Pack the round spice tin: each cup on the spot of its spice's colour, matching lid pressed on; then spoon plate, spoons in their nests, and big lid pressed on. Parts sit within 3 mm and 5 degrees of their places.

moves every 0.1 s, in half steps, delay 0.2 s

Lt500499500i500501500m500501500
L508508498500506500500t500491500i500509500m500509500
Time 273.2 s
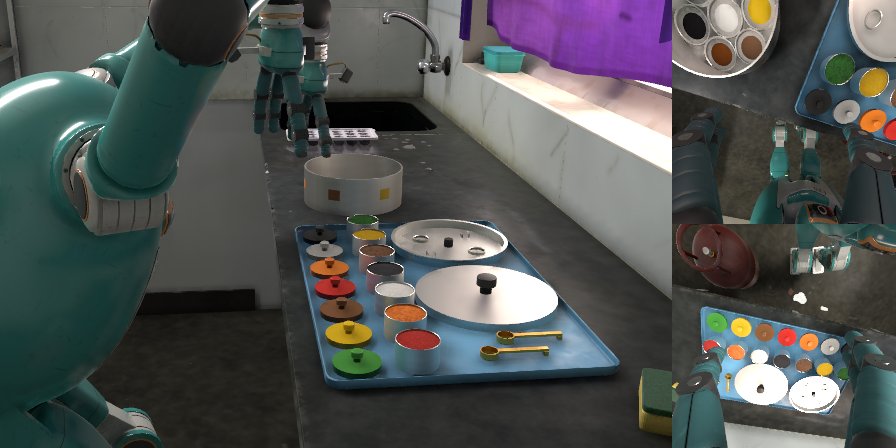C520 R483562516499600500460500592126t500425646i512574647m488574647e468516445 L490585605500600500540500408126t500575645i512426647m488426647e437534657

L520520498500514500500t500488500i500512500m500512500
L536536496500530500500t500489500i500511500m500511500
L548548494500548500500t500492500i500511500m500511500
L548550494500550500500t500494500i500511500m500511500
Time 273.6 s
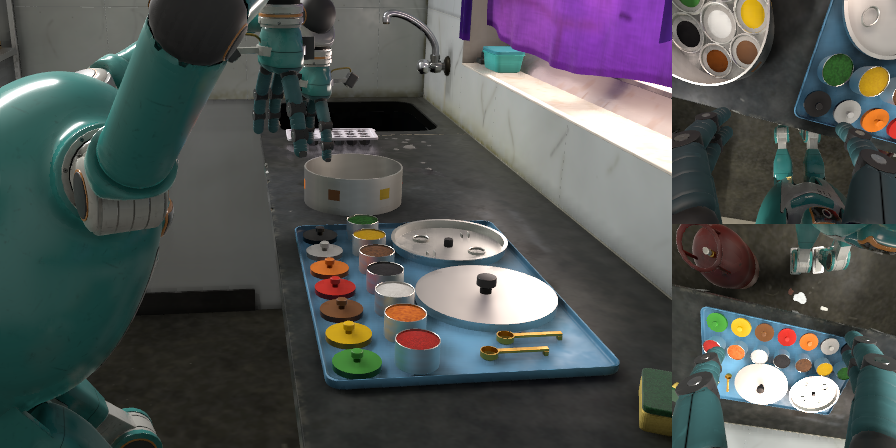C520 R483562516499600500460500592126t500425646i512574647m488574647e468516445 L492588605500600500533500406112t500565646i512436647m488436647e439535656

L540542495500538498500t500494500i500511500m500511500
L526524496500522498500t500494500i500511500m500511500
L512510499t500493500i500510500m500510500
L502502500t500492500i500504500m500504500
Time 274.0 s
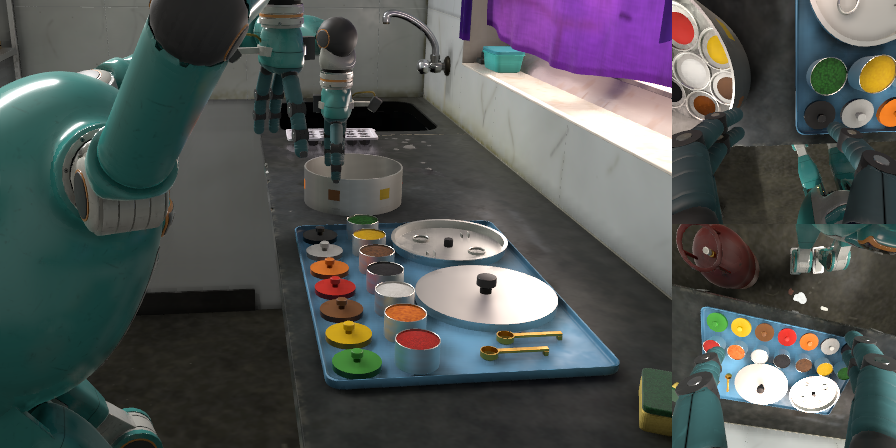C520 R483562516499600500460500592126t500425646i512574647m488574647e468516445 L502598604500600500502500400090t500557646i512449647m488449647e446542653

Lt500492500i500504500m500504500
Li500500499m500500499
Lt500495499i500508499m500508499
Lt500499500i500501500m500501500
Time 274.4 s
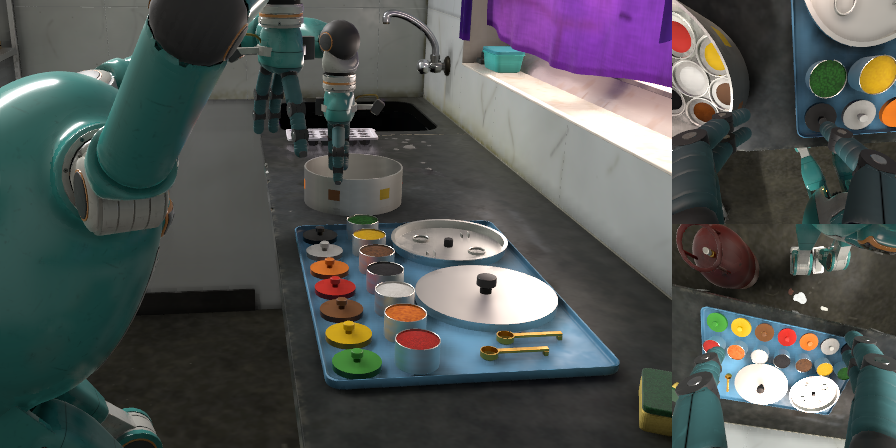C520 R483562516499600500460500592126t500425646i512574647m488574647e468516445 L502598604500600500500500400074t500548646i512456647m488456647e447543653

Lt500497499
Lt500498500 B500499496
Li500499500m500499500 B500495485
B499489471
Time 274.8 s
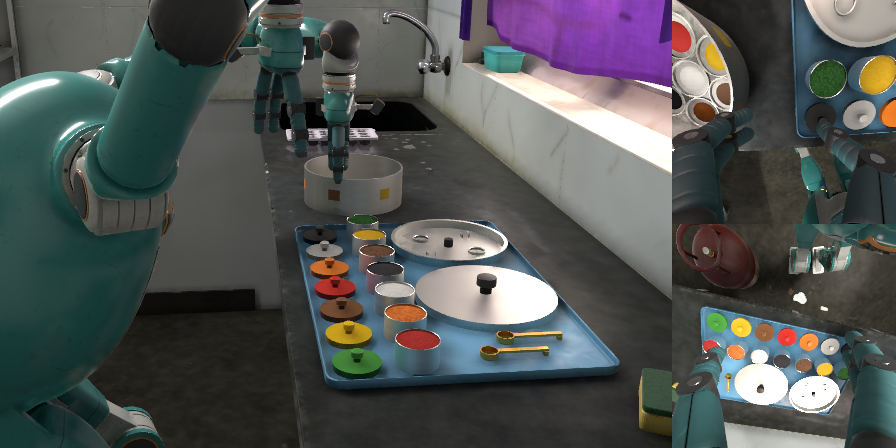C520 R483562516499600500460500592126t500425646i512574647m488574647e468516445 L503598604500600500500500400069t500544645i512458647m488458647e447543653

B498484457
B498480445
B498477436
B497474430
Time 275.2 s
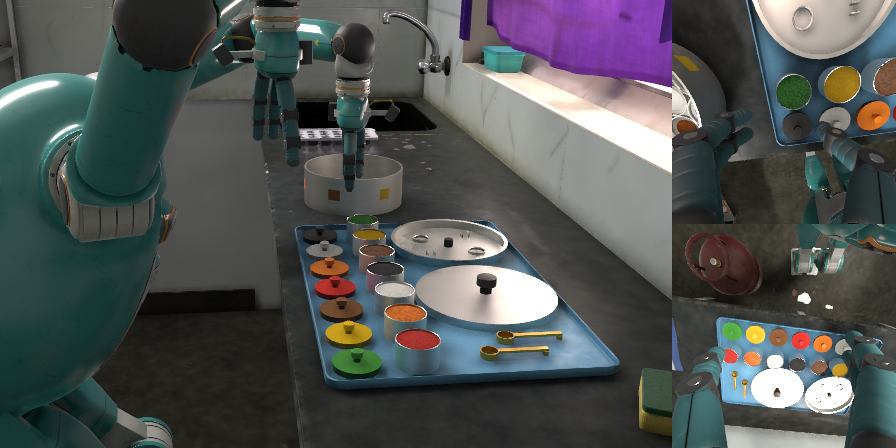C520 R482562503499600500469500595126t500425646i512574647m488574647e462516435 L510598588500600500491500400068t500543646i512458647m488458647e457543645

B497473426
B497474426
B497475429
B497477436
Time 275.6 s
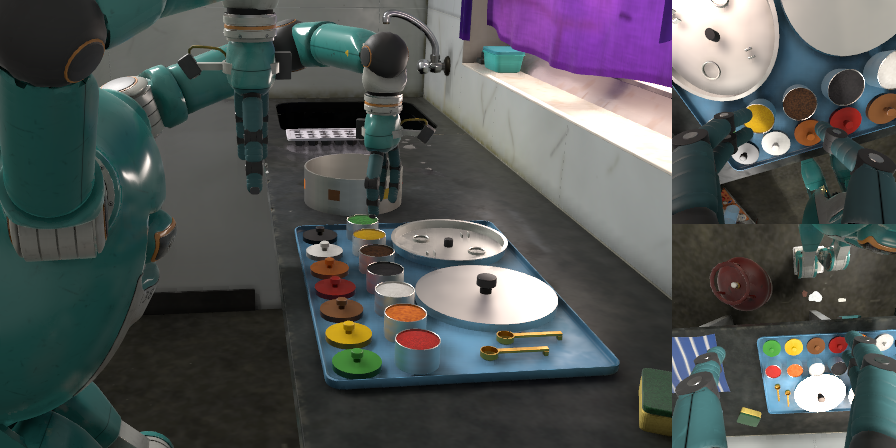C520 R477562477499600500487500599126t500425646i512574647m488574647e443516413 L520598556500600500472500404068t500543646i512458647m488458647e480543619

B498480444
B498484455
B499488468
B500494483
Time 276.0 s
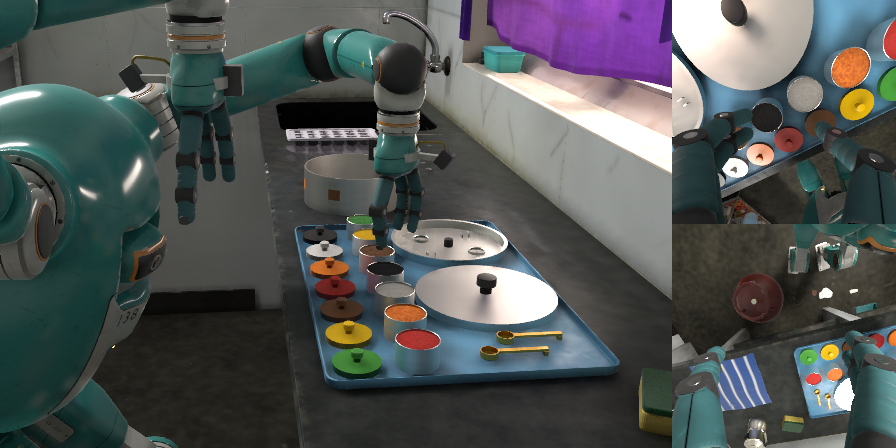C520 R465562450500600501508499600126t500425646i512574647m488574647e420516395 L524598518500600500453500412068t500543646i512458647m488458647e497543590

hold
hold
hold
hold
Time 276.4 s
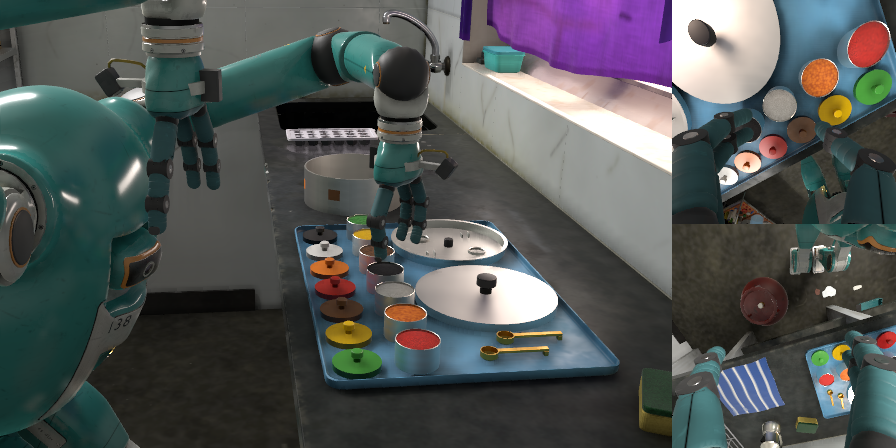C520 R462562445500600500513500599126t500425646i512574647m488574647e412516391 L524598510500600500449500414068t500543646i512458647m488458647e501543580

hold
hold
hold
L500528502
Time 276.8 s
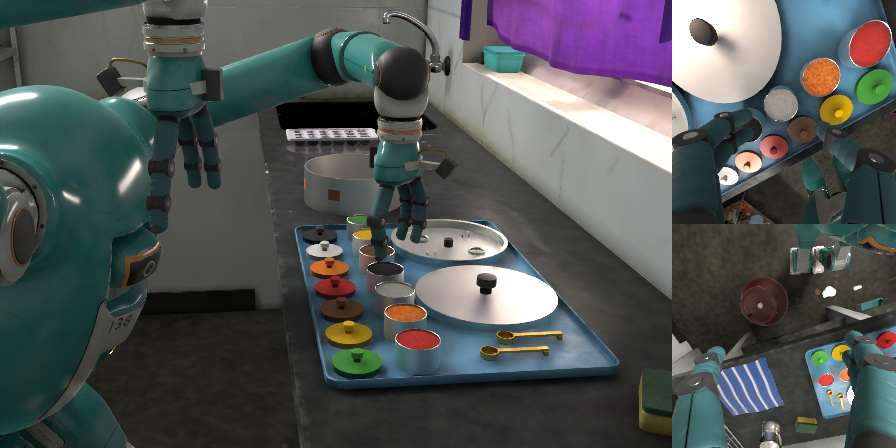C520 R462562445500600500513500599126t500425646i512574647m488574647e412516391 L524598510500600500449500414068t500543646i512458647m488458647e501543581

L501556504
L503576505
L503574503
L500558502
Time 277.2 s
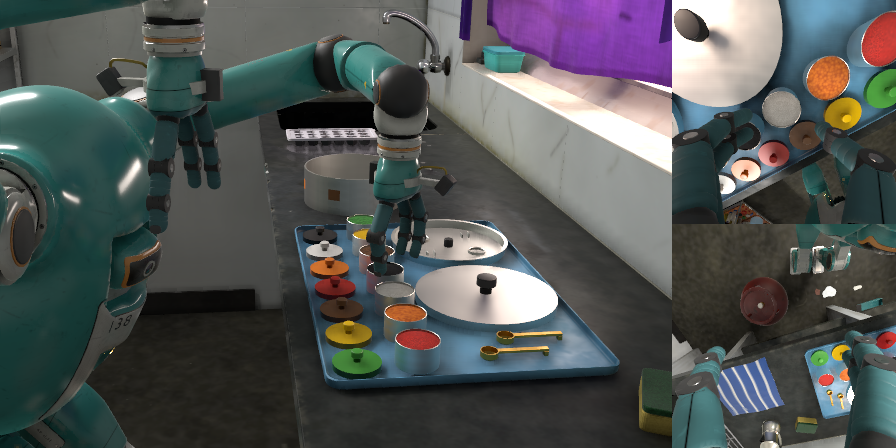C520 R462562445500600500513500599126t500425646i512574647m488574647e412516391 L524606511500600500449500414068t500543646i512458647m488458647e502546581

L500534502
L500514500
L500504500
hold
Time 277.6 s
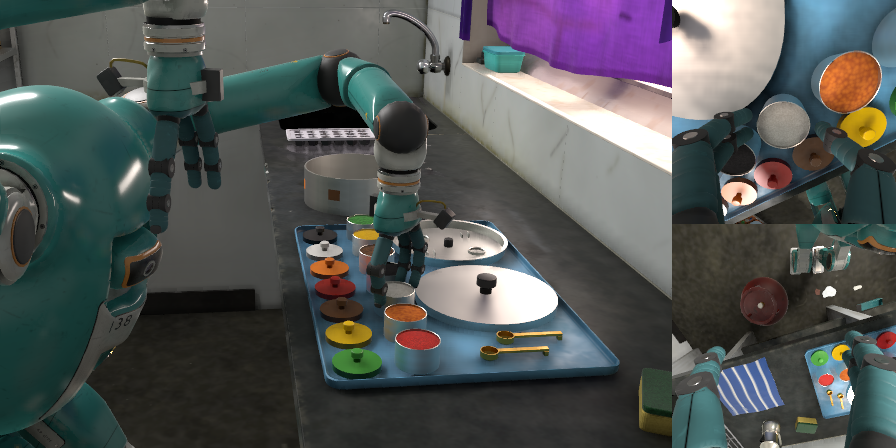C520 R462562445499600500513500599126t500425646i512574647m488574647e412516391 L524616511500600500449500414068t500543646i512458647m488458647e503552582

hold
L502500500t500496500i500504500m500504500
Lt500488500i500512500m500512500
Lt500488500i500512500m500512500
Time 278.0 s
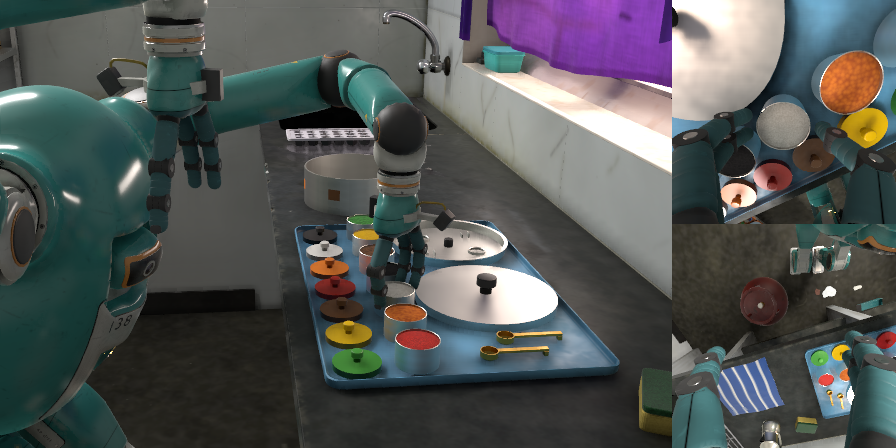C520 R462562445500600500513500599126t500425646i512574647m488574647e412516391 L524617511500600500449500414068t500543646i512458647m488458647e503552582

Lt500499500i500501500m500501500
Lt500496499i500502499m500503499
Lt500489497i500507498m500507498
Lt500484496i500511498m500512498
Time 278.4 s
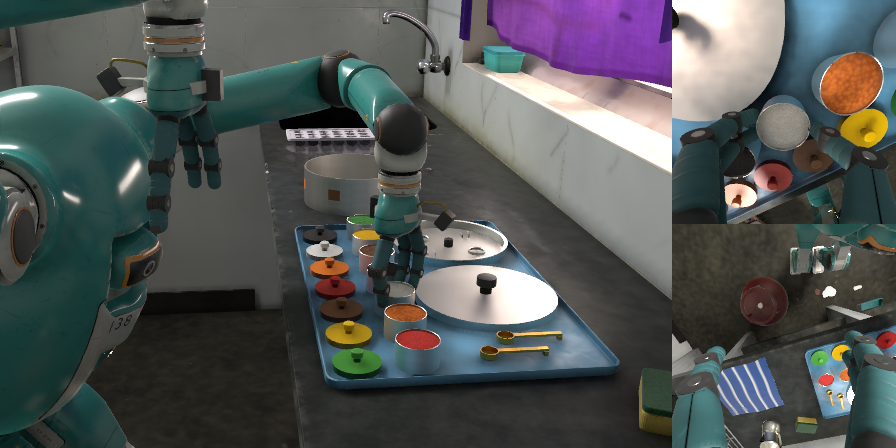C520 R462562445500600500513500599126t500425646i512574647m488574647e412516391 L524617511500600500449500414054t500536646i512465647m488465647e503552582

hold
Lt500485497i500513498m500513498
hold
hold
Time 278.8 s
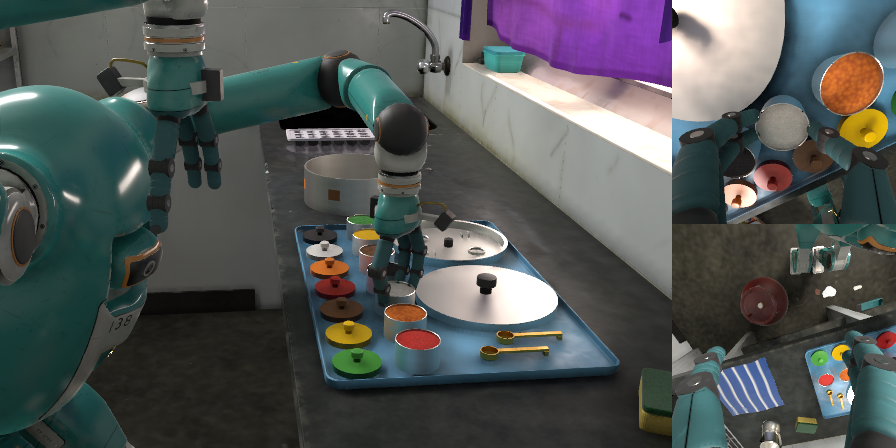C520 R462562445499600500513500599126t500425646i512574647m488574647e412516391 L524617511500600500449500414050t500534645i512466646m488466646e503552582

L500478500t500484497i500512498
L500454502
L499430506500500498500e488460509
L496416517
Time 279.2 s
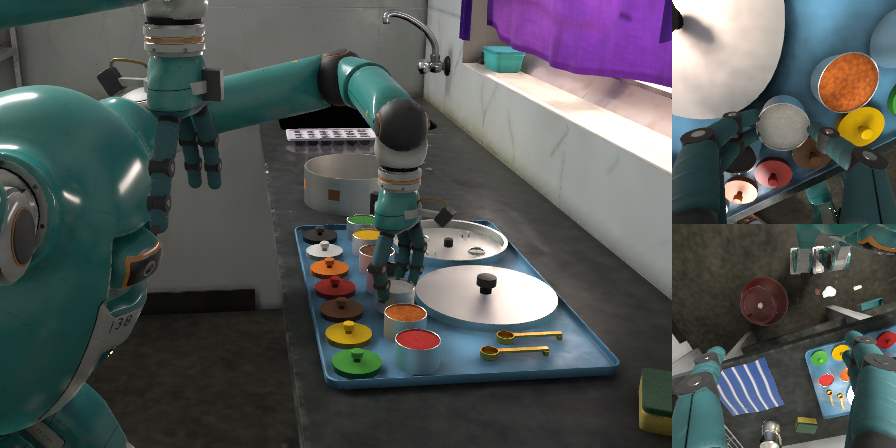C520 R462562445499600500513500599126t500425646i512574647m488574647e412516391 L524614511500600500449500414050t500534645i512467646m488467646e503552582

L495414542500498500500
L495426569500496500500
L492452594500494500500
L490476611500494502500
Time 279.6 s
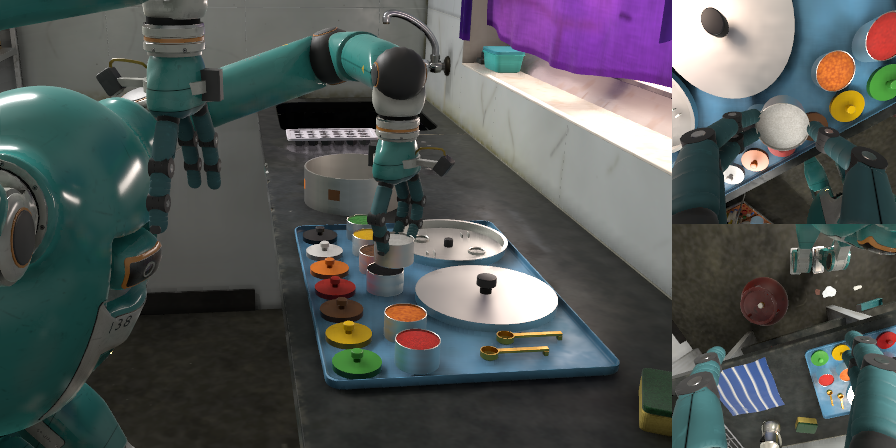C520 R462562445499600500513500599126t500425646i512574647m488574647e412516391 L523597517501600499450500414050t500534645i512467646m488466646e500544586

L490492621502494502500e448502599
L490498623502494500500e438500598
L490500623500494500500e430504593
L488500623500492502500
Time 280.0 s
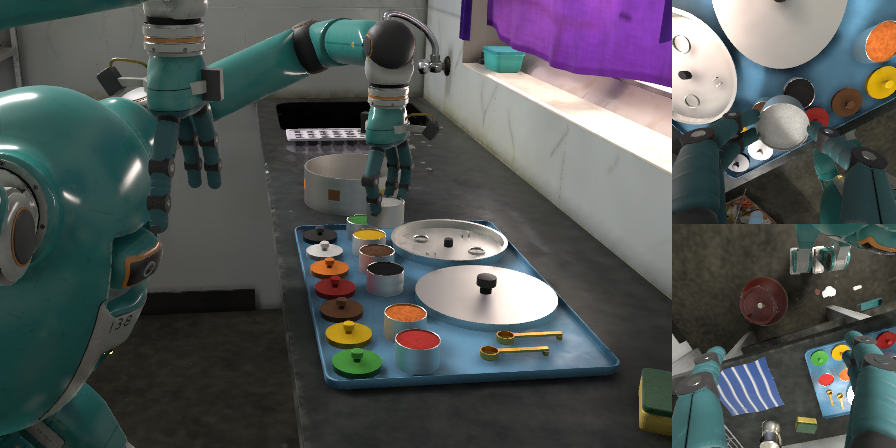C520 R462562445500600500513500599126t500425646i512574647m488574647e412516391 L521592541501600500454500411050t500534645i512467646m488466646e490542605

L488500623500492502500
L490500623502492500500
L490500623502492500500
L490500623500492500500
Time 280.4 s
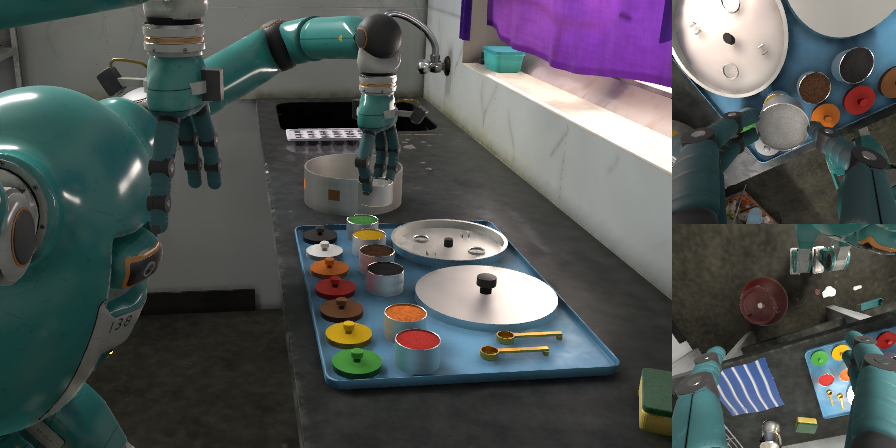C520 R462562445499600500513500599126t500425646i512574647m488574647e412516391 L518592565500600499458499409050t500534645i512467646m488466646e474544624

L490500623500492500500
L489500625502492500500
L489500625502492500500
L490500623500492500500
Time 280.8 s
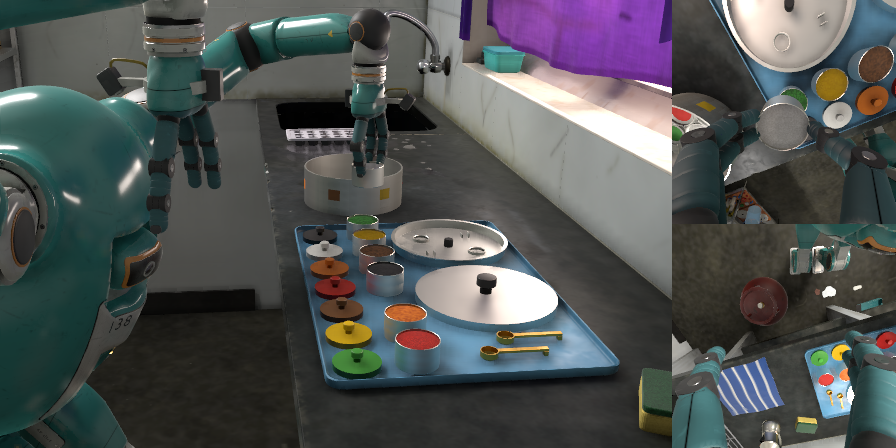C520 R462562445500600500513500599126t500425646i512574647m488574647e412516391 L515592595501600499464500407050t500534645i512467646m488466646e456546636

L490500623500492500500
L490500621502494500500e458510513
L489500619502494500500e467508509
L491500608
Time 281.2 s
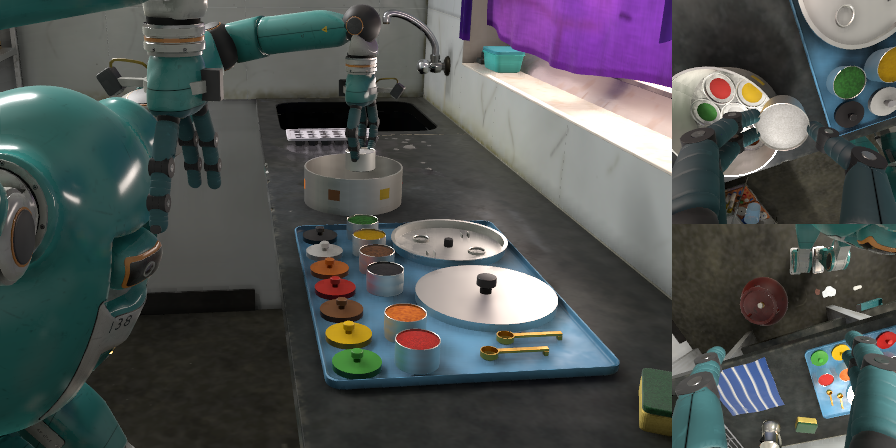C520 R462562445500600500513500599126t500425646i512574647m488574647e412516391 L512592622501600499470500405050t500534645i512467646m488466646e442547640

L493500588502496502500
L495498561
L499500531
L500500510
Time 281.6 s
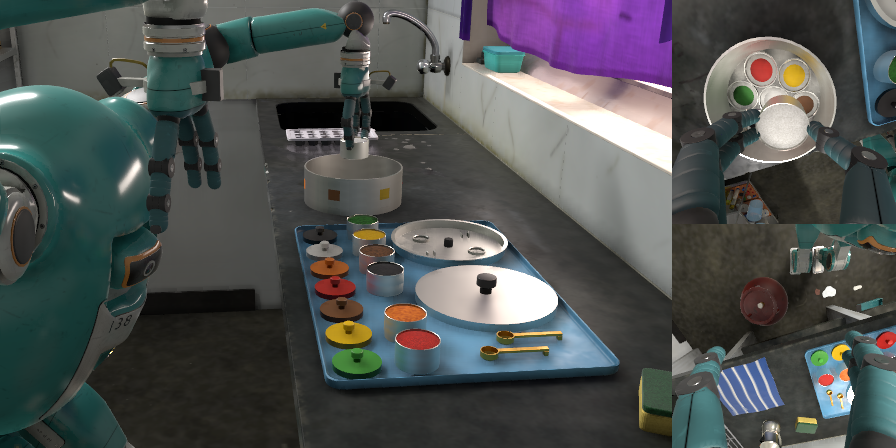C520 R462562445500600500513500599126t500425646i512574647m488574647e412516391 L510592643500600500473500404050t500534645i512467646m488466646e437548642

hold
hold
L500520502500494498500
L499540506500488498500
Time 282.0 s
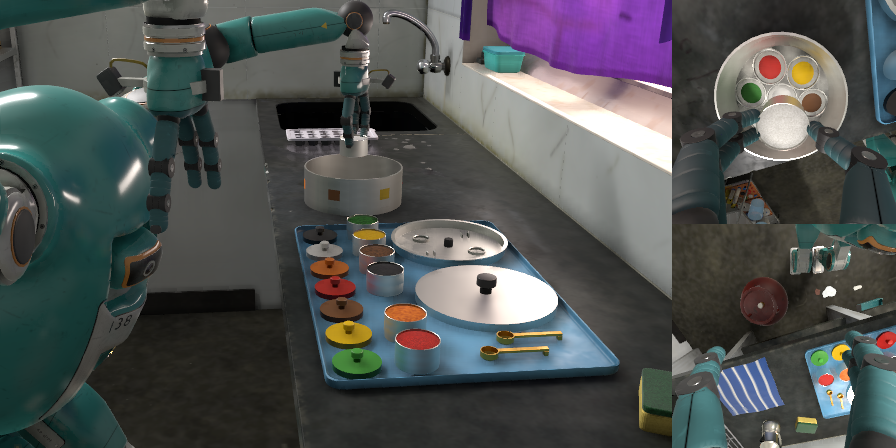C520 R462562445500600500513500599126t500425646i512574647m488574647e412516391 L510592645500600500473500404050t500534645i512467646m488466646e436548642

L497554505
L500558502
L500566500
L500568500
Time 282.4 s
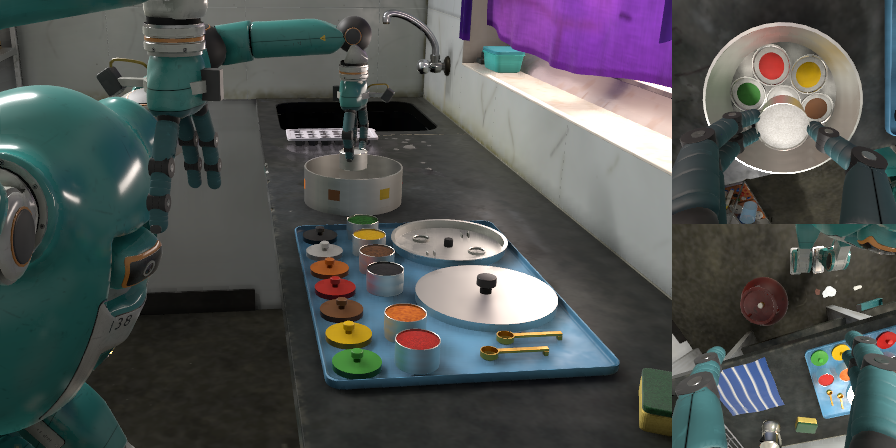C520 R462562445500600500513500599126t500425646i512574647m488574647e412516391 L509601646501600500478500402050t500534645i512467646m488466646e435548642

L500554500e500508502
L502536500
L502520500
L498514500
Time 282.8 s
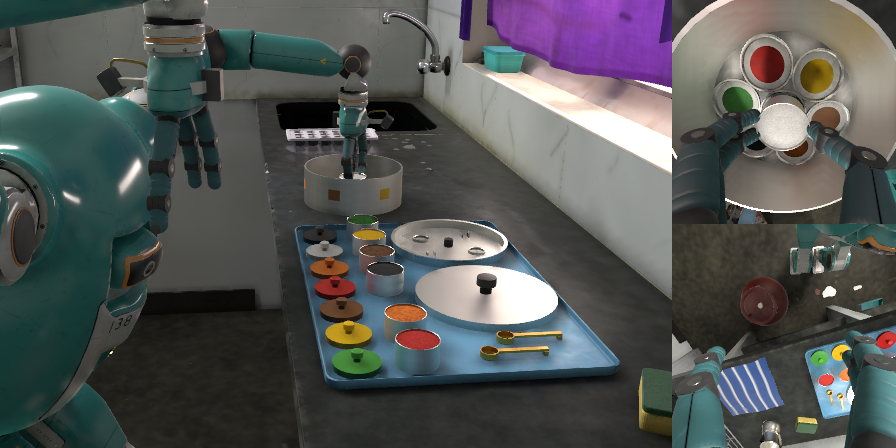C520 R462562445499600500513500599126t500425646i512574647m488574647e412516391 L510614646501600500478500403050t500534645i512467646m488466646e435549642

L500508500
L500502500
hold
hold
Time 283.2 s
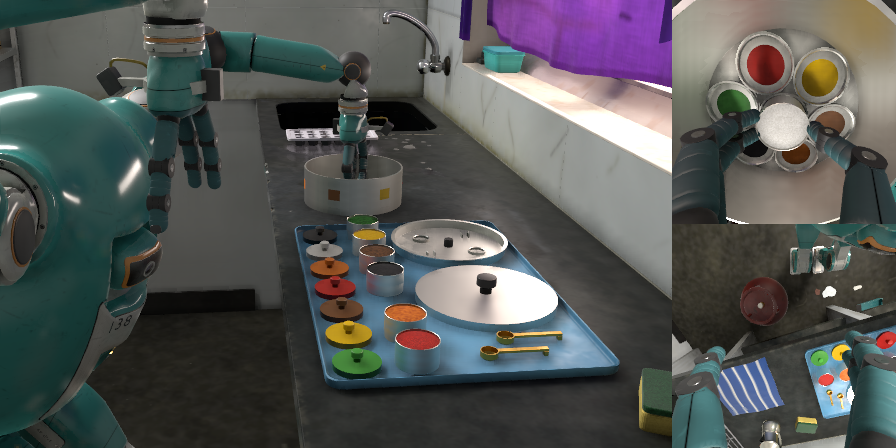C520 R462562445500600500513500599126t500425646i512574647m488574647e412516391 L510617646501600500478501403050t500534645i512467646m488466646e435549642

Lt500488498i500509499m500509499
Lt500496500i500503500m500503500
Lt500501500i500499500m500499500
Lt500502500i500498500m500498500
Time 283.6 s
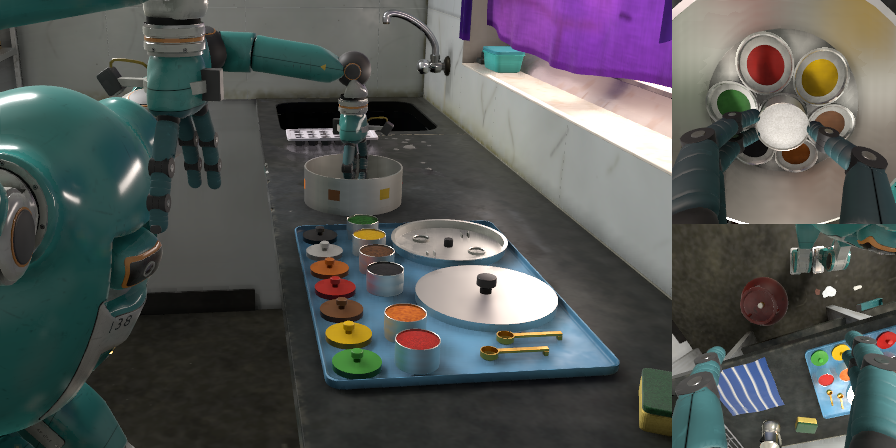C520 R462562445500600500513500599126t500425646i512574647m488574647e412516391 L510617646501600500478501403050t500534645i512467646m488466646e435549642

Lt500502500i500498500m500498500
hold
L500498500
L500480500t500501500
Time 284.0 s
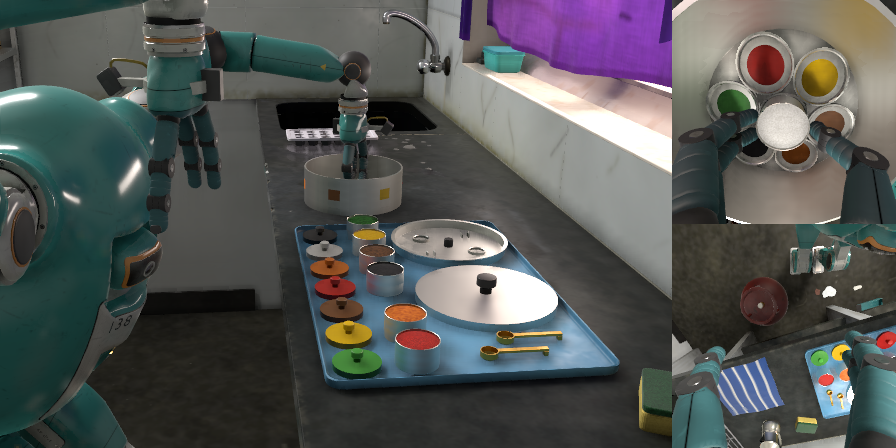C520 R462562445499600500513500599126t500425646i512574647m488574647e412516391 L510617646501600500478501403055t500536646i512464647m488464647e435549642

L500458500
L500434498
L500420490500498500500
L501430459500492500500
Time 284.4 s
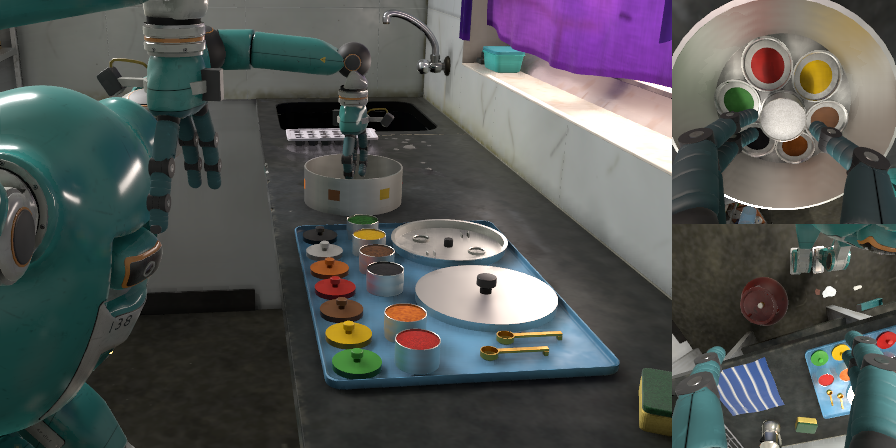C520 R462562445499600500513500599126t500425646i512574647m488574647e412516391 L510611646501600500478501403056t500537646i512464647m488464647e435549642

L506450425500486500500
L509474400500478498500
L510492385499472496500
L508500377499468496500
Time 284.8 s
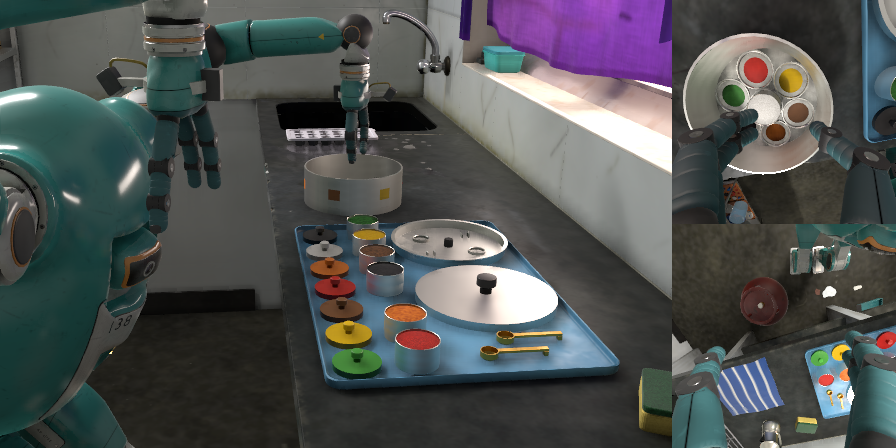C520 R462562445499600500513500599126t500425646i512574647m488574647e412516391 L511597635502600501485501401056t500537646i512464647m488464647e435548642

L507500375497466497500
L508500377497462497500
L510500377499460496500
L509500375499458496500
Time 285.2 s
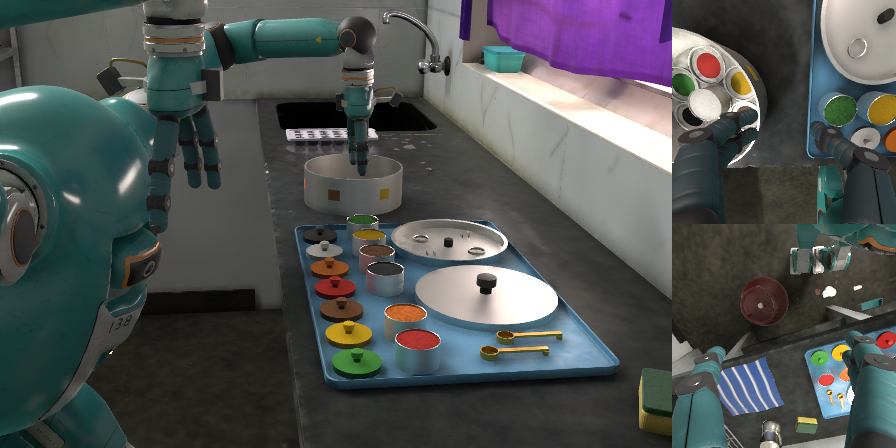C520 R462562445499600500513500599126t500425646i512574647m488574647e412516391 L513597612505600501506501400056t500537646i512464647m488464647e442547640

L508500377499456496500e581494466
L508500377501456496500e586486454
L510498377501458494500
L508502377501460496500
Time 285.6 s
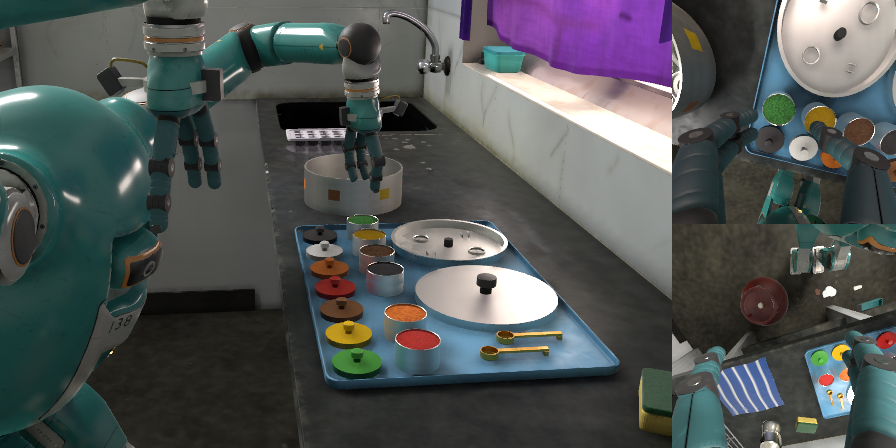C520 R462562445499600500513500599126t500425646i512574647m488574647e412516391 L515597586507600504536501407056t500537646i512464647m488464647e458547635

L508502377501460496500
L510500377501462496500
L510502377501466496500e580484398
L508516388502472498500e566486399
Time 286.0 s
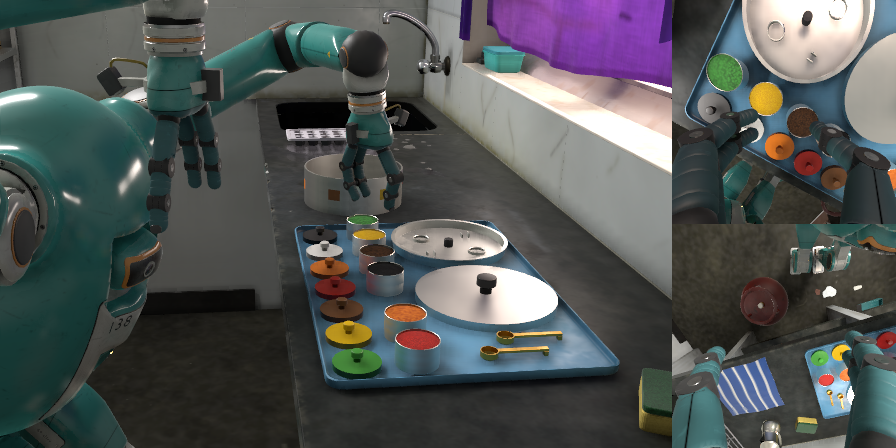C520 R462562445499600500513500599126t500425646i512574647m488574647e412516391 L518597559510599508562500421056t500537646i512464647m488464647e478544621

L507530402502476498500
L504542436500482498500
L503544467500490498500
L502528489500496500500
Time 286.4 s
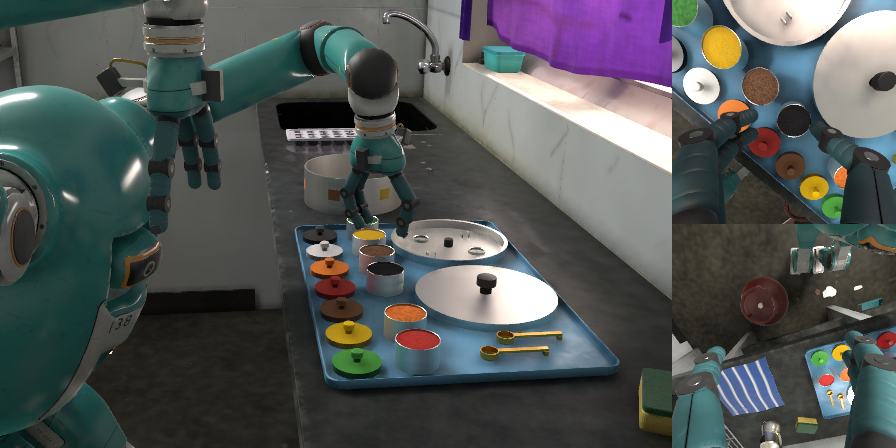C520 R462562445499600500513500599126t500425646i512574647m488574647e412516391 L520601533510599512578500438056t500537646i512464647m488464647e494542599

hold
hold
hold
L503516497t500506500i500494500m500494500
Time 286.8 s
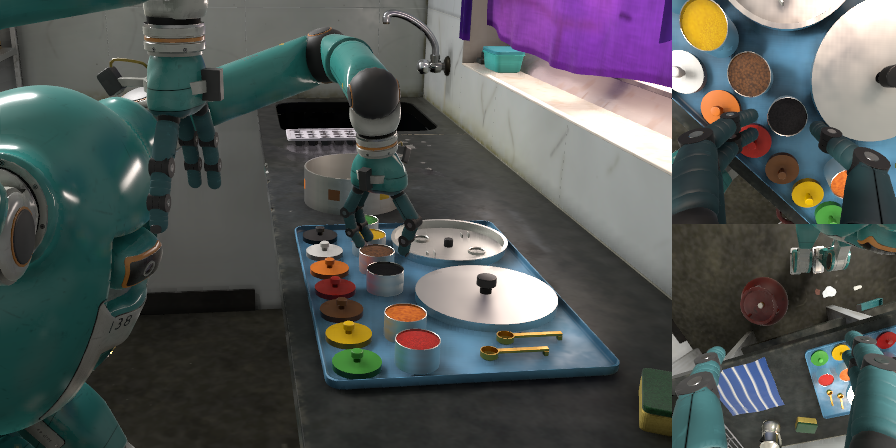C520 R462562445499600500513500599126t500425646i512574647m488574647e412516391 L520606531509599513580500440056t500537646i512464647m488464647e497544595

L507534494
L507542496
L503540497
L502530498
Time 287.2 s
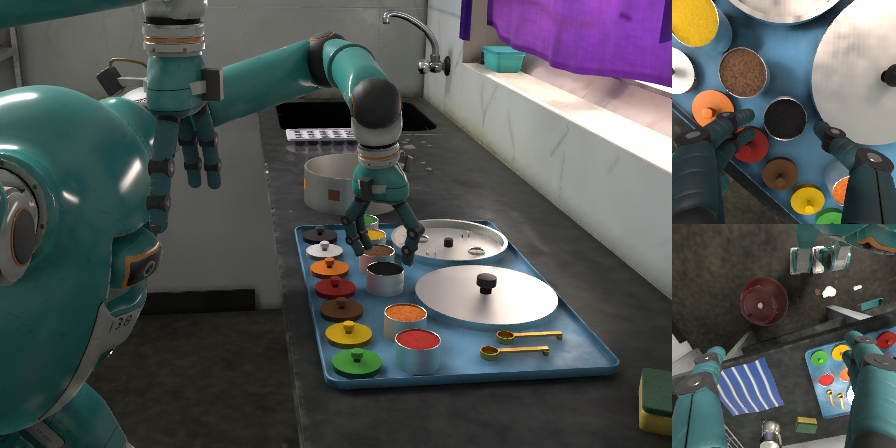C520 R462562445500600500513500599126t500425646i512574647m488574647e412516391 L521611530509599513580500440066t500542646i512460647m488459647e498546594

L500518500
L500510500
hold
hold
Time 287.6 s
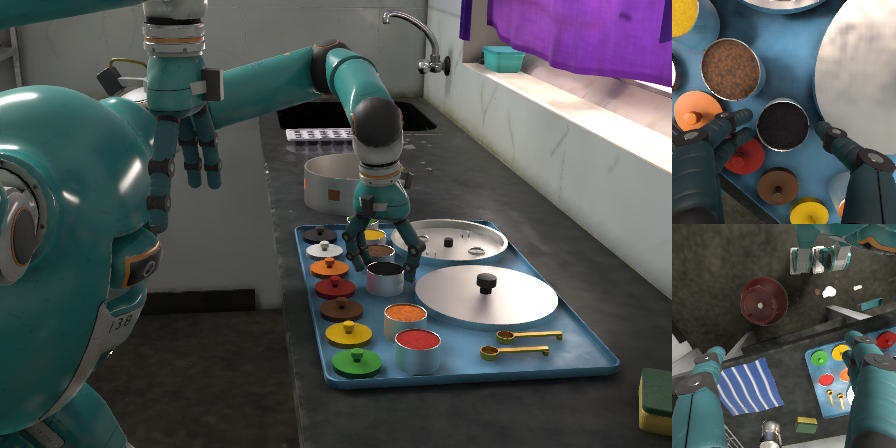C520 R462562445500600500513500599126t500425646i512574647m488574647e412516391 L522617530509599513580500440067t500543646i512459647m488458647e499549594

hold
L500498500500500498500t500492500i500508500m500508500
Lt500488500i500512500m500512500
Lt500488500i500512500m500512500
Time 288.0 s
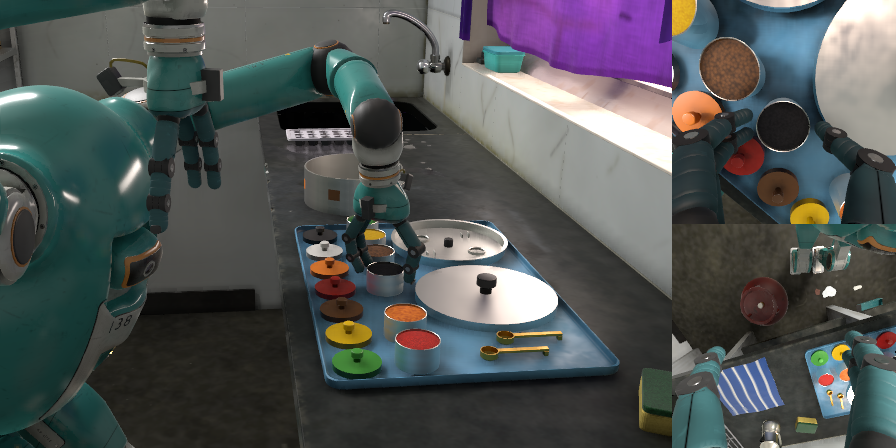C520 R462562445500600500513500599126t500425646i512574647m488574647e412516391 L522617530509599513580500440067t500543646i512459647m488458647e499550594

Lt500498500i500502500m500502500
Lt500493498i500504499m500504499
Lt500487497i500509498m500509498
Lt500484496i500511498m500511498
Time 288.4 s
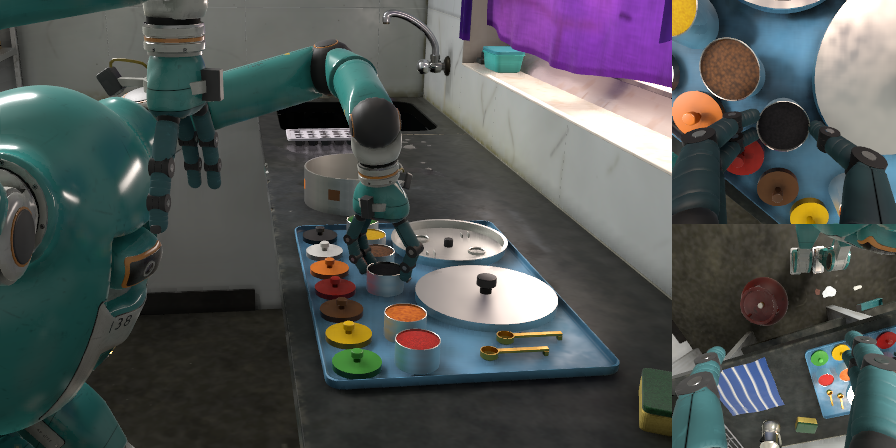C520 R462562445500600500513500599126t500425646i512574647m488574647e412516391 L522617530510599513580499440053t500536646i512466647m488466647e499550594

Lt500483496i500514497m500513497
hold
hold
L500478500
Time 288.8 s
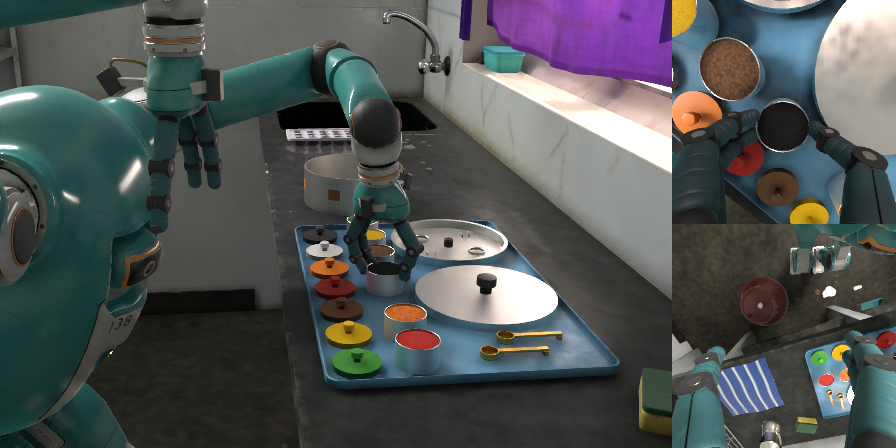C520 R462562445499600500513500599126t500425646i512574647m488574647e412516391 L522617530510599513580499440051t500534645i512466647m488466647e499550594

L498452500
L498426509500498500500
L497414525500494500500e478458519
L493422559500484500500e464462549
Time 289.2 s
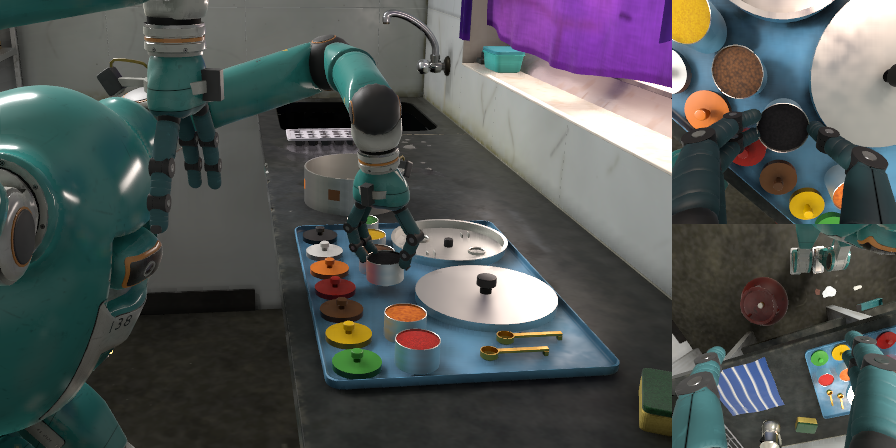C520 R462562445499600500513500599126t500425646i512574647m488574647e412516391 L521610530510599513580499440050t500534645i512467646m488466646e498548594

L487446591500476500500e453480574
L484474614500468500500e442496591
L485492626500464502500e432502593
L483498629500458502500
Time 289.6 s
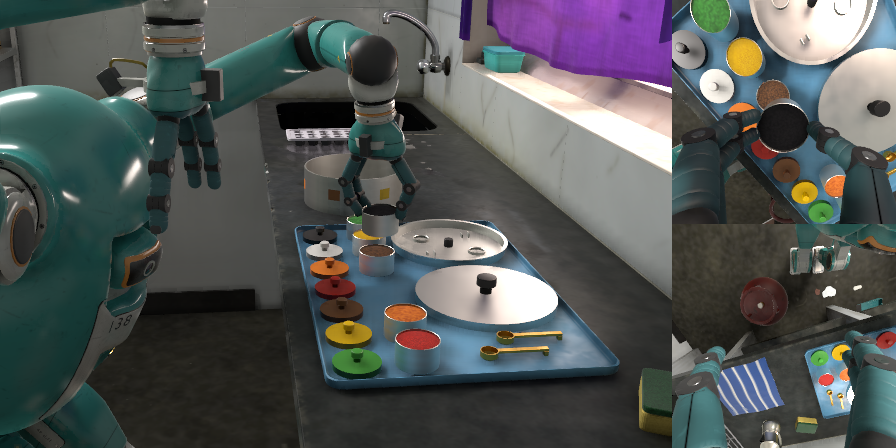C520 R462562445499600500513500599126t500425646i512574647m488574647e412516391 L519596544509599513588499452050t500534645i512467646m488466646e491541604

L483500627500456502500
L483500629500454500500
L484500631502450500500
L485500628502450502500
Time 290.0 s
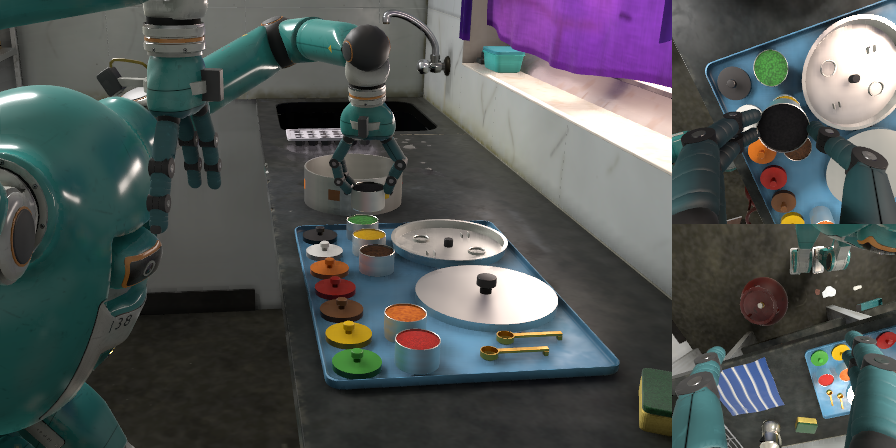C520 R462562445499600500513500599126t500425646i512574647m488574647e412516391 L515595572503599515598500481050t500534645i512467646m488466646e475542623

L485500626500450502500
L483500629500448500500
L483500629502450500500
L483500629502452500500
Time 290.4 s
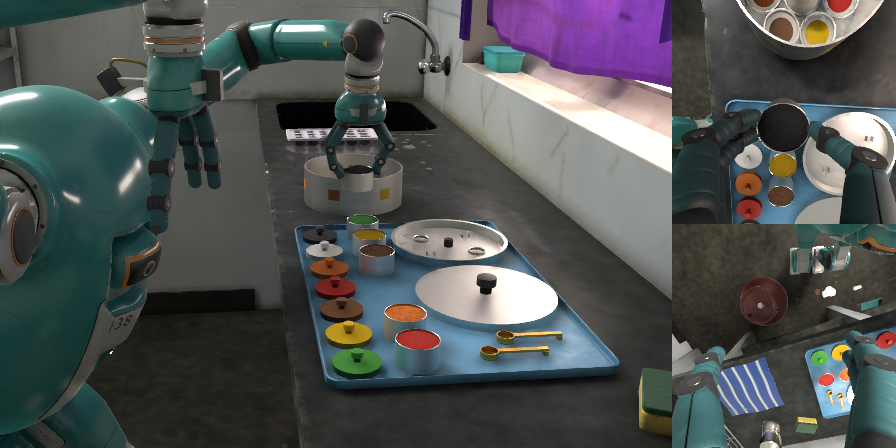C520 R462562445500600500513500599126t500425646i512574647m488574647e412516391 L511595600497599515598500519050t500534645i512467646m488466646e456546636

L485500628500454502500
L485500628500456502500e456514514
L485500628502460500500e465512510
L484500624502466500500e473506506
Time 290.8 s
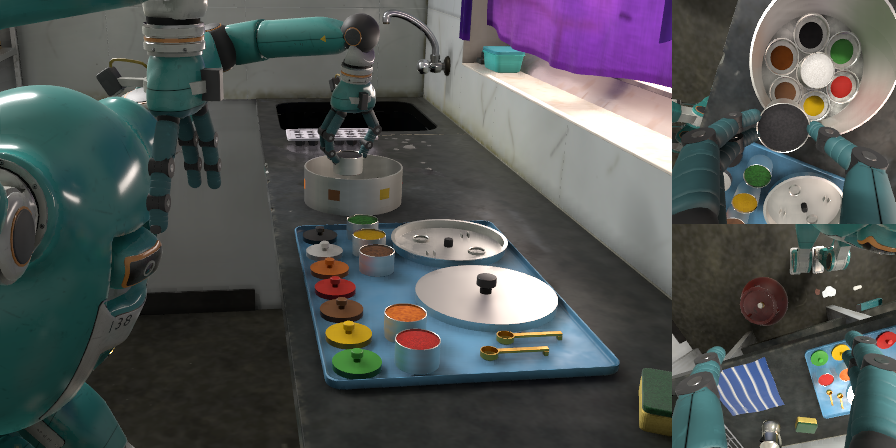C520 R462562445500600500513500599126t500425646i512574647m488574647e412516391 L506595628491599513585501552050t500534645i512467646m488466646e442548641

L483500616502470500500
L488500593502478500500
L494500565502488500500
L497500533
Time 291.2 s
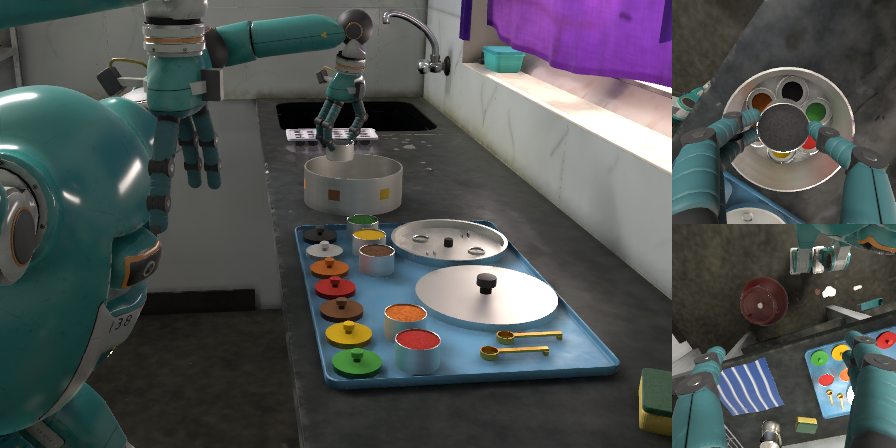C520 R462562445500600500513500599126t500425646i512574647m488574647e412516391 L502595653489599511570500572050t500534645i512467646m488466646e436549642

L500498508502498500500
L500498500
hold
L500502498
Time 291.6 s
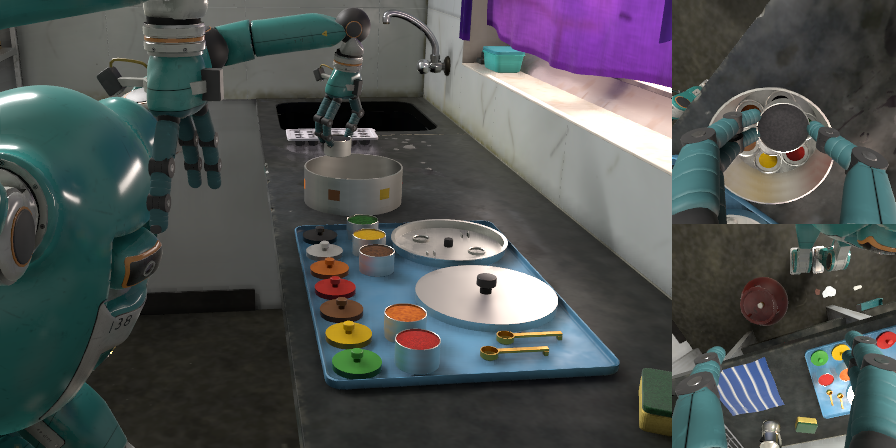C520 R462562445500600500513500599126t500425646i512574647m488574647e412516391 L501595660488599511567500575050t500534645i512467646m488466646e436549642

L495506497
L491514498498502498500
L492534500
L496554501
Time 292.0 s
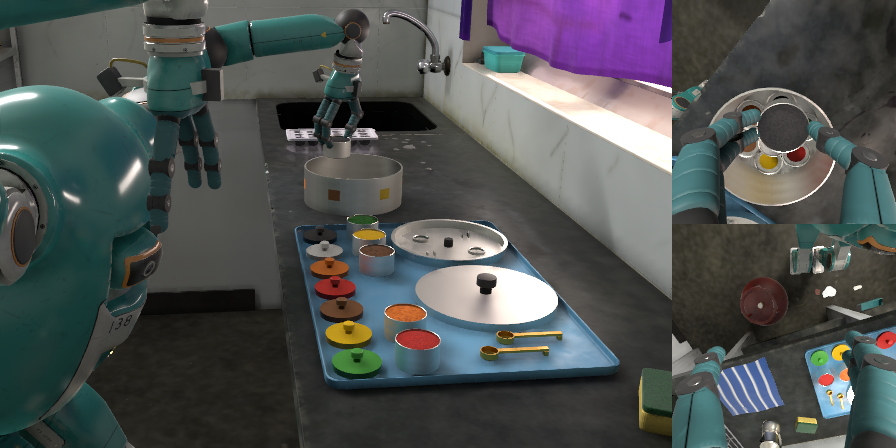C520 R462562445499600500513500599126t500425646i512574647m488574647e412516391 L501596659488599511567500574050t500534645i512467646m488466646e435549642

L500566500
L500568500e498508502
L500554500
L500536500
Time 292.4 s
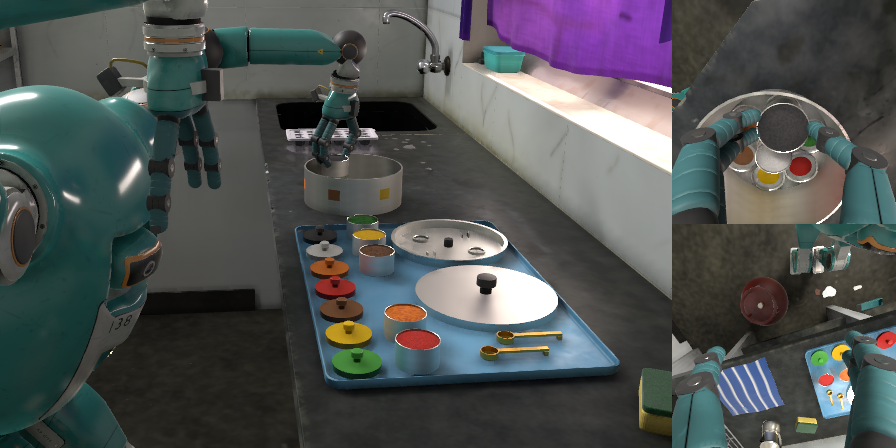C520 R462562445499600500513500599126t500425646i512574647m488574647e412516391 L500608659488599510567500574050t500534645i512467646m488466646e433549642

L500522500
L500514500
L500506500
L500502500
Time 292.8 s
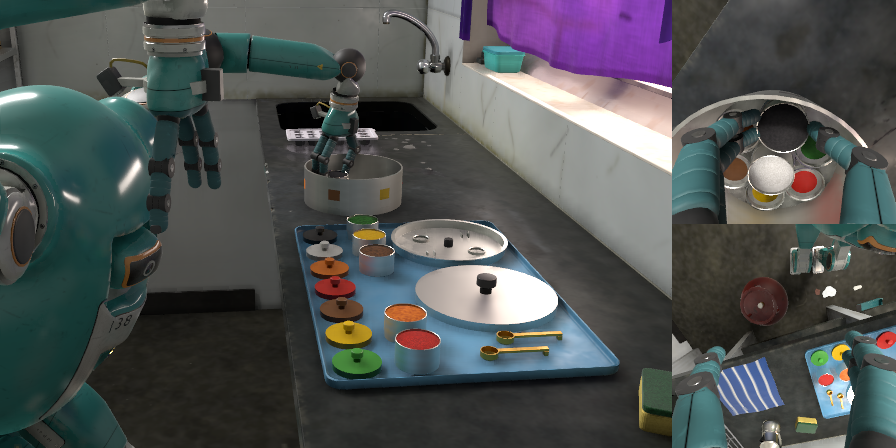C520 R462562445500600500513500599126t500425646i512574647m488574647e412516391 L500616659489599510567500574050t500534645i512467646m488466646e433550643

hold
hold
Lt500492498i500506499m500507499
Lt500499500i500500501m500500501
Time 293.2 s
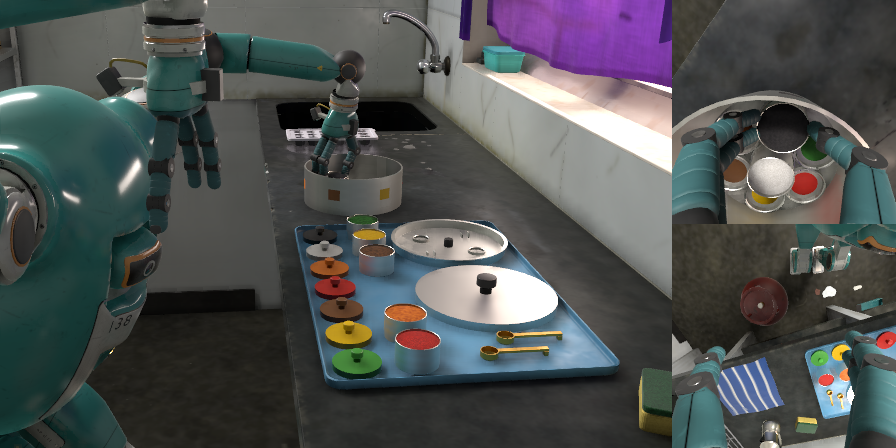C520 R461562445500600500513500599126t500425646i512574647m488574647e412516391 L500616660489599510567500574050t500534645i512467646m488466646e433550643

Lt500501500i500498500m500499500
Lt500502500i500497500m500497500
hold
Lt500501500m500499500
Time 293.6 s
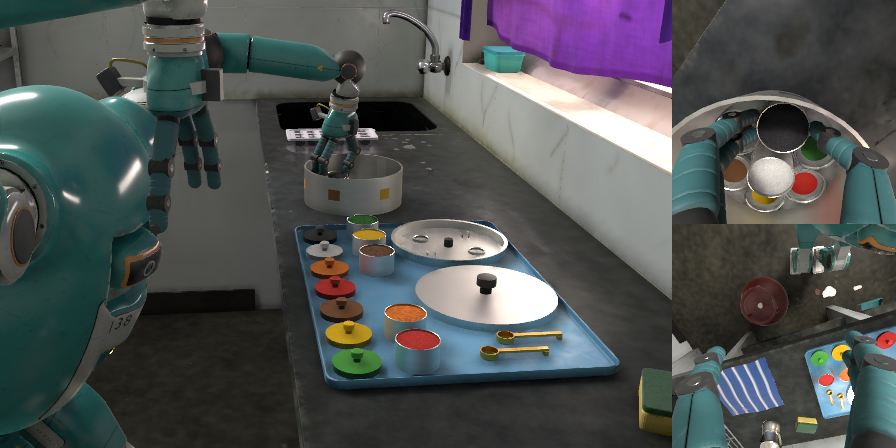C520 R462562445499600500513500599126t500425646i512574647m488574647e412516391 L500616660489599510567500574054t500536645i512466647m488465647e433550643

L500490500
L500470500m500501500
L500446500
L500426498
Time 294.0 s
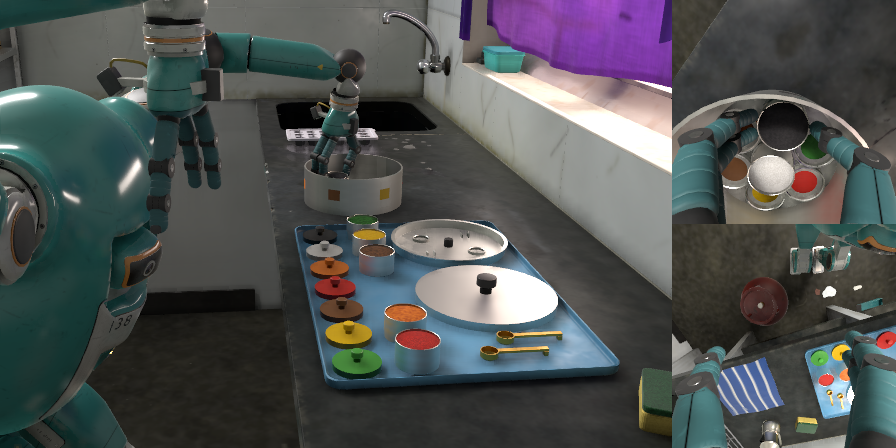C520 R462562445499600500513500599126t500425646i512574647m488574647e412516391 L500615659489599510567500574056t500537645i512464647m488463647e433550642

L501424477500498500500
L507440447497498497500
L514464417495498495500e504506501
L516484396492496493500
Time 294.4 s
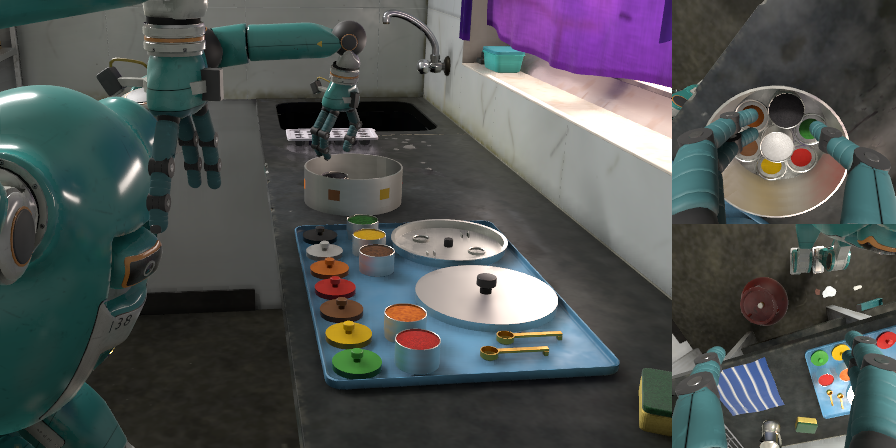C520 R462562445500600500513500599126t500425646i512574647m488574647e412516391 L500600656490599510567499574056t500537645i512464647m488464647e433549642

L518496385490496490500
L517500384488496490500
L517500382487494488500
L519502381487494488500
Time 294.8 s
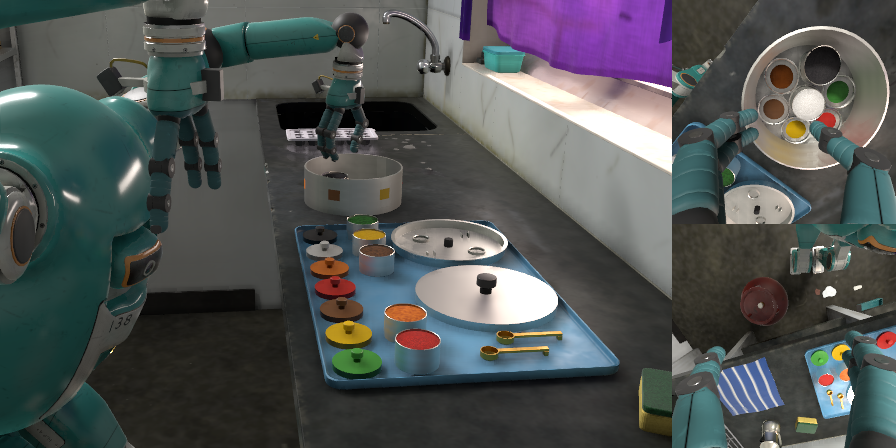C520 R462562445499600500513500599126t500425646i512574647m488574647e412516391 L505597634496600504565499576056t500537645i512464647m488464647e434550642

L517502382487494488500
L517502382489496488500
L517510390490496490500
L516524398490496492500
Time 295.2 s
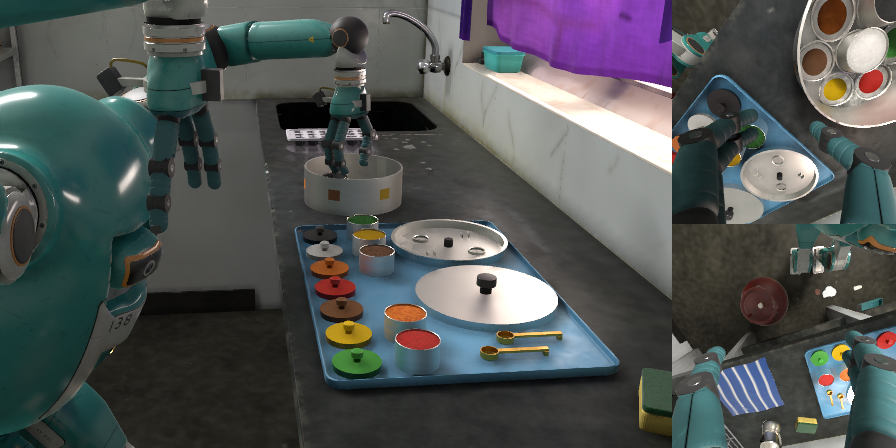C520 R462562445499600500513500599126t500425646i512574647m488574647e412516391 L509597611504600497562500578056t500537645i512464647m488464647e439548641

L512538424492498492500
L507544456
L502536481497498497500
hold
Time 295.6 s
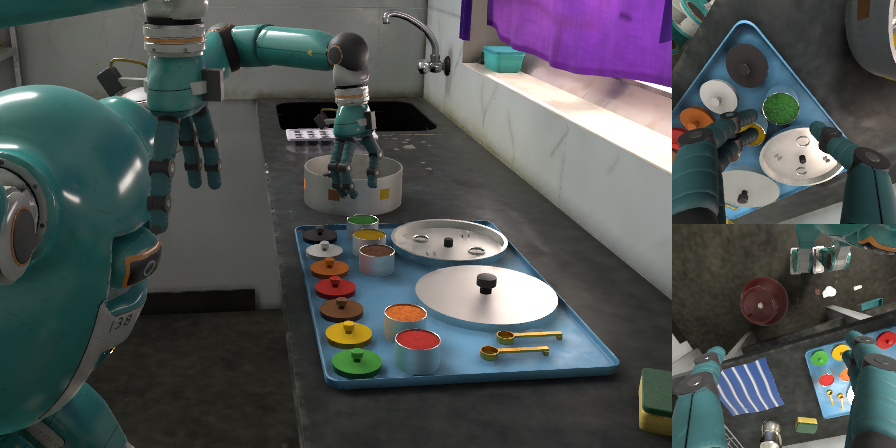C520 R462562445499600500513500599126t500425646i512574647m488574647e412516391 L513603589511599492560500580056t500537645i512464647m488464647e447547639

L500504500
hold
hold
L505516503500502500500t500506500i500494500m500494500
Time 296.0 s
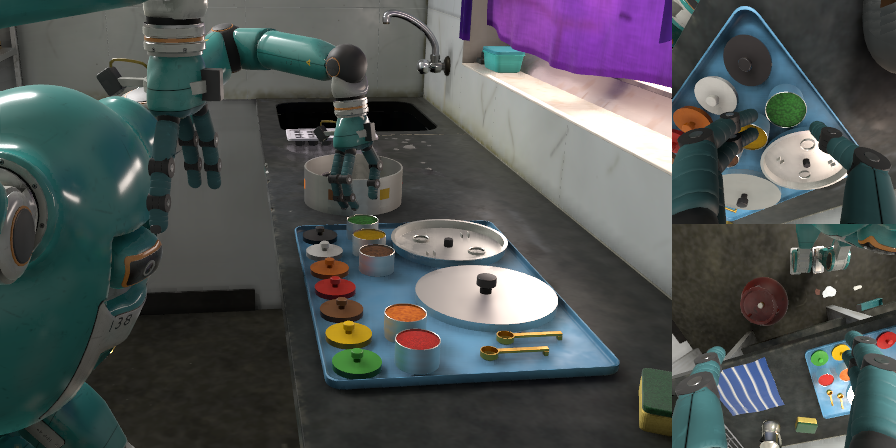C520 R462562445500600500513500599126t500425646i512574647m488574647e412516391 L513606587512599491559500581056t500537645i512464647m488464647e447548639

L507534505
L507540503
L502538502
L500530500
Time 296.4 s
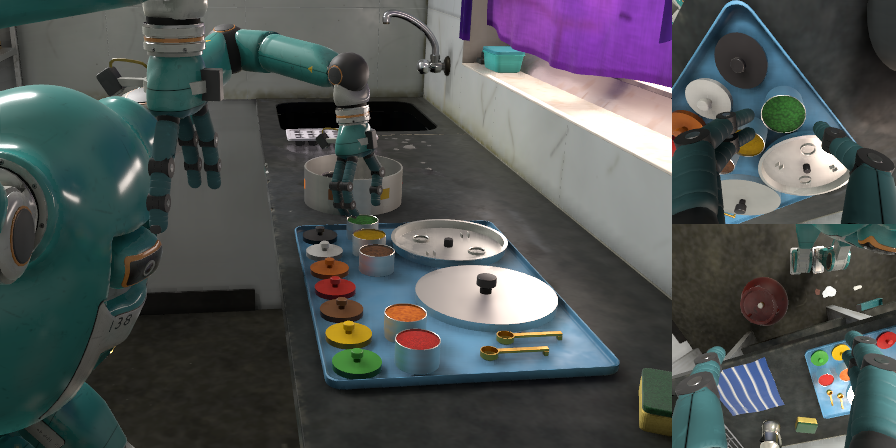C520 R462562445500600500513500599126t500425646i512574647m488574647e412516391 L514611588512599491560500580065t500542645i512459647m488459647e448548639

L500518500
L500508500
hold
hold
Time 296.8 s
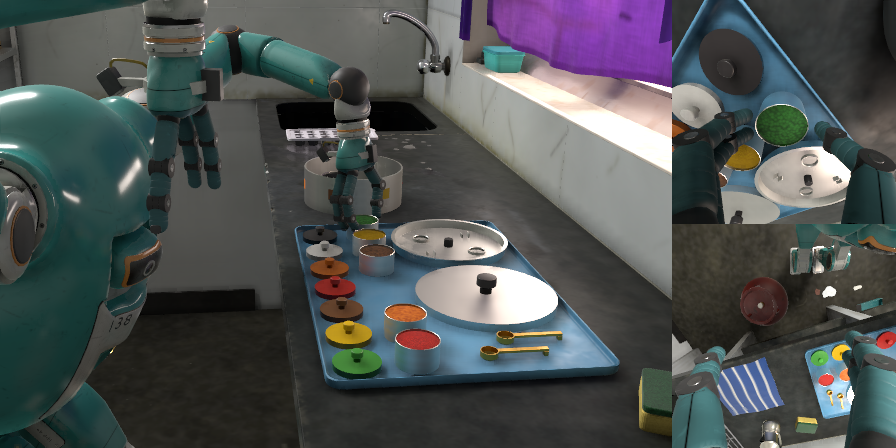C520 R462562445500600500513500599126t500425646i512574647m488574647e412516391 L514616588512599491560500580067t500543645i512458647m488458647e449548639

L500500498t500496500i500504500m500504500
L500500498498500500500t500488500i500512500m500512500
Lt500488500i500512500m500512500
Lt500499500i500501500m500501500
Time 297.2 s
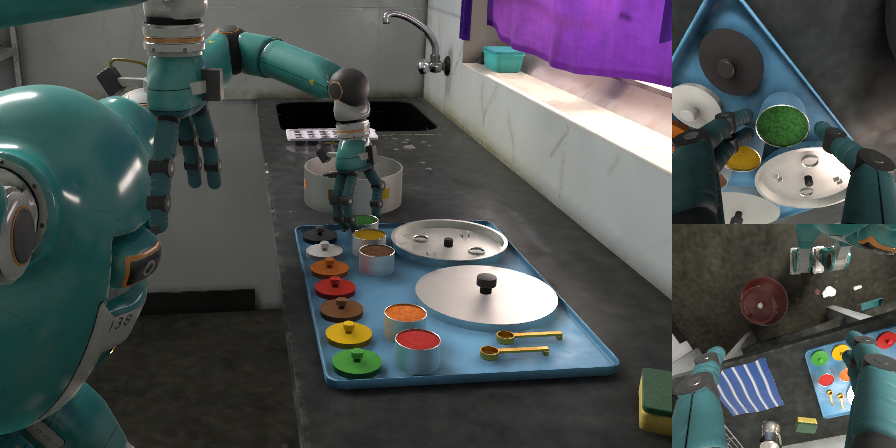C520 R462562445500600500513500599126t500425646i512574647m488574647e412516391 L514617588512599491560500580066t500542645i512459647m488459647e449548639

Lt500495499i500503499m500503499
Lt500489497i500508498m500507498
Lt500484497i500511498m500511498
Li500511498
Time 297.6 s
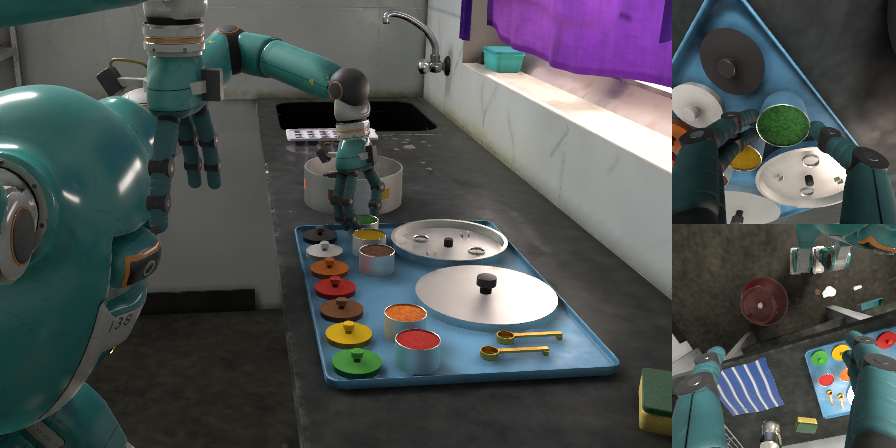C520 R462562445499600500513500599126t500425646i512574647m488574647e412516391 L514617588512599490560501580053t500535645i512465647m488465647e449548639

Lt500484497i500513498m500513498
hold
hold
L498478500
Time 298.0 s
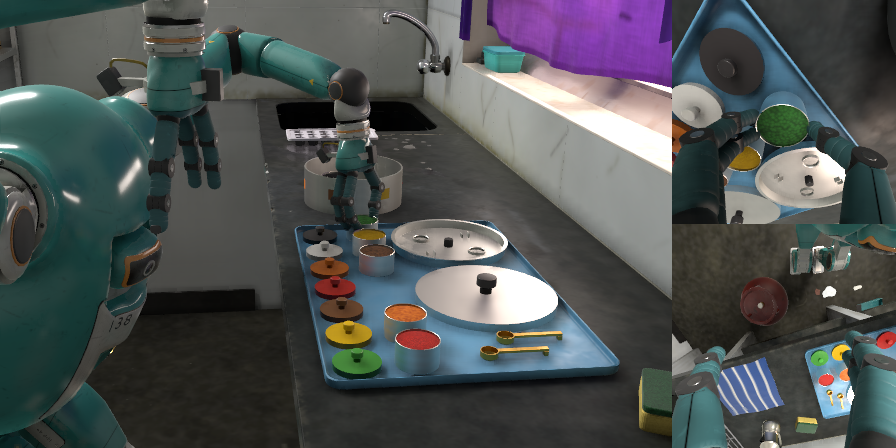C520 R462562445499600500513500599126t500425646i512574647m488574647e412516391 L514617588512599490560501580051t500534645i512466646m488466646e449548639

L498454502
L502430508500496500500
L502416520500488502500
L503424551500468502500
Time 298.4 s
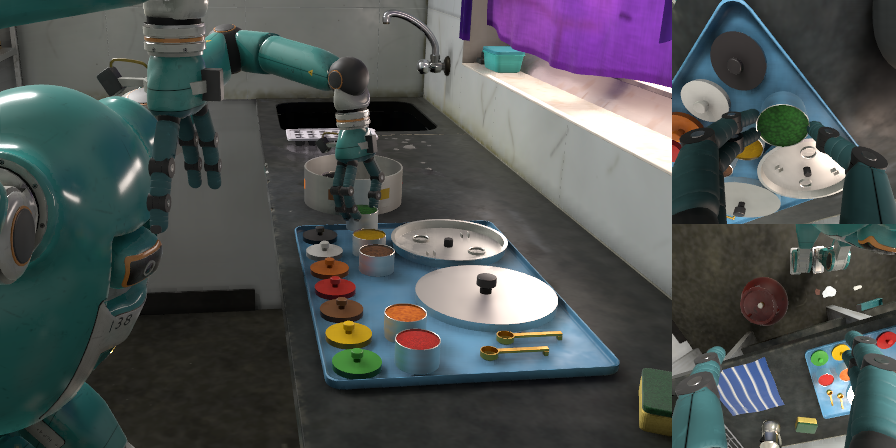C520 R462562445499600500513500599126t500425646i512574647m488574647e412516391 L514612588512599490560501580051t500534645i512466646m488466646e448548639

L504444581500450500500
L505470599500436500500
L506490603500430500500
L507498599502428500500e473506506
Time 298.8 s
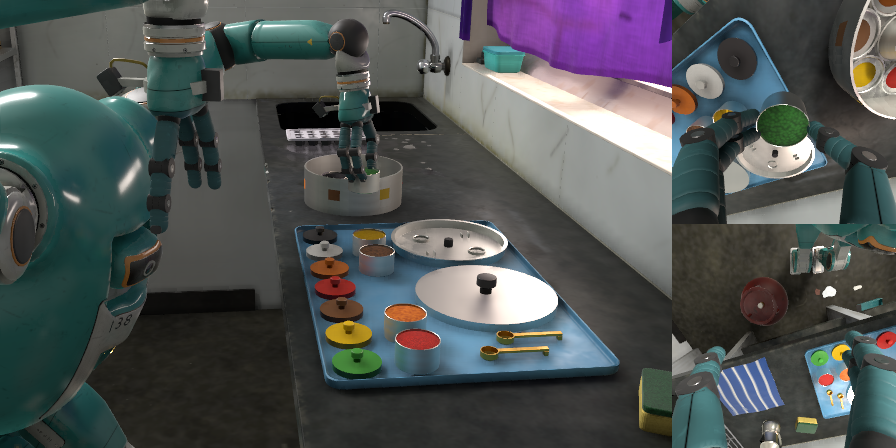C520 R462562445499600500513500599126t500425646i512574647m488574647e412516391 L514596601514599494536501593051t500534645i512466646m488466646e443547640

L507500595502428500500
L506500593500428500500
L506500593500428502500
L507500597500428502500
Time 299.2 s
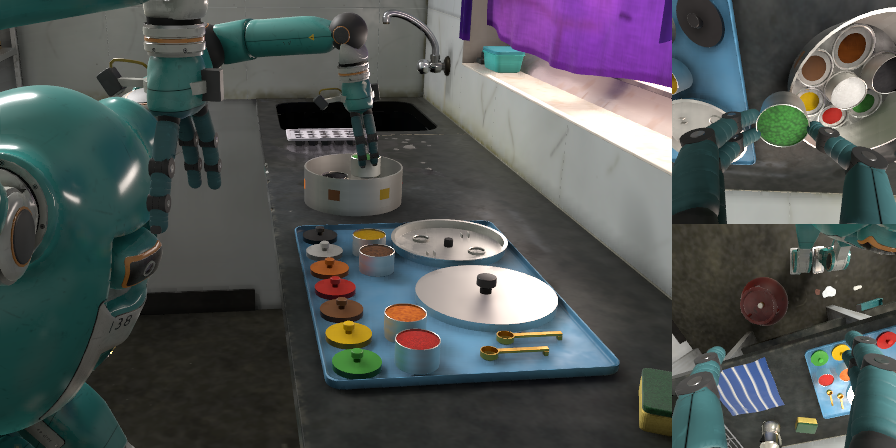C520 R462562445499600500513500599126t500425646i512574647m488574647e412516391 L515595623515599502482501598051t500534645i512466646m488466646e436548642

L507500599502428500500
L507500605502432500500
L509500605500440500500
L507500587500456500500
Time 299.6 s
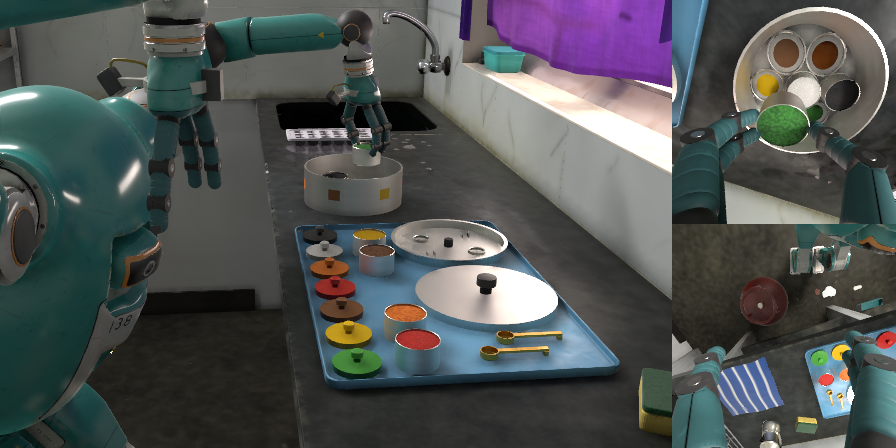C520 R462562445500600500513500599126t500425646i512574647m488574647e412516391 L516595644511599510434500575051t500534645i512466646m488466646e435547641

L505500560502472500500
L501498533
L500498510502496500500
hold
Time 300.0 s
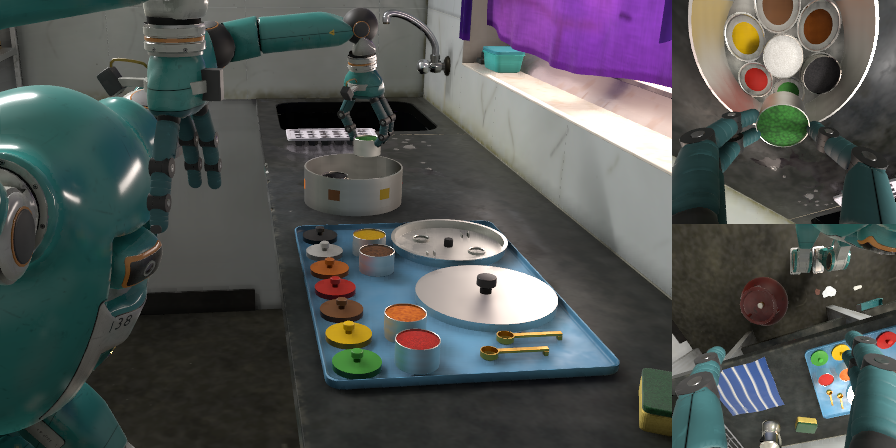C520 R462562445500600500513500599126t500425646i512574647m488574647e412516391 L517595661508599513415500553051t500534645i512466646m488466646e439547641

hold
L498508500500502500500
L495520503
L495538503e491508504
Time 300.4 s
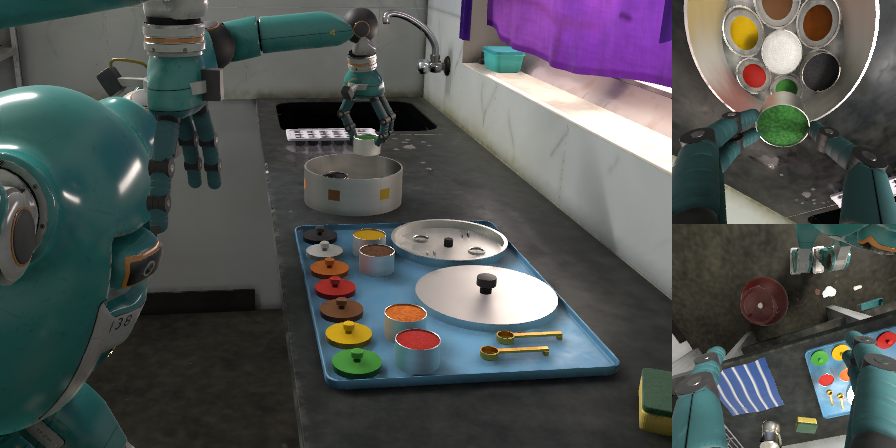C520 R462562445500600500513500599126t500425646i512574647m488574647e412516391 L517595661508599513415500553051t500534645i512466646m488466646e439547641

L498554502
L500564502
L498568502
L500554500
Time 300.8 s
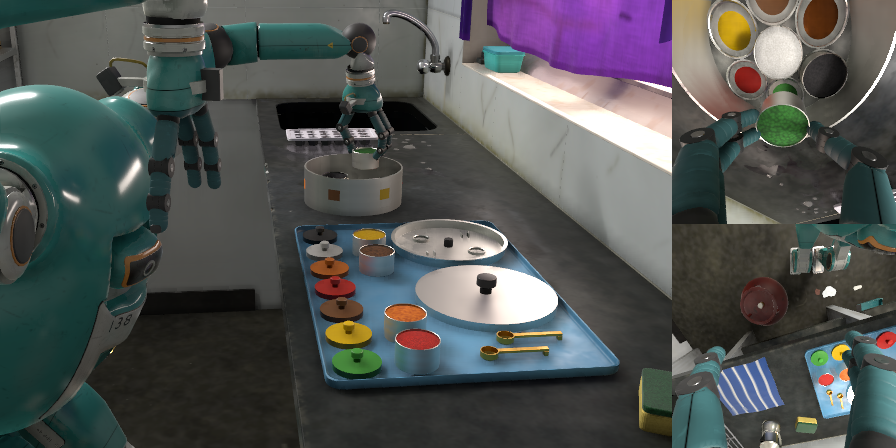C520 R462562445500600500513500599126t500425646i512574647m488574647e412516391 L516605662508599513415500553051t500534645i512466646m488466646e438548641

L500536500
L500522500
L500514498
L500508498
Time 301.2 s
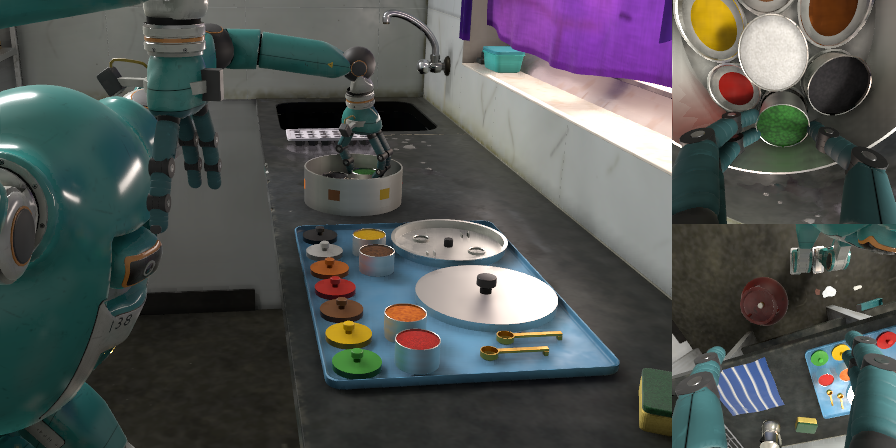C520 R462562445499600500513500599126t500425646i512574647m488574647e412516391 L516615662508599513415500553051t500534645i512466646m488466646e439548641

hold
hold
hold
Lt500492498i500506499m500506499
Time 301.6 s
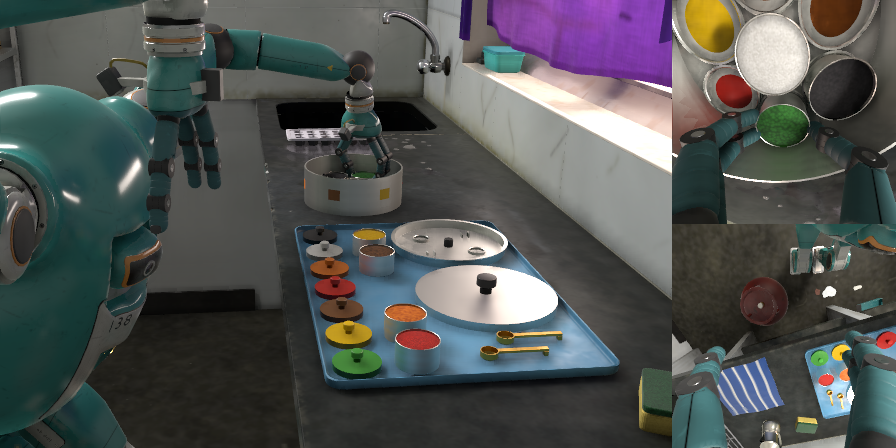C520 R462562445500600500513500599126t500425646i512574647m488574647e412516391 L516616662508599513415500553051t500534645i512466646m488466646e439548641

Lt500501500i500501500m500501500
Lt500501500i500498500m500498500
Lt500502500i500497500m500497500
L500502502i500498500
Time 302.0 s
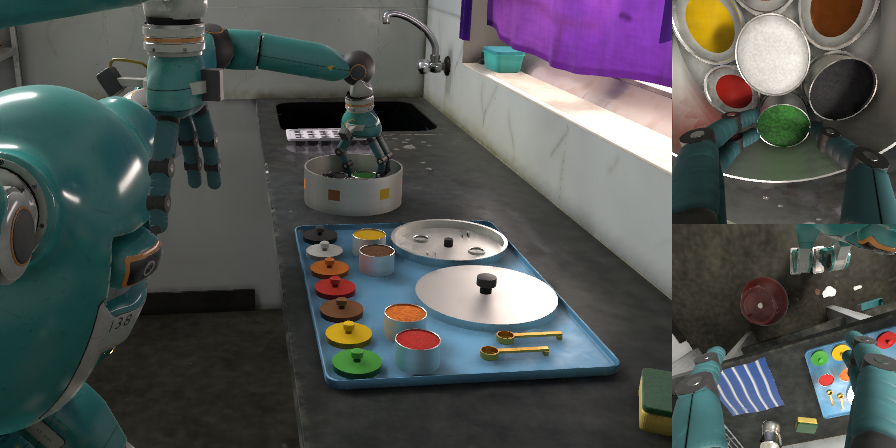C520 R462562445500600500513500599126t500425646i512574647m488574647e412516391 L516616662508599513415500553052t500535645i512466646m488466646e439548641

hold
L500488500
L500468500
L500442498
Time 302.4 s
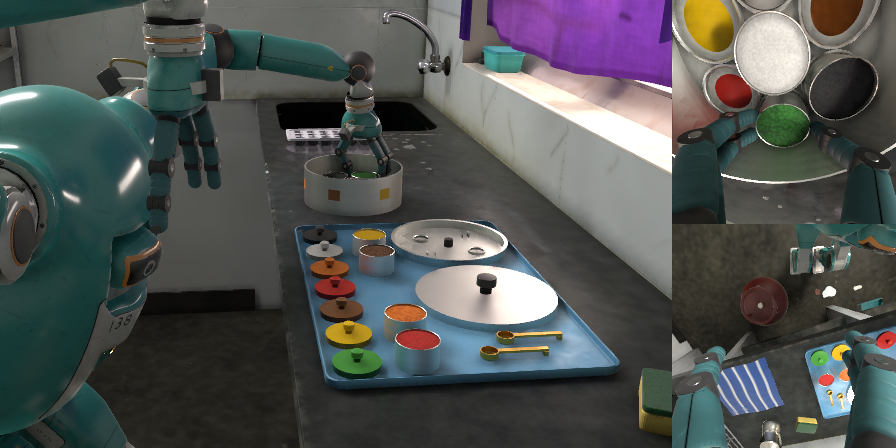C520 R462562445499600500513500599126t500425646i512574647m488574647e412516391 L516617662508599513415500553056t500537645i512464647m488464646e439548641

L501420494
L500422471500506500500
L502442436500514500500
L505468403500520500500e500506502
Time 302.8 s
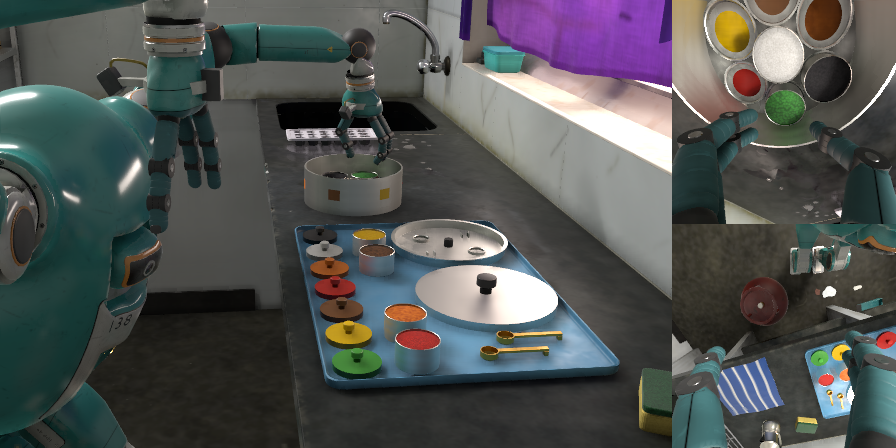C520 R462562445499600500513500599126t500425646i512574647m488574647e412516391 L516603661508599513416500554056t500537645i512464647m488464646e438547641

L505488384500524500500
L505496374500528500500
L505500374498532500500
L505500374498534500500
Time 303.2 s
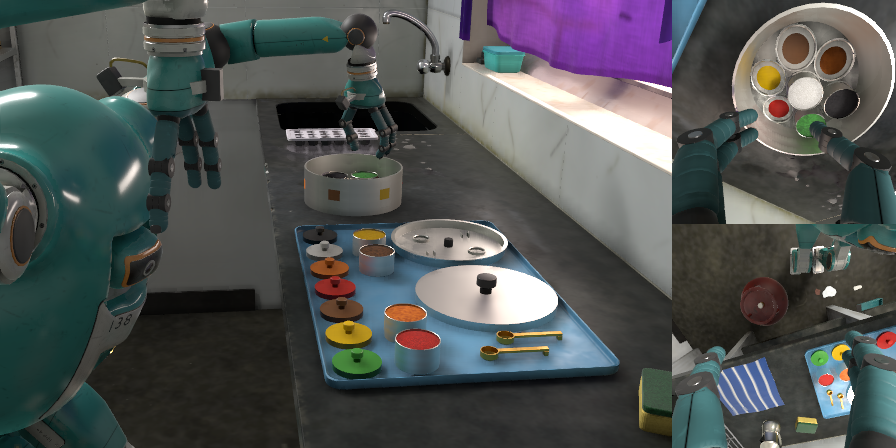C520 R462562445499600500513500599126t500425646i512574647m488574647e412516391 L517597643511599512423501564056t500537645i512464647m488464646e437548641

L505500374498536500500
L505498372498540500500
L505498374500542500500
L505500374500542500500
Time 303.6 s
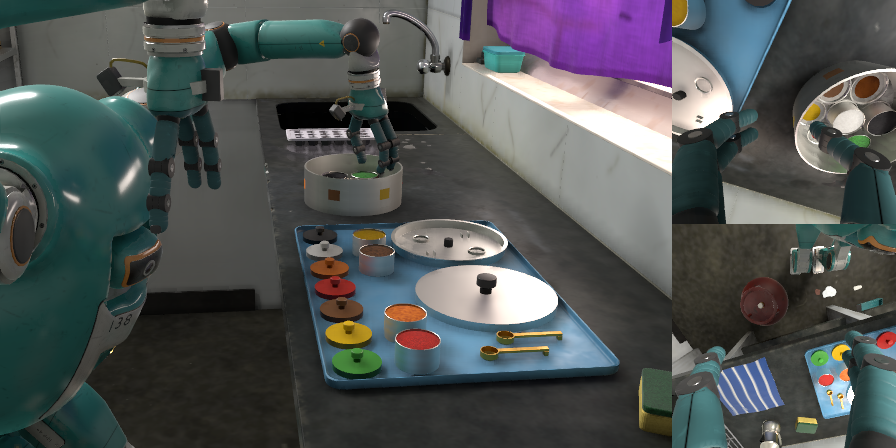C520 R462562445499600500513500599126t500425646i512574647m488574647e412516391 L519597612513599508445500583056t500537645i512464647m488464646e444547640

L507500374498544500500
L507498374498544500500e574494463
L505498374500546500500
L505498374500546498500
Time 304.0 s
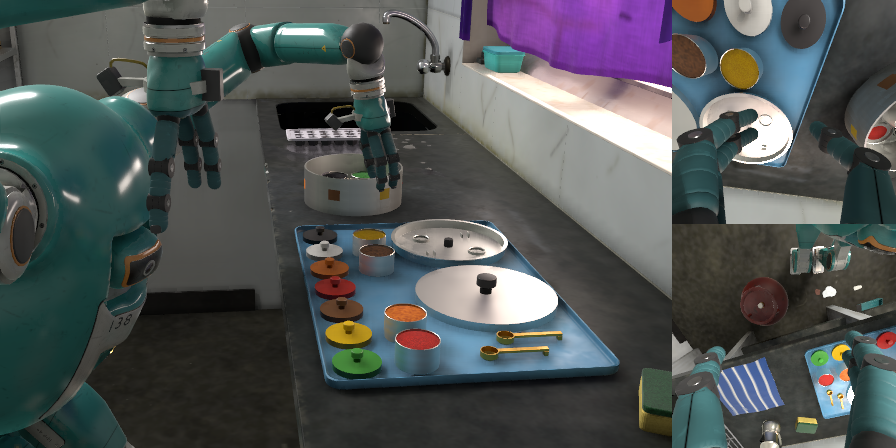C520 R462562445499600500513500599126t500425646i512574647m488574647e412516391 L521597588515599504470500595056t500537645i512464647m488464646e458547635

L505500374500546500500
L507498374498546500500
L507498374498546500500e575494422
L505498374500544498500
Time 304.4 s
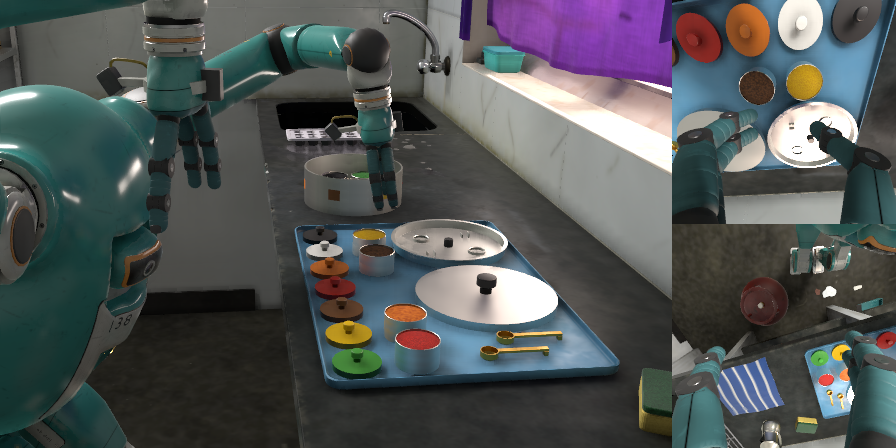C520 R462562445499600500513500599126t500425646i512574647m488574647e412516391 L523596557516599499508500600056t500537645i512464647m488464646e475546624

L505498374500544498500
L505500374498542500500
L507500374498540500500
L507498372500540498500e544500392
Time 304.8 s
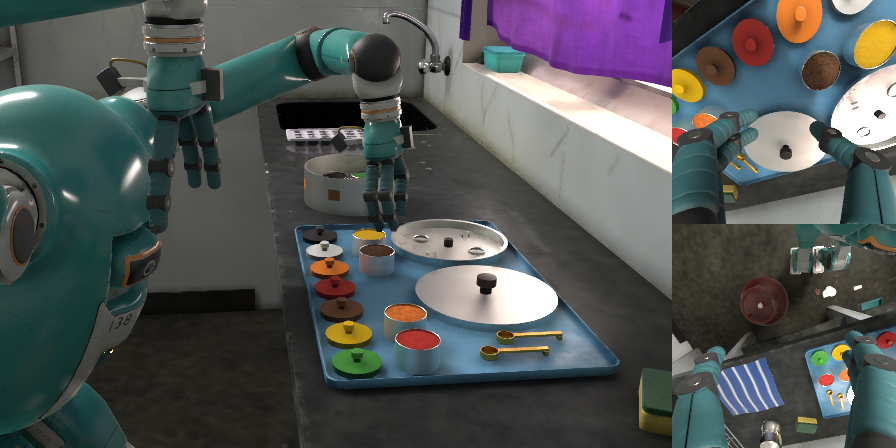C520 R462562445500600500513500599126t500425646i512574647m488574647e412516391 L524596530514599493540500591056t500537645i512464647m488464646e491545606

L505498374500538498500e533496390
L505498374500534498500
L505500374500532498500
L506508378498530498500
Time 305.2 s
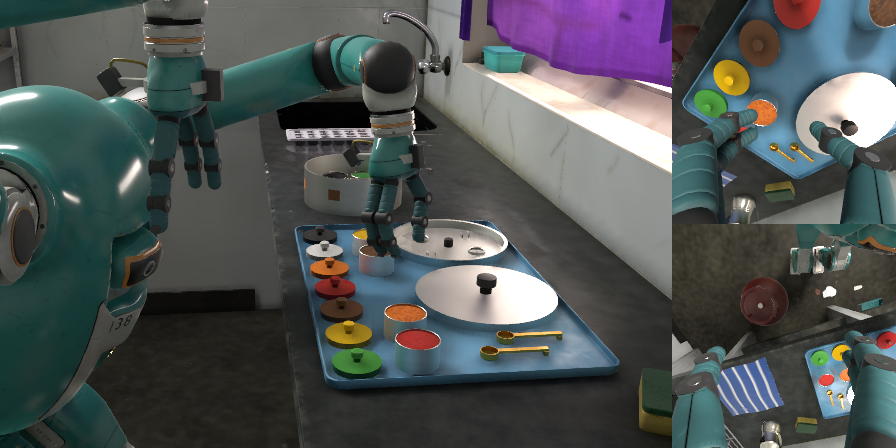C520 R462562445499600500513500599126t500425646i512574647m488574647e412516391 L526596502512599490565500576056t500537645i512464647m488464646e501546583

L506522388498526500500
L505534413500518500500
L503544448500512498500
L502538479498508498500
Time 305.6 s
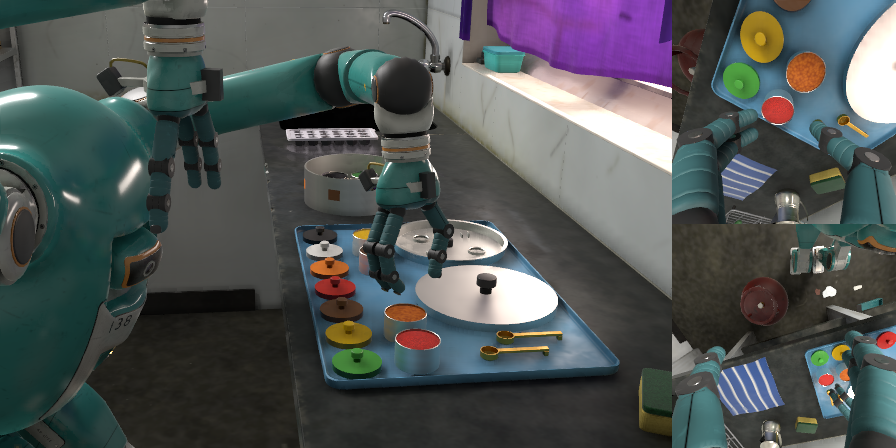C520 R462562445499600500513500599126t500425646i512574647m488574647e412516391 L528598479509599487578501563056t500537645i512464647m488464646e504548558

L501520496
hold
hold
hold
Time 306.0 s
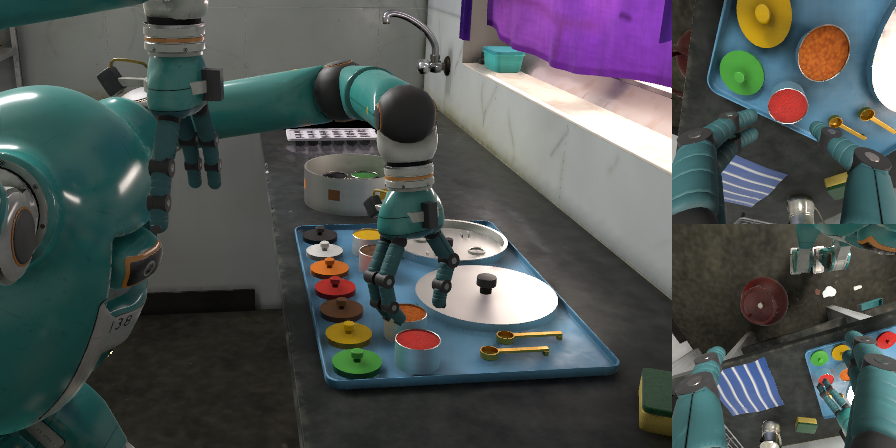C520 R462562445499600500513500599126t500425646i512574647m488574647e412516391 L528605472509599486582501557056t500537645i512464647m488464646e504552552

L505518503t500506500i500494500m500495500
L510536506502498500500
L508546507
L504546501m500498500
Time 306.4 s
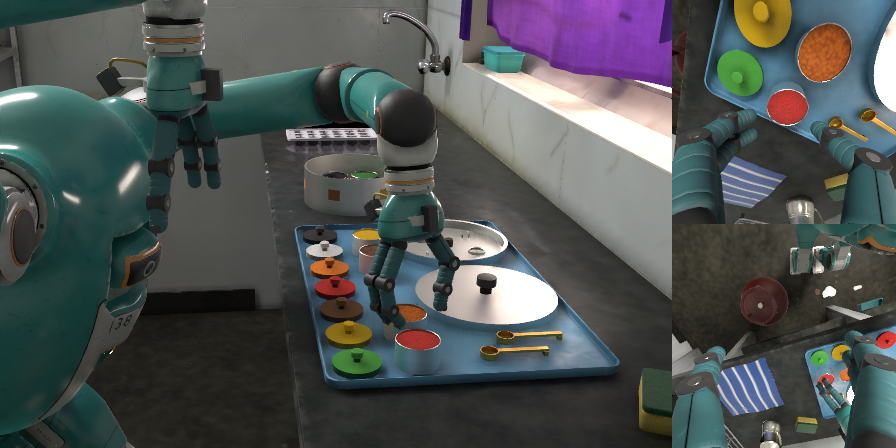C520 R461562445500600500513500599126t500425646i512574647m488574647e412516391 L528606472509599486582501557059t500538645i512462647m488463646e504553552

L502536500
L500522500
L500508500
hold
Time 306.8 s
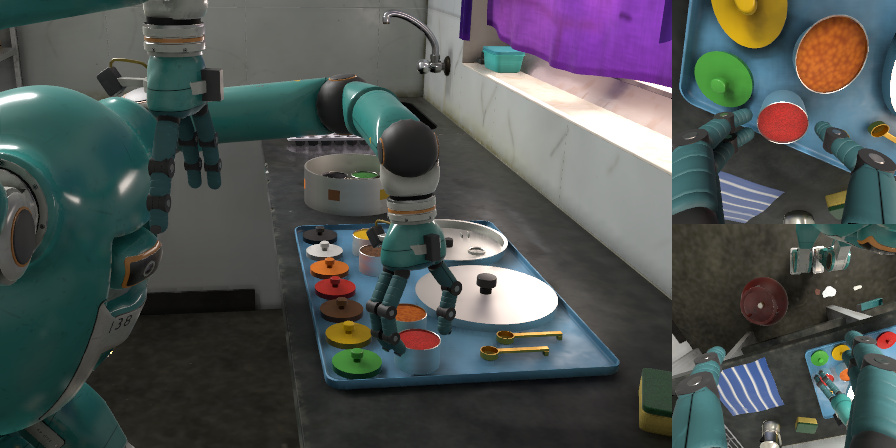C520 R462562445499600500513500599126t500425646i512574647m488574647e412516391 L530616473509599487582500558067t500543645i512458646m488459646e505558552

hold
L500500502t500491500i500508500m500508500
Lt500488500i500512500m500512500
L500502502t500488500i500512500m500512500
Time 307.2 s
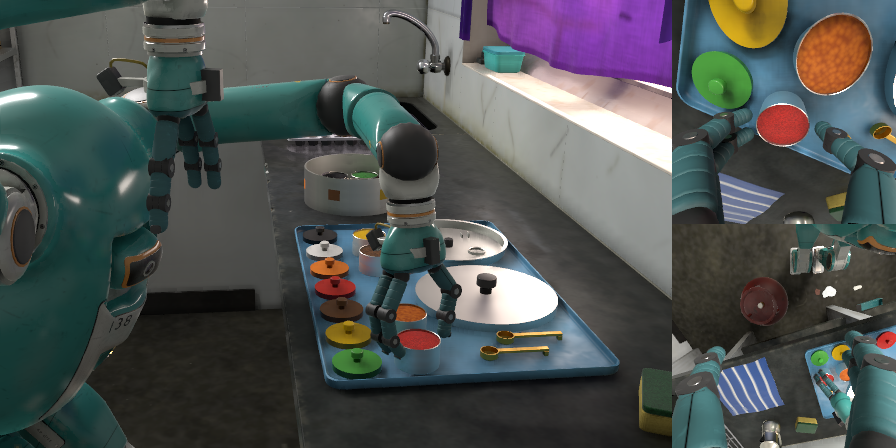C520 R462562445500600500513500599126t500425646i512574647m488574647e412516391 L530617473509599487582500558067t500543645i512458647m488459646e505558552

Lt500499500i500501500m500501500
Lt500494498i500503499m500504499
Lt500488497i500507498m500508498
Lt500486497i500510498m500511498
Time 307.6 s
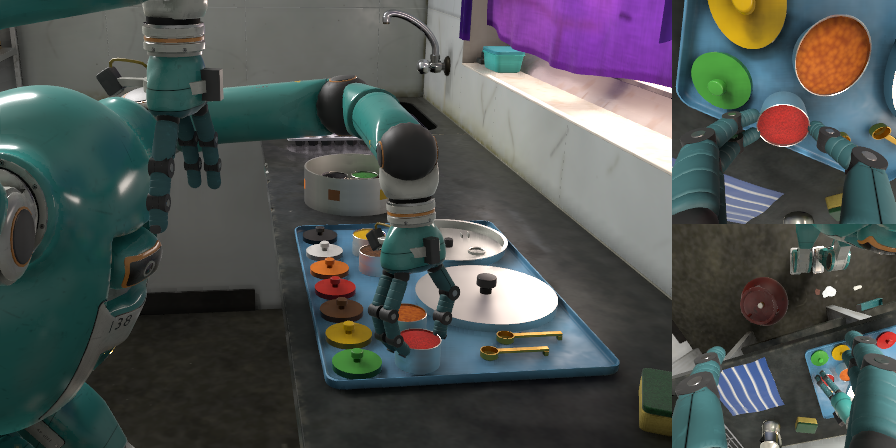C520 R461562445500600500513500599126t500425646i512574647m488574647e412516391 L530617473509599487582500558052t500535646i512466647m488466647e505558553

Lt500484497i500512498m500513498
Lm500513498
Li500512498
hold
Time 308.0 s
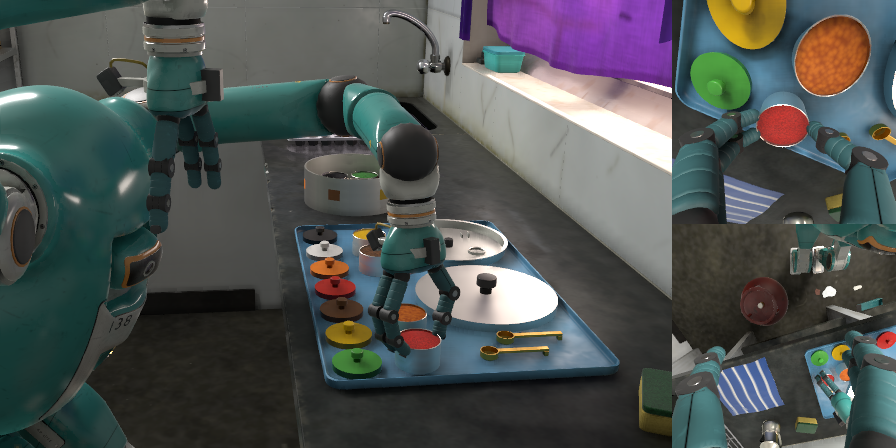C520 R462562445499600500513500599126t500425646i512574647m488574647e412516391 L530617474509599487581500558050t500534645i512466646m488466646e505558553

hold
L498480500
L498456502
L501428506
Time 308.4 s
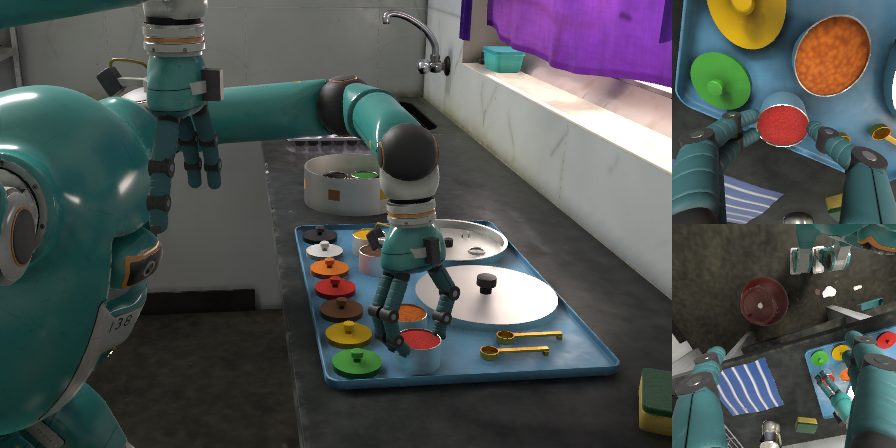C520 R462562445499600500513500599126t500425646i512574647m488574647e412516391 L530617474509599487581500558050t500534645i512466646m488466646e505558553

L500416518500498500500
L501422549500494500500
L501442580500492500500
L502466604500488502500e496476595
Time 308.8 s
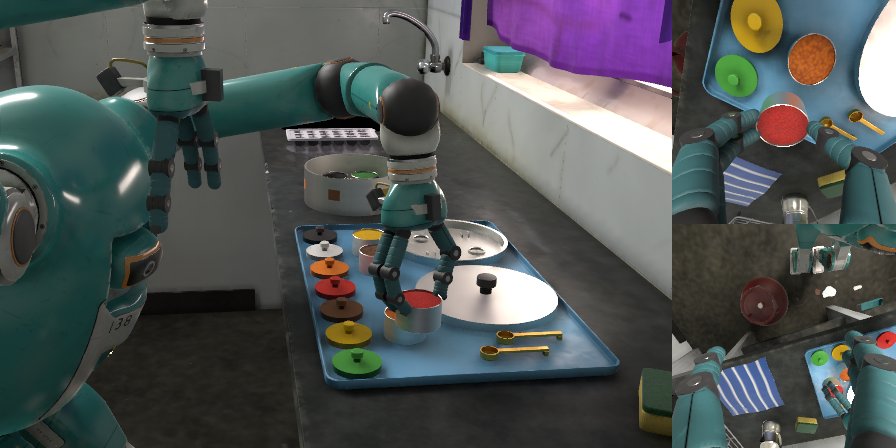C520 R462562445499600500513500599126t500425646i512574647m488574647e412516391 L529604475509599487581500558050t500534645i512466646m488466646e504552554

L501486618500486502500
L502498622500484500500
L500502623502482502500
L500500623502482502500
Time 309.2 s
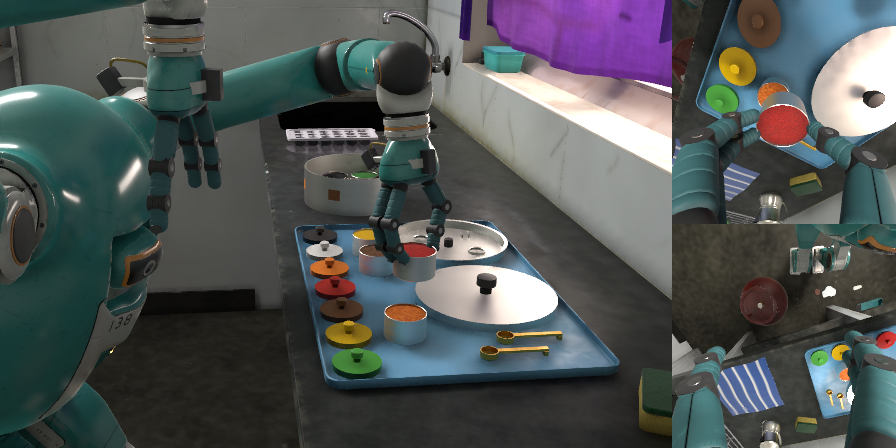C520 R462562445500600500513500599126t500425646i512574647m488574647e412516391 L529595500510599488575500566050t500534645i512466646m488466646e503546574

L500500623500480502500
L502500622500480500500
L502500622502480500500e445496594
L502500622502478502500e439494587
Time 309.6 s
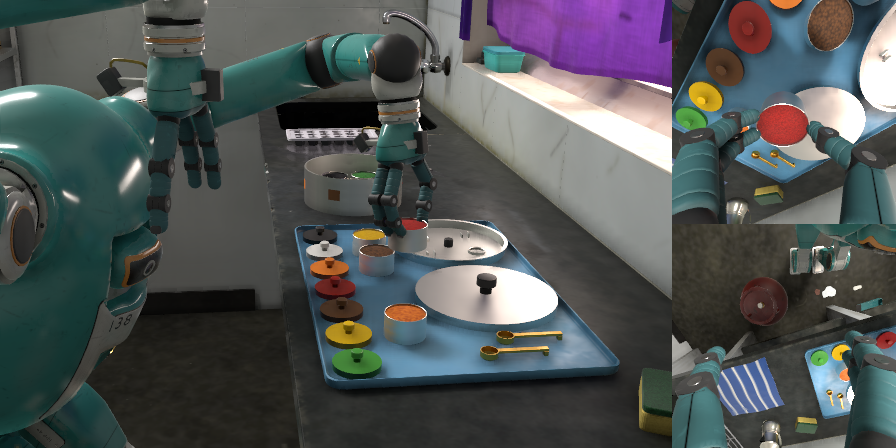C520 R462562445499600500513500599126t500425646i512574647m488574647e412516391 L529595526512599490565500576050t500533645i512466646m488467646e496547598

L502498622500478502500
L500500623500478502500
L502500622500478500500
L502498620502478500500
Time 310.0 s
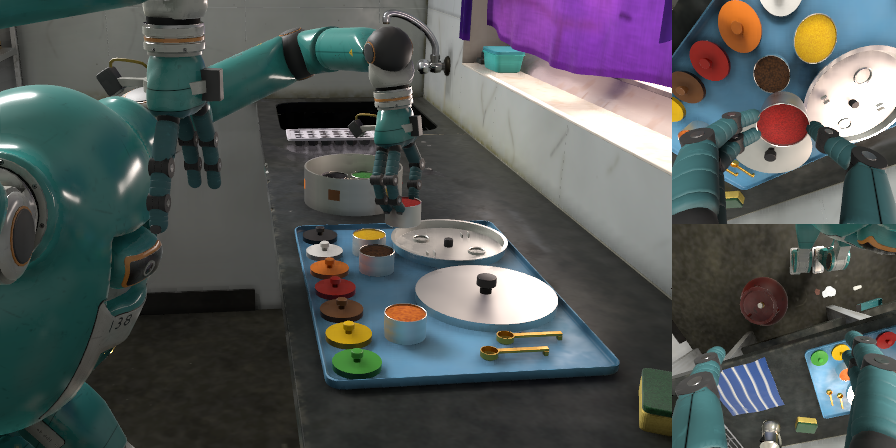C520 R462562445500600500513500599126t500425646i512574647m488574647e412516391 L529595553513599492552500586050t500533645i512466646m488467646e483547617

L502498620502476500500
L502500622500476502500
L502500622500478502500
L502500622502480500500
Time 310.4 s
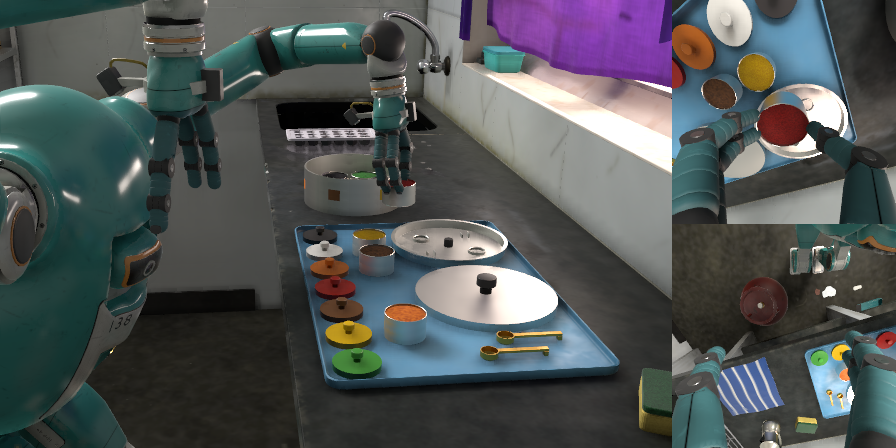C520 R462562445500600500513500599126t500425646i512574647m488574647e412516391 L529595576514599494539500592050t500533645i512466646m488467646e468548630

L500498623502480500500
L500500623500480500500
L502500622500482500500
L502500622502482500500
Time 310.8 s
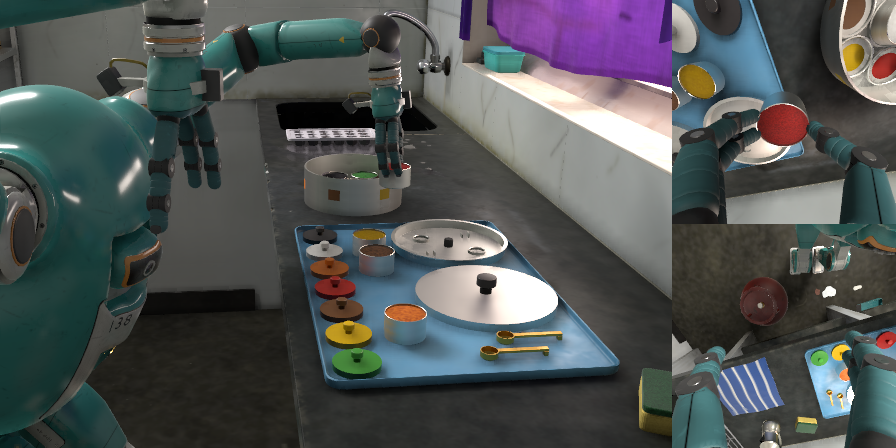C520 R462562445500600500513500599126t500425646i512574647m488574647e412516391 L528595606514599497522500598050t500533645i512466646m488467646e454548637

L502498620502484500500
L501500616502486500500
L502500610502488500500
L501500588500492500500
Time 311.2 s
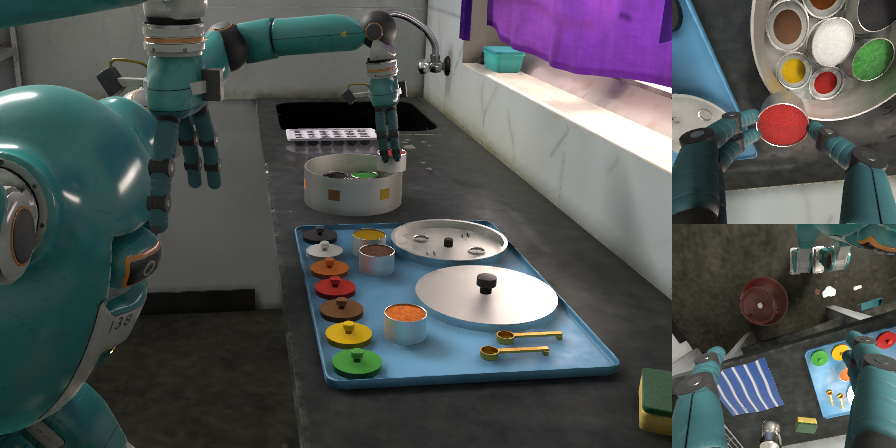C520 R462562445500600500513500599126t500425646i512574647m488574647e412516391 L528595632515599499510500600050t500533645i512466646m488467646e447547639

L501500559500494500500
L500500529
L500498508
L500498500502500500500
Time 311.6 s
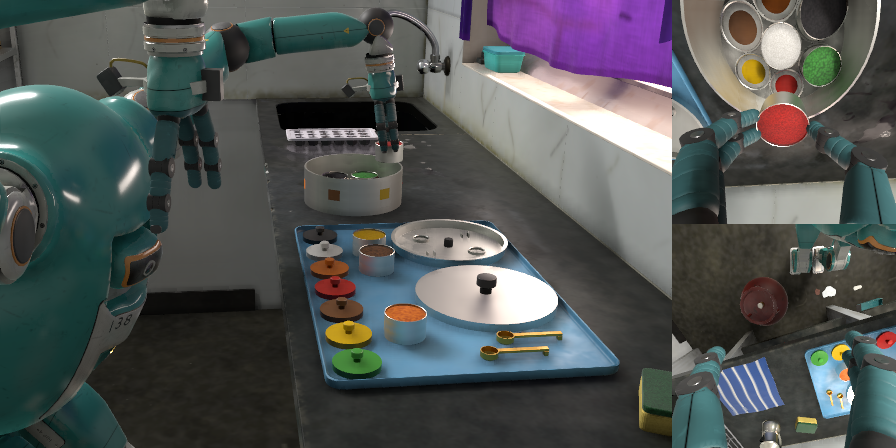C520 R462562445500600500513500599126t500425646i512574647m488574647e412516391 L528595648514599499504500600050t500533645i512466646m488467646e446547639

hold
L500502500
L492508500
L485518499498500502500
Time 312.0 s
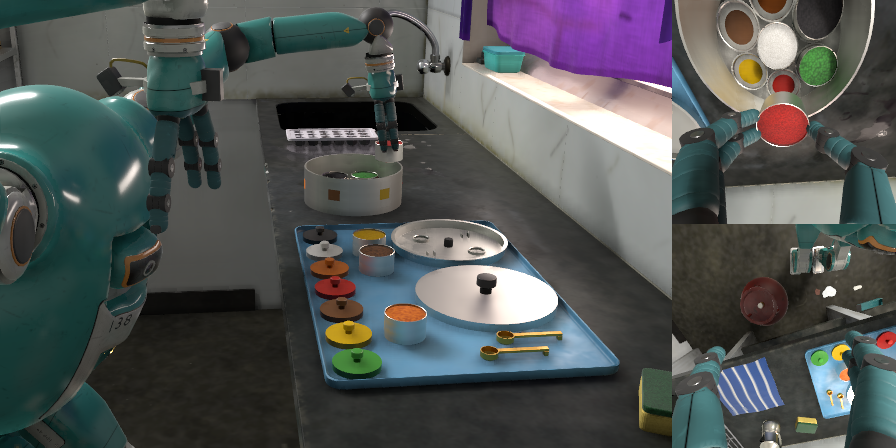C520 R462562445500600500513500599126t500425646i512574647m488574647e412516391 L528595649515599500504499600050t500533645i512466646m488467646e446547639

L490536500
L498556500
L502566500
L500568500
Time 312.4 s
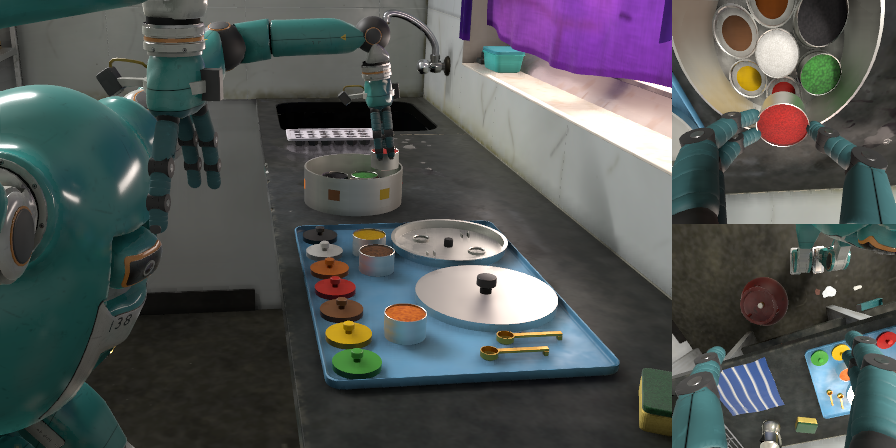C520 R461562445500600500513500599126t500425646i512574647m488574647e412516391 L526601649514599500504500600050t500533645i512466646m488467646e445547640

L500554500
L500536500
L500522500
L500514500
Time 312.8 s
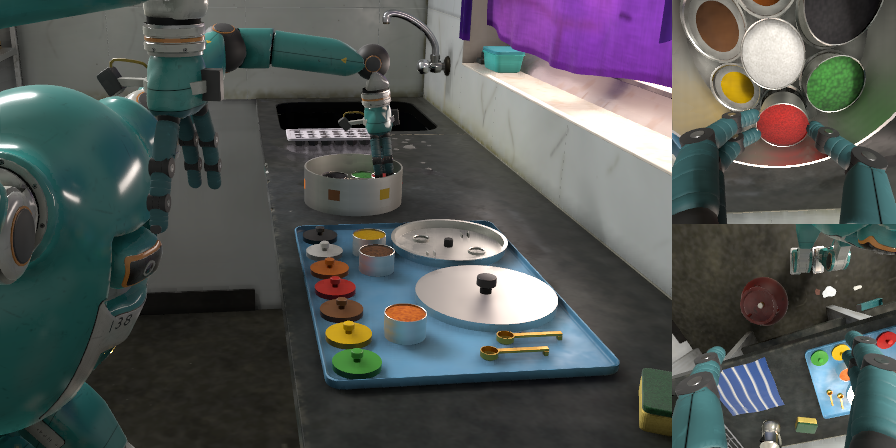C520 R462562445499600500513500599126t500425646i512574647m488574647e412516391 L526614649514599500504500600050t500533645i512466646m488467646e445548640

hold
L502506502
hold
hold
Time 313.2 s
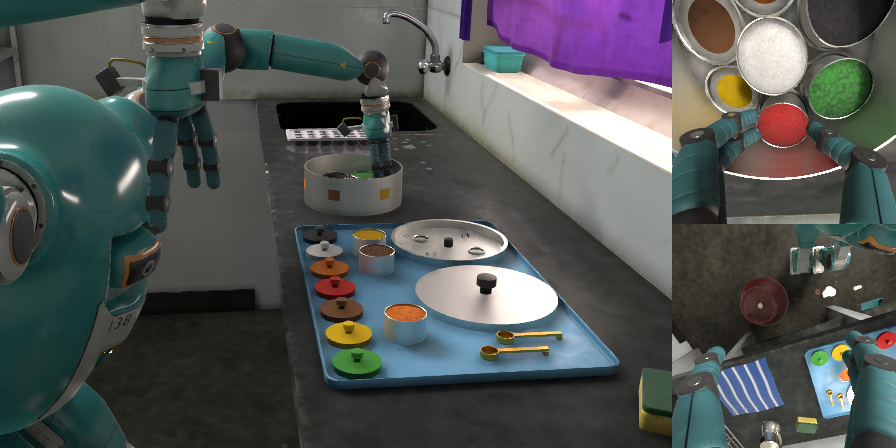C520 R461562445500600500513500599126t500425646i512574647m488574647e412516391 L526616649514599500504500600050t500533645i512466646m488467646e445548640

L502492500
L502482500
L502478502
L500478500
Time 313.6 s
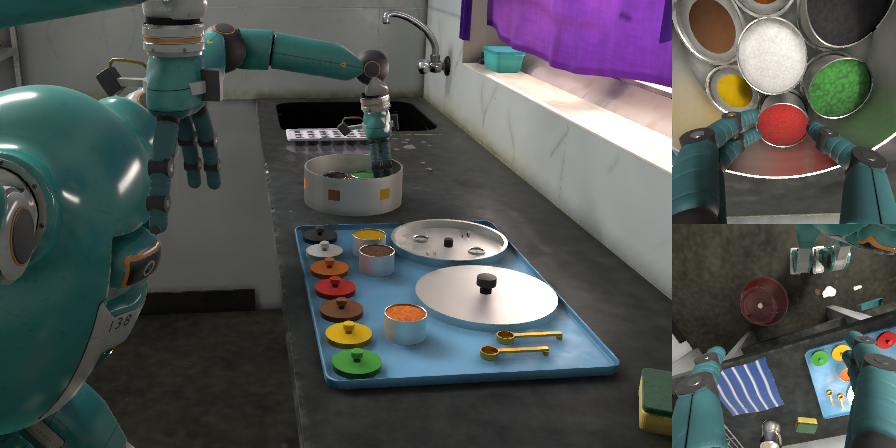C520 R462562445499600500513500599126t500425646i512574647m488574647e412516391 L526615649514599500504500600050t500533645i512466646m488467646e445548640

L500486500
L500494500
hold
hold
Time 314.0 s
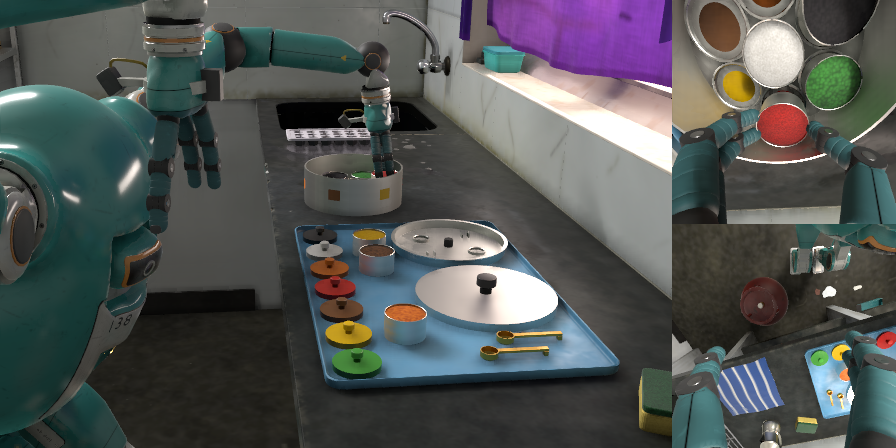C520 R462562445500600500513500599126t500425646i512574647m488574647e412516391 L526611649514599500504500600050t500533645i512466646m488467646e445547640

L500512500501498504500
L498522500
L500524500501500504500
L500516500
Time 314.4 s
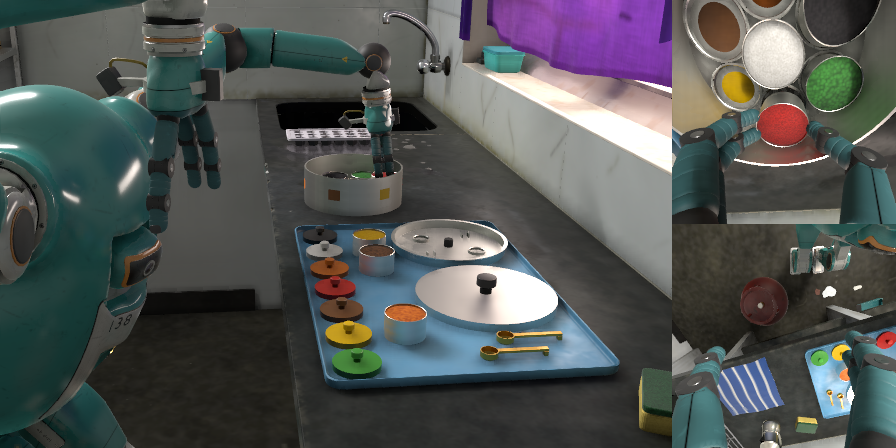C520 R461562445500600500513500599126t500425646i512574647m488574647e412516391 L526613649512599500503500600050t500533645i512466646m488467646e445548640

L500508498
hold
L500500500
hold
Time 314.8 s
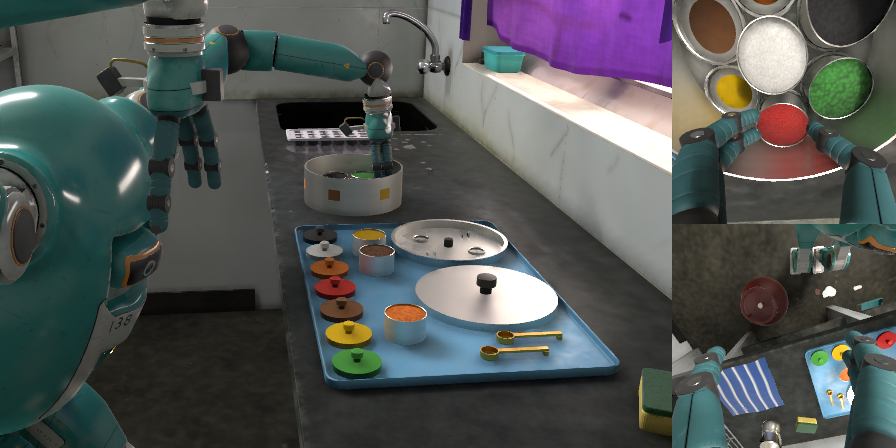C520 R462562445499600500513500599126t500425646i512574647m488574647e412516391 L526616649511599500503499600050t500533645i512466646m488467646e447548640

Lt500488497i500509499m500510498
Lt500496500i500503500m500503500
Lt500501500i500499500m500499500
Lt500502500i500498500m500498500
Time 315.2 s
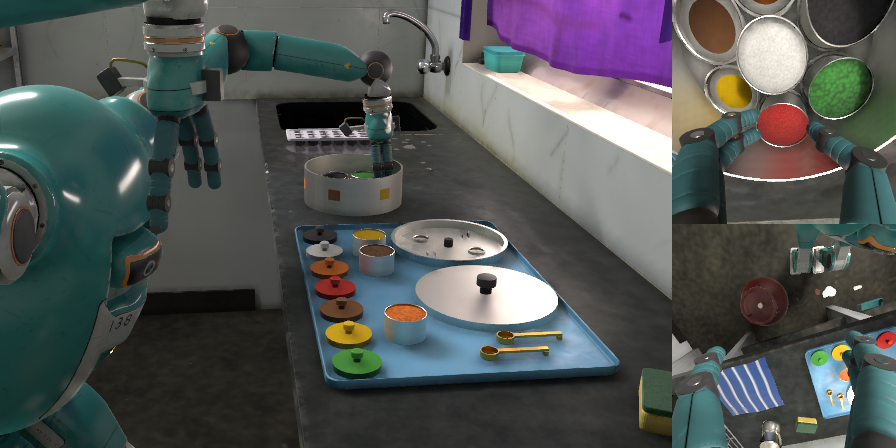C520 R462562445499600500513500599126t500425646i512574647m488574647e412516391 L526616649511599500503499600050t500534645i512466646m488467646e447548640

Lt500502500i500498500m500498500
hold
L500498500i500499500m500499500
L500480500i500500499
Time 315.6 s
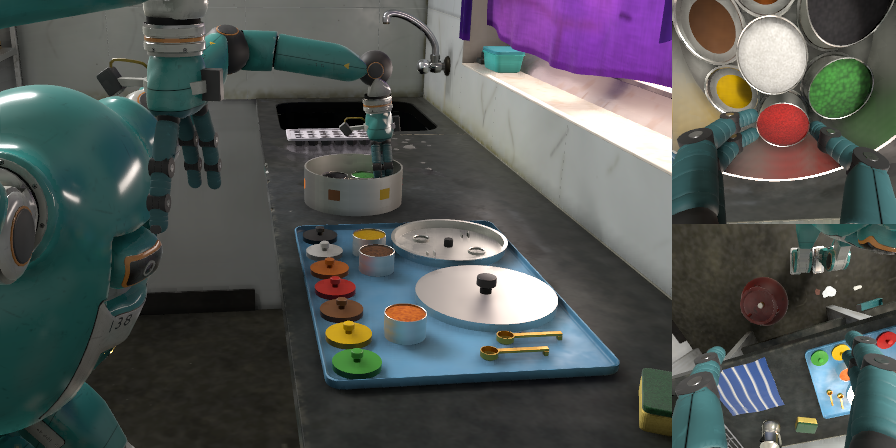C520 R462562445500600500513500599126t500425646i512574647m488574647e412516391 L526616649511599500503499600055t500536646i512464646m488464647e447548640

L500454500t500501500i500500499
L499428496i500500501
L497416484500502500500i500500501
L491432451500512500500
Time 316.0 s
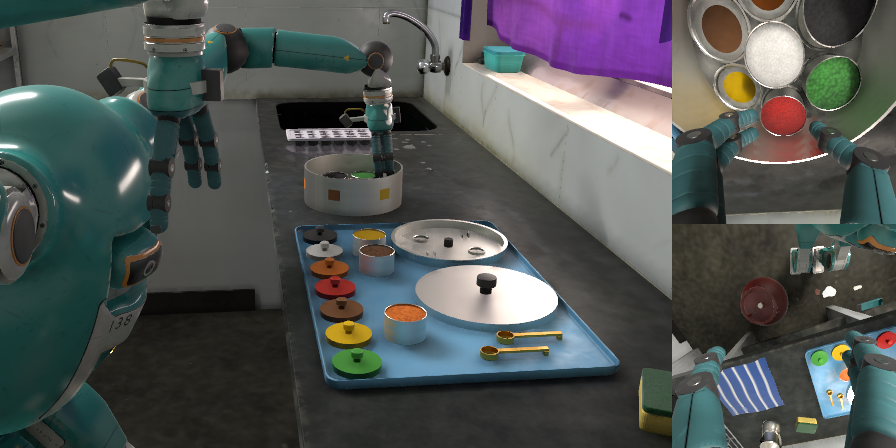C520 R462562445499600500513500599126t500425646i512574647m488574647e412516391 L526609649511599500503499600056t500537646i512464646m488464647e446548640

L485458415500522500500
L482482389500530498500
L481494377498538498500
L481500375498544498500
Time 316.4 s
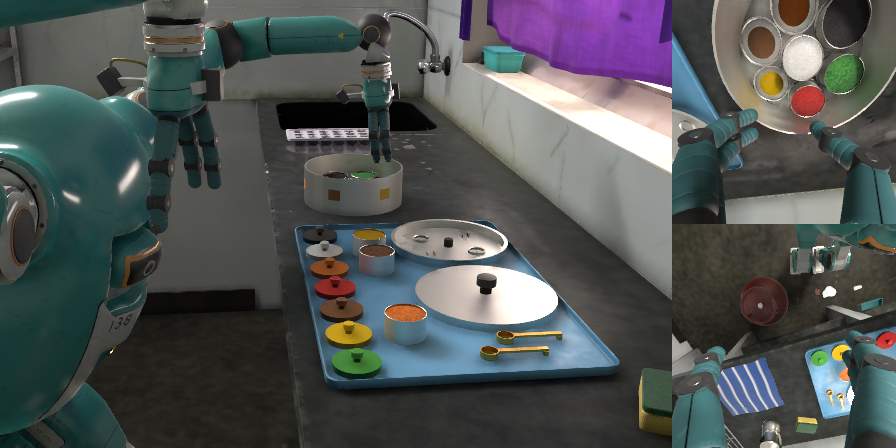C520 R462562445499600500513500599126t500425646i512574647m488574647e412516391 L524597636512599499514499599056t500537646i512464647m488464647e444546640

L480500373498546498500
L480500373498548498500
L480500373498548498500
L481500375498546498500
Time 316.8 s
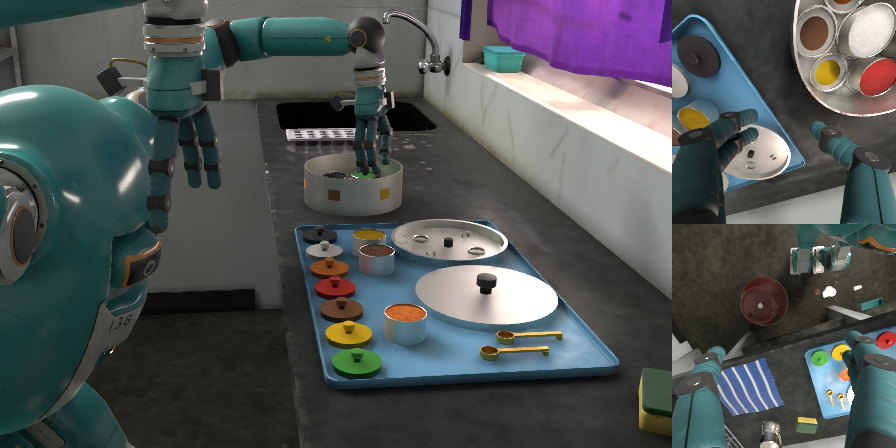C520 R462562445499600500513500599126t500425646i512574647m488574647e412516391 L521597609512599495545499589056t500537646i512464647m488464647e444545639

L481502377496544499500
L482514383496538501500e559508479
L484530397498532500500
L489540431498522498500
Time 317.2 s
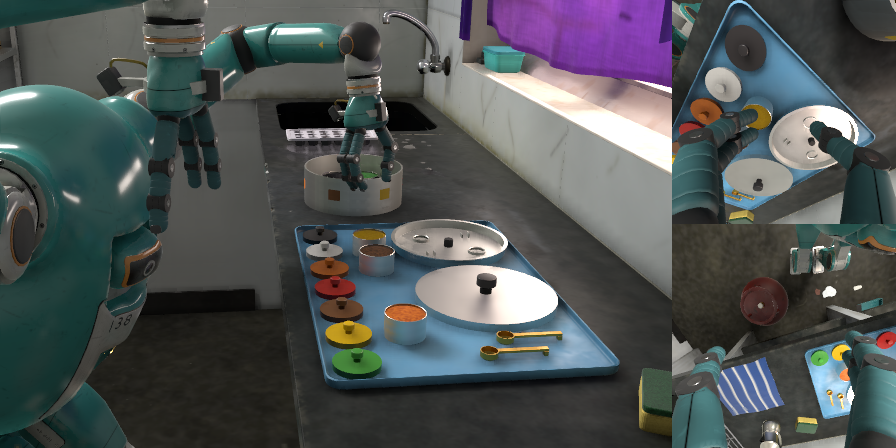C520 R462562445499600500513500599126t500425646i512574647m488574647e412516391 L517597582511599489572500569056t500537646i512464647m488464647e454548637

L493546467498512500500
L497530488498506500500
hold
hold
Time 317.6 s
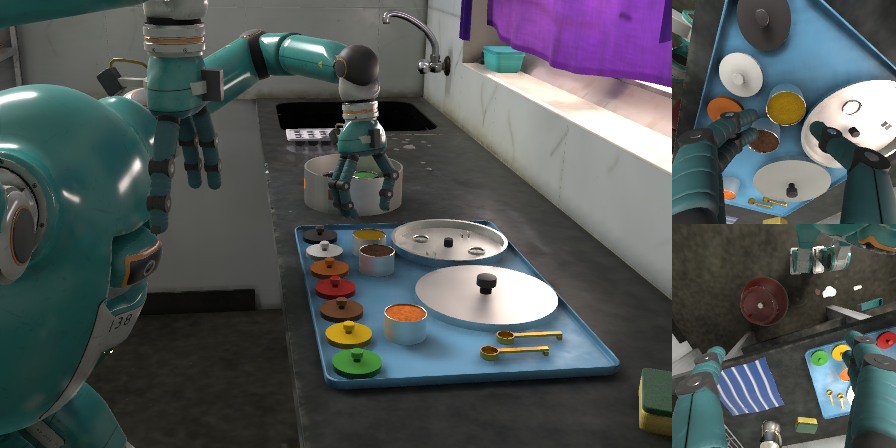C520 R462562445499600500513500599126t500425646i512574647m488574647e412516391 L515606569509599487581500558056t500537646i512464647m488464647e462550634

L500500500500500500500
L502502500t500504500i500496500m500496500
L504516501t500506500i500494500m500494500
L509532502502500500500m500495500
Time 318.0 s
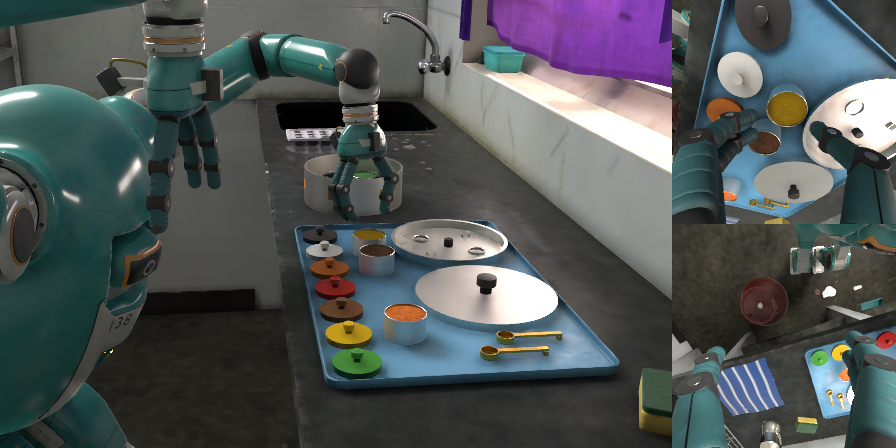C520 R462562445500600500513500599126t500425646i512574647m488574647e412516391 L515606569509599487582501558057t500537646i512464647m488464647e463550634

L508540500
L504540501
L500530500
L500520500
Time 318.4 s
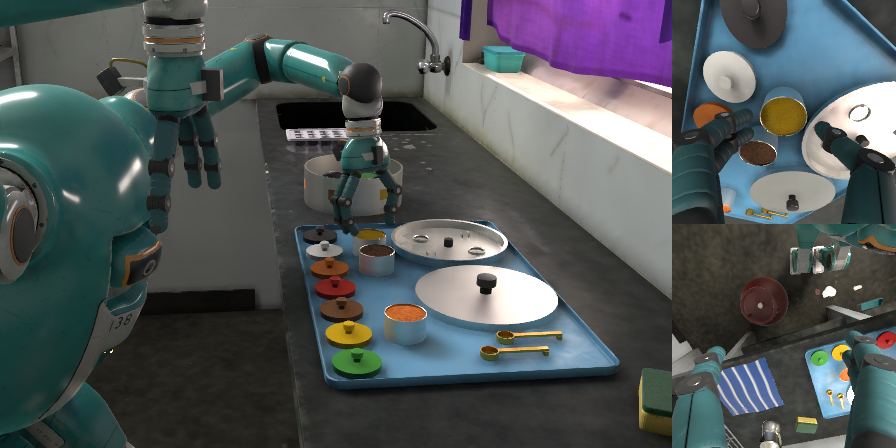C520 R462562445500600500513500599126t500425646i512574647m488574647e412516391 L516612569509599487582500558067t500543646i512459647m488459647e464552633

hold
L500502500
hold
hold
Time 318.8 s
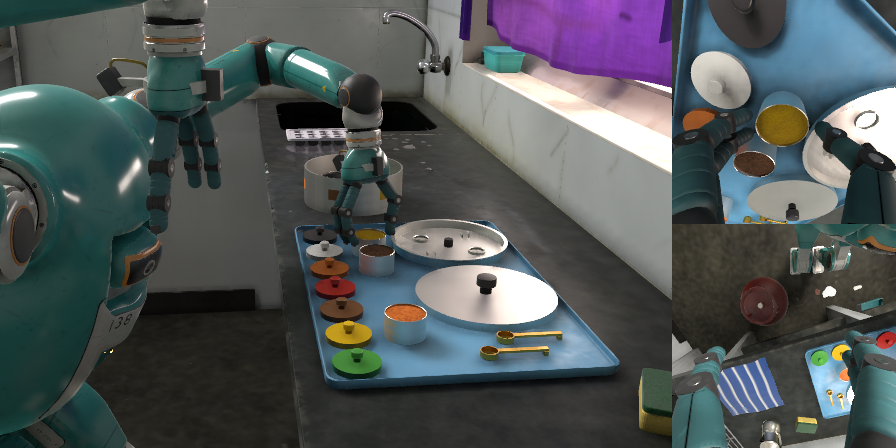C520 R462562445500600500513500599126t500425646i512574647m488574647e412516391 L517616569509599487582500558067t500543646i512458647m488458647e465553633

Lt500496500i500504500m500504500
L498502502t500488500i500512500m500512500
Lt500488500i500512500m500512500
Lt500498500i500501500m500501500
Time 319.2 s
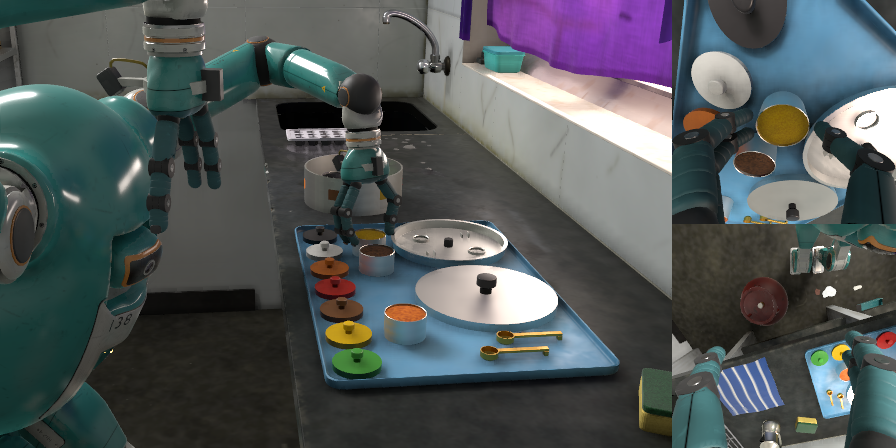C520 R462562445500600500513500599126t500425646i512574647m488574647e412516391 L516616569509599487582500558064t500541646i512460647m488460647e464553634

Lt500495499i500502499m500503499
Lt500489497i500507498m500508498
Lt500485496i500511498m500512498
hold
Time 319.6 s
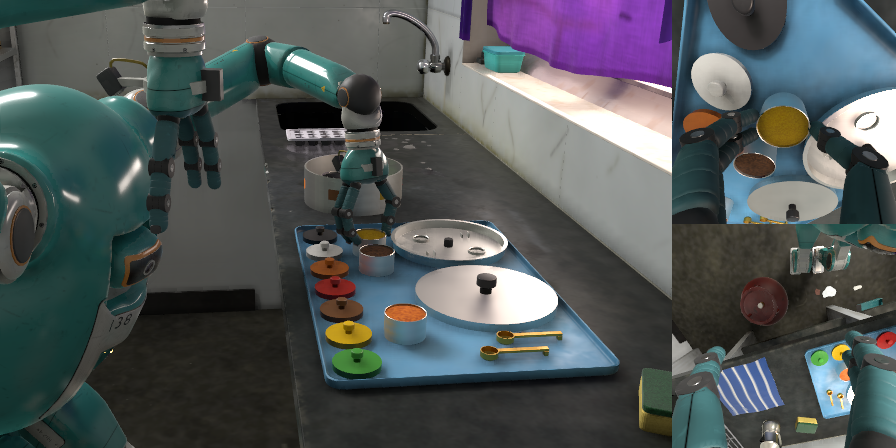C520 R462562445499600500513500599126t500425646i512574647m488574647e412516391 L516617569509599487582500558052t500535646i512466647m488465647e464553634

Lt500485497i500513498m500514498
hold
hold
L500480498
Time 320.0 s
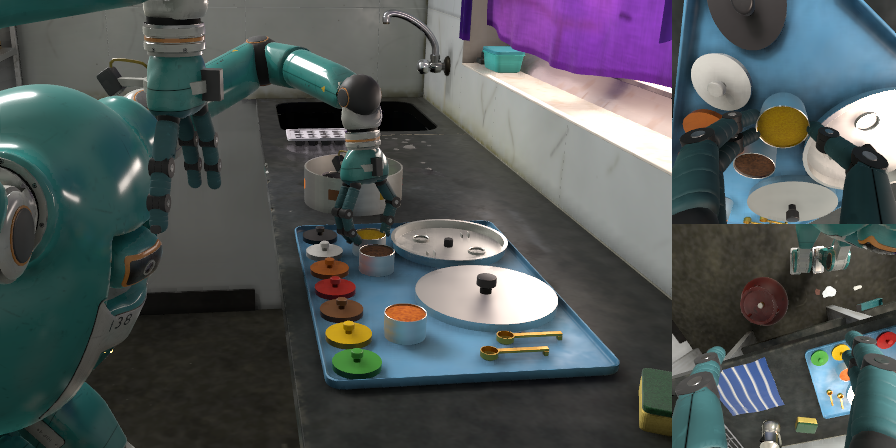C520 R462562445499600500513500599126t500425646i512574647m488574647e412516391 L516617569509599488582500558050t500534645i512467646m488466646e464553634

L500458500
L501436506
L501422516
L503424542500502500500
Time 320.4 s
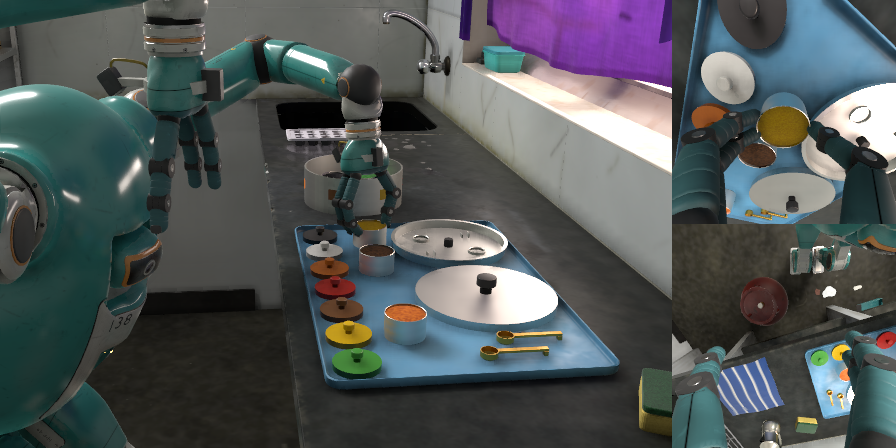C520 R462562445499600500513500599126t500425646i512574647m488574647e412516391 L516611569509599487582500558050t500534645i512467646m488467647e464552634

L507436570500504502500
L508462594500506502500
L510486610500508500500
L511498616500508500500
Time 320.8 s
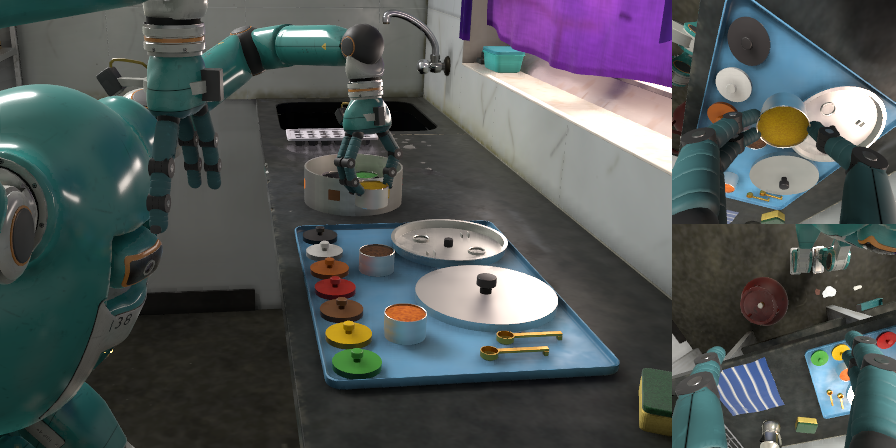C520 R462562445500600500513500599126t500425646i512574647m488574647e412516391 L517596580508599487583500556050t500534645i512467646m488467647e458548635

L512500618500508500500
L512500618502506500500
L511500616502506500500e475502508
L510500612502506500500
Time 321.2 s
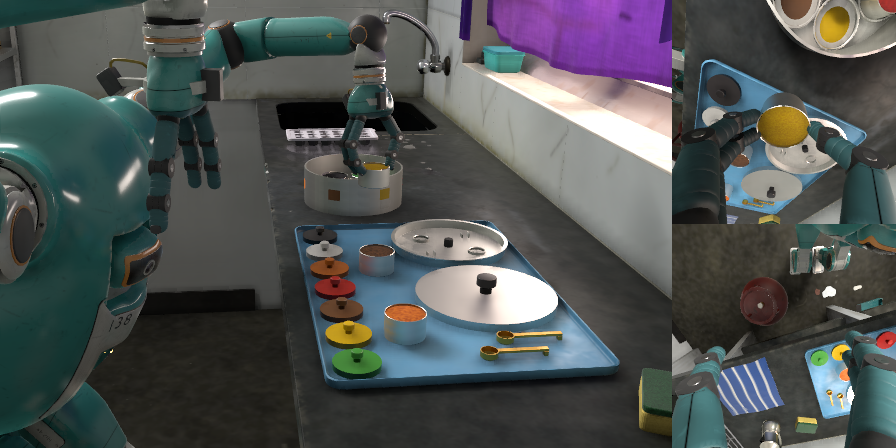C520 R462562445500600500513500599126t500425646i512574647m488574647e412516391 L519595605507599486586501551050t500534645i512467646m488467647e447546639

L508500603502506500500
L506502583502504500500
L504500556
L502500528
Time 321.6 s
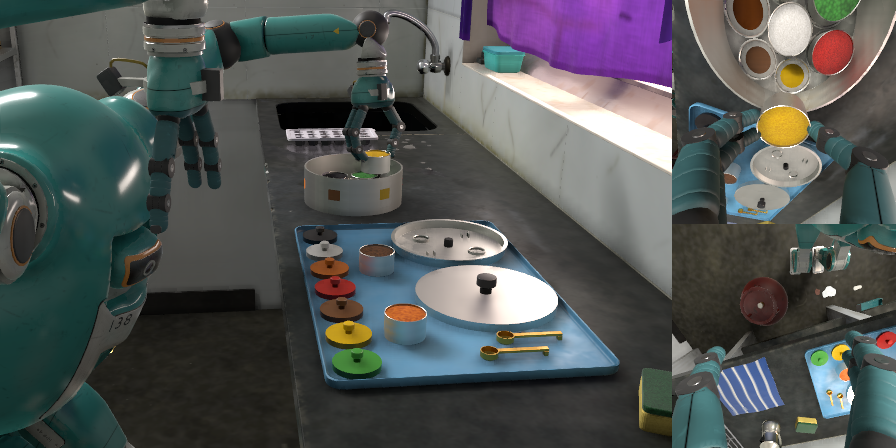C520 R462562445500600500513500599126t500425646i512574647m488574647e412516391 L520595628507599486588501548050t500534645i512467646m488467647e443546640

L502500508
hold
hold
L494506501
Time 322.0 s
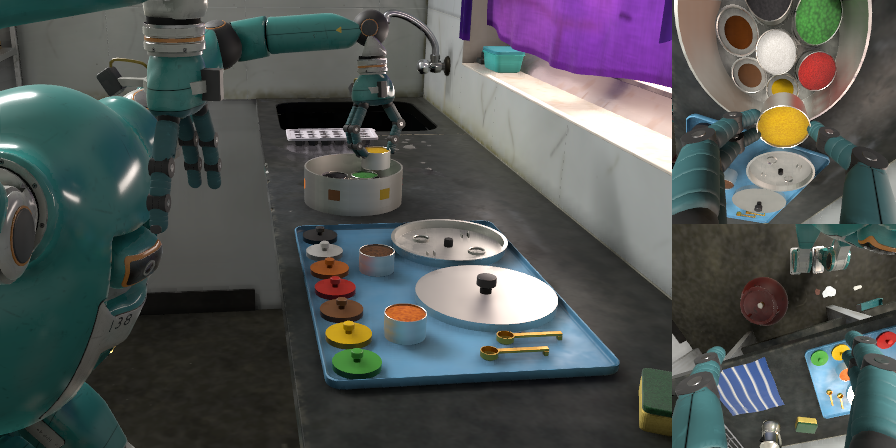C520 R462562445500600500513500599126t500425646i512574647m488574647e412516391 L521595634507599487588500547050t500534645i512467646m488467647e443546640

L490516502
L494536499
L500554498
L502566498
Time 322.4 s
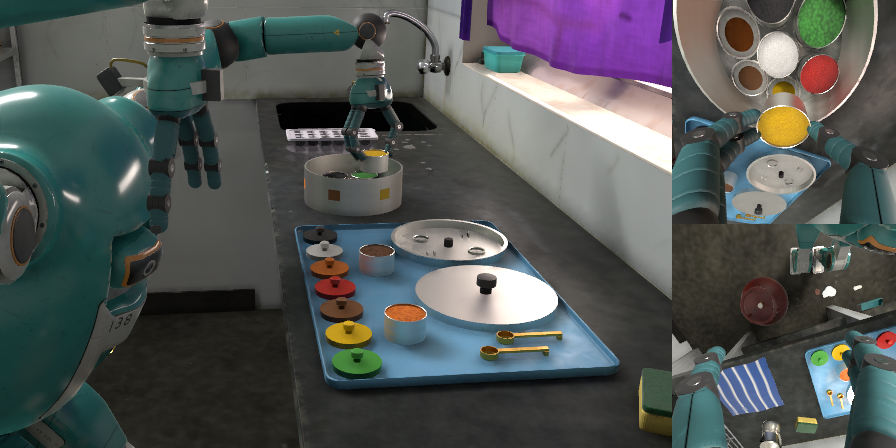C520 R462562445500600500513500599126t500425646i512574647m488574647e412516391 L520598634507599487588500547050t500534645i512467646m488467647e442546640

L502566498
L500554500
L500536500
L500522500
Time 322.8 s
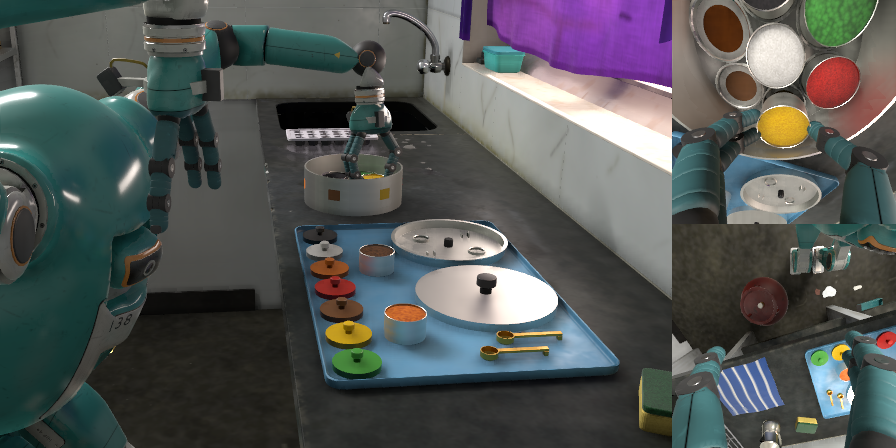C520 R462562445499600500513500599126t500425646i512574647m488574647e412516391 L520612634507599487588500547050t500534645i512467646m488467647e442546640

L500516500
hold
hold
hold
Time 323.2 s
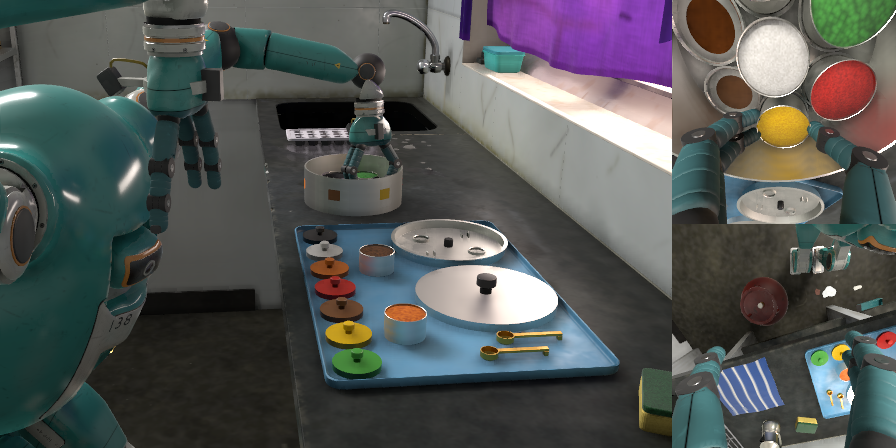C520 R462562445500600500513500599126t500425646i512574647m488574647e412516391 L520617634507599487588500547050t500534645i512467646m488467647e442547640

Lt500492499i500506499m500506499
L500500500t500499500i500501500m500501500
Lt500501500i500498500m500498500
Lt500502500i500497500m500497500
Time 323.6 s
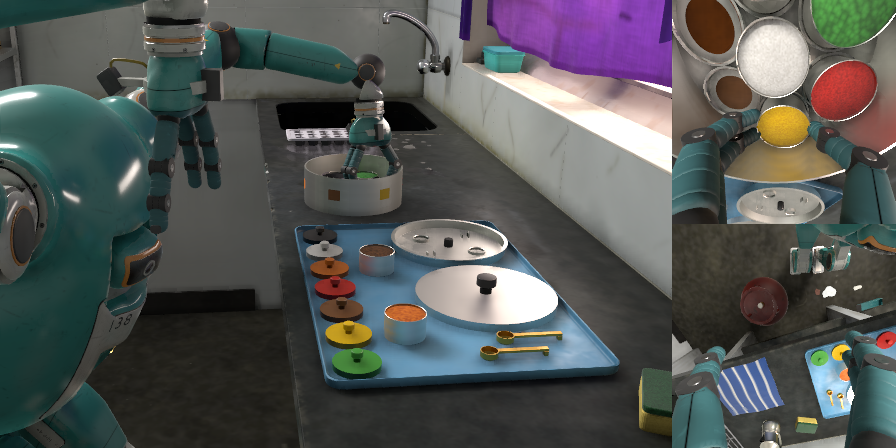C520 R462562445500600500513500599126t500425646i512574647m488574647e412516391 L520617634507599487588500547051t500535646i512467646m488466647e442547640

hold
hold
L500490500
L500470500
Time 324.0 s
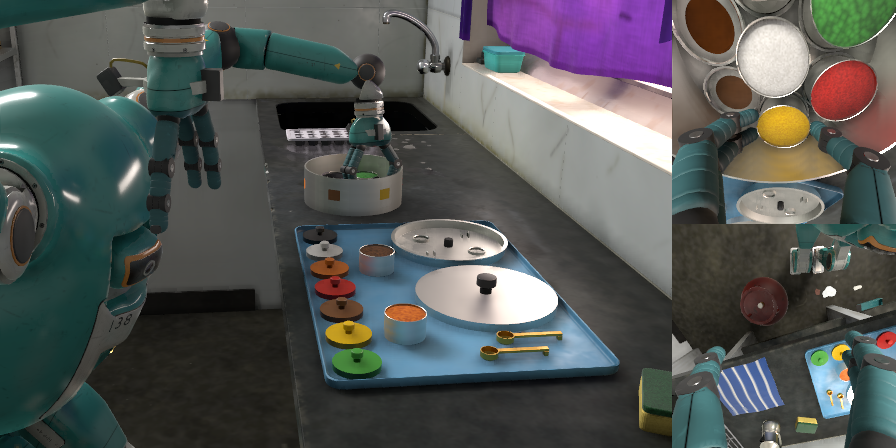C520 R462562445499600500513500599126t500425646i512574647m488574647e412516391 L520617634507599487588500547055t500537646i512465647m488464647e442547640

L500448500
L500428498
L500424480500506500500
L499436449500512500500
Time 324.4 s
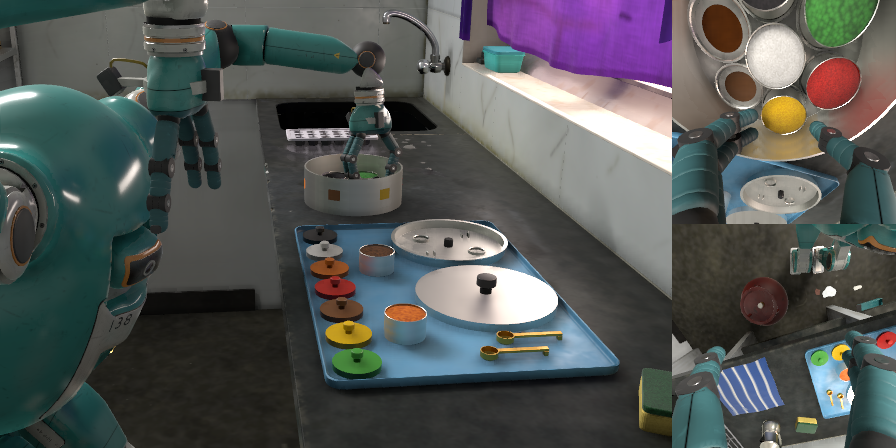C520 R462562445499600500513500599126t500425646i512574647m488574647e412516391 L520610634507599487588500547056t500537646i512464646m488463647e442546640

L498460416500522500500
L496484397500530502500
L495496386500536500500
L495500382498542500500
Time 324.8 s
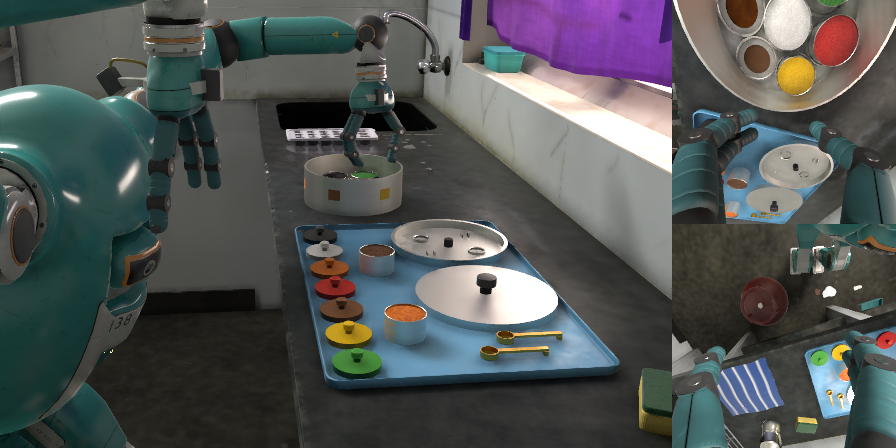C520 R462562445499600500513500599126t500425646i512574647m488574647e412516391 L520597621506599487593500536056t500537646i512464646m488463647e443545640

L497500382498546500500
L496500380498548500500
L496500380500548500500e566510475
L497500382500546500500e574506465
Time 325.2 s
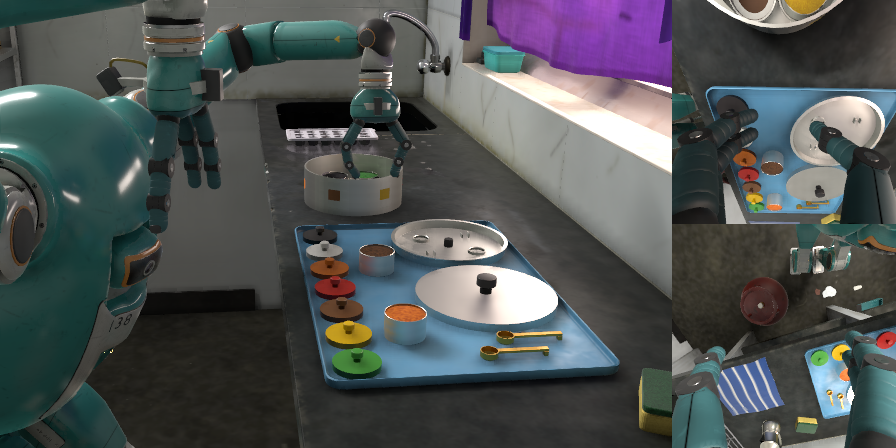C520 R462562445499600500513500599126t500425646i512574647m488574647e412516391 L519597595501599485600500505056t500537646i512464646m488463647e451547638

L497500382498546500500
L495504382498544502500
L496510388500538500500
L496524398500532500500
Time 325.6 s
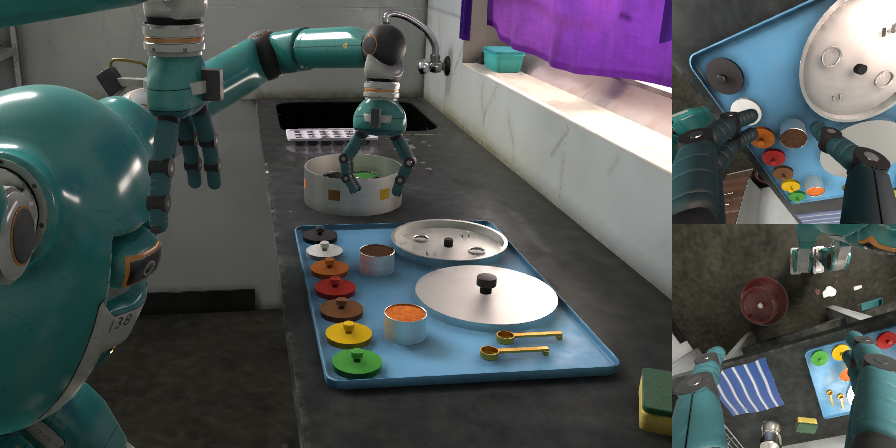C520 R462562445499600500513500599126t500425646i512574647m488574647e412516391 L519597573496599486597500475056t500537646i512464646m488463647e467550631

L497536423498524500500
L498544455498516500500e526512478
L498534482498508500500
L499516496
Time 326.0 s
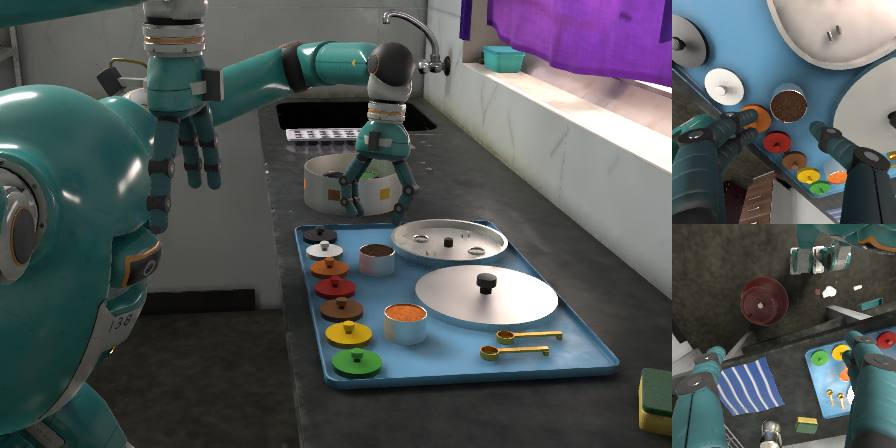C520 R462562445499600500513500599126t500425646i512574647m488574647e412516391 L518603550492599487587501451056t500537646i512464646m488463647e482553621

hold
L502500500500500498500
hold
L500500500500500500500
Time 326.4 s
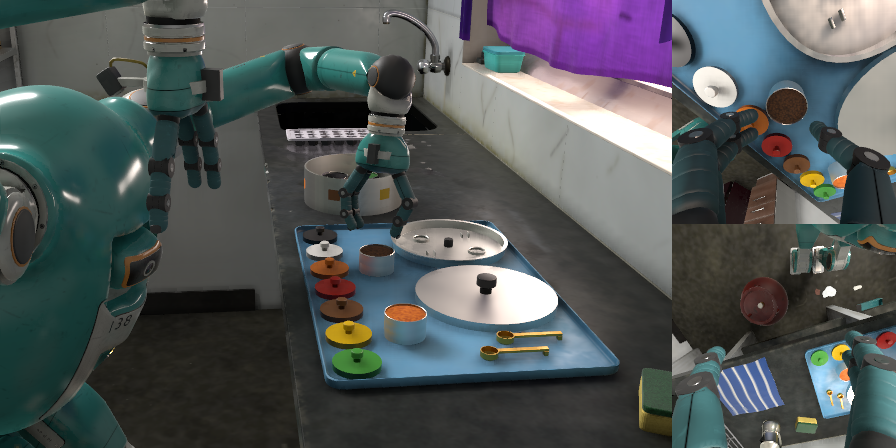C520 R462562445500600500513500599126t500425646i512574647m488574647e412516391 L518606549492599487586500449056t500537646i512464646m488463647e483554620

L500510502t500506500i500494500m500495500
L504526501
L506538501
L506542501m500498500
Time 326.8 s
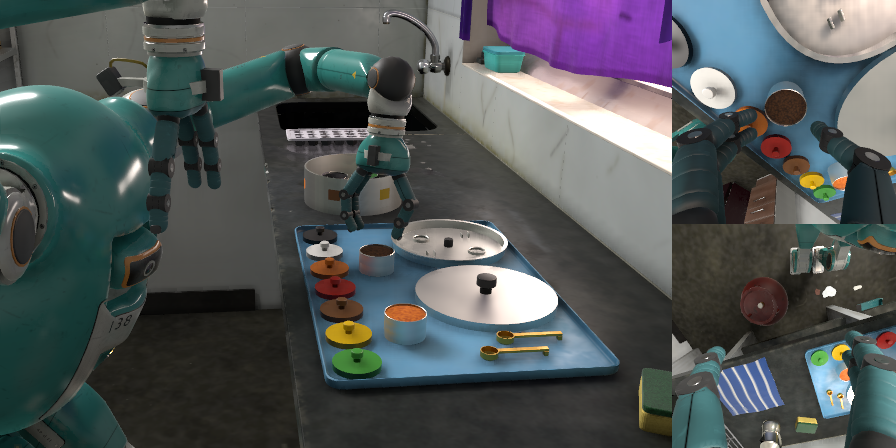C520 R462562445500600500513500599126t500425646i512574647m488574647e412516391 L518608549492599487586500449061t500540646i512462647m488461647e483555620

L504534499
L500524500
L500514500
hold
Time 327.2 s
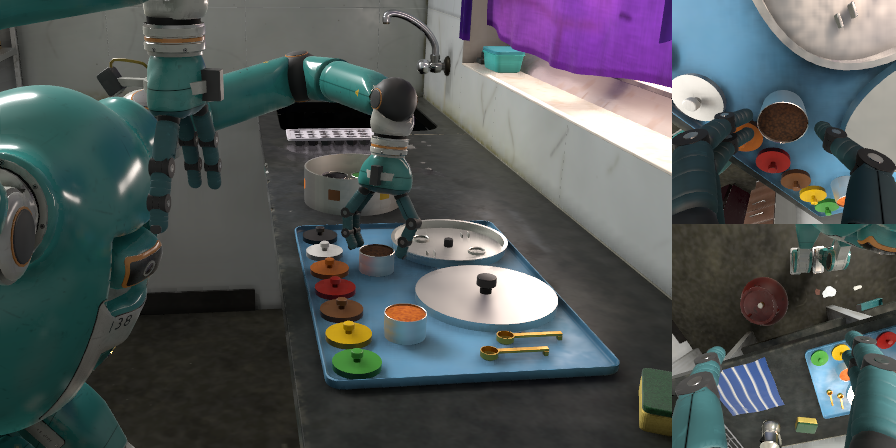C520 R462562445499600500513500599126t500425646i512574647m488574647e412516391 L519615549492599487586500449067t500543646i512459646m488459647e484558620

hold
hold
Lt500492500i500508500m500508500
L498498500t500488500i500512500m500512500
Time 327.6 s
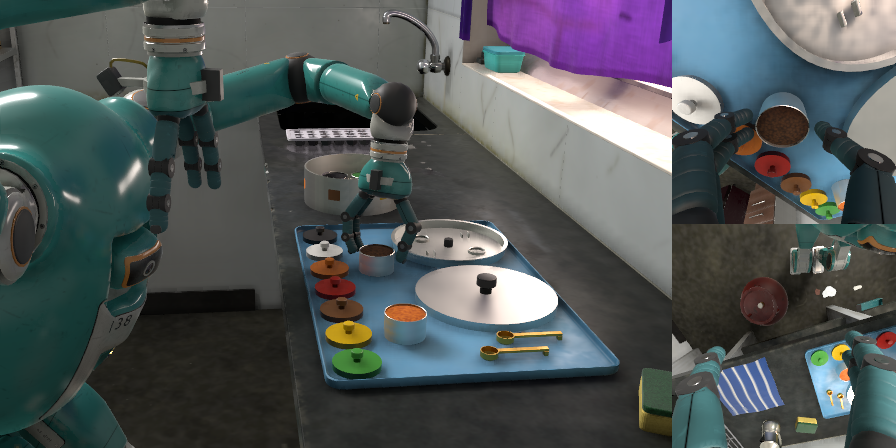C520 R462562445500600500513500599126t500425646i512574647m488574647e412516391 L519617549492599487586500449067t500543646i512459646m488459647e484558620

Lt500488500i500512500m500512500
Lt500497500i500502500m500502500
Lt500493498i500504499m500505499
Lt500486496i500509498m500509498
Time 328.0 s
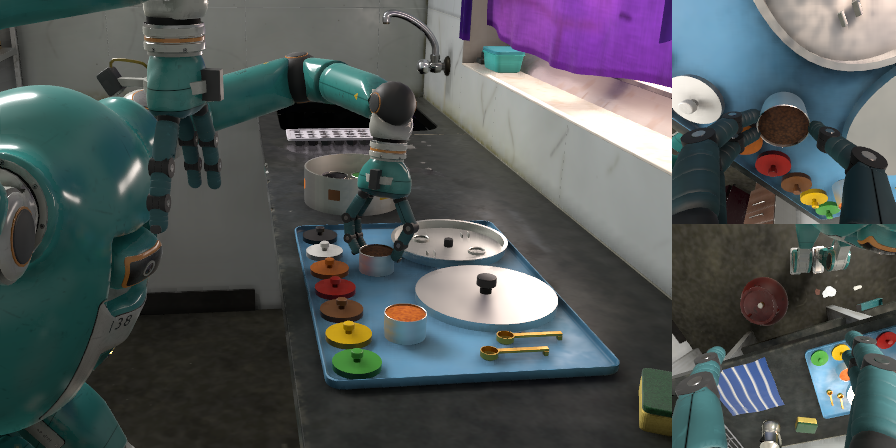C520 R462562445500600500513500599126t500425646i512574647m488574647e412516391 L519617549492599487586500449052t500535646i512467647m488466647e484558620

Lt500485496i500511498m500511497
Lt500484496i500513497m500514497
L500500500
hold
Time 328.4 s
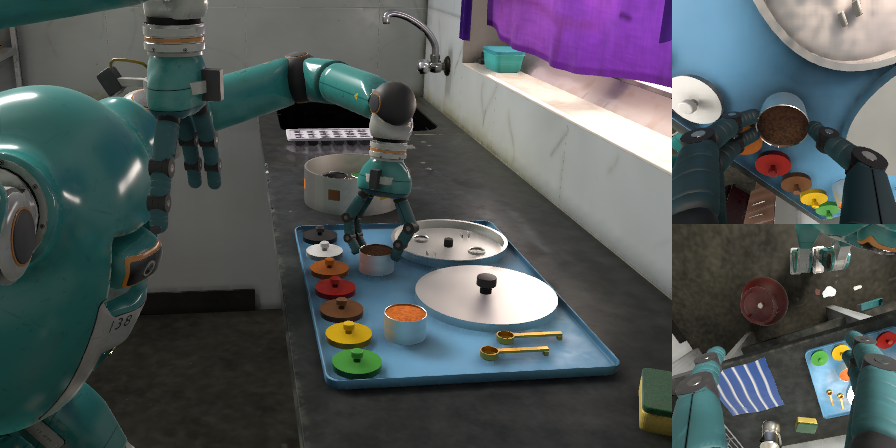C520 R462562445499600500513500599126t500425646i512574647m488574647e412516391 L519617549492599487586500449050t500534645i512466647m488466647e484558620

Li500513498
hold
L500496500
L500480500
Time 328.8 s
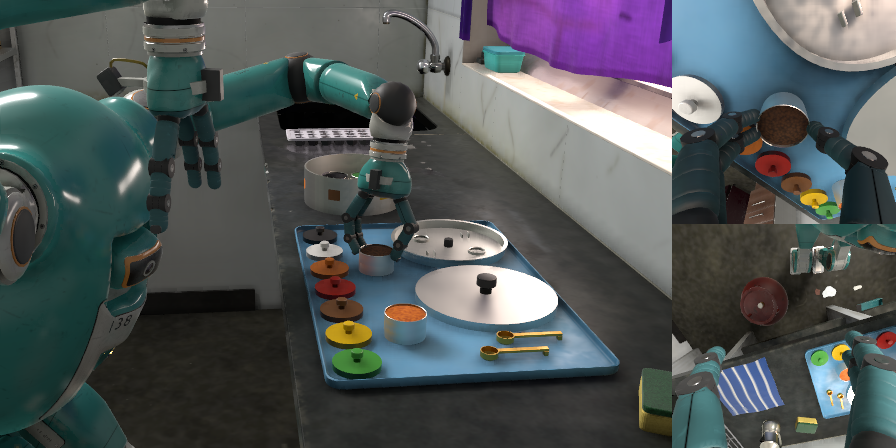C520 R462562445499600500513500599126t500425646i512574647m488574647e412516391 L519617549492599487586500449050t500534645i512467646m488466647e484558620

L500456502
L500432508
L496416519
L492424549
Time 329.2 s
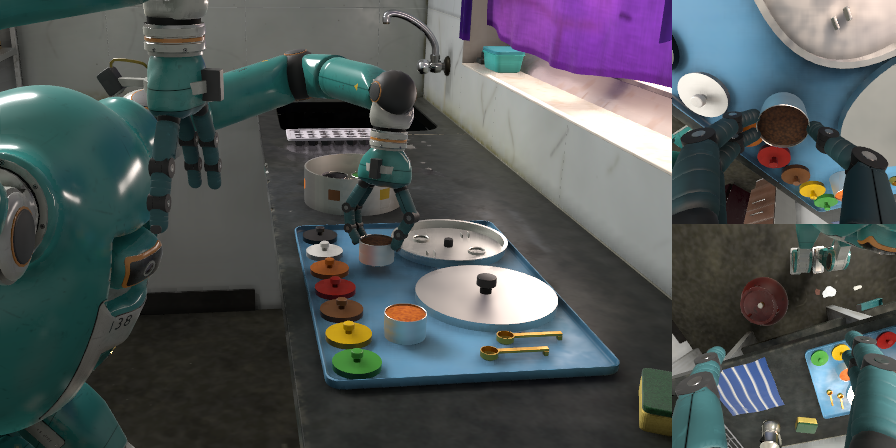C520 R462562445499600500513500599126t500425646i512574647m488574647e412516391 L519610550492599487586500449050t500534645i512467647m488467647e484557620

L487442579
L484468604
L483488616
L482498621502502500500
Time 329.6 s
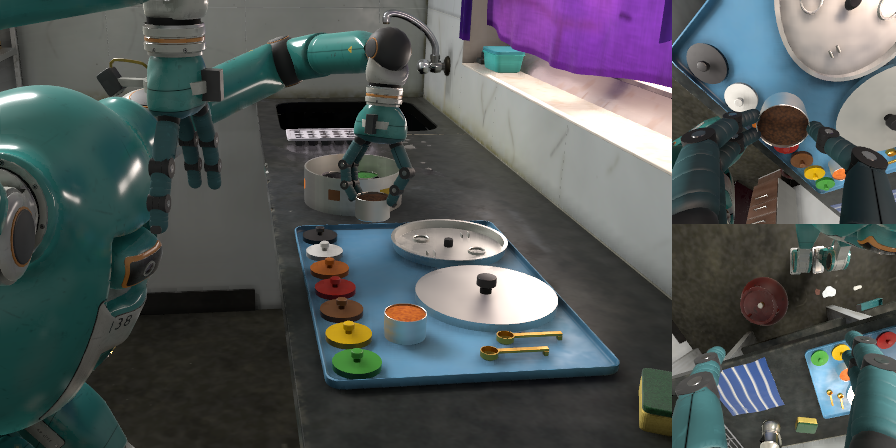C520 R462562445499600500513500599126t500425646i512574647m488574647e412516391 L518597559492599487586500449050t500534645i512467647m488467647e477552625

L480500621
L480500623
L482500623
L482500621
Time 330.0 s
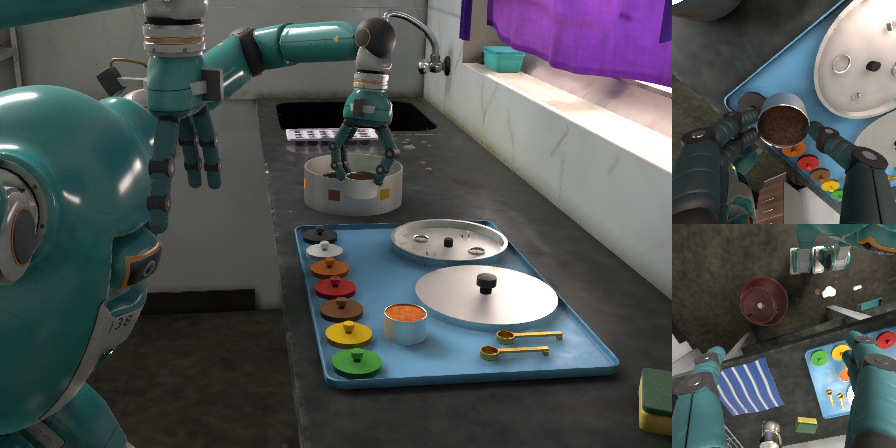C520 R462562445499600500513500599126t500425646i512574647m488574647e412516391 L512595588492599487585500448050t500534645i512467647m488467647e458549636

L482500621502502500500
L483500616e447492510
L485500608e461500509
L488500587
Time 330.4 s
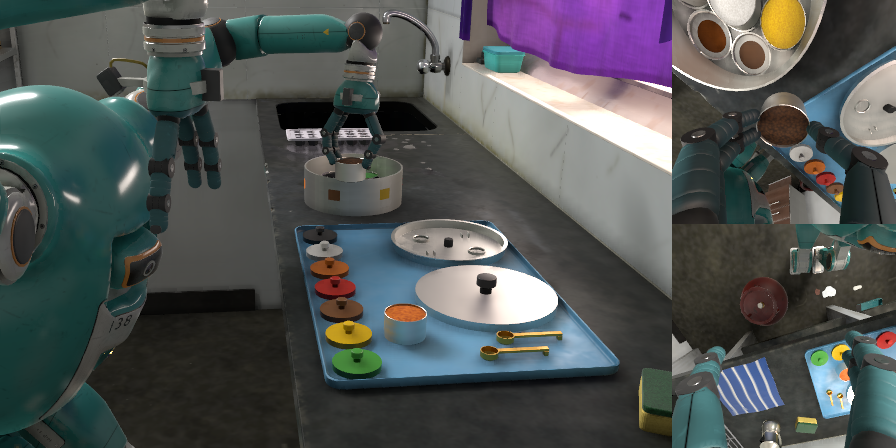C520 R462562445500600500513500599126t500425646i512574647m488574647e412516391 L508595614492599487585500447050t500534645i512467647m488467647e442545640

L491500561
L495500532
hold
hold
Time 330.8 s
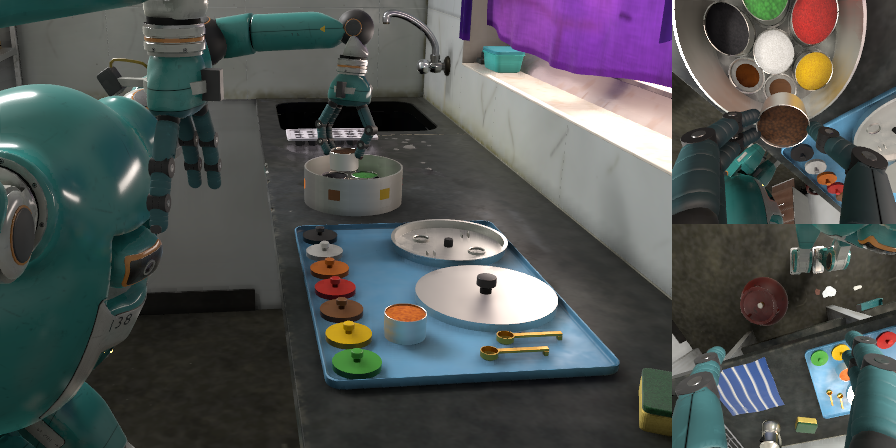C520 R462562445500600500513500599126t500425646i512574647m488574647e412516391 L505595631492599487585500447050t500534645i512467647m488467647e436545641

hold
L496508499502500500500
L494518499504500499500
L494536499
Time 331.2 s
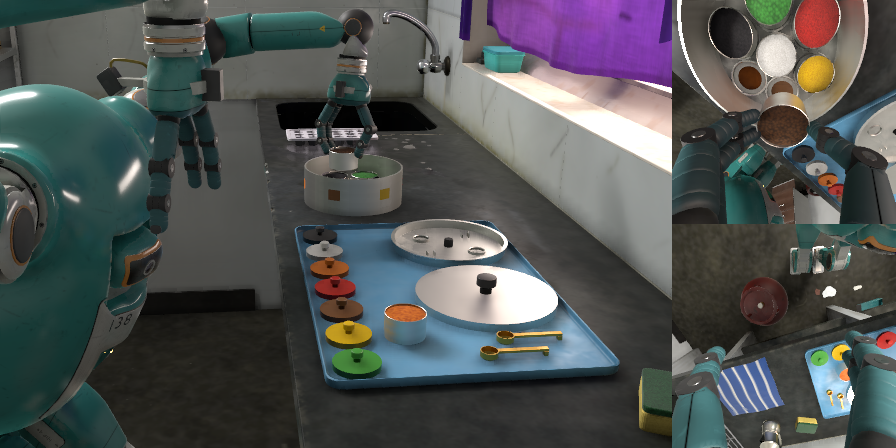C520 R462562445499600500513500599126t500425646i512574647m488574647e412516391 L505595631492599488585500447050t500534645i512467647m488467647e435545641

L498554498
L500566498
L502568498
L502554500
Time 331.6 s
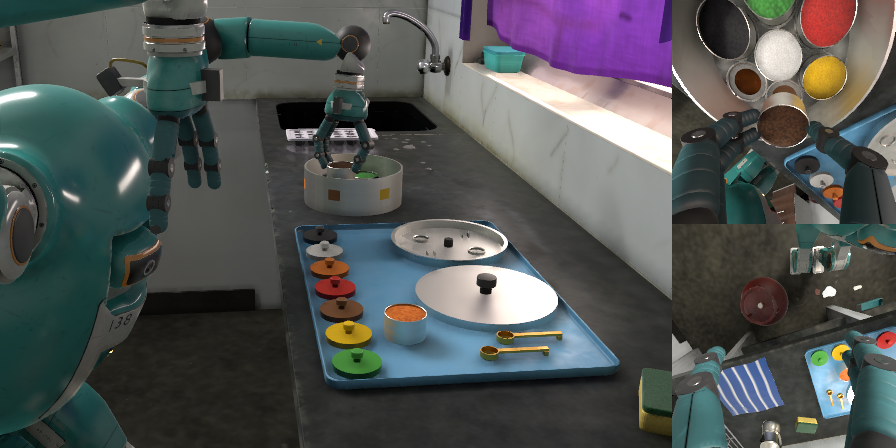C520 R462562445500600500513500599126t500425646i512574647m488574647e412516391 L504605631492599490585501447050t500534645i512467647m488467647e434544641

L500536500
L500522500
L500514500
L500508500
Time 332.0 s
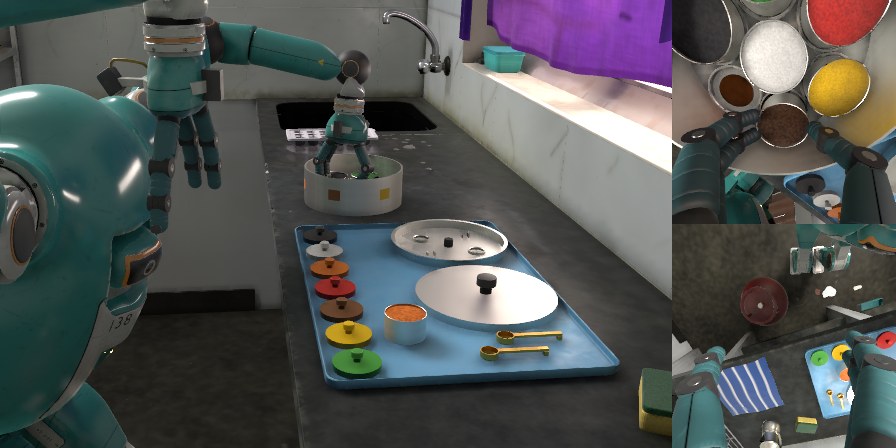C520 R462562445499600500513500599126t500425646i512574647m488574647e412516391 L504614631492599490585501447050t500534645i512467647m488467647e435544641

hold
hold
Lt500492499i500507499m500507499
Lt500499500i500500501m500500501
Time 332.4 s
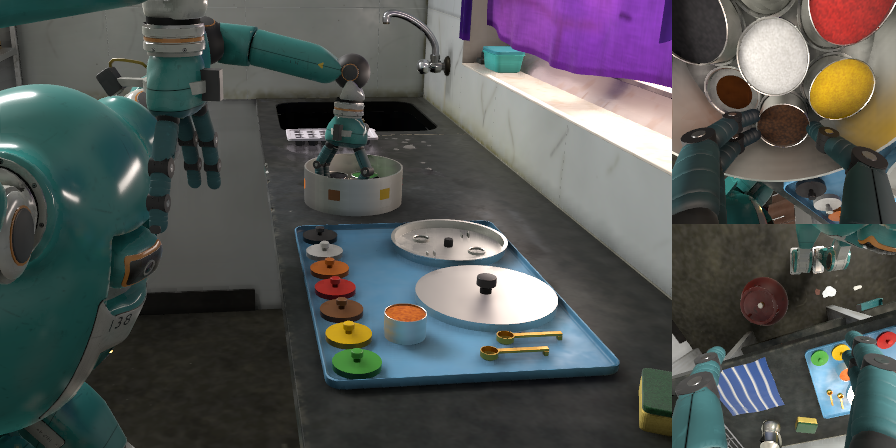C520 R461562445500600500513500599126t500425646i512574647m488574647e412516391 L504616631493599490585501447050t500533645i512467647m488467646e435545641

Lt500501500i500498500m500498500
Lt500502500i500497500m500497500
hold
hold
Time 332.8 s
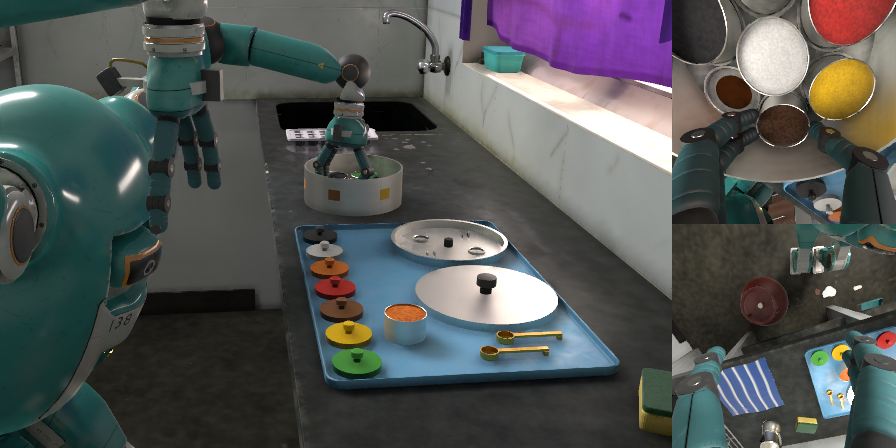C520 R462562445499600500513500599126t500425646i512574647m488574647e412516391 L504616631493599490585501447053t500535645i512465647m488465647e435545641

L500488500
L500466500
L500438498
L500416492t500501500e494502501
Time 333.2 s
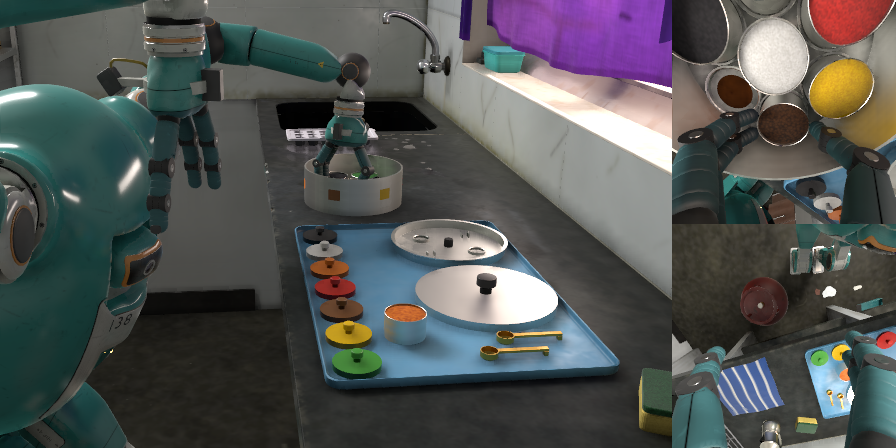C520 R462562445499600500513500599126t500425646i512574647m488574647e412516391 L504615631492599490585501447056t500536645i512464647m488464647e435544641

L505422466500504500500
L510448426498510500500
L516474394498516500500
L518490377500520500500
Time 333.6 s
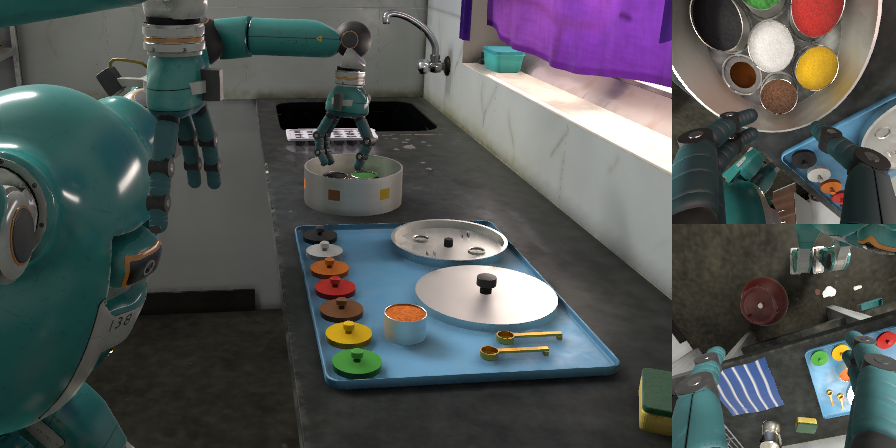C520 R461562445500600500513500599126t500425646i512574647m488574647e412516391 L505599626493599490584500446056t500537645i512464647m488464647e434544641

L519498371498524500500
L521500371498526500500
L521500371498528500500
L518500369498530500500
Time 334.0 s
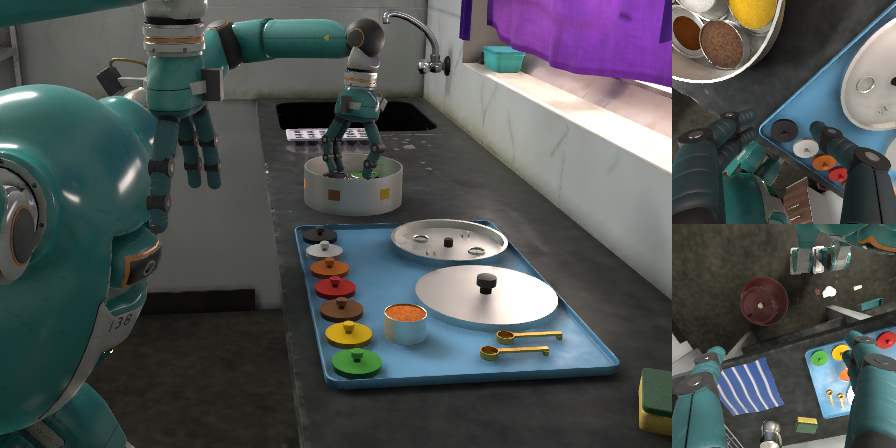C520 R462562445500600500513500599126t500425646i512574647m488574647e412516391 L509597600491599490574500433057t500537645i512464647m488464647e446546639

L519500371496532501500e598516452
L519500371496532501500e599512439
L519498371498532500500e599510427
L518500369498532500500e596510415
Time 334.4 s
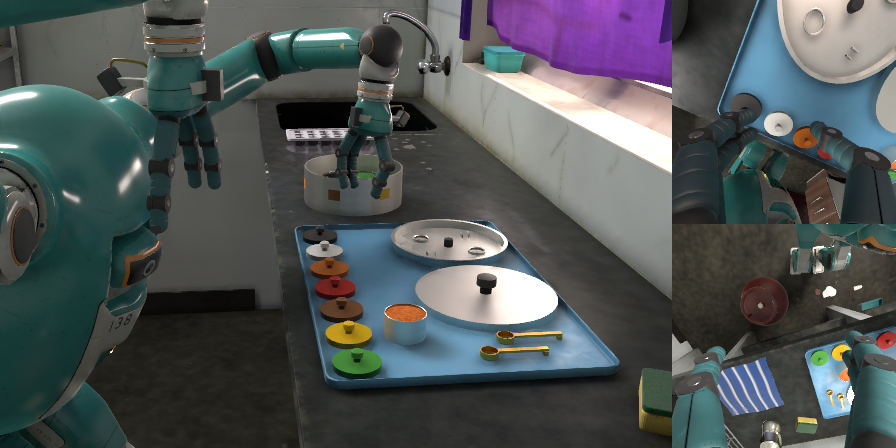C520 R462562445499600500513500599126t500425646i512574647m488574647e412516391 L514597572489599491557499418057t500537645i512464647m488464647e467550632

L520500369498532500500e588508407
L520500369498532500500
L519500371498532500500
L519500371498530500500
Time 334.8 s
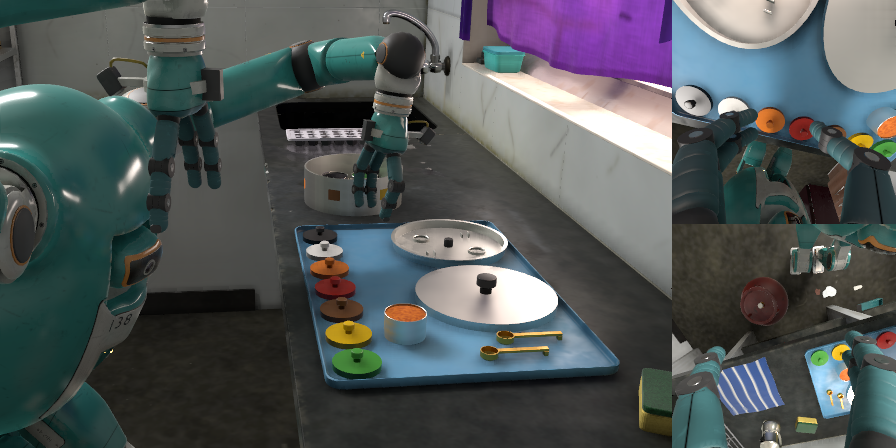C520 R462562445500600500513500599126t500425646i512574647m488574647e412516391 L518597544486599493536499407057t500537645i512464647m488464647e488552614

L518500369498528498500
L519500371498526498500
L518506375498524500500e524498378
L517520384498520500500
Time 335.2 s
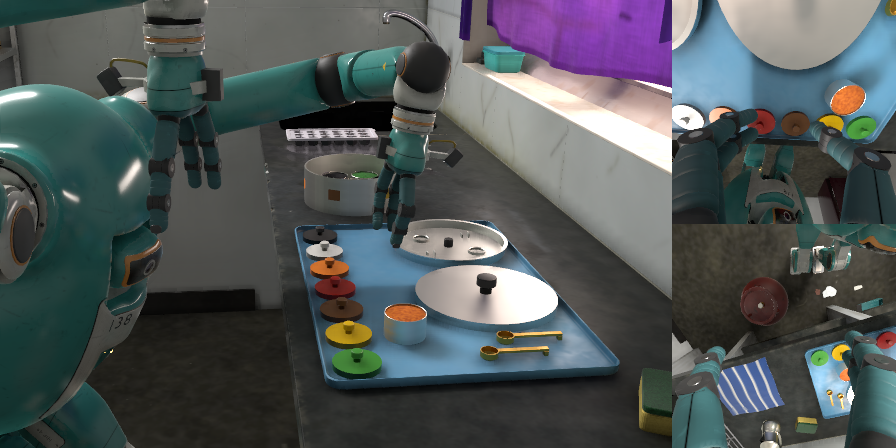C520 R462562445499600500513500599126t500425646i512574647m488574647e412516391 L523597516484599496514498401057t500537645i512464647m488464647e502554588

L515536409498514498500
L509546447498510498500
L505540478
L503520493
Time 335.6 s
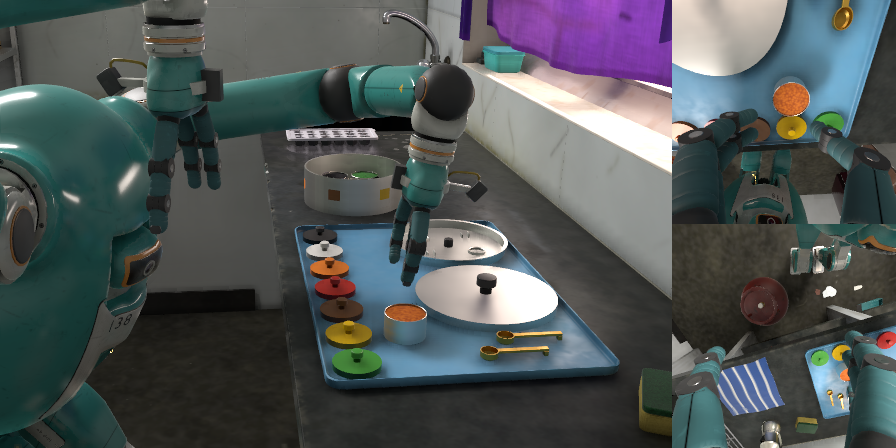C520 R462562445499600500513500599126t500425646i512574647m488574647e412516391 L527602494483598497501497400057t500537645i512464647m488464647e506555563

hold
hold
L500500500500502500500t500505500i500508500m500495500
Li500504502
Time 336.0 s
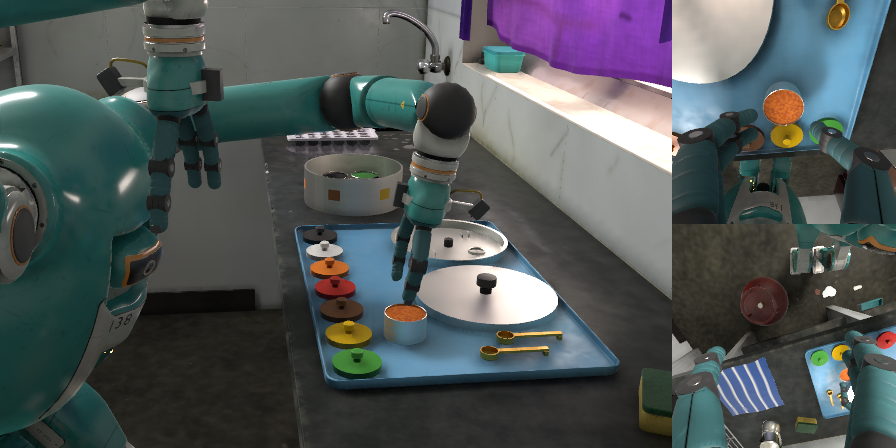C520 R462562445500600500513500599126t500425646i512574647m488574647e412516391 L527606492483599497500497400057t500537645i512464647m488464647e506558561

L500500500500500500500i500511498
Li500511498
Li500511498
Li500511497
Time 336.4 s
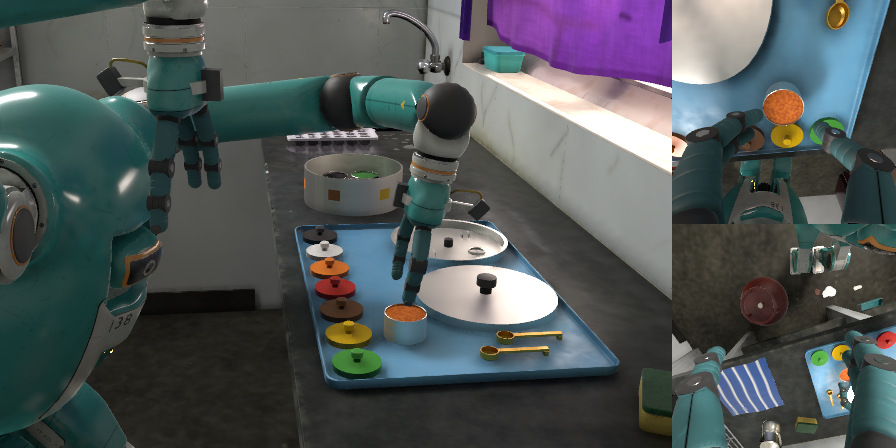C520 R462562445500600500513500599126t500425646i512574647m488574647e412516391 L527606492483599497499497400059t500542645i512472647m488459647e506558561

Li500510497
Li500510496
Li500510496
Li500510496
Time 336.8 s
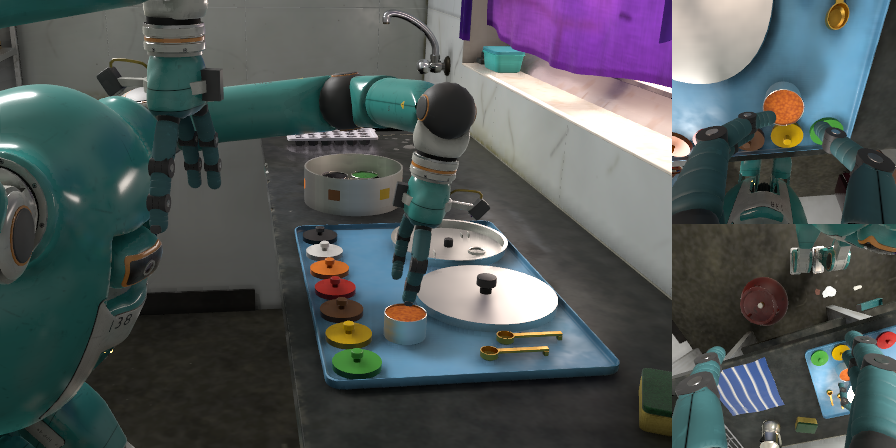C520 R462562445500600500513500599126t500425646i512574647m488574647e412516391 L527606492483599497499497400054t500542645i512484644m488459647e506558561

Li500510495
Li500509495
L500502500i500509495
L502516500i500509494
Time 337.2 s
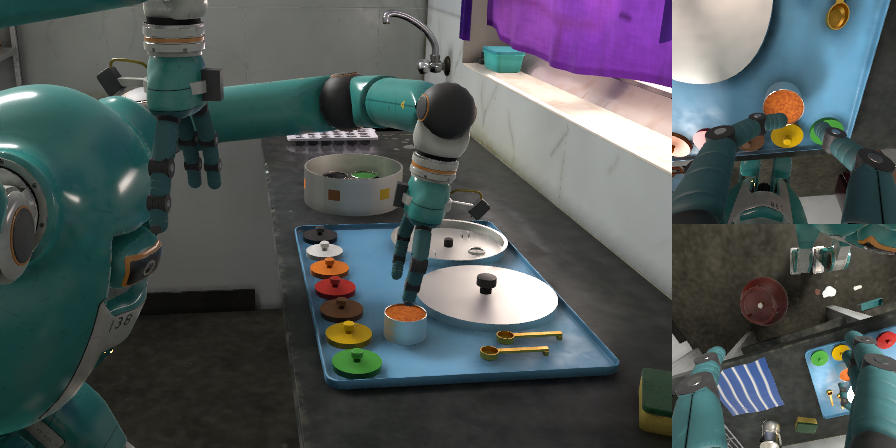C520 R462562445500600500513500599126t500425646i512574647m488574647e412516391 L527606492483599497499497400048t500542645i512495639m488459647e506558561

L502534500i500508494
L502542498i500508494
L502540498i500507494
L500530500i500505496
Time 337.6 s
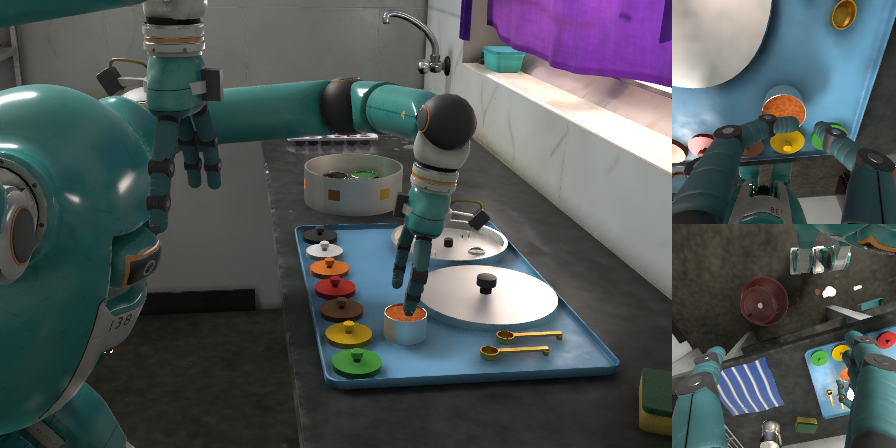C520 R462562445500600500513500599126t500425646i512574647m488574647e412516391 L527611492483599497499497400042t500542645i512507631m488459647e506560561

L500520500
hold
hold
hold
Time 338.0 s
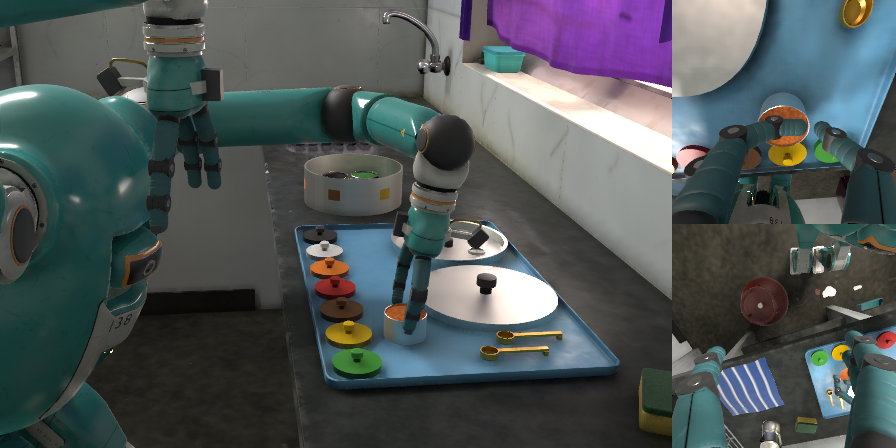C520 R462562445500600500513500599126t500425646i512574647m488574647e412516391 L527617492483599497499497400039t500542645i512513627m488459647e507563561

Lt500493500m500509500
hold
Lt500495500m500508500
Lm500508500
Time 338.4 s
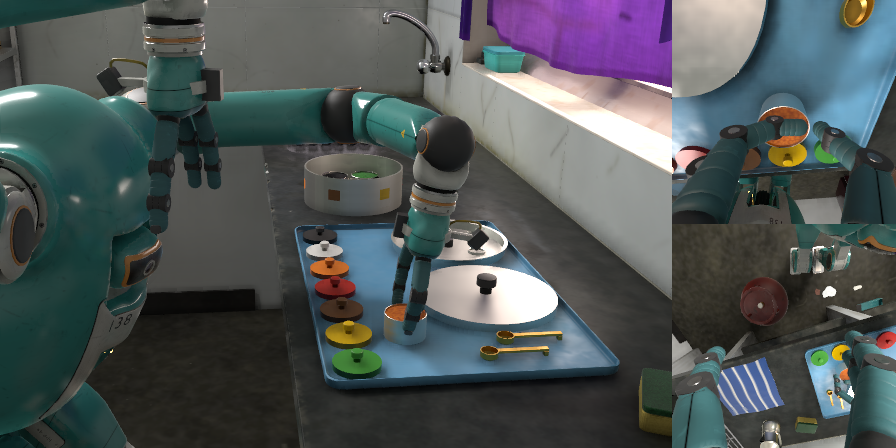C520 R462562445500600500513500599126t500425646i512574647m488574647e412516391 L527617492483599497499497400034t500539646i512513626m488463647e507563561

Lt500498500m500508500
Lt500497500
Lt500495500
Lt500494499
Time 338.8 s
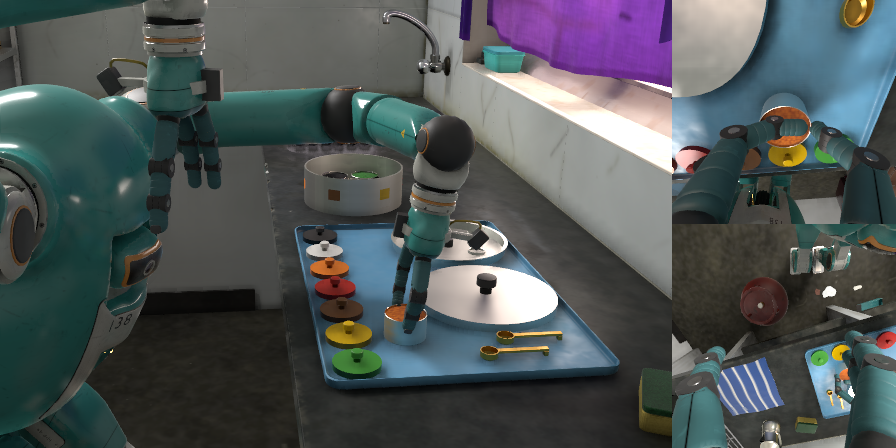C520 R462562445500600500513500599126t500425646i512574647m488574647e412516391 L527617492483599497499497400030t500537646i512513626m488468647e507563561

Lt500492499
Lt500491498
hold
hold
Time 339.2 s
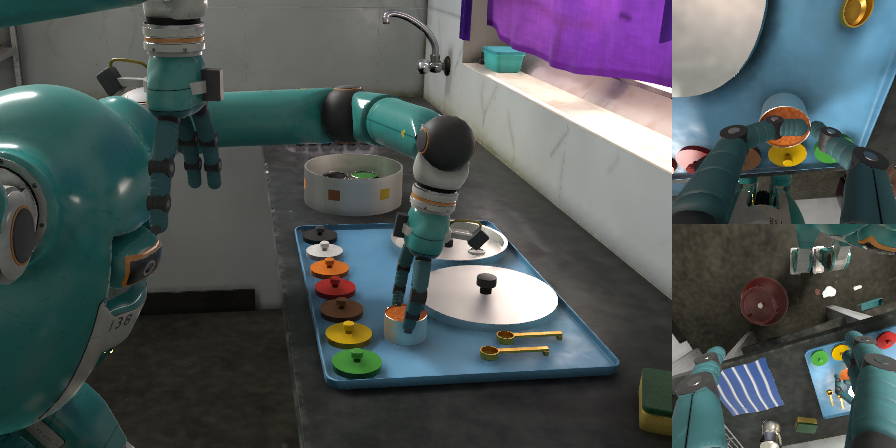C520 R462562445500600500513500599126t500425646i512574647m488574647e412516391 L527617492483599497499497400029t500536646i512513626m488467648e507563561

L500480500
L498456502
L498428509
L496414521
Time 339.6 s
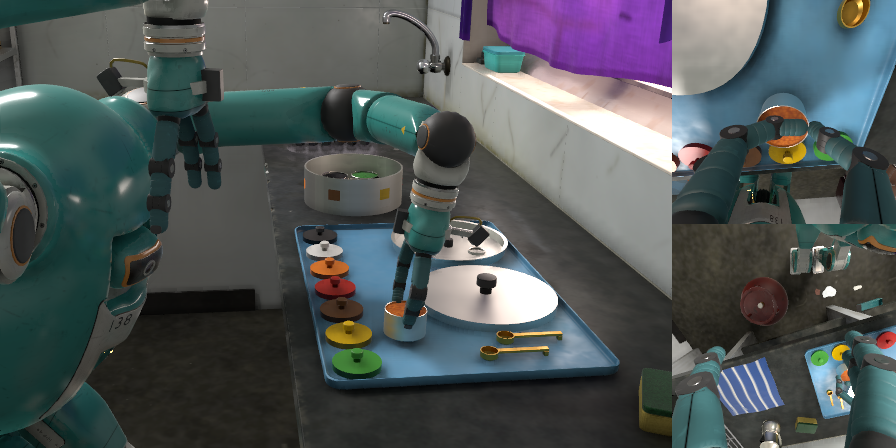C520 R462562445499600500513500599126t500425646i512574647m488574647e412516391 L527614492483599497499497400028t500534645i512513626m488466648e507563561

L489422554
L484444585
L479470611
L478490622
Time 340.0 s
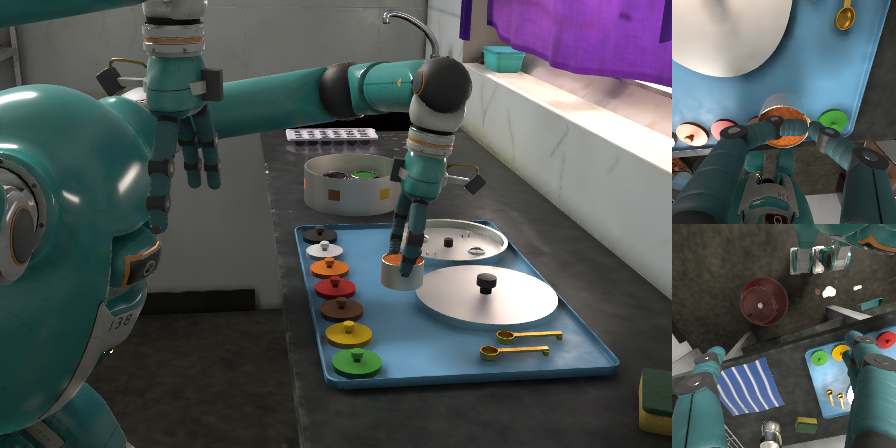C520 R462562445500600500513500599126t500425646i512574647m488574647e412516391 L526598500483599497499497400028t500534645i512513626m488466648e506555566

L477498626e467496622
L477500626
L477500626500502502500
L477500626
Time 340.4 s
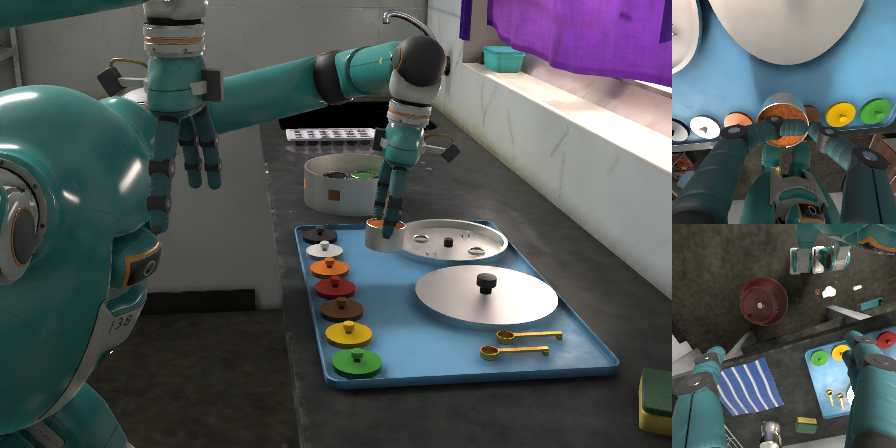C520 R462562445499600500513500599126t500425646i512574647m488574647e412516391 L520595526484599497499497400027t500534645i512513626m488466648e501553591

L477502626
L477500626
L476500624502500500500e415486586
L476500624e409482577
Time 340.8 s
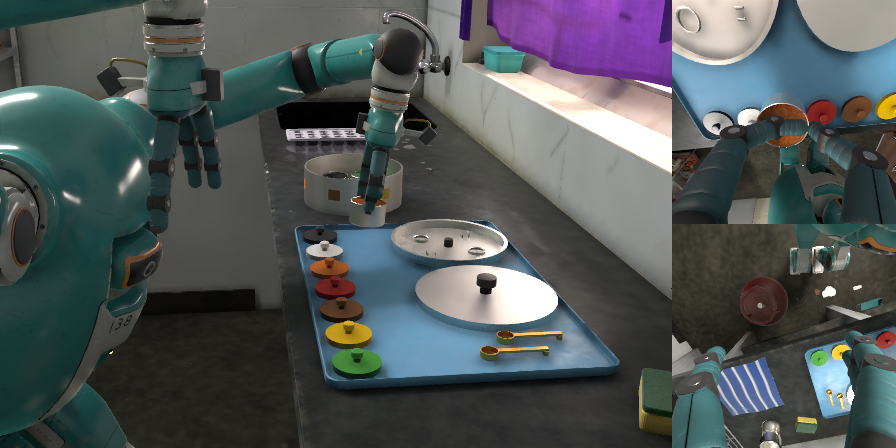C520 R462562445500600501513500599126t500425646i512574647m488574647e412516391 L515595553483599497498496400027t500534645i512513626m488466648e488553614

L476500624500502500500e404484568
L478500626
L478500626
L476500624
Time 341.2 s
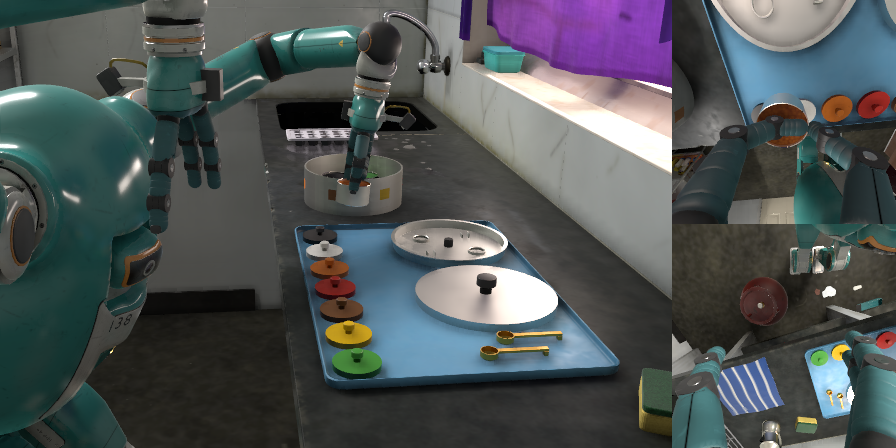C520 R462562445500600500513500599126t500425646i512574647m488574647e412516391 L510595576484599497498497400027t500534645i512513626m488466648e468550631

L476500624
L477500626
L478500626
L476500624e439492509
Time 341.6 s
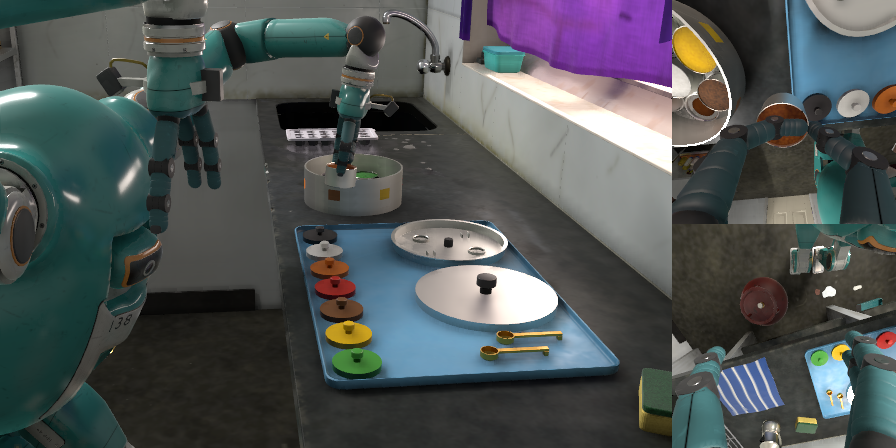C520 R462562445499600500513500599126t500425646i512574647m488574647e412516391 L504595603484599497498496400027t500534645i512513626m488466648e448546639

L477500620
L480500613502502498500
L483500590
L488500564
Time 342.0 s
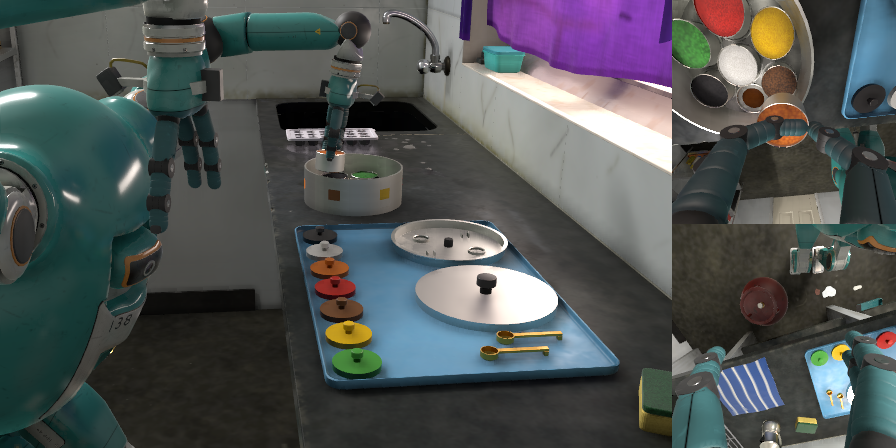C520 R462562445500600500513500599126t500425646i512574647m488574647e412516391 L498595633484599497498496400027t500534645i512513626m488466648e434544641

L495500532
L498498511
hold
hold
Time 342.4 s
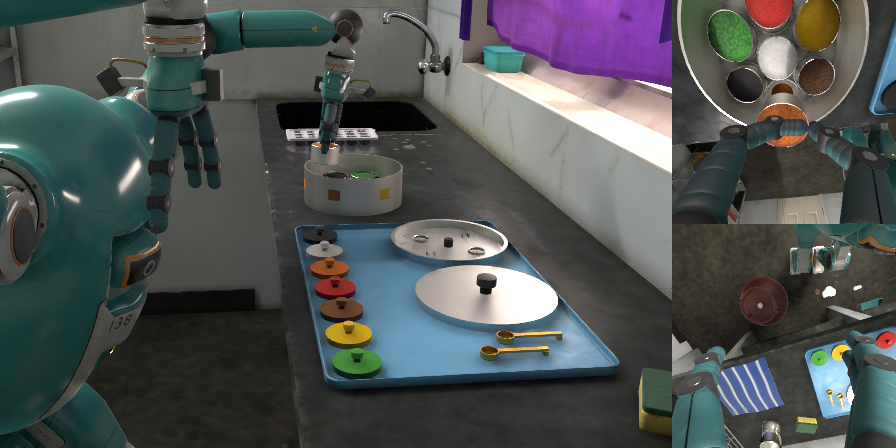C520 R462562445500600500513500599126t500425646i512574647m488574647e412516391 L495595644484599497497497400027t500534645i512513626m488466648e431543640

L493506495503500493500
L487516495505500487500
L487536497
L493554497
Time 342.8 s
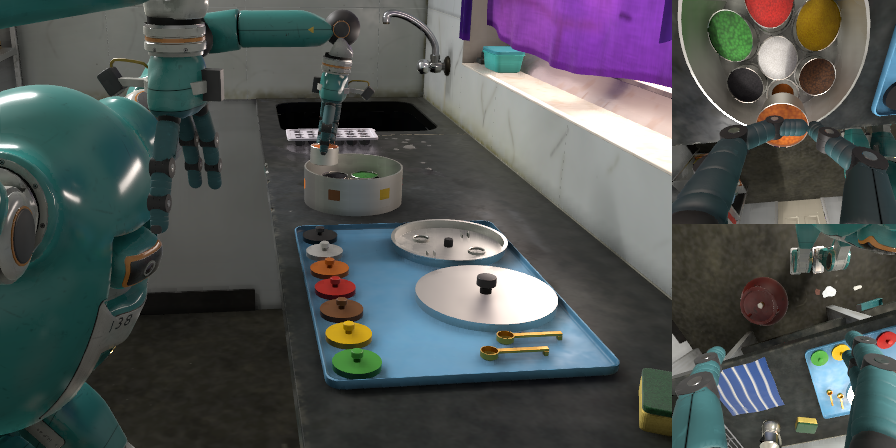C520 R462562445499600500513500599126t500425646i512574647m488574647e412516391 L495596644488599499497499400027t500534645i512513626m488466648e429542640

L500564498
L500562500500500498500
L500538500
L500512500
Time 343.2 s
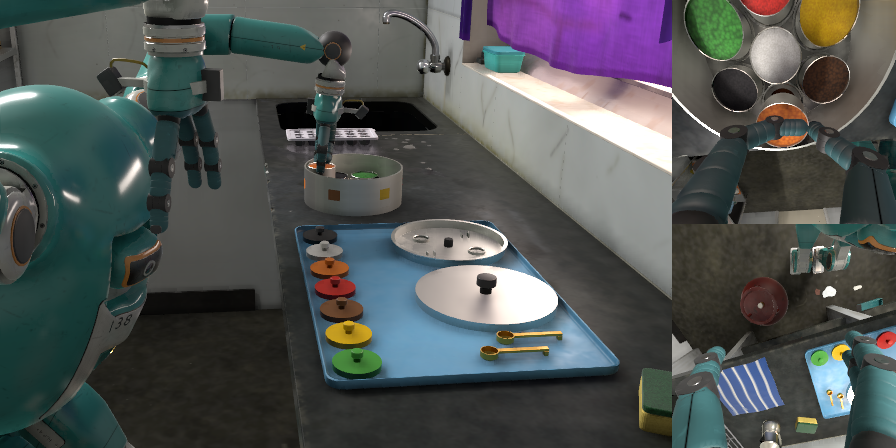C520 R462562445499600500513500599126t500425646i512574647m488574647e412516391 L493608644490600500497500400027t500534645i512513626m488466648e425541640

hold
hold
L500510500e501510504
L500522500e503508503
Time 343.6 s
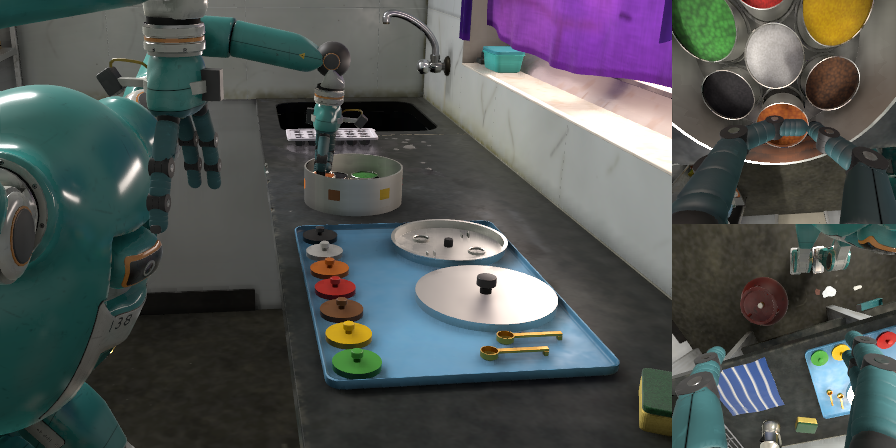C520 R462562445500600500513500599126t500425646i512574647m488574647e412516391 L493611644491600500497500400027t500534645i512513626m488466648e425541640

L502524500
L500518500500498500500
hold
hold
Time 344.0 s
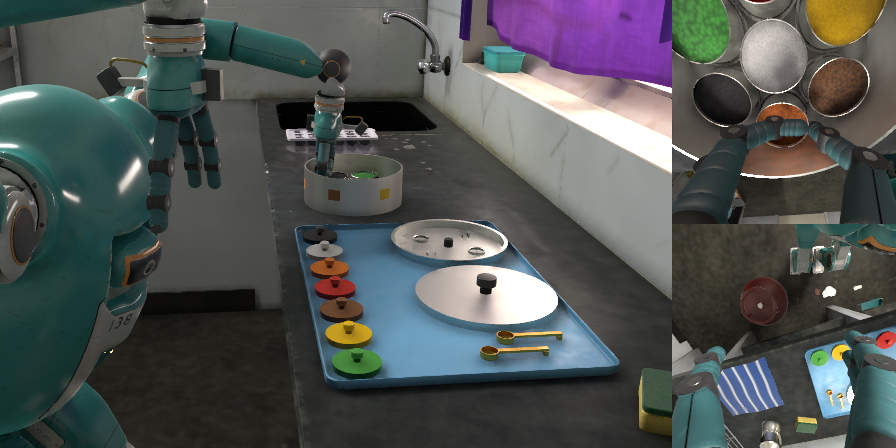C520 R462562445500600500513500599126t500425646i512574647m488574647e412516391 L493615644491600500497500400027t500534645i512513626m488466648e426542641

hold
Lt500504500m500496500
Lt500507500m500493500
Lt500509500m500491500
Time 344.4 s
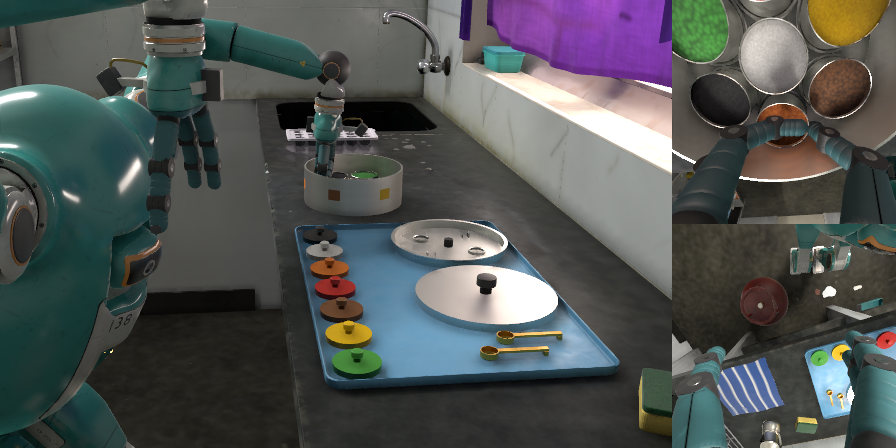C520 R462562445499600500513500599126t500425646i512574647m488574647e412516391 L493616644491600500497500400027t500534645i512513626m488466648e426542641

Lt500505500m500496500
Lt500499500m500500499
Lt500496501m500502499
Lt500494501
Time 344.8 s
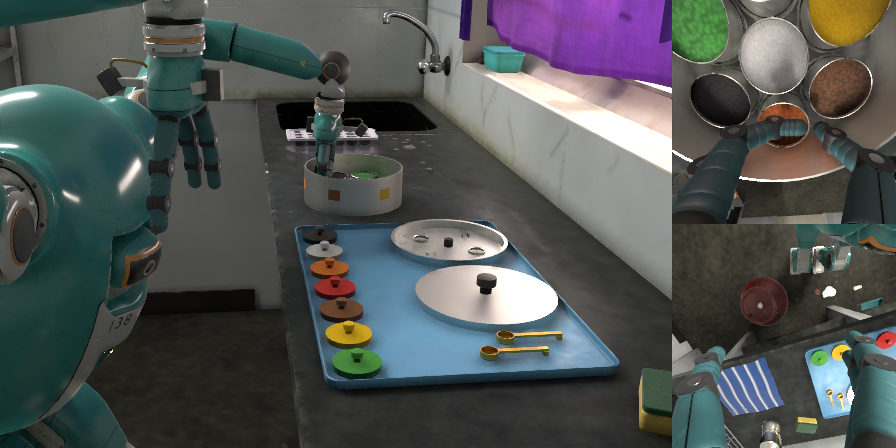C520 R462562445499600500513500599126t500425646i512574647m488574647e412516391 L493616644491600500497500400038t500541645i512513626m488459648e426542641

Lt500498501
Lt500501500
hold
hold
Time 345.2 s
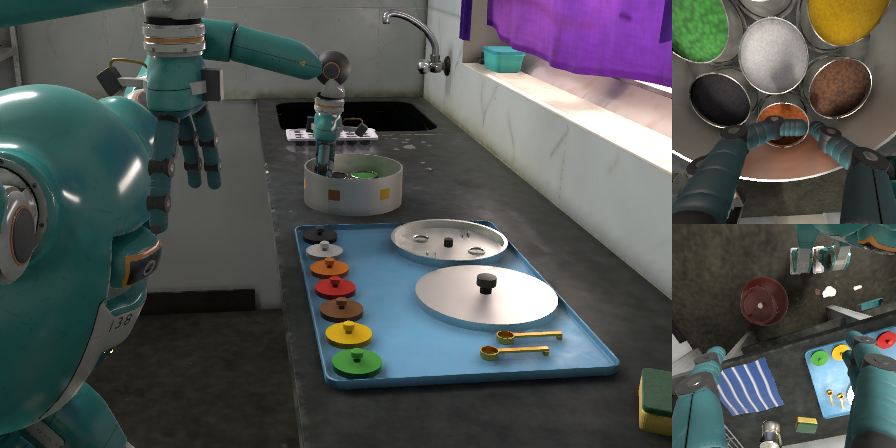C520 R462562445500600500513500599126t500425646i512574647m488574647e412516391 L493616644491600500497500400033t500537646i512513626m488461647e426542641

hold
L500484500
L500466500
L500450500
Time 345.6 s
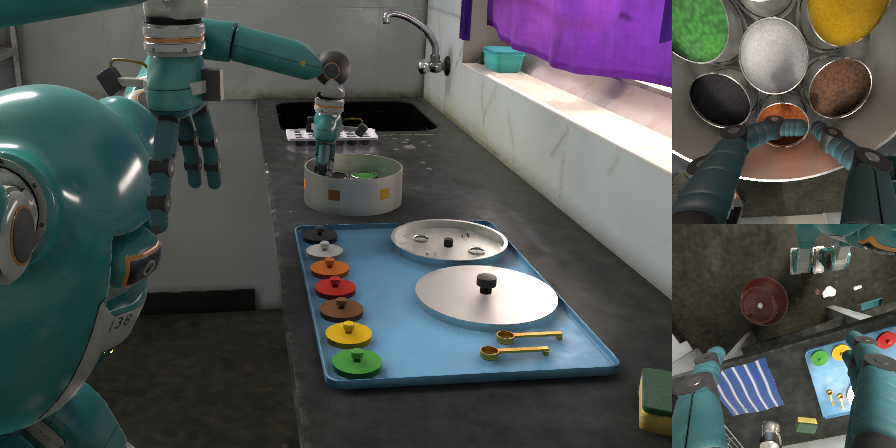C520 R462562445499600500513500599126t500425646i512574647m488574647e412516391 L493616644491600500497500400035t500539646i512513626m488461647e426542641

L500444500
L500464500
L500488500
hold
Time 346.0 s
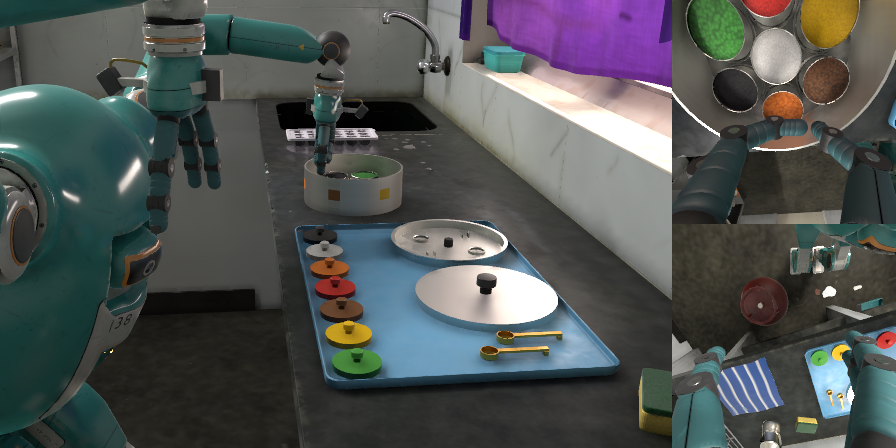C520 R462562445500600500513500599126t500425646i512574647m488574647e412516391 L493606644491600500497500400035t500539646i512513626m488461647e424541640

hold
L502482498t500491499i500467520m500509499
L500464492t500488499m500512499
L501460465t500488500m500512500
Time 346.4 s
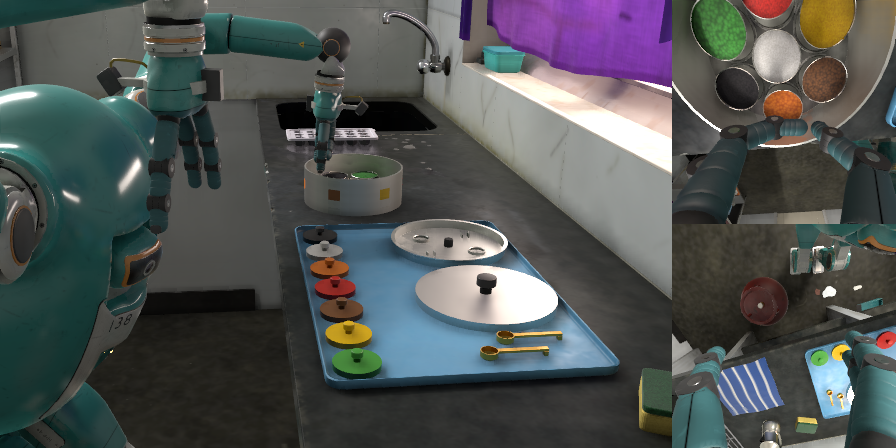C520 R462562445499600500513500599126t500425646i512574647m488574647e412516391 L493604644491600500497500400035t500538646i512512627m488461647e424541640

L500470434t500489500m500512500e500504502
L502484407500500498500t500499500i500498501m500501500e507508503
L503494393t500495498i500504499m500504499
L501498385499500496500t500499500i500499500m500502500
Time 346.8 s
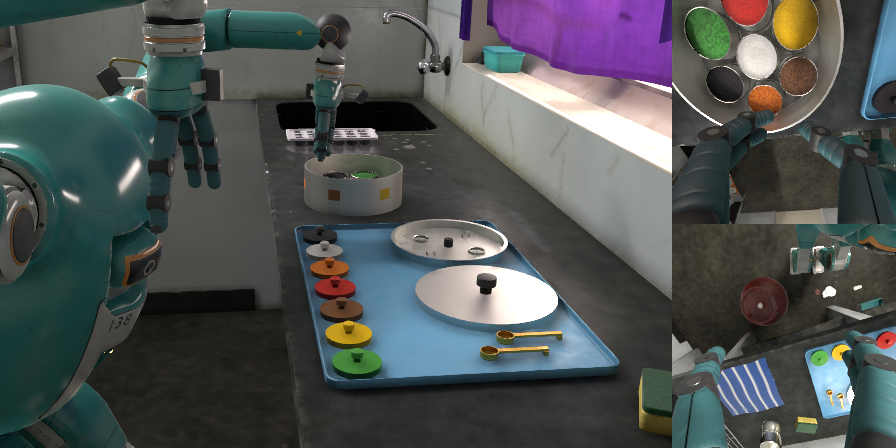C520 R462562445500600500513500599126t500425646i512574647m488574647e412516391 L494597634492600500498500400028t500524645i512481646m488475647e424541640

L501500383t500494499i500503499m500506499
L500500381499500496500t500490497i500506498m500508498
L501500383t500499501i500498501m500502501
L501500383497498497500t500500501i500499500m500501500
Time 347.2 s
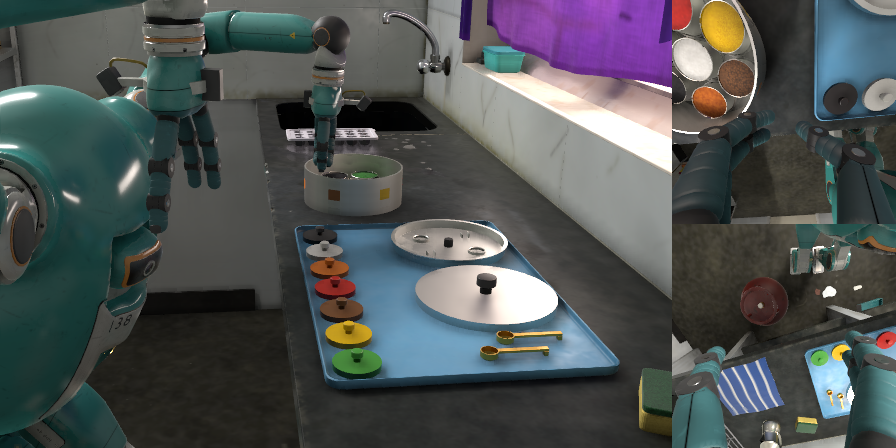C520 R461562445500600500513500599126t500425646i512574647m488574647e412516391 L495597609494600500497500400022t500520644i512483646m488479646e429542640

L501500383497498497500t500505502i500495501m500499501
L501504385499500496500i500497501
L502510389499500496500
L503530403e591522468
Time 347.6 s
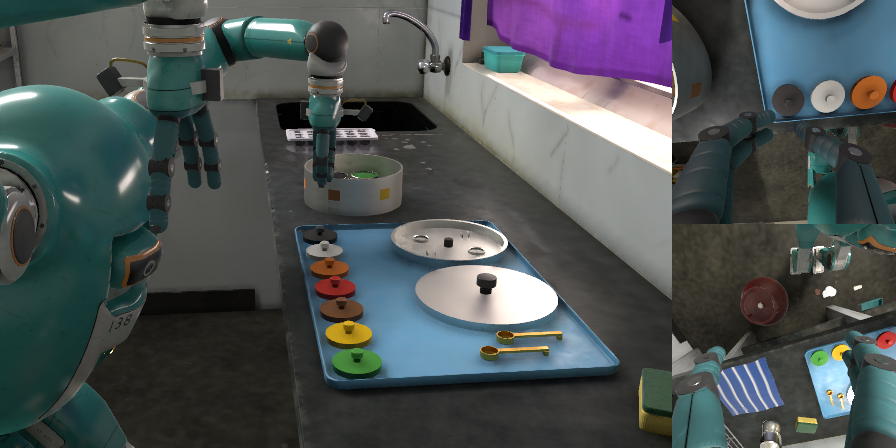C520 R462562445500600500513500599126t500425646i512574647m488574647e412516391 L495597587497600500498500400020t500519645i512483646m488481646e444545639

L502548424500498498500e573516468
L499554451e545518482
L499548478498500498500
L501528496
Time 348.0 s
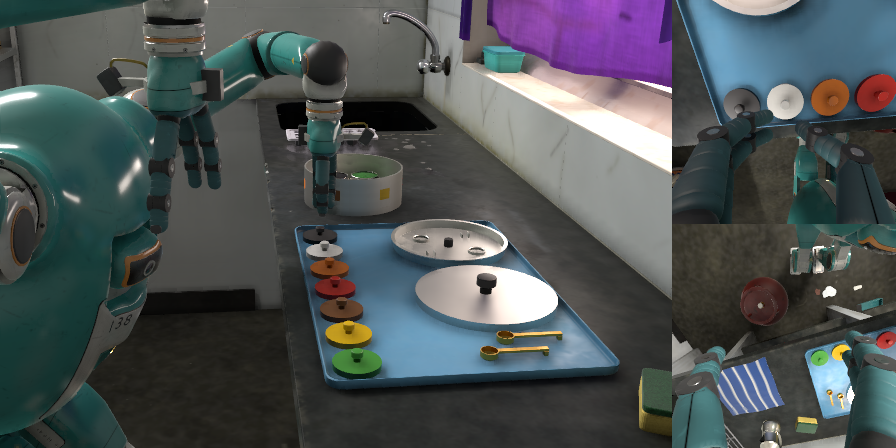C520 R462562445499600500513500599126t500425646i512574647m488574647e412516391 L496604565499600501498501400023t500521645i512480647m488481646e464550633

L500510500
hold
hold
L504516507
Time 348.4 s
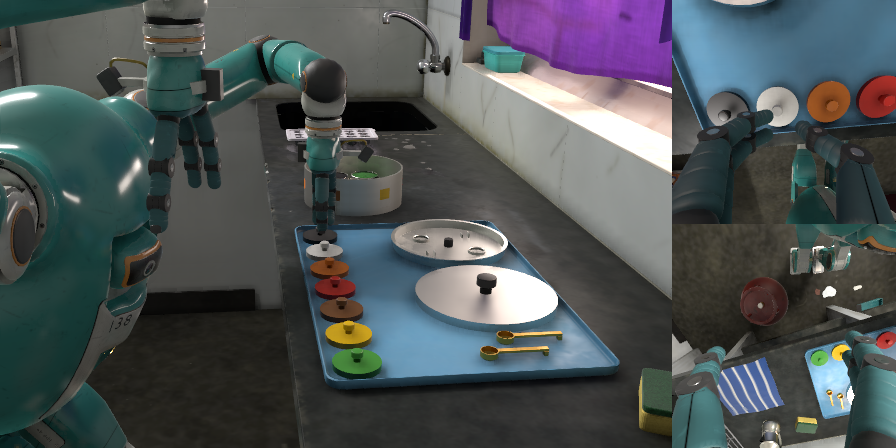C520 R462562445500600500513500599126t500425646i512574647m488574647e412516391 L496609563500600500498500400023t500521645i512480647m488480646e467552632

L505532511
L502540510
L501538506
L500530502502498500500
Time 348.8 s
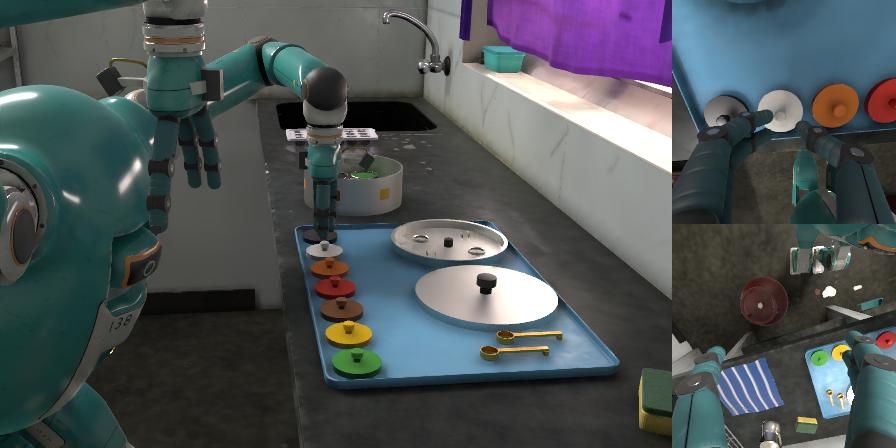C520 R462562445500600500513500599126t500425646i512574647m488574647e412516391 L497614565500600500498500400023t500521645i512480647m488480646e466553632

L500520500
hold
L500502500
hold
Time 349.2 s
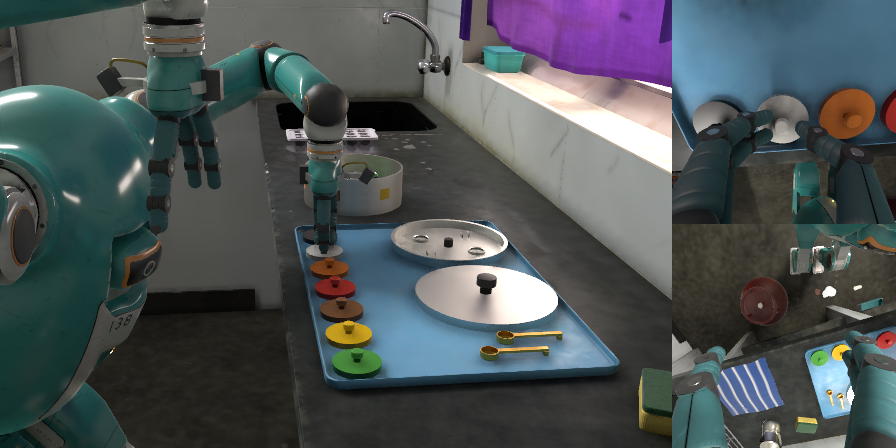C520 R462562445500600500513500599126t500425646i512574647m488574647e412516391 L497619565500600500499500400023t500521645i512480647m488480646e467555633

hold
Lt500496500i500505500m500504500
L500502500498502498500
Lt500496500i500505500m500504500
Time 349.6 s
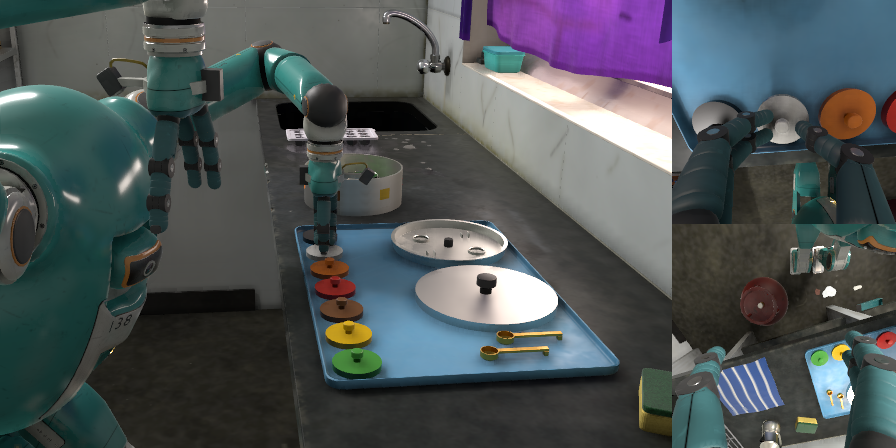C520 R462562445500600500513500599126t500425646i512574647m488574647e412516391 L497620565500600500499500400023t500521645i512481647m488481646e467555633

L500500500t500496500i500505500m500504500
Lt500496500i500505500m500504500
Lt500496500i500505500m500504500
Lt500496500i500506500m500505500
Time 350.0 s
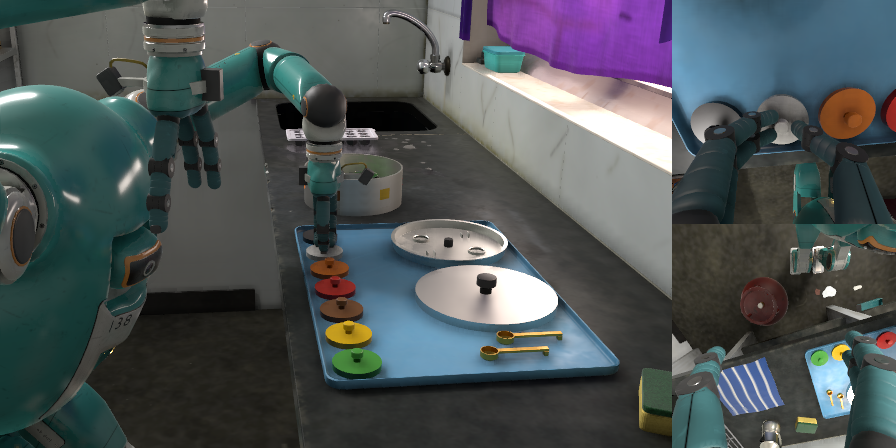C520 R462562445500600500513500599126t500425646i512574647m488574647e412516391 L497620565501600499498499400012t500516645i512487647m488486646e466555633

Lt500501500i500503499m500505500
Lt500501500i500500499m500505500
Lt500496498i500504498m500501499
Lt500491497i500506498m500502498
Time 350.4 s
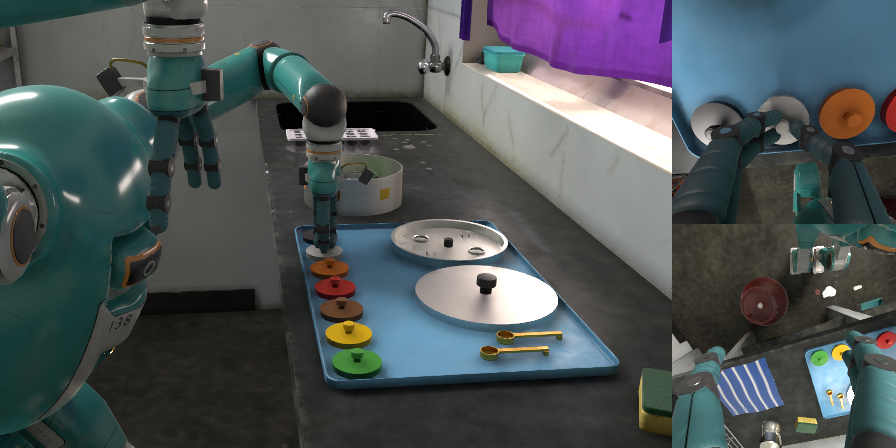C520 R462562445500600500513500599126t500425646i512574647m488574647e412516391 L497620565501600499498499400008t500515646i512490647m488490647e466554633

Lt500491497
L500498500m500504498
L500480500t500494498
L501460504
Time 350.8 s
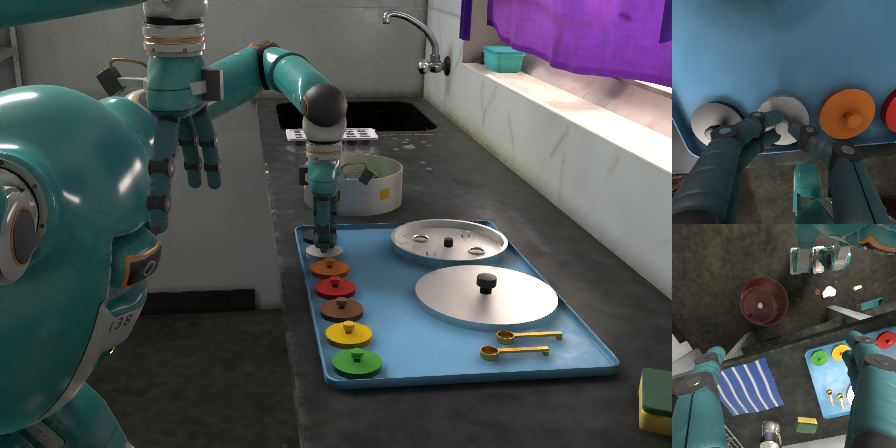C520 R462562445500600500513500599126t500425646i512574647m488574647e412516391 L497620565501600499498499400005t500512645i512491647m488489646e466554633

L503436516
L504422530
L510426555
L515442579502500500500t500493497i500506498m500505498
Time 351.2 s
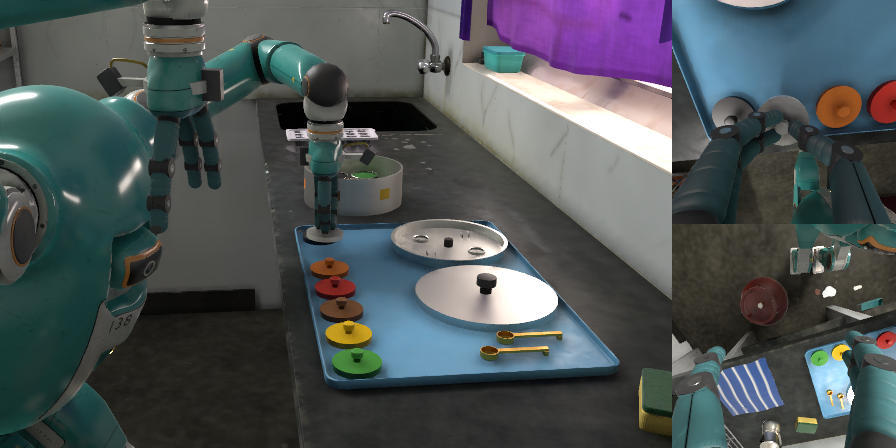C520 R462562445499600500513500599126t500425646i512574647m488574647e412516391 L497609567501600499498499400005t500512645i512491647m488490646e464552634

L518466599i500507498
L520486610
L523496616502500500500i500507497
L524498618e443490511
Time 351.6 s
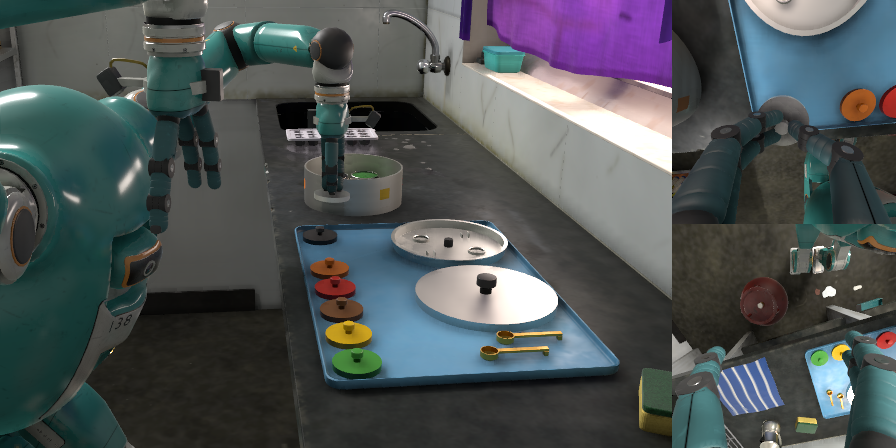C520 R462562445499600500513500599126t500425646i512574647m488574647e412516391 L500599582501600500498500400005t500512645i512491647m488490646e450546638

L524500618504500499500t500492497i500507497m500506498
L524500618t500491497
L522502618
L521502616503500497500
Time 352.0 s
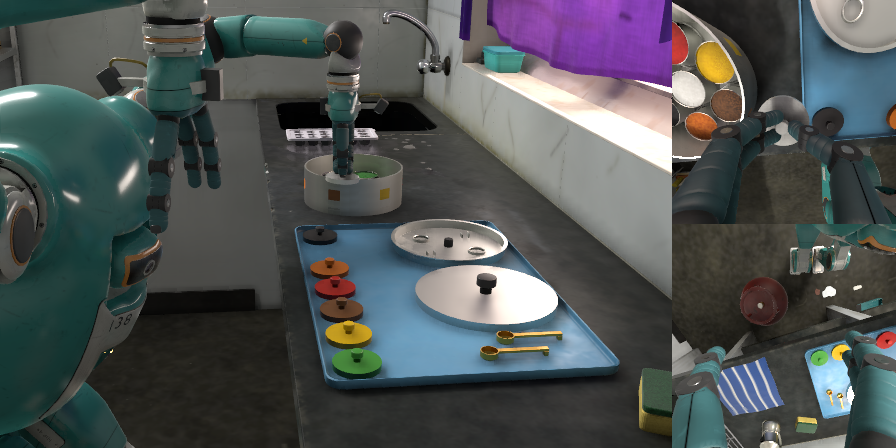C520 R462562445500600500513500599126t500425646i512574647m488574647e412516391 L505598611501600501498501400004t500512645i512491647m488490646e437544640

L521500612i500508497
L521500604
L516500581
L512500555
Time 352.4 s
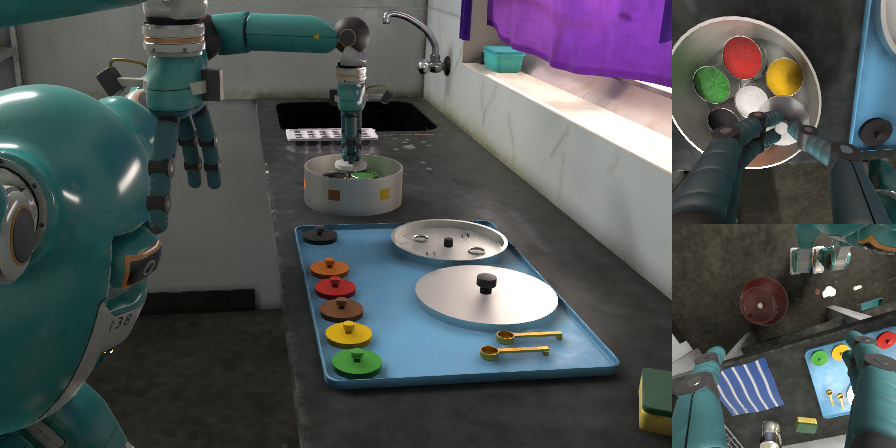C520 R462562445500600500513500599126t500425646i512574647m488574647e412516391 L509598636502600502499502400004t500512645i512491647m488490646e434542640

L506500529
hold
hold
hold
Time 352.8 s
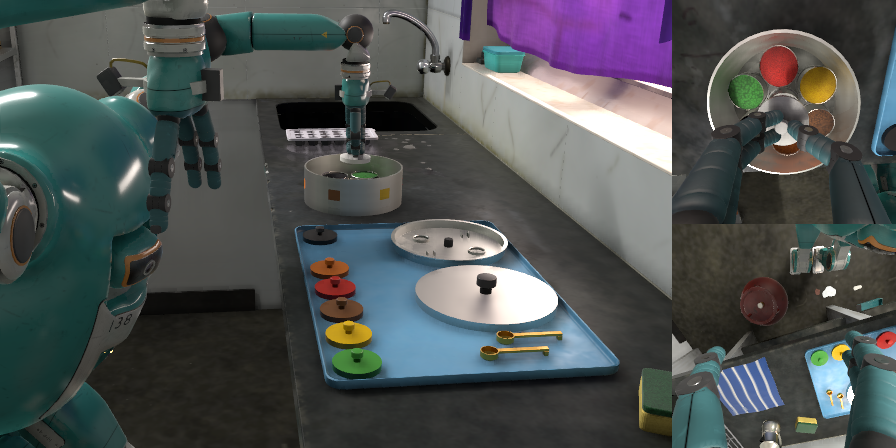C520 R462562445500600500513500599126t500425646i512574647m488574647e412516391 L511599646502600502498502400004t500512645i512491647m488490646e435543640

L496508499502498498500
L493518497
L495530497e492504502
L500538498e498508502
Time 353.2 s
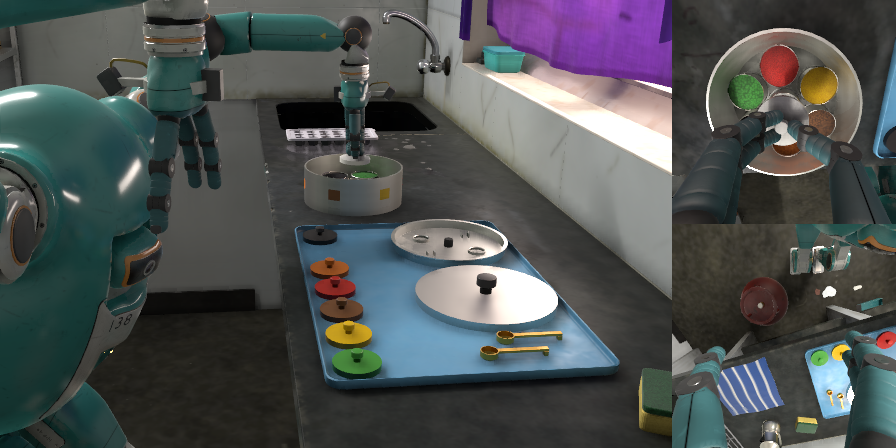C520 R462562445499600500513500599126t500425646i512574647m488574647e412516391 L510600646503600503499503400004t500512645i512491647m488490646e435543640

L500540500
L500538500
L500528500
L500518500
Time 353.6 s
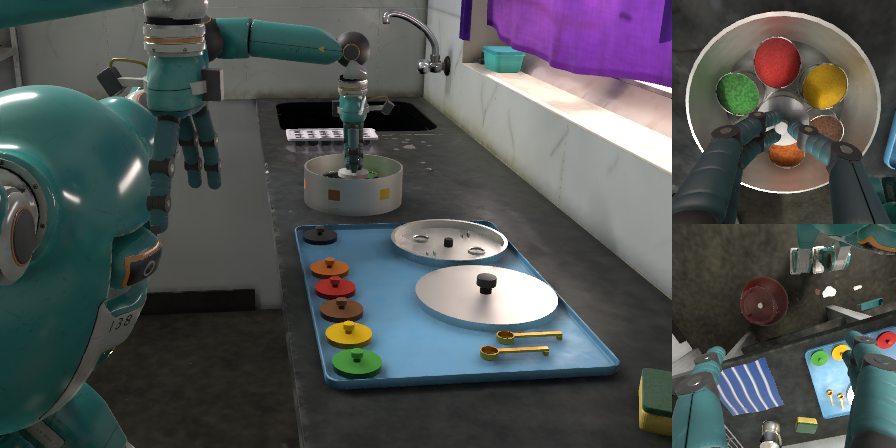C520 R462562445499600500513500599126t500425646i512574647m488574647e412516391 L510608646503600503499503400004t500512645i512491647m488490646e434543640

L500512500
L500510500
L500512500
L500514500
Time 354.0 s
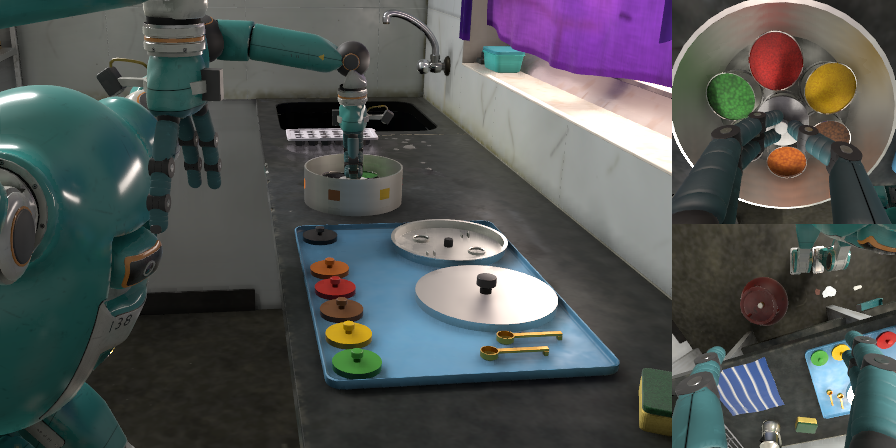C520 R462562445500600500513500599126t500425646i512574647m488574647e412516391 L510612646503600503499503400004t500512645i512491647m488490646e434544640

L500518500
L500522500
L500524502
L500526502
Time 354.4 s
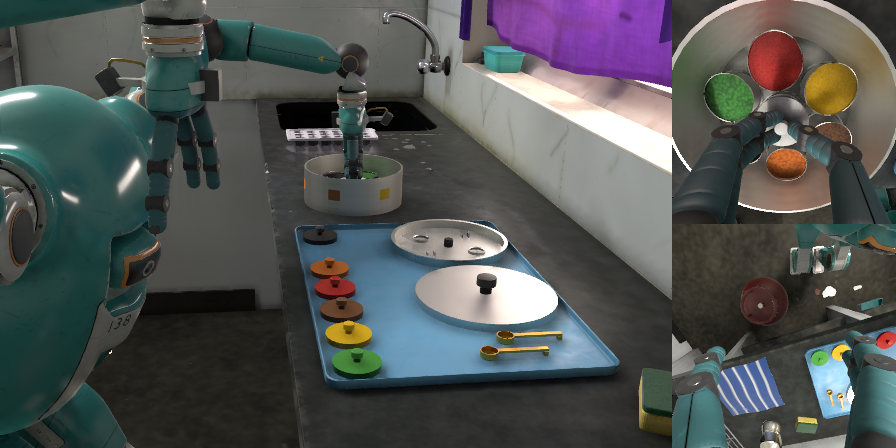C520 R461562445500600500513500599126t500425646i512574647m488574647e412516391 L510612646504600503499503400004t500511645i512491647m488490646e434543640

hold
hold
L500514502t500494498i500506498m500505499
L500502502t500498499i500502499m500502499
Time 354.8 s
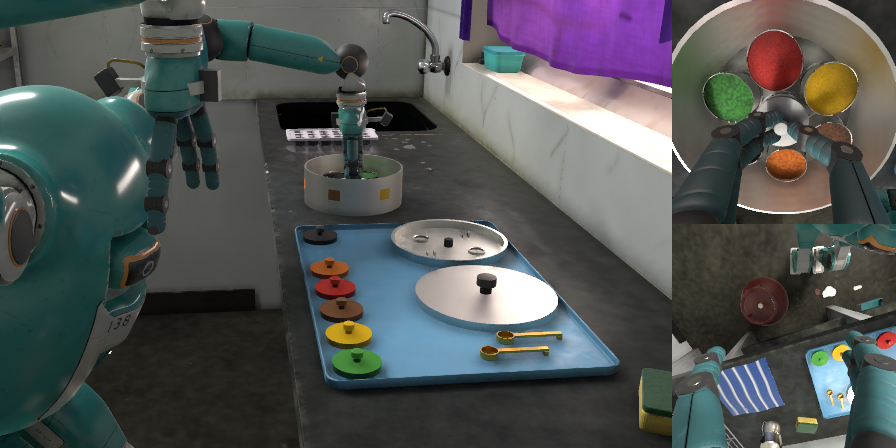C520 R461562445500600500513500599126t500425646i512574647m488574647e412516391 L510613646504600503499503400004t500511645i512491647m488490646e434543640

L500500502t500501500i500499500m500499500
Lt500502500i500498500m500498500
Lt500503500i500497500m500496500
L500498500t500504500i500496500m500495500
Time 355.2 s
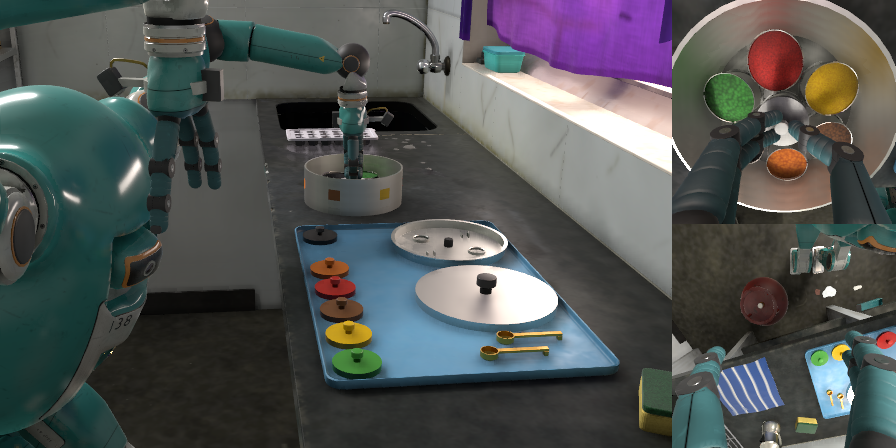C520 R462562445499600500513500599126t500425646i512574647m488574647e412516391 L510612646503600503499503400006t500513645i512490647m488489646e435544640

L500482500t500507500i500489500m500491500
L500460498i500491500m500494501
L497436488500496500500i500494500
L494424473500492500500i500499500
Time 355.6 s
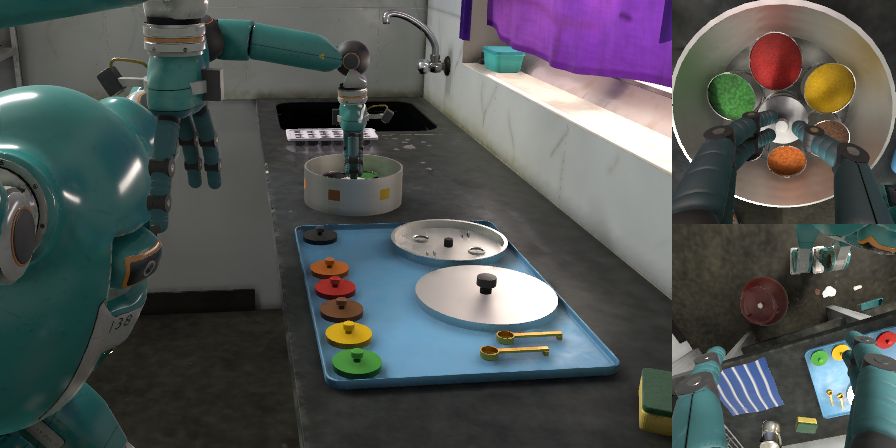C520 R462562445500600500513500599126t500425646i512574647m488574647e412516391 L510610646503600503499503400019t500519645i512483647m488482646e434543640

L485444440500480500500e490500502
L476474409498468502500
L472492391498458502500
L470498384497452503500
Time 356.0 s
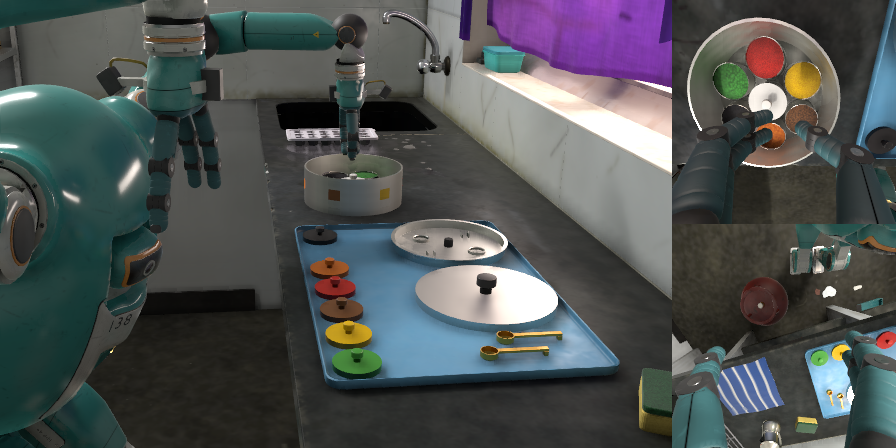C520 R462562445500600500513500599126t500425646i512574647m488574647e412516391 L508597636503600504510503401024t500521645i512480647m488480647e432542640

L470500382497446503500
L470502382497444503500
L470504384497444503500
L471510388495448503500
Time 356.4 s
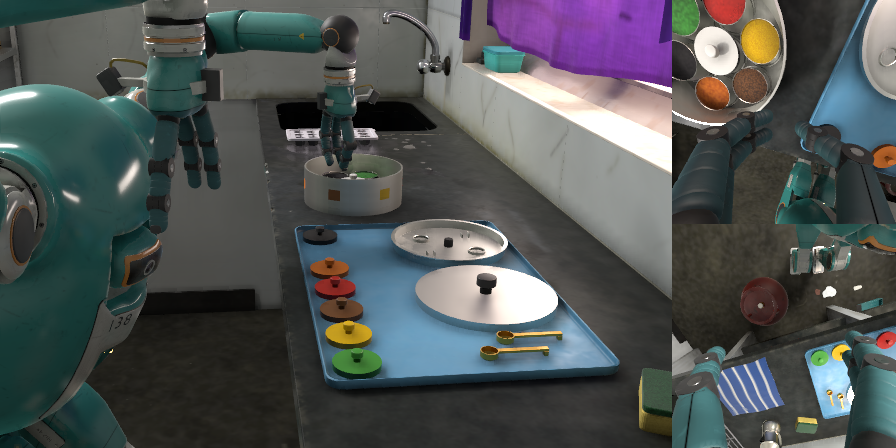C520 R461562445499600500513500599126t500425646i512574647m488574647e412516391 L502597611501600503545503411024t500521645i512480647m488480647e433542640

L474528401496454501500
L478548421496462501500
L487556450496472501500
L493550479498484500500
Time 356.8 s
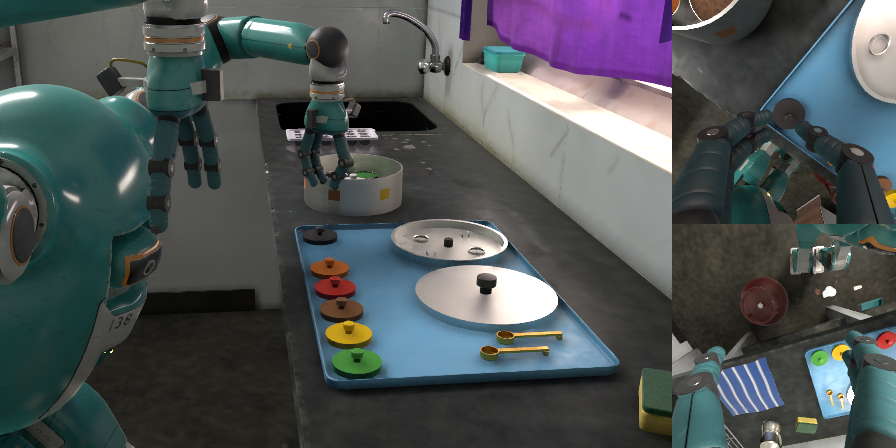C520 R462562445499600500513500599126t500425646i512574647m488574647e412516391 L496601589500600502573501432024t500521645i512480647m488480647e442543639

L496530493498492500500
hold
hold
hold
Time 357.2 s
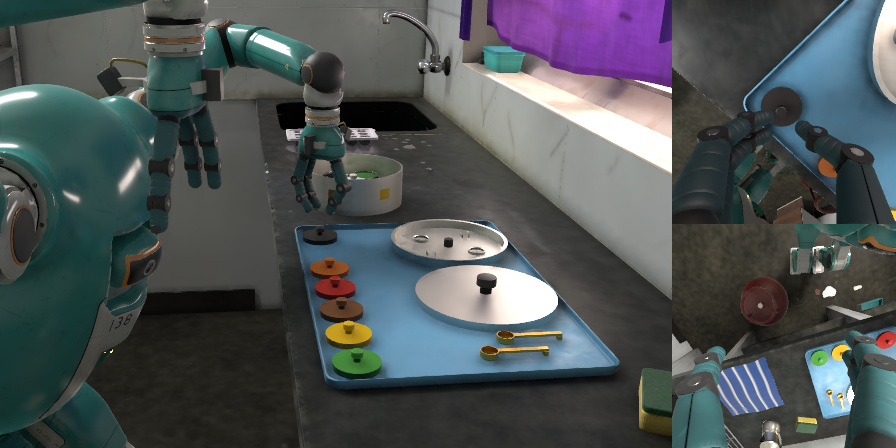C520 R462562445500600500513500599126t500425646i512574647m488574647e412516391 L495609584499600500580501441024t500521645i512480647m488480647e446545639

hold
L501516504
L501534506502500498500
L501542504
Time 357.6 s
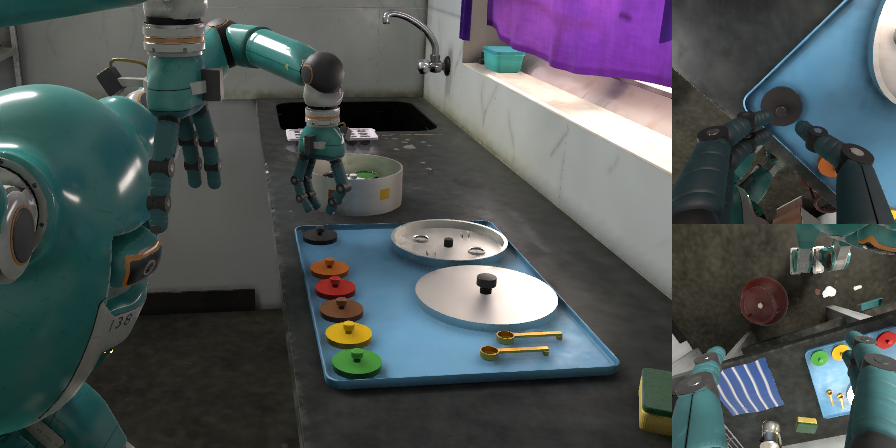C520 R462562445500600500513500599126t500425646i512574647m488574647e412516391 L495609584499600500580501440024t500521645i512480647m488480647e446545639

L500540502
L500530500
L500518500
L500508500
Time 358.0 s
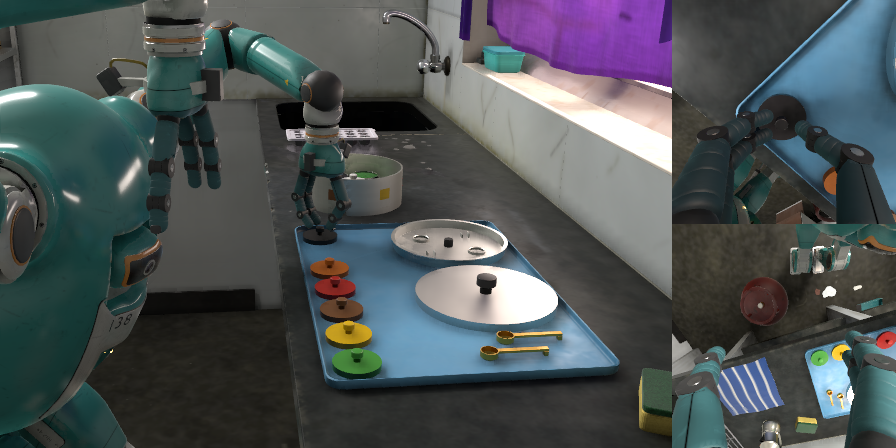C520 R462562445500600500513500599126t500425646i512574647m488574647e412516391 L495618585500600501580500440024t500521645i512480647m488480647e446546639

hold
hold
hold
L498500498498502500500t500496501i500505500m500506500
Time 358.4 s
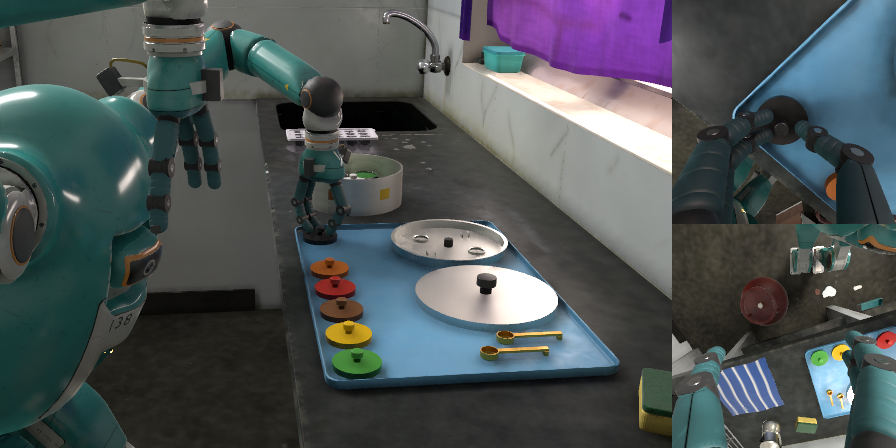C520 R462562445500600500513500599126t500425646i512574647m488574647e412516391 L495620585500600501580500440024t500521645i512480647m488480647e447546639

hold
Lt500496500i500505500m500506500
Lt500494500i500505500m500506500
Lt500494500i500505500m500506500
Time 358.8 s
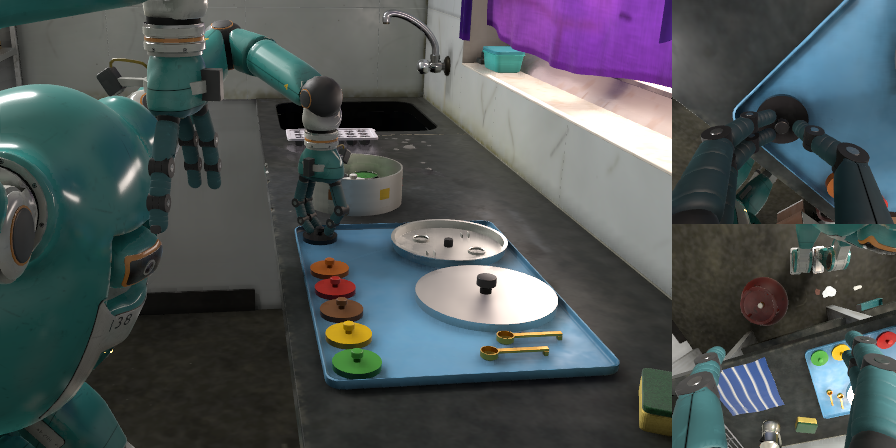C520 R462562445500600500513500599126t500425646i512574647m488574647e412516391 L495620584500600500580500440016t500518646i512484647m488484647e446546639

Lt500495500i500505500m500506500
Lt500499500i500506500m500506500
Lt500497499i500502499m500503499
Lt500493497i500504498m500505497
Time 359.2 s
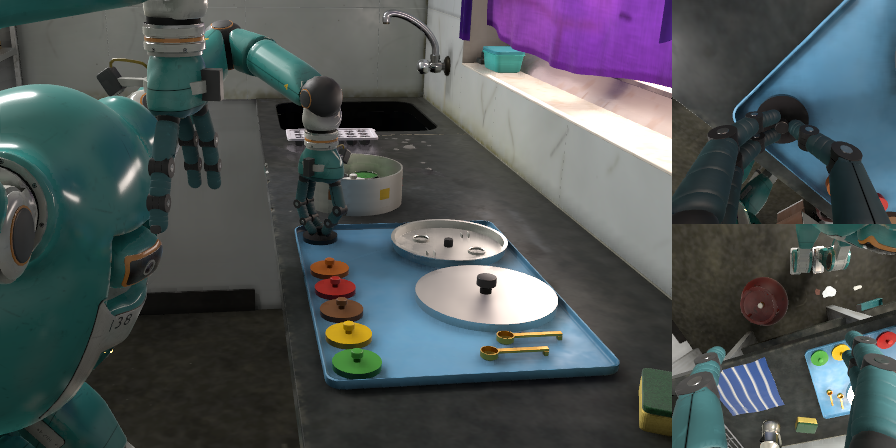C520 R462562445500600500513500599126t500425646i512574647m488574647e412516391 L495620584500600500580500440007t500513646i512488647m488490648e446546639

Lt500488495i500506497m500506496
Li500507497m500507497
Lm500508497
L500496500i500508497
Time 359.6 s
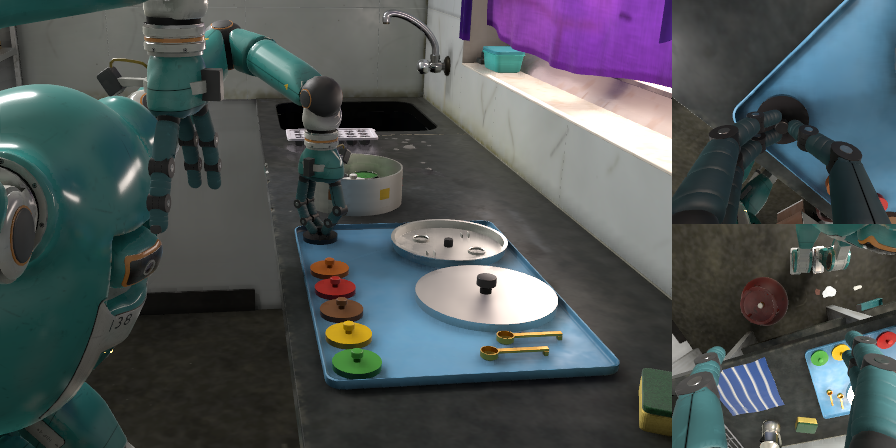C520 R462562445499600500513500599126t500425646i512574647m488574647e412516391 L495620584500600500580500440005t500512646i512489647m488491647e446546639

L498478500
L499454504500498500500
L502430520500488500500e474492504
L505418540500474500500
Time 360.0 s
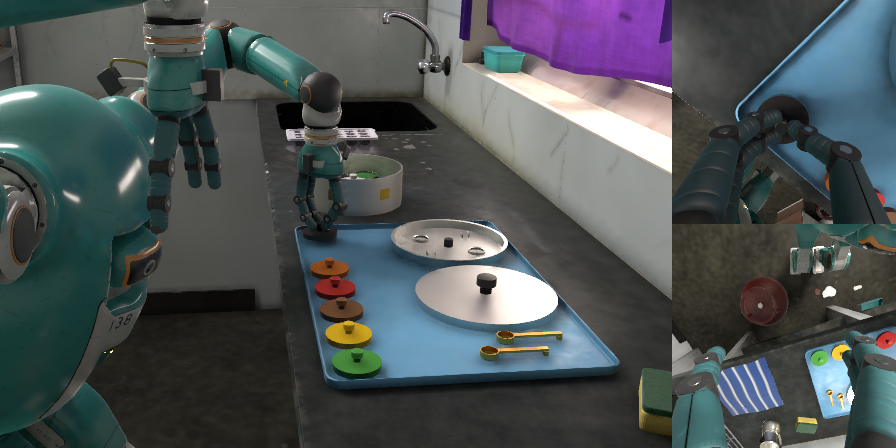C520 R462562445499600500513500599126t500425646i512574647m488574647e412516391 L495616585500600500580500440004t500511645i512490647m488491647e446546639

L507428568500458502500
L511448596500446502500
L513472614500436502500
L512490620502428502500
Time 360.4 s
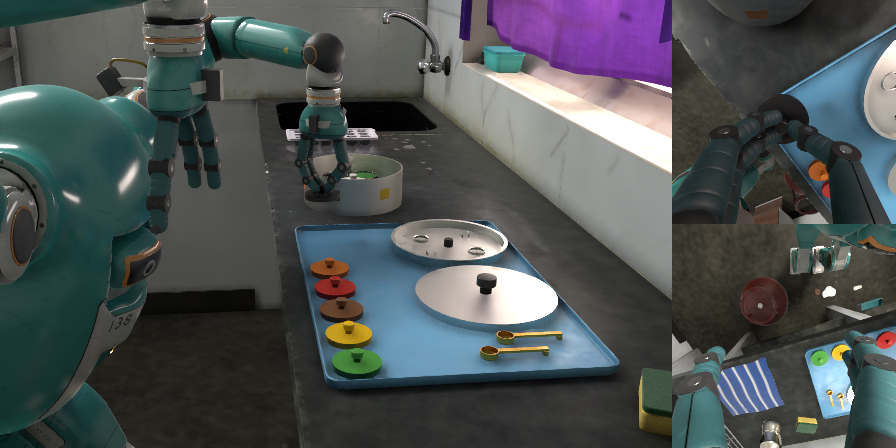C520 R462562445499600500513500599126t500425646i512574647m488574647e412516391 L496601596500600500592500460004t500511645i512490647m488491647e437543640

L514500618503426503500
L513500616500426502500e483496498
L514502618500426502500e492500500
L515500622502428502500e502500500
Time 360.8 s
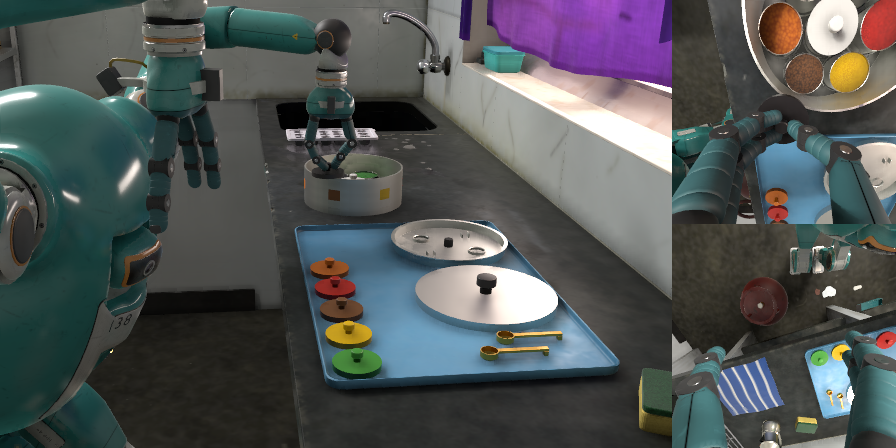C520 R461562445500600500513500599126t500425646i512574647m488574647e412516391 L498599621498600500599502512004t500511645i512490647m488491647e427539639

L515500624502434502500e515500501
L513502616500444502500e521506502
L510502592500460502500
L506502566502476502500
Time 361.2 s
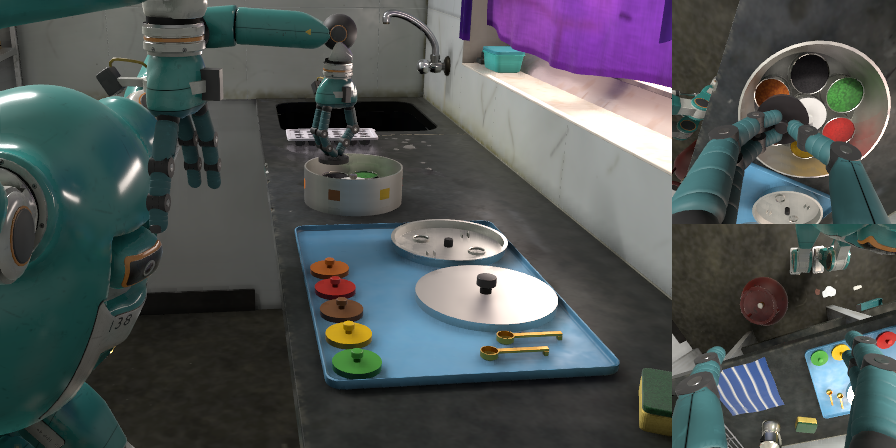C520 R462562445500600500513500599126t500425646i512574647m488574647e412516391 L500598647497600498580503559004t500511645i512490647m488491647e427539639

L505500534502490500500
L502500510
hold
hold
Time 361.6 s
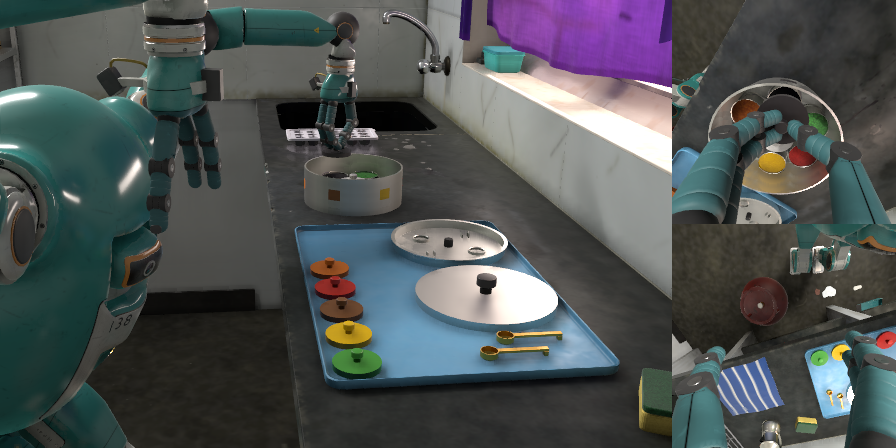C520 R462562445500600500513500599126t500425646i512574647m488574647e412516391 L501598659497600498570504571004t500511645i512490647m488491647e432540639

L498520500502500500500
L497540503502502500500
L495550505
L497548505
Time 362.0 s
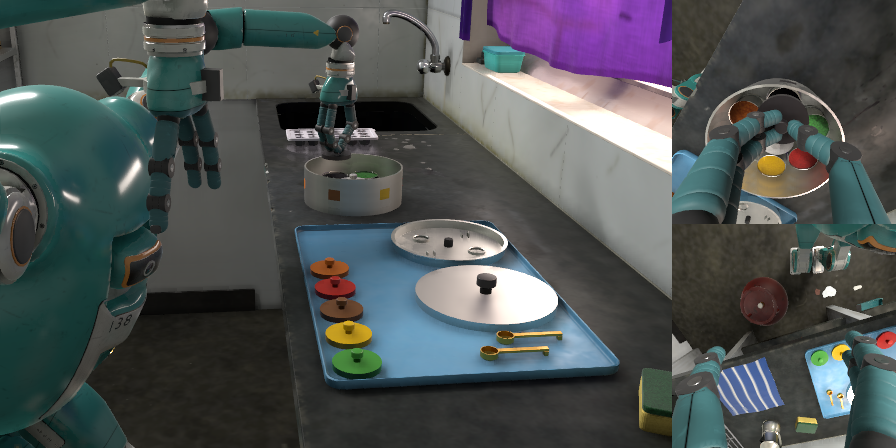C520 R462562445500600500513500599126t500425646i512574647m488574647e412516391 L501601659497600499570503571004t500511645i512490647m488491647e431540639

L498534502
L500520500
L500514500
L500512500
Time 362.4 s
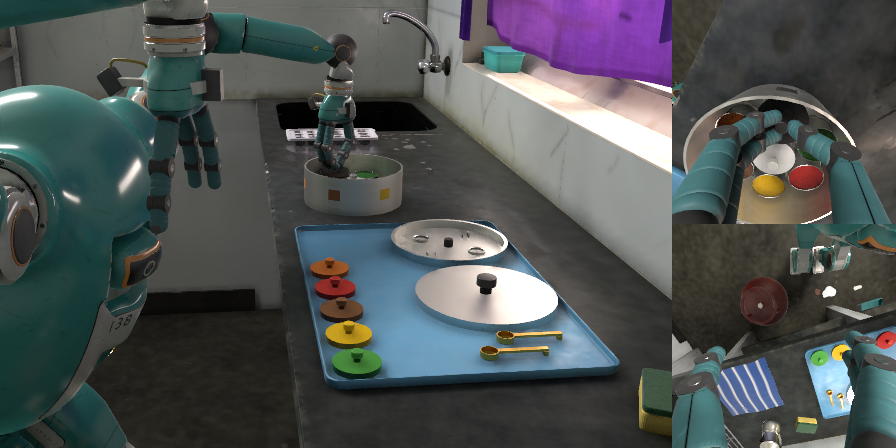C520 R462562445499600500513500599126t500425646i512574647m488574647e412516391 L500610660497600499571503571004t500511645i512490647m488491647e432540639

L500512500
L500514500
L500516500
L500520500
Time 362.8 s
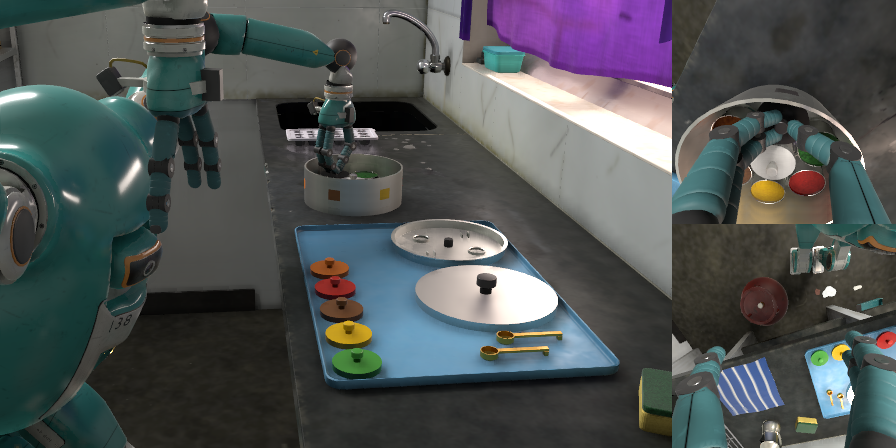C520 R461562445500600500513500599126t500425646i512574647m488574647e412516391 L500612660497600499571502571004t500511645i512490647m488491647e432541639

L500524500
L500526500
L500526500
hold
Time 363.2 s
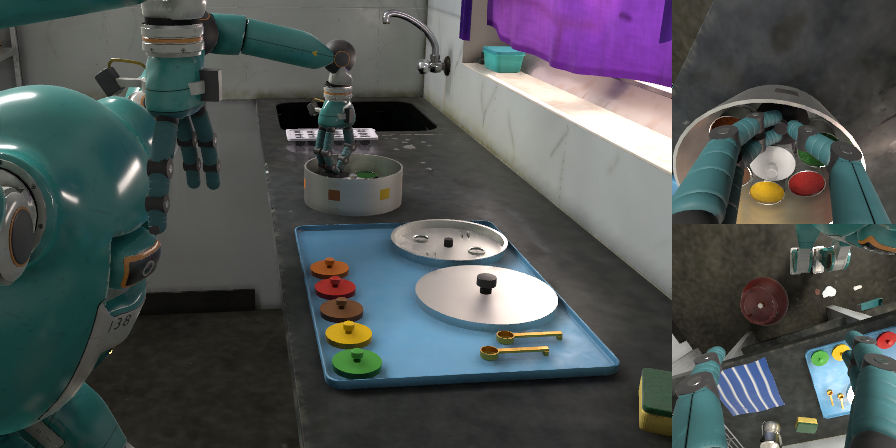C520 R461562445500600500513500599126t500425646i512574647m488574647e412516391 L500612660498600499571502571004t500511645i512490646m488491646e432540639

hold
L500514500t500495499i500504499m500504499
L500502500t500500501i500501500m500501500
L500500500t500501500i500499500m500499500
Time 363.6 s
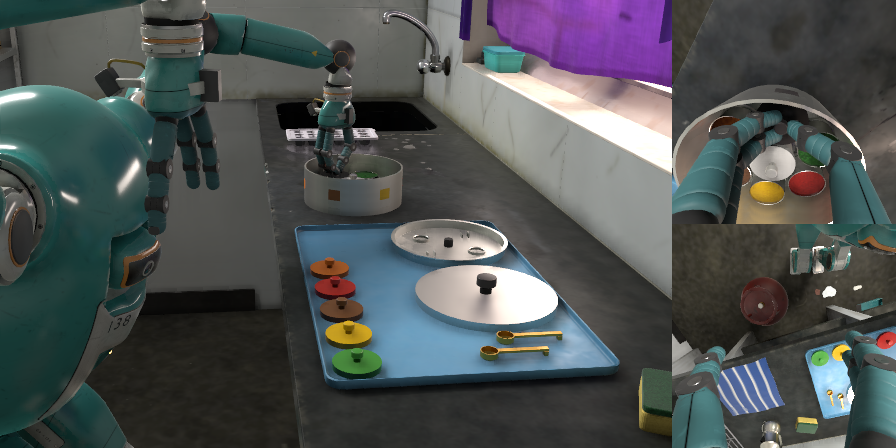C520 R461562445500600501513500599126t500425646i512574647m488574647e412516391 L500612660498600500571502571004t500511645i512490646m488491646e432540639

Lt500503500i500497500m500497500
Lt500504499i500496499m500496499
L500498500t500508500i500492500m500491500
L502478500t500509500i500492500m500490500
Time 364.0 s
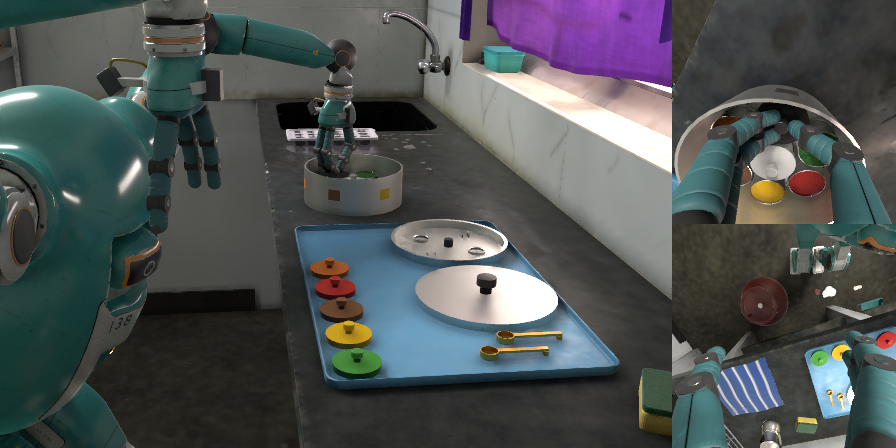C520 R462562445499600500513500599126t500425646i512574647m488574647e412516391 L500612660497600499571502571007t500513645i512488647m488489647e432540639

L502454498t500505500i500495500m500494500e492502502
L500432482500506500500i500498500
L499426459500514500500
L498450425500524500500
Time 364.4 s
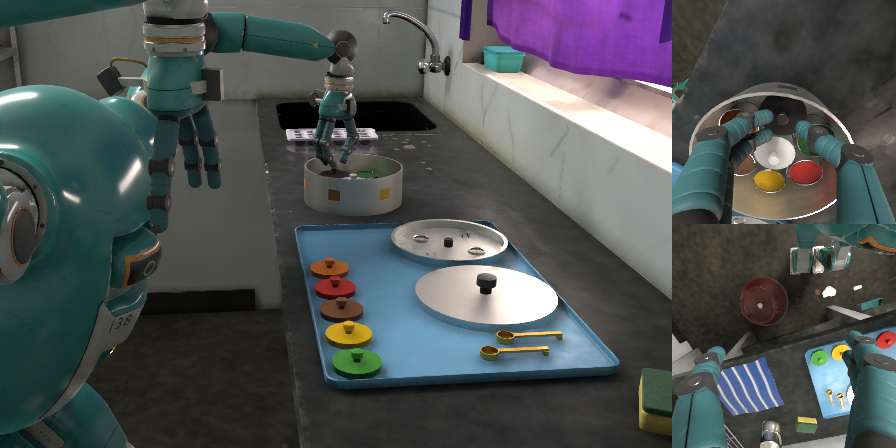C520 R462562445500600500513500599126t500425646i512574647m488574647e412516391 L501607660497600499571503571024t500521645i512480646m488480646e431540639

L497478394500536500500
L495494374500548500500
L494498370498554500500e500506502
L495500368498560498500e515514505
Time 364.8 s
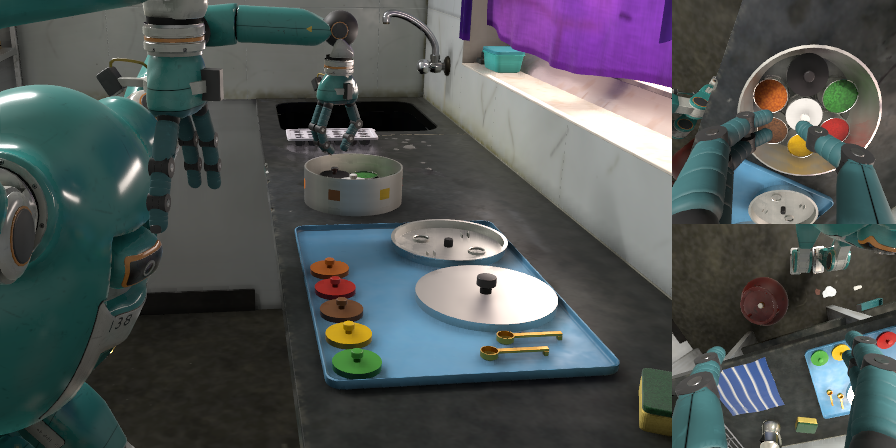C520 R462562445499600500513500599126t500425646i512574647m488574647e412516391 L501597645497600500582502557024t500521645i512480646m488480646e428538639

L496500370498564498500
L495500368498568500500
L495500368498570500500
L495500368496572501500
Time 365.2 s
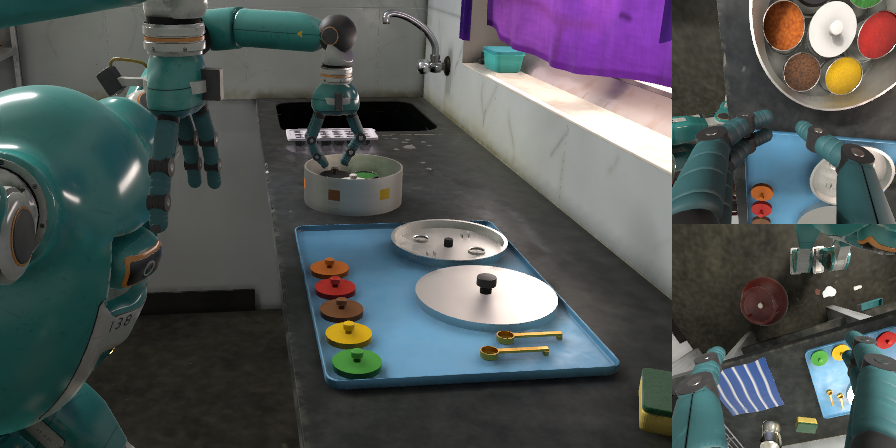C520 R462562445500600500513500599126t500425646i512574647m488574647e412516391 L500596617498600501599501517024t500521645i512480646m488480646e430540639

L496500370496570501500
L495500368498568500500
L496500370498566498500e617536464
L496502370498562500500e623532446
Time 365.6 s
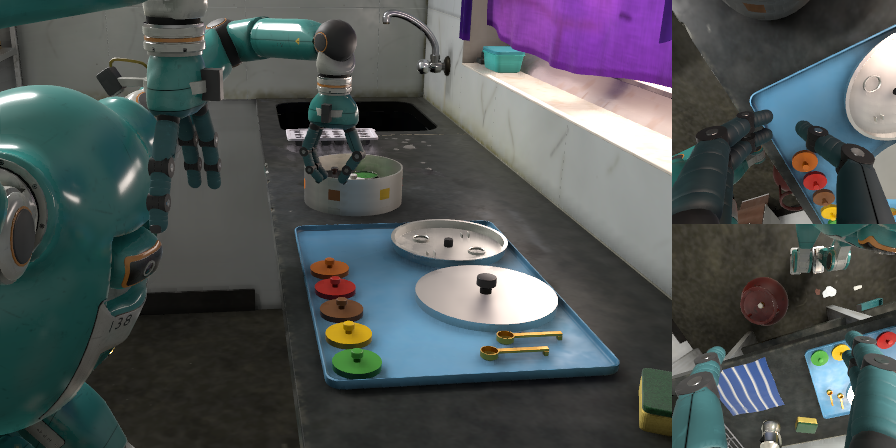C520 R461562445500600500513500599126t500425646i512574647m488574647e412516391 L500596585498600501591502459024t500521645i512480646m488480646e447545639

L494506372498556500500
L495526386498548500500
L498546406498540500500
L497556439498528500500
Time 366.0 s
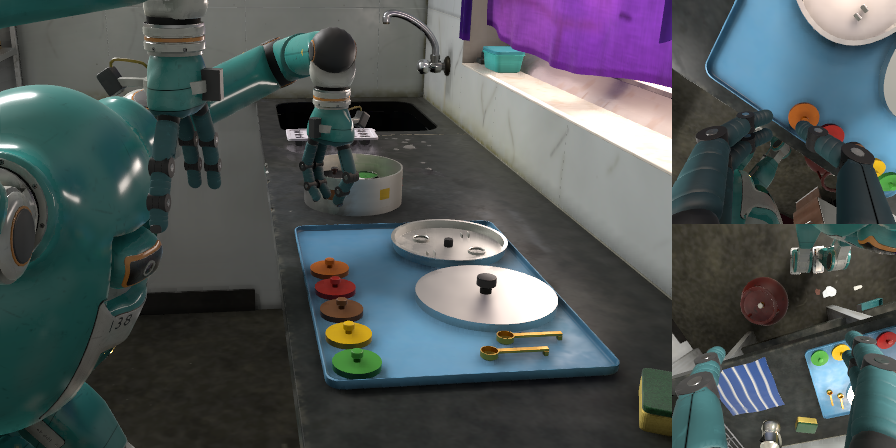C520 R462562445500600500513500599126t500425646i512574647m488574647e412516391 L499598557499600501565501424024t500521645i512480646m488480646e473553628

L498554472498518500500
L498532492498510498500
hold
L500500500
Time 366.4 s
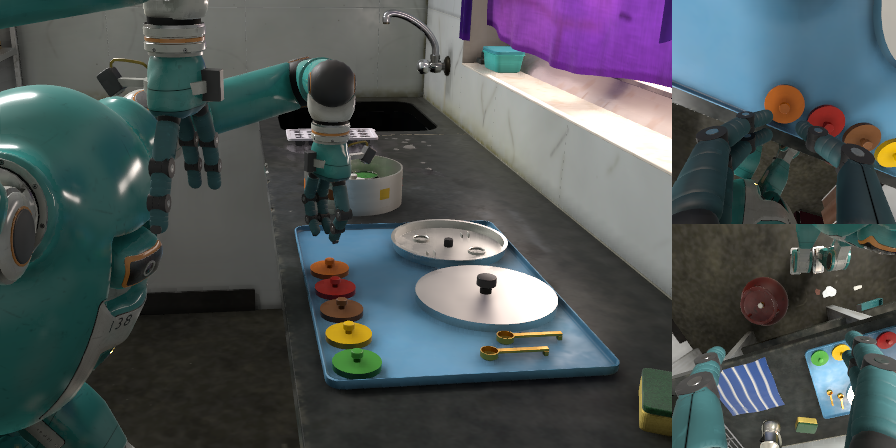C520 R462562445499600500513500599126t500425646i512574647m488574647e412516391 L499609546498600500549501413024t500521645i512480646m488480646e486560618

hold
L502504502
L504518501500498500500
L507534503
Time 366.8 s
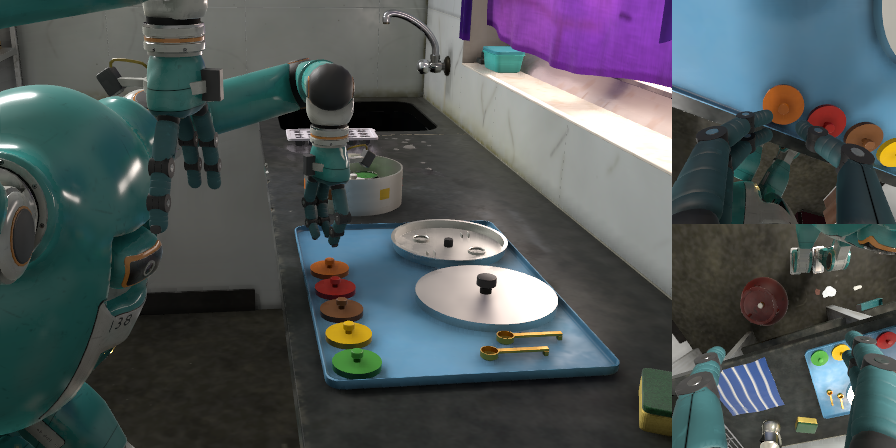C520 R462562445500600500513500599126t500425646i512574647m488574647e412516391 L499609546499600500548500412024t500521645i512480646m488480646e486561618

L506542501500498498500
L504540501
L500530500
L500520500
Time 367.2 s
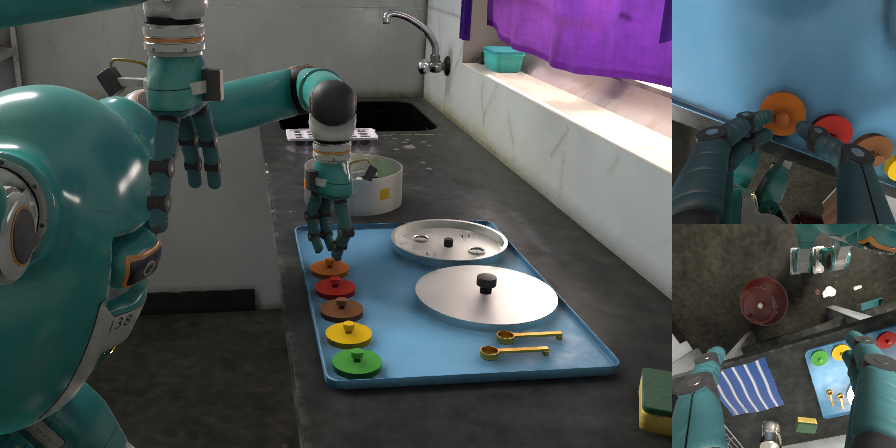C520 R462562445500600500513500599126t500425646i512574647m488574647e412516391 L500616546500600500549500413024t500521645i512480646m488480646e486564619

hold
L500502500
hold
hold
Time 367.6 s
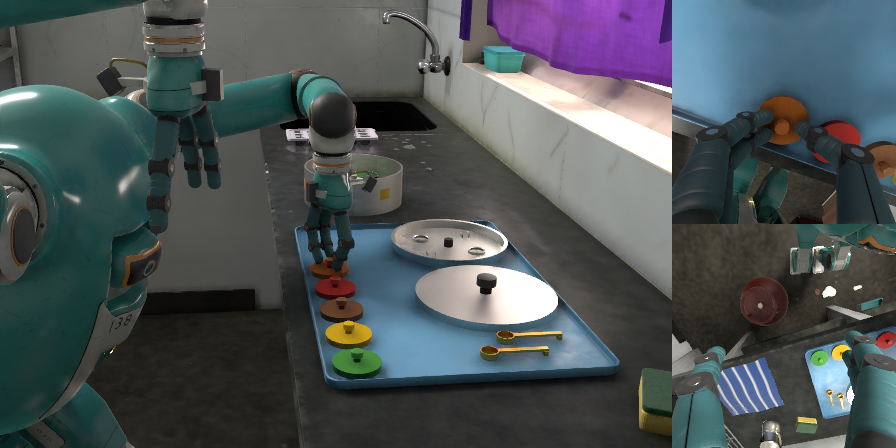C520 R462562445500600500513500599126t500425646i512574647m488574647e412516391 L500620546500600500549500413024t500521645i512480646m488480646e485566619

L500500498502500500500t500496500i500504500m500504500
Le503490495
Li500504500m500504500
L498498500t500496500i500504500m500504500
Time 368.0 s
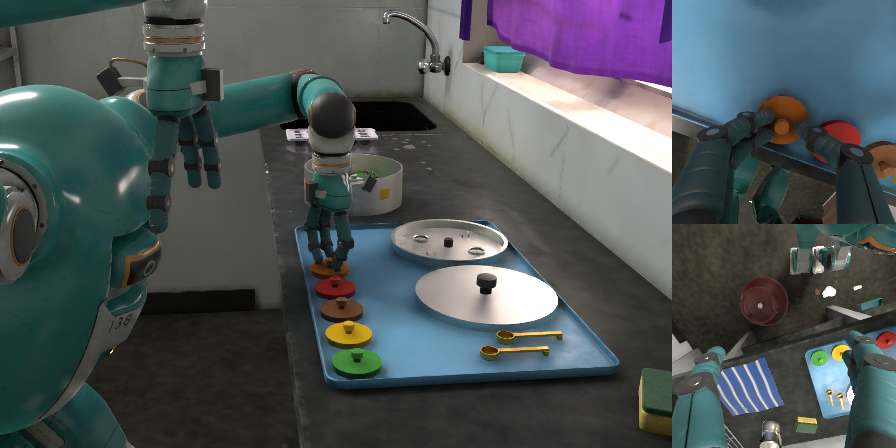C520 R462562445500600500513500599126t500425646i512574647m488574647e412516391 L500620546500600500549500413021t500519645i512482646m488482646e486566619

L498500500500502500500i500504500m500504500
Lt500496500i500504500m500504500
Lt500496500i500504500m500504500
Lt500496500i500504500m500504500
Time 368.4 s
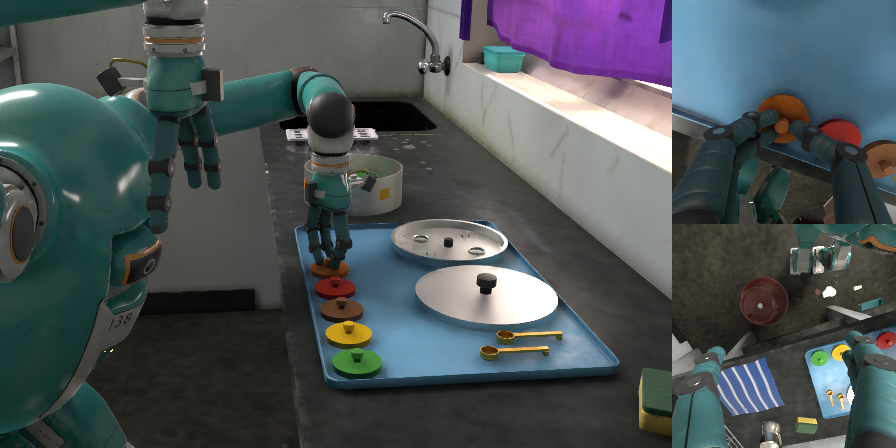C520 R462562445499600500513500599126t500425646i512574647m488574647e412515391 L500620546500600500549500413012t500515645i512486646m488486646e486564619

Lt500499500i500505500m500504500
Lt500501500i500499500m500505500
Lt500497499i500502499m500502499
Lt500492497i500505498m500503498
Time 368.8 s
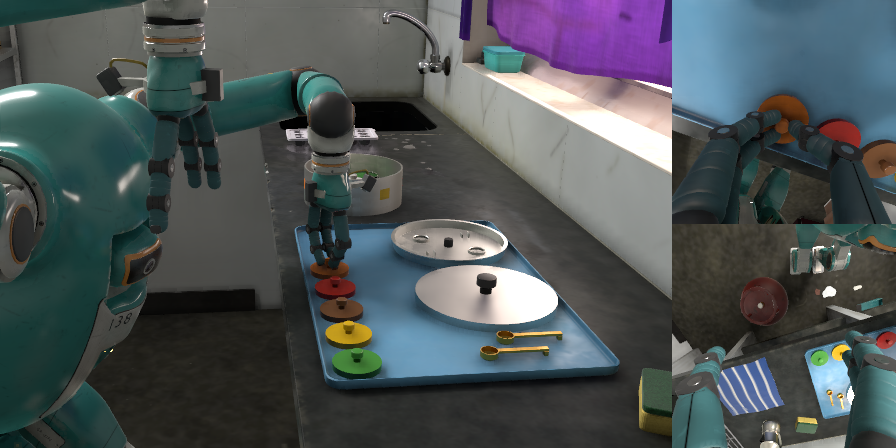C520 R462562445500600500513500599126t500425646i512574647m488574647e412515391 L500619546500600500549500413007t500513646i512489647m488490647e486564619

L500498500
L500480502i500505498
L499458504m500504499
L500436516500502500500i500506498m500505498
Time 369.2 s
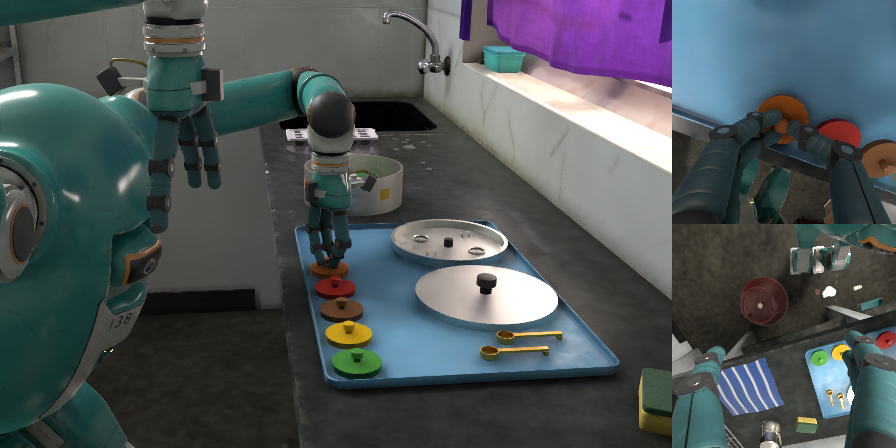C520 R462562445499600500513500599126t500425646i512574647m488574647e412515391 L500619546500600501548500413005t500512645i512489647m488490646e486564619

L499422533500504500500
L499426560500508500500
L498442584502512500500t500493497
L496468603502516502500
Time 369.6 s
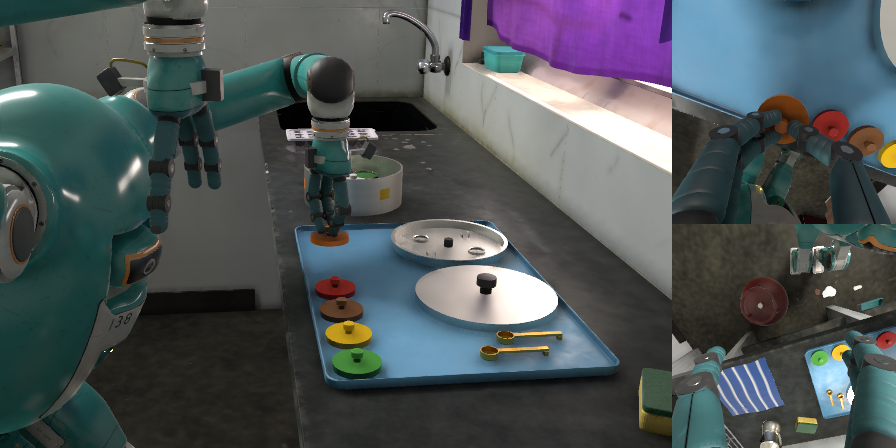C520 R462562445499600500513500599126t500425646i512574647m488574647e412515391 L500607550500600500547500412005t500512645i512489647m488490646e483558621

L497488615502516502500i500506497m500505498
L498496619502518500500i500507497
L498498621502520500500t500492497
L498500621502522500500e382458522
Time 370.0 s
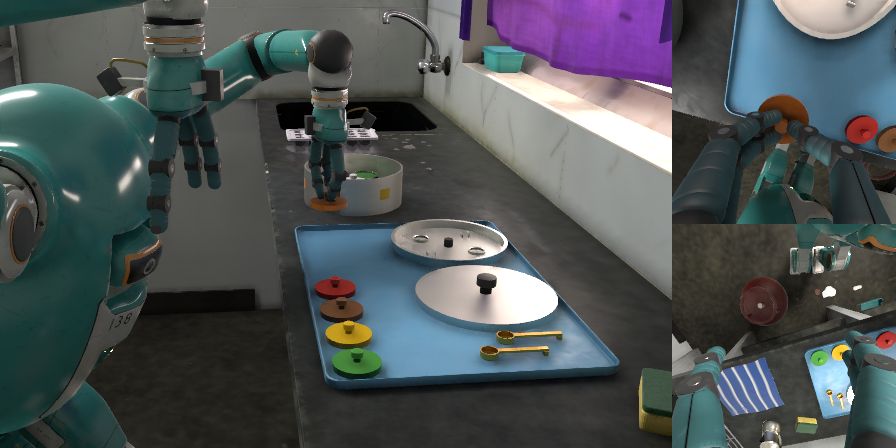C520 R462562445499600500513500599126t500425646i512574647m488574647e412515391 L499599574500600501537501407004t500511645i512490646m488490646e462551634

L498500621502522500500e396468511
L498500621502520500500m500506498e411474503
L496500622502520500500i500507497e426476498
L496502622502520500500e440484497
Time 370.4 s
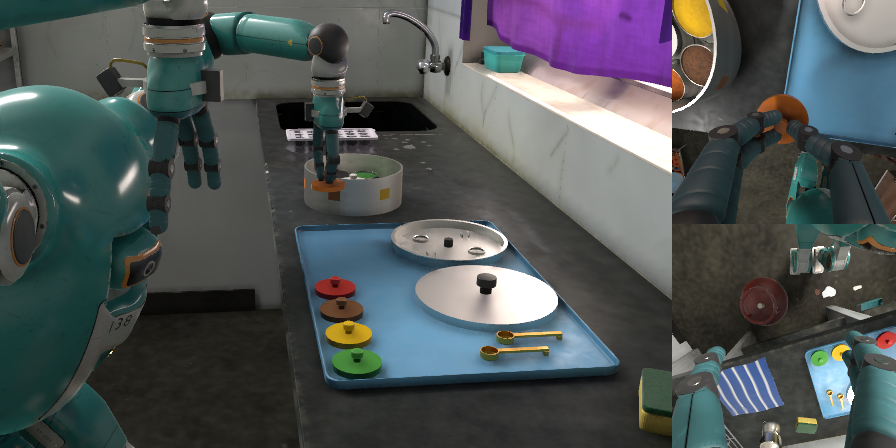C520 R462562445499600501513500599126t500425646i512574647m488574647e412516391 L498598600501600502522502402004t500511645i512490646m488490646e437542639

L498500621502518500500e454488496
L499500617502516500500e467494497
L497500607504514499500e477498499
L498500584504510499500
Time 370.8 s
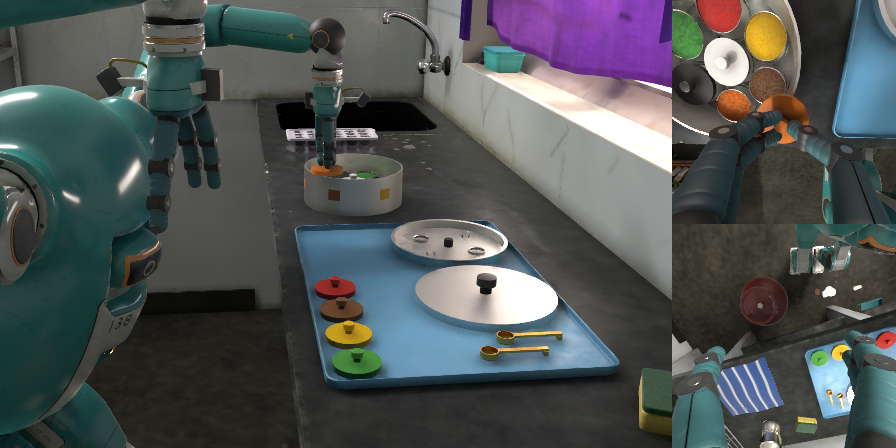C520 R462562445500600500513500599126t500425646i512574647m488574647e412516391 L496598626501600502509502400004t500511645i512490646m488491646e424538638

L499500560502506500500
L501502531
L500500510
hold
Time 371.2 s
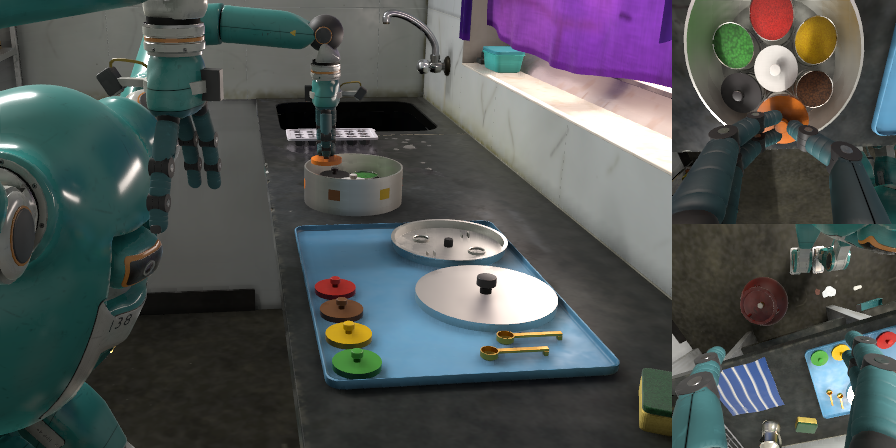C520 R462562445500600500513500599126t500425646i512574647m488574647e412516391 L496598643501600503502503400004t500511645i512490646m488491646e421538638

hold
L496506501
L490516502500502498500
L488530503
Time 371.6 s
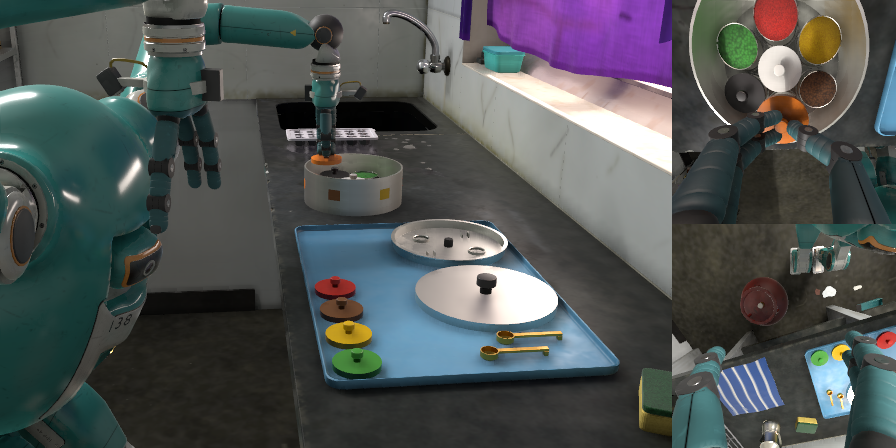C520 R462562445499600500513500599126t500425646i512574647m488574647e412516391 L496598643501600503502503400004t500511645i512490646m488491646e421537638

L492538500
L496542499
L496538501
L498528500
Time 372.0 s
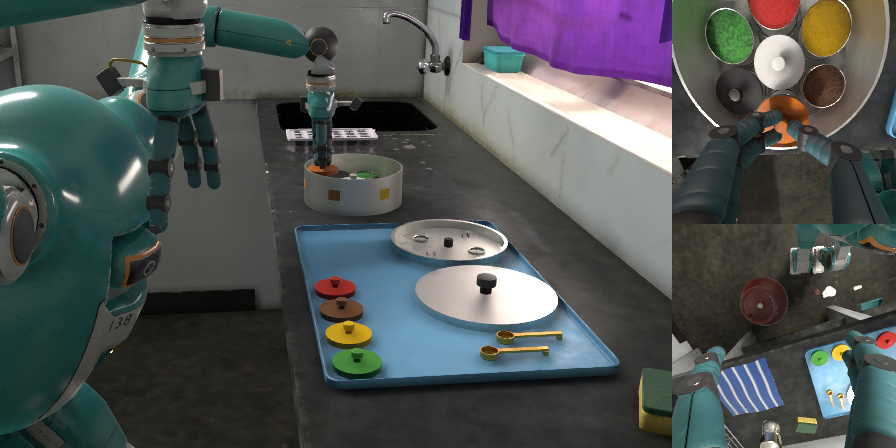C520 R461562445500600500513500599126t500425646i512574647m488574647e412516391 L494604644502600503501503400004t500511645i512490646m488491646e419537638

L500516500
L500512498
L500512498
L500512500
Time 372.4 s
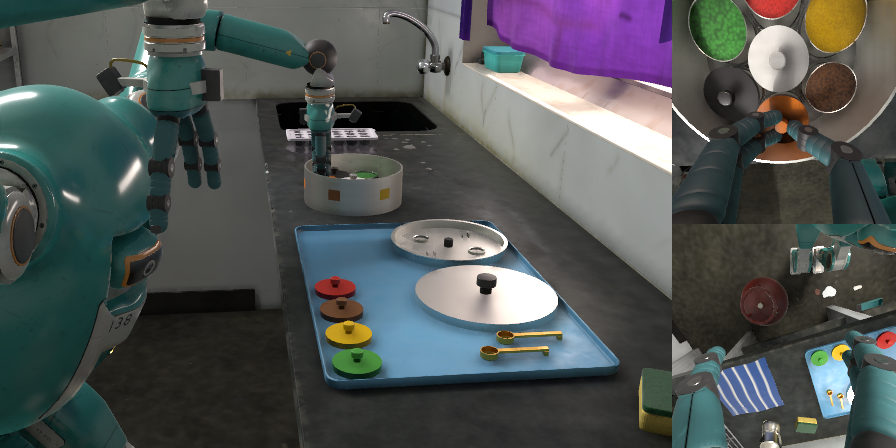C520 R462562445500600500513500599126t500425646i512574647m488574647e412516391 L493611644502600503501503400004t500511645i512490646m488491646e419537638

L500514500
L500518500
L500520500e505508503
L500524502e505510505
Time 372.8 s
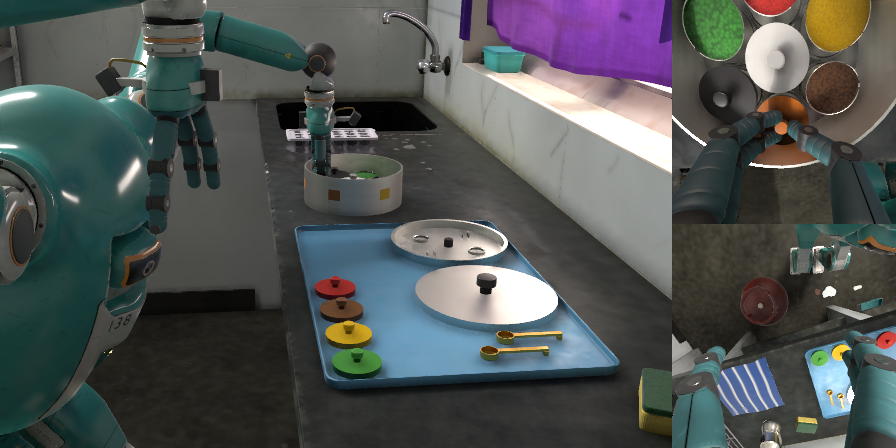C520 R461562445500600500513500599126t500425646i512574647m488574647e412516391 L493612643503600503501503400003t500511645i512490646m488491646e419537638

L500526502
hold
hold
hold
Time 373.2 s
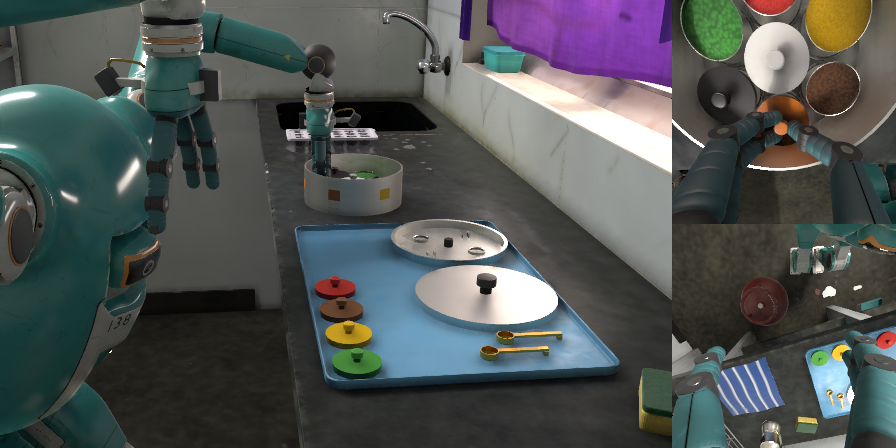C520 R461562445500600501513500599126t500425646i512574647m488574647e412516391 L493613643503600503502503400003t500511644i512490646m488491646e419538639

L500512502t500494498i500505499m500504499
L500502502t500498500i500502500m500502500
L500502502t500501500i500499500m500499500
Lt500502500i500498500m500498500
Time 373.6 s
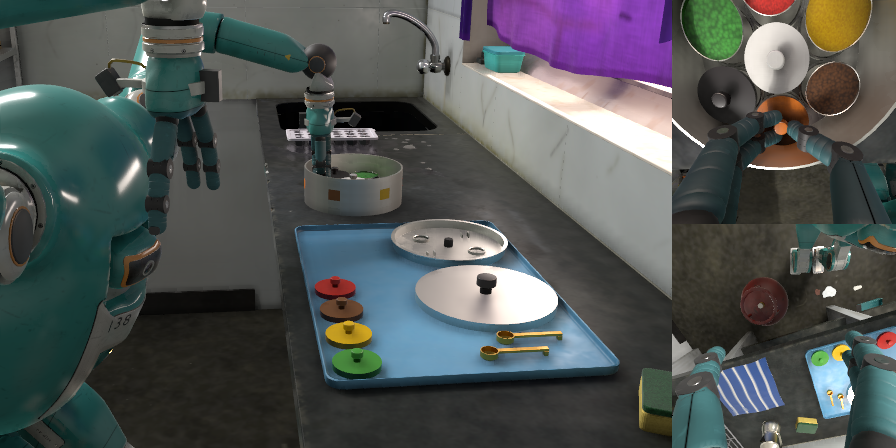C520 R461562445500600500513500599126t500425646i512574647m488574647e412516391 L493612643503600503501503400004t500511644i512490646m488491646e419538638

L498504500t500503500i500497500m500497500
L500500500t500504500i500495500m500495500
L500482500t500507500i500492500m500490500
L500460498i500492500
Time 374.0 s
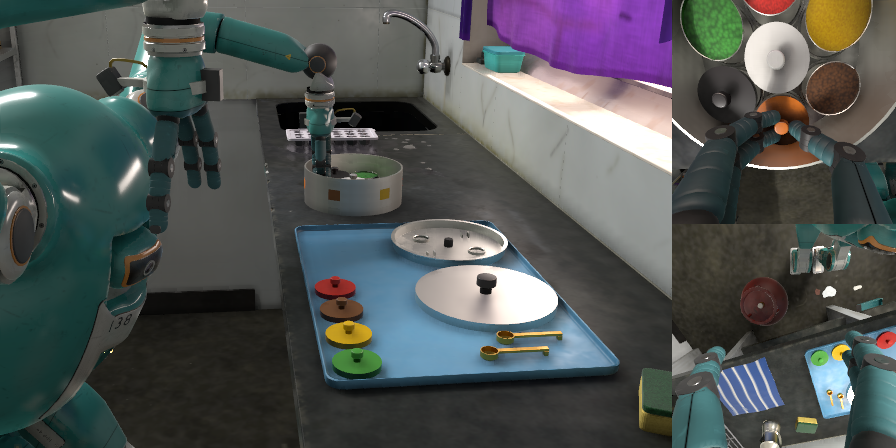C520 R462562445500600500513500599126t500425646i512574647m488574647e412516391 L493612643502600503501503400009t500514645i512487646m488489646e419538638

L501434487t500504501i500496501m500495501
L504426471
L505446438
L504474407500500502500e515506503
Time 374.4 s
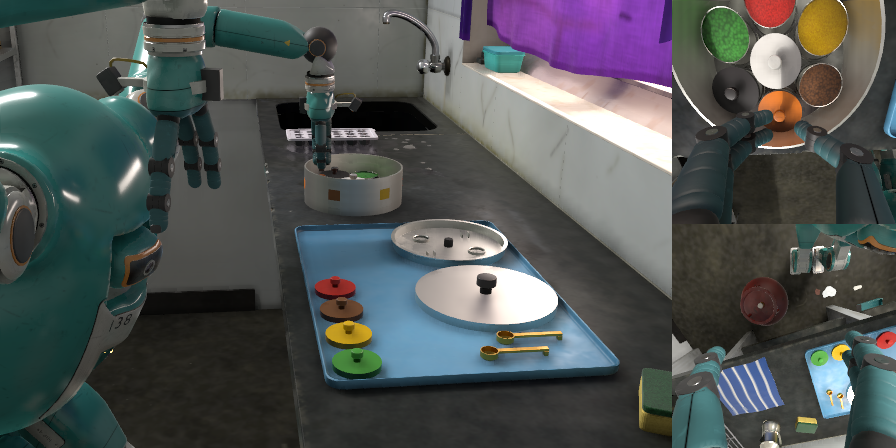C520 R461562445500600500513500599126t500425646i512574647m488574647e412516391 L493602641502600503501503400023t500520645i512480646m488480646e418537638

L506492386498502502500
L506498380
L506500378498500502500
L505502376498500502500
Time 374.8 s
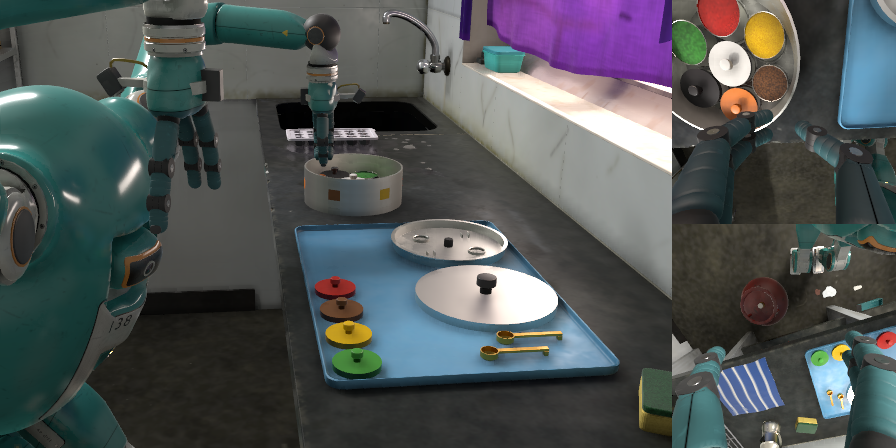C520 R462562445499600500513500599126t500425646i512574647m488574647e412516391 L495597621502600503501503400024t500521646i512480647m488480647e421537638

L506500378
L506500378496502501500
L506500378
L508500377497500503500
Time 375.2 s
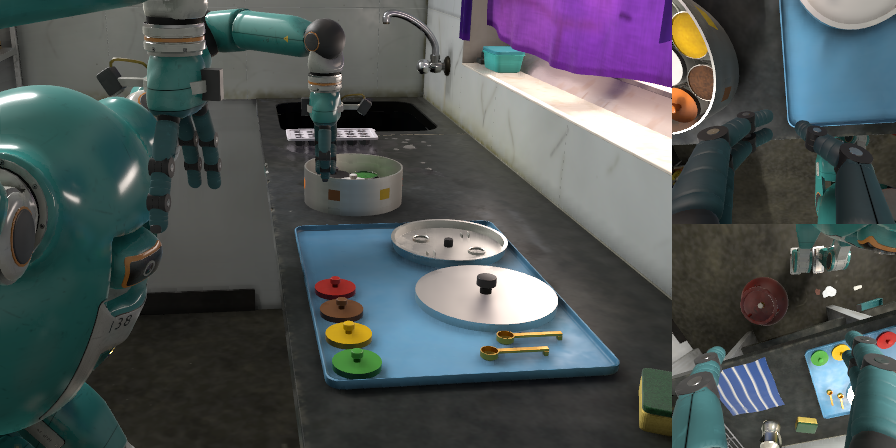C520 R462562445500600500513500599126t500425646i512574647m488574647e412516391 L497597595501600503500503400024t500521646i512480647m488480647e435541639

L508500377498500502500e634546458
L506500378
L506498378498502500500
L506500378
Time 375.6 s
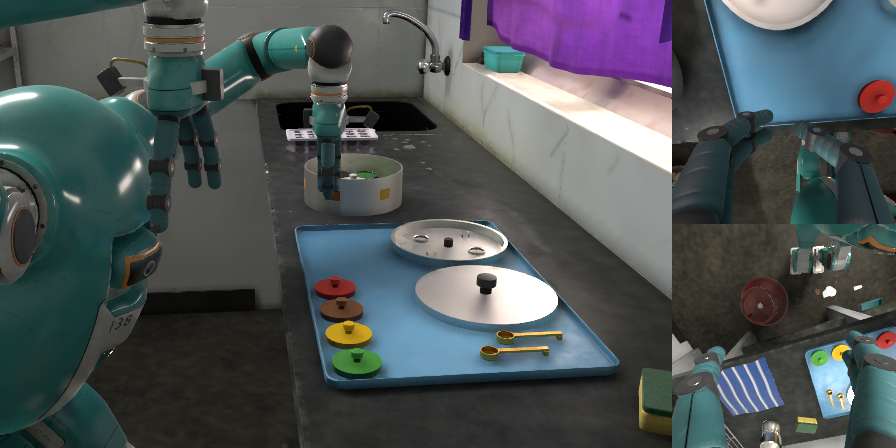C520 R462562445499600500513500599126t500425646i512574647m488574647e412516391 L499597568500600502499502400024t500521646i512480647m488480647e462551634

L506504380498500502500
L505510384
L504530397
L504548415e544520431
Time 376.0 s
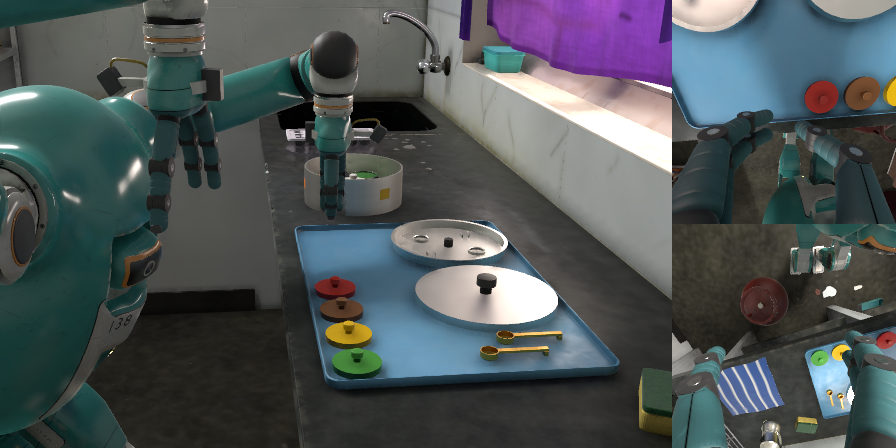C520 R462562445499600500513500599126t500425646i512574647m488574647e412516391 L500597542499600501499501400024t500521646i512480647m488480647e487557615

L503554448e524522460
L499548478498502500500
L499532494
hold
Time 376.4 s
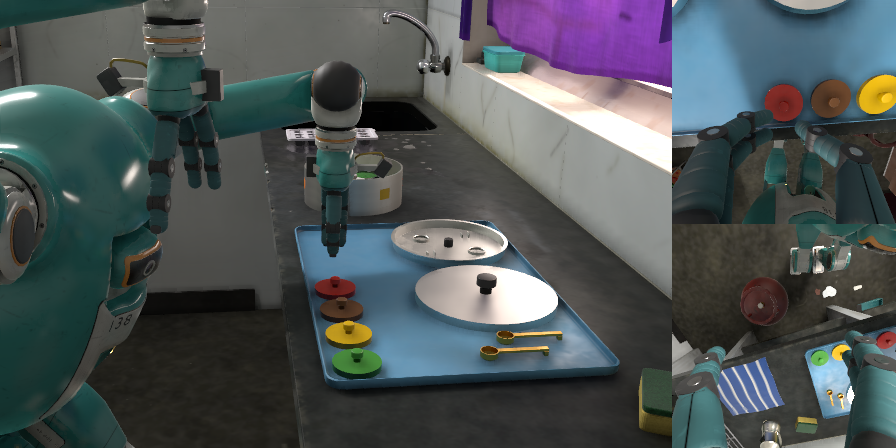C520 R462562445499600500513500599126t500425646i512574647m488574647e412516391 L501607527499600501499501400024t500521646i512480647m488480647e498561600

hold
hold
L502516502498498498500
L505534503499498496500
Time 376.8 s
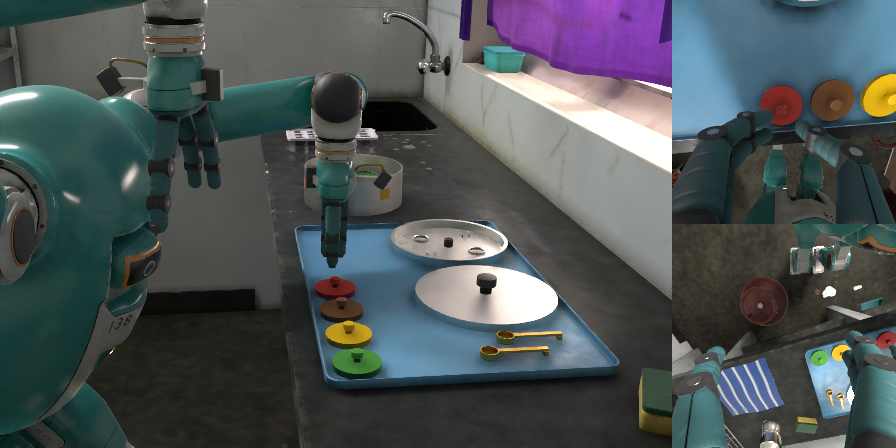C520 R462562445500600500513500599126t500425646i512574647m488574647e412516391 L501609526498600500498500400024t500521646i512480647m488480647e499564599

L505540503
L504538501500500498500
L502530500
L500520500
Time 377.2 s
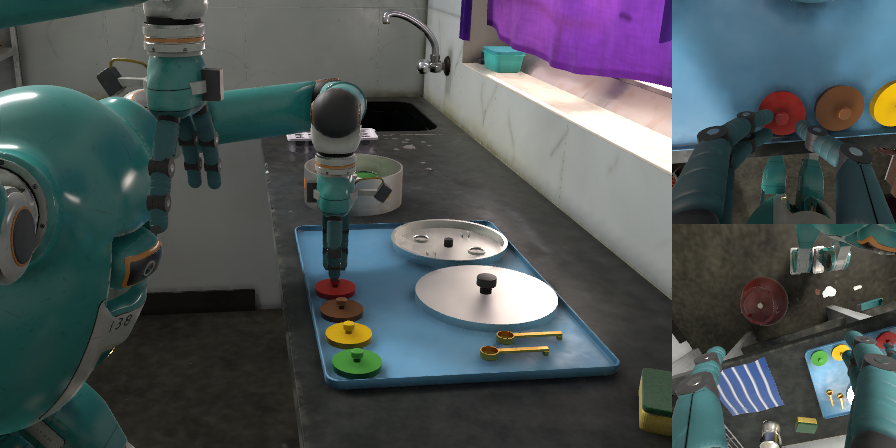C520 R462562445500600500513500599126t500425646i512574647m488574647e412516391 L502616527500600500499500400024t500521646i512480647m488480647e498567600

L500508500
hold
hold
Lt500495500i500505500m500505500
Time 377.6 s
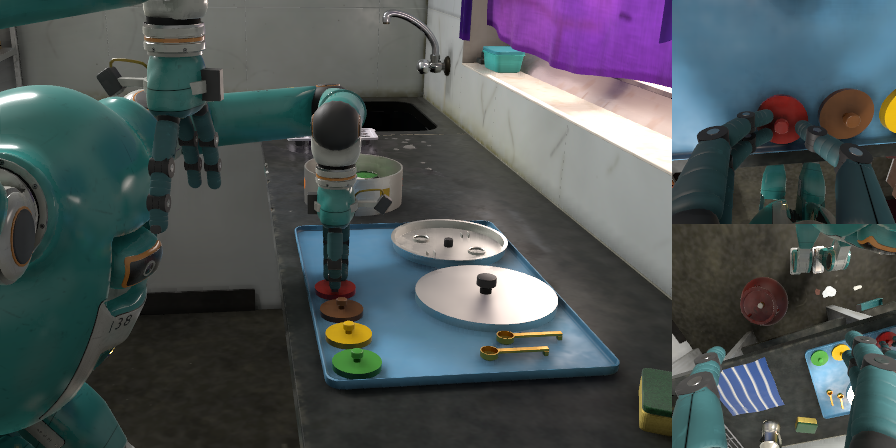C520 R462562445500600500513500599126t500425646i512574647m488574647e412516391 L502620527501600500499500400024t500521646i512480647m488480647e498569601

hold
Lt500495500i500506500m500505500
Lt500495500i500506500m500505500
Lt500495500i500506500m500505500
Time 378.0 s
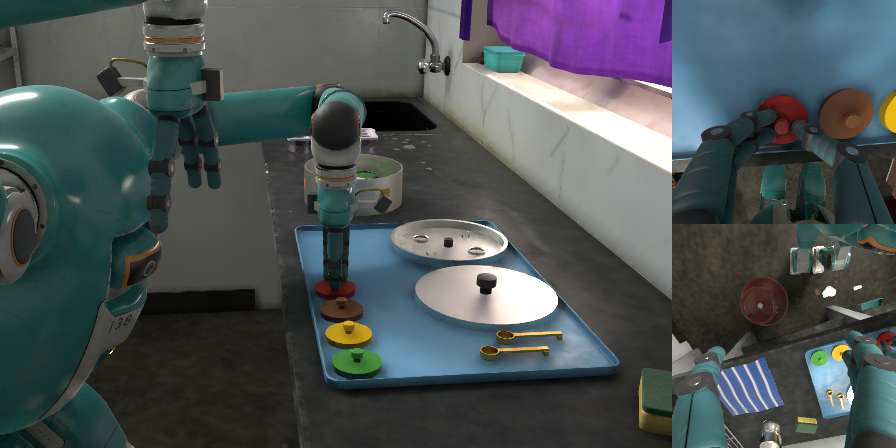C520 R462562445500600500513500599126t500425646i512574647m488574647e412516391 L502620527501600500499500400016t500517646i512484647m488484647e498569601

Lt500495500i500506500m500506500
Li500506500m500506500
L500502500t500497499i500502499m500502499
Lt500494497i500505498m500504498
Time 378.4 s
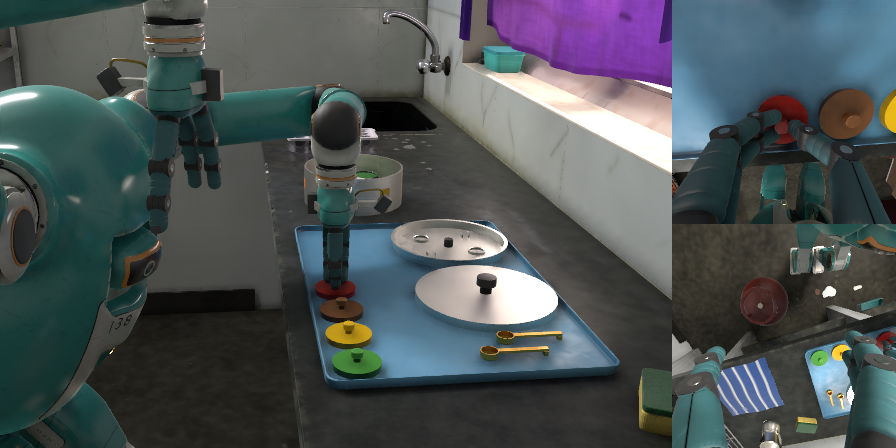C520 R462562445500600500513500599126t500425646i512574647m488574647e412516391 L502619527501600500499500400006t500513646i512489648m488489647e498569601

Lt500490495i500507496m500506496
Lt500489495i500508496m500507497
Lm500508497
L498496500
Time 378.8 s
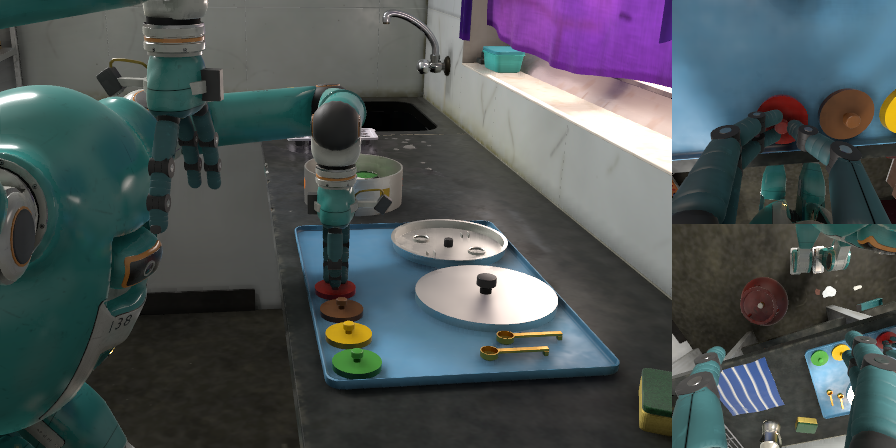C520 R462562445500600500513500599126t500425646i512574647m488574647e412516391 L502620527501600500499500400005t500512646i512490647m488490647e498569601

L498480502
L501458504
L505434515
L507420531500498502500
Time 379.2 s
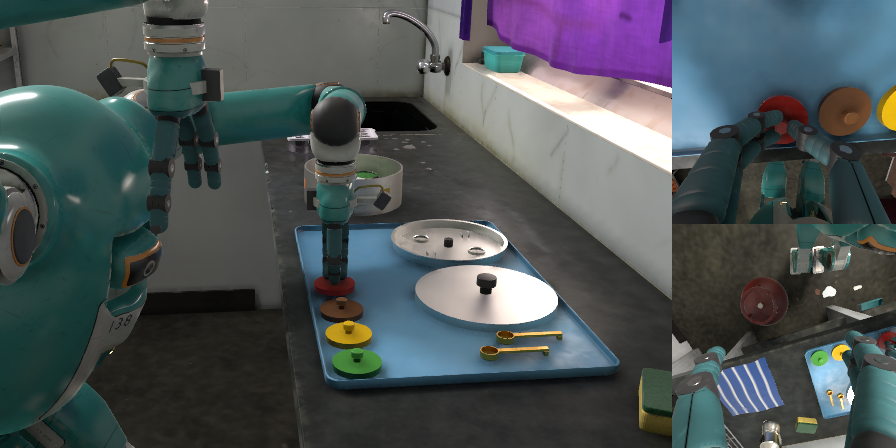C520 R462562445499600500513500599126t500425646i512574647m488574647e412516391 L502617527501600500499500400004t500511645i512491647m488490647e498568601

L513428559500496502500
L518444582502496500500
L525466603502494500500e438472581
L527486613500494500500e425478586
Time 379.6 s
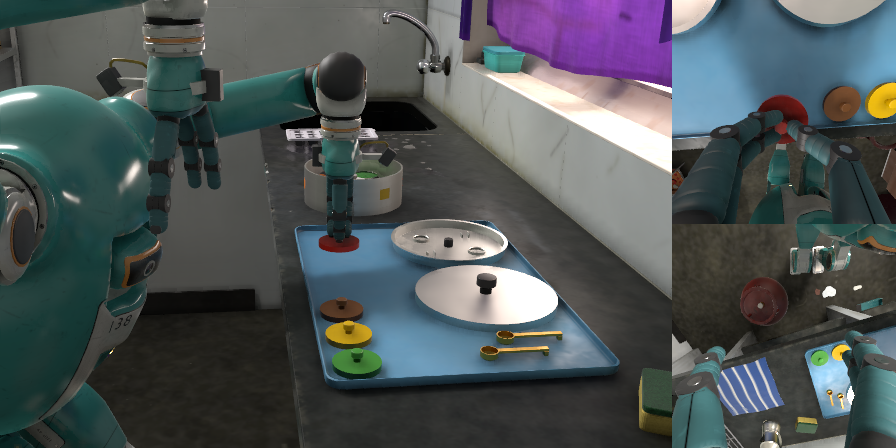C520 R462562445500600500513500599126t500425646i512574647m488574647e412516391 L504603534500600500500500400004t500511645i512491646m488490647e495561606

L526496617500492500500e416482584
L526500617502492500500
L526500619502492500500
L526500619502492500500
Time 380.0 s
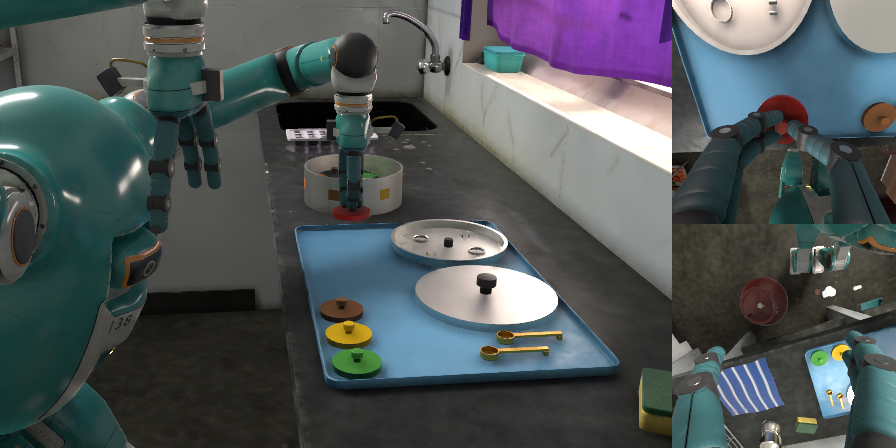C520 R462562445499600500513500599126t500425646i512574647m488574647e412516391 L509599561500600500506500400004t500511645i512491646m488490647e479556624

L528500619502490500500
L528500617502490500500
L528500617502490500500
L526500619502492500500
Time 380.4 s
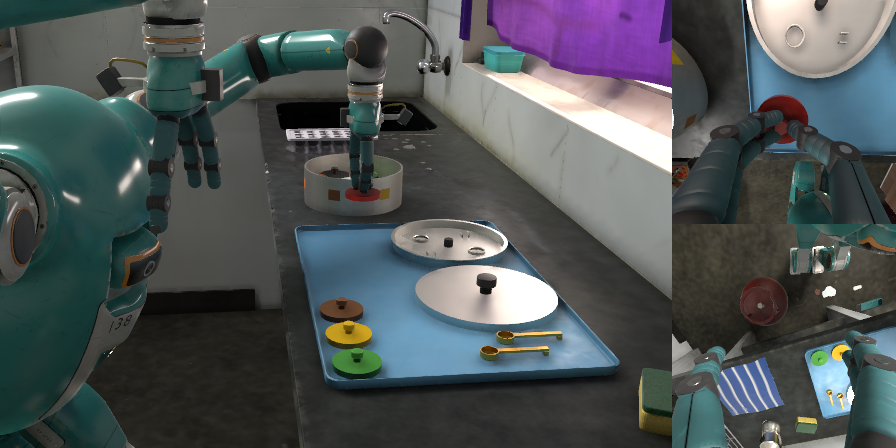C520 R462562445500600500513500599126t500425646i512574647m488574647e412516391 L514599587500600501513501401004t500511645i512491646m488490647e462552635

L526502619502492498500
L526502619502492498500
L528500617504492499500
L528500617504492499500
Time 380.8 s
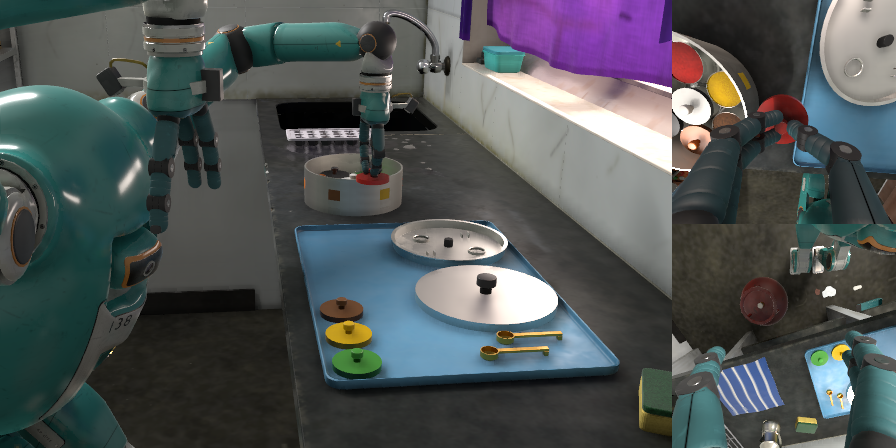C520 R462562445500600500513500599126t500425646i512574647m488574647e412516391 L520599612501600501519501402004t500511645i512491646m488490647e451548638

L525502613502494500500
L523500605502496500500
L518500582502496500500
L514500556
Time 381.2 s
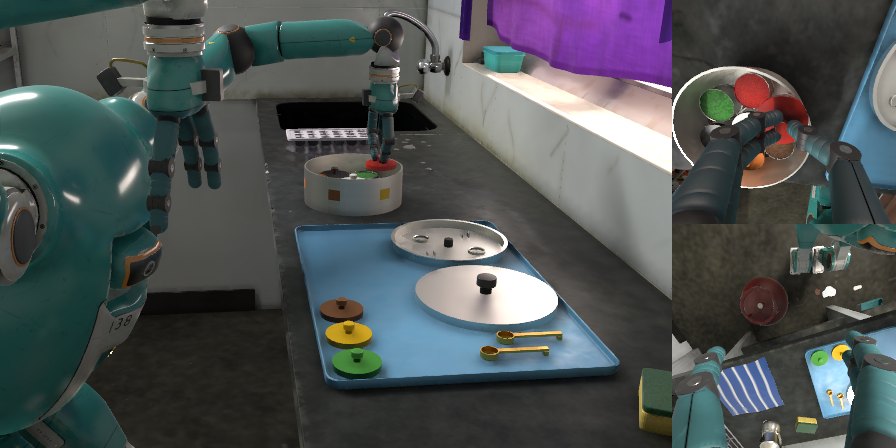C520 R462562445500600500513500599126t500425646i512574647m488574647e412516391 L524599637500600502524502403004t500511645i512491646m488490647e450548638

L508500529
hold
hold
hold
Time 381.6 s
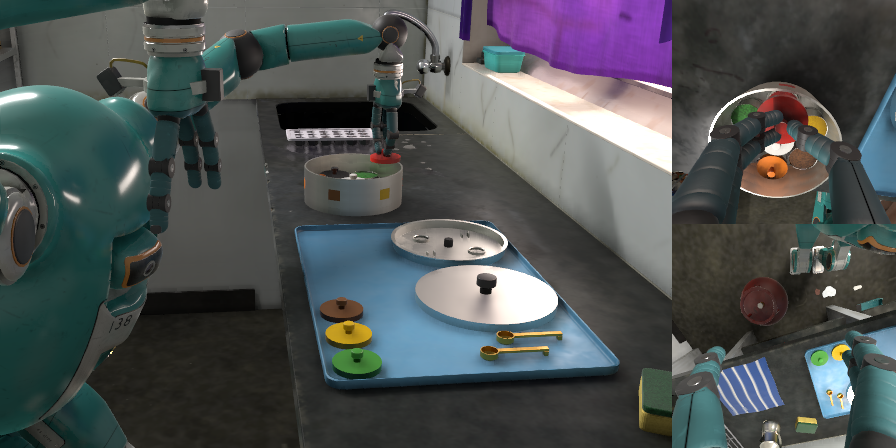C520 R462562445500600500513500599126t500425646i512574647m488574647e412516391 L527598648500600503525502403004t500511645i512491646m488490647e453550638

L496506499500498500500
L491514498
L496528499
L502538502
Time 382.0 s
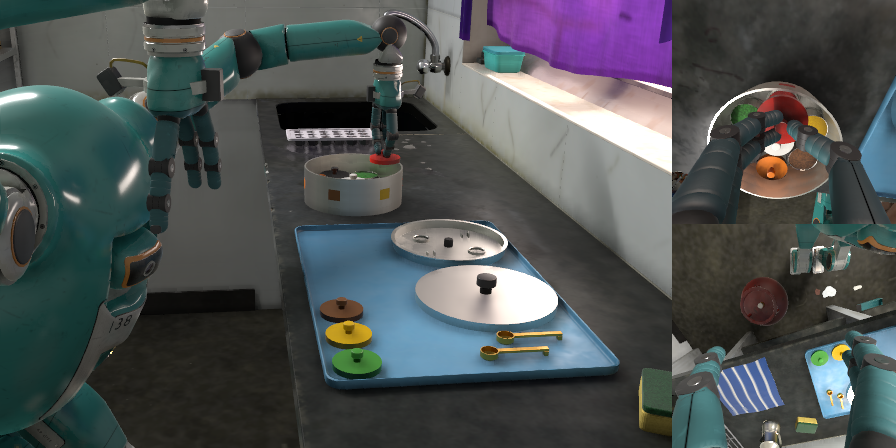C520 R462562445499600500513500599126t500425646i512574647m488574647e412516391 L526599648500600503526503403004t500511645i512491646m488490647e453550638

L506542501
L504538501
L502526500500498498500
L500518500
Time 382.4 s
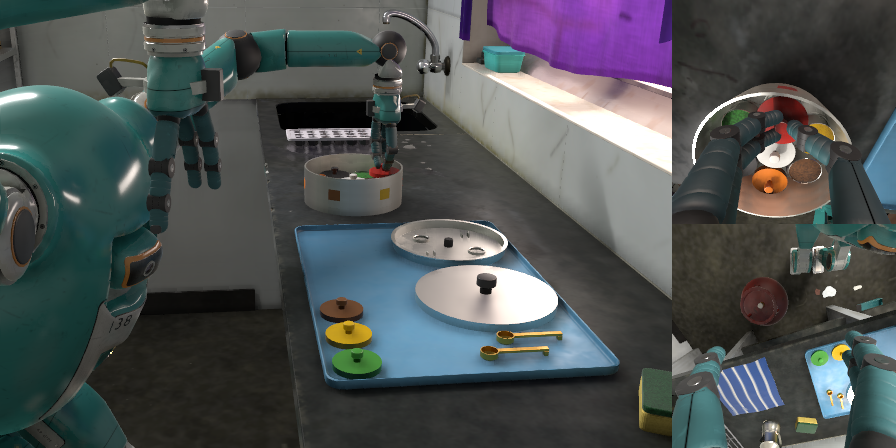C520 R462562445499600500513500599126t500425646i512574647m488574647e412516391 L527607648500600503526503403004t500511645i512491646m488490647e452551638

L500512500
L500512500
L500512500
L500512500
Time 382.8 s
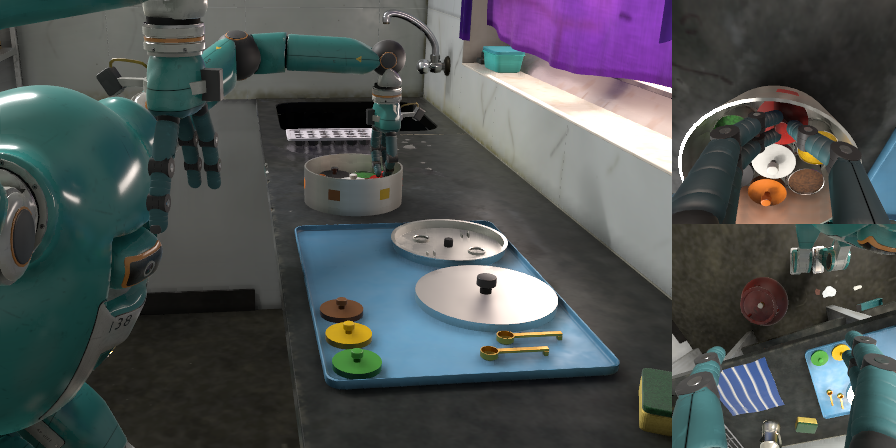C520 R462562445500600500513500599126t500425646i512574647m488574647e412516391 L527611648501600503527502404004t500511645i512491646m488490647e452551639

L500516500
L500520500
L500522500
L500526502
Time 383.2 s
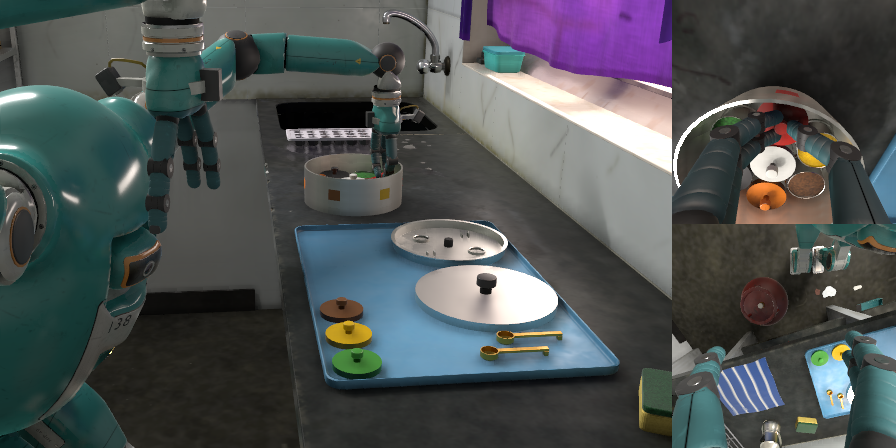C520 R461562445500600500513500599126t500425646i512574647m488574647e412516391 L527612648502600503527502404003t500511645i512491646m488490646e452551639

hold
hold
L500512500t500493497i500506498m500506498
L500502500t500498499i500502499m500502499
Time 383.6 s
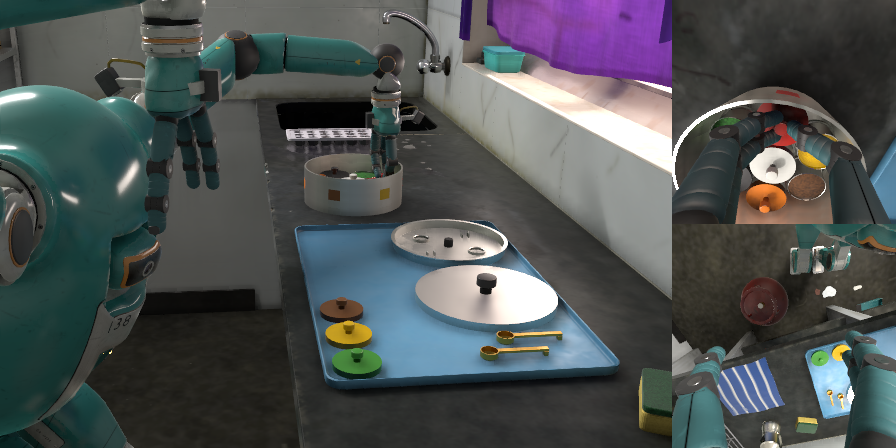C520 R461562445500600500513500599126t500425646i512574647m488574647e412516391 L527612648502600503527502404003t500511645i512491646m488490646e452551639

L500502500t500501500i500499500m500499500
Lt500502500i500498500m500498500
Lt500503500i500497500m500497500
L500498500t500504500i500496500m500496500
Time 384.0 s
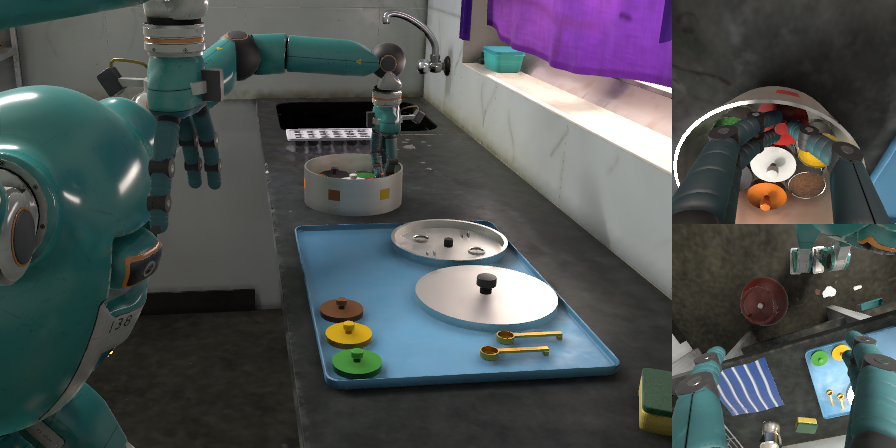C520 R462562445499600500513500599126t500425646i512574647m488574647e412516391 L527612648501600503527502404005t500512645i512490646m488489646e452551639

L500480500t500507500i500491500m500491500
L502454498i500490500
L497432484i500494501m500495501
L494424462500502500500i500498501m500499501
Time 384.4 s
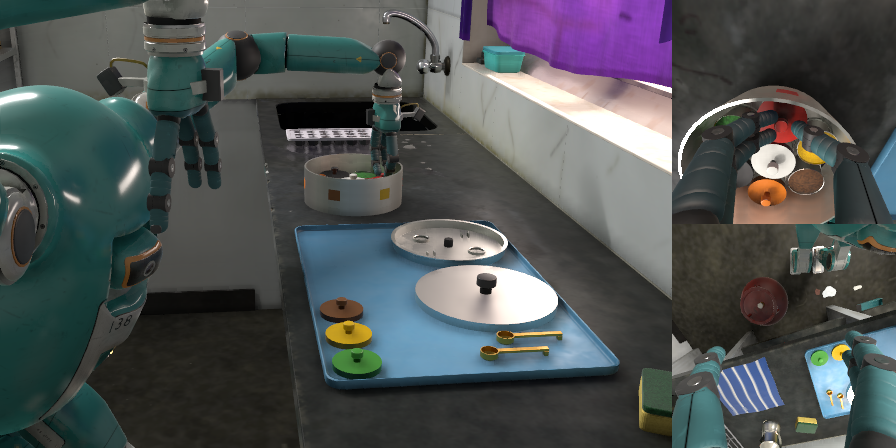C520 R462562445499600500513500599126t500425646i512574647m488574647e412516391 L527611648501600503527502404015t500517645i512485646m488485646e452551638

L486446427
L481476396t500501501
L477494378498502502500
L476498372
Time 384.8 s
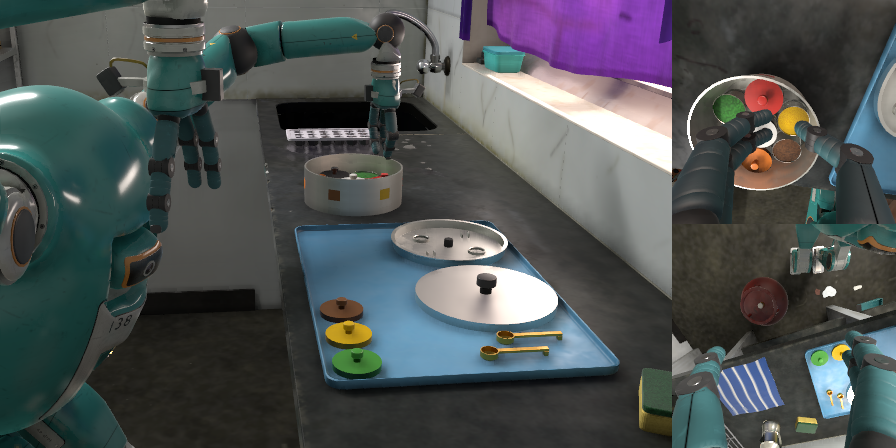C520 R462562445500600500513500599126t500425646i512574647m488574647e412516391 L525597636501600503526502403023t500520645i512480647m488480647e451548638

L476500372498502502500
L476502370e531510491
L476502370498502502500e542510487
L476498370
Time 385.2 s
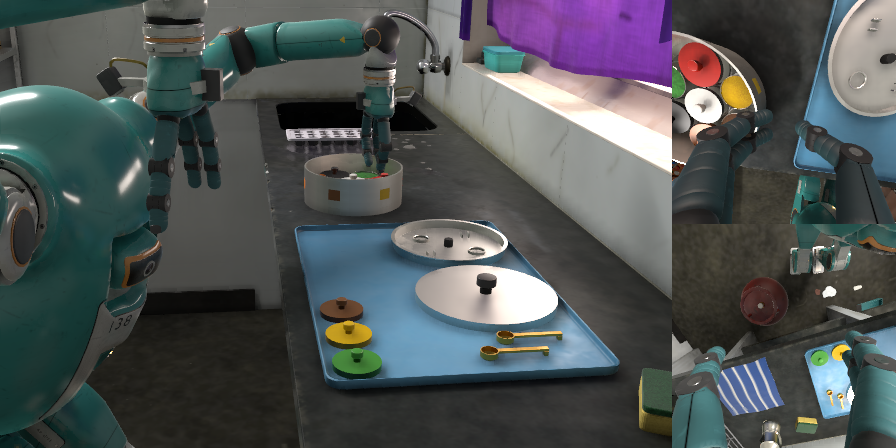C520 R461562445499600500513500599126t500425646i512574647m488574647e412516391 L520596609501600503525503403024t500521646i512480647m488480647e452549638

L476500372497502503500
L476500372
L476500372498502500500
L476500372498504500500
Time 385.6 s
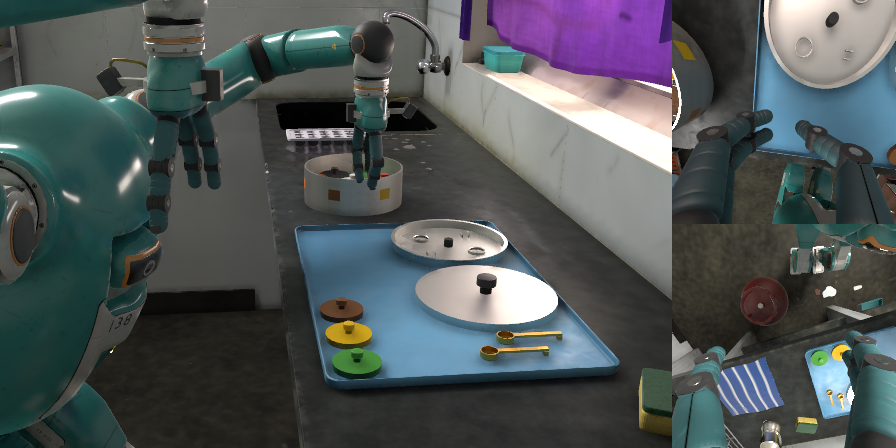C520 R462562445499600500513500599126t500425646i512574647m488574647e412516391 L516596581500600502523502403024t500521646i512480647m488480647e463552634

L476500372e585514428
L476500372498502502500
L476498372498502502500e576500408
L476500372e565486404
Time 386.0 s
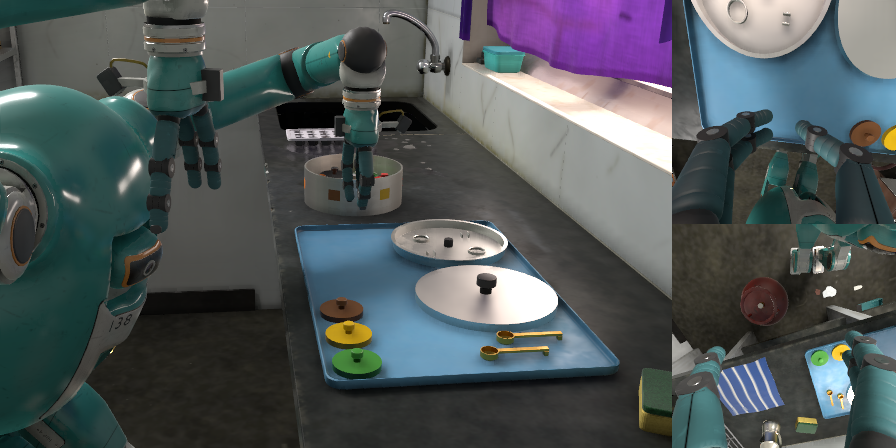C520 R462562445499600500513500599126t500425646i512574647m488574647e412516391 L511596553500600501521501402024t500521646i512480647m488480647e482556621

L476502372498502500500e557486397
L475506377
L478526390
L482546408498502500500
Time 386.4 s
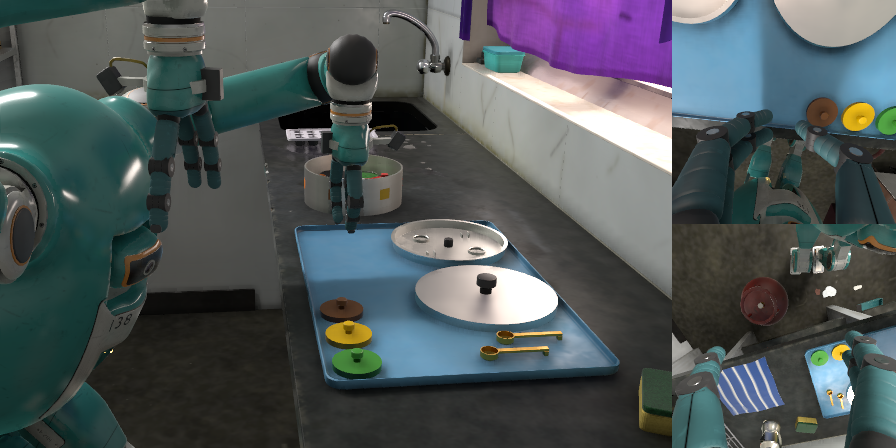C520 R462562445500600500513500599126t500425646i512574647m488574647e412516391 L507596529499600501520501402024t500521646i512480647m488480647e497555600

L489556443
L494554475
L498534492
hold
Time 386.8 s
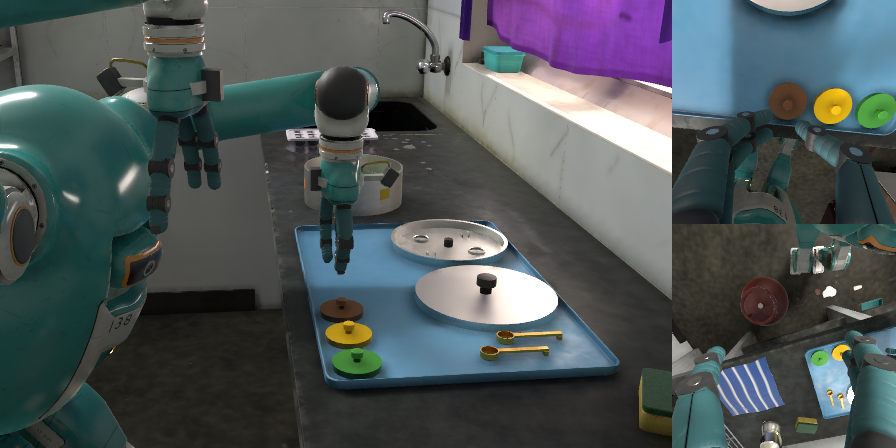C520 R462562445499600500513500599126t500425646i512574647m488574647e412516391 L503606509499600500519501402024t500521646i512480647m488480647e504559582

L500500500
hold
L500502500
L506516499
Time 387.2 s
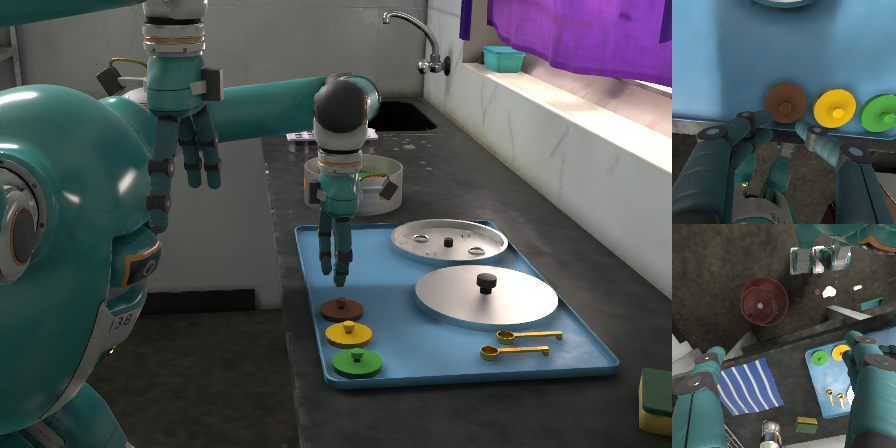C520 R462562445500600500513500599126t500425646i512574647m488574647e412516391 L503609508499600500519500402024t500521646i512480647m488480647e505561582

L512534497500498498500
L510542498
L504540499500500498500
L502532498
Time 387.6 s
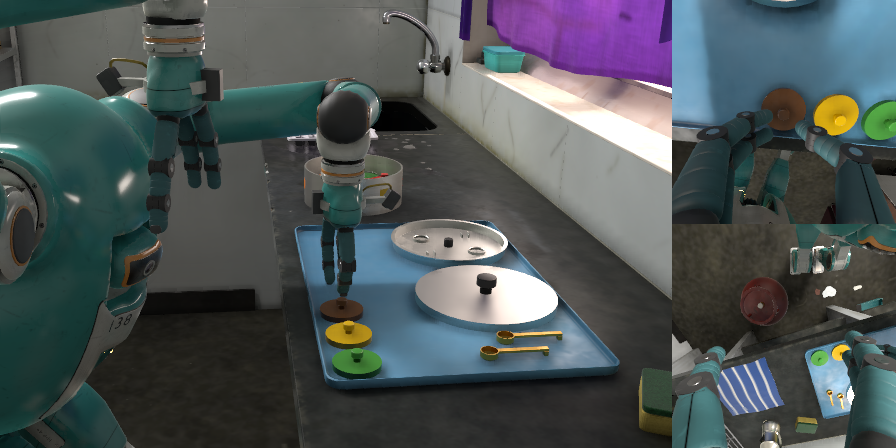C520 R462562445500600500513500599126t500425646i512574647m488574647e412516391 L505614508499600500520500402024t500521646i512480647m488480647e505564582

L500520498
L500510500
hold
hold
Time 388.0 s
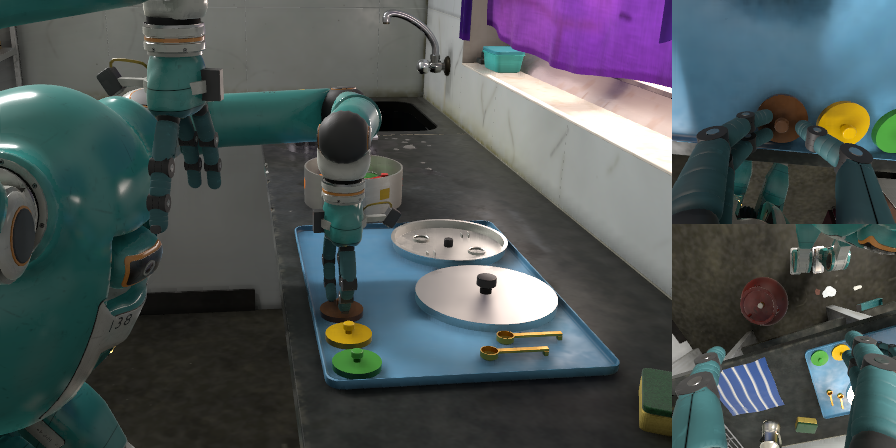C520 R462562445500600500513500599126t500425646i512574647m488574647e412516391 L505620508500600500520500402024t500521646i512480647m488480647e505567582

hold
L500498500t500494500i500506500m500506500
L500498500502500500500
Lt500494500i500506500m500506500
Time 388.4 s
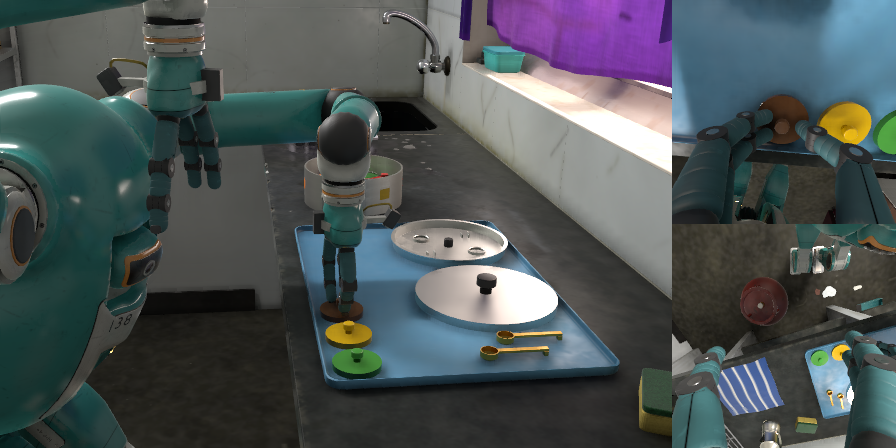C520 R462562445500600500513500599126t500425646i512574647m488574647e412516391 L505620508500600500519500402024t500521646i512480647m488481647e505568582

Lt500494500i500506500m500506500
Lt500494500i500506500m500506500
Lt500494500i500506500m500506500
Lt500498499i500502499m500502499
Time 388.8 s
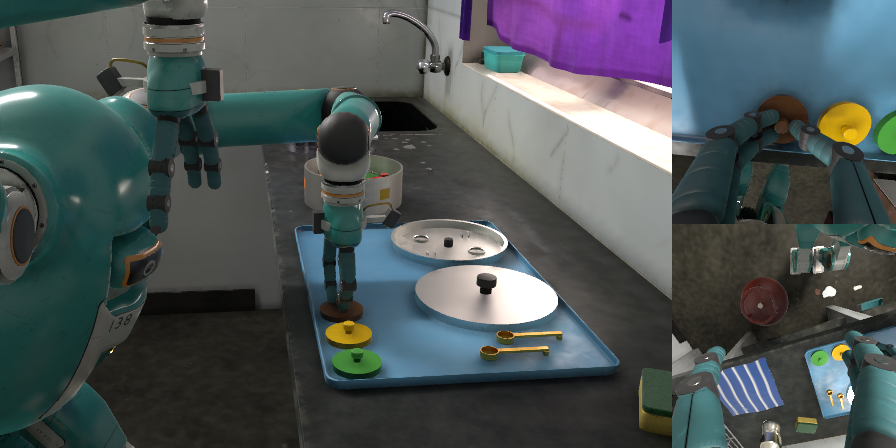C520 R462562445499600500513500599126t500425646i512574647m488574647e412516391 L505620508500600500519500402008t500513646i512487647m488488647e505567582

Lt500495497i500504498m500504498
Lt500491496i500507497m500507497
Lt500489495i500508496m500508496
hold
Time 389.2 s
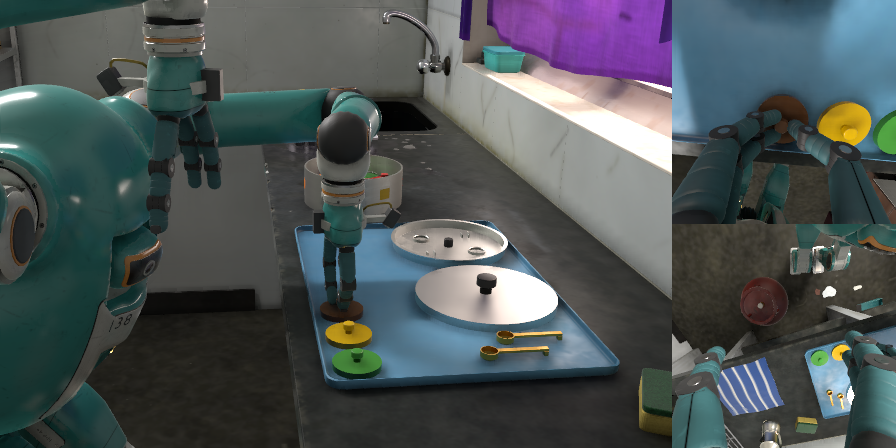C520 R462562445500600500513500599126t500425646i512574647m488574647e412516391 L505619508500600500519500402006t500512646i512489647m488489647e505567582

Li500508497m500508497
L500496500
L500480500
L501458504
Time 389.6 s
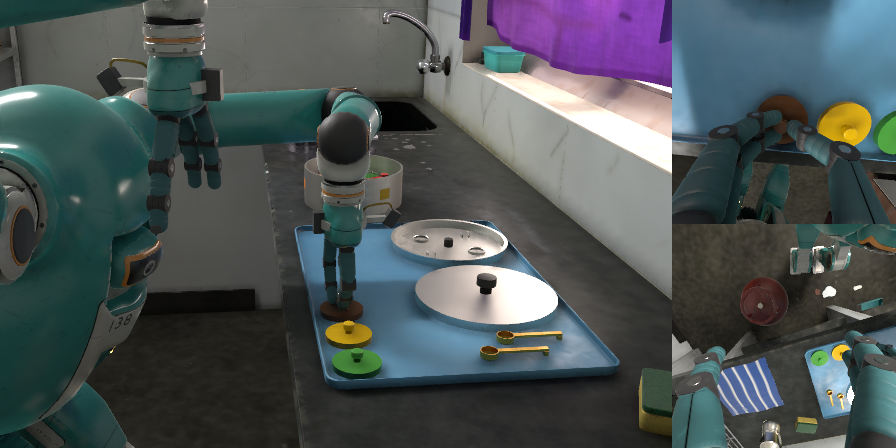C520 R462562445499600500513500599126t500425646i512574647m488574647e412516391 L505620508500600500519500402004t500511645i512490646m488490646e505567582

L500436516500498500500e494458511
L501420531500494500500
L501426559500490500500
L502442584500488500500
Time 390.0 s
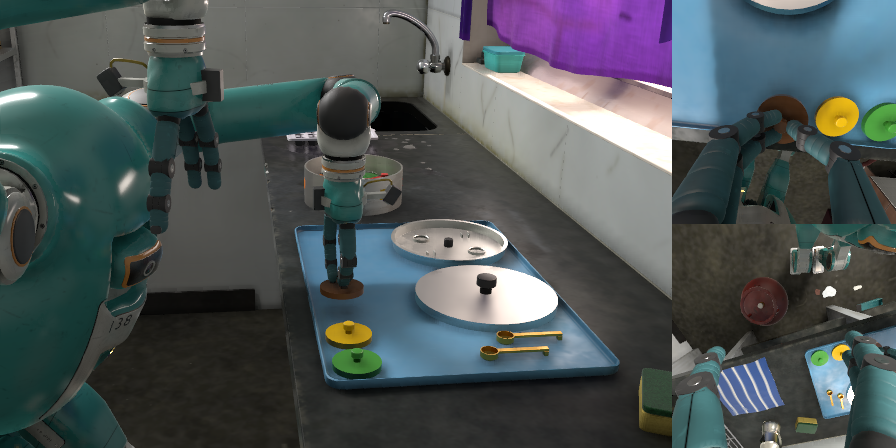C520 R462562445499600500513500599126t500425646i512574647m488574647e412516391 L505611509500600500520500402004t500511645i512489647m488490647e504562583

L503468606500486500500
L503486616502484502500
L504496620502482502500
L504500620502480502500e425488605
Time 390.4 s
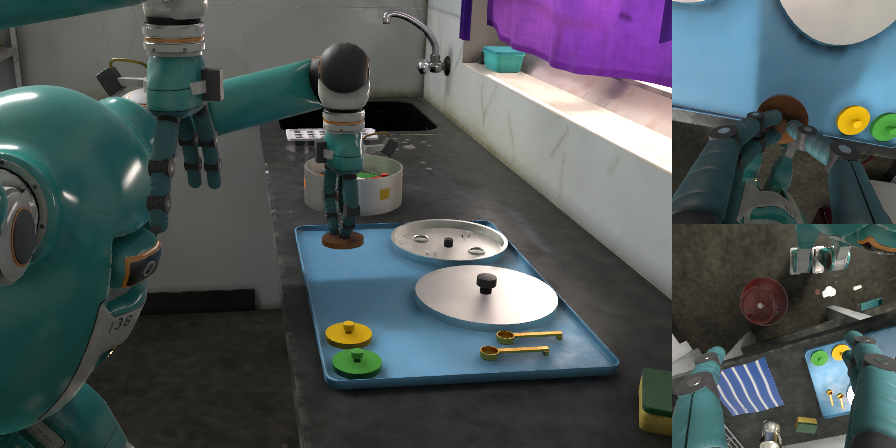C520 R462562445500600500513500599126t500425646i512574647m488574647e412516391 L505599529501600500530500405004t500511645i512490647m488490647e498556598

L504502622502478500500e411480599
L504500620502478500500
L504500620502478502500
L504500622502478502500
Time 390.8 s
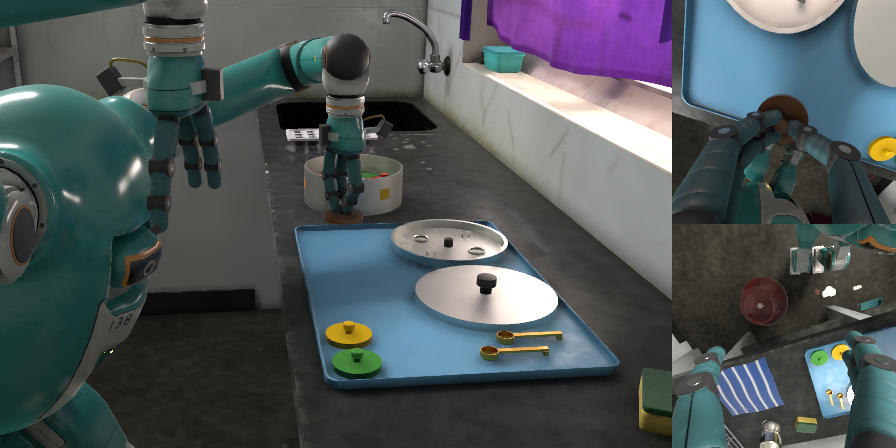C520 R462562445500600500513500599126t500425646i512574647m488574647e412516391 L505598552501600501542501409004t500511645i512490647m488490647e482553621

L504500622502478500500
L504500620502478500500
L504500620502480500500
L504502620500480502500
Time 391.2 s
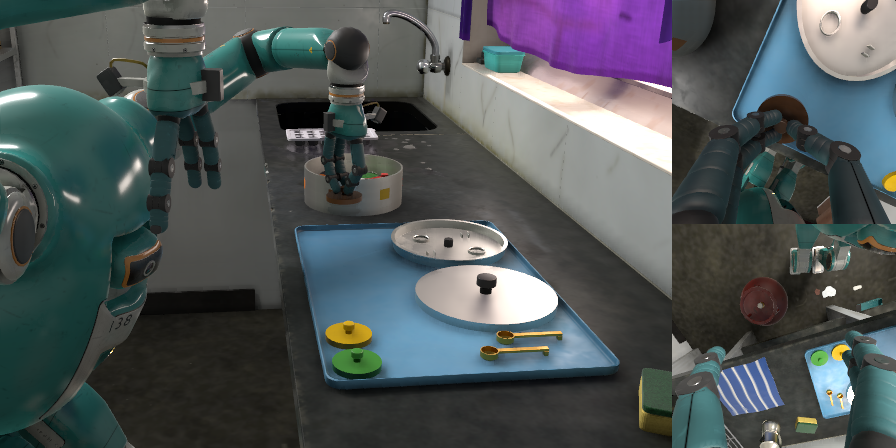C520 R462562445500600500513500599126t500425646i512574647m488574647e412516391 L506598578500600502557502418004t500511645i512490647m488490647e460549635

L504500622500480500500
L504500622502482500500
L503500616502486500500e454492506
L503502608502488500500
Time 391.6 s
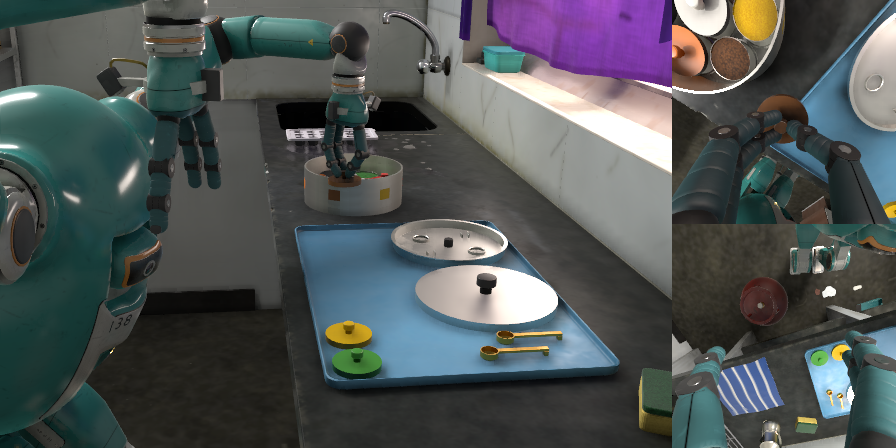C520 R462562445500600500513500599126t500425646i512574647m488574647e412516391 L506598608499600502570502428004t500511645i512489647m488490647e441544639

L502500585502492500500
L501502559502494502500
L503500530
hold
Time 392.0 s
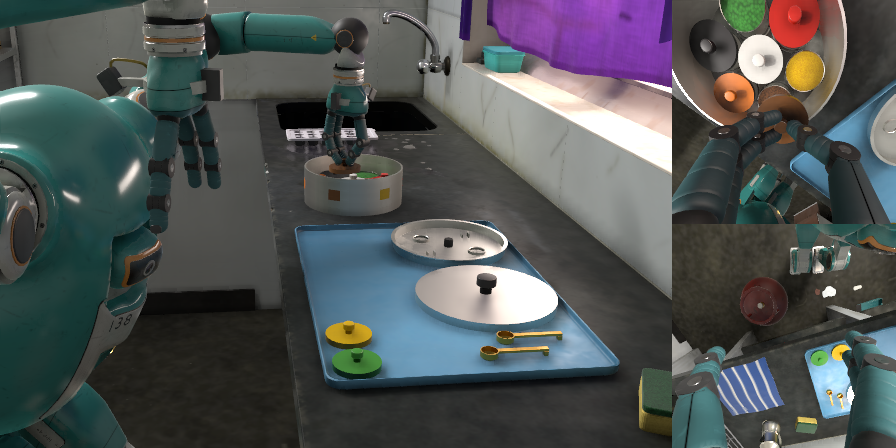C520 R462562445500600500513500599126t500425646i512574647m488574647e412516391 L506599629498600502575503434004t500511645i512489647m488490647e434542640

L500500500
hold
hold
L496506501502500498500
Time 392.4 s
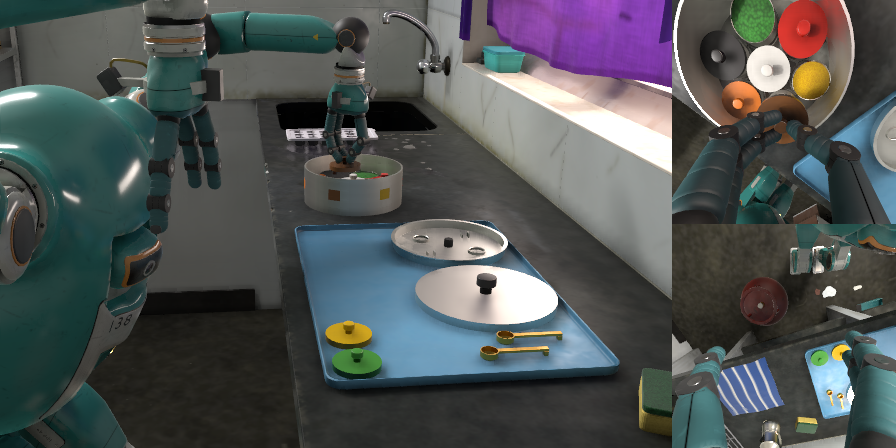C520 R462562445499600500513500599126t500425646i512574647m488574647e412516391 L506599631498600503576504435004t500511645i512489647m488490647e434542640

L492514500
L491528498
L495538495
L497542495
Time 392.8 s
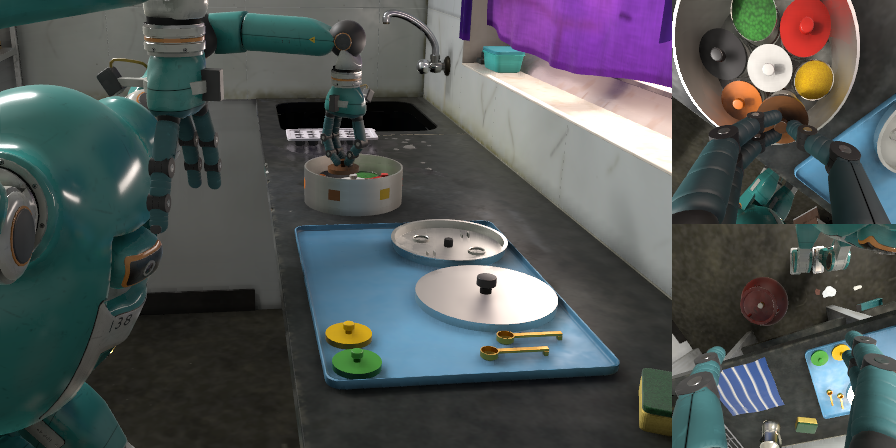C520 R462562445500600500513500599126t500425646i512574647m488574647e412516391 L505601631499600504576503435004t500511645i512489647m488490647e432541640

L499538496
L500528498
L500518500
L500512500
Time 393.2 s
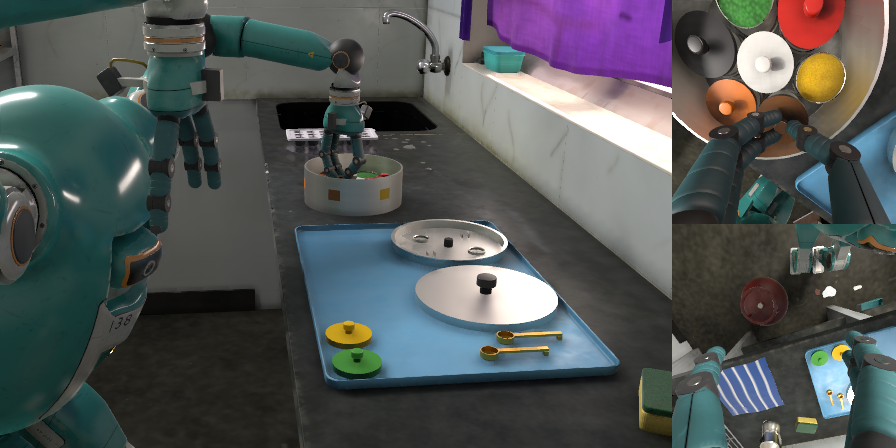C520 R462562445499600500513500599126t500425646i512574647m488574647e412516391 L504609630499600504576503435004t500511645i512489647m488490647e432541640

L500510500
L500512500
L500514500
L500518500
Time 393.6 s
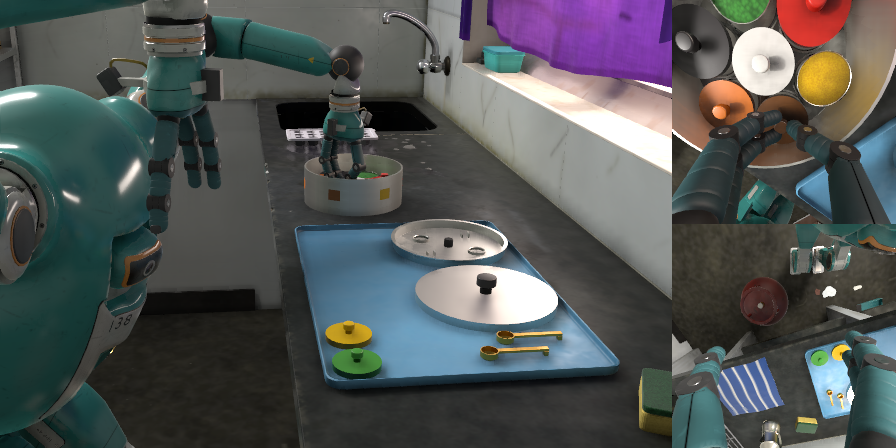C520 R462562445500600500513500599126t500425646i512574647m488574647e412516391 L504612630499600504576503435004t500511645i512489647m488490647e432541640

L500520500
L500524500
L500526500
hold
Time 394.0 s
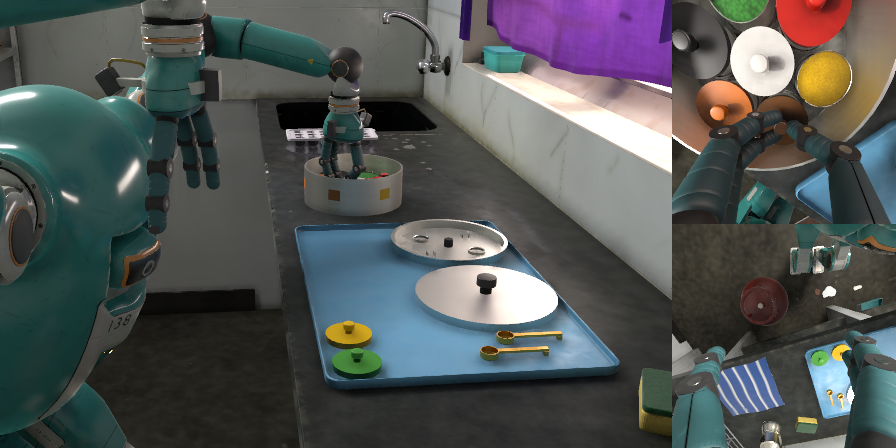C520 R461562445500600500513500599126t500425646i512574647m488574647e412516391 L504612630500600504576503435003t500510645i512490646m488491646e432541640

L500524500
hold
hold
L500512500t500495499i500504499m500504499
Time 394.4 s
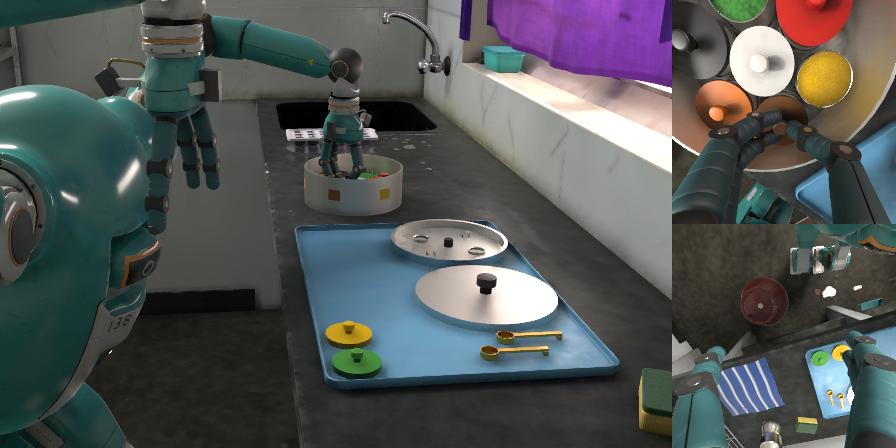C520 R461562445500600500513500599126t500425646i512574647m488574647e412516391 L504613630500600504576503435003t500510645i512490646m488490646e432541640

L500502500t500501500i500501500m500501500
L500502500t500501500i500499500m500499500
Lt500502500i500497500m500497500
Lt500503500i500496500m500496500
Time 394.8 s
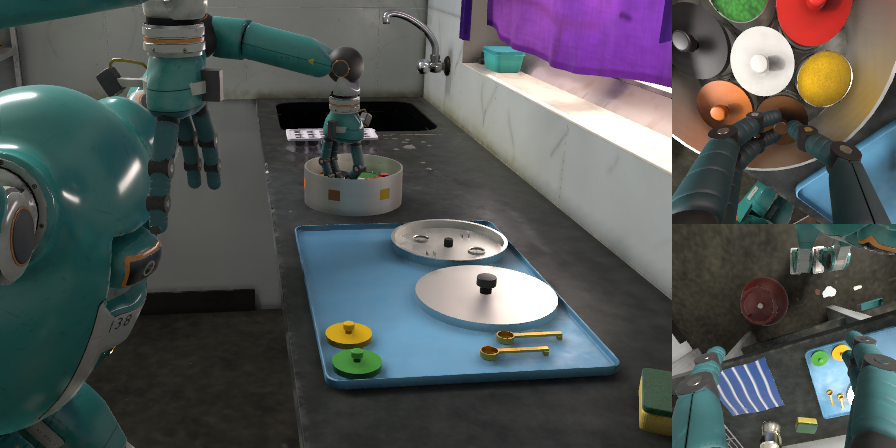C520 R462562445499600500513500599126t500425646i512574647m488574647e412516391 L504612630499600504576503435005t500512645i512489647m488490646e433541640

L500500500t500508500i500492500m500491500
L500480500t500509500i500492500m500491500
L502454498t500509500
L500432484t500503500i500498500m500498500e498504502
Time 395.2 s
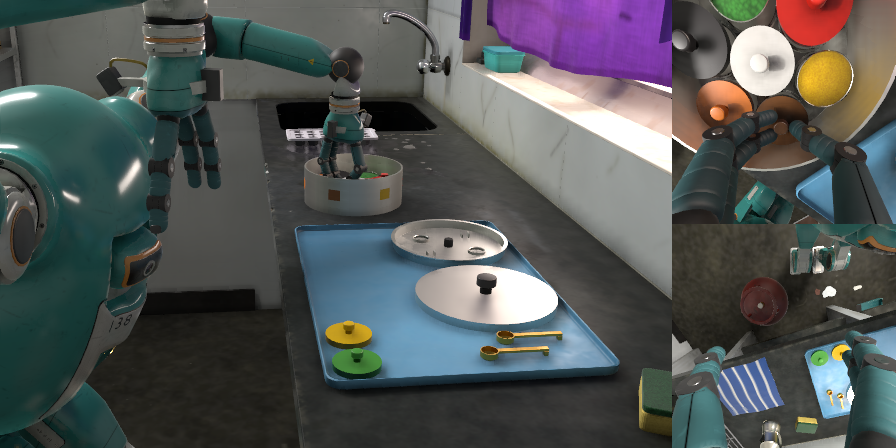C520 R462562445500600500513500599126t500425646i512574647m488574647e412516391 L504612630499600504576503435012t500515645i512485647m488486646e433541640

L500424461
L500448426
L499478394
L501494375498502502500
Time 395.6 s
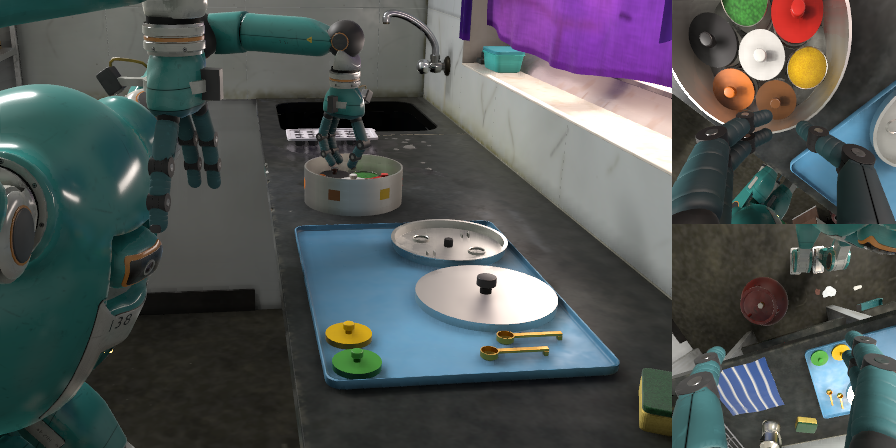C520 R461562445500600500513500599126t500425646i512574647m488574647e412516391 L505598625500600504576503435025t500522645i512480647m488480646e432542640

L500498371
L500500371
L498500371498500500500
L498500369
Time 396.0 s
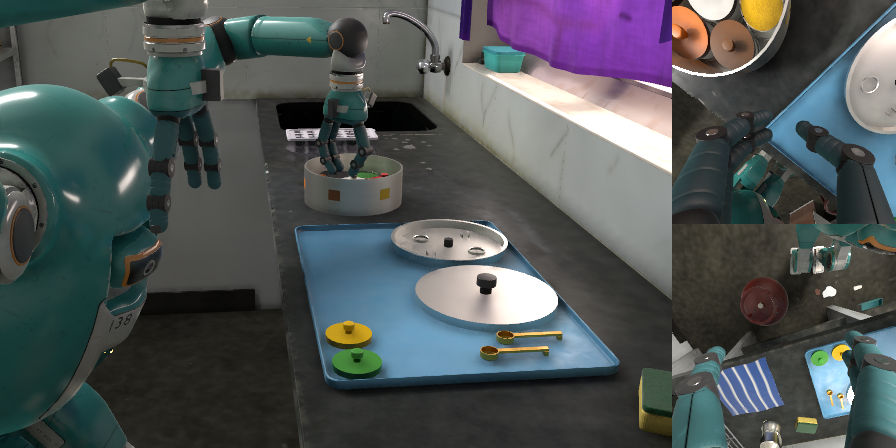C520 R462562445499600500513500599126t500425646i512574647m488574647e412516391 L505597601499600504575503434025t500522645i512480647m488480646e443544639

L500500369498500500500e607528456
L500500371496502501500e608522439
L500500369e606518425
L498500371
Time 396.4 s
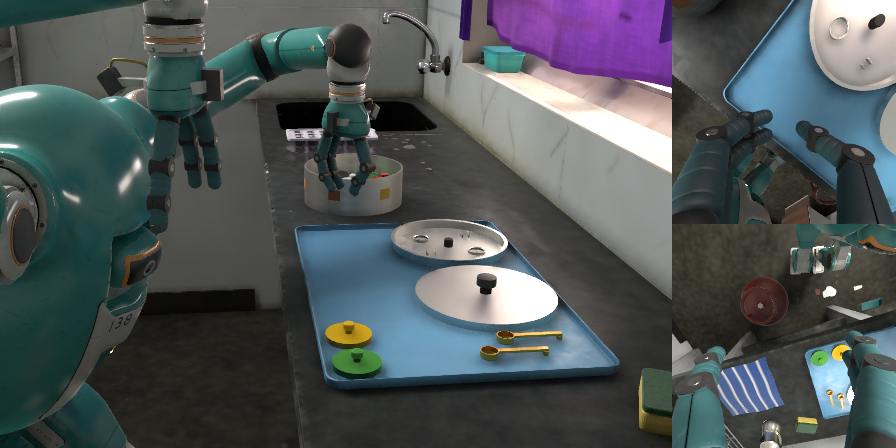C520 R462562445499600500513500599126t500425646i512574647m488574647e412516391 L505597573499600503575503434025t500522645i512480647m488480646e465551633

L498498371
L498500369
L500500371498502498500
L500500371
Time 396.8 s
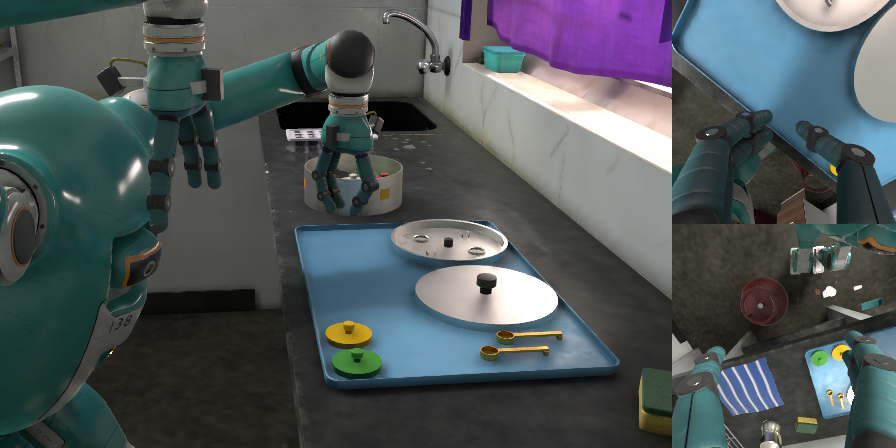C520 R462562445499600500513500599126t500425646i512574647m488574647e412516391 L506596542499600502574502433025t500522645i512480647m488480646e488554614

L498500371e546494381
L498502369496500501500e535492380
L499506373
L498526388498502500500
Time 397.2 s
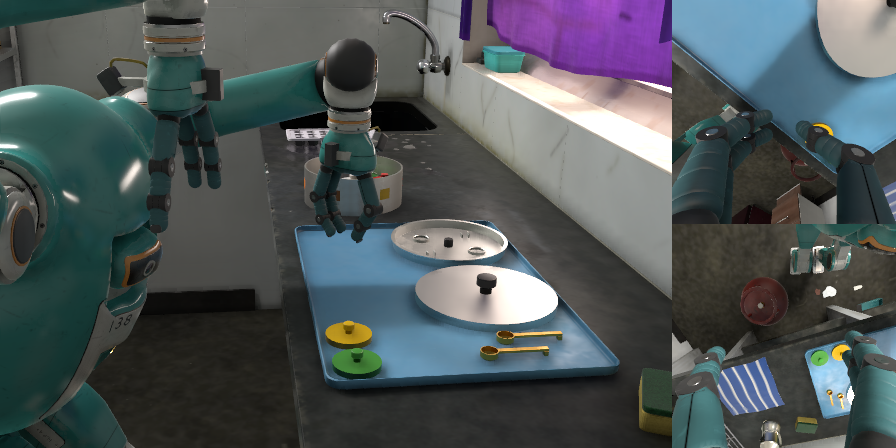C520 R462562445500600500513500599126t500425646i512574647m488574647e412516391 L506596517499600501574502433025t500522645i512480647m488480646e502555588

L500544406
L499556441
L500554473498500498500
L501534494
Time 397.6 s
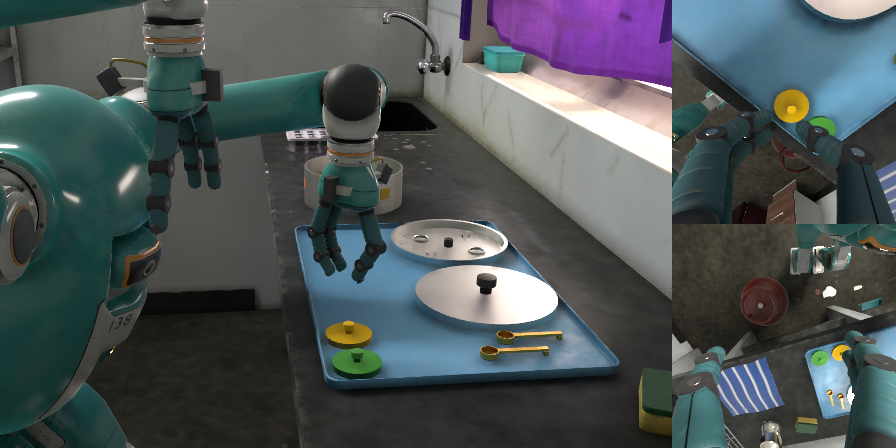C520 R462562445499600500513500599126t500425646i512574647m488574647e412516391 L506603491498600501573502432025t500522645i512480647m488480646e506556565

hold
hold
hold
L506518499
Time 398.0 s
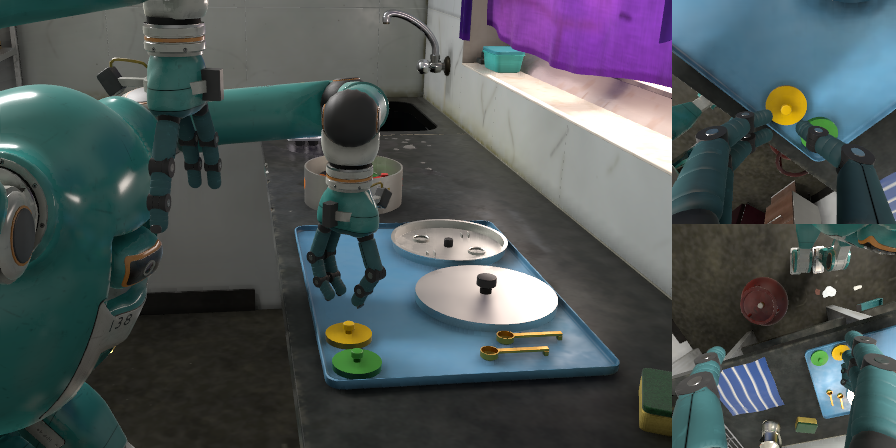C520 R462562445500600500513500599126t500425646i512574647m488574647e412516391 L506609489499600500573501432025t500522645i512480647m488480646e506560563

L510536498500500498500
L508544498
L504542499
L502532500
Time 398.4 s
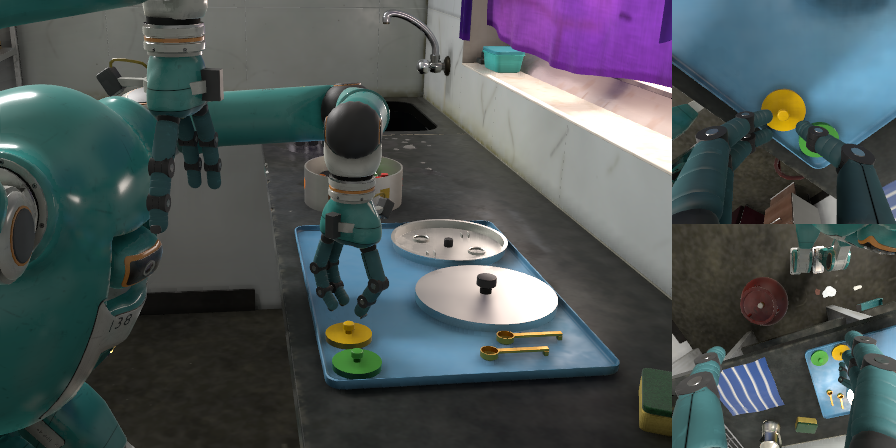C520 R462562445500600500513500599126t500425646i512574647m488574647e412516391 L508614489500600500573500432025t500522645i512480647m488480646e507562563

L500520500
L500510500
hold
hold
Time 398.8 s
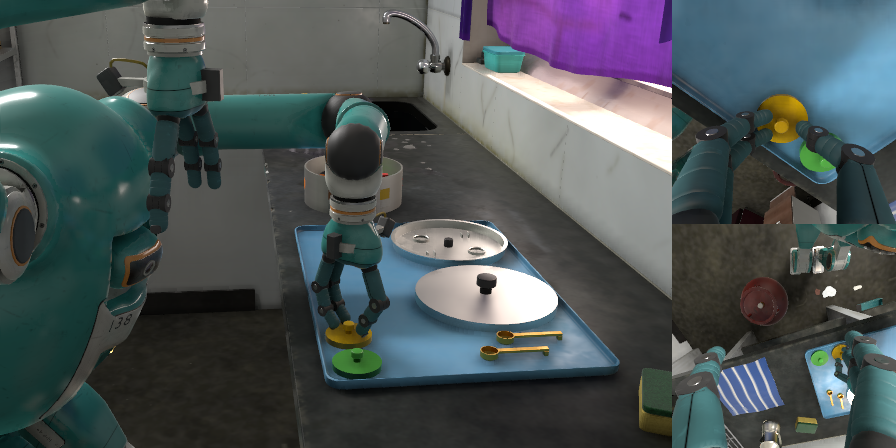C520 R462562445500600500513500599126t500425646i512574647m488574647e412516391 L508620489500600500573500432025t500522645i512480647m488480646e507566563

L498500498502500500500t500497500i500504500m500503500
Li500505500m500504500
Lt500496500i500505500m500504500
Lt500496500i500505500m500504500
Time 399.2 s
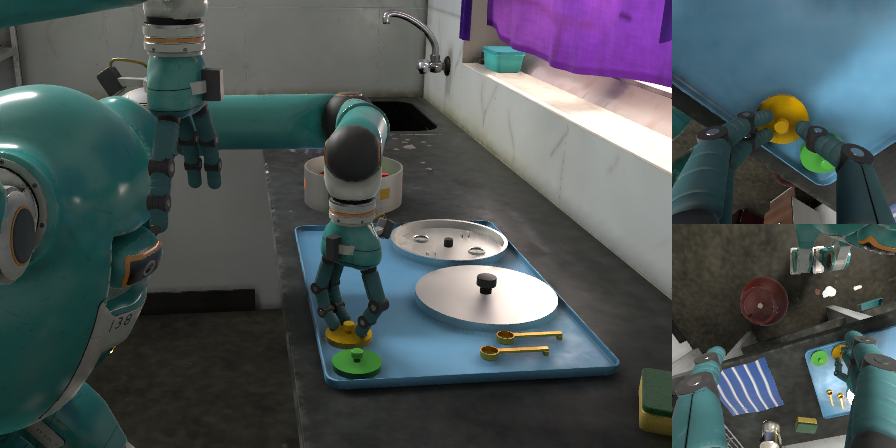C520 R462562445500600500513500599126t500425646i512574647m488574647e412516391 L508620489500600500573500432022t500520645i512481647m488481646e507566563

Li500505500m500504500
Lt500496500i500505500m500504500
Li500505500m500504500
Lt500496501i500505500m500504501
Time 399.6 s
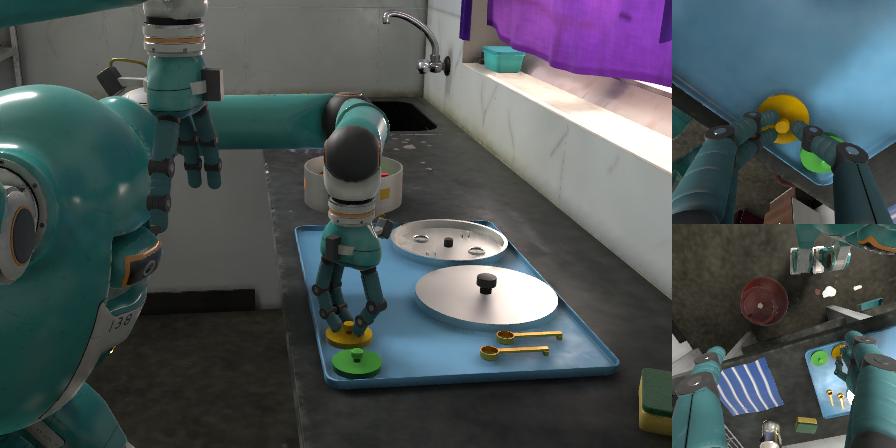C520 R462562445499600500513500599126t500425646i512574647m488574647e412516391 L508620489500600500573500432012t500516645i512487647m488486646e507566562

Lt500501501i500501500m500504501
Lm500505500
Li500500499m500506499
Lt500494498i500505499m500502499
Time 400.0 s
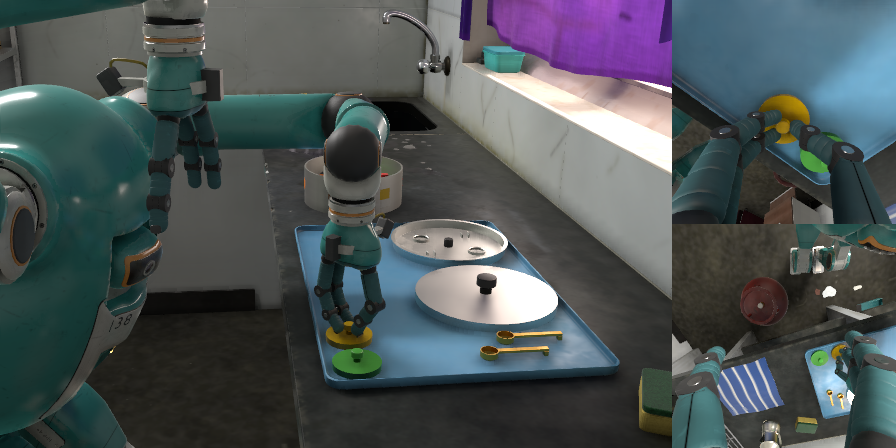C520 R462562445500600500513500599126t500425646i512574647m488574647e412516391 L508620489500600500573500432008t500515646i512489647m488490647e507566562

L500498500t500491497i500506498m500503498
L500480502t500493497
L501454506t500494498m500504498
L502430518500496500500t500493498i500506498m500505498
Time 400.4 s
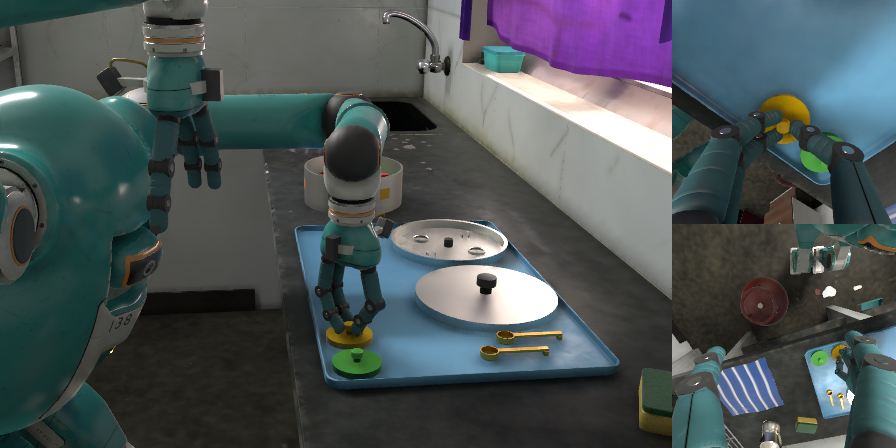C520 R462562445499600500513500599126t500425646i512574647m488574647e412516391 L508619489500600500573500432005t500513646i512490647m488492647e507566562

L502416536500490500500i500507497
L507426568502486500500t500493497
L510444594502482500500m500505498
L513470614500480502500t500493497m500506497
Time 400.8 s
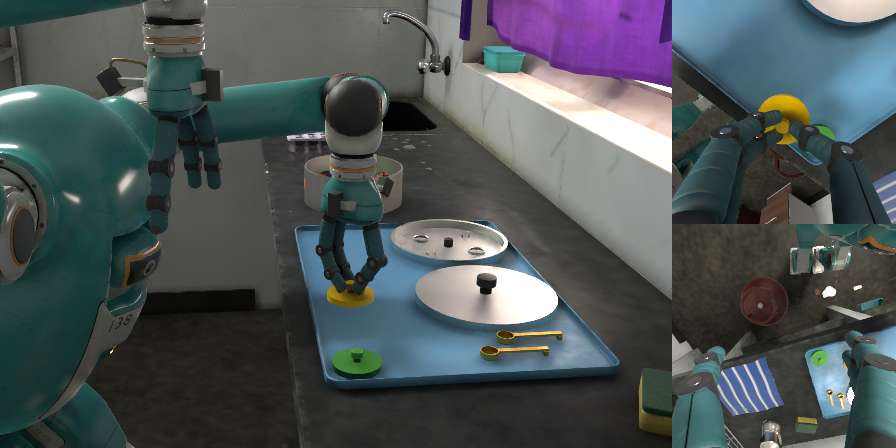C520 R462562445500600500513500599126t500425646i512574647m488574647e412516391 L508604494500600500576500436005t500513646i512491647m488492647e506559566

L513488624500476502500t500492497i500508497e475492618
L514498628500474502500t500491496m500507497e461494621
L513500626502472502500t500490496i500509496e453494613
L513500626502470502500t500492497i500508497m500505498
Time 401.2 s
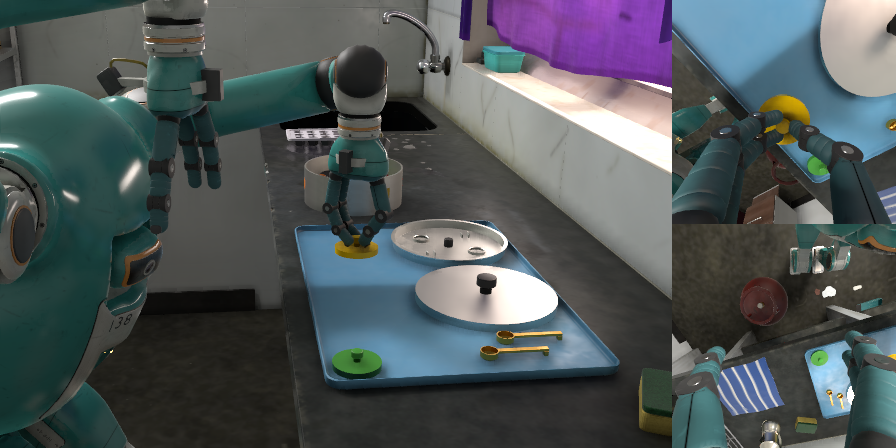C520 R462562445500600500513500599126t500425646i512574647m488574647e412516391 L510599516500600500585500447004t500513646i512491647m488492646e502555588

L514498628502468500500t500493497i500507497
L514500628502468500500m500504498
L513500626500468502500
L515500626500468502500
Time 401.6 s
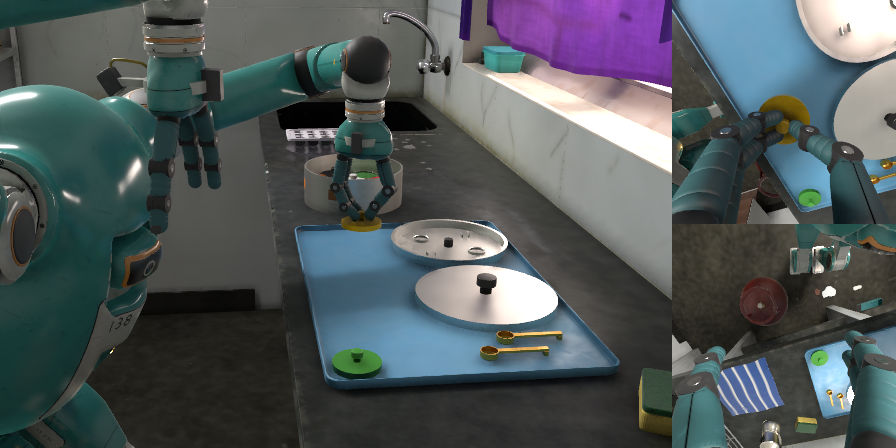C520 R462562445500600501513500599126t500425646i512574647m488574647e412516391 L513598547500600501595500470004t500513645i512491647m488492646e489554612

L516500628500468502500
L516500628502468502500
L514500628502468502500
L513500626502470500500
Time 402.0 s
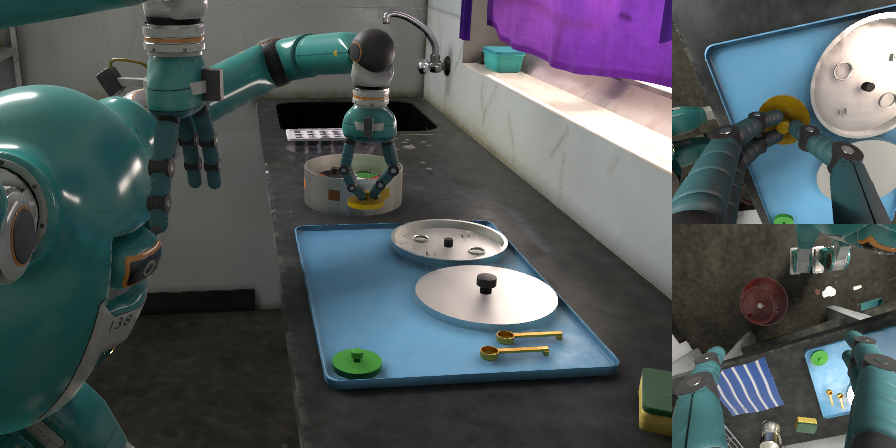C520 R462562445500600500513500599126t500425646i512574647m488574647e412516391 L515598575498600501600502493004t500513645i512491647m488492646e471553629

L513500626500472500500
L514500628500474500500
L514500628502474500500
L515500624502478500500
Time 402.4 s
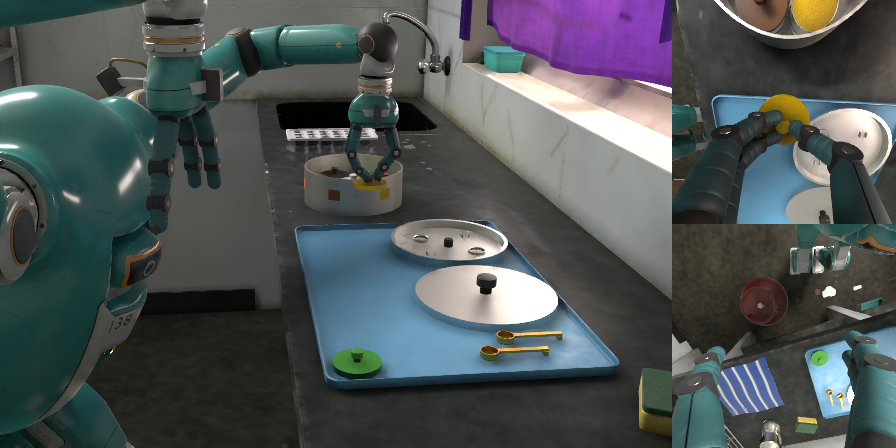C520 R462562445500600500513500599126t500425646i512574647m488574647e412516391 L517598599498600501599502513004t500513645i512491647m488492646e456549637

L513500616500482502500t500492497i500508496m500505498
L510500592500486500500t500491497i500509496m500506498
L508500564502492500500t500491496
L503500532
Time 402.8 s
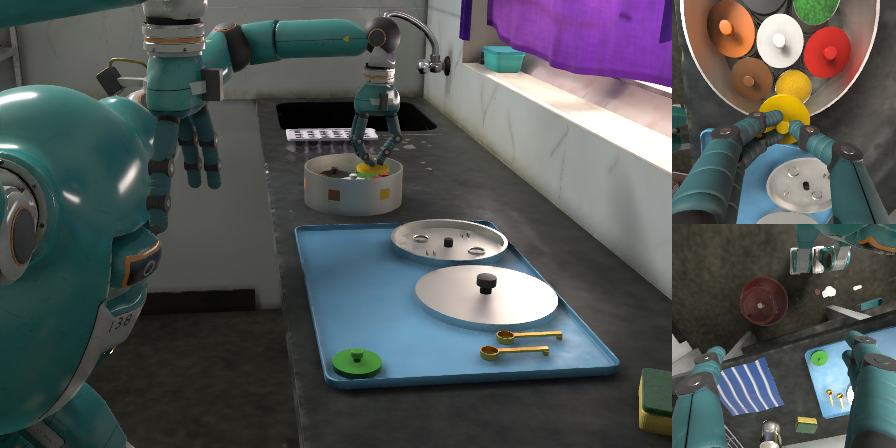C520 R462562445500600500513500599126t500425646i512574647m488574647e412516391 L520598628496600500595504531004t500513645i512491646m488492646e449547639

L500500510i500509496
hold
hold
L500508500502498500500
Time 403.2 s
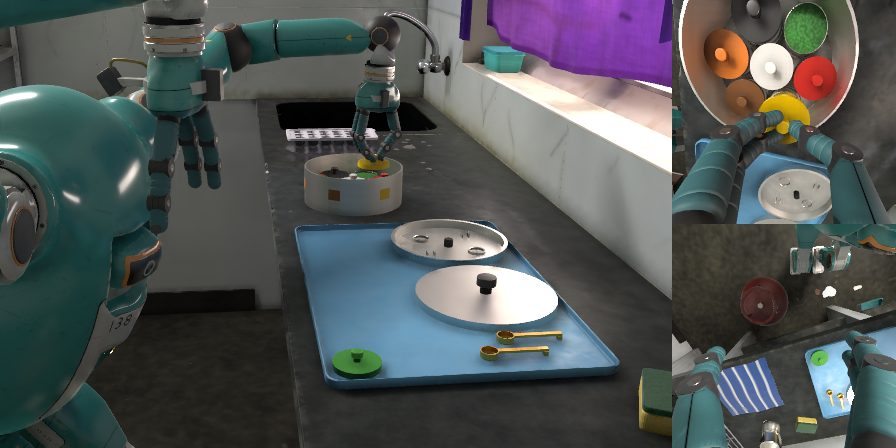C520 R462562445500600500513500599126t500425646i512574647m488574647e412516391 L520598634497600500594503533004t500513645i512491646m488492646e448547639

L498518500
L500530498
L503540495
L505542495
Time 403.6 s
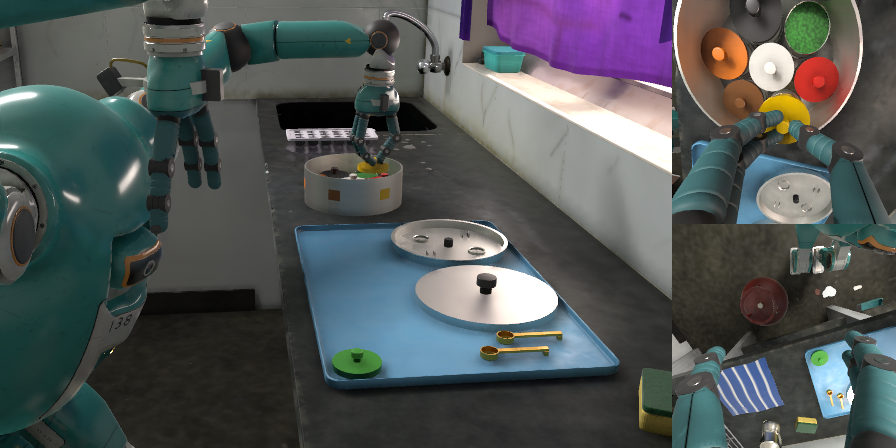C520 R462562445499600500513500599126t500425646i512574647m488574647e412516391 L520601634497600501594502533004t500513645i512491646m488492646e448547639

L503538495498500500500
L502528498
L500518500
L500512500
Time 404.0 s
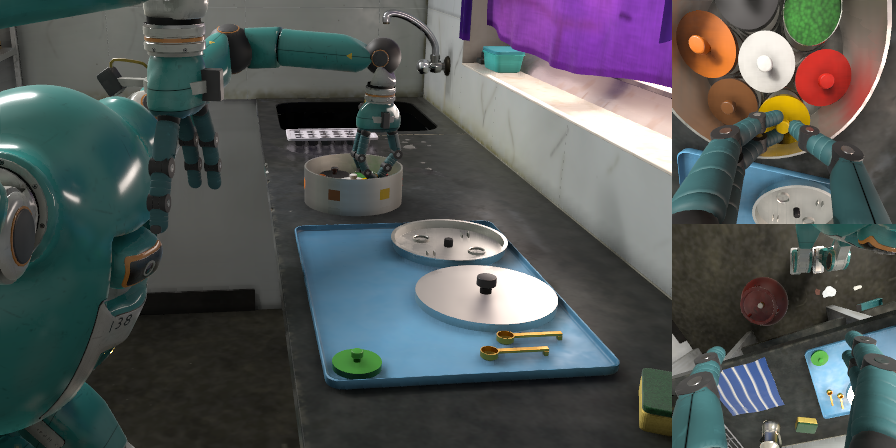C520 R462562445499600500513500599126t500425646i512574647m488574647e412516391 L521608633496600501594503533004t500513645i512491646m488492646e449548639

L500510500
L500512500
L500514500
L500516500
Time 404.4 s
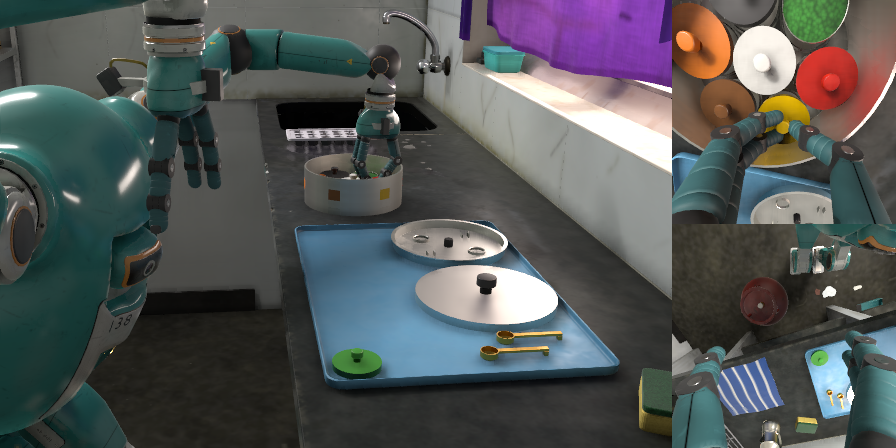C520 R462562445500600500513500599126t500425646i512574647m488574647e412516391 L521612633497600501594503533004t500513645i512491646m488492646e449548639

L500518500
L500522500
L500524500
L500524500t500491497i500508498
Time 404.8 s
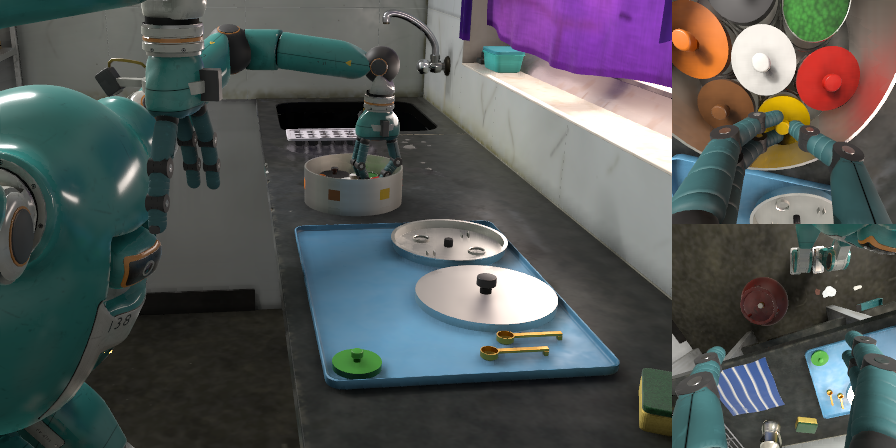C520 R461562445500600500513500599126t500425646i512574647m488574647e412516391 L521612633497600501594502534003t500512645i512491646m488493646e449548639

hold
hold
L500512500t500495499i500504499m500503499
L500502500t500501500i500501500m500501500
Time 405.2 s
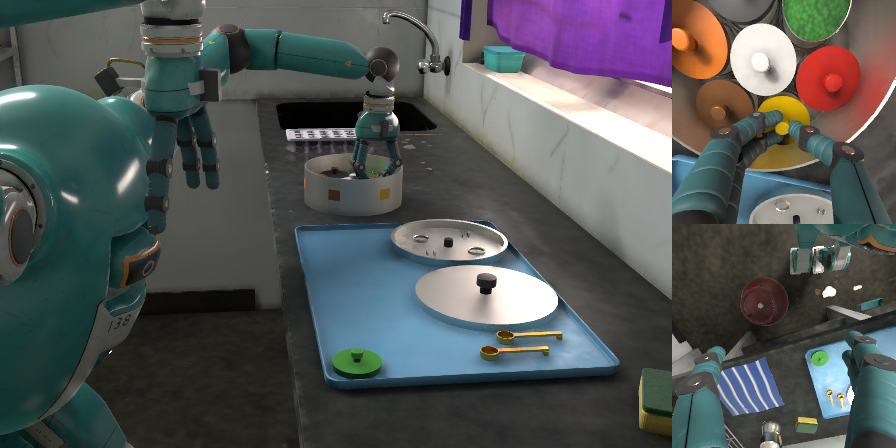C520 R461562445500600500513500599126t500425646i512574647m488574647e412516391 L521613633498600501594502534003t500512644i512491646m488492646e449548639

L502502500t500501500i500499500m500499500
L502502500t500502500i500497500m500497500
Lt500503500i500496500m500496500
L500498500t500507500i500491500m500490500
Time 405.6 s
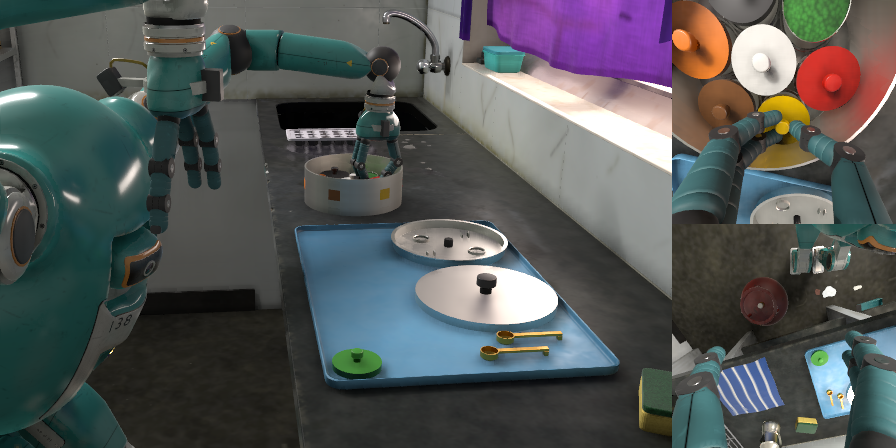C520 R462562445499600500513500599126t500425646i512574647m488574647e412516391 L521612633497600501594503533006t500514645i512490646m488491646e449548639

L500480500t500508500i500490500m500488500
L502456498i500493500m500492500
L499434484t500501500i500498500m500497500
L497424466
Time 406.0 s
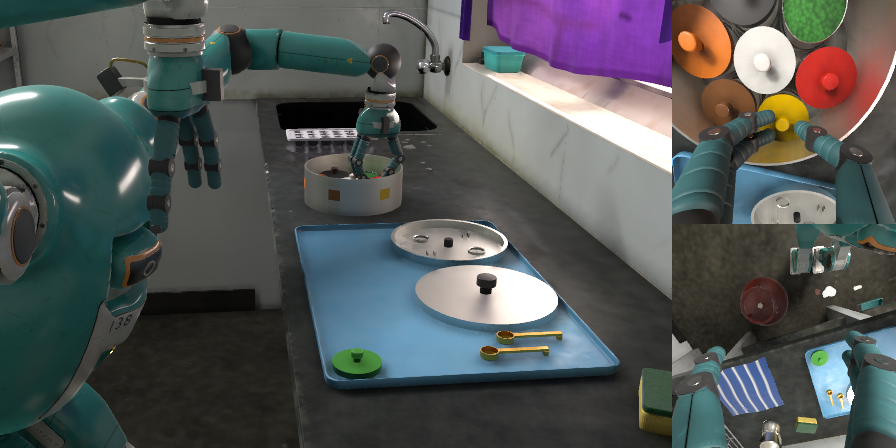C520 R462562445499600500513500599126t500425646i512574647m488574647e412516391 L521610633497600501594503533023t500521645i512481646m488481646e449548639

L495446431
L492478399
L490494381t500500501
L487498376500498500500
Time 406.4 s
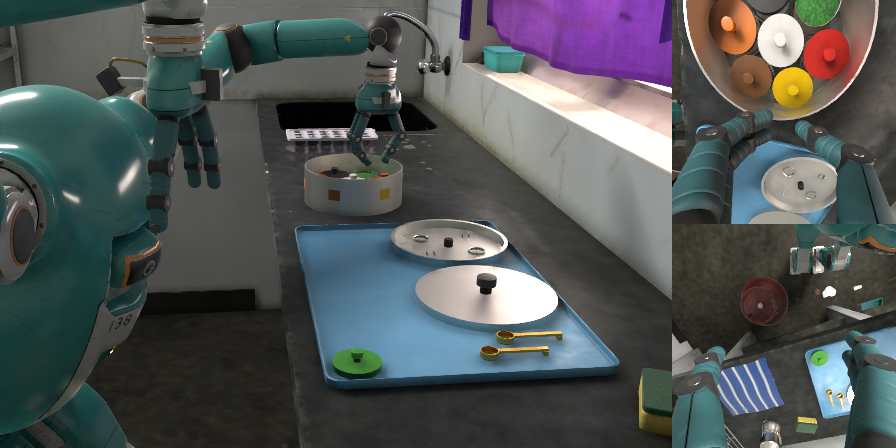C520 R461562445500600500513500599126t500425646i512574647m488574647e412516391 L520597622497600501594503533024t500521645i512480646m488480646e450547638

L489500374
L489500374
L489500375498498500500e567518469
L489500374e571516462
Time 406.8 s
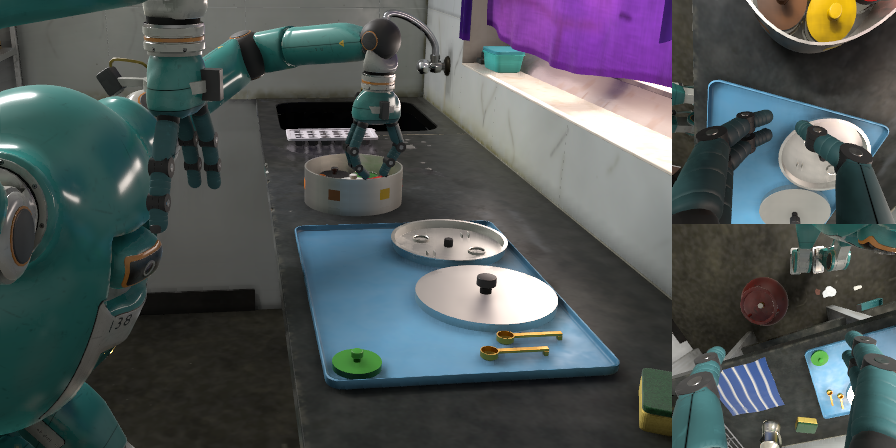C520 R461562445499600500513500599126t500425646i512574647m488574647e412516391 L518597596497600501594502534024t500521646i512480646m488480646e458550636

L489500374500498500500
L489502374
L489502374498498500500
L489500374498498500500
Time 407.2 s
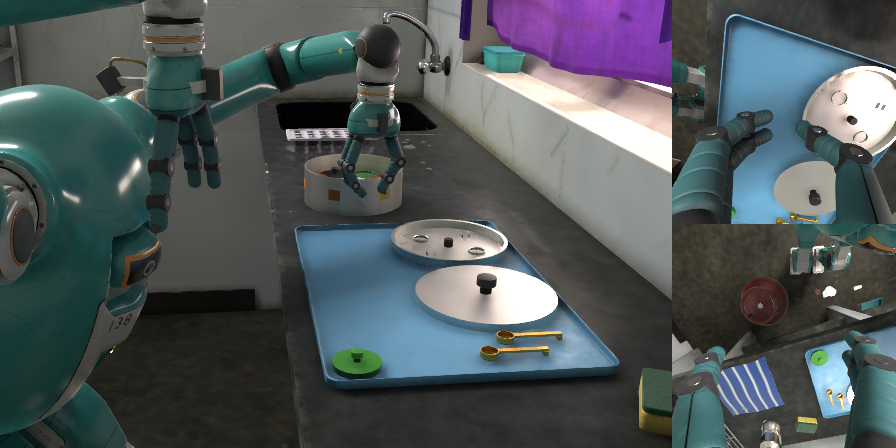C520 R461562445500600500513500599126t500425646i512574647m488574647e412516391 L516597568498600501593502535024t500521646i512480646m488480646e473555628

Re498500500 L489500375e571498413
L489500374500498500500e559480407
L489500374e554480400
L489500374498498498500e548492393
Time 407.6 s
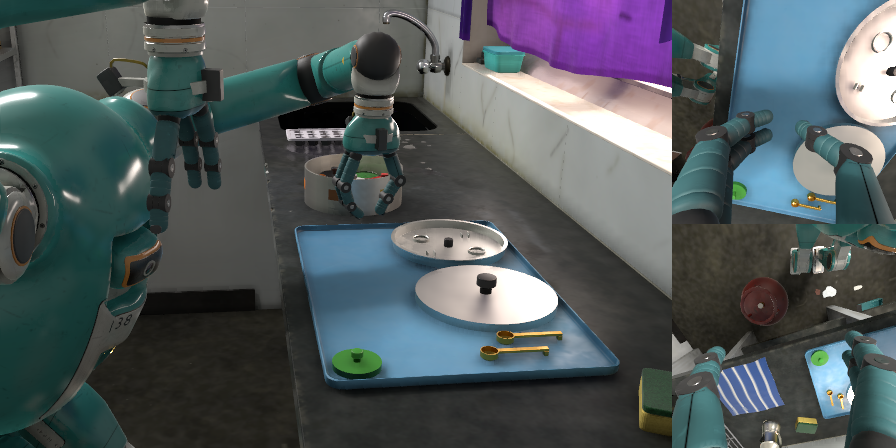C520 R462562445499600500513500599126t500425646i512574647m488574647e412516391 L515597541498600501593502536024t500521646i512480646m488480646e491557611

L489500374
L487500374e527480390
L487500376500498498500e518474385
L489500375e510482385
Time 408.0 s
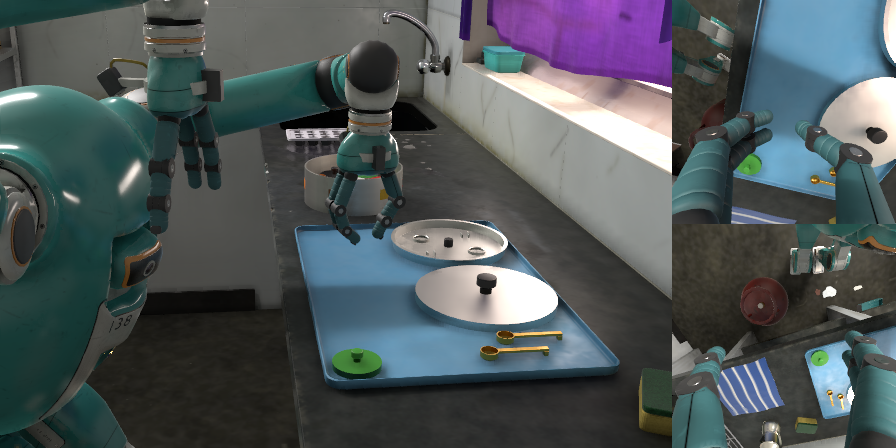C520 R462562445499600500513500599126t500425646i512574647m488574647e412516391 L513597513498600501593502538024t500521646i512480646m488480646e502555588

L489502374
L490508379
L490528392
L491546412498498498500
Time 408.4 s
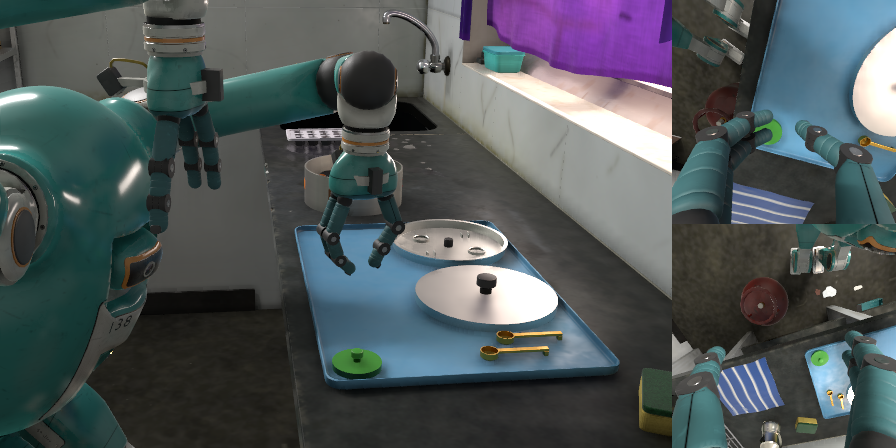C520 R462562445499600500513500599126t500425646i512574647m488574647e412516391 L511597486498600501592501539024t500521646i512480646m488480646e505551562

L494554444
L499552476
L501534494
hold
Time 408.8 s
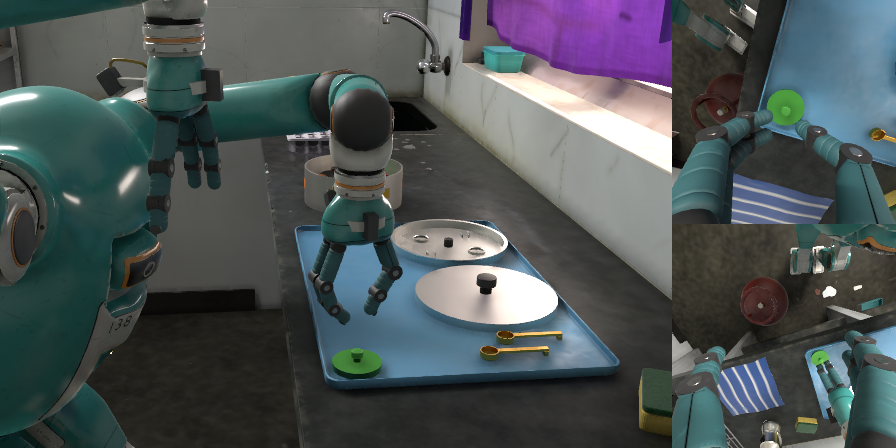C520 R462562445499600500513500599126t500425646i512574647m488574647e412516391 L509607470499600501592501539024t500521646i512480646m488480646e503554544

hold
hold
L505516503
L509532504
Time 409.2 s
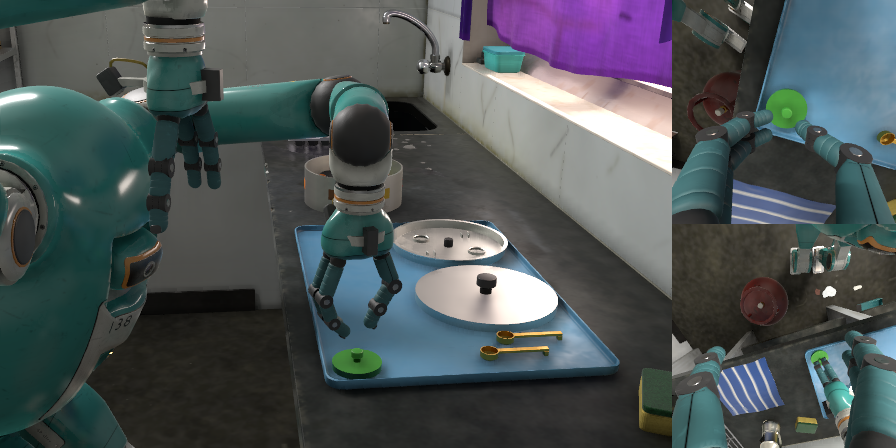C520 R462562445500600500513500599126t500425646i512574647m488574647e412516391 L509610470499600500592501539024t500521646i512480646m488480646e503557543

L509540504
L504538501
L500530500500500498500
L500520500
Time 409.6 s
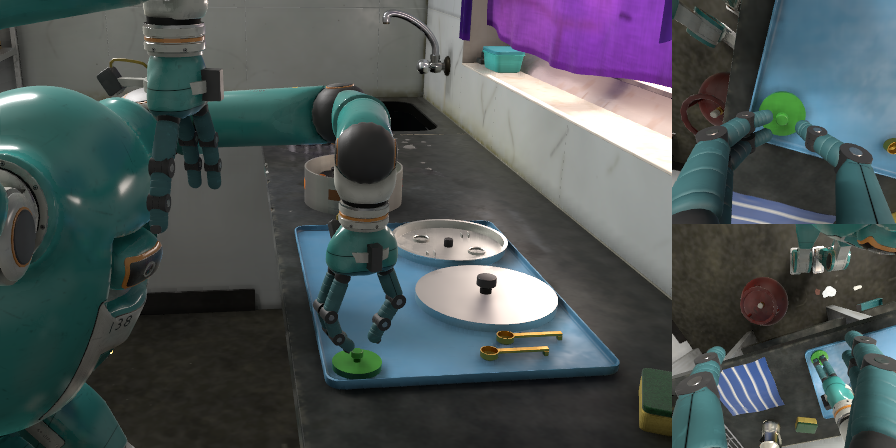C520 R462562445499600500513500599126t500425646i512574647m488574647e412516391 L511616471499600500592501539024t500521646i512480646m488480646e504560544

hold
L500502500
L500500500
hold
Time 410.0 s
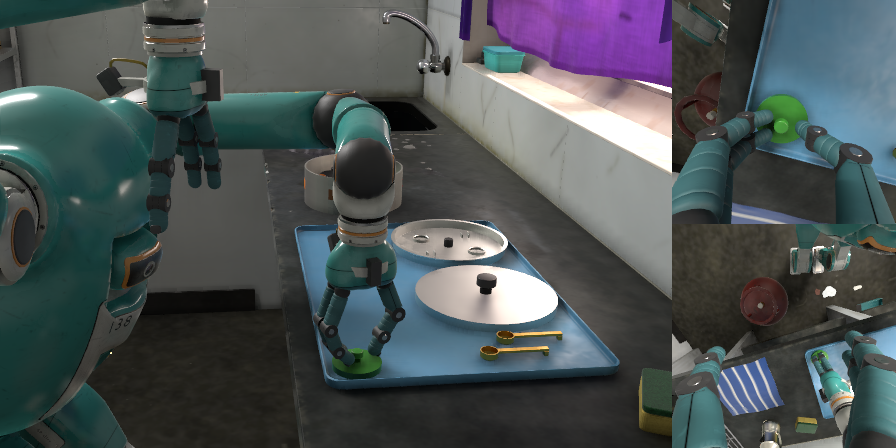C520 R462562445500600500513500599126t500425646i512574647m488574647e412516391 L511620471500600500592500539024t500521646i512480646m488480646e504562544

Lt500495500i500503501m500503501
Lt500494500i500504501m500504501
Lt500494500i500505500m500504500
Lt500494500i500506500m500506500
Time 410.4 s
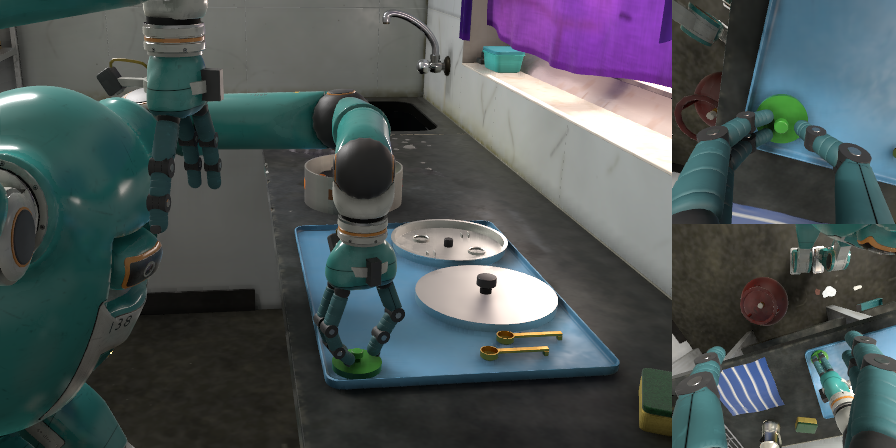C520 R462562445499600500513500599126t500425646i512574647m488574647e412516391 L511620471500600500592500539020t500519646i512481647m488481647e504562544

Lt500494500i500506500m500506500
Lt500494500i500506500m500505500
Lt500499500i500503500m500506500
Lt500498499i500502499m500502499
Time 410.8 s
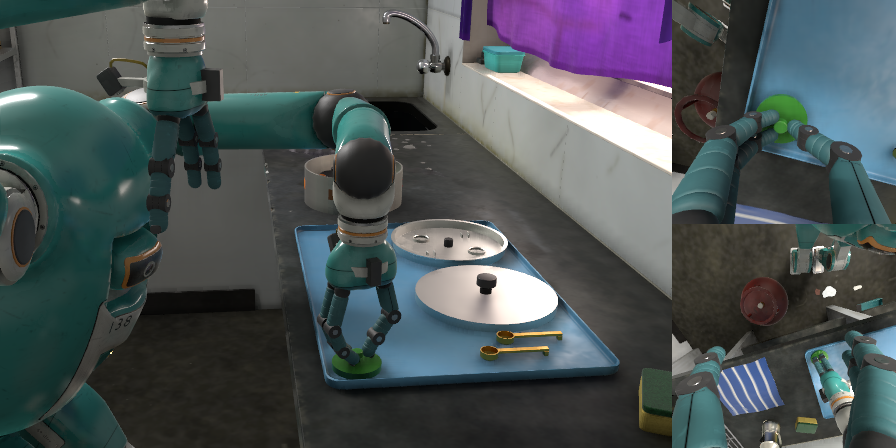C520 R462562445499600500513500599126t500425646i512574647m488574647e412516391 L511620471500600500592500539008t500512646i512487647m488487647e504562544

Lt500494497i500505498m500504498
Lt500490495i500507497m500506497
Lt500491497m500505498
Lt500492497
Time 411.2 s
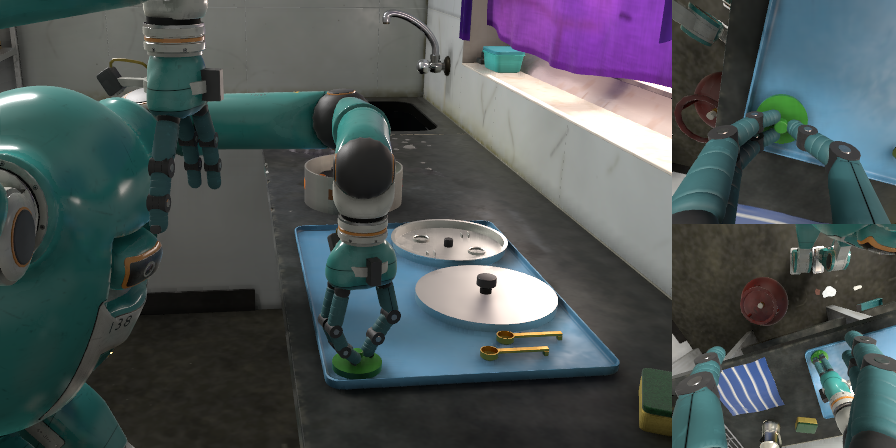C520 R462562445499600500513500599126t500425646i512574647m488574647e412516391 L511620471500600500592500539006t500511646i512488647m488489647e504562544

hold
L500498500
L500478500
L499454504
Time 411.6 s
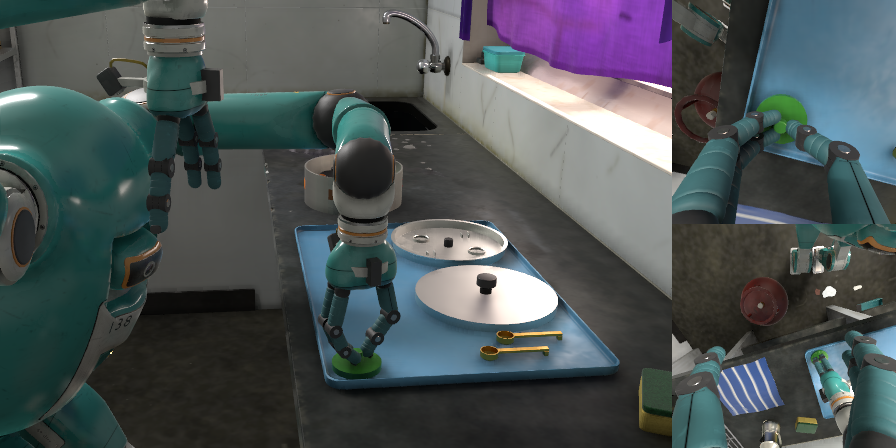C520 R462562445499600500513500599126t500425646i512574647m488574647e412516391 L511620471500600500592500539004t500510646i512489647m488489647e504562544

L500428520500494500500
L503416540500488500500
L503426571500480502500
L505448597500476502500
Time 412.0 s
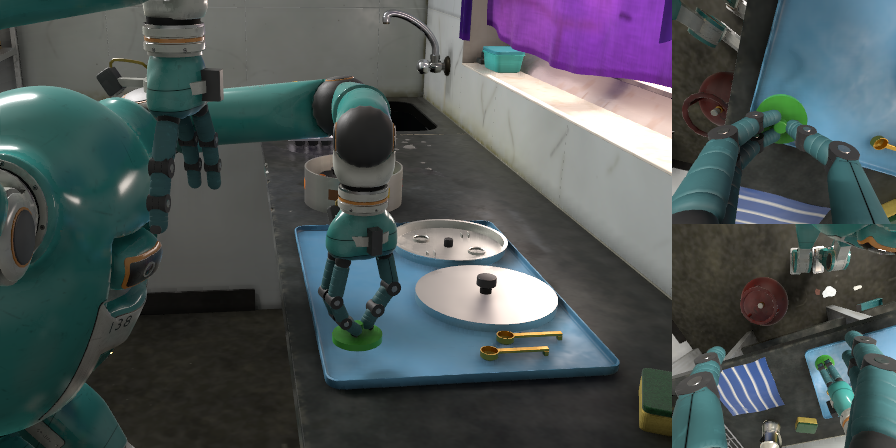C520 R462562445499600500513500599126t500425646i512574647m488574647e412516391 L511611472500600500591500541004t500510646i512489647m488489647e504557546

L507472617500472502500
L505490626502468502500t500491496i500507497m500506497
L506498632502462502500t500490496i500508497m500507497
L506500632500460502500
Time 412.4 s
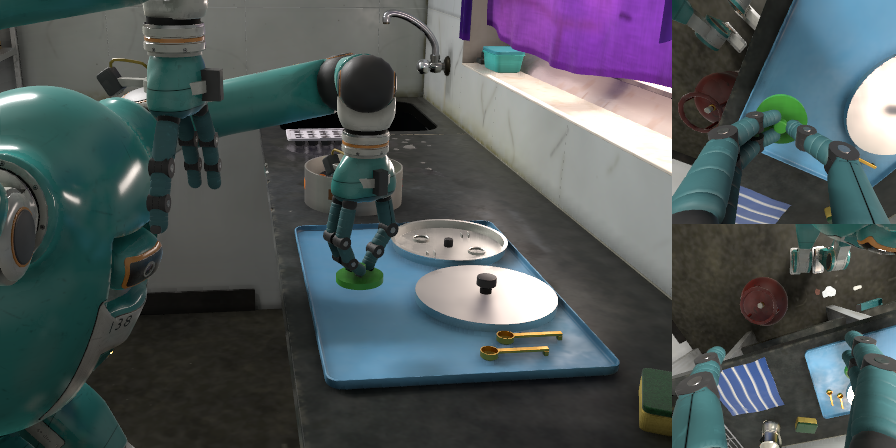C520 R462562445500600500513500599126t500425646i512574647m488574647e412516391 L512599495500600499581501558004t500510646i512489647m488489647e505551565

L506502630500460502500
L506502630500458502500e453494621
L506500630500456502500e441490615
L506498630500454502500t500492496i500507497m500506498
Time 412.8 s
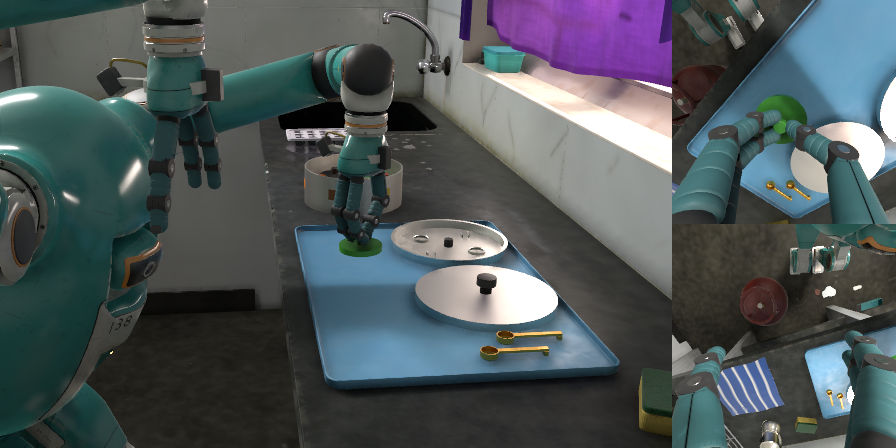C520 R462562445500600501513500599126t500425646i512574647m488574647e412516391 L512599523499600499561501579004t500510646i512489647m488489646e500552592

L508500629500454502500t500493497i500506498m500505498
L508500629500452500500
L506500630500452500500
L506500630500452502500
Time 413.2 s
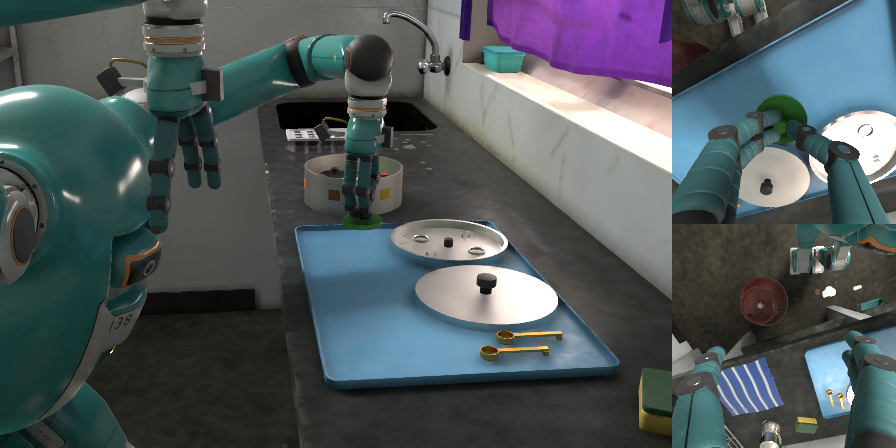C520 R462562445500600500513500599126t500425646i512574647m488574647e412516391 L513598551499600498530502595004t500510645i512489647m488489646e485550616

L506500630500452502500
L506500630502452500500
L506498630502454500500
L508498629500454500500
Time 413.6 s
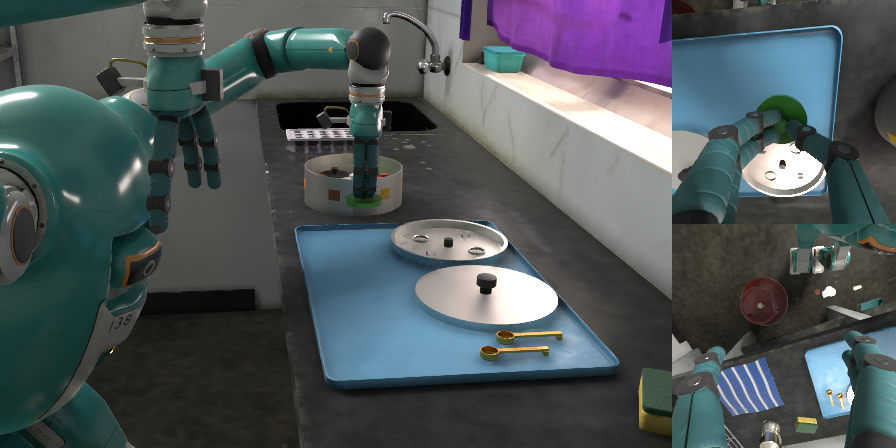C520 R462562445500600500513500599126t500425646i512574647m488574647e412516391 L514598579499600498494502600004t500510645i512489647m488489646e465549632

L508500629500456500500
L506500630500458500500
L506500630500460500500
L506500630500460500500e469502509
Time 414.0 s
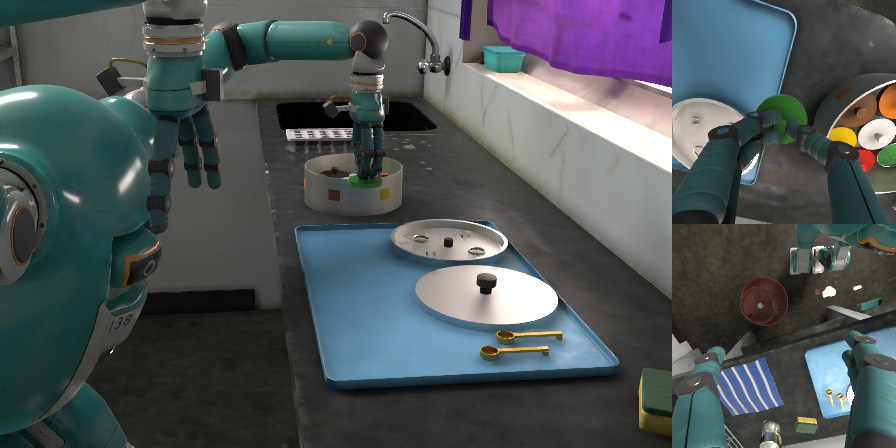C520 R462562445500600500513500599126t500425646i512574647m488574647e412516391 L515598607500600497462502592004t500510645i512489647m488489646e449547639

L506500628500464500500i500507497e481504506
L508500627500468500500t500492497m500506498
L508502627502470500500t500491496i500508497m500507498
L505500618502474500500
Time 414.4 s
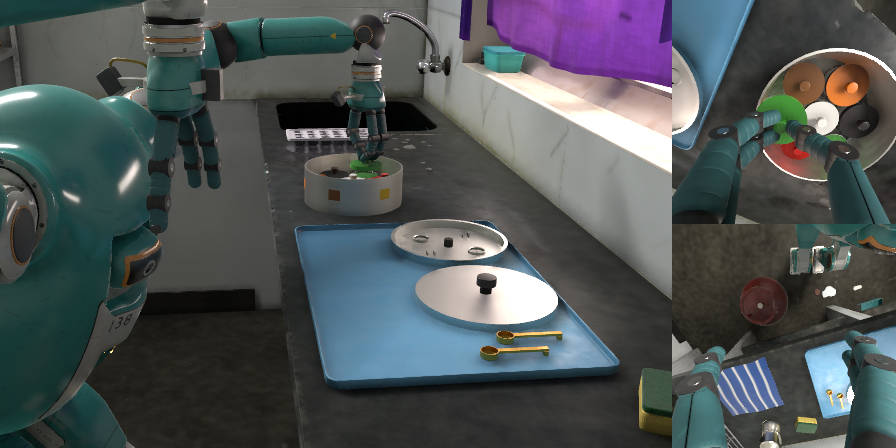C520 R462562445500600500513500599126t500425646i512574647m488574647e412516391 L515598635501600496437503578004t500510645i512489647m488489646e441546640

L504500593502482500500t500490496i500508497m500507497
L504500565502490500500
L503500534502496500500
L502500510502498500500t500494497i500506497m500505498
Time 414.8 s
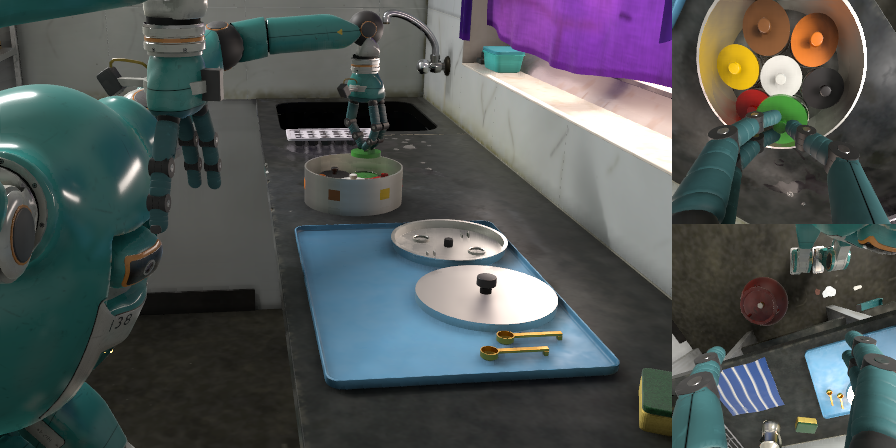C520 R462562445500600500513500599126t500425646i512574647m488574647e412516391 L516598658501600496425503566004t500510645i512489647m488489647e443547640

hold
hold
L495510503t500493497i500506498
L491522506500502500500
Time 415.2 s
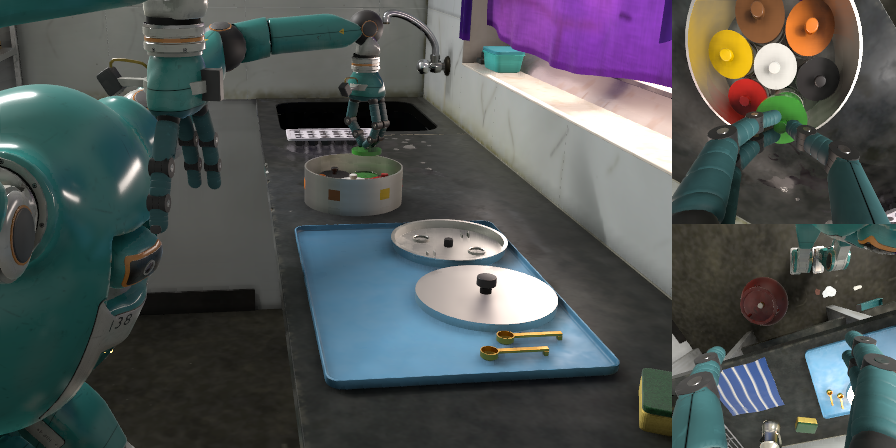C520 R462562445500600500513500599126t500425646i512574647m488574647e412516391 L516598661501600497424503565004t500510645i512489646m488489646e445547640

L495534507
L502540508
L503544505
L503538503
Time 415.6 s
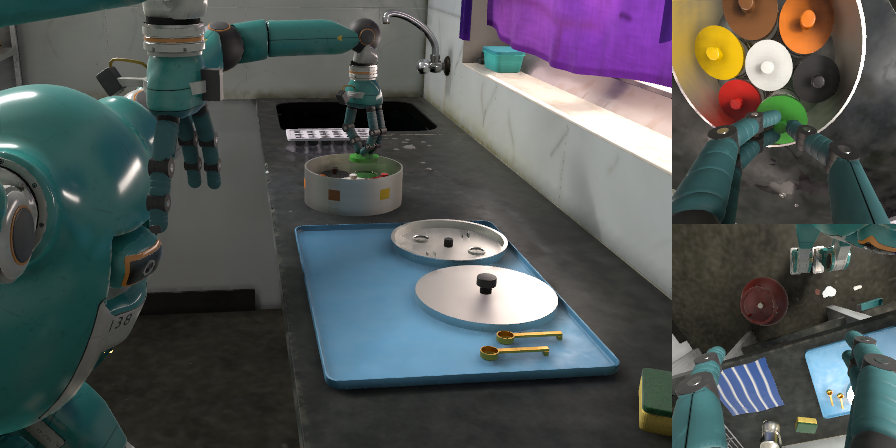C520 R461562445500600500513500599126t500425646i512574647m488574647e412516391 L515603662501600497425503566004t500510645i512489647m488489646e444547640

L500528502
L500516500
L500512500
L500512500
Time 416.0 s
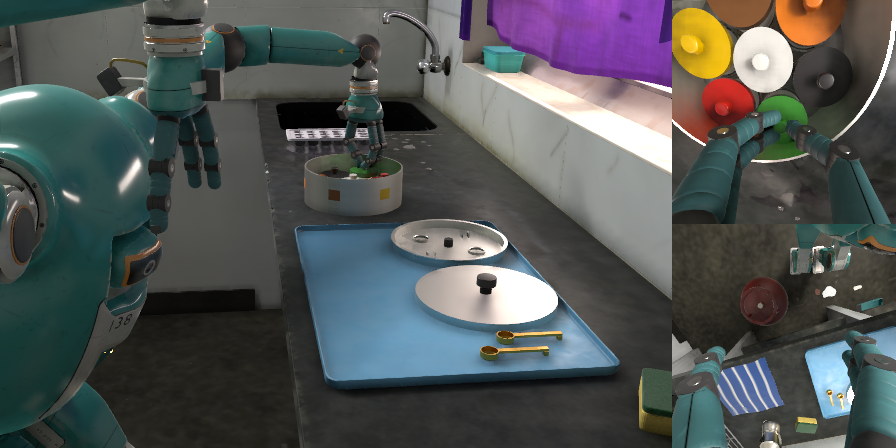C520 R462562445499600500513500599126t500425646i512574647m488574647e412516391 L515610663501600497425503566004t500510645i512489647m488489646e444548640

L500512500
L500514500
L500518500t500492497i500507498m500506498
L500522500t500491496i500508497
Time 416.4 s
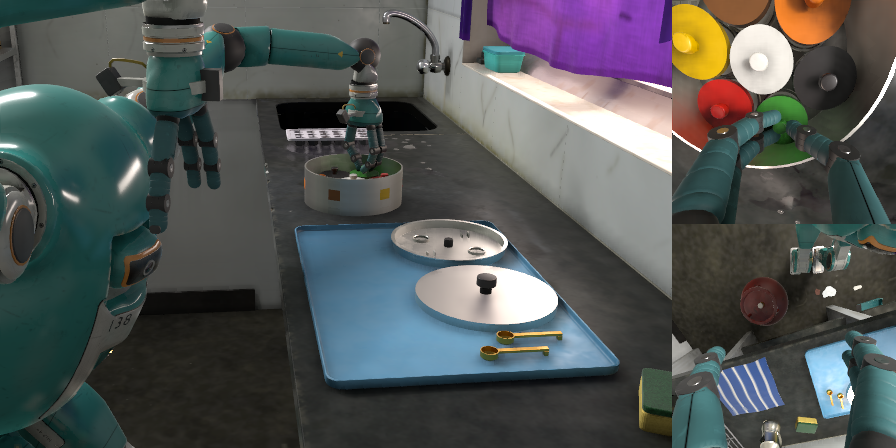C520 R461562445500600500513500599126t500425646i512574647m488574647e412515391 L515612663502600497425503566004t500510645i512489647m488489646e444548640

L500526500m500507497
L502528500t500491496
Lm500507498
hold
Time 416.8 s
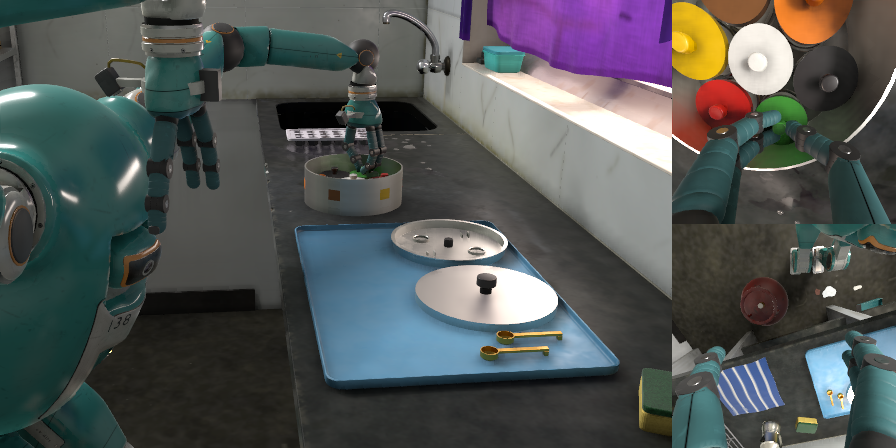C520 R461562445500600500513500599126t500425646i512574647m488574647e412515391 L515613663502600497425504566003t500509644i512489646m488489646e444548640

hold
L502514500t500496499i500504499m500504499
L502504502t500501500i500501500m500501500
L500502502t500501500i500498500m500499500
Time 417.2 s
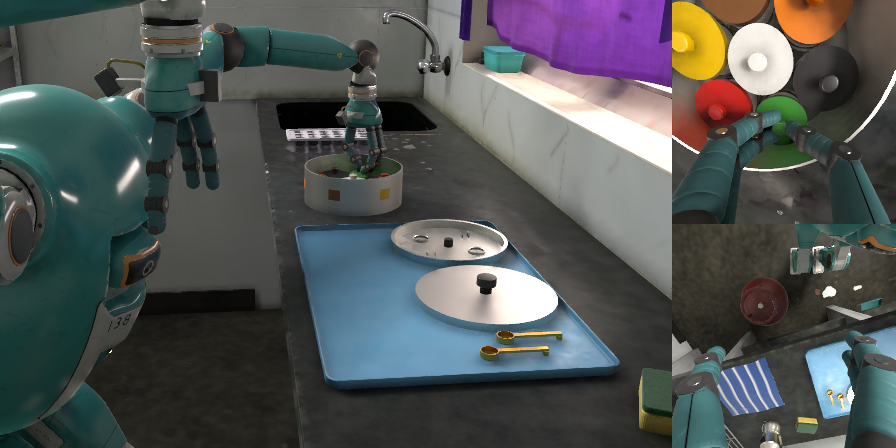C520 R461562445500600501513500599126t500425646i512574647m488574647e412516391 L515613663502600498424503565003t500509644i512489646m488489646e444548640

Lt500502500i500497500m500497500
Lt500503500i500496500m500496500
L500500500t500508500i500493500m500492500
L500482500t500510501i500492501m500492501
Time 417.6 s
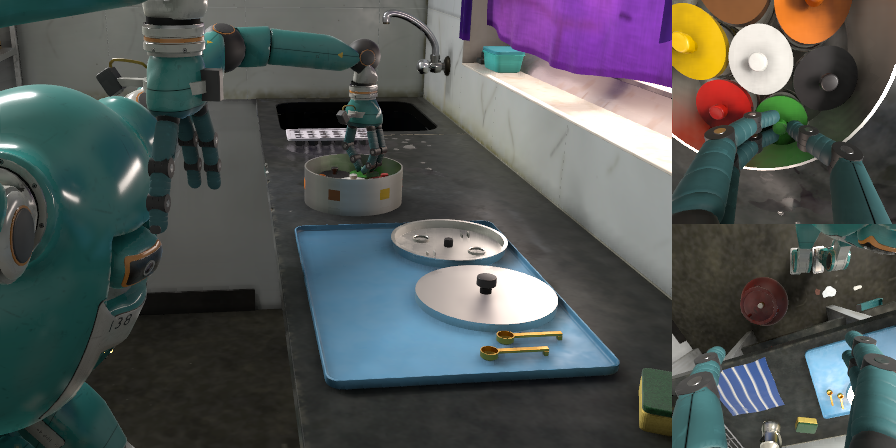C520 R461562445500600500513500599126t500425646i512574647m488574647e412516391 L515612663502600497425503566008t500512644i512487646m488487646e444548640

L502458498t500510501m500495500
L506434489500502500500t500504500i500498500m500499500
L514424470500506500500t500501500
L525446437500514500500t500499500i500501500
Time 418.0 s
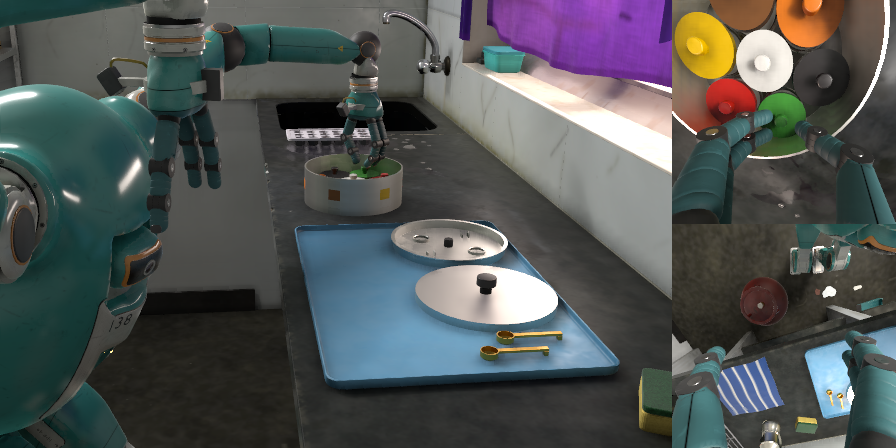C520 R462562445500600500513500599126t500425646i512574647m488574647e412516391 L515607663501600497425503566025t500522645i512479647m488480646e444547640

L537476408500522500500
L544494392500528502500
L546498385500534502500
L546500383502538500500
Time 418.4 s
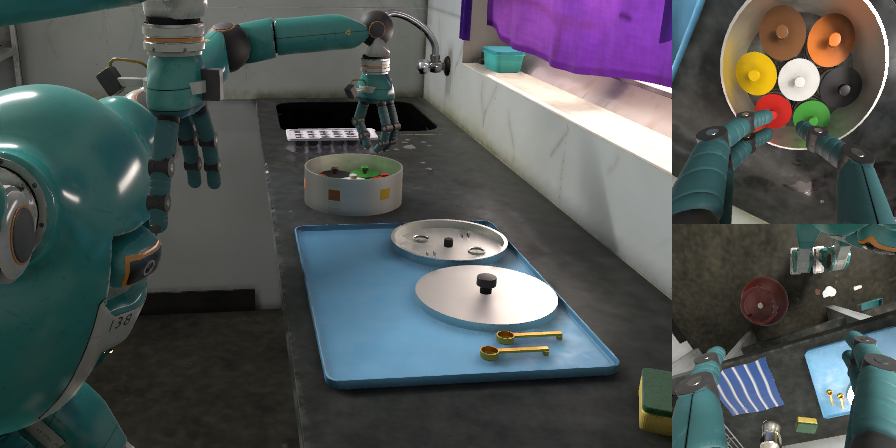C520 R461562445500600500513500599126t500425646i512574647m488574647e412515391 L522597648501600497434503575024t500521645i512480647m488480646e447547639

L546500383500540500500
L546500383500542500500e563508472
L546500383500544500500e566504465
L546498383502542500500e569504458
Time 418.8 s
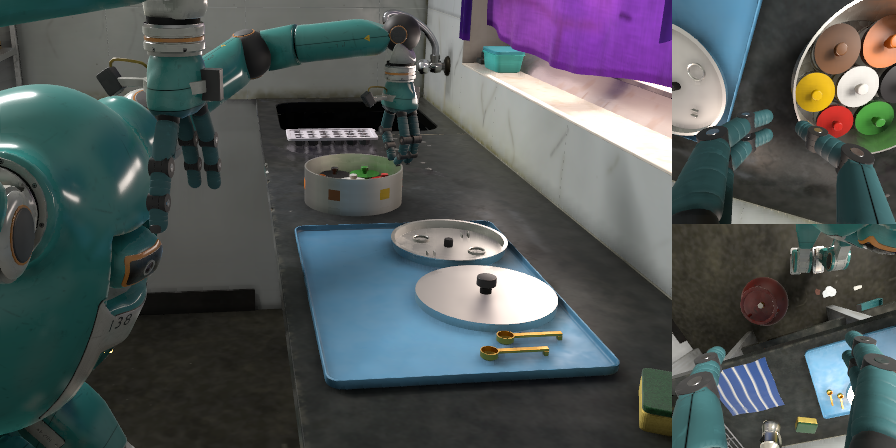C520 R461562445499600500513500599126t500425646i512574647m488574647e412515391 L532597623500600498457502590024t500521645i512480647m488480646e458550636

L544502384502542500500
L544504386500538500500
L543512388500536500500
L538532404500530500500
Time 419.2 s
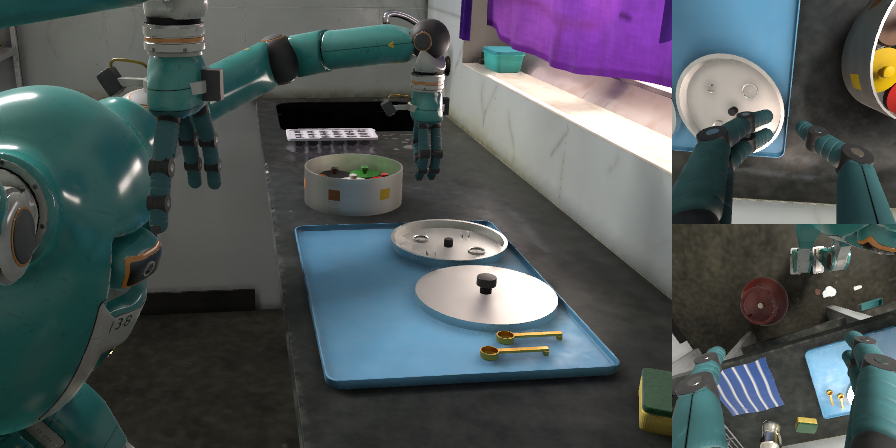C520 R462562445499600500513500599126t500425646i512574647m488574647e412516391 L543597598499600499488501599024t500521645i512480647m488480646e473551627

L528552424500524500500
L517562455500516500500
L508554480500510498500
L503532493500506498500
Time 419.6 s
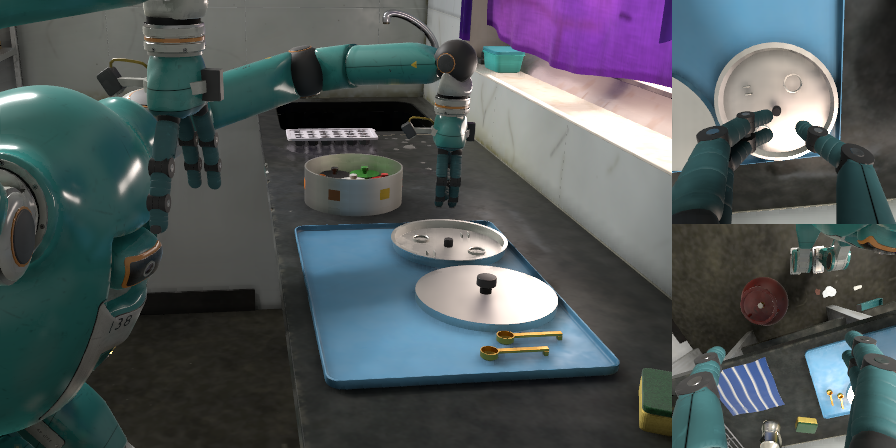C520 R462562445500600500513500599126t500425646i512574647m488574647e412516391 L550605579498600500508500600024t500521645i512480647m488480646e486555616

L500510500
hold
hold
hold
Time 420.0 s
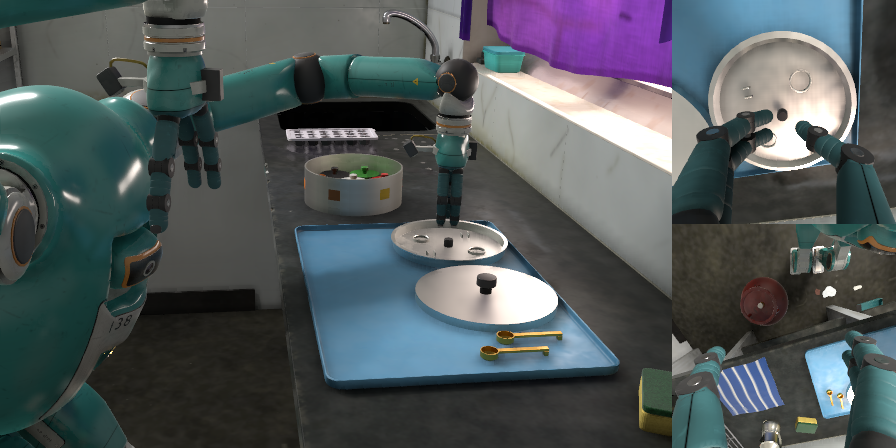C520 R462562445500600500513500599126t500425646i512574647m488574647e412516391 L551611578499600500512500599024t500521645i512480647m488480646e488558615

L504518499
L506534499
L506542501
L504540501
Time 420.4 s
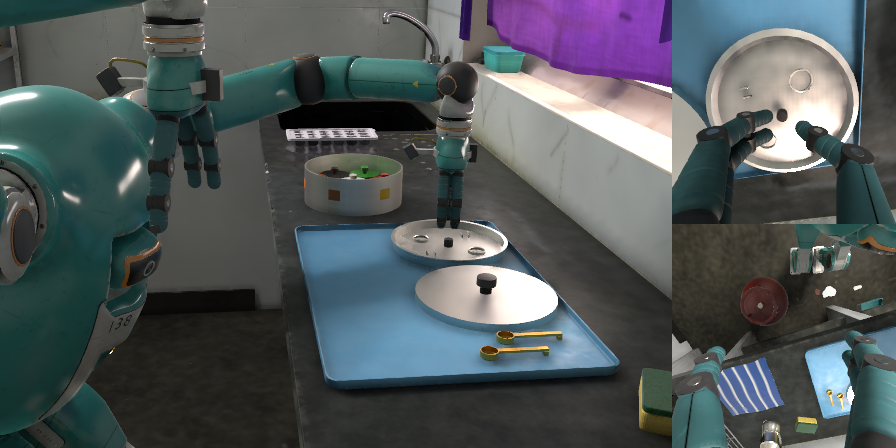C520 R461562445500600500513500599126t500425646i512574647m488574647e412516391 L551613578499600500512500599024t500521645i512480647m488480646e488558615

L500530500
L500520498
hold
L500504500
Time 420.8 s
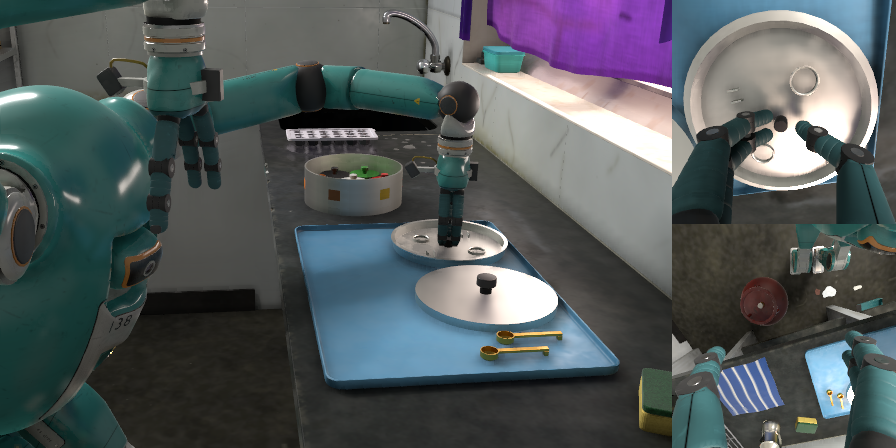C520 R462562445499600500513500599126t500425646i512574647m488574647e412516391 L552621578499600500512500599024t500521645i512480647m488480646e488561615

hold
hold
L500498500500498498500t500497500i500504500m500503500
Lt500496500i500505500m500504500
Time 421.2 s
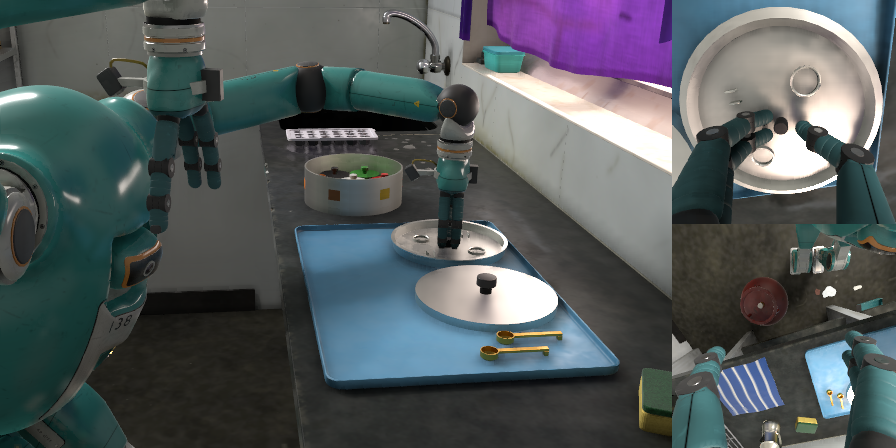C520 R462562445500600500513500599126t500425646i512574647m488574647e412516391 L552622578499600500512500599024t500521645i512480647m488480646e488562615

Li500505500
Lt500496501i500505500m500504501
Lt500496501i500505500m500504501
Lt500496500i500505500m500505500
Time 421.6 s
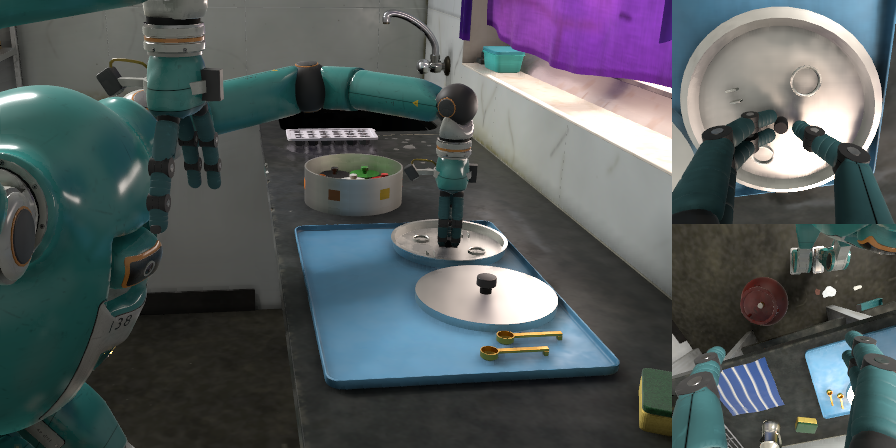C520 R462562445500600500513500599126t500425646i512574647m488574647e412516391 L552621578500600500511500599016t500517645i512485647m488484646e488562616

Lt500494500i500505500m500506500
Lt500494500i500500499m500506500
Lt500498499i500502499m500502499
Lt500495497i500505498m500505497
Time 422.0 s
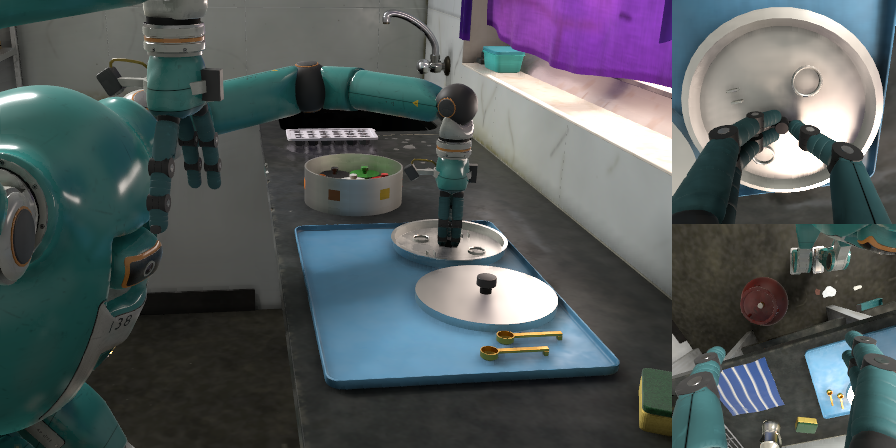C520 R462562445500600500513500599126t500425646i512574647m488574647e412516391 L552621578500600500511500599007t500513646i512489647m488488647e488562616

Lt500492495i500508497m500507496
Lt500494497i500506498m500506497
L500496500t500493497
L498478500m500506498
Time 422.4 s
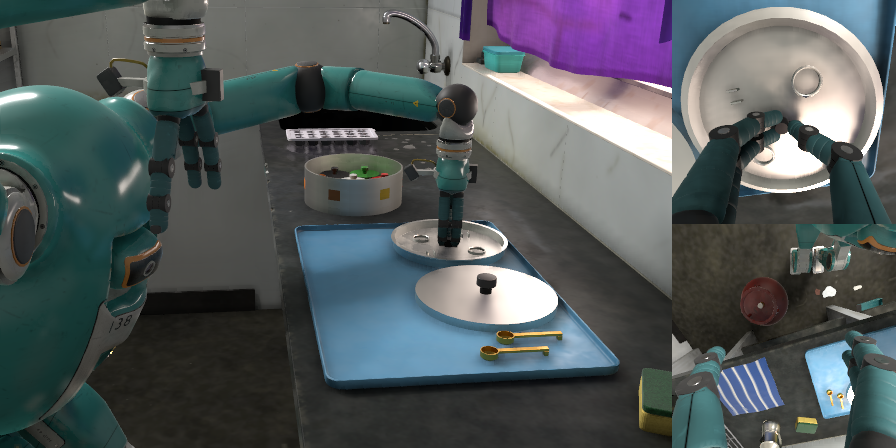C520 R462562445499600500513500599126t500425646i512574647m488574647e412516391 L552621578500600500511500599005t500512645i512490646m488489647e488562616

L498456502
L494430511
L487414523t500492497i500505498m500507497e486462509
L476412542t500491497i500506498m500508497e470458523
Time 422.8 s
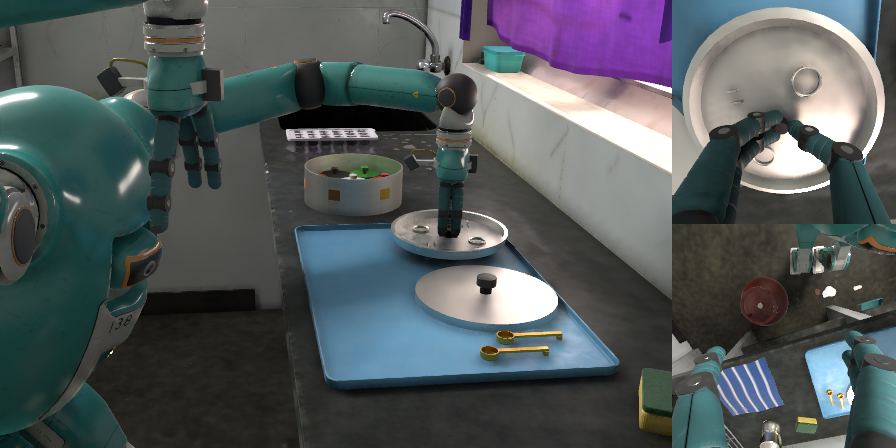C520 R462562445499600500513500599126t500425646i512574647m488574647e412516391 L552615578500600500511500599006t500512645i512490646m488489647e488560616

L466424559t500491496
L456444579i500507498
L449462593
L445480602
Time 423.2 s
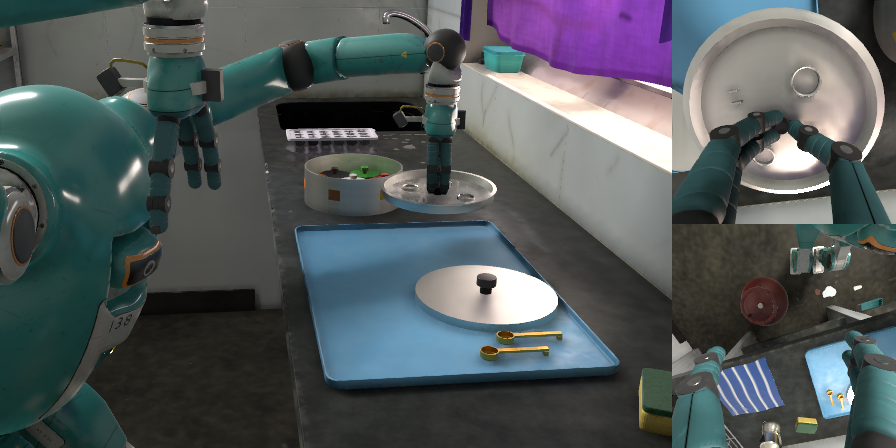C520 R462562445499600500513500599126t500425646i512574647m488574647e412516391 L546598588500600500511500599005t500512645i512491646m488489647e482553620

L441494605
L440500607
L440500607
L442498607498502502500
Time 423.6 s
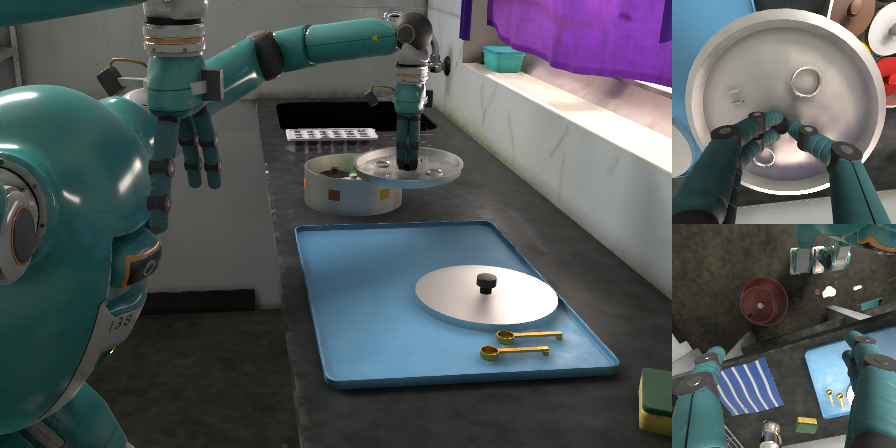C520 R462562445499600500513500599126t500425646i512574647m488574647e412516391 L533595610500600500511500599005t500512645i512491647m488489647e466550632

L442498607
L443500603
L447500596
L458500577
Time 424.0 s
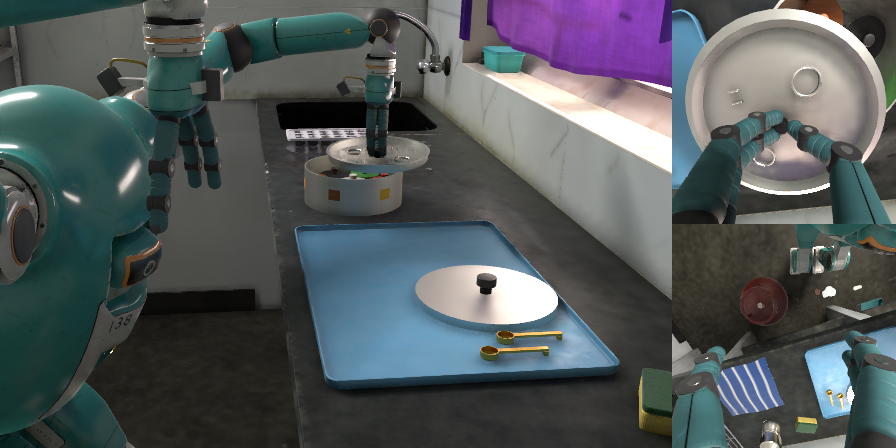C520 R462562445499600500513500599126t500425646i512574647m488574647e412516391 L520594633499600499512501599005t500512645i512491647m488489647e449547639

L471500554
L486498528
hold
hold
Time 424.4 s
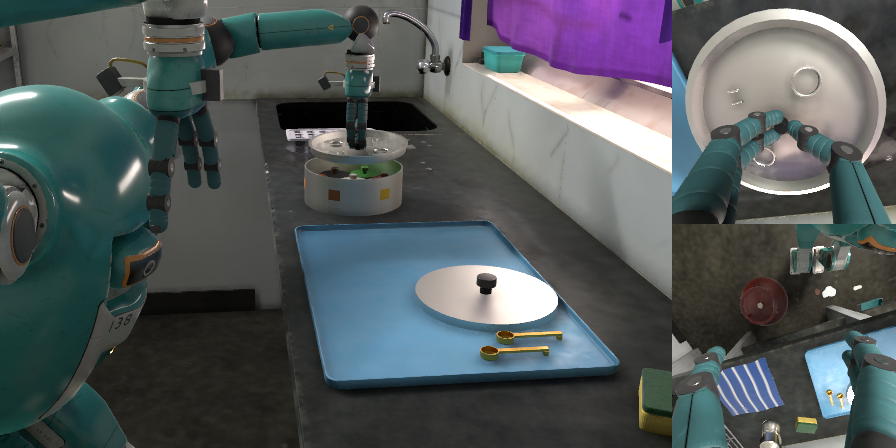C520 R461562445500600500513500599126t500425646i512574647m488574647e412516391 L512594647499600499512501599005t500512645i512491647m488489647e439545640

hold
L496524499495504503500
L491548498491506506500e501512504
L493546497493504506500e500508502
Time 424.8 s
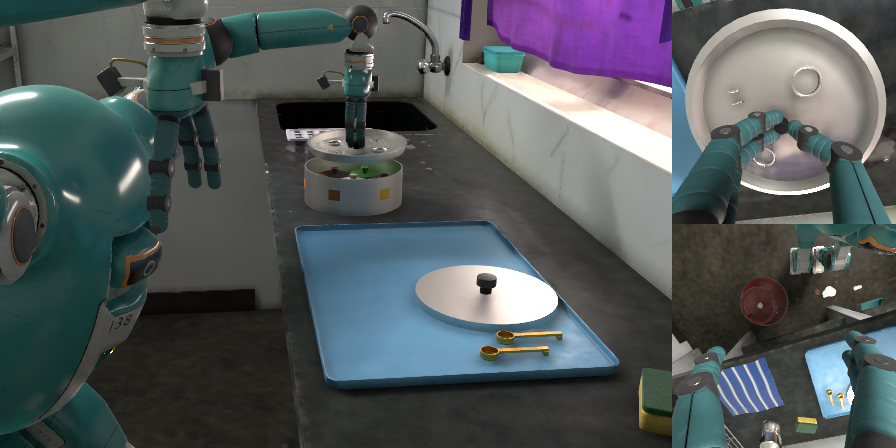C520 R462562445500600500513500599126t500425646i512574647m488574647e412516391 L511595648499600498512502599005t500512645i512491647m488489647e438545640

L498530498e500502500
L498522500
L500516500
L500516500
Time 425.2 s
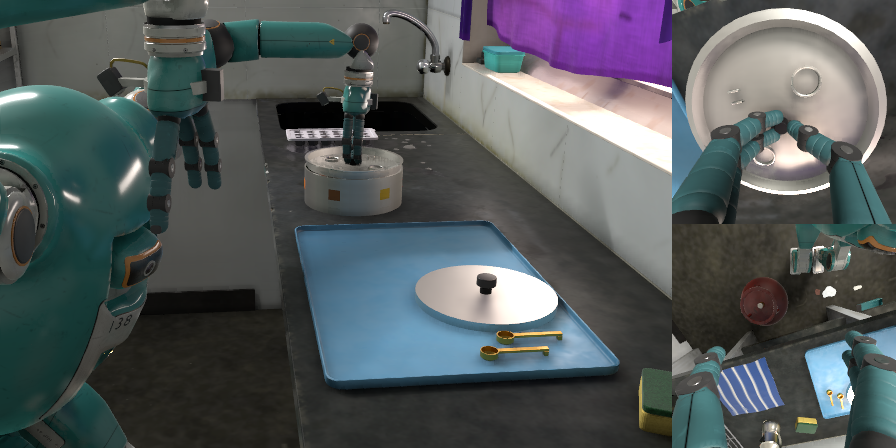C520 R462562445499600500513500599126t500425646i512574647m488574647e412516391 L510604647496600494515506599005t500512645i512491647m488489647e439546641

L500516498
hold
L500502500
hold
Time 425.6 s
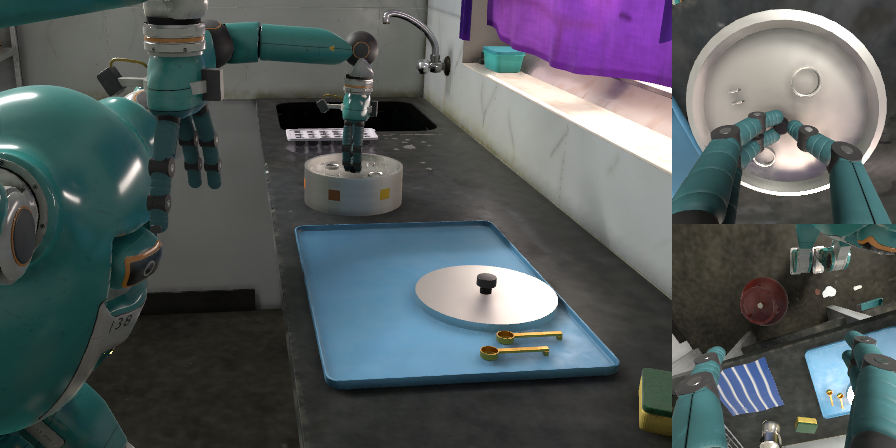C520 R462562445500600500513500599126t500425646i512574647m488574647e412516391 L510607647496600494515506599004t500512645i512491647m488489647e439546641

hold
Lt500496499i500503499m500505499
Lt500501500i500501500m500501500
Lt500502500i500498500m500499500
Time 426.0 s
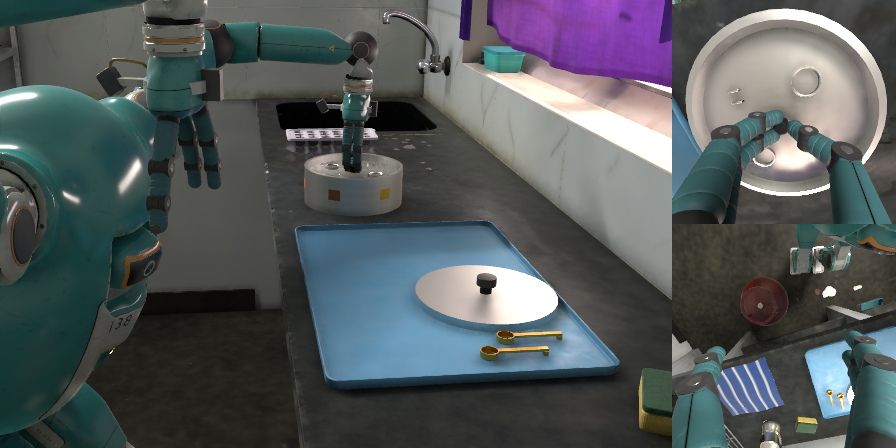C520 R462562445500600500513500599126t500425646i512574647m488574647e412516391 L510607647496600494515506599005t500512645i512491647m488489647e439546641

Lt500503500i500497500m500497500
Lt500503500i500496500m500496500
Lt500508500i500490500m500492500
Lt500509500i500489499
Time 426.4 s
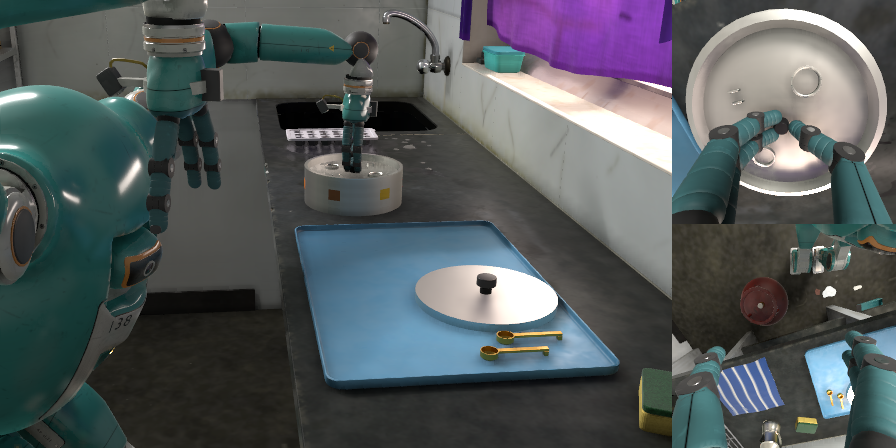C520 R462562445499600500513500599126t500425646i512574647m488574647e412516391 L510607647496600494515506599008t500514645i512490647m488487647e439546641

Lt500509501i500493500m500496500
Lt500507501i500498500
Lt500506501
L500490500
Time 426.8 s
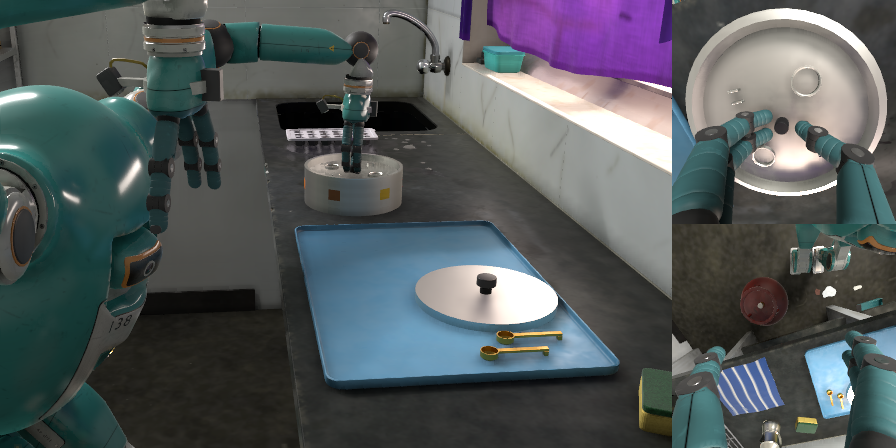C520 R462562445500600500513500599126t500425646i512574647m488574647e412516391 L510607647496600494515506599024t500521645i512480646m488480647e439546641

L502470498
L507456478500506498500t500498500
L515454446500518498500t500495500
L524464415500532500500
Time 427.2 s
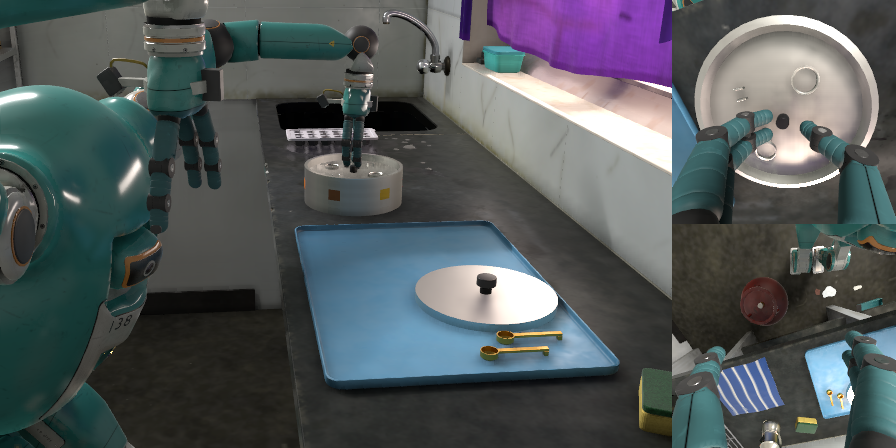C520 R462562445499600500513500599126t500425646i512574647m488574647e412516391 L510604647496600494515506599029t500526646i512480646m488480647e439546641

L532484393502542500500
L533496382502548500500
L535500378500554500500
L535500378500560500500
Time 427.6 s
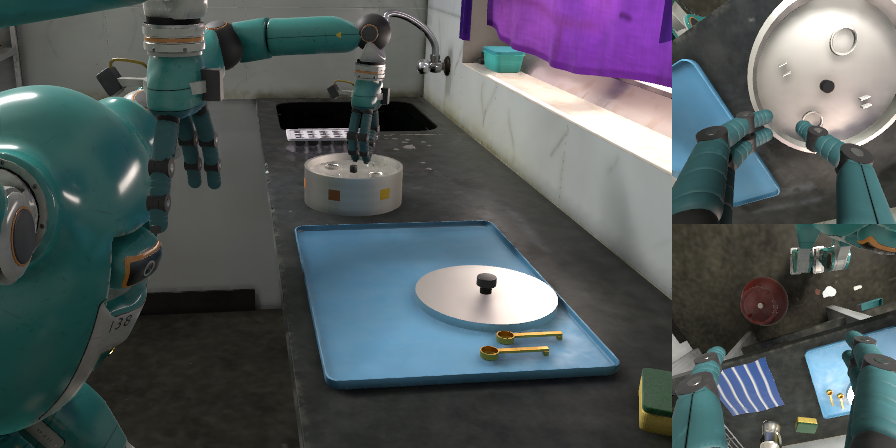C520 R462562445499600500513500599126t500425646i512574647m488574647e412516391 L516597627496600496539505592024t500521645i512480646m488480647e444546640

L535500378500564498500e574508472
L535500380500568498500
L533498378500572498500
L533500380500572498500
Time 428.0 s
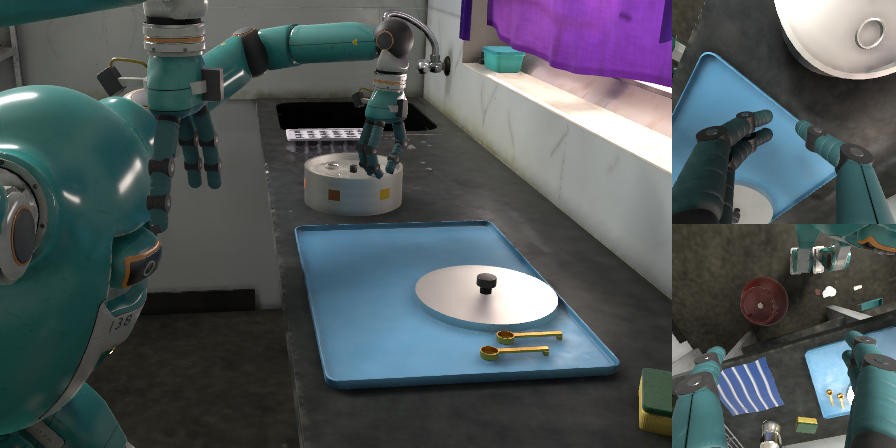C520 R462562445499600500513500599126t500425646i512574647m488574647e412516391 L523597605495600499571505570024t500521645i512480646m488480647e459549635

L534500384499572496500
L532500384499572496500
L530500387500572498500e572504429
L532498384498572498500e569502421
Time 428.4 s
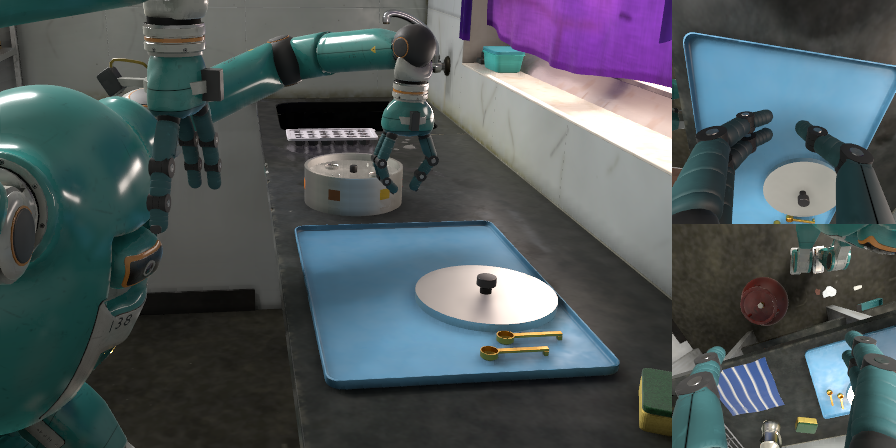C520 R462562445499600500513500599126t500425646i512574647m488574647e412516391 L531597579496600501597503523024t500521645i512480646m488480647e477551625

L534498384498572498500e564506416
L533500382498572498500e558504409
L533500382499570496500e552502402
L533500380499568496500
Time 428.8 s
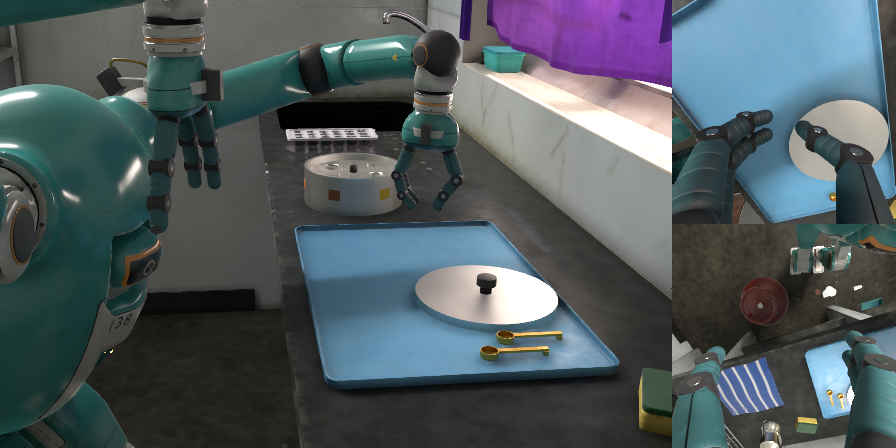C520 R462562445499600500513500599126t500425646i512574647m488574647e412515391 L538597554498600502595503469024t500521645i512480646m488480647e492553608

L533500378498566498500
L533500380498564498500
L535500380498560498500
L533500382498552498500
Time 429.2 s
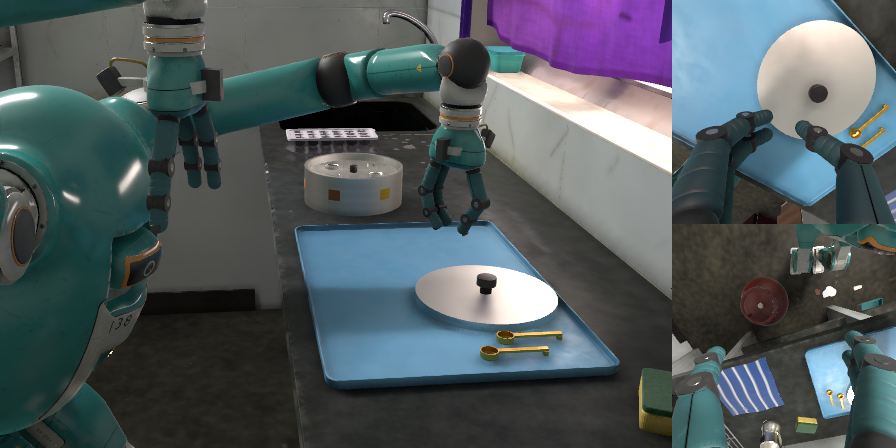C520 R462562445499600500513500599126t500425646i512574647m488574647e412516391 L546597528499600502568502426024t500521645i512480646m488480647e503553585

L532500384498544498500
L529500401500536498500
L522500425500524498500
L515500456498514498500
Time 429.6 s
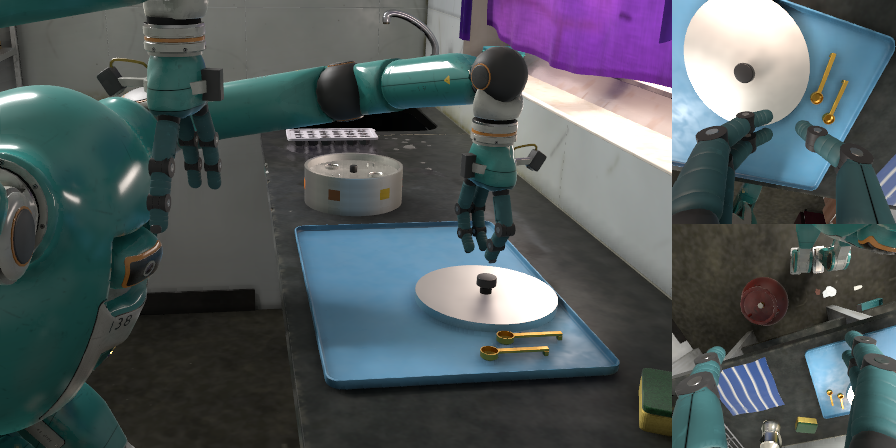C520 R462562445499600500513500599126t500425646i512574647m488574647e412516391 L554597500499600500530501405024t500521645i512480646m488480647e505553557

L508500482
hold
hold
hold
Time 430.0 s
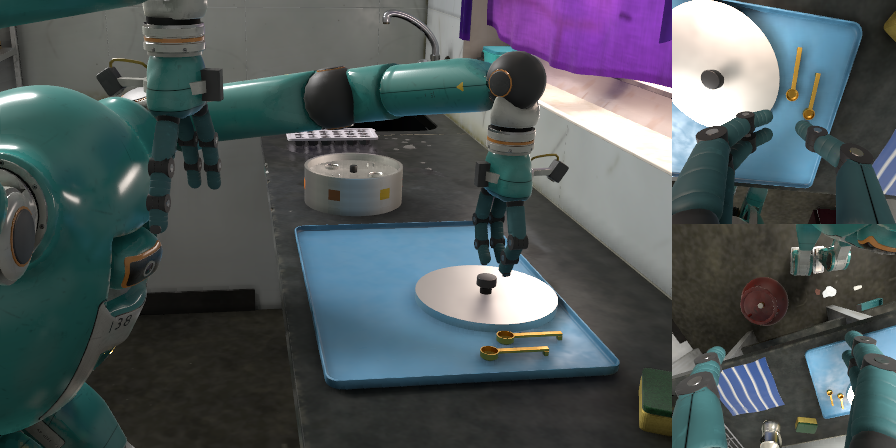C520 R462562445499600500513500599126t500425646i512574647m488574647e412516391 L557597492499600500522500402024t500521645i512480646m488480647e501553539

hold
B501501500
B505505495
B513513488
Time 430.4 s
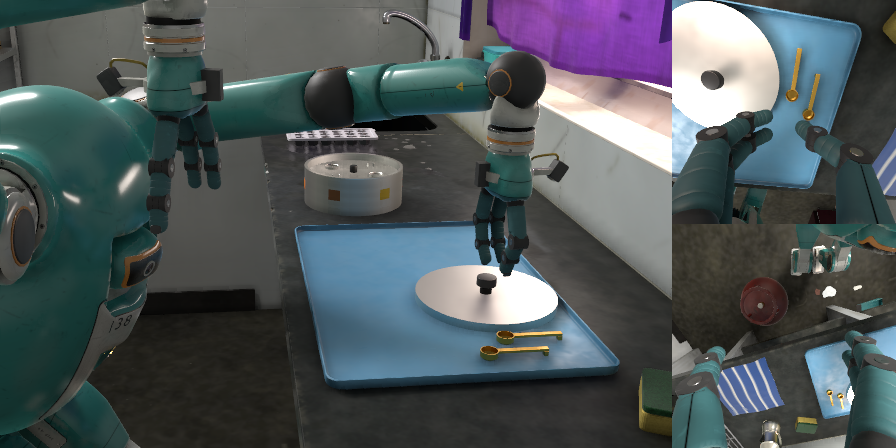C520 R462562445500600500513500599126t500425646i512574647m488574647e412516391 L557597492500600500522500402024t500521645i512480646m488480647e501553539

B522521481
L505502503500500500500 B526524477
B523522479
B516515486
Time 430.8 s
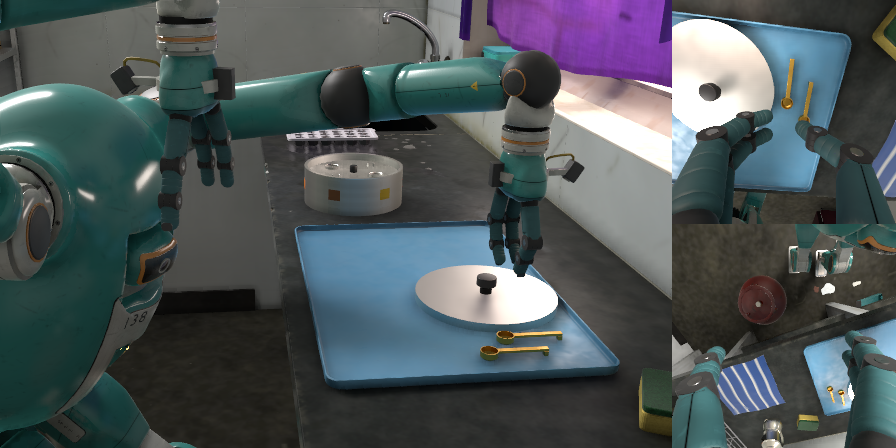C520 R466562448500600500517500599126t500425646i512574647m488574647e414516395 L564597491500600500518500402024t500521645i512480646m488480647e508553540

L493496497
hold
hold
hold
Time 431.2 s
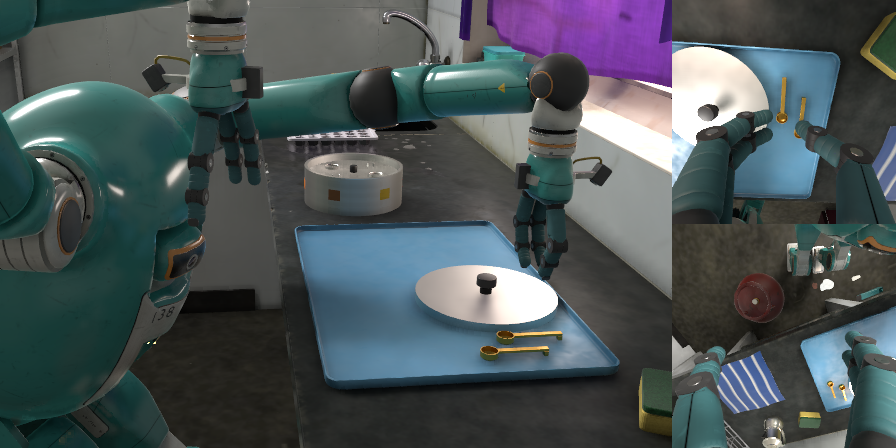C520 R471562450499600500520500598126t500425646i512574647m488574647e417516400 L570597490500600500514500401024t500521645i512480646m488480647e517553541

hold
hold
hold
L500504500t500499500m500502499
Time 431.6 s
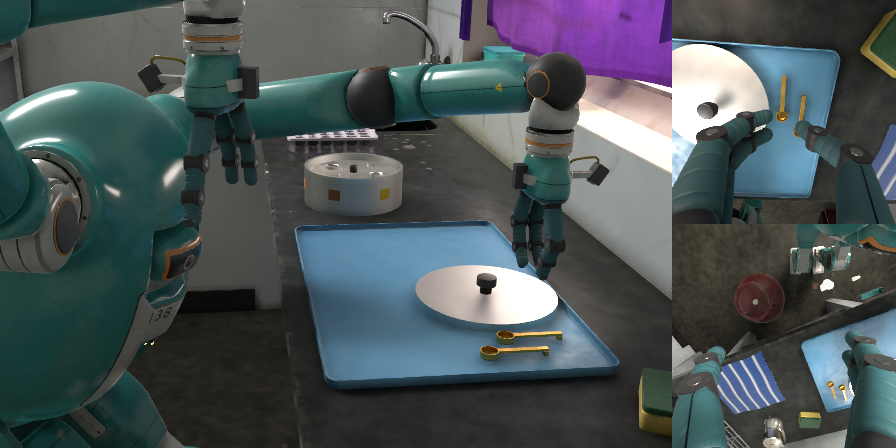C520 R470562450499600500520500598126t500425646i512574647m488574647e417516400 L569597489500600500514500401024t500521645i512480646m488480647e517553541

L502526500t500498500i500501500
L504554501t500495498i500503499m500505498
L504578501t500499500i500501500m500501500
L504586499t500497499i500503500m500503500
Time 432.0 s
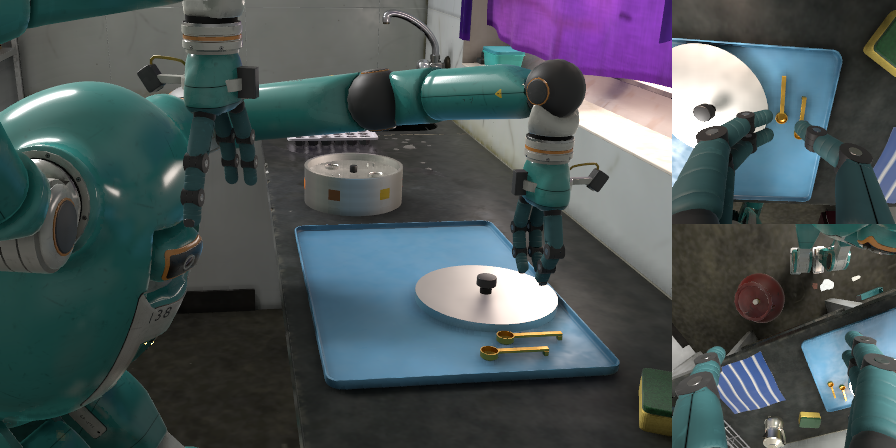C520 R470562450500600500520500598126t500425646i512574647m488574647e417516400 L569601489500600500514500401022t500520645i512480646m488482646e517554542

L504580499t500500501i500502501m500500501
L502568500t500498500i500501500m500501500
L502546500t500501500m500499500
L502528500t500500501i500501500
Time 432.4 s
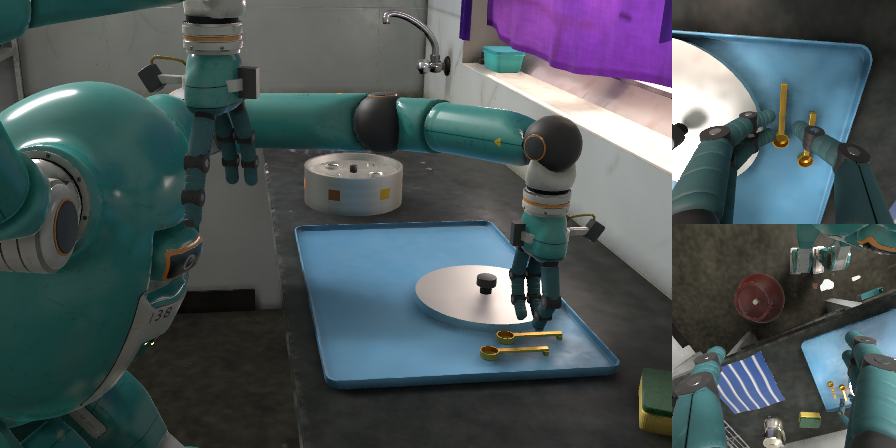C520 R470562450500600500520500598126t500425646i512574647m488574647e417516400 L570618489500600500514500401017t500517645i512483647m488484646e520563544

hold
Lm500499501
hold
L498506502
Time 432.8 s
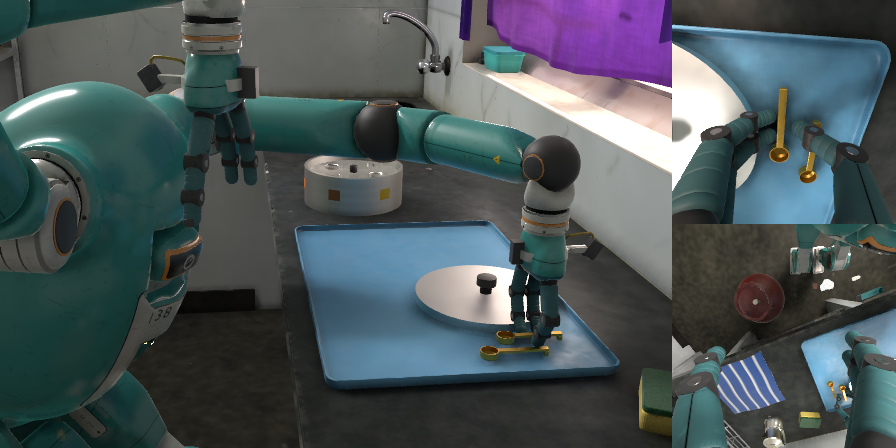C520 R470562450500600500520500598126t500425646i512574647m488574647e417516400 L570623489500600500514500401016t500517646i512484646m488484646e520566544

Lt500501500
hold
Lt500495500i500504500m500503501
L500502500i500505500m500504500
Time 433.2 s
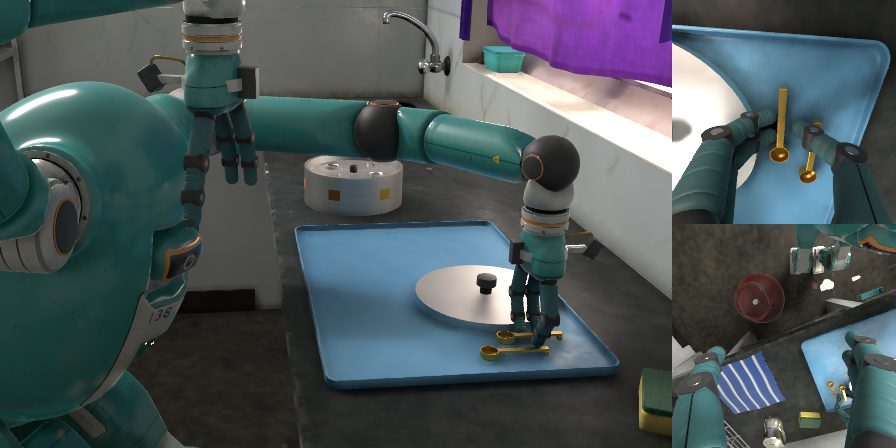C520 R470562450500600500520500598126t500425646i512574647m488574647e417516400 L570623489500600500514499401016t500517646i512484646m488485646e520566545

L500500500t500494500i500505500m500505500
L498500502t500494500i500505500m500505500
L498500502502502500500t500494500i500505500m500505500
Lt500498500i500501500m500501500
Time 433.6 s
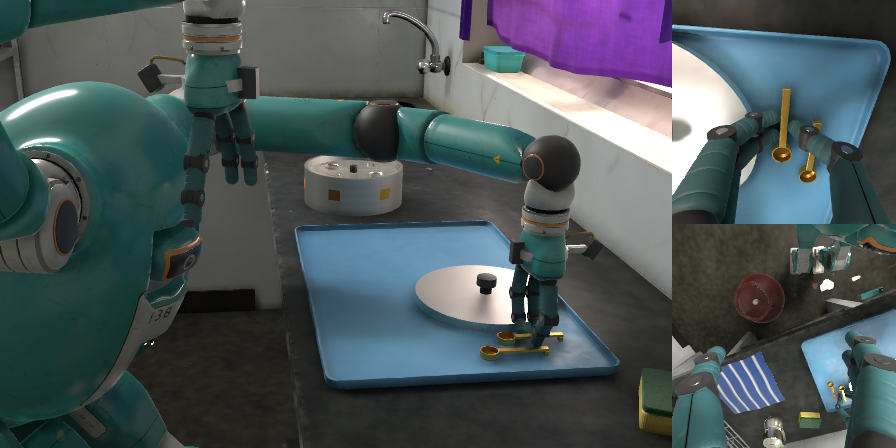C520 R470562450500600500520500598126t500425646i512574647m488574647e417516400 L570623489500600500514500401008t500513646i512488647m488488647e520566544

Lt500496497i500503498m500503498
L500502502t500493496i500506497m500506497
Lt500491496i500507497m500507497
Lt500491496
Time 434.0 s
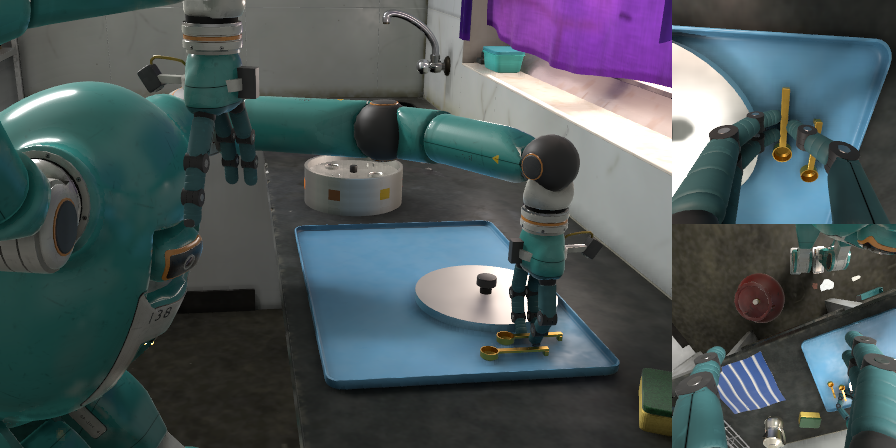C520 R470562450500600500520500598126t500425646i512574647m488574647e417516400 L570623490500600500514500401005t500511646i512489647m488489647e520566545

hold
hold
L500478500
L499454504500498500500
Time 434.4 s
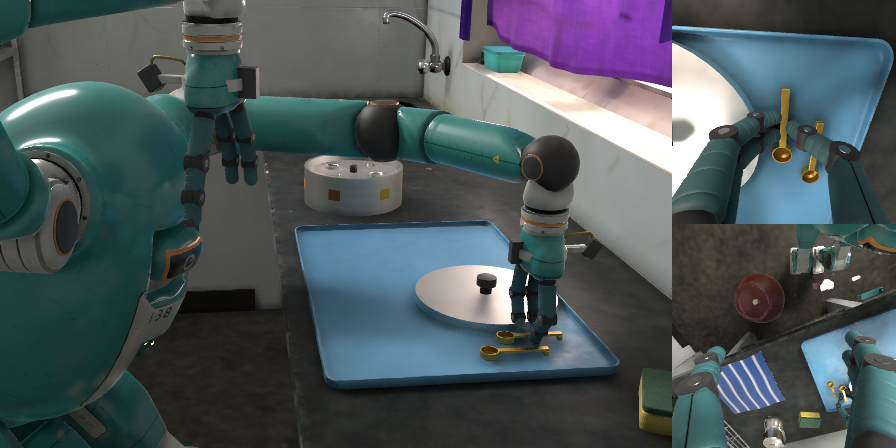C520 R470562450500600500520500598126t500425646i512574647m488574647e417516400 L570623490500600501514501401004t500510645i512490647m488490647e520566545

L495430515500494500500
L490418531500490502500
L483418555500486502500
L476432577500480500500
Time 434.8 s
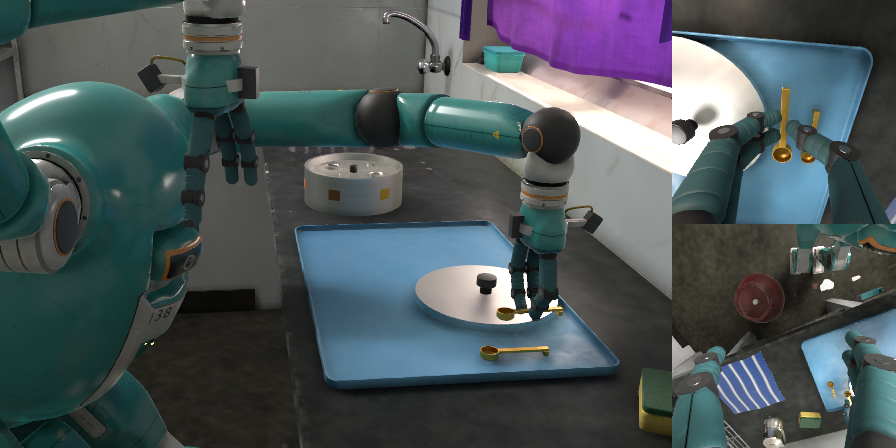C520 R470562450500600500520500598126t500425646i512574647m488574647e417516400 L569612492500600501516501401004t500510645i512490647m488490647e520562547

L472458598500476500500
L467478612500472502500
L465494620500470502500
L465500620500466502500
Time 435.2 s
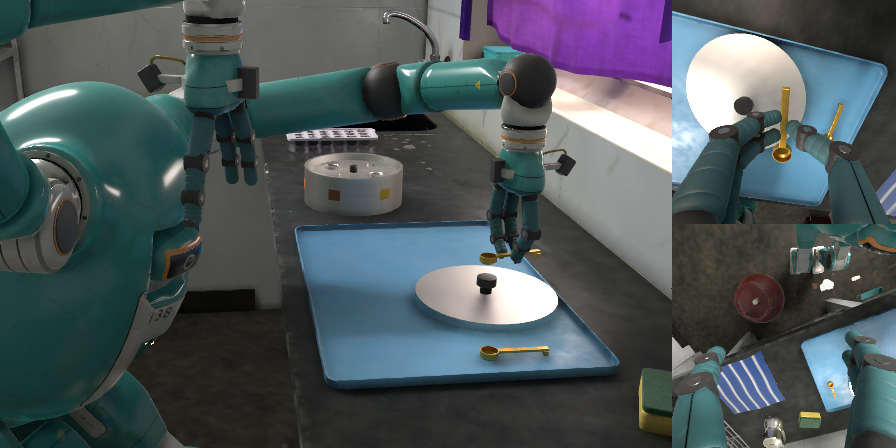C520 R470562450500600501520500598126t500425646i512574647m488574647e417516400 L565600506501600500529500404004t500510645i512490647m488490647e523555566

L465502622501464504500
L465502620501464504500
L465500620502462502500
L463502621502460502500
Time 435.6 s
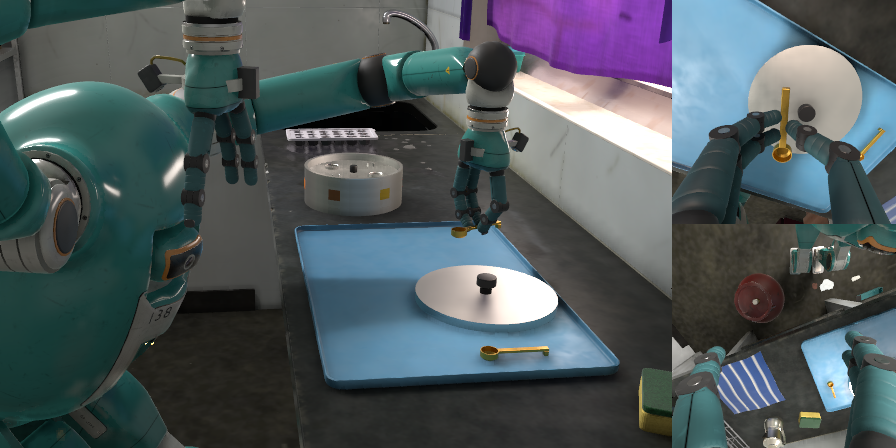C520 R470562450500600501520500598126t500425646i512574647m488574647e417516400 L557599532500600501551500414004t500510645i512490647m488490647e520555594

L464502623501460504500
L465500622501458504500
L467500620500458502500
L465500620500460502500
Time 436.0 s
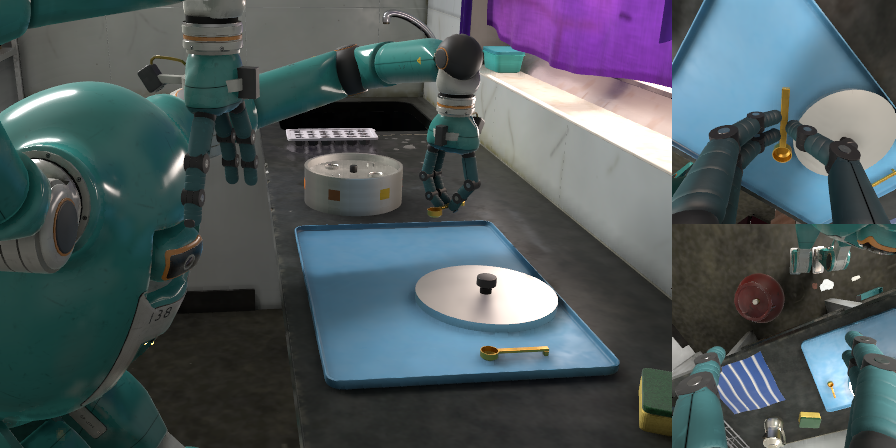C520 R470562450500600501520500598126t500425646i512574647m488574647e417516400 L549599558499600501574501432004t500510645i512490647m488490647e508554618

L465500618500462502500
L465500620500460502500
L465502620500460502500
L465502620502464502500
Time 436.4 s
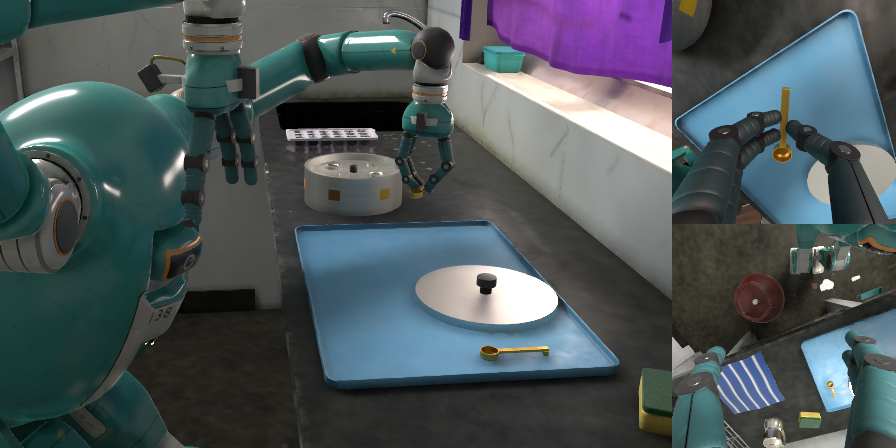C520 R470562450500600501520500598126t500425646i512574647m488574647e417516400 L540599584498600501591502458004t500510645i512490647m488490647e490551635

L465500620500466502500
L465500620500466502500e413482525
L467500620500468500500e422490519
L467500618500472500500e431488511
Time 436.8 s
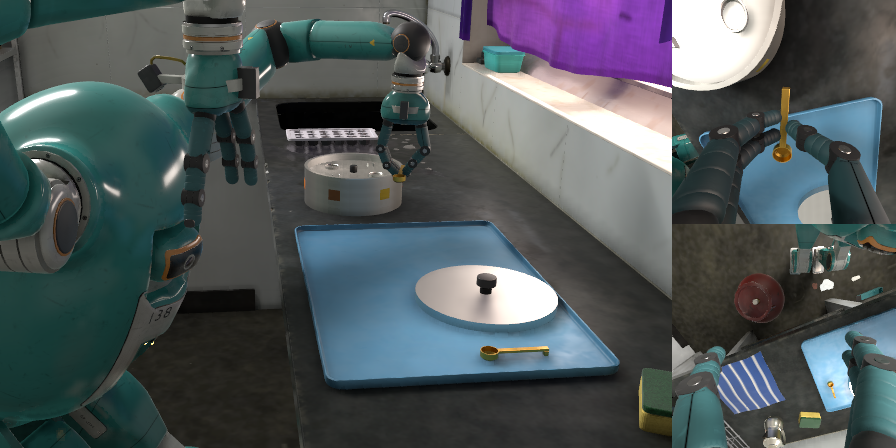C520 R470562450500600501520500598126t500425646i512574647m488574647e417516400 L531599613497600500599503488004t500510645i512490647m488490647e469546644

L466500616500476502500e440486505
L468500607502480502500e451490503
L476500585502484500500e466492501
L483500561502490500500e478496501
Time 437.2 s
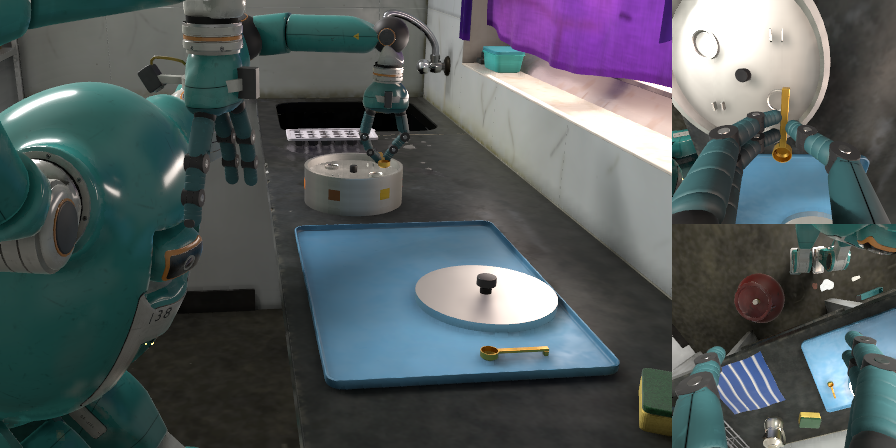C520 R470562450500600500520500598126t500425646i512574647m488574647e417516400 L523599638496600499600504508004t500510645i512490647m488490647e453543647

L491500533
L498500509500498500500t500493497i500507497m500507497
hold
hold
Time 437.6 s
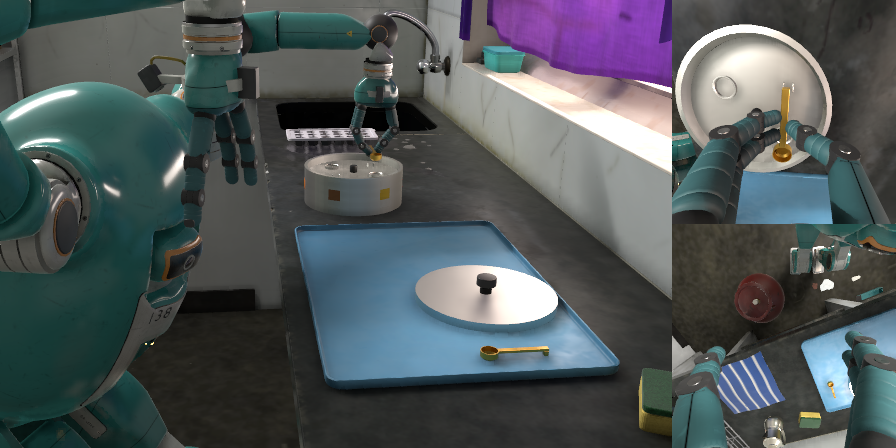C520 R470562450500600500520500598126t500425646i512574647m488574647e417516400 L520599649497600500599503514004t500510645i512490647m488490647e448542647

L502518502500502500500
L502534502498504500500
L502532502496502501500
L502522500
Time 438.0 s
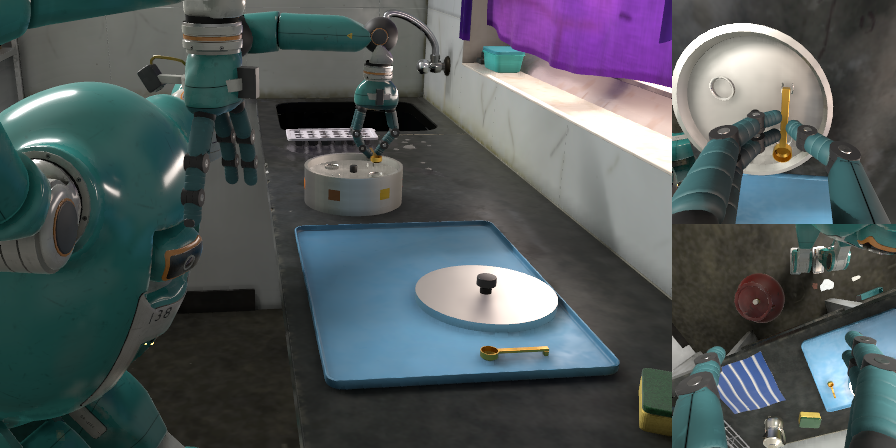C520 R470562450500600500520500598126t500425646i512574647m488574647e417516400 L520601649497600499599504514004t500511645i512490646m488490646e448542647

L500514500
L500510500
L500510500
L500510500
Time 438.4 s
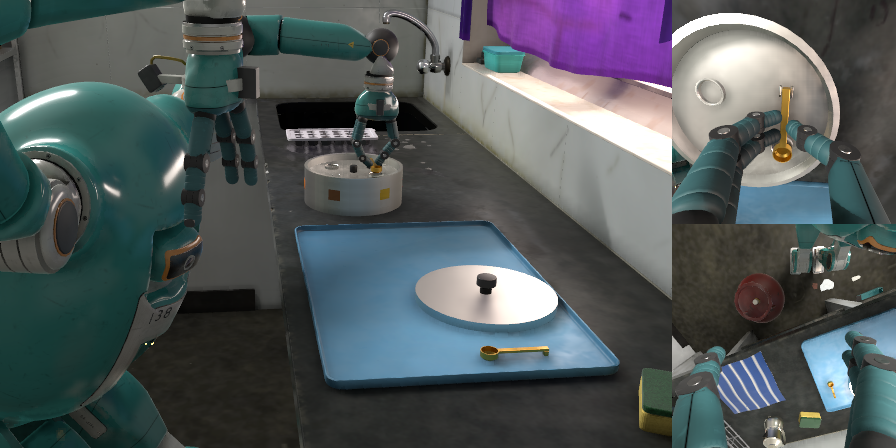C520 R470562450500600500520500598126t500425646i512574647m488574647e417516400 L520606649496600498599504513004t500511645i512490646m488490646e448543647

hold
hold
Lt500494498i500505498m500505498
Lt500498499i500502499m500502499
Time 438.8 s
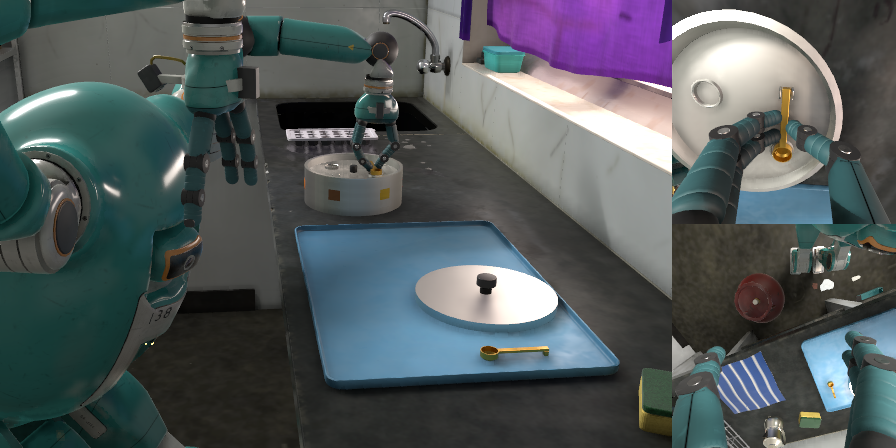C520 R470562450500600500520500598126t500425646i512574647m488574647e417516400 L520607649496600498599504513003t500511645i512490646m488490646e449543647

Lt500501500i500499500m500499500
Lt500502500i500498500m500498500
Lt500503500i500497500m500497500
Lt500505500i500496500m500496500
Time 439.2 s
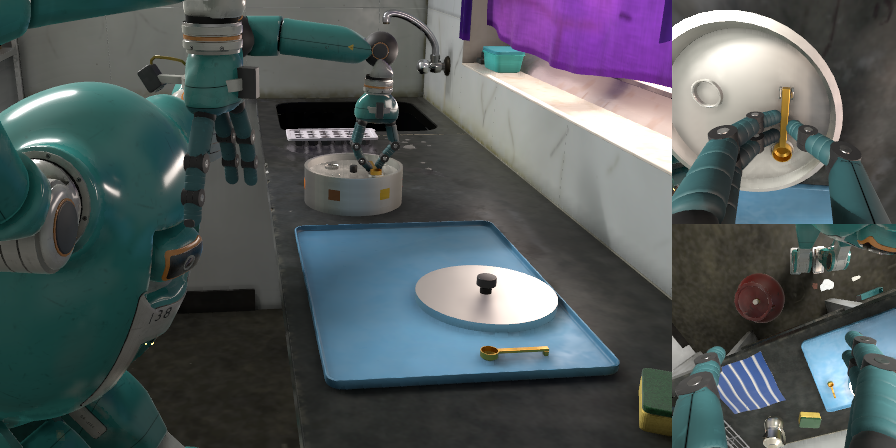C520 R470562450500600500520500598126t500425646i512574647m488574647e417516400 L520607649496600498599504513006t500512645i512489647m488489647e448543647

Lt500506500i500496500m500496500
Lt500506500
hold
hold
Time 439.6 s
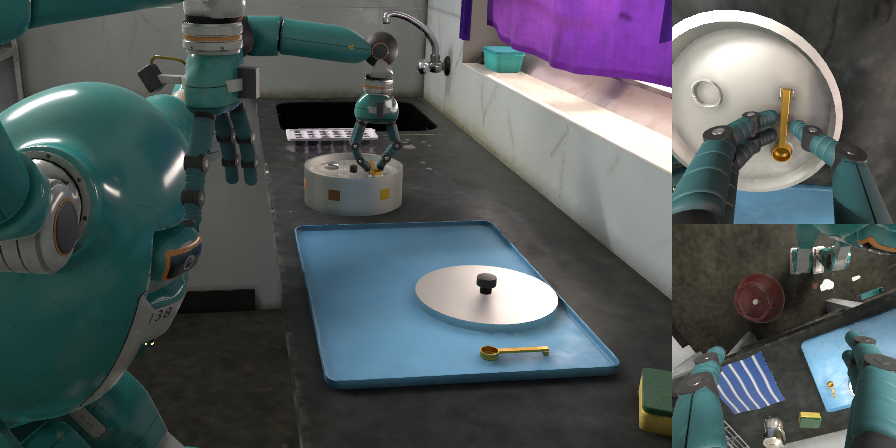C520 R470562450500600500520500598126t500425646i512574647m488574647e417516400 L520607649496600498599504513015t500517645i512485646m488485647e448543647

L500498500
L500480498t500501501
L502462491500502500500t500499500
L507452468500506500500
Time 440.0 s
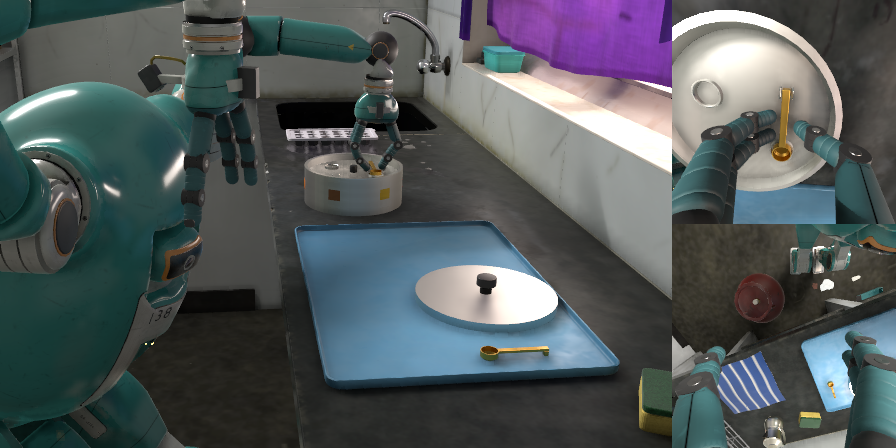C520 R470562450500600500520500598126t500425646i512574647m488574647e417516400 L520607649496600498599504513018t500519645i512484646m488484647e448543647

L514454435500510500500t500498500
L521472407500516500500e533510501
L525490388500520500500e545516500
L527500381500524500500
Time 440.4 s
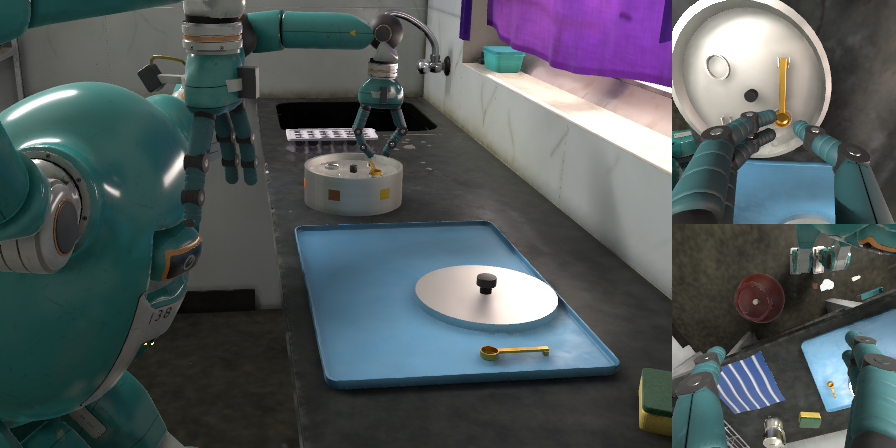C520 R470562450500600500520500598126t500425646i512574647m488574647e417516400 L523597639497600498600504508017t500518645i512484646m488484647e450542647

L525502382500526500500
L527500379500528500500
L527500379500530500500
L527500379500532500500
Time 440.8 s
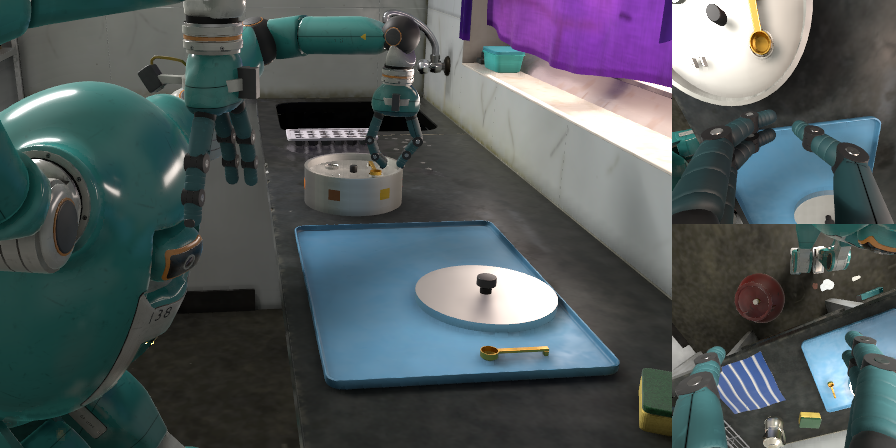C520 R470562450499600500520500598126t500425646i512574647m488574647e417516400 L529597614496600499599503490017t500518646i512484646m488484647e462545646

L525500380500534498500
L525500380500534498500
L527500379498534498500e593516441
L527500379498536500500e591512431
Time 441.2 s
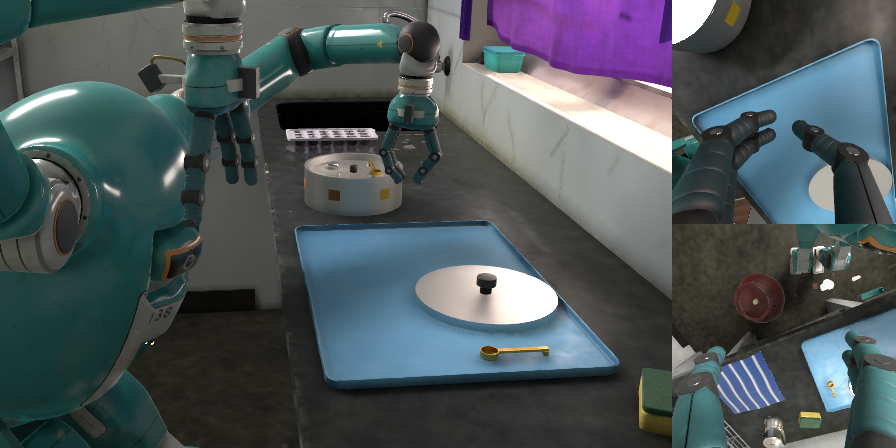C520 R470562450500600500520500598126t500425646i512574647m488574647e417516400 L534597591497600501595503469017t500518646i512484646m488484647e481549640

L527500379500538500500e589510419
L527500381500538498500
L525500380500538498500
L525500380500536498500
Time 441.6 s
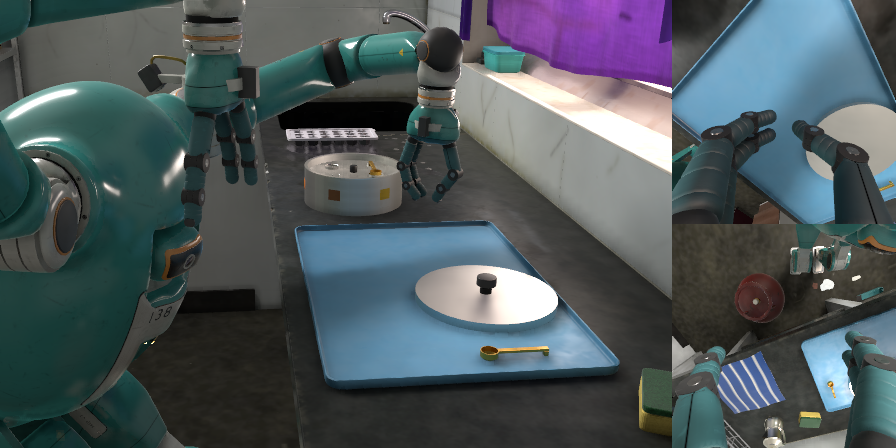C520 R470562450500600500520500598126t500425646i512574647m488574647e417516400 L541597562497600501581503442017t500518646i512484646m488484647e501552625

L527500379498536498500
L527500381498536498500
L527502379500534498500e535498390
L525502380500534498500
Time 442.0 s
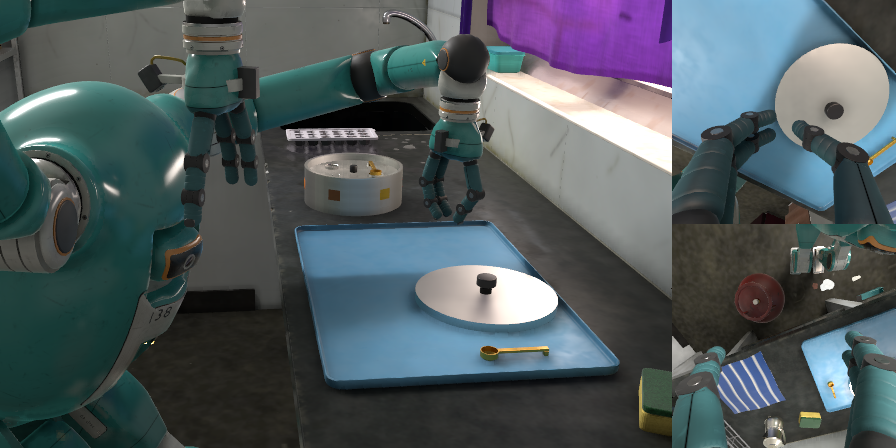C520 R470562450500600500520500598126t500425646i512574647m488574647e417516400 L548597537498600501562502422017t500518646i512484646m488484647e516554604

L525500380498534498500
L527500381498530498500
L527500381497528497500
L525506382499526496500
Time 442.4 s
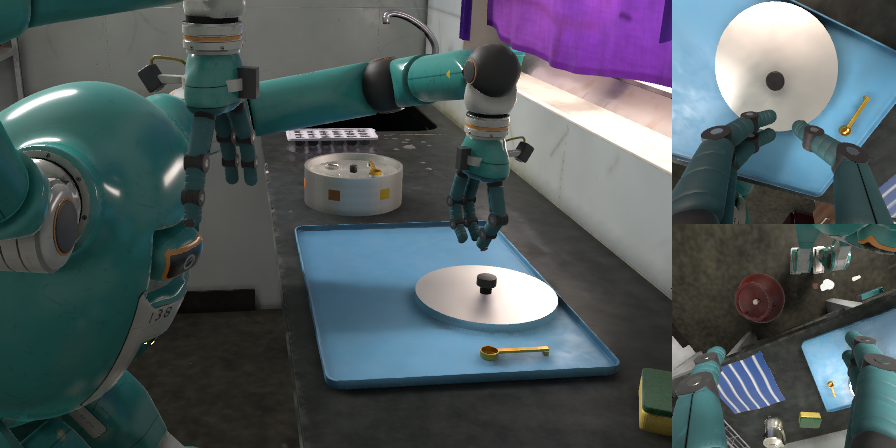C520 R470562450500600500520500598126t500425646i512574647m488574647e417516400 L553597514498600501543502410017t500518646i512484646m488484647e523554579

L525518388500524498500
L523540407498522498500
L517562431497518497500
L512564461500512498500
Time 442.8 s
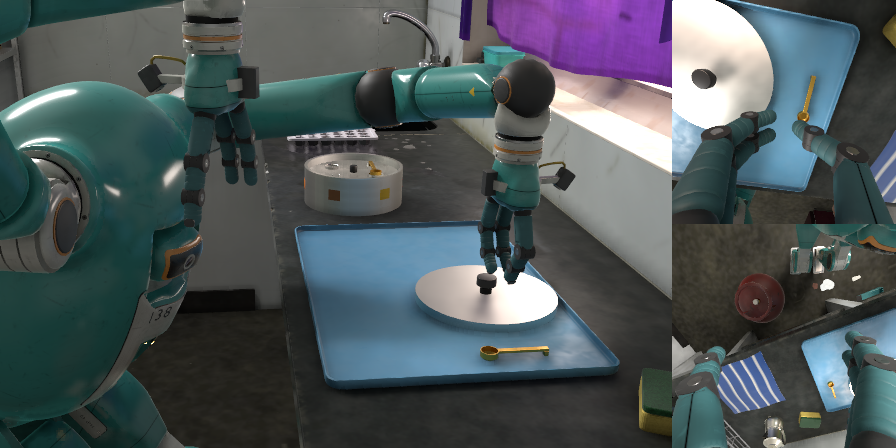C520 R470562450500600500520500598126t500425646i512574647m488574647e417516400 L559599489499600501524502403017t500518646i512484646m488484647e520554550

L507554484500508498500
L503532497
hold
hold
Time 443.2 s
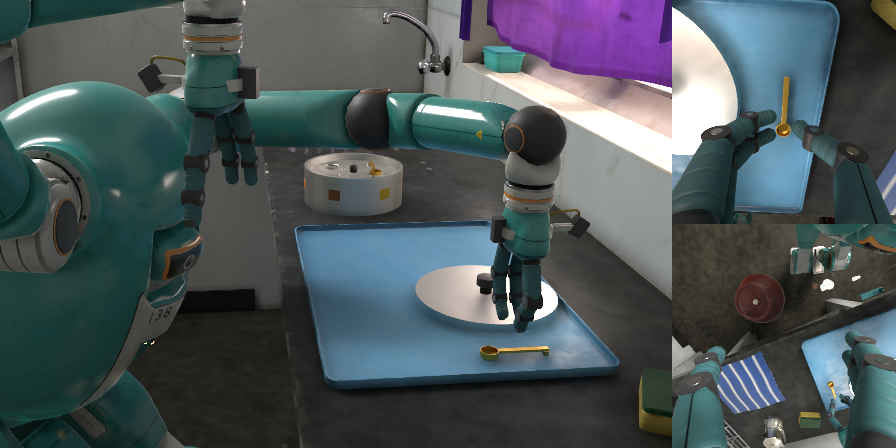C520 R470562450500600500520500598126t500425646i512574647m488574647e417516400 L561612479499600501514501401017t500518646i512484646m488484647e517560537

hold
L506520501498500500500
L513538501
L508544500
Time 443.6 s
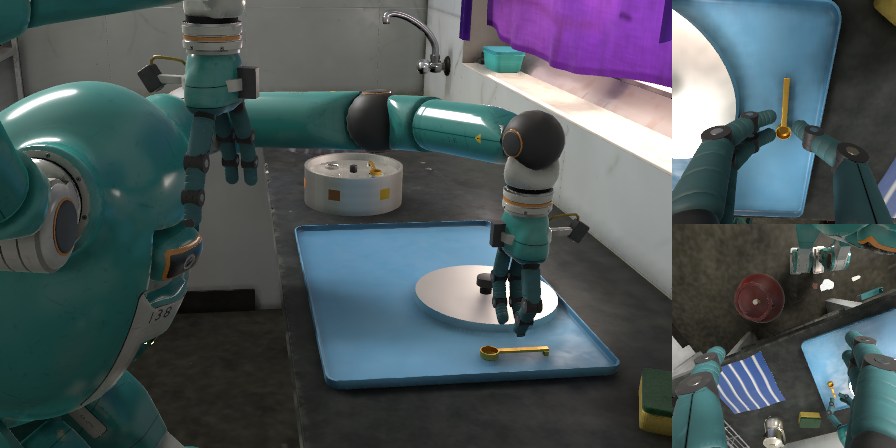C520 R470562450500600500520500598126t500425646i512574647m488574647e417516400 L561613479500600501514501401017t500518646i512484646m488484647e517561538

L503536497
L500528500
L500520502
hold
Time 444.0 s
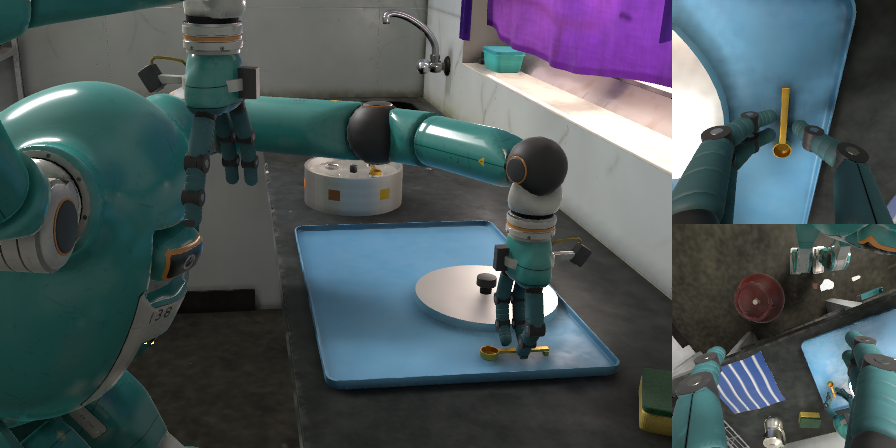C520 R470562450500600500520500598126t500425646i512574647m488574647e417516400 L563622479500600500514500401017t500518646i512484646m488484647e517565538

hold
hold
L500502500t500495500i500504500m500505500
L500500500
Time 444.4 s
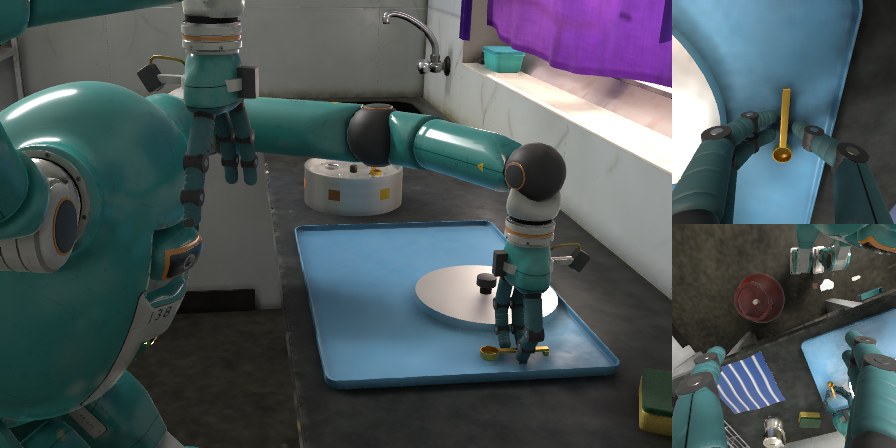C520 R470562450500600500520500598126t500425646i512574647m488574647e417516400 L563623479500600500514500401017t500517645i512484646m488484646e517566538

Lt500495500i500505500
Lt500495500i500505500m500505500
Lt500495500i500505500m500505500
Lt500500499i500502500m500502500
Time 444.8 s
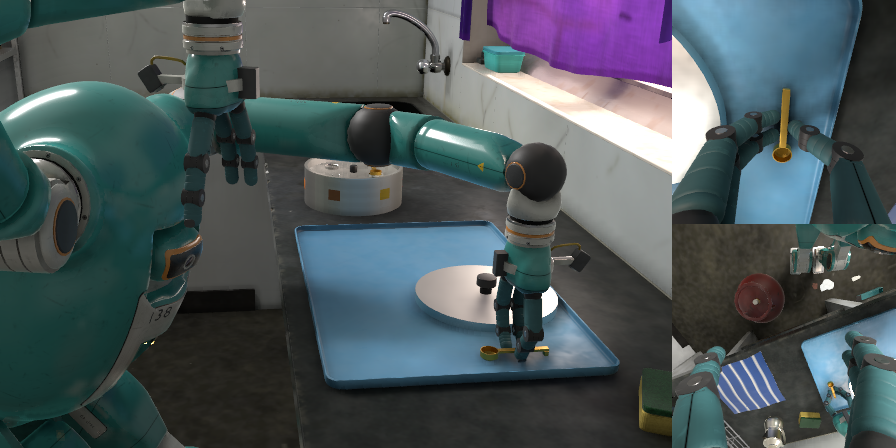C520 R470562450499600500520500598126t500425646i512574647m488574647e417516400 L563623479500600500514500401007t500513646i512488646m488488646e517566538

Lt500497498i500502499m500502499
Lt500493497i500504498m500504498
Lt500490496i500506497m500505497
L500500500500498498500
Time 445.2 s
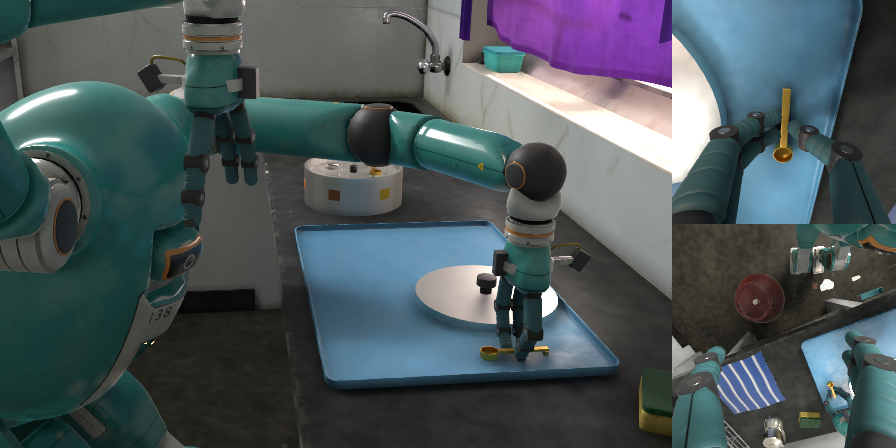C520 R470562450500600500520500598126t500425646i512574647m488574647e417516400 L563623479500600500514500401006t500512645i512490647m488490647e517566538

Lm500506498
L500500500500500500500t500492497m500507498
L500500500
hold
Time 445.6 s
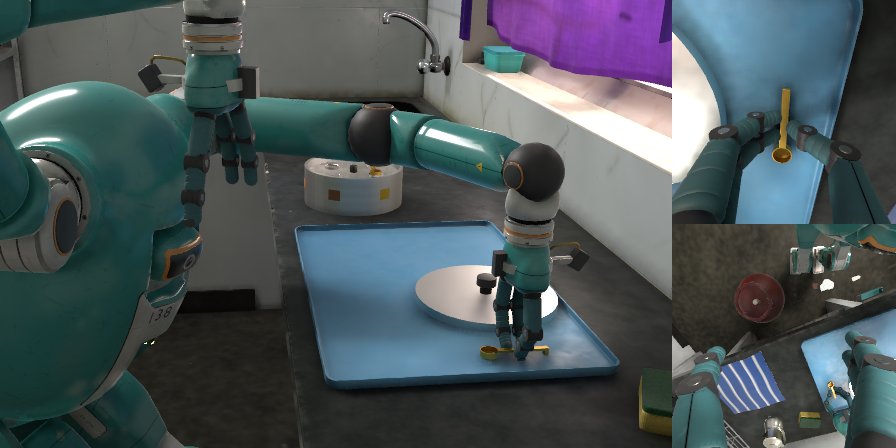C520 R470562450500600500520500598126t500425646i512574647m488574647e417516400 L563623479501600500515500401004t500511645i512490646m488490646e518566539

L500496500
L500480502
L499458504500502500500
L495432513500508500500
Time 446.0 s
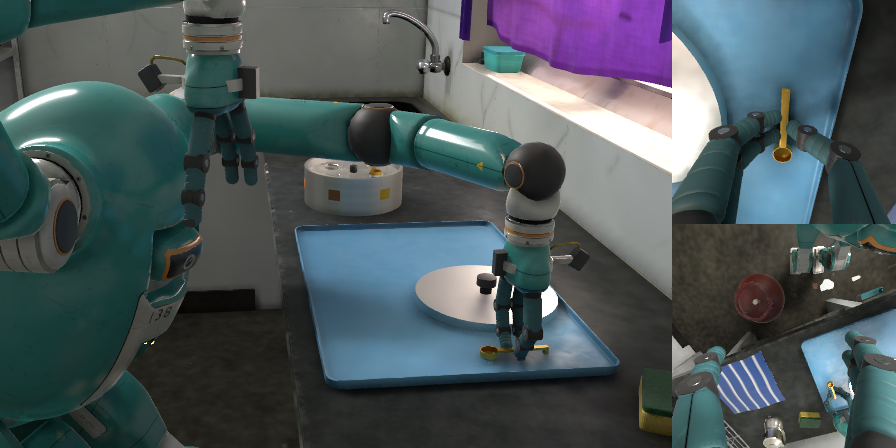C520 R470562450500600500520500598126t500425646i512574647m488574647e417516400 L563622479500600500514500401004t500511645i512490646m488490647e518566538

L488418527500514500500
L481418551502524500500
L471432572502532500500
L465454592500540502500
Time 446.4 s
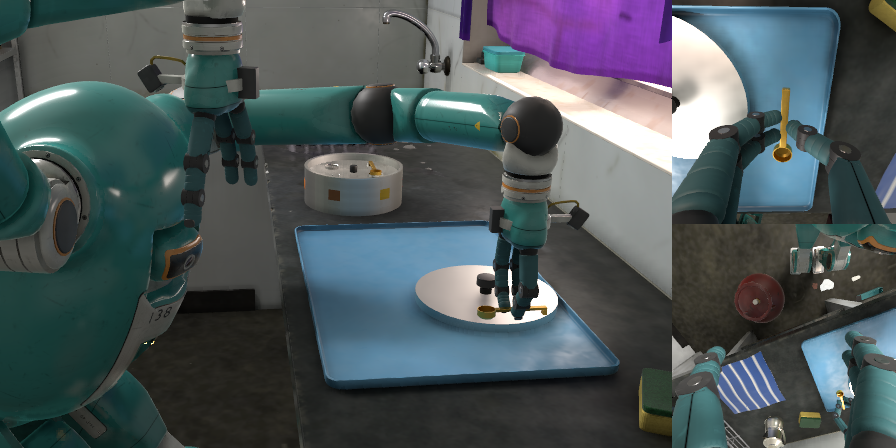C520 R470562450500600500520500598126t500425646i512574647m488574647e417516400 L561607483501600500507500400004t500511645i512490646m488490647e519559543

L460476607500546502500
L456492614502552502500
L454498617502556502500
L454502617502560502500
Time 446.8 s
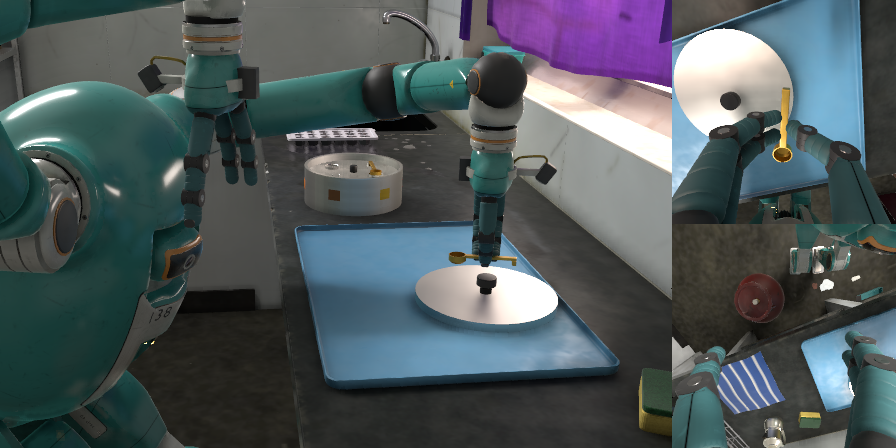C520 R470562450500600501520500598126t500425646i512574647m488574647e417516400 L554599500501600500481500402004t500511645i512490646m488490647e523555567

L454502617502562502500
L454502617502562502500
L454502617502562502500
L454502617502562502500
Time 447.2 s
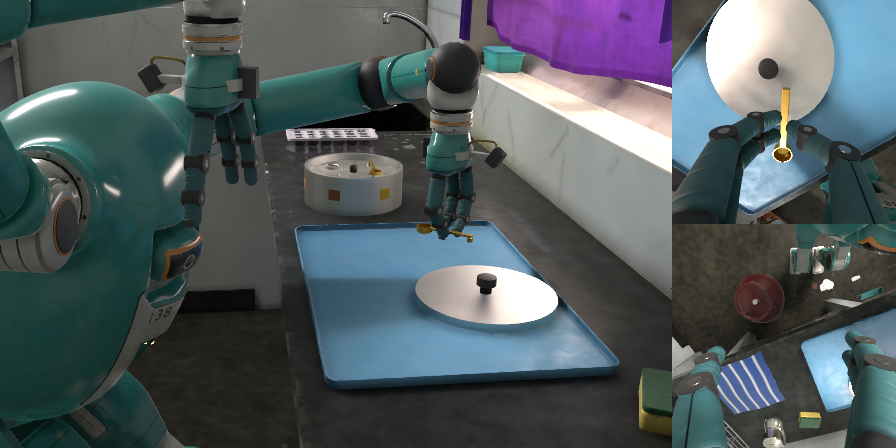C520 R470562450500600501520500598126t500425646i512574647m488574647e417516400 L544598525502600501441502419004t500511645i512490646m488490647e520556593

L454502617500562502500e430488612
L454502617500560502500
L454502617502558502500
L454500617502554500500
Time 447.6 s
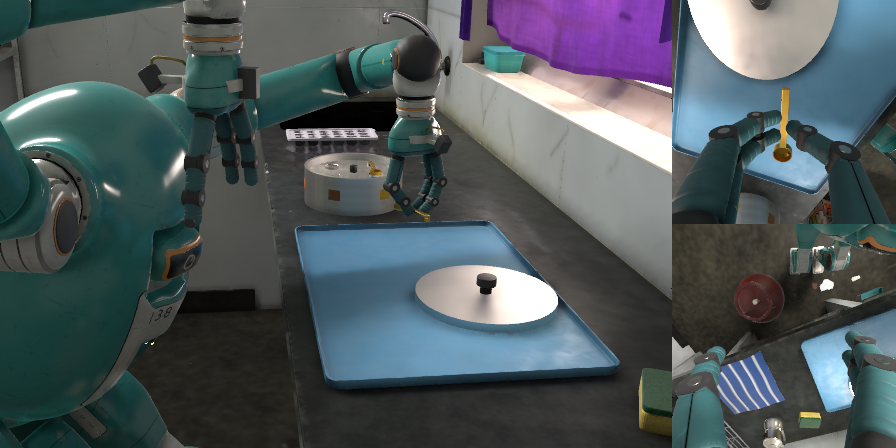C520 R470562450499600501520500598126t500425646i512574647m488574647e417516400 L532598553503600500409503458004t500511645i512490646m488490647e508555618

L454500617500550500500
L457500610500542502500
L461500601502536502500
L469500583502526500500
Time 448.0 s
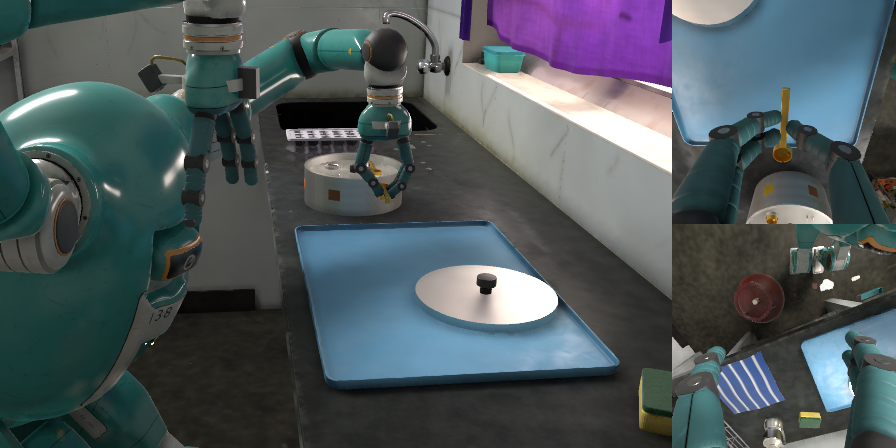C520 R470562450500600501520500598126t500425646i512574647m488574647e417516400 L523598575503600500400503492004t500511645i512490646m488490647e484550639

L476500559500516500500
L488500529500508500500
L496500511
hold
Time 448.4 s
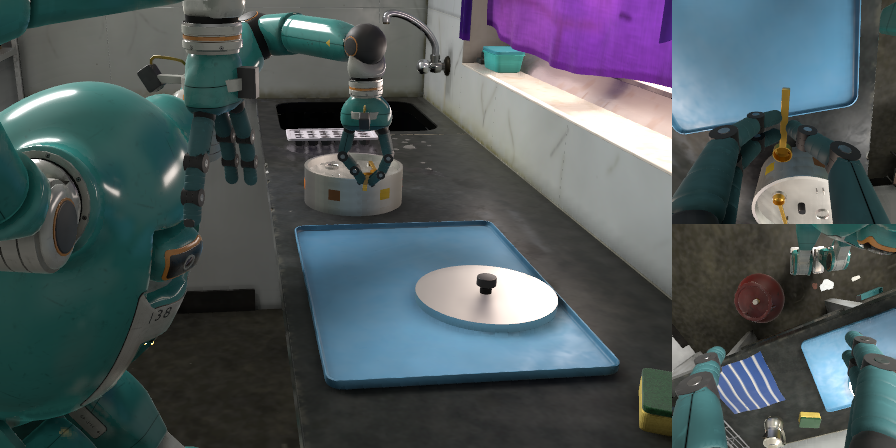C520 R470562450500600500520500598126t500425646i512574647m488574647e417516400 L515598592503600500401503512004t500511645i512490646m488490647e461542645

hold
B500500501
B501504506
B502511515
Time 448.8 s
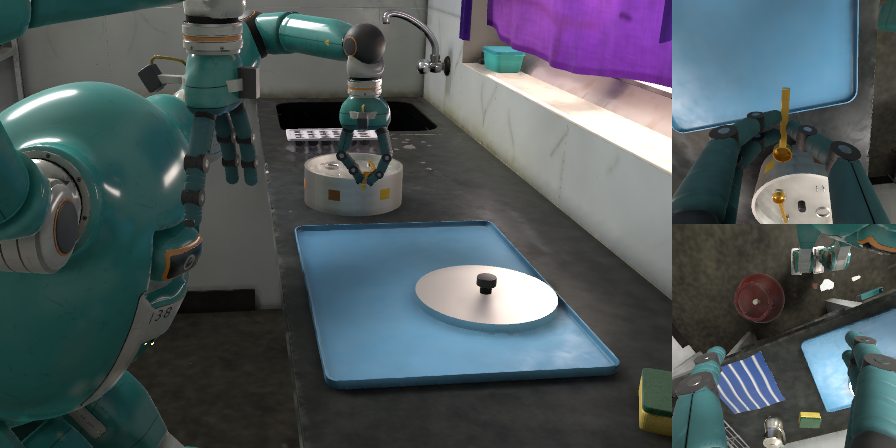C520 R470562450500600500520500598126t500425646i512574647m488574647e417516400 L515598594503600500401503513004t500511645i512490646m488490647e459542645

L502502502 B504519526
B505526535
B506530541
B507532544
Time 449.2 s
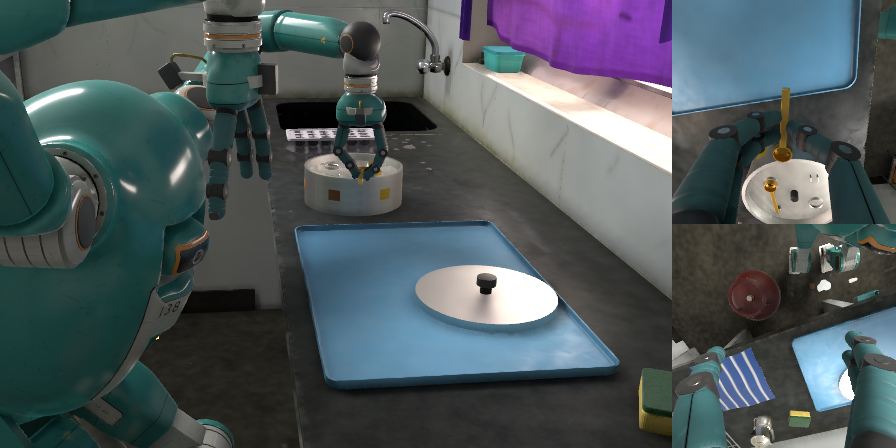C520 R476562458500600501515500599126t500425646i512574647m488574647e424516404 L513598604503600500400503507004t500511645i512490646m488490647e456542651

B507532545
B506531543
B505526537
B504520528
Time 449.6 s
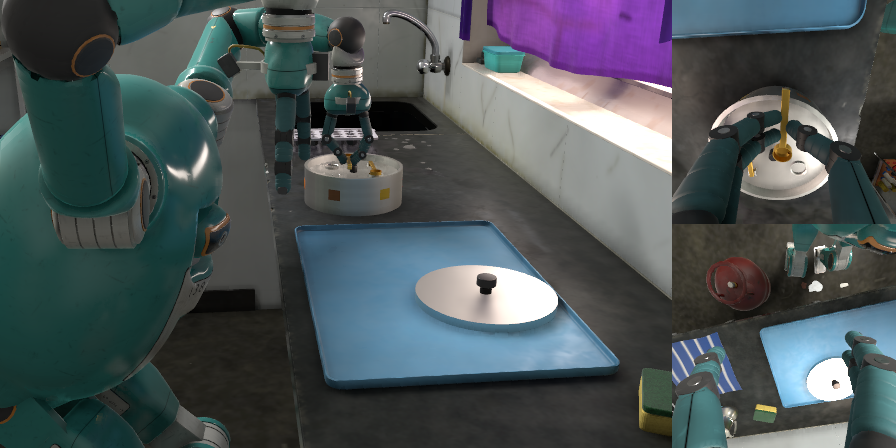C520 R489562481499600500502500600126t500425646i512574647m488574647e443516420 L506598630503600500400503494004t500511645i512490646m488490647e444542669

B503513518
hold
hold
hold
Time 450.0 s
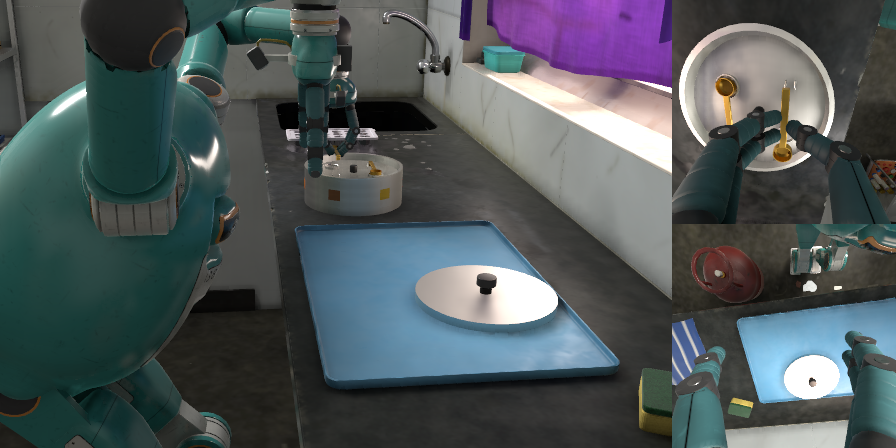C520 R495562495499600500494500600126t500425646i512574647m488574647e456516432 L501598645503600500401503487004t500511645i512490646m488490647e434542680

Lt500493497m500507497
hold
hold
hold
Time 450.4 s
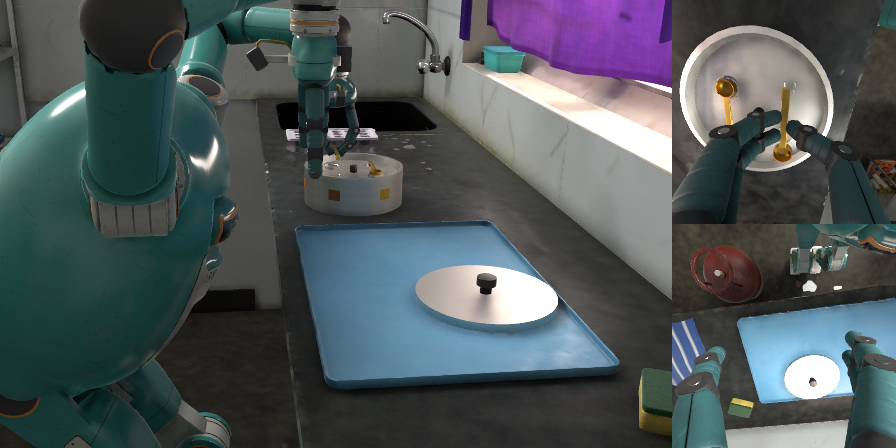C520 R494562494499600500494500600126t500425646i512574647m488574647e456516432 L501598644503600501401503487004t500511645i512490646m488490647e434542680

hold
L497520497502502500500
L493538495504502499500
L495534495
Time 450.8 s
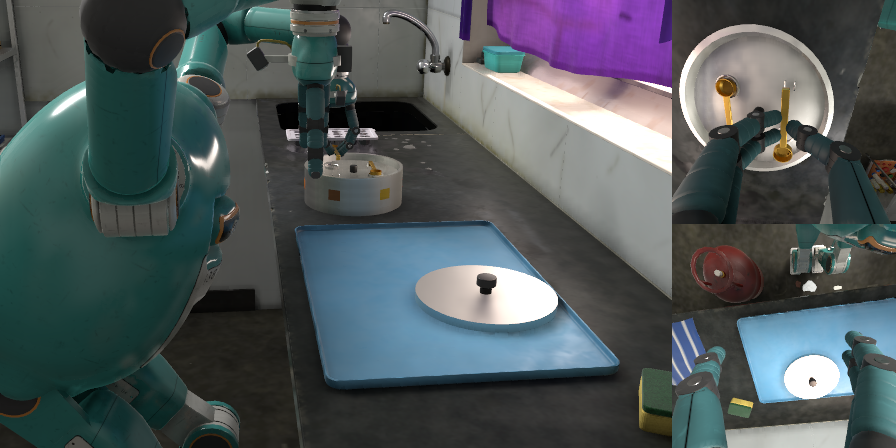C520 R494562494499600500494500600126t500425646i512574647m488574647e456516432 L501599644503600501401503487004t500511645i512490646m488490646e434542680

L498522498
L500514500
L500510500
L500510500
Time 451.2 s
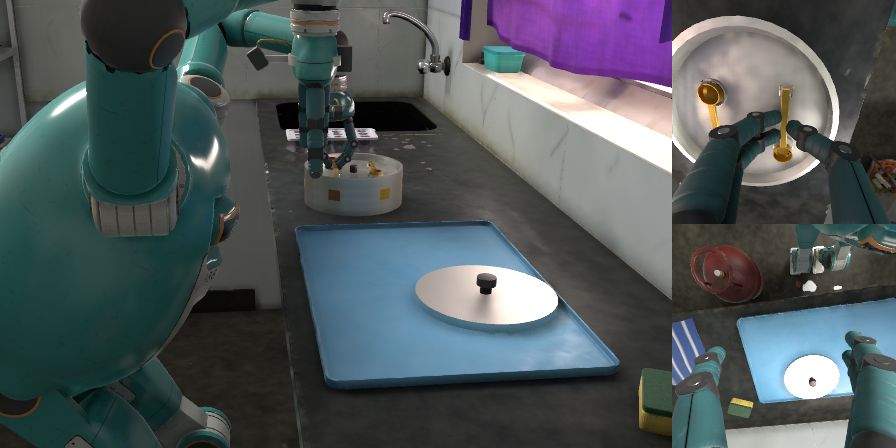C520 R494562494499600500494500600126t500425646i512574647m488574647e456516432 L500605644503600502401504488004t500511645i512490646m488490646e434542680

L500510500
L500506500
hold
hold
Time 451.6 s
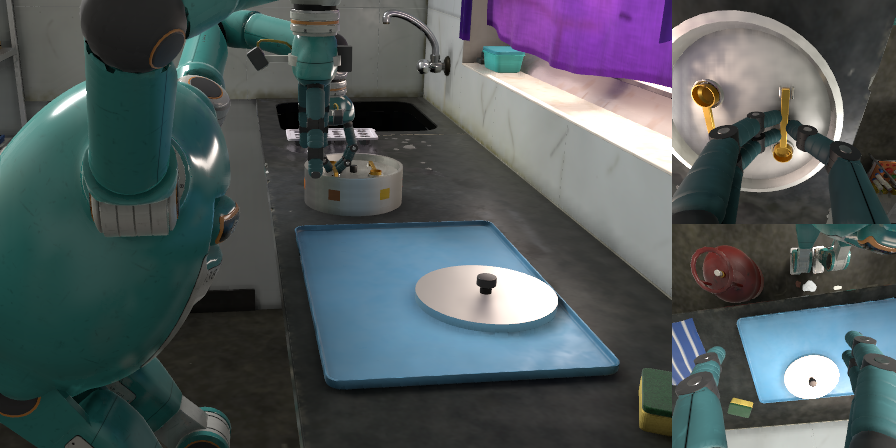C520 R494562494499600500494500600126t500425646i512574647m488574647e456516432 L500607644503600502401504488004t500511645i512490646m488490646e434542680

Lt500496499i500503499m500504499
Lt500501500i500501500m500501500
Lt500502500i500499500m500498500
Lt500503500i500497500m500497500
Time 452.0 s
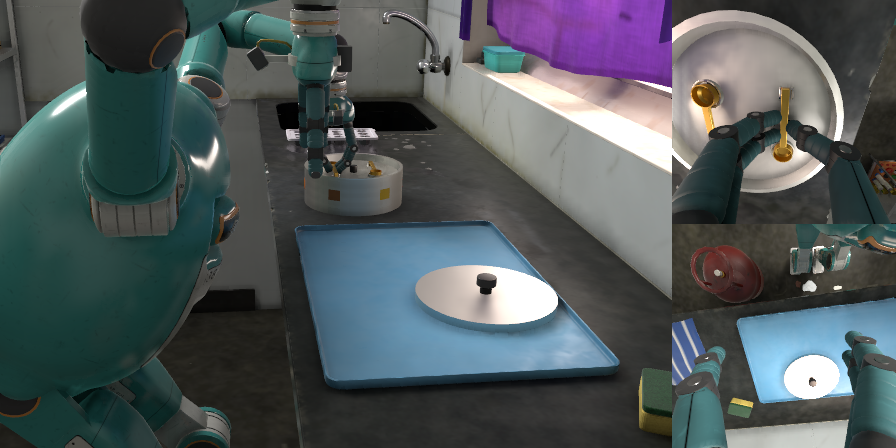C520 R494562494499600500494500600126t500425646i512574647m488574647e456516432 L500607644503600502401504488004t500511645i512490646m488490647e434542680

Lt500504500i500496500m500496500
Lt500505500i500495500m500496500
Lt500505500
Lt500505501i500498500m500498500
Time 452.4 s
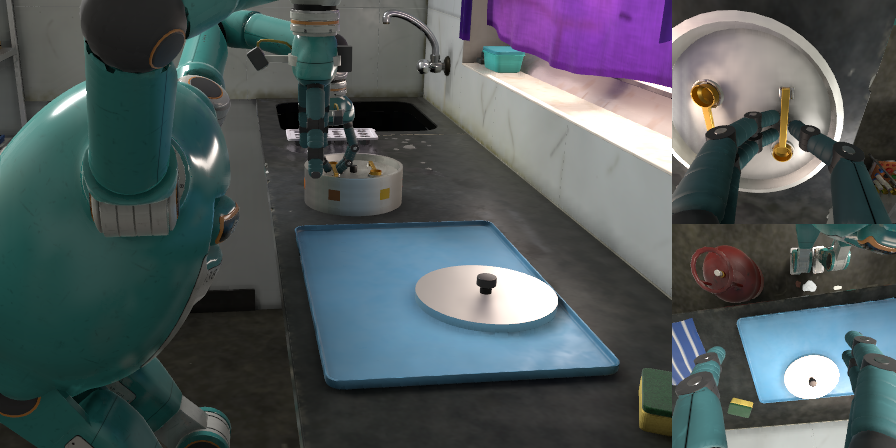C520 R494562494499600500494500600126t500425646i512574647m488574647e456516432 L500607644503600502401504488011t500514645i512486647m488486647e434542680

hold
hold
L500490500
L502468498
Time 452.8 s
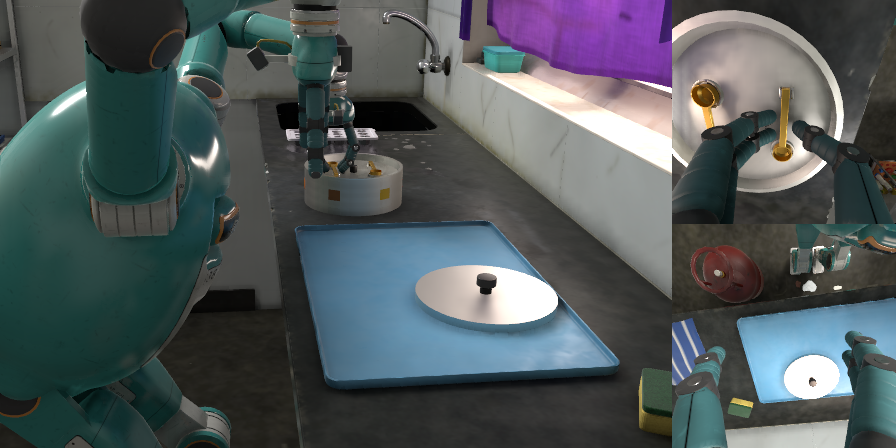C520 R494562494499600500494500600126t500425646i512574647m488574647e456516432 L500607644503600502401504488017t500518645i512484647m488484647e434542680

L510452479t500499500
L523452448
L539466418
L549484397500502502500
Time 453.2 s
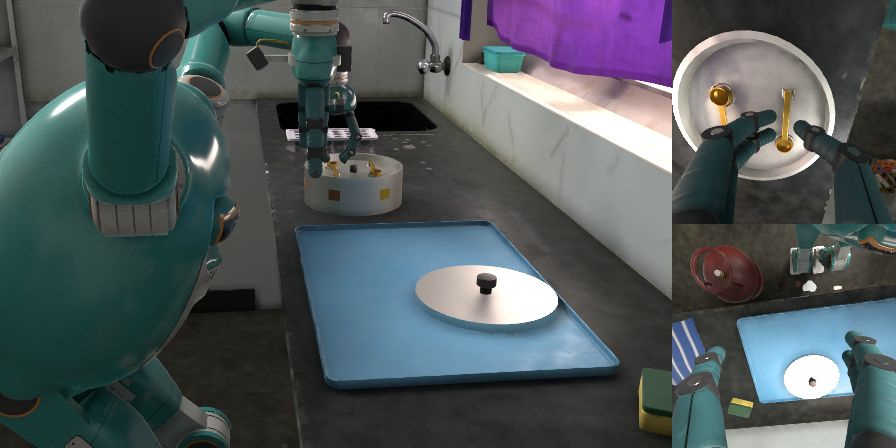C520 R494562494500600500494500600126t500425646i512574647m488574647e456516432 L501600641504600502401504488018t500519646i512484647m488484647e436542681

L555496386e663552470
L554500382e655540450
L553498380498500500500
L553500380498502500500
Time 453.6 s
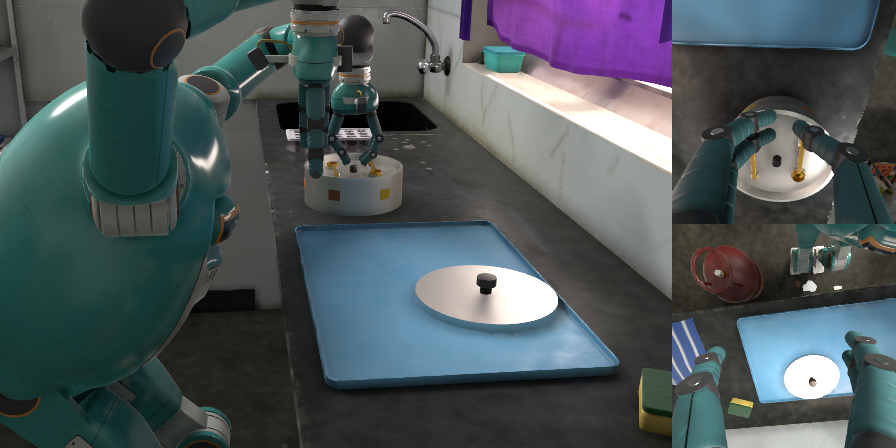C520 R495562494499600500494500600126t500425646i512574647m488574647e456516432 L512597619503600502401503489017t500518646i512484647m488484647e465552679

L554500382e609504408
L554500382e591488402
L554498382498500500500e578488397
Re500504500 L552502382e567482395
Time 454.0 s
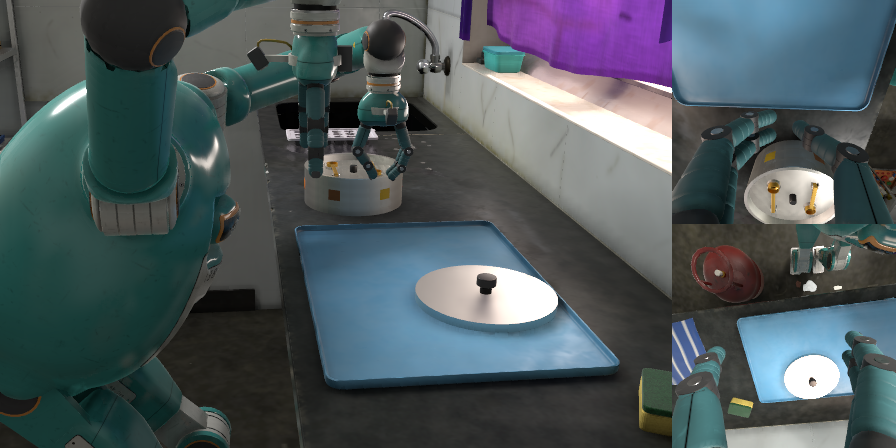C520 R495562494500600500494500600126t500425646i512574647m488574647e456515432 L524597593502600502401502489017t500518646i512484647m488484647e494557661

L554500382498502500500e556478389
L554498384e547484387
L554498382
L554498382498502498500
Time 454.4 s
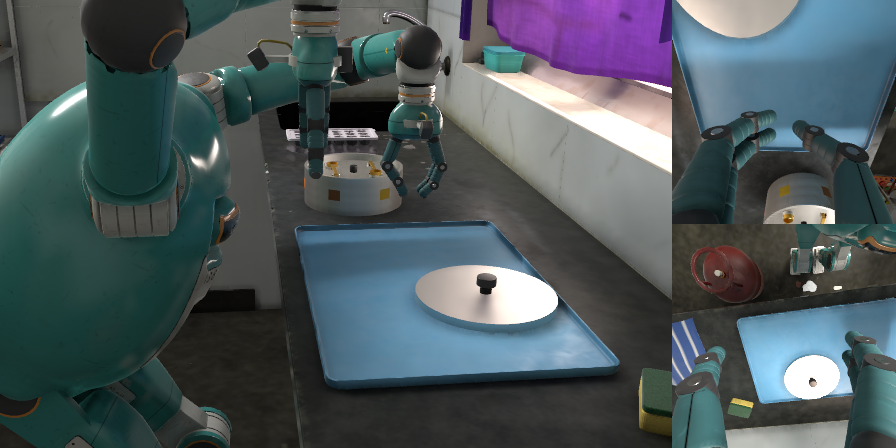C520 R495562494499600500494500600126t500425646i512574647m488574647e456516432 L537597568501600501401501490017t500518646i512484647m488484647e509553638

L554504384498502500500
L554500384
L551508388
L549520397498502498500
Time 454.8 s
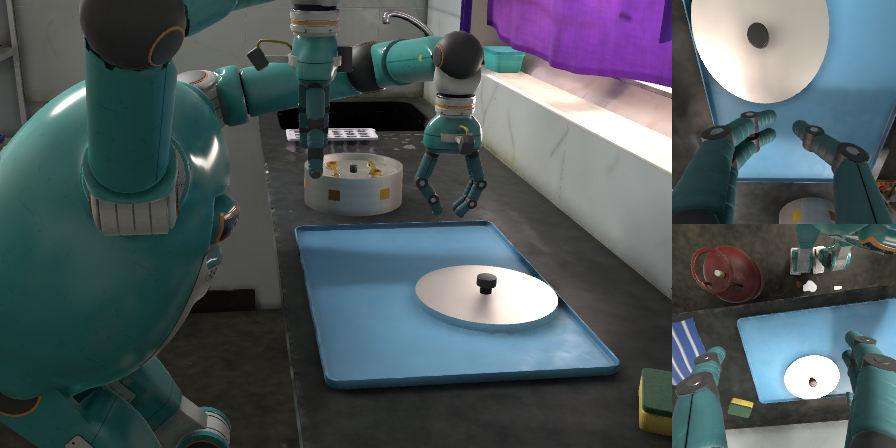C520 R494562494499600500494500600126t500425646i512574647m488574647e456515432 L549597543500600501400500490017t500518646i512484647m488484647e516552611

L540532420
L526544451
L513540477
L507522492
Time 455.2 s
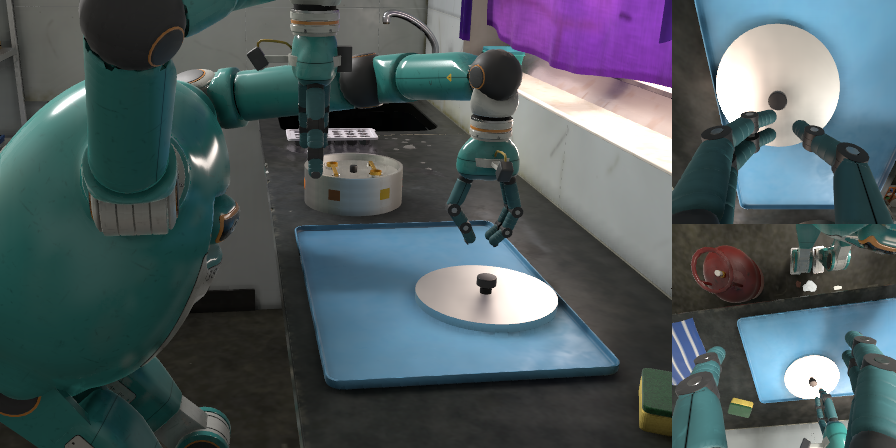C520 R494562494499600500494500600126t500425646i512574647m488574647e456515432 L557600524499600501400499491017t500518646i512484647m488484647e514553583

hold
hold
L501518504498500500500t500502500i500497500m500497500
L503538505t500511500i500489500m500488500
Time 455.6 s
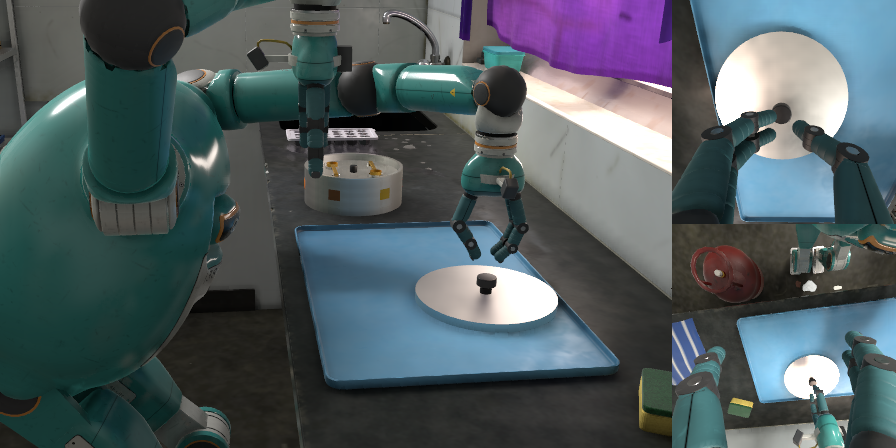C520 R494562494499600500494500600126t500425646i512574647m488574647e456515432 L559606521500600500400500491017t500518646i512484647m488484647e513556579

L503546503i500489500
L502540502
L500532500
L500520500
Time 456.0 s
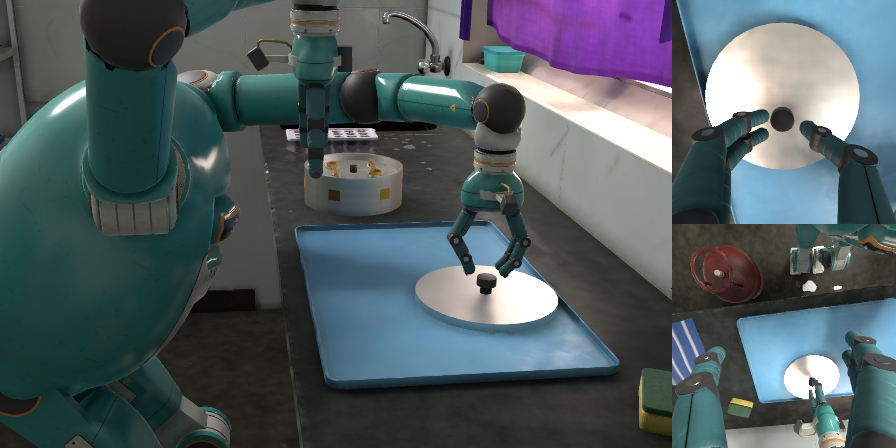C520 R495562494499600500494500600126t500425646i512574647m488574647e456515432 L559613522500600499400500491036t500527646i512475647m488474647e515560581

L500510500
hold
hold
hold
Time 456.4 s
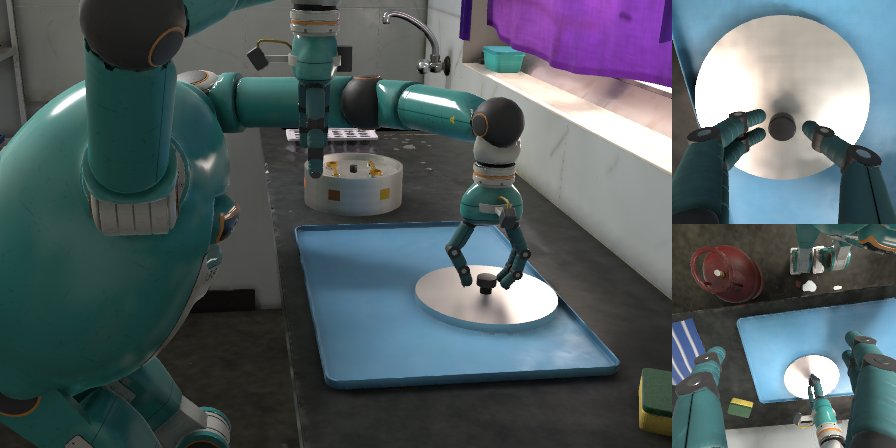C520 R494562494499600500494500600126t500425646i512574647m488574647e456515432 L559617522500600499400500491040t500529646i512472647m488472647e515562582

L500498500500498500500t500494500i500505500m500506500
hold
Lt500494500i500505500m500506500
Lt500494500i500505500m500506500
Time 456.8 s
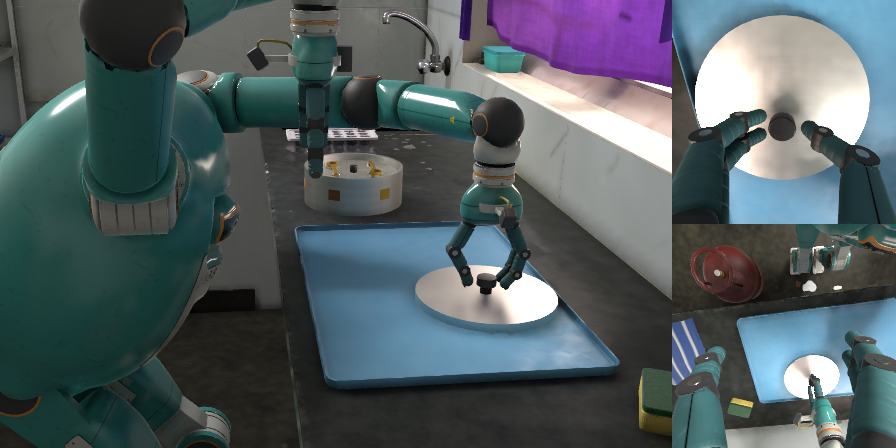C520 R494562494499600500494500600126t500425646i512574647m488574647e456515432 L559617522500600499400500490034t500526646i512474647m488475647e515562582

Lt500494500i500505500m500506500
Lt500494500i500505500m500506500
Lt500500499i500505500m500501499
Lt500493497i500505498m500506497
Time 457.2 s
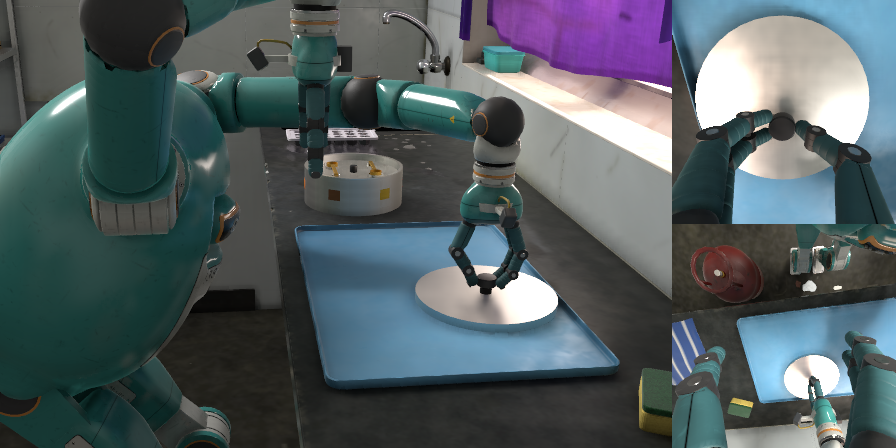C520 R494562494499600500494500600126t500425646i512574647m488574647e456515432 L559617522500600499400500490024t500520646i512480647m488480647e515562582

Lt500482492i500512495m500515494
L500500500t500473487i500518492m500521492
Lt500478491i500514495m500516494
Lt500480491m500516494
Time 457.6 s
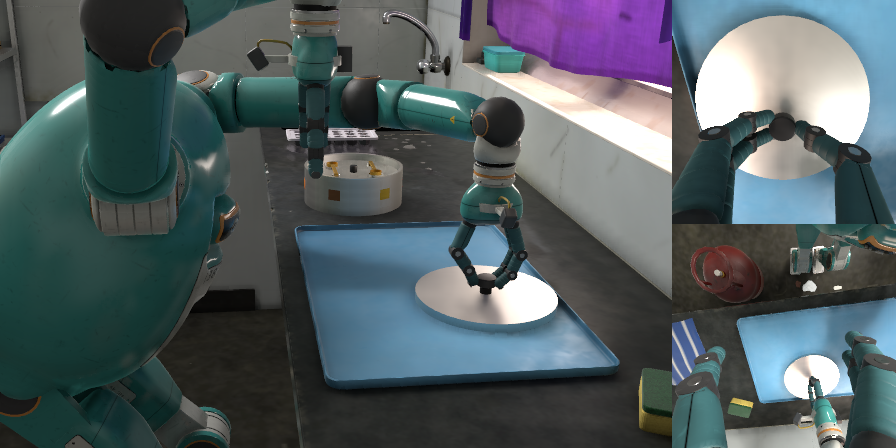C520 R494562494499600500494500600126t500425646i512574647m488574647e456515432 L559617522500600499400500490020t500519645i512482646m488482646e515562582

L500496500i500514495
L500478502
L499456504
L495432513500498500500
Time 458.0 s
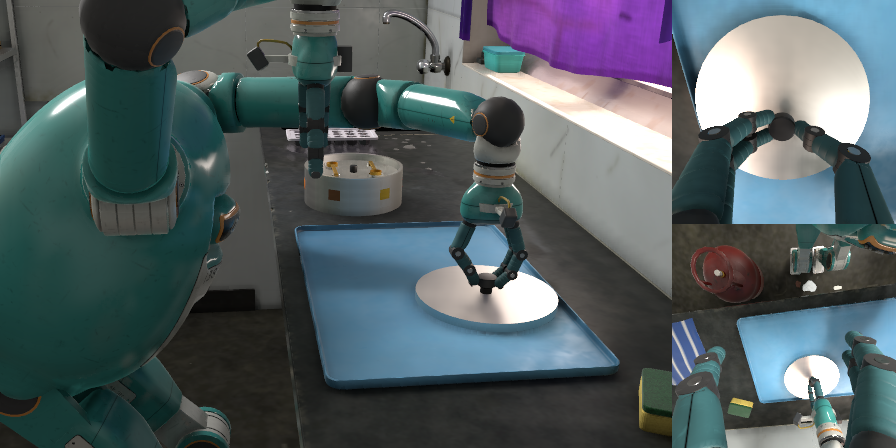C520 R495562494499600500494500600126t500425646i512574647m488574647e456515432 L559616522500600499400500490019t500518645i512482646m488482646e515562582

L491414523500496500500t500478490i500515494m500518493
L483412543500494500500t500476489i500517493m500520493
L475424565500492500500t500473487i500519492m500522491
L468444587500490500500t500472486i500521491m500523491
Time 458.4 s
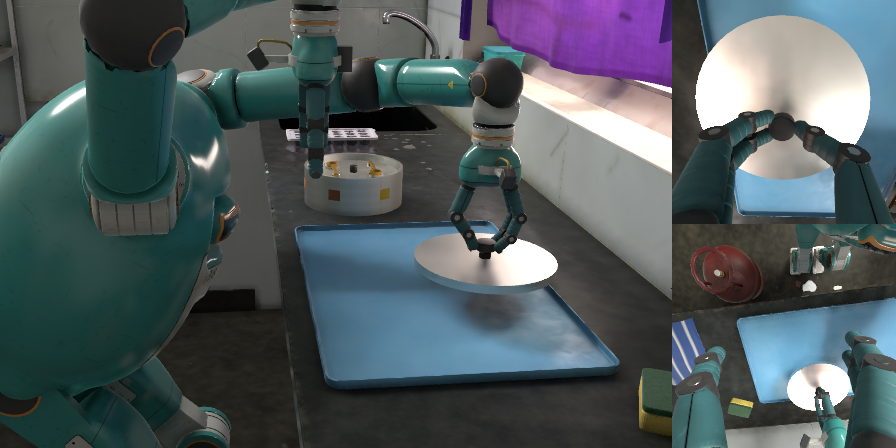C520 R494562494499600500494500600126t500425646i512574647m488574647e456515432 L558601526500600499401500488019t500518645i512482646m488482646e515555584

L463462600500490502500
L461482609500488502500t500473486
L459494613500486502500e484488624
L456500616500486502500e472480623
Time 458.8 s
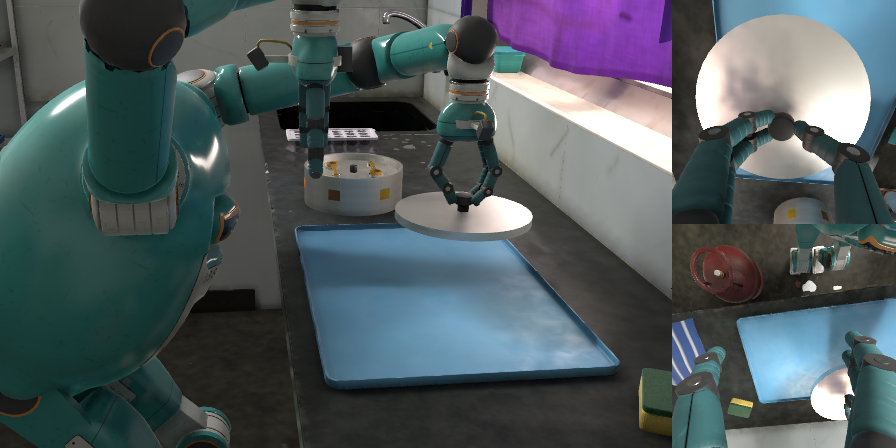C520 R495562494499600500494500600126t500425646i512574647m488574647e456515432 L552591542501600499402501482019t500518645i512482646m488481647e516549605

L456498616500484502500e461484621
L456498616500484502500e454494617
L458502616500484502500
L458502616500484502500
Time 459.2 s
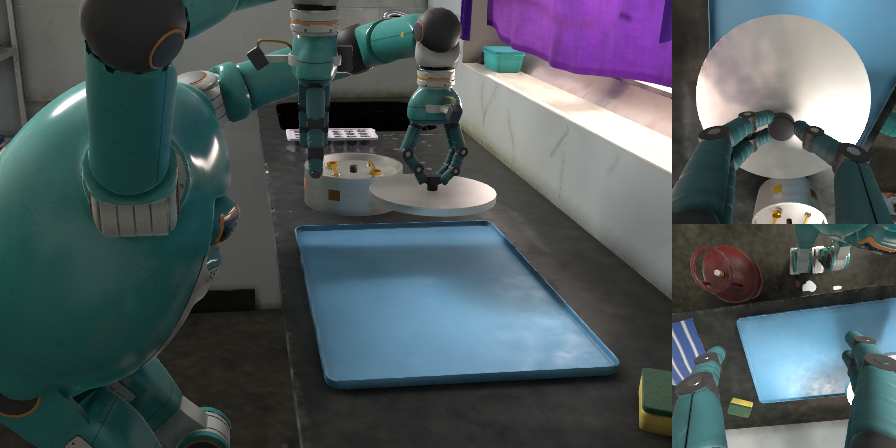C520 R494562494500600500494500600126t500425646i512574647m488574647e456516432 L541590569501600499404501470019t500518645i512482646m488482647e510546632

L458500616500484502500
L456500616500484500500
L456500614498484500500
L457500614500484502500e403494579
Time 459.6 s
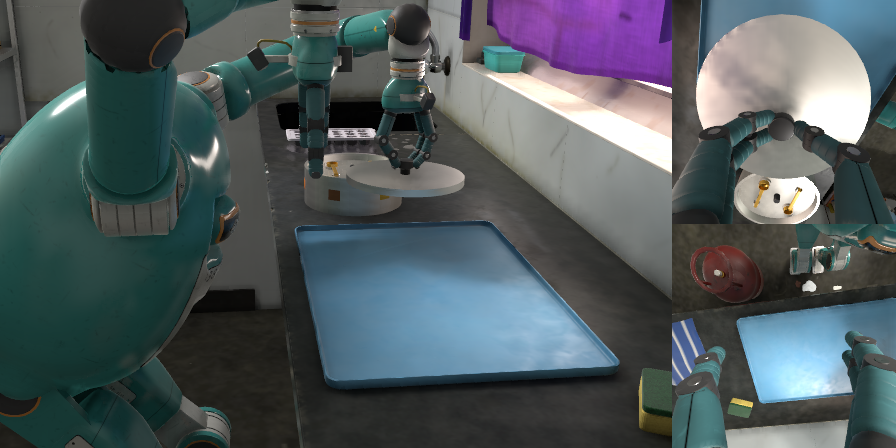C520 R495562494499600500494500600126t500425646i512574647m488574647e456516432 L532590591501600499408500461019t500518645i512482646m488481647e497547655

L457498614500486502500
L457498614500488500500
L458500616500488500500
L459500611500490502500
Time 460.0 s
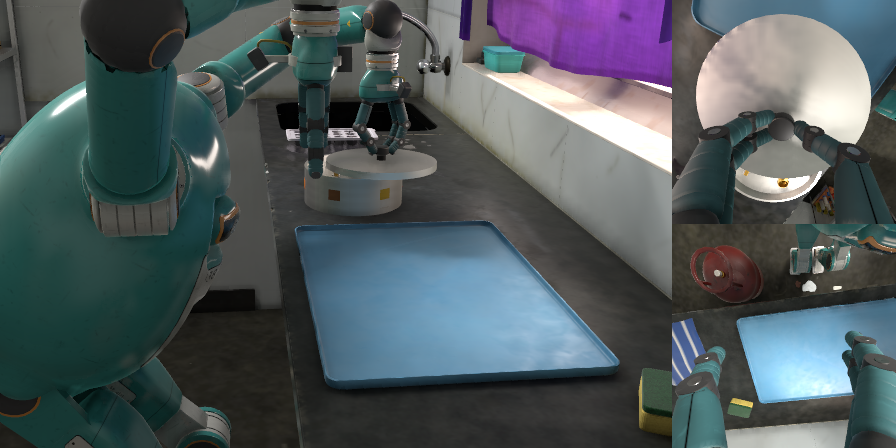C520 R495562494499600500494500600126t500425646i512574647m488574647e456516432 L523590615501600499413500450019t500518645i512482646m488481647e476547672

L461498603500492502500
L470498578502494500500
L479498556502496500500
L490500529
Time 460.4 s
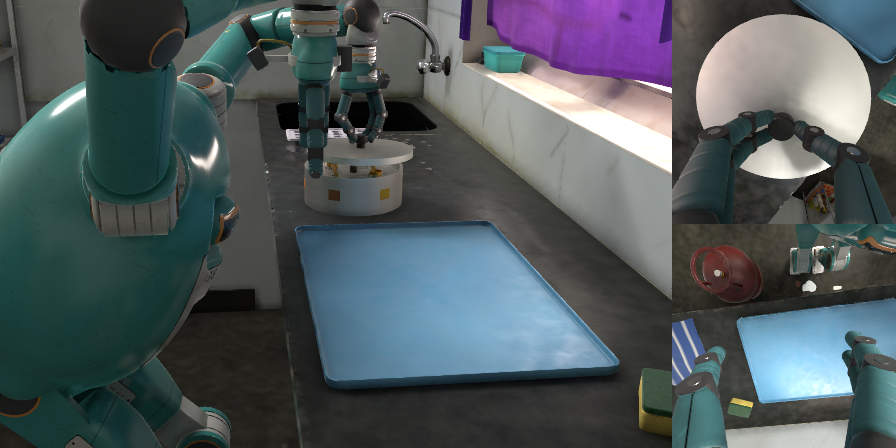C520 R494562494499600500494500600126t500425646i512574647m488574647e456516432 L512590641501600498418500443019t500518645i512482646m488481647e452546681

hold
hold
hold
L500498500
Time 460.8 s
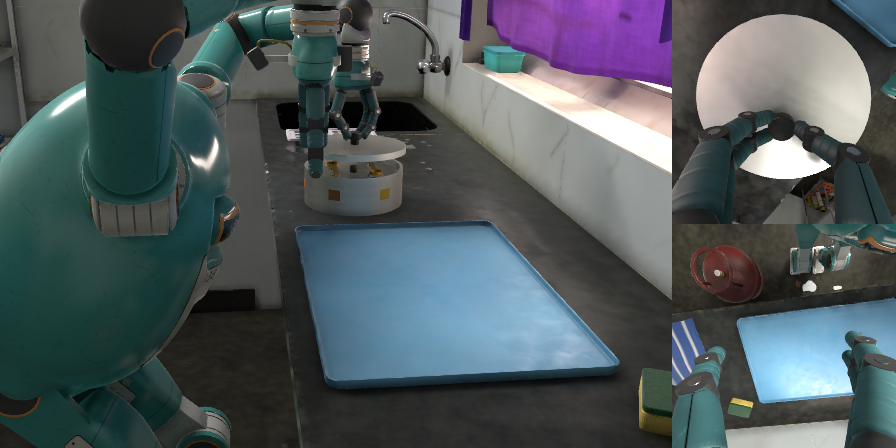C520 R494562494499600500494500600126t500425646i512574647m488574647e456516432 L510590646501600499418500443019t500518645i512482646m488481647e445546682

L500502500
L496522499502500500500
L493542497503500497500
L496540499
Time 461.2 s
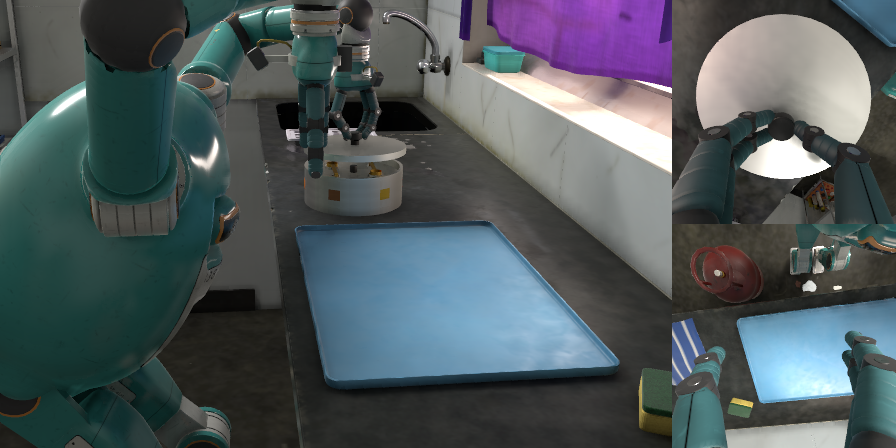C520 R494562494499600500494500600126t500425646i512574647m488574647e456516432 L510590646501600499418500443019t500518645i512482646m488481647e445546682

L498526500
L500516500
L500514500
L500514500
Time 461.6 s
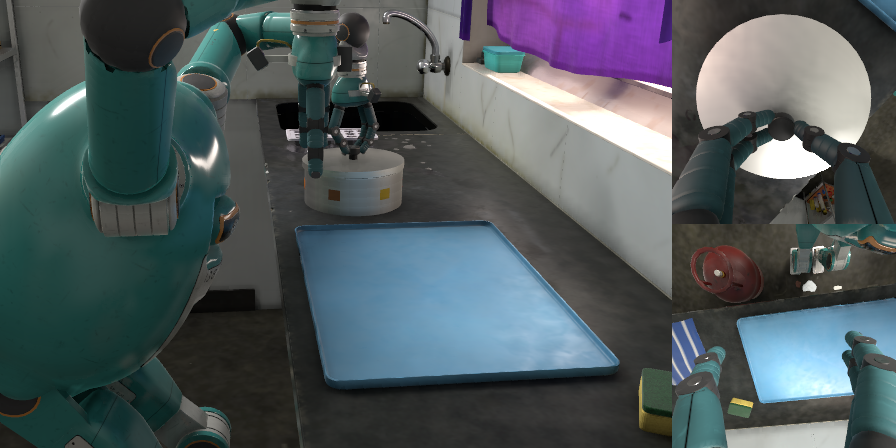C520 R494562494499600500494500600126t500425646i512574647m488574647e456516432 L509598646502600501418502443019t500518645i512482646m488481647e443546682

L500514500
L498514502
L498518502
L498522502
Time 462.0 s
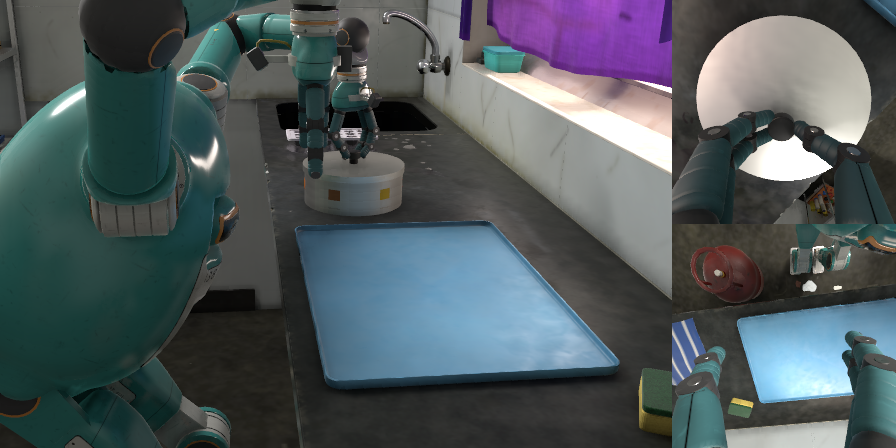C520 R494562494499600500494500600126t500425646i512574647m488574647e456516432 L510600646503600501418503443019t500517645i512482646m488481647e443546682

L498524502
hold
hold
L498524502
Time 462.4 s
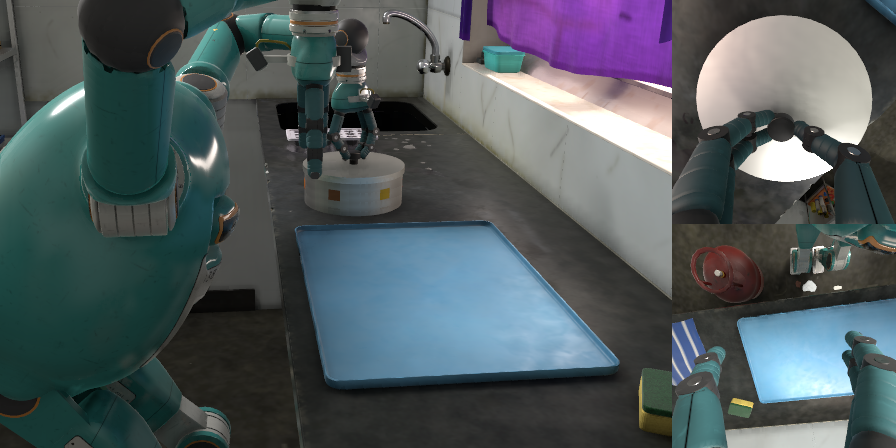C520 R494562494500600500494500600126t500425646i512574647m488574647e456516432 L510601646504600501418503443018t500517644i512482646m488481646e443546682

L498528502
L499530504
L499532504
hold
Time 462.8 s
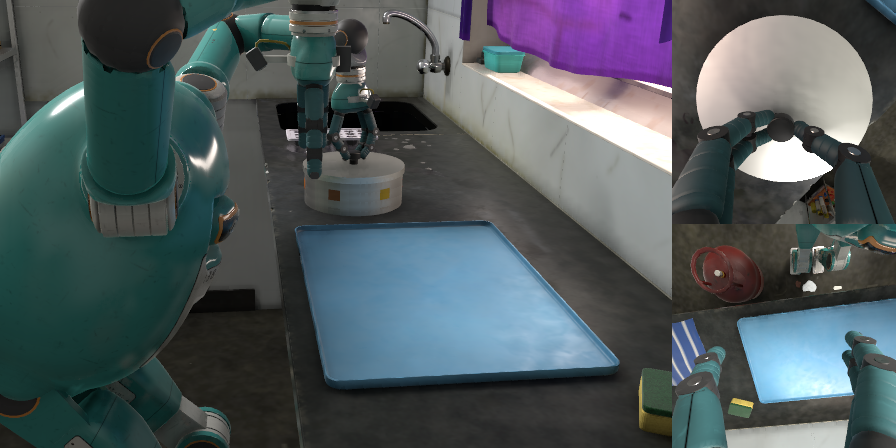C520 R494562494500600500494500600126t500425646i512574647m488574647e456516432 L510601646504600501418504443018t500517644i512482646m488481646e443546682

hold
L498514502
L499498504
L499492504
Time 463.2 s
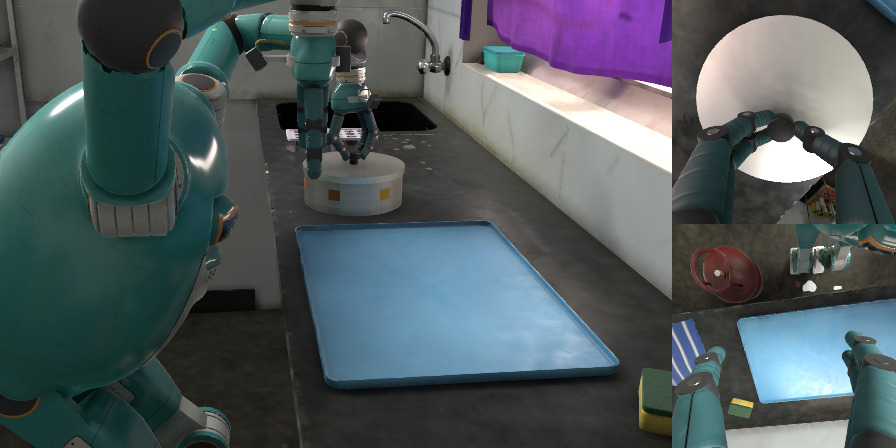C520 R494562494500600500494500600126t500425646i512574647m488574647e456516432 L510601646504600501418504443018t500517644i512482646m488481646e443546682

L498490502
L498490502500498500500
hold
L500492500
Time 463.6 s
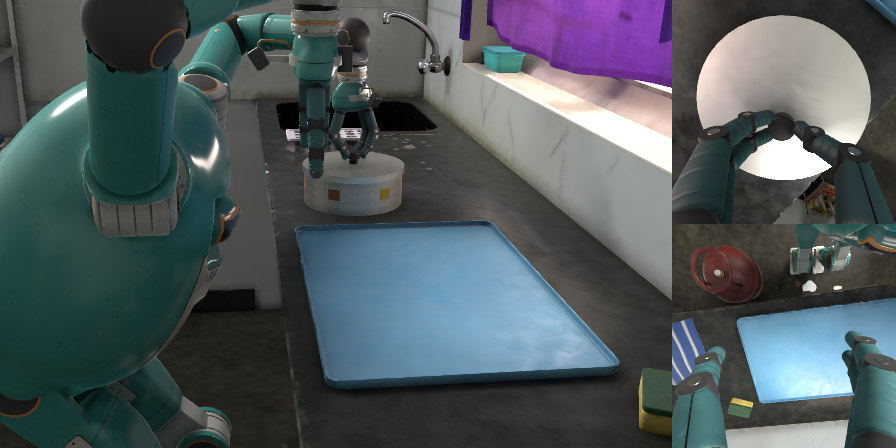C520 R495562494499600500494500600126t500425646i512574647m488574647e456516432 L510600646502600501418502443019t500518645i512482646m488482647e443546682

hold
Lt500479490i500515494m500517493
L500496500t500492497i500505498m500506498
L500498500t500501500i500499500m500499500
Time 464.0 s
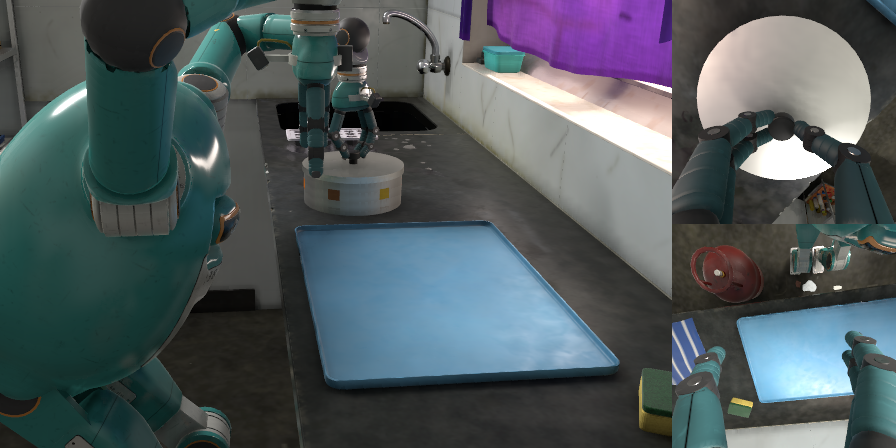C520 R495562494499600500494500600126t500425646i512574647m488574647e456516432 L509600646502600501418502442019t500518645i512482646m488482647e443546682

Lt500502500i500498500m500498500
Lt500503500i500497500m500497500
Lt500503500i500496500m500496500
L500498498t500508500i500492500m500492500
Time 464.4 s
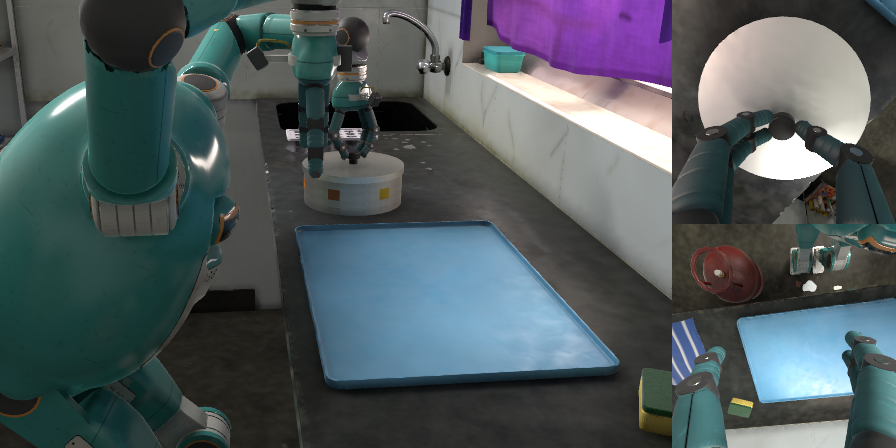C520 R494562494499600500494500600126t500425646i512574647m488574647e456516432 L510600646503600501418503442023t500520645i512480646m488480647e443546682

L498478498i500494500m500494500
L498452500
L497430503
L493416506
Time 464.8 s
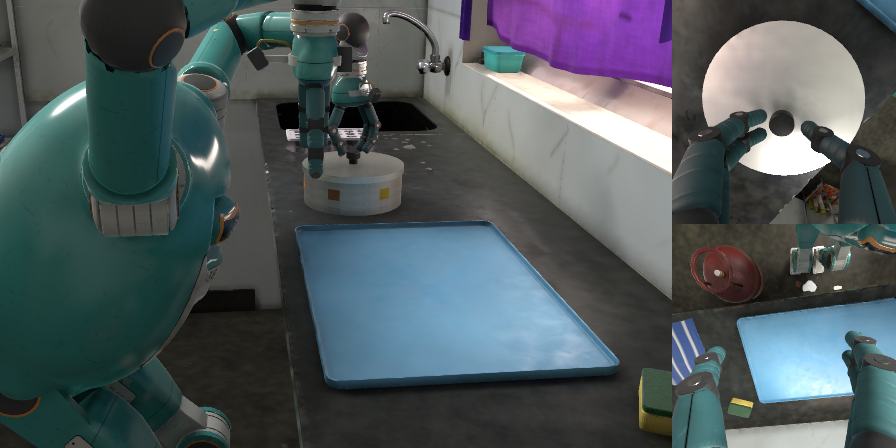C520 R494562494499600500494500600126t500425646i512574647m488574647e456516432 L509598646503600501418502442037t500527645i512474646m488473647e443546682

L484412512
L477418517
L476434520
L479452517
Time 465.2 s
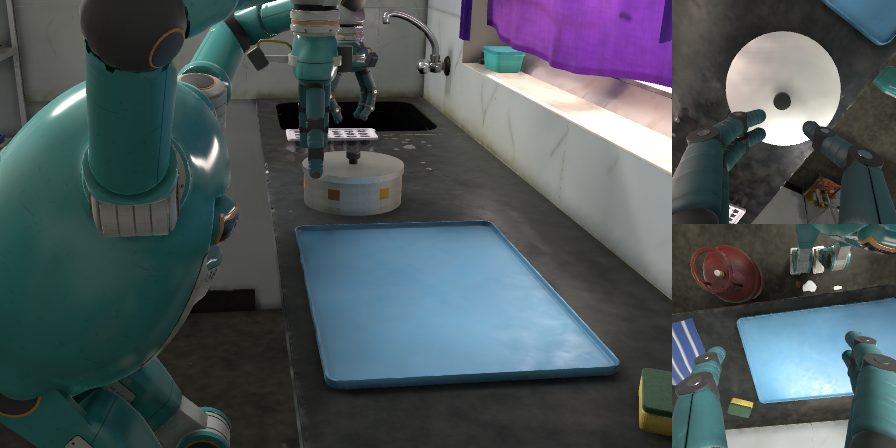C520 R495562494499600500494500600126t500425646i512574647m488574647e456516432 L508581647503600501418503442040t500529645i512472646m488472647e444545681

L488474509
hold
hold
hold
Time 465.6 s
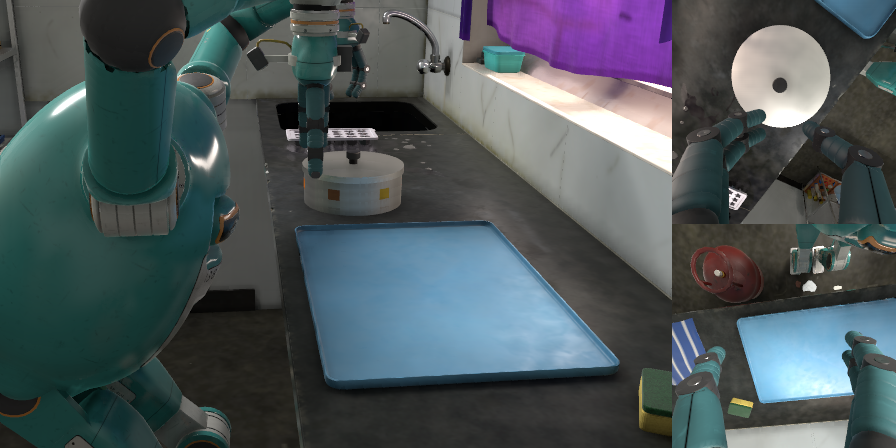C520 R494562494499600500494500600126t500425646i512574647m488574647e456516432 L503570651503600501418502442040t500529645i512472646m488472647e443544681

hold
hold
hold
hold
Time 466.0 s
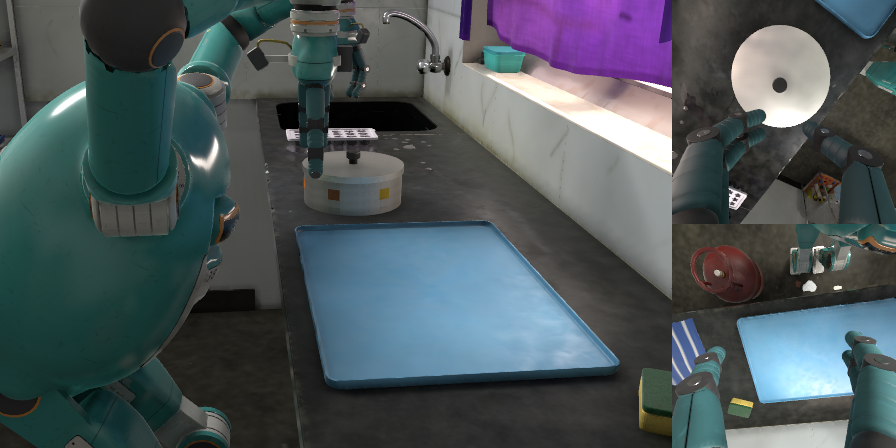C520 R494562494499600500494500600126t500425646i512574647m488574647e456516432 L503570651502600501418502442040t500529645i512472646m488472647e443544681

hold
hold
hold
hold
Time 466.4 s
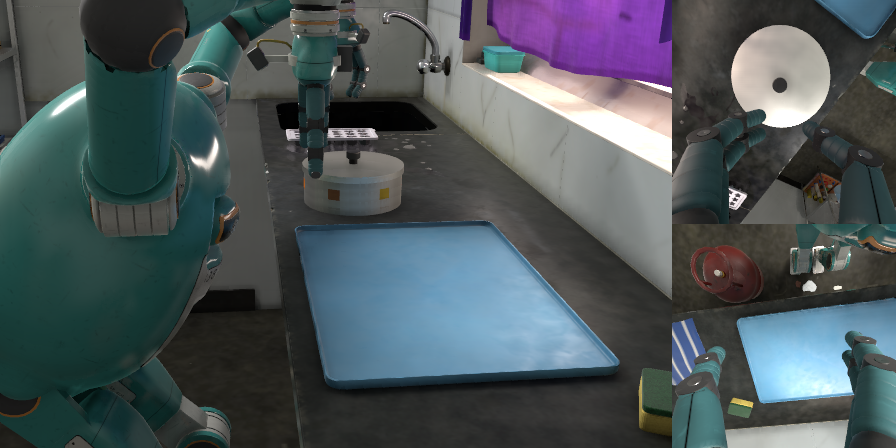C520 R494562494499600500494500600126t500425646i512574647m488574647e456516432 L503570651502600501418502442040t500529645i512472646m488472647e443544681

hold
hold
hold
hold
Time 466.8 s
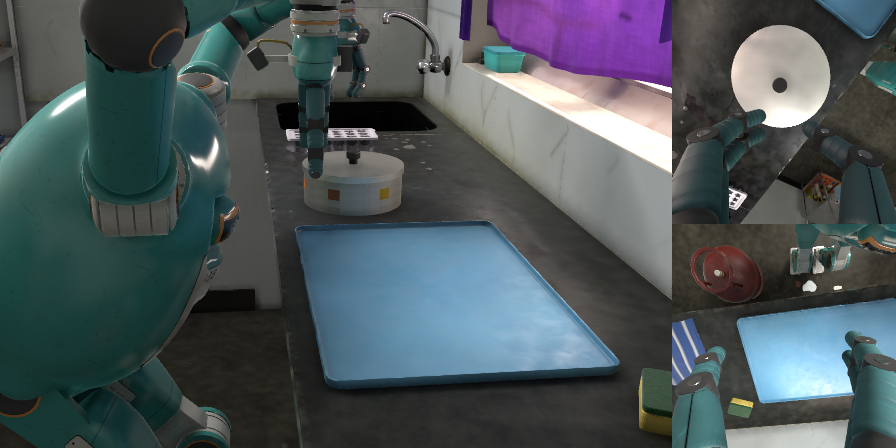C520 R494562494499600500494500600126t500425646i512574647m488574647e456516432 L503570651502600501418502442040t500529645i512472646m488472647e443544681

hold
hold
hold
hold
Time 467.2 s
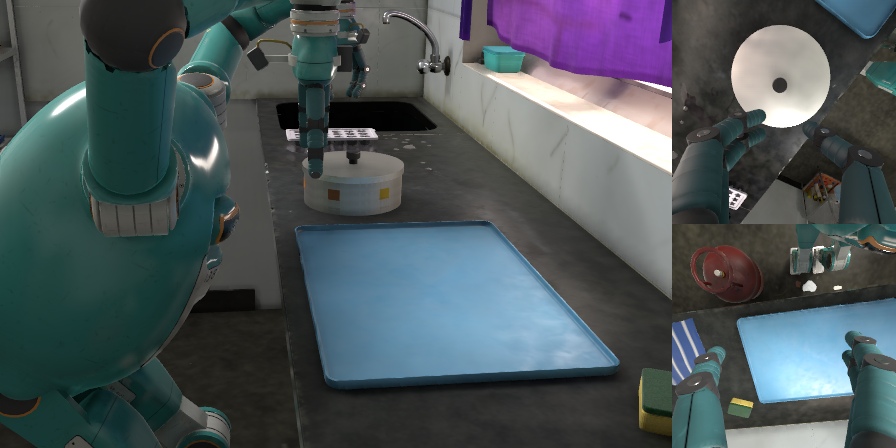C520 R494562494499600500494500600126t500425646i512574647m488574647e456516432 L503570651502600501418502442040t500529645i512472646m488472647e443544681

done
